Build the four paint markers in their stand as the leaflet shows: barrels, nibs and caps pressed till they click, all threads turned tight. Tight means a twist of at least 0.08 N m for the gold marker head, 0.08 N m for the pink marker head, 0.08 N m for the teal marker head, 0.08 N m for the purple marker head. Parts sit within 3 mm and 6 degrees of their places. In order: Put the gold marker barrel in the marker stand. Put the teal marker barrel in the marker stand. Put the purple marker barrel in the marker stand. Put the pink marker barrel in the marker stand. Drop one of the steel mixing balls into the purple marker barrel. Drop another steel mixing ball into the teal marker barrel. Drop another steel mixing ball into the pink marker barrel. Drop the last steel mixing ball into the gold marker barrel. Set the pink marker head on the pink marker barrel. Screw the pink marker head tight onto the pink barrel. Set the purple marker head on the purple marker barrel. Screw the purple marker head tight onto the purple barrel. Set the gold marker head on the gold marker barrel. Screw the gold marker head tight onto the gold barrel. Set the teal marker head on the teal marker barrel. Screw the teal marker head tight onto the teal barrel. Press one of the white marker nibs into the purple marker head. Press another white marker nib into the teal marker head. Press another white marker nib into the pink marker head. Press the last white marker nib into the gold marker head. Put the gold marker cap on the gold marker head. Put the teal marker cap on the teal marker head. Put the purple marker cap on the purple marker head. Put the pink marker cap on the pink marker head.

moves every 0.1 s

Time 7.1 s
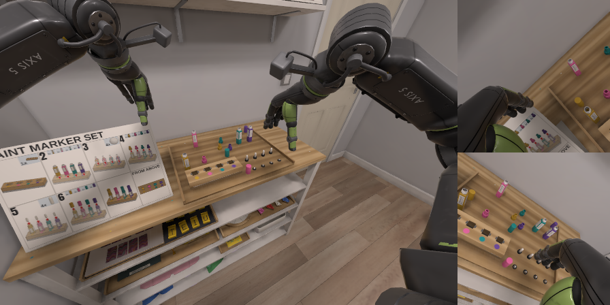C536 R533548338499600500470500596096t515488623i521606624m504606625r487607622l472604602e607535301 L443539353500600500530500404096t515512623i521394624m504394625r487393622l472396602e405523275

R499499498 L499499498
B501497502
B504490508
B508481516
R503500502 B512472523
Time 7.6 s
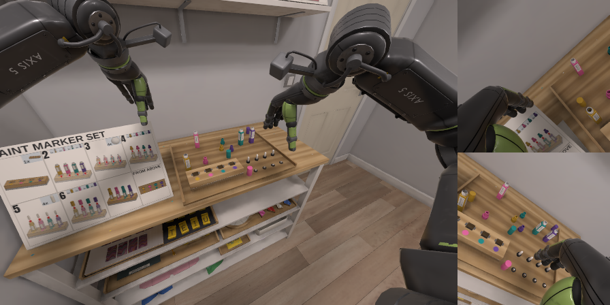C535 R533547338500600500470500596096t515488623i521606624m504606625r487607622l472604602e607535300 L442539353500600500530500404096t515512623i521394624m504394625r487393622l472396602e406523276

B515463530
B518456536
B521450542
B524445545
L500499500 B525443547
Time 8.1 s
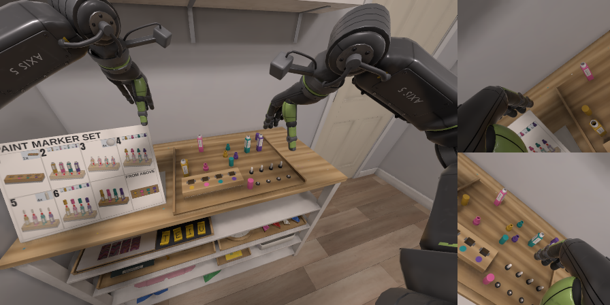C535 R533547338499600500470500596096t515488623i521606624m504606625r487607622l472604602e605535298 L442539353500600500530500404096t515512623i521394624m504394625r487393622l472396602e404523276

B525443548
B525443547
B524444546
B522449542
B520455538
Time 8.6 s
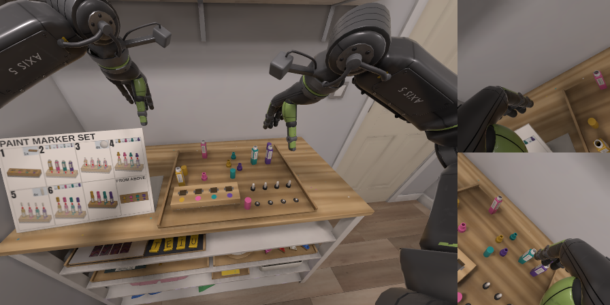C536 R532548338499600500470500596096t515488623i521606624m504606625r487607622l472604602e605535298 L442539353500600500529500404096t515512623i521394624m504394625r487393622l472396602e403523275

B517461533
B513469526
B509478518
B505487511
hold
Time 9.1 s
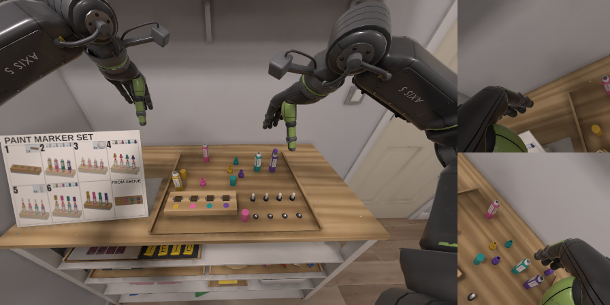C536 R532548337499600500470500595096t515488623i521606624m504606625r487607622l472604602e605534300 L442539352500600500530500404096t515512623i521394624m504394625r487393622l472396602e404523274

hold
hold
hold
hold
hold
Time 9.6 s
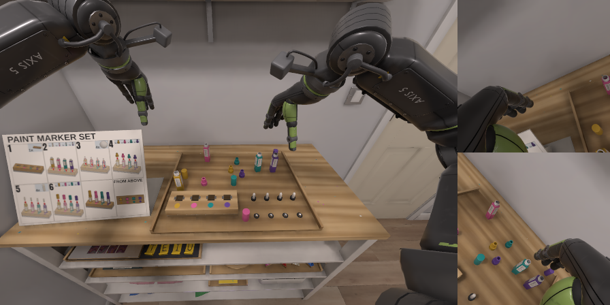C536 R533548338499600500470500596096t515488623i521606624m504606625r487607622l472604602e607535301 L443539353500600500529500404096t515512623i521394624m504394625r487393622l472396602e406523275

hold
hold
hold
hold
L495493493
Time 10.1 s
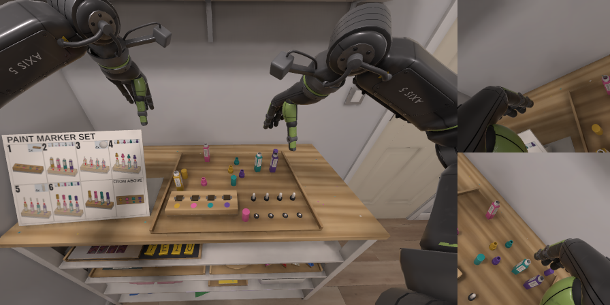C536 R533548338499600500470500596096t515488623i521606624m504606625r487607622l472604602e607535301 L442539353500600500530500404096t515512623i521394624m504394625r487393622l472396602e405523275

L490489486
L479490473
L469496462
L464498457
L464500456
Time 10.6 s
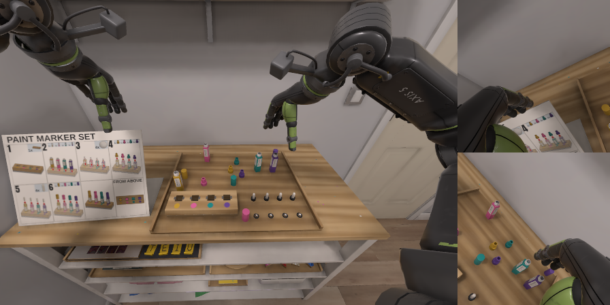C536 R533547338499600500470500596096t515488623i521606624m504606625r487607622l472604602e607535301 L429536336500600500530500405096t515512623i521394624m504394625r487393622l472396602e392524264

L466502457
L467506457
L468515461
L471525464
L477536472
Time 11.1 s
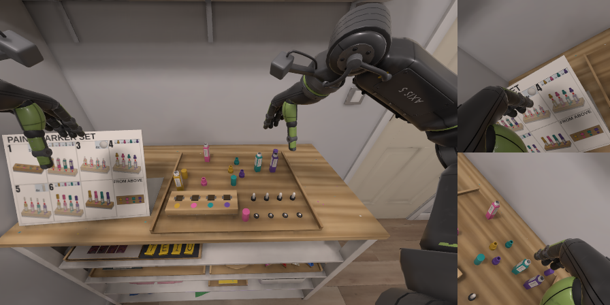C536 R533547338499600500470500596096t515488623i521606624m504606625r487607622l472604602e607535301 L412545316500600500530500404096t515512623i521394624m504394625r487393622l472396602e376533244

L484542480
L492540489
L497532495
L500517498
hold
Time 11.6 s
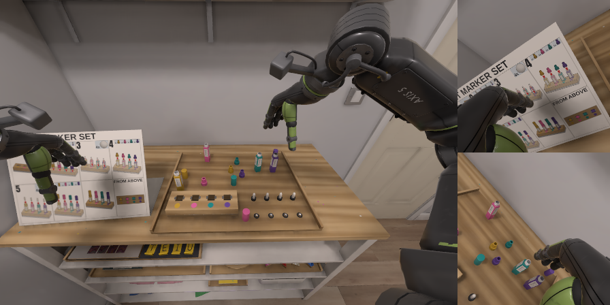C536 R533548338499600500470500596096t515488623i521606624m504606625r487607622l472604602e607535301 L409561312500600500529500404096t515512623i521394624m504394625r487393622l472396602e371543235

hold
hold
L500499499
hold
L500499498
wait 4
R498500498499499501500
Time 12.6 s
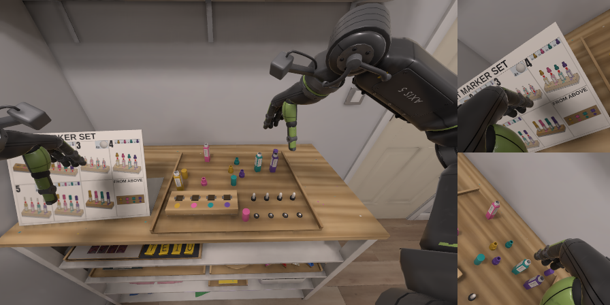C536 R533547338499600500470500596096t515488623i521606624m504606625r487607622l472604602e607535301 L409561311500600500529500404096t515512623i521394624m504394625r487393622l472396602e370543234

R495502496498499503500
R491505494496498504500
R487507491494497506500
R483508488492496508500e501502500
R480508484489495510500e500501500
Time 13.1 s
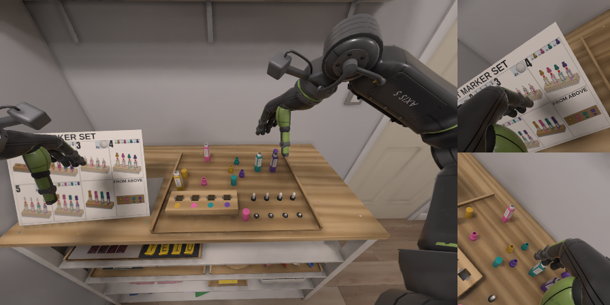C536 R526551334491599490466506594096t515488623i521606624m504606625r487607622l472604602e607536302 L409561311500600500529500404096t515512623i521394624m504394625r487393622l472396602e370543234

R477508481487495512500e501503500
R475508478485496514500e501505501
R473507475482497516500e501506501
R471504472479497518500e501506501
R471499470477498519500e500506501 L500499499
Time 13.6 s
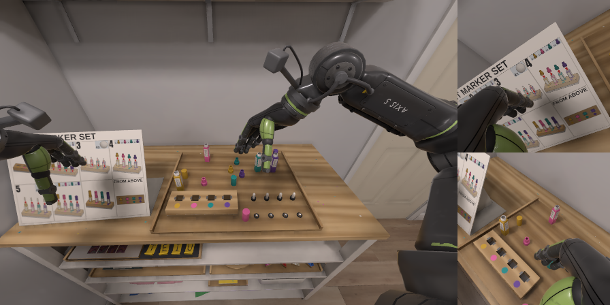C536 R511554321467586460455523586096t515488623i521606624m504606625r487607622l472604602e607538302 L409561311500600500529500404096t515512623i521394624m504394625r487393622l472396602e370543234

R470494469474500520500e501507501
R471489470470502521500e501508501
R473482474467504521500e501508501
R474476479464506522500e501508501
R477472487461508521500e501508501
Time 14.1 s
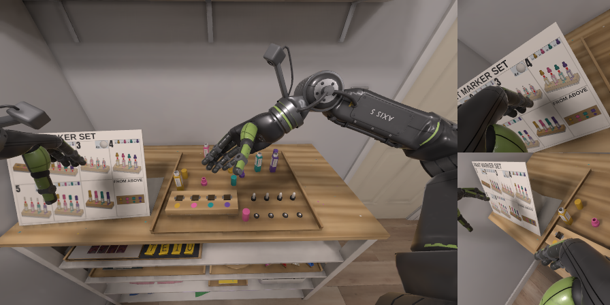C536 R495545305441533427444549567096t515488623i521606624m504606625r487607622l472604602e607542303 L409561311500600500529500404096t515512623i521394624m504394625r487393622l472396602e371543234

R480469497457511520500e503509500
R483469508454514519500e503511500
R487473521452517518500e502512500
R491476533451518516500e502509500
R495477541453518514500e498506502
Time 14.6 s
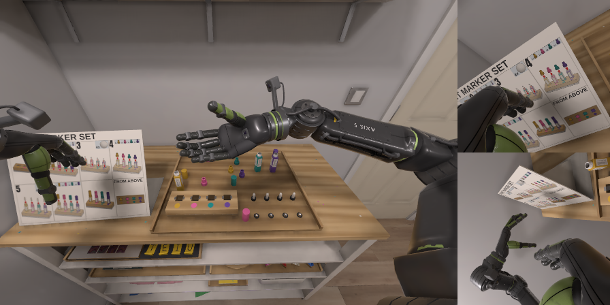C536 R486527314425453452436571529096t515488623i521606624m504606625r487607622l472604602e608547304 L409561311500600500529500404096t515512623i521394624m504394625r487393622l472396602e371543234

R498476545457517513500e497502503
R500478547460516513500e495501505
R502484549460515511500e495498505
R505493550459515509500e494498505
R506503547459515507500
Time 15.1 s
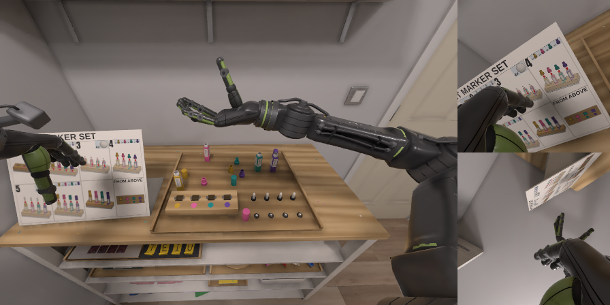C536 R486517343435428524425566494096t515488623i521606624m504606625r487607622l472604602e606547306 L409561311500600500529500404096t515512623i521394624m504394625r487393622l472396602e371543234

R507513544459514506500e495500505
R507522538459513504500e493501506
R506530532458512502500e494502506
R505536523459511500500e492499506
R505540514459510499500e494499505
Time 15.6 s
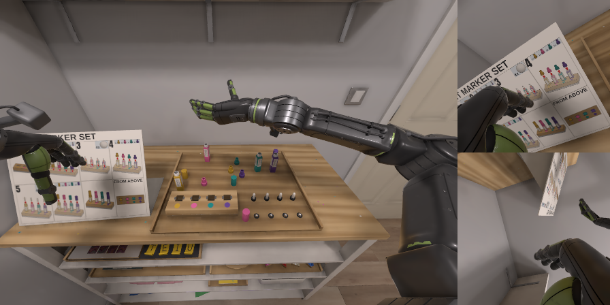C536 R489532365451468581418547468096t515488623i521606624m504606625r487607622l472604602e602547309 L409561311500600500529500404096t515512623i521394624m504394625r487393622l472396602e371543234

R505541508458510499500e492498506
R504537505455512500500e488497509
R503529504453515502500e483497512
R501518502455518504500e481496513
R500511499460519505500e480498513
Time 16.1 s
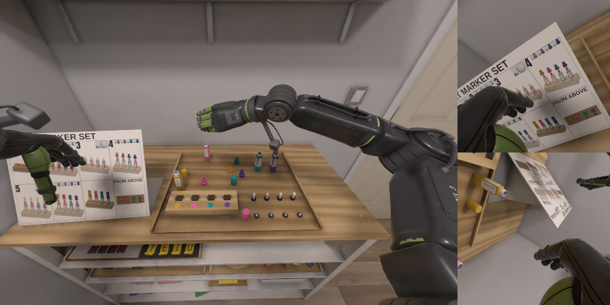C536 R492553368472542586408514463096t515488623i521606624m504606625r487607622l472604602e595545314 L409561311500600500529500404096t515512623i521394624m504394625r487393622l472396602e371543234

R500508495463518505500e480498512
R501507492465518504500e483500510
R500503489468517503500e483498509
R499502487471515502500e484498508
R499500485473514501500e483498508
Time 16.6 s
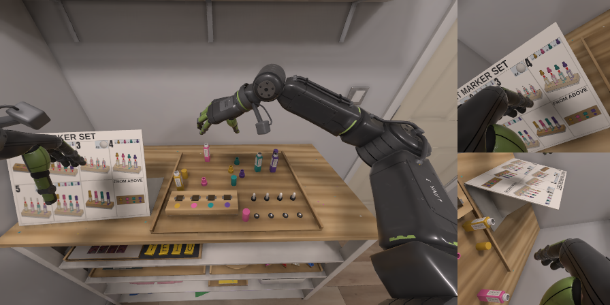C536 R492558363490586550401493493096t515488623i521606624m504606625r487607622l472604602e586545319 L409561311500600500529500404096t515512623i521394624m504394625r487393622l472396602e371543234

R499499485475513500500e485501507
R499498485478511500500e486500506
R500498486481510499500e490500504
R500497488484509499500e490499504
R500497489486507499500e490500504
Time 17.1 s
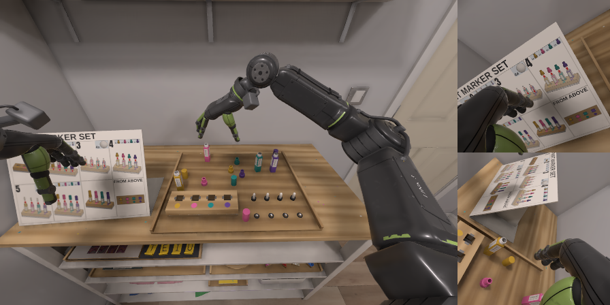C536 R492558354498599514401496516096t515488623i521606624m504606625r487607622l472604602e580545322 L409561311500600500529500404096t515512623i521394624m504394625r487393622l472396602e371543234

R500498491489505499500e492500503
R501497493492504499500e494500502
R501497494495503499500
hold
R501499499499500500500
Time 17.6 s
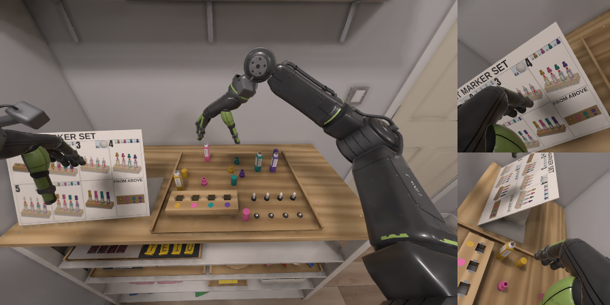C536 R492557350500600501403500523096t515488623i521606624m504606625r487607622l472604602e578544322 L409561311500600500529500404096t515512623i521394624m504394625r487393622l472396602e371543234

hold
hold
hold
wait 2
R501498498
hold
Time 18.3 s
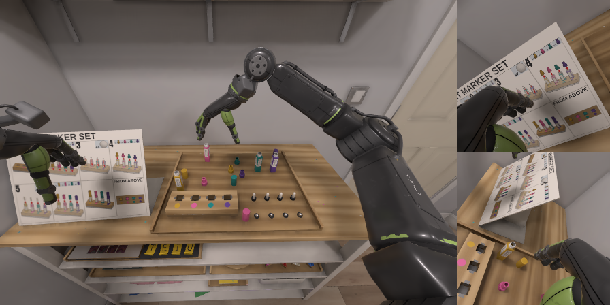C536 R492557350500600500403500522096t515488623i521606624m504606625r487607622l472604602e577544322 L409561311500600500529500404096t515512623i521394624m504394625r487393622l472396602e371543234

R502498498
hold
R501499499
hold
Rm500497500
Ri498500500m500480498r500487501l500497502
Ri496500500m500453483r500460494l502476507
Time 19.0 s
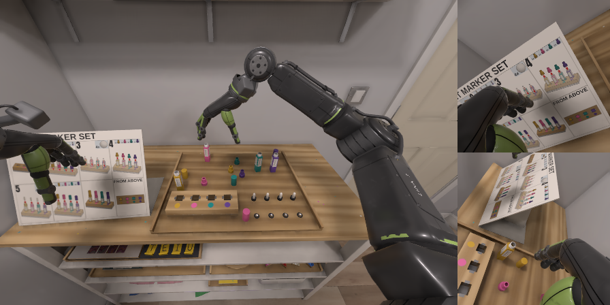C536 R492557350500600500403500522096t515488623i520606624m504594625r488599622l472603603e578544322 L409561311500600500529500404096t515512623i521394624m504394625r487393622l472396602e371543234

Ri495500500m502444459r502439468l506444494
Rm502460454r503448451l507438465
Ri498500500m502483466r502474452l504461454
Rr501495473l502489464
Rl501500487
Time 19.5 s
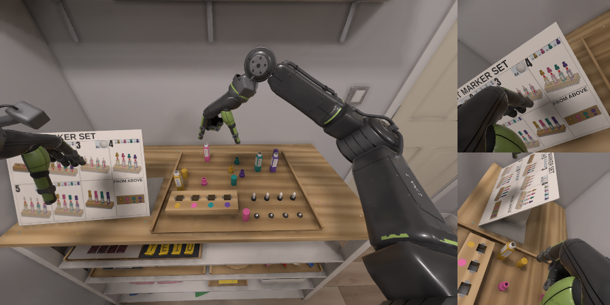C536 R492557350500600500403500522071t515488623i516605624m506543575r490540567l478538563e578544322 L409561311500600500529500404096t515512623i521394624m504394625r487393622l472396602e371543234

Rt500502501i500498501m500500499l501501494
R496495499t500512501i500489501
R489489500500499500500l500501498
R474489501500496500500t500513501i500486501
R458495501500494500500i499487500
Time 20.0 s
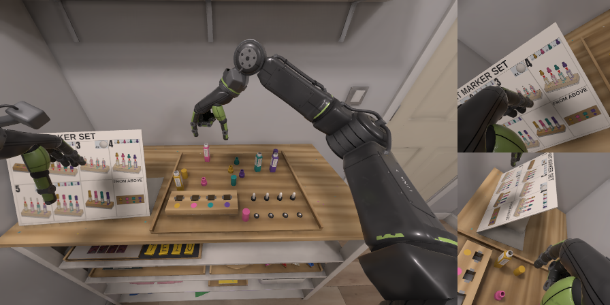C536 R484554351500600499402500518050t515502625i516591626m506543574r490540566l479539560e571542324 L409561311500600500529500404096t515512623i521394624m504394625r487393622l472396602e370543234

R448501501500493500500t500505498i500487500
R446503502501492500500t500509500i500489500
R450513502501492500500t500511500i500495500
R458525501501492501500t500507500i500499500e463508501
R468537500501492501500t500510499i500489498m500500498r500500498l500500499
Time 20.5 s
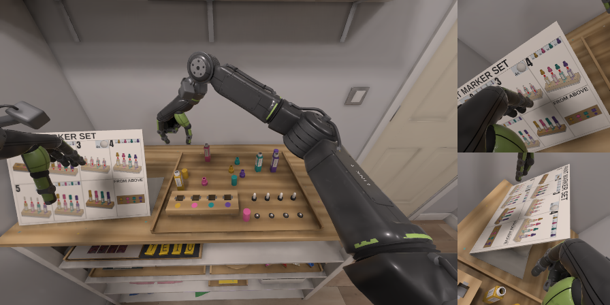C536 R458562352500600500400500504033t515513625i515579625m506543574r490540566l479539560e547542326 L409561311500600500530500404096t515512623i521394624m504394625r487393622l472396602e371543234

R478546500500492501500t500502500i500498500m500501500r500500499l500500499
R487549500500492501500t500503500m500500501l501500500
R494548500501493500500m500500501r500500501
R498540499501494500500l500500501
R500530498500496501500
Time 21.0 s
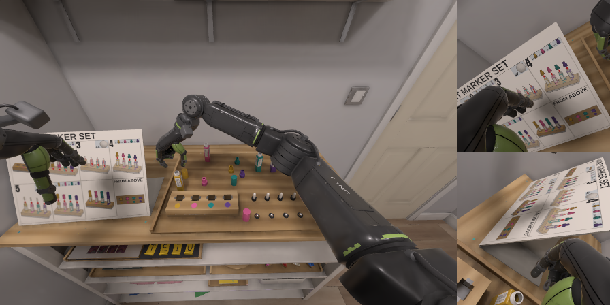C536 R452586352500600500400500491028t515517624i515576625m506543574r490540566l479539560e541556327 L409561311500600500529500404096t515512623i521394624m504394625r487393622l472396602e371543234

R501516499500498501500e501509500
R501506500
hold
hold
hold
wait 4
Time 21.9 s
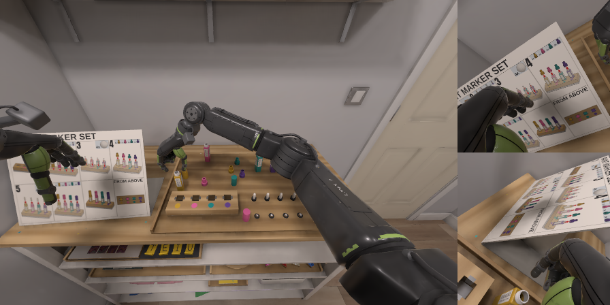C536 R452589352500600500400500490028t515517624i515576625m506543574r490540566l478539560e542559327 L409561311500600500529500404096t515512623i521394624m504394625r487393622l472396602e371543234

R501502501500498500500
R501507502500496500500
R501512501500496500500
R501515500
R501516499
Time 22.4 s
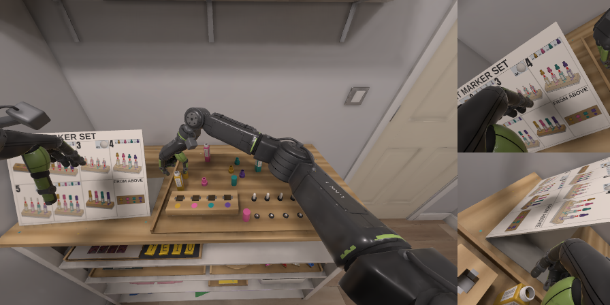C536 R451595353500600500401500485028t515517624i515576625m506543574r490540566l478539560e541561326 L409561311500600500529500404096t515512623i521394624m504394625r487393622l472396602e371543234

R502515499t500506500i500494500
R502511499t500502500i500498500
R501506499t500508499i500492499m500500499r500500499l501500499
R501503499t500504500i500495500m500501500r500500499
Rm500500501r500499500
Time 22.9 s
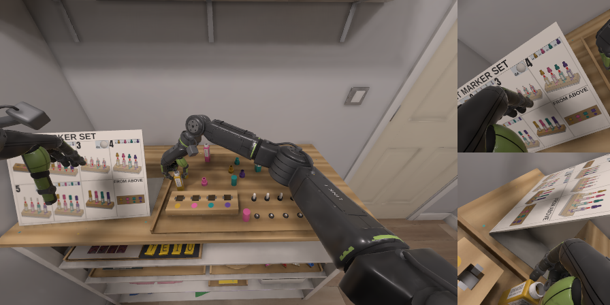C536 R451600353500600500401500486018t515524624i515569625m506544574r490540566l479539559e541565326 L409561311500600500529500404096t515512623i521394624m504394625r487393622l472396602e371543234

Rt500503500i500496500m500500501r500500501
Rt500504500i500495500
hold
Rt500501500i500499500
Rt500507498i501493498m500500498r500500498l500500499
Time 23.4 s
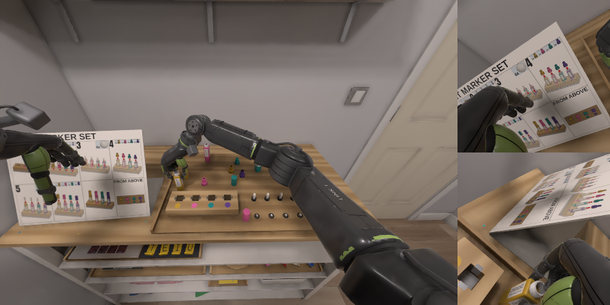C536 R451600353500600500401500486012t516527624i516565625m506543574r490540566l479539559e541565326 L409561311500600500529500404096t515512623i521394624m504394625r487393622l472396602e371543234

Rt501512497i502488496m500500497r500500497l500500497
Rt501513496i502487496m500500497
Rt501514496i502487495m500500497r500500497
R501497499t501515496i501486496m500500497r500500497l501501498
R501488499499501499500t501516496i501484495m500500497l501501498
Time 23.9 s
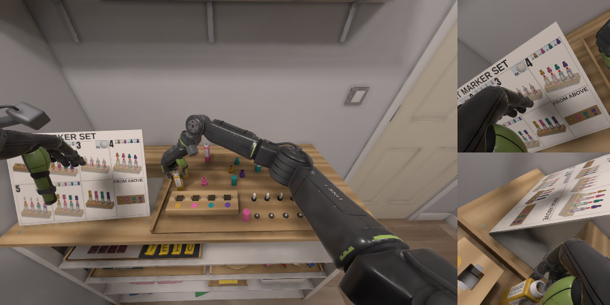C536 R451600353500600500401500486009t515529624i516563625m506544570r490540562l479539555e541565326 L409561311500600500529500404096t515512623i521394624m504394625r487393622l472396602e371543234

R501476498498502497500m500500497r500500497l501501498
R501464492496504495500m500500497r500500497l500500498e491474500
R502459484494506492500e490470499 Le500500500
R504471472493506492500m500500497r500501497l500500498e495479500
R506488464493505492500e503492500
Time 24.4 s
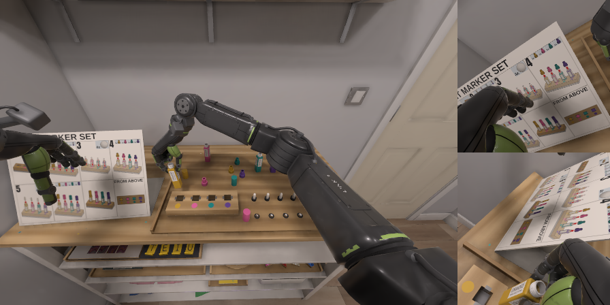C536 R453585344512599490401511493009t515529624i515563625m506544565r490540558l479540553e538554326 L409561311500600500529500404096t515512623i521394624m504394625r487393622l472396602e371543234

R506502471494504494500e506500500
R504509481496503496500m500501498r499501499l500501499
R502507491
hold
Rr500501499l500501499
hold
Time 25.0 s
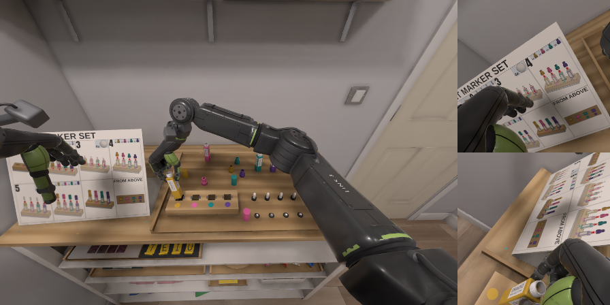C536 R454586337516597485401516496009t515529624i515563625m506545563r490542556l478542551e540554327 L409560311500600500529500404096t515512623i521394624m504394625r487393622l472396602e371542234

hold
R502502501499500500500
R502506503498500500500
R501507502
R501506501
R500503501
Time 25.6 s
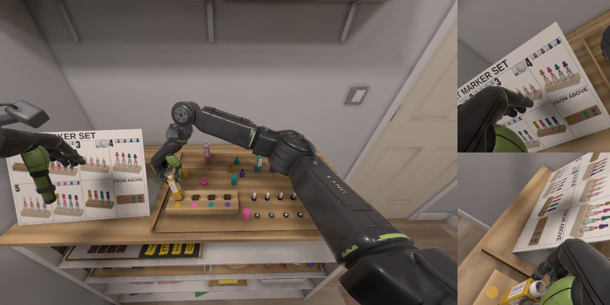C536 R454589338516597483401516496009t515529624i515563625m506545563r490542556l478542551e539555326 L409560311500600500529500404096t515512623i521394624m504394625r487393622l472396602e371542234

R499500502
R498499502
hold
R501499499502500502500
R504499497505500504500
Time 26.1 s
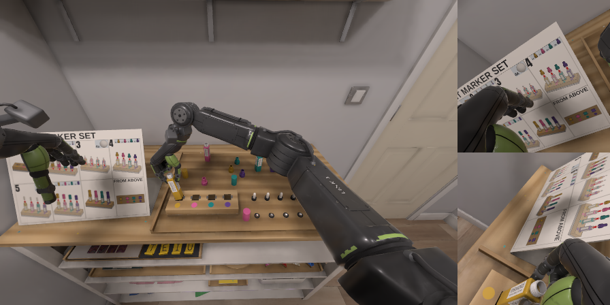C536 R453590339516597484401515496009t515529624i515563625m506545563r490542556l478542551e539556326 L409560311500600500529500404096t515512623i521394624m504394625r487393622l472396602e371542234

R506500496506500506500
R506500495505500506500
R506501494505500506500
R506503493505500506500
R507503494505500506500
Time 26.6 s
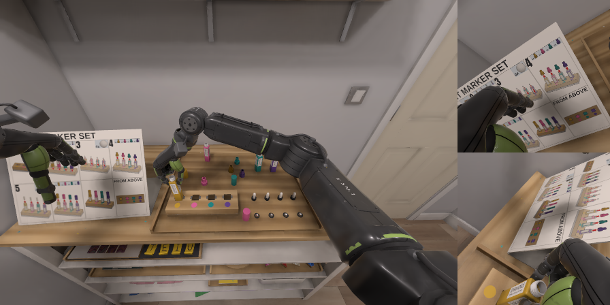C536 R455591337505600494400505497009t515529624i515563625m506545563r490542556l478542551e548559327 L409560311500600500529500404096t515512623i521394624m504394625r487393622l472396602e371542234

R507502494505500505500
R505501496503500503500
hold
hold
hold
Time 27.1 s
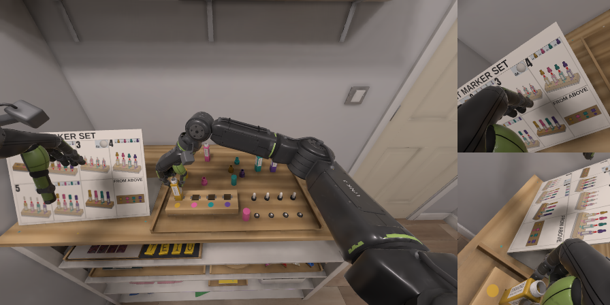C536 R456592336501600499400501497009t515529624i515563625m506545563r490542556l478542551e553560328 L409560311500600500529500404096t515512623i521394624m504394625r487393622l472396602e371542234

R501503499t502525491i505476490r500501500
R502506499t502528489i505473488
R502508499t502529488i503471487
R502509498
R501510499
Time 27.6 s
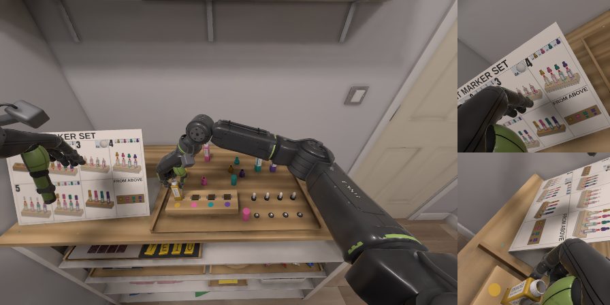C535 R456594336501600499400501498008t515530624i517563625m506545563r490543556l478542551e553561328 L409560311500600500529500404096t515512623i521394624m504394625r487393622l472396602e371542234

R501509499
R502511499
R502513499
R502515500
R502517500
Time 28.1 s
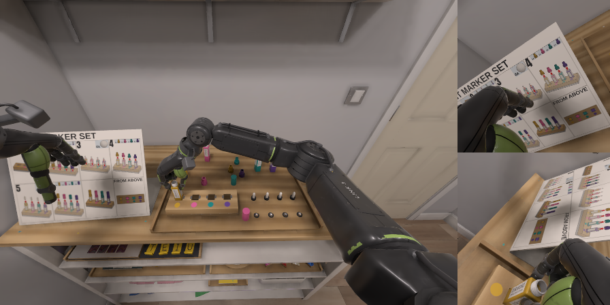C535 R456596336500600499400500498008t515530623i516563625m506545563r490543556l478542551e553563328 L409560312500600500529500404096t515512623i521394624m504394625r487393622l472396602e371543235

R502513500
hold
hold
R502506499
R502503499
R502499500e501496500
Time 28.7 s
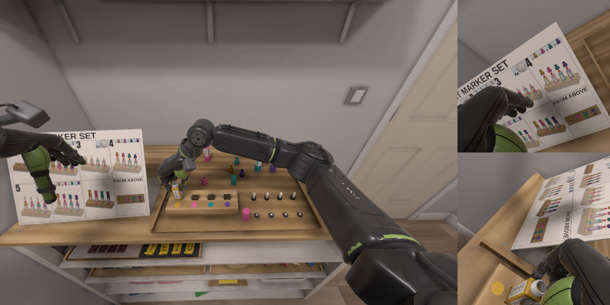C535 R456596336500600499400500498008t515530623i516563625m506545563r490543556l478542551e553563328 L409560312500600500529500404096t515512623i521394624m504394625r487393622l472396602e371542235

R502496500
hold
R501497499
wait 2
R501498499t502515496i502485495
R501499499t500500499i500499500
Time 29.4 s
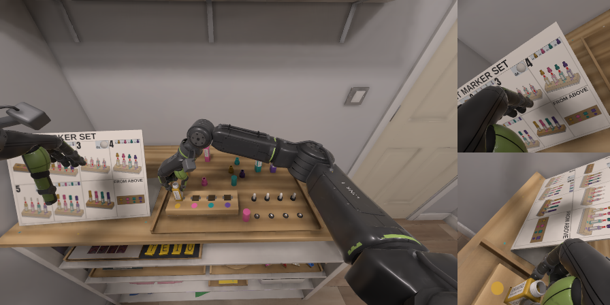C536 R457597335501600498400501497009t515529624i516563625m506545563r490543556l478542551e554563327 L409561311500600500529500404096t515512623i521394624m504394625r487393622l472396602e371543234

Rt500498500i500502500
Rt500496500i500504500
Rt500490500i500510500m500499503r500499502l500499501
Rt500490500i499511500m500500506r500498504l501498505
Rt500493500i499507500m500500506r500499503l500499504
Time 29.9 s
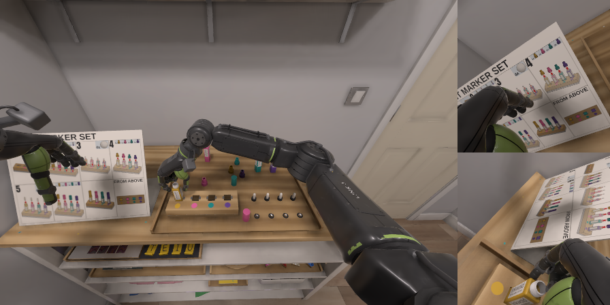C536 R457597335501600498400501497025t515519624i516574625m506544567r490541559l478540553e553563327 L409561311500600500529500404096t515512623i521394624m504394625r487393622l472396602e371543234

Rt500498501m500500506r500499506l501498504
R502497499t500499501i499501500m500499505l500499504
R502487499i500501500m500499504r500499505l501499504
R503475501500501501500m500500503
R510469505500505501500i500501500r500500502
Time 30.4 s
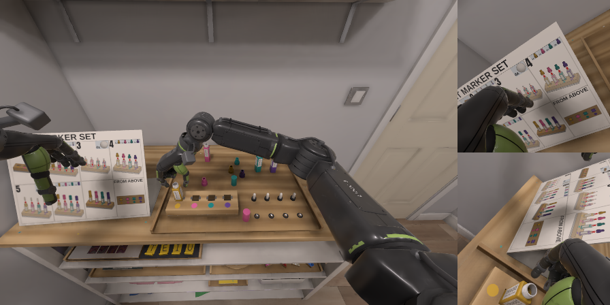C536 R457590336500600498400500499027t515517625i515576625m506544574r490540565l479539559e554560327 L409561311500600500529500404096t515512623i521394624m504394625r487393622l472396602e371543234

R520470511500509500500l500500501
R530480517500514500500r500500501
R537490521500517500500e533492496
R539497522500518500500
R539497522500519500500
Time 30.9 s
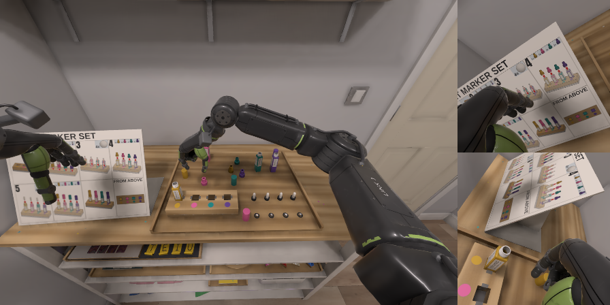C536 R474583346500600498404500527027t515517625i515576625m506544574r490540566l479539559e567555326 L409561311500600500529500404096t515512623i521394624m504394625r487393622l472396602e371542234

R538498521501518500500
R538499522501518500500
R538500522500518500500
R538499521500519499500
R538499521500518499500e523494490
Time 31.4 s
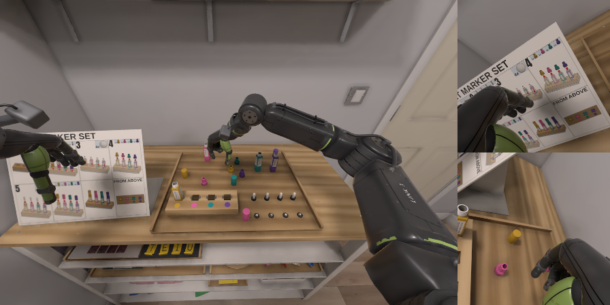C536 R494582358500600499419500558027t515517625i515576625m506544574r490540566l479539559e582555321 L409561311500600500529500404096t515512623i521394624m504394625r487393622l472396602e371542234

R538499522501518500500e521494490
R538499522501519500500
R538499521500519499500
R538498522500518500500
R538499522501518500500
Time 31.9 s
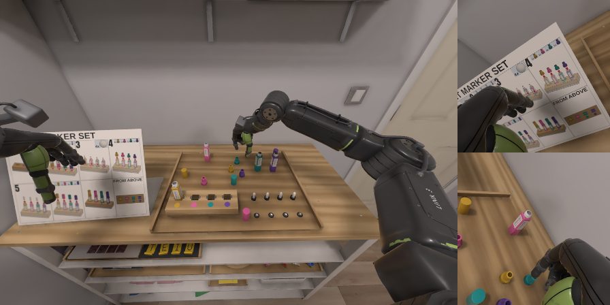C536 R514582371499600499443500582027t515517625i515576625m506544574r490540566l479539559e593553316 L409560311500600500529500404096t515512623i521394624m504394625r487393622l472396602e371542234

R538500522501518499500
R537501521500518499500
R535503519500517499500
R531505517501515500500
R520511511501510500500e505502497
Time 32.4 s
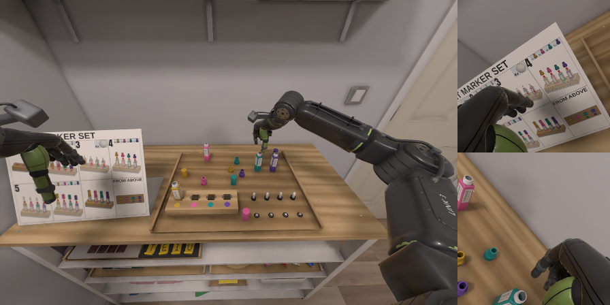C536 R532584382499600500471500596027t515517625i515576625m506544574r490540566l479539559e598554313 L409560311500600500529500404096t515512623i521394624m504394625r487393622l472396602e371542234

R508514504500504499500e502502498
R502510500
hold
R500498499
hold
R500499499
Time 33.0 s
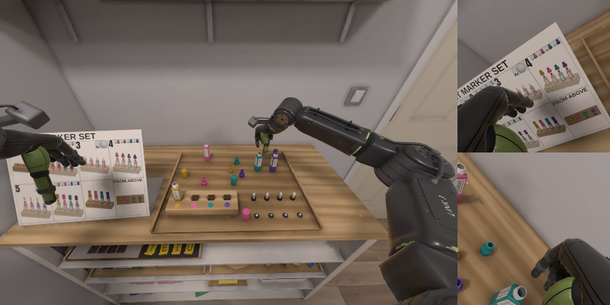C536 R533589383500600500473500596027t515517625i515576625m506544574r490540566l479539559e599555312 L409561311500600500529500404096t515512623i521394624m504394625r487393622l472396602e371543234

hold
R499499499
R499499499
hold
R500499499
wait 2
R500504501500501501500
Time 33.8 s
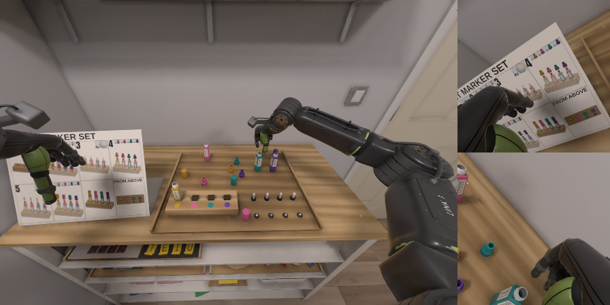C536 R533589383500600500473500596027t515517625i515576625m506544574r490540566l479539559e599555312 L409561311500600500529500404096t515512623i521394624m504394625r487393622l472396602e371543234

R500510502501502501500
R500514501
R500516500
R500516499
R500515499t500507500i500494500
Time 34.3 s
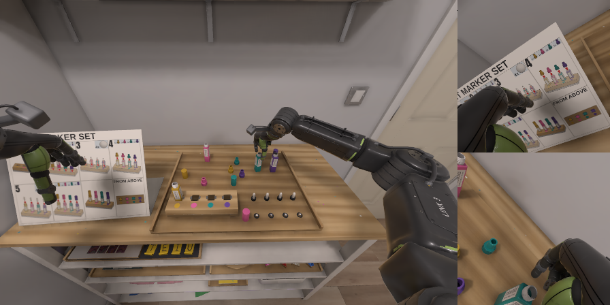C536 R533596384499600500474499597027t515517625i515576625m506544574r490540566l479539559e599558312 L409561311500600500529500404096t515512623i521394624m504394625r487393622l472396602e371543234

R501511499t500503499i500496500
R500507499t501507499i501494500m500500499r500500499l500500499
Rt500504500i500496500m499500500r499500500l501500500
Ri500496500r499500500
Rt500502500i500496500m500500501r500500501l500500501
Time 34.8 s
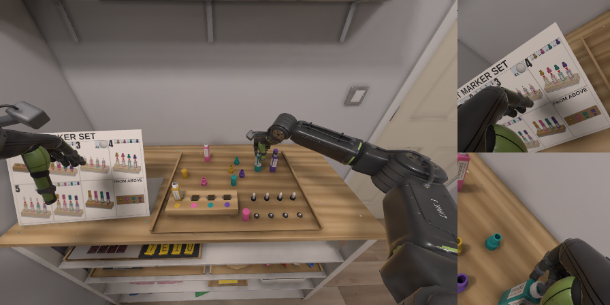C536 R533600384500600500474499597017t515525624i515569625m506544574r490540566l479539559e599560312 L409561311500600500529500404096t515512623i521394624m504394625r487393622l472396602e371543234

Rt500504500i500496500
Rt500502500i500498500
Rt501509498i501492498m500500498r500500498l501501498
Rt501516495i502485495m500500497r500500497
Rt501518495i502483495m500500497r500500497l501500497
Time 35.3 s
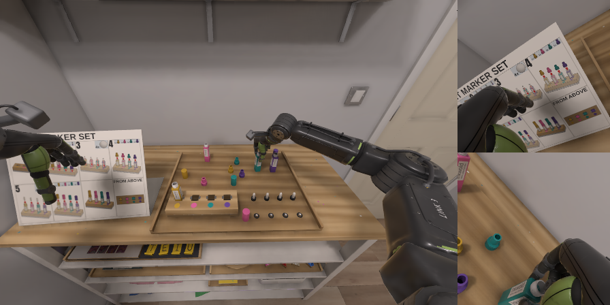C536 R533600384500600500474499597009t516530624i516564625m506544573r490540565l479540558e599560312 L409561311500600500529500404096t515512623i521394624m504394625r487393622l472396602e371543234

Rm500500497r500500497l501500497
Rm500500497r500500497
Rt501515495i502485495m500500497r500500497l500500498
Rt502512496i502488496m500500497r500500497l500500498
R501499499t501510497i501490497m500500497l500500498
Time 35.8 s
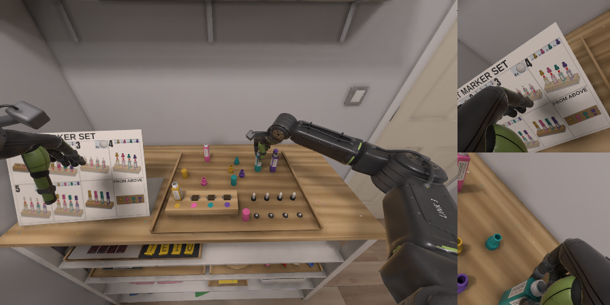C536 R533600384500600500474499597009t515530624i516564625m506544568r490540560l479539554e599560312 L409561311500600500529500404096t515512623i521394624m504394625r487393622l472396602e371543234

Rt501508498i501492498m500500497r500501497l500501498
R501498499m500500497l500501498
Rm500500497r500501498l500501498
Rt501508498m500501498r500501498
Ri501492498m500501498l500501499
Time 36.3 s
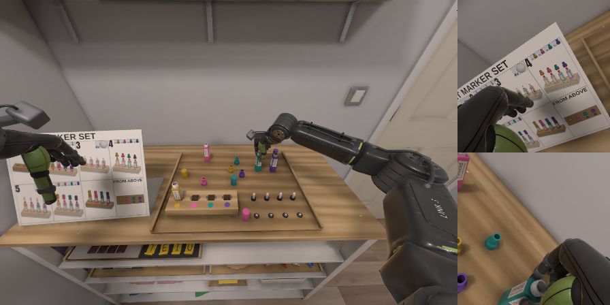C536 R533600384500600500474499597009t515530624i515564625m507544563r490541557l478541552e599560312 L409561311500600500529500404096t515512623i521394624m504394625r487393622l472396602e371543234

R500494498499499500500t501512496i502488496m500501499r499501499
R499486498499496500500t501516495i502485495r499502499
R496478496499492500500t501517495i503483495
R491472492498487501500
R485472487497483501500
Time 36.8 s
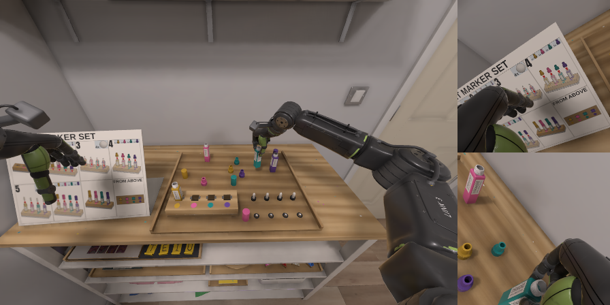C536 R530591381499600498460502592009t515530624i516564625m507545563r490543556l478542551e599557312 L409561311500600500529500404096t515512623i521394624m504394625r487393622l472396602e370543234

R480477482497482501500e495490504 Le500501501
R476483479497481501500
R474488477497481501500
R472491476496481501500
R472493476496482500500
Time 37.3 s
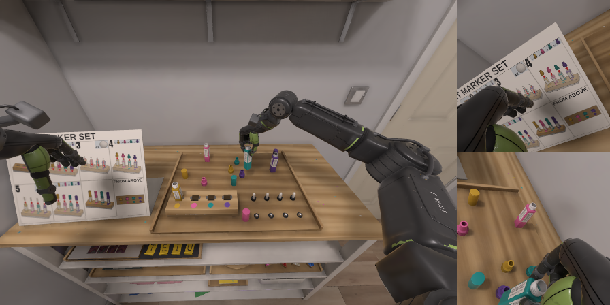C536 R517584369500600492431506572009t515530624i516564625m507545563r490543556l478542551e595554315 L409561311500600500529500404096t515512623i521394624m504394625r487393622l472396602e370543234

R472495476497482500500
R472497475496481500500
R472499475496481500500
R472499476497482500500
R472499476497482499500e480498510 Le500500500
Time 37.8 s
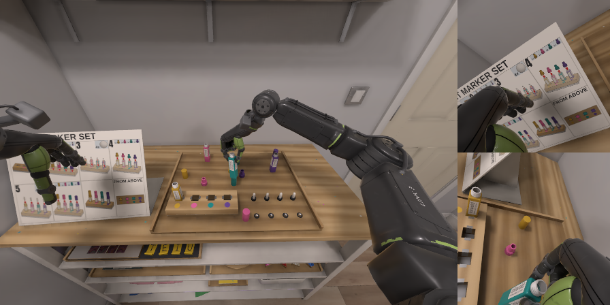C536 R502583356505599487411510544009t515530624i516564625m507545563r490543556l478542551e587555319 L409561311500600500529500404096t515512623i521394624m504394625r487393622l472396602e371543234

R471499475497481499500e477496510
R471500475497481499500
R472501475497481499500
R473501476497482499500
R474502477497483498500
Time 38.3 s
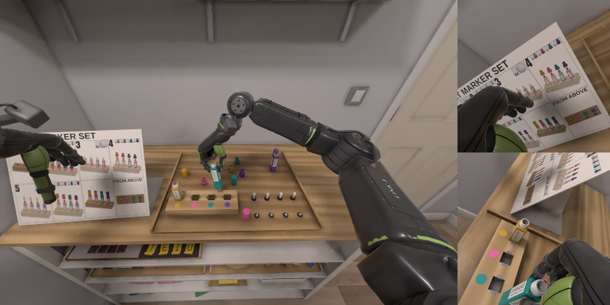C536 R487583344512598484401514510009t515530624i516564625m507545563r490543556l478542551e573554325 L409560311500600500529500404096t515512623i521394624m504394625r487393622l472396602e371543234

R479504481498486498500
R487506487498490499500t503517495i502483494
R494506493499495500500
R499503497
hold
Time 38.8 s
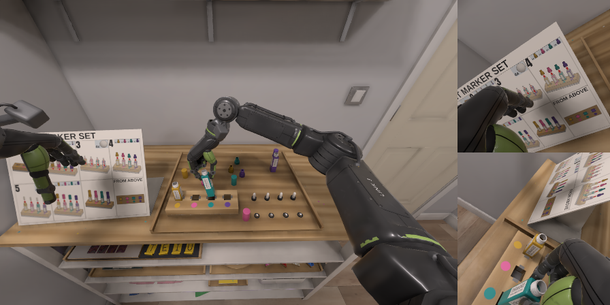C536 R482586339516597484401516497009t516530624i515564625m507545563r490543556l478542551e566556326 L409560311500600500529500404096t515512623i521394624m504394625r487393622l472396602e371543234

hold
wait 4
R502499500
hold
hold
hold
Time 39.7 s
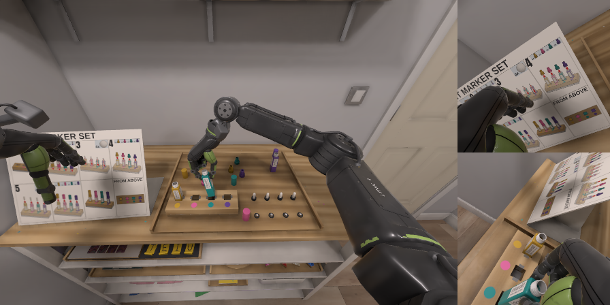C536 R482586339516597484401516497009t516530624i515564625m507545563r490543556l478542551e566556326 L409560311500600500529500404096t515512623i521394624m504394625r487393622l472396602e371543234

R502503498500498502500
R503507498499497504500t501517495
R503508498
R502506499499499501500
R500504500500499500500
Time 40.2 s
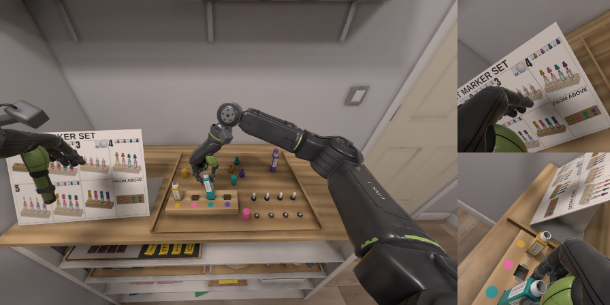C536 R482590339513598483401512494009t515530624i515564625m507545563r490543556l478542551e568559326 L409560311500600500529500404096t515512623i521394624m504394625r487393622l472396602e371543234

R498501502
R497499502
R498499502
R501499499502500502500
R504500496505500505500
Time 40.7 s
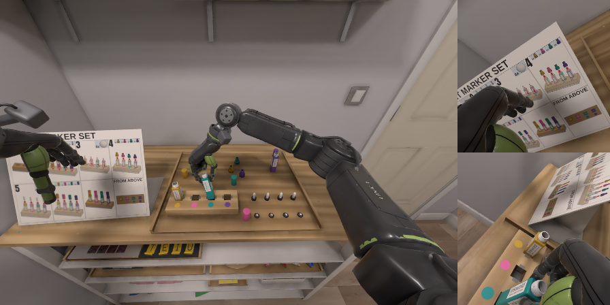C536 R481590339512598486401511493009t515530624i515564625m507545563r490543556l478542551e567559326 L409560311500600500529500404096t515512623i521394624m504394625r487393622l472396602e371543234

R506500495506500506500
R506500495505500506500
R506501495505500506500
R506503494505500506500
R506503494505500506500e517504494
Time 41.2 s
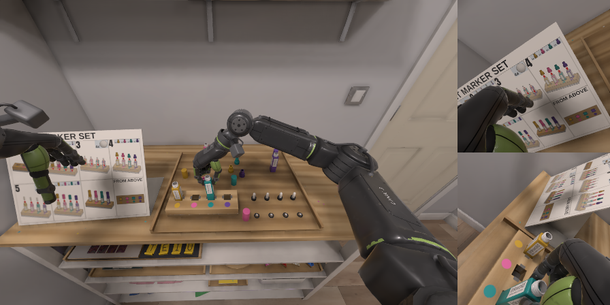C536 R484591337501600496400501494009t515530624i515564625m507545563r490543556l478542551e576562324 L409560311500600500529500404096t515512623i521394624m504394625r487393622l472396602e371543234

R506503494505500505500e516502494
R504501496503500504500
R502501498
hold
hold
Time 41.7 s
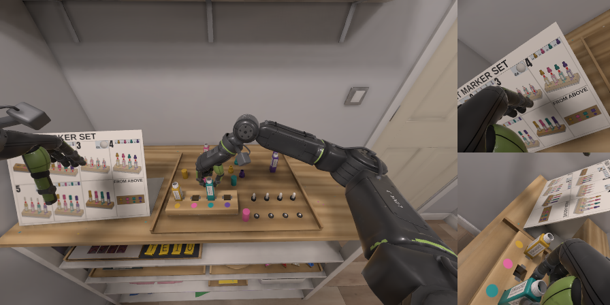C536 R485592337496600499400496494009t515530624i515564625m507545563r490543556l478542551e580564322 L409561311500600500529500404096t515512623i521394624m504394625r487393622l472396602e371543234

R501503499t502525491i505475490
R501506499t502528489i505472488
R501508498t502529489i503471487
R501510498t499529488
R501510499
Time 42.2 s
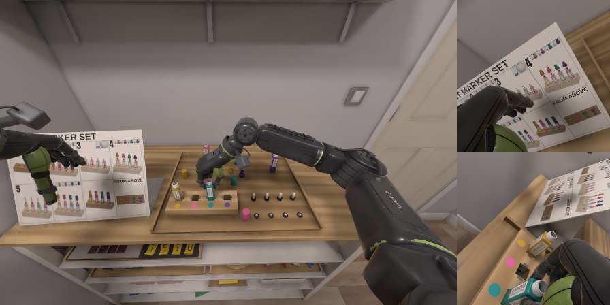C535 R484595337496600499400496494008t514531624i515563625m507545563r490543556l478542551e581565322 L409561311500600500529500404096t515512623i521394624m504394625r487393622l472396602e371543234

R501509500t504529488
R501511499
R502513499
R502515499
R501515500
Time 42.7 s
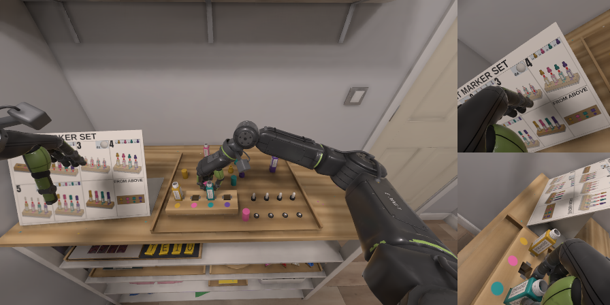C535 R484597337496600499400496494008t514531623i515563625m507545563r490543556l478542551e581566322 L409561312500600500529500404096t515512623i521394624m504394625r487393622l472396602e371543235

R501512500
hold
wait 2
R501506500
R501503500
R501499500
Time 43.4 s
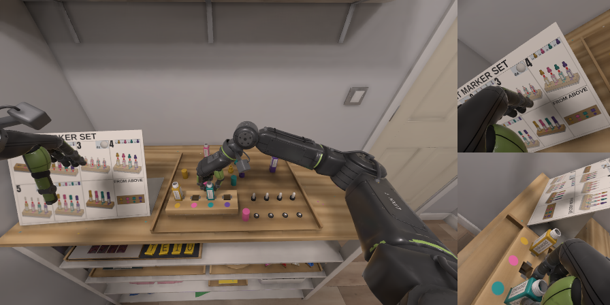C535 R485597336496600499400496494008t514531624i515563625m507545563r490543556l478542551e581566322 L409561312500600500529500404096t515512623i521394624m504394625r487393622l472396602e371543235

R501496500
R501496500
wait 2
R501498500t503523492i504478492
R501499500t501508498i501492498
Rt500499500i500501500
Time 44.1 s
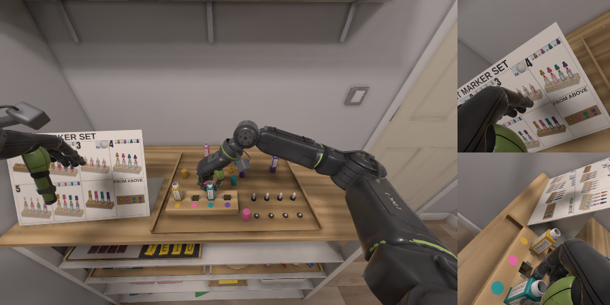C536 R485597336496600499400496494009t515530624i515564625m507545563r490543556l478542551e581566321 L409561311500600500529500404096t515512623i521394624m504394625r487393622l472396602e371543234

Rt500497500i500503500
Rt500495500i500505500
Rt500489500i500511500m500499505r500498503l500499501
Ri500509500m500499506r500499503l501498505
Rt500494500i500505500m500500506r500498507l500499504
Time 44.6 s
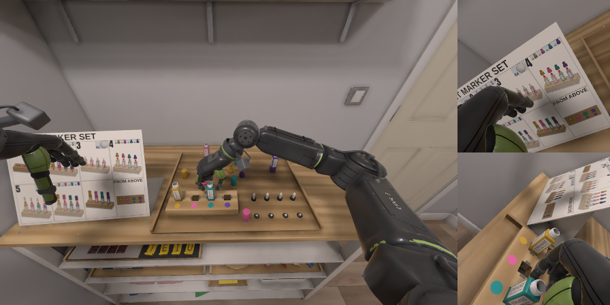C536 R485597336496600499400496494024t515520624i515574625m507544567r490542558l478540553e581566321 L409561311500600500529500404096t515512623i521394624m504394625r487393622l472396602e371543234

Rm500500506r500499504l500499503
Rm500500505l500500502
R501493499t500499500i500501500m500499504r500500502
R501481499l501500502
R504472502500503500500r500500502
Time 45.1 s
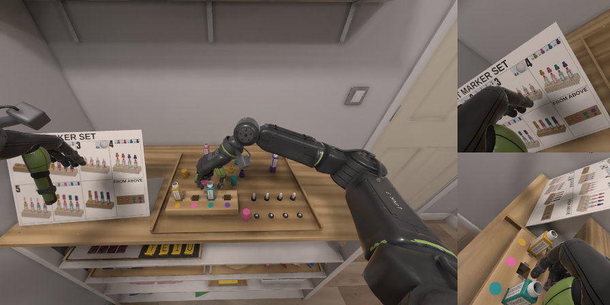C536 R485593336496600499400496494026t515518624i515575625m507543574r490541563l478540557e581564322 L409561311500600500529500404096t515512623i521394624m504394625r487393622l472396602e371543234

R510470506500507499500r500500502l500500502
R518475511500512499500l500500502
R524486515500516500500m500500501r500500502e519490492
R527493517500517500500e522491490
R528497518501518500500
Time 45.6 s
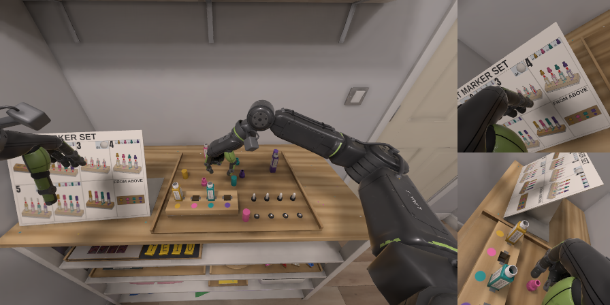C536 R494583343497600500402497517027t515518624i515576625m507543574r490541566l478540559e588558319 L409561311500600500529500404096t515512623i521394624m504394625r487393622l472396602e371543234

R527499517501518500500
R527498517500518499500
R527499517500518499500
R527499517500519499500
R526499516500518500500
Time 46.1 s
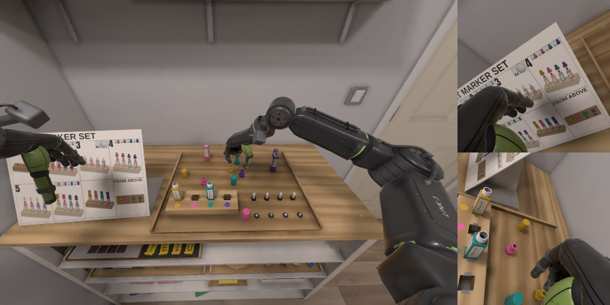C536 R509583353498600500413498549027t515518624i515576625m507543575r490541566l478540559e598557313 L409560311500600500529500404096t515512623i521394624m504394625r487393622l472396602e371543234

R527499517500518500500
R527499518500518499500
R527499517500518499500
R527499517501518499500
R526499517501518499500
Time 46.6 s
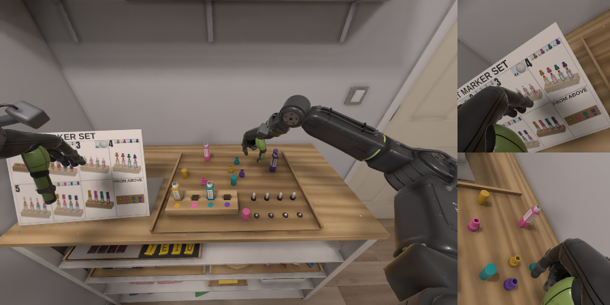C536 R523583363499600501435499576027t515518624i515576625m507543575r490541566l478540559e603556308 L409561311500600500529500404096t515512623i521394624m504394625r487393622l472396602e371543234

R526499517500519500500e506497496
R526499517500519500500e505496495
R527499517500518499500e504496496
R527499517500518499500
R527499517500518500500
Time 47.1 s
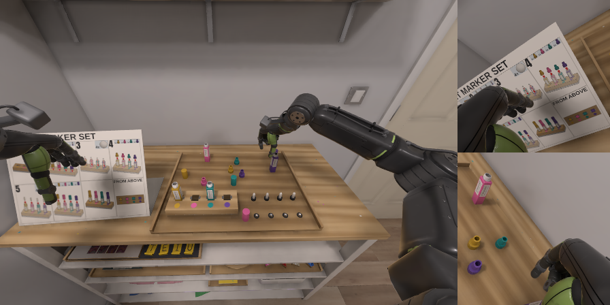C536 R537583373500600500464500593027t515518624i515576625m507543575r490541566l478540559e606555306 L409561311500600500529500404096t515512623i521394624m504394625r487393622l472396602e370543234

R526500517500518500500
R526502517500518499500
R524503515500517499500
R517507511500512499500
R509514505501507499500
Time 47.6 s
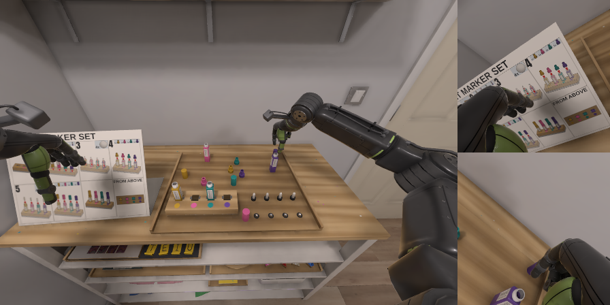C536 R550585381500600500494500600027t515518624i515576625m507543575r490541566l478540559e606556306 L409561311500600500529500404096t515512623i521394624m504394625r487393622l472396602e370543234

R503513501
R501506499
hold
R500499499
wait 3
R499499498
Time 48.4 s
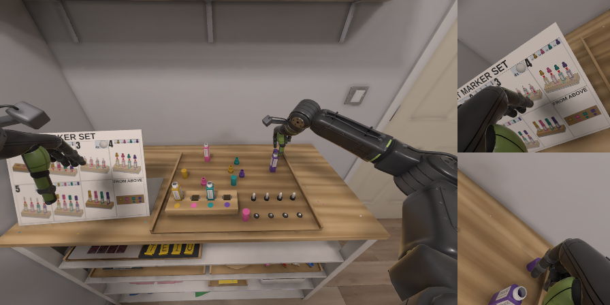C536 R550589382500600500496500600027t515518624i515576625m507543575r490541566l478540559e606557306 L409561311500600500529500404096t515512623i521394624m504394625r487393622l472396602e370543234

hold
hold
hold
R500503501
R499509503500501501500
R500513502
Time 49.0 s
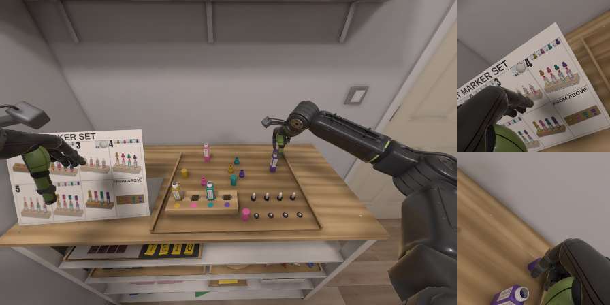C536 R550591383500600500497500600027t515518624i515576625m507543575r490541566l478540559e606558306 L409561311500600500529500404096t515512623i521394624m504394625r487393622l472396602e370543234

R500515500500501500500
R500516499
R500515499t500505500i500494500
R500511499t500501500i500499500
R500507498t501507499i501493499m500500498r500500499l501500499
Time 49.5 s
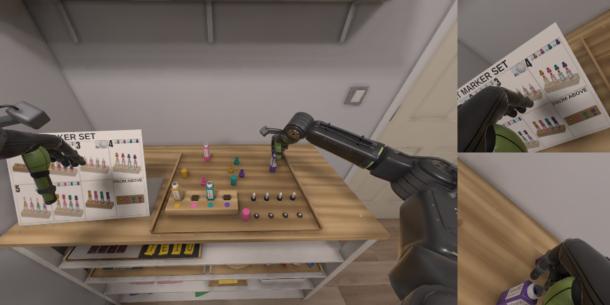C536 R550599383500600500497500600023t515520624i515573625m507543575r490541566l478540559e606560306 L409561311500600500529500404096t515512623i521394624m504394625r487393622l472396602e370543234

Rt500508500i500495500m499500500r500499500l501499500
R500500499t500508500i500496500
Rt500502501i499498501m500500501l500500501
Rt500502500i500496500
Rt500499500i500498500
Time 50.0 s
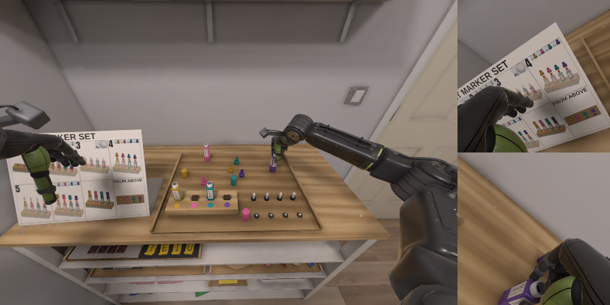C536 R550600383500600500498500600014t515527624i515568626m506543574r490540566l479539560e606561305 L409561311500600500529500404096t515512623i521394624m504394625r487393622l472396602e370543234

Rt501507498i501492498m500500499r500500499l500500499
Rt500502500i500498500m500501500r500501500l501500500
Rt500505499i500494499m500500499r500500499l500500499
Rt500511498i501488497m500500497r500500497l500500497
Rt501516495i502483494r500500497l501500497
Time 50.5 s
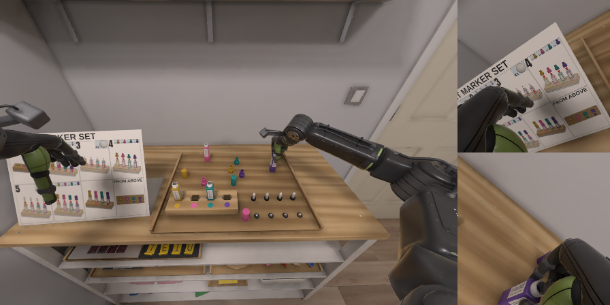C536 R550600383500600500498500600009t515529624i515564625m507543573r490540565l479539559e606561305 L409561311500600500529500404096t515512623i521394624m504394625r487393622l472396602e370543234

R500497499i502485495m500500497r500500497
R500488498499500500500t502516495i503485495m500500497r500500497l501501498
R498478497499500501500m500500497l500500498e499489502
R489469490498500502500m500500497r500500497l500500498e497489503
R480466482497500503500m500500497r500500497l500500498e495490506
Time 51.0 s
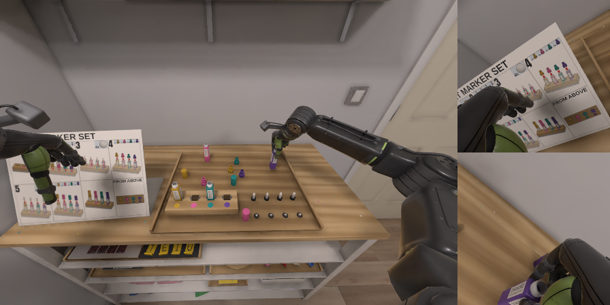C536 R548593381498600498497502600008t515530624i516563625m507544568r490540561l479540555e606557306 L409561311500600500529500404096t515512623i521394624m504394625r487393622l472396602e370543234

R470471474497500503500e492491507
R464479468497500503500m500500497r500501497l500501498e491493508
R461488466496500503500e488494510
R460492465496500504500
R460496464496500504500m500501498r500501499l500501499
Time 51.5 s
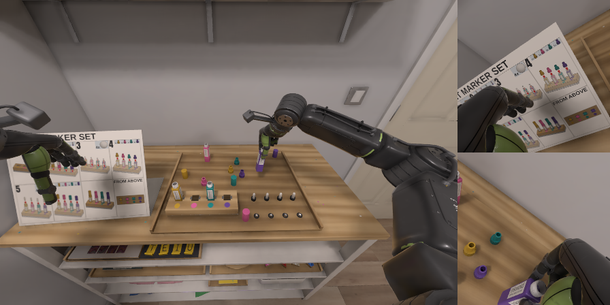C536 R529583365492599492497507600008t515530624i516563625m507544564r490541557l478541552e601554311 L409561311500600500529500404096t515512623i521394624m504394625r487393622l472396602e371543234

R461498465496500503500
R461500465496500503500
R460500465497500503500r499502499
R463501467497500503500
R467503470497500503500e478498512
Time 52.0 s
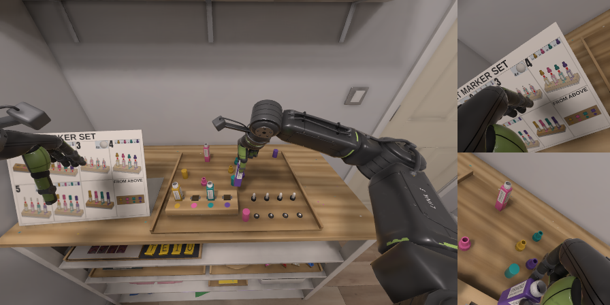C536 R508583346487598486497513599009t515530624i516563625m507545563r490543556l478541551e589554318 L409561311500600500529500404096t515512623i521394624m504394625r487393622l472396602e371543234

R477506478497500503500
R486507486
R494505493
hold
hold
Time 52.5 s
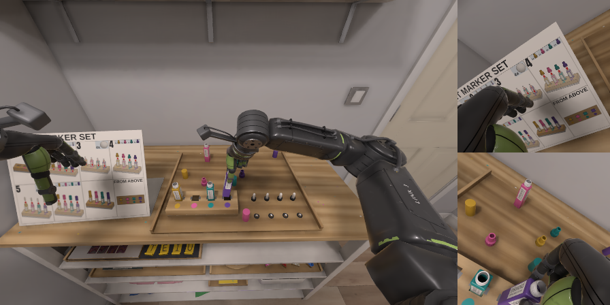C536 R501587339485597484497516599009t515530624i516563625m507545563r490543556l478542551e584554321 L409561311500600500529500404096t515512623i521394624m504394625r487393622l472396602e371543234

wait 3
R502499500
hold
hold
Rt503516495
hold
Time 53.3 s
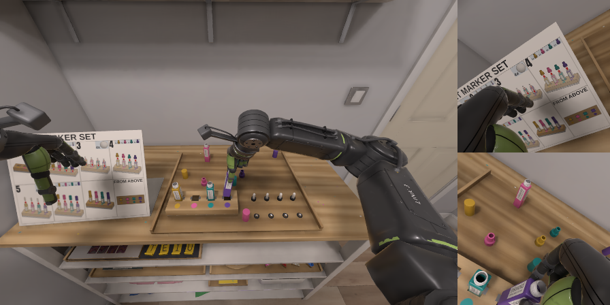C536 R501587340485597484497516599009t515530624i516563625m507545563r490543556l478542551e584554321 L409561311500600500529500404096t515512623i521394624m504394625r487393622l472396602e371543234

R501500499
R501505498500502499500
R501509498500503499500
R501509499500502499500
R501506499
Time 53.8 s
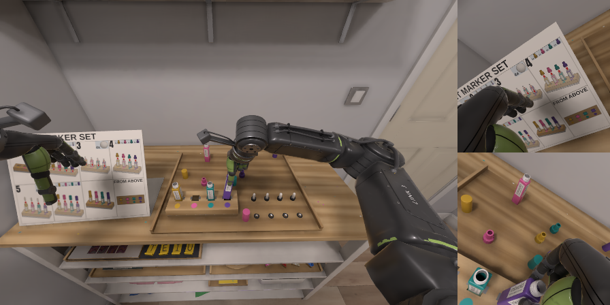C536 R501590339485598484500516599009t516530624i516563625m507545563r490543556l478542551e584556321 L409561311500600500529500404096t515512623i521394624m504394625r487393622l472396602e371543234

R502503500
R504501502
R504499503
R503499502501500500500
R501499499503500498500
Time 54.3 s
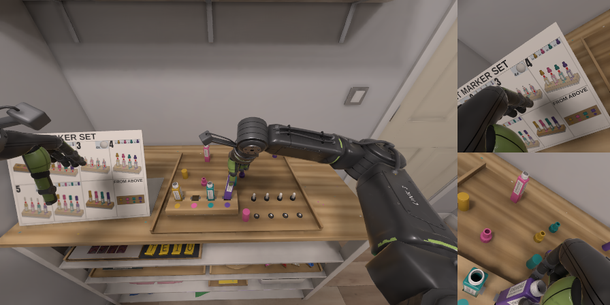C536 R502591341486598484500516599009t516530624i516563625m507545563r490543556l478542551e585556320 L409561311500600500529500404096t515512623i521394624m504394625r487393622l472396602e371543234

R498500496505500496500
R496500495506500495500
R496500495506500494500
R495501494505500495500
R495502493505500495500
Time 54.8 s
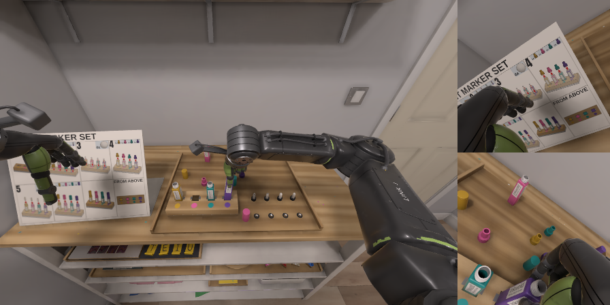C536 R501592339494600493501507600009t516530624i516563625m507545563r490543556l478542551e579555323 L409561311500600500529500404096t515512623i521394624m504394625r487393622l472396602e371543234

R495503493506500495500e486494505
R496503494506500495500e486491504
R498501496e491493502
R500500498501500499500e497498501
R501500499e499499500
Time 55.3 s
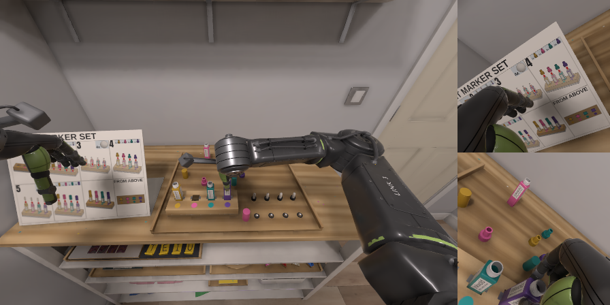C536 R499593337501600501501499600009t516530624i516563625m507545563r490543556l478542551e574553325 L409561311500600500529500404096t515512623i521394624m504394625r487393622l472396602e371543234

hold
hold
R501502499t502519494i502481493
R501505499t503526490i504475489e500496499
R501507499t503527489i504474488e501494499 Le500497499
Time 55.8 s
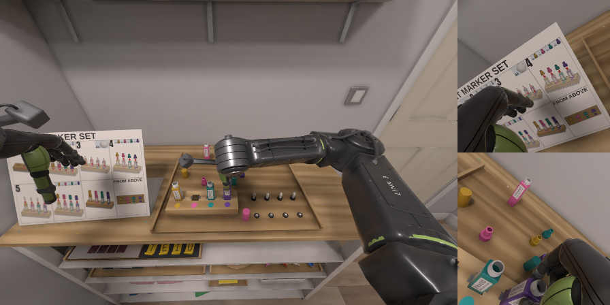C535 R499593337501600501501499600008t516530624i517563625m507545563r490543556l478542551e574550324 L409560311500600500529500404096t515512623i521394624m504394625r487393622l472396602e371543235

R501508499t503528489i503472488e501497500
R501508499
R501510499t503528489
R501511499
R502513499
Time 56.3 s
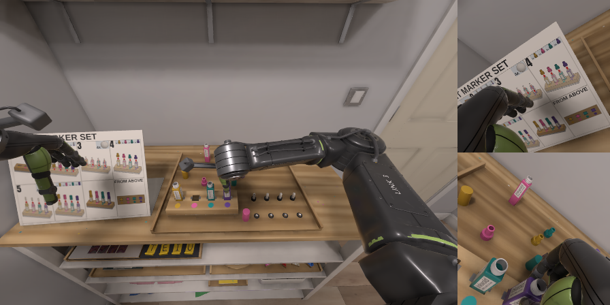C535 R499596337500600502501498600008t515531623i517563625m507545563r490543556l478542551e574551325 L409561312500600500529500404096t515512623i521394624m504394625r487393622l472396602e371542234

R502514499
R502514499
hold
hold
hold
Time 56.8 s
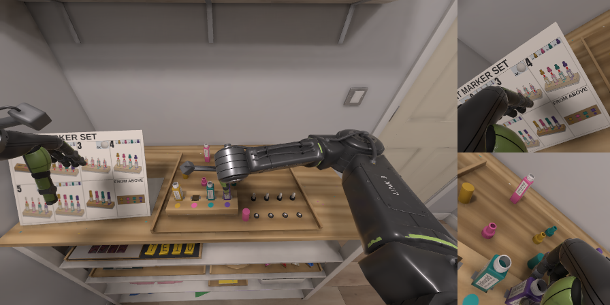C535 R499598337500600502501498600008t515531623i517563625m507545563r490543556l478542551e574552325 L409561312500600500529500404096t515512623i521394624m504394625r487393622l472396602e371542235

hold
R502506499
R502503499
R502499500
R501497499
R501497499
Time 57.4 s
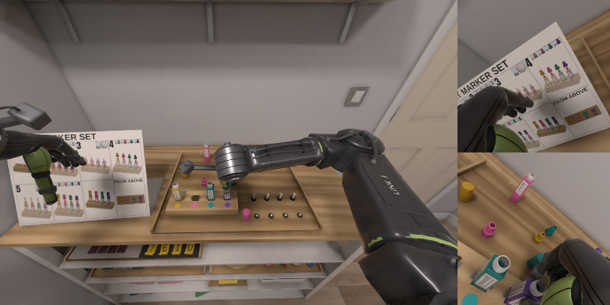C536 R499597337501600501501499600008t515531624i517563625m507545563r490543556l478542551e574552324 L409561311500600499529499404096t515512623i521394624m504394625r487393622l472396602e371542234

R501497499
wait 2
R501498499t501515495i501485495
R501499499t500501500i500499500
Rt500498500i500502500
Rt501496500i501504500
Rt500489500i500510500m500499503r500499502l500500502
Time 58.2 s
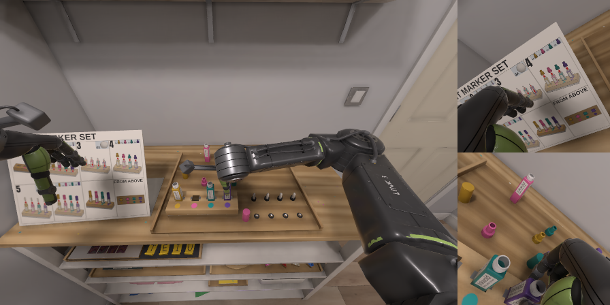C536 R499597337501600501501499600012t515528624i517566625m507545563r490543556l478542551e574552324 L409561311500600500529500404096t515512623i521394624m504394625r487393622l472396602e371542234

Rt500489500i499511500m500499506r501497503l500499504
Rt499493500i498507500m500500507r500498506l500499503
Ri499502500m500500506r500499504l501498505
R501498499t500499500i499501500m500500506
R501488499r500500502l501499504
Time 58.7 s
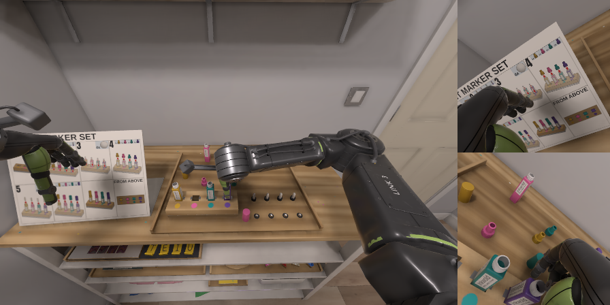C536 R499597337501600501501499600026t515518624i515576625m507544571r490540562l478539557e574552324 L409561311500600500529500404096t515512623i521394624m504394625r487393622l472396602e371542234

R500477501r500500502e499486499
R497469509500501500500r500500502e496481499
R493468519r500500502
R488478532500502500500r500500502
R484490543500503500500r500500502
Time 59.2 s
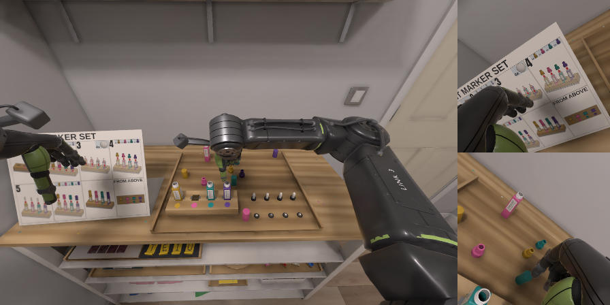C535 R496584345501600500503500600027t515518624i515576625m507544574r490540565l479539559e571544325 L409561311500600500529500404096t515512623i521394624m504394625r487393622l472396602e371542234

R483498547500503500500
R483499547501503500500
R483500547501503501500e473499504
R483500547501503501500
R483499547501503501500
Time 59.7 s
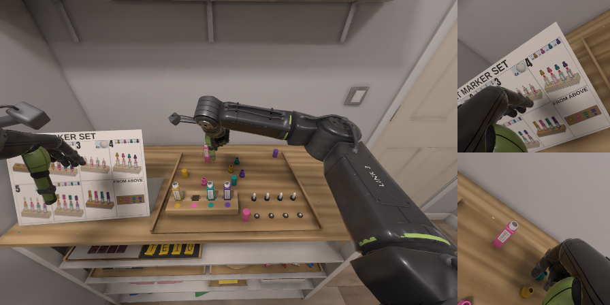C536 R486583370501600499508501600027t515518624i515576625m507544574r490540566l479539559e558544326 L409561311500600500529500404096t515512623i521394624m504394625r487393622l472396602e371542234

R483500548501503500500
R483500547501503500500
R483501544501503500500
R486502536502503501500
R490503529502502501500
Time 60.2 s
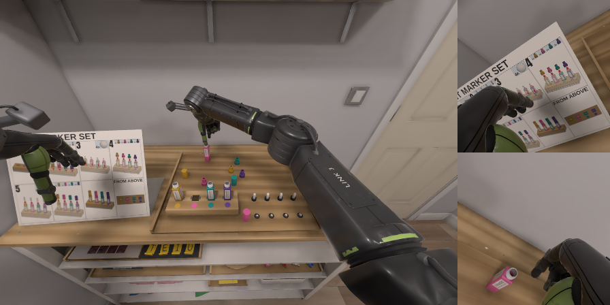C536 R476583394500600499514501599027t515518624i515576625m507544574r490540566l479539559e535546325 L409561311500600500529500404096t515512623i521394624m504394625r487393622l472396602e371542233

R493504524
R495510516501501500500
R498515507
R501512501
hold
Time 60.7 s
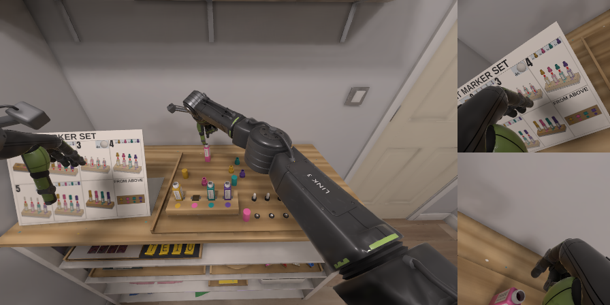C536 R473589402500600499515501599027t515518624i515576625m507544574r490540566l479539559e523548321 L409561311500600500529500404096t515512623i521394624m504394625r487393622l472396602e371542234

hold
hold
hold
R501499499
R501501499
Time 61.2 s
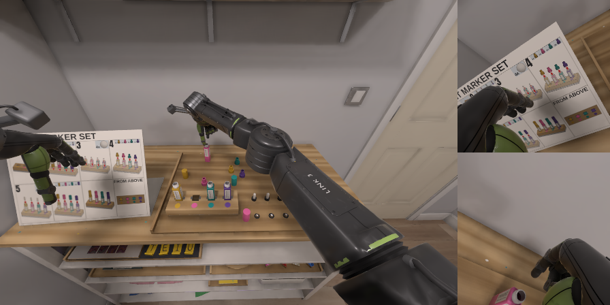C536 R473589402500600500515500599027t515518624i515576625m507544574r490540566l479539559e523549322 L409561311500600500529500404096t515512623i521394624m504394625r487393622l472396602e371542234

R501506497
R500511497
R501515498
R501516498
R502516499
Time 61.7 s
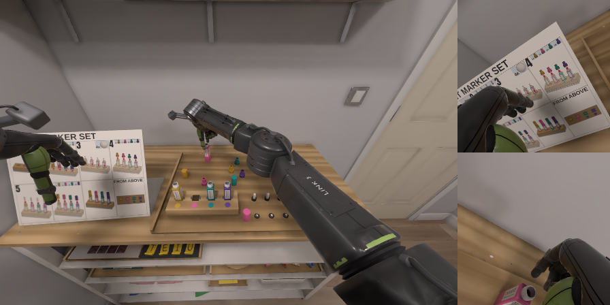C536 R473596401500600500515500599027t515518624i515576625m507544574r490540566l479539559e524552322 L409561311500600500529500404096t515512623i521394624m504394625r487393622l472396602e371542234

R502514499501499500500t500510501i500489500
R502510498t500503500i500496500
R502504498t500502500i500497500
Rt500504500i500494500
Rt500503500i500495500
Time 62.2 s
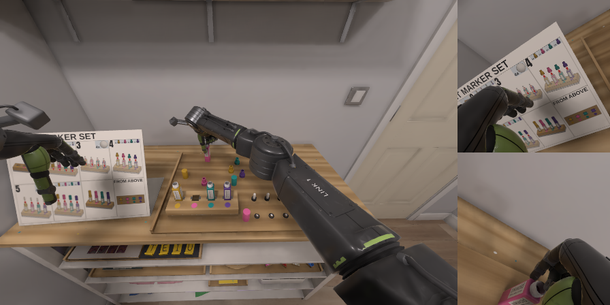C536 R473600401500600500515500599020t515522624i515570626m507544574r490540566l479539559e526555323 L409561311500600500529500404096t515512623i521394624m504394625r487393622l472396602e371542234

Rt500504500i500494500
Rt500502500
Rt500507499i501492498m500500499r500500499l500500499
R501499499t500503500i500499500m499500500r500499500l500500501
Rt500504499i500495499r500500499l501500500
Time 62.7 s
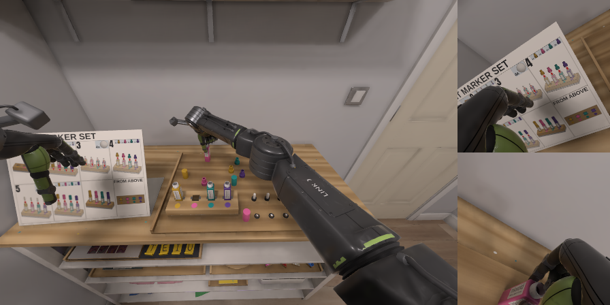C536 R473600401500600500515500599011t515527624i515563625m507544573r490540566l478539559e525555323 L409561311500600500529500404096t515512623i521394624m504394625r487393622l472396602e371542234

Rt501507498i501492498m500500497r500500497l501500498
hold
Rt500506499i501493498m500500497r500500497
Rt500505499i501494499m500500497r500500497l500500498
Ri501495499m500500497l500500498
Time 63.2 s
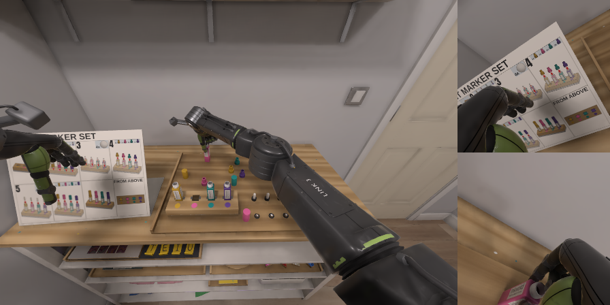C536 R473600401500600500515500599010t515528624i515563625m506544570r490540562l479539557e525555323 L409561311500600500529500404096t515512623i521394624m504394625r487393622l472396602e371542234

R503499498t500504499m500500497r500501498l500500498e500497500
Rt500503499i500497499l500501499
Rm500500501r500501500
Rt500502500i500498500r500500501l500500501
Rt500503500m500500502r500500502
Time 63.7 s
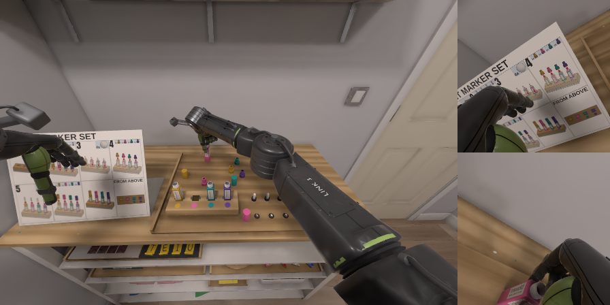C536 R473601401500600500515500599011t515527624i515563625m507544568r490541561l478540555e526554323 L409561311500600500529500404096t515512623i521394624m504394625r487393622l472396602e371542234

R501498498t501506499i501494498
R502490498t501511497i502488496m500500499r500501500l501500500
R502481496499499501500t502517495i503482494m500500498r500501498l501501498
R502474486498498503500t502519495i503482494m500500497r500500497
R502472473498497504500m500500497r500500497l500501498
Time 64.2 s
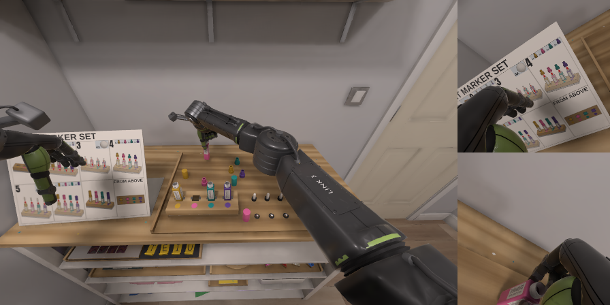C536 R473594399499600499513501599009t515528624i516562625m507544567r490541560l479540554e530551324 L409561311500600500529500404096t515512623i521394624m504394625r487393622l472396602e371542233

R503475462497497504500m500500497r500501497l500500498
R503483454496497504500m500500497l500500498e534489505
R502489450496496504500m500501498r499501498l500501498e530493504
R502494449496496504500e526499503
R501497449496496504500e524501501
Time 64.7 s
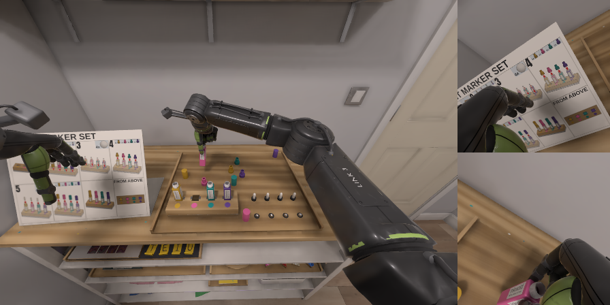C536 R474586375492599494507507600009t515529624i516562625m507545563r490542557l478541552e548547327 L409561311500600500529500404096t515512623i521394624m504394625r487393622l472396602e371542234

R502499449496496504500
R502500448496496503500
R502499449495497503500
R502499452495497503500
R502500457496497503500e508502500
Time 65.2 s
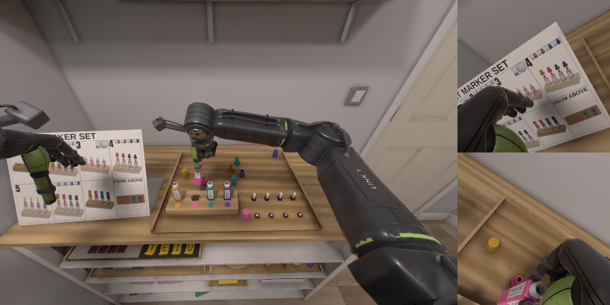C536 R474585349486598487500513599010t515529624i516562625m507545563r490542557l478542551e557548327 L409561311500600500529500404096t515512623i521394624m504394625r487393622l472396602e371542234

R501502467497497502500e505502500
R501503478498498502500e504502500
R501503489498499501500
hold
R501499499t502518494m500500499r500501499
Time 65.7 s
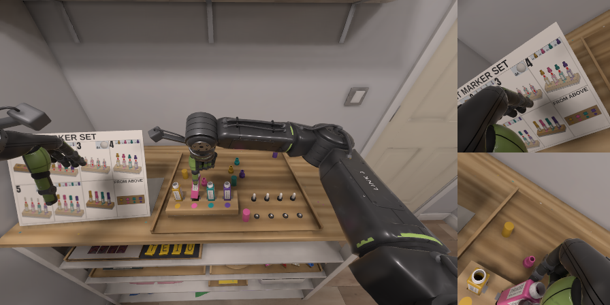C536 R474587339484597484496516599010t515529624i516562625m507545563r490542557l478542551e559550327 L409561311500600500529500404096t515512623i521394624m504394625r487393622l472396602e371542234

hold
R501499499
R501503499499501499500
R500508500499502498500
R500509500
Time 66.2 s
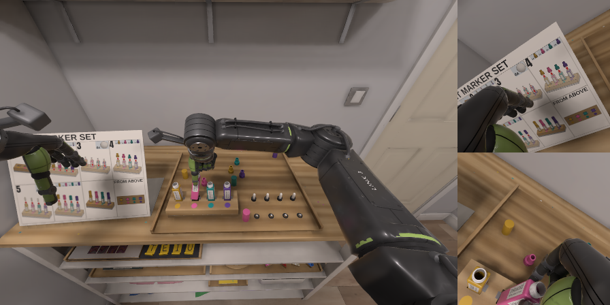C536 R474589338486597483498517599009t516529624i516562625m507545563r490543556l478542551e558550327 L409561311500600500529500404096t515512623i521394624m504394625r487393622l472396602e371542234

R501506500
R503503501
R504500502
R505500502
R504500502
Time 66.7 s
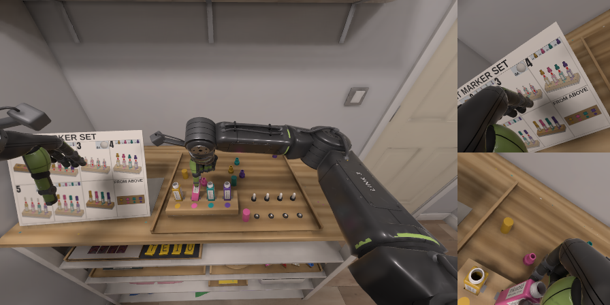C536 R475591340486597483498517599009t516529624i516562625m507545563r490543556l478542551e558551327 L409561311500600500529500404096t515512623i521394624m504394625r487393622l472396602e371542234

R501500500502500498500
R499499497504500496500
R497499495506500495500
R496499494506500495500
R496501494506500495500
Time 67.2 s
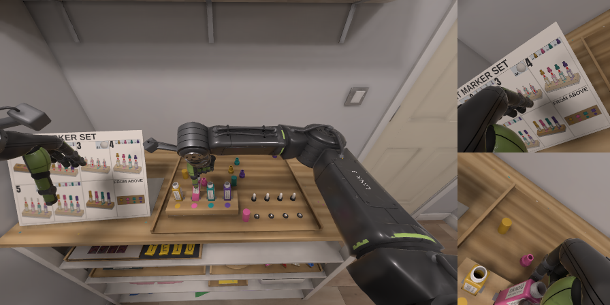C536 R474592339493599490499510599009t516529624i516562626m507545563r490543556l478542551e554550327 L409561311500600500529500404096t515512623i521394624m504394625r487393622l472396602e371542234

R496502494506500495500
R496503493506500494500
R496502493505500495500
R497501495503500497500t503517495
hold
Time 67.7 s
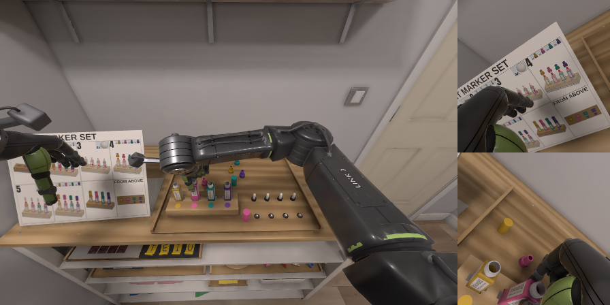C536 R472593336501600499500501600009t516529624i516562625m507545563r490543556l478542551e547548327 L409561311500600500529500404096t515512623i521394624m504394625r487393622l472396602e371542234

hold
hold
R502503499t503521493i503479491
R501506499t503528489i504472487
R501508499t504529489i505471487
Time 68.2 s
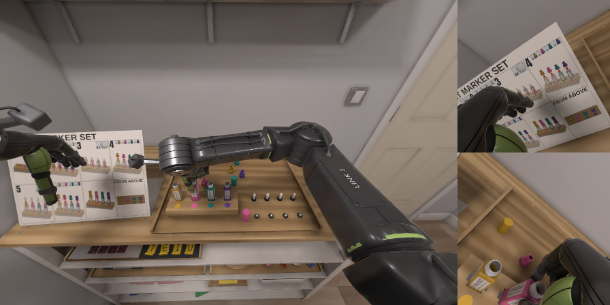C535 R472594336501600499500501600009t517529624i516562625m507545563r490543556l478542551e546549327 L409561311500600500529500404096t515512623i521394624m504394625r487393622l472396602e371542234

R501509499t503530488
R501508499
R502509499
R502511499e500501500
R502513499e499503500
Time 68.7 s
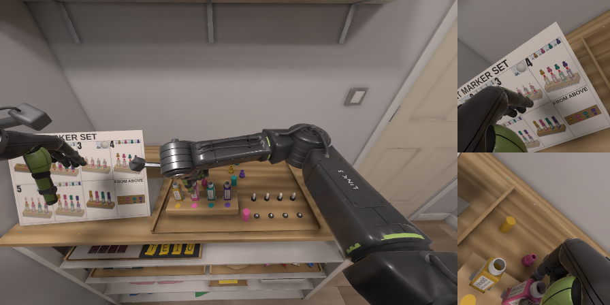C535 R471596337501600500500500600008t516530624i515562625m507545562r490543556l478542551e546549328 L409561312500600500529500404096t515512623i521394624m504394625r487393622l472396602e371542234

R502515499
R502514499
hold
Rt502529489
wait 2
R502511499
hold
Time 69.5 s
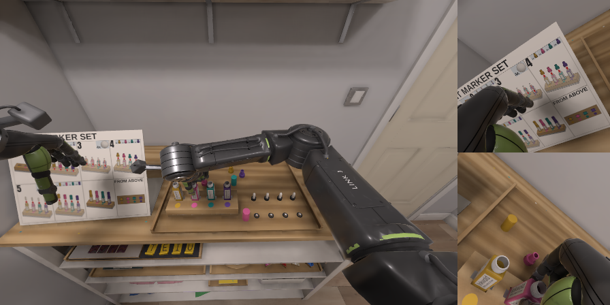C535 R471598337500600500500500600008t516530624i515562625m507545562r490543556l478542551e546550328 L409561312500600500529500404096t515512623i521394624m504394625r487393622l472396602e371542235

R503512498
R502513499
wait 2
R503508499
R503504499
R502500499
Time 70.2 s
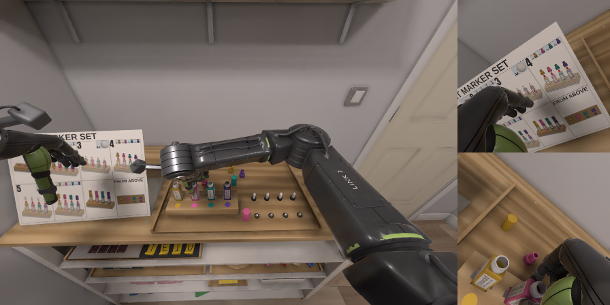C535 R471597336501600499500501600009t516529624i515562625m507545562r490543556l478542551e546550328 L409561312500600500529500404096t515512623i521394624m504394625r487393622l472396602e371542234

R502497498
R502496498
hold
hold
R502498499t501522492i504477491
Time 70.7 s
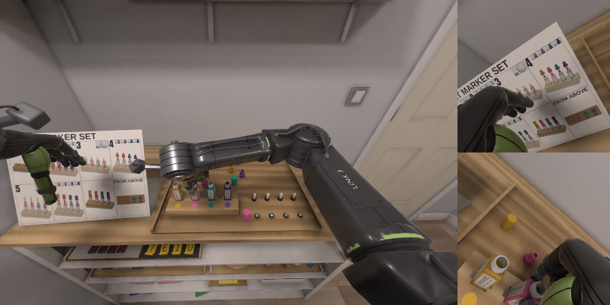C536 R471597336501600499500501600009t516530624i515562625m507545562r490543556l478542551e546549327 L409561311500600500529500404096t515512623i521394624m504394625r487393622l472396602e371542234

R502499499t500508498i501492498
Rt500499500i500501500
Rt500497500i500503500
Rt500495500i500504500
Rt499489500i500512500m500499505r500498503l501498502
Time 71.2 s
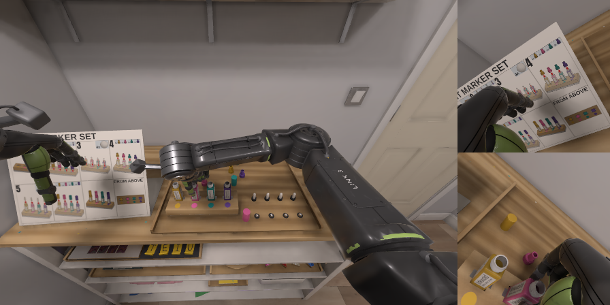C536 R472597336501600499500501600015t516525624i515566626m507545563r490543556l478542551e546550327 L409561311500600500529500404096t515512623i521394624m504394625r487393622l472396602e371542234

Rt499491500m500499504r500497504l500499503
Rt500495500i500507499m500498508r500498506l501498506
Rt500499500m500500506
Ri500499500m500500506l500500503
Rm500501504r500500502l500500502
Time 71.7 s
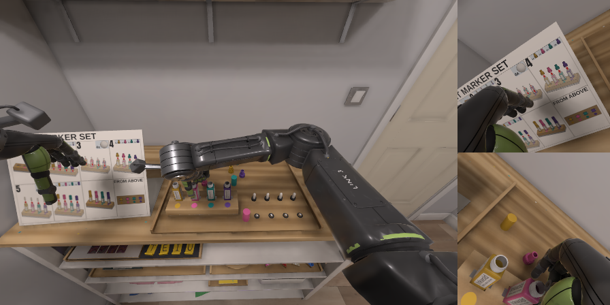C536 R472597336501600499500501600026t515518624i515575625m507543572r490541563l478540557e546550327 L409561311500600500529500404096t515512623i521394624m504394625r487393622l472396602e371542234

R500500500r500500502l500500502
Rr500500502
Rr500500502
hold
hold
R502488499
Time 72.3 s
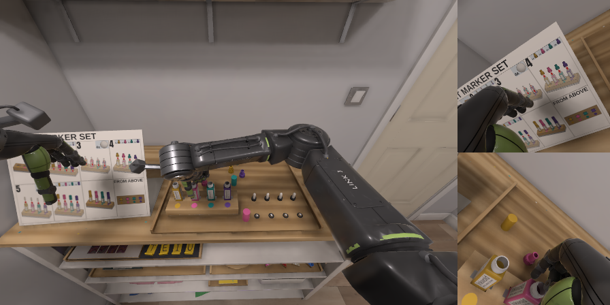C536 R471597336502600499500501600026t515518624i515575625m507544574r490540566l478539559e546550327 L409561311500600500529500404096t515512623i521394624m504394625r487393622l472396602e371542234

R502477499e501481498
R501473499e500471496
R501475499e500476496
R501484500
hold
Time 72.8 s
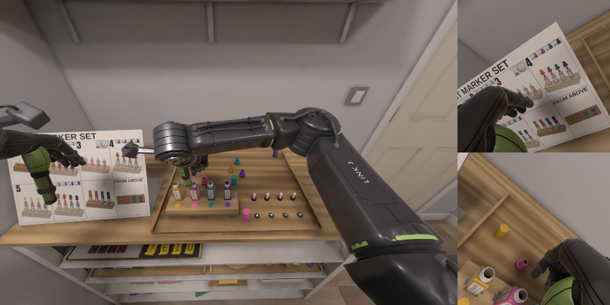C535 R471586336502600499500501600026t515518624i515575625m507544574r490540566l478539559e546540326 L409561311500600500529500404096t515512623i521394624m504394625r487393622l472396602e371542234

hold
R501499499
hold
Rt500497501i500505501
Rt500488502i500515502
Rt500477501i500523500
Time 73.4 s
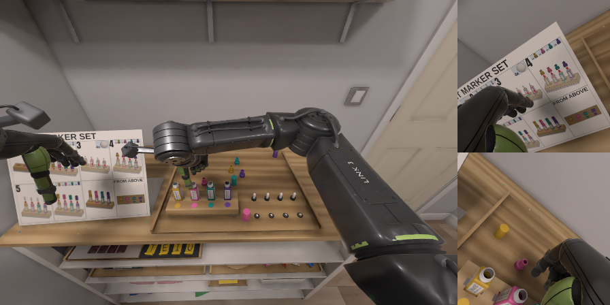C536 R471586336501600499500501600032t515515625i515581627m507544574r490540566l478539559e546540326 L409561311500600500529500404096t515512623i521394624m504394625r487393622l472396602e371542234

Rt500474498i500524497
Rt500481497i500517497
hold
hold
hold
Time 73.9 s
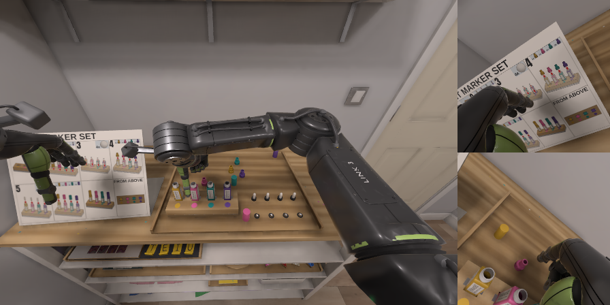C536 R471586336501600499500501600071t515488623i515605624m507544574r490540566l478539559e546540326 L409561311500600500529500404096t515512623i521394624m504394625r487393622l472396602e371542234

R511497498500497500500t500505501i500495501
R523495496500492500500t500511501i500488501
R537496494500487500500t500514501i500488501
R546498493500484500500t500512497i500491499
R551499492500482501500t500511492i500491490
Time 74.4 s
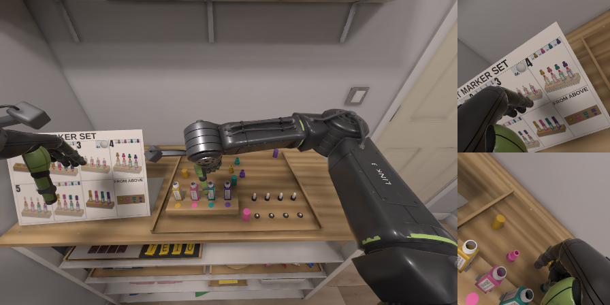C536 R485585334502600500483501598050t515502624i515591625m507544574r490540566l478539559e564541325 L409561311500600500529500404096t515512623i521394624m504394625r487393622l472396602e371542234

R551499492500481501500t500513484i500488484
R551500492499481500500t500510485i501489484e569510475
R551500491499481500500t501511489i501491490e566511467
R551502491500481500500t502513496i502490497e564513459
R550507492500481500500i501490499e561515452
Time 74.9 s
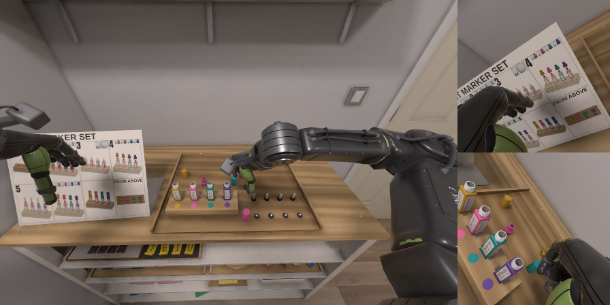C536 R512586330501600500449500586023t516520607i516574608m507544574r490540566l478539559e601547310 L409561311500600500529500404096t515512623i521394624m504394625r487393622l472396602e371542234

R548513493499482500500t501509500i501488500
R546520493499482500500i501489500
R540529493500481500500t500503500i501495500
R533536494500481500500t500505500i500496500
R523540496500482500500t500503500i500499500
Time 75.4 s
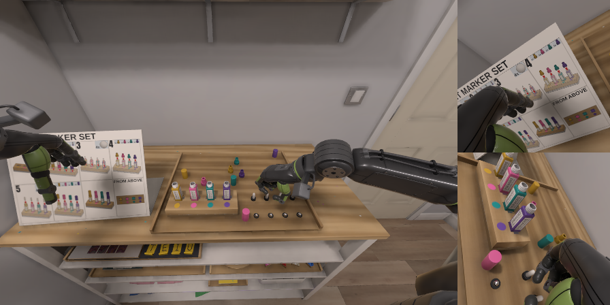C535 R534599327500600500423500564007t517531607i518561608m507544574r490540566l478539559e623555283 L409561312500600500529500404096t515512623i521394624m504394625r487393622l472396602e370542234

R514540497500483500500t500500498i501494498m500500499r500500499
R507534498500487499500t500499500i500499500m499500500r500500501
R503525499500492499500t500501499i500497499r500500501
R501513499500496500500t501508497i501494497m500500498r500500498l501500498
R500503499t500502499i500499499m500500501r501500500l501500500
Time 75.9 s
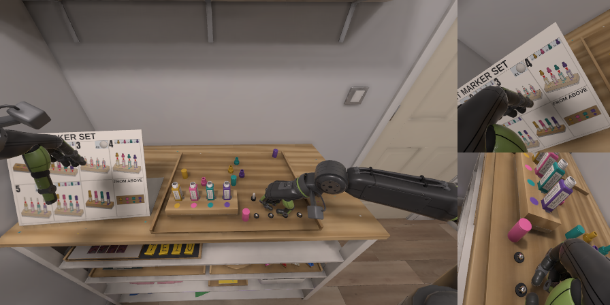C536 R538614326500600500412500547001t517534606i519556607m506543573r490540566l479539559e625557279 L409561311500600500529500404096t515512623i521394624m504394625r487393622l472396602e370542234

Rt501505498i501497498m500500499r500500498l500500499
Rt500499502i499505502m500500502r500500501l500500501
Rl500500501
Ri499504502
Rr500500501
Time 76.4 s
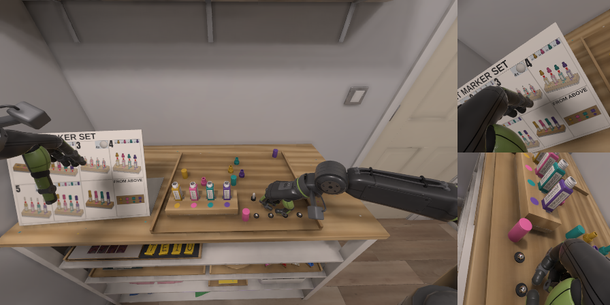C535 R538614326500600500412500547001t518535606i518559607m506543575r490540566l479539559e625557279 L409561312500600500529500404096t515512623i521394624m504394625r487393622l472396602e370542234

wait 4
R499499500
hold
hold
R500499499
hold
R499503499
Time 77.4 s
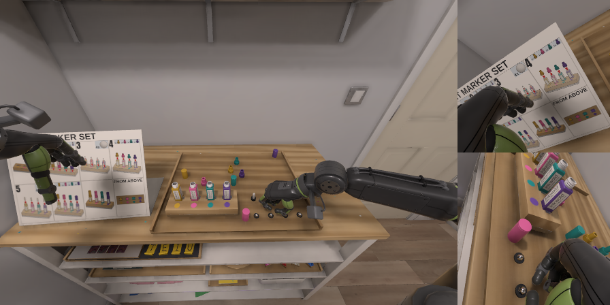C535 R537614326500600500412500547001t518535606i518559607m506543575r490540566l479539559e625557280 L409561311500600500529500404096t515512623i521394624m504394625r487393622l472396602e370542234

R498510499
R498513499
R499511499
R500508499
R500505499
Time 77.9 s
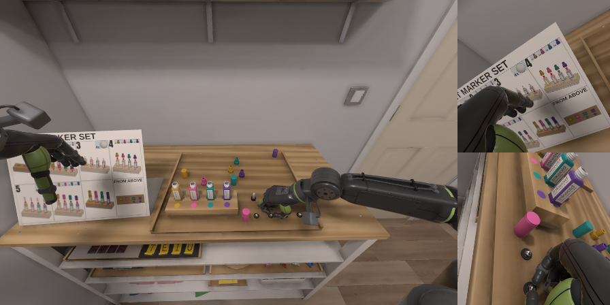C535 R537620326500600500412500547001t518535606i518559607m506543575r490540566l479539559e624558281 L409561311500600500529500404096t515512623i521394624m504394625r487393622l472396602e370542234

R500502499
hold
R500500499
Rt500505500i501496500
hold
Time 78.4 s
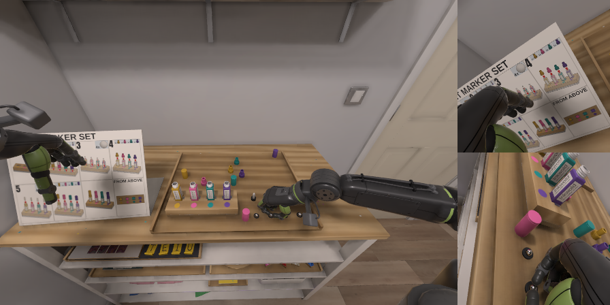C535 R537621326500600500412500547000t518537606i519557608m506543575r490540566l479539559e624558281 L409561311500600500529500404096t515512623i521394624m504394625r487393622l472396602e370542234

Ri500496500
Rt500501499i500499499m500500499r500500499
R500500499t500502498i500498498m500500497r500500497l500500498
hold
Rt500503498i500496498m500500497r500500497l501500497
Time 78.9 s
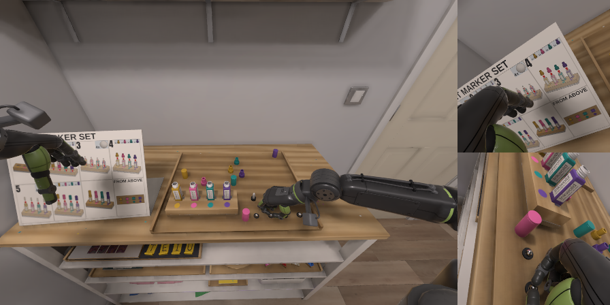C535 R537621326500600500412500547000t517537606i519557607m506544572r490540564l479539558e624558281 L409561311500600500529500404096t515512623i521394624m504394625r487393622l472396602e370542234

Rm500500497r500500497
Rm500500497r500500497l501500498
hold
Rm500500497r500501498l500501498
R500499499
hold
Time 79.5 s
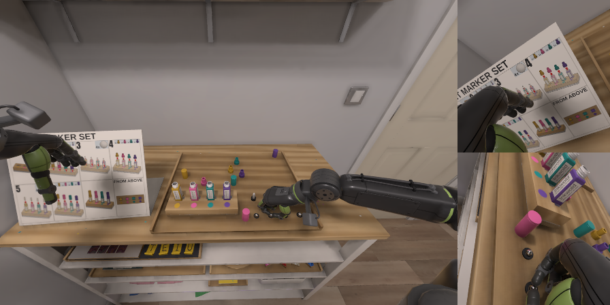C535 R537621326500600500412500547000t517537606i518557608m507544567r490541560l479540554e624558281 L409561311500600500529500404096t515512623i521394624m504394625r487393622l472396602e370542234

hold
hold
R500497499
R500495499
R500489500
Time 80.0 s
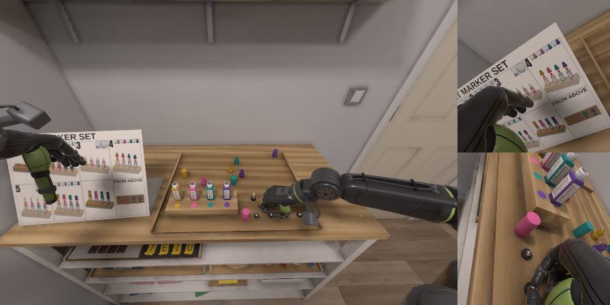C535 R537619326500600500412500547000t517537606i518557608m507544567r490541560l479540554e624558281 L409561311500600500529500404096t515512623i521394624m504394625r487393622l472396602e370542234

R500481500
R498471500
R496460501
R491453502
R485452504
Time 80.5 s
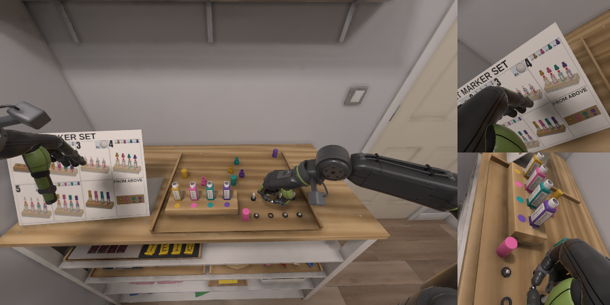C535 R534600327500600500412500547000t517537606i518557608m507544567r490541560l479540554e623556282 L409561312500600500529500404096t515512623i521394624m504394625r487393622l472396602e370542234

R476456507e484491529
R466465509e477488538
R457476512e470487544
R453488513
R453495513
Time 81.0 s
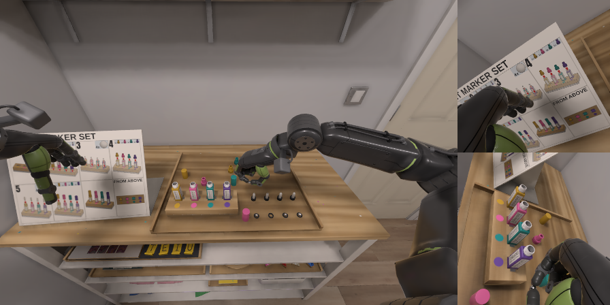C536 R514587333500600499412501547000t517537606i518557608m507544567r490541560l479540554e610551302 L409561311500600500529500404096t515512623i521394624m504394625r487393622l472396602e371542234

R455499512
R464501509
R476502505
R488502502
R496501501
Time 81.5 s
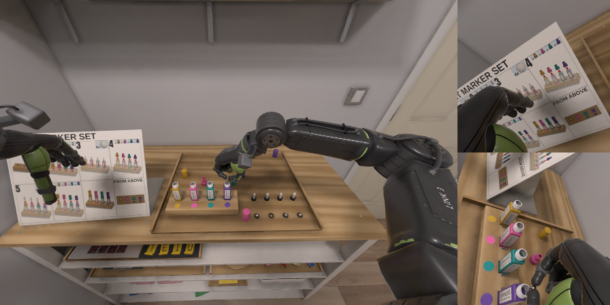C536 R499588337500600499412501547000t517537606i518557608m507544567r490541560l479540554e596550314 L409561311500600500529500404096t515512623i521394624m504394625r487393622l472396602e371542234

hold
hold
hold
hold
R500504500
R499509500
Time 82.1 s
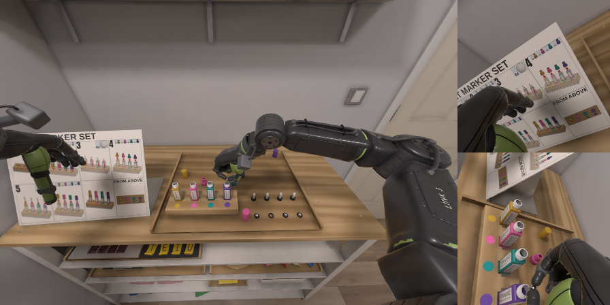C536 R499590337500600500412500547000t517537606i518557608m507544567r490541560l479540554e596550314 L409561311500600500529500404096t515512623i521394624m504394625r487393622l472396602e371542234

R500509500
R501506500
hold
R500500499t501502499i501497499
Rt500501500i500499500
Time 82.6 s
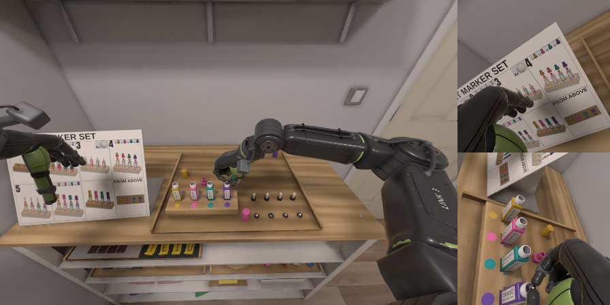C536 R499592337500600500412500547000t518537606i519557608m507544567r490541560l479540554e595552314 L409561311500600500529500404096t515512623i521394624m504394625r487393622l472396602e371542234

Rt500499500i500501500
Rt500496500i500504499
Rt500495500i500505499
R501499499i499504500m500500503r500500502l500500502
Rm500500505l500498503
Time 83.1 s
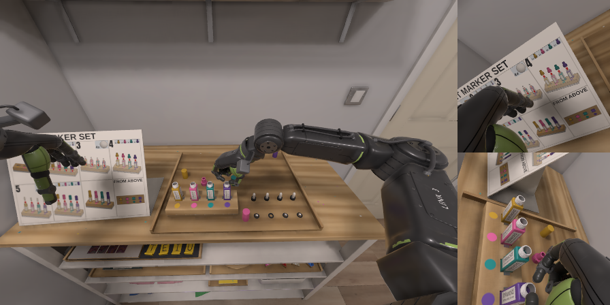C536 R499592337500600500412500547005t517532606i518562607m507543568r490541561l479540555e595552314 L409561311500600500529500404096t515512623i521394624m504394625r487393622l472396602e371542234

Rt500499500m500500506
Rt500499500m500500502r500500502l500499503
Rm500500502
Rm500500502r500500502
Rr500500502l500500501
hold
Rr500500502
hold
R502498499t500504500i500496500
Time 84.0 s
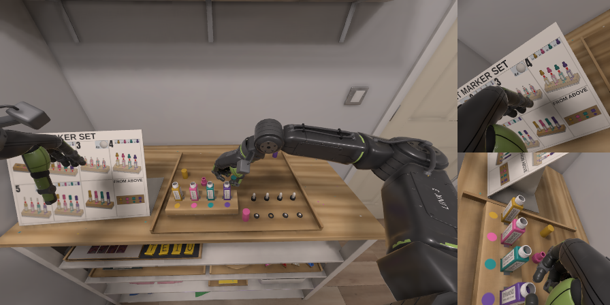C536 R499592337500600500412500547006t517532606i518562608m507543574r490541565l478539559e596552314 L409561311500600500529500404096t515512623i521394624m504394625r487393622l472396602e371542234

R508494498t500502499i500498499
R518490496t500503500i500497500
R534492493t500501499i500499499
R548497490t500501501i500499501
R555499489t500500499i500498499
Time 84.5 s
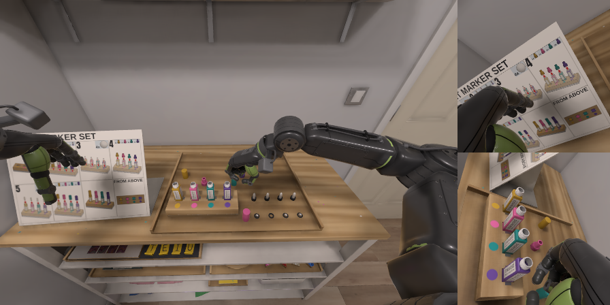C536 R513590335500600500412500547001t517535606i518559607m507543574r490541566l478539559e607552305 L409561311500600500529500404096t515512623i521394624m504394625r487393622l472396602e371542234

R555500489t500499500i500500501
R554504490t500501499i500498499m500500499r500500499
R553509490t500499501i500500501m500500501r500499500
R548519490t500501501
R542529491
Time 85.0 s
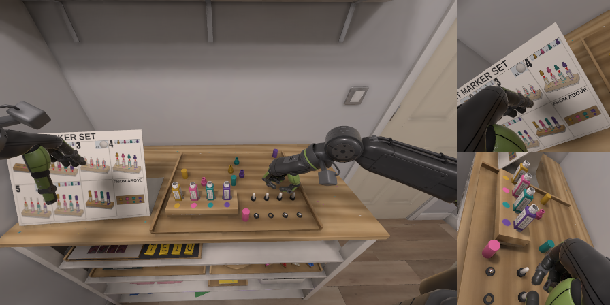C535 R540594330500600500412499547001t517535606i518558608m507543574r491540566l478539559e625555279 L409561312500600500529500404096t515512623i521394624m504394625r487393622l472396602e370542234

R530538493
R519540496
R509535498
R504526499
R501514499
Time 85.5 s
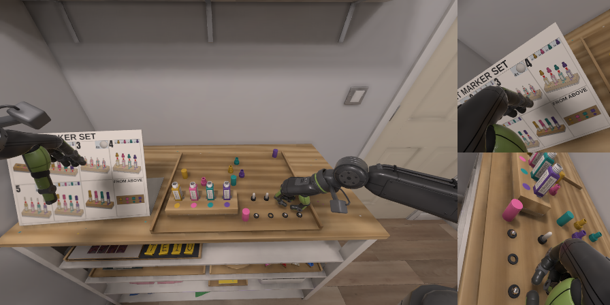C535 R550613328500600500412500547000t517535607i518559608m507543575r491540566l478539559e628555269 L409561312500600500529500404096t515512623i521394624m504394625r487393622l472396602e370542234

hold
hold
R499498499
R499500499
R497506496
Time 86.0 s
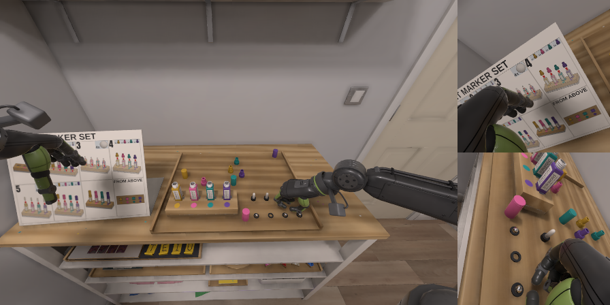C535 R550615328500600500412500547000t517535607i518559608m507543575r491540566l478539559e628556270 L409561312500600500529500404096t515512623i521394624m504394625r487393622l472396602e370542234

R496513493
R497513495
R499509498
R500505499
R500504499
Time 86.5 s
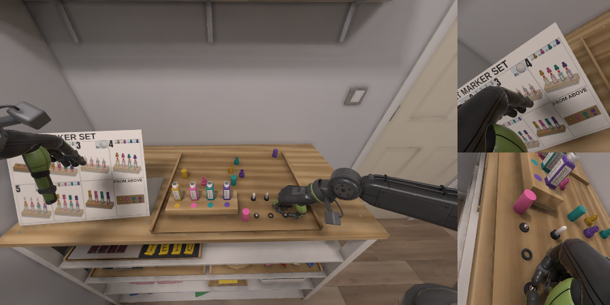C535 R549620327500600500412500547000t517535607i518559608m507543575r491540566l478539559e628556270 L409561312500600500529500404096t515512623i521394624m504394625r487393622l472396602e370542234

hold
hold
Rt500504500i500495500
hold
Ri501495500
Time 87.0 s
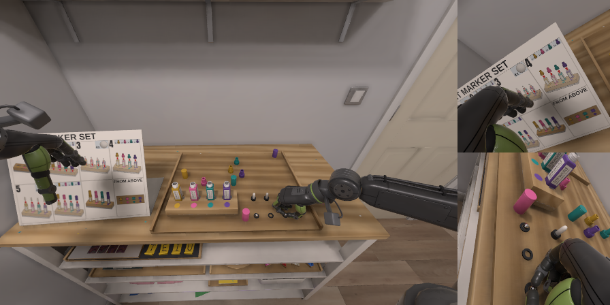C535 R549620327500600500412500547000t517537607i518556609m507543575r491540566l478539559e628556271 L409561312500600500529500404096t515512623i521394624m504394625r487393622l472396602e370542234

Rt500500498i500498498m500500499
Rt501502497i501497497m500500497r500501498l501501498
Rr500500497
Rt501504498i501496498m500500497l501501497
Rt500504499m500500497r500500497
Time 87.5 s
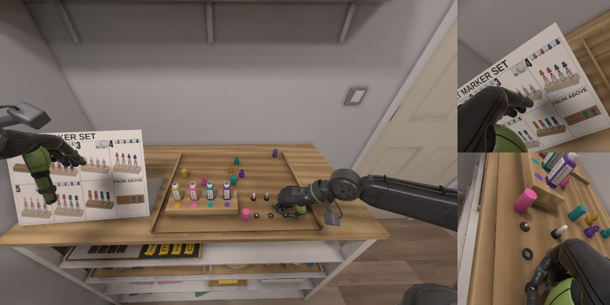C535 R549621327500600500412500547000t518536606i519556608m507543571r491540563l479540556e628556270 L409561311500600500529500404096t515512623i521394624m504394625r487393622l472396602e370542234

Rm500500497r500500497l500500498
Rm500500497l500500498
Rm500500497r499501498
R500498500
hold
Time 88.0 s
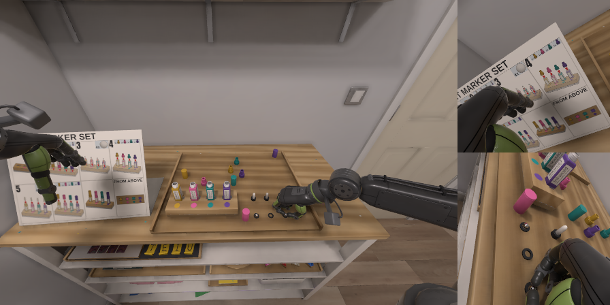C535 R549620327500600500412500547000t517536607i519556608m507543567r490541560l479540554e628556271 L409561312500600500529500404096t515512623i521394624m504394625r487393622l472396602e370542234

hold
R500497499
R500493499
R499485499
R498476500
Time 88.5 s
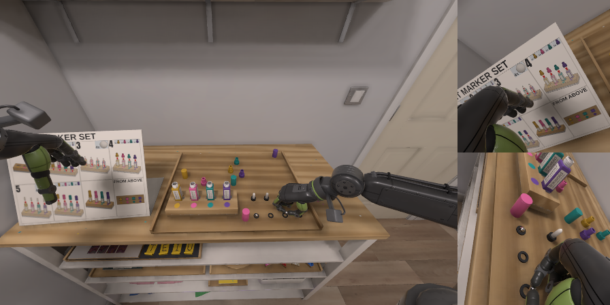C535 R549616327500600500412500547000t517536607i519556608m507543567r490541560l479540554e628556270 L409561311500600500529500404096t515512623i521394624m504394625r487393622l472396602e370542234

R495465500
R490456501
R482454503
R473456504
R464464506e484496540 Le500500499
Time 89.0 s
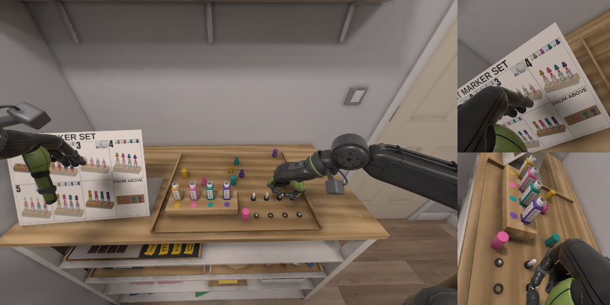C535 R540594328500600500412500547000t517536607i519556608m507543567r490541560l479540554e626555277 L409561312500600500529500404096t515512623i521394624m504394625r487393622l472396602e370542234

R457472507
R452481508
R449489507
R448494507
R448497507e460492542
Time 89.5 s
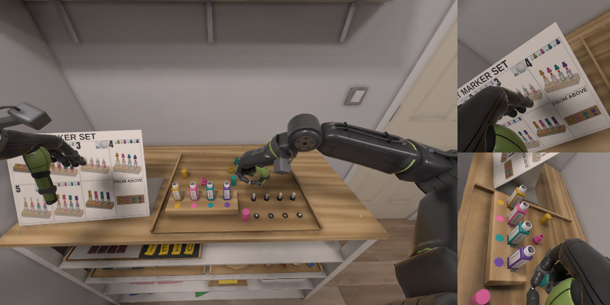C536 R513587332500600499412501547000t517536607i519556608m507543567r490541560l479540554e610552302 L409561311500600500529500404096t515512623i521394624m504394625r487393622l472396602e370542234

R449499507e459491537
R450499507
R452499506
R458500505
R470502504
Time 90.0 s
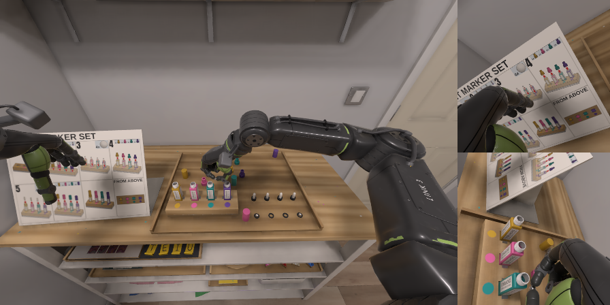C536 R488587336501600499412501547000t517536607i519556608m507543567r490541560l479540554e587548319 L409561311500600500529500404096t515512623i521394624m504394625r487393622l472396602e371542234

R481503502501500501500
R492501501
hold
hold
R501499499
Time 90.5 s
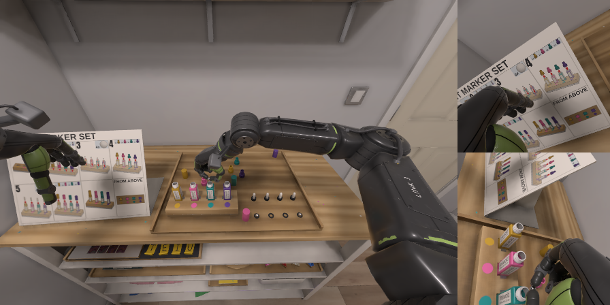C536 R485588337500600500412500547000t517536607i519556608m507543567r490541560l479540554e582548321 L409561311500600500529500404096t515512623i521394624m504394625r487393622l472396602e371542234

hold
hold
R501505500
R502510501
R502510501
R501506500
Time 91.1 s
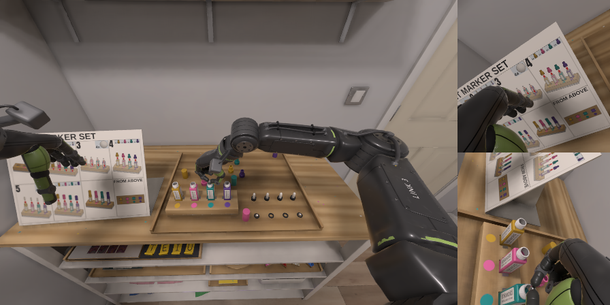C536 R485592337500600500412500547000t517536607i519556608m507543567r490541560l479540554e583550321 L409561311500600500529500404096t515512623i521394624m504394625r487393622l472396602e371542234

hold
R501500499t501503499i500497499m500501500r500501499l500501499
Rt500501500i500499500m500501500r500500499l500500499
Rt500499500i500501500m500499500r500499500l500499500
Rt500496500i500503499m500499500r500500501l500499501
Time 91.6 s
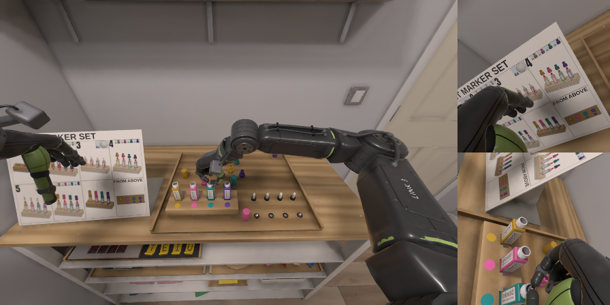C536 R485592337500600500412500547000t518536607i519557608m507543567r490540559l478540554e583551321 L409561311500600500529500404096t515512623i521394624m504394625r487393622l472396602e371542234

Rt500494500i500506499
Rt500496500i499506500m500500503r500500502l501500502
Rm500500505r500499504l501500504
Rm500500506r500499505
Rr500500504l500500503
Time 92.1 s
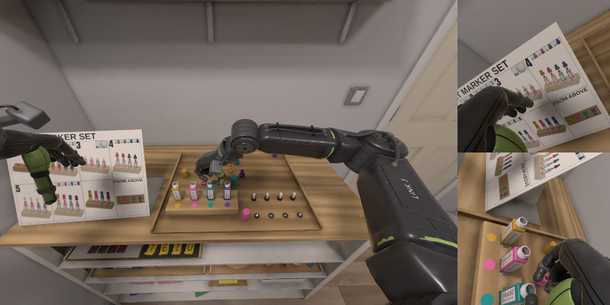C536 R485592337500600500412500547006t517531607i518563608m507543572r490540564l479539558e583551321 L409561311500600500529500404096t515512623i521394624m504394625r487393622l472396602e371542234

Rm499501503r500500502
hold
Rl500500501
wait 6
R507491498500501500500t500501499i500498499
R514485496500502500500t500503498i500496498m500500498r500501498l501500498
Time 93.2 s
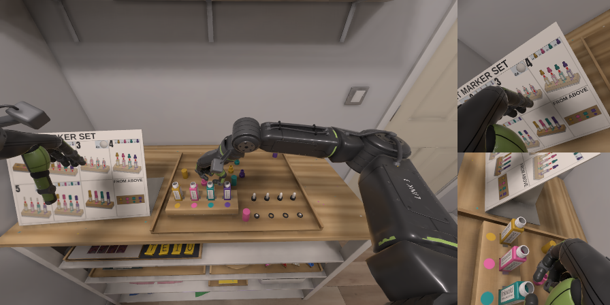C536 R487590337500600500412500548006t518532606i518563608m506544574r490540566l478539560e584550321 L409561311500600500529500404096t515512623i521394624m504394625r487393622l472396602e371542234

R528486493500504500500t500501499i500499499m500500501r500500501l501500500e526491487
R542492489500505500500t500503499i500497499m500500499r500500499l501500499
R550496487500506500500m500500497r500500497l500500498
R550500487500506500500r500500497
R548507488500506500500t500501501i500498501m500500502r500500502l500500501
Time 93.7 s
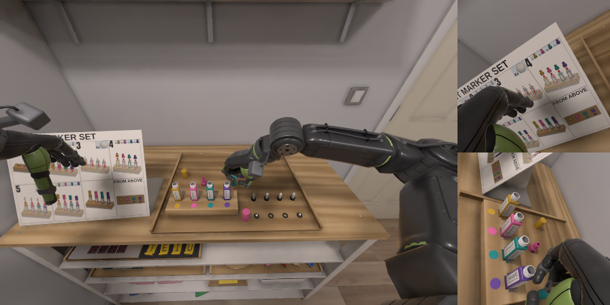C536 R509588332499600501418499557001t518535605i518559607m506543570r490540563l479539557e602550309 L409561311500600500529500404096t515512623i521394624m504394625r487393622l472396602e370542234

R545516488499506499500i500499500m500500503r500500503
R538527490499506499500i500499501m500500504
R529536492500506500500t500501499i500498499m500500501
R519541494500506500500t500499500i500501500m500500501
R511540496500505499500t500500501i500500501
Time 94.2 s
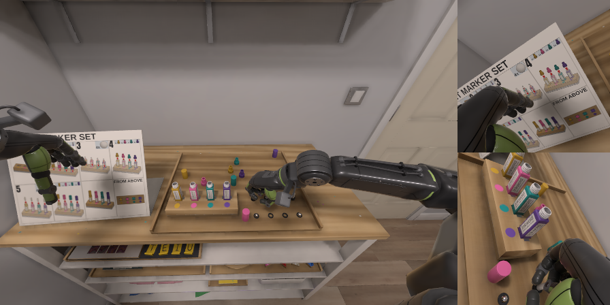C535 R525606328500600500425500566001t518535606i518559607m506543574r490540566l479539559e617556293 L409561312500600500529500404096t515512623i521394624m504394625r487393622l472396602e370542234

R504532498500504499500t500500501i500500501
R501523498500503500500
R500511498
hold
R500499499
hold
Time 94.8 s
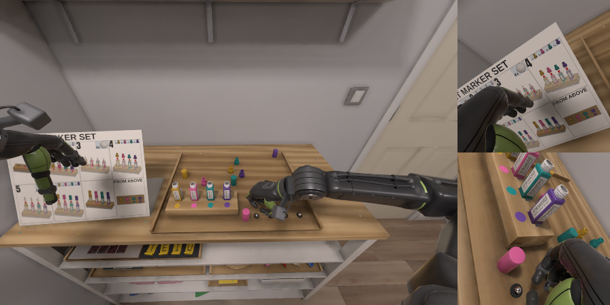C535 R526614327500600500427500568001t518535607i518559608m506543574r490540566l479539559e618559292 L409561311500600500529500404096t515512623i521394624m504394625r487393622l472396602e370542234

R500500499
R498507497
R496514494
R497513494
R499509497
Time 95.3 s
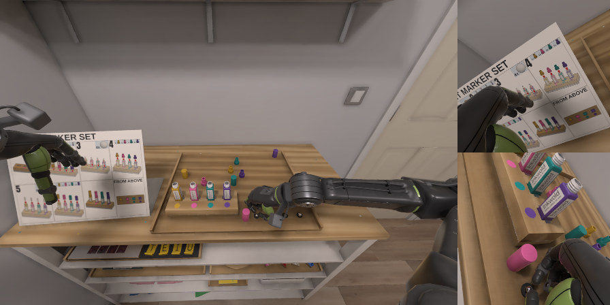C536 R525619326500600500427500568001t518535607i518559608m506543574r490540566l479539559e617561293 L409561311500600500529500404096t515512623i521394624m504394625r487393622l472396602e370542234

R500506499
R501504500
hold
hold
Rt500504500i500495500
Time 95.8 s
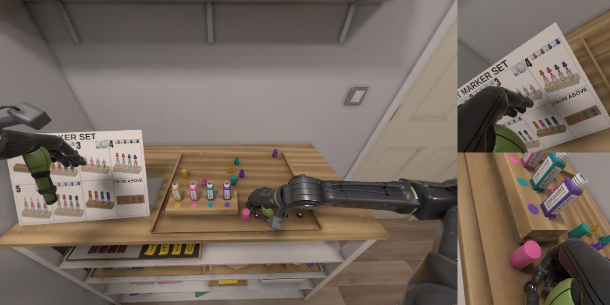C535 R525621326500600500427500568000t518535607i518559608m506543574r490540566l479539559e617561293 L409561311500600500529500404096t515512623i521394624m504394625r487393622l472396602e370542234

hold
Ri501495500
Rt500500498i500499498
Rt501502497i501497497m500500497r500500498l500500498
Rr500500497
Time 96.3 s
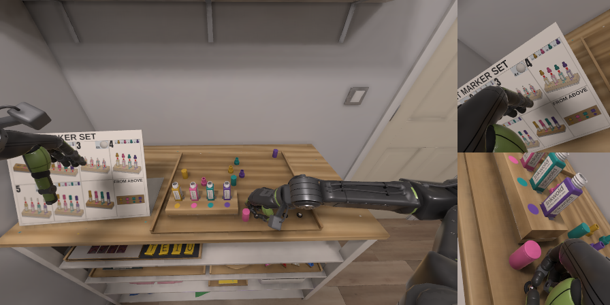C535 R525621326500600500427500568000t518536606i519556608m506543573r490540565l479539558e617561293 L409561311500600500529500404096t515512623i521394624m504394625r487393622l472396602e370542234

Rt501503499i501496499m500500497l501500497
Rm500500497r500500497
R500499498m500500497r500500497l500500498
Rm500500497l500500498
Rm500500497r500501498l500501498
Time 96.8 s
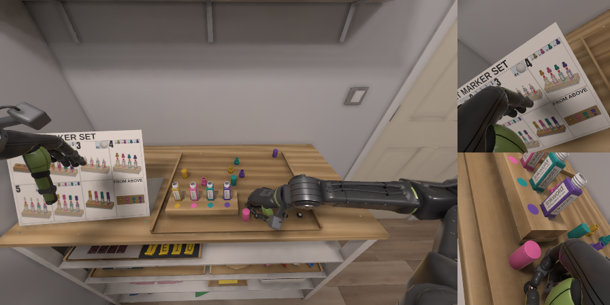C536 R525621326500600500427500568000t518537606i519556608m506543568r490540560l479540555e617561293 L409561311500600500529500404096t515512623i521394624m504394625r487393622l472396602e370542234

R500499498
hold
R500498499
R500496499
R500493499
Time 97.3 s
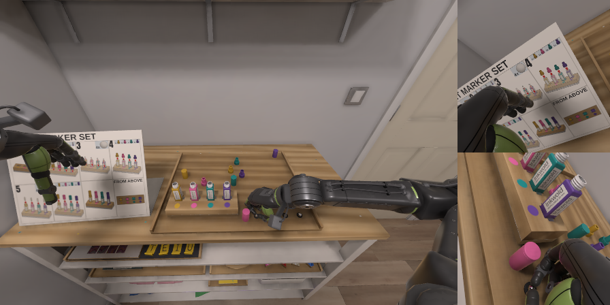C536 R524620326500600500427500568000t518537606i519556608m506543566r490541560l479541554e617561293 L409561311500600500529500404096t515512623i521394624m504394625r487393622l472396602e370542234

R500485500e501493500
R500476500500499500500e502490499
R498464500500497500500e501488500
R495455501500496500500
R490450502500495500500
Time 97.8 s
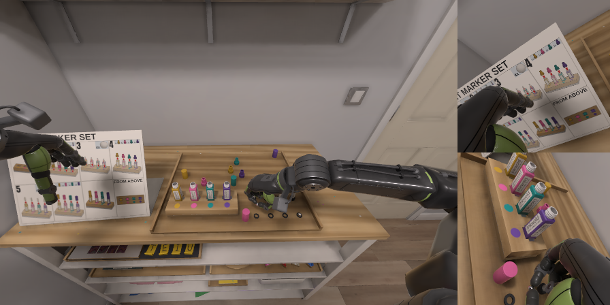C535 R523603326500600500424500565000t518536607i519556608m506543566r490541560l479541554e617556294 L409561312500600500529500404096t515512623i521394624m504394625r487393622l472396602e370542234

R485451502500495500500
R478454504500496500500
R470459506500496500500
R462468508500495500500e465482533
R456477508500495500500e459482533
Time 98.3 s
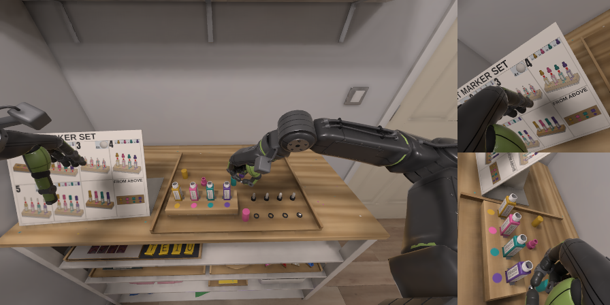C536 R508582329500600500418500558000t518536607i519556608m506543566r490541560l479541554e605548307 L409561311500600499530500404096t515512623i521394624m504394625r487393622l472396602e370542234

R452488509500495500500e455488532
R450495509500495500500e454492529
R450501509501496501500e453496525
R451504509501496501500e453499521
R455509509501496501500e459501516
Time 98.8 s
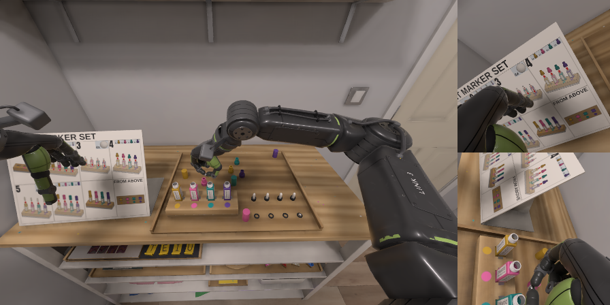C536 R481581334501600500414501550000t518536607i519556608m506543566r490541560l479541554e580544321 L409561311500600500530500404096t515512623i521394624m504394625r487393622l472396602e371542234

R462513508501496501500
R476516504501497501500
R489517501
R498510500500499501500
R502503500
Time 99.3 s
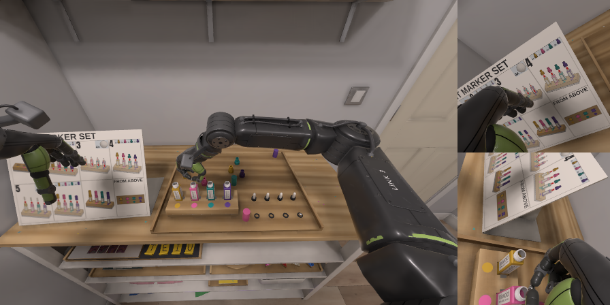C536 R471588336500600500412500547000t518536607i519556608m506543566r490541560l479541554e569547325 L409561311500600500529500404096t515512623i521394624m504394625r487393622l472396602e371542234

hold
hold
R501505500
R501510499
R501509499
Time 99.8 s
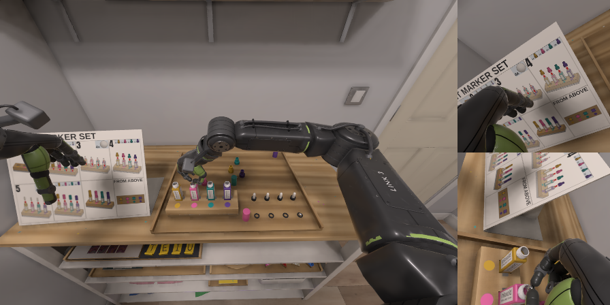C536 R471591336500600500412500547000t518536607i519556608m506543566r490541560l479541554e570548325 L409561311500600500529500404096t515512623i521394624m504394625r487393622l472396602e371542234

R501505499
R501502499
Rt500502499i500497498m500501500
Rt500501500i500499500m500501500
Rt500499500i500501500m500499500
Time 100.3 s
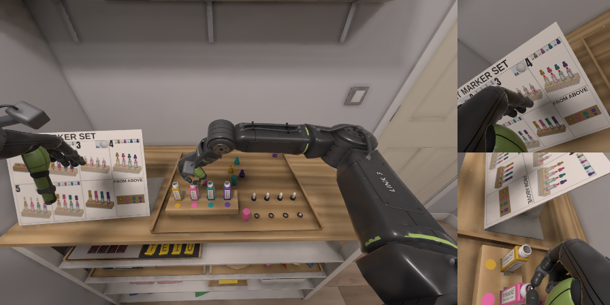C536 R471592336500600500412500547000t518536607i519556609m506544566r490541560l479541554e570549325 L409561311500600500529500404096t515512623i521394624m504394625r487393622l472396602e371542234

Rt500496500i500504500m500499500
Rt500494501i500506500
Rt500496500i499506500m500500504r500500502l500500502
Rm500500506
Ri499501499m500501506
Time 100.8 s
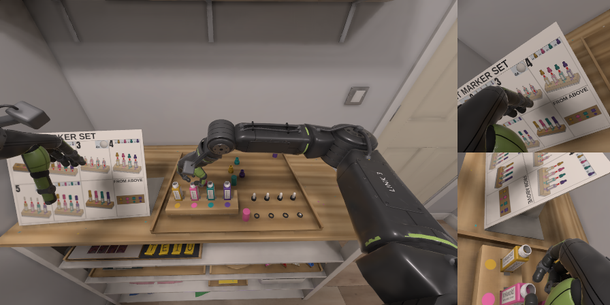C536 R471592336500600500412500547006t518532607i518563608m506543571r491541561l479540556e570549325 L409561311500600500529500404096t515512623i521394624m504394625r487393622l472396602e371542234

Rm500501504r500500502l500500502
hold
Rr500500502
Rm500500501r499500502l500500501
hold
Rr500500502l500499501
hold
R502498500t500504500i501496500l501499502
R507492499500501500500t500502499i501498499m500500499l501499500
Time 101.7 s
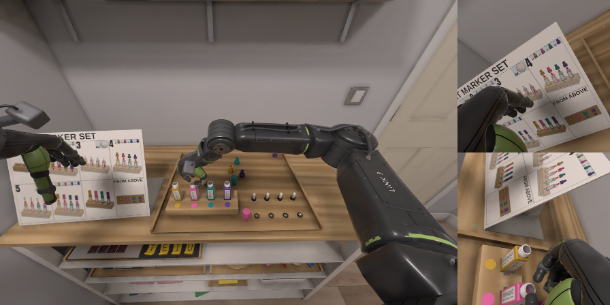C536 R472592337500600500412500547004t518533607i518561608m506543574r490541566l479539559e570549325 L409561311500600500529500404096t515512623i521394624m504394625r487393622l472396602e371542234

R516486498t499503500i500497500m500500501l501500501
R531487496500502500500t500501499i500499499m500500499
R544492495500503500500t500501501i500498501m500500501
R552496495500504500500t500500499i500499499m500500499e546501481
R553497495500504500500t500500501i500499501m500500501e549500476
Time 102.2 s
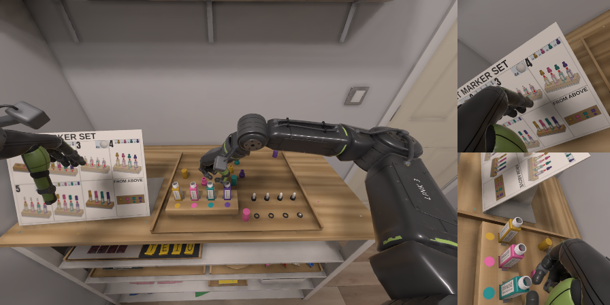C536 R491587335500600500414499552001t518535606i518559607m506543574r490541566l479539560e586548319 L409561311500600500529500404096t515512623i521394624m504394625r487393622l472396602e371542234

R553498494500504500500t500501499i500498499m500500499l500500499
R553499494500503499500t500499500i500501500m500500501l500499500
R552499494499503499500t500501500i500500501
R552499494499504500500i500501501
R552500494500504500500
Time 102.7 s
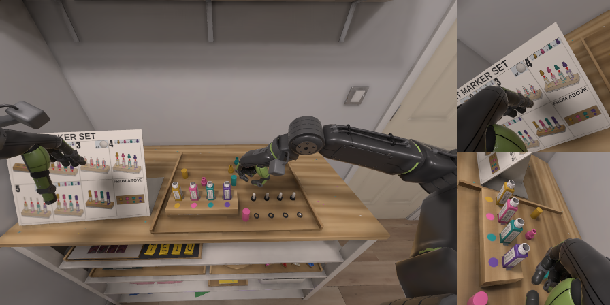C536 R520587332499600501418499558001t518535606i518559608m506543574r490541566l479539560e611551301 L409561311500600500529500404096t515512623i521394624m504394625r487393622l472396602e371542234

R552501494500503499500
R552504494499503499500
R551507495499504499500
R550512495500504500500
R549517494500504500500
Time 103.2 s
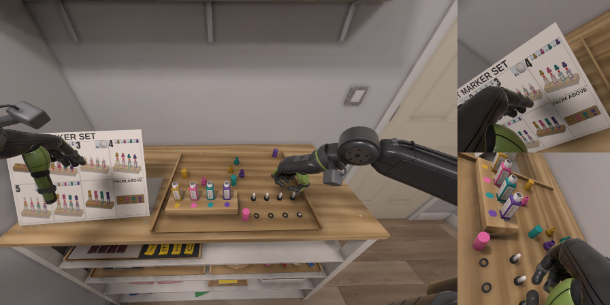C535 R547592330499600501422499563000t518536606i518559608m506543574r490541566l479539560e626555275 L409561312500600500529500404096t515512623i521394624m504394625r487393622l472396602e370542234

R545523494500503499500
R539529495499503499500e508504461 Le500499500
R529536496499504499500e504504471
R518537498500503500500
R510532498500502500500
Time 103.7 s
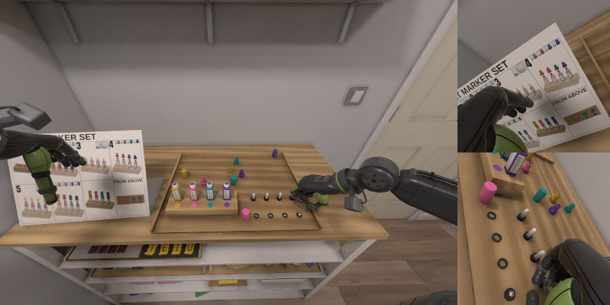C535 R563610328500600500426500567000t518536606i518559608m506543574r490541566l479539560e630557257 L409561312500600500529500404096t515512623i521394624m504394625r487393622l472396602e370542234

R504523499
R500512499
hold
hold
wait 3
R499499500
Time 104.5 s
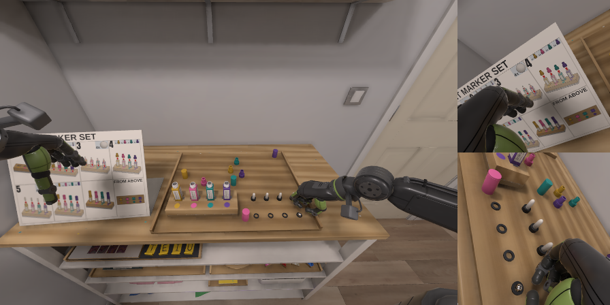C535 R563614328500600500427500568000t518536606i518559608m506543574r490541566l479539560e630556256 L409561312500600500529500404096t515512623i521394624m504394625r487393622l472396602e370542234

hold
hold
hold
R496506498
R493513495
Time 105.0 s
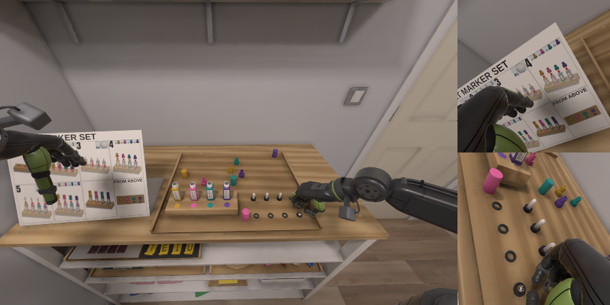C535 R562616328500600500427500568000t518536606i518559608m506543574r490541566l479539560e630556257 L409561312500600500529500404096t515512623i521394624m504394625r487393622l472396602e370542234

R495513496
R498509498
R500506500
R500504500
R500502500
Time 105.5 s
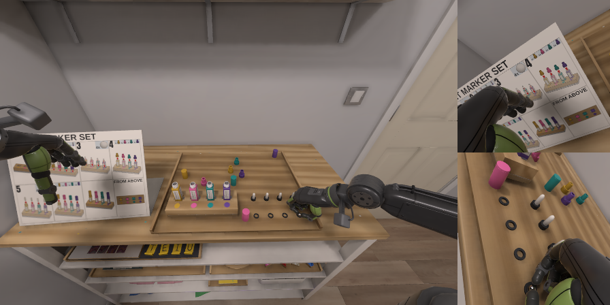C535 R561621327500600500427500568000t518536606i518559608m506543574r490541566l479539560e630556258 L409561312500600500529500404096t515512623i521394624m504394625r487393622l472396602e370542234

hold
hold
R500499499t500504500i500495500
hold
Ri501495500
Rt500500499i500498499l500501500
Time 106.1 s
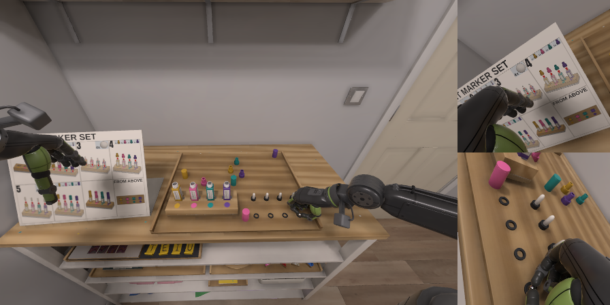C535 R561621327500600500427500568000t517537607i518557609m506543574r490541566l479539560e630556258 L409561312500600500529500404096t515512623i521394624m504394625r487393622l472396602e370542234

Rt501502497i501497497m500500497r500500498l500501498
Rr500500497
Rt501504498i501496498m500500497l501500497
Rt500504499m500500497r500500497
Rm500500497r500500497l500500498
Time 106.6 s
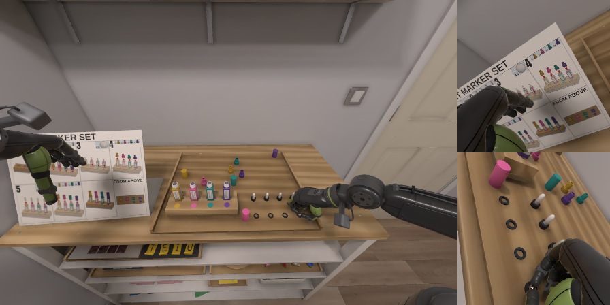C535 R561621327500600500427500568000t518537606i519557608m507543571r490541563l479539557e630556258 L409561312500600500529500404096t515512623i521394624m504394625r487393622l472396602e370542234

hold
Rm500500497r499501498l500501498
hold
R500498499
hold
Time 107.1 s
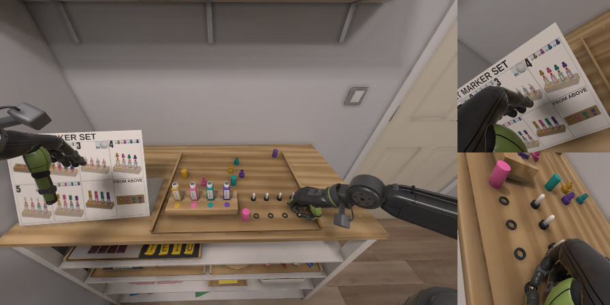C535 R561621327500600500427500568000t518537607i519557608m507543567r490541560l479540554e630556258 L409561312500600500529500404096t515512623i521394624m504394625r487393622l472396602e370542234

R499496500
R499493500
R499485500
R498476500
R492465501500498499500
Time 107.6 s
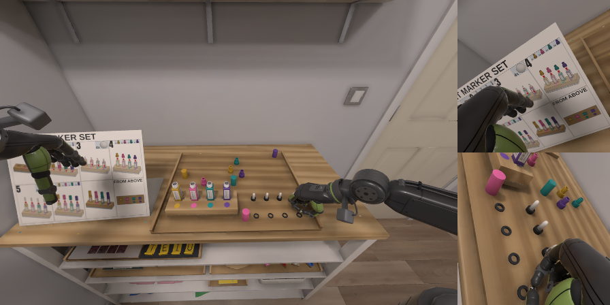C535 R561615327500600500427500568000t518537607i519556608m507543567r490541560l479540554e630556257 L409561312500600500529500404096t515512623i521394624m504394625r487393622l472396602e370542234

R485457501500497500500
R474457502500497500500
R465461504500497500500
R457468505500497500500
R452475505500497500500
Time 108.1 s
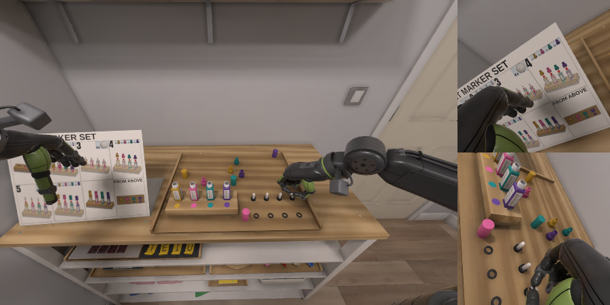C535 R546594329500600500423500564000t518537607i519556608m507543567r490541560l479540554e627555272 L409561312500600500529500404096t515512623i521394624m504394625r487393622l472396602e370542234

R448482504500496500500
R448486504500496500500e472491553
R447490504500497501500e467488551
R447493504501497501500
R447496504501497501500
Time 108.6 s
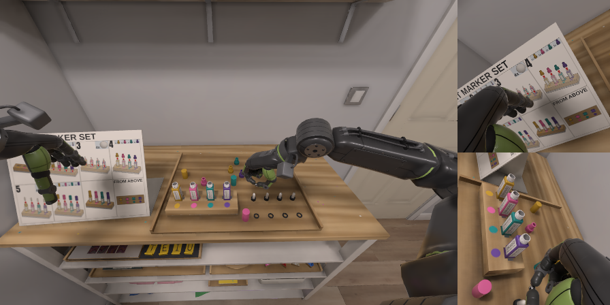C535 R518588331500600500419500558000t518537607i519556608m507543567r490541560l479540554e612551300 L409561311500600500529500404096t515512623i521394624m504394625r487393622l472396602e370542234

R448498504500497500500
R447499503500497500500
R446499503501497501500
R447499504501496501500e451493527
R448499504
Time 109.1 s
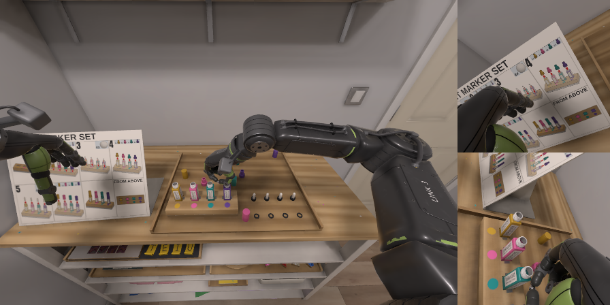C536 R490587333500600500415500553000t518537607i519556608m507543567r490541560l479540554e587547319 L409561311500600500530500404096t515512623i521394624m504394625r487393622l472396602e371542234

R448499504501497500500
R448499504501496501500
R451499504500496501500
R457500504e457498507
R469501502501498501500e470497503
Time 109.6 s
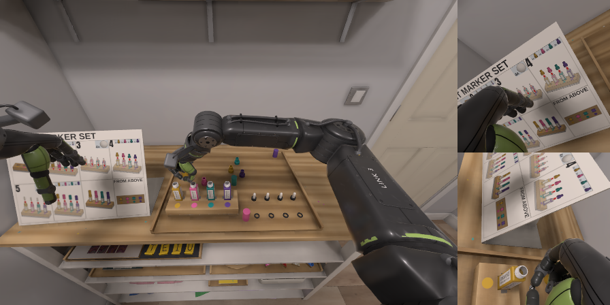C536 R463587335501600499413501548000t518537607i519556608m507543567r490541560l479540554e560546326 L409561311500600500529500404096t515512623i521394624m504394625r487393622l472396602e371542234

R481502501e481501502
R493501501
R499499501
hold
hold
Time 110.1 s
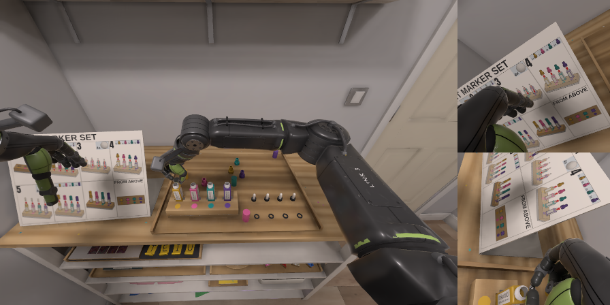C536 R457589336500600500412500547000t518537607i519556608m507543567r490541560l479540554e555547327 L409562311500600500529500404096t515512623i521394624m504394625r487393622l472396602e371542234

hold
hold
R503499499
hold
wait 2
R500504500
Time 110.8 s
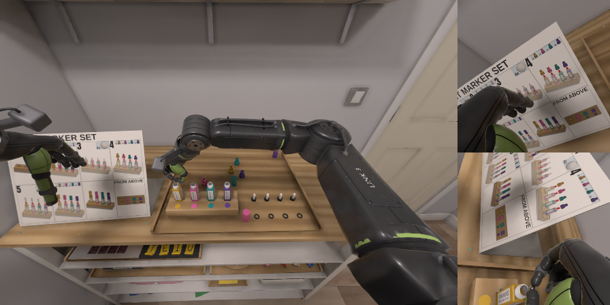C536 R458589336500600500412500547000t518537607i519556608m507543567r490541560l479540554e556547327 L409562311500600500529500404096t515512623i521394624m504394625r487393622l472396602e371542234

R500509500
R500510500
R501506500500500500500
hold
Rt501503499i500497499m500501500r500500499
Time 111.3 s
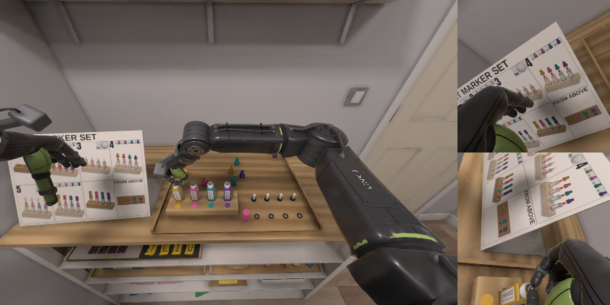C536 R457593336500600500412500547000t518537607i519556608m507543567r490541560l479540554e555549327 L409562311500600500529500404096t515512623i521394624m504394625r487393622l472396602e371542234

R501499499t500501500i500499500m500501500
Rt500499500i500501500m500499500r500500501
Rt500496500i500503499m500499500r500500501
Rt500494501i500506500
Rt500496500i499506500m500500503r500500502l500500502
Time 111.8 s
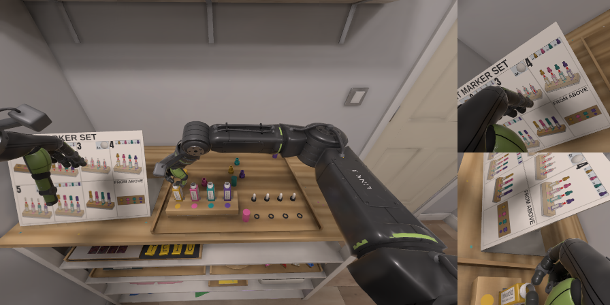C536 R457593336500600500412500547002t518534607i519559608m507543567r490541560l479540554e555549327 L409562311500600500529500404096t515512623i521394624m504394625r487393622l472396602e371542234

Rm500500505r500500503l500498503
Rm500501506r500501503
Rr500500502l501499503
Rm500501503r500500502
hold
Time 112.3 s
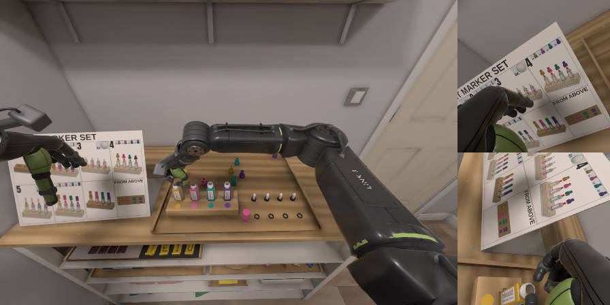C536 R457593336500600500412500547007t518532607i518563608m507544573r490541564l479539558e555549327 L409562311500600500529500404096t515512623i521394624m504394625r487393622l472396602e371542234

Rr500500502l500500501
Rr500499501
Rr500499501
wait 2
Rt500497504i499504505m499500504
Rt500485514i498517515m499503521
Rt500472518i502531517m497524543
Rt499463512i505533510m499548546
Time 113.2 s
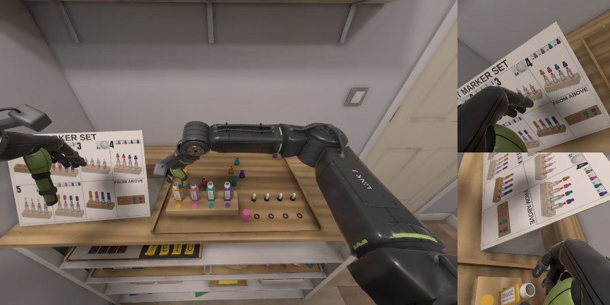C536 R457593336500600500412500547031t518518620i516581623m505547597r490540566l479539559e555549327 L409562311500600500529500404096t515512623i521394624m504394625r487393622l472396602e371542234

Ri505522502m500558529
Rt498484499i505510499m503537509
Rt498493498i503505499m502520500
hold
hold
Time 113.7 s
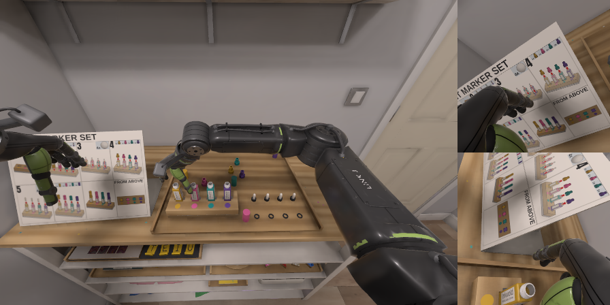C536 R457593336500600500412500547096t515489623i523604625m506605626r490540566l479539559e555549327 L409562311500600500529500404096t515512623i521394624m504394625r487393622l472396602e371542234

R502487500t500514501i500490500m500490499
R504477504500499500500t500517501i500488500
R513479518500494500500t500515501i500488500m500489500
R524489533500490500500t500512500i501489500m500488500
R530496542500488500500t500514500i500487500m500488500
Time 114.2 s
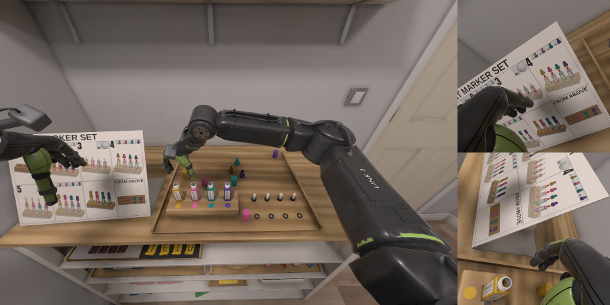C535 R462586344500600500408500540070t515506624i524590625m506592625r490540566l479539559e560548327 L409562311500600500529500404096t515512623i521394624m504394625r487393622l472396602e371542234

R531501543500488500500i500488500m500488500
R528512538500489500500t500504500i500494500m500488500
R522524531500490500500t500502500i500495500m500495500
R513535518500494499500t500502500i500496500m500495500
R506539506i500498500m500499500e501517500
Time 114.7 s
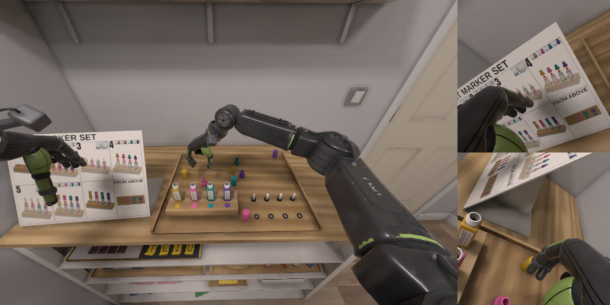C536 R474595362500600500403500523045t515516624i524577625m506577625r490540566l479539559e565557326 L409562311500600500529500404096t515512623i521394624m504394625r487393622l472396602e371542233

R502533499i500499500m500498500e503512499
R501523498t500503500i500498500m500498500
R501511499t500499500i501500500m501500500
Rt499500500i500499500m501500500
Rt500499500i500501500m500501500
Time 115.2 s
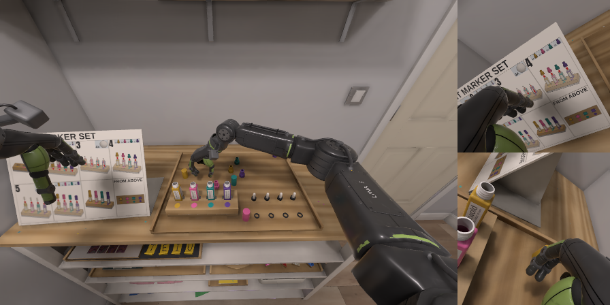C536 R474605362501600500403501523042t515518624i524575625m507575625r490540566l479539559e566560326 L409560311500600500529500404096t515512623i521394624m504394625r487393622l472396602e371542234

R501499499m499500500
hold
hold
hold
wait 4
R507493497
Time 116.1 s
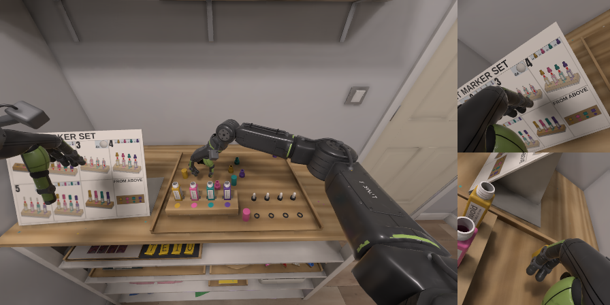C536 R474605362501600500403501523042t515518624i524576625m506576625r490540566l479539559e566560326 L409561311500600500529500404096t515512623i521394624m504394625r487393622l472396602e371542234

R514488494
R526491489500499501500
R535498486
R530506489
R518509493
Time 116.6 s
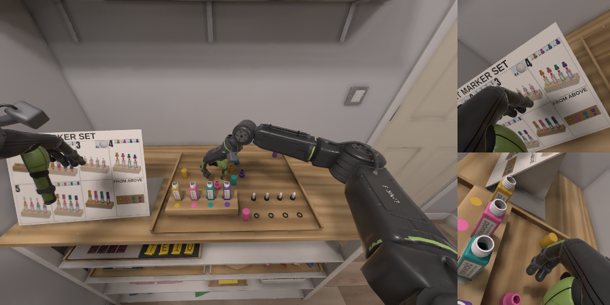C536 R487604357500600500403500522043t515518624i524576625m506576625r490540566l479539559e579560323 L409560311500600500529500404096t515512623i521394624m504394625r487393622l472396602e370542234

R507507496
hold
hold
R501499499
hold
R501504499
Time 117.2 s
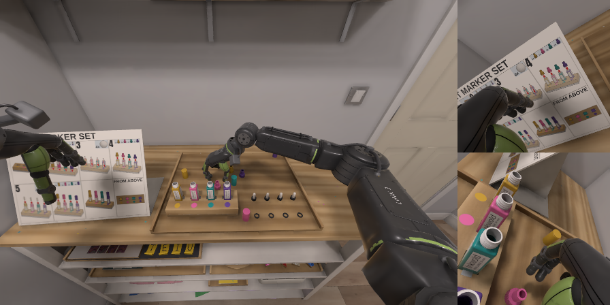C536 R488605357500600500403500522043t515518624i524576625m506576625r490540566l479539559e581561322 L409561311500600500529500404096t515512623i521394624m504394625r487393622l472396602e371542234

R500509500
R500513500
R500514499
R501516499
R501515499t500505500i500495500m500495500
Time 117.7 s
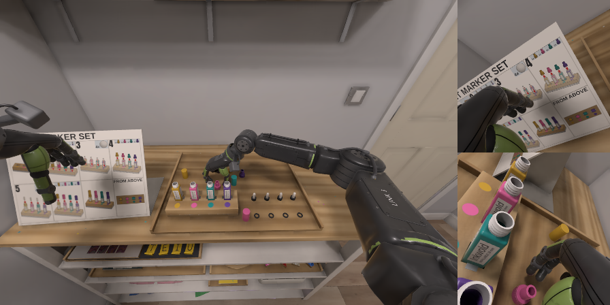C536 R488612357500600500403500523043t515518624i524576625m506576625r490540566l479539559e580565322 L409561311500600500529500404096t515512623i521394624m504394625r487393622l472396602e371542234

R501511499
R500506499t500505500i500495500m500495500
R500502499t500504500i500495500m500495500
R501500499t500504500i500495500m500495500
Rt500504500i500495500m500495500
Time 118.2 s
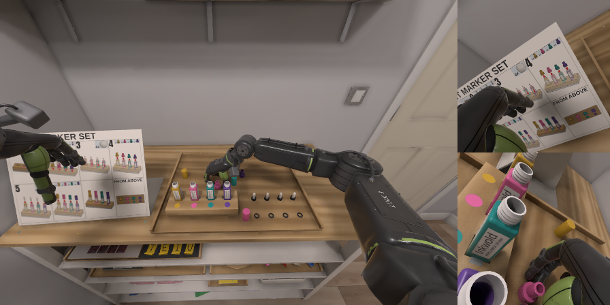C536 R488616357500600500403500523028t515524625i524568625m506568625r490540566l479539559e580567322 L409561311500600500529500404096t515512623i521394624m504394625r487393622l472396602e371542234

Rt500505500i500495500m500495500
Rt500505500i500495500m500495500
Rt500505500i500495500m500495500
Rt499500500i500494500m500495500
Rt500505498i499498499m500498499
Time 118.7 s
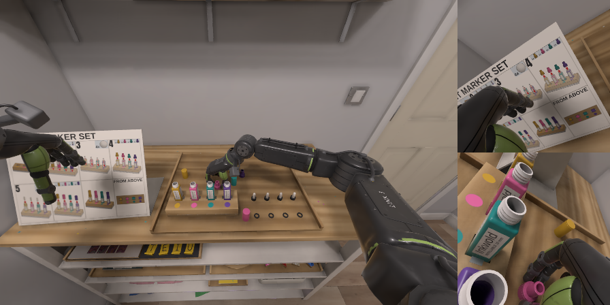C536 R488616357500600500403500523019t515528625i524562626m506562626r490540566l479539559e580567322 L409561311500600500529500404096t515512623i521394624m504394625r487393622l472396602e371542234

Rt501512496i499496498m500496497r500500498l500501498
Rt502520494i499494497m500495496r500500497l501500497
Rm500493497l501501497
Ri499492497r500500497l501501497
Rt502516495r500500497
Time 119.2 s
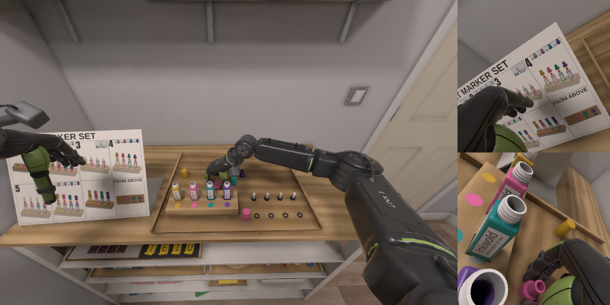C536 R488616357500600500403500523017t515531624i524563625m506562625r490540563l479540556e580567321 L409561311500600500529500404096t515512623i521394624m504394625r487393622l472396602e371542234

Rm500492497l500500498
R500499499r500500497l500500498e499495501
Re498497501
R500499499i498492498r500501497l500501498
hold
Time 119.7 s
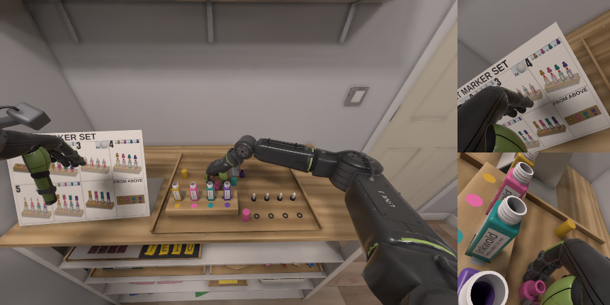C536 R488617357500600500403500523017t515531624i524562625m506562625r490540559l479540553e580566322 L409561311500600500529500404096t515512623i521394624m504394625r487393622l472396602e371542234

hold
Rr500501499l500501499
R500495500500499500500
R500486500500497500500
R500476499499493499500r499501499
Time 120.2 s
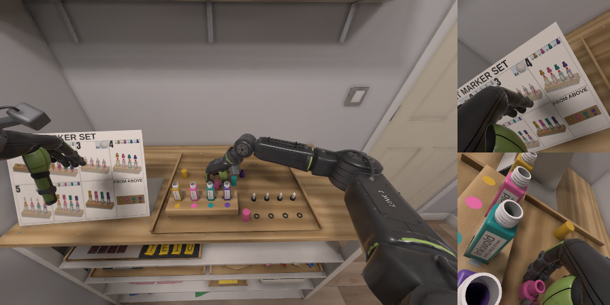C536 R488614357500600500402500520017t515531624i524563625m506562625r490542557l478542551e580565322 L409561311500600500529500404096t515512623i521394624m504394625r487393622l472396602e371542234

R500469498499489499500
R499465498498486499500
R498463497498484498500
R495462494498483498500
R494463492498484498500e480482507
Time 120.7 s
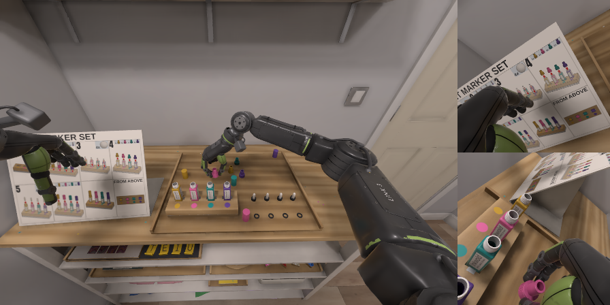C536 R487596355503600498400503494017t515531624i524563625m506562625r490542556l478542551e573559324 L409561311500600500529500404096t515512623i521394624m504394625r487393622l472396602e371542234

R491465488498484498500e477481506
R487469482498484497500
R482477477498484497500
R479487473499483498500
R478495471499484498500
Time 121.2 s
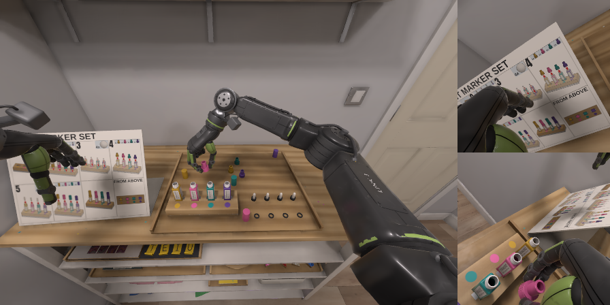C536 R479582345508600497407507464017t515531624i524563625m506562625r490542556l478542551e561552327 L409561311500600500529500404096t515512623i521394624m504394625r487393622l472396602e371542234

R480498473499486498500
R485500479499489498500
R490502485499492499500
R495503491
R499501496500498500500
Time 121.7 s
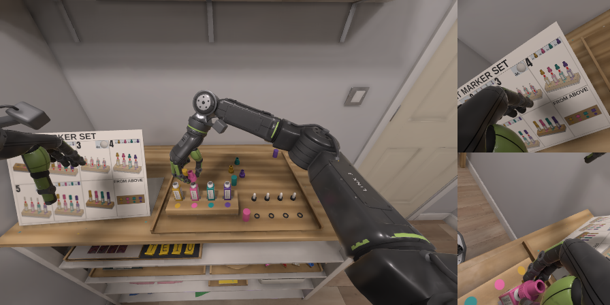C536 R471583336512599497415508447017t515531624i524563625m506562625r490542556l478542551e552552328 L409561311500600500529500404096t515512623i521394624m504394625r487393622l472396602e371542234

Rt503515495
hold
hold
R499506501499501501500e500500500
R498512502497501502500e497506501
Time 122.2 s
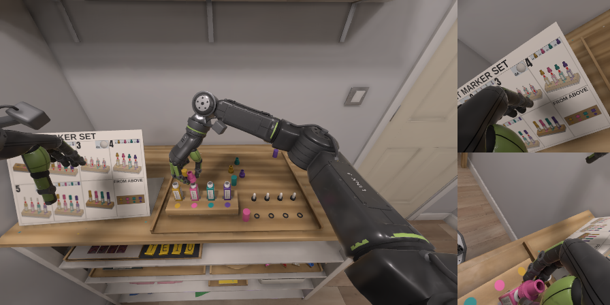C536 R471585336512599497416508447017t517531624i524563625m506562625r490542556l478542551e552552328 L409561311500600500529500404096t515512623i521394624m504394625r487393622l472396602e371542234

R499512501
R500508500
R502503499
R504500498
R504500498
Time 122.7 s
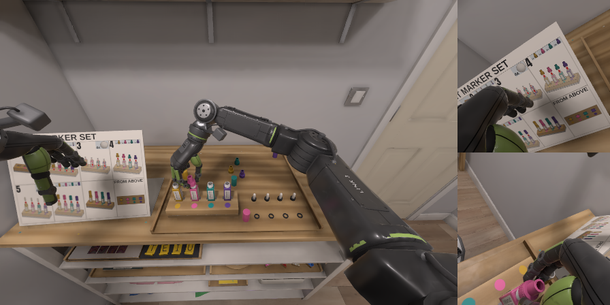C536 R470589336510599494415506447017t517530624i524563625m506562625r490542556l478542551e552555328 L409561311500600500529500404096t515512623i521394624m504394625r487393622l472396602e371542234

R504500499500500501500
R505500499502500506500t501515496i498491497
R505500499503500511500
R504501499502500509500
R502502499
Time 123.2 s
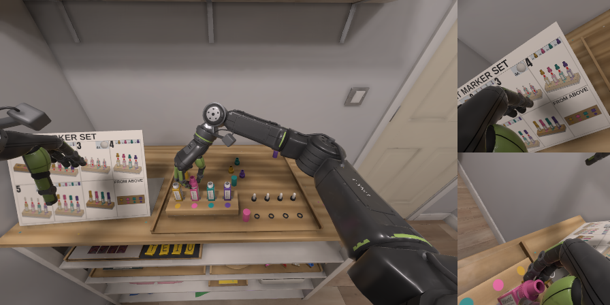C536 R471589336499600497415498447017t516530624i523563625m506562625r490542556l478542551e559558327 L409561311500600500529500404096t515512623i521394624m504394625r487393622l472396602e371542234

R500502499
hold
hold
hold
R501500500
R501498500
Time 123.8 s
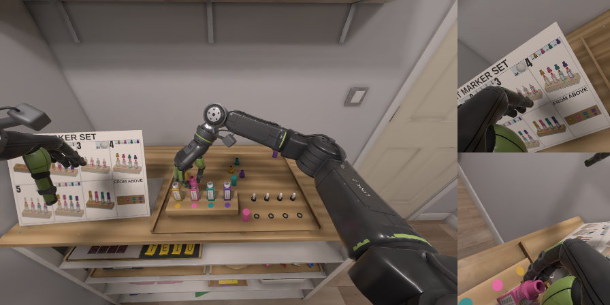C536 R471589336499600497415497447017t516530624i523562625m506561625r490542556l478542551e558559327 L409561311500600500529500404096t515512623i521394624m504394625r487393622l472396602e371542234

R501498499
R501498499
hold
hold
R500498499500511501500t500517495
R500498499501524501500
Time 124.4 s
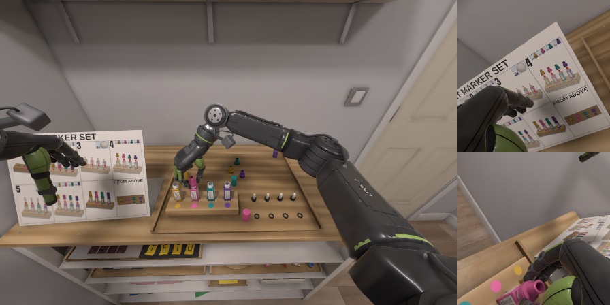C536 R471589336499600497410498457017t515530624i523562625m506561625r490542556l478542551e560558327 L409561311500600500529500404096t515512623i521394624m504394625r487393622l472396602e371542233

R501499499501536500500e527490496
R502499499500543501500
R502498499500545501500
R501498499500544501500t502517495i499491497m499491496
R501499498500544501500
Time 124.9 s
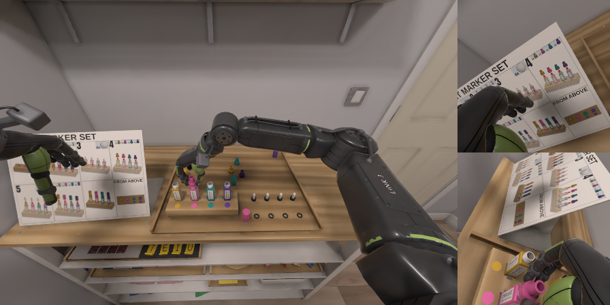C536 R471589336497600499406498533016t514531624i524562625m506562625r490542556l478542551e571551325 L409561311500600500529500404096t515512623i521394624m504394625r487393622l472396602e371542234

R501498498500545501500
R500498498500546500500
R500499499500548500500
R500498499501551500500
R500498499501552500500t504516495e453489502
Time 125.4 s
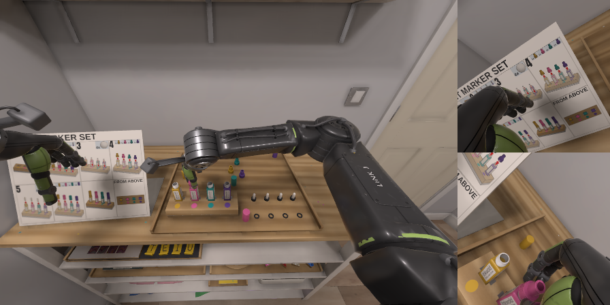C536 R471589335497600502466498594016t514531624i524562625m505562625r490542556l478542551e559545326 L409561311500600500529500404096t515512623i521394624m504394625r487393622l472396602e371542234

R500499498500552500500e449486498
R500499498500552500500e447471491
R500499498500552499500e447459483
R501499499500553499500e450466480
R501499500500551500500
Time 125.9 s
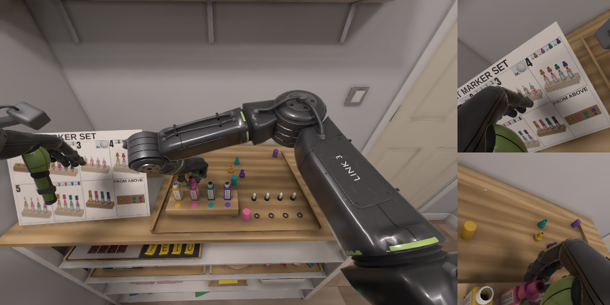C535 R471589336500600503558498582016t515531624i524562625m505562625r490542556l478542551e534530321 L409561311500600500529500404096t515512623i521394624m504394625r487393622l472396602e371542234

R501499500500546500500
R501499499500537499500t502512497i499494499m500494498e472507492
R501499499499524499500t501503499i500498499m500498499
R501499499499512500500t500499500i500501500m500501500e491499496
R501499498500505500500t500497500i500503500m500503500
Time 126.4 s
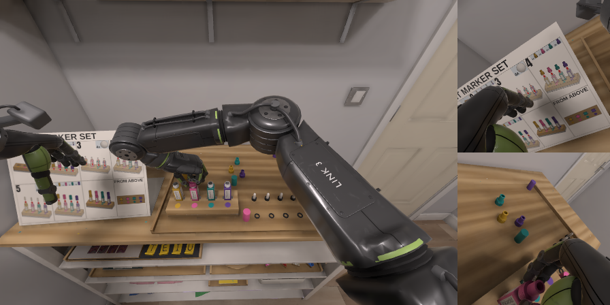C536 R471590336502600503589497545019t515529624i524563625m505563625r490542556l478542551e522532318 L409561311500600500529500404096t515512623i521394624m504394625r487393622l472396602e371542234

R501499498500499500500t500495500i500506500m500506500r500500501
R502499499500488500500t500493500i499507500m500508500r500499504l500498504
R502498500499476500500t500495500m501506500l500499503e514488501
R502498499499462500500t500498500m501503500r501497504l501497504
R502498499499452500500r500499505l501499504
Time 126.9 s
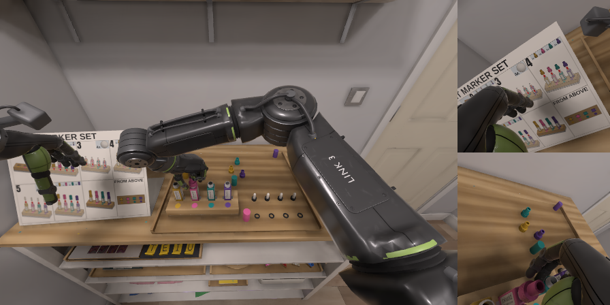C536 R471590335501600503562498579033t514523624i523571625m506571625r490540561l478539555e528527318 L409561311500600500529500404096t515512623i521394624m504394625r487393622l472396602e371542234

R502498499499448500500r500499505l501499504e541491507
R502499500499448500500
R502499500499447500500r500500502l500500502
R501499500499448500500e550506506
R501499499499448500500
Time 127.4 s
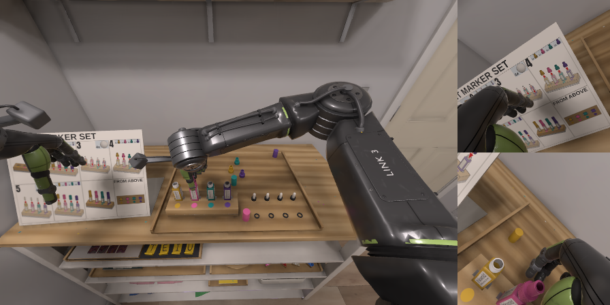C536 R471589336499600501469499595033t514523624i523571625m506571625r490540566l478539559e552527322 L409561311500600500529500404096t515512623i521394624m504394625r487393622l472396602e371542234

R501499500500449500500
R502499500500452500500
R502499500499456500500e527515500
R501499501499459500500
R500499501499460500500
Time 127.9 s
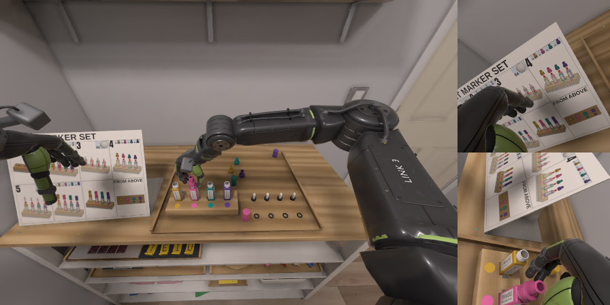C536 R471589336500600500408500540033t514523624i523571625m506571625r490540566l478539559e569535323 L409561311500600500529500404096t515512623i521394624m504394625r487393622l472396602e371542234

R500499500500461500500t501504500i500496500m500495500e503529506
R500499500500458500500t501505500e494543509
R501500500500455499500i500495500m500495500e482547510
R501500499500459500500t500504500i500495500m500496500
R501500499500465500500t500503500m500497500
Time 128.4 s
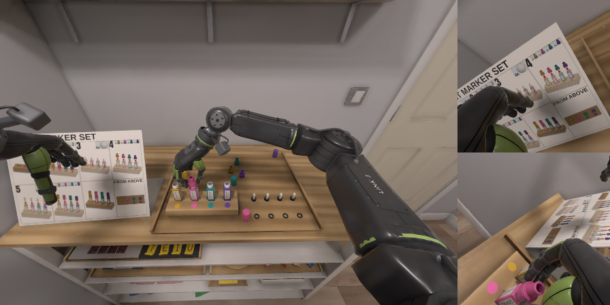C536 R471589336500600500406500466022t515528624i523565625m506564625r490540566l478539559e565553326 L409561311500600500529500404096t515512623i521394624m504394625r487393622l472396602e371542233

R501500499500477500500t500503499i500499499m500499499
R500499498500490500500t500509497i500497498m500497498r500501498l501501498
Rt501516495i499495498m500494497r500500497
R501498499t501516495i499494499l501501497
Rt501516496i499494499m500493498r500500497
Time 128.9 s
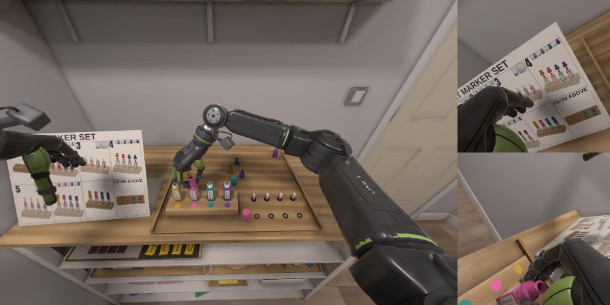C536 R471589335500600500412500452017t516531623i523563625m506563624r490540563l479540557e560555327 L409561311500600500529500404096t515512623i521394624m504394625r487393622l472396602e371542233

R501498499500507500500i499493498r500500497l500500498
R501498499500517500500m499492497l500500498
R501498499501529500500t501515495r500500497l500500498e518489497
R502498500501540500500t501514496i499494499m499493498l500501498
R502498500501544501500t501513496i499495499m500494498r500501497l500501498
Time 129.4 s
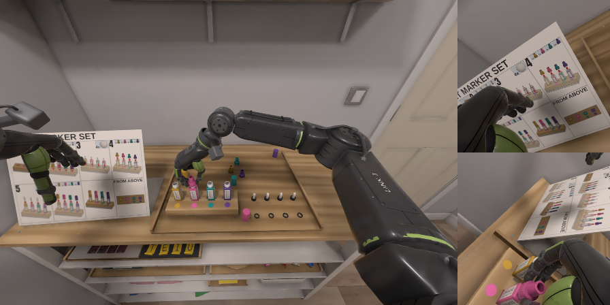C536 R471589336501600500400501499017t515531624i523563625m506563625r490540559l479540554e567550326 L409561311500600500529500404096t515512623i521394624m504394625r487393622l472396602e371542234

R501498499500543501500l500501498
R501498499500544501500t501510497m500495498r500501498l500501498
R501498499500545501500t501509497i500496498r500501498
R501498499500547500500i500496499
R500497499500548500500t501508498r499501499
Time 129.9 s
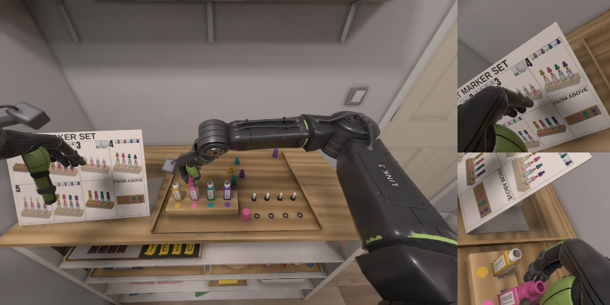C536 R471589336500600500432501573017t515530624i524563625m506563625r490542556l478542551e566541325 L409561311500600500529500404096t515512623i521394624m504394625r487393622l472396602e371542234

R500497499501547500500t501510497r499502499
R500497499501548500500e459485500
R501497499500548500500t501511497i499495499m500494498
R501497499500547500500
R501498499500547500500e456489493
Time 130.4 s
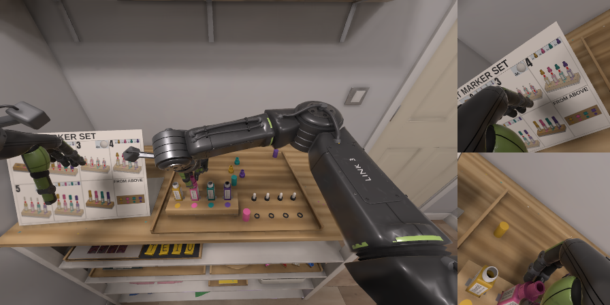C536 R471589336500600500512500599017t515530624i524563625m506563625r489543556l478542551e546536325 L409561311500600500529500404096t515512623i521394624m504394625r487393622l472396602e371542234

R501498499500547500500t501510498e456476486
R501497498500545500500t501509498i499496499m500495498e459470481
R501497498500539500500t501508498e466478482
R501497499500530500500t501504499i500498499m500497499e474486486
R502497500500518500500t500501500i500499500m500499500e484492491
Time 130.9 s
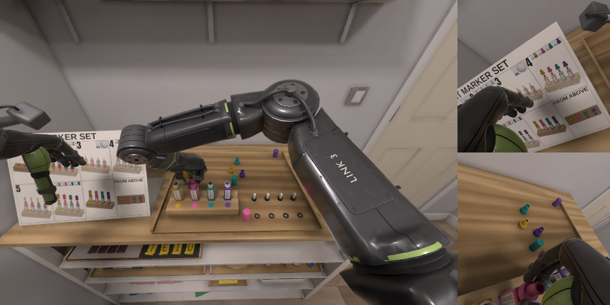C536 R471589336500600500573500568018t515530624i524563625m506563625r489543556l478542551e527525317 L409561311500600500530500404096t515512623i521394624m504394625r487393622l472396602e371542234

R502497499500504500500t500498500i500502500m500502500e494491493
R502498499500489500500t500497500i500504500m500504500e504489496
R501498499500474500500t500494500i500507500m500507500r500499502l500500501
R502499500499462500500i500506500m500506500r500498504l501498503
R502500500499454500500t500497500r501496505l501497504
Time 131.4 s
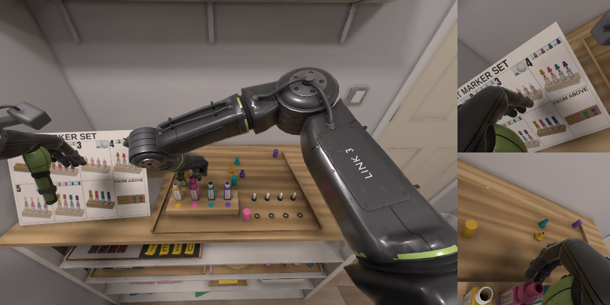C535 R471589336500600500541500591032t515523625i524570625m506570625r490542558l478541553e533520317 L409561311500600500529500404096t515512623i521394624m504394625r487393622l472396602e371542234

R502499499500451500500m500501500r500498506l500499504
R501499499500451500500r500500504l500500503
R501499499500451500500r500501503l500500503
R501499499500452500500r500500502
R502500499499451500500r500500502e543516504
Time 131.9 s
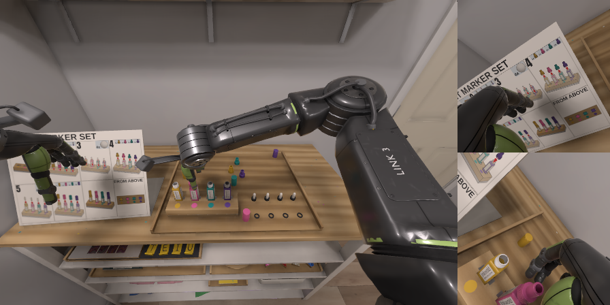C536 R471589336501600500452500588033t515523624i524571625m506571625r490540564l478539558e556524321 L409561311500600500529500404096t515512623i521394624m504394625r487393622l472396602e371542234

R502500500499453500500r500500502l501500502
R501500500499456501500
R501499500500459501500
R501499500500461500500
R501500500499461500500
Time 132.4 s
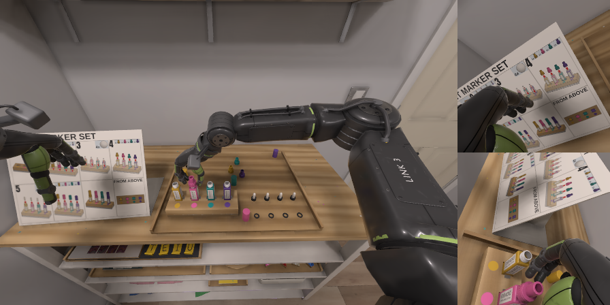C536 R471588336501600500404501528032t515523624i524571625m506571625r490541566l479539560e569534323 L409561311500600500529500404096t515512623i521394624m504394625r487393622l472396602e371542234

R500500500499459500500t500505500i500495500m500495500e498542510
R501500500500456500500e487546511
R501501499500457500500t500505500i500495500m500495500
R501500498500464500500i500498500m500498500
R500499498500475500500t501505499i500498499m500497499l500500499
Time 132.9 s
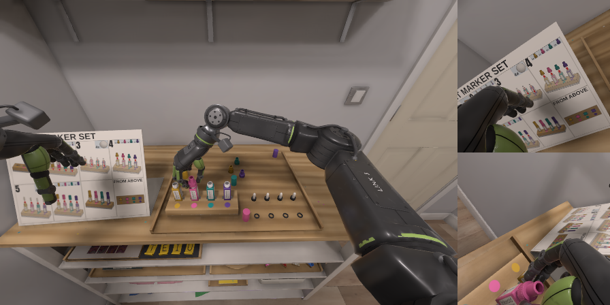C536 R471589335500600500409500458022t515528625i524565625m506565626r490541566l479539560e563551326 L409561311500600500529500404096t515512623i521394624m504394625r487393622l472396602e371542234

R500499499500488500500t501511497i499495499m500495498r500500497l500500498
R501499499t502517495i499492498m500492497l500500497
Rt501517494m500493497r500500497
Rt501518495i499492498m500493498r500500497l501501497
R501499499500505500500t501516495r500500497
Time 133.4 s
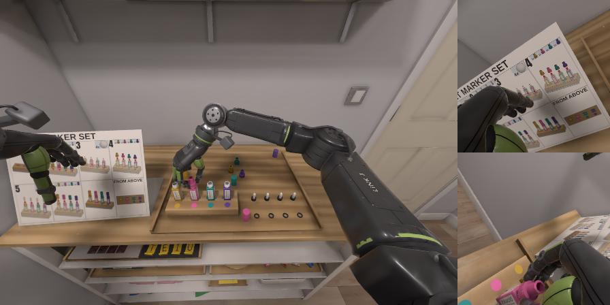C536 R471589335500600500412500453017t515530624i523563625m506563625r490540562l479540556e560552327 L409561311500600500529500404096t515512623i521394624m504394625r487393622l472396602e371542234

R501498500500515500500l501501498
R502499500501526500500t501514496i499494498m500494498r500500497l500500498e517490497
R502499500501537500500t501512497m500495498l500500498
R502498500501542501500t501510497i499495498m500496498r500501497l500500498e518478494
R502498499500542501500t501509498i499496499l500501498
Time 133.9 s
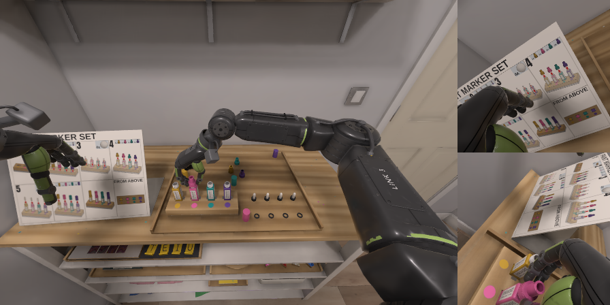C536 R471589336500600500401500510018t514530624i524563625m507563625r490541558l479540553e569546325 L409561311500600500529500404096t515512623i521394624m504394625r487393622l472396602e371542234

R501498499500542501500t502509498
R501498499500542501500t502510498r499501499
R501498499500543500500l500501499
R501498499500544500500
R500498499501546500500t502508498r500501499
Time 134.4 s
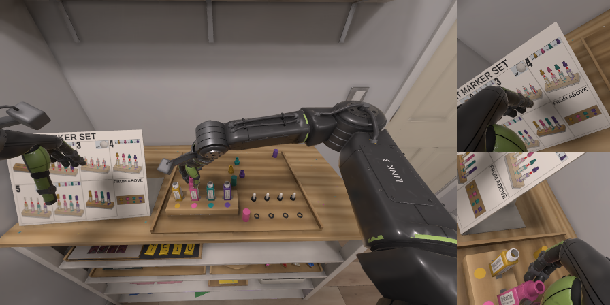C536 R471589336501600500437501578018t515530624i523563625m507563625r490542557l478542551e565536324 L409561311500600500529500404096t515512623i521394624m504394625r487393622l472396602e371542234

R500498499501547501500t502507498m499496499
R501498499500548501500i500496499e458487498
R501498499500548500500t502506498i500497499
R501498499500547500500m500497499
R501498498500547500500e457498494
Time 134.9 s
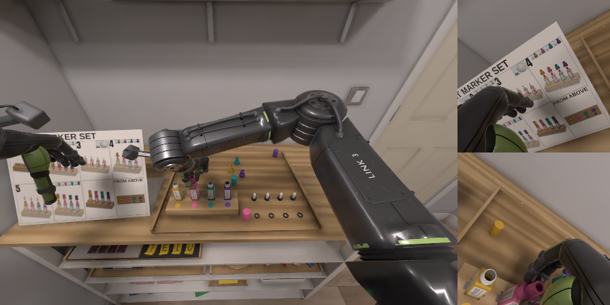C536 R471589336500600500520500598018t515530624i524563625m506563625r490543556l478542551e544530323 L409561311500600500529500404096t515512623i521394624m504394625r487393622l472396602e371542234

R501499498500546500500t501508498e457490489
R501498498500542500500t501509498i499496499m500496498e462484485
R501498499500536500500t501508498e469485485
R501498499500525500500t501503499i500498499m500498499
R501498499500513500500t500499500i500501500m500501500e490498495
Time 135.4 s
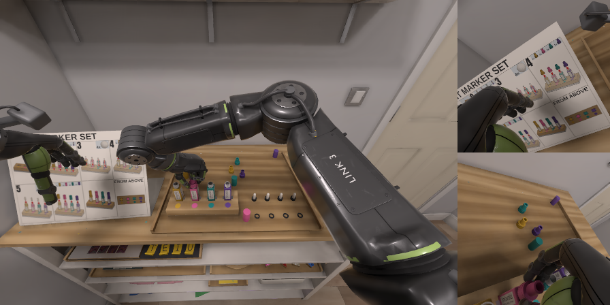C536 R471590335500600500574500567019t515530624i524564625m506564625r490543556l478542551e527525317 L409561311500600500530500404096t515512623i521394624m504394625r487393622l472396602e371542234

R502498499500498500500t500497500i500503500m500503500
R502498499500483500500t500495500i500505500m500505500
R502498500499469500500t500494500i500506500m500506500r500500503l501498502
R502499500499458500500t500496500i500504500r500499504l500499503e531492505
R501499500500452500500r500498507l501498505
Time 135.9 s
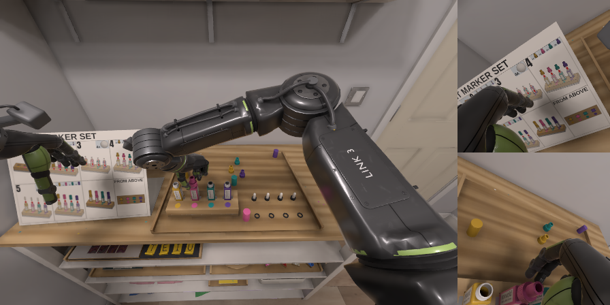C536 R471589336500600500533500594032t515523624i524570625m506570625r490542559l478541553e535522318 L409561311500600500529500404096t515512623i521394624m504394625r487393622l472396602e371542234

R501499499500451500500l500499503
R501499499500452500500r500500504l501498503
R501499499500452500500r500500502l501499503e545508506
R501499500499452500500r500500502
R502500500499451500500l500500502
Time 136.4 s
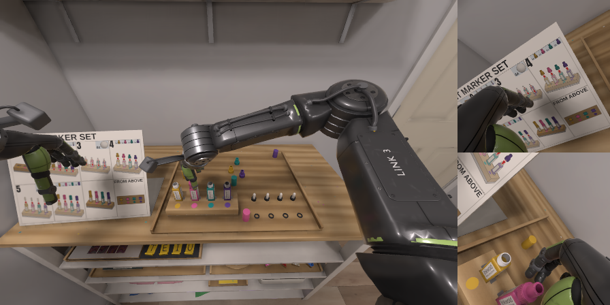C536 R471589336501600500446501584032t515523624i524570625m506571625r490541565l479539558e558525321 L409561311500600500529500404096t515512623i521394624m504394625r487393622l472396602e371542234

R502501500499454500500r500500502e534518502
R501500500500458501500l500500501
R501499500500460501500
R501499500499461500500
R500499500499461500500t500504500i500496500m500496500e503535508
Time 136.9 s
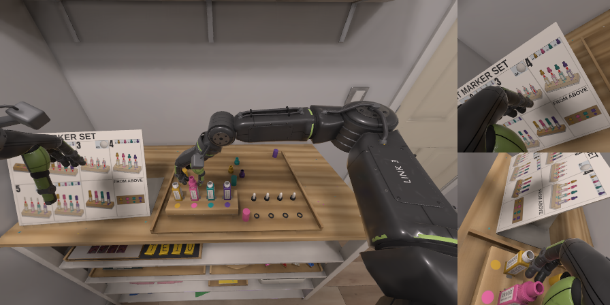C536 R471589336501600500402501522032t515523624i524570625m506571625r490541566l479539559e569535323 L409561311500600500529500404096t515512623i521394624m504394625r487393622l472396602e371542234

R500500499499458500500e492547511
R501501500500455500500t500504500i500496500m500495500
R501500499500459500500t500503500i500496500m500495500
R501499498500468500500t500503500i500496500
R501499498500481500500t500501500
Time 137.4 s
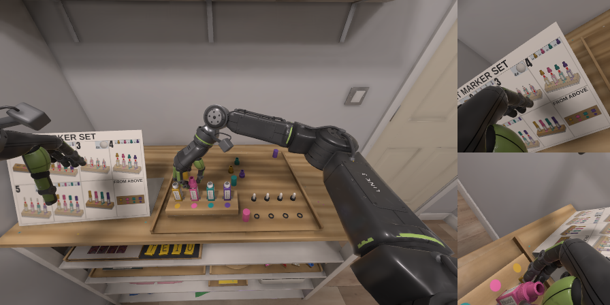C536 R471589335500600500411500455021t515527624i524564625m506563625r490541566l479539559e562552327 L409561311500600500529500404096t515512623i521394624m504394625r487393622l472396602e371542234

R501499499500493500500t500503499i499500499r500500499
Rt501510497i499497499m500497498r500500497l500501498
Rt501517495i499494498m500494497l501500497
Ri499493498m500493497r500500497l501500497
R500499499500509500500t501516495i499493498m500492497r500500497l501501498
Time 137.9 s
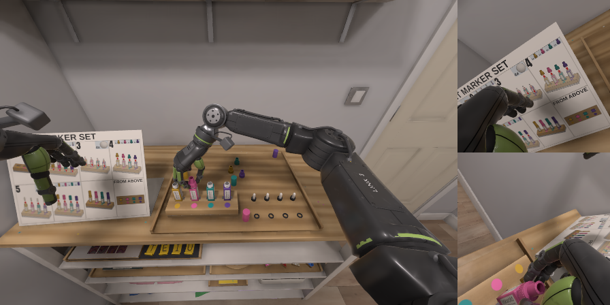C536 R471589335500600500411500454017t515530624i523563625m506563624r490541563l479539556e561552327 L409561311500600500529500404096t515512623i521394624m504394625r487393622l472396602e371542233

R500499499501520500500i499492498r500500497l501500498
R501498499501531501500r500500497l500500498e520487496
R502498499501539501500i499493498r500500497l500500498
R502498499500542501500t501515496l500500498
R501498500500542501500t501514496r500501497l500501498
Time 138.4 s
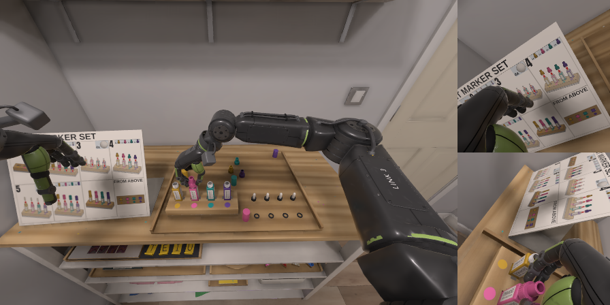C536 R471590336500600500401500517017t515530624i524562625m506562625r490541559l479540553e569545325 L409561311500600500529500404096t515512623i521394624m504394625r487393622l472396602e371542234

R501498500500541501500i499494498m500493497l500501498
R501498499500542500500t501513497m500494498
R501498499500544500500t501511497i499495498r500501498l500501499
R500498499500545501500m499495498
R500498499501546501500t502510497i499496499r499501499l500501499
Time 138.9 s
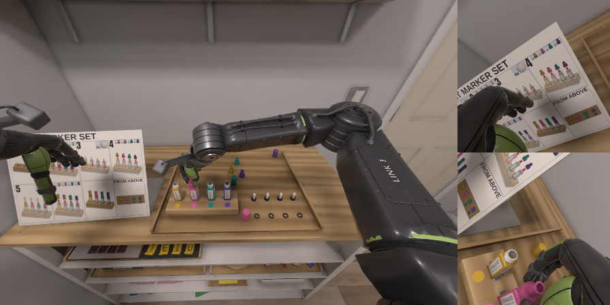C536 R471590336500600500443500583018t515530624i524562624m506563625r490542556l478541551e563536324 L409561311500600500529500404096t515512623i521394624m504394625r487393622l472396602e371542234

R501498500501547500500r499501499e459485499
R501498500500547500500
R501498500500548500500t501511497i499495498
R501498499500548500500e454496495
R501498499500547499500e456493491
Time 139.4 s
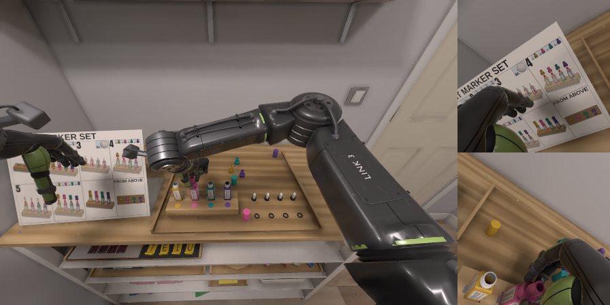C536 R471590336499600500526500596018t515530624i523563624m506563625r490543556l478542551e542531323 L409561311500600500529500404096t515512623i521394624m504394625r487393622l472396602e371542234

R501498499500546499500t501512497i499494499m500494498e458488487
R502498499500541500500t502513497e463481483
R502498499500532500500t501508498i499496499m500496499e473486486
R502498499500521500500t500502499i500499499m500499499e483493491
Rt500498500i500502500m500502500e492493494
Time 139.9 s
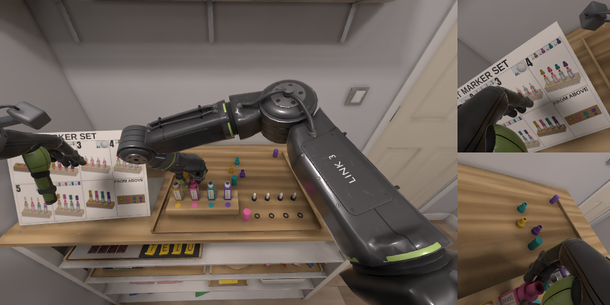C536 R471590336500600500575500566019t515529624i523563625m506563625r490543556l478542551e527525317 L409561311500600500530500404096t515512623i521394624m504394625r487393622l472396602e371542234

R502498499499492500500t500496500i500504500m500504500e502489495
R501498499499477500500t500496500i500505500m500505500
R501499499500463500500i500503500
R501499499500455500500t500498500i500502500m500503500r500499502l500499501
R502499499500452500500i500502500m500502500r500498506l501498505
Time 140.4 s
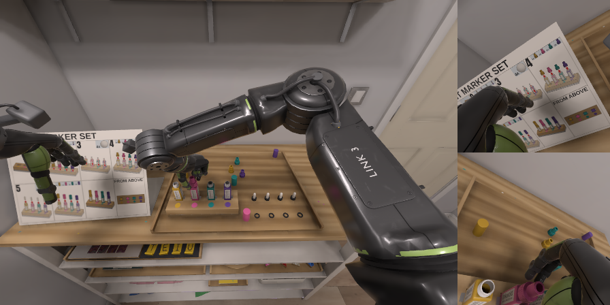C535 R471590336501600500526500597029t515524624i523568625m506569625r490542557l478541551e536520318 L409561311500600500529500404096t515512623i521394624m504394625r487393622l472396602e371542234

R501499499500452500500t500499500m500502500r500499505l500498504
R501499499499452500500i500502500r500498504l501499506
R501499499499451500500r500499505
R502499499500451500500l501500504e544515505
R502499499500452500500r500501503
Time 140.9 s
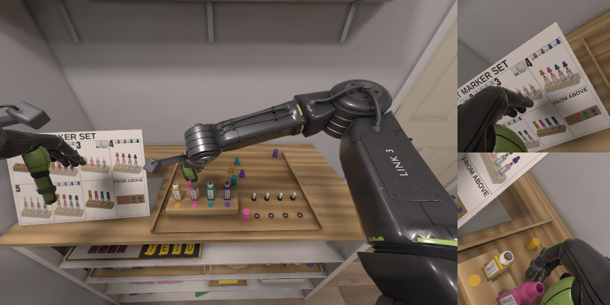C536 R471589336501600500440500580031t515524624i523570625m506570625r490540565l479539559e559526321 L409561311500600500529500404096t515512623i521394624m504394625r487393622l472396602e371542234

R501500499499455500500r500500502
R501500500499459501500r500500501
R501500501499460501500
R501500501500460500500
R500500500500460500500t500504500i500497500m501496500e499539509
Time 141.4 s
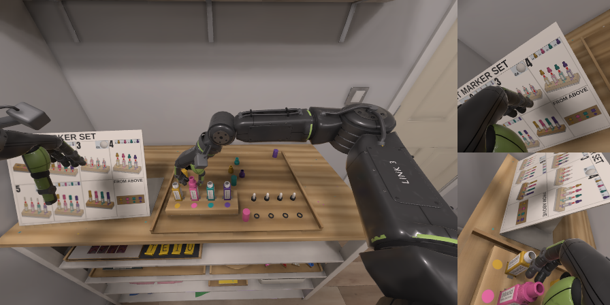C536 R470589336501600501401500516031t515524624i523570625m506570625r490540566l479539559e569537323 L409561311500600500529500404096t515512623i521394624m504394625r487393622l472396602e371542234

R501500499499457500500e491545510
R502501499499457500500i500497500m500496500
R501499499500463500500t500503500i500497500m500495500
R500499498500473500500t500503500i500497500
R500499498500485500500t500500501i500497500
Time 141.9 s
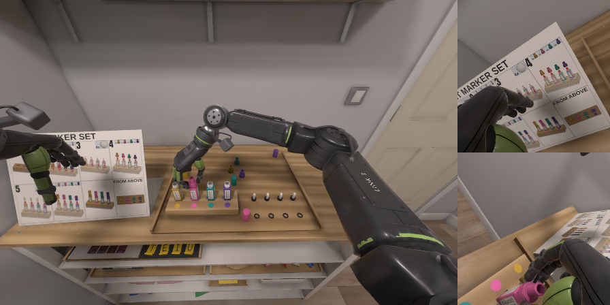C536 R471589335500600500411500454021t515528624i523565625m506563625r490540566l479539559e562552327 L409561311500600500529500404096t515512623i521394624m504394625r487393622l472396602e371542234

R501499499t500502500i500501500m500500499
Rt501509498i500498500m500497499r500501498l500500499
Rt501517495i499495499m499494498r500500497l500500497
Rt501518494i499493498m499493497
Ri499493498m499491497r500500497
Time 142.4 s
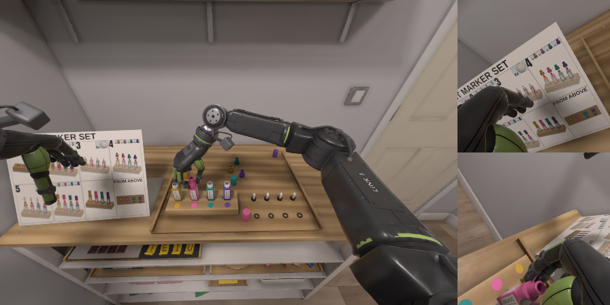C536 R471590336500600500412500452017t516531624i523563625m506563625r490540563l478539557e561552327 L409561311500600500529500404096t515512623i521394624m504394625r487393622l472396602e371542234

R501499499500508500500t501515496m500491497r500500497l501501498
R501499499501518500500l501501498
R501499499501530500500t500514496i499495498m500492497r500500497l501501498
R502499499501539501500t500513497i500496499m500493498l500500498e522480494
R502498500500543501500t500512497i500497499m500494498r500501497l500500498
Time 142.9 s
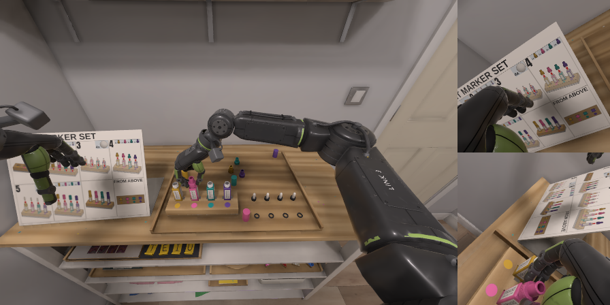C536 R471590336500600501400500499017t515530624i524563625m506563625r490540559l479540554e568547325 L409561311500600500529500404096t515512623i521394624m504394625r487393622l472396602e371542234

R501498500500542501500t501510497l500500498
R500499499500541501500t500508497i499497499m500495498r500501498l500501498
R501498499500542501500t500507498i499498500m500496498
R501498499500543500500i499499500m500495498r500501499
R500498499500545500500t501509498i500497499m500494498
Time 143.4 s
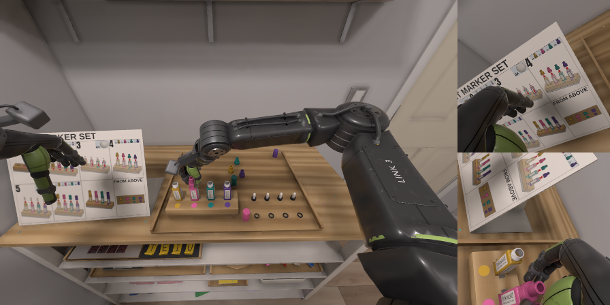C536 R471590336501600500429501570018t514530624i523563625m506563625r490542557l478541551e567536324 L409561311500600500529500404096t515512623i521394624m504394625r487393622l472396602e371542234

R500498499500547501500r500502499
R501498499500547501500
R501498499500547500500
R500498499500547500500e454491496
R501498499500547500500
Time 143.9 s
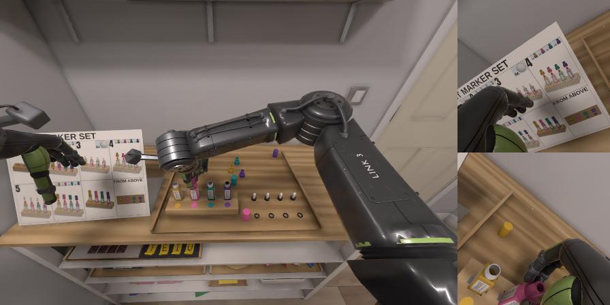C536 R471590336499600500508500600018t514530624i524563625m507563625r490543556l478541551e547531323 L409561311500600500529500404096t515512623i521394624m504394625r487393622l472396602e371542234

R501498499500547500500e457497493
R501499499500546499500e458490488
R501498499500541499500e463486485
R501498499500533500500t501506499i499499500m500496499e472487486
R502498499500521501500t500502500i500499500m500499500
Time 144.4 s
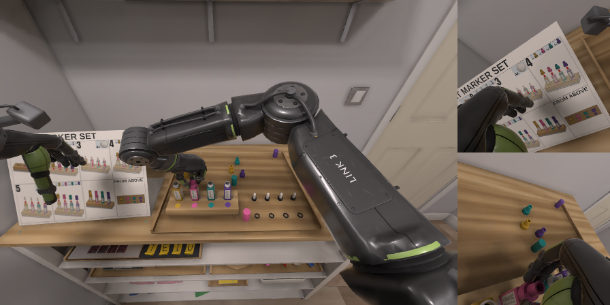C536 R471590336500600500572500569018t514530624i524563625m507564626r490543556l478541551e528526317 L409561311500600500530500404096t515512623i521394624m504394625r487393622l472396602e371542234

Rt500499500i500501500m500501500
R502499499499493500500t500497500i500503500m500503500
R501499499499479500500t500495500i500506500m500507500e511494501
R501498500500466500500t501494499i500507500m500507499r500499502l500499504
R502498499500456500500t501496500i500504501m500504500r500498506l500499503
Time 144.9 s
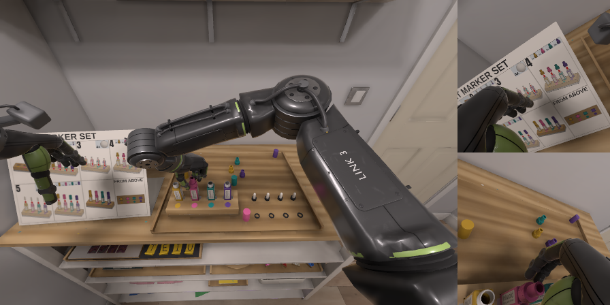C536 R471590336500600500545500589031t514524624i524569625m507571625r490542557l478541553e532523318 L409561311500600500529500404096t515512623i521394624m504394625r487393622l472396602e371542234

R502499499500451500500m499501500r500498504l501498506
R501500499500451500500r500497504e541499506
R501499499500452500500r500498503l501499504
R501499499500451500500r500499503l500500502
R501499499499451500500l500500502
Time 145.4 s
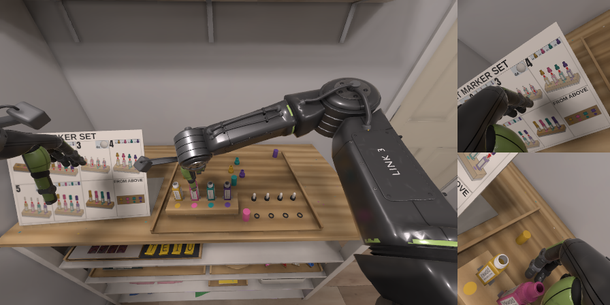C536 R471590336501600500457500590033t515523624i524570626m506571626r491539563l479539559e554525321 L409561311500600500529500404096t515512623i521394624m504394625r487393622l472396602e371542234

R502500500499452500500r500500502e540515502
R502500500500455501500r500500502
R501499500500458501500
R501499500499460500500r500501501
R501500500499461500500
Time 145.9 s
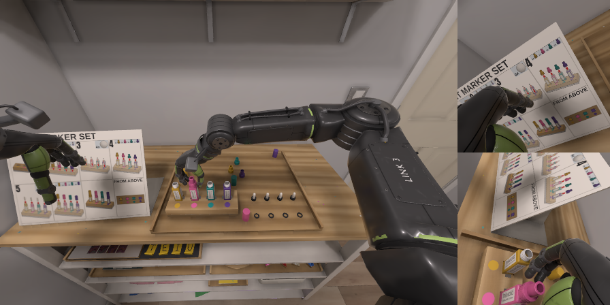C536 R471590336501600500403501525033t515523624i524570626m506571626r491540566l479539560e569536323 L409561311500600500529500404096t515512623i521394624m504394625r487393622l472396602e371542234

R500500500500460500500t500505500i500493500m500494500e501540509
R501500500500457500500e490548511
R502501500499456500500t500505500m500494500
R501499499499462500500t500505500m500496500
R500499498500472500500t500504499i499496499m500497499l500500499
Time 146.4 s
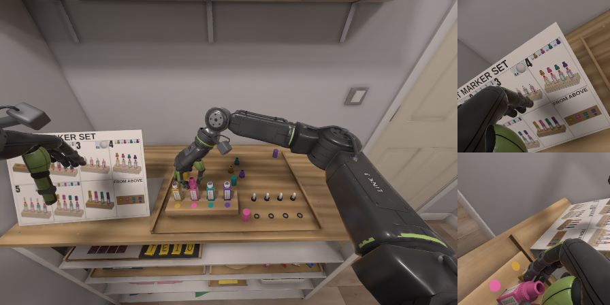C536 R471590336500600500408500461020t515528625i524564626m506564626r491540566l479539560e564551326 L409561311500600500529500404096t515512623i521394624m504394625r487393622l472396602e371542233

R500499498501484500500t501509498i499494498m500496498r499500497l500500497
Rt501509497l501500497
Rt500510498i500495499m500497499r500500497
Rt500507498i500496499r500500497l501501498
R501499499500503500500l500500498
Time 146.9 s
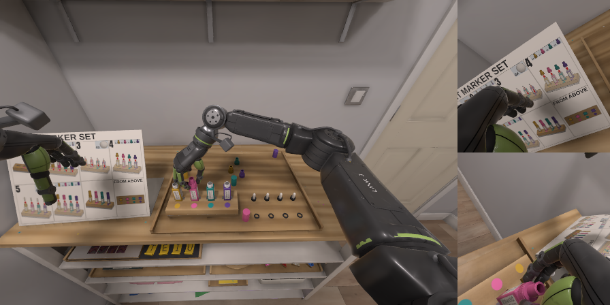C536 R470590336500600500412500453018t515529624i524562625m506562625r490540562l479540556e560553327 L409561311500600500529500404096t515512623i521394624m504394625r487393622l472396602e371542234

R501499499500512500500m500498499r500500497l500500498
R501499499500523500500t500505499i499497500m500499500r500501498l500500498e516490497
R502499500500534501500t501505499l500501499
R502498500501540501500
R501498499501542501500t502504499
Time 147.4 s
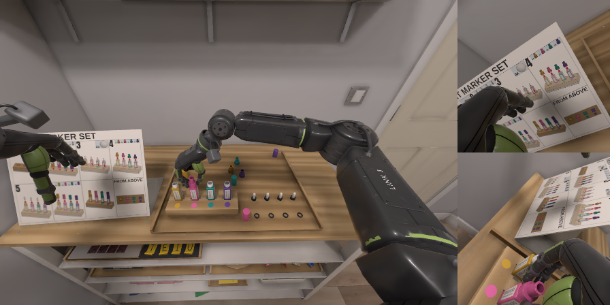C536 R471590336500600501400500505018t514529624i524562626m506563626r490541560l478540554e568547325 L409561311500600500529500404096t515512623i521394624m504394625r487393622l472396602e371542234

R501499499500542501500i499497499r500501501
R501499500500542501500t502503500i500498499m500499500l500500501
R501498500500542500500t502502500r500500502l501500502
R501498499500544500500
R501498499500546501500m500500499r500499502l501499502
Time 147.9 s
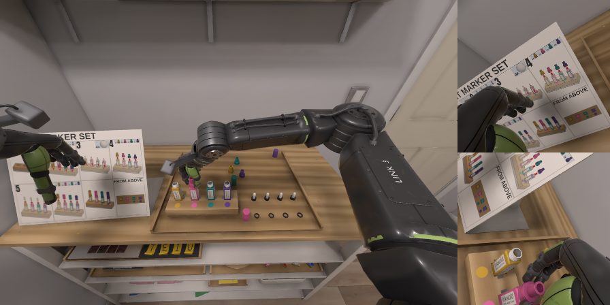C536 R471590336500600500434500575019t515528624i524562626m506563626r490541562l479540556e565537324 L409561311500600500529500404096t515512623i521394624m504394625r487393622l472396602e371542234

R501498499501547501500t501501499l500499502
R501499499501547500500t501501500r500500502
R501499499500547500500t501502500m500499500e456489498
R501499499500547500500t501506499i499497499m500497499
R502499499500547500500t501508498i499496499m500496499r500500497l500501498
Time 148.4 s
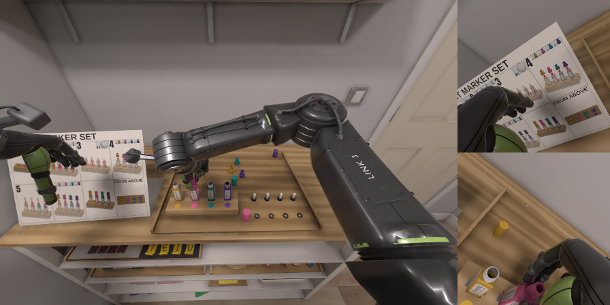C536 R471591336500600500515500599019t515529624i524562626m506563625r490541564l479539558e545532324 L409561311500600500529500404096t515512623i521394624m504394625r487393622l472396602e371542234

R502499499500548500500t501507498e458495491
R501499499500544500500t501505499m500497499l501500498e461484485
R501499499500538500500r499501498l500500498e466480483
R501498499500528500500t500502500i500498500m500499500r500501500l500500499e476489488
R501498499500517500500t500501500i500500499m500499500r500500501l500500501e485494492
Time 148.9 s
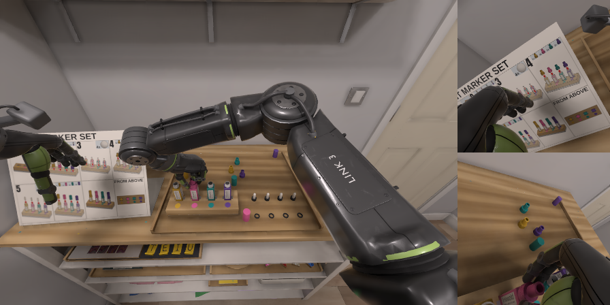C536 R471591336500600500574500568019t515528624i524562626m506563626r490541560l478540554e527526317 L409561311500600500529500404096t515512623i521394624m504394625r487393622l472396602e371542234

R502499499500502500500t500498500i500502500m500502500e495491494
R502499499500487500500t501496500i500505500m500504500l500500501e505489497
R501498499500473500500t501493500i500510500m500507500r500500501l500500501
R501499500500461500500t500495500i499508500r500500502l500500502
R501499500500454500500t500498500i499504500r500499503
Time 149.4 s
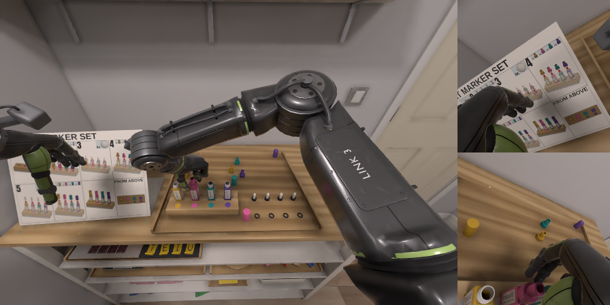C535 R471591336501600500539500592033t515522625i524571626m506570626r490541563l478540557e533521317 L409561311500600500529500404096t515512623i521394624m504394625r487393622l472396602e371542234

R502499499500451500500r500499503
R502499499500451500500r500500502l500500502
R501499499499451500500r500500502
R501499499499451500500
R501499500500451500500l501499501e544515504
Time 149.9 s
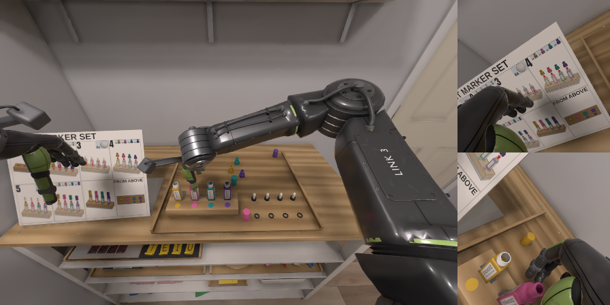C536 R471590336501600500450501587033t515522625i523571626m506570626r490540566l478540559e556525321 L409561311500600500529500404096t515512623i521394624m504394625r487393622l472396602e371542234

R501500500500453501500
R501500499499457501500
R502500500499459500500
R501499500499460500500
R500499500499461501500t500502500i500498500m500498500e506528506
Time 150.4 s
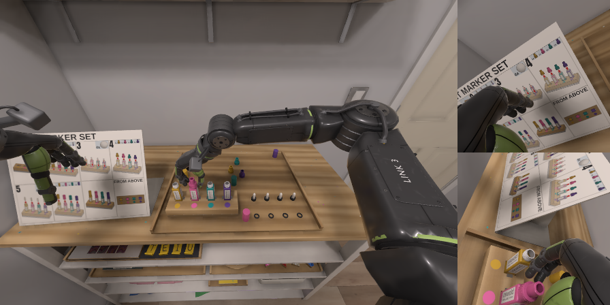C536 R471590336501600500403501526033t515523625i523571626m506570626r490540566l479539560e569535323 L409561311500600500529500404096t515512623i521394624m504394625r487393622l472396602e371542234

R500500500500459500500t500506500i500494500m500494500e496545510
R501500500500456500500
R502500499499458500500t499505500i500494500m500495500
R501499498500465500500t500502499i500498499m500498499
R500500498500476500500t500508498i500495499m500496498r500500498l500501499
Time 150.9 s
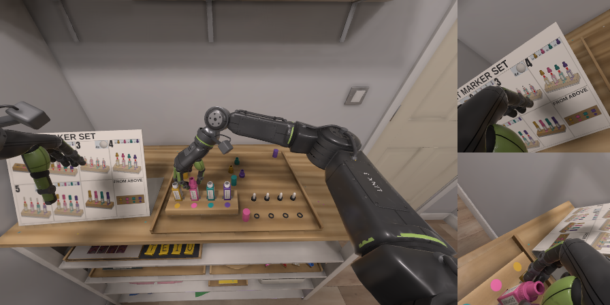C536 R471590335500600500410500457021t516528624i524564625m506564625r490540566l479539560e563551327 L409561311500600500529500404096t515512623i521394624m504394625r487393622l472396602e371542234

R500499499500489500500t501515496i499493498m500493497r500500497l500500497
Rt501518495i499492498m500492497l501500497
Rr500500497l501500497
Rt500515496m500494498r500500497l501500497
R501499499500506500500t501517495i499492498m500493498
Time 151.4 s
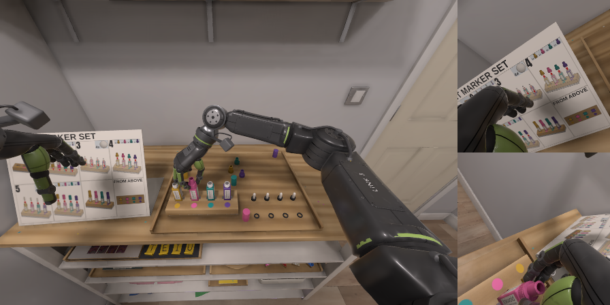C536 R471590336500600500412500453017t516530624i524562625m506562625r491540562l480539555e561552327 L409561311500600500529500404096t515512623i521394624m504394625r487393622l472396602e371542234

R501499499501517500500i499491497r500500497l500500498
R502499499501528501500i499492497r499500497l500500498
R502499500501537501500t501516495l500500498e521477494
R502498500500541501500t502514496i498494498r500501498l500501498
R502498499500541501500m499494497r500501498
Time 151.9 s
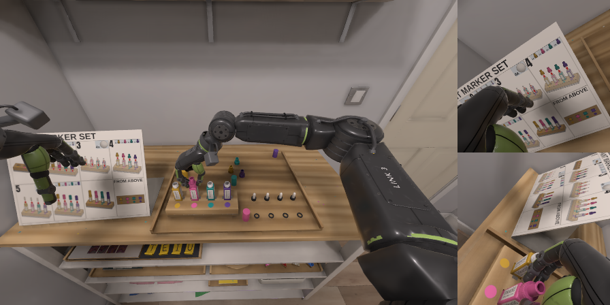C536 R471590336500600500401500512017t515530624i524562625m507562625r490540558l479540552e569544325 L409561311500600500529500404096t515512623i521394624m504394625r487393622l472396602e371542234

R501498499500541501500t502513496
R501498499500541500500r500501499l500501499e492468494
R501498499500541500500t502514496
R501498499500542500500
R501498499500546501500t502515495i499492497m500492497r499501499l500501499e469483499
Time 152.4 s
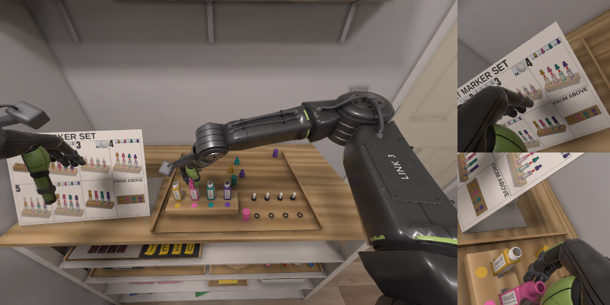C536 R471591336501600500436501577017t515530624i523562625m506562625r490541557l478541551e564531322 L409561311500600500529500404096t515512623i521394624m504394625r487393622l472396602e371542234

R501498499501548501500
R500497499501549500500r499502499e455485497
R500497499500546500500t503516495
R501497499500540500500
R501497499500535500500t506517495m500491496e467496494
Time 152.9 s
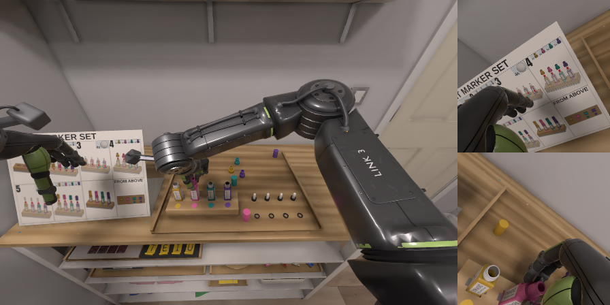C536 R471591336500600500513500599016t512531624i524561625m506563625r490543556l478542551e544525321 L409561311500600500530499404096t515512623i521394624m504394625r487393622l472396602e371542234

R501498499500533500500
R502498499500532500500
R502498499500532500500t508516495i498493498
R502498499500532500500
R501498498500528500500t511516495e478500493
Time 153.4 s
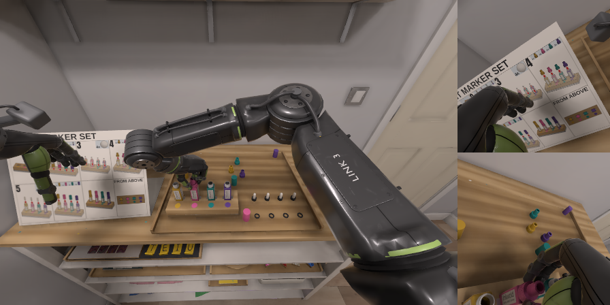C536 R471591336500600500565500576016t512531624i524562625m507563625r490543556l478542551e530527319 L409561311500600500529500404096t515512623i521394624m504394625r487393622l472396602e371542234

R501498499500522500500t508511497i499494498m499494497e481493490
R501498499500514500500t501503499i500498499m500498499
R501497499500508500500t498499500i500502500m500501500
Rt499497500i500504500m500503500
Rt500495500i500506500m500504500
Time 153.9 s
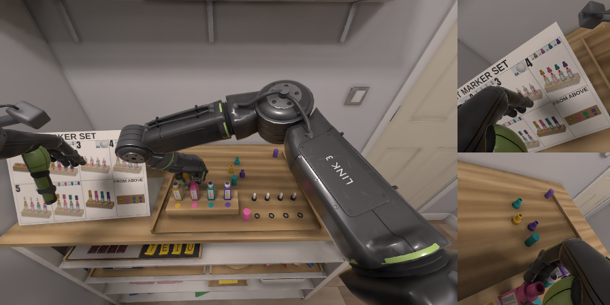C536 R471590336501600500578500562022t511528624i524564625m507566625r490543556l478542551e525525316 L409561311500600500529500404096t515512623i521394624m504394625r487393622l472396602e371542234

Rt502492500i500509500m500507500r500499502l500499501
Rt503494500i500507500r500498506l501498505
Rr500499504l500498504
R502495499t502496500i499504500m500504500r500499507l501498506
R502485499
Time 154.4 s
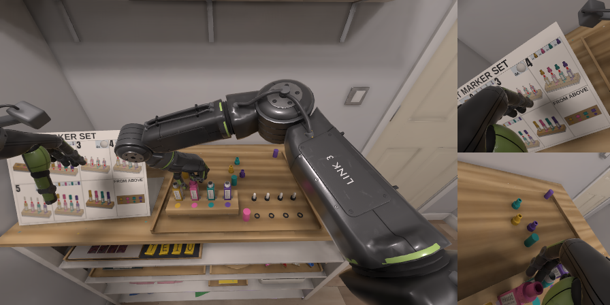C536 R471589335501600499578500562038t514520624i524574625m507574625r490541562l478539556e525525316 L409561311500600500529500404096t515512623i521394624m504394625r487393622l472396602e371542234

R504475502500499501500r500499505l501500504e505483494
R511472508500495501500i500501501r500500502l500500502e512475492
R519476515500489500500e523477495
R526487520500485500500
R529495524500483500500
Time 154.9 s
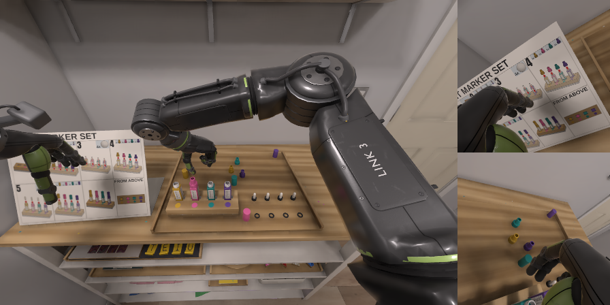C535 R479579343500600500566500575041t514519624i523575626m507575625r490541566l478539559e535515315 L409561311500600500529500404096t515512623i521394624m504394625r487393622l472396602e371542234

R530499524500483500500
R530499524500483500500
R530499524500482500500
R529499524501482500500
R530499524501483500500
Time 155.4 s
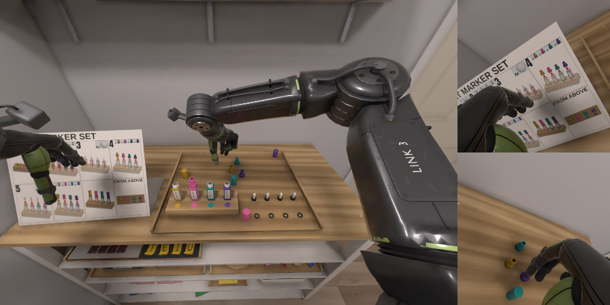C536 R494579357500600500538500592041t514519624i523575626m507575625r490541566l478539559e557517317 L409561311500600500529500404096t515512623i521394624m504394625r487393622l472396602e371542234

R530499524500483499500
R530500524500483500500
R530503524500483500500
R530508524500482500500
R527517522500484500500
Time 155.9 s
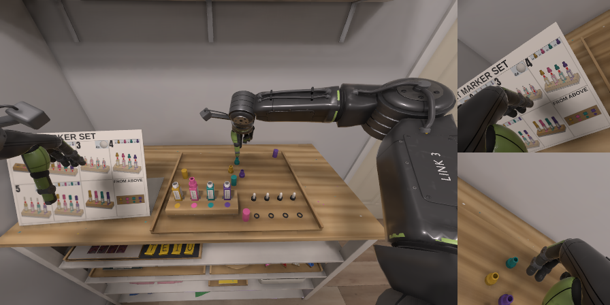C536 R510581370500600500507500600041t514519624i523575626m507575625r490541566l478539559e577524316 L409561311500600500529500404096t515512623i521394624m504394625r487393622l472396602e371542234

R521531516500488500500
R513541510501492500500e512520503
R506543504e503517505
R502538500e500515505
R501530498500500500500
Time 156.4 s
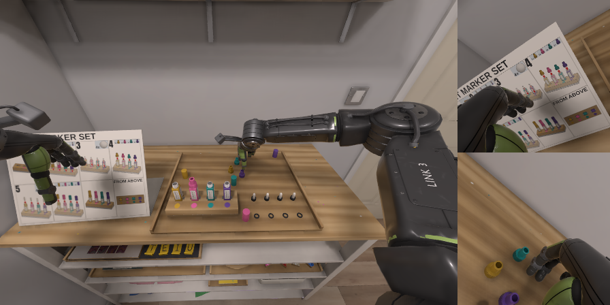C536 R514602374500600500497500600041t514519624i523575626m507575625r490541566l478539559e583534318 L409561311500600500529500404096t515512623i521394624m504394625r487393622l472396602e371542234

R500519498
hold
R500501499
hold
hold
R501504499
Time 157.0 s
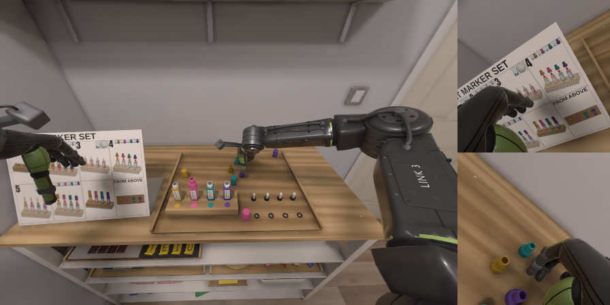C536 R514606374501600500497500600041t514519624i523575626m507575625r490541566l478539559e583537319 L409561311500600500529500404096t515512623i521394624m504394625r487393622l472396602e371542234

R502509499
R502513499
R501515499
R501516499
R501515499t501504501i500494500m500495500
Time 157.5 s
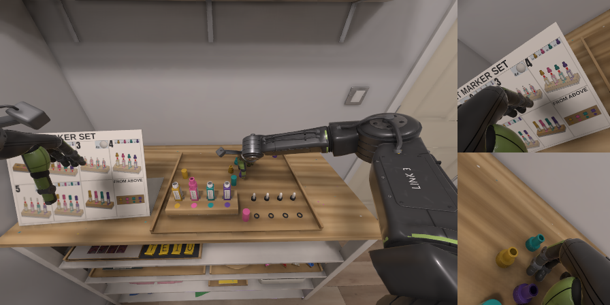C536 R515614374501600500497500600041t514519624i523575626m507575625r490541566l478539559e582540320 L409561311500600500529500404096t515512623i521394624m504394625r487393622l472396602e371542234

R500510499
R500506499t500504500i500494499m500495500
R501502499t500505500i500493500m500495500
Rt500505500m500495500
Ri500495500m500495500
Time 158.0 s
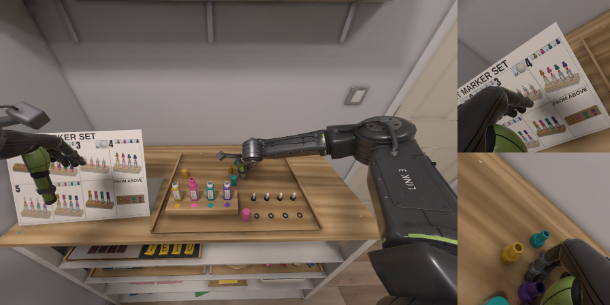C536 R514617374500600500497500600025t515526625i524565626m507566625r490541566l478539559e582542320 L409561311500600500529500404096t515512623i521394624m504394625r487393622l472396602e371542234

Rt500505500i500494500m500495500
Rt500505500i500494500m500495500
Rt500503500i500496500m500495500
Rt500500499i500500499m500497500
Rt500508498i499495498m499497499
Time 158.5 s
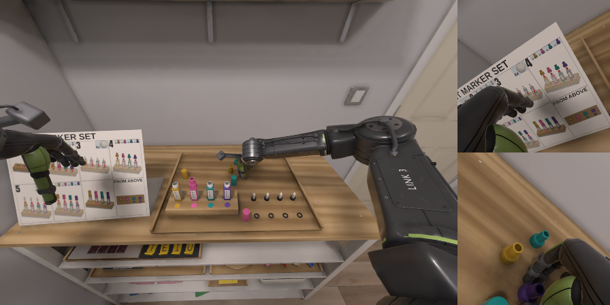C536 R514617374500600500497500600020t515526625i524562626m507561626r490541566l478539559e582542320 L409561311500600500529500404096t515512623i521394624m504394625r487393622l472396602e371542234

Rt501516495i499492497m499495497r500500497l501501498
Rt501515496i499492498
Rr500500497l501501497
R500499499r500500497l501500498
R500498499l501500498
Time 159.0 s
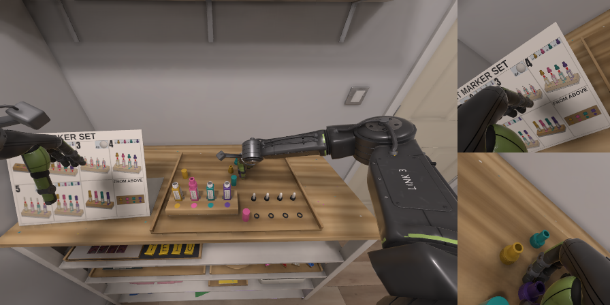C536 R514617374501600500497500600017t515529624i524561626m506562625r490541562l479540556e582542320 L409561311500600500529500404096t515512623i521394624m504394625r487393622l472396602e371542234

R500489499500497501500r500500497l500500498e502494498
R500479499499494501500e506488495
R501470498499489501500r500501497l500500498e511487492
R500465496499485501500e514487490
R499462495498482501500r500501497l500501498
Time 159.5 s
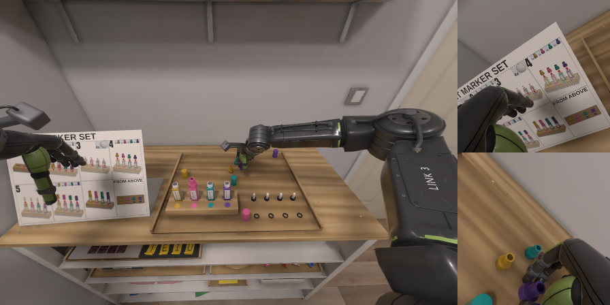C536 R514603373499600498478501598017t515529624i524561626m506562625r490541558l479540553e587537317 L409561311500600500529500404096t515512623i521394624m504394625r487393622l472396602e371542234

R497461492498481501500
R495463488498482501500
R493464483498482501500r500501499l500501499
R491469477497481501500
R489476472497481501500
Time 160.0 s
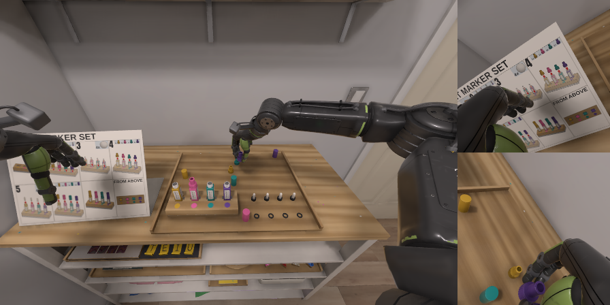C536 R510585364498600494446504584017t515529624i524561626m506562625r490542556l478542551e593533312 L409561311500600500529500404096t515512623i521394624m504394625r487393622l472396602e371542234

R487484468497481500500e503495496
R486491465498481500500i498492498r500501499e501496497
R485496463498482500500t501514496i498491497m500494497
R485498463497482500500t501516496i498490497m500493497
R485499466497482500500t502517495
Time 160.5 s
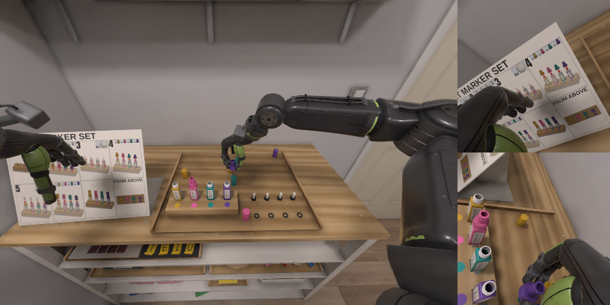C536 R503582345502600490421507560017t515529624i524560626m506561625r490543556l478542551e594531311 L409561311500600500529500404096t515512623i521394624m504394625r487393622l472396602e371542234

R487500469497484500500t502518495
R490502476498488500500
R494502484499493500500
R498502492499497500500
R500500497
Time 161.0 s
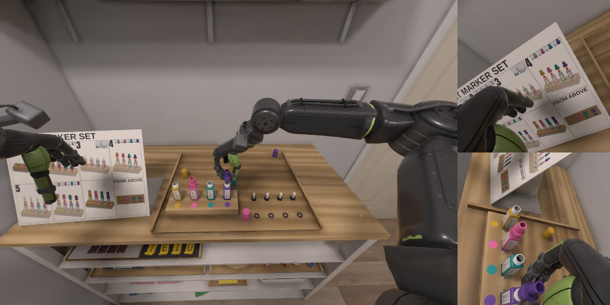C536 R499583336504599488412509547016t515529624i524560626m506561625r490543556l478542551e592532312 L409561311500600500529500404096t515512623i521394624m504394625r487393622l472396602e371542234

hold
hold
R500507502498500503500
R499513504497500505500
R500513503497500503500e501506502
R500508500499500501500
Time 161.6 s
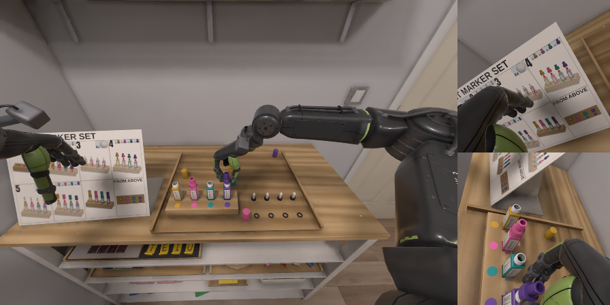C536 R498587337499599484412507547016t515529624i524560626m506561625r490543556l478542551e593535313 L409561311500600500529500404096t515512623i521394624m504394625r487393622l472396602e371542234

R500503498
R501500496
R501500496
R501500497501500500500i498489496
R502500496506500502500
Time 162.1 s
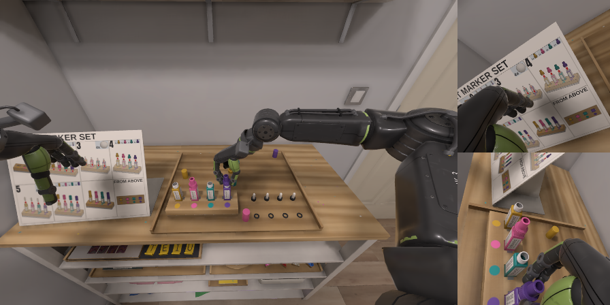C536 R498589336499599485412506547016t515529624i524560626m506561625r490543556l478542551e593535313 L409561311500600500529500404096t515512623i521394624m504394625r487393622l472396602e371542234

R502500496511500504500
R502500497509500503500
R501501499
hold
hold
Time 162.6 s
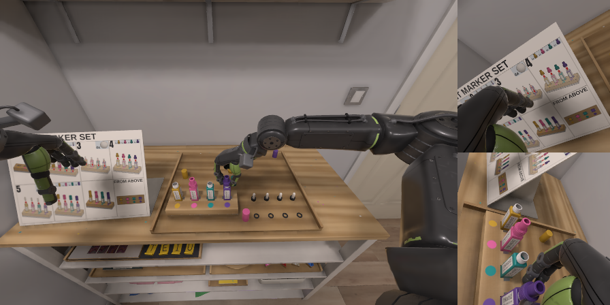C535 R498589336496600496412498547016t515529624i524560626m506561624r490543556l478542551e596536311 L409561311500600500529500404096t515512623i521394624m504394625r487393622l472396602e371542234

hold
R500501499500511500500t503519494
R501501498500524500500
R501500498500534500500
R500500499500540500500i497489496
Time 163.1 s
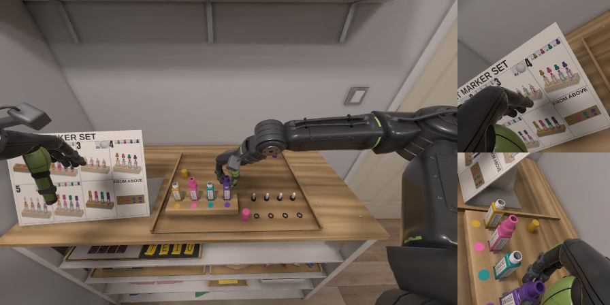C536 R498589336495600497430498571016t514529624i524560626m506561624r490543556l478542551e594533311 L409561311500600500529500404096t515512623i521394624m504394625r487393622l472396602e371542234

R500500499500545500500
R500499499500548500500
R500499499500549500500e451479513
R500499499501550500500
R500499499501550499500
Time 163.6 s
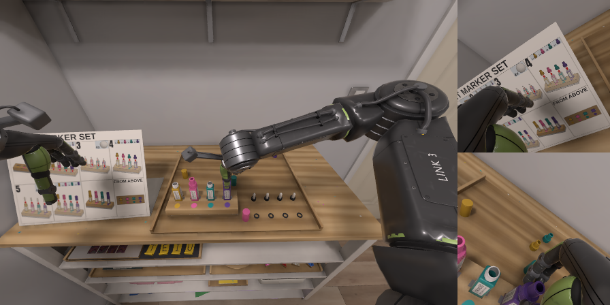C536 R499589336494600502509498600016t514529624i523560626m506561624r490543556l478542551e574524318 L409561311500600500529500404096t515512623i521394624m504394625r487393622l472396602e371542234

R500499499500551499500e447492508
R501499499500550500500e450487501
R501498499500550500500e453479493
R501498499500546500500e457478489
R501498499500539499500t503517495i499490497m500494498
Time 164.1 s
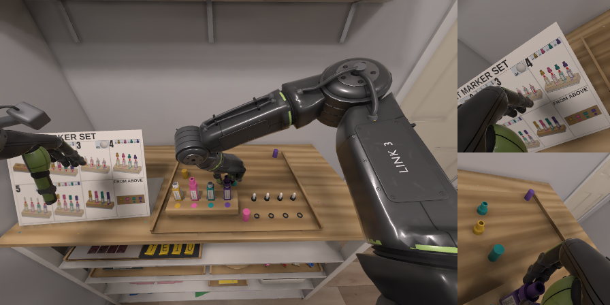C536 R499590336498600505584498555016t514529624i523560626m506561625r490543556l478542551e549516317 L409561311500600500529500404096t515512623i521394624m504394625r487393622l472396602e371542234

R501498499500528500500t501508498i500495498m500497499
R501498499500516500500t500499500i500501500m500501500
Rt500497500i499503500m500502500
R501498499500501500500t500496500i499504500m500504500
R501498499500492500500t501493500i500510500m500508500r500499502l500499501
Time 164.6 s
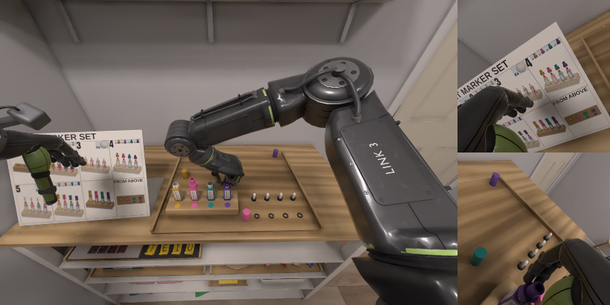C536 R499589336501600506596498529022t514526624i523563626m506564625r490543556l478542551e544517317 L409561311500600500529500404096t515512623i521394624m504394625r487393622l472396602e371542234

R501499499500481500500t501495500r500498506l500500503e509494497
R502499500499466500500t501498500i500505500r500498504l500499503
R502499500499454500500t500501500r500497505l501498506
R501498499499447500500i500499500r500498504e540496497
R501499499499446499500t500501500
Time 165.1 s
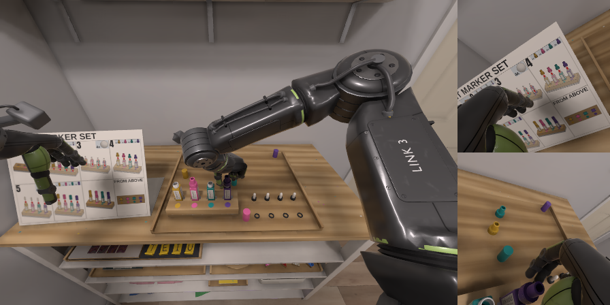C536 R499589337497600504557498582033t515523624i523571626m506571625r490539562l478539557e557514316 L409561311500600500529500404096t515512623i521394624m504394625r487393622l472396602e371542234

R501499499499445499500r500500502l500500502
R501499499499446499500r500500502e555513494
R502499499500446499500
R502499499500447499500r500501501e551520489
R502499499499451500500r500501501
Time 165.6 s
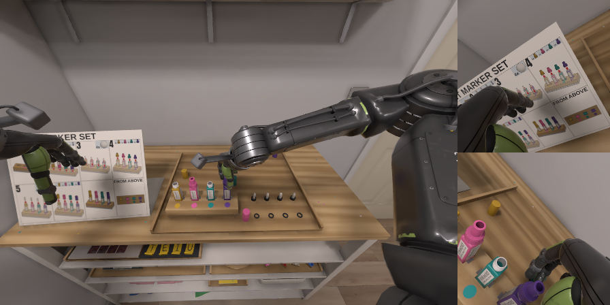C536 R498589336498600500460499592032t515523624i523570626m506571625r490539565l478539559e584521312 L409561311500600500529500404096t515512623i521394624m504394625r487393622l472396602e371542234

R501499500500457500500
R500500500500460500500
R500499500500462500500
R501499500500463500500
R501499500500464500500t500504500i500495500m500497500e503528508
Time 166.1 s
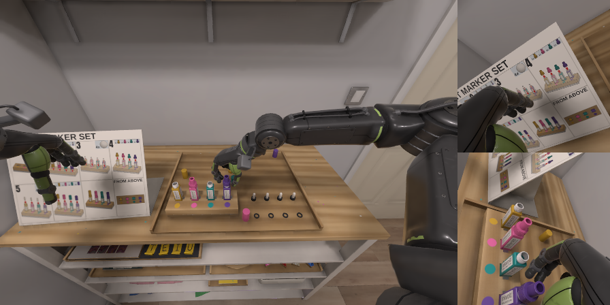C536 R498588336499600499408500540032t515523624i523570626m506571625r490540566l478539559e595531310 L409561311500600500529500404096t515512623i521394624m504394625r487393622l472396602e371542234

R500500500500461499500t500505500i500494500m500496500e498539514
R501501500500457499500t500505500i500493499m500496500e488541518
R501500499500457500500t500505500m500496500
R500499499500462500500t500501500i500499500m501500500
R500499499501473500500t500505498i500497499m500499499r500500499
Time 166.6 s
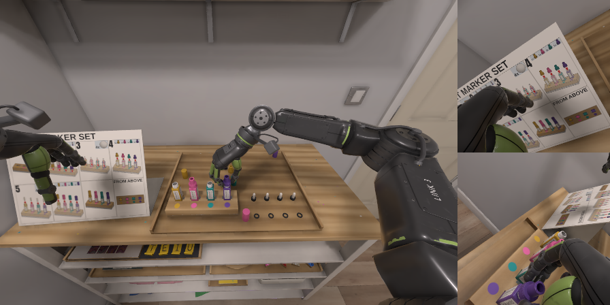C536 R498588336500600499405500469021t515528625i524564625m506566625r490540566l478539559e589547318 L409561311500600500529500404096t515512623i521394624m504394625r487393622l472396602e371542234

R500499499501487500500t501512496i499493498m500496498r500500497l501500498
Rt501515496i499492498m499494498
Rr500500497l501501497
R500498499500500500500t501514496i499492498m500495499r500500497
R501498499500505500500t501514496i499491498l500500498
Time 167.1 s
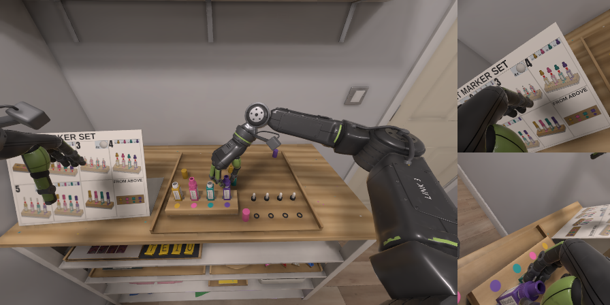C536 R498588336500600500409500458017t515531624i524562625m506564624r490540562l479540556e586548319 L409561311500600500529500404096t515512623i521394624m504394625r487393622l472396602e371542234

R501499499500515500500t501513496r500500497l500500498
R502499499501527500500t501512497i499492498r500500497l500500498
R502499499501539500500t501510497i499494498m500497499l500501498e520486486
R501498498501544501500t501508498i499495498m500498499r500501497l500501498e517477485
R501498498501543501500t502507498l500501498
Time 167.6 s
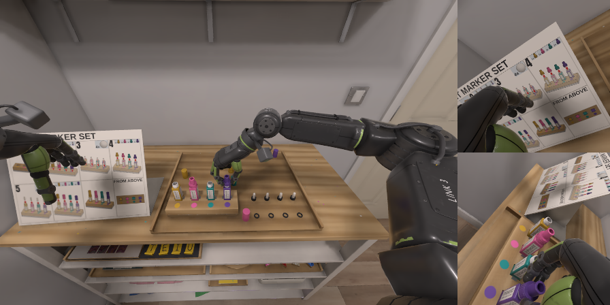C536 R499588336500600500401500511017t514531624i524562625m506564625r491540558l479541553e595542314 L409561311500600500529500404096t515512623i521394624m504394625r487393622l472396602e371542234

R500498499500542501500l500501498
R500498499500541501500r499501499
R500498499500542500500t502508498m500496499e488476501
R500498499500544500500t502509498i498494499r499502499
R500498499501547500500
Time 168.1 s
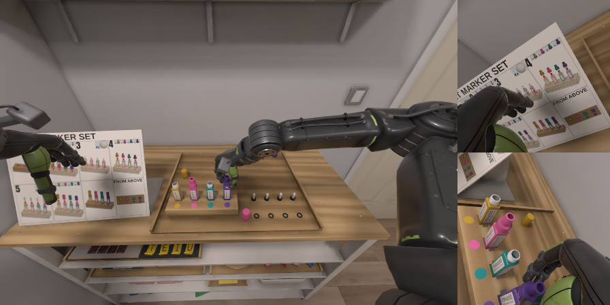C536 R499589336500600500437500577018t515530624i524562625m507564625r490542556l478542551e591531313 L409561311500600500529500404096t515512623i521394624m504394625r487393622l472396602e371542234

R499498499501549500500i499494498e459479513
R499498499500550500500t502508498
R500498499500550500500t503507498i499495498m499497499e449482510
R500498499500550500500t503506499i499496499m500498499
R500498499500550500500
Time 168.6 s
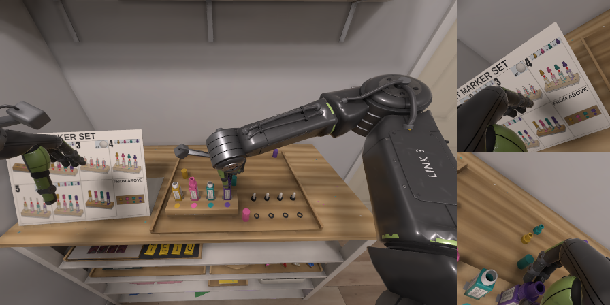C536 R499589336500600500523500597018t515530624i524562625m506564625r490543556l478542551e567522318 L409561311500600499529500404096t515512623i521394624m504394625r487393622l472396602e371542234

R500499499500549500500m500498499r500500501e454491502
R500499499500546500500e456479493
R500498499500541500500t502506498l500500501e463480491
R500498499499530500500t501503499i500498499m500499499
R501498499499518500500t500499500i500499500m501500500r500500499l500500499e486496497
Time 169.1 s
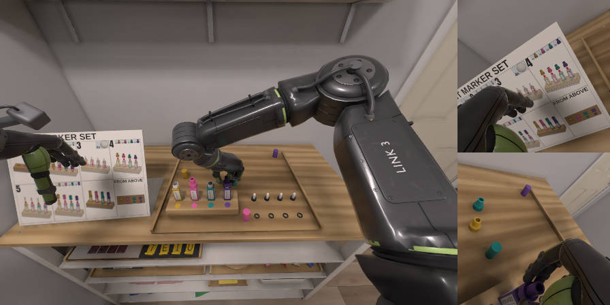C536 R499589336500600501584499554018t515530624i524563626m506564625r490543557l478542552e548517317 L409561311500600500529500404096t515512623i521394624m504394625r487393622l472396602e371542234

R502498499499503500500t500497500i500502500m500502500l500500499e494490493
R501498498500487500500t500496500i500504500m500504500e503488493
R501499498500472500500t500494500i500509500m500507500r500499502l500500501
R502499499499459500500i500507500m500505500r500499504l501497503
R502499499499452500500t500497500i500504500m500502501l501499504
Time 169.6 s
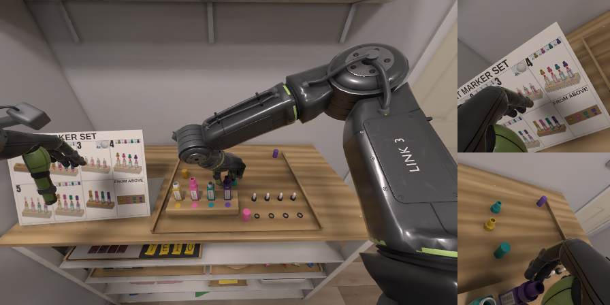C535 R499589336500600500562500578032t515523624i524570626m507571625r490542558l478541552e554513315 L409561311500600500529500404096t515512623i521394624m504394625r487393622l472396602e371542234

R502499499500449500500r500499507l501497504
R502499499500448500500r500499505l501499505
R502499499500449500500r500499505
R501500499500450500500r500500502l500501503
R501500499500451500500l500500501e547521491
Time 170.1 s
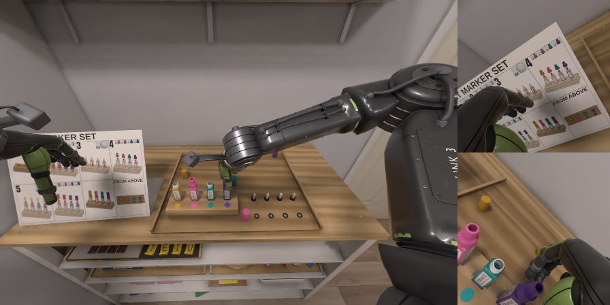C536 R498589336501600500472500596033t515523624i524571626m506571626r490540565l479539558e580520313 L409561311500600500529500404096t515512623i521394624m504394625r487393622l472396602e371542234

R502500499499453501500r500500501l500500501
R502499500499457501500
R501499501500461501500
R501500500500463500500
R500500500500463500500e508523504
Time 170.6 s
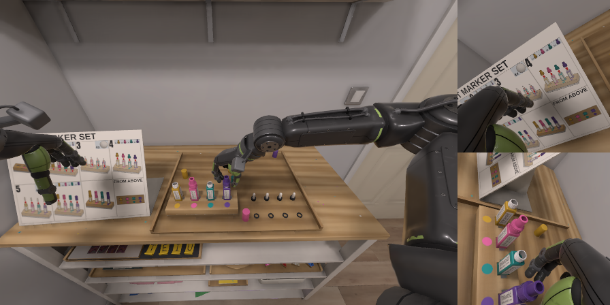C536 R499589336500600500412500548033t515523624i524571626m506571626r490540566l479539559e594530310 L409561311500600500529500404096t515512623i521394624m504394625r487393622l472396602e371542234

R500500500499462500500t500505500i500494500m500495500e503534510
R501500500499459500500m500494500e496543515
R501500499500456500500i500494500m500494500e487540517
R501500499500459500500t500504500i500496500m500496500
R500500499500466500500t500501500i499498500m500499500
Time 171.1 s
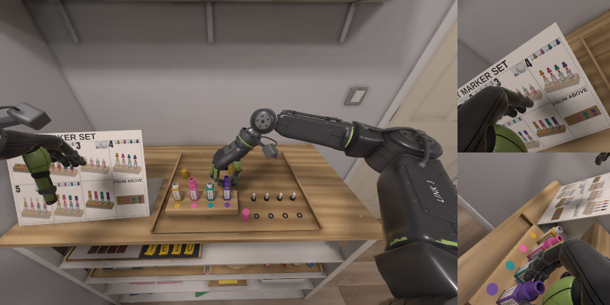C536 R499589336500600500403500476022t515528624i524564626m506564626r490540566l479539559e590547317 L409561311500600500529500404096t515512623i521394624m504394625r487393622l472396602e370542234

R500499499500478500500t500506499i499496499m500497499r500500499l500501499
Rt501509497i499495498m500495497r500500497l501500497
Rt500508498m500496498l501501497
Rt500508498i499495499m500495499r500500497
Rt500510498i499494499m499495499r500500497l501501498
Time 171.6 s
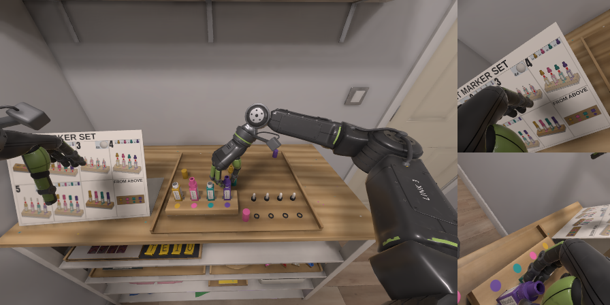C536 R499589336500600500409500458019t515529624i524563625m507563625r490540563l479540556e587549319 L409561311500600500529500404096t515512623i521394624m504394625r487393622l472396602e371542234

R500499499500508500500t501511497i499493498m499494498l500500498
R501499499500519500500t501510498r500500497l500500498
R502499499501531500500t501509498i500495499m500496499r500500497l500500498
R502499499501539500500t501508498i500496499l500501498e521486486
R501498499501542501500m500497499r500501497l500501498
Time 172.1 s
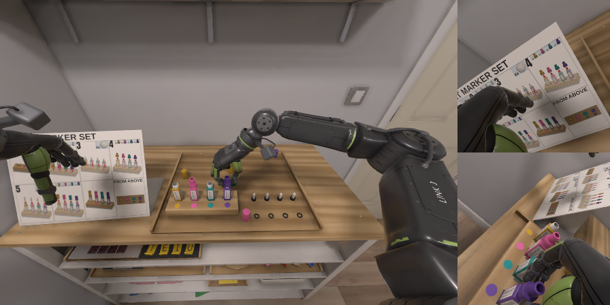C536 R499589336501600500400501498018t514529624i524562625m506563626r490540559l479540553e593546315 L409561311500600500529500404096t515512623i521394624m504394625r487393622l472396602e371542234

R501498499500542501500t501506499
R500499499500542501500t502505499i499497499m500497499r500501499l500501499
R500499498500543500500t502504499i499498499r500501500l500500501
R500498498501543500500t502503499m500498499r500501502e486493507
R500498499501545500500r500500502l501499502
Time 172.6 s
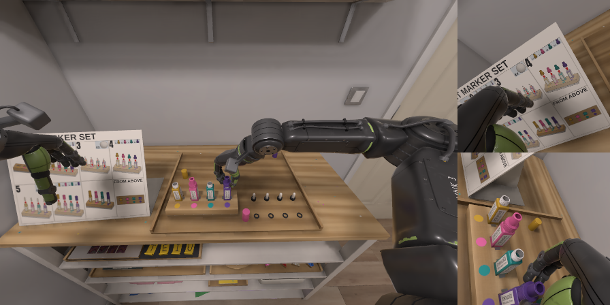C536 R499589336500600500428500569019t515529624i524563625m506563626r490542558l478541553e593539314 L409561311500600500529500404096t515512623i521394624m504394625r487393622l472396602e371542234

R500498499500548500500t502504499r500500502l501499502
R500498499500549500500t502507498i499496499m500496498
R499498499500550500500t502510498i499495499m500495498r499501499l500501499e452480514
R499498499501551500500r499501498l500501498e448478511
R500498499501550499500t502510498m500495498r500501497e448479507
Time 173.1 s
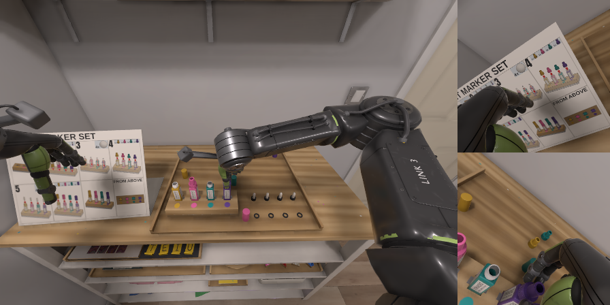C536 R499589336499600500510500600018t515529624i524562625m506563625r490542559l479541553e572531321 L409561311500600500529500404096t515512623i521394624m504394625r487393622l472396602e371542234

R500499498500549499500t502509498l500501498e449470499
R501499499499550499500t502507499i499496499m500496499r500501498e449460489
R501498499500546499500t502505499i499497499m500497499e455466487
R501498499500539500500t501505499e465480490
R501498499500526500500t500502499i500499499m500499499r500500501
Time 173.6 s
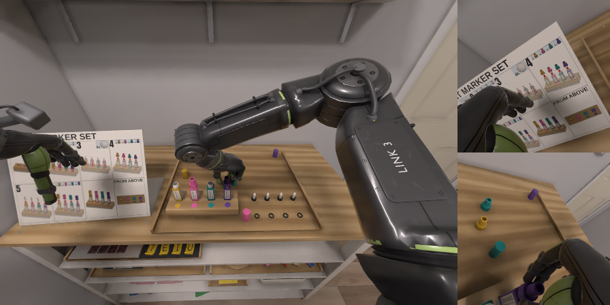C535 R499590336500600500581500559018t515529624i524562625m506563626r490543556l478542551e550517317 L409561311500600500529500404096t515512623i521394624m504394625r487393622l472396602e371542234

R502498499500513500500t500499500i500501500m500501500
R502499499500497500500t500497500i500502500m500502500
R501498499499483500500t500496500i500505500m500505500
R501498499499468500500t501494500i500507500m500507500r500498503l500499501e519495497
R502499499500456500500t500497500r500499503l501497503
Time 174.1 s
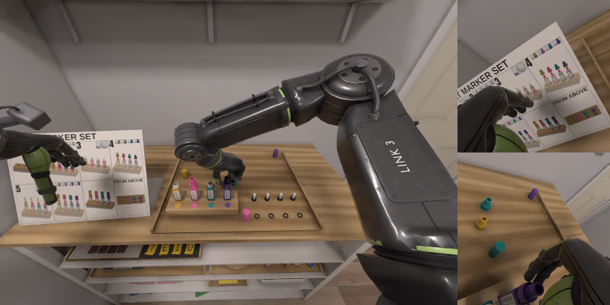C536 R499589336500600500571500570028t515525624i524567625m506568625r490543558l478542551e552515316 L409561311500600500529500404096t515512623i521394624m504394625r487393622l472396602e371542234

R502499499500450500500m500503500r500497504l501497504
R501499499500449500500r500497504l501499505e547505497
R501499499500448500500r500498504l500500504
R501499499500448500500r500500502e552515493
R502500499500449500500r500500502l500500502
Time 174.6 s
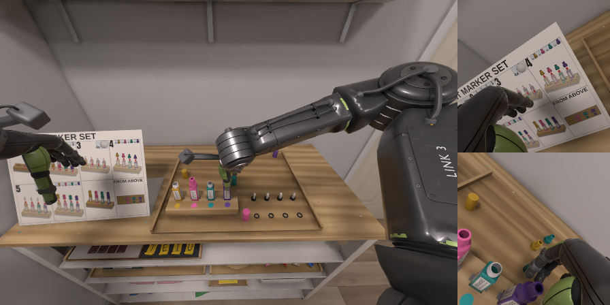C536 R498589336501600500484500599032t515523624i524570625m506571625r490539564l479539558e576519314 L409561311500600500529500404096t515512623i521394624m504394625r487393622l472396602e371542234

R502500499500449500500r500501502l500500502
R502499500500453501500e537519489
R501499501499459501500
R500499500499462500500
R500500500499463500500
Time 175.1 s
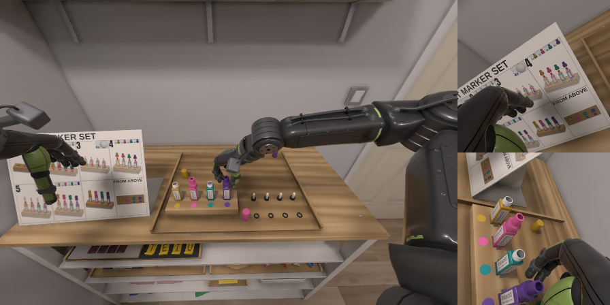C536 R498589336501600500416501555032t515523624i524570625m506571625r490540566l478539560e593528310 L409561311500600500529500404096t515512623i521394624m504394625r487393622l472396602e371542234

R500499500500463501500e507531507
R501500500500462501500t500505500i500495500m500495500e502542512
R502501500500458500500e492545516
R501500499500456500500t500505500i500495500m500495500
R500499499499461500500t500502500i500498500m500498500
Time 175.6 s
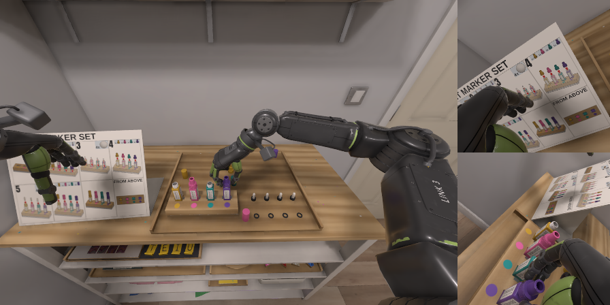C536 R498589336500600500401500484023t515528624i524566625m506566626r490540566l478539560e591547316 L409561311500600500529500404096t515512623i521394624m504394625r487393622l472396602e370542234

R500499499500470500500t501505499i500498499m500497499
R500499499500484500500t501510497i499495499m500495498r500500497l501500498
Rt502518495i499491498m500491497
Rt501517495i499491498m500492497r500500497l501500497
Rr500500497l501500497
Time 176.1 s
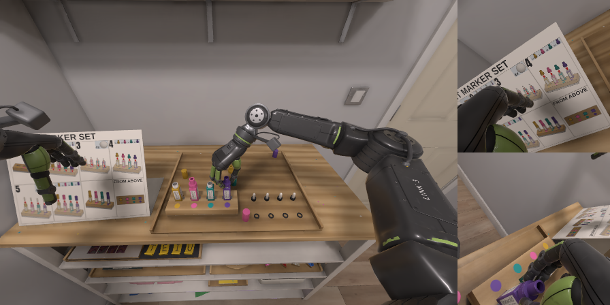C536 R498589336500600499410499457017t515531624i524563625m506563625r490540563l479539557e587549319 L409561311500600500529500404096t515512623i521394624m504394625r487393622l472396602e371542234

R500499499501503500500t501514496r500500497
R501499499501512500500t501513496i499493498m500494498r500500497l500500498
R502499499500523500500t501511496i499495498m500495498r500500497l500500498
R502499499500534500500t501510497l500500498
R502499499501542500500t501508498i499496499m499496499r500501497l500501498
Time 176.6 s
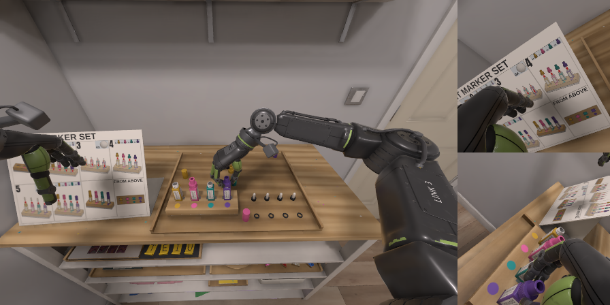C536 R499589336500600500401500488017t515531624i524563625m507563625r491540559l479539554e592547316 L409561311500600500529500404096t515512623i521394624m504394625r487393622l472396602e371542234

R501498499501544500500t501509498i499495499l500501498
R501498498500542501500t501511497m500495498e505484493
R500499498500541501500i499494499m500494498r499501499l500501499
R500499498500542500500l500501499e492492504
R500498498500544500500t501509498i499495499r499502499
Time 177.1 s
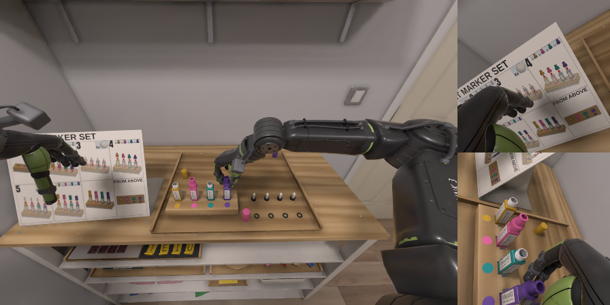C536 R499590336500600500421500562017t515531624i524563625m506563625r490541557l478541551e595541313 L409561311500600500529500404096t515512623i521394624m504394625r487393622l472396602e371542234

R500498498500547500500t502508498m500495498l500501499
R499498498500549500500t502507499i499496499m500496499
R499499498500550500500t501506499e455483516
R499499498501549499500i499497499m500497499l500500501e449478513
R500499498500549499500t501505499i500498499r500500501l501499501
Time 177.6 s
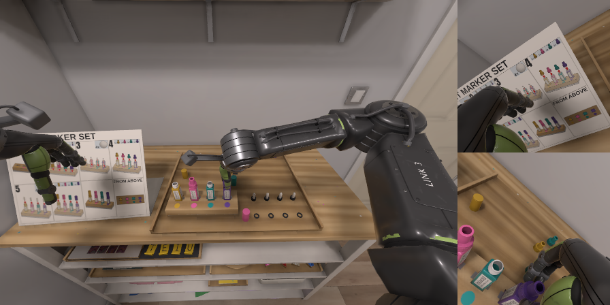C536 R499590336499600500498500600018t515530624i524563625m506563625r490543556l478542551e575533320 L409561311500600499529500404096t515512623i521394624m504394625r487393622l472396602e371542234

R500499498500550499500t501503499m500498499r500499502l501499502e448479505
R500499499499550499500i500499499m500498499r500499503l501499503e448466495
R500498499499547499500t502503499r500499504l501499503e451459487
R500498499500542499500t502505499i499498500e459468486
R500498499500535500500t501504499r500500501
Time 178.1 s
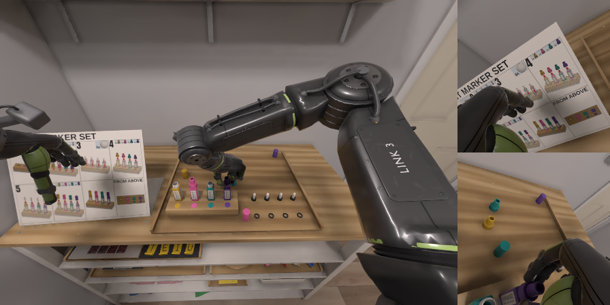C536 R499590336500600500575500566019t515530624i524564625m506564625r490541560l479540555e551517318 L409561311500600500529500404096t515512623i521394624m504394625r487393622l472396602e371542234

R501499499500522500500t500501500i500499500m500499500r500500498l500500499e482495496
Rt499498500i500501499m500501500e490491494
R501498499499491500500t500496500i500504500m500503500e500488493
R501498498499476500500t500494500i500506500m500506500r500501500
R502499498500462500500i500506500m500506499r500500502l500500502
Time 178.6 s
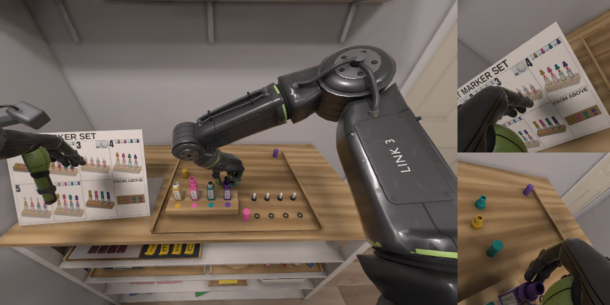C536 R499590336500600500577500564026t514526624i524567625m506567625r490541559l478540554e549513315 L409561311500600500529500404096t515512623i521394624m504394625r487393622l472396602e371542234

R502499499500453500500i500503500m500504500
R502499500500449500500t501499500m500501500
R502499500500449500500r500500502l500500502
R502499499500449500500
R502499499500449500500r500500502
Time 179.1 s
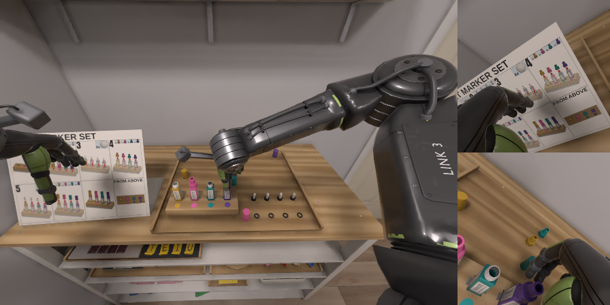C536 R499590336501600500496500600032t515523624i524570625m506571625r490541562l478540557e573517314 L409561311500600500529500404096t515512623i521394624m504394625r487393622l472396602e371542234

R502500499500451500500r500500502l500500502e549522492
R502500500499452500500r500500502
R501500500499456500500r500500502
R501499501500460501500e522517494
R501500501500462501500r500499501l501499501
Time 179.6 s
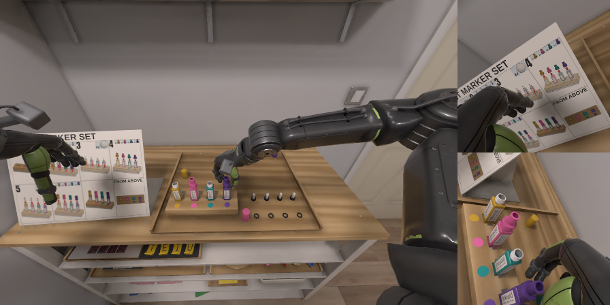C536 R499590336501600500422501563032t515523624i524570625m506571625r490541565l478540558e592527310 L409561311500600500529500404096t515512623i521394624m504394625r487393622l472396602e371542234

R500499500500463500500r500499501e511521502
R500500500499464500500t500501500m500499500e504532509
R500500500499461500500t500505500i500496500m500495500r500500501e499540513
R501500500500456500500e491543516
R501500499500457500500t500505500i500496500m500495500
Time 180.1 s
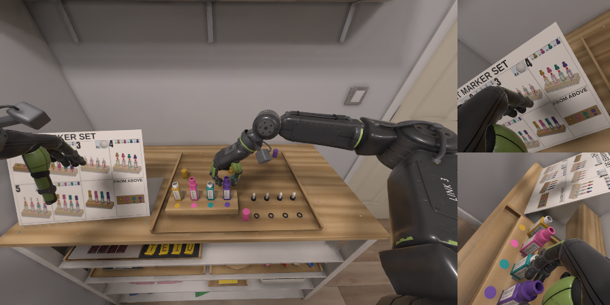C536 R498589336500600500400501495025t515527624i524567625m506567625r490540566l479539559e593544315 L409561311500600500529500404096t515512623i521394624m504394625r487393622l472396602e371542234

R500500499500464500500t500504500i500496500m500496500
R500499499500474500500t500503499i500499500m500498499
R500499498500488500500t500509497i499496499m500496498r500500498l500500498
R501499498500497500500t501516495i499493498m500494497r500500497
Rt501517495i499492498m500493498l501500497
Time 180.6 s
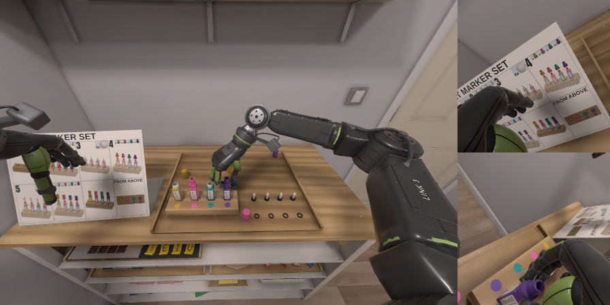C536 R499590336500600500409500458018t515531624i523565625m506563624r490540565l478539558e587549319 L409561311500600500529500404096t515512623i521394624m504394625r487393622l472396602e371542234

Rr500500497
R500499499500505500500t502516495i499491497m500492497r500500497l501501497
R501499500500516500500t502515495
R502499500501528500500t502514496i499493498m499494498r500500497l500500498
R502498500501538500500t501511497i499495499m499495498l500500498e519486487
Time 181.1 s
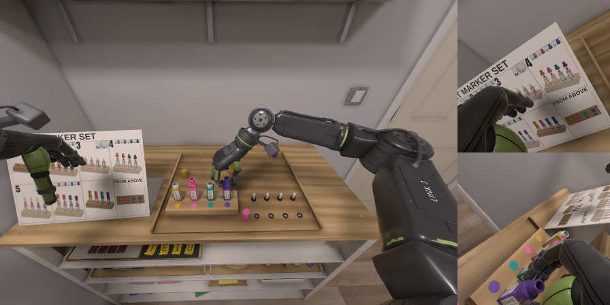C536 R499590336500600500402500479017t515531624i524564625m506563625r490540561l479540554e591548317 L409561311500600500529500404096t515512623i521394624m504394625r487393622l472396602e371542234

R502498499501543500500t501509498i499496499m500496499r500501497l500500498e517479486
R501498499500543501500t501510497i499494498l500501498
R501498498500542501500t501511497m500495498r500501498l500501498
R501498498500541501500r500501498e496483498
R500498498500542500500t502511497l500501499e488478502
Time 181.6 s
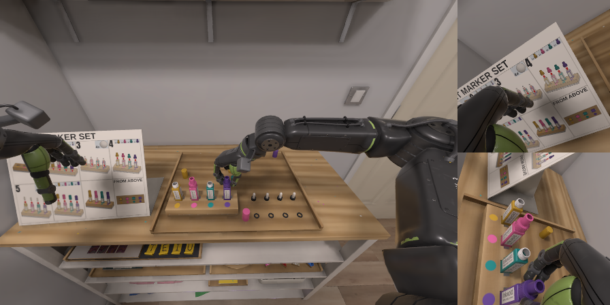C536 R499590336500600500416500554017t514531624i524564625m506563625r490541557l478541551e595538312 L409561311500600500529500404096t515512623i521394624m504394625r487393622l472396602e371542234

R500498498500542500500i499495499r499501499
R499498498501546500500e470479511
R499498498501550500500
R499497498500552500500
R499497499500553500500t503510497r500501499e447483513
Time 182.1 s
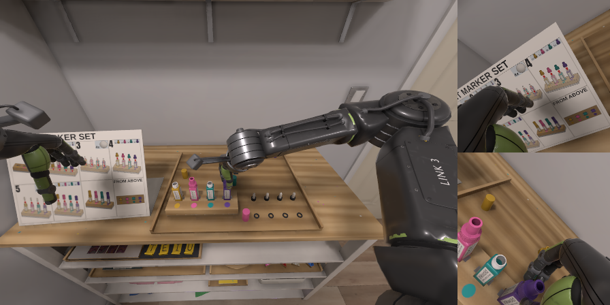C536 R499590336500600499487501599017t515531624i524564625m506563625r490542556l478542551e578528318 L409561311500600500529500404096t515512623i521394624m504394625r487393622l472396602e371542234

R499498499500552500500m500495498
R499498498500552500500t503509498e448487505
R499498498500552499500e448476495
R499498499500550499500e452476491
R500497499500545500500e462483491
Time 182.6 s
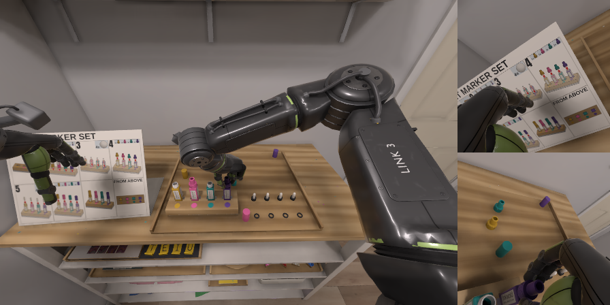C536 R499590336500600500573500569018t515531624i524564625m506563625r490543556l478542551e552518318 L409561311500600500529500404096t515512623i521394624m504394625r487393622l472396602e371542234

R500497499500537500500t501506498i499497499m500497499
R500498499500524500500t500502500i500499500m500499500e484499498
R501498499t500498500i500501500m500501500
R501498498499492500500t500496500i500503500m500503500
R501498498499476500500t500494500i500506500m500505500r500500501
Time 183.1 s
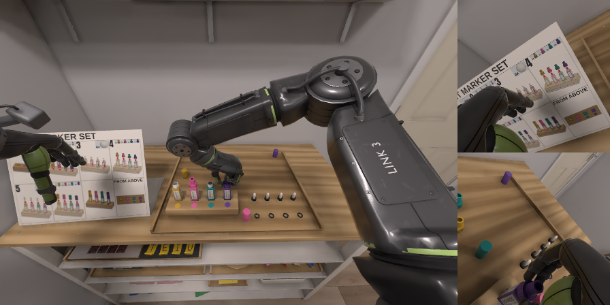C536 R498590336500600500591500542022t515529624i524566625m506565625r490543556l478542551e546516317 L409561311500600500529500404096t515512623i521394624m504394625r487393622l472396602e371542234

R502499499499461500500t500494500i500506500m500506500r500499502l500499501
R503499500500450500500t500496500i500503500r500498506l501498505e534495497
R503499500500446500500r500499504l500498504
R502499499500446500500r500499506l501498504
R502499499499446500500r500499505l501498503e553510495
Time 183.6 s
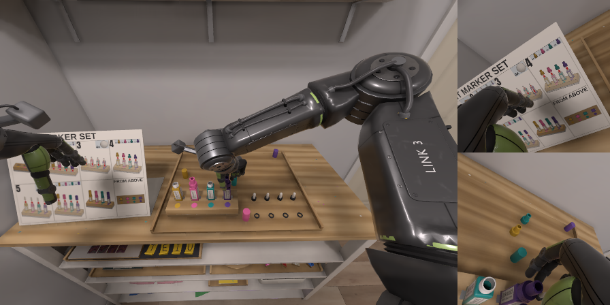C536 R499590336501600500515500599032t515523624i524571625m506571625r490541562l478539556e570517315 L409561311500600500529500404096t515512623i521394624m504394625r487393622l472396602e371542234

R501499499499445500500l501499503
R501499500500447500500r500500502e553519491
R502500500500450501500r500500501
R502500500500455501500r500500501l500501501
R502500500500460500500e525516493
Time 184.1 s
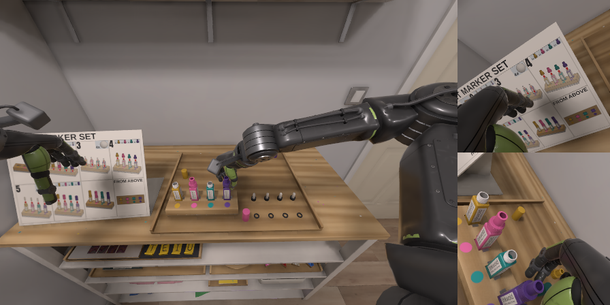C536 R499590336501600500436500577033t515523624i524571625m506571625r490540566l479538558e589526311 L409561311500600500529500404096t515512623i521394624m504394625r487393622l472396602e371542234

R501500501499462500500
R500499501499463500500l500500501
R500500500500464501500e507526505
R500500500500463500500t500505500i500495500m500495500e502537511
R501500500500459500500e495545515
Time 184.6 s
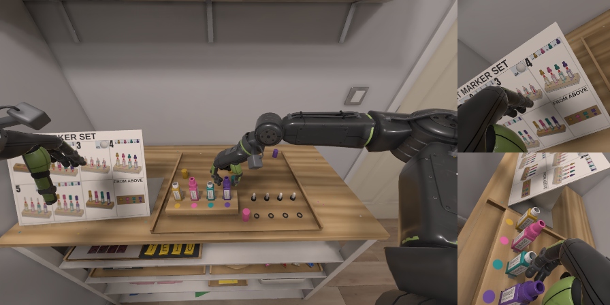C536 R498590336501600500402501518031t515524624i524570625m506570625r490540566l478539560e595538313 L409561311500600500529500404096t515512623i521394624m504394625r487393622l472396602e371542234

R501500499499454500500i500495500m500495500e483538518
R501500499499457500500t500504500i500495500m500496500
R500499499500465500500t500502500i500498500m500498500
R500499498501478500500t501508498i499496499m500496498r500500498l501501498
R500499498500490500500t501514496i499494498m500494497r500500497
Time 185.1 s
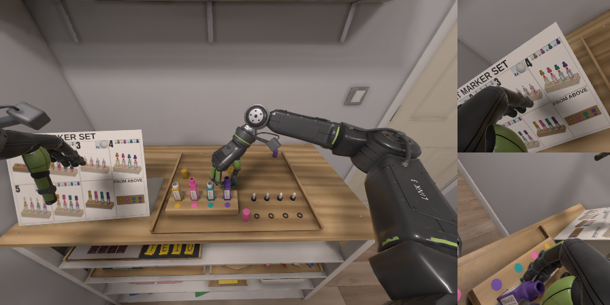C536 R499590336500600500412500453020t516529624i524564625m506564625r490540566l479539559e586549319 L409561311500600500529500404096t515512623i521394624m504394625r487393622l472396602e371542234

Rt501515495i499494498l501500497
Rt501515496i499492498m500493498r500500497l501500497
Rr500500497
R501499499501508500500t500514496r500500497l500500498
R501499499501520500500t500513496i499494498m500494498r500500497l500500498
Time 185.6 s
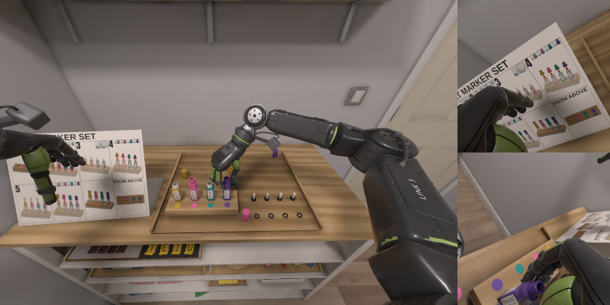C536 R499590336500600500411500455017t515530624i524563625m506563625r490540561l479540555e586549319 L409561311500600500529500404096t515512623i521394624m504394625r487393622l472396602e371542234

R502499499501533500500t500511497i499495499m500495499l500500498
R502499499500542500500t501509498i499496499m500496499r500501497l500501498e523485485
R501499499500545501500t502508498i499497499l500501498
R501499499501544501500t502507498m500496498e510479489
R500499499501541500500t502506498i499498499m500497498r500501499l500501499
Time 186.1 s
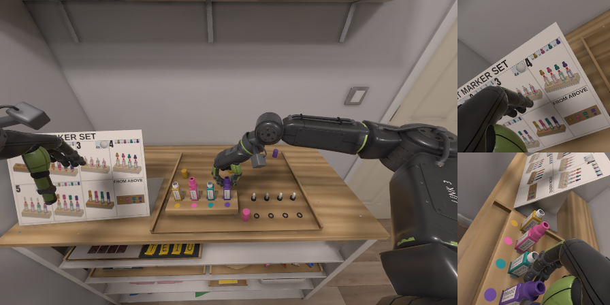C536 R499590336500600500403500526018t514530624i524563625m506564625r490541558l479541552e596542313 L409561311500600500529500404096t515512623i521394624m504394625r487393622l472396602e371542234

R500498498500541500500t502505499m500497499r500502499
R500498498500541501500t501506499e488481502
R500498499500544501500t502510497i500496499m500495498
R500498499500547500500t502511497i500495499m500494498r499501499
R499498499500549500500e459480514
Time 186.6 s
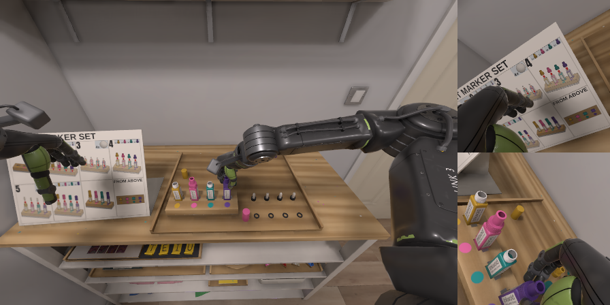C536 R499590336500600499451501587018t515531624i524563625m507564625r490543557l478541552e588533315 L409561311500600500529500404096t515512623i521394624m504394625r487393622l472396602e371542234

R499498499500550500500l500501499
R499498499500551499500t502509498e446482512
R499498499500552499500
R499498499500552499500t502508498i499496499e447487505
R499499498500552499500t502508498i499497499m499495498e449480498
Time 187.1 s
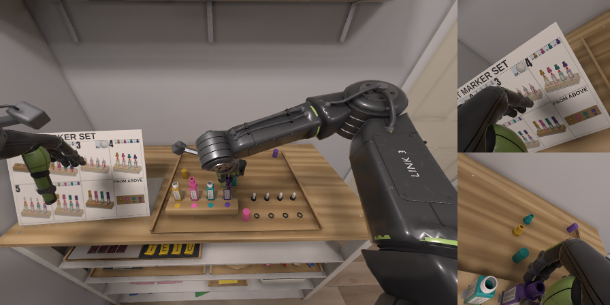C536 R498590336500600499541501591018t515530624i524563625m507564625r490543556l478542551e562524320 L409561311500600500529500404096t515512623i521394624m504394625r487393622l472396602e371542234

R500498499500548499500t502507498m499496498e455477492
R500498499500542500500t502506499m500496499r500500501l501499501e463480490
R501498499500532500500t501503500i500499500m500498500e474488493
R501498499500519500500t500501500i500499500m501500500r500500499l500501500e485493495
R501498499499503500500t500498500i500502500m500502500r500500499l500501499
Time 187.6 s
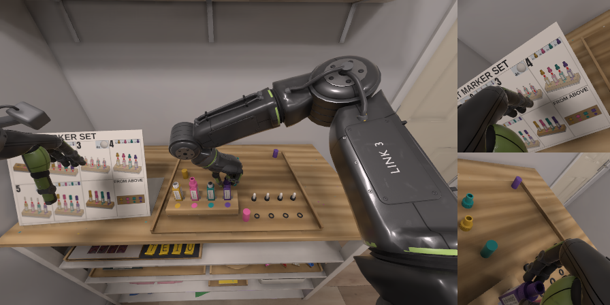C536 R498591336500600500589500546019t515530625i524564625m506564626r490543557l478542552e546516317 L409561311500600500529500404096t515512623i521394624m504394625r487393622l472396602e371542234

R501498498499486500500t500496500i500504500m500504500
R501499499500470500500t500493500i500507500m500506500r500499502l500499502
R502499499500457500500t500495500r500497503e528494497
R502499499499449500500i500503500r500498506l501498505
R502499499499447500500r500499504l501497504
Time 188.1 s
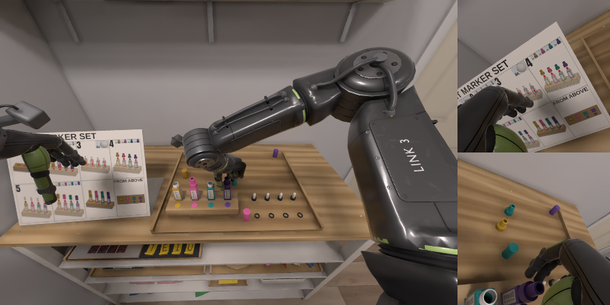C535 R499590336501600499548500588032t515523625i524571626m506571626r490540559l478541553e558514316 L409561311500600500529500404096t515512623i521394624m504394625r487393622l472396602e371542234

R502499499500448500500r500500503l501498505e550507496
R502499499500448500500m500499500r500500502l501499504
R502499499500448500500r500500502l500500502e553517492
R502500499500449501500r500500502l500500502
R502500500500451501500r500500502
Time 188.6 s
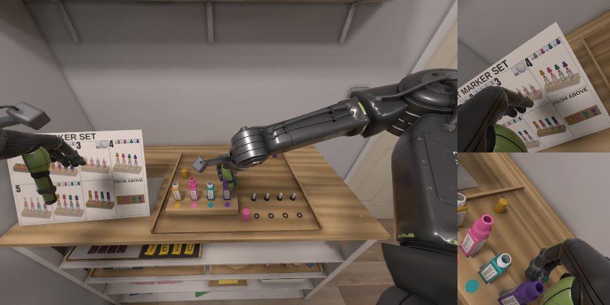C536 R498590336501600500455500589032t515523625i524571626m506570626r490540564l478539559e584522312 L409561311500600500529500404096t515512623i521394624m504394625r487393622l472396602e371542234

R502500500499456500500r500500502
R501499501499461500500r500500502e519514495
R500499501500463501500
R500500500500463501500e509528505
R500500500500464500500t500503500i500497500m500497500e504539511
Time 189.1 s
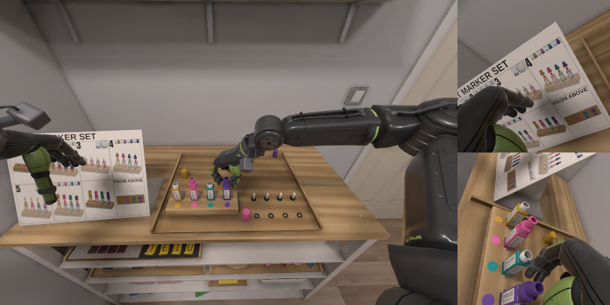C535 R498590336500600500406500534032t515523625i524571626m506570626r490540566l478539560e594532311 L409561311500600500529500404096t515512623i521394624m504394625r487393622l472396602e371542234

R501500500500460499500t500506500i500494500m500494500e496544515
R501500500499455499500e487541517
R501500499499456500500t500505500i500495500m500495500
R500500499500463501500t501505499i499497499m500497499l501500499
R500499498500475500500t501511497i499494498m500494497r500500497l501500498
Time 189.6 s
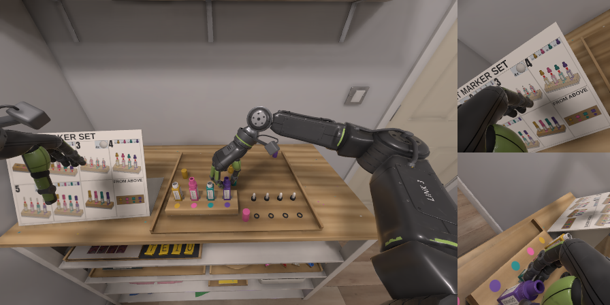C536 R498590336500600500408500462020t515529625i524564626m506564626r490540566l478539560e588549319 L409561311500600500529500404096t515512623i521394624m504394625r487393622l472396602e371542234

R500499498500488500500t501515495i499493497m499493496l501500497
Rt500512496i499495499m500495498r500500497
Rt500512497i499495499r500500497l501500497
Rt500512497i499494499m500495499r500500497
R501499499500506500500t500516495i499492498m500493497l501500498
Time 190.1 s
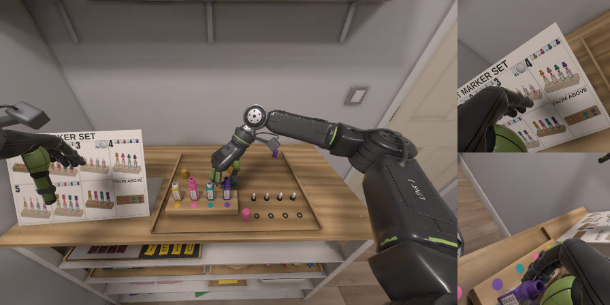C536 R498590336500600500412500452017t515531624i524563625m506563625r490540561l479539555e585550320 L409561311500600500529500404096t515512623i521394624m504394625r487393622l472396602e371542234

R501499500500517500500t501517495m499492497r500500497l500500498
R502499500501529500500i499492498l500500498
R502499500501539500500r500501497l500500498e520487487
R502499499501543500500t501515496l500501498
R501498498500542500500t501514496i498493498m500493498
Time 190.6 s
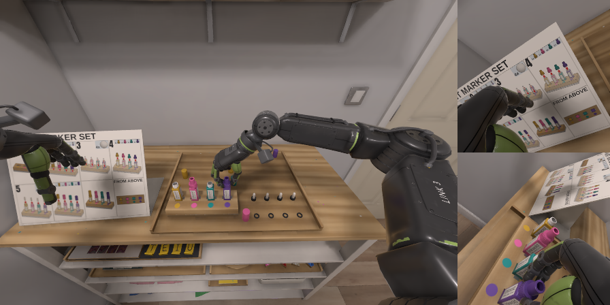C536 R499590336501600500400501505016t515531624i524563625m506563625r490541558l479539552e594545315 L409561311500600500529500404096t515512623i521394624m504394625r487393622l472396602e371542234

R500498498500542501500t501513496r500501499
R500499498500542501500t502512497i499494499m500494498l500501499
R500498498500543500500t502510497i499495499m500495498r499501499e491494505
R500498498500544500500t501509497r499501499l500501499
R500499499501547500500t501508498i499496498m500496498
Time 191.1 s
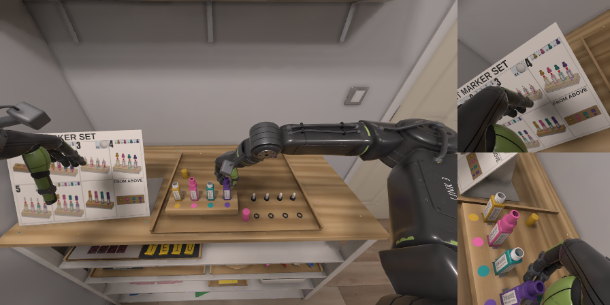C536 R499591336500600499433501575017t514531624i524563626m506563626r490542556l478541551e592541315 L409561311500600500529500404096t515512623i521394624m504394625r487393622l472396602e371542234

R500498499501547500500t501507498r500501499l500501500
R499498498500546500500t501509498r500501500e458484515
R499498499500542499500t502511497i499495499m500494498e458481512
R500498499500536499500t504514496i499494498m500492497
R501498499500532499500t506515496m500491497
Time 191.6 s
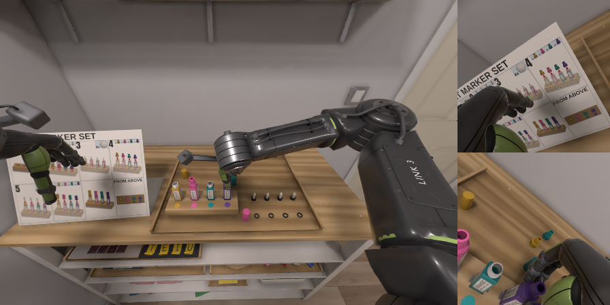C536 R499591336500600500506500600017t511531624i524562625m506564626r490543556l478542551e573533321 L409561311500600500529500404096t515512623i521394624m504394625r487393622l472396602e371542234

R501499498500531499500t507514496e467488504
R500499498500531500500t508514496i499495499m500492497e467478499
R500499499500531500500e467471494
R500498499500529500500t508513497e470472491
R501498499500525500500t508511497m499493497e475479492
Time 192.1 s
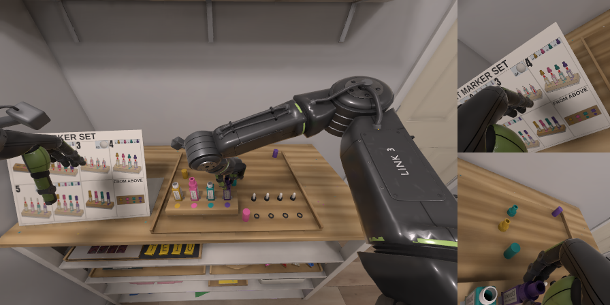C536 R498591336500600500558500582017t511531624i524562625m507564626r490543556l478542551e557523320 L409561311500600500530500404096t515512623i521394624m504394625r487393622l472396602e371542234

R501498499499517500500t503505499i500498499m499496499
R501498499499510500500t499499500i500501500m500499500
R502498498t499497500i500503500m500501500
Rt499496500i500505500m500503499
Rt502492500i500509500m500507499r500498502l500499501
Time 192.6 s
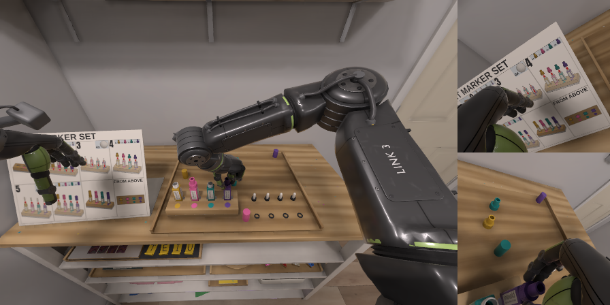C536 R498591336500600499571500571022t510528624i524565625m507567626r490543556l478542551e553520319 L409561311500600500529500404096t515512623i521394624m504394625r487393622l472396602e371542234

Rt503493500i499509500r500499504l501498505
R501499500t503495500i499505500m500504499r500497505l500499503
R501498500t502495500i500504500m500503500r500499507l501498505
R501489500t502496500m500503500l501499504e499488493
R502478502i500502500l501499504e500478488
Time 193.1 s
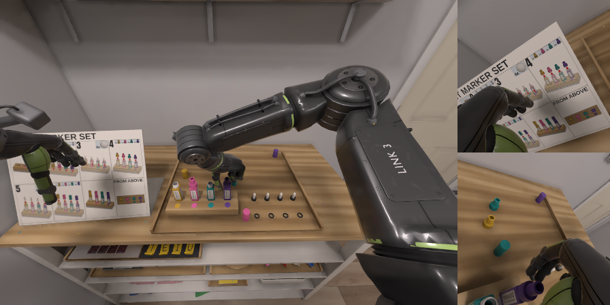C536 R498589336500600499571501571040t514520624i524574625m507574625r490540564l479539557e553518318 L409561311500600499529499404096t515512623i521394624m504394625r487393622l472396602e371542234

R503473514501496500500r500500502e506483490
R504475528500492500500r500500501e512493495
R505484540500489500500l500500501e513502500
R506492546500488500500e511507504
R506498549500487500500e510512507
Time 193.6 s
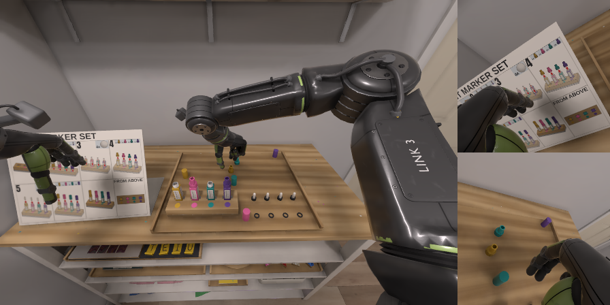C536 R500579352500600499560501580042t515518624i524575625m507576625r490540566l479539559e558515316 L409561311500600500529500404096t515512623i521394624m504394625r487393622l472396602e371542234

R506502548501487500500e509517509
R506510546501487500500
R506519543501487500500
R505530536501487500500
R504538527501488500500
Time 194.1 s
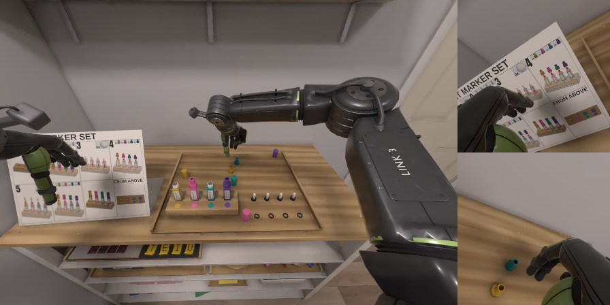C536 R502587376501600499539501592042t515518624i524575625m507576625r490540566l479539560e561526321 L409561311500600500529500404096t515512623i521394624m504394625r487393622l472396602e371542234

R503541517501488500500
R502539508501489501500e504519506
R501532502500492501500
R500522499500495500500
R500512499
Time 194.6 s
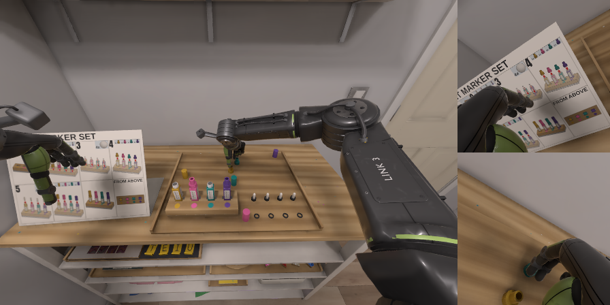C536 R502605381501600499523501597042t515518624i524575625m507576625r490540566l479539560e563535324 L409561311500600500529500404096t515512623i521394624m504394625r487393622l472396602e371542234

hold
hold
R501499499
R501500499
R501504499500500501500
R501508499
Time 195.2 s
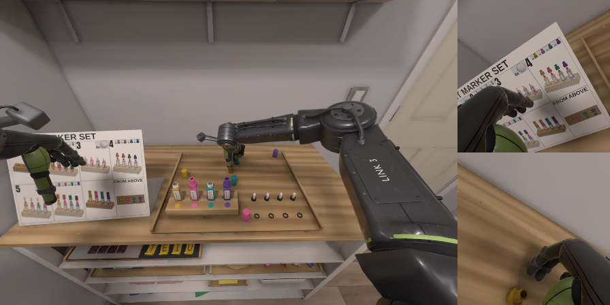C536 R502607381500600499523501597042t515518624i524575625m507576625r490540566l479539560e563536324 L409561311500600500529500404096t515512623i521394624m504394625r487393622l472396602e371542234

R502512499
R502515499
R501516499
R500515499t500504500i500496500m500495500
R500510499
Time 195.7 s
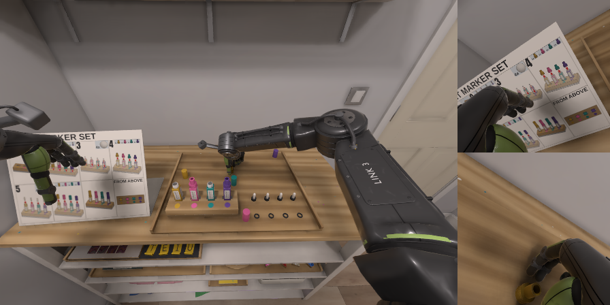C536 R502616381500600499523501597038t515520624i524573625m507573625r490540566l479539560e562540325 L409561311500600500529500404096t515512623i521394624m504394625r487393622l472396602e371542234

R501506499t500504500i500496500m500495500e498500500
R501502499t500504500i500496500m500495500
Ri500496500m500495500
Rt500503500i500496500m500495500
Rt500503500i500496500m500494500
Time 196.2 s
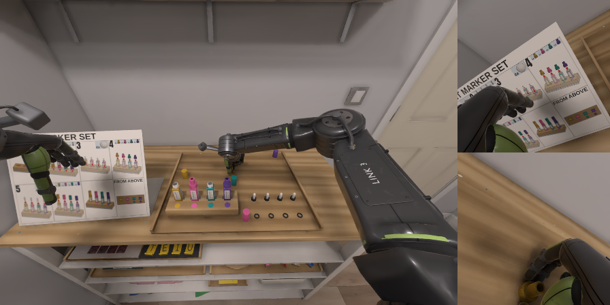C536 R502617381500600499523501597027t515525624i524567625m507566625r490540566l479539560e562541325 L409561311500600500529500404096t515512623i521394624m504394625r487393622l472396602e371542234

Rt500503500i500496500m500495500
Rt500504500i500496500m500494500
Rt500504500i500496500m500494500
Rt500499500i500495500m500499499
Ri500495500
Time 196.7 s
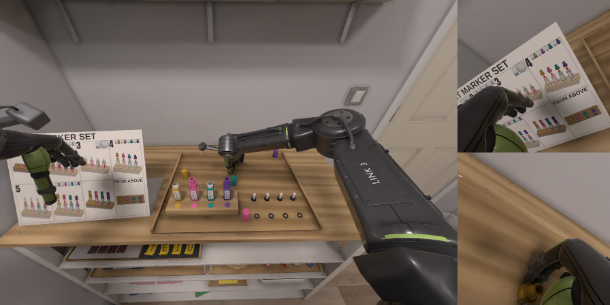C536 R502617381500600499523501597021t515525625i524561625m507561626r490540566l479539560e562541325 L409561311500600500529500404096t515512623i521394624m504394625r487393622l472396602e371542234

Ri500497500
Rt501510498i500499499m499494499l500500499
Rt501516497i499497499m499492498r500500497l501500497
R501498499501499500500t501511498i499499499m499494499
R501489499500497500500t500511498i499496499m500494498r500500497
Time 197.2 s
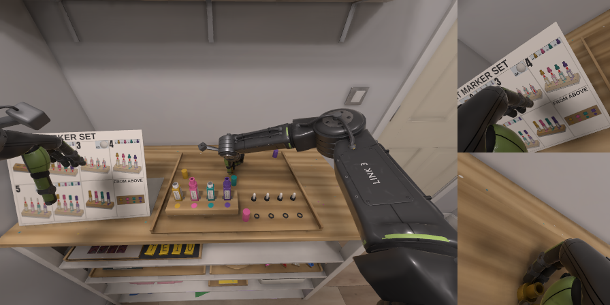C536 R502616381500600500522500598018t516528624i523561626m506560626r490540563l479539557e562540325 L409561311500600500529500404096t515512623i521394624m504394625r487393622l472396602e371542234

R501479499500494501500t500511497i499495498m500493497r500500497l501500497
R500468498499489501500t500513497i499494498m500492497
R499462496499485501500m500492496r500500497
R495459494499483501500r500500497l500500498
R492460490498482501500t501514496l500500498e512483492
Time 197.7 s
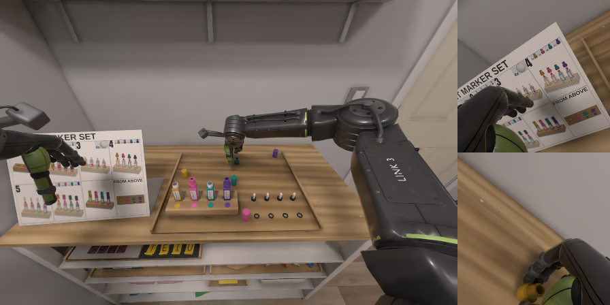C536 R500598379499600498497502600018t515527624i523560625m507560625r490540559l479539554e569534322 L409561311500600500529500404096t515512623i521394624m504394625r487393622l472396602e371542234

R488462487498482501500r500501497l500501498e507484493
R483464483499482501500t501515496m499492496e505487494
R479470478498482501500m499491496l500501499e502491496
R476475475498482501500i499494498r500501499l500501499e497493498
R474483473498482501500t501515496e495495499
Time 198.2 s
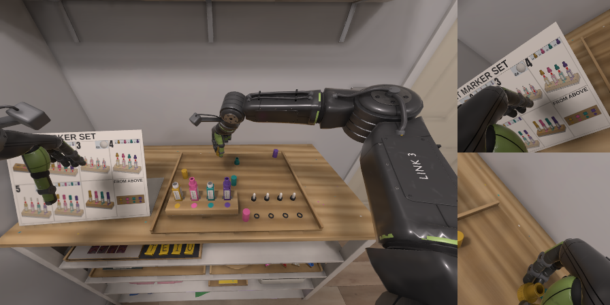C536 R489582368498600495464504593017t515528624i523560625m506560625r490541557l479541551e571527320 L409561311500600500529500404096t515512623i521394624m504394625r487393622l472396602e371542234

R472488471498482501500r500501499l500501499e492497501
R470492470498481501500r499501499e490499502
R470497470498481501500e488501503
R471499469498482501500
R470499469498482501500
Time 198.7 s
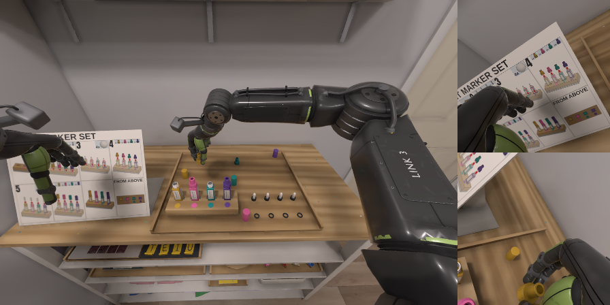C536 R473580352500600491434506575017t515528624i523560625m506560625r490542556l478542551e566526321 L409561311500600500529500404096t515512623i521394624m504394625r487393622l472396602e371542234

R471500470498482500500
R471501470498482500500
R472502471498483500500e479504504
R475503474498484500500e480504503
R482505481499488500500
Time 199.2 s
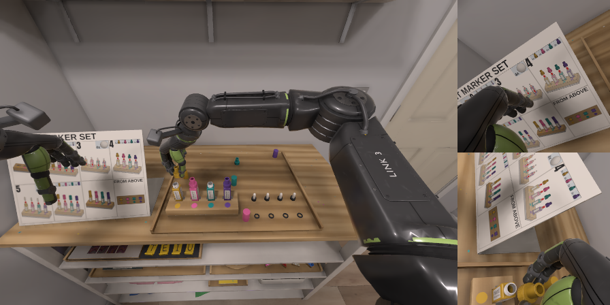C536 R458581337504599489414509551017t515528624i523560625m506560625r490542556l478542551e555528323 L409561311500600500529500404096t515512623i521394624m504394625r487393622l472396602e371542234

R490508488499493500500
R497505494499497501500
hold
hold
hold
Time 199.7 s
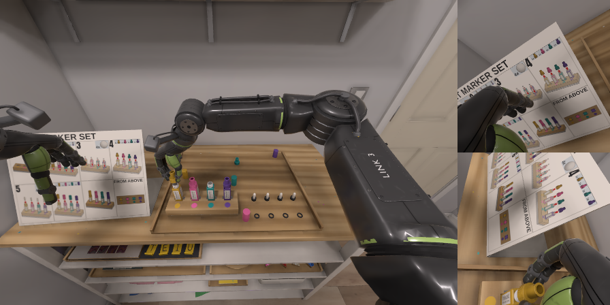C536 R457583335504599488412509547017t515528624i523560625m506560625r490542556l478542551e553530323 L409561311500600500529500404096t515512623i521394624m504394625r487393622l472396602e371542234

R499506502500500499500
R498513505
R499513504500499499500
R501508501
R502504498
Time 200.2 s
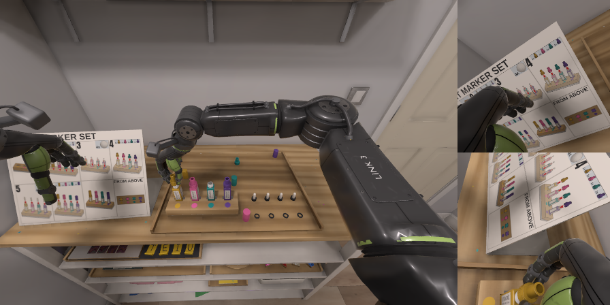C536 R456588336505599488412510546017t515528624i523560625m506560625r490542556l478542551e551533324 L409561311500600500529500404096t515512623i521394624m504394625r487393622l472396602e371542234

R503501497
R503501497t502517495m499489495r500501500
R502501497501501500500i499493498
R502501496506501501500
R503501495511500503500e505490497
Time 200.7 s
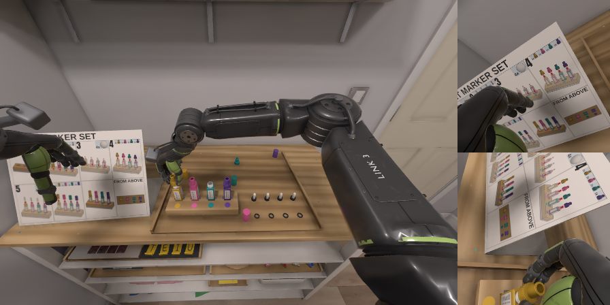C536 R456588336504600494412506547017t515528624i524560625m506560625r490543556l478542551e552532324 L409561311500600500529500404096t515512623i521394624m504394625r487393622l472396602e371542234

R502503496509499503500e504492497
R502504498e501498499
R501504499e499503501
hold
hold
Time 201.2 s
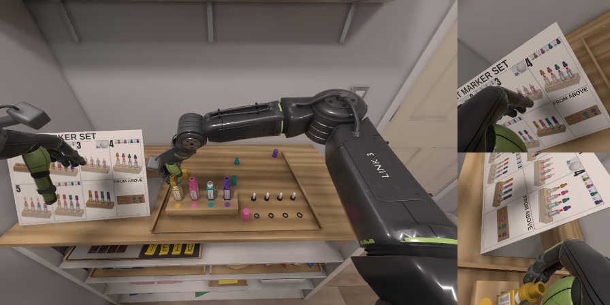C535 R456589336502600500412502547017t515528624i523560625m506559625r490543556l478542551e553530323 L409561311500600500529500404096t515512623i521394624m504394625r487393622l472396602e371542234

hold
R502500499
R502498499
R502498499
hold
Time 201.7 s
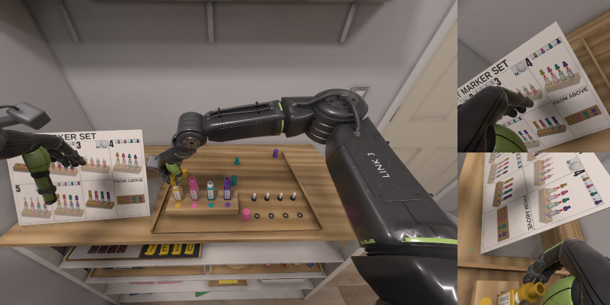C536 R456588336502600499412502547017t515528624i524560625m506559625r490543556l478542551e553530323 L409561311500600500529500404096t515512623i521394624m504394625r487393622l472396602e371542234

hold
hold
hold
R502498499
hold
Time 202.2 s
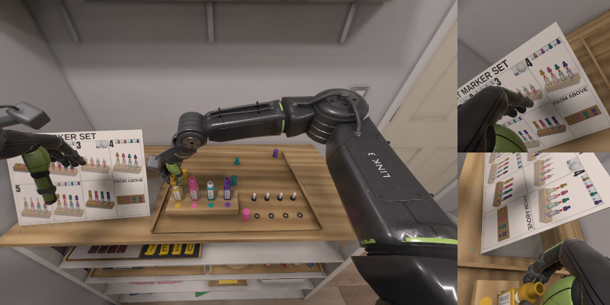C536 R456588335502600500412502547017t515528624i524560625m506559625r490543556l478542551e553530323 L409561311500600500529500404096t515512623i521394624m504394625r487393622l472396602e371542234

hold
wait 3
R501498500
R501496500499500500500t500517495
R501491501494501498500
R501487502489501496500
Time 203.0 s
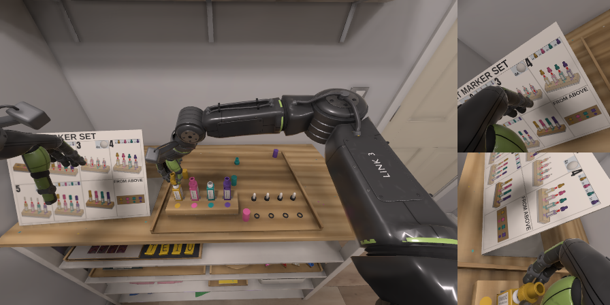C536 R456585336504600494412506547017t515528624i524560625m506559625r490543556l478542551e553530323 L409561311500600500529500404096t515512623i521394624m504394625r487393622l472396602e371542234

R500490502491500497500
hold
R502499499
hold
R502500499500500501500
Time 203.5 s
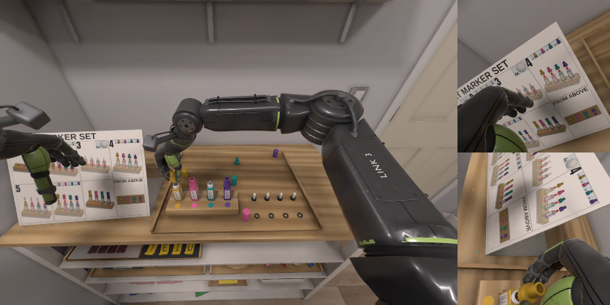C536 R456584336506599488412511546017t515528624i524560625m506559625r490543556l478542551e551530323 L409561311500600500529500404096t515512623i521394624m504394625r487393622l472396602e371542234

R502506499501500504500
R502511500501500505500
R502511500501500504500
R502508500
R502504498
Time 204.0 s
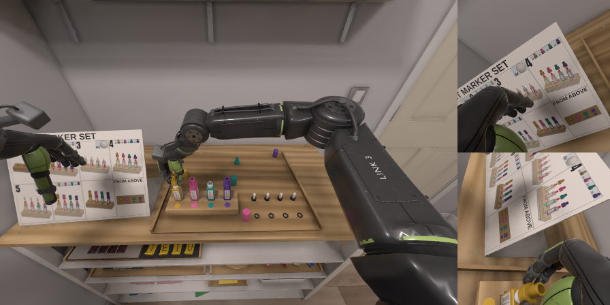C536 R456588336500599489412505547017t515528624i523560625m506559625r490543556l478542551e554533324 L409561311500600500529500404096t515512623i521394624m504394625r487393622l472396602e371542234

R502502496
R502502496e499497499
R502502496501500500500
R502502495506500501500
R503502494511500503500
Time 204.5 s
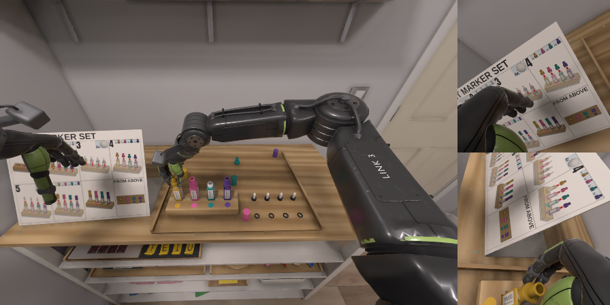C536 R457589335499600496412501547016t514528624i524560625m506559625r490543556l478542551e555532324 L409561311500600500529500404096t515512623i521394624m504394625r487393622l472396602e371542234

R502500497509500503500
R501502499
hold
hold
R501499500
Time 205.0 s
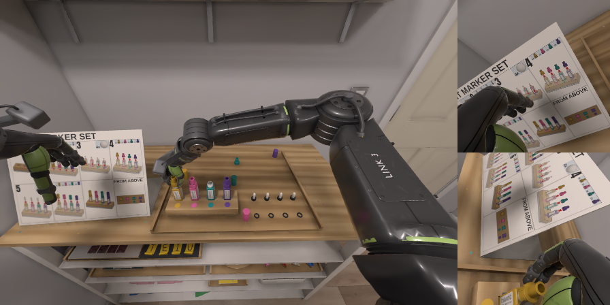C535 R456589335496600501412496547016t514528624i524560625m506559625r490543556l478542551e556530324 L409561311500600500529500404096t515512623i521394624m504394625r487393622l472396602e371542234

R502497500
hold
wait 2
R501498499
R501498499500502500500t503518495m500489495
R501498500500511500500i498493497
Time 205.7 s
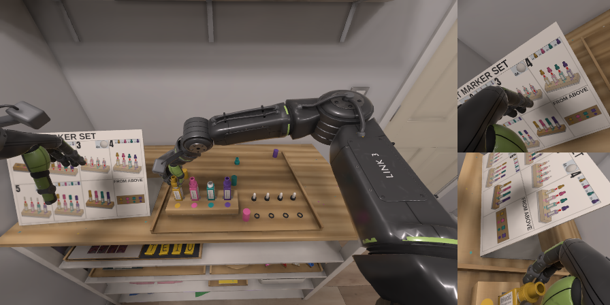C536 R457589335497600501412497548016t514528624i524560625m506559625r490543556l478542551e556530323 L409561311500600500529500404096t515512623i521394624m504394625r487393622l472396602e371542234

R501498500500523500500e487485495
R501498500500536500500
R501498499500545500500
R501498499501549501500e458485489
R501498499501550501500
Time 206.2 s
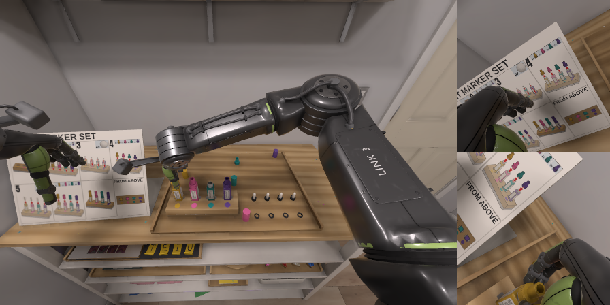C536 R457589336498600502461497592017t515528624i523560625m506559625r490543556l478542551e542522319 L409561311500600500529500404096t515512623i521394624m504394625r487393622l472396602e371542234

R501498499501551500500e451493486
R501498499500550500500
R501498499500551500500e456523495
R501499498500550500500e462541501
R502500498500544500500
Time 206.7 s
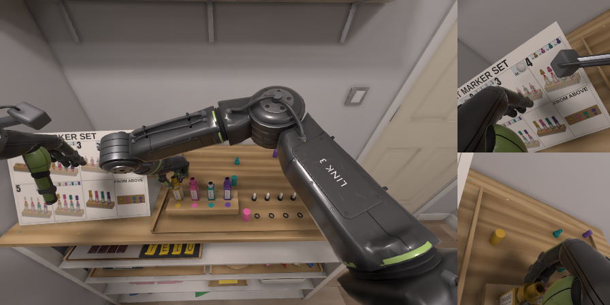C536 R457590336501600504551497586017t515528624i523560625m506559625r490543556l478542551e520530316 L409561311500600500529500404096t515512623i521394624m504394625r487393622l472396602e371542234

R502500498500536500500t501514496i499495498m500492496
R502499498500524500500t500505499i500498500m500497499
R502499498500513500500t500499500i500501500m500501500
Rt500497500i500503500m500503500
R501499499499499500500t500495500i500505500m500505500
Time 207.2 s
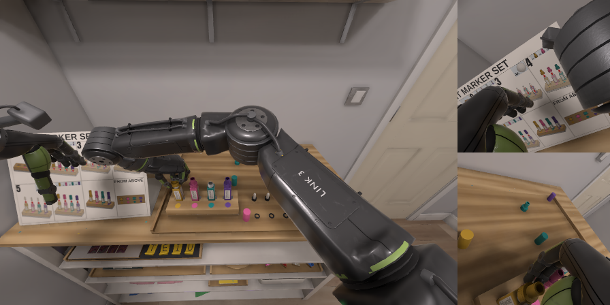C536 R458590335502600503580496560020t515525624i523562625m506561625r490543556l478542551e512535313 L409561311500600500529500404096t515512623i521394624m504394625r487393622l472396602e371542234

R501499499499489500500t500494500i500509500m500511500r500500503l500499504
R501499499500477500500t500497500m500509500r500499504l500499503
R501499500500463500500t500501500r500498507l501498506
R501498500499453500500t500502500m500501500l500500503e537495516
R501498499499449500500r500501503l500500503
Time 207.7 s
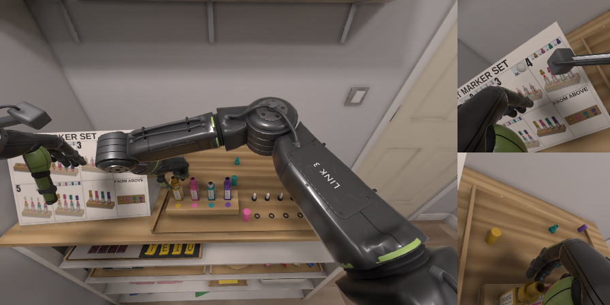C535 R457590336501600503540497592033t515522624i523570625m506571625r490541563l478540556e523532318 L409561311500600500529500404096t515512623i521394624m504394625r487393622l472396602e371542234

R501499499499447500500r500500502l500500502
R501499499499447500500r500500502
R501499499499447500500r500499502
R501499499499447500500l501500501
R502499499499448499500
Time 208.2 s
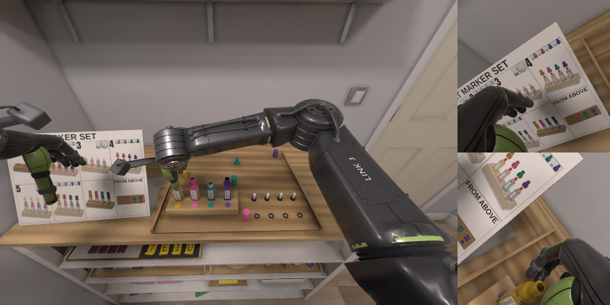C536 R457589335499600502445498584032t515523624i523571625m506570625r490541565l478540558e547536325 L409561311500600500529500404096t515512623i521394624m504394625r487393622l472396602e371542234

R502499500499451500500
R502499500499455500500l500499501
R501499500499458500500
R501499500499458500500
R501500500499458500500t500505500i501497500m500496500e490529504
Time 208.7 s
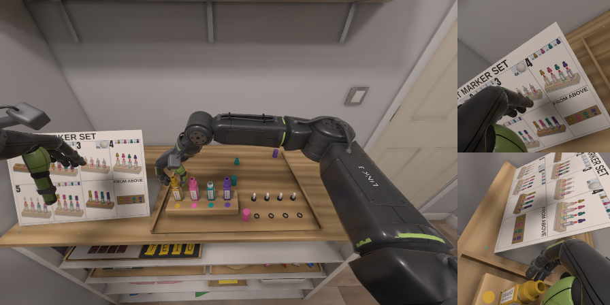C536 R457589335500600500401499515032t515523624i523571625m506570625r490540566l479539560e557546327 L409561311500600500529500404096t515512623i521394624m504394625r487393622l472396602e371542234

R501500500500454499500e479535503
R501500500500452499500t500505500i500497500m500496500
R501499499500458500500t500505500i500497500m500496500
R501498498500466500500t500503500i500497500m500496500
R502499499500480500500i500497500e481497499
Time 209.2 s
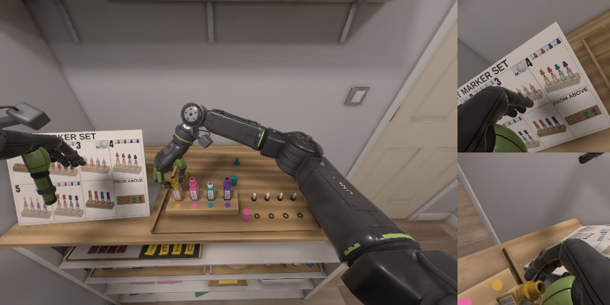C536 R457589335500600500419500442021t515529625i524566625m506564625r490540566l478539560e543557327 L409561311500600500529500404096t515512623i521394624m504394625r487393622l472396602e371542234

R502499499500493500500t500502499i500501500m500499500
Rt500510497i499498499m500497498r500500499l500501498
Rt501515496i499496499m500494498r500500497l501500497
R501499500500501500500t500508498i500498500m500497499l501501497
R501499499501510500500t500507498m500496498r500500497l501501497
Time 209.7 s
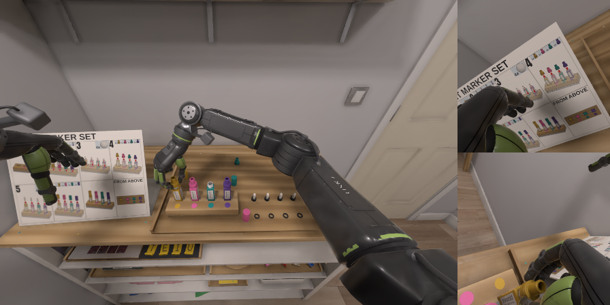C536 R457589335500600499422499437018t516531624i523564625m506564625r490540563l479539557e542556327 L409561311500600500529500404096t515512623i521394624m504394625r487393622l472396602e371542234

R502499498501522500500t500508498i500497500m500494498r500500497
R503499499501534500500t500510497i499497499l500500498e528493502
R502499499500543500500t501511497i499496499m500493498r500500497l500500498
R501498499500546501500l500500498
R501498499501545501500t501513497i499495499m499491497r500501497l500501498e515478498
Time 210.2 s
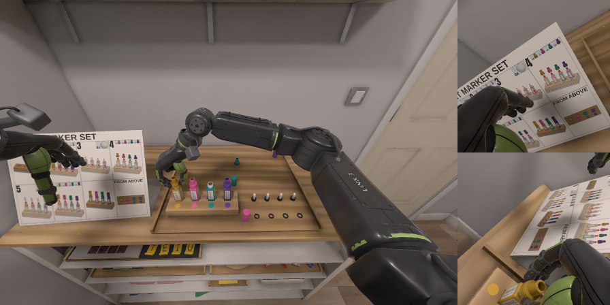C536 R457589335501600500400501496017t515532624i523564625m507564625r490540559l479540554e555552327 L409561311500600500529500404096t515512623i521394624m504394625r487393622l472396602e371542234

R501498498501544501500l500501498
R500498498500544501500t501512497r500501498e496488499
R500498499500544501500t501509497i500497499m500494498r500501498l500501499
R499498499500546501500t501507498i500498499m500495498l500501499
R499498499500549500500t501506498i500499499m500496498r500501499
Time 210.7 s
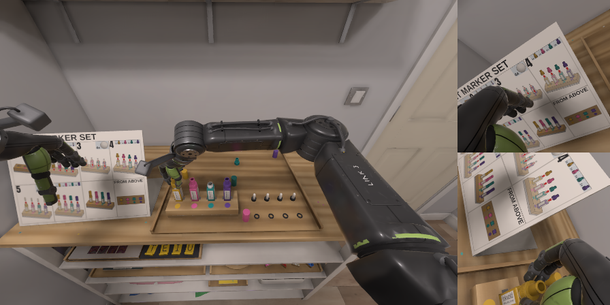C536 R457590335500600500429500570018t515531624i523564625m506564625r490542556l478542551e551544327 L409561311500600500529500404096t515512623i521394624m504394625r487393622l472396602e371542234

R499498499500551500500t501506499e459486494
R500497499501551500500t501507498m500495498r500501501l501499501e455482490
R500497499501551500500t501509497i500498499m500494498r499501500
R500498499500550500500t502511497i500497500e453492486
R501498500499550500500m500493498l500501499e454489482
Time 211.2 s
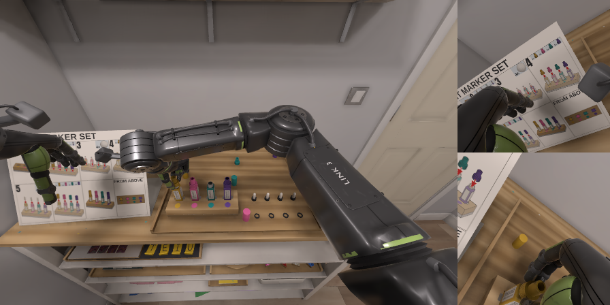C536 R457589335499600500515500599018t515531624i524564624m506564625r490543557l479541552e529537322 L409561311500600500529500404096t515512623i521394624m504394625r487393622l472396602e371542234

R501497500500549500500t502512496i499496499m500492497
R501497499500544500500t501512497
R501498499500534500500t501508498i499498499m500495498e472506488
R502498498499522500500t500501500i500499500m500499500
R502497498499508500500t500498500i501502500m500502500l500499501
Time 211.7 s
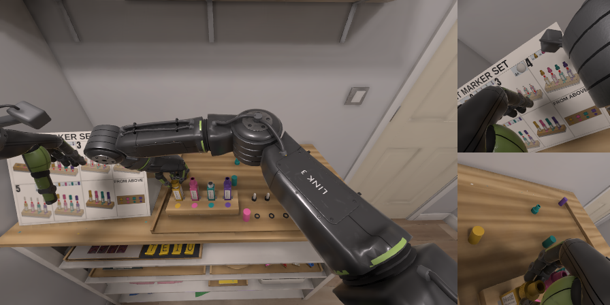C536 R457589335500600500575500566018t515531624i523564625m506564625r490543556l478542551e514537315 L409561311500600500529500404096t515512623i521394624m504394625r487393622l472396602e371542234

R502498498500491499500t500496500i501504500m500504500
R501498498500476500500t500493499i500506500m500506499r500499501e514491505
R502499499499462500500t500494500i500506501r500498503l500500501
R502499499499452500500i500503501m500503500r500499503l501498505
R502499499500448500500r500499506l501499504e542494514
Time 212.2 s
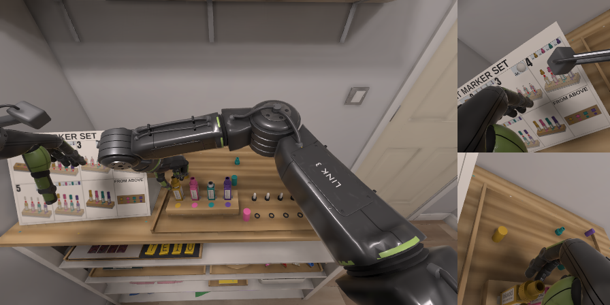C535 R457589335500600500533500594032t515523624i524571626m506571625r490541559l478541553e525534319 L409561311500600500529500404096t515512623i521394624m504394625r487393622l472396602e371542234

R502499499500448500500
R503499499500448500500r500500504l500500502
R502499499499448500500r500500502e546509510
R502500499499448500500r500500502l500500502
R502500500499449500500
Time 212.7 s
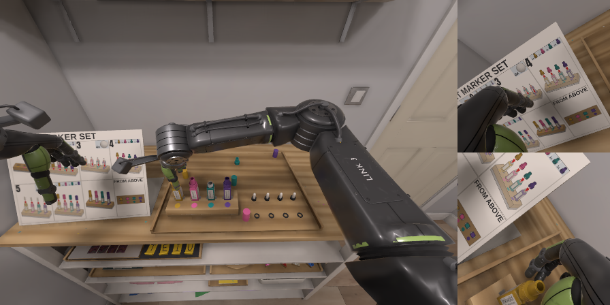C536 R457589335501600500440501580033t515523624i524571626m506571625r490541564l478540557e548536325 L409561311500600500529500404096t515512623i521394624m504394625r487393622l472396602e371542234

R502500500500453500500r500500502l501500501e528512503
R502499501499457501500r500499501l501500501
R501499501499459501500
R501500501499459500500l500499501
R501500500499457500500t500505500i500494500m500495500e490537504
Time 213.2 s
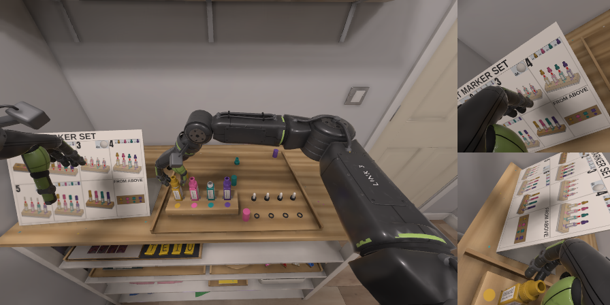C536 R457589335501600500401501511033t515523624i524571626m506571625r490540566l479540559e556545327 L409561311500600500529500404096t515512623i521394624m504394625r487393622l472396602e371542234

R501500500499454500500e476542504
R501500500499453500500t500505500i499494500m500495500
R500498499500459500500t500504500i499496500m500495500
R501500498500469500500t501504499i499496499m500498499l501500500e474499498
R502499499500484500500t501510497i499494498m500496498r500501498l501501498
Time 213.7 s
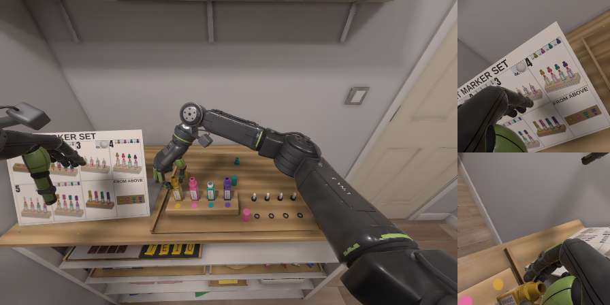C536 R457589335500600500420500440020t515528625i523563626m506564625r490540566l478539559e543557327 L409561311500600499529499404096t515512623i521394624m504394625r487393622l472396602e371542233

Rt501517495i499492497m500494497r500500497
R502499499501499500500t501515496l501500497
Rt501515496i499492498m500493498r500500497l501500498
R501498499500500500500r500500497l501500498
Rt501513496l500500498
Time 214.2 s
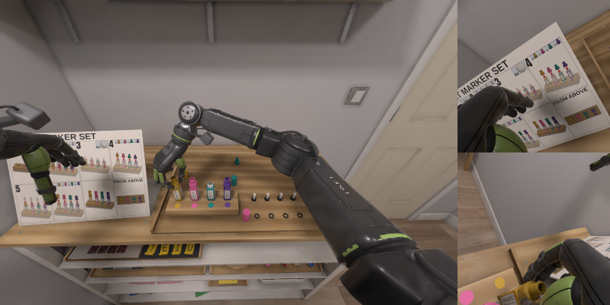C536 R457589335500600500423500436017t515531624i523562625m506563625r490540562l479540556e542556327 L409561311500600500529500404096t515512623i521394624m504394625r487393622l472396602e371542234

Rt500512497i499493498m500495498r500500497l500500498
R501499499500503500500t500509498i499495499m500497499l500500498
R502499499500513500500t500507498i500496499r500501497l500501498
R503499499501524500500t500507498m500498499l500501498
R503499499501536500500t500506498i500497499m500498499e529492502
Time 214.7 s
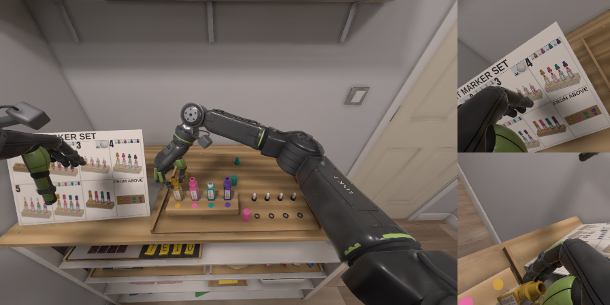C536 R457589335501600500412501452018t514530624i524562625m506564625r490541558l478540553e546556327 L409561311500600500529500404096t515512623i521394624m504394625r487393622l472396602e371542234

R502499499501544501500t501504499i499498499m500498499r500502499l500501499
R501499498501546501500e523481499
R501499498500545501500t502507499i499497499m500496499
R501498498500544501500t502508498i499496499
R500498498500544501500t502509498i499495499m500495499r500501499e494488499
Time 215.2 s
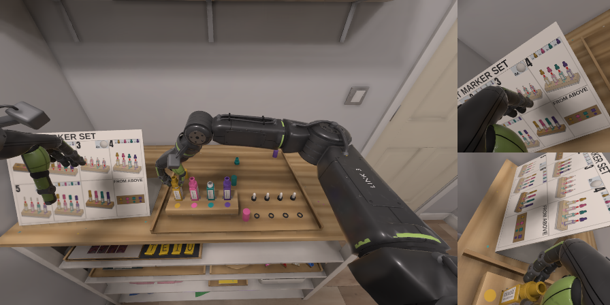C536 R457589335501600500405501531018t514530624i524562625m506565625r490542557l478541552e556546327 L409561311500600500529500404096t515512623i521394624m504394625r487393622l472396602e371542234

R499498498500545501500
R499498498500548501500t502507498l500500499
R499498499501550500500i500497499m500497499
R499498499501550500500t502505499m500498499
R500498499500551500500i500498499m500497499l501500501e454484490
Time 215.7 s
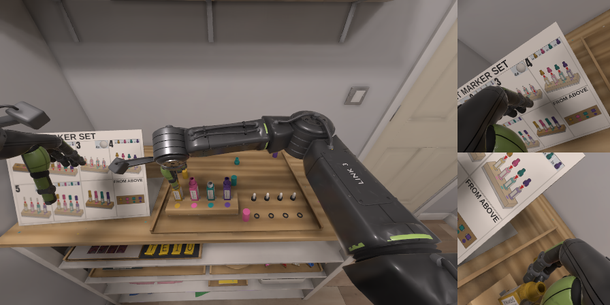C536 R457589335500600500463500593018t514530624i524562625m507564625r490543556l478541551e542541326 L409561311500600500529500404096t515512623i521394624m504394625r487393622l472396602e371542234

R500498499500551500500t503505499r500499501
R500497499500551499500e452487484
R500498499500550499500t503506499e454490482
R501498500500548499500t501507498i499497499m499495498
R501498499500542500500e465502484
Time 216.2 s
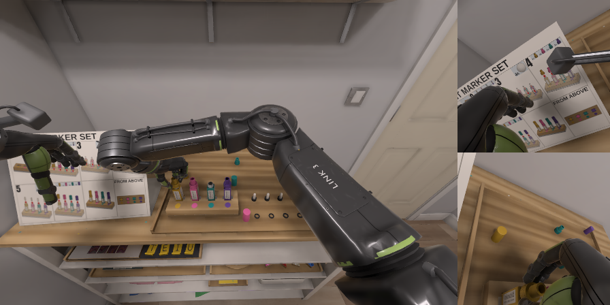C536 R456590335500600500551500586018t516530624i524561625m506565625r490542557l479541552e520537318 L409561311500600500530500404096t515512623i521394624m504394625r487393622l472396602e371542234

R501498499500533500500t500504499i500498500m500497499
R502498498500520500500t500499500i501500500m501500500
R502498498500504500500t500497500i500502500m501502500
R502498498500488500500t500495500i500504500m500504500
R502499498500473500500t500494500i500508500m500505499r500499502l500499501e517491507
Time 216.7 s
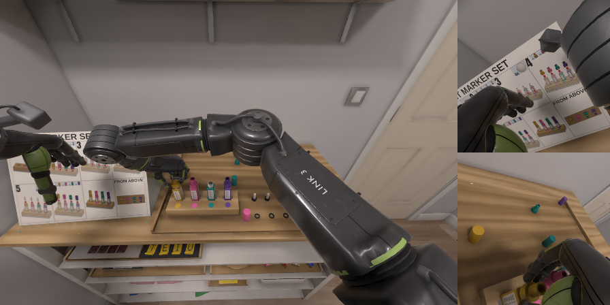C536 R456589335500600500570500571022t516528624i524563625m507567626r490542557l479541552e515537315 L409561311500600500529500404096t515512623i521394624m504394625r487393622l472396602e371542234

R502499499500459500500i500508500r500499504l500500503
R502499499499451499500i500505500m500502500l500499504
R502499499499448499500e543496514
R502499499500448500500r500500502
R503499499500447500500l500500502e548504512
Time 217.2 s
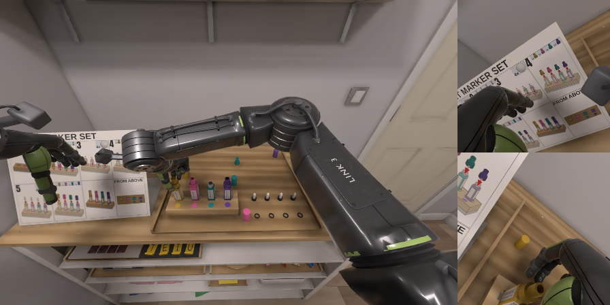C536 R457589335501600500491500600032t516523624i524571625m507571625r490541561l478540556e535533322 L409561311500600500529500404096t515512623i521394624m504394625r487393622l472396602e371542234

R503499499499447500500r500500502
R502499499499448500500t499500500r500500502
R502500500499451500500l500500501e535515505
R502500501499454501500r500500502e526510502
R501499501499457501500
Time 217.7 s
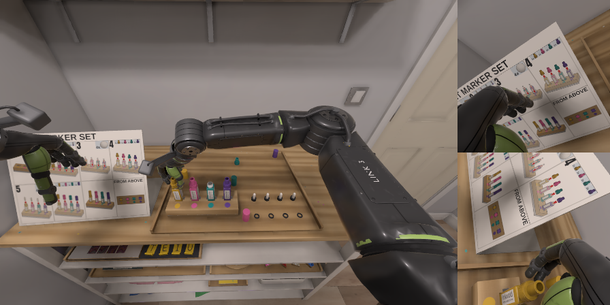C536 R457589335501600500414501552032t515523624i524571625m507571625r490541564l478540558e554539326 L409561311500600500529500404096t515512623i521394624m504394625r487393622l472396602e371542234

R501499501499458501500r500499501l500499501
R501499501500459500500r500499501
R501500500500458500500t500504500i500496500m500495500l501499501e488539504
R501500500499453500500e474542504
R502501500499454499500t500504500i500496500m500494500
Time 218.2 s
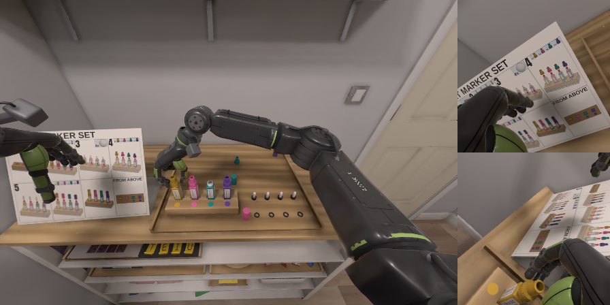C536 R457588335501600500403500474027t515526624i524568625m507567626r490540566l479539559e551554328 L409560311500600499529499404096t515512623i521394624m504394625r487393622l472396602e371542234

R501498499500461500500t500504500i500496500m500495500
R501501498500472500500i500496500e476499498
R501499499500486500500t500499500i499500500m500499499
Rt501504499i499499500m499498499r500500499
Rt501509498i499497499m499496498r500500497l500500497
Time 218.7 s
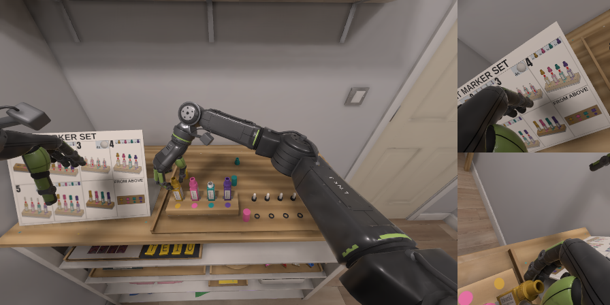C536 R457589335500600500423500436021t515528624i523565625m506564625r490540566l479539559e542556327 L409561311500600500530500404096t515512623i521394624m504394625r487393622l472396602e371542234

Rt501507498i500497499m500497499
R502499500500505500500t501508498i500496499m500495498r500500497l501500497
R502499500500515500500t500509498i499495499m500494498r500500497l501501498
R502499500501527500500l501501498
R502498500501538501500t501510498i499494499m500493498r500500497l500500498e529491502
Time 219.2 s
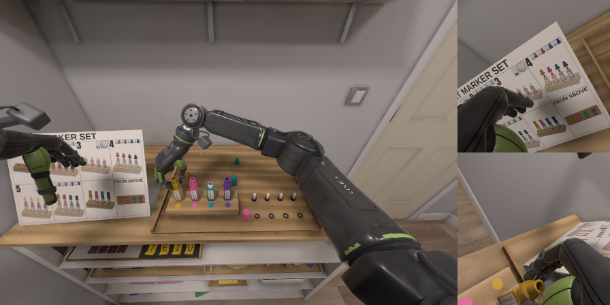C536 R457589335501600500411501454018t515530624i523564625m506563625r491540561l479540555e547556327 L409561311500600500529500404096t515512623i521394624m504394625r487393622l472396602e371542234

R502498500501545501500r499500497l500500498
R502499499500545501500l500500498
R502499498500544501500t501509497m500494498r500501498l500501498e512479498
R501498498500544501500t501508498i499496499m500495499r500501498
R501498498500543501500t501506499i500497499m500496499l500501499e493490499
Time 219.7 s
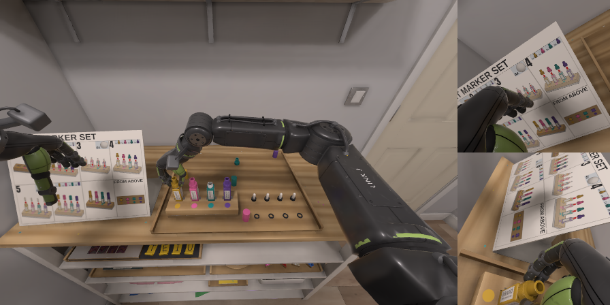C536 R457590335501600500406501534018t515530624i523563625m507562625r490541558l479541552e556546327 L409561311500600499529499404096t515512623i521394624m504394625r487393622l472396602e371542234

R501498497500546500500t501505499i500498499m500497499r500501499l500501499
R500498497500549500500t501504499r500502500l500501500
R500498498501550500500t501503499i499499500r500501501l500500501
R500498498501550500500m499498499r500500502l500499502
R500498498500551500500t502504499r500499502l501499502e454485490
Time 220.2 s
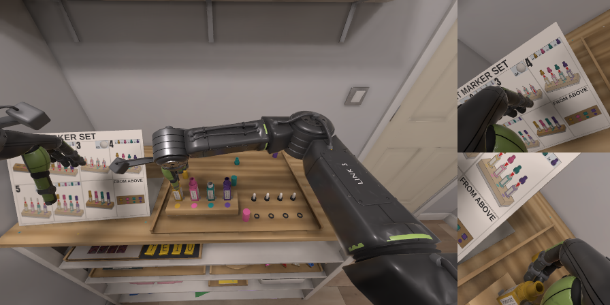C536 R457590335500600500466500594019t514529624i523564625m507562626r490542558l478541552e542541326 L409561311500600500529500404096t515512623i521394624m504394625r487393622l472396602e371542234

R500498498500551500500m500497498
R500498498500551500500t502506499i500498499m500495498e452485483
R500499498500551500500i500497499
R501498498500548499500t502507498r499501499e458497482
R501498498499540499500t502508498l500501499
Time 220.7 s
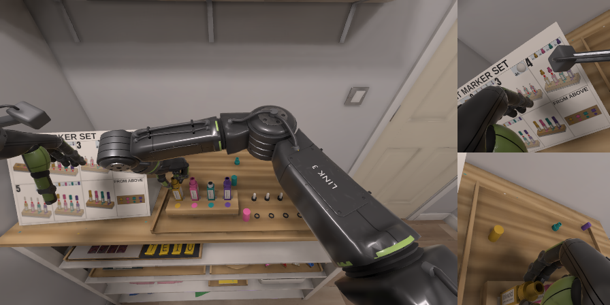C536 R457590335500600500555500584018t515529624i524563625m506562625r490541559l479541554e520536318 L409561311500600500529500404096t515512623i521394624m504394625r487393622l472396602e371542234

R501498498500530500500t501503499i500499499m500498499r500500499l500500499e476502488
R501498498500517500500t500499500i499500500m500500499r501499500l500499500
R501498498500501500500t500497500i500502500m500502500l500499501
R501498498499485500500t500495500i500504500m500504500r500500501
R502498499499469500500t500494500i500506500m500507500r500500502l500500502
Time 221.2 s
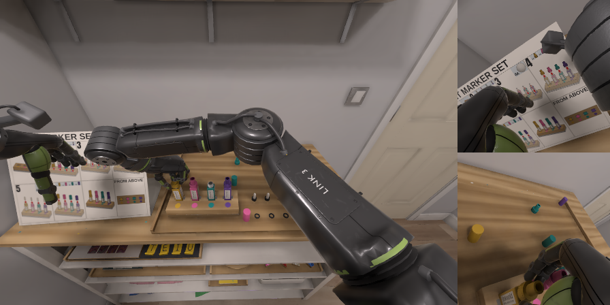C536 R457590335500600500569500572023t515527624i524566625m506565625r491541559l478540554e515536316 L409561311500600500529500404096t515512623i521394624m504394625r487393622l472396602e371542234

R502499500500457500500t500496500i500506500m500508500r499500503l501499504
R503499500500450500500i500503500m500504500r499500504e540491514
R503499500500447500500l500499504
R502499500500448500500r500500502l500500502
R501500499499448500500r500500502l500500502e545505510
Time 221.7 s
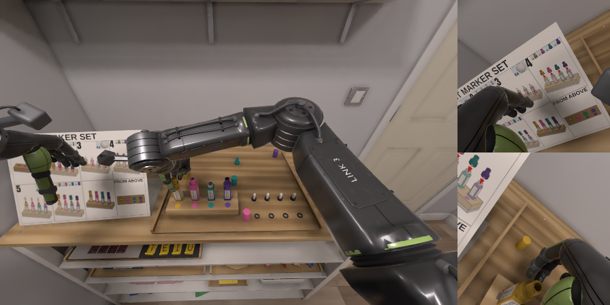C536 R457590335500600500487500599033t515523624i524571625m506571625r490541564l479539559e536534323 L409561311500600500529500404096t515512623i521394624m504394625r487393622l472396602e371542234

R501500499499448500500
R502499500500447500500r500500502
R502500500500451500500r500499501e533515505
R502500501499455500500
R501499501499458500500e515514502
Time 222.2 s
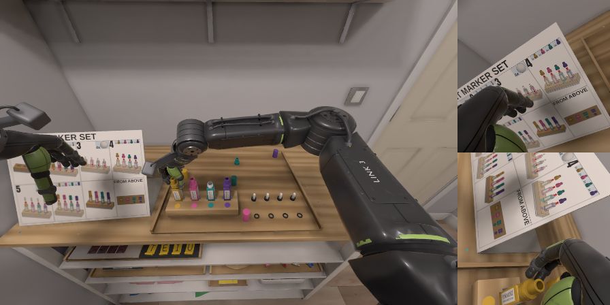C536 R457590335501600501413501549033t515523624i524571625m506571625r490540566l479539560e555540326 L409561311500600500529500404096t515512623i521394624m504394625r487393622l472396602e371542234

R501500501499458501500
R500499500499458500500m500499500e497529504
R501500500499457500500t500504500i500496500m500495500e483540505
R501501500499453500500
R501501500500455500500t500504500i500496500m500495500
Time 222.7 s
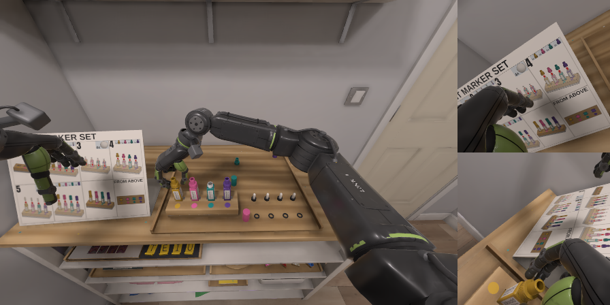C536 R457590335500600499407500463026t515526624i524567625m506567625r490540566l479539560e547556327 L409561311500600500529500404096t515512623i521394624m504394625r487393622l472396602e371542234

R500499498500462500500t500504500i500496500m500496500
R501498498500475500500i500496500
R502498499500489500500t500503500m500498500
Rt500504499m500497499l500500499
Rt501510497i499496498m500494497r500501498l500500498
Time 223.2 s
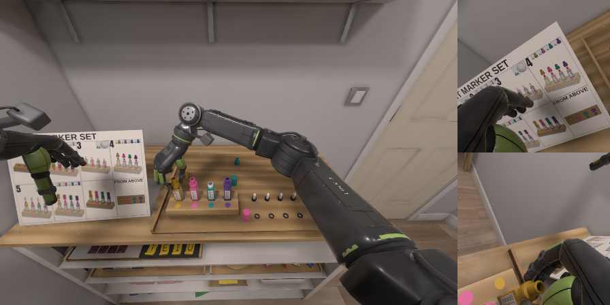C536 R457590335500600500423500437020t515529624i524564625m506564626r490540566l479539560e542557327 L409561311500600500529500404096t515512623i521394624m504394625r487393622l472396602e371542234

Rt501516495i499493497m500492496r500500497l501500497
R501499499501506500500t501513496i499494498r500500497
R502499499501516500500t501514496i499492498m500491497r500500497l501501497
R503499499500527501500t501515495r500500497e525496503
R503499499500538501500m499491497l501500498
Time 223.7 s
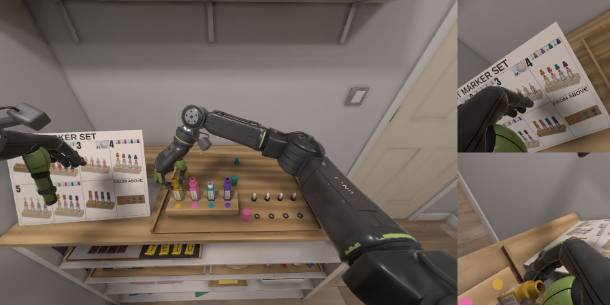C536 R457590335500600500410500456017t515531624i524563625m507563625r490540561l479540555e548556327 L409561311500600500529500404096t515512623i521394624m504394625r487393622l472396602e371542234

R502499499501543500500i499493498m499492497r500500497l500500498
R502498499501545501500t502513496i499494498l500500498
R501498499500545501500t501512497r500501497l500500498e511477498
R501498498500544501500m500493498l500501498
R500498498500544501500t501511497i499495499r500501498
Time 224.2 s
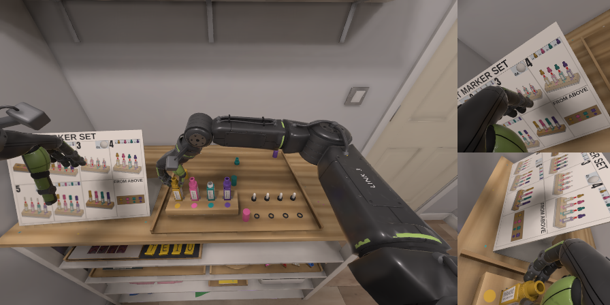C536 R457590335501600500406501534017t515530624i524563625m506562625r490541558l479540552e556546327 L409561311500600500529500404096t515512623i521394624m504394625r487393622l472396602e371542234

R500498498500545501500t501511497m500494498r500501499
R500498498500546500500t502510497i499496499r500501499l500501499e474482497
R500498498501547500500t501509498m500495498
R499498498501547500500t501508498i499497499r499501499
R499498498500547500500t501507498r499501499e457491492
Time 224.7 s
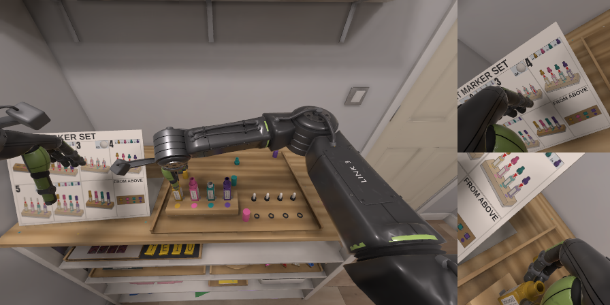C536 R457590335500600500464500593018t515530624i523563625m506563625r490542556l478541551e543538325 L409561311500600500529500404096t515512623i521394624m504394625r487393622l472396602e371542234

R500498499500545500500
R500498499500539499500m500496498
R501498498500531499500t501505499i500499500m500497499e471499491
R501498498500519500500t500501500i500499500m500499500
R501498498500506500500t500498500i500502500m500502500
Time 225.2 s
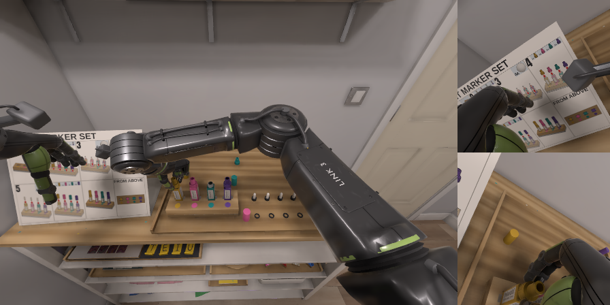C536 R457590335500600500525500597019t514529624i523564625m506563626r490542556l478542551e527537321 L409561311500600500529500404096t515512623i521394624m504394625r487393622l472396602e371542234

R501498498499491499500t500496500i500504500m500504500
R502498499499476499500t500494500i500506500m500507500r500499502l500499501
R502499499499462500500t501495500i500506500m500507499
R503500500500454500500i500503500m500504499r500498506l501498505e542503510
R503499500500451500500m500501500r500499504l501499504
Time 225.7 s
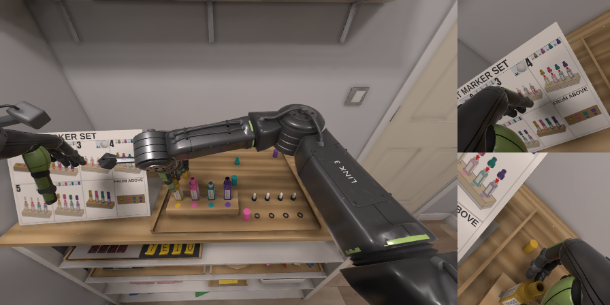C536 R457590335501600500475500597033t515523624i523570625m506571625r490541558l478540553e539537324 L409561311500600500529500404096t515512623i521394624m504394625r487393622l472396602e371542234

R502499500499450500500l501498504
R502499500499450500500r500500502l500500504e537515505
R502500500500451500500
R501499500500454501500r500500502
R501500500499456501500t500504500i500496500m500495500r500500504l501500502
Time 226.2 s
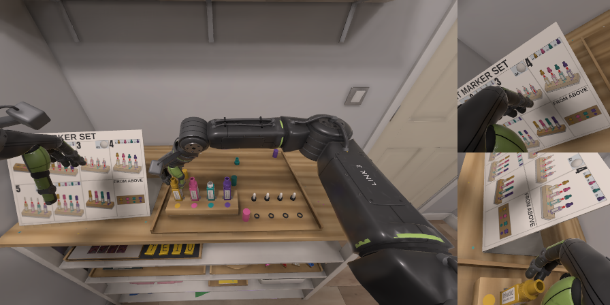C536 R457590335501600501408501540033t515523624i523570625m506571625r490540563l478539559e555545327 L409561311500600500529500404096t515512623i521394624m504394625r487393622l472396602e371542234

R501499501499457500500
R501499500499457500500i500496500m500494500e489525502
R501500499500461500500t500503500i500496500m500495499e482527502
R501500499500468500500t500503500i500496500m500497500
R501498500500479500500t500503500m500499500
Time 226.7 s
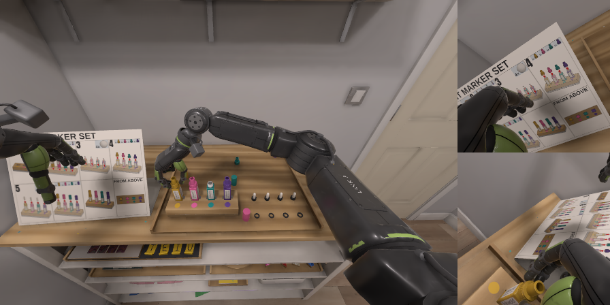C536 R457589335500600500405500469021t515528624i523565625m506564625r490540566l479539560e550556327 L409561311500600500529500404096t515512623i521394624m504394625r487393622l472396602e371542234

R502500499500491500500t500501500i500499500m500499500
R502499499t500507498i500497499m500496498r500500498l500500498
Rt501511497i499495498m500494497r500500497
Rt501510497m500495498l501500497
R501499499500508500500t501510497i499494498m500494498r500500497
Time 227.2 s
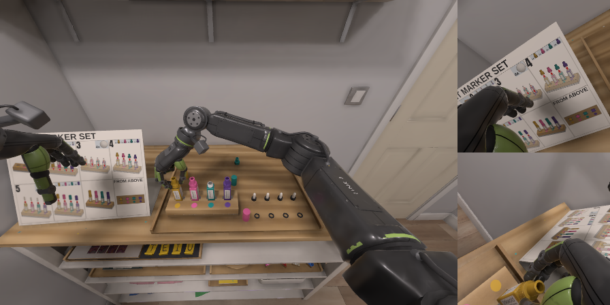C536 R457590335500600500408500462018t515530624i523563625m507563625r490540564l479539558e549557327 L409561311500600500529500404096t515512623i521394624m504394625r487393622l472396602e371542234

R502499500500519500500t501511497i499493498m499493498r500500497l501501497
R503499500501531500500t501512497
R503498499501539501500r500500497l500500498e519481499
R502498498500543501500t501513497l500500498
R501499498500544501500t501514496i499493498m500493497r500501497l500500498e501491500
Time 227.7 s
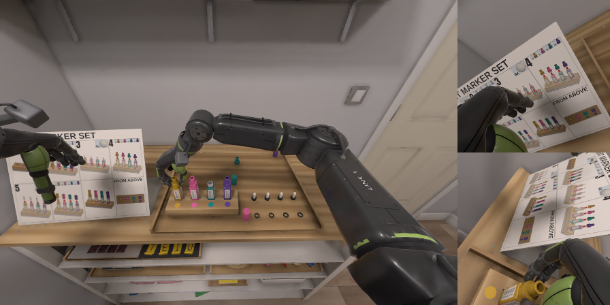C536 R457589335501600500402501519017t515530624i523563625m506562625r490540560l479540555e556549327 L409560311500600500529500404096t515512623i521394624m504394625r487393622l472396602e371542234

R500498498500545500500t501513496r500501497l500501498
R500498498500548501500t501511497i499494499m500494498l500501498
R500498498501549501500t502510497r500501498l500501498
R500498498501549500500i499495499m500495498
R500498498500549500500t502509498i500496499r500501499l500501499e458484493
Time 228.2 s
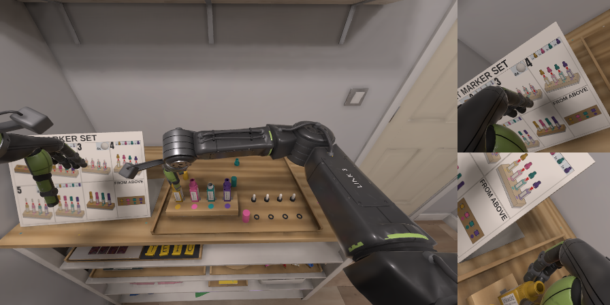C536 R457592335500600500451500587017t515530624i523563625m506562625r490542557l478541551e546548327 L409562311500600500529500404096t515512623i521394624m504394625r487393622l472396602e371543233

R500498499500549500500t501507498m500496499r500502499
R500498499500547499500i500497499e456487488
R500498498500541499500t501506498m500497499e460478485
R501498498500532499500t501504499i499498499m500498499e469476485
R501498499500521500500t501501500i500499500m500499500r500499500e480484489
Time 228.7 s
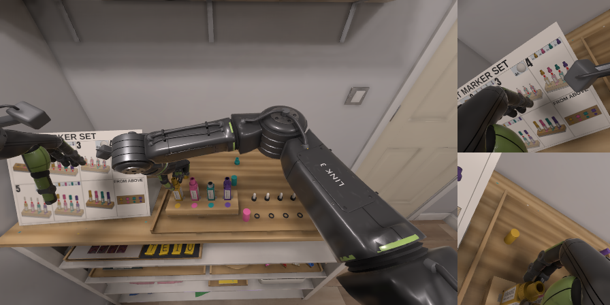C536 R457591335500600500527500596018t514529624i524563625m506563625r490543556l478542551e526536321 L409561311500600500529500404096t515512623i521394624m504394625r487393622l472396602e371542234

R501498499500507500500t500498500i500502500m500501500
R501498499500491500500t501496500i500504500m500504500
R502498499500476500500t501494500i500507500m500507499r500499502l500499501e519495505
R502499499499462499500m500507499r500497503l500500503
R502499499499454499500t500498500m500504500r500499506l500499504
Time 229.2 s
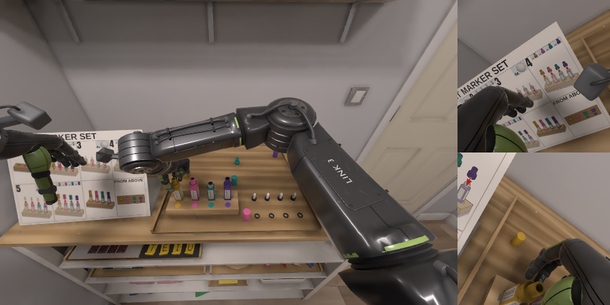C536 R457590335500600500501500600030t515524624i524569625m506569625r490541557l478541552e533533322 L409561311500600500529500404096t515512623i521394624m504394625r487393622l472396602e371542234

R502499500500452500500r500499504l501497504
R503499500500451500500r500500503l501498505e543509508
R502499500499451500500r500500502
R502499500499451500500r500500502
R501500500499454501500r500500502l500500502
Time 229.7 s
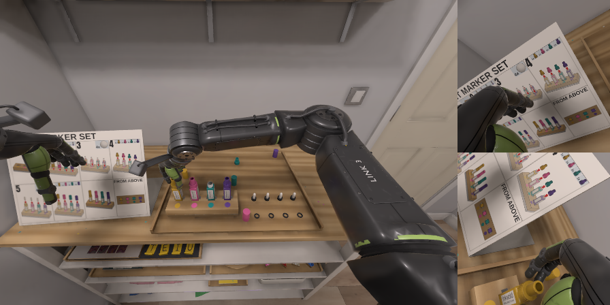C536 R457590335501600500422501563032t515523624i524570625m506571625r490540563l479539558e553539326 L409561311500600500529500404096t515512623i521394624m504394625r487393622l472396602e371542234

R501499500500457501500t500504500i500495500m500495500r500500503
R501499500500457500500
R501500500499458500500i500495500m500495500
R501500500499462500500t500503500i500496500m500496500e488529503
R501499500500468501500t500503500
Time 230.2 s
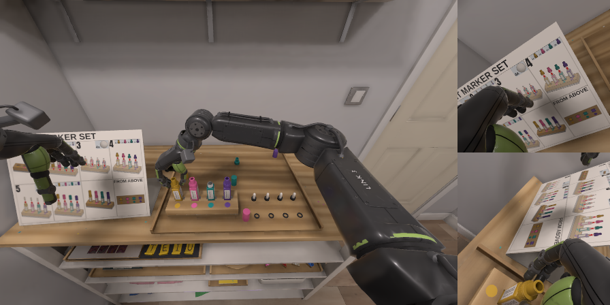C536 R457590335501600500400501491023t515527624i524565626m506565625r490540566l478539560e554551327 L409561311500600500529500404096t515512623i521394624m504394625r487393622l472396602e371542234

R501500499500479501500i500499500
Ri499498499
R502499499t500507498i499495498m500496498r500500498l501500498
Rr500500497
Rt501508498l501500497
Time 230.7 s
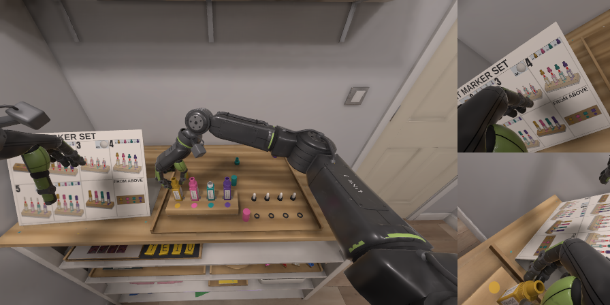C536 R457590335500600500404500473018t515530624i524563625m506563625r491540564l479539558e551555328 L409561311500600500529500404096t515512623i521394624m504394625r487393622l472396602e371542234

Rt501509498i499495499m500496499r500500497l501500497
R502498500500503500500t501510498i499494499r500500497
R502498500500513500500t501511497m500495498l500500498
R502499500501525500500t501510497i499493498m500494498r499500497l500500498
R502499499501534500500t501508498i499494499l500500498
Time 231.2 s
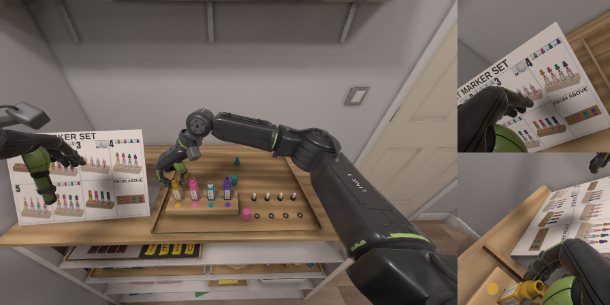C536 R457590335500600500400500492017t515530624i524563625m506562625r491540560l479539555e554553327 L409561311500600500529500404096t515512623i521394624m504394625r487393622l472396602e371542234

R502498498500539500500m500495498r500501497l500501498
R502499498500543500500m500496499r500501498l500501498e499486499
R501499498500545501500t501507498i499495498r500501498
R500498498500546501500t501506499i499496499m500497499r500501499l500501499
R500498498500548500500t501505499i500497499r500502499
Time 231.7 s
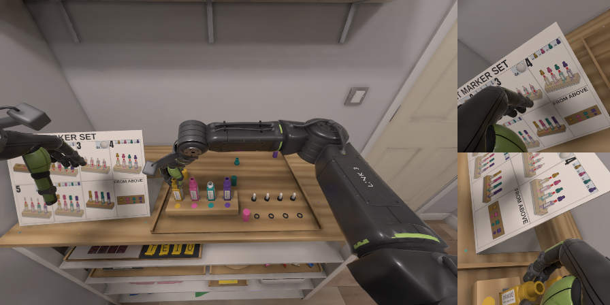C536 R457591335500600500424500564018t515529624i524562625m506562625r490541557l479540552e553546327 L409561311500600500529500404096t515512623i521394624m504394625r487393622l472396602e371542234

R500498498500549500500t501504499r500502500
R500498497501549500500i500498499m500498499r499501501l500500501e459488494
R500499498501550500500t502504499r499500502e454485490
R500498498500549500500r500499502l501500502
R500498498500545499500t502506499e458489486
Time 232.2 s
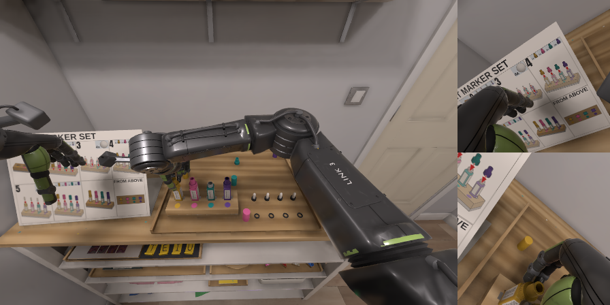C536 R457590335499600500504500600019t514529624i524562625m506563625r490542558l478541553e533539323 L409561311500600500529500404096t515512623i521394624m504394625r487393622l472396602e371542234

R500498498500539499500i499497500m500497499e463489485
R501498498500528499500t501503500i500499500m500498500l500500499
R501498498499516500500t500499500i500501500m500501500r499500499l499500499
R501498499499499500500t500497500i500503500m500502500e499497499
R501499499500484500500t500495500i500504500m500504500e511491502
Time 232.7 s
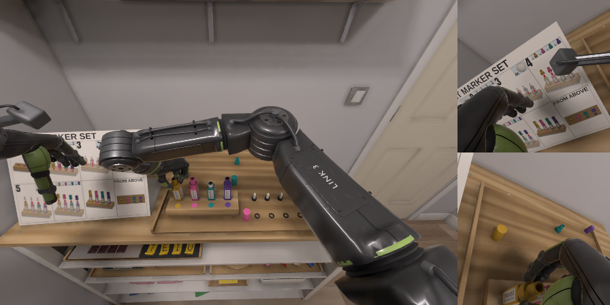C536 R457590335500600500542500591021t514528624i524564626m507565626r490542558l478541553e523536319 L409561311500600500530500404096t515512623i521394624m504394625r487393622l472396602e371542234

R502499499500469500500t500494500i500506500m500507500r500500502l500500502
R503499499499456499500t500497500m500505500r501499504l500500503
R503499500499449499500l501499505e544500511
R502499500500449500500t501500500r500500504
R502499499500448500500
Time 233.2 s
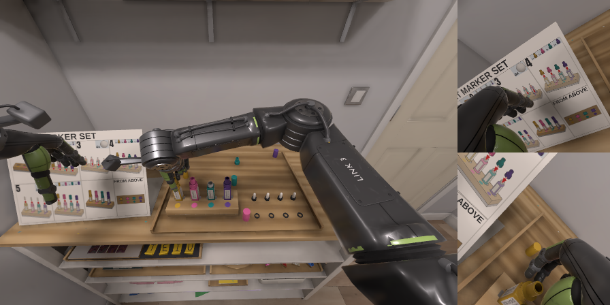C536 R457590335501600500466500594032t514523624i524570626m507570626r490541562l478540557e541535324 L409561311500600500529500404096t515512623i521394624m504394625r487393622l472396602e371542234

R502499499499448500500r500500502l500500501
R501499500499451500500r500500502l500500501e532514504
R501500501499454501500
R501500501499457501500t500505500i499494500m500494500r500499502l501499501
R501500500499457500500
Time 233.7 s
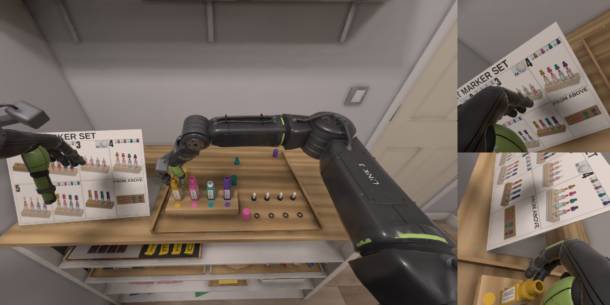C536 R457590335501600500406501533030t515524624i524569626m507569626r490541565l478540559e556543327 L409561311500600500529500404096t515512623i521394624m504394625r487393622l472396602e371542234

R501499500500458500500t500505500i500494500m500494500
R501499500500462501500t500504500e489529503
R501499499499469501500t500503499i500497499m500498499r500500499
R502500499499482500500t501509497i499495498m499496498r500500497l500500498
R501499499500493500500t501511497i499494498m499495498
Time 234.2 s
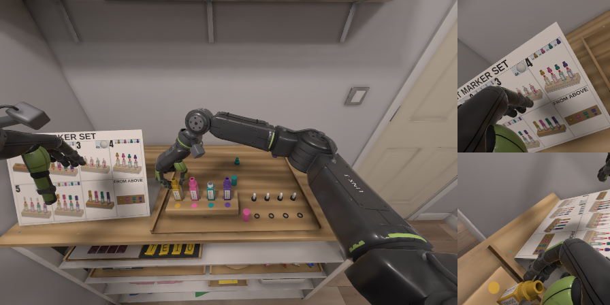C536 R457590335500600499404500474019t516529624i524564625m506563625r490540565l479539559e552554327 L409561311500600500529500404096t515512623i521394624m504394625r487393622l472396602e371542234

R501499499r500500497l501500497
Rt500511497i499494498m500495498r500500497
R501499499501501500500t500512496i499494498r500500497l501501497
R502499500501510500500t500513496i499493498r500500497
R502498500500521500500t500515496i499492498m500493498r500500497l500500498
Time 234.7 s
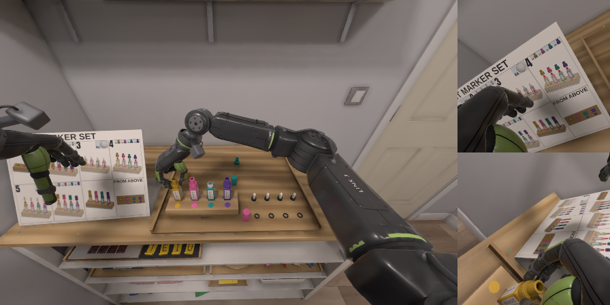C536 R457590335500600500402500478017t515531624i524563625m506562625r490540561l479540555e552554328 L409561311500600500529500404096t515512623i521394624m504394625r487393622l472396602e371542234

R503498500500532500500i499491498r500501497l500500498
R502498499501539500500t502515496m500492497l500500498
R502499498501542500500t502516495r500501498l500501498e502486499
R501499498500543501500t502515496e494494500
R501498498500545501500t502514496i498492498m500493497r499501499l500501499
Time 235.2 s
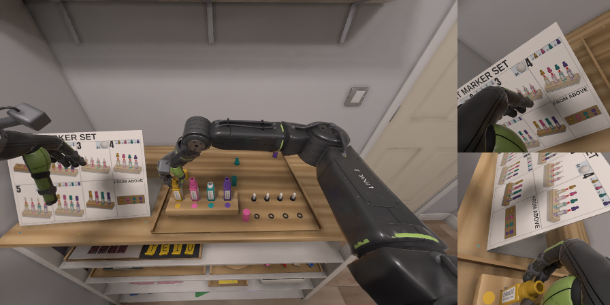C536 R457591335501600500411501546016t514531624i524562625m506562625r490541557l479540552e555548327 L409561311500600500529500404096t515512623i521394624m504394625r487393622l472396602e371542234

R500498498500546501500t503513496i498493498l500501499
R500498498500548500500t503512496e467487497
R500498498500549500500i499494498m499494498r500501499l500501499
R500498498500548500500t505511497i499495498e459484492
R501498498500546500500t506512497r500502499
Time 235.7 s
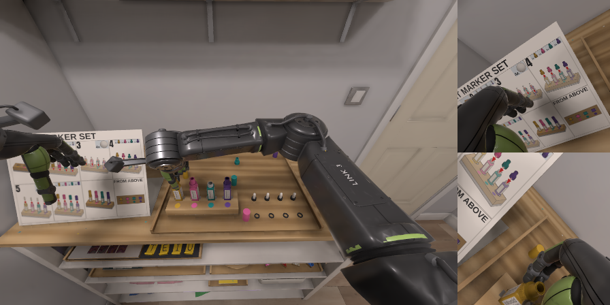C536 R457591335499600499478500598017t511530624i524561625m506563625r490542556l478542551e539541325 L409561311500600500529500404096t515512623i521394624m504394625r487393622l472396602e371542234

R501498498500541499500t508513497m500492497e461491489
R501499498500536499500e465485486
R501498498500532499500i498494498e468483485
R501498498500530500500t506513496m500491496
R501499499500531500500m499490496
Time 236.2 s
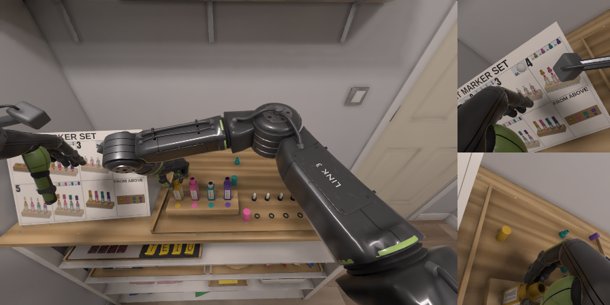C536 R457591335500600500542500591016t516531624i524561625m507565626r490543556l478542551e523536319 L409561311500600500529500404096t515512623i521394624m504394625r487393622l472396602e371542234

R502499498500531500500t503512496i499496499m499488495
R502499497500528500500e477506490
R502499497499524500500t499512496m499486494e481502490
R502499496499519500500t500506499m499493498e485497490
R502498496499512500500t500499500i500501500m500499500
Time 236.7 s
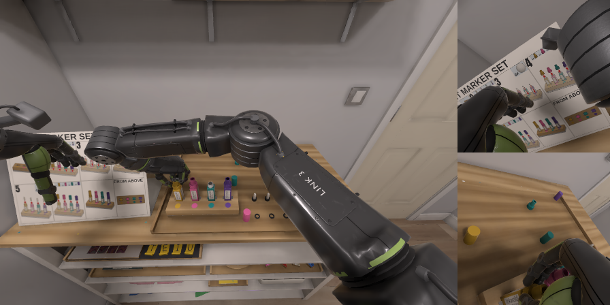C536 R457591335500600501579500561012t518534623i523558624m506565626r490543556l478542551e512537314 L410561311500600500529500404096t515512623i521394624m504394625r487393622l472396602e371542233

R502498496499505500500t500497500i500503500m500502500
Rt500495500i500505500m500504499
Rt499491501i500510501m500507499r500499502l500499501
Rt498491501i500511501m500506499r500496504l501497503
Rt497494501i500511501m500503500r500499505l500499504
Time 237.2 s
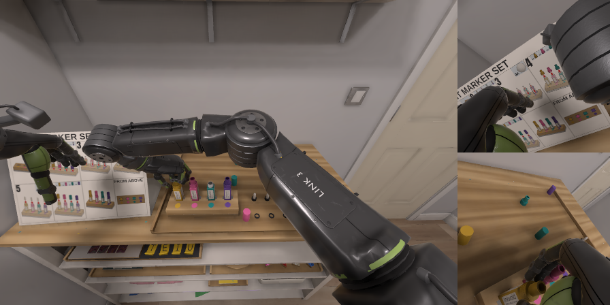C536 R457590335500600500582500557030t518525624i523568625m507573626r490542558l478541552e511537314 L409561311500600500529500404096t515512623i521394624m504394625r487393622l472396602e371542234

Rt498497500i500505500m500499499r500499503l500499503
Ri501500500m500498500r500501505l501499506
R501500500t499499500i500498500m500499500
hold
Rr500500502
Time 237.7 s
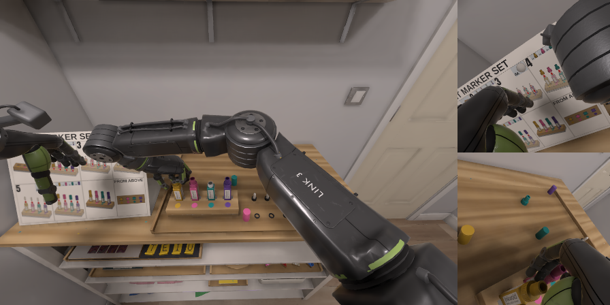C536 R457591335500600500582500557035t515522624i523572625m507572625r490541565l479539559e511537314 L409561311500600500529500404096t515512623i521394624m504394625r487393622l472396602e371542234

hold
Rr500499501
R501497499t500496500i500504500m500503500r500499501
R501487499e498491496
R503476501t500497500e500482494
R509472508500495500500e509479498
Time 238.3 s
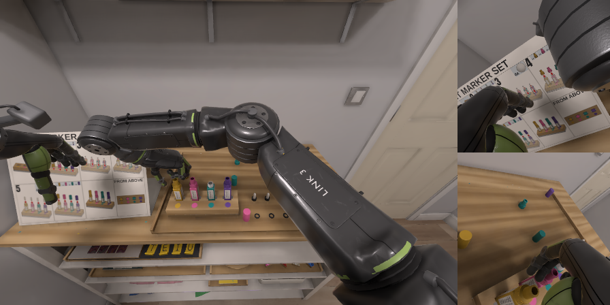C536 R457584336500600500581500558041t515519624i523576625m507575625r490540566l479539559e511533312 L409561311500600500529500404096t515512623i521394624m504394625r487393622l472396602e371542234

R517475517500490500500e520482505
R524484524500486500500e529486510
R527493529500483500500e534487511
R528498530500482500500e536487509
R528498530500482500500e536490508
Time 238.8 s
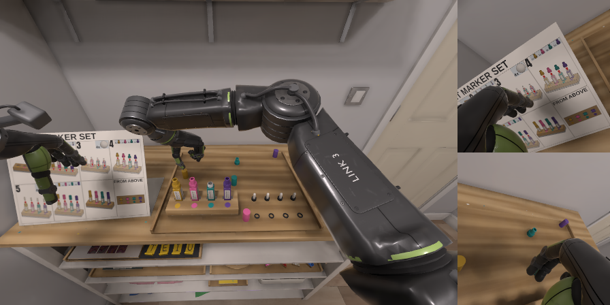C536 R469579350500600499561501579042t515519624i523576625m507575625r490540566l479539559e527525317 L409561311500600500529500404096t515512623i521394624m504394625r487393622l472396602e371542234

R528499529500482500500
R528498529500482500500
R529499530500482500500
R529500530500482500500
R528500529501482500500
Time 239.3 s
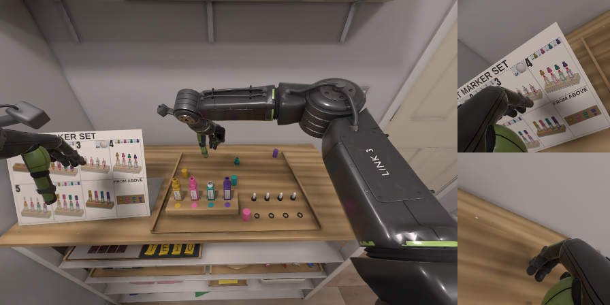C536 R484579366500600499531501595042t515519624i523576625m507575625r490540566l479539559e548525321 L409561311500600500529500404096t515512623i521394624m504394625r487393622l472396602e371542234

R528499530501482500500
R528499530500482500500
R528499530500482500500
R529500530500482500500
R529501529500482500500
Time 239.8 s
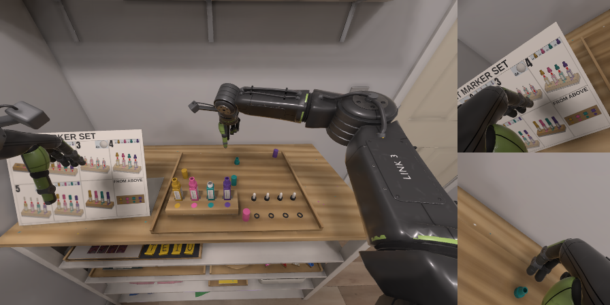C536 R498579383500600499498501600042t515519624i523576625m507575625r490540566l479539559e566530322 L409561311500600500529500404096t515512623i521394624m504394625r487393622l472396602e371542234

R528506529500482500500
R527513529500483500500
R523526524500485500500
R517538517501489500500e510521502
R509543508501494500500
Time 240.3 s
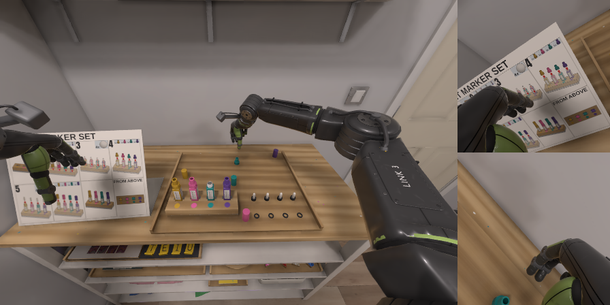C536 R509592396501600500472501596042t515519624i523576625m507575625r490540566l479539559e574541323 L409561311500600500529500404096t515512623i521394624m504394625r487393622l472396602e371542234

R504541502
R501534499
R500523498
R500511498
hold
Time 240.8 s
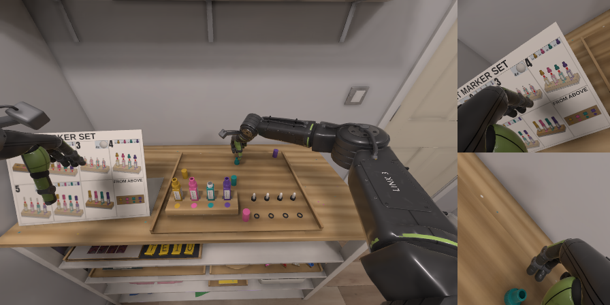C536 R509606396501600500471500596042t515519624i523576625m507575625r490540566l479539559e575548324 L409561311500600500529500404096t515512623i521394624m504394625r487393622l472396602e371542233

R501499499
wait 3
R500498499
hold
hold
R500498499
hold
hold
R501504499
R501509499
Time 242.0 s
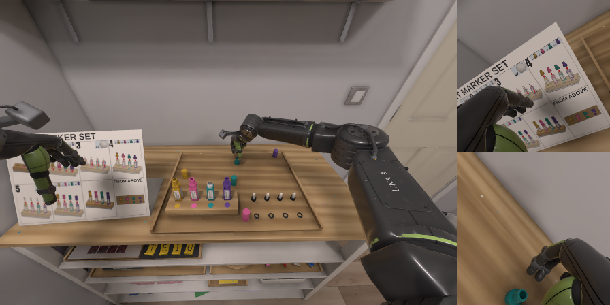C536 R509607396501600500471500596042t515519624i523576625m507575625r490540566l479539559e575548324 L409561311500600500529500404096t515512623i521394624m504394625r487393622l472396602e371542234

R501513498
R501514499
R501516499e496505502
R500515499t500506500i500495500m500495500
R500511499
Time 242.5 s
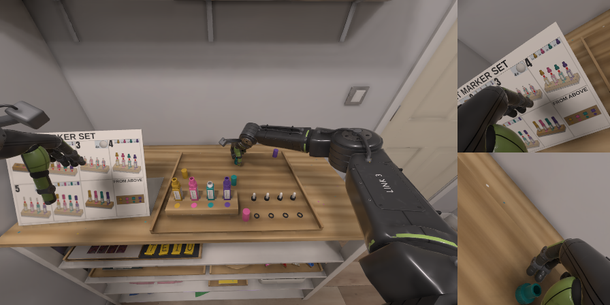C536 R509615396501600500471500596037t515521624i523573625m507573625r490540566l479539559e574551324 L409561311500600500529500404096t515512623i521394624m504394625r487393622l472396602e371542234

R501506499m500495500
R501502499t500504500i500495500m500495500
Rt500504500m500495500
Ri500495500m500495500
Rt500504500i500495500m500494500
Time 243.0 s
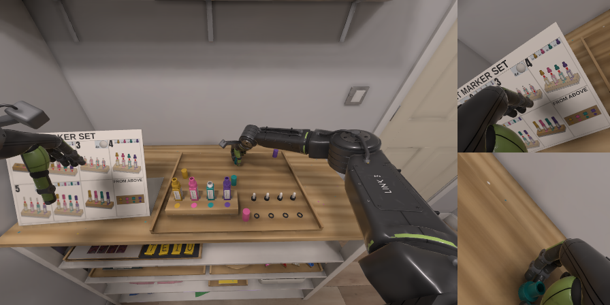C536 R509616396500600500471500596023t515527624i523566625m507565626r490540566l479539559e574552324 L409561311500600500529500404096t515512623i521394624m504394625r487393622l472396602e371542234

Rt500504500i500495500m500495500
Rt500504500i500495500m500497500
Rt500499500i500495500m500500499
Rt500504499i500499500m500497499
Rt501511497i499496499m499494498r500500498l500501499
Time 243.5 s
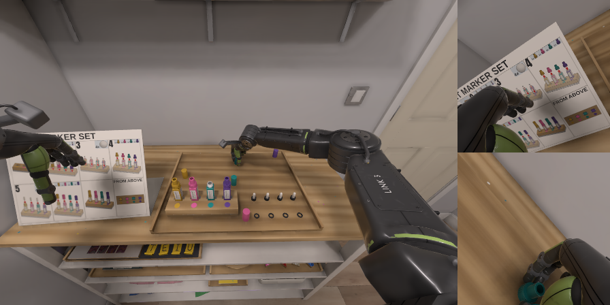C536 R509616396500600500471500596020t515527625i524562626m507563626r490540566l479539559e574552324 L409561311500600500529500404096t515512623i521394624m504394625r487393622l472396602e371542234

Rt501518495i499495498m499492497r500500497l501500497
Rt501514496i499495498m500493497
Rt501514496i499494497m500492497r500500497l501500497
R501498499500499500500r500500497l500500497
R501491499500497501500i499493498
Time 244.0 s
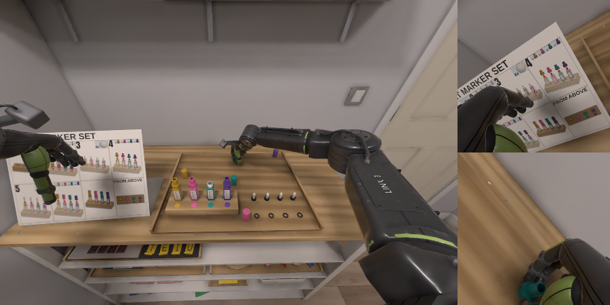C536 R509616396501600500470500595017t516530624i523563625m506562625r490540561l479539555e574552324 L409561311500600500529500404096t515512623i521394624m504394625r487393622l472396602e371542234

R501482499500494501500t500514496r500500497l500500498
R500475498499489500500l500501498
R499473497498485500500t500515496m500492497r500501497
R499472496499483500500l500501498
R499472494499483501500i499492498r500501498
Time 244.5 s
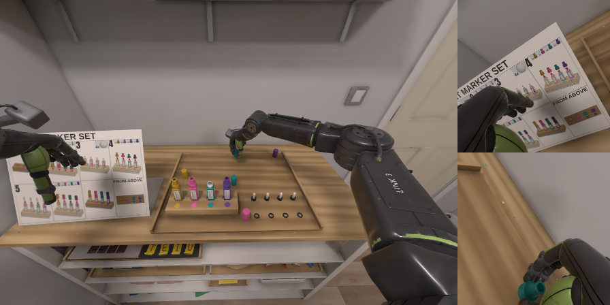C536 R509603395500600499448501585017t516530624i524562625m507562626r490541558l479540552e577549323 L409561311500600500529500404096t515512623i521394624m504394625r487393622l472396602e371542234

R497471491498482501500m499491497l500501499
R496472488498482500500t499516495m499491496r499501499
R495474485499482500500l500501499e500493500
R494476483499482500500t500517495r500501499e499491500
R492479481498482500500r500502499
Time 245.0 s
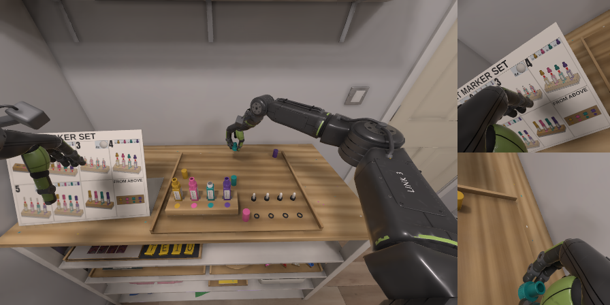C536 R506589388501600496423503563017t515530624i524562625m506561625r490542556l478541551e579546322 L409561311500600500529500404096t515512623i521394624m504394625r487393622l472396602e371542234

R491482478498482500500m500491496
R491485476498482500500
R490487475498482500500
R490490474498482499500
R489493472499482499500
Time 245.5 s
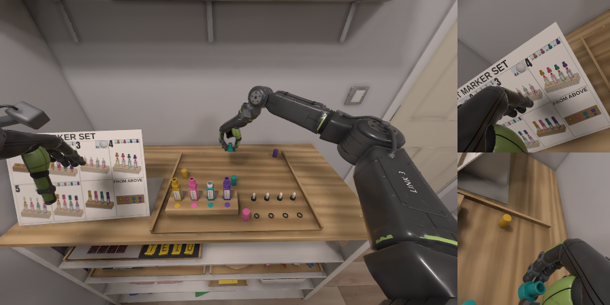C536 R501583375503600495406505534017t515530624i524562625m506561625r490543556l478541551e578545322 L409561311500600500529500404096t515512623i521394624m504394625r487393622l472396602e371542234

R489495472499482500500
R489497472498482500500
R489498472498482499500
R489499472499482499500e492499503
R489499472499482499500e493499502
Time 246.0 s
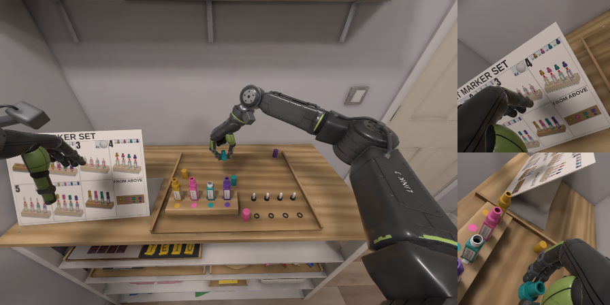C536 R495582360506600495400506500017t515530624i524562625m506561625r490543556l478541551e576545323 L409561311500600500529500404096t515512623i521394624m504394625r487393622l472396602e371542234

R489499472498482499500e492500502
R489499472498482499500
R489499472499482499500
R489499472499482499500
R489499472499482499500
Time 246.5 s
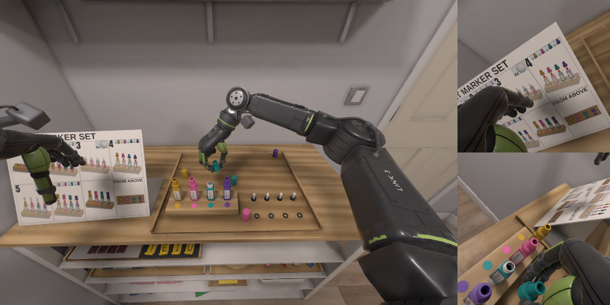C536 R489582345510599496406508467017t515530624i524562625m506561625r490543556l478541551e571546324 L409561311500600500529500404096t515512623i521394624m504394625r487393622l472396602e371542234

R490499474499483499500
R491500476499485499500
R494501482499489500500
R497502488500492500500
R499501494
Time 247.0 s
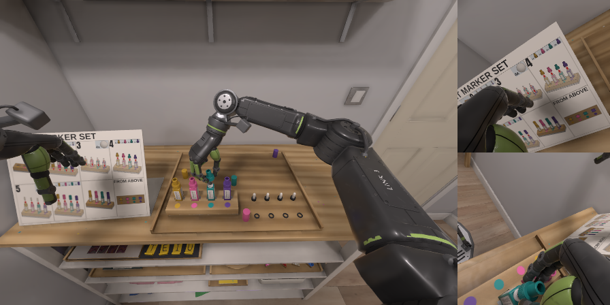C536 R485583336512599498416509447017t515530624i524562625m506561625r490543556l478541551e566547326 L409561311500600500529500404096t515512623i521394624m504394625r487393622l472396602e371542234

hold
hold
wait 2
R499507500500500503500
R497513502499500505500e503507500
R498513501t500517495i498492497e502506500
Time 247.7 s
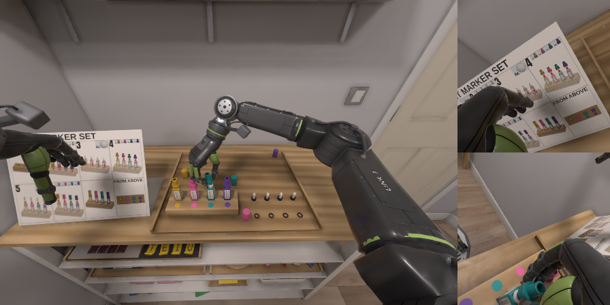C536 R484586336508600497415505447017t515530624i524562625m506561625r490543556l478541551e566548326 L409561311500600500529500404096t515512623i521394624m504394625r487393622l472396602e371542234

R501508500
hold
R503501499
R504501499
R505501499501500501500
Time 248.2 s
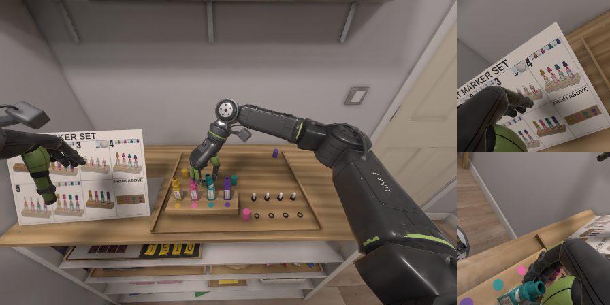C536 R484588336507600497415505447017t515530624i523562625m506561625r490543556l478541551e567550326 L409561311500600500529500404096t515512623i521394624m504394625r487393622l472396602e371542234

R505501499502500507500
R506501498503500512500
R504503499502500509500
R502505499
hold
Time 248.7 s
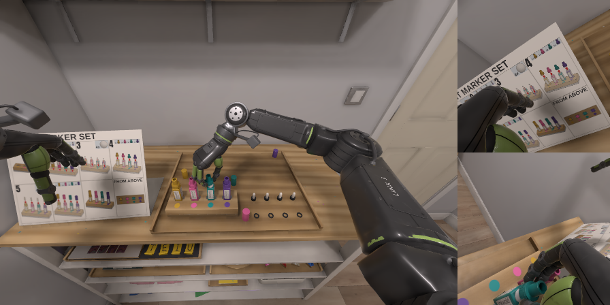C535 R484588336495600500415496447017t514530624i523562625m506561625r490543556l478541551e573553325 L409561311500600500529500404096t515512623i521394624m504394625r487393622l472396602e371542234

hold
hold
hold
hold
R501500500
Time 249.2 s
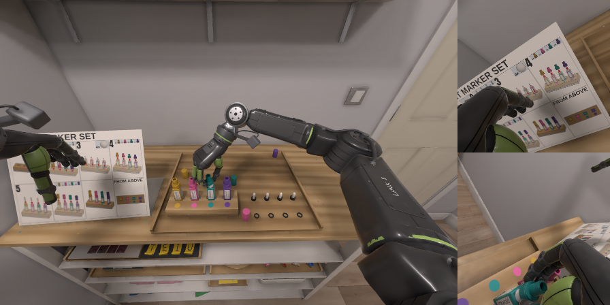C535 R484588336495600500415496447017t514530624i523562625m506561625r490543556l478541551e573553325 L409561311500600500529500404096t515512623i521394624m504394625r487393622l472396602e371542234

R501497500
hold
R501498499
hold
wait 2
R501498499
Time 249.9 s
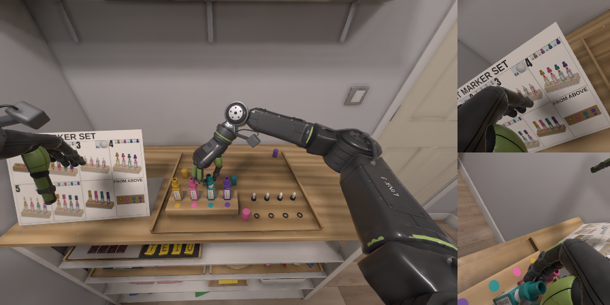C536 R484588336496600500415496447017t515530624i523562625m506561625r490543556l478541551e573553325 L409561311500600500529500404096t515512623i521394624m504394625r487393622l472396602e371542234

hold
R501496500500500499500
R499491500498500494500
R498486500497500489500
R498489499498500491500
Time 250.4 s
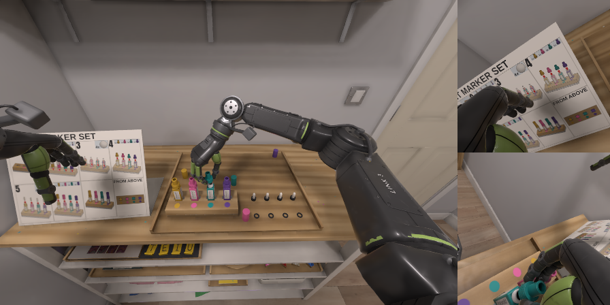C536 R484584336504600497415502447017t515530624i523562625m506561625r490543556l478541551e568549326 L409561311500600500529500404096t515512623i521394624m504394625r487393622l472396602e371542234

hold
R501499499
hold
hold
hold
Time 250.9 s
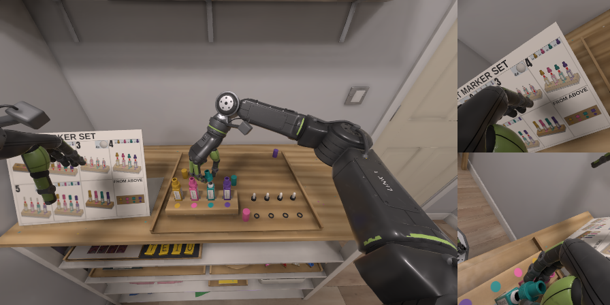C536 R484583336507600497415504447017t515530624i523562625m506561625r490543556l478541551e567548326 L409561311500600500529500404096t515512623i521394624m504394625r487393622l472396602e371542234

R501506499500500501500
R502512499500501502500
R502512499500501502500
R502508499
R502504499
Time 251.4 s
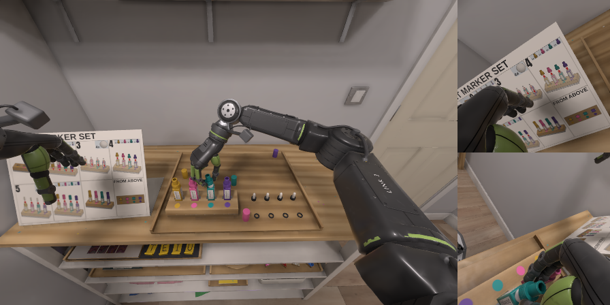C536 R484588336505600496415503448017t515530624i523562625m506561625r490543556l478541551e569551326 L409561311500600500529500404096t515512623i521394624m504394625r487393622l472396602e371542234

R503501499
R504501498
R504501498500500501500
R505501499502500507500e513502497
R506502499503499511500e520508495
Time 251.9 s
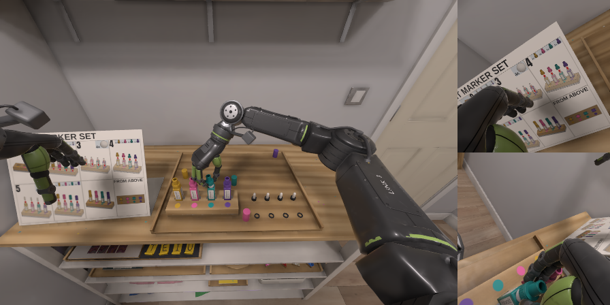C536 R485588336501600498415500448017t514530624i523562625m506561625r490543556l478541551e572552325 L409561311500600500529500404096t515512623i521394624m504394625r487393622l472396602e371542234

R505503499502500509500
R502505499
hold
hold
hold
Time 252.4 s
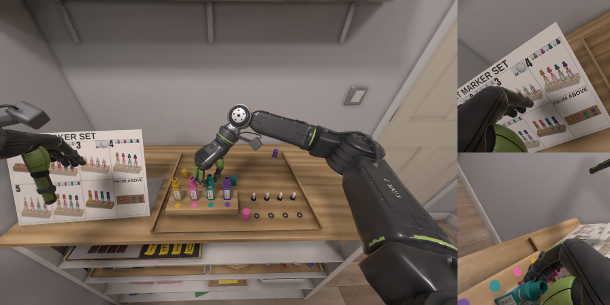C535 R485589336493600500415494448016t514529624i523562625m506561625r490543556l478541551e575554324 L409561311500600500529500404096t515512623i521394624m504394625r487393622l472396602e371542234

hold
Rt503518495
R501502499
R501499499
R501497499
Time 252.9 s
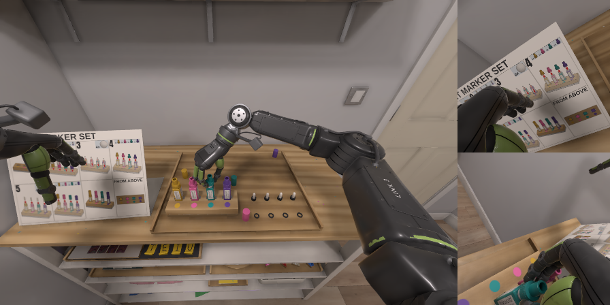C536 R485588336493600500415494448017t515529624i523562625m506561625r490543556l478541551e575554324 L409561311500600500529500404096t515512623i521394624m504394625r487393622l472396602e371542234

hold
hold
R501498499
R501497499
hold
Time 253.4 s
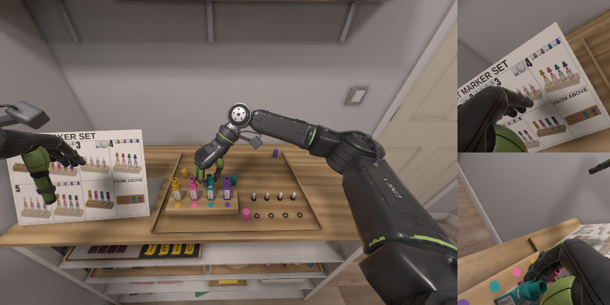C536 R485588336493600499415494448017t515529625i523562625m506561625r490543556l478541551e575554324 L409561311500600500529500404096t515512623i521394624m504394625r487393622l472396602e371542234

R501496500500499499500
R499491500498500493500
R498486500497500489500
R498489499498500491500
hold
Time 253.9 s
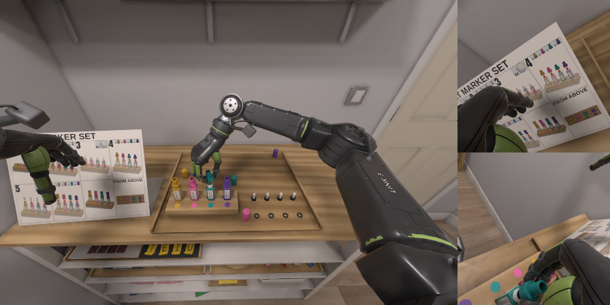C536 R485584336504600496415502447017t515529625i523562625m506561625r490543556l478541551e569549325 L409561311500600500530500404096t515512623i521394624m504394625r487393622l472396602e371542234

hold
hold
hold
hold
R501499500
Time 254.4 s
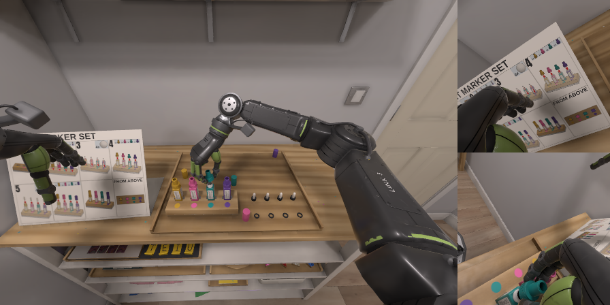C536 R485584336505600497415502447017t515529625i523562625m506561625r490543556l478541551e569549325 L409561311500600500529500404096t515512623i521394624m504394625r487393622l472396602e371542234

hold
hold
Rt500518494m500492497
hold
R501500499
R499506498502500500500
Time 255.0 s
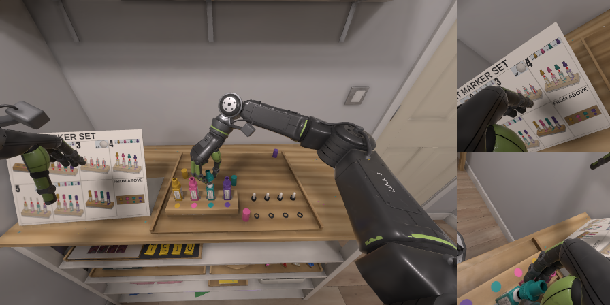C536 R485584336505600497415502447017t515530624i523562625m506561625r490543556l478541551e569549325 L409561311500600500529500404096t515512623i521394624m504394625r487393622l472396602e371542234

R498512498503500500500
R498512499503500500500
R500508499
R502504499
R504501499
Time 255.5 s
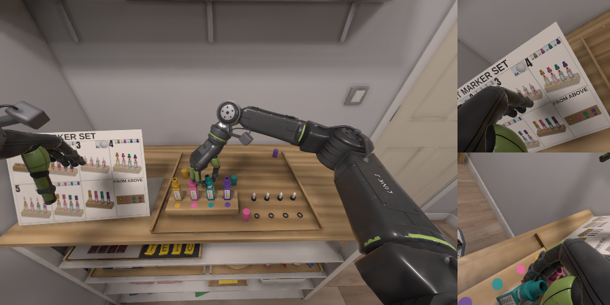C536 R484589336505600500415504447017t514530624i523562625m506561625r490543556l478541551e569551326 L409561311500600500529500404096t515512623i521394624m504394625r487393622l472396602e371542234

R504500499
R504499499500500501500
R504500499501500506500e512502497
R504500498503500511500
R503501499502500509500t503518495
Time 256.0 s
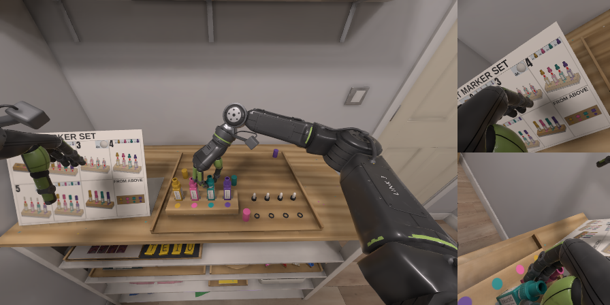C536 R485589336497600502415498448017t514529624i523562625m506561625r490543556l478541551e575552324 L409561311500600500529500404096t515512623i521394624m504394625r487393622l472396602e371542234

R501502499
R500502500
hold
hold
R501502499
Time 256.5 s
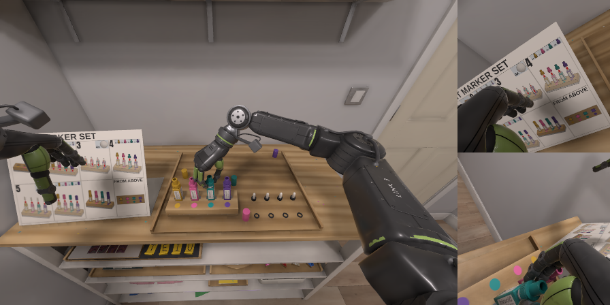C536 R485589336493600502415495448017t515529624i523562625m506561625r490543556l478541551e575554324 L409561311500600500529500404096t515512623i521394624m504394625r487393622l472396602e371542234

hold
R501500499
R501498499
R501498499
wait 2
R501498499501510500500t502519494
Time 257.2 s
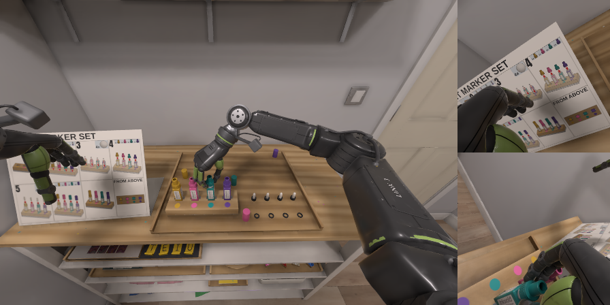C536 R485589336494600502414496449017t515529625i523562625m506561625r490543556l478541551e575553324 L409561311500600500529500404096t515512623i521394624m504394625r487393622l472396602e371542234

R501498499501522500500i499491498
R501499499500533501500
R501499499500540501500e522483490
R501498499501542501500
R501498499501540500500
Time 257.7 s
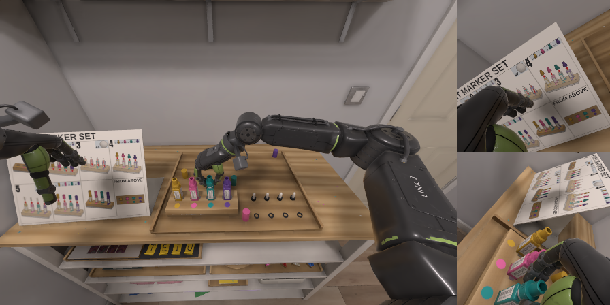C536 R485589336497600506401496512017t515530624i524562626m506561625r490543556l478541551e585547320 L409561311500600500529500404096t515512623i521394624m504394625r487393622l472396602e371542234

R501499499500540500500
R500499498500541501500e490497504
R500498498500541501500
R500498499500544500500
R500498499500547500500
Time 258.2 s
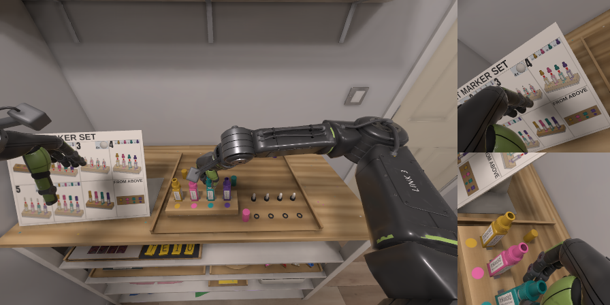C536 R485590336502600506438496578017t515530624i524562626m507561625r490543556l478541551e578543322 L409561311500600499529500404096t515512623i521394624m504394625r487393622l472396602e371542234

R500498498501548500500e454484509
R500498498501548500500e450480506
R500498498500548499500t503519494i498491497e448484504
R499499498499548499500e448476498
R500499499500547499500e449462488
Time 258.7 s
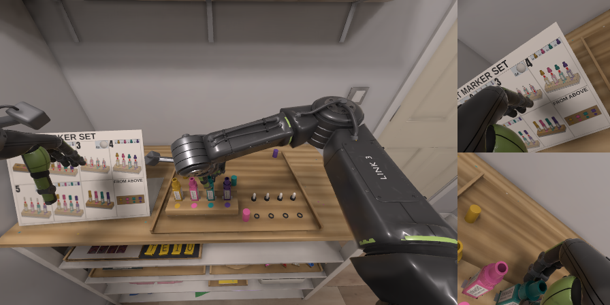C536 R485590335506600503521496598017t515530624i523562626m506561625r490543556l478541551e554534324 L409561311500600500529500404096t515512623i521394624m504394625r487393622l472396602e371542234

R501498499500548499500e452464484
R501498499500549500500e456475484
R501499499500547500500e460481484
R501498499500541500500e468490488
R501498499500533500500t502514496i499493498m500494498e476494490
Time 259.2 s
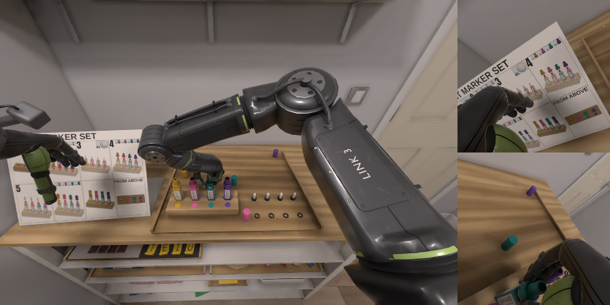C536 R485590335507600498586495551017t515530624i523562626m506561625r490543556l478541551e533520317 L409561311500600500530500404096t515512623i521394624m504394625r487393622l472396602e371542234

R501498499500522501500t501504499i500498499m500498499
R501498499500511501500t500499500i500501500m500501500
R501499499499504500500t500496500i500503500m500503500
R501499499499499500500t500495500i499506500m500506500
R501499499500488500500t500493500i500508500m500510500r500500503l500499501
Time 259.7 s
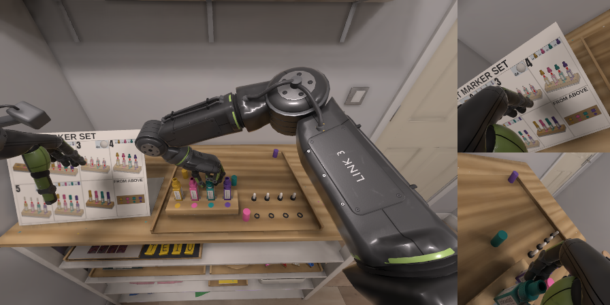C536 R485590335506600496591496540026t515525625i523567626m507566626r490543556l478541551e529520315 L409561311500600500529500404096t515512623i521394624m504394625r487393622l472396602e371542234

R501498499500476501500t500496500m500507500r500498506l500498505e510490498
R502498499500463501500t500499500i501503500m500503500r500496506l500499504
R503498500500453501500r500498505l501499506
R502498499500449501500i500499500r500501503
R501498499500449501500r500501503l501499504e543494502
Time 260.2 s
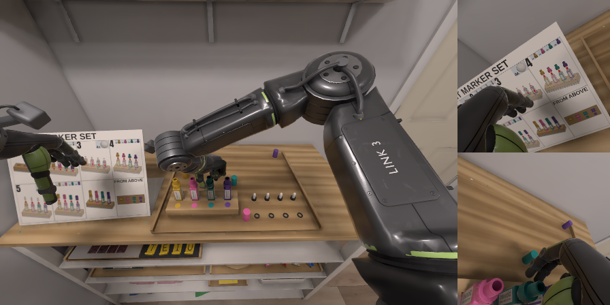C535 R485590336505600501536497593033t515523625i524571626m507571626r490541564l479539558e542515316 L409561311500600500529500404096t515512623i521394624m504394625r487393622l472396602e371542234

R501499499499449501500r500500502l500500502
R502498499499449501500e553505502
R502498499499448501500r500499501l500500501
R502499500499449501500
R502500500499452501500e546519498
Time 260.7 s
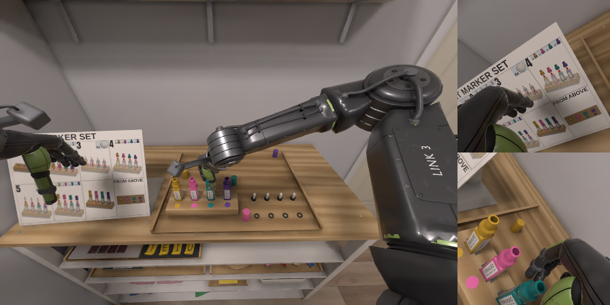C536 R485589336502600503446498584033t515523625i523571626m507571626r490540566l478539560e569519317 L409561311500600500529500404096t515512623i521394624m504394625r487393622l472396602e371542234

R502499501499456500500e535512495
R502498501499460500500
R501498501498463501500
R501499501498465501500
R501500501499465500500e506536511
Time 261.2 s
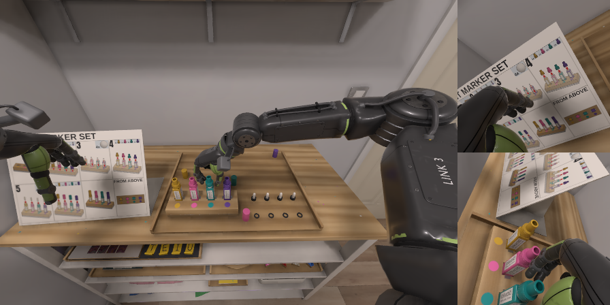C536 R485589336499600502404499528033t515523625i523571626m507571626r490540566l479539560e582528316 L409561311500600500529500404096t515512623i521394624m504394625r487393622l472396602e371542234

R501500500499462499500e501548515
R501500500499459499500t500506500i500494500m500494500e491549516
R501500500499454499500
R500499499499452499500t500506500i500494500m500494500
R499499498499458500500t500502499i500498499m500499499
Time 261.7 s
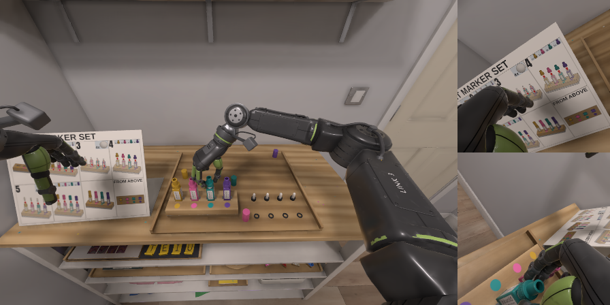C536 R485589336500600500413500450021t515529625i524565626m507565626r490540566l479539560e575548324 L409561311500600500529500404096t515512623i521394624m504394625r487393622l472396602e371542234

R500499498500469500500t500506498i500496498m499498498r500500499l500500499
R501499499501484499500t501511497i499495498m499496498r500500497l501500497
Rt501515496i499494498m499494498
Rt501515495i499493498m500494498r500500497l501501497
R501498499500500500500t501516495i499491498m500493498r500500497l501501497
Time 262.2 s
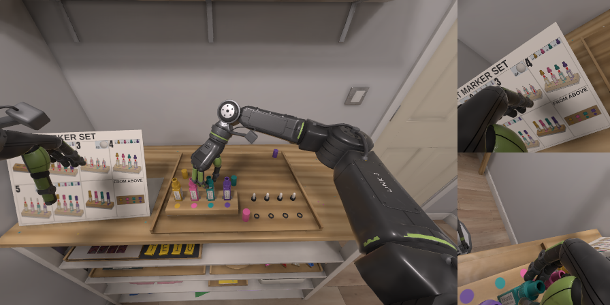C536 R485589336500600500425500434017t516531624i524564625m506563624r490540562l479539556e568550326 L409561311500600500529500404096t515512623i521394624m504394625r487393622l472396602e371542234

hold
R501499499500503500500t500515495m500492497r500500497l500500498
R501499500500513500500m500493497r500500497l500500498
R502499500501524500500t500514496i499493498m500494498l500500498e521494494
R503499500501536500500t501513496i499494498m500495498r500501498l500501498
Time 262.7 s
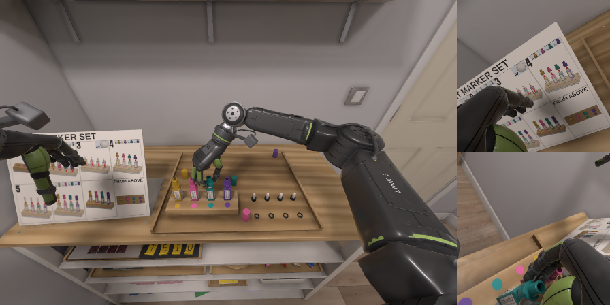C536 R485589336501600500411501454017t514531624i524563625m506563625r490540558l479540553e573549324 L409561311500600500529500404096t515512623i521394624m504394625r487393622l472396602e371542234

R503499499501545501500t502511497e530484488
R502498499501546501500r500501499l500501499e525476487
R502498499500543501500t502510497i499495499r499501499l500501499
R501498498500541501500e507473491
R501498498501541501500m500495498r500501499
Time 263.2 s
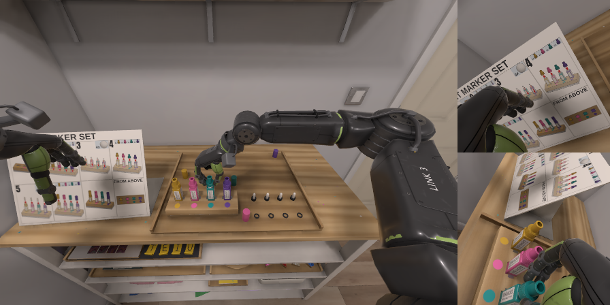C536 R485589336500600500405500532018t514531624i524563625m506564625r490541557l478542551e583538319 L409561311500600500529500404096t515512623i521394624m504394625r487393622l472396602e371542234

R500498498501541500500e491473496
R500498498500541500500e482474498
R500498498500541500500r499501499
R500498498501544500500t503509497
R499498498501548500500t503509498e457480504
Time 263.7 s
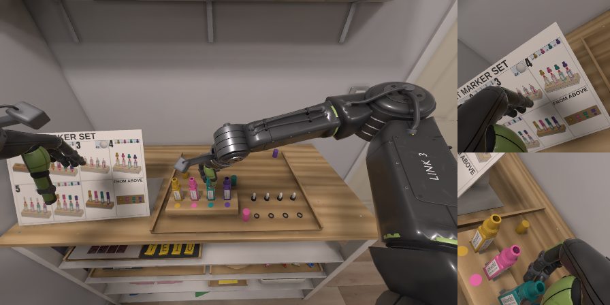C536 R485589335499600499465500594018t515530624i524563625m506564625r490543556l478542551e569524319 L409561311500600500529500404096t515512623i521394624m504394625r487393622l472396602e371542234

R499497499501550500500
R499497499501550499500e447485501
R499498499500550499500
R499498499500550499500e450495498
R500498499500551499500
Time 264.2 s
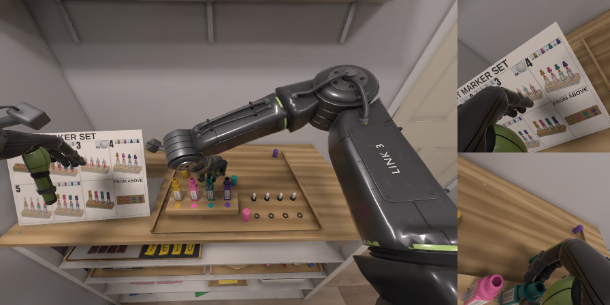C536 R484589335499600500546500589018t515530624i524563625m506564625r489543556l478542551e549520319 L409561311500600500529500404096t515512623i521394624m504394625r487393622l472396602e371542234

R500498499500550499500i499496499m500496499
R500498499500545500500t502509498e466503495
R501498499500538500500t502507498i499497499e472495491
R501498499500527500500t501503499i500498499m500498499
R501498499500514500500t500499500i500501500m500501500
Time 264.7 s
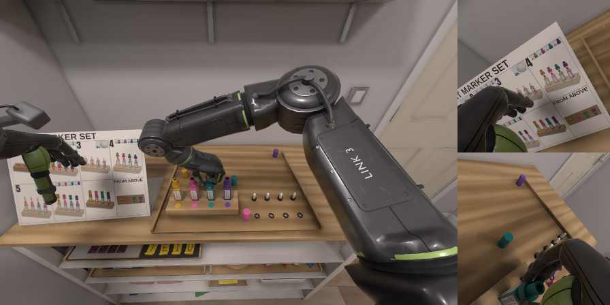C536 R484589336500600501591500541019t515530624i524564625m506565625r489543556l478542551e533520316 L409561311500600500529500404096t515512623i521394624m504394625r487393622l472396602e371542234

R501499499499498500500t500497500i500502500m500502500
R501498498499482500500t500495500i500504500m500504500
R502498498500467500500t500494500i500506500m500506500r500500503l500499501
R502499499500456500500r500499504l501498505e527490500
R502499499500450499500m500502500r500498507l500499504
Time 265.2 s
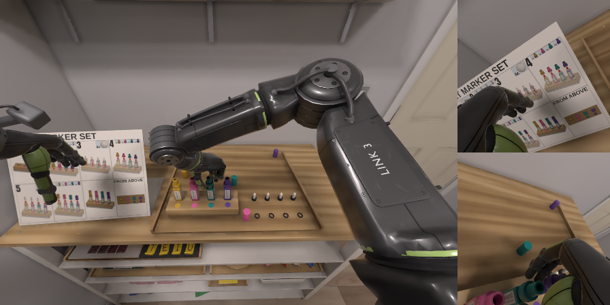C536 R484589335500600500559500581032t515524624i524570625m506571625r490542559l478540554e540517317 L409561311500600500529500404096t515512623i521394624m504394625r487393622l472396602e371542234

R503499499500449499500l500499503
R503499499500448500500r500501503l500500502e547502503
R502499499499448500500r500500502
R502499499499448500500r500500502l501500502e551512500
R502500500500449500500
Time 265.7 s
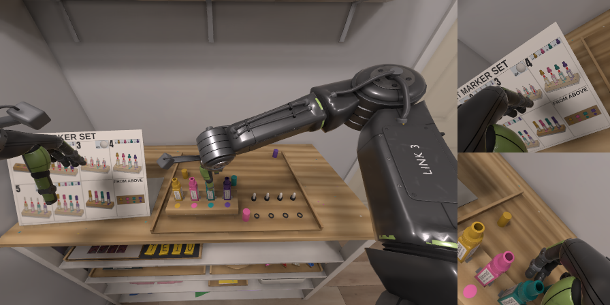C536 R485589335501600500467501594032t515523624i524570625m506571625r490541564l478540557e564519318 L409561311500600500529500404096t515512623i521394624m504394625r487393622l472396602e371542234

R502499500500452501500r500500502l500500502
R502499501499455501500l500500502e535514496
R502500501499458500500r500499501
R501499501500461500500
R501500501500463501500
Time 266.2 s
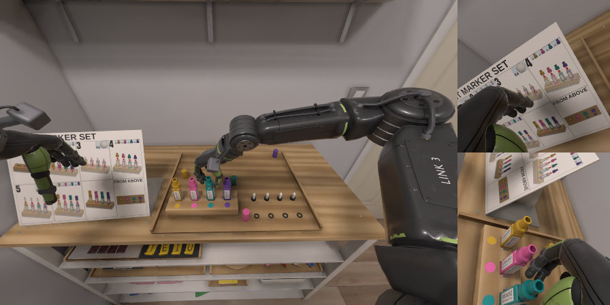C536 R485589336501600500409500542032t515523624i524570625m506571625r490540566l478540559e581528317 L409561311500600500529500404096t515512623i521394624m504394625r487393622l472396602e371542234

R501500501499462501500l501499500e507536509
R501500500499460500500e499549514
R501500500500458499500t500504500i500495500m500495500e489549515
R501500500500454500500
R500500499500452500500t500504500i500495500m500495500
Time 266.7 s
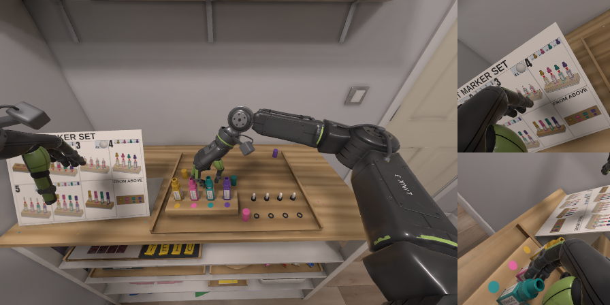C536 R485589336500600500406500466025t515526624i524567626m506566625r490540566l479539559e578548323 L409561311500600500529500404096t515512623i521394624m504394625r487393622l472396602e371542234

R499499498500458500500t500504500i500499500m500496500
R500499498500469500500i500501500
R501499499500484500500t500501500i500499500m500499500
R501499500500495500500t500503499i499496499m500498499
Rt501508498i499494499m500496498r500500497l500500498
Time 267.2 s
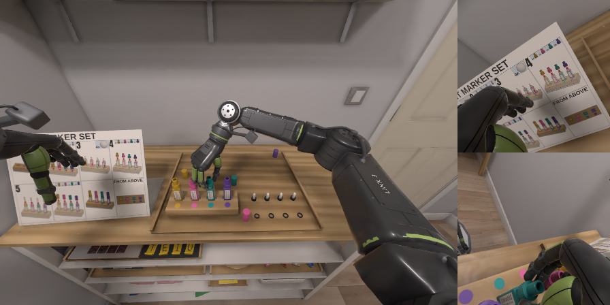C536 R485589336500600499426499433020t515529624i524565625m506564625r490540566l479539559e568552326 L409561311500600500529500404096t515512623i521394624m504394625r487393622l472396602e371542234

Rt500506498m500497498l501500497
R501499499501503500500t500507498m500496498
R502499500501513500500t500509498i500495499r500500497l501501497
R503499500500525500500t501510497m500495498e522492494
R503499500500537500500t501511497i499494498m500494498r500500497l500500498
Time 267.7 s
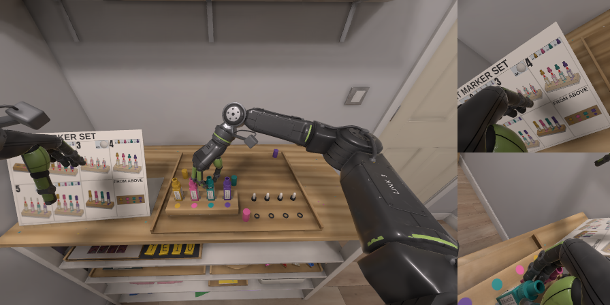C536 R485589336500600500411500455018t515530623i524564625m506563624r490540561l479540555e573551325 L409561311500600500529500404096t515512623i521394624m504394625r487393622l472396602e371542234

R502499499501545500500t502512497i499493498m500493498r500500497l500500498
R502499499501545501500t502513497i498492498l500500498e525479488
R502498499501543501500t502515496m499492498r500501497l500501498
R501498498500541501500t502513496m499493498l500501498
R501499498500540501500t501511497i499493498m499494498
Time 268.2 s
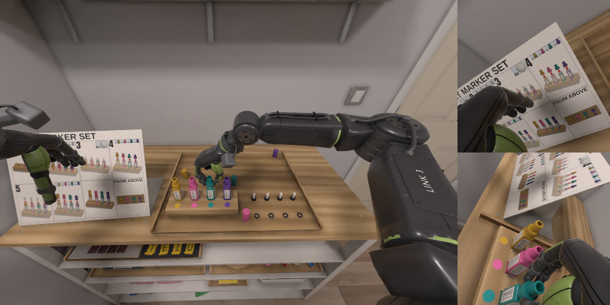C536 R485589336500600500405500532017t515530624i523563625m506562625r490540558l478540552e583540319 L409561311500600500529500404096t515512623i521394624m504394625r487393622l472396602e371542234

R501499498500540500500t501509497i500495498m500495498r500501499l500501499e492474497
R500498498501542500500t501508498m500496499l500501499
R500498498501544500500t501507498i499496499m500497499r500502499
R500498498500546500500t501507498e466482505
R500498498500548500500
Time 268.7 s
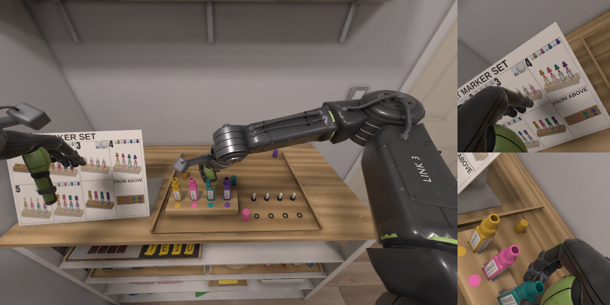C536 R485590335500600499458501591018t515530624i524564625m506563625r490542556l478541551e574529320 L409561311500600500529500404096t515512623i521394624m504394625r487393622l472396602e371542234

R499498498500550500500r499501499e451482504
R499498498500550500500
R499499498501550499500
R499499498500550499500e450494498
R500499498500550499500e452488492
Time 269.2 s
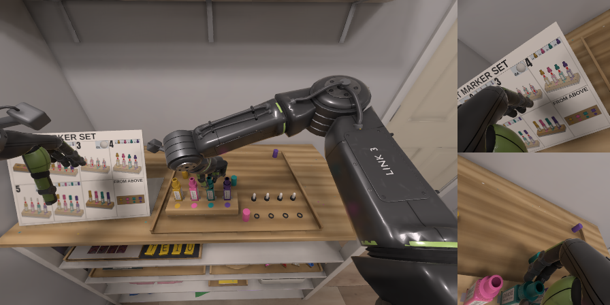C536 R485590335499600500547500588018t515530624i523563625m506563625r489543556l478542551e549524321 L409561311500600500529500404096t515512623i521394624m504394625r487393622l472396602e371542234

R500498499500550499500e458493492
R500498499500545500500e466497493
R501499499499537500500t501507499e473496492
R501498499499525500500t500502500i500499500m500499500
R501498499500512500500t500499500i500501500m500501500e489495494
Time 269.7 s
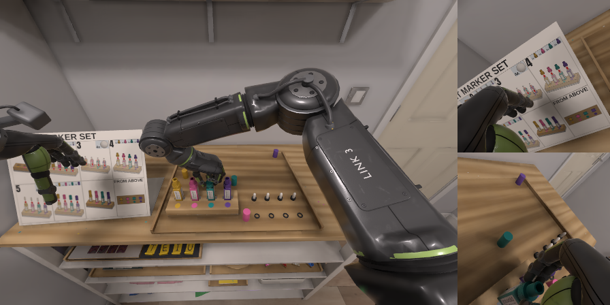C536 R485590336500600500591500541019t514529624i524564626m506564626r489543556l478542551e533521317 L409561311500600500529500404096t515512623i521394624m504394625r487393622l472396602e371542234

R501499499500496500500t500497500i500503500m500503500e497489493
R501498498500481500500t500495500i500505500m500505500e506488495
R502499498499466500500t501494500i500506500m500507500r500498503l500499501
R502499499499454500500t501497500m500505500r500498506l501498506
R502499500500449500500r500499505l501499504
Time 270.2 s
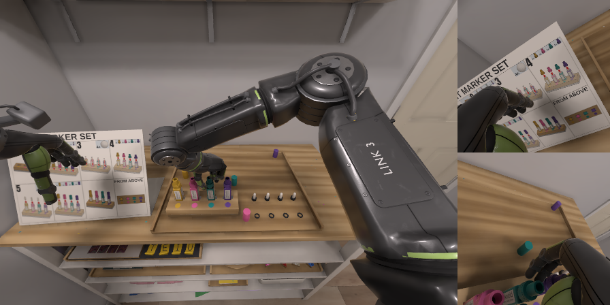C536 R485590335500600499557500583032t515523624i524570626m506571626r490541560l478540554e540515316 L409561311500600500529500404096t515512623i521394624m504394625r487393622l472396602e371542234

R502499500500449500500r500500503l501499503
R502499499500449500500m501500500r500500502l501499503
R502498499500448500500t500499500
R502499499500449500500r500500502
R502500500499449500500r500500502l500500502e549517499
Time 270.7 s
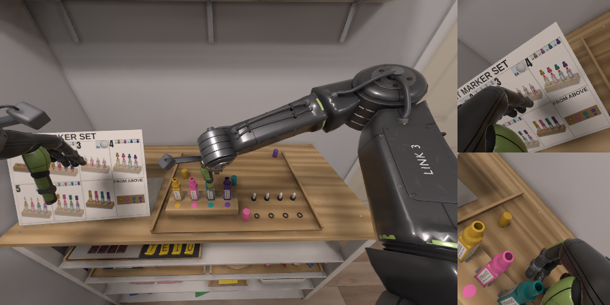C536 R485589335501600500465500594033t515523624i524571626m507571626r490541563l479539558e565519318 L409561311500600500529500404096t515512623i521394624m504394625r487393622l472396602e371542234

R502500500499452500500r500500502
R502499500500456500500r500500502
R502500501500458501500
R501500501499461501500
R501500501499463500500
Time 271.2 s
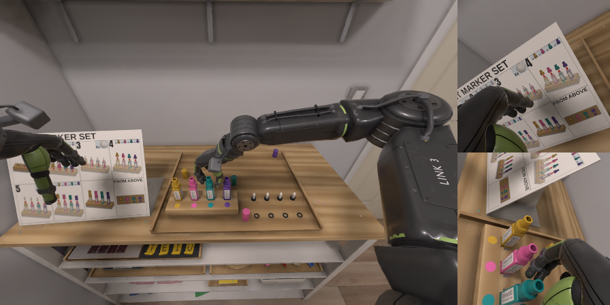C536 R485589336501600500409500541033t515523624i524571626m507571626r490541565l479539559e581529317 L409561311500600500529500404096t515512623i521394624m504394625r487393622l472396602e371542234

R500499500499462500500e505534509
R500500500499460500500e497548514
R501501500500457500500t500504500i500494500m500494500e490548514
R501501500500453500500
R500500498500452500500t500504500i500494500m500495500
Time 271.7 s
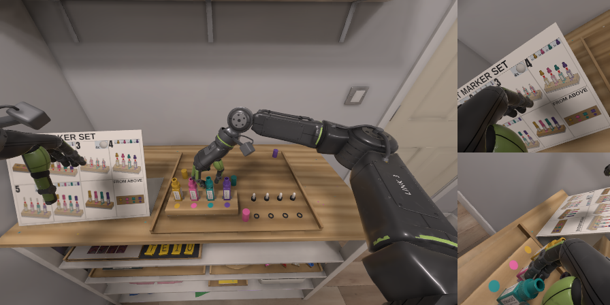C536 R485589336500600500407500464025t515526624i524566626m507566626r490541565l479539559e578549323 L409561311500600500529500404096t515512623i521394624m504394625r487393622l472396602e370542234

R500499498500459500500t500504501i500499500m500497500
R500499498500471500500t500503500
R501499499500485500500t499500500i500498500
Rt500505499i500494499m500496499
Rt501511497i499492498m499494498r500500497l501501498
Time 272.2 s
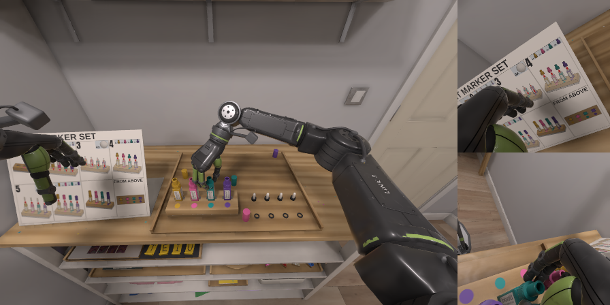C536 R485589336499600500426499433019t515529624i524563626m507563626r490541565l479539559e568552326 L409561311500600500529500404096t515512623i521394624m504394625r487393622l472396602e371542234

Rt501508498
R501499500500504499500t500505499i499496499m500497499l501500497
R501499500500514500500t500504499i500497499r500500497l500500498
R502499500501526500500t500504499l500500498
R502499500501538500500t500503499i500498499m500499499r500500497l500501498e529490491
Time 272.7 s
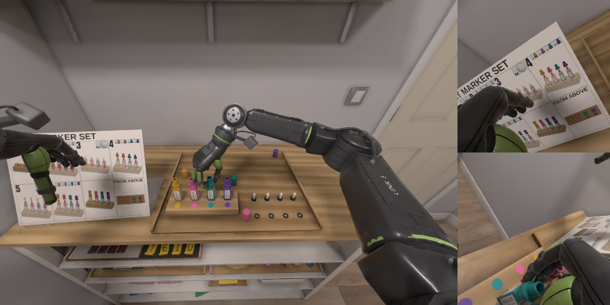C536 R485590336501600500410501456018t514529624i524562625m506562625r490541561l479539555e573552325 L409561311500600500529500404096t515512623i521394624m504394625r487393622l472396602e371542234

R502499499501545500500i499498500m500498499r500501498
R502499499500545501500t501504499r500501499e525476488
R501499499500542501500t502507499i499497500m500496499
R501498499501542501500i499497499r500501499l500501499
R501498498501542501500t502506499r500501498l500501498
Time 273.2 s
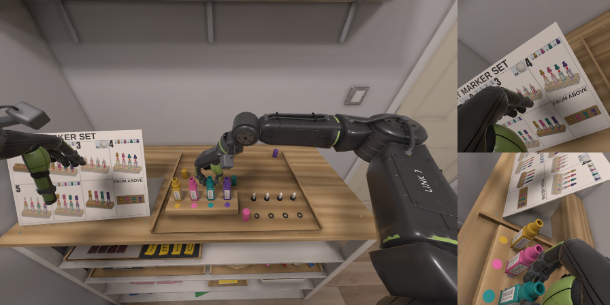C536 R485590336501600500406501535018t514529624i524562626m507563625r490542559l478541554e583541320 L409561311500600500529500404096t515512623i521394624m504394625r487393622l472396602e371542234

R501498498500542501500t502504499i500498499m500498499e491475497
R500498498500542500500t502503499r500499500l501500500
R500498498500544500500t501502499r500499502l501499502
R499498498501547500500i500498499r500499503e464482506
R499498498501549500500t501504499l500499502
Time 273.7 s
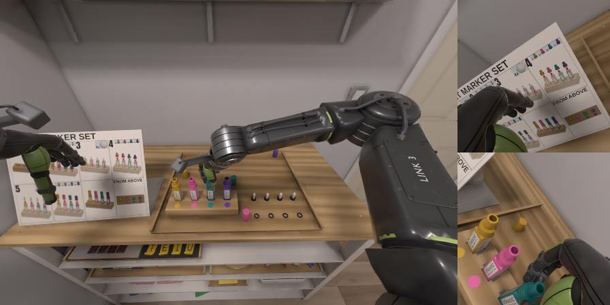C536 R485590335500600500461500592019t514528624i524562625m507563625r490541560l479540554e573530320 L409561311500600500529500404096t515512623i521394624m504394625r487393622l472396602e371542234

R499498499500550500500t502507499i499497500m499496499r500501500e450483504
R500498499500551500500t502509498i499496499m499494498r500501498l500501498
R500498499500551499500t502511498
R500499498500550499500t502510498i499495499m500493498r500501497e451493497
R500499498500550499500t502508498i499497499m500495498l500501498e454487491
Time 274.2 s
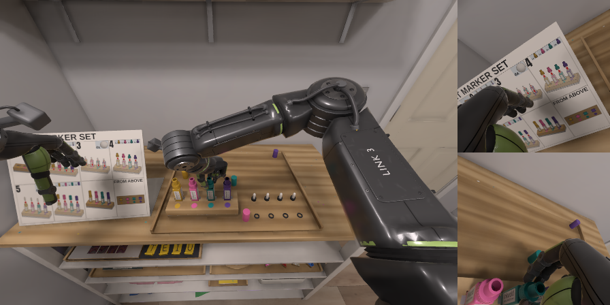C536 R485590336499600500551501586017t515530624i524562625m506563626r490542558l479541553e548524321 L409561311500600500529500404096t515512623i521394624m504394625r487393622l472396602e371542234

R501499499500549499500t501506498e460492491
R501499499500544500500t501504499i500497499m500496498l501500500e466494491
R500499498500535500500t501503499i500498500m500497499r500500501l500499501e474493491
R501498498500522500500t500501500i500499500m500499500l500500501
R501498499499509500500t500499500i500501500m500501500r499500500
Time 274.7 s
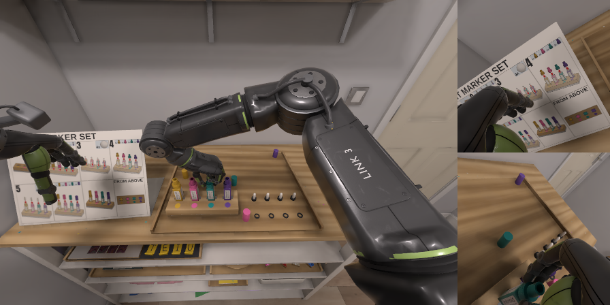C536 R485590336500600501591500540019t515528624i524562626m506564626r490543558l478541553e533520317 L409561311500600500529500404096t515512623i521394624m504394625r487393622l472396602e371542234

R501499499499493500500t500497500i500503500m500503500r500500499
R501499498500478500500t500495500i500507500m500506500r500500499
R502498499500463500500t500494500i499509499m500508499r500500502l500500502e520490499
R502498499500453500500t500497500i500506499m500505499r500498506l501497503
R502499499500449500500i500502500l501498504
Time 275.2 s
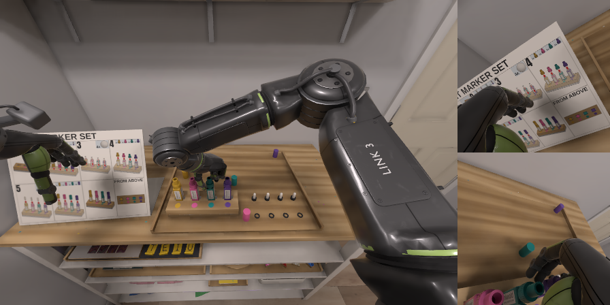C535 R485590336500600500553500585033t515523624i524571625m506571625r490541561l478540555e542517317 L409561311500600500529500404096t515512623i521394624m504394625r487393622l472396602e371542234

R502499499499448500500m500499500r500500503l500500503e542498502
R502499500499449500500r500500502l500500503
R502499500500449500500r500500502
R502500499500449500500r500499503e550513500
R502499499500450500500l500500501
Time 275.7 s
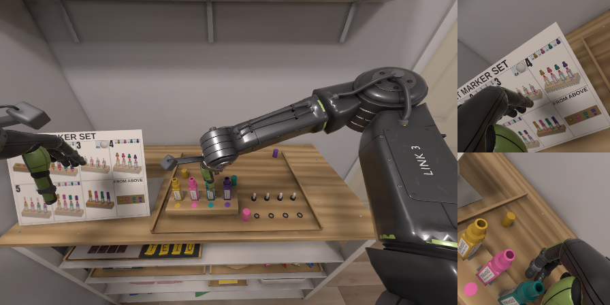C536 R485590335501600499462501592032t515523624i524570625m506570625r490541565l478539559e566520318 L409561311500600500529500404096t515512623i521394624m504394625r487393622l472396602e371542234

R502499500500453500500e540516497
R502500500500456501500e531512495
R501500501499459501500
R501499501499461500500
R501499501500463500500e510527506
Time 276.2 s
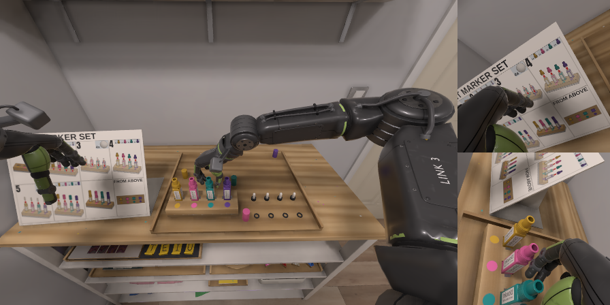C536 R485590336501600500407501538032t515523624i524570625m506570625r490540566l478540559e581528317 L409561311500600500529500404096t515512623i521394624m504394625r487393622l472396602e371542234

R501500500500462500500e506541511
R501500500499460500500e496551515
R501500500499457500500t500505500i500495500m500495500e488546514
R501501500500453500500
R500500498500453500500i500495500m500496500
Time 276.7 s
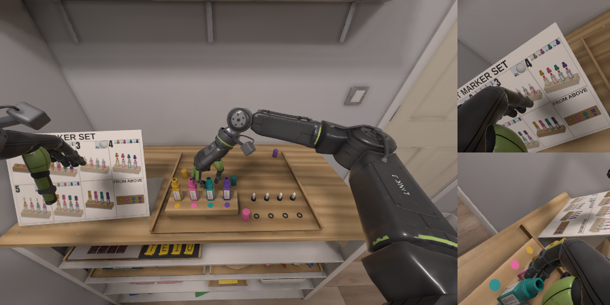C536 R485590336500600500408500460024t515527624i524567626m506566625r490540566l478540559e577549323 L409561311500600500529500404096t515512623i521394624m504394625r487393622l472396602e370542234

R499499498500461500500t500504500i499500500m500497500
R499499499500474500500t500502500i500498500m500499500
R501500499500488499500t501507498i499495499m500496499r500500498l501500499
Rt501514496i499491498m500494498r500500497l501500497
Rt501517495i499491497m500493497
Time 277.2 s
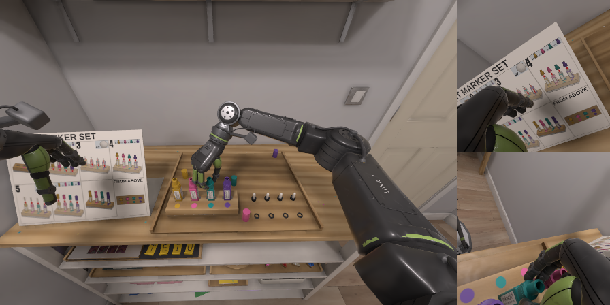C536 R485590336500600500425500434018t515530624i523564625m506563625r490540564l479540557e568552326 L409561311500600500529500404096t515512623i521394624m504394625r487393622l472396602e371542234

R501499499500500500500t501515495r500500497
Rt502515496i499491498m500493498r500500497l501500498
Rt502514496i499492498m500494498l501501498
R501498499500505500500t502509498i499494499m500497499r500500497l500501498
R502499500501516500500t502508498i499495499l500500498
R502499500501528500500t502507498m500498499r500501497l500500498e524491493
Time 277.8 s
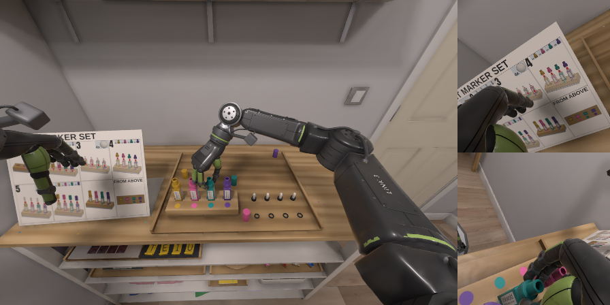C536 R485590336501600500419501442018t515530624i524564626m506562625r490540560l479540554e571552325 L409561311500600500529500404096t515512623i521394624m504394625r487393622l472396602e371542234

R503499500501540501500t501506499i499496499l500501498
R503499500501546501500
R502499499500544501500r499501499l500501499e522478489
R502499499500542501500t502507498r499501499
R502498498500541501500
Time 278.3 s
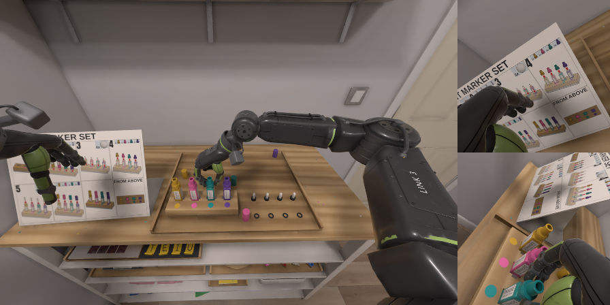C536 R485590336501600500401501515018t515530624i524564626m506563625r490542557l478541552e583542320 L409561311500600500529500404096t515512623i521394624m504394625r487393622l472396602e371542234

R501498498500540501500t502506499r500501499e498478495
R500498498500541500500
R500498497501543500500t502507498e480477501
R500498498501544500500t502506498
R499498498500547500500m500498500e463481506
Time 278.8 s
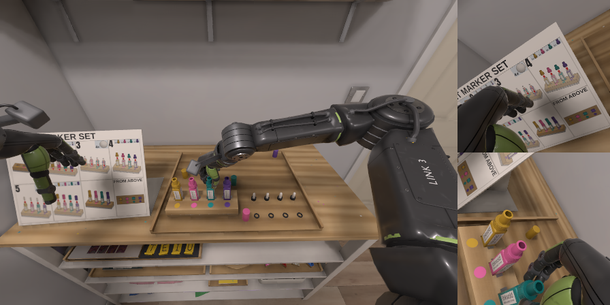C536 R485590336500600500440500580018t515530624i523564626m506563625r490542557l478542552e577531319 L409561311500600500529500404096t515512623i521394624m504394625r487393622l472396602e371542234

R499498498500549501500r500500501l500500501
R499497498501551500500t502507499m500497499e450484504
R499498498500551500500
R499498498500550500500r500501499l500500499e449492500
R499498498500550499500t502506499
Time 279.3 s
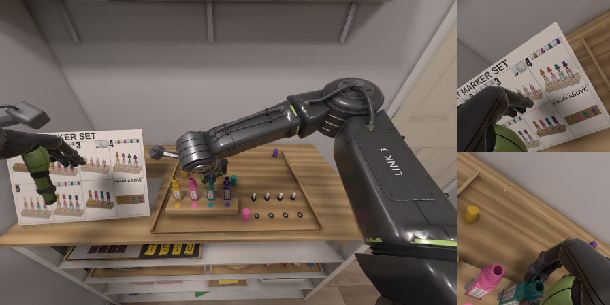C536 R485590335499600500527500596018t515530624i523564626m506563625r490542558l478542552e553524321 L409561311500600500529500404096t515512623i521394624m504394625r487393622l472396602e371542234

R499498499500551499500t502504499i500497499m500498499l501500500e455500497
R500499498499549500500t501503499i500498499r500499501e461496493
R500498498499543500500t501502499r500499502l501499502e466488488
R500498498500534500500i500499500m500499500e473491490
R500498499500521500500t500501500i500499500r500501499l500500499e484495493
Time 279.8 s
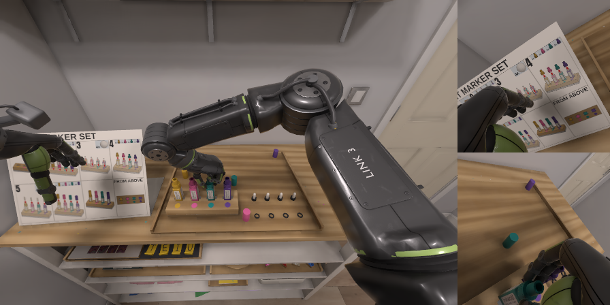C536 R485590335500600500588500547019t515530624i524564625m507564625r490542558l479541553e534521317 L409561311500600500529500404096t515512623i521394624m504394625r487393622l472396602e371542234

Rt500498500i500501500m500501500e492493494
R501498499499492500500t500496501i499503500m500503500
R502498498499476500500t500493500i499506500m500506499r500499500l500500501e510490497
R502499499500462500500i500506500m500506499r500498504l501498503
R502499499500453500500t500497500i500503500m500504500r500500504l500498505e532496504
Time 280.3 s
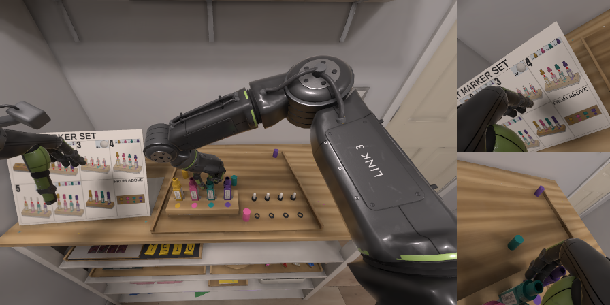C536 R485590335500600500574500567031t515524624i523570626m507570625r490542558l478541553e537516315 L409561311500600500529500404096t515512623i521394624m504394625r487393622l472396602e371542234

R502499499500449500500m500501500r500499504l500499504
R503499500500448500500l500500502
R502499500500448500500r500500502l500500502e548504503
R502499500500449500500r500500502
R502499500500449500500
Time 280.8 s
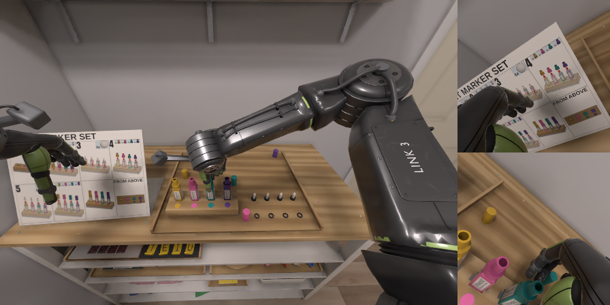C536 R485590336500600500487500599032t515523625i523571626m507571625r490542563l478539557e561518318 L409561311500600500529500404096t515512623i521394624m504394625r487393622l472396602e371542234

R502500500499450500500r500500502l501500502e547517498
R502500500499453500500r500500502
R502500501500456500500
R502500501500459501500r500499501
R501499501499462501500
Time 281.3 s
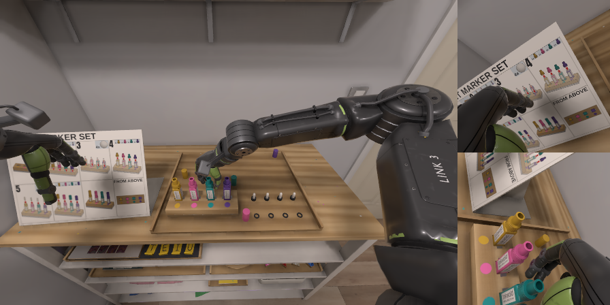C536 R485590336501600500416500555032t515523625i523571626m507571625r490541565l479539559e580527317 L409561311500600500529500404096t515512623i521394624m504394625r487393622l472396602e371542234

R500499501499463500500r500499501
R500500500500461500500e502539511
R500500499500459500500e495552515
R502501500499457500500t500506500i500494500m500495500e487548514
R501500500499452500500
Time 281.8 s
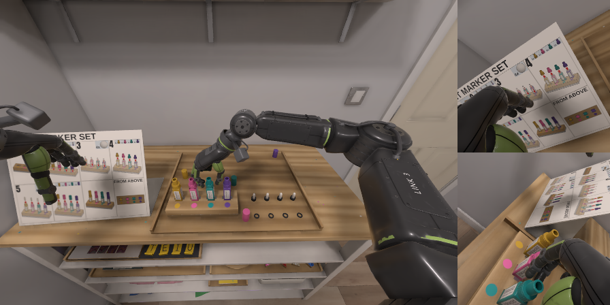C536 R485590336500600500401500485030t515524625i523570626m506569625r490540566l479539559e580547322 L409561311500600500529500404096t515512623i521394624m504394625r487393622l472396602e371542234

R500500498500453500500t500506500i500494500m500496501
R499499498500462500500t500501499i500498499m499500500
R500500498500475499500t501505498i500497499m500499499r500500499l500500499
Rt501511497i499495498m500496498r500500497l500500497
Rt502517495i499492498m500493497
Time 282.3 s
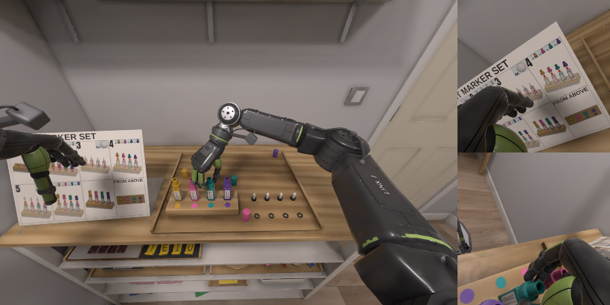C536 R485590336500600500425500433020t515530624i524564625m506565624r490540565l479539558e568553326 L409561311500600500529500404096t515512623i521394624m504394625r487393622l472396602e371542234

R501499499501500500500t501516495r500500497
Rt502516495i499491498m500493498r500500497l501501498
R501499499500506500500l501501498
R502499500500517500500i499491497r500500497l501501498e515494496
R503499500501531500500t502516495r500500497l500500498
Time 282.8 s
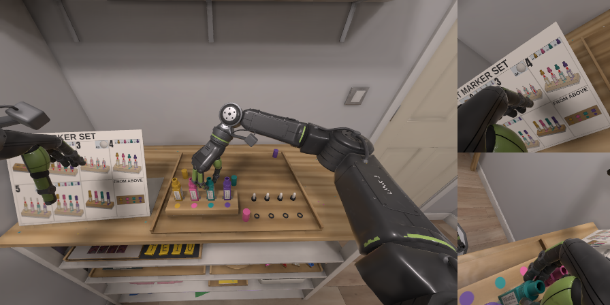C536 R485590336501600500418500442017t515531624i524563625m507564624r491540561l479540555e571551325 L409561311500600500529500404096t515512623i521394624m504394625r487393622l472396602e371542234

R503499499501542500500
R502498499500546501500r499501497l500500498
R502498499500544501500e521476489
R501498499501543501500
R501498498501542501500r500501499l500501499
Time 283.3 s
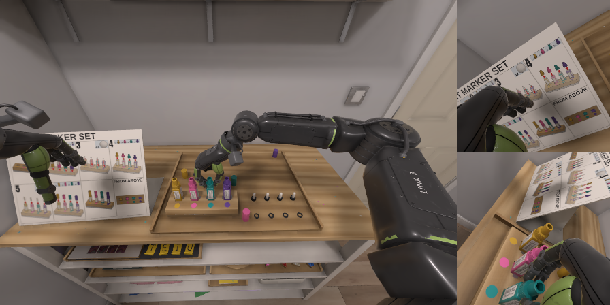C536 R485590336501600500401501517017t515531624i524563625m507564625r490541557l479540552e583542320 L409561311500600500529500404096t515512623i521394624m504394625r487393622l472396602e371542234

R500498498501541501500e498477496
R500498498500541500500
R500498498500543500500r500501499l500501499e479478502
R499498498501545500500
R499497498501548500500
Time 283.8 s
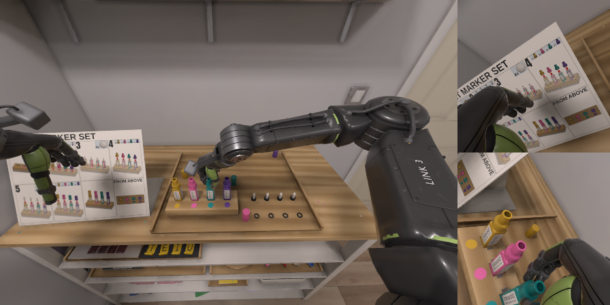C536 R485591335500600499443501582017t515531624i524563625m507564625r490542556l478542551e576531320 L409561311500600499529500404096t515512623i521394624m504394625r487393622l472396602e371542234

R499497499501549500500e454482505
R499498499501549500500
R499498499500546499500
R499498499500543499500e455493500
R500498499500540500500t507516495i498493498m499492496r500501500
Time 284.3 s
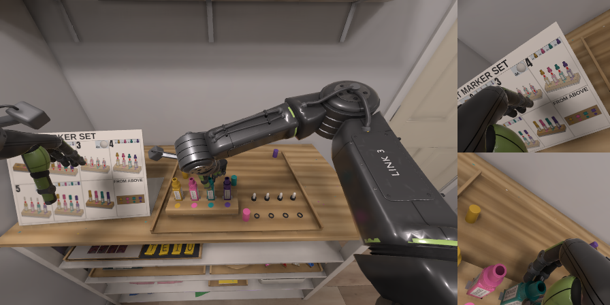C536 R485591335500600499524501597017t511532623i524562624m507565625r490542556l478542551e553525321 L409561311500600500529500404096t515512623i521394624m504394625r487393622l472396602e371542234

R500498499500538500500e464490494
R501498499500538499500
R501498499500538499500e469496494
R501498499500537500500t509515495m499490496e473494492
R502498499500532500500e477495492
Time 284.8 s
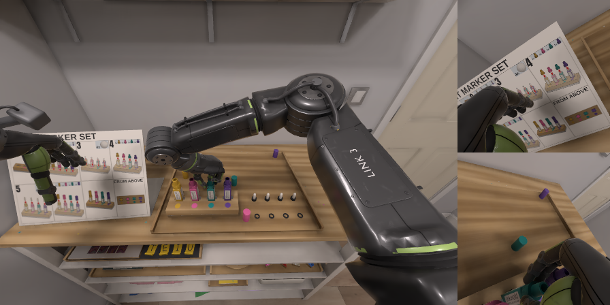C536 R484591336500600500581500558014t517534623i523560624m506567625r490543556l478542551e537522318 L409561311500600499530499404096t515512623i521394624m504394625r487393622l472396602e371542233

R502498498500526500500t501508498i499498500m500492498e483497494
R502497496499516500500t496499501i500502501m500498500
R502497496499508500500t494493502i501505501m500502500
Rt495492501i501507501m500504500
Rt495490500i501509500m500506499r500500501l500500501
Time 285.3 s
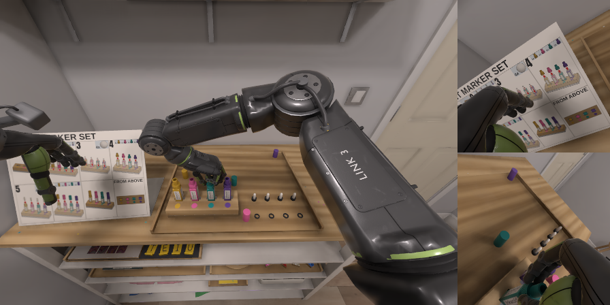C536 R484590336500600500594500534019t517532624i523562625m506569625r490543556l478542551e532521317 L409561311500600500529500404096t515512623i521394624m504394625r487393622l472396602e371542233

Rt497489500i500510500m500506500r500497503l500498503
Rt499492500i500509500m500502500r500498506l501497504
Rt500496501i500504501r500499504l500499503
Ri500500501m500499501r500500503l500500502
Rm500499500r500500502l500500502
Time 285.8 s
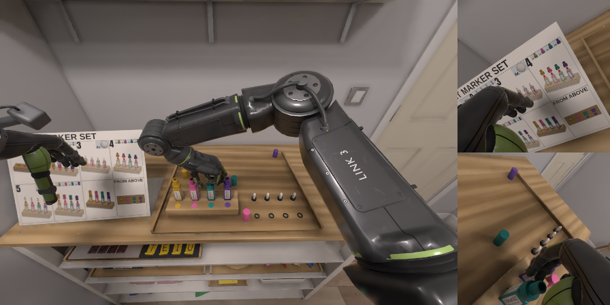C536 R484591336500600499594500534035t515522624i524572626m506573626r490541562l478540555e532522317 L409561311500600500529500404096t515512623i521394624m504394625r487393622l472396602e371542234

Ri500499500
R501499500r500500502l500500502
Rr500500502l500500502
hold
Rr500500502
R502491499l501500501e499492495
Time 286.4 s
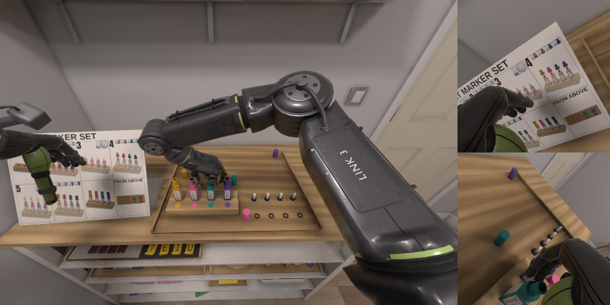C536 R484590336500600499594500534035t515522625i524572626m506572625r490541565l478540558e532522317 L409561311500600500529500404096t515512623i521394624m504394625r487393622l472396602e371542234

R502480499e498481489
R501473499e499480488
R501471499l500499501
R502480499
R502491500
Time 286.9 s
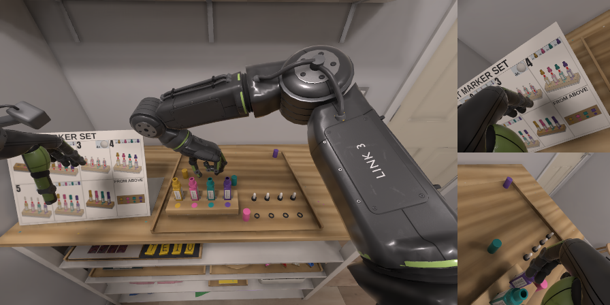C535 R484579336500600500594500535035t515522625i524572626m506572625r490541566l479539559e532513313 L409561311500600500529500404096t515512623i521394624m504394625r487393622l472396602e371542234

hold
hold
hold
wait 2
R501499498
hold
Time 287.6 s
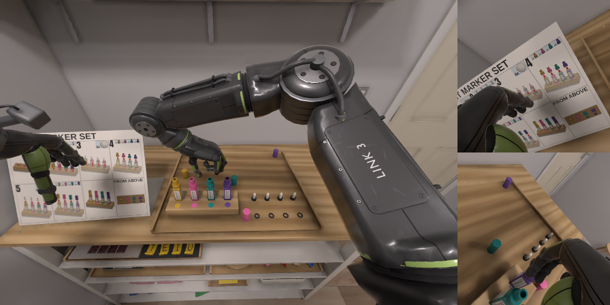C536 R484579336500600499594500535035t515522625i524572626m506572625r490541566l478539560e532513312 L409561311500600500529500404096t515512623i521394624m504394625r487393622l472396602e371542234

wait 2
Rt500498500i500503500m500498499
Rt500490502i498513502m499487492
Rt500478501i496524501m499475475
Rt500472499i493525499m499477461
Rt500476497i494521496m501485463
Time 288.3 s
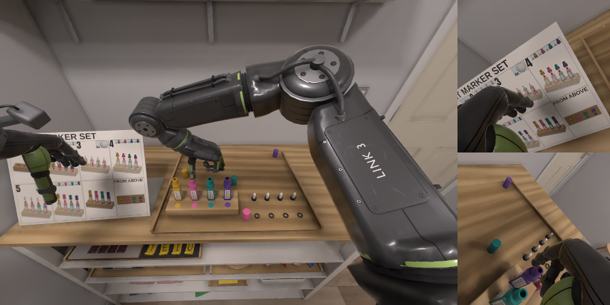C536 R484579336500600499594500535058t515498625i519597626m505546593r490541566l478539560e532513312 L409561311500600500529500404096t515512623i521394624m504394625r487393622l472396602e371542234

Rt500485497i495512497m501495477
Rm501499489
Rm500500494
hold
R502499500t500504501i500492502m500500498
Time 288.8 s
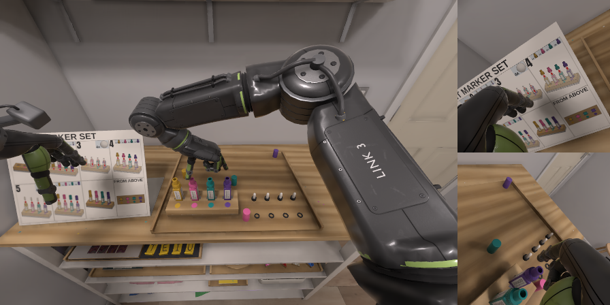C536 R484579336500600499594500535072t515488623i515606624m506544575r490541566l478539560e532513312 L409561311500600500529500404096t515512623i521394624m504394625r487393622l472396602e371542234

R510497501500497500500t500512501i500483499
R520496502500494500500t500513501i500484498
R533496505500489500500t500512499i500487492
R544498507500485500500t500510493i501487484e545487498
R551499509500483500500t500512486i501489486e551483492
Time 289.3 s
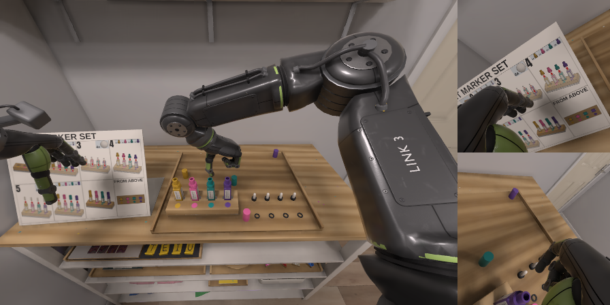C536 R500578338500600500586500551040t515507621i516579613m506544574r490541566l478539560e547510313 L409561311500600500529500404096t515512623i521394624m504394625r487393622l472396602e371542234

R551502508500483500500t501511484i501490491e554490491
R548512507500483500500t501511488i501491498e555507498
R543523507500482500500t502512494i501495499e552518503
R534533506500482500500t501510498i501495500
R525541503500483499500t500504500i500499500
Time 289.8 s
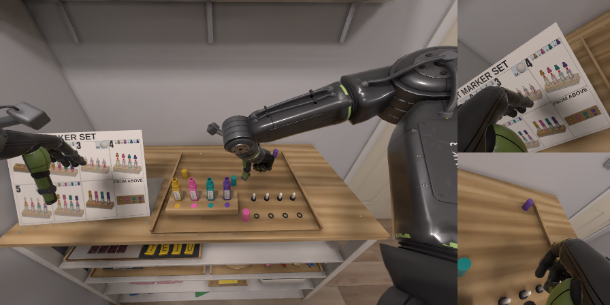C536 R521590343500600499564501576017t517524606i517569608m506544574r490541566l478539560e574513312 L409561311500600500529500404096t515512623i521394624m504394625r487393622l472396602e371542234

R516544501500484499500t499499499i500496499m500500499r500500499l500500499e523531509
R509541500500485500500t500499500i500497500m500500501r500499500l501500500e519536511
R504534499500489500500t501502500m500500501e513531510
R502524499501493500500t501504500m500500501e507524508
R501513499t501504500
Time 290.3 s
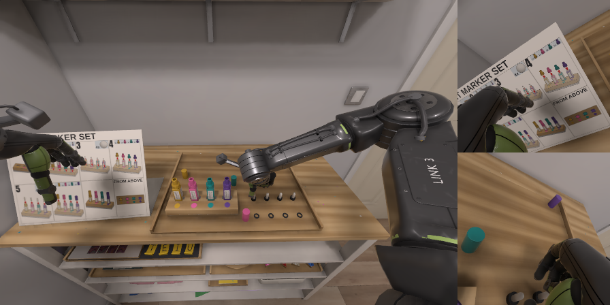C536 R524608343501600499547500588014t517526606i517566608m506544575r490540566l479539559e582529316 L409561311500600500529500404096t515512623i521394624m504394625r487393622l472396602e371542234

R501503499500499501500t500502499i501496499m500500499
Rt500502500i500499500
R500499499500500500500t500502499i501497499
Rt500501500i499502500
Rm500500501
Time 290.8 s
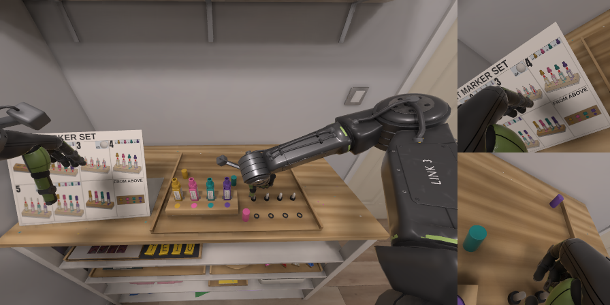C536 R524608343500600499547500588010t517529606i518565607m506544574r490540566l479539559e583530317 L409561311500600500529500404096t515512623i521394624m504394625r487393622l472396602e371542234

hold
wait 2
R502499498
R503500498
R502505498
R501512498
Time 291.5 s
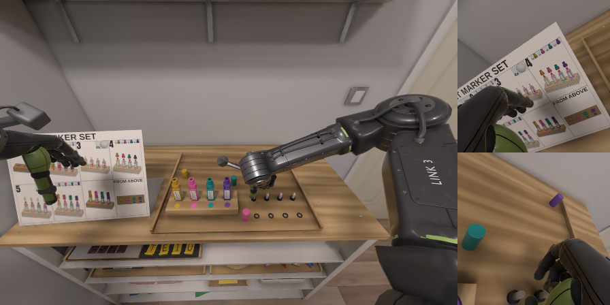C536 R525609343500600499547500588011t517528606i517566607m506543575r490540566l479539559e583531317 L409561311500600500529500404096t515512623i521394624m504394625r487393622l472396602e371542234

R501515499
R501514500t500504500i500495500
R500510499e498512504
R500506499e500508502
R501503499t500502500i500495500
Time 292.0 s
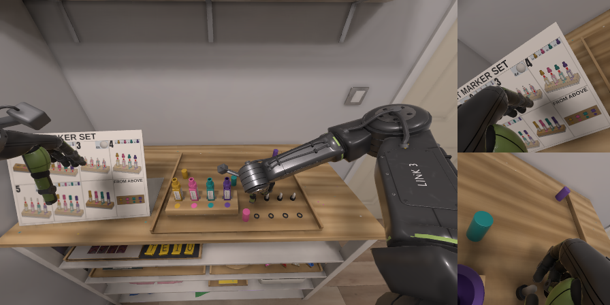C536 R525616343500600499547501588006t517532606i518562608m506543575r490540566l479539559e582536319 L409561311500600500529500404096t515512623i521394624m504394625r487393622l472396602e371542234

R501500499i500495500
Rt500502500
Rt500503500i500495500
Rt500503500i500495500
Rt501500500i500499500
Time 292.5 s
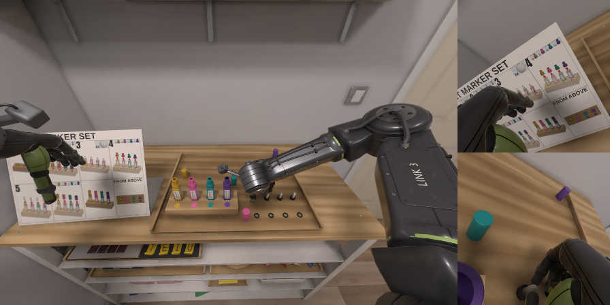C536 R525616343500600499547500588000t517535606i518556608m506543575r490540566l479539559e582535319 L409560311500600500529500404096t515512623i521394624m504394625r487393622l472396602e371542234

Ri500499498m500500498r500501499l500500499
Rt500500499m500500497r500501498l500501498
Rt500503499i501497499r500500497l500500498
Ri500498500m500500497r500500497l500500498
Rl500500498
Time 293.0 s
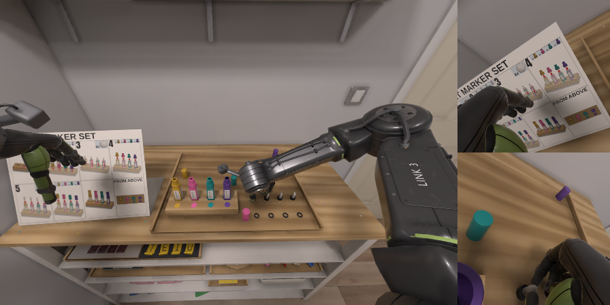C536 R525616343500600499547500588000t518534606i519555608m506544571r491540563l479539557e582535319 L409561311500600500529500404096t515512623i521394624m504394625r487393622l472396602e371542234

Rm500500498
R501495499l500501499
R500486500500499500500
R500476500501495500500
R500468499500489500500
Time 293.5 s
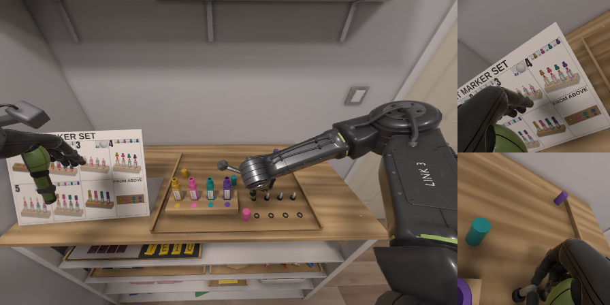C536 R525611343500600500544500590000t518535606i519556608m506544570r491540562l479540556e584533317 L409561311500600500529500404096t515512623i521394624m504394625r487393622l472396602e371542234

R500463498500485500500
R498460499500484500500e518483483
R495461498500484500500e515485485
R493460498500483500500e513487485
R489462497500483500500e509488488
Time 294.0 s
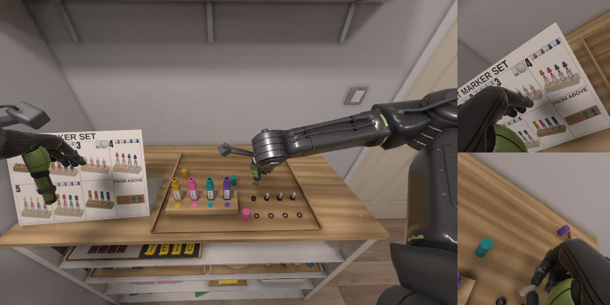C535 R523591342500600500516500599000t518535606i519556608m506544570r491540562l479540556e593526309 L409561311500600500529500404096t515512623i521394624m504394625r487393622l472396602e371542234

R483463496500483500500e503488492
R476472494500483500500e494489498
R469483492500483500500e486490504
R466491492499484500500e481492508
R466496492499485500500e480494509
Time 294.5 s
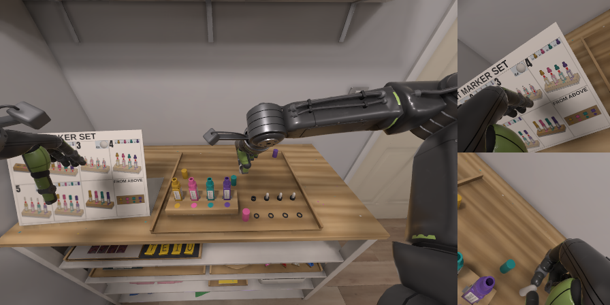C535 R509578339501600500484500599000t518535606i519556608m506544570r491540562l479540556e589520309 L409561311500600500529500404096t515512623i521394624m504394625r487393622l472396602e371542234

R473500493500488501500
R482503494500492501500
R491503496500495501500
R497501498
hold
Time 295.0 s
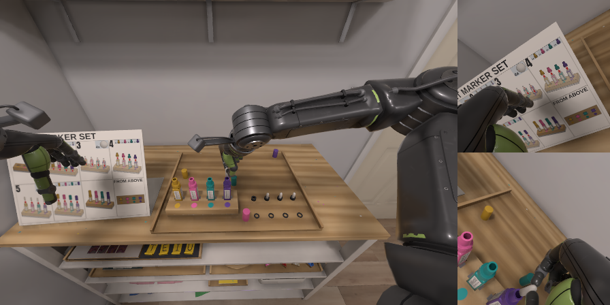C536 R500579337500600499471501596000t518535606i519556608m506544570r491540562l479540556e583519311 L409561311500600500529500404096t515512623i521394624m504394625r487393622l472396602e371542234

hold
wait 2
R502503500498500500500t500504498i501496498m500500499r499501499l500500499
R502506500497500500500t500505498m500500497r499501497l500501498
R502506500497500500500i501495498
R501505499m500500497r500501497l501501498
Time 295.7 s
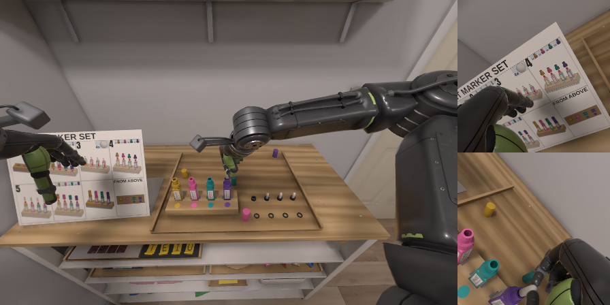C536 R500582337500600496471504596000t517535606i519555608m507544567r490541559l478541554e584521312 L409561311500600500529500404096t515512623i521394624m504394625r487393622l472396602e371542234

R501504499t501505498m500500497r500501497l500501498
R501504499
Rm500501498r500501498l500500498
hold
hold
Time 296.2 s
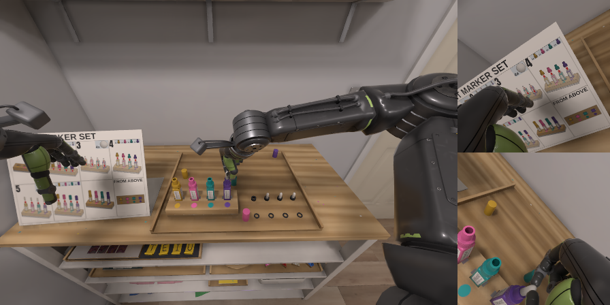C536 R500583337500600496471504595000t518535606i519555608m507545564r490543556l478542551e584522312 L409561311500600500529500404096t515512623i521394624m504394625r487393622l472396602e371542234

R501505499t501509495i502492495l501500501
R501510499t502514492i503487492r500500501
R501510499t502516491i503485490
R501507499t502517490r500500499l500500499
R501507498m500500499
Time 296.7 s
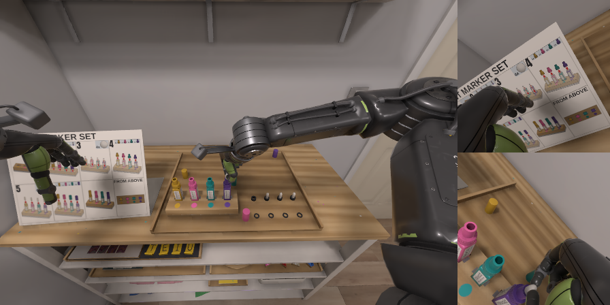C535 R500586337500600496471503596000t518536606i519555608m507545564r490543557l478542551e583523314 L409561311500600500529500404096t515512623i521394624m504394625r487393622l472396602e371542234

R501510498
R502512499t502516491
R502513499
hold
R502510498499500499500
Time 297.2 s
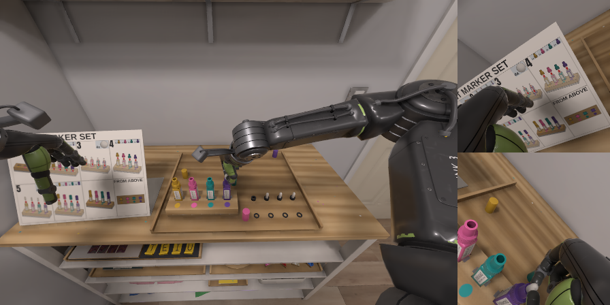C535 R500588338499600497471503596000t517535605i519555607m507545563r490543556l478542551e583524314 L409561312500600500529500404096t515512623i521394624m504394625r487393622l472396602e371542234

hold
hold
R501505498
R501502498e498496499
R501498498
R501496498
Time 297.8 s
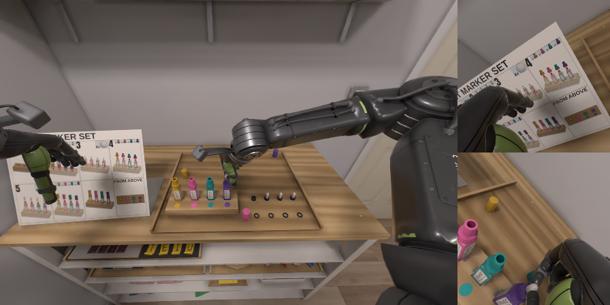C536 R500587337500600496471504596000t517536606i519555608m507545563r490543556l478542551e583523313 L409561311500600499529499404096t515512623i521394624m504394625r487393622l472396602e371542234

R501496498
R501496498
Ri504484489
hold
Rt502512493i503487492
R501498499t501504498i501495498
R501500499t500499500i500501500
Rt500497500i500503500
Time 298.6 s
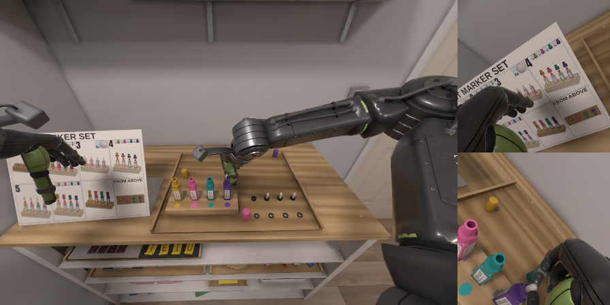C536 R500587337500600496471504596000t517535607i519555609m507545563r490543556l478542551e583523313 L409561311500600500529500404096t515512623i521394624m504394625r487393622l472396602e371542234

Rt500495501i499506500
Rt501492501i499510499m500499505r500500503l500499504
Rt501495500m500498507r500499504l500499503
Rt501499499i500504499m500498508r500498507l501498506
Rm500500506r500499504l500500503
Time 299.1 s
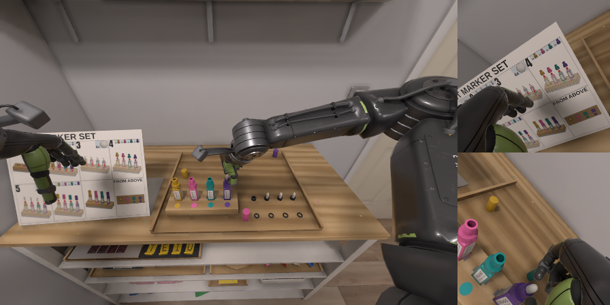C536 R500587337500600496471504596011t518528607i518565607m507543569r490541560l478540554e583523313 L409561311500600500529500404096t515512623i521394624m504394625r487393622l472396602e371542234

R501498499t500500499i500500501m500501504r500500504l500500503
R503491499t500499500m500501503r500500502l500500502
R508485500500498500500r500500502
R523489503501493500500r500500502
R539496506501489500500i500500499r500500502l500500501
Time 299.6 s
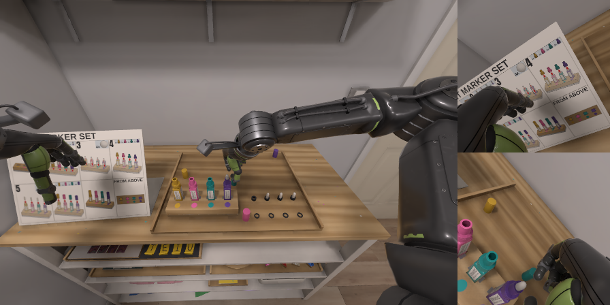C536 R504583338501600497466503594011t518528606i518566608m507543574r490541565l478540558e589523310 L409561311500600500529500404096t515512623i521394624m504394625r487393622l472396602e371542234

R547499507501488500500r500499501
R549501508501487500500r500499501e549526470
R546508507500486500500e543528469
R543516507501486500500l501499501e536531470
R536527505501487500500
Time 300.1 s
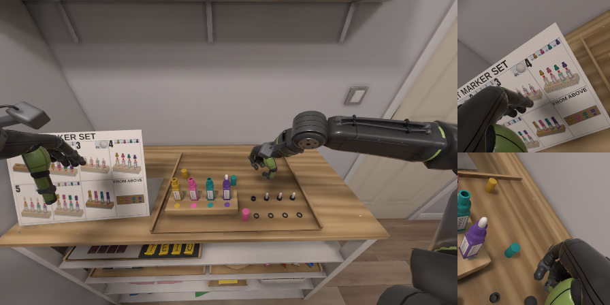C535 R528587342500600498444502583011t518528606i518566607m507543574r490540566l478539559e613539295 L409561311500600500529500404096t515512623i521394624m504394625r487393622l472396602e370542234

R527535503501487500500
R517539502501488500500
R509536501501489500500
R504528499501492500500
R501520498501495500500
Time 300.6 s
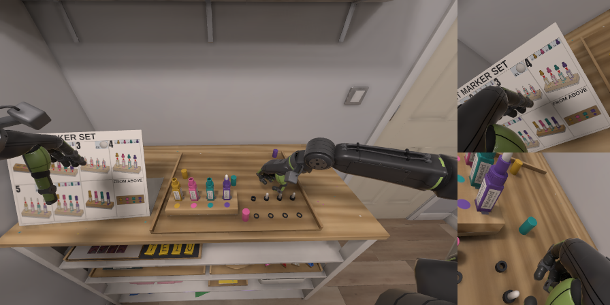C536 R537606344500600500429500570011t518528606i518566607m507543574r490540566l479539560e619549289 L409561311500600500529500404096t515512623i521394624m504394625r487393622l472396602e370542234

R500510498
R500502499500499500500
R500499499
hold
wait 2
R499498499
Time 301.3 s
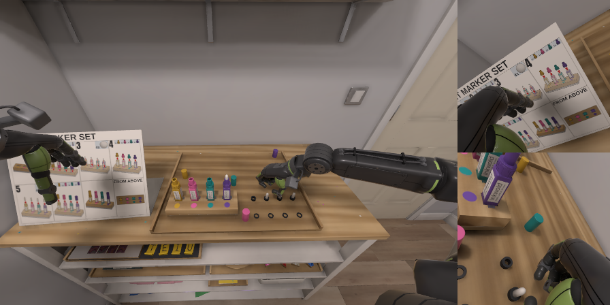C536 R537609344500600500427500568011t518528606i518566607m507543574r490540566l479539560e619550289 L409561311500600500529500404096t515512623i521394624m504394625r487393622l472396602e370542234

hold
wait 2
R499499500
R498501500
R498511500
R499521499t500505500i500495500
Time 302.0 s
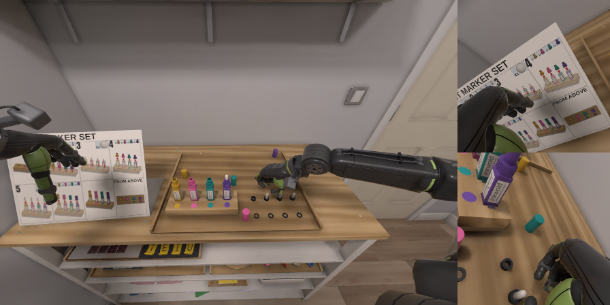C535 R536611344500600500427500568011t518528606i518566607m507543574r490540566l479539560e619550290 L409561311500600500529500404096t515512623i521394624m504394625r487393622l472396602e370542234

R500518499
R501508499
R500502498t500502500i501495500
Rt500501500i501495500
R500499499t500502500
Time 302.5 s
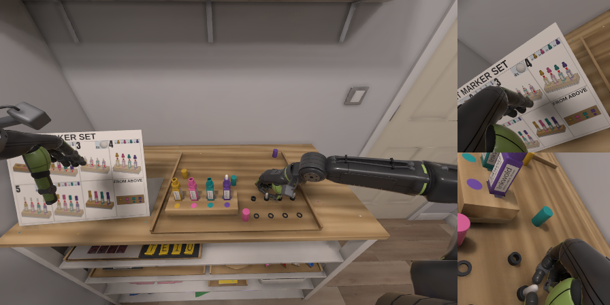C536 R536616344500600500427500568002t518533607i519558608m507543574r490540566l479539560e618551291 L409561311500600500529500404096t515512623i521394624m504394625r487393622l472396602e370542234

Rt500503500i500495500
Rt500501500i499500500
Rt500500499i500499499m500500499r500500499l500500499
Rm500500497r500500497l500500498
Rt500502499i500497499
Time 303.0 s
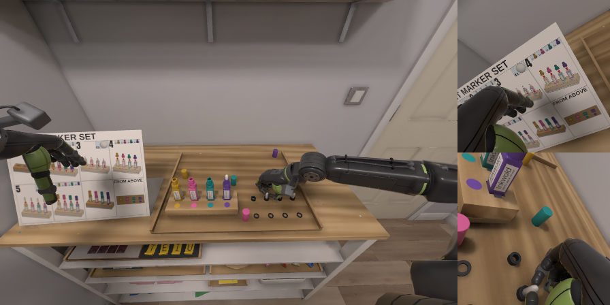C536 R536616344500600500427500568001t518534606i519557608m507544573r490540565l479539559e618551291 L409561311500600500529500404096t515512623i521394624m504394625r487393622l472396602e370542234

Rm500500497r500500497l500501498
Rr500501498l500501498
R500497499m500500498
R500489499
R500478499500499500500
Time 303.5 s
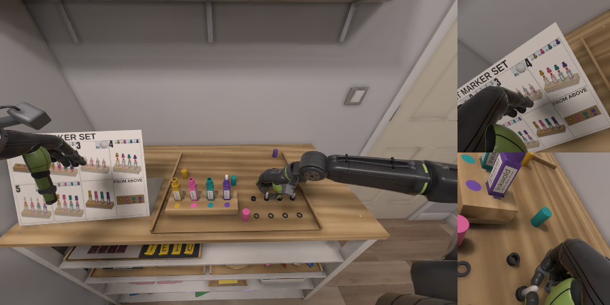C536 R536614344500600500427500568001t517534607i519556608m507544569r490541562l479540556e618551291 L409561311500600500529500404096t515512623i521394624m504394625r487393622l472396602e370542234

R498466499500498500500
R496456499500496500500
R493451499500495500500
R489449498500495500500
R482451497500495500500
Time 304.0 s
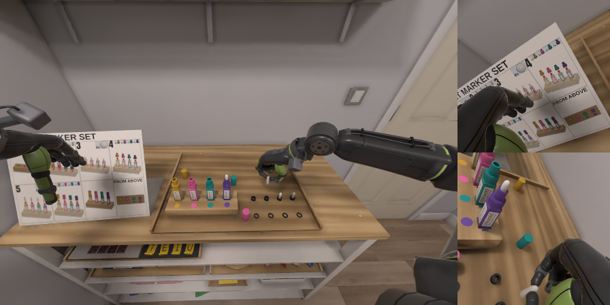C535 R533592344500600500422500563001t517534607i519556608m507544569r490541562l479540556e618546291 L409561311500600500529500404096t515512623i521394624m504394625r487393622l472396602e370542234

R475454496500496500500
R467463495500496500500e478473520
R459471494500495500500
R453481493500495500500
R450490492500495500500
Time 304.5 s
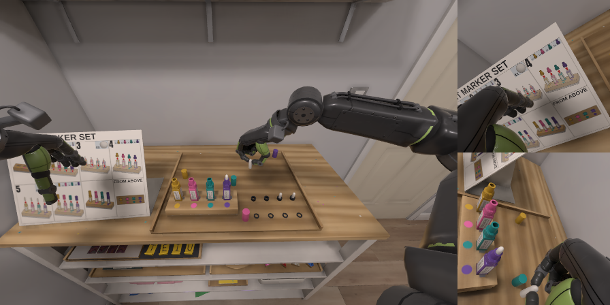C535 R514574341500600500417500556001t517534607i519556608m507544569r490541562l479540556e605533302 L409561311500600500529500404096t515512623i521394624m504394625r487393622l472396602e370542234

R450498492500495500500e462481524
R450501492500495501500e460483522
R453504493500496501500e461488520
R459507493501496501500e465493517
R473511495501497501500e476497511
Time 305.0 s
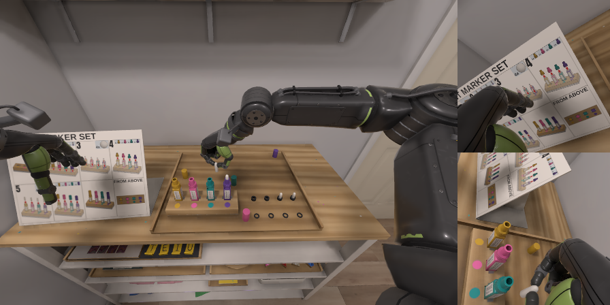C536 R489576337501600500413500549001t517534607i519556608m507544569r490541562l479540556e585525313 L409561311500600500529500404096t515512623i521394624m504394625r487393622l472396602e371542234

R486513497500498501500e487502507
R496508498
hold
hold
R501499500
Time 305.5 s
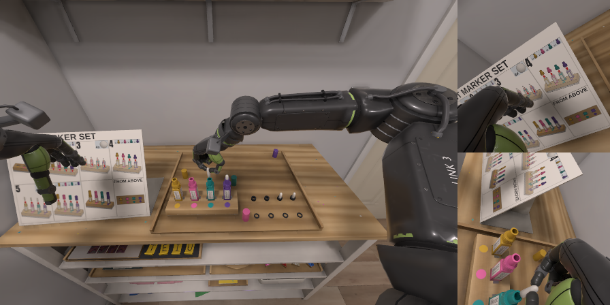C536 R484579337500600500412500547001t517534607i519556608m507544569r490541562l479540556e582525315 L409561311500600500529500404096t515512623i521394624m504394625r487393622l472396602e371542234

R501500499501500500500t500503499i500497499r500500499
R501502498502500501500t501505498i501496498m500500498r500501498l500501498
R502504496503500502500i501495498m500500497r500500497
R502505496l501501498
R501505498t500505498m500500497r499500497l500501498
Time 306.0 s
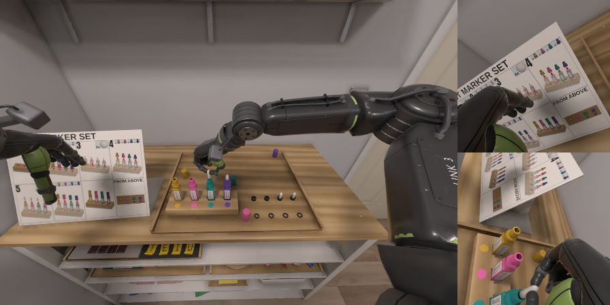C536 R485581336498600503412497547000t518535606i519555608m507544567r490541560l479541554e583526315 L409561311500600500529500404096t515512623i521394624m504394625r487393622l472396602e371542234

R501504499i501495497m500500497l500501498
R501503499
R501502499m500501498r500501498l500500498
hold
hold
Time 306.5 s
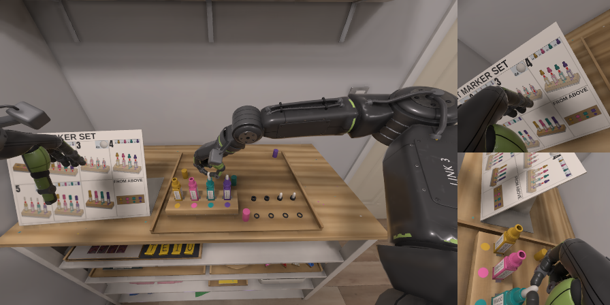C536 R485583336498600503412497547000t517535607i519555608m507545563r490542556l478542551e583527315 L409561311500600500529500404096t515512623i521394624m504394625r487393622l472396602e371542234

hold
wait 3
R502499500
hold
R501499499
hold
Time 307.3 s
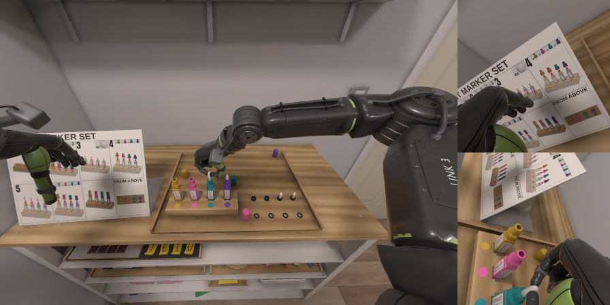C536 R485583336498600503412497547000t517535607i519555608m507545563r490542556l478542551e583527315 L409561311500600500529500404096t515512623i521394624m504394625r487393622l472396602e371542234

R501500499t501506497i501494496r500501500
R501505499t502512494i502489493m500500501r500501501l501500501
R501510499t502516491i503485490
R501510499t502516491
R501507499t502516491m500500499r500500499
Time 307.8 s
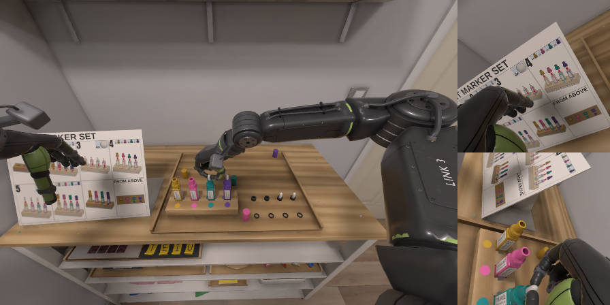C536 R485586336498600503412497547000t518535606i519555608m507545564r490543557l478542552e583528316 L409561311500600500529500404096t515512623i521394624m504394625r487393622l472396602e371542234

R502507499i503484490l500500499
R502510499
R502512500
R502513500500500499500
hold
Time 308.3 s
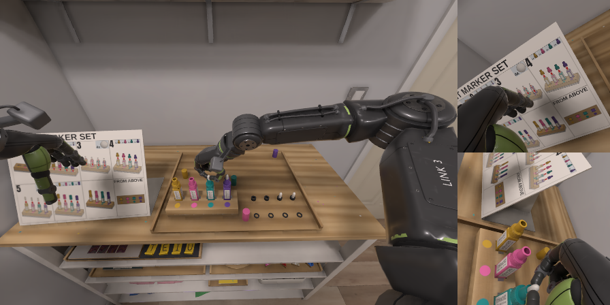C535 R484587337497600504412496547000t517535605i519555608m507545563r490543556l478542551e583529317 L409561312500600500529500404096t515512623i521394624m504394625r487393622l472396602e371542234

R502510498
hold
hold
hold
R503505499
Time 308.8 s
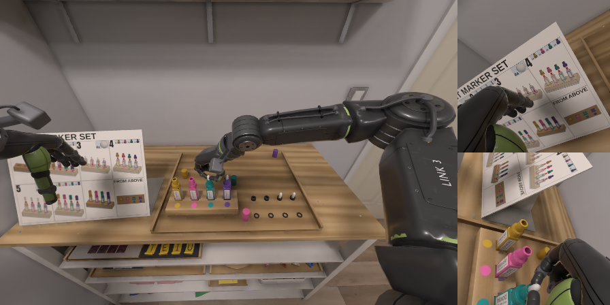C535 R484588337497600504412496547000t517536605i519555607m507545563r490543556l478542551e583530317 L409561312500600500529500404096t515512623i521394624m504394625r487393622l472396602e371542234

R503502499
R502498499
R502496498
R502496498
hold
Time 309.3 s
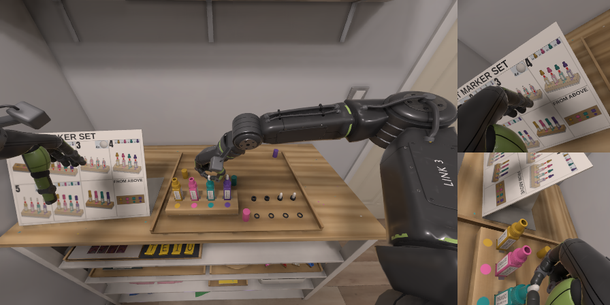C536 R485587336498600503412497547000t517536606i519555608m507545563r490543556l478542551e583529316 L409561311500600499529499404096t515512623i521394624m504394625r487393622l472396602e371542234

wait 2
R501499499t502513493i503488492
R501500499t501504498i501496498
Rt500499500i500501500
Rt500496501i500503500
Rt500495501i499505500
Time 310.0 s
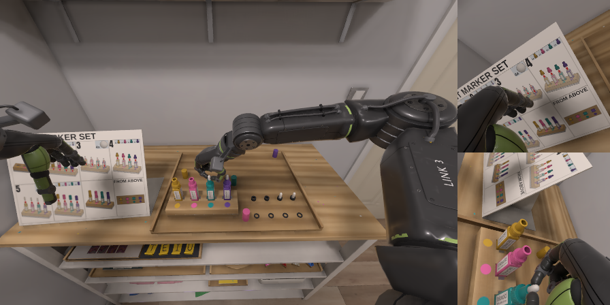C536 R485587336498600503412497547003t517533607i519557608m507545563r490543556l478542551e583529316 L409561311500600500529500404096t515512623i521394624m504394625r487393622l472396602e371542234

Rt501492501i499510500m500499505r500500503l500499504
Rt501496499i499507499m500498507r500499504l500499503
Rt501500499m499499509r500498507l501498506
R500497499t500501499i500502500r500499504l500499503
R500488499i500501500m500501504r500501504l500500503e499492497
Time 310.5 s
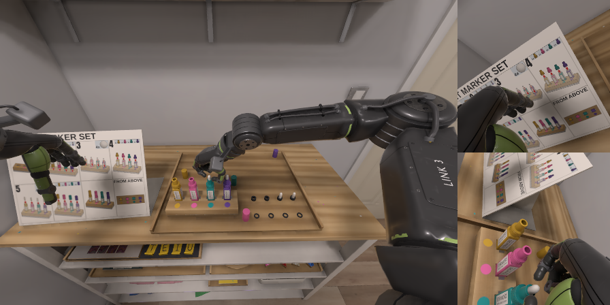C536 R485587336498600503412497547010t518529606i518566608m506543572r490541563l478540557e583529316 L409561311500600500529500404096t515512623i521394624m504394625r487393622l472396602e371542234

R502476500r500500502l500500502
R508466500500501500500m500500502r500500502
R517463501500502500500
R533472503499504500500r500499501l501500501
R546485505499505500500r500499501e536505480
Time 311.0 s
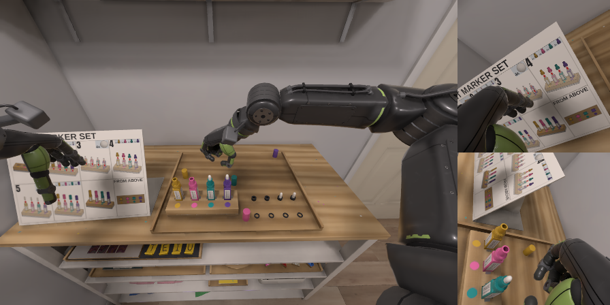C536 R495571337498600503414497551011t517529606i518566608m506543574r490541565l479540559e590525311 L409561311500600500529500404096t515512623i521394624m504394625r487393622l472396602e371542234

R552494506499506499500
R552498506499506499500r500500501
R552499506499506499500
R551499505499506499500
R551499505499506499500
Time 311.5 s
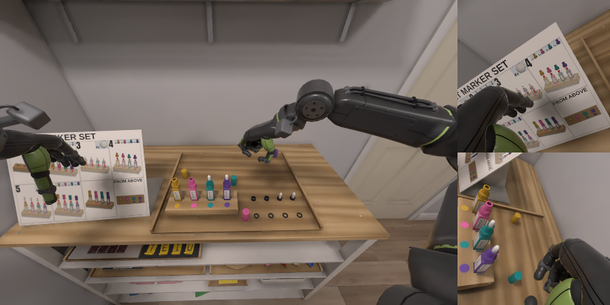C536 R522571341499600502420498560011t517528606i518566608m506543574r490540566l479540559e610534298 L409561311500600500529500404096t515512623i521394624m504394625r487393622l472396602e370542234

R551500505499506499500
R550505506499506499500
R547513505499505499500
R538526504499504499500
R527538502500503499500
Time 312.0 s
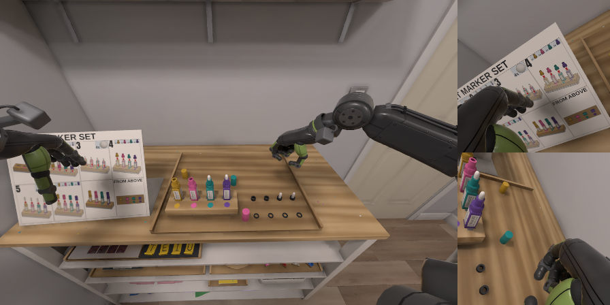C535 R546579344500600500426500567011t517528606i518566608m506543574r490540566l479540559e621548285 L409561312500600500529500404096t515512623i521394624m504394625r487393622l472396602e370542234

R514546500500502500500
R506549499
R501547499
R500541498
R500532498
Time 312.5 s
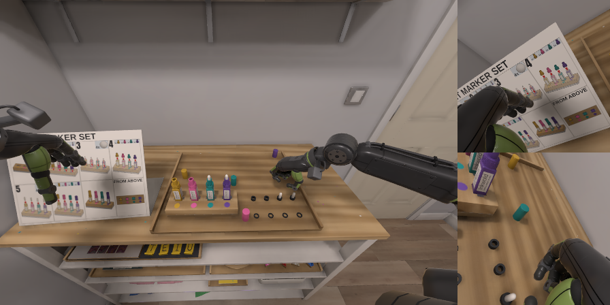C536 R548604344500600500427500568011t517528606i518566608m506543574r490540566l479540559e624554280 L409561311500600500529500404096t515512623i521394624m504394625r487393622l472396602e370542234

R500522499
R500511499
R500503499
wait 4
R499498499
hold
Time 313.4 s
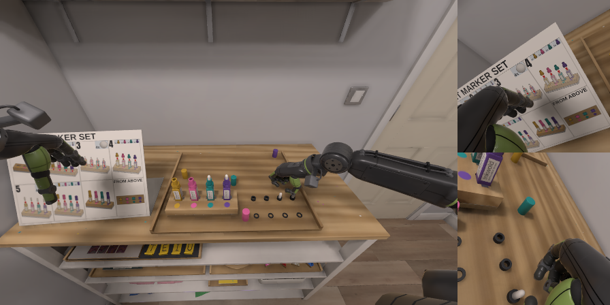C535 R548608344500600500427500568011t517528606i518566608m506543574r490540566l479540559e624555280 L409561311500600500529500404096t515512623i521394624m504394625r487393622l472396602e370542234

hold
hold
R499499499500500499500
R499500500
R500505499
R500511499
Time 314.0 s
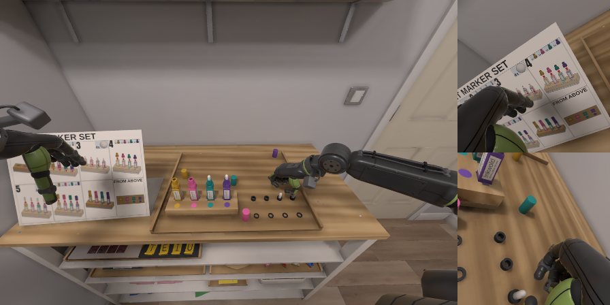C535 R548610344501600500427500568011t517528606i518566608m506543574r490540566l479540559e624555281 L409561311500600500529500404096t515512623i521394624m504394625r487393622l472396602e370542234

R500514499
R500513499t500505500i500495500
R500510499
R500506499
Ri501495500
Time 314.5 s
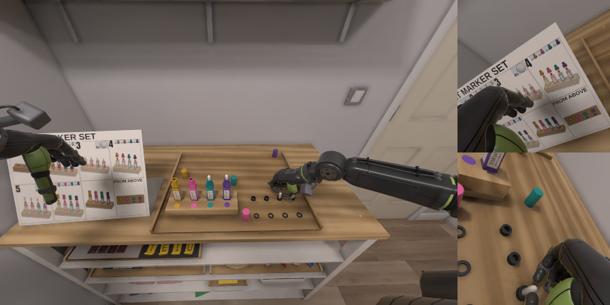C535 R548616345500600500427500568004t517533606i518561608m506543574r490540566l479540559e624555281 L409561311500600500529500404096t515512623i521394624m504394625r487393622l472396602e370542234

Rt500501500i501495500
R500499499t500501500i501495500
Rt500502500i500495500
Rt500503500i500495500
Rt500500499i500499499m500500499r500500499
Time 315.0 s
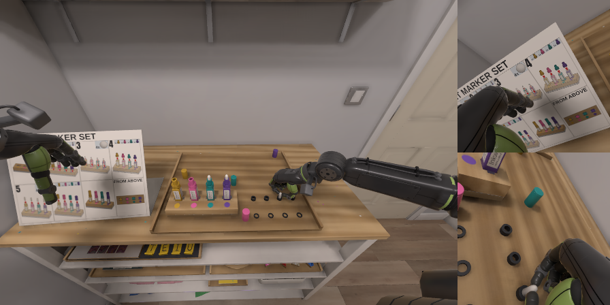C535 R548616345500600500427500568000t517534607i518556609m506543574r490540566l479540559e624555281 L409561311500600500529500404096t515512623i521394624m504394625r487393622l472396602e370542234

Ri500499498m500500498r500500498l500500499
Rt500501498m500500497r500500497l500500498
Rt500503499i500498499m500500497r500500497
Rl500500498
R500497499m500501498
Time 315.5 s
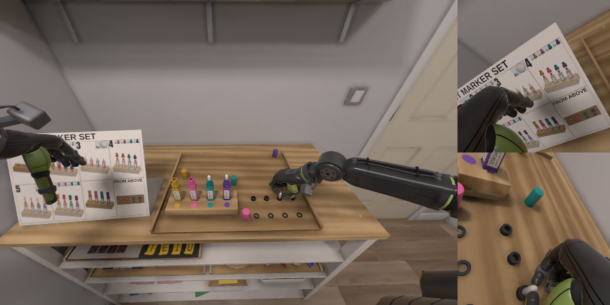C535 R548616345500600500427500568000t517534606i519556608m506543570r490540563l479540557e624555281 L409561311500600500529500404096t515512623i521394624m504394625r487393622l472396602e370542234

R500490499r500501499
R499480499t501502499
R499467499
R500456500
R499450500
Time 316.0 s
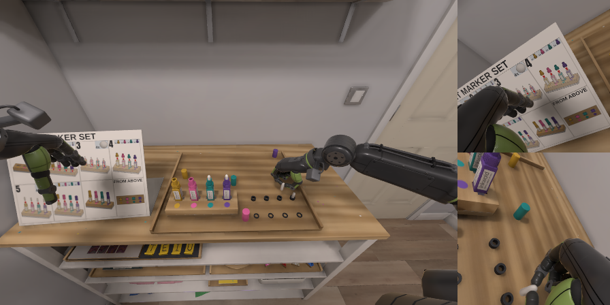C535 R548600345500600500427500568001t518534606i519556608m506544569r490541562l479540556e624554280 L409561311500600500529500404096t515512623i521394624m504394625r487393622l472396602e370542234

R498448499
R492448499
R484452498500499500500
R472460497500497500500e486478522
R461471496500496500500
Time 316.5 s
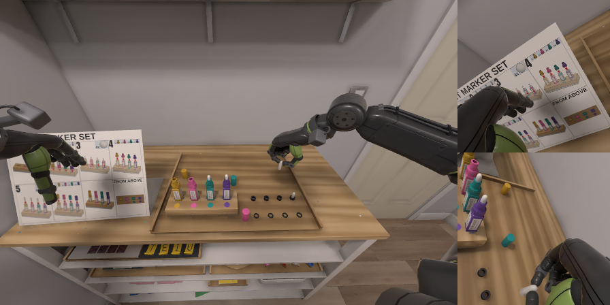C535 R539576344501600501425500566001t518534606i519556608m506544569r490541562l479540556e620547287 L409561311500600500529500404096t515512623i521394624m504394625r487393622l472396602e370542234

R453482496500495500500
R450492495500495500500
R448497494500495501500
R448499494500495501500e469480528
R449499494500495501500e466480526
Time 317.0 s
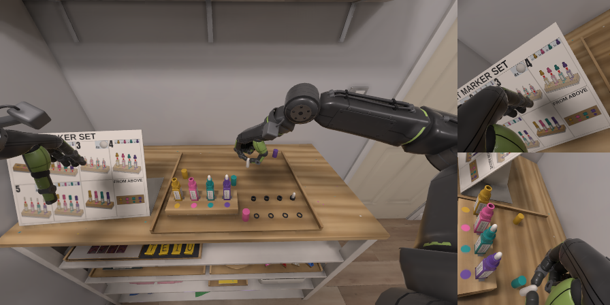C536 R512573341500600500419501559001t518534606i519556608m506544569r490541562l479540556e606536303 L409561311500600500529500404096t515512623i521394624m504394625r487393622l472396602e371542234

R449498494501495500500e463482525
R450499494501495500500e460486524
R449499494500495501500e459487522
R449500494500495501500e457489520
R451500494500496501500e456492517
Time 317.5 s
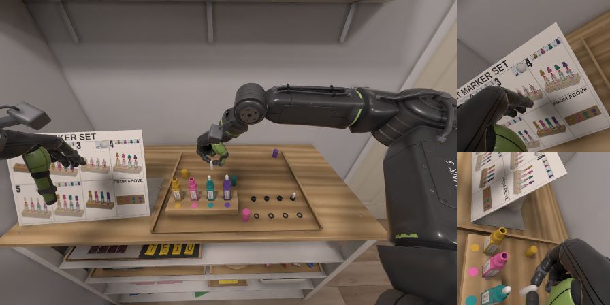C536 R485574338501600500414501551001t518534606i519556608m506544569r490541562l479540556e584528315 L409561311500600500529500404096t515512623i521394624m504394625r487393622l472396602e371542234

R454502494501496501500e458495514
R460506495501496501500e463498511
R476511497
R492515498500499501500
R501510499
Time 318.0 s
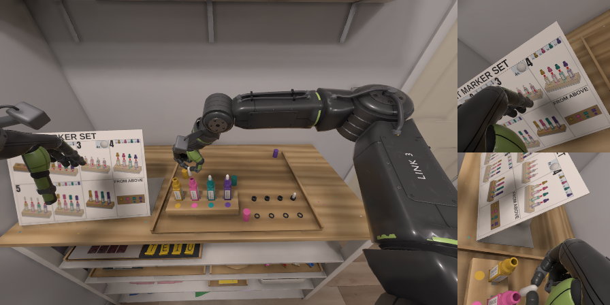C536 R471579337500600500412500547001t518534606i519556608m506544569r490541562l479540556e569528321 L409561311500600500529500404096t515512623i521394624m504394625r487393622l472396602e371542234

hold
hold
R501499499
hold
hold
R502499500
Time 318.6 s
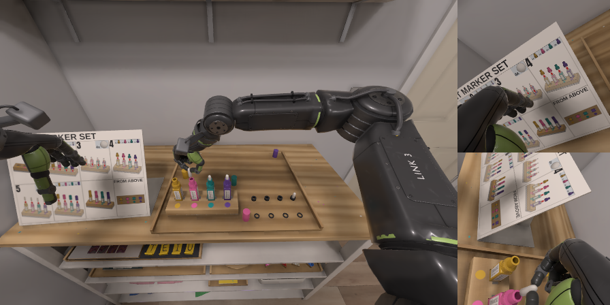C536 R470579337500600500412500547001t518534606i519556608m506544569r490541562l479540556e569528321 L409561311500600500529500404096t515512623i521394624m504394625r487393622l472396602e371542234

R503499500
hold
hold
hold
R501502498500500497500t500504498i501495498m500500499r499500499l500500499
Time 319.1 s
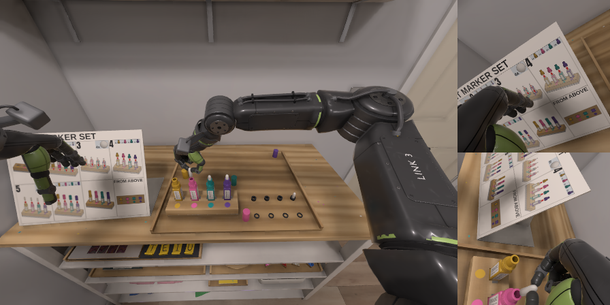C536 R471579337500600500412500547001t518534606i519556608m506544569r490541562l479540556e569528321 L409561311500600500529500404096t515512623i521394624m504394625r487393622l472396602e371542234

R500505497500500495500t499505498m500500497r499500497l500501498
R500506498
R501505499t500505498m500500497r500501497l501501498
R501504499m500500497r500501497l501501498
R502503499l500501498
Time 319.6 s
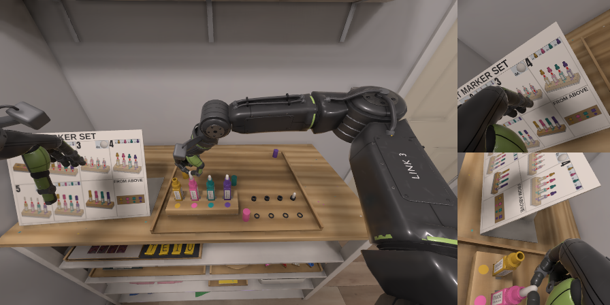C536 R471582336504600500412504547000t517535606i519555608m506544565r490542558l479541553e567528321 L409561311500600500529500404096t515512623i521394624m504394625r487393622l472396602e371542234

hold
R501500499m500501498r500501498l500500498
hold
hold
R502505499t501506497i501494497
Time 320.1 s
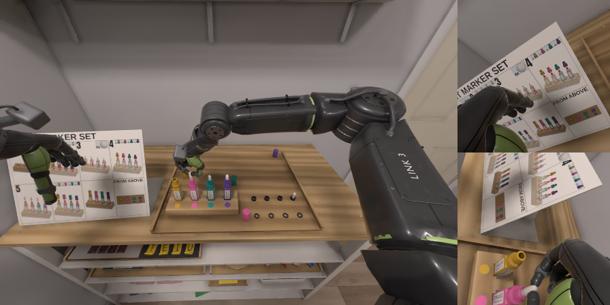C536 R471583336504600500412504547000t517535606i519555608m506545563r490543556l478541551e567528321 L409561311500600500529500404096t515512623i521394624m504394625r487393622l472396602e371542234

R502510499t502511494i502489493m500499502r500500501l501500501
R502510500t503516491i503485490m500499501
R501507500l500500501
R501507499t503516491m500501499
R502509499r500500499l500500499
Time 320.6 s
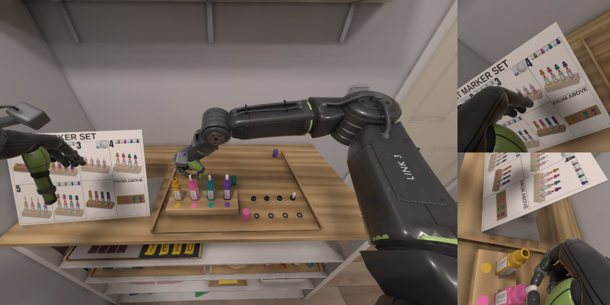C535 R470586337503600500412503547000t517535605i519555608m506545563r490543557l478541552e567530322 L409561311500600500529500404096t515512623i521394624m504394625r487393622l472396602e371542234

R502511499499500499500t503516492
R502513499
hold
R503511499
hold
R503509498
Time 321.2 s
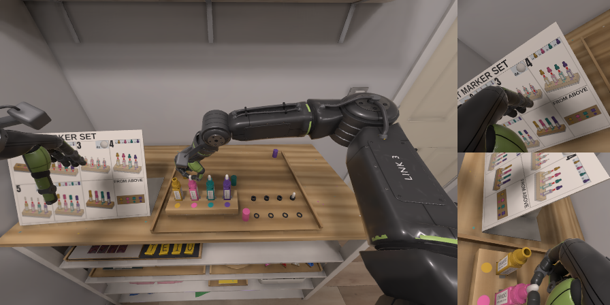C535 R470587337503600500412503547000t517535605i519555607m506545563r490543556l478541551e566531323 L409561312500600500529500404096t515512623i521394624m504394625r487393622l472396602e371542234

hold
R502506498e499499500
R502502498e499496499
R502499498
R502496498
R502496498
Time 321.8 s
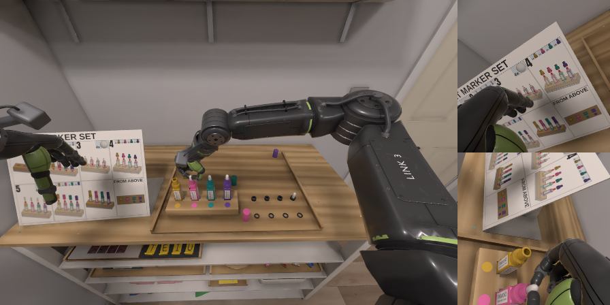C536 R471587336505600499412504547000t517536606i519555608m506545563r490543556l478541551e567530322 L409561311500600499529499404096t515512623i521394624m504394625r487393622l472396602e371542234

R502496499
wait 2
R501498499t502512493i502487492
R501500499t501504498i501495498
Rt500499500i500501500
Rt500496501i499503500
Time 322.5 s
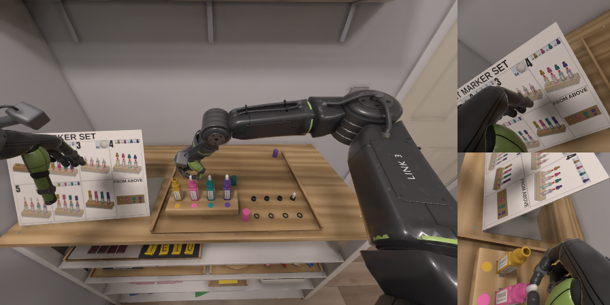C536 R471587336504600499412504547001t516535607i519556608m506545563r490543556l478541551e567530322 L409561311500600500529500404096t515512623i521394624m504394625r487393622l472396602e371542234

Rt500495501i499506500
Rt500493500i498510499m500499505r500500503l500499503
Rt501496500i499507499m500498507r500499504
Rt501499499i499503499m500498507r500498507l501498506
R502497499t501500499i500501500m500500506r500499504l501499503
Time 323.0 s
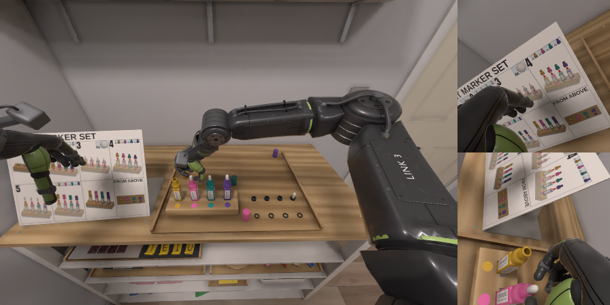C536 R471587336505600499412504547010t517529607i518565607m506543570r490541561l478540555e567530322 L409561311500600500529500404096t515512623i521394624m504394625r487393622l472396602e371542234

R504488499m500500504r500500504
R509479500500499500500t500499500m500500503r500500502l500500502
R525480502500498501500m500500502r500500502
R543487503500497501500r500500502
R553491504500496501500r500500502l500500502e549508485
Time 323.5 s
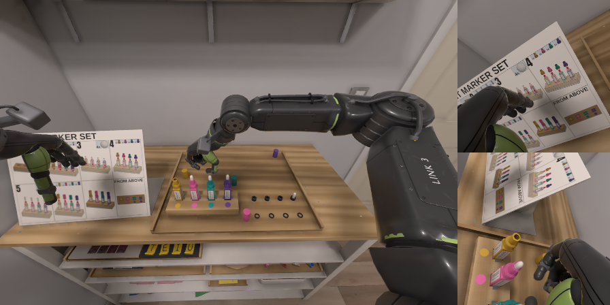C536 R484579337504600500410503544011t517528606i518566608m506543574r490541565l478539558e577530319 L409561311500600500529500404096t515512623i521394624m504394625r487393622l472396602e371542234

R555494504500496500500e548509481
R554497504500496500500r500499501e546513479
R553498504499496500500e543517478
R553498504499497500500e540517476
R553500503500497500500e536518474
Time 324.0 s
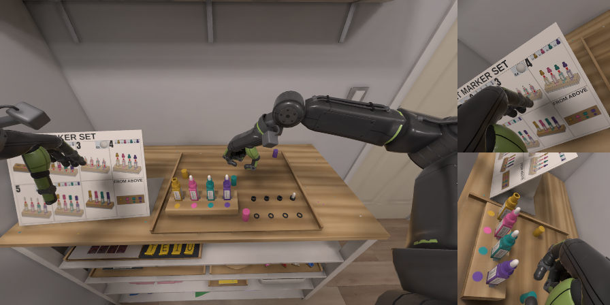C536 R512578340502600500407502538011t517528606i518566608m506544574r490540566l478539559e602537307 L409561311500600500529500404096t515512623i521394624m504394625r487393622l472396602e371542234

R553501504500496500500e534518472
R554502504500496500500e529517472
R553505504499496500500
R552509504499496500500
R550515503500496500500
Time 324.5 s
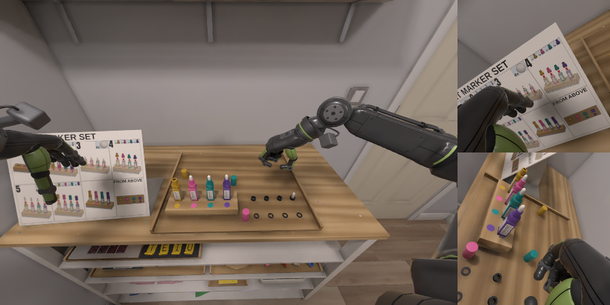C536 R540582343501600500405501531011t517528606i518566608m506544574r490540566l478539559e618547292 L409561311500600500529500404096t515512623i521394624m504394625r487393622l472396602e370542234

R548520503500496500500
R543528503500496500500
R536534502500496500500
R527539501500497500500
R517540500500497500500
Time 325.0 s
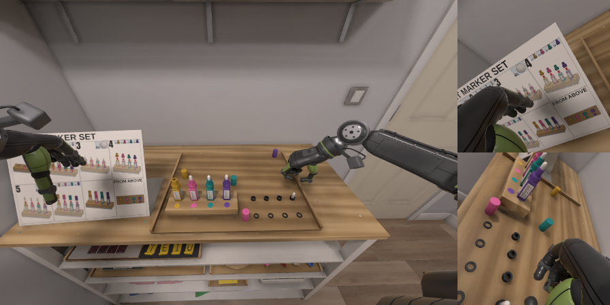C535 R559599345500600500403500525011t517528606i518566608m506544574r490540566l478539559e624554280 L409561311500600500529500404096t515512623i521394624m504394625r487393622l472396602e370542234

R508534499
R503524499500498499500
R500512499
hold
hold
hold
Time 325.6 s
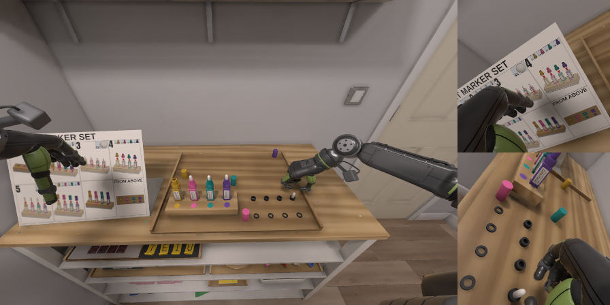C535 R560608345501600500402500522011t517528606i518566608m506544574r490540566l478539559e624556280 L409561311500600500529500404096t515512623i521394624m504394625r487393622l472396602e370542234

hold
hold
R499498499
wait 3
R499499499
R498501499
R499511499
R500521499t500505500i500495500
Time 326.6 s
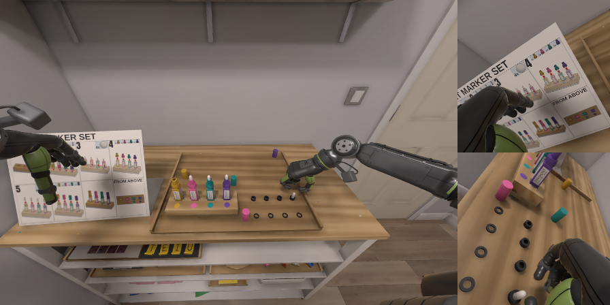C535 R560610345501600500402501522011t517528606i518566608m506544574r490540566l478539559e624556280 L409561311500600500529500404096t515512623i521394624m504394625r487393622l472396602e370542234

R500518499
R500508499i500495500
R500502499t500502500i500495500
Rt500501500i501495500
Rt500502500i501495500
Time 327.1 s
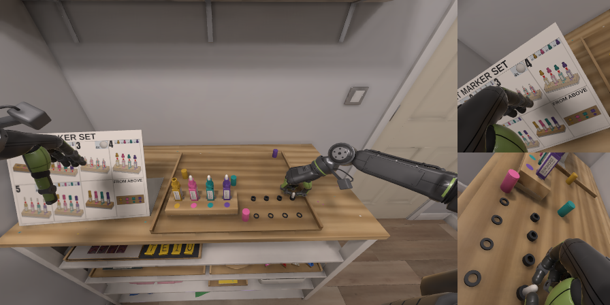C535 R560616345501600500403500522002t517533606i518558608m506544574r490540566l478539559e624556281 L409561311500600500529500404096t515512623i521394624m504394625r487393622l472396602e370542234

Rt500503500i501495500
Rt500502500i500497500
Rt500500499i500499499m500500499r500500499l501500499
Ri500499498m500500497r500500498l501500498
Rt501502498i501497498r500500497
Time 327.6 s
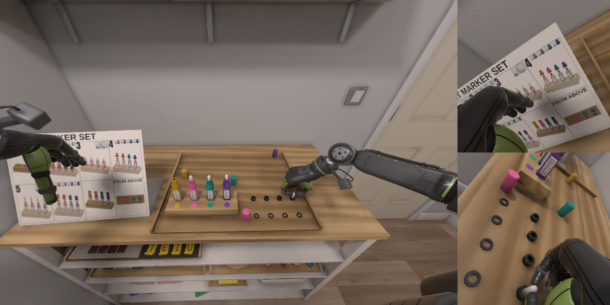C535 R560616345500600500403500522001t517533606i519556608m506544573r490540565l479539558e624556281 L409561311500600500529500404096t515512623i521394624m504394625r487393622l472396602e370542234

Ri500497499m500500497l500500498
hold
R499497499t500502500m500500498r500501498
R499489499
R500479499
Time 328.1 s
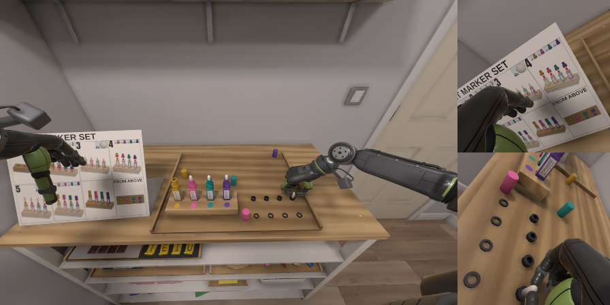C536 R560614345500600500403500522000t518534606i519555608m507544570r490541562l479539557e624556280 L409561311500600500529500404096t515512623i521394624m504394625r487393622l472396602e370542234

R500466499
R499455499
R499449499
R497448500500501501500
R489450499
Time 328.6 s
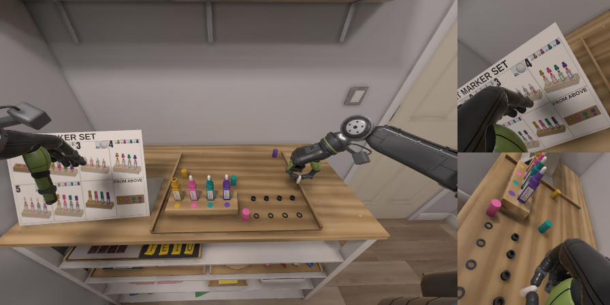C535 R560591345500600501403500523000t518534607i519555608m507544569r490541562l479539556e624554281 L409561311500600500529500404096t515512623i521394624m504394625r487393622l472396602e370542234

R479454498500501500500e492487514
R467463497500502499500e489484519
R457472496500503500500e486482522
R451484495500504500500
R448491495500504500500
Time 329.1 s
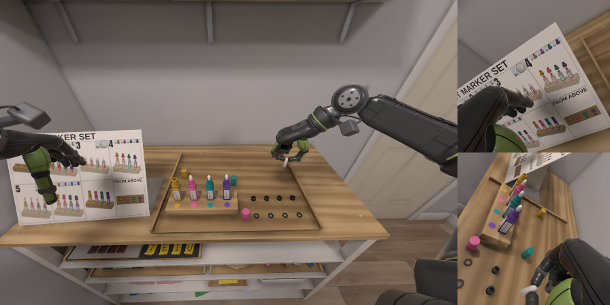C536 R541574343501600500404500527000t518534607i519555608m507544569r490541562l479539556e618546291 L409561311500600500529500404096t515512623i521394624m504394625r487393622l472396602e370542234

R448496495500504501500
R448498495500504501500
R447499494501504501500e474483525
R448499495501504501500e470482525
R449498495500503500500e468482524
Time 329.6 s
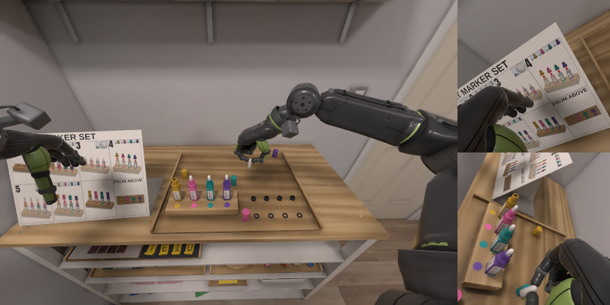C536 R513573341500600500406500534000t518534607i519555608m507544569r490541562l479539556e604538305 L409561311500600500529500404096t515512623i521394624m504394625r487393622l472396602e370542234

R448499495500503500500e463482524
R448499495501504501500
R449499495501504501500
R449499494501504501500
R449499495501504501500e453485514
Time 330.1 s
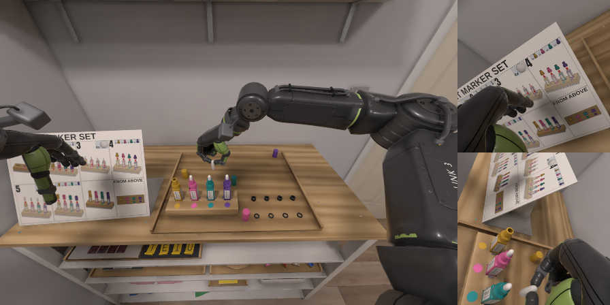C536 R485573338500600500409501540000t518534607i519555608m507544569r490541562l479539556e582529316 L409561311500600500529500404096t515512623i521394624m504394625r487393622l472396602e371542234

R449499495501504501500e451485511
R450500495501504501500e451489509
R453503495500503500500e453494507
R459506496500503500500e458497504
R476511497e474500502
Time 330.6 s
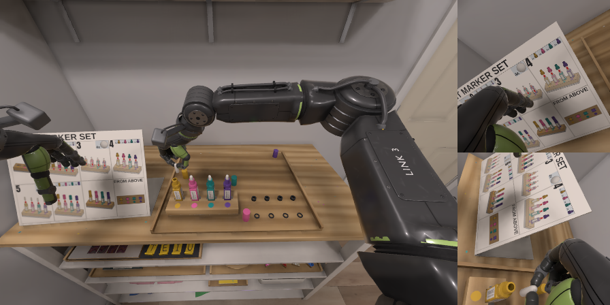C536 R459575336501600500411501546000t518534607i519555608m507544569r490541562l479539556e557524321 L409561311500600500530500404096t515512623i521394624m504394625r487393622l472396602e371542234

R491514498e490505503
R501509499
hold
R502499500
hold
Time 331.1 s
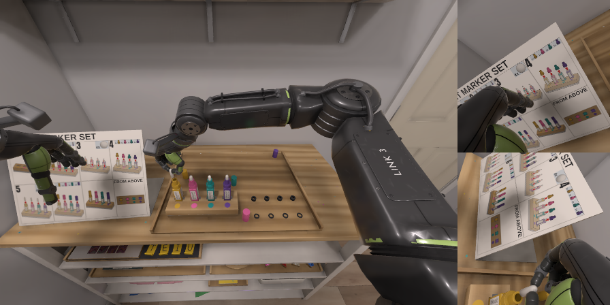C536 R457579336500600500412500547000t518534607i519555608m507544569r490541562l479539556e554525321 L409561311500600500529500404096t515512623i521394624m504394625r487393622l472396602e371542234

hold
R501499499
R502499499
R503500499
hold
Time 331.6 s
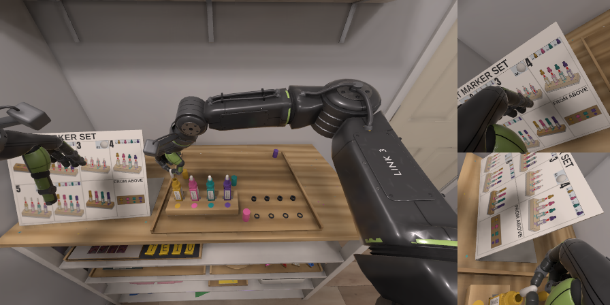C536 R457580336500600500412500547000t518534607i519555608m507544569r490541562l479539556e555525321 L409561311500600500529500404096t515512623i521394624m504394625r487393622l472396602e371542234

hold
hold
R503502499499500500500t500505498i501496498m500500499r499500499l500501498
R504505498499500499500t500505497m500500497r499500497
R503505499499500499500t500506497i501495497l501501498
R502504499m500500497r500501497l501501498
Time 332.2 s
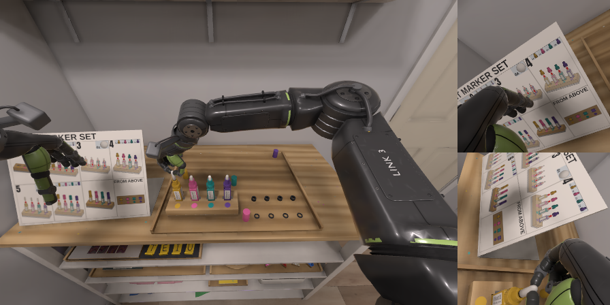C536 R458582336501600499412502547000t517535606i519555608m507544567r490541560l478540554e555526322 L409561311500600500529500404096t515512623i521394624m504394625r487393622l472396602e371542234

R501504499m500500497r500501497l500501498
R501503499l500500498
Rm500501498r500501498l500500498
hold
hold
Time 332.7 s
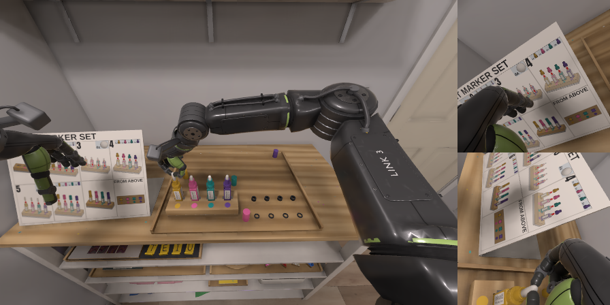C536 R457583336502600498412502547000t517535606i519555608m507545563r490542556l478541551e555527322 L409561311500600500529500404096t515512623i521394624m504394625r487393622l472396602e371542234

R501505499t501509496i502491495
R501510499t502514493i503486492m500500501r500500501l500500501
R502510499t502516491i503484490
R502507499m500500499r500501500l500501500
R502507499t502517491
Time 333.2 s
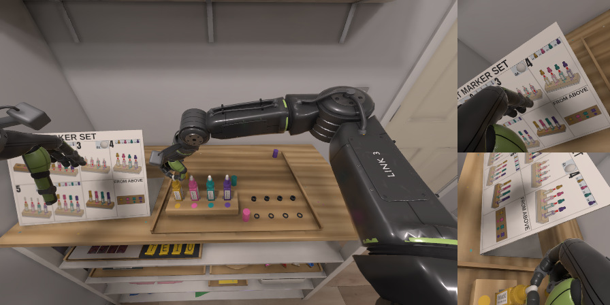C535 R457586336501600499412501547000t517535606i519555608m507545563r490543557l478542552e555529323 L409561311500600500529500404096t515512623i521394624m504394625r487393622l472396602e371542234

R502510499r500501499
R502512500
R502514500
hold
hold
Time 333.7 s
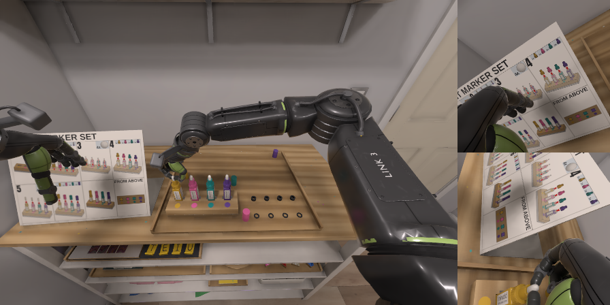C535 R457588336500600499412501547000t516535605i519555608m507545563r490543556l478542551e554530324 L409561312500600500529500404096t515512623i521394624m504394625r487393622l472396602e371542234

hold
hold
hold
R504506498
R504502498e499496498
R503498499
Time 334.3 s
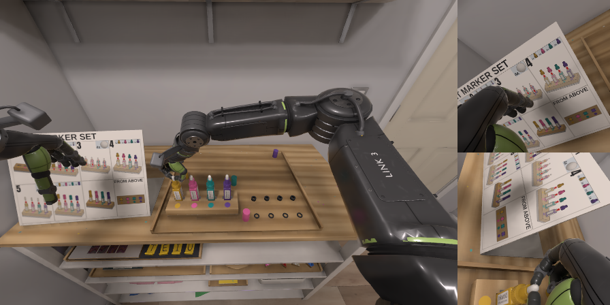C535 R457587336501600499412501547000t516535606i519555608m507545563r490543556l478542551e555529323 L409561311500600500529500404096t515512623i521394624m504394625r487393622l472396602e371542234

R502496498
R502495498
Rt503512493i502487492r500500499l500500499
Rt504513493i503486491
R502497499t504514491i503484489
Rt503512494i502487492
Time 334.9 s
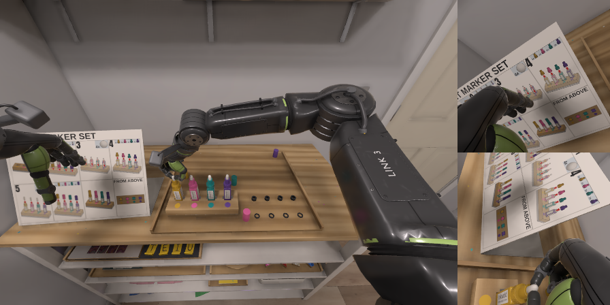C536 R458587335501600499412502547000t516536607i519555609m507545563r490543555l478542551e555528322 L409561311500600500529500404096t515512623i521394624m504394625r487393622l472396602e371542234

R502499499t501504498i501495498
R502500499t500499500i501501500
Rt500497500i500504500
Rt500495500i500506500
Rt501492500i499510499m500499505r500497503l500499501
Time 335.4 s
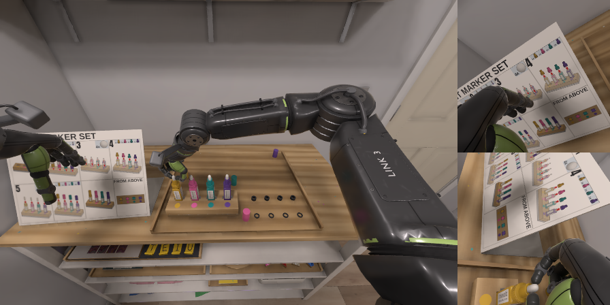C536 R458587336501600499412502547005t516532607i519560609m507545563r490543556l478542550e555528322 L409561311500600500529500404096t515512623i521394624m504394625r487393622l472396602e371542234

R501500500t502496500i499507499m500498507r500498506l501498505
Ri499503499m500499509r500499504l501497505
Rt501502500r500500507l501498506
R501497499m500501504l500500503
R501490499m500500503r500499505l500501503
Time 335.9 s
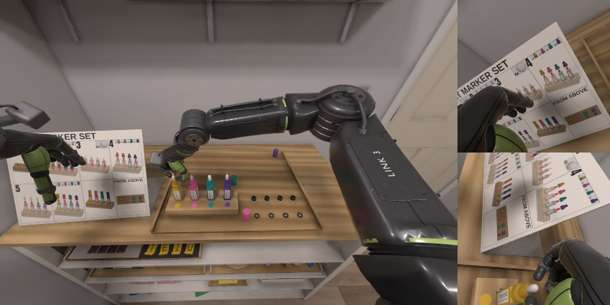C536 R458586336502600498412502547009t517530607i518565608m507543573r490541564l478539557e555528322 L409561311500600500529500404096t515512623i521394624m504394625r487393622l472396602e371542234

R501482499l501500502
R501478499
R501480499
R501487499
R502495500
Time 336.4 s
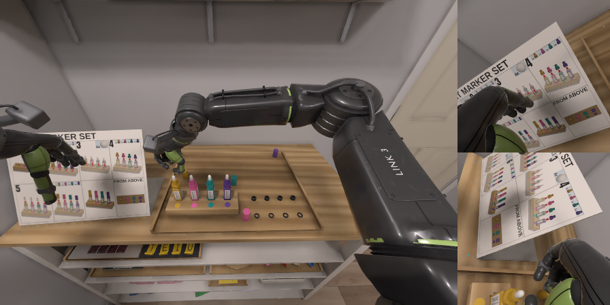C536 R457578336502600499412502547008t517530607i518565608m507543574r490540566l479539559e555525321 L409561311500600500529500404096t515512623i521394624m504394625r487393622l472396602e371542234

hold
hold
R501499499
Rt500497504i499504506m499500504
Rt500486513i500516515m499503520
Rt501474518i500532517m498524542
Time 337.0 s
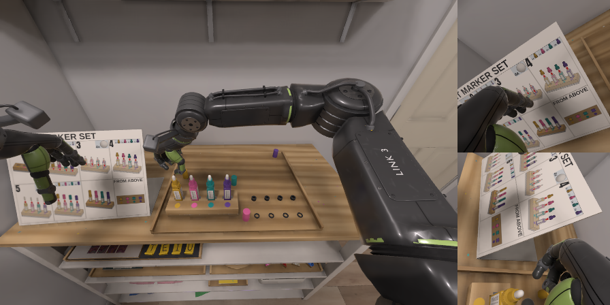C536 R457578336502600498412502547022t518522616i517575619m506543587r490540566l479539559e555525321 L409561311500600500529500404096t515512623i521394624m504394625r487393622l472396602e371542234

Rt499465512i503535509m500555545
Rt499471504i505521502m500554530
Rt497483499i506509499m502536509
Rt498493498i504503499m501518500
hold
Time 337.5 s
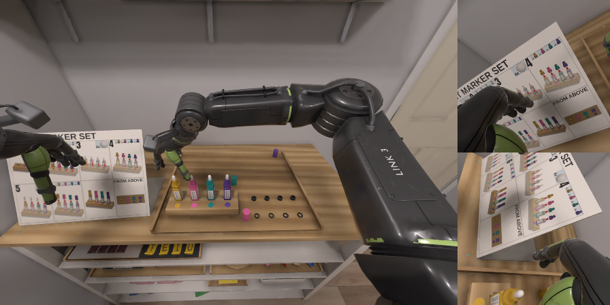C536 R457578336502600498412502547096t515489623i523603625m506603626r490540566l479539559e555525321 L409561311500600500529500404096t515512623i521394624m504394625r487393622l472396602e371542234

hold
R500494507500502500500t500514501i500492500m500489500
R499489516500505500500t500517502i500491500m500488500
R497490528501508500500t500516501m500489500e490497499
R495494538501511500500t500513500i501491499m500489500e485500500
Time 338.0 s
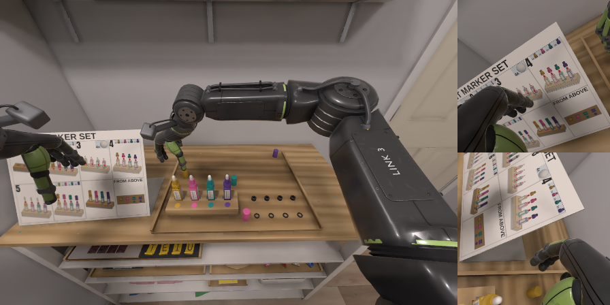C536 R456575345502600499416502554073t515505625i523593626m506593626r490540566l479539559e553524321 L409561311500600500529500404096t515512623i521394624m504394625r487393622l472396602e371542234

R494498544501512501500t500513500i501490500m500488500e481505502
R494503546501513501500t500512500i500489500m500488500e478509503
R495512543501513501500t500505500i500488500m500488500e477512503
R496523537501513500500t500503500i500495500m500495500
R497533529501513500500t500502500i500495500m500495500
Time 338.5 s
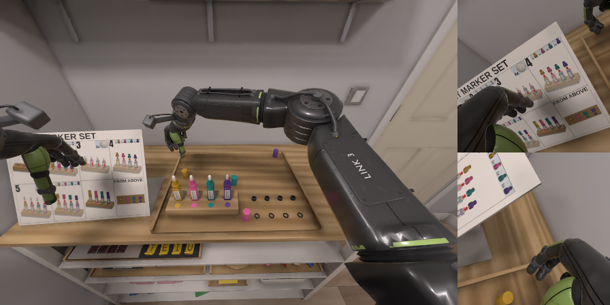C536 R452582367501600498432502573045t515517624i524578626m506577626r490540566l479539559e541529322 L409561311500600500529500404096t515512623i521394624m504394625r487393622l472396602e371542234

R498539519502512501500t500505499m500497499r500500499
R500541511502511501500t500501500m500498500r499500500
R501538505501511500500t500506499i500496499m500496499r500500499e489513501
R500529502501508500500t500498500i500499500m500501500r500500501e490507499
R500521500501505500500e493508500
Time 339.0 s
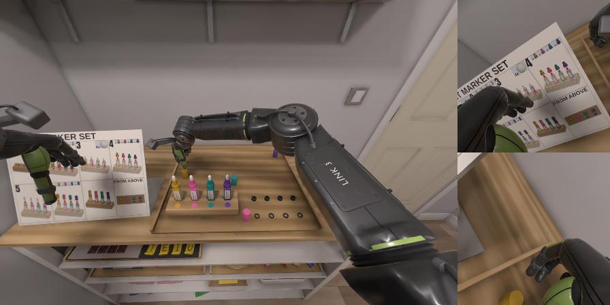C536 R451601372500600500446500584038t515521624i524574625m506574625r490540566l479539559e535537323 L409561311500600500529500404096t515512623i521394624m504394625r487393622l472396602e371542234

R501511499i500502500e497505500
Ri500501500e499503500
hold
Rr500500499
hold
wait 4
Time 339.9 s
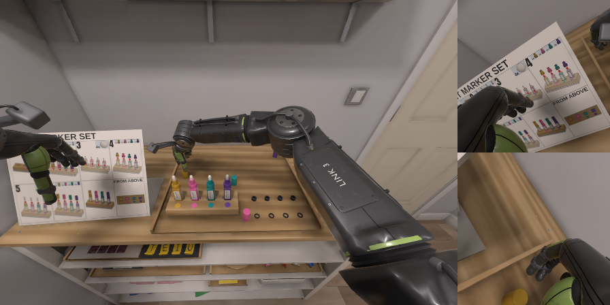C536 R451603372500600500447500585042t515518624i524575625m506576625r490540566l479539559e535539324 L409561311500600500529500404096t515512623i521394624m504394625r487393622l472396602e371542234

R502505498
R503511496
R503516497
R502516499t500504500i500495500m500496500
R502512499
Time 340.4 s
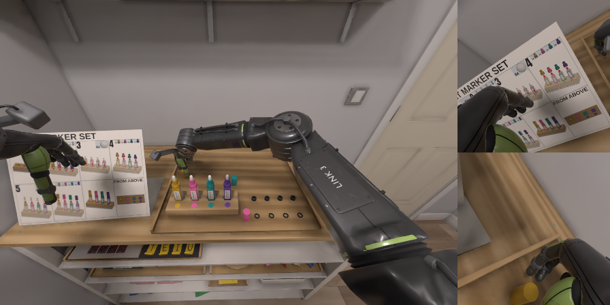C536 R452610372501600500447501585039t515520624i524573625m506574625r490540566l479539559e535542324 L409561311500600500529500404096t515512623i521394624m504394625r487393622l472396602e371542234

R501506499t500504500i500495500m500496500
Rt500504500i500495500m500496500
Ri500495500m500496500
R502499499t500503500i500495500m500496500
Rt500503500i500495500m500496500
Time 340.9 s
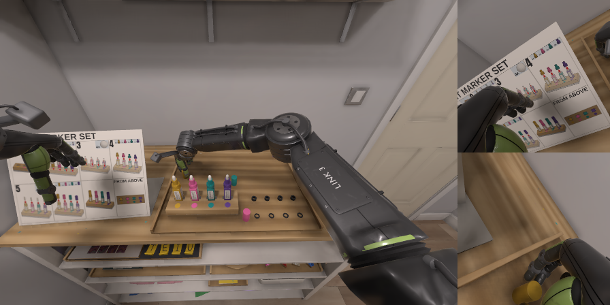C536 R452612371501600500447500585027t515525624i524565625m506568625r490540566l479539559e535543324 L409561311500600500529500404096t515512623i521394624m504394625r487393622l472396602e371542234

Rt500503500i500495500m500496500
Rt500503500i500495500m500496500
Rt500504500i500494500m500496500
Ri500494500m500496500
Rt500499500i500499499m500496500
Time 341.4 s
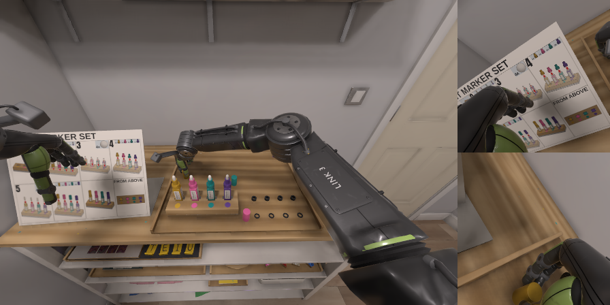C536 R452612372501600500447500585018t515527624i524559626m506562625r490540566l479539559e535543324 L409561311500600500529500404096t515512623i521394624m504394625r487393622l472396602e371542234

Rm500495500
Rt500509498i499495498m500498499
Rt501518496i498491498m500496498r500500497l500500498
R501497499t501514497i499493499m500498498
R501489499500499501500i499493498m500496498r500500497l501500497
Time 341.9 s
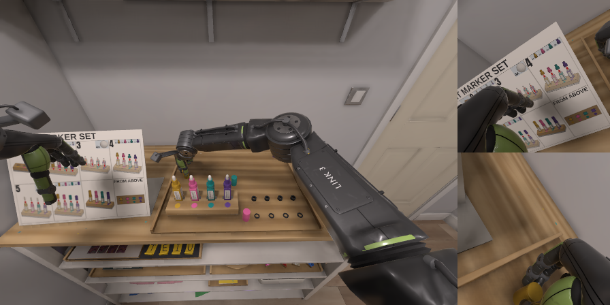C536 R452611371500600500447500585016t515529624i524558626m506562625r490540563l479539557e535542324 L409561311500600500529500404096t515512623i521394624m504394625r487393622l472396602e371542234

R501479499500497501500t502513496i499492497m500494497r500500497
R502467498500494500500t502514496i498491497m500493497r500500497l501501498e505484498
R502458497500492500500t502516496i498491497m500492497r500500497l500500498
R502452495500490500500r500500497l500500498
R502452491500489500500t502516495i498491497l500500498
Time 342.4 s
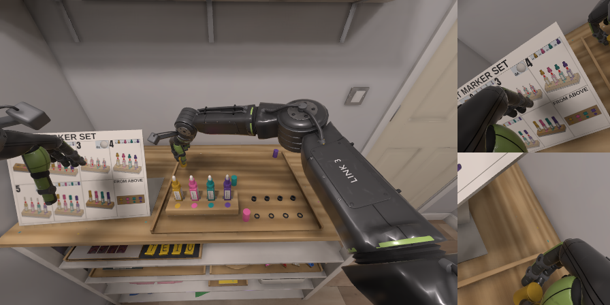C536 R452591370500600500435500576015t515529624i524557625m506561625r491540559l479539554e539535324 L409561311500600500529500404096t515512623i521394624m504394625r487393622l472396602e371542234

R503452487500489500500r500501497l500501498
R504456482500489500500e510481495
R505462473499489500500
R506469464499489500500i498490497r499501499l500501499
R507481457500489500500t503517495m499492496
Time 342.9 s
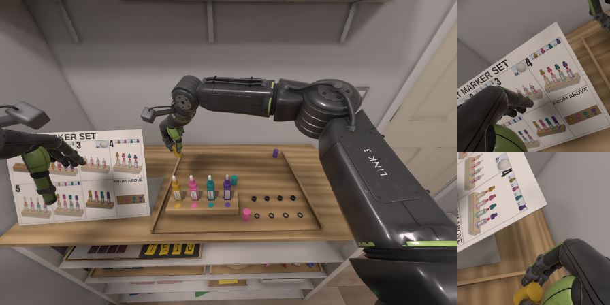C536 R454571356500600500421500561015t515529624i525557626m506561625r490541557l479541552e547525321 L409561311500600500529500404096t515512623i521394624m504394625r487393622l472396602e371542234

R507491454500489500500t503519494i497489496m499491496r499501499l500501499
R507498455499490500500t503521493i497488495m499490495r500502499e516492497
R506500461499491500500m500490496e512493497
R505501471499493500500e508496498
R504503481499496500500
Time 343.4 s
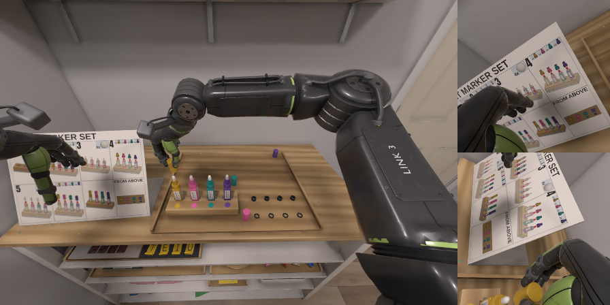C536 R457571336500600500412500548014t515529624i525556625m506561625r490543556l478541551e555521320 L409561311500600500529500404096t515512623i521394624m504394625r487393622l472396602e371542234

R503502491
R501500497
hold
hold
R501501500495500501500
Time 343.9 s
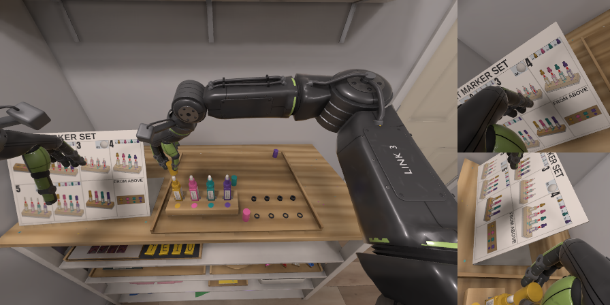C536 R457572335500600499412500547014t515529624i525556625m506561625r490543556l478541551e555521320 L409561311500600500529500404096t515512623i521394624m504394625r487393622l472396602e371542234

R501504502490500501500
R501506503487500501500
R500506503488500501500
R500508502492500500500
R500509500
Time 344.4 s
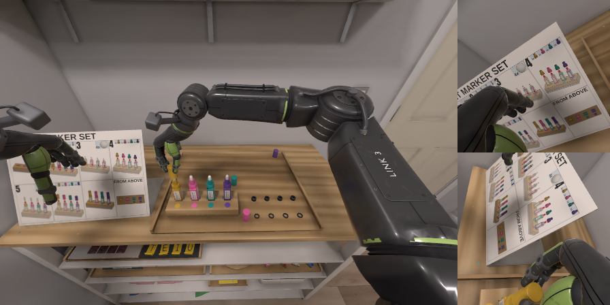C536 R456575336499598480412509547014t515529624i525556625m506561625r490543556l478541551e554528322 L409561311500600500529500404096t515512623i521394624m504394625r487393622l472396602e371542234

R501507499499500500500
R501505499
R502502499
R502500497
R503500496t504521493m500491496
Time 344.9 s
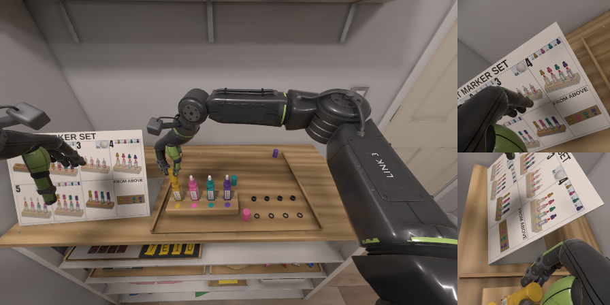C536 R456578335499598480412509547014t515529624i525556625m506561625r490543556l478541551e554530323 L409561311500600500529500404096t515512623i521394624m504394625r487393622l472396602e371542234

R502500496501500500500
R502500495505500502500
R503500494509500503500
R503500495510500503500e507490496
R502501496509500502500e504491496
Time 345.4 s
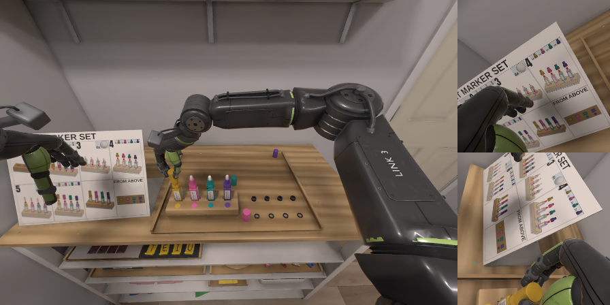C536 R457578334495600492412499547014t516529624i525556625m507561625r490543556l478541551e557527322 L409561311500600500529500404096t515512623i521394624m504394625r487393622l472396602e371542234

R502501498505500501500i496488495e502496498
R501501500
R501501501
hold
hold
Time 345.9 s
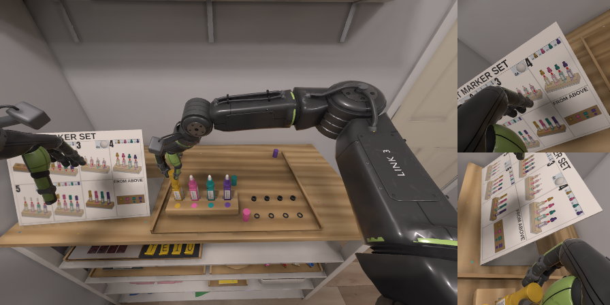C536 R457579334495600495412498547014t516529624i523557626m507561625r490543556l478541551e557526322 L409561311500600500529500404096t515512623i521394624m504394625r487393622l472396602e371542234

hold
R501503500t504527490i497485493m499489496
R500509501499500500500t504528490i497484493
R500510500
R501506500m499489495
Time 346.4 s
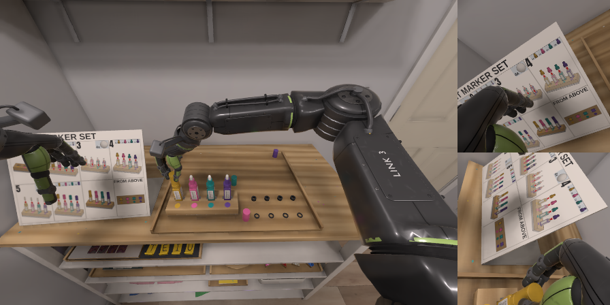C536 R456582335495600494412498547014t516529624i523556625m506560625r490543556l478541551e557528322 L409561311500600500529500404096t515512623i521394624m504394625r487393622l472396602e371542234

R502507499
R502509499
R502511499
R503512500t501528489m500491496
R503510500
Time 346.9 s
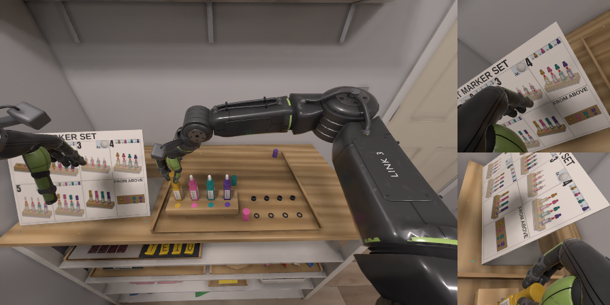C535 R456583335494600494412497547012t518530624i523555625m505560624r490543556l478541551e557529323 L409561312500600500529500404096t515512623i521394624m504394625r487393622l472396602e371542234

hold
Rt499526490m500490496
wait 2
R503506500
R503502500
R503499500
R502497500t498526490
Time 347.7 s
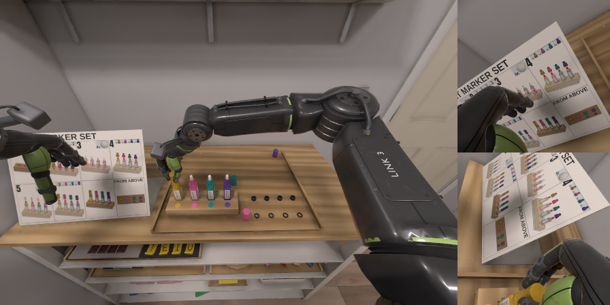C535 R456583335495600494412498547012t518531624i523555625m505560624r490543556l478541551e557528323 L409561312500600500529500404096t515512623i521394624m504394625r487393622l472396602e371542234

R502497500
R502497499
hold
hold
R501499498
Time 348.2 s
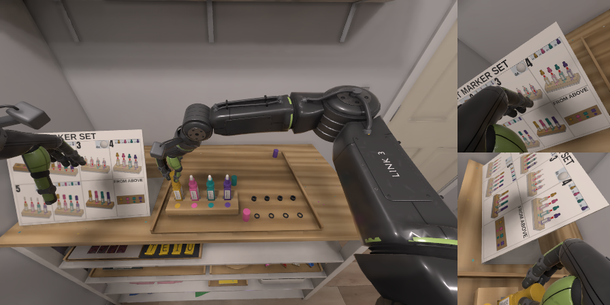C536 R456583334495600494412498547012t517531624i523555625m505561625r490543556l478541551e557528322 L409561311500600500529500404096t515512623i521394624m504394625r487393622l472396602e371542234

R501500497t497526490
R501500497500499500500
R501500498500498500500t498520493i499490496m500491497
R501499499t500506498i500498499m500496499
R501498500t501498500i500503501m500500499
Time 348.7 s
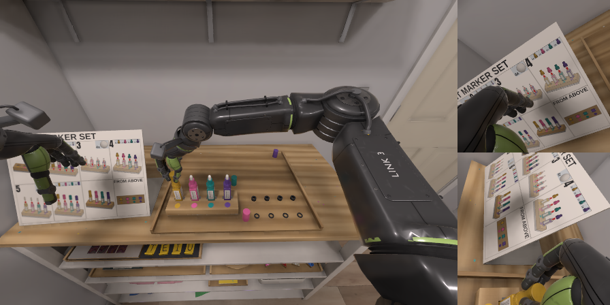C536 R456583334495600494411498546012t516530624i523553624m505562625r490543556l478541551e557528323 L409561311500600500529500404096t515512623i521394624m504394625r487393622l472396602e371542234

Rt501496500i500505500m500502499
Rt501495500i500506500m500504499
Rt500488500i501519500m501513500r500500503l500499501
Rt499492501i500517501m501511501r500499504l500498505
Ri500512501m501506501r500498507l500499504
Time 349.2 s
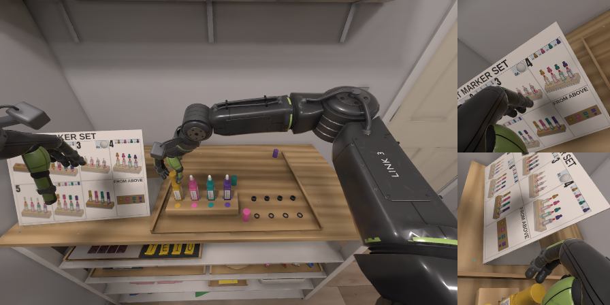C536 R456583334495600494411498546039t516519624i523572625m505574625r490542559l478540554e557528323 L409561311500600500529500404096t515512623i521394624m504394625r487393622l472396602e371542234

Rt499500500r500499504l500499503
R501495499t499499500i500502500m501501500r500501503l500500502
R501484499r500500502e499492497
R506477502500502500500l501500502e503488495
R519481509501508499500e513488494
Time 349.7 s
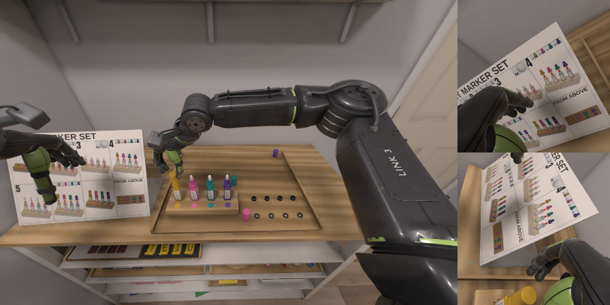C536 R458576335495600494412499548042t515518625i523575625m506575625r490541564l478540557e557525321 L409561311500600500529500404096t515512623i521394624m504394625r487393622l472396602e371542234

R532489515501514499500r500500502l501500502e522490493
R538494519501517499500r500500502e526493493
R539498520501517499500r500499501e525495493
R538499520501517499500r500499501l500499501e523495492
R538499520501517498500e522496492
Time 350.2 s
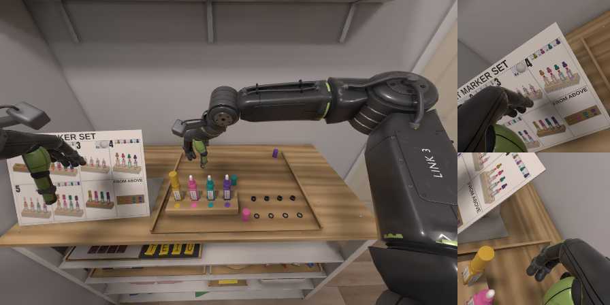C536 R477575346496600497431499573042t515518625i523575625m506575625r490540566l479539559e570521317 L409561311500600500529500404096t515512623i521394624m504394625r487393622l472396602e371542234

R539498520501518498500e521498492
R539499520501518498500e519498492
R538500520501517498500e517499493
R538503520501517498500e516501494
R537512520501517498500e514505496
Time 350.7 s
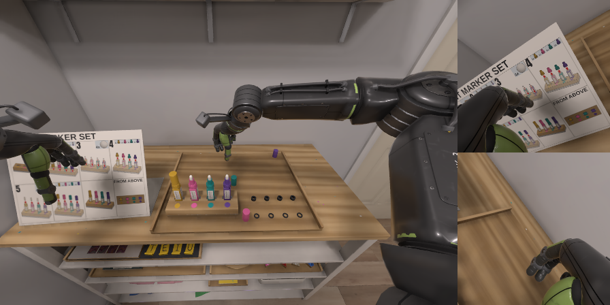C536 R499577359499600500462500592042t515518625i523575625m506575625r490540566l479539560e583522313 L409561311500600500529500404096t515512623i521394624m504394625r487393622l472396602e371542234

R532523517501515498500e511509500
R521536511500510499500e506513504
R512544505500505499500
R505546501
R501539499
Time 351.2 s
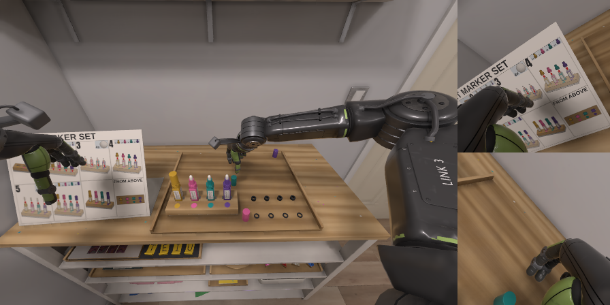C536 R505597362500600500471500596042t515518625i523575625m506575625r490540566l479539560e584529315 L409561311500600500529500404096t515512623i521394624m504394625r487393622l472396602e371542234

R500529498
R501518498
R501509499
hold
hold
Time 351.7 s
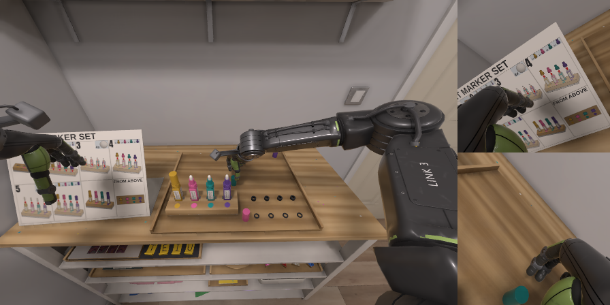C536 R505604362500600500471500596042t515518625i523575625m506575625r490540566l479539560e583533317 L409561311500600500529500404096t515512623i521394624m504394625r487393622l472396602e371542234

R501503499e497499501
R501509499
R501514499
R501516499t500506500i500495500m500495500
R501512499
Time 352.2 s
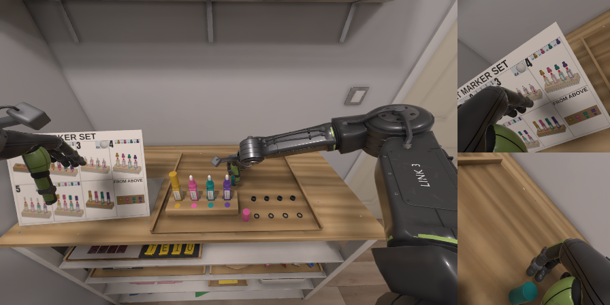C536 R505610362500600500471500596037t515521625i523573625m506573625r490540566l479539560e583536318 L409561311500600500529500404096t515512623i521394624m504394625r487393622l472396602e371542234

R501507499t500506500m500495500
Rt500505500i500495500m500495500
Rt500505500i500495500m500495500
Rt500505500i500495500m500495500
Rt500505500i500495500m500495500
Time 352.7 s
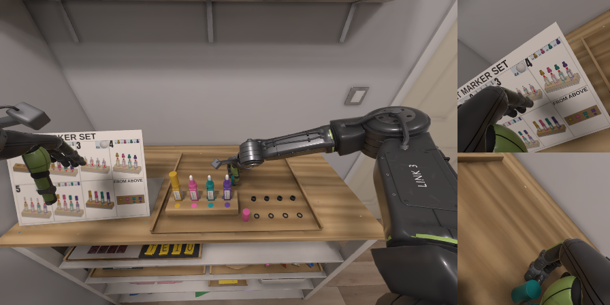C536 R505612362500600500471500596022t515529625i523565625m506565625r490540566l479539560e582537319 L409561311500600500529500404096t515512623i521394624m504394625r487393622l472396602e371542234

Rt500505500i500495500m500495500
Rt500505500i500495500m500495500
Rt500502499i500499499m500499499
Rt501510497i500496498m500497498r500500499l500501499
Rt502519493i499492497m499493496r500500497l501500497
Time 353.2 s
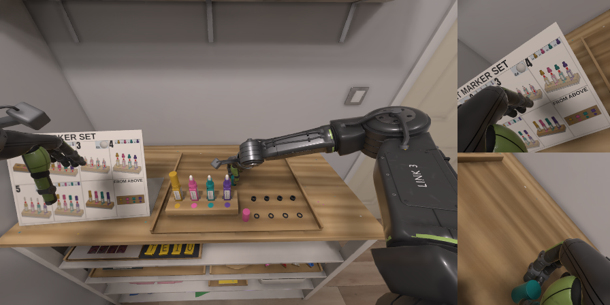C536 R505612362500600500471500596017t515531625i524563625m507563625r490540566l479539559e583537319 L409561311500600500529500404096t515512623i521394624m504394625r487393622l472396602e371542234

Rt502523492i498489497m499490496
Ri498489497r500500497l501500497
R500499499t502520493r500500497l501500497
Rr500500497
Rr500500497l500500498
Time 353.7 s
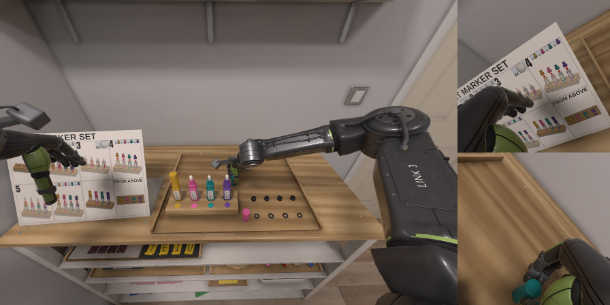C536 R505612362500600500471500596015t515532624i524563625m506562625r491540561l480539555e582537319 L409561311500600500529500404096t515512623i521394624m504394625r487393622l472396602e371542234

R501493499500498500500r500500497l500500498
R501482499500496500500
R500468499500492500500r500501497l500501498e509484491
R499456498500486500500e511481488
R498449496500482500500e512481487
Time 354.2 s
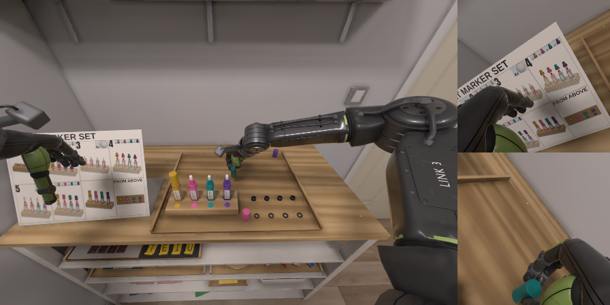C536 R505597361500600500456500590015t515532624i524563625m506562625r491541557l479540552e586531315 L409561311500600500529500404096t515512623i521394624m504394625r487393622l472396602e371542234

R496447493500482500500i498489496r499501499l500501499
R492448489500481500500
R488451484499481500500
R482459476499481500500r500502499l500501500
R475473467500481500500e492489499
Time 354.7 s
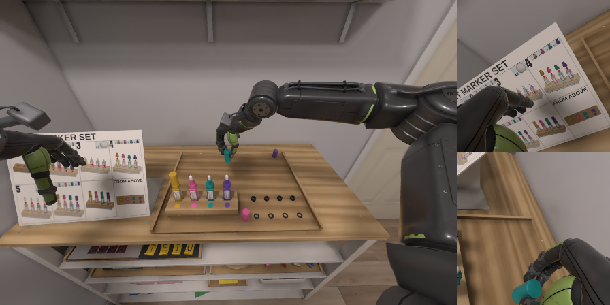C536 R498573352500600500428500569015t515532624i523563625m506562625r490542556l478541551e589524311 L409561311500600500529500404096t515512623i521394624m504394625r487393622l472396602e371542234

R471486462500481500500e488490501
R470494461500482500500
R476499468500486500500
R484502477499490500500
R492503487499494501500
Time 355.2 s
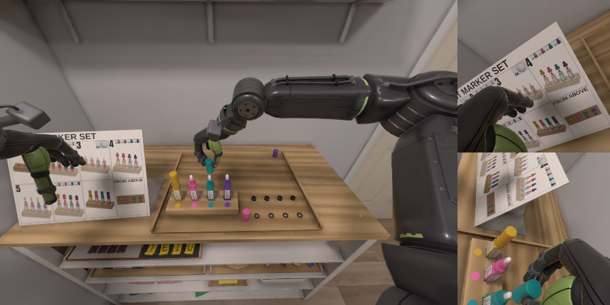C536 R486571336501600500412500548015t515532624i523563625m506562625r490543556l478542551e583521313 L409561311500600500529500404096t515512623i521394624m504394625r487393622l472396602e371542234

R497501494
hold
hold
hold
R501502501496500500500
R501505503492500499500
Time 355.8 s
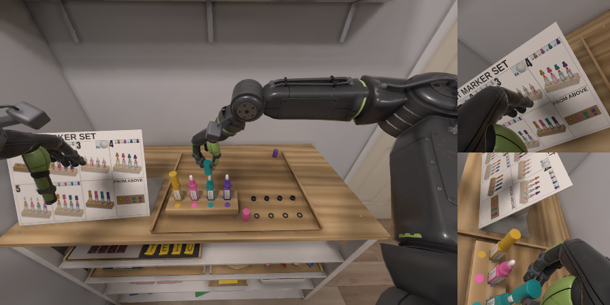C535 R485571336500600497412501547015t515532624i523563625m506562625r490543556l478542551e582522314 L409561311500600500529500404096t515512623i521394624m504394625r487393622l472396602e371542234

R501507504491500498500
R501507504491500499500
R501508502494500499500
R501509500497500500500
R500508500
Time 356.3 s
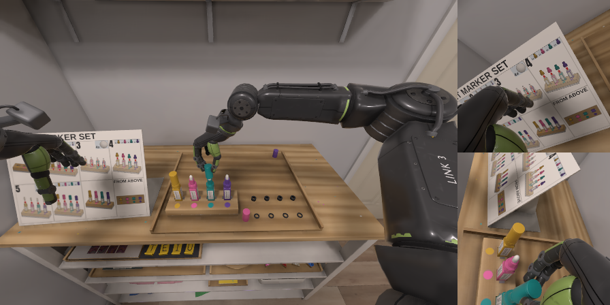C536 R485576337502599484412509546015t515532624i523563625m506562625r490543556l478542551e580526316 L409561311500600500529500404096t515512623i521394624m504394625r487393622l472396602e371542234

R501505500500501500500
R501502498
R502500496
R502500496
R502500496501500500500
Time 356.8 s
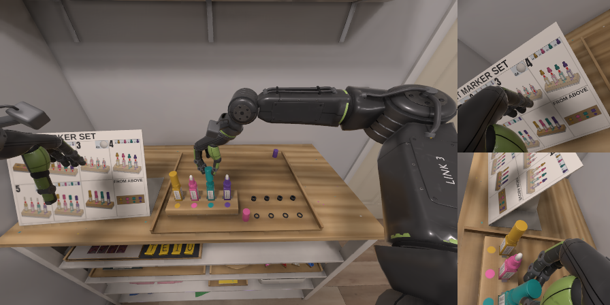C536 R485578336502599484412509547015t515532624i523563625m506562625r490543556l478542551e580526316 L409561311500600500529500404096t515512623i521394624m504394625r487393622l472396602e371542234

R502500495505500501500e504495496
R503501494509500503500e507494494
R503501495510500503500
R502501497508500503500
R501501499505499502500
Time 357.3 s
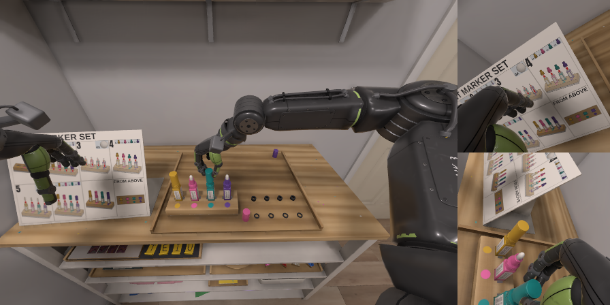C536 R485579335498600498412499547015t515532624i523563625m506562625r490543556l478542551e584524314 L409561311500600500529500404096t515512623i521394624m504394625r487393622l472396602e371542234

R500501500
hold
hold
hold
R501504500499500500500t502523491i498487495m500489495
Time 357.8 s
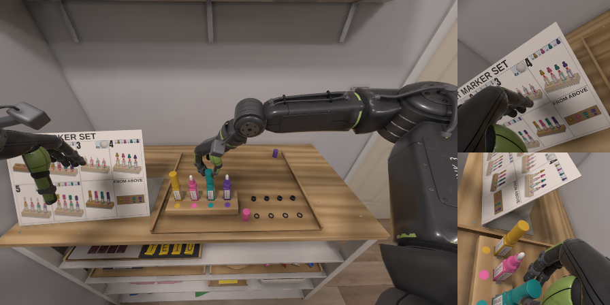C536 R485579335497600499412498547015t515532624i523563625m506562625r490543556l478542551e584525314 L409561311500600500529500404096t515512623i521394624m504394625r487393622l472396602e371542234

R501509501498500499500t503526490i498485495m500488495
R501510501
R501507500
R501507499t503527489
R501509499
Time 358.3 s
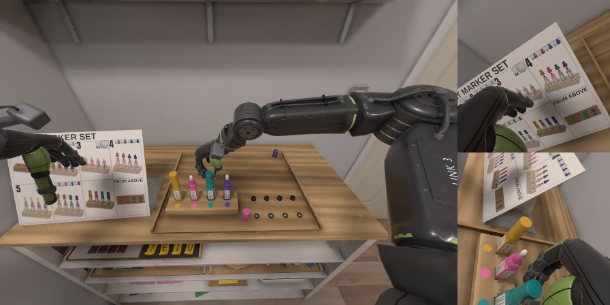C535 R485582336497600498412499547014t514532624i524562625m506562625r490543556l478542551e583526315 L409561311500600500529500404096t515512623i521394624m504394625r487393622l472396602e371542234

R502511499
R502513499
hold
R502511499499500499500t504527489i498487496
hold
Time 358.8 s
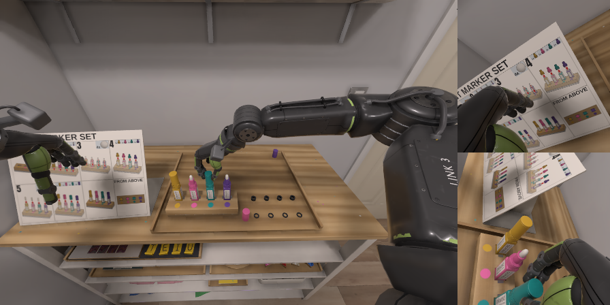C535 R485583337497600499412498547014t514532624i524562625m506561624r490543556l478542551e583527316 L409561312500600500529500404096t515512623i521394624m504394625r487393622l472396602e371542235

hold
R503506499
R502503499
R502499499
R502496499e499495498
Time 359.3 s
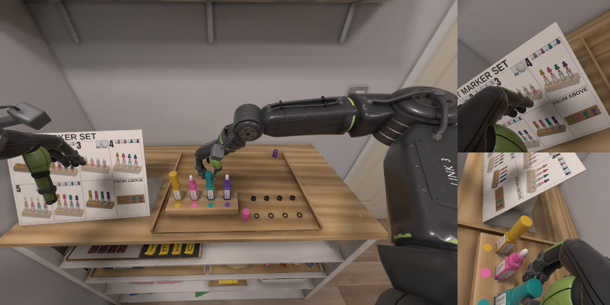C535 R485583336497600498412499547014t515532624i525562625m506562625r490543556l478542551e583527315 L409561311500600500529500404096t515512623i521394624m504394625r487393622l472396602e371542234

hold
R501497498
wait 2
Rt502521493i497490497m500490496
Rt501507498i499497499m500497499
R501498499t500499500i500501500m500501500
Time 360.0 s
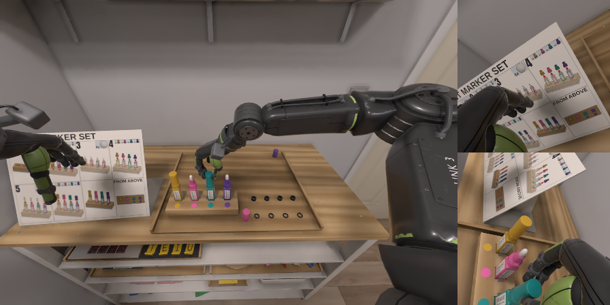C536 R485582336498600498412499547015t515532624i524563626m506562625r490543556l478542551e583526314 L409561311500600500529500404096t515512623i521394624m504394625r487393622l472396602e371542234

Rt500497500i501503500m500503500
Rt500495500i500505500m500505500
Rt500489500i500511500m500512500r500498504l500498504
Ri499509500m500509500r500499504l500499503
Rt500494500i499505500m500505500r500498507l501498506
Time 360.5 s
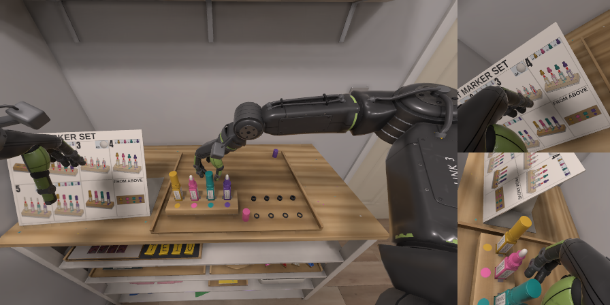C536 R485582336498600498412499547036t515522624i525573626m506573625r490541559l478540554e583526315 L409561311500600500529500404096t515512623i521394624m504394625r487393622l472396602e371542234

hold
Rr500500503l500500503
Rr500500502l500500502
Rr500500502l500500502
hold
Rr500500502
hold
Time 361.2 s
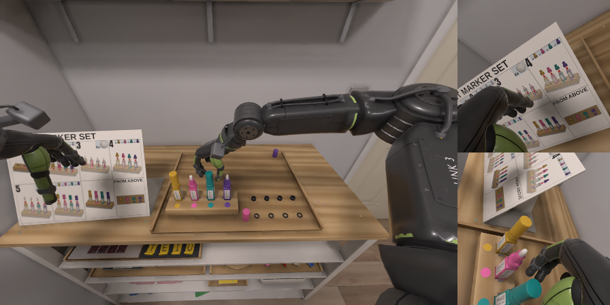C536 R485582336498600498412499547038t515520624i524574626m506573625r490541566l478539559e583526315 L409561311500600500529500404096t515512623i521394624m504394625r487393622l472396602e371542234

R501497499t500498500i500502500m500502500
R502488500500501500500
R505478504500502500500
R518480516500508500500
R532488529500514500500
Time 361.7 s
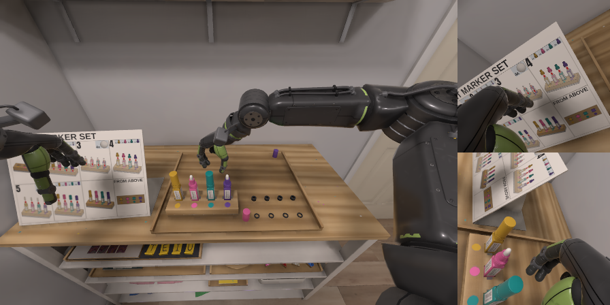C535 R490575341498600498416499554042t515518624i524576626m506575625r490541566l479539559e586524313 L409561311500600500529500404096t515512623i521394624m504394625r487393622l472396602e371542234

R539495536501516500500e521503490
R541497538501517500500e518503490
R540498537500517499500e515504492
R540499537500517499500e512505494
R539498536501517499500e510504495
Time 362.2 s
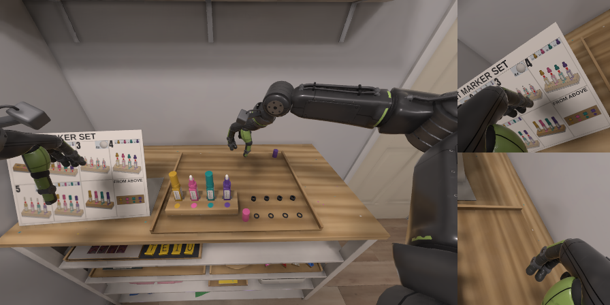C536 R511575362497600499437499577042t515518624i524576626m506575625r490541566l479539559e595527308 L409561311500600500529500404096t515512623i521394624m504394625r487393622l472396602e371542234

R539498536501517499500e508504496
R540499536501517499500e505504498
R540500537501517499500e503503499
R540501537500517499500e500503501
R538503536500517499500e497502503
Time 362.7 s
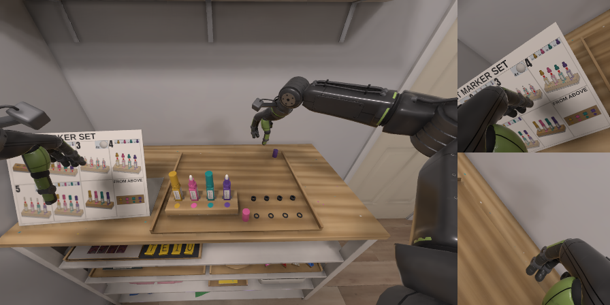C536 R532575382498600499464500593042t515518624i524576626m506575625r490541566l479539559e598529307 L409561311500600500529500404096t515512623i521394624m504394625r487393622l472396602e370542234

R538505536501517499500
R538508536501517499500
R538513535501517499500
R536518534501517499500
R533525531501517499500e486507512
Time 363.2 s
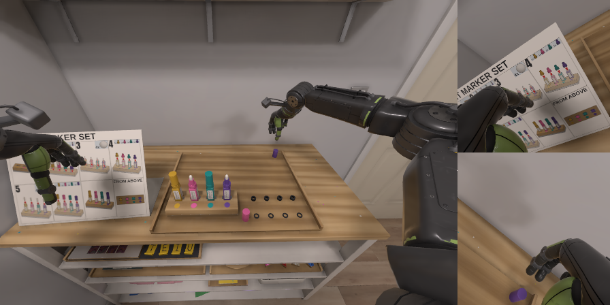C536 R552583402499600500496500600042t515518624i524576626m506575625r490541566l479539559e594533311 L409561311500600500529500404096t515512623i521394624m504394625r487393622l472396602e370542234

R529532527501517499500
R521537520501516499500
R514540513501514499500e490523512
R506533506501510500500
R503525501501507500500
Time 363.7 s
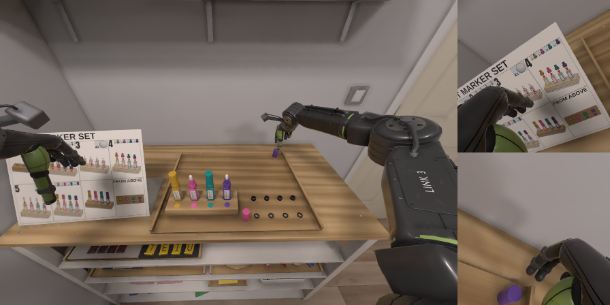C536 R561601410500600500520500598042t515518624i524576626m506575625r490541566l479539559e588541317 L409561311500600500529500404096t515512623i521394624m504394625r487393622l472396602e370542233

R500512499501504500500
R499503499
hold
hold
hold
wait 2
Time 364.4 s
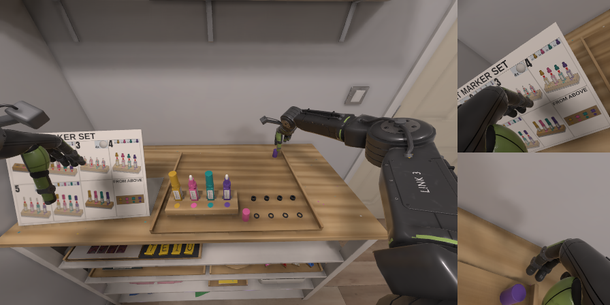C536 R561604410500600500523500597042t515518624i524576626m506575625r490541566l479539559e588542317 L409561311500600500529500404096t515512623i521394624m504394625r487393622l472396602e370542234

R499498498
hold
hold
hold
R498504500
R496509501
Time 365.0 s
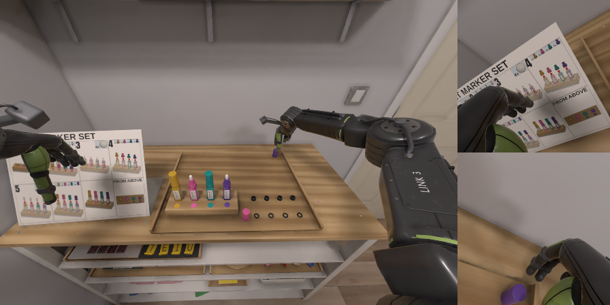C536 R560604410500600500523500597042t515518624i524576626m506575625r490541566l479539559e587542318 L409561311500600500529500404096t515512623i521394624m504394625r487393622l472396602e370542234

R497514501
R499515500t500505500i500494500m500495500
R500512498
R500506498500500500500t500505500i500494500m500495500
Rt500504500i500493500m500495500
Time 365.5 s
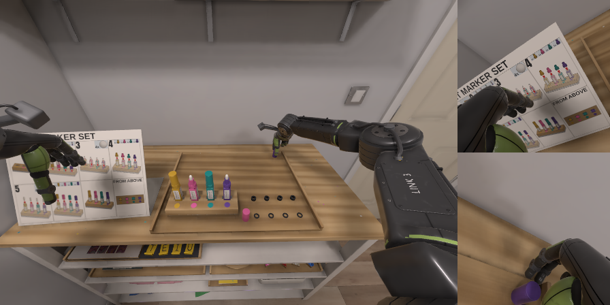C536 R559611411500600500523500597032t515523624i524570626m506571625r490541566l479539559e586545319 L409561311500600500529500404096t515512623i521394624m504394625r487393622l472396602e370542234

Rt500504500i500494500m500495500
Rt500504500i500493500m500495500
R500499499t500504500i500493500m500495500
Rt500504500i500493500m500495500
Rt500504500i500493499m500495500
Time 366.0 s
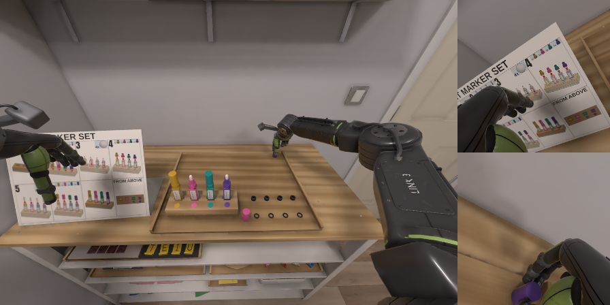C536 R559611411500600500523500597019t515527624i524561626m506563625r490541566l479539559e586545319 L409561311500600500529500404096t515512623i521394624m504394625r487393622l472396602e371542234

Rt500499500i499498499m500495500
Rm500495500
Rt501508498i499495499m500498499r500500499
Rt502517496i499492498m500497498r500500497l500500498
Rt502520495i499491497m500496497l501500497
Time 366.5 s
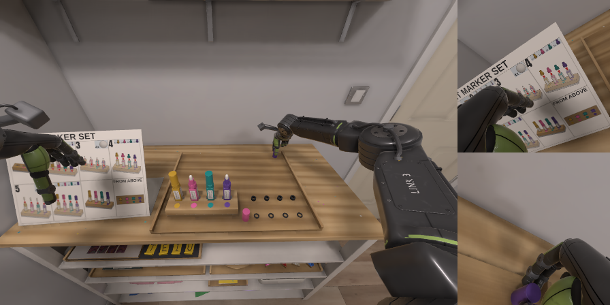C536 R559611411500600500523500597017t514527624i524558626m506560625r490541565l478539559e586545319 L409561311500600500529500404096t515512623i521394624m504394625r487393622l472396602e371542234

Rt502518495i498491497m499494497r500500497
R500497499i498490497m499493497r500500497l501501497
R500488499500499500500r500500497
R499476498500497500500t502516496r500500497l500500498
R498463496500494500500r500500497l500500498e504483495
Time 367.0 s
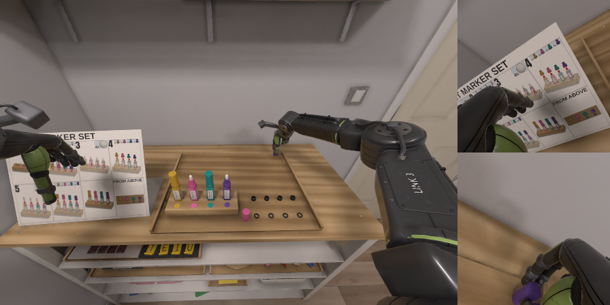C536 R559607411500600500521500598015t514529624i525558626m506560625r490541561l479540555e587544318 L409561311500600499529500404096t515512623i521394624m504394625r487393622l472396602e371542233

R495454493500492500500
R491450488500491500500r500501497l500501498
R486452482500490500500
R481457476500490500500t503517495i497489496l500501498
R476463471499490500500t503519494m500492496r499501499
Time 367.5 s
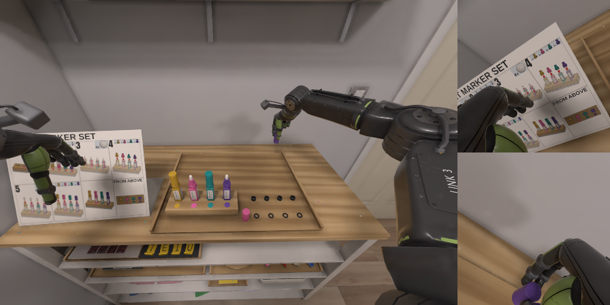C536 R553583403500600501504499600015t514529625i525558626m506560625r490541557l479541552e592534313 L409561311500600500529500404096t515512623i521394624m504394625r487393622l472396602e370542234

R473470466499490500500t504522493i497487495m500491496r499501499l500501499e508484489
R470476463500490500500m500490496
R469483461500490500500r500501499
R467488460499490500500
R466492459499490500500
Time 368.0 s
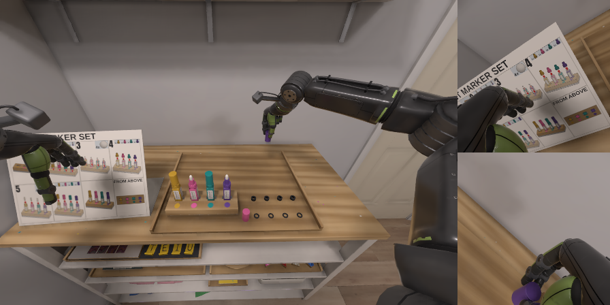C536 R537571384501600501485499599015t514529624i525558626m507560625r490543556l478542551e597528307 L409561311500600500529500404096t515512623i521394624m504394625r487393622l472396602e370542234

R465495458499490501500e502493495
R466497458499490501500e500492496
R466498458499490500500e497493499
R466499459500490500500e495494501
R466499458500490501500e493492501
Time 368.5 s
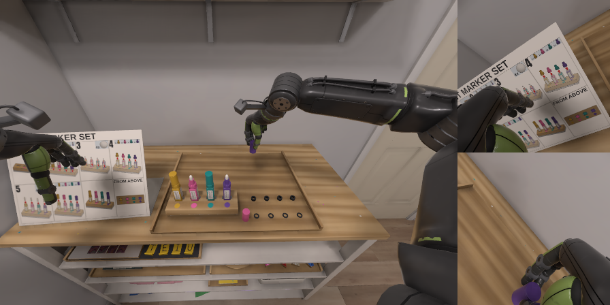C536 R519570361501600501467500594015t514529625i525558626m507560625r490543556l478542551e597525306 L409561311500600500529500404096t515512623i521394624m504394625r487393622l472396602e371542234

R467499459499490501500e491491502
R467499459499489500500e488491504
R468499461499490500500e486490504
R472499465500492501500e485490504
R479501473500494501500
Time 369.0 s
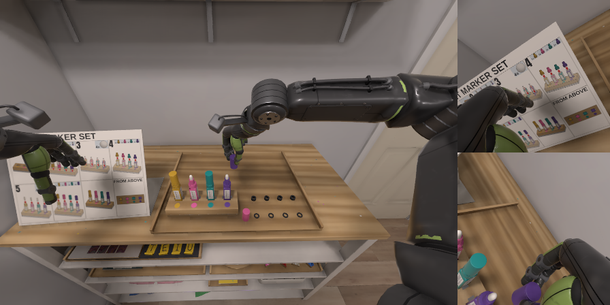C536 R502570341500600500451500587015t514529625i525558626m507560625r490543556l478542551e591519307 L409561311500600499529500404096t515512623i521394624m504394625r487393622l472396602e371542234

R488502483500496500500
R495502492499498500500
R499500497
hold
hold
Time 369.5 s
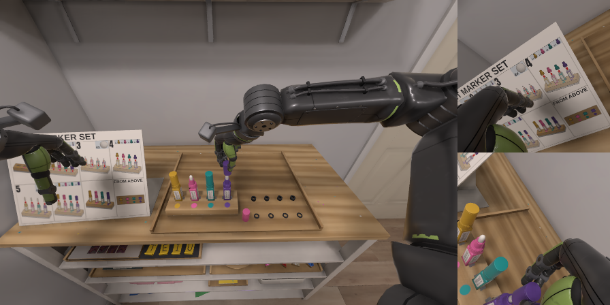C536 R499571336500600500447500585015t514529625i525558626m507560625r490543556l478542551e588519308 L409561311500600500529500404096t515512623i521394624m504394625r487393622l472396602e371542234

hold
hold
R502499500
hold
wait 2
R501502501496500502500
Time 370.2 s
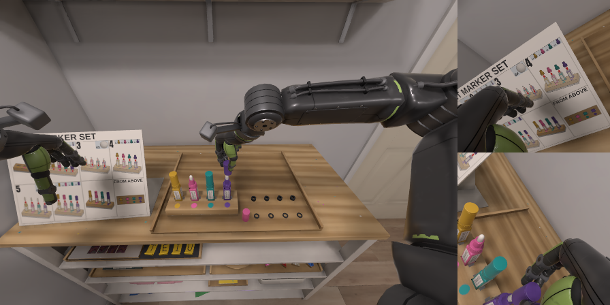C536 R499572336500600499447501585015t514529625i525558626m507560625r490543556l478542551e589519308 L409561311500600500529500404096t515512623i521394624m504394625r487393622l472396602e371542234

R502504504492500504500
R502506505490500506500
R502506505490500506500
R502508504493500503500
R502510501497500501500
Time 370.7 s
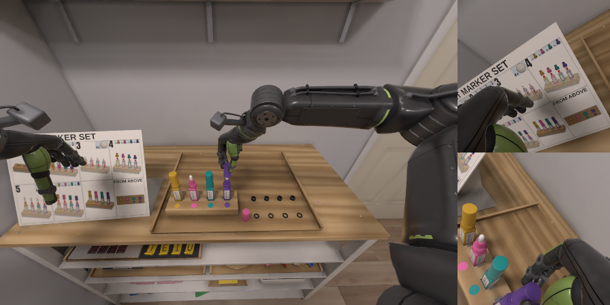C536 R499576338492598484447510584015t514529625i525558626m507560625r490543556l478542551e591524309 L409561311500600500529500404096t515512623i521394624m504394625r487393622l472396602e371542234

R501508500
R500505499t504520494i497488496m499492497
R500502498
R500501496
R500500496t503520494i497488495
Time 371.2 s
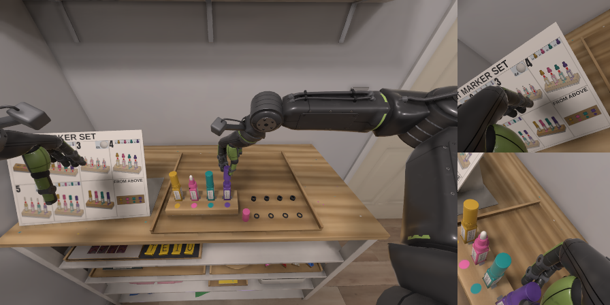C536 R499578338492598484447510584015t515529625i524558626m506560625r490543556l478542551e591526310 L409561311500600500529500404096t515512623i521394624m504394625r487393622l472396602e371542234

R500500495
R500501494504500499500t503523492i497486494m500491495
R499500494509500498500
R499500495510500498500e496492498
R500501496509500498500i497487495m500491496e497492498
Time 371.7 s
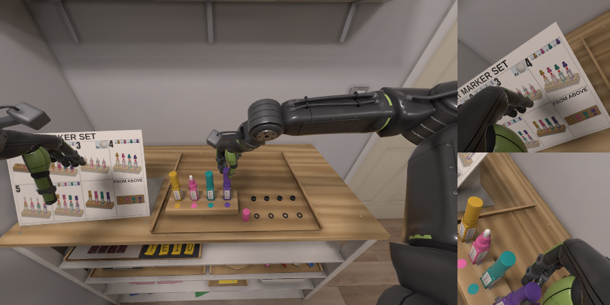C536 R498579336495600495447501585015t514529624i525558626m506560625r490543556l478542551e591524309 L409561311500600500529500404096t515512623i521394624m504394625r487393622l472396602e371542234

R501501498
R501501501
R501500501500500500500
hold
R501499499
hold
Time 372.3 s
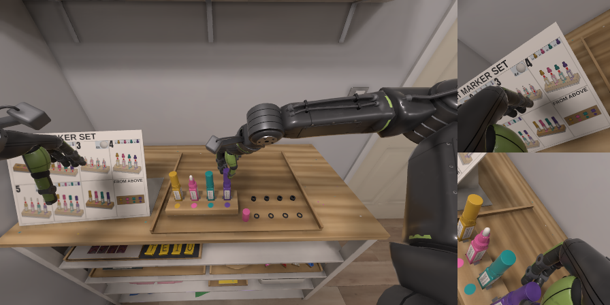C536 R499579337496600498447499585015t515529624i525558626m507560625r490543556l478542551e590523309 L409561311500600500529500404096t515512623i521394624m504394625r487393622l472396602e371542234

R501500499t504526490i496485494m499489495
R501504499t504528489i496484493
R501509499t504529489m499488494
R501509499
R501507499
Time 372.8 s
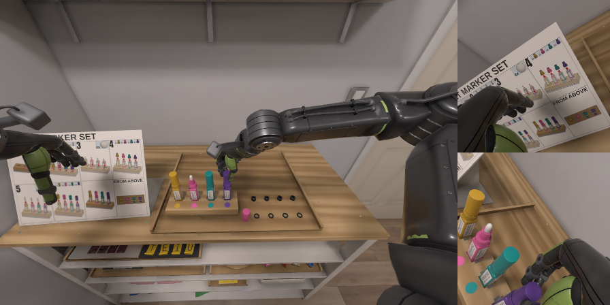C535 R499582337495600498447499585014t514529624i525558626m507560625r490543556l478542551e590524310 L409561311500600500529500404096t515512623i521394624m504394625r487393622l472396602e371542234

R501507499
R501509499
R502511499
R502512499
R502512499
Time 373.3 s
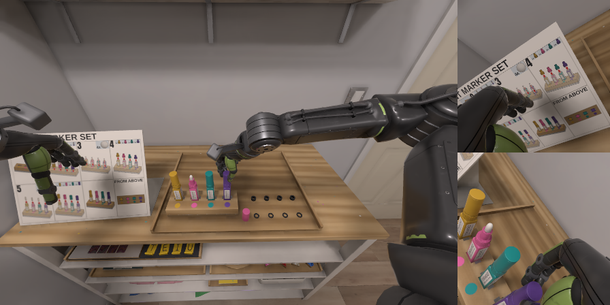C535 R498583337495600499447498585014t514529624i525557625m507559624r490543556l478542551e590525311 L409561312500600500529500404096t515512623i521394624m504394625r487393622l472396602e371542235

hold
hold
R502507498
R502503498
R502499499
R502496499
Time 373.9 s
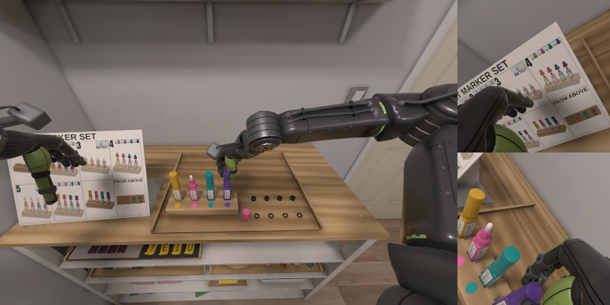C536 R499583337495600498447499585014t514529624i525557625m507560624r490543556l478542551e590525310 L409561311500600500529500404096t515512623i521394624m504394625r487393622l472396602e371542234

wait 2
Rt503523493i497488496m499491496
Rt501508498i499496499m500497499
Rt500499500i500501500m500501500
Rt500497500i500503500m500503500
Rt500495500i500505500m500505500
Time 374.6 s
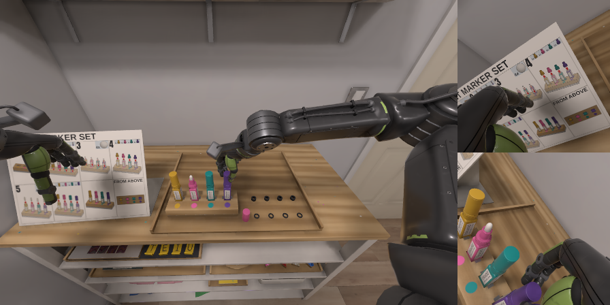C536 R499582337495600498447499585019t514527625i525559626m507562625r490543556l478542551e590525310 L409561311500600500529500404096t515512623i521394624m504394625r487393622l472396602e371542234

Rt501489499i501514499m500514500r500500503l501498502
Rt501493499i499514499m500512500r500499504l500499503
Rt501497500i499510500m499507501r500498507l501498506
Ri498503500r500499504l500499505
Rr500501504l500499502
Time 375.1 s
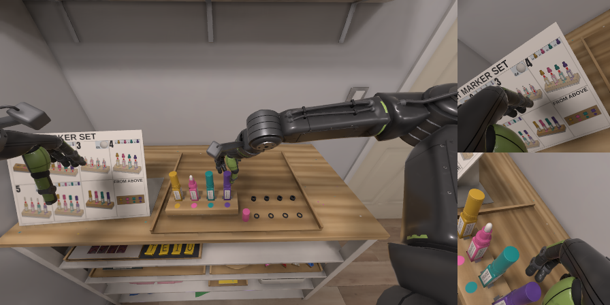C536 R499582337495600498447499585040t515519624i524574625m506574625r490541562l479540556e590525310 L409561311500600500529500404096t515512623i521394624m504394625r487393622l472396602e371542234

Rt500501500r500500502l500500502
Rr500500502
hold
Rr500499501l500500501
Rr500499501
R501498499t500498500i500502500m500502500l501500501
R501488499r500500501
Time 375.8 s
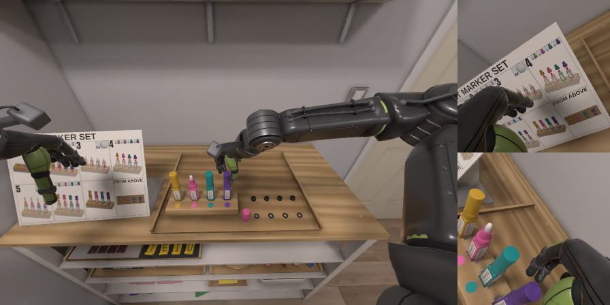C536 R499582336496600498447500585040t515519624i524574625m506574626r490540565l479539559e590525310 L409561311500600500529500404096t515512623i521394624m504394625r487393622l472396602e371542234

R501477499500501500500e501489494
R503474497500505500500e499486492
R506479494500511500500e498486493
R508487492500515500500
R509493492501517499500
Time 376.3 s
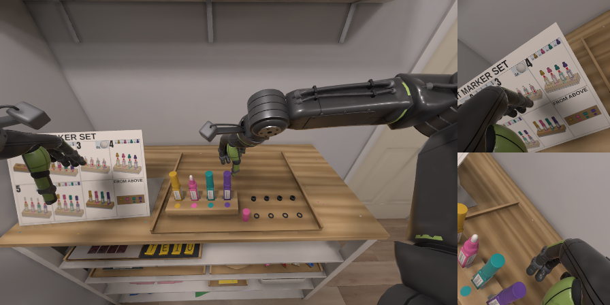C535 R501572334495600499463499593042t515518624i524575625m506575626r490541566l479539559e590518307 L409561311500600500529500404096t515512623i521394624m504394625r487393622l472396602e371542234

R510498492501517499500
R510499491500518499500
R509499490500518499500
R509499491500517499500e489486496
R509499491500517499500
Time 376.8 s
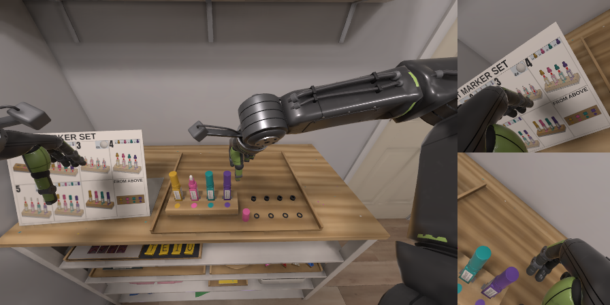C536 R506572330497600501495499600042t515518624i524575625m506575626r490541566l479539559e586512305 L409561311500600500529500404096t515512623i521394624m504394625r487393622l472396602e371542234

R510499491500517499500
R510499491500518499500
R510499492499518499500
R509500492499517499500
R509504492500517499500
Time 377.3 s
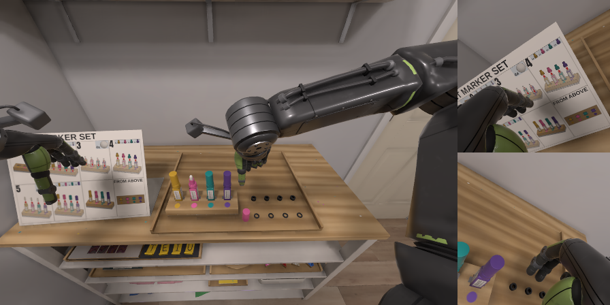C535 R511572326499600501527500596042t515518624i524575625m506575626r490541566l479539559e580507304 L409561311500600500529500404096t515512623i521394624m504394625r487393622l472396602e371542234

R510514491500517499500
R509526491499516499500e483499507
R506538494499511499500e481506512
R504546497500506499500e480514518
R503547498500502500500e482518519
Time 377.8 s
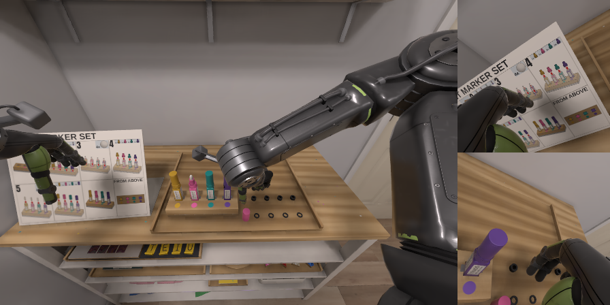C535 R515591323501600500547499588042t515518624i524575625m506575626r490541566l479539559e571509310 L409561311500600500529500404096t515512623i521394624m504394625r487393622l472396602e371542234

R501542499
R501532498
R501522498
R501511499
hold
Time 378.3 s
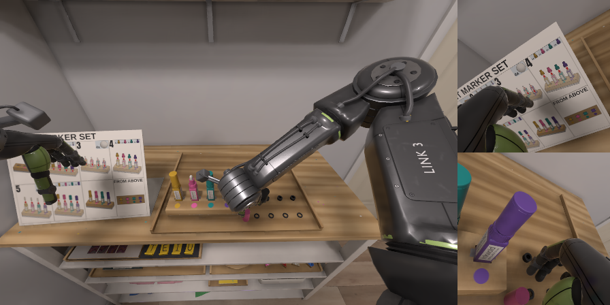C536 R514604323500600500547500588042t515518624i524575625m506575626r490541566l479539559e566517316 L409561311500600500529500404096t515512623i521394624m504394625r487393622l472396602e371542234

hold
hold
R502504499
R503511498
R503516498e498515508
R502517499t500505500i500495500m500494500e499521510
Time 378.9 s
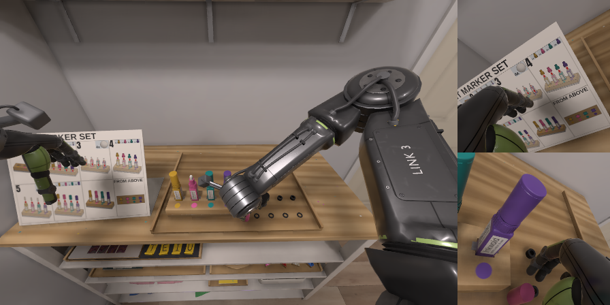C535 R515609323500600500547500588042t515518624i524575625m506575626r490541566l479539559e565520318 L409561311500600500529500404096t515512623i521394624m504394625r487393622l472396602e371542234

R501512499e500517508
R501506499t500505500
R501502499t500504500i500495500m500494500
Rt500504500m500494500
Rt500504500i500495500m500494500
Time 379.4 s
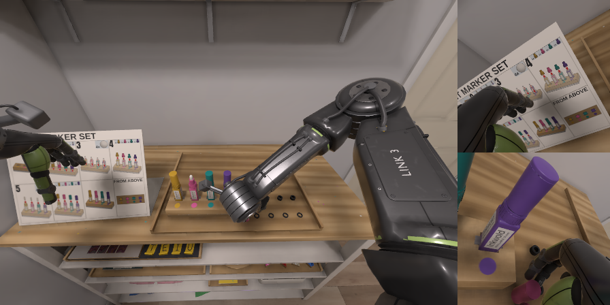C536 R515612323500600500547500588026t515525624i524567625m506565626r490541566l479539559e565525320 L409561311500600500529500404096t515512623i521394624m504394625r487393622l472396602e371542234

Rt500504500i500495500m500494500
Rt500504500i500495500m500494500
Rt500504500i500495500m500494500
Rt500499500i500495500m500499499
Rt500502500i500499500m500498499
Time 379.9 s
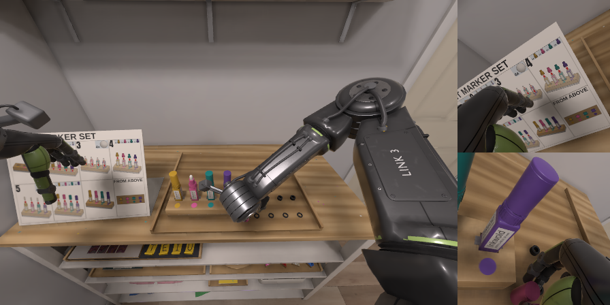C536 R515612323500600500547500588019t515527625i524561626m506560626r490541566l479539559e565525320 L409561311500600500529500404096t515512623i521394624m504394625r487393622l472396602e371542234

Rt501510497i499497498m500495497r500500499l500500499
Rt502519495i499495498m500492497r500500497l500500497
Rt501517495i499494498
Ri499493498r500500497
R501497500t501514496m499491497r500500497l501500498
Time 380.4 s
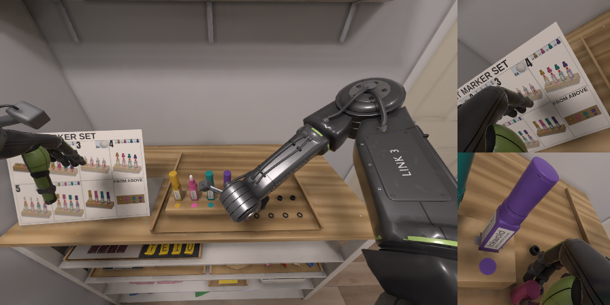C536 R515612323500600500547500588016t515530624i524562625m506560626r490540563l479540556e565525320 L409561311500600500529500404096t515512623i521394624m504394625r487393622l472396602e371542234

R501488500500497500500l501501498
R501476500500494500500r500500497l501501498
R500465499500489500500m500492496r500500497l500500498
R498456500500485500500
R496451501500482500500r500501497l500500498e528478478
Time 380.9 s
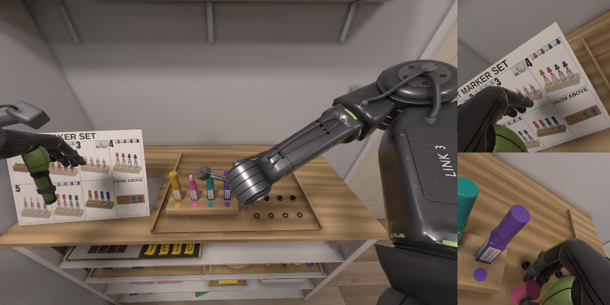C536 R514595323500600500530500595016t516530624i524562625m506559626r490540559l479540553e573518314 L409561311500600500529500404096t515512623i521394624m504394625r487393622l472396602e371542234

R494451502500481500500e527481477
R489452503500481500500e521486480
R484453504500482500500r499501499l500501499e514490485
R477457507500482500500e504491492
R471463509500481500500e494493498
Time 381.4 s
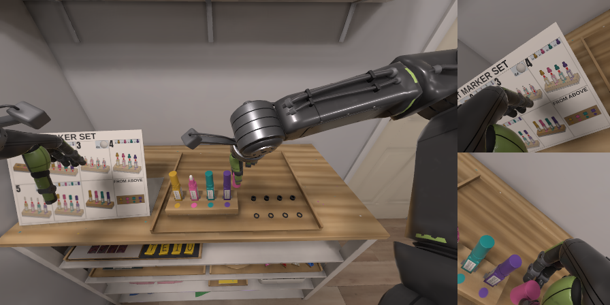C535 R503569327500600500492500600016t516530624i524562625m506559626r490542557l478541552e581509306 L409561312500600500529500404096t515512623i521394624m504394625r487393622l472396602e371542234

R463474510500481500500t500514496r500501499l500501499e483495505
R457485512500481500500t500516495e475499510
R454494513500481500500t501518494i499491497m500491496r500501499e471503513
R454500513500481500500t501520494i498490497m500490496e470506514
R458505512501483501500t501520493m500489495
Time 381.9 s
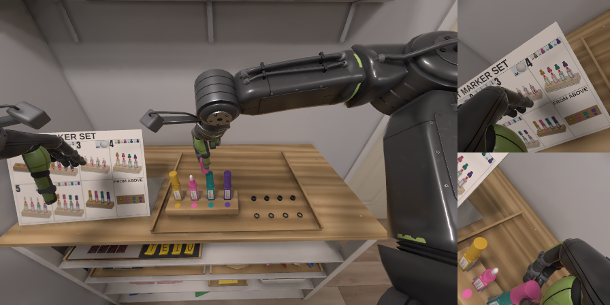C536 R481566333501600500461501592015t515530624i524561625m507559626r490543556l478542551e569509310 L409561311500600500529500404096t515512623i521394624m504394625r487393622l472396602e371542234

R462508511501484501500m499489495
R474512507500488501500
R487514503500493501500
R496510501
R501504500501499501500
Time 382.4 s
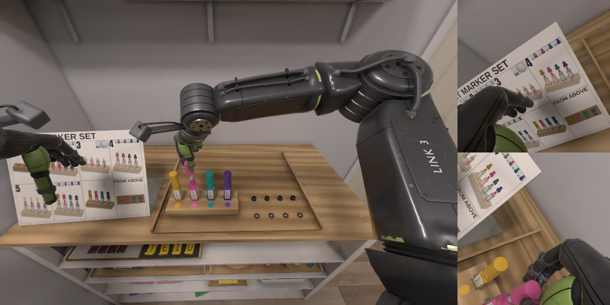C536 R471571335500600500447500585015t515530624i523562625m506559626r490543556l478542551e561514315 L409561311500600500529500404096t515512623i521394624m504394625r487393622l472396602e371542234

hold
hold
R502504503493500502500
R503510507487500504500
R504513507490500503500
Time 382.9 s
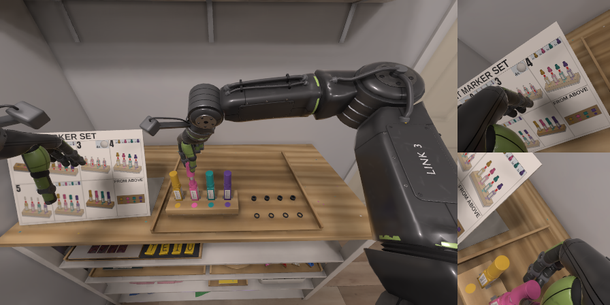C535 R471574337497599489447508585015t515530624i523562625m506559626r490543556l478542551e563518317 L409561311500600500529500404096t515512623i521394624m504394625r487393622l472396602e371542234

R503511503495500501500
R502508499
R501504498
R501502497
R501501497
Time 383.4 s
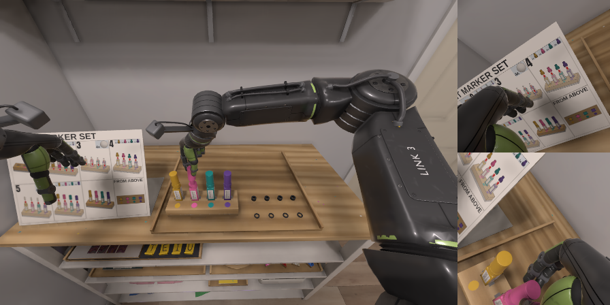C536 R472578337496599486447510584015t515530624i523562625m506559626r490543556l478542551e564521319 L409561311500600500529500404096t515512623i521394624m504394625r487393622l472396602e371542234

R501500496e499497499
R500500496501500500500e498495498
R500499495505500500500
R500500494509500498500
R500501494510500498500
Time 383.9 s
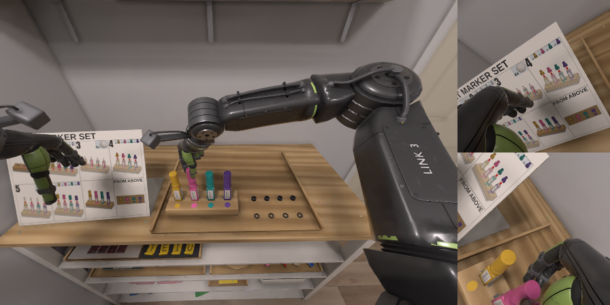C536 R471578335498600495447503585015t515530624i523562625m506559626r490543556l478542551e562518317 L409561311500600500529500404096t515512623i521394624m504394625r487393622l472396602e371542234

R500501496509500498500
R501501498
R502501500502500499500
hold
hold
hold
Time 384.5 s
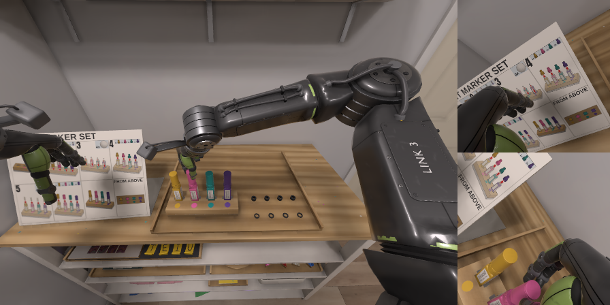C536 R471579335500600502447498585015t515530624i523562625m506559626r490543556l478542551e560517317 L409561311500600500529500404096t515512623i521394624m504394625r487393622l472396602e371542234

R502504500499500501500t502525491i498487495m500487494
R502509501t502526490i498486494m500486493
R502510501
R501506499i498487495
R501506498
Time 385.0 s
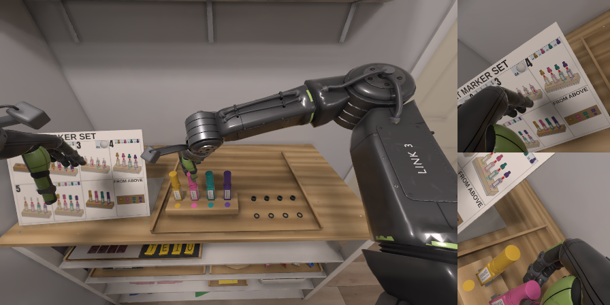C535 R471582336499600502447498585015t515530624i524561625m507559625r490543556l478542551e561519318 L409561311500600500529500404096t515512623i521394624m504394625r487393622l472396602e371542234

R502509499
R502511499
R502512499
hold
R502511498t503528489i498488496
hold
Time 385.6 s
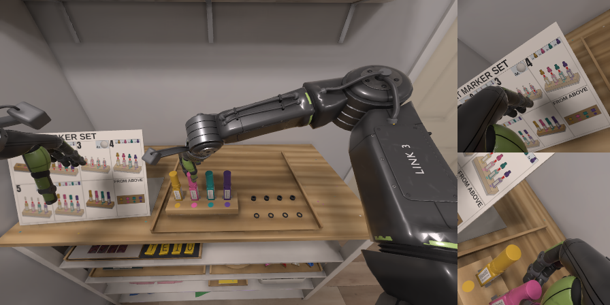C535 R471583337498600502447497585015t515530624i524560624m507559625r490543556l478542551e560520319 L409561312500600500529500404096t515512623i521394624m504394625r487393622l472396602e371542235

hold
R502507498
R502503498
R502499498
R502497498e500496498
R502497498e500496498
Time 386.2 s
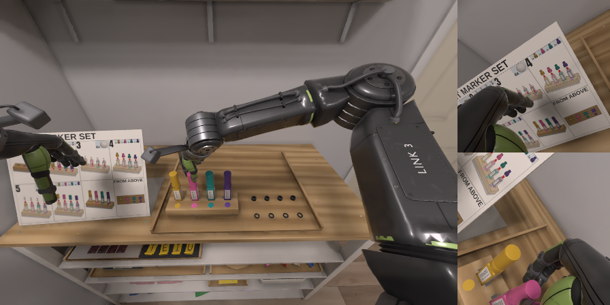C536 R471582336499600501447499585015t515530624i524561625m507559625r490543556l478542551e561519318 L409561311500600499529499404096t515512623i521394624m504394625r487393622l472396602e371542234

R501497498
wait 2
R501499499
R501500500
R502500500499499500500
R502499500499498500500t502521493i498491497m499489495
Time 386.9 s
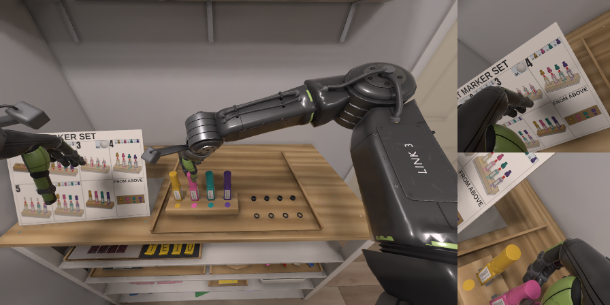C536 R471582336499600501447499585015t515530624i524561625m507559625r490543556l478542551e561519318 L409561311500600500529500404096t515512623i521394624m504394625r487393622l472396602e371542234

Rt500507498i499497499m500496498
R501498499t500499500i500501500m500501500
Rt500497500i500503500m500504500
Rt500496500i500505500m500505500
Rt500490500i500512500m500515500r500498504l500498504
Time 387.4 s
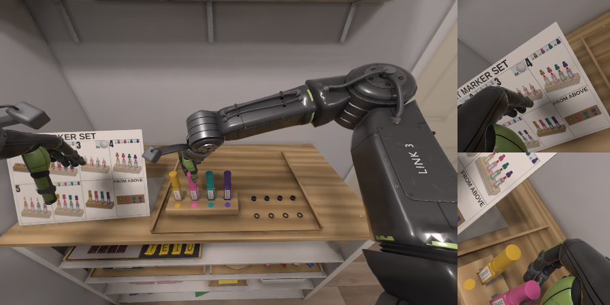C536 R471582336499600501446499584021t515527624i524564625m507563625r490543556l478542551e561519318 L409561311500600500529500404096t515512623i521394624m504394625r487393622l472396602e371542234

Rt500492500i500510500m500512500r500499504l500499503
Rt500495500i500506500m500508500r500498507l501498506
R502498500l500500503
R502489500t500501500m500499500r500500504l500500503
R502478499r500500502l500500502
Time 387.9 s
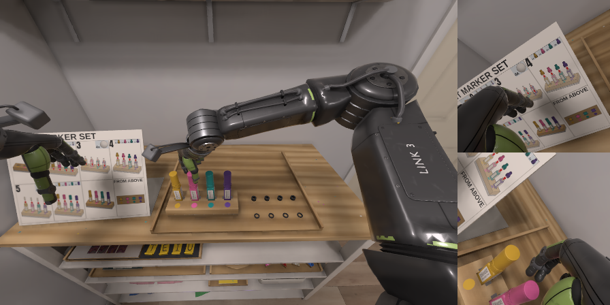C536 R471581336499600500446499584039t515520624i524573625m507574625r490540563l478540557e562518317 L409561311500600500529500404096t515512623i521394624m504394625r487393622l472396602e371542234

R501467499500497500500r500500502
R502460499500494500500t500494500i500507500m500507500r500500502
R503455499500493500500t500484500i500516500m500516500r500500502l500500501e507486490
R504453498500493500500
R505452497500493500500
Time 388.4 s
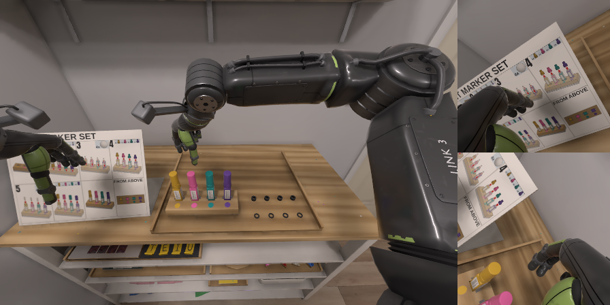C536 R472560335499600501438499578063t515508624i524586625m507586625r490541566l478540559e565512313 L409561311500600500529500404096t515512623i521394624m504394625r487393622l472396602e371542234

R509455495500493499500l501499501
R515464490500493499500
R522472486499493500500
R524484485499494500500
R521494486500496500500e520501494
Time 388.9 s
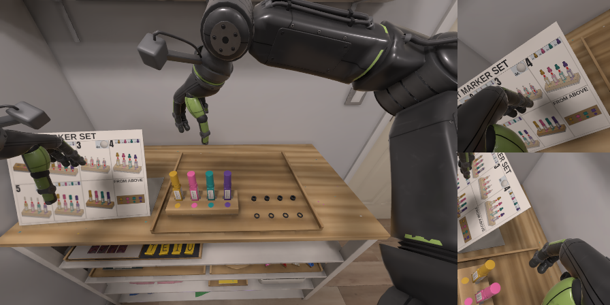C536 R480543330500600500428500570070t515504624i524589625m507589625r490540566l479539560e573510310 L409561311500600500529500404096t515512623i521394624m504394625r487393622l472396602e371542234

R513499491e512500495
R505500497e504500498
hold
hold
hold
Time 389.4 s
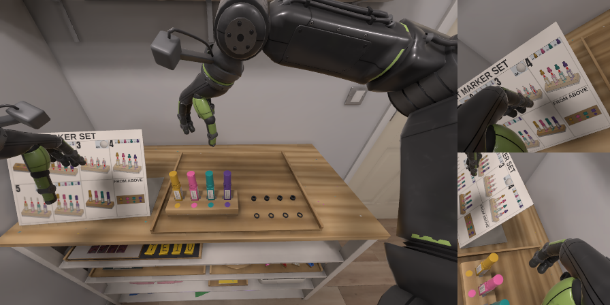C536 R483542328500600500427500569070t515504624i524589625m507589625r490540566l479539560e576510308 L409561311500600500529500404096t515512623i521394624m504394625r487393622l472396602e371542234

hold
hold
R501499499500499500500
hold
R501499499500500500500
hold
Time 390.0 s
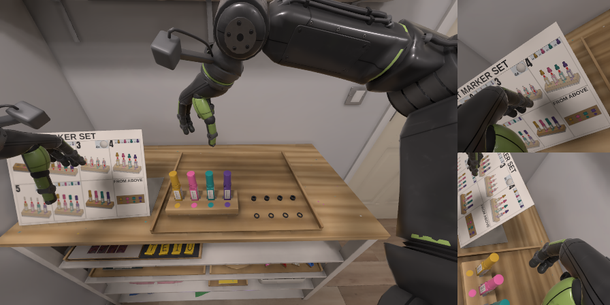C536 R483542328500600500427500568070t515504624i524589625m507589625r490540566l479539560e576510308 L409561311500600500529500404096t515512623i521394624m504394625r487393622l472396602e371542234

hold
hold
hold
hold
hold
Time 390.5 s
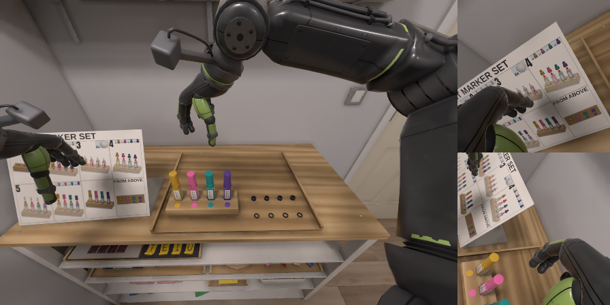C536 R483542328500600500427500568070t515504624i524589625m507589625r490540566l479539560e576510308 L409561311500600500529500404096t515512623i521394624m504394625r487393622l472396602e371542234

done
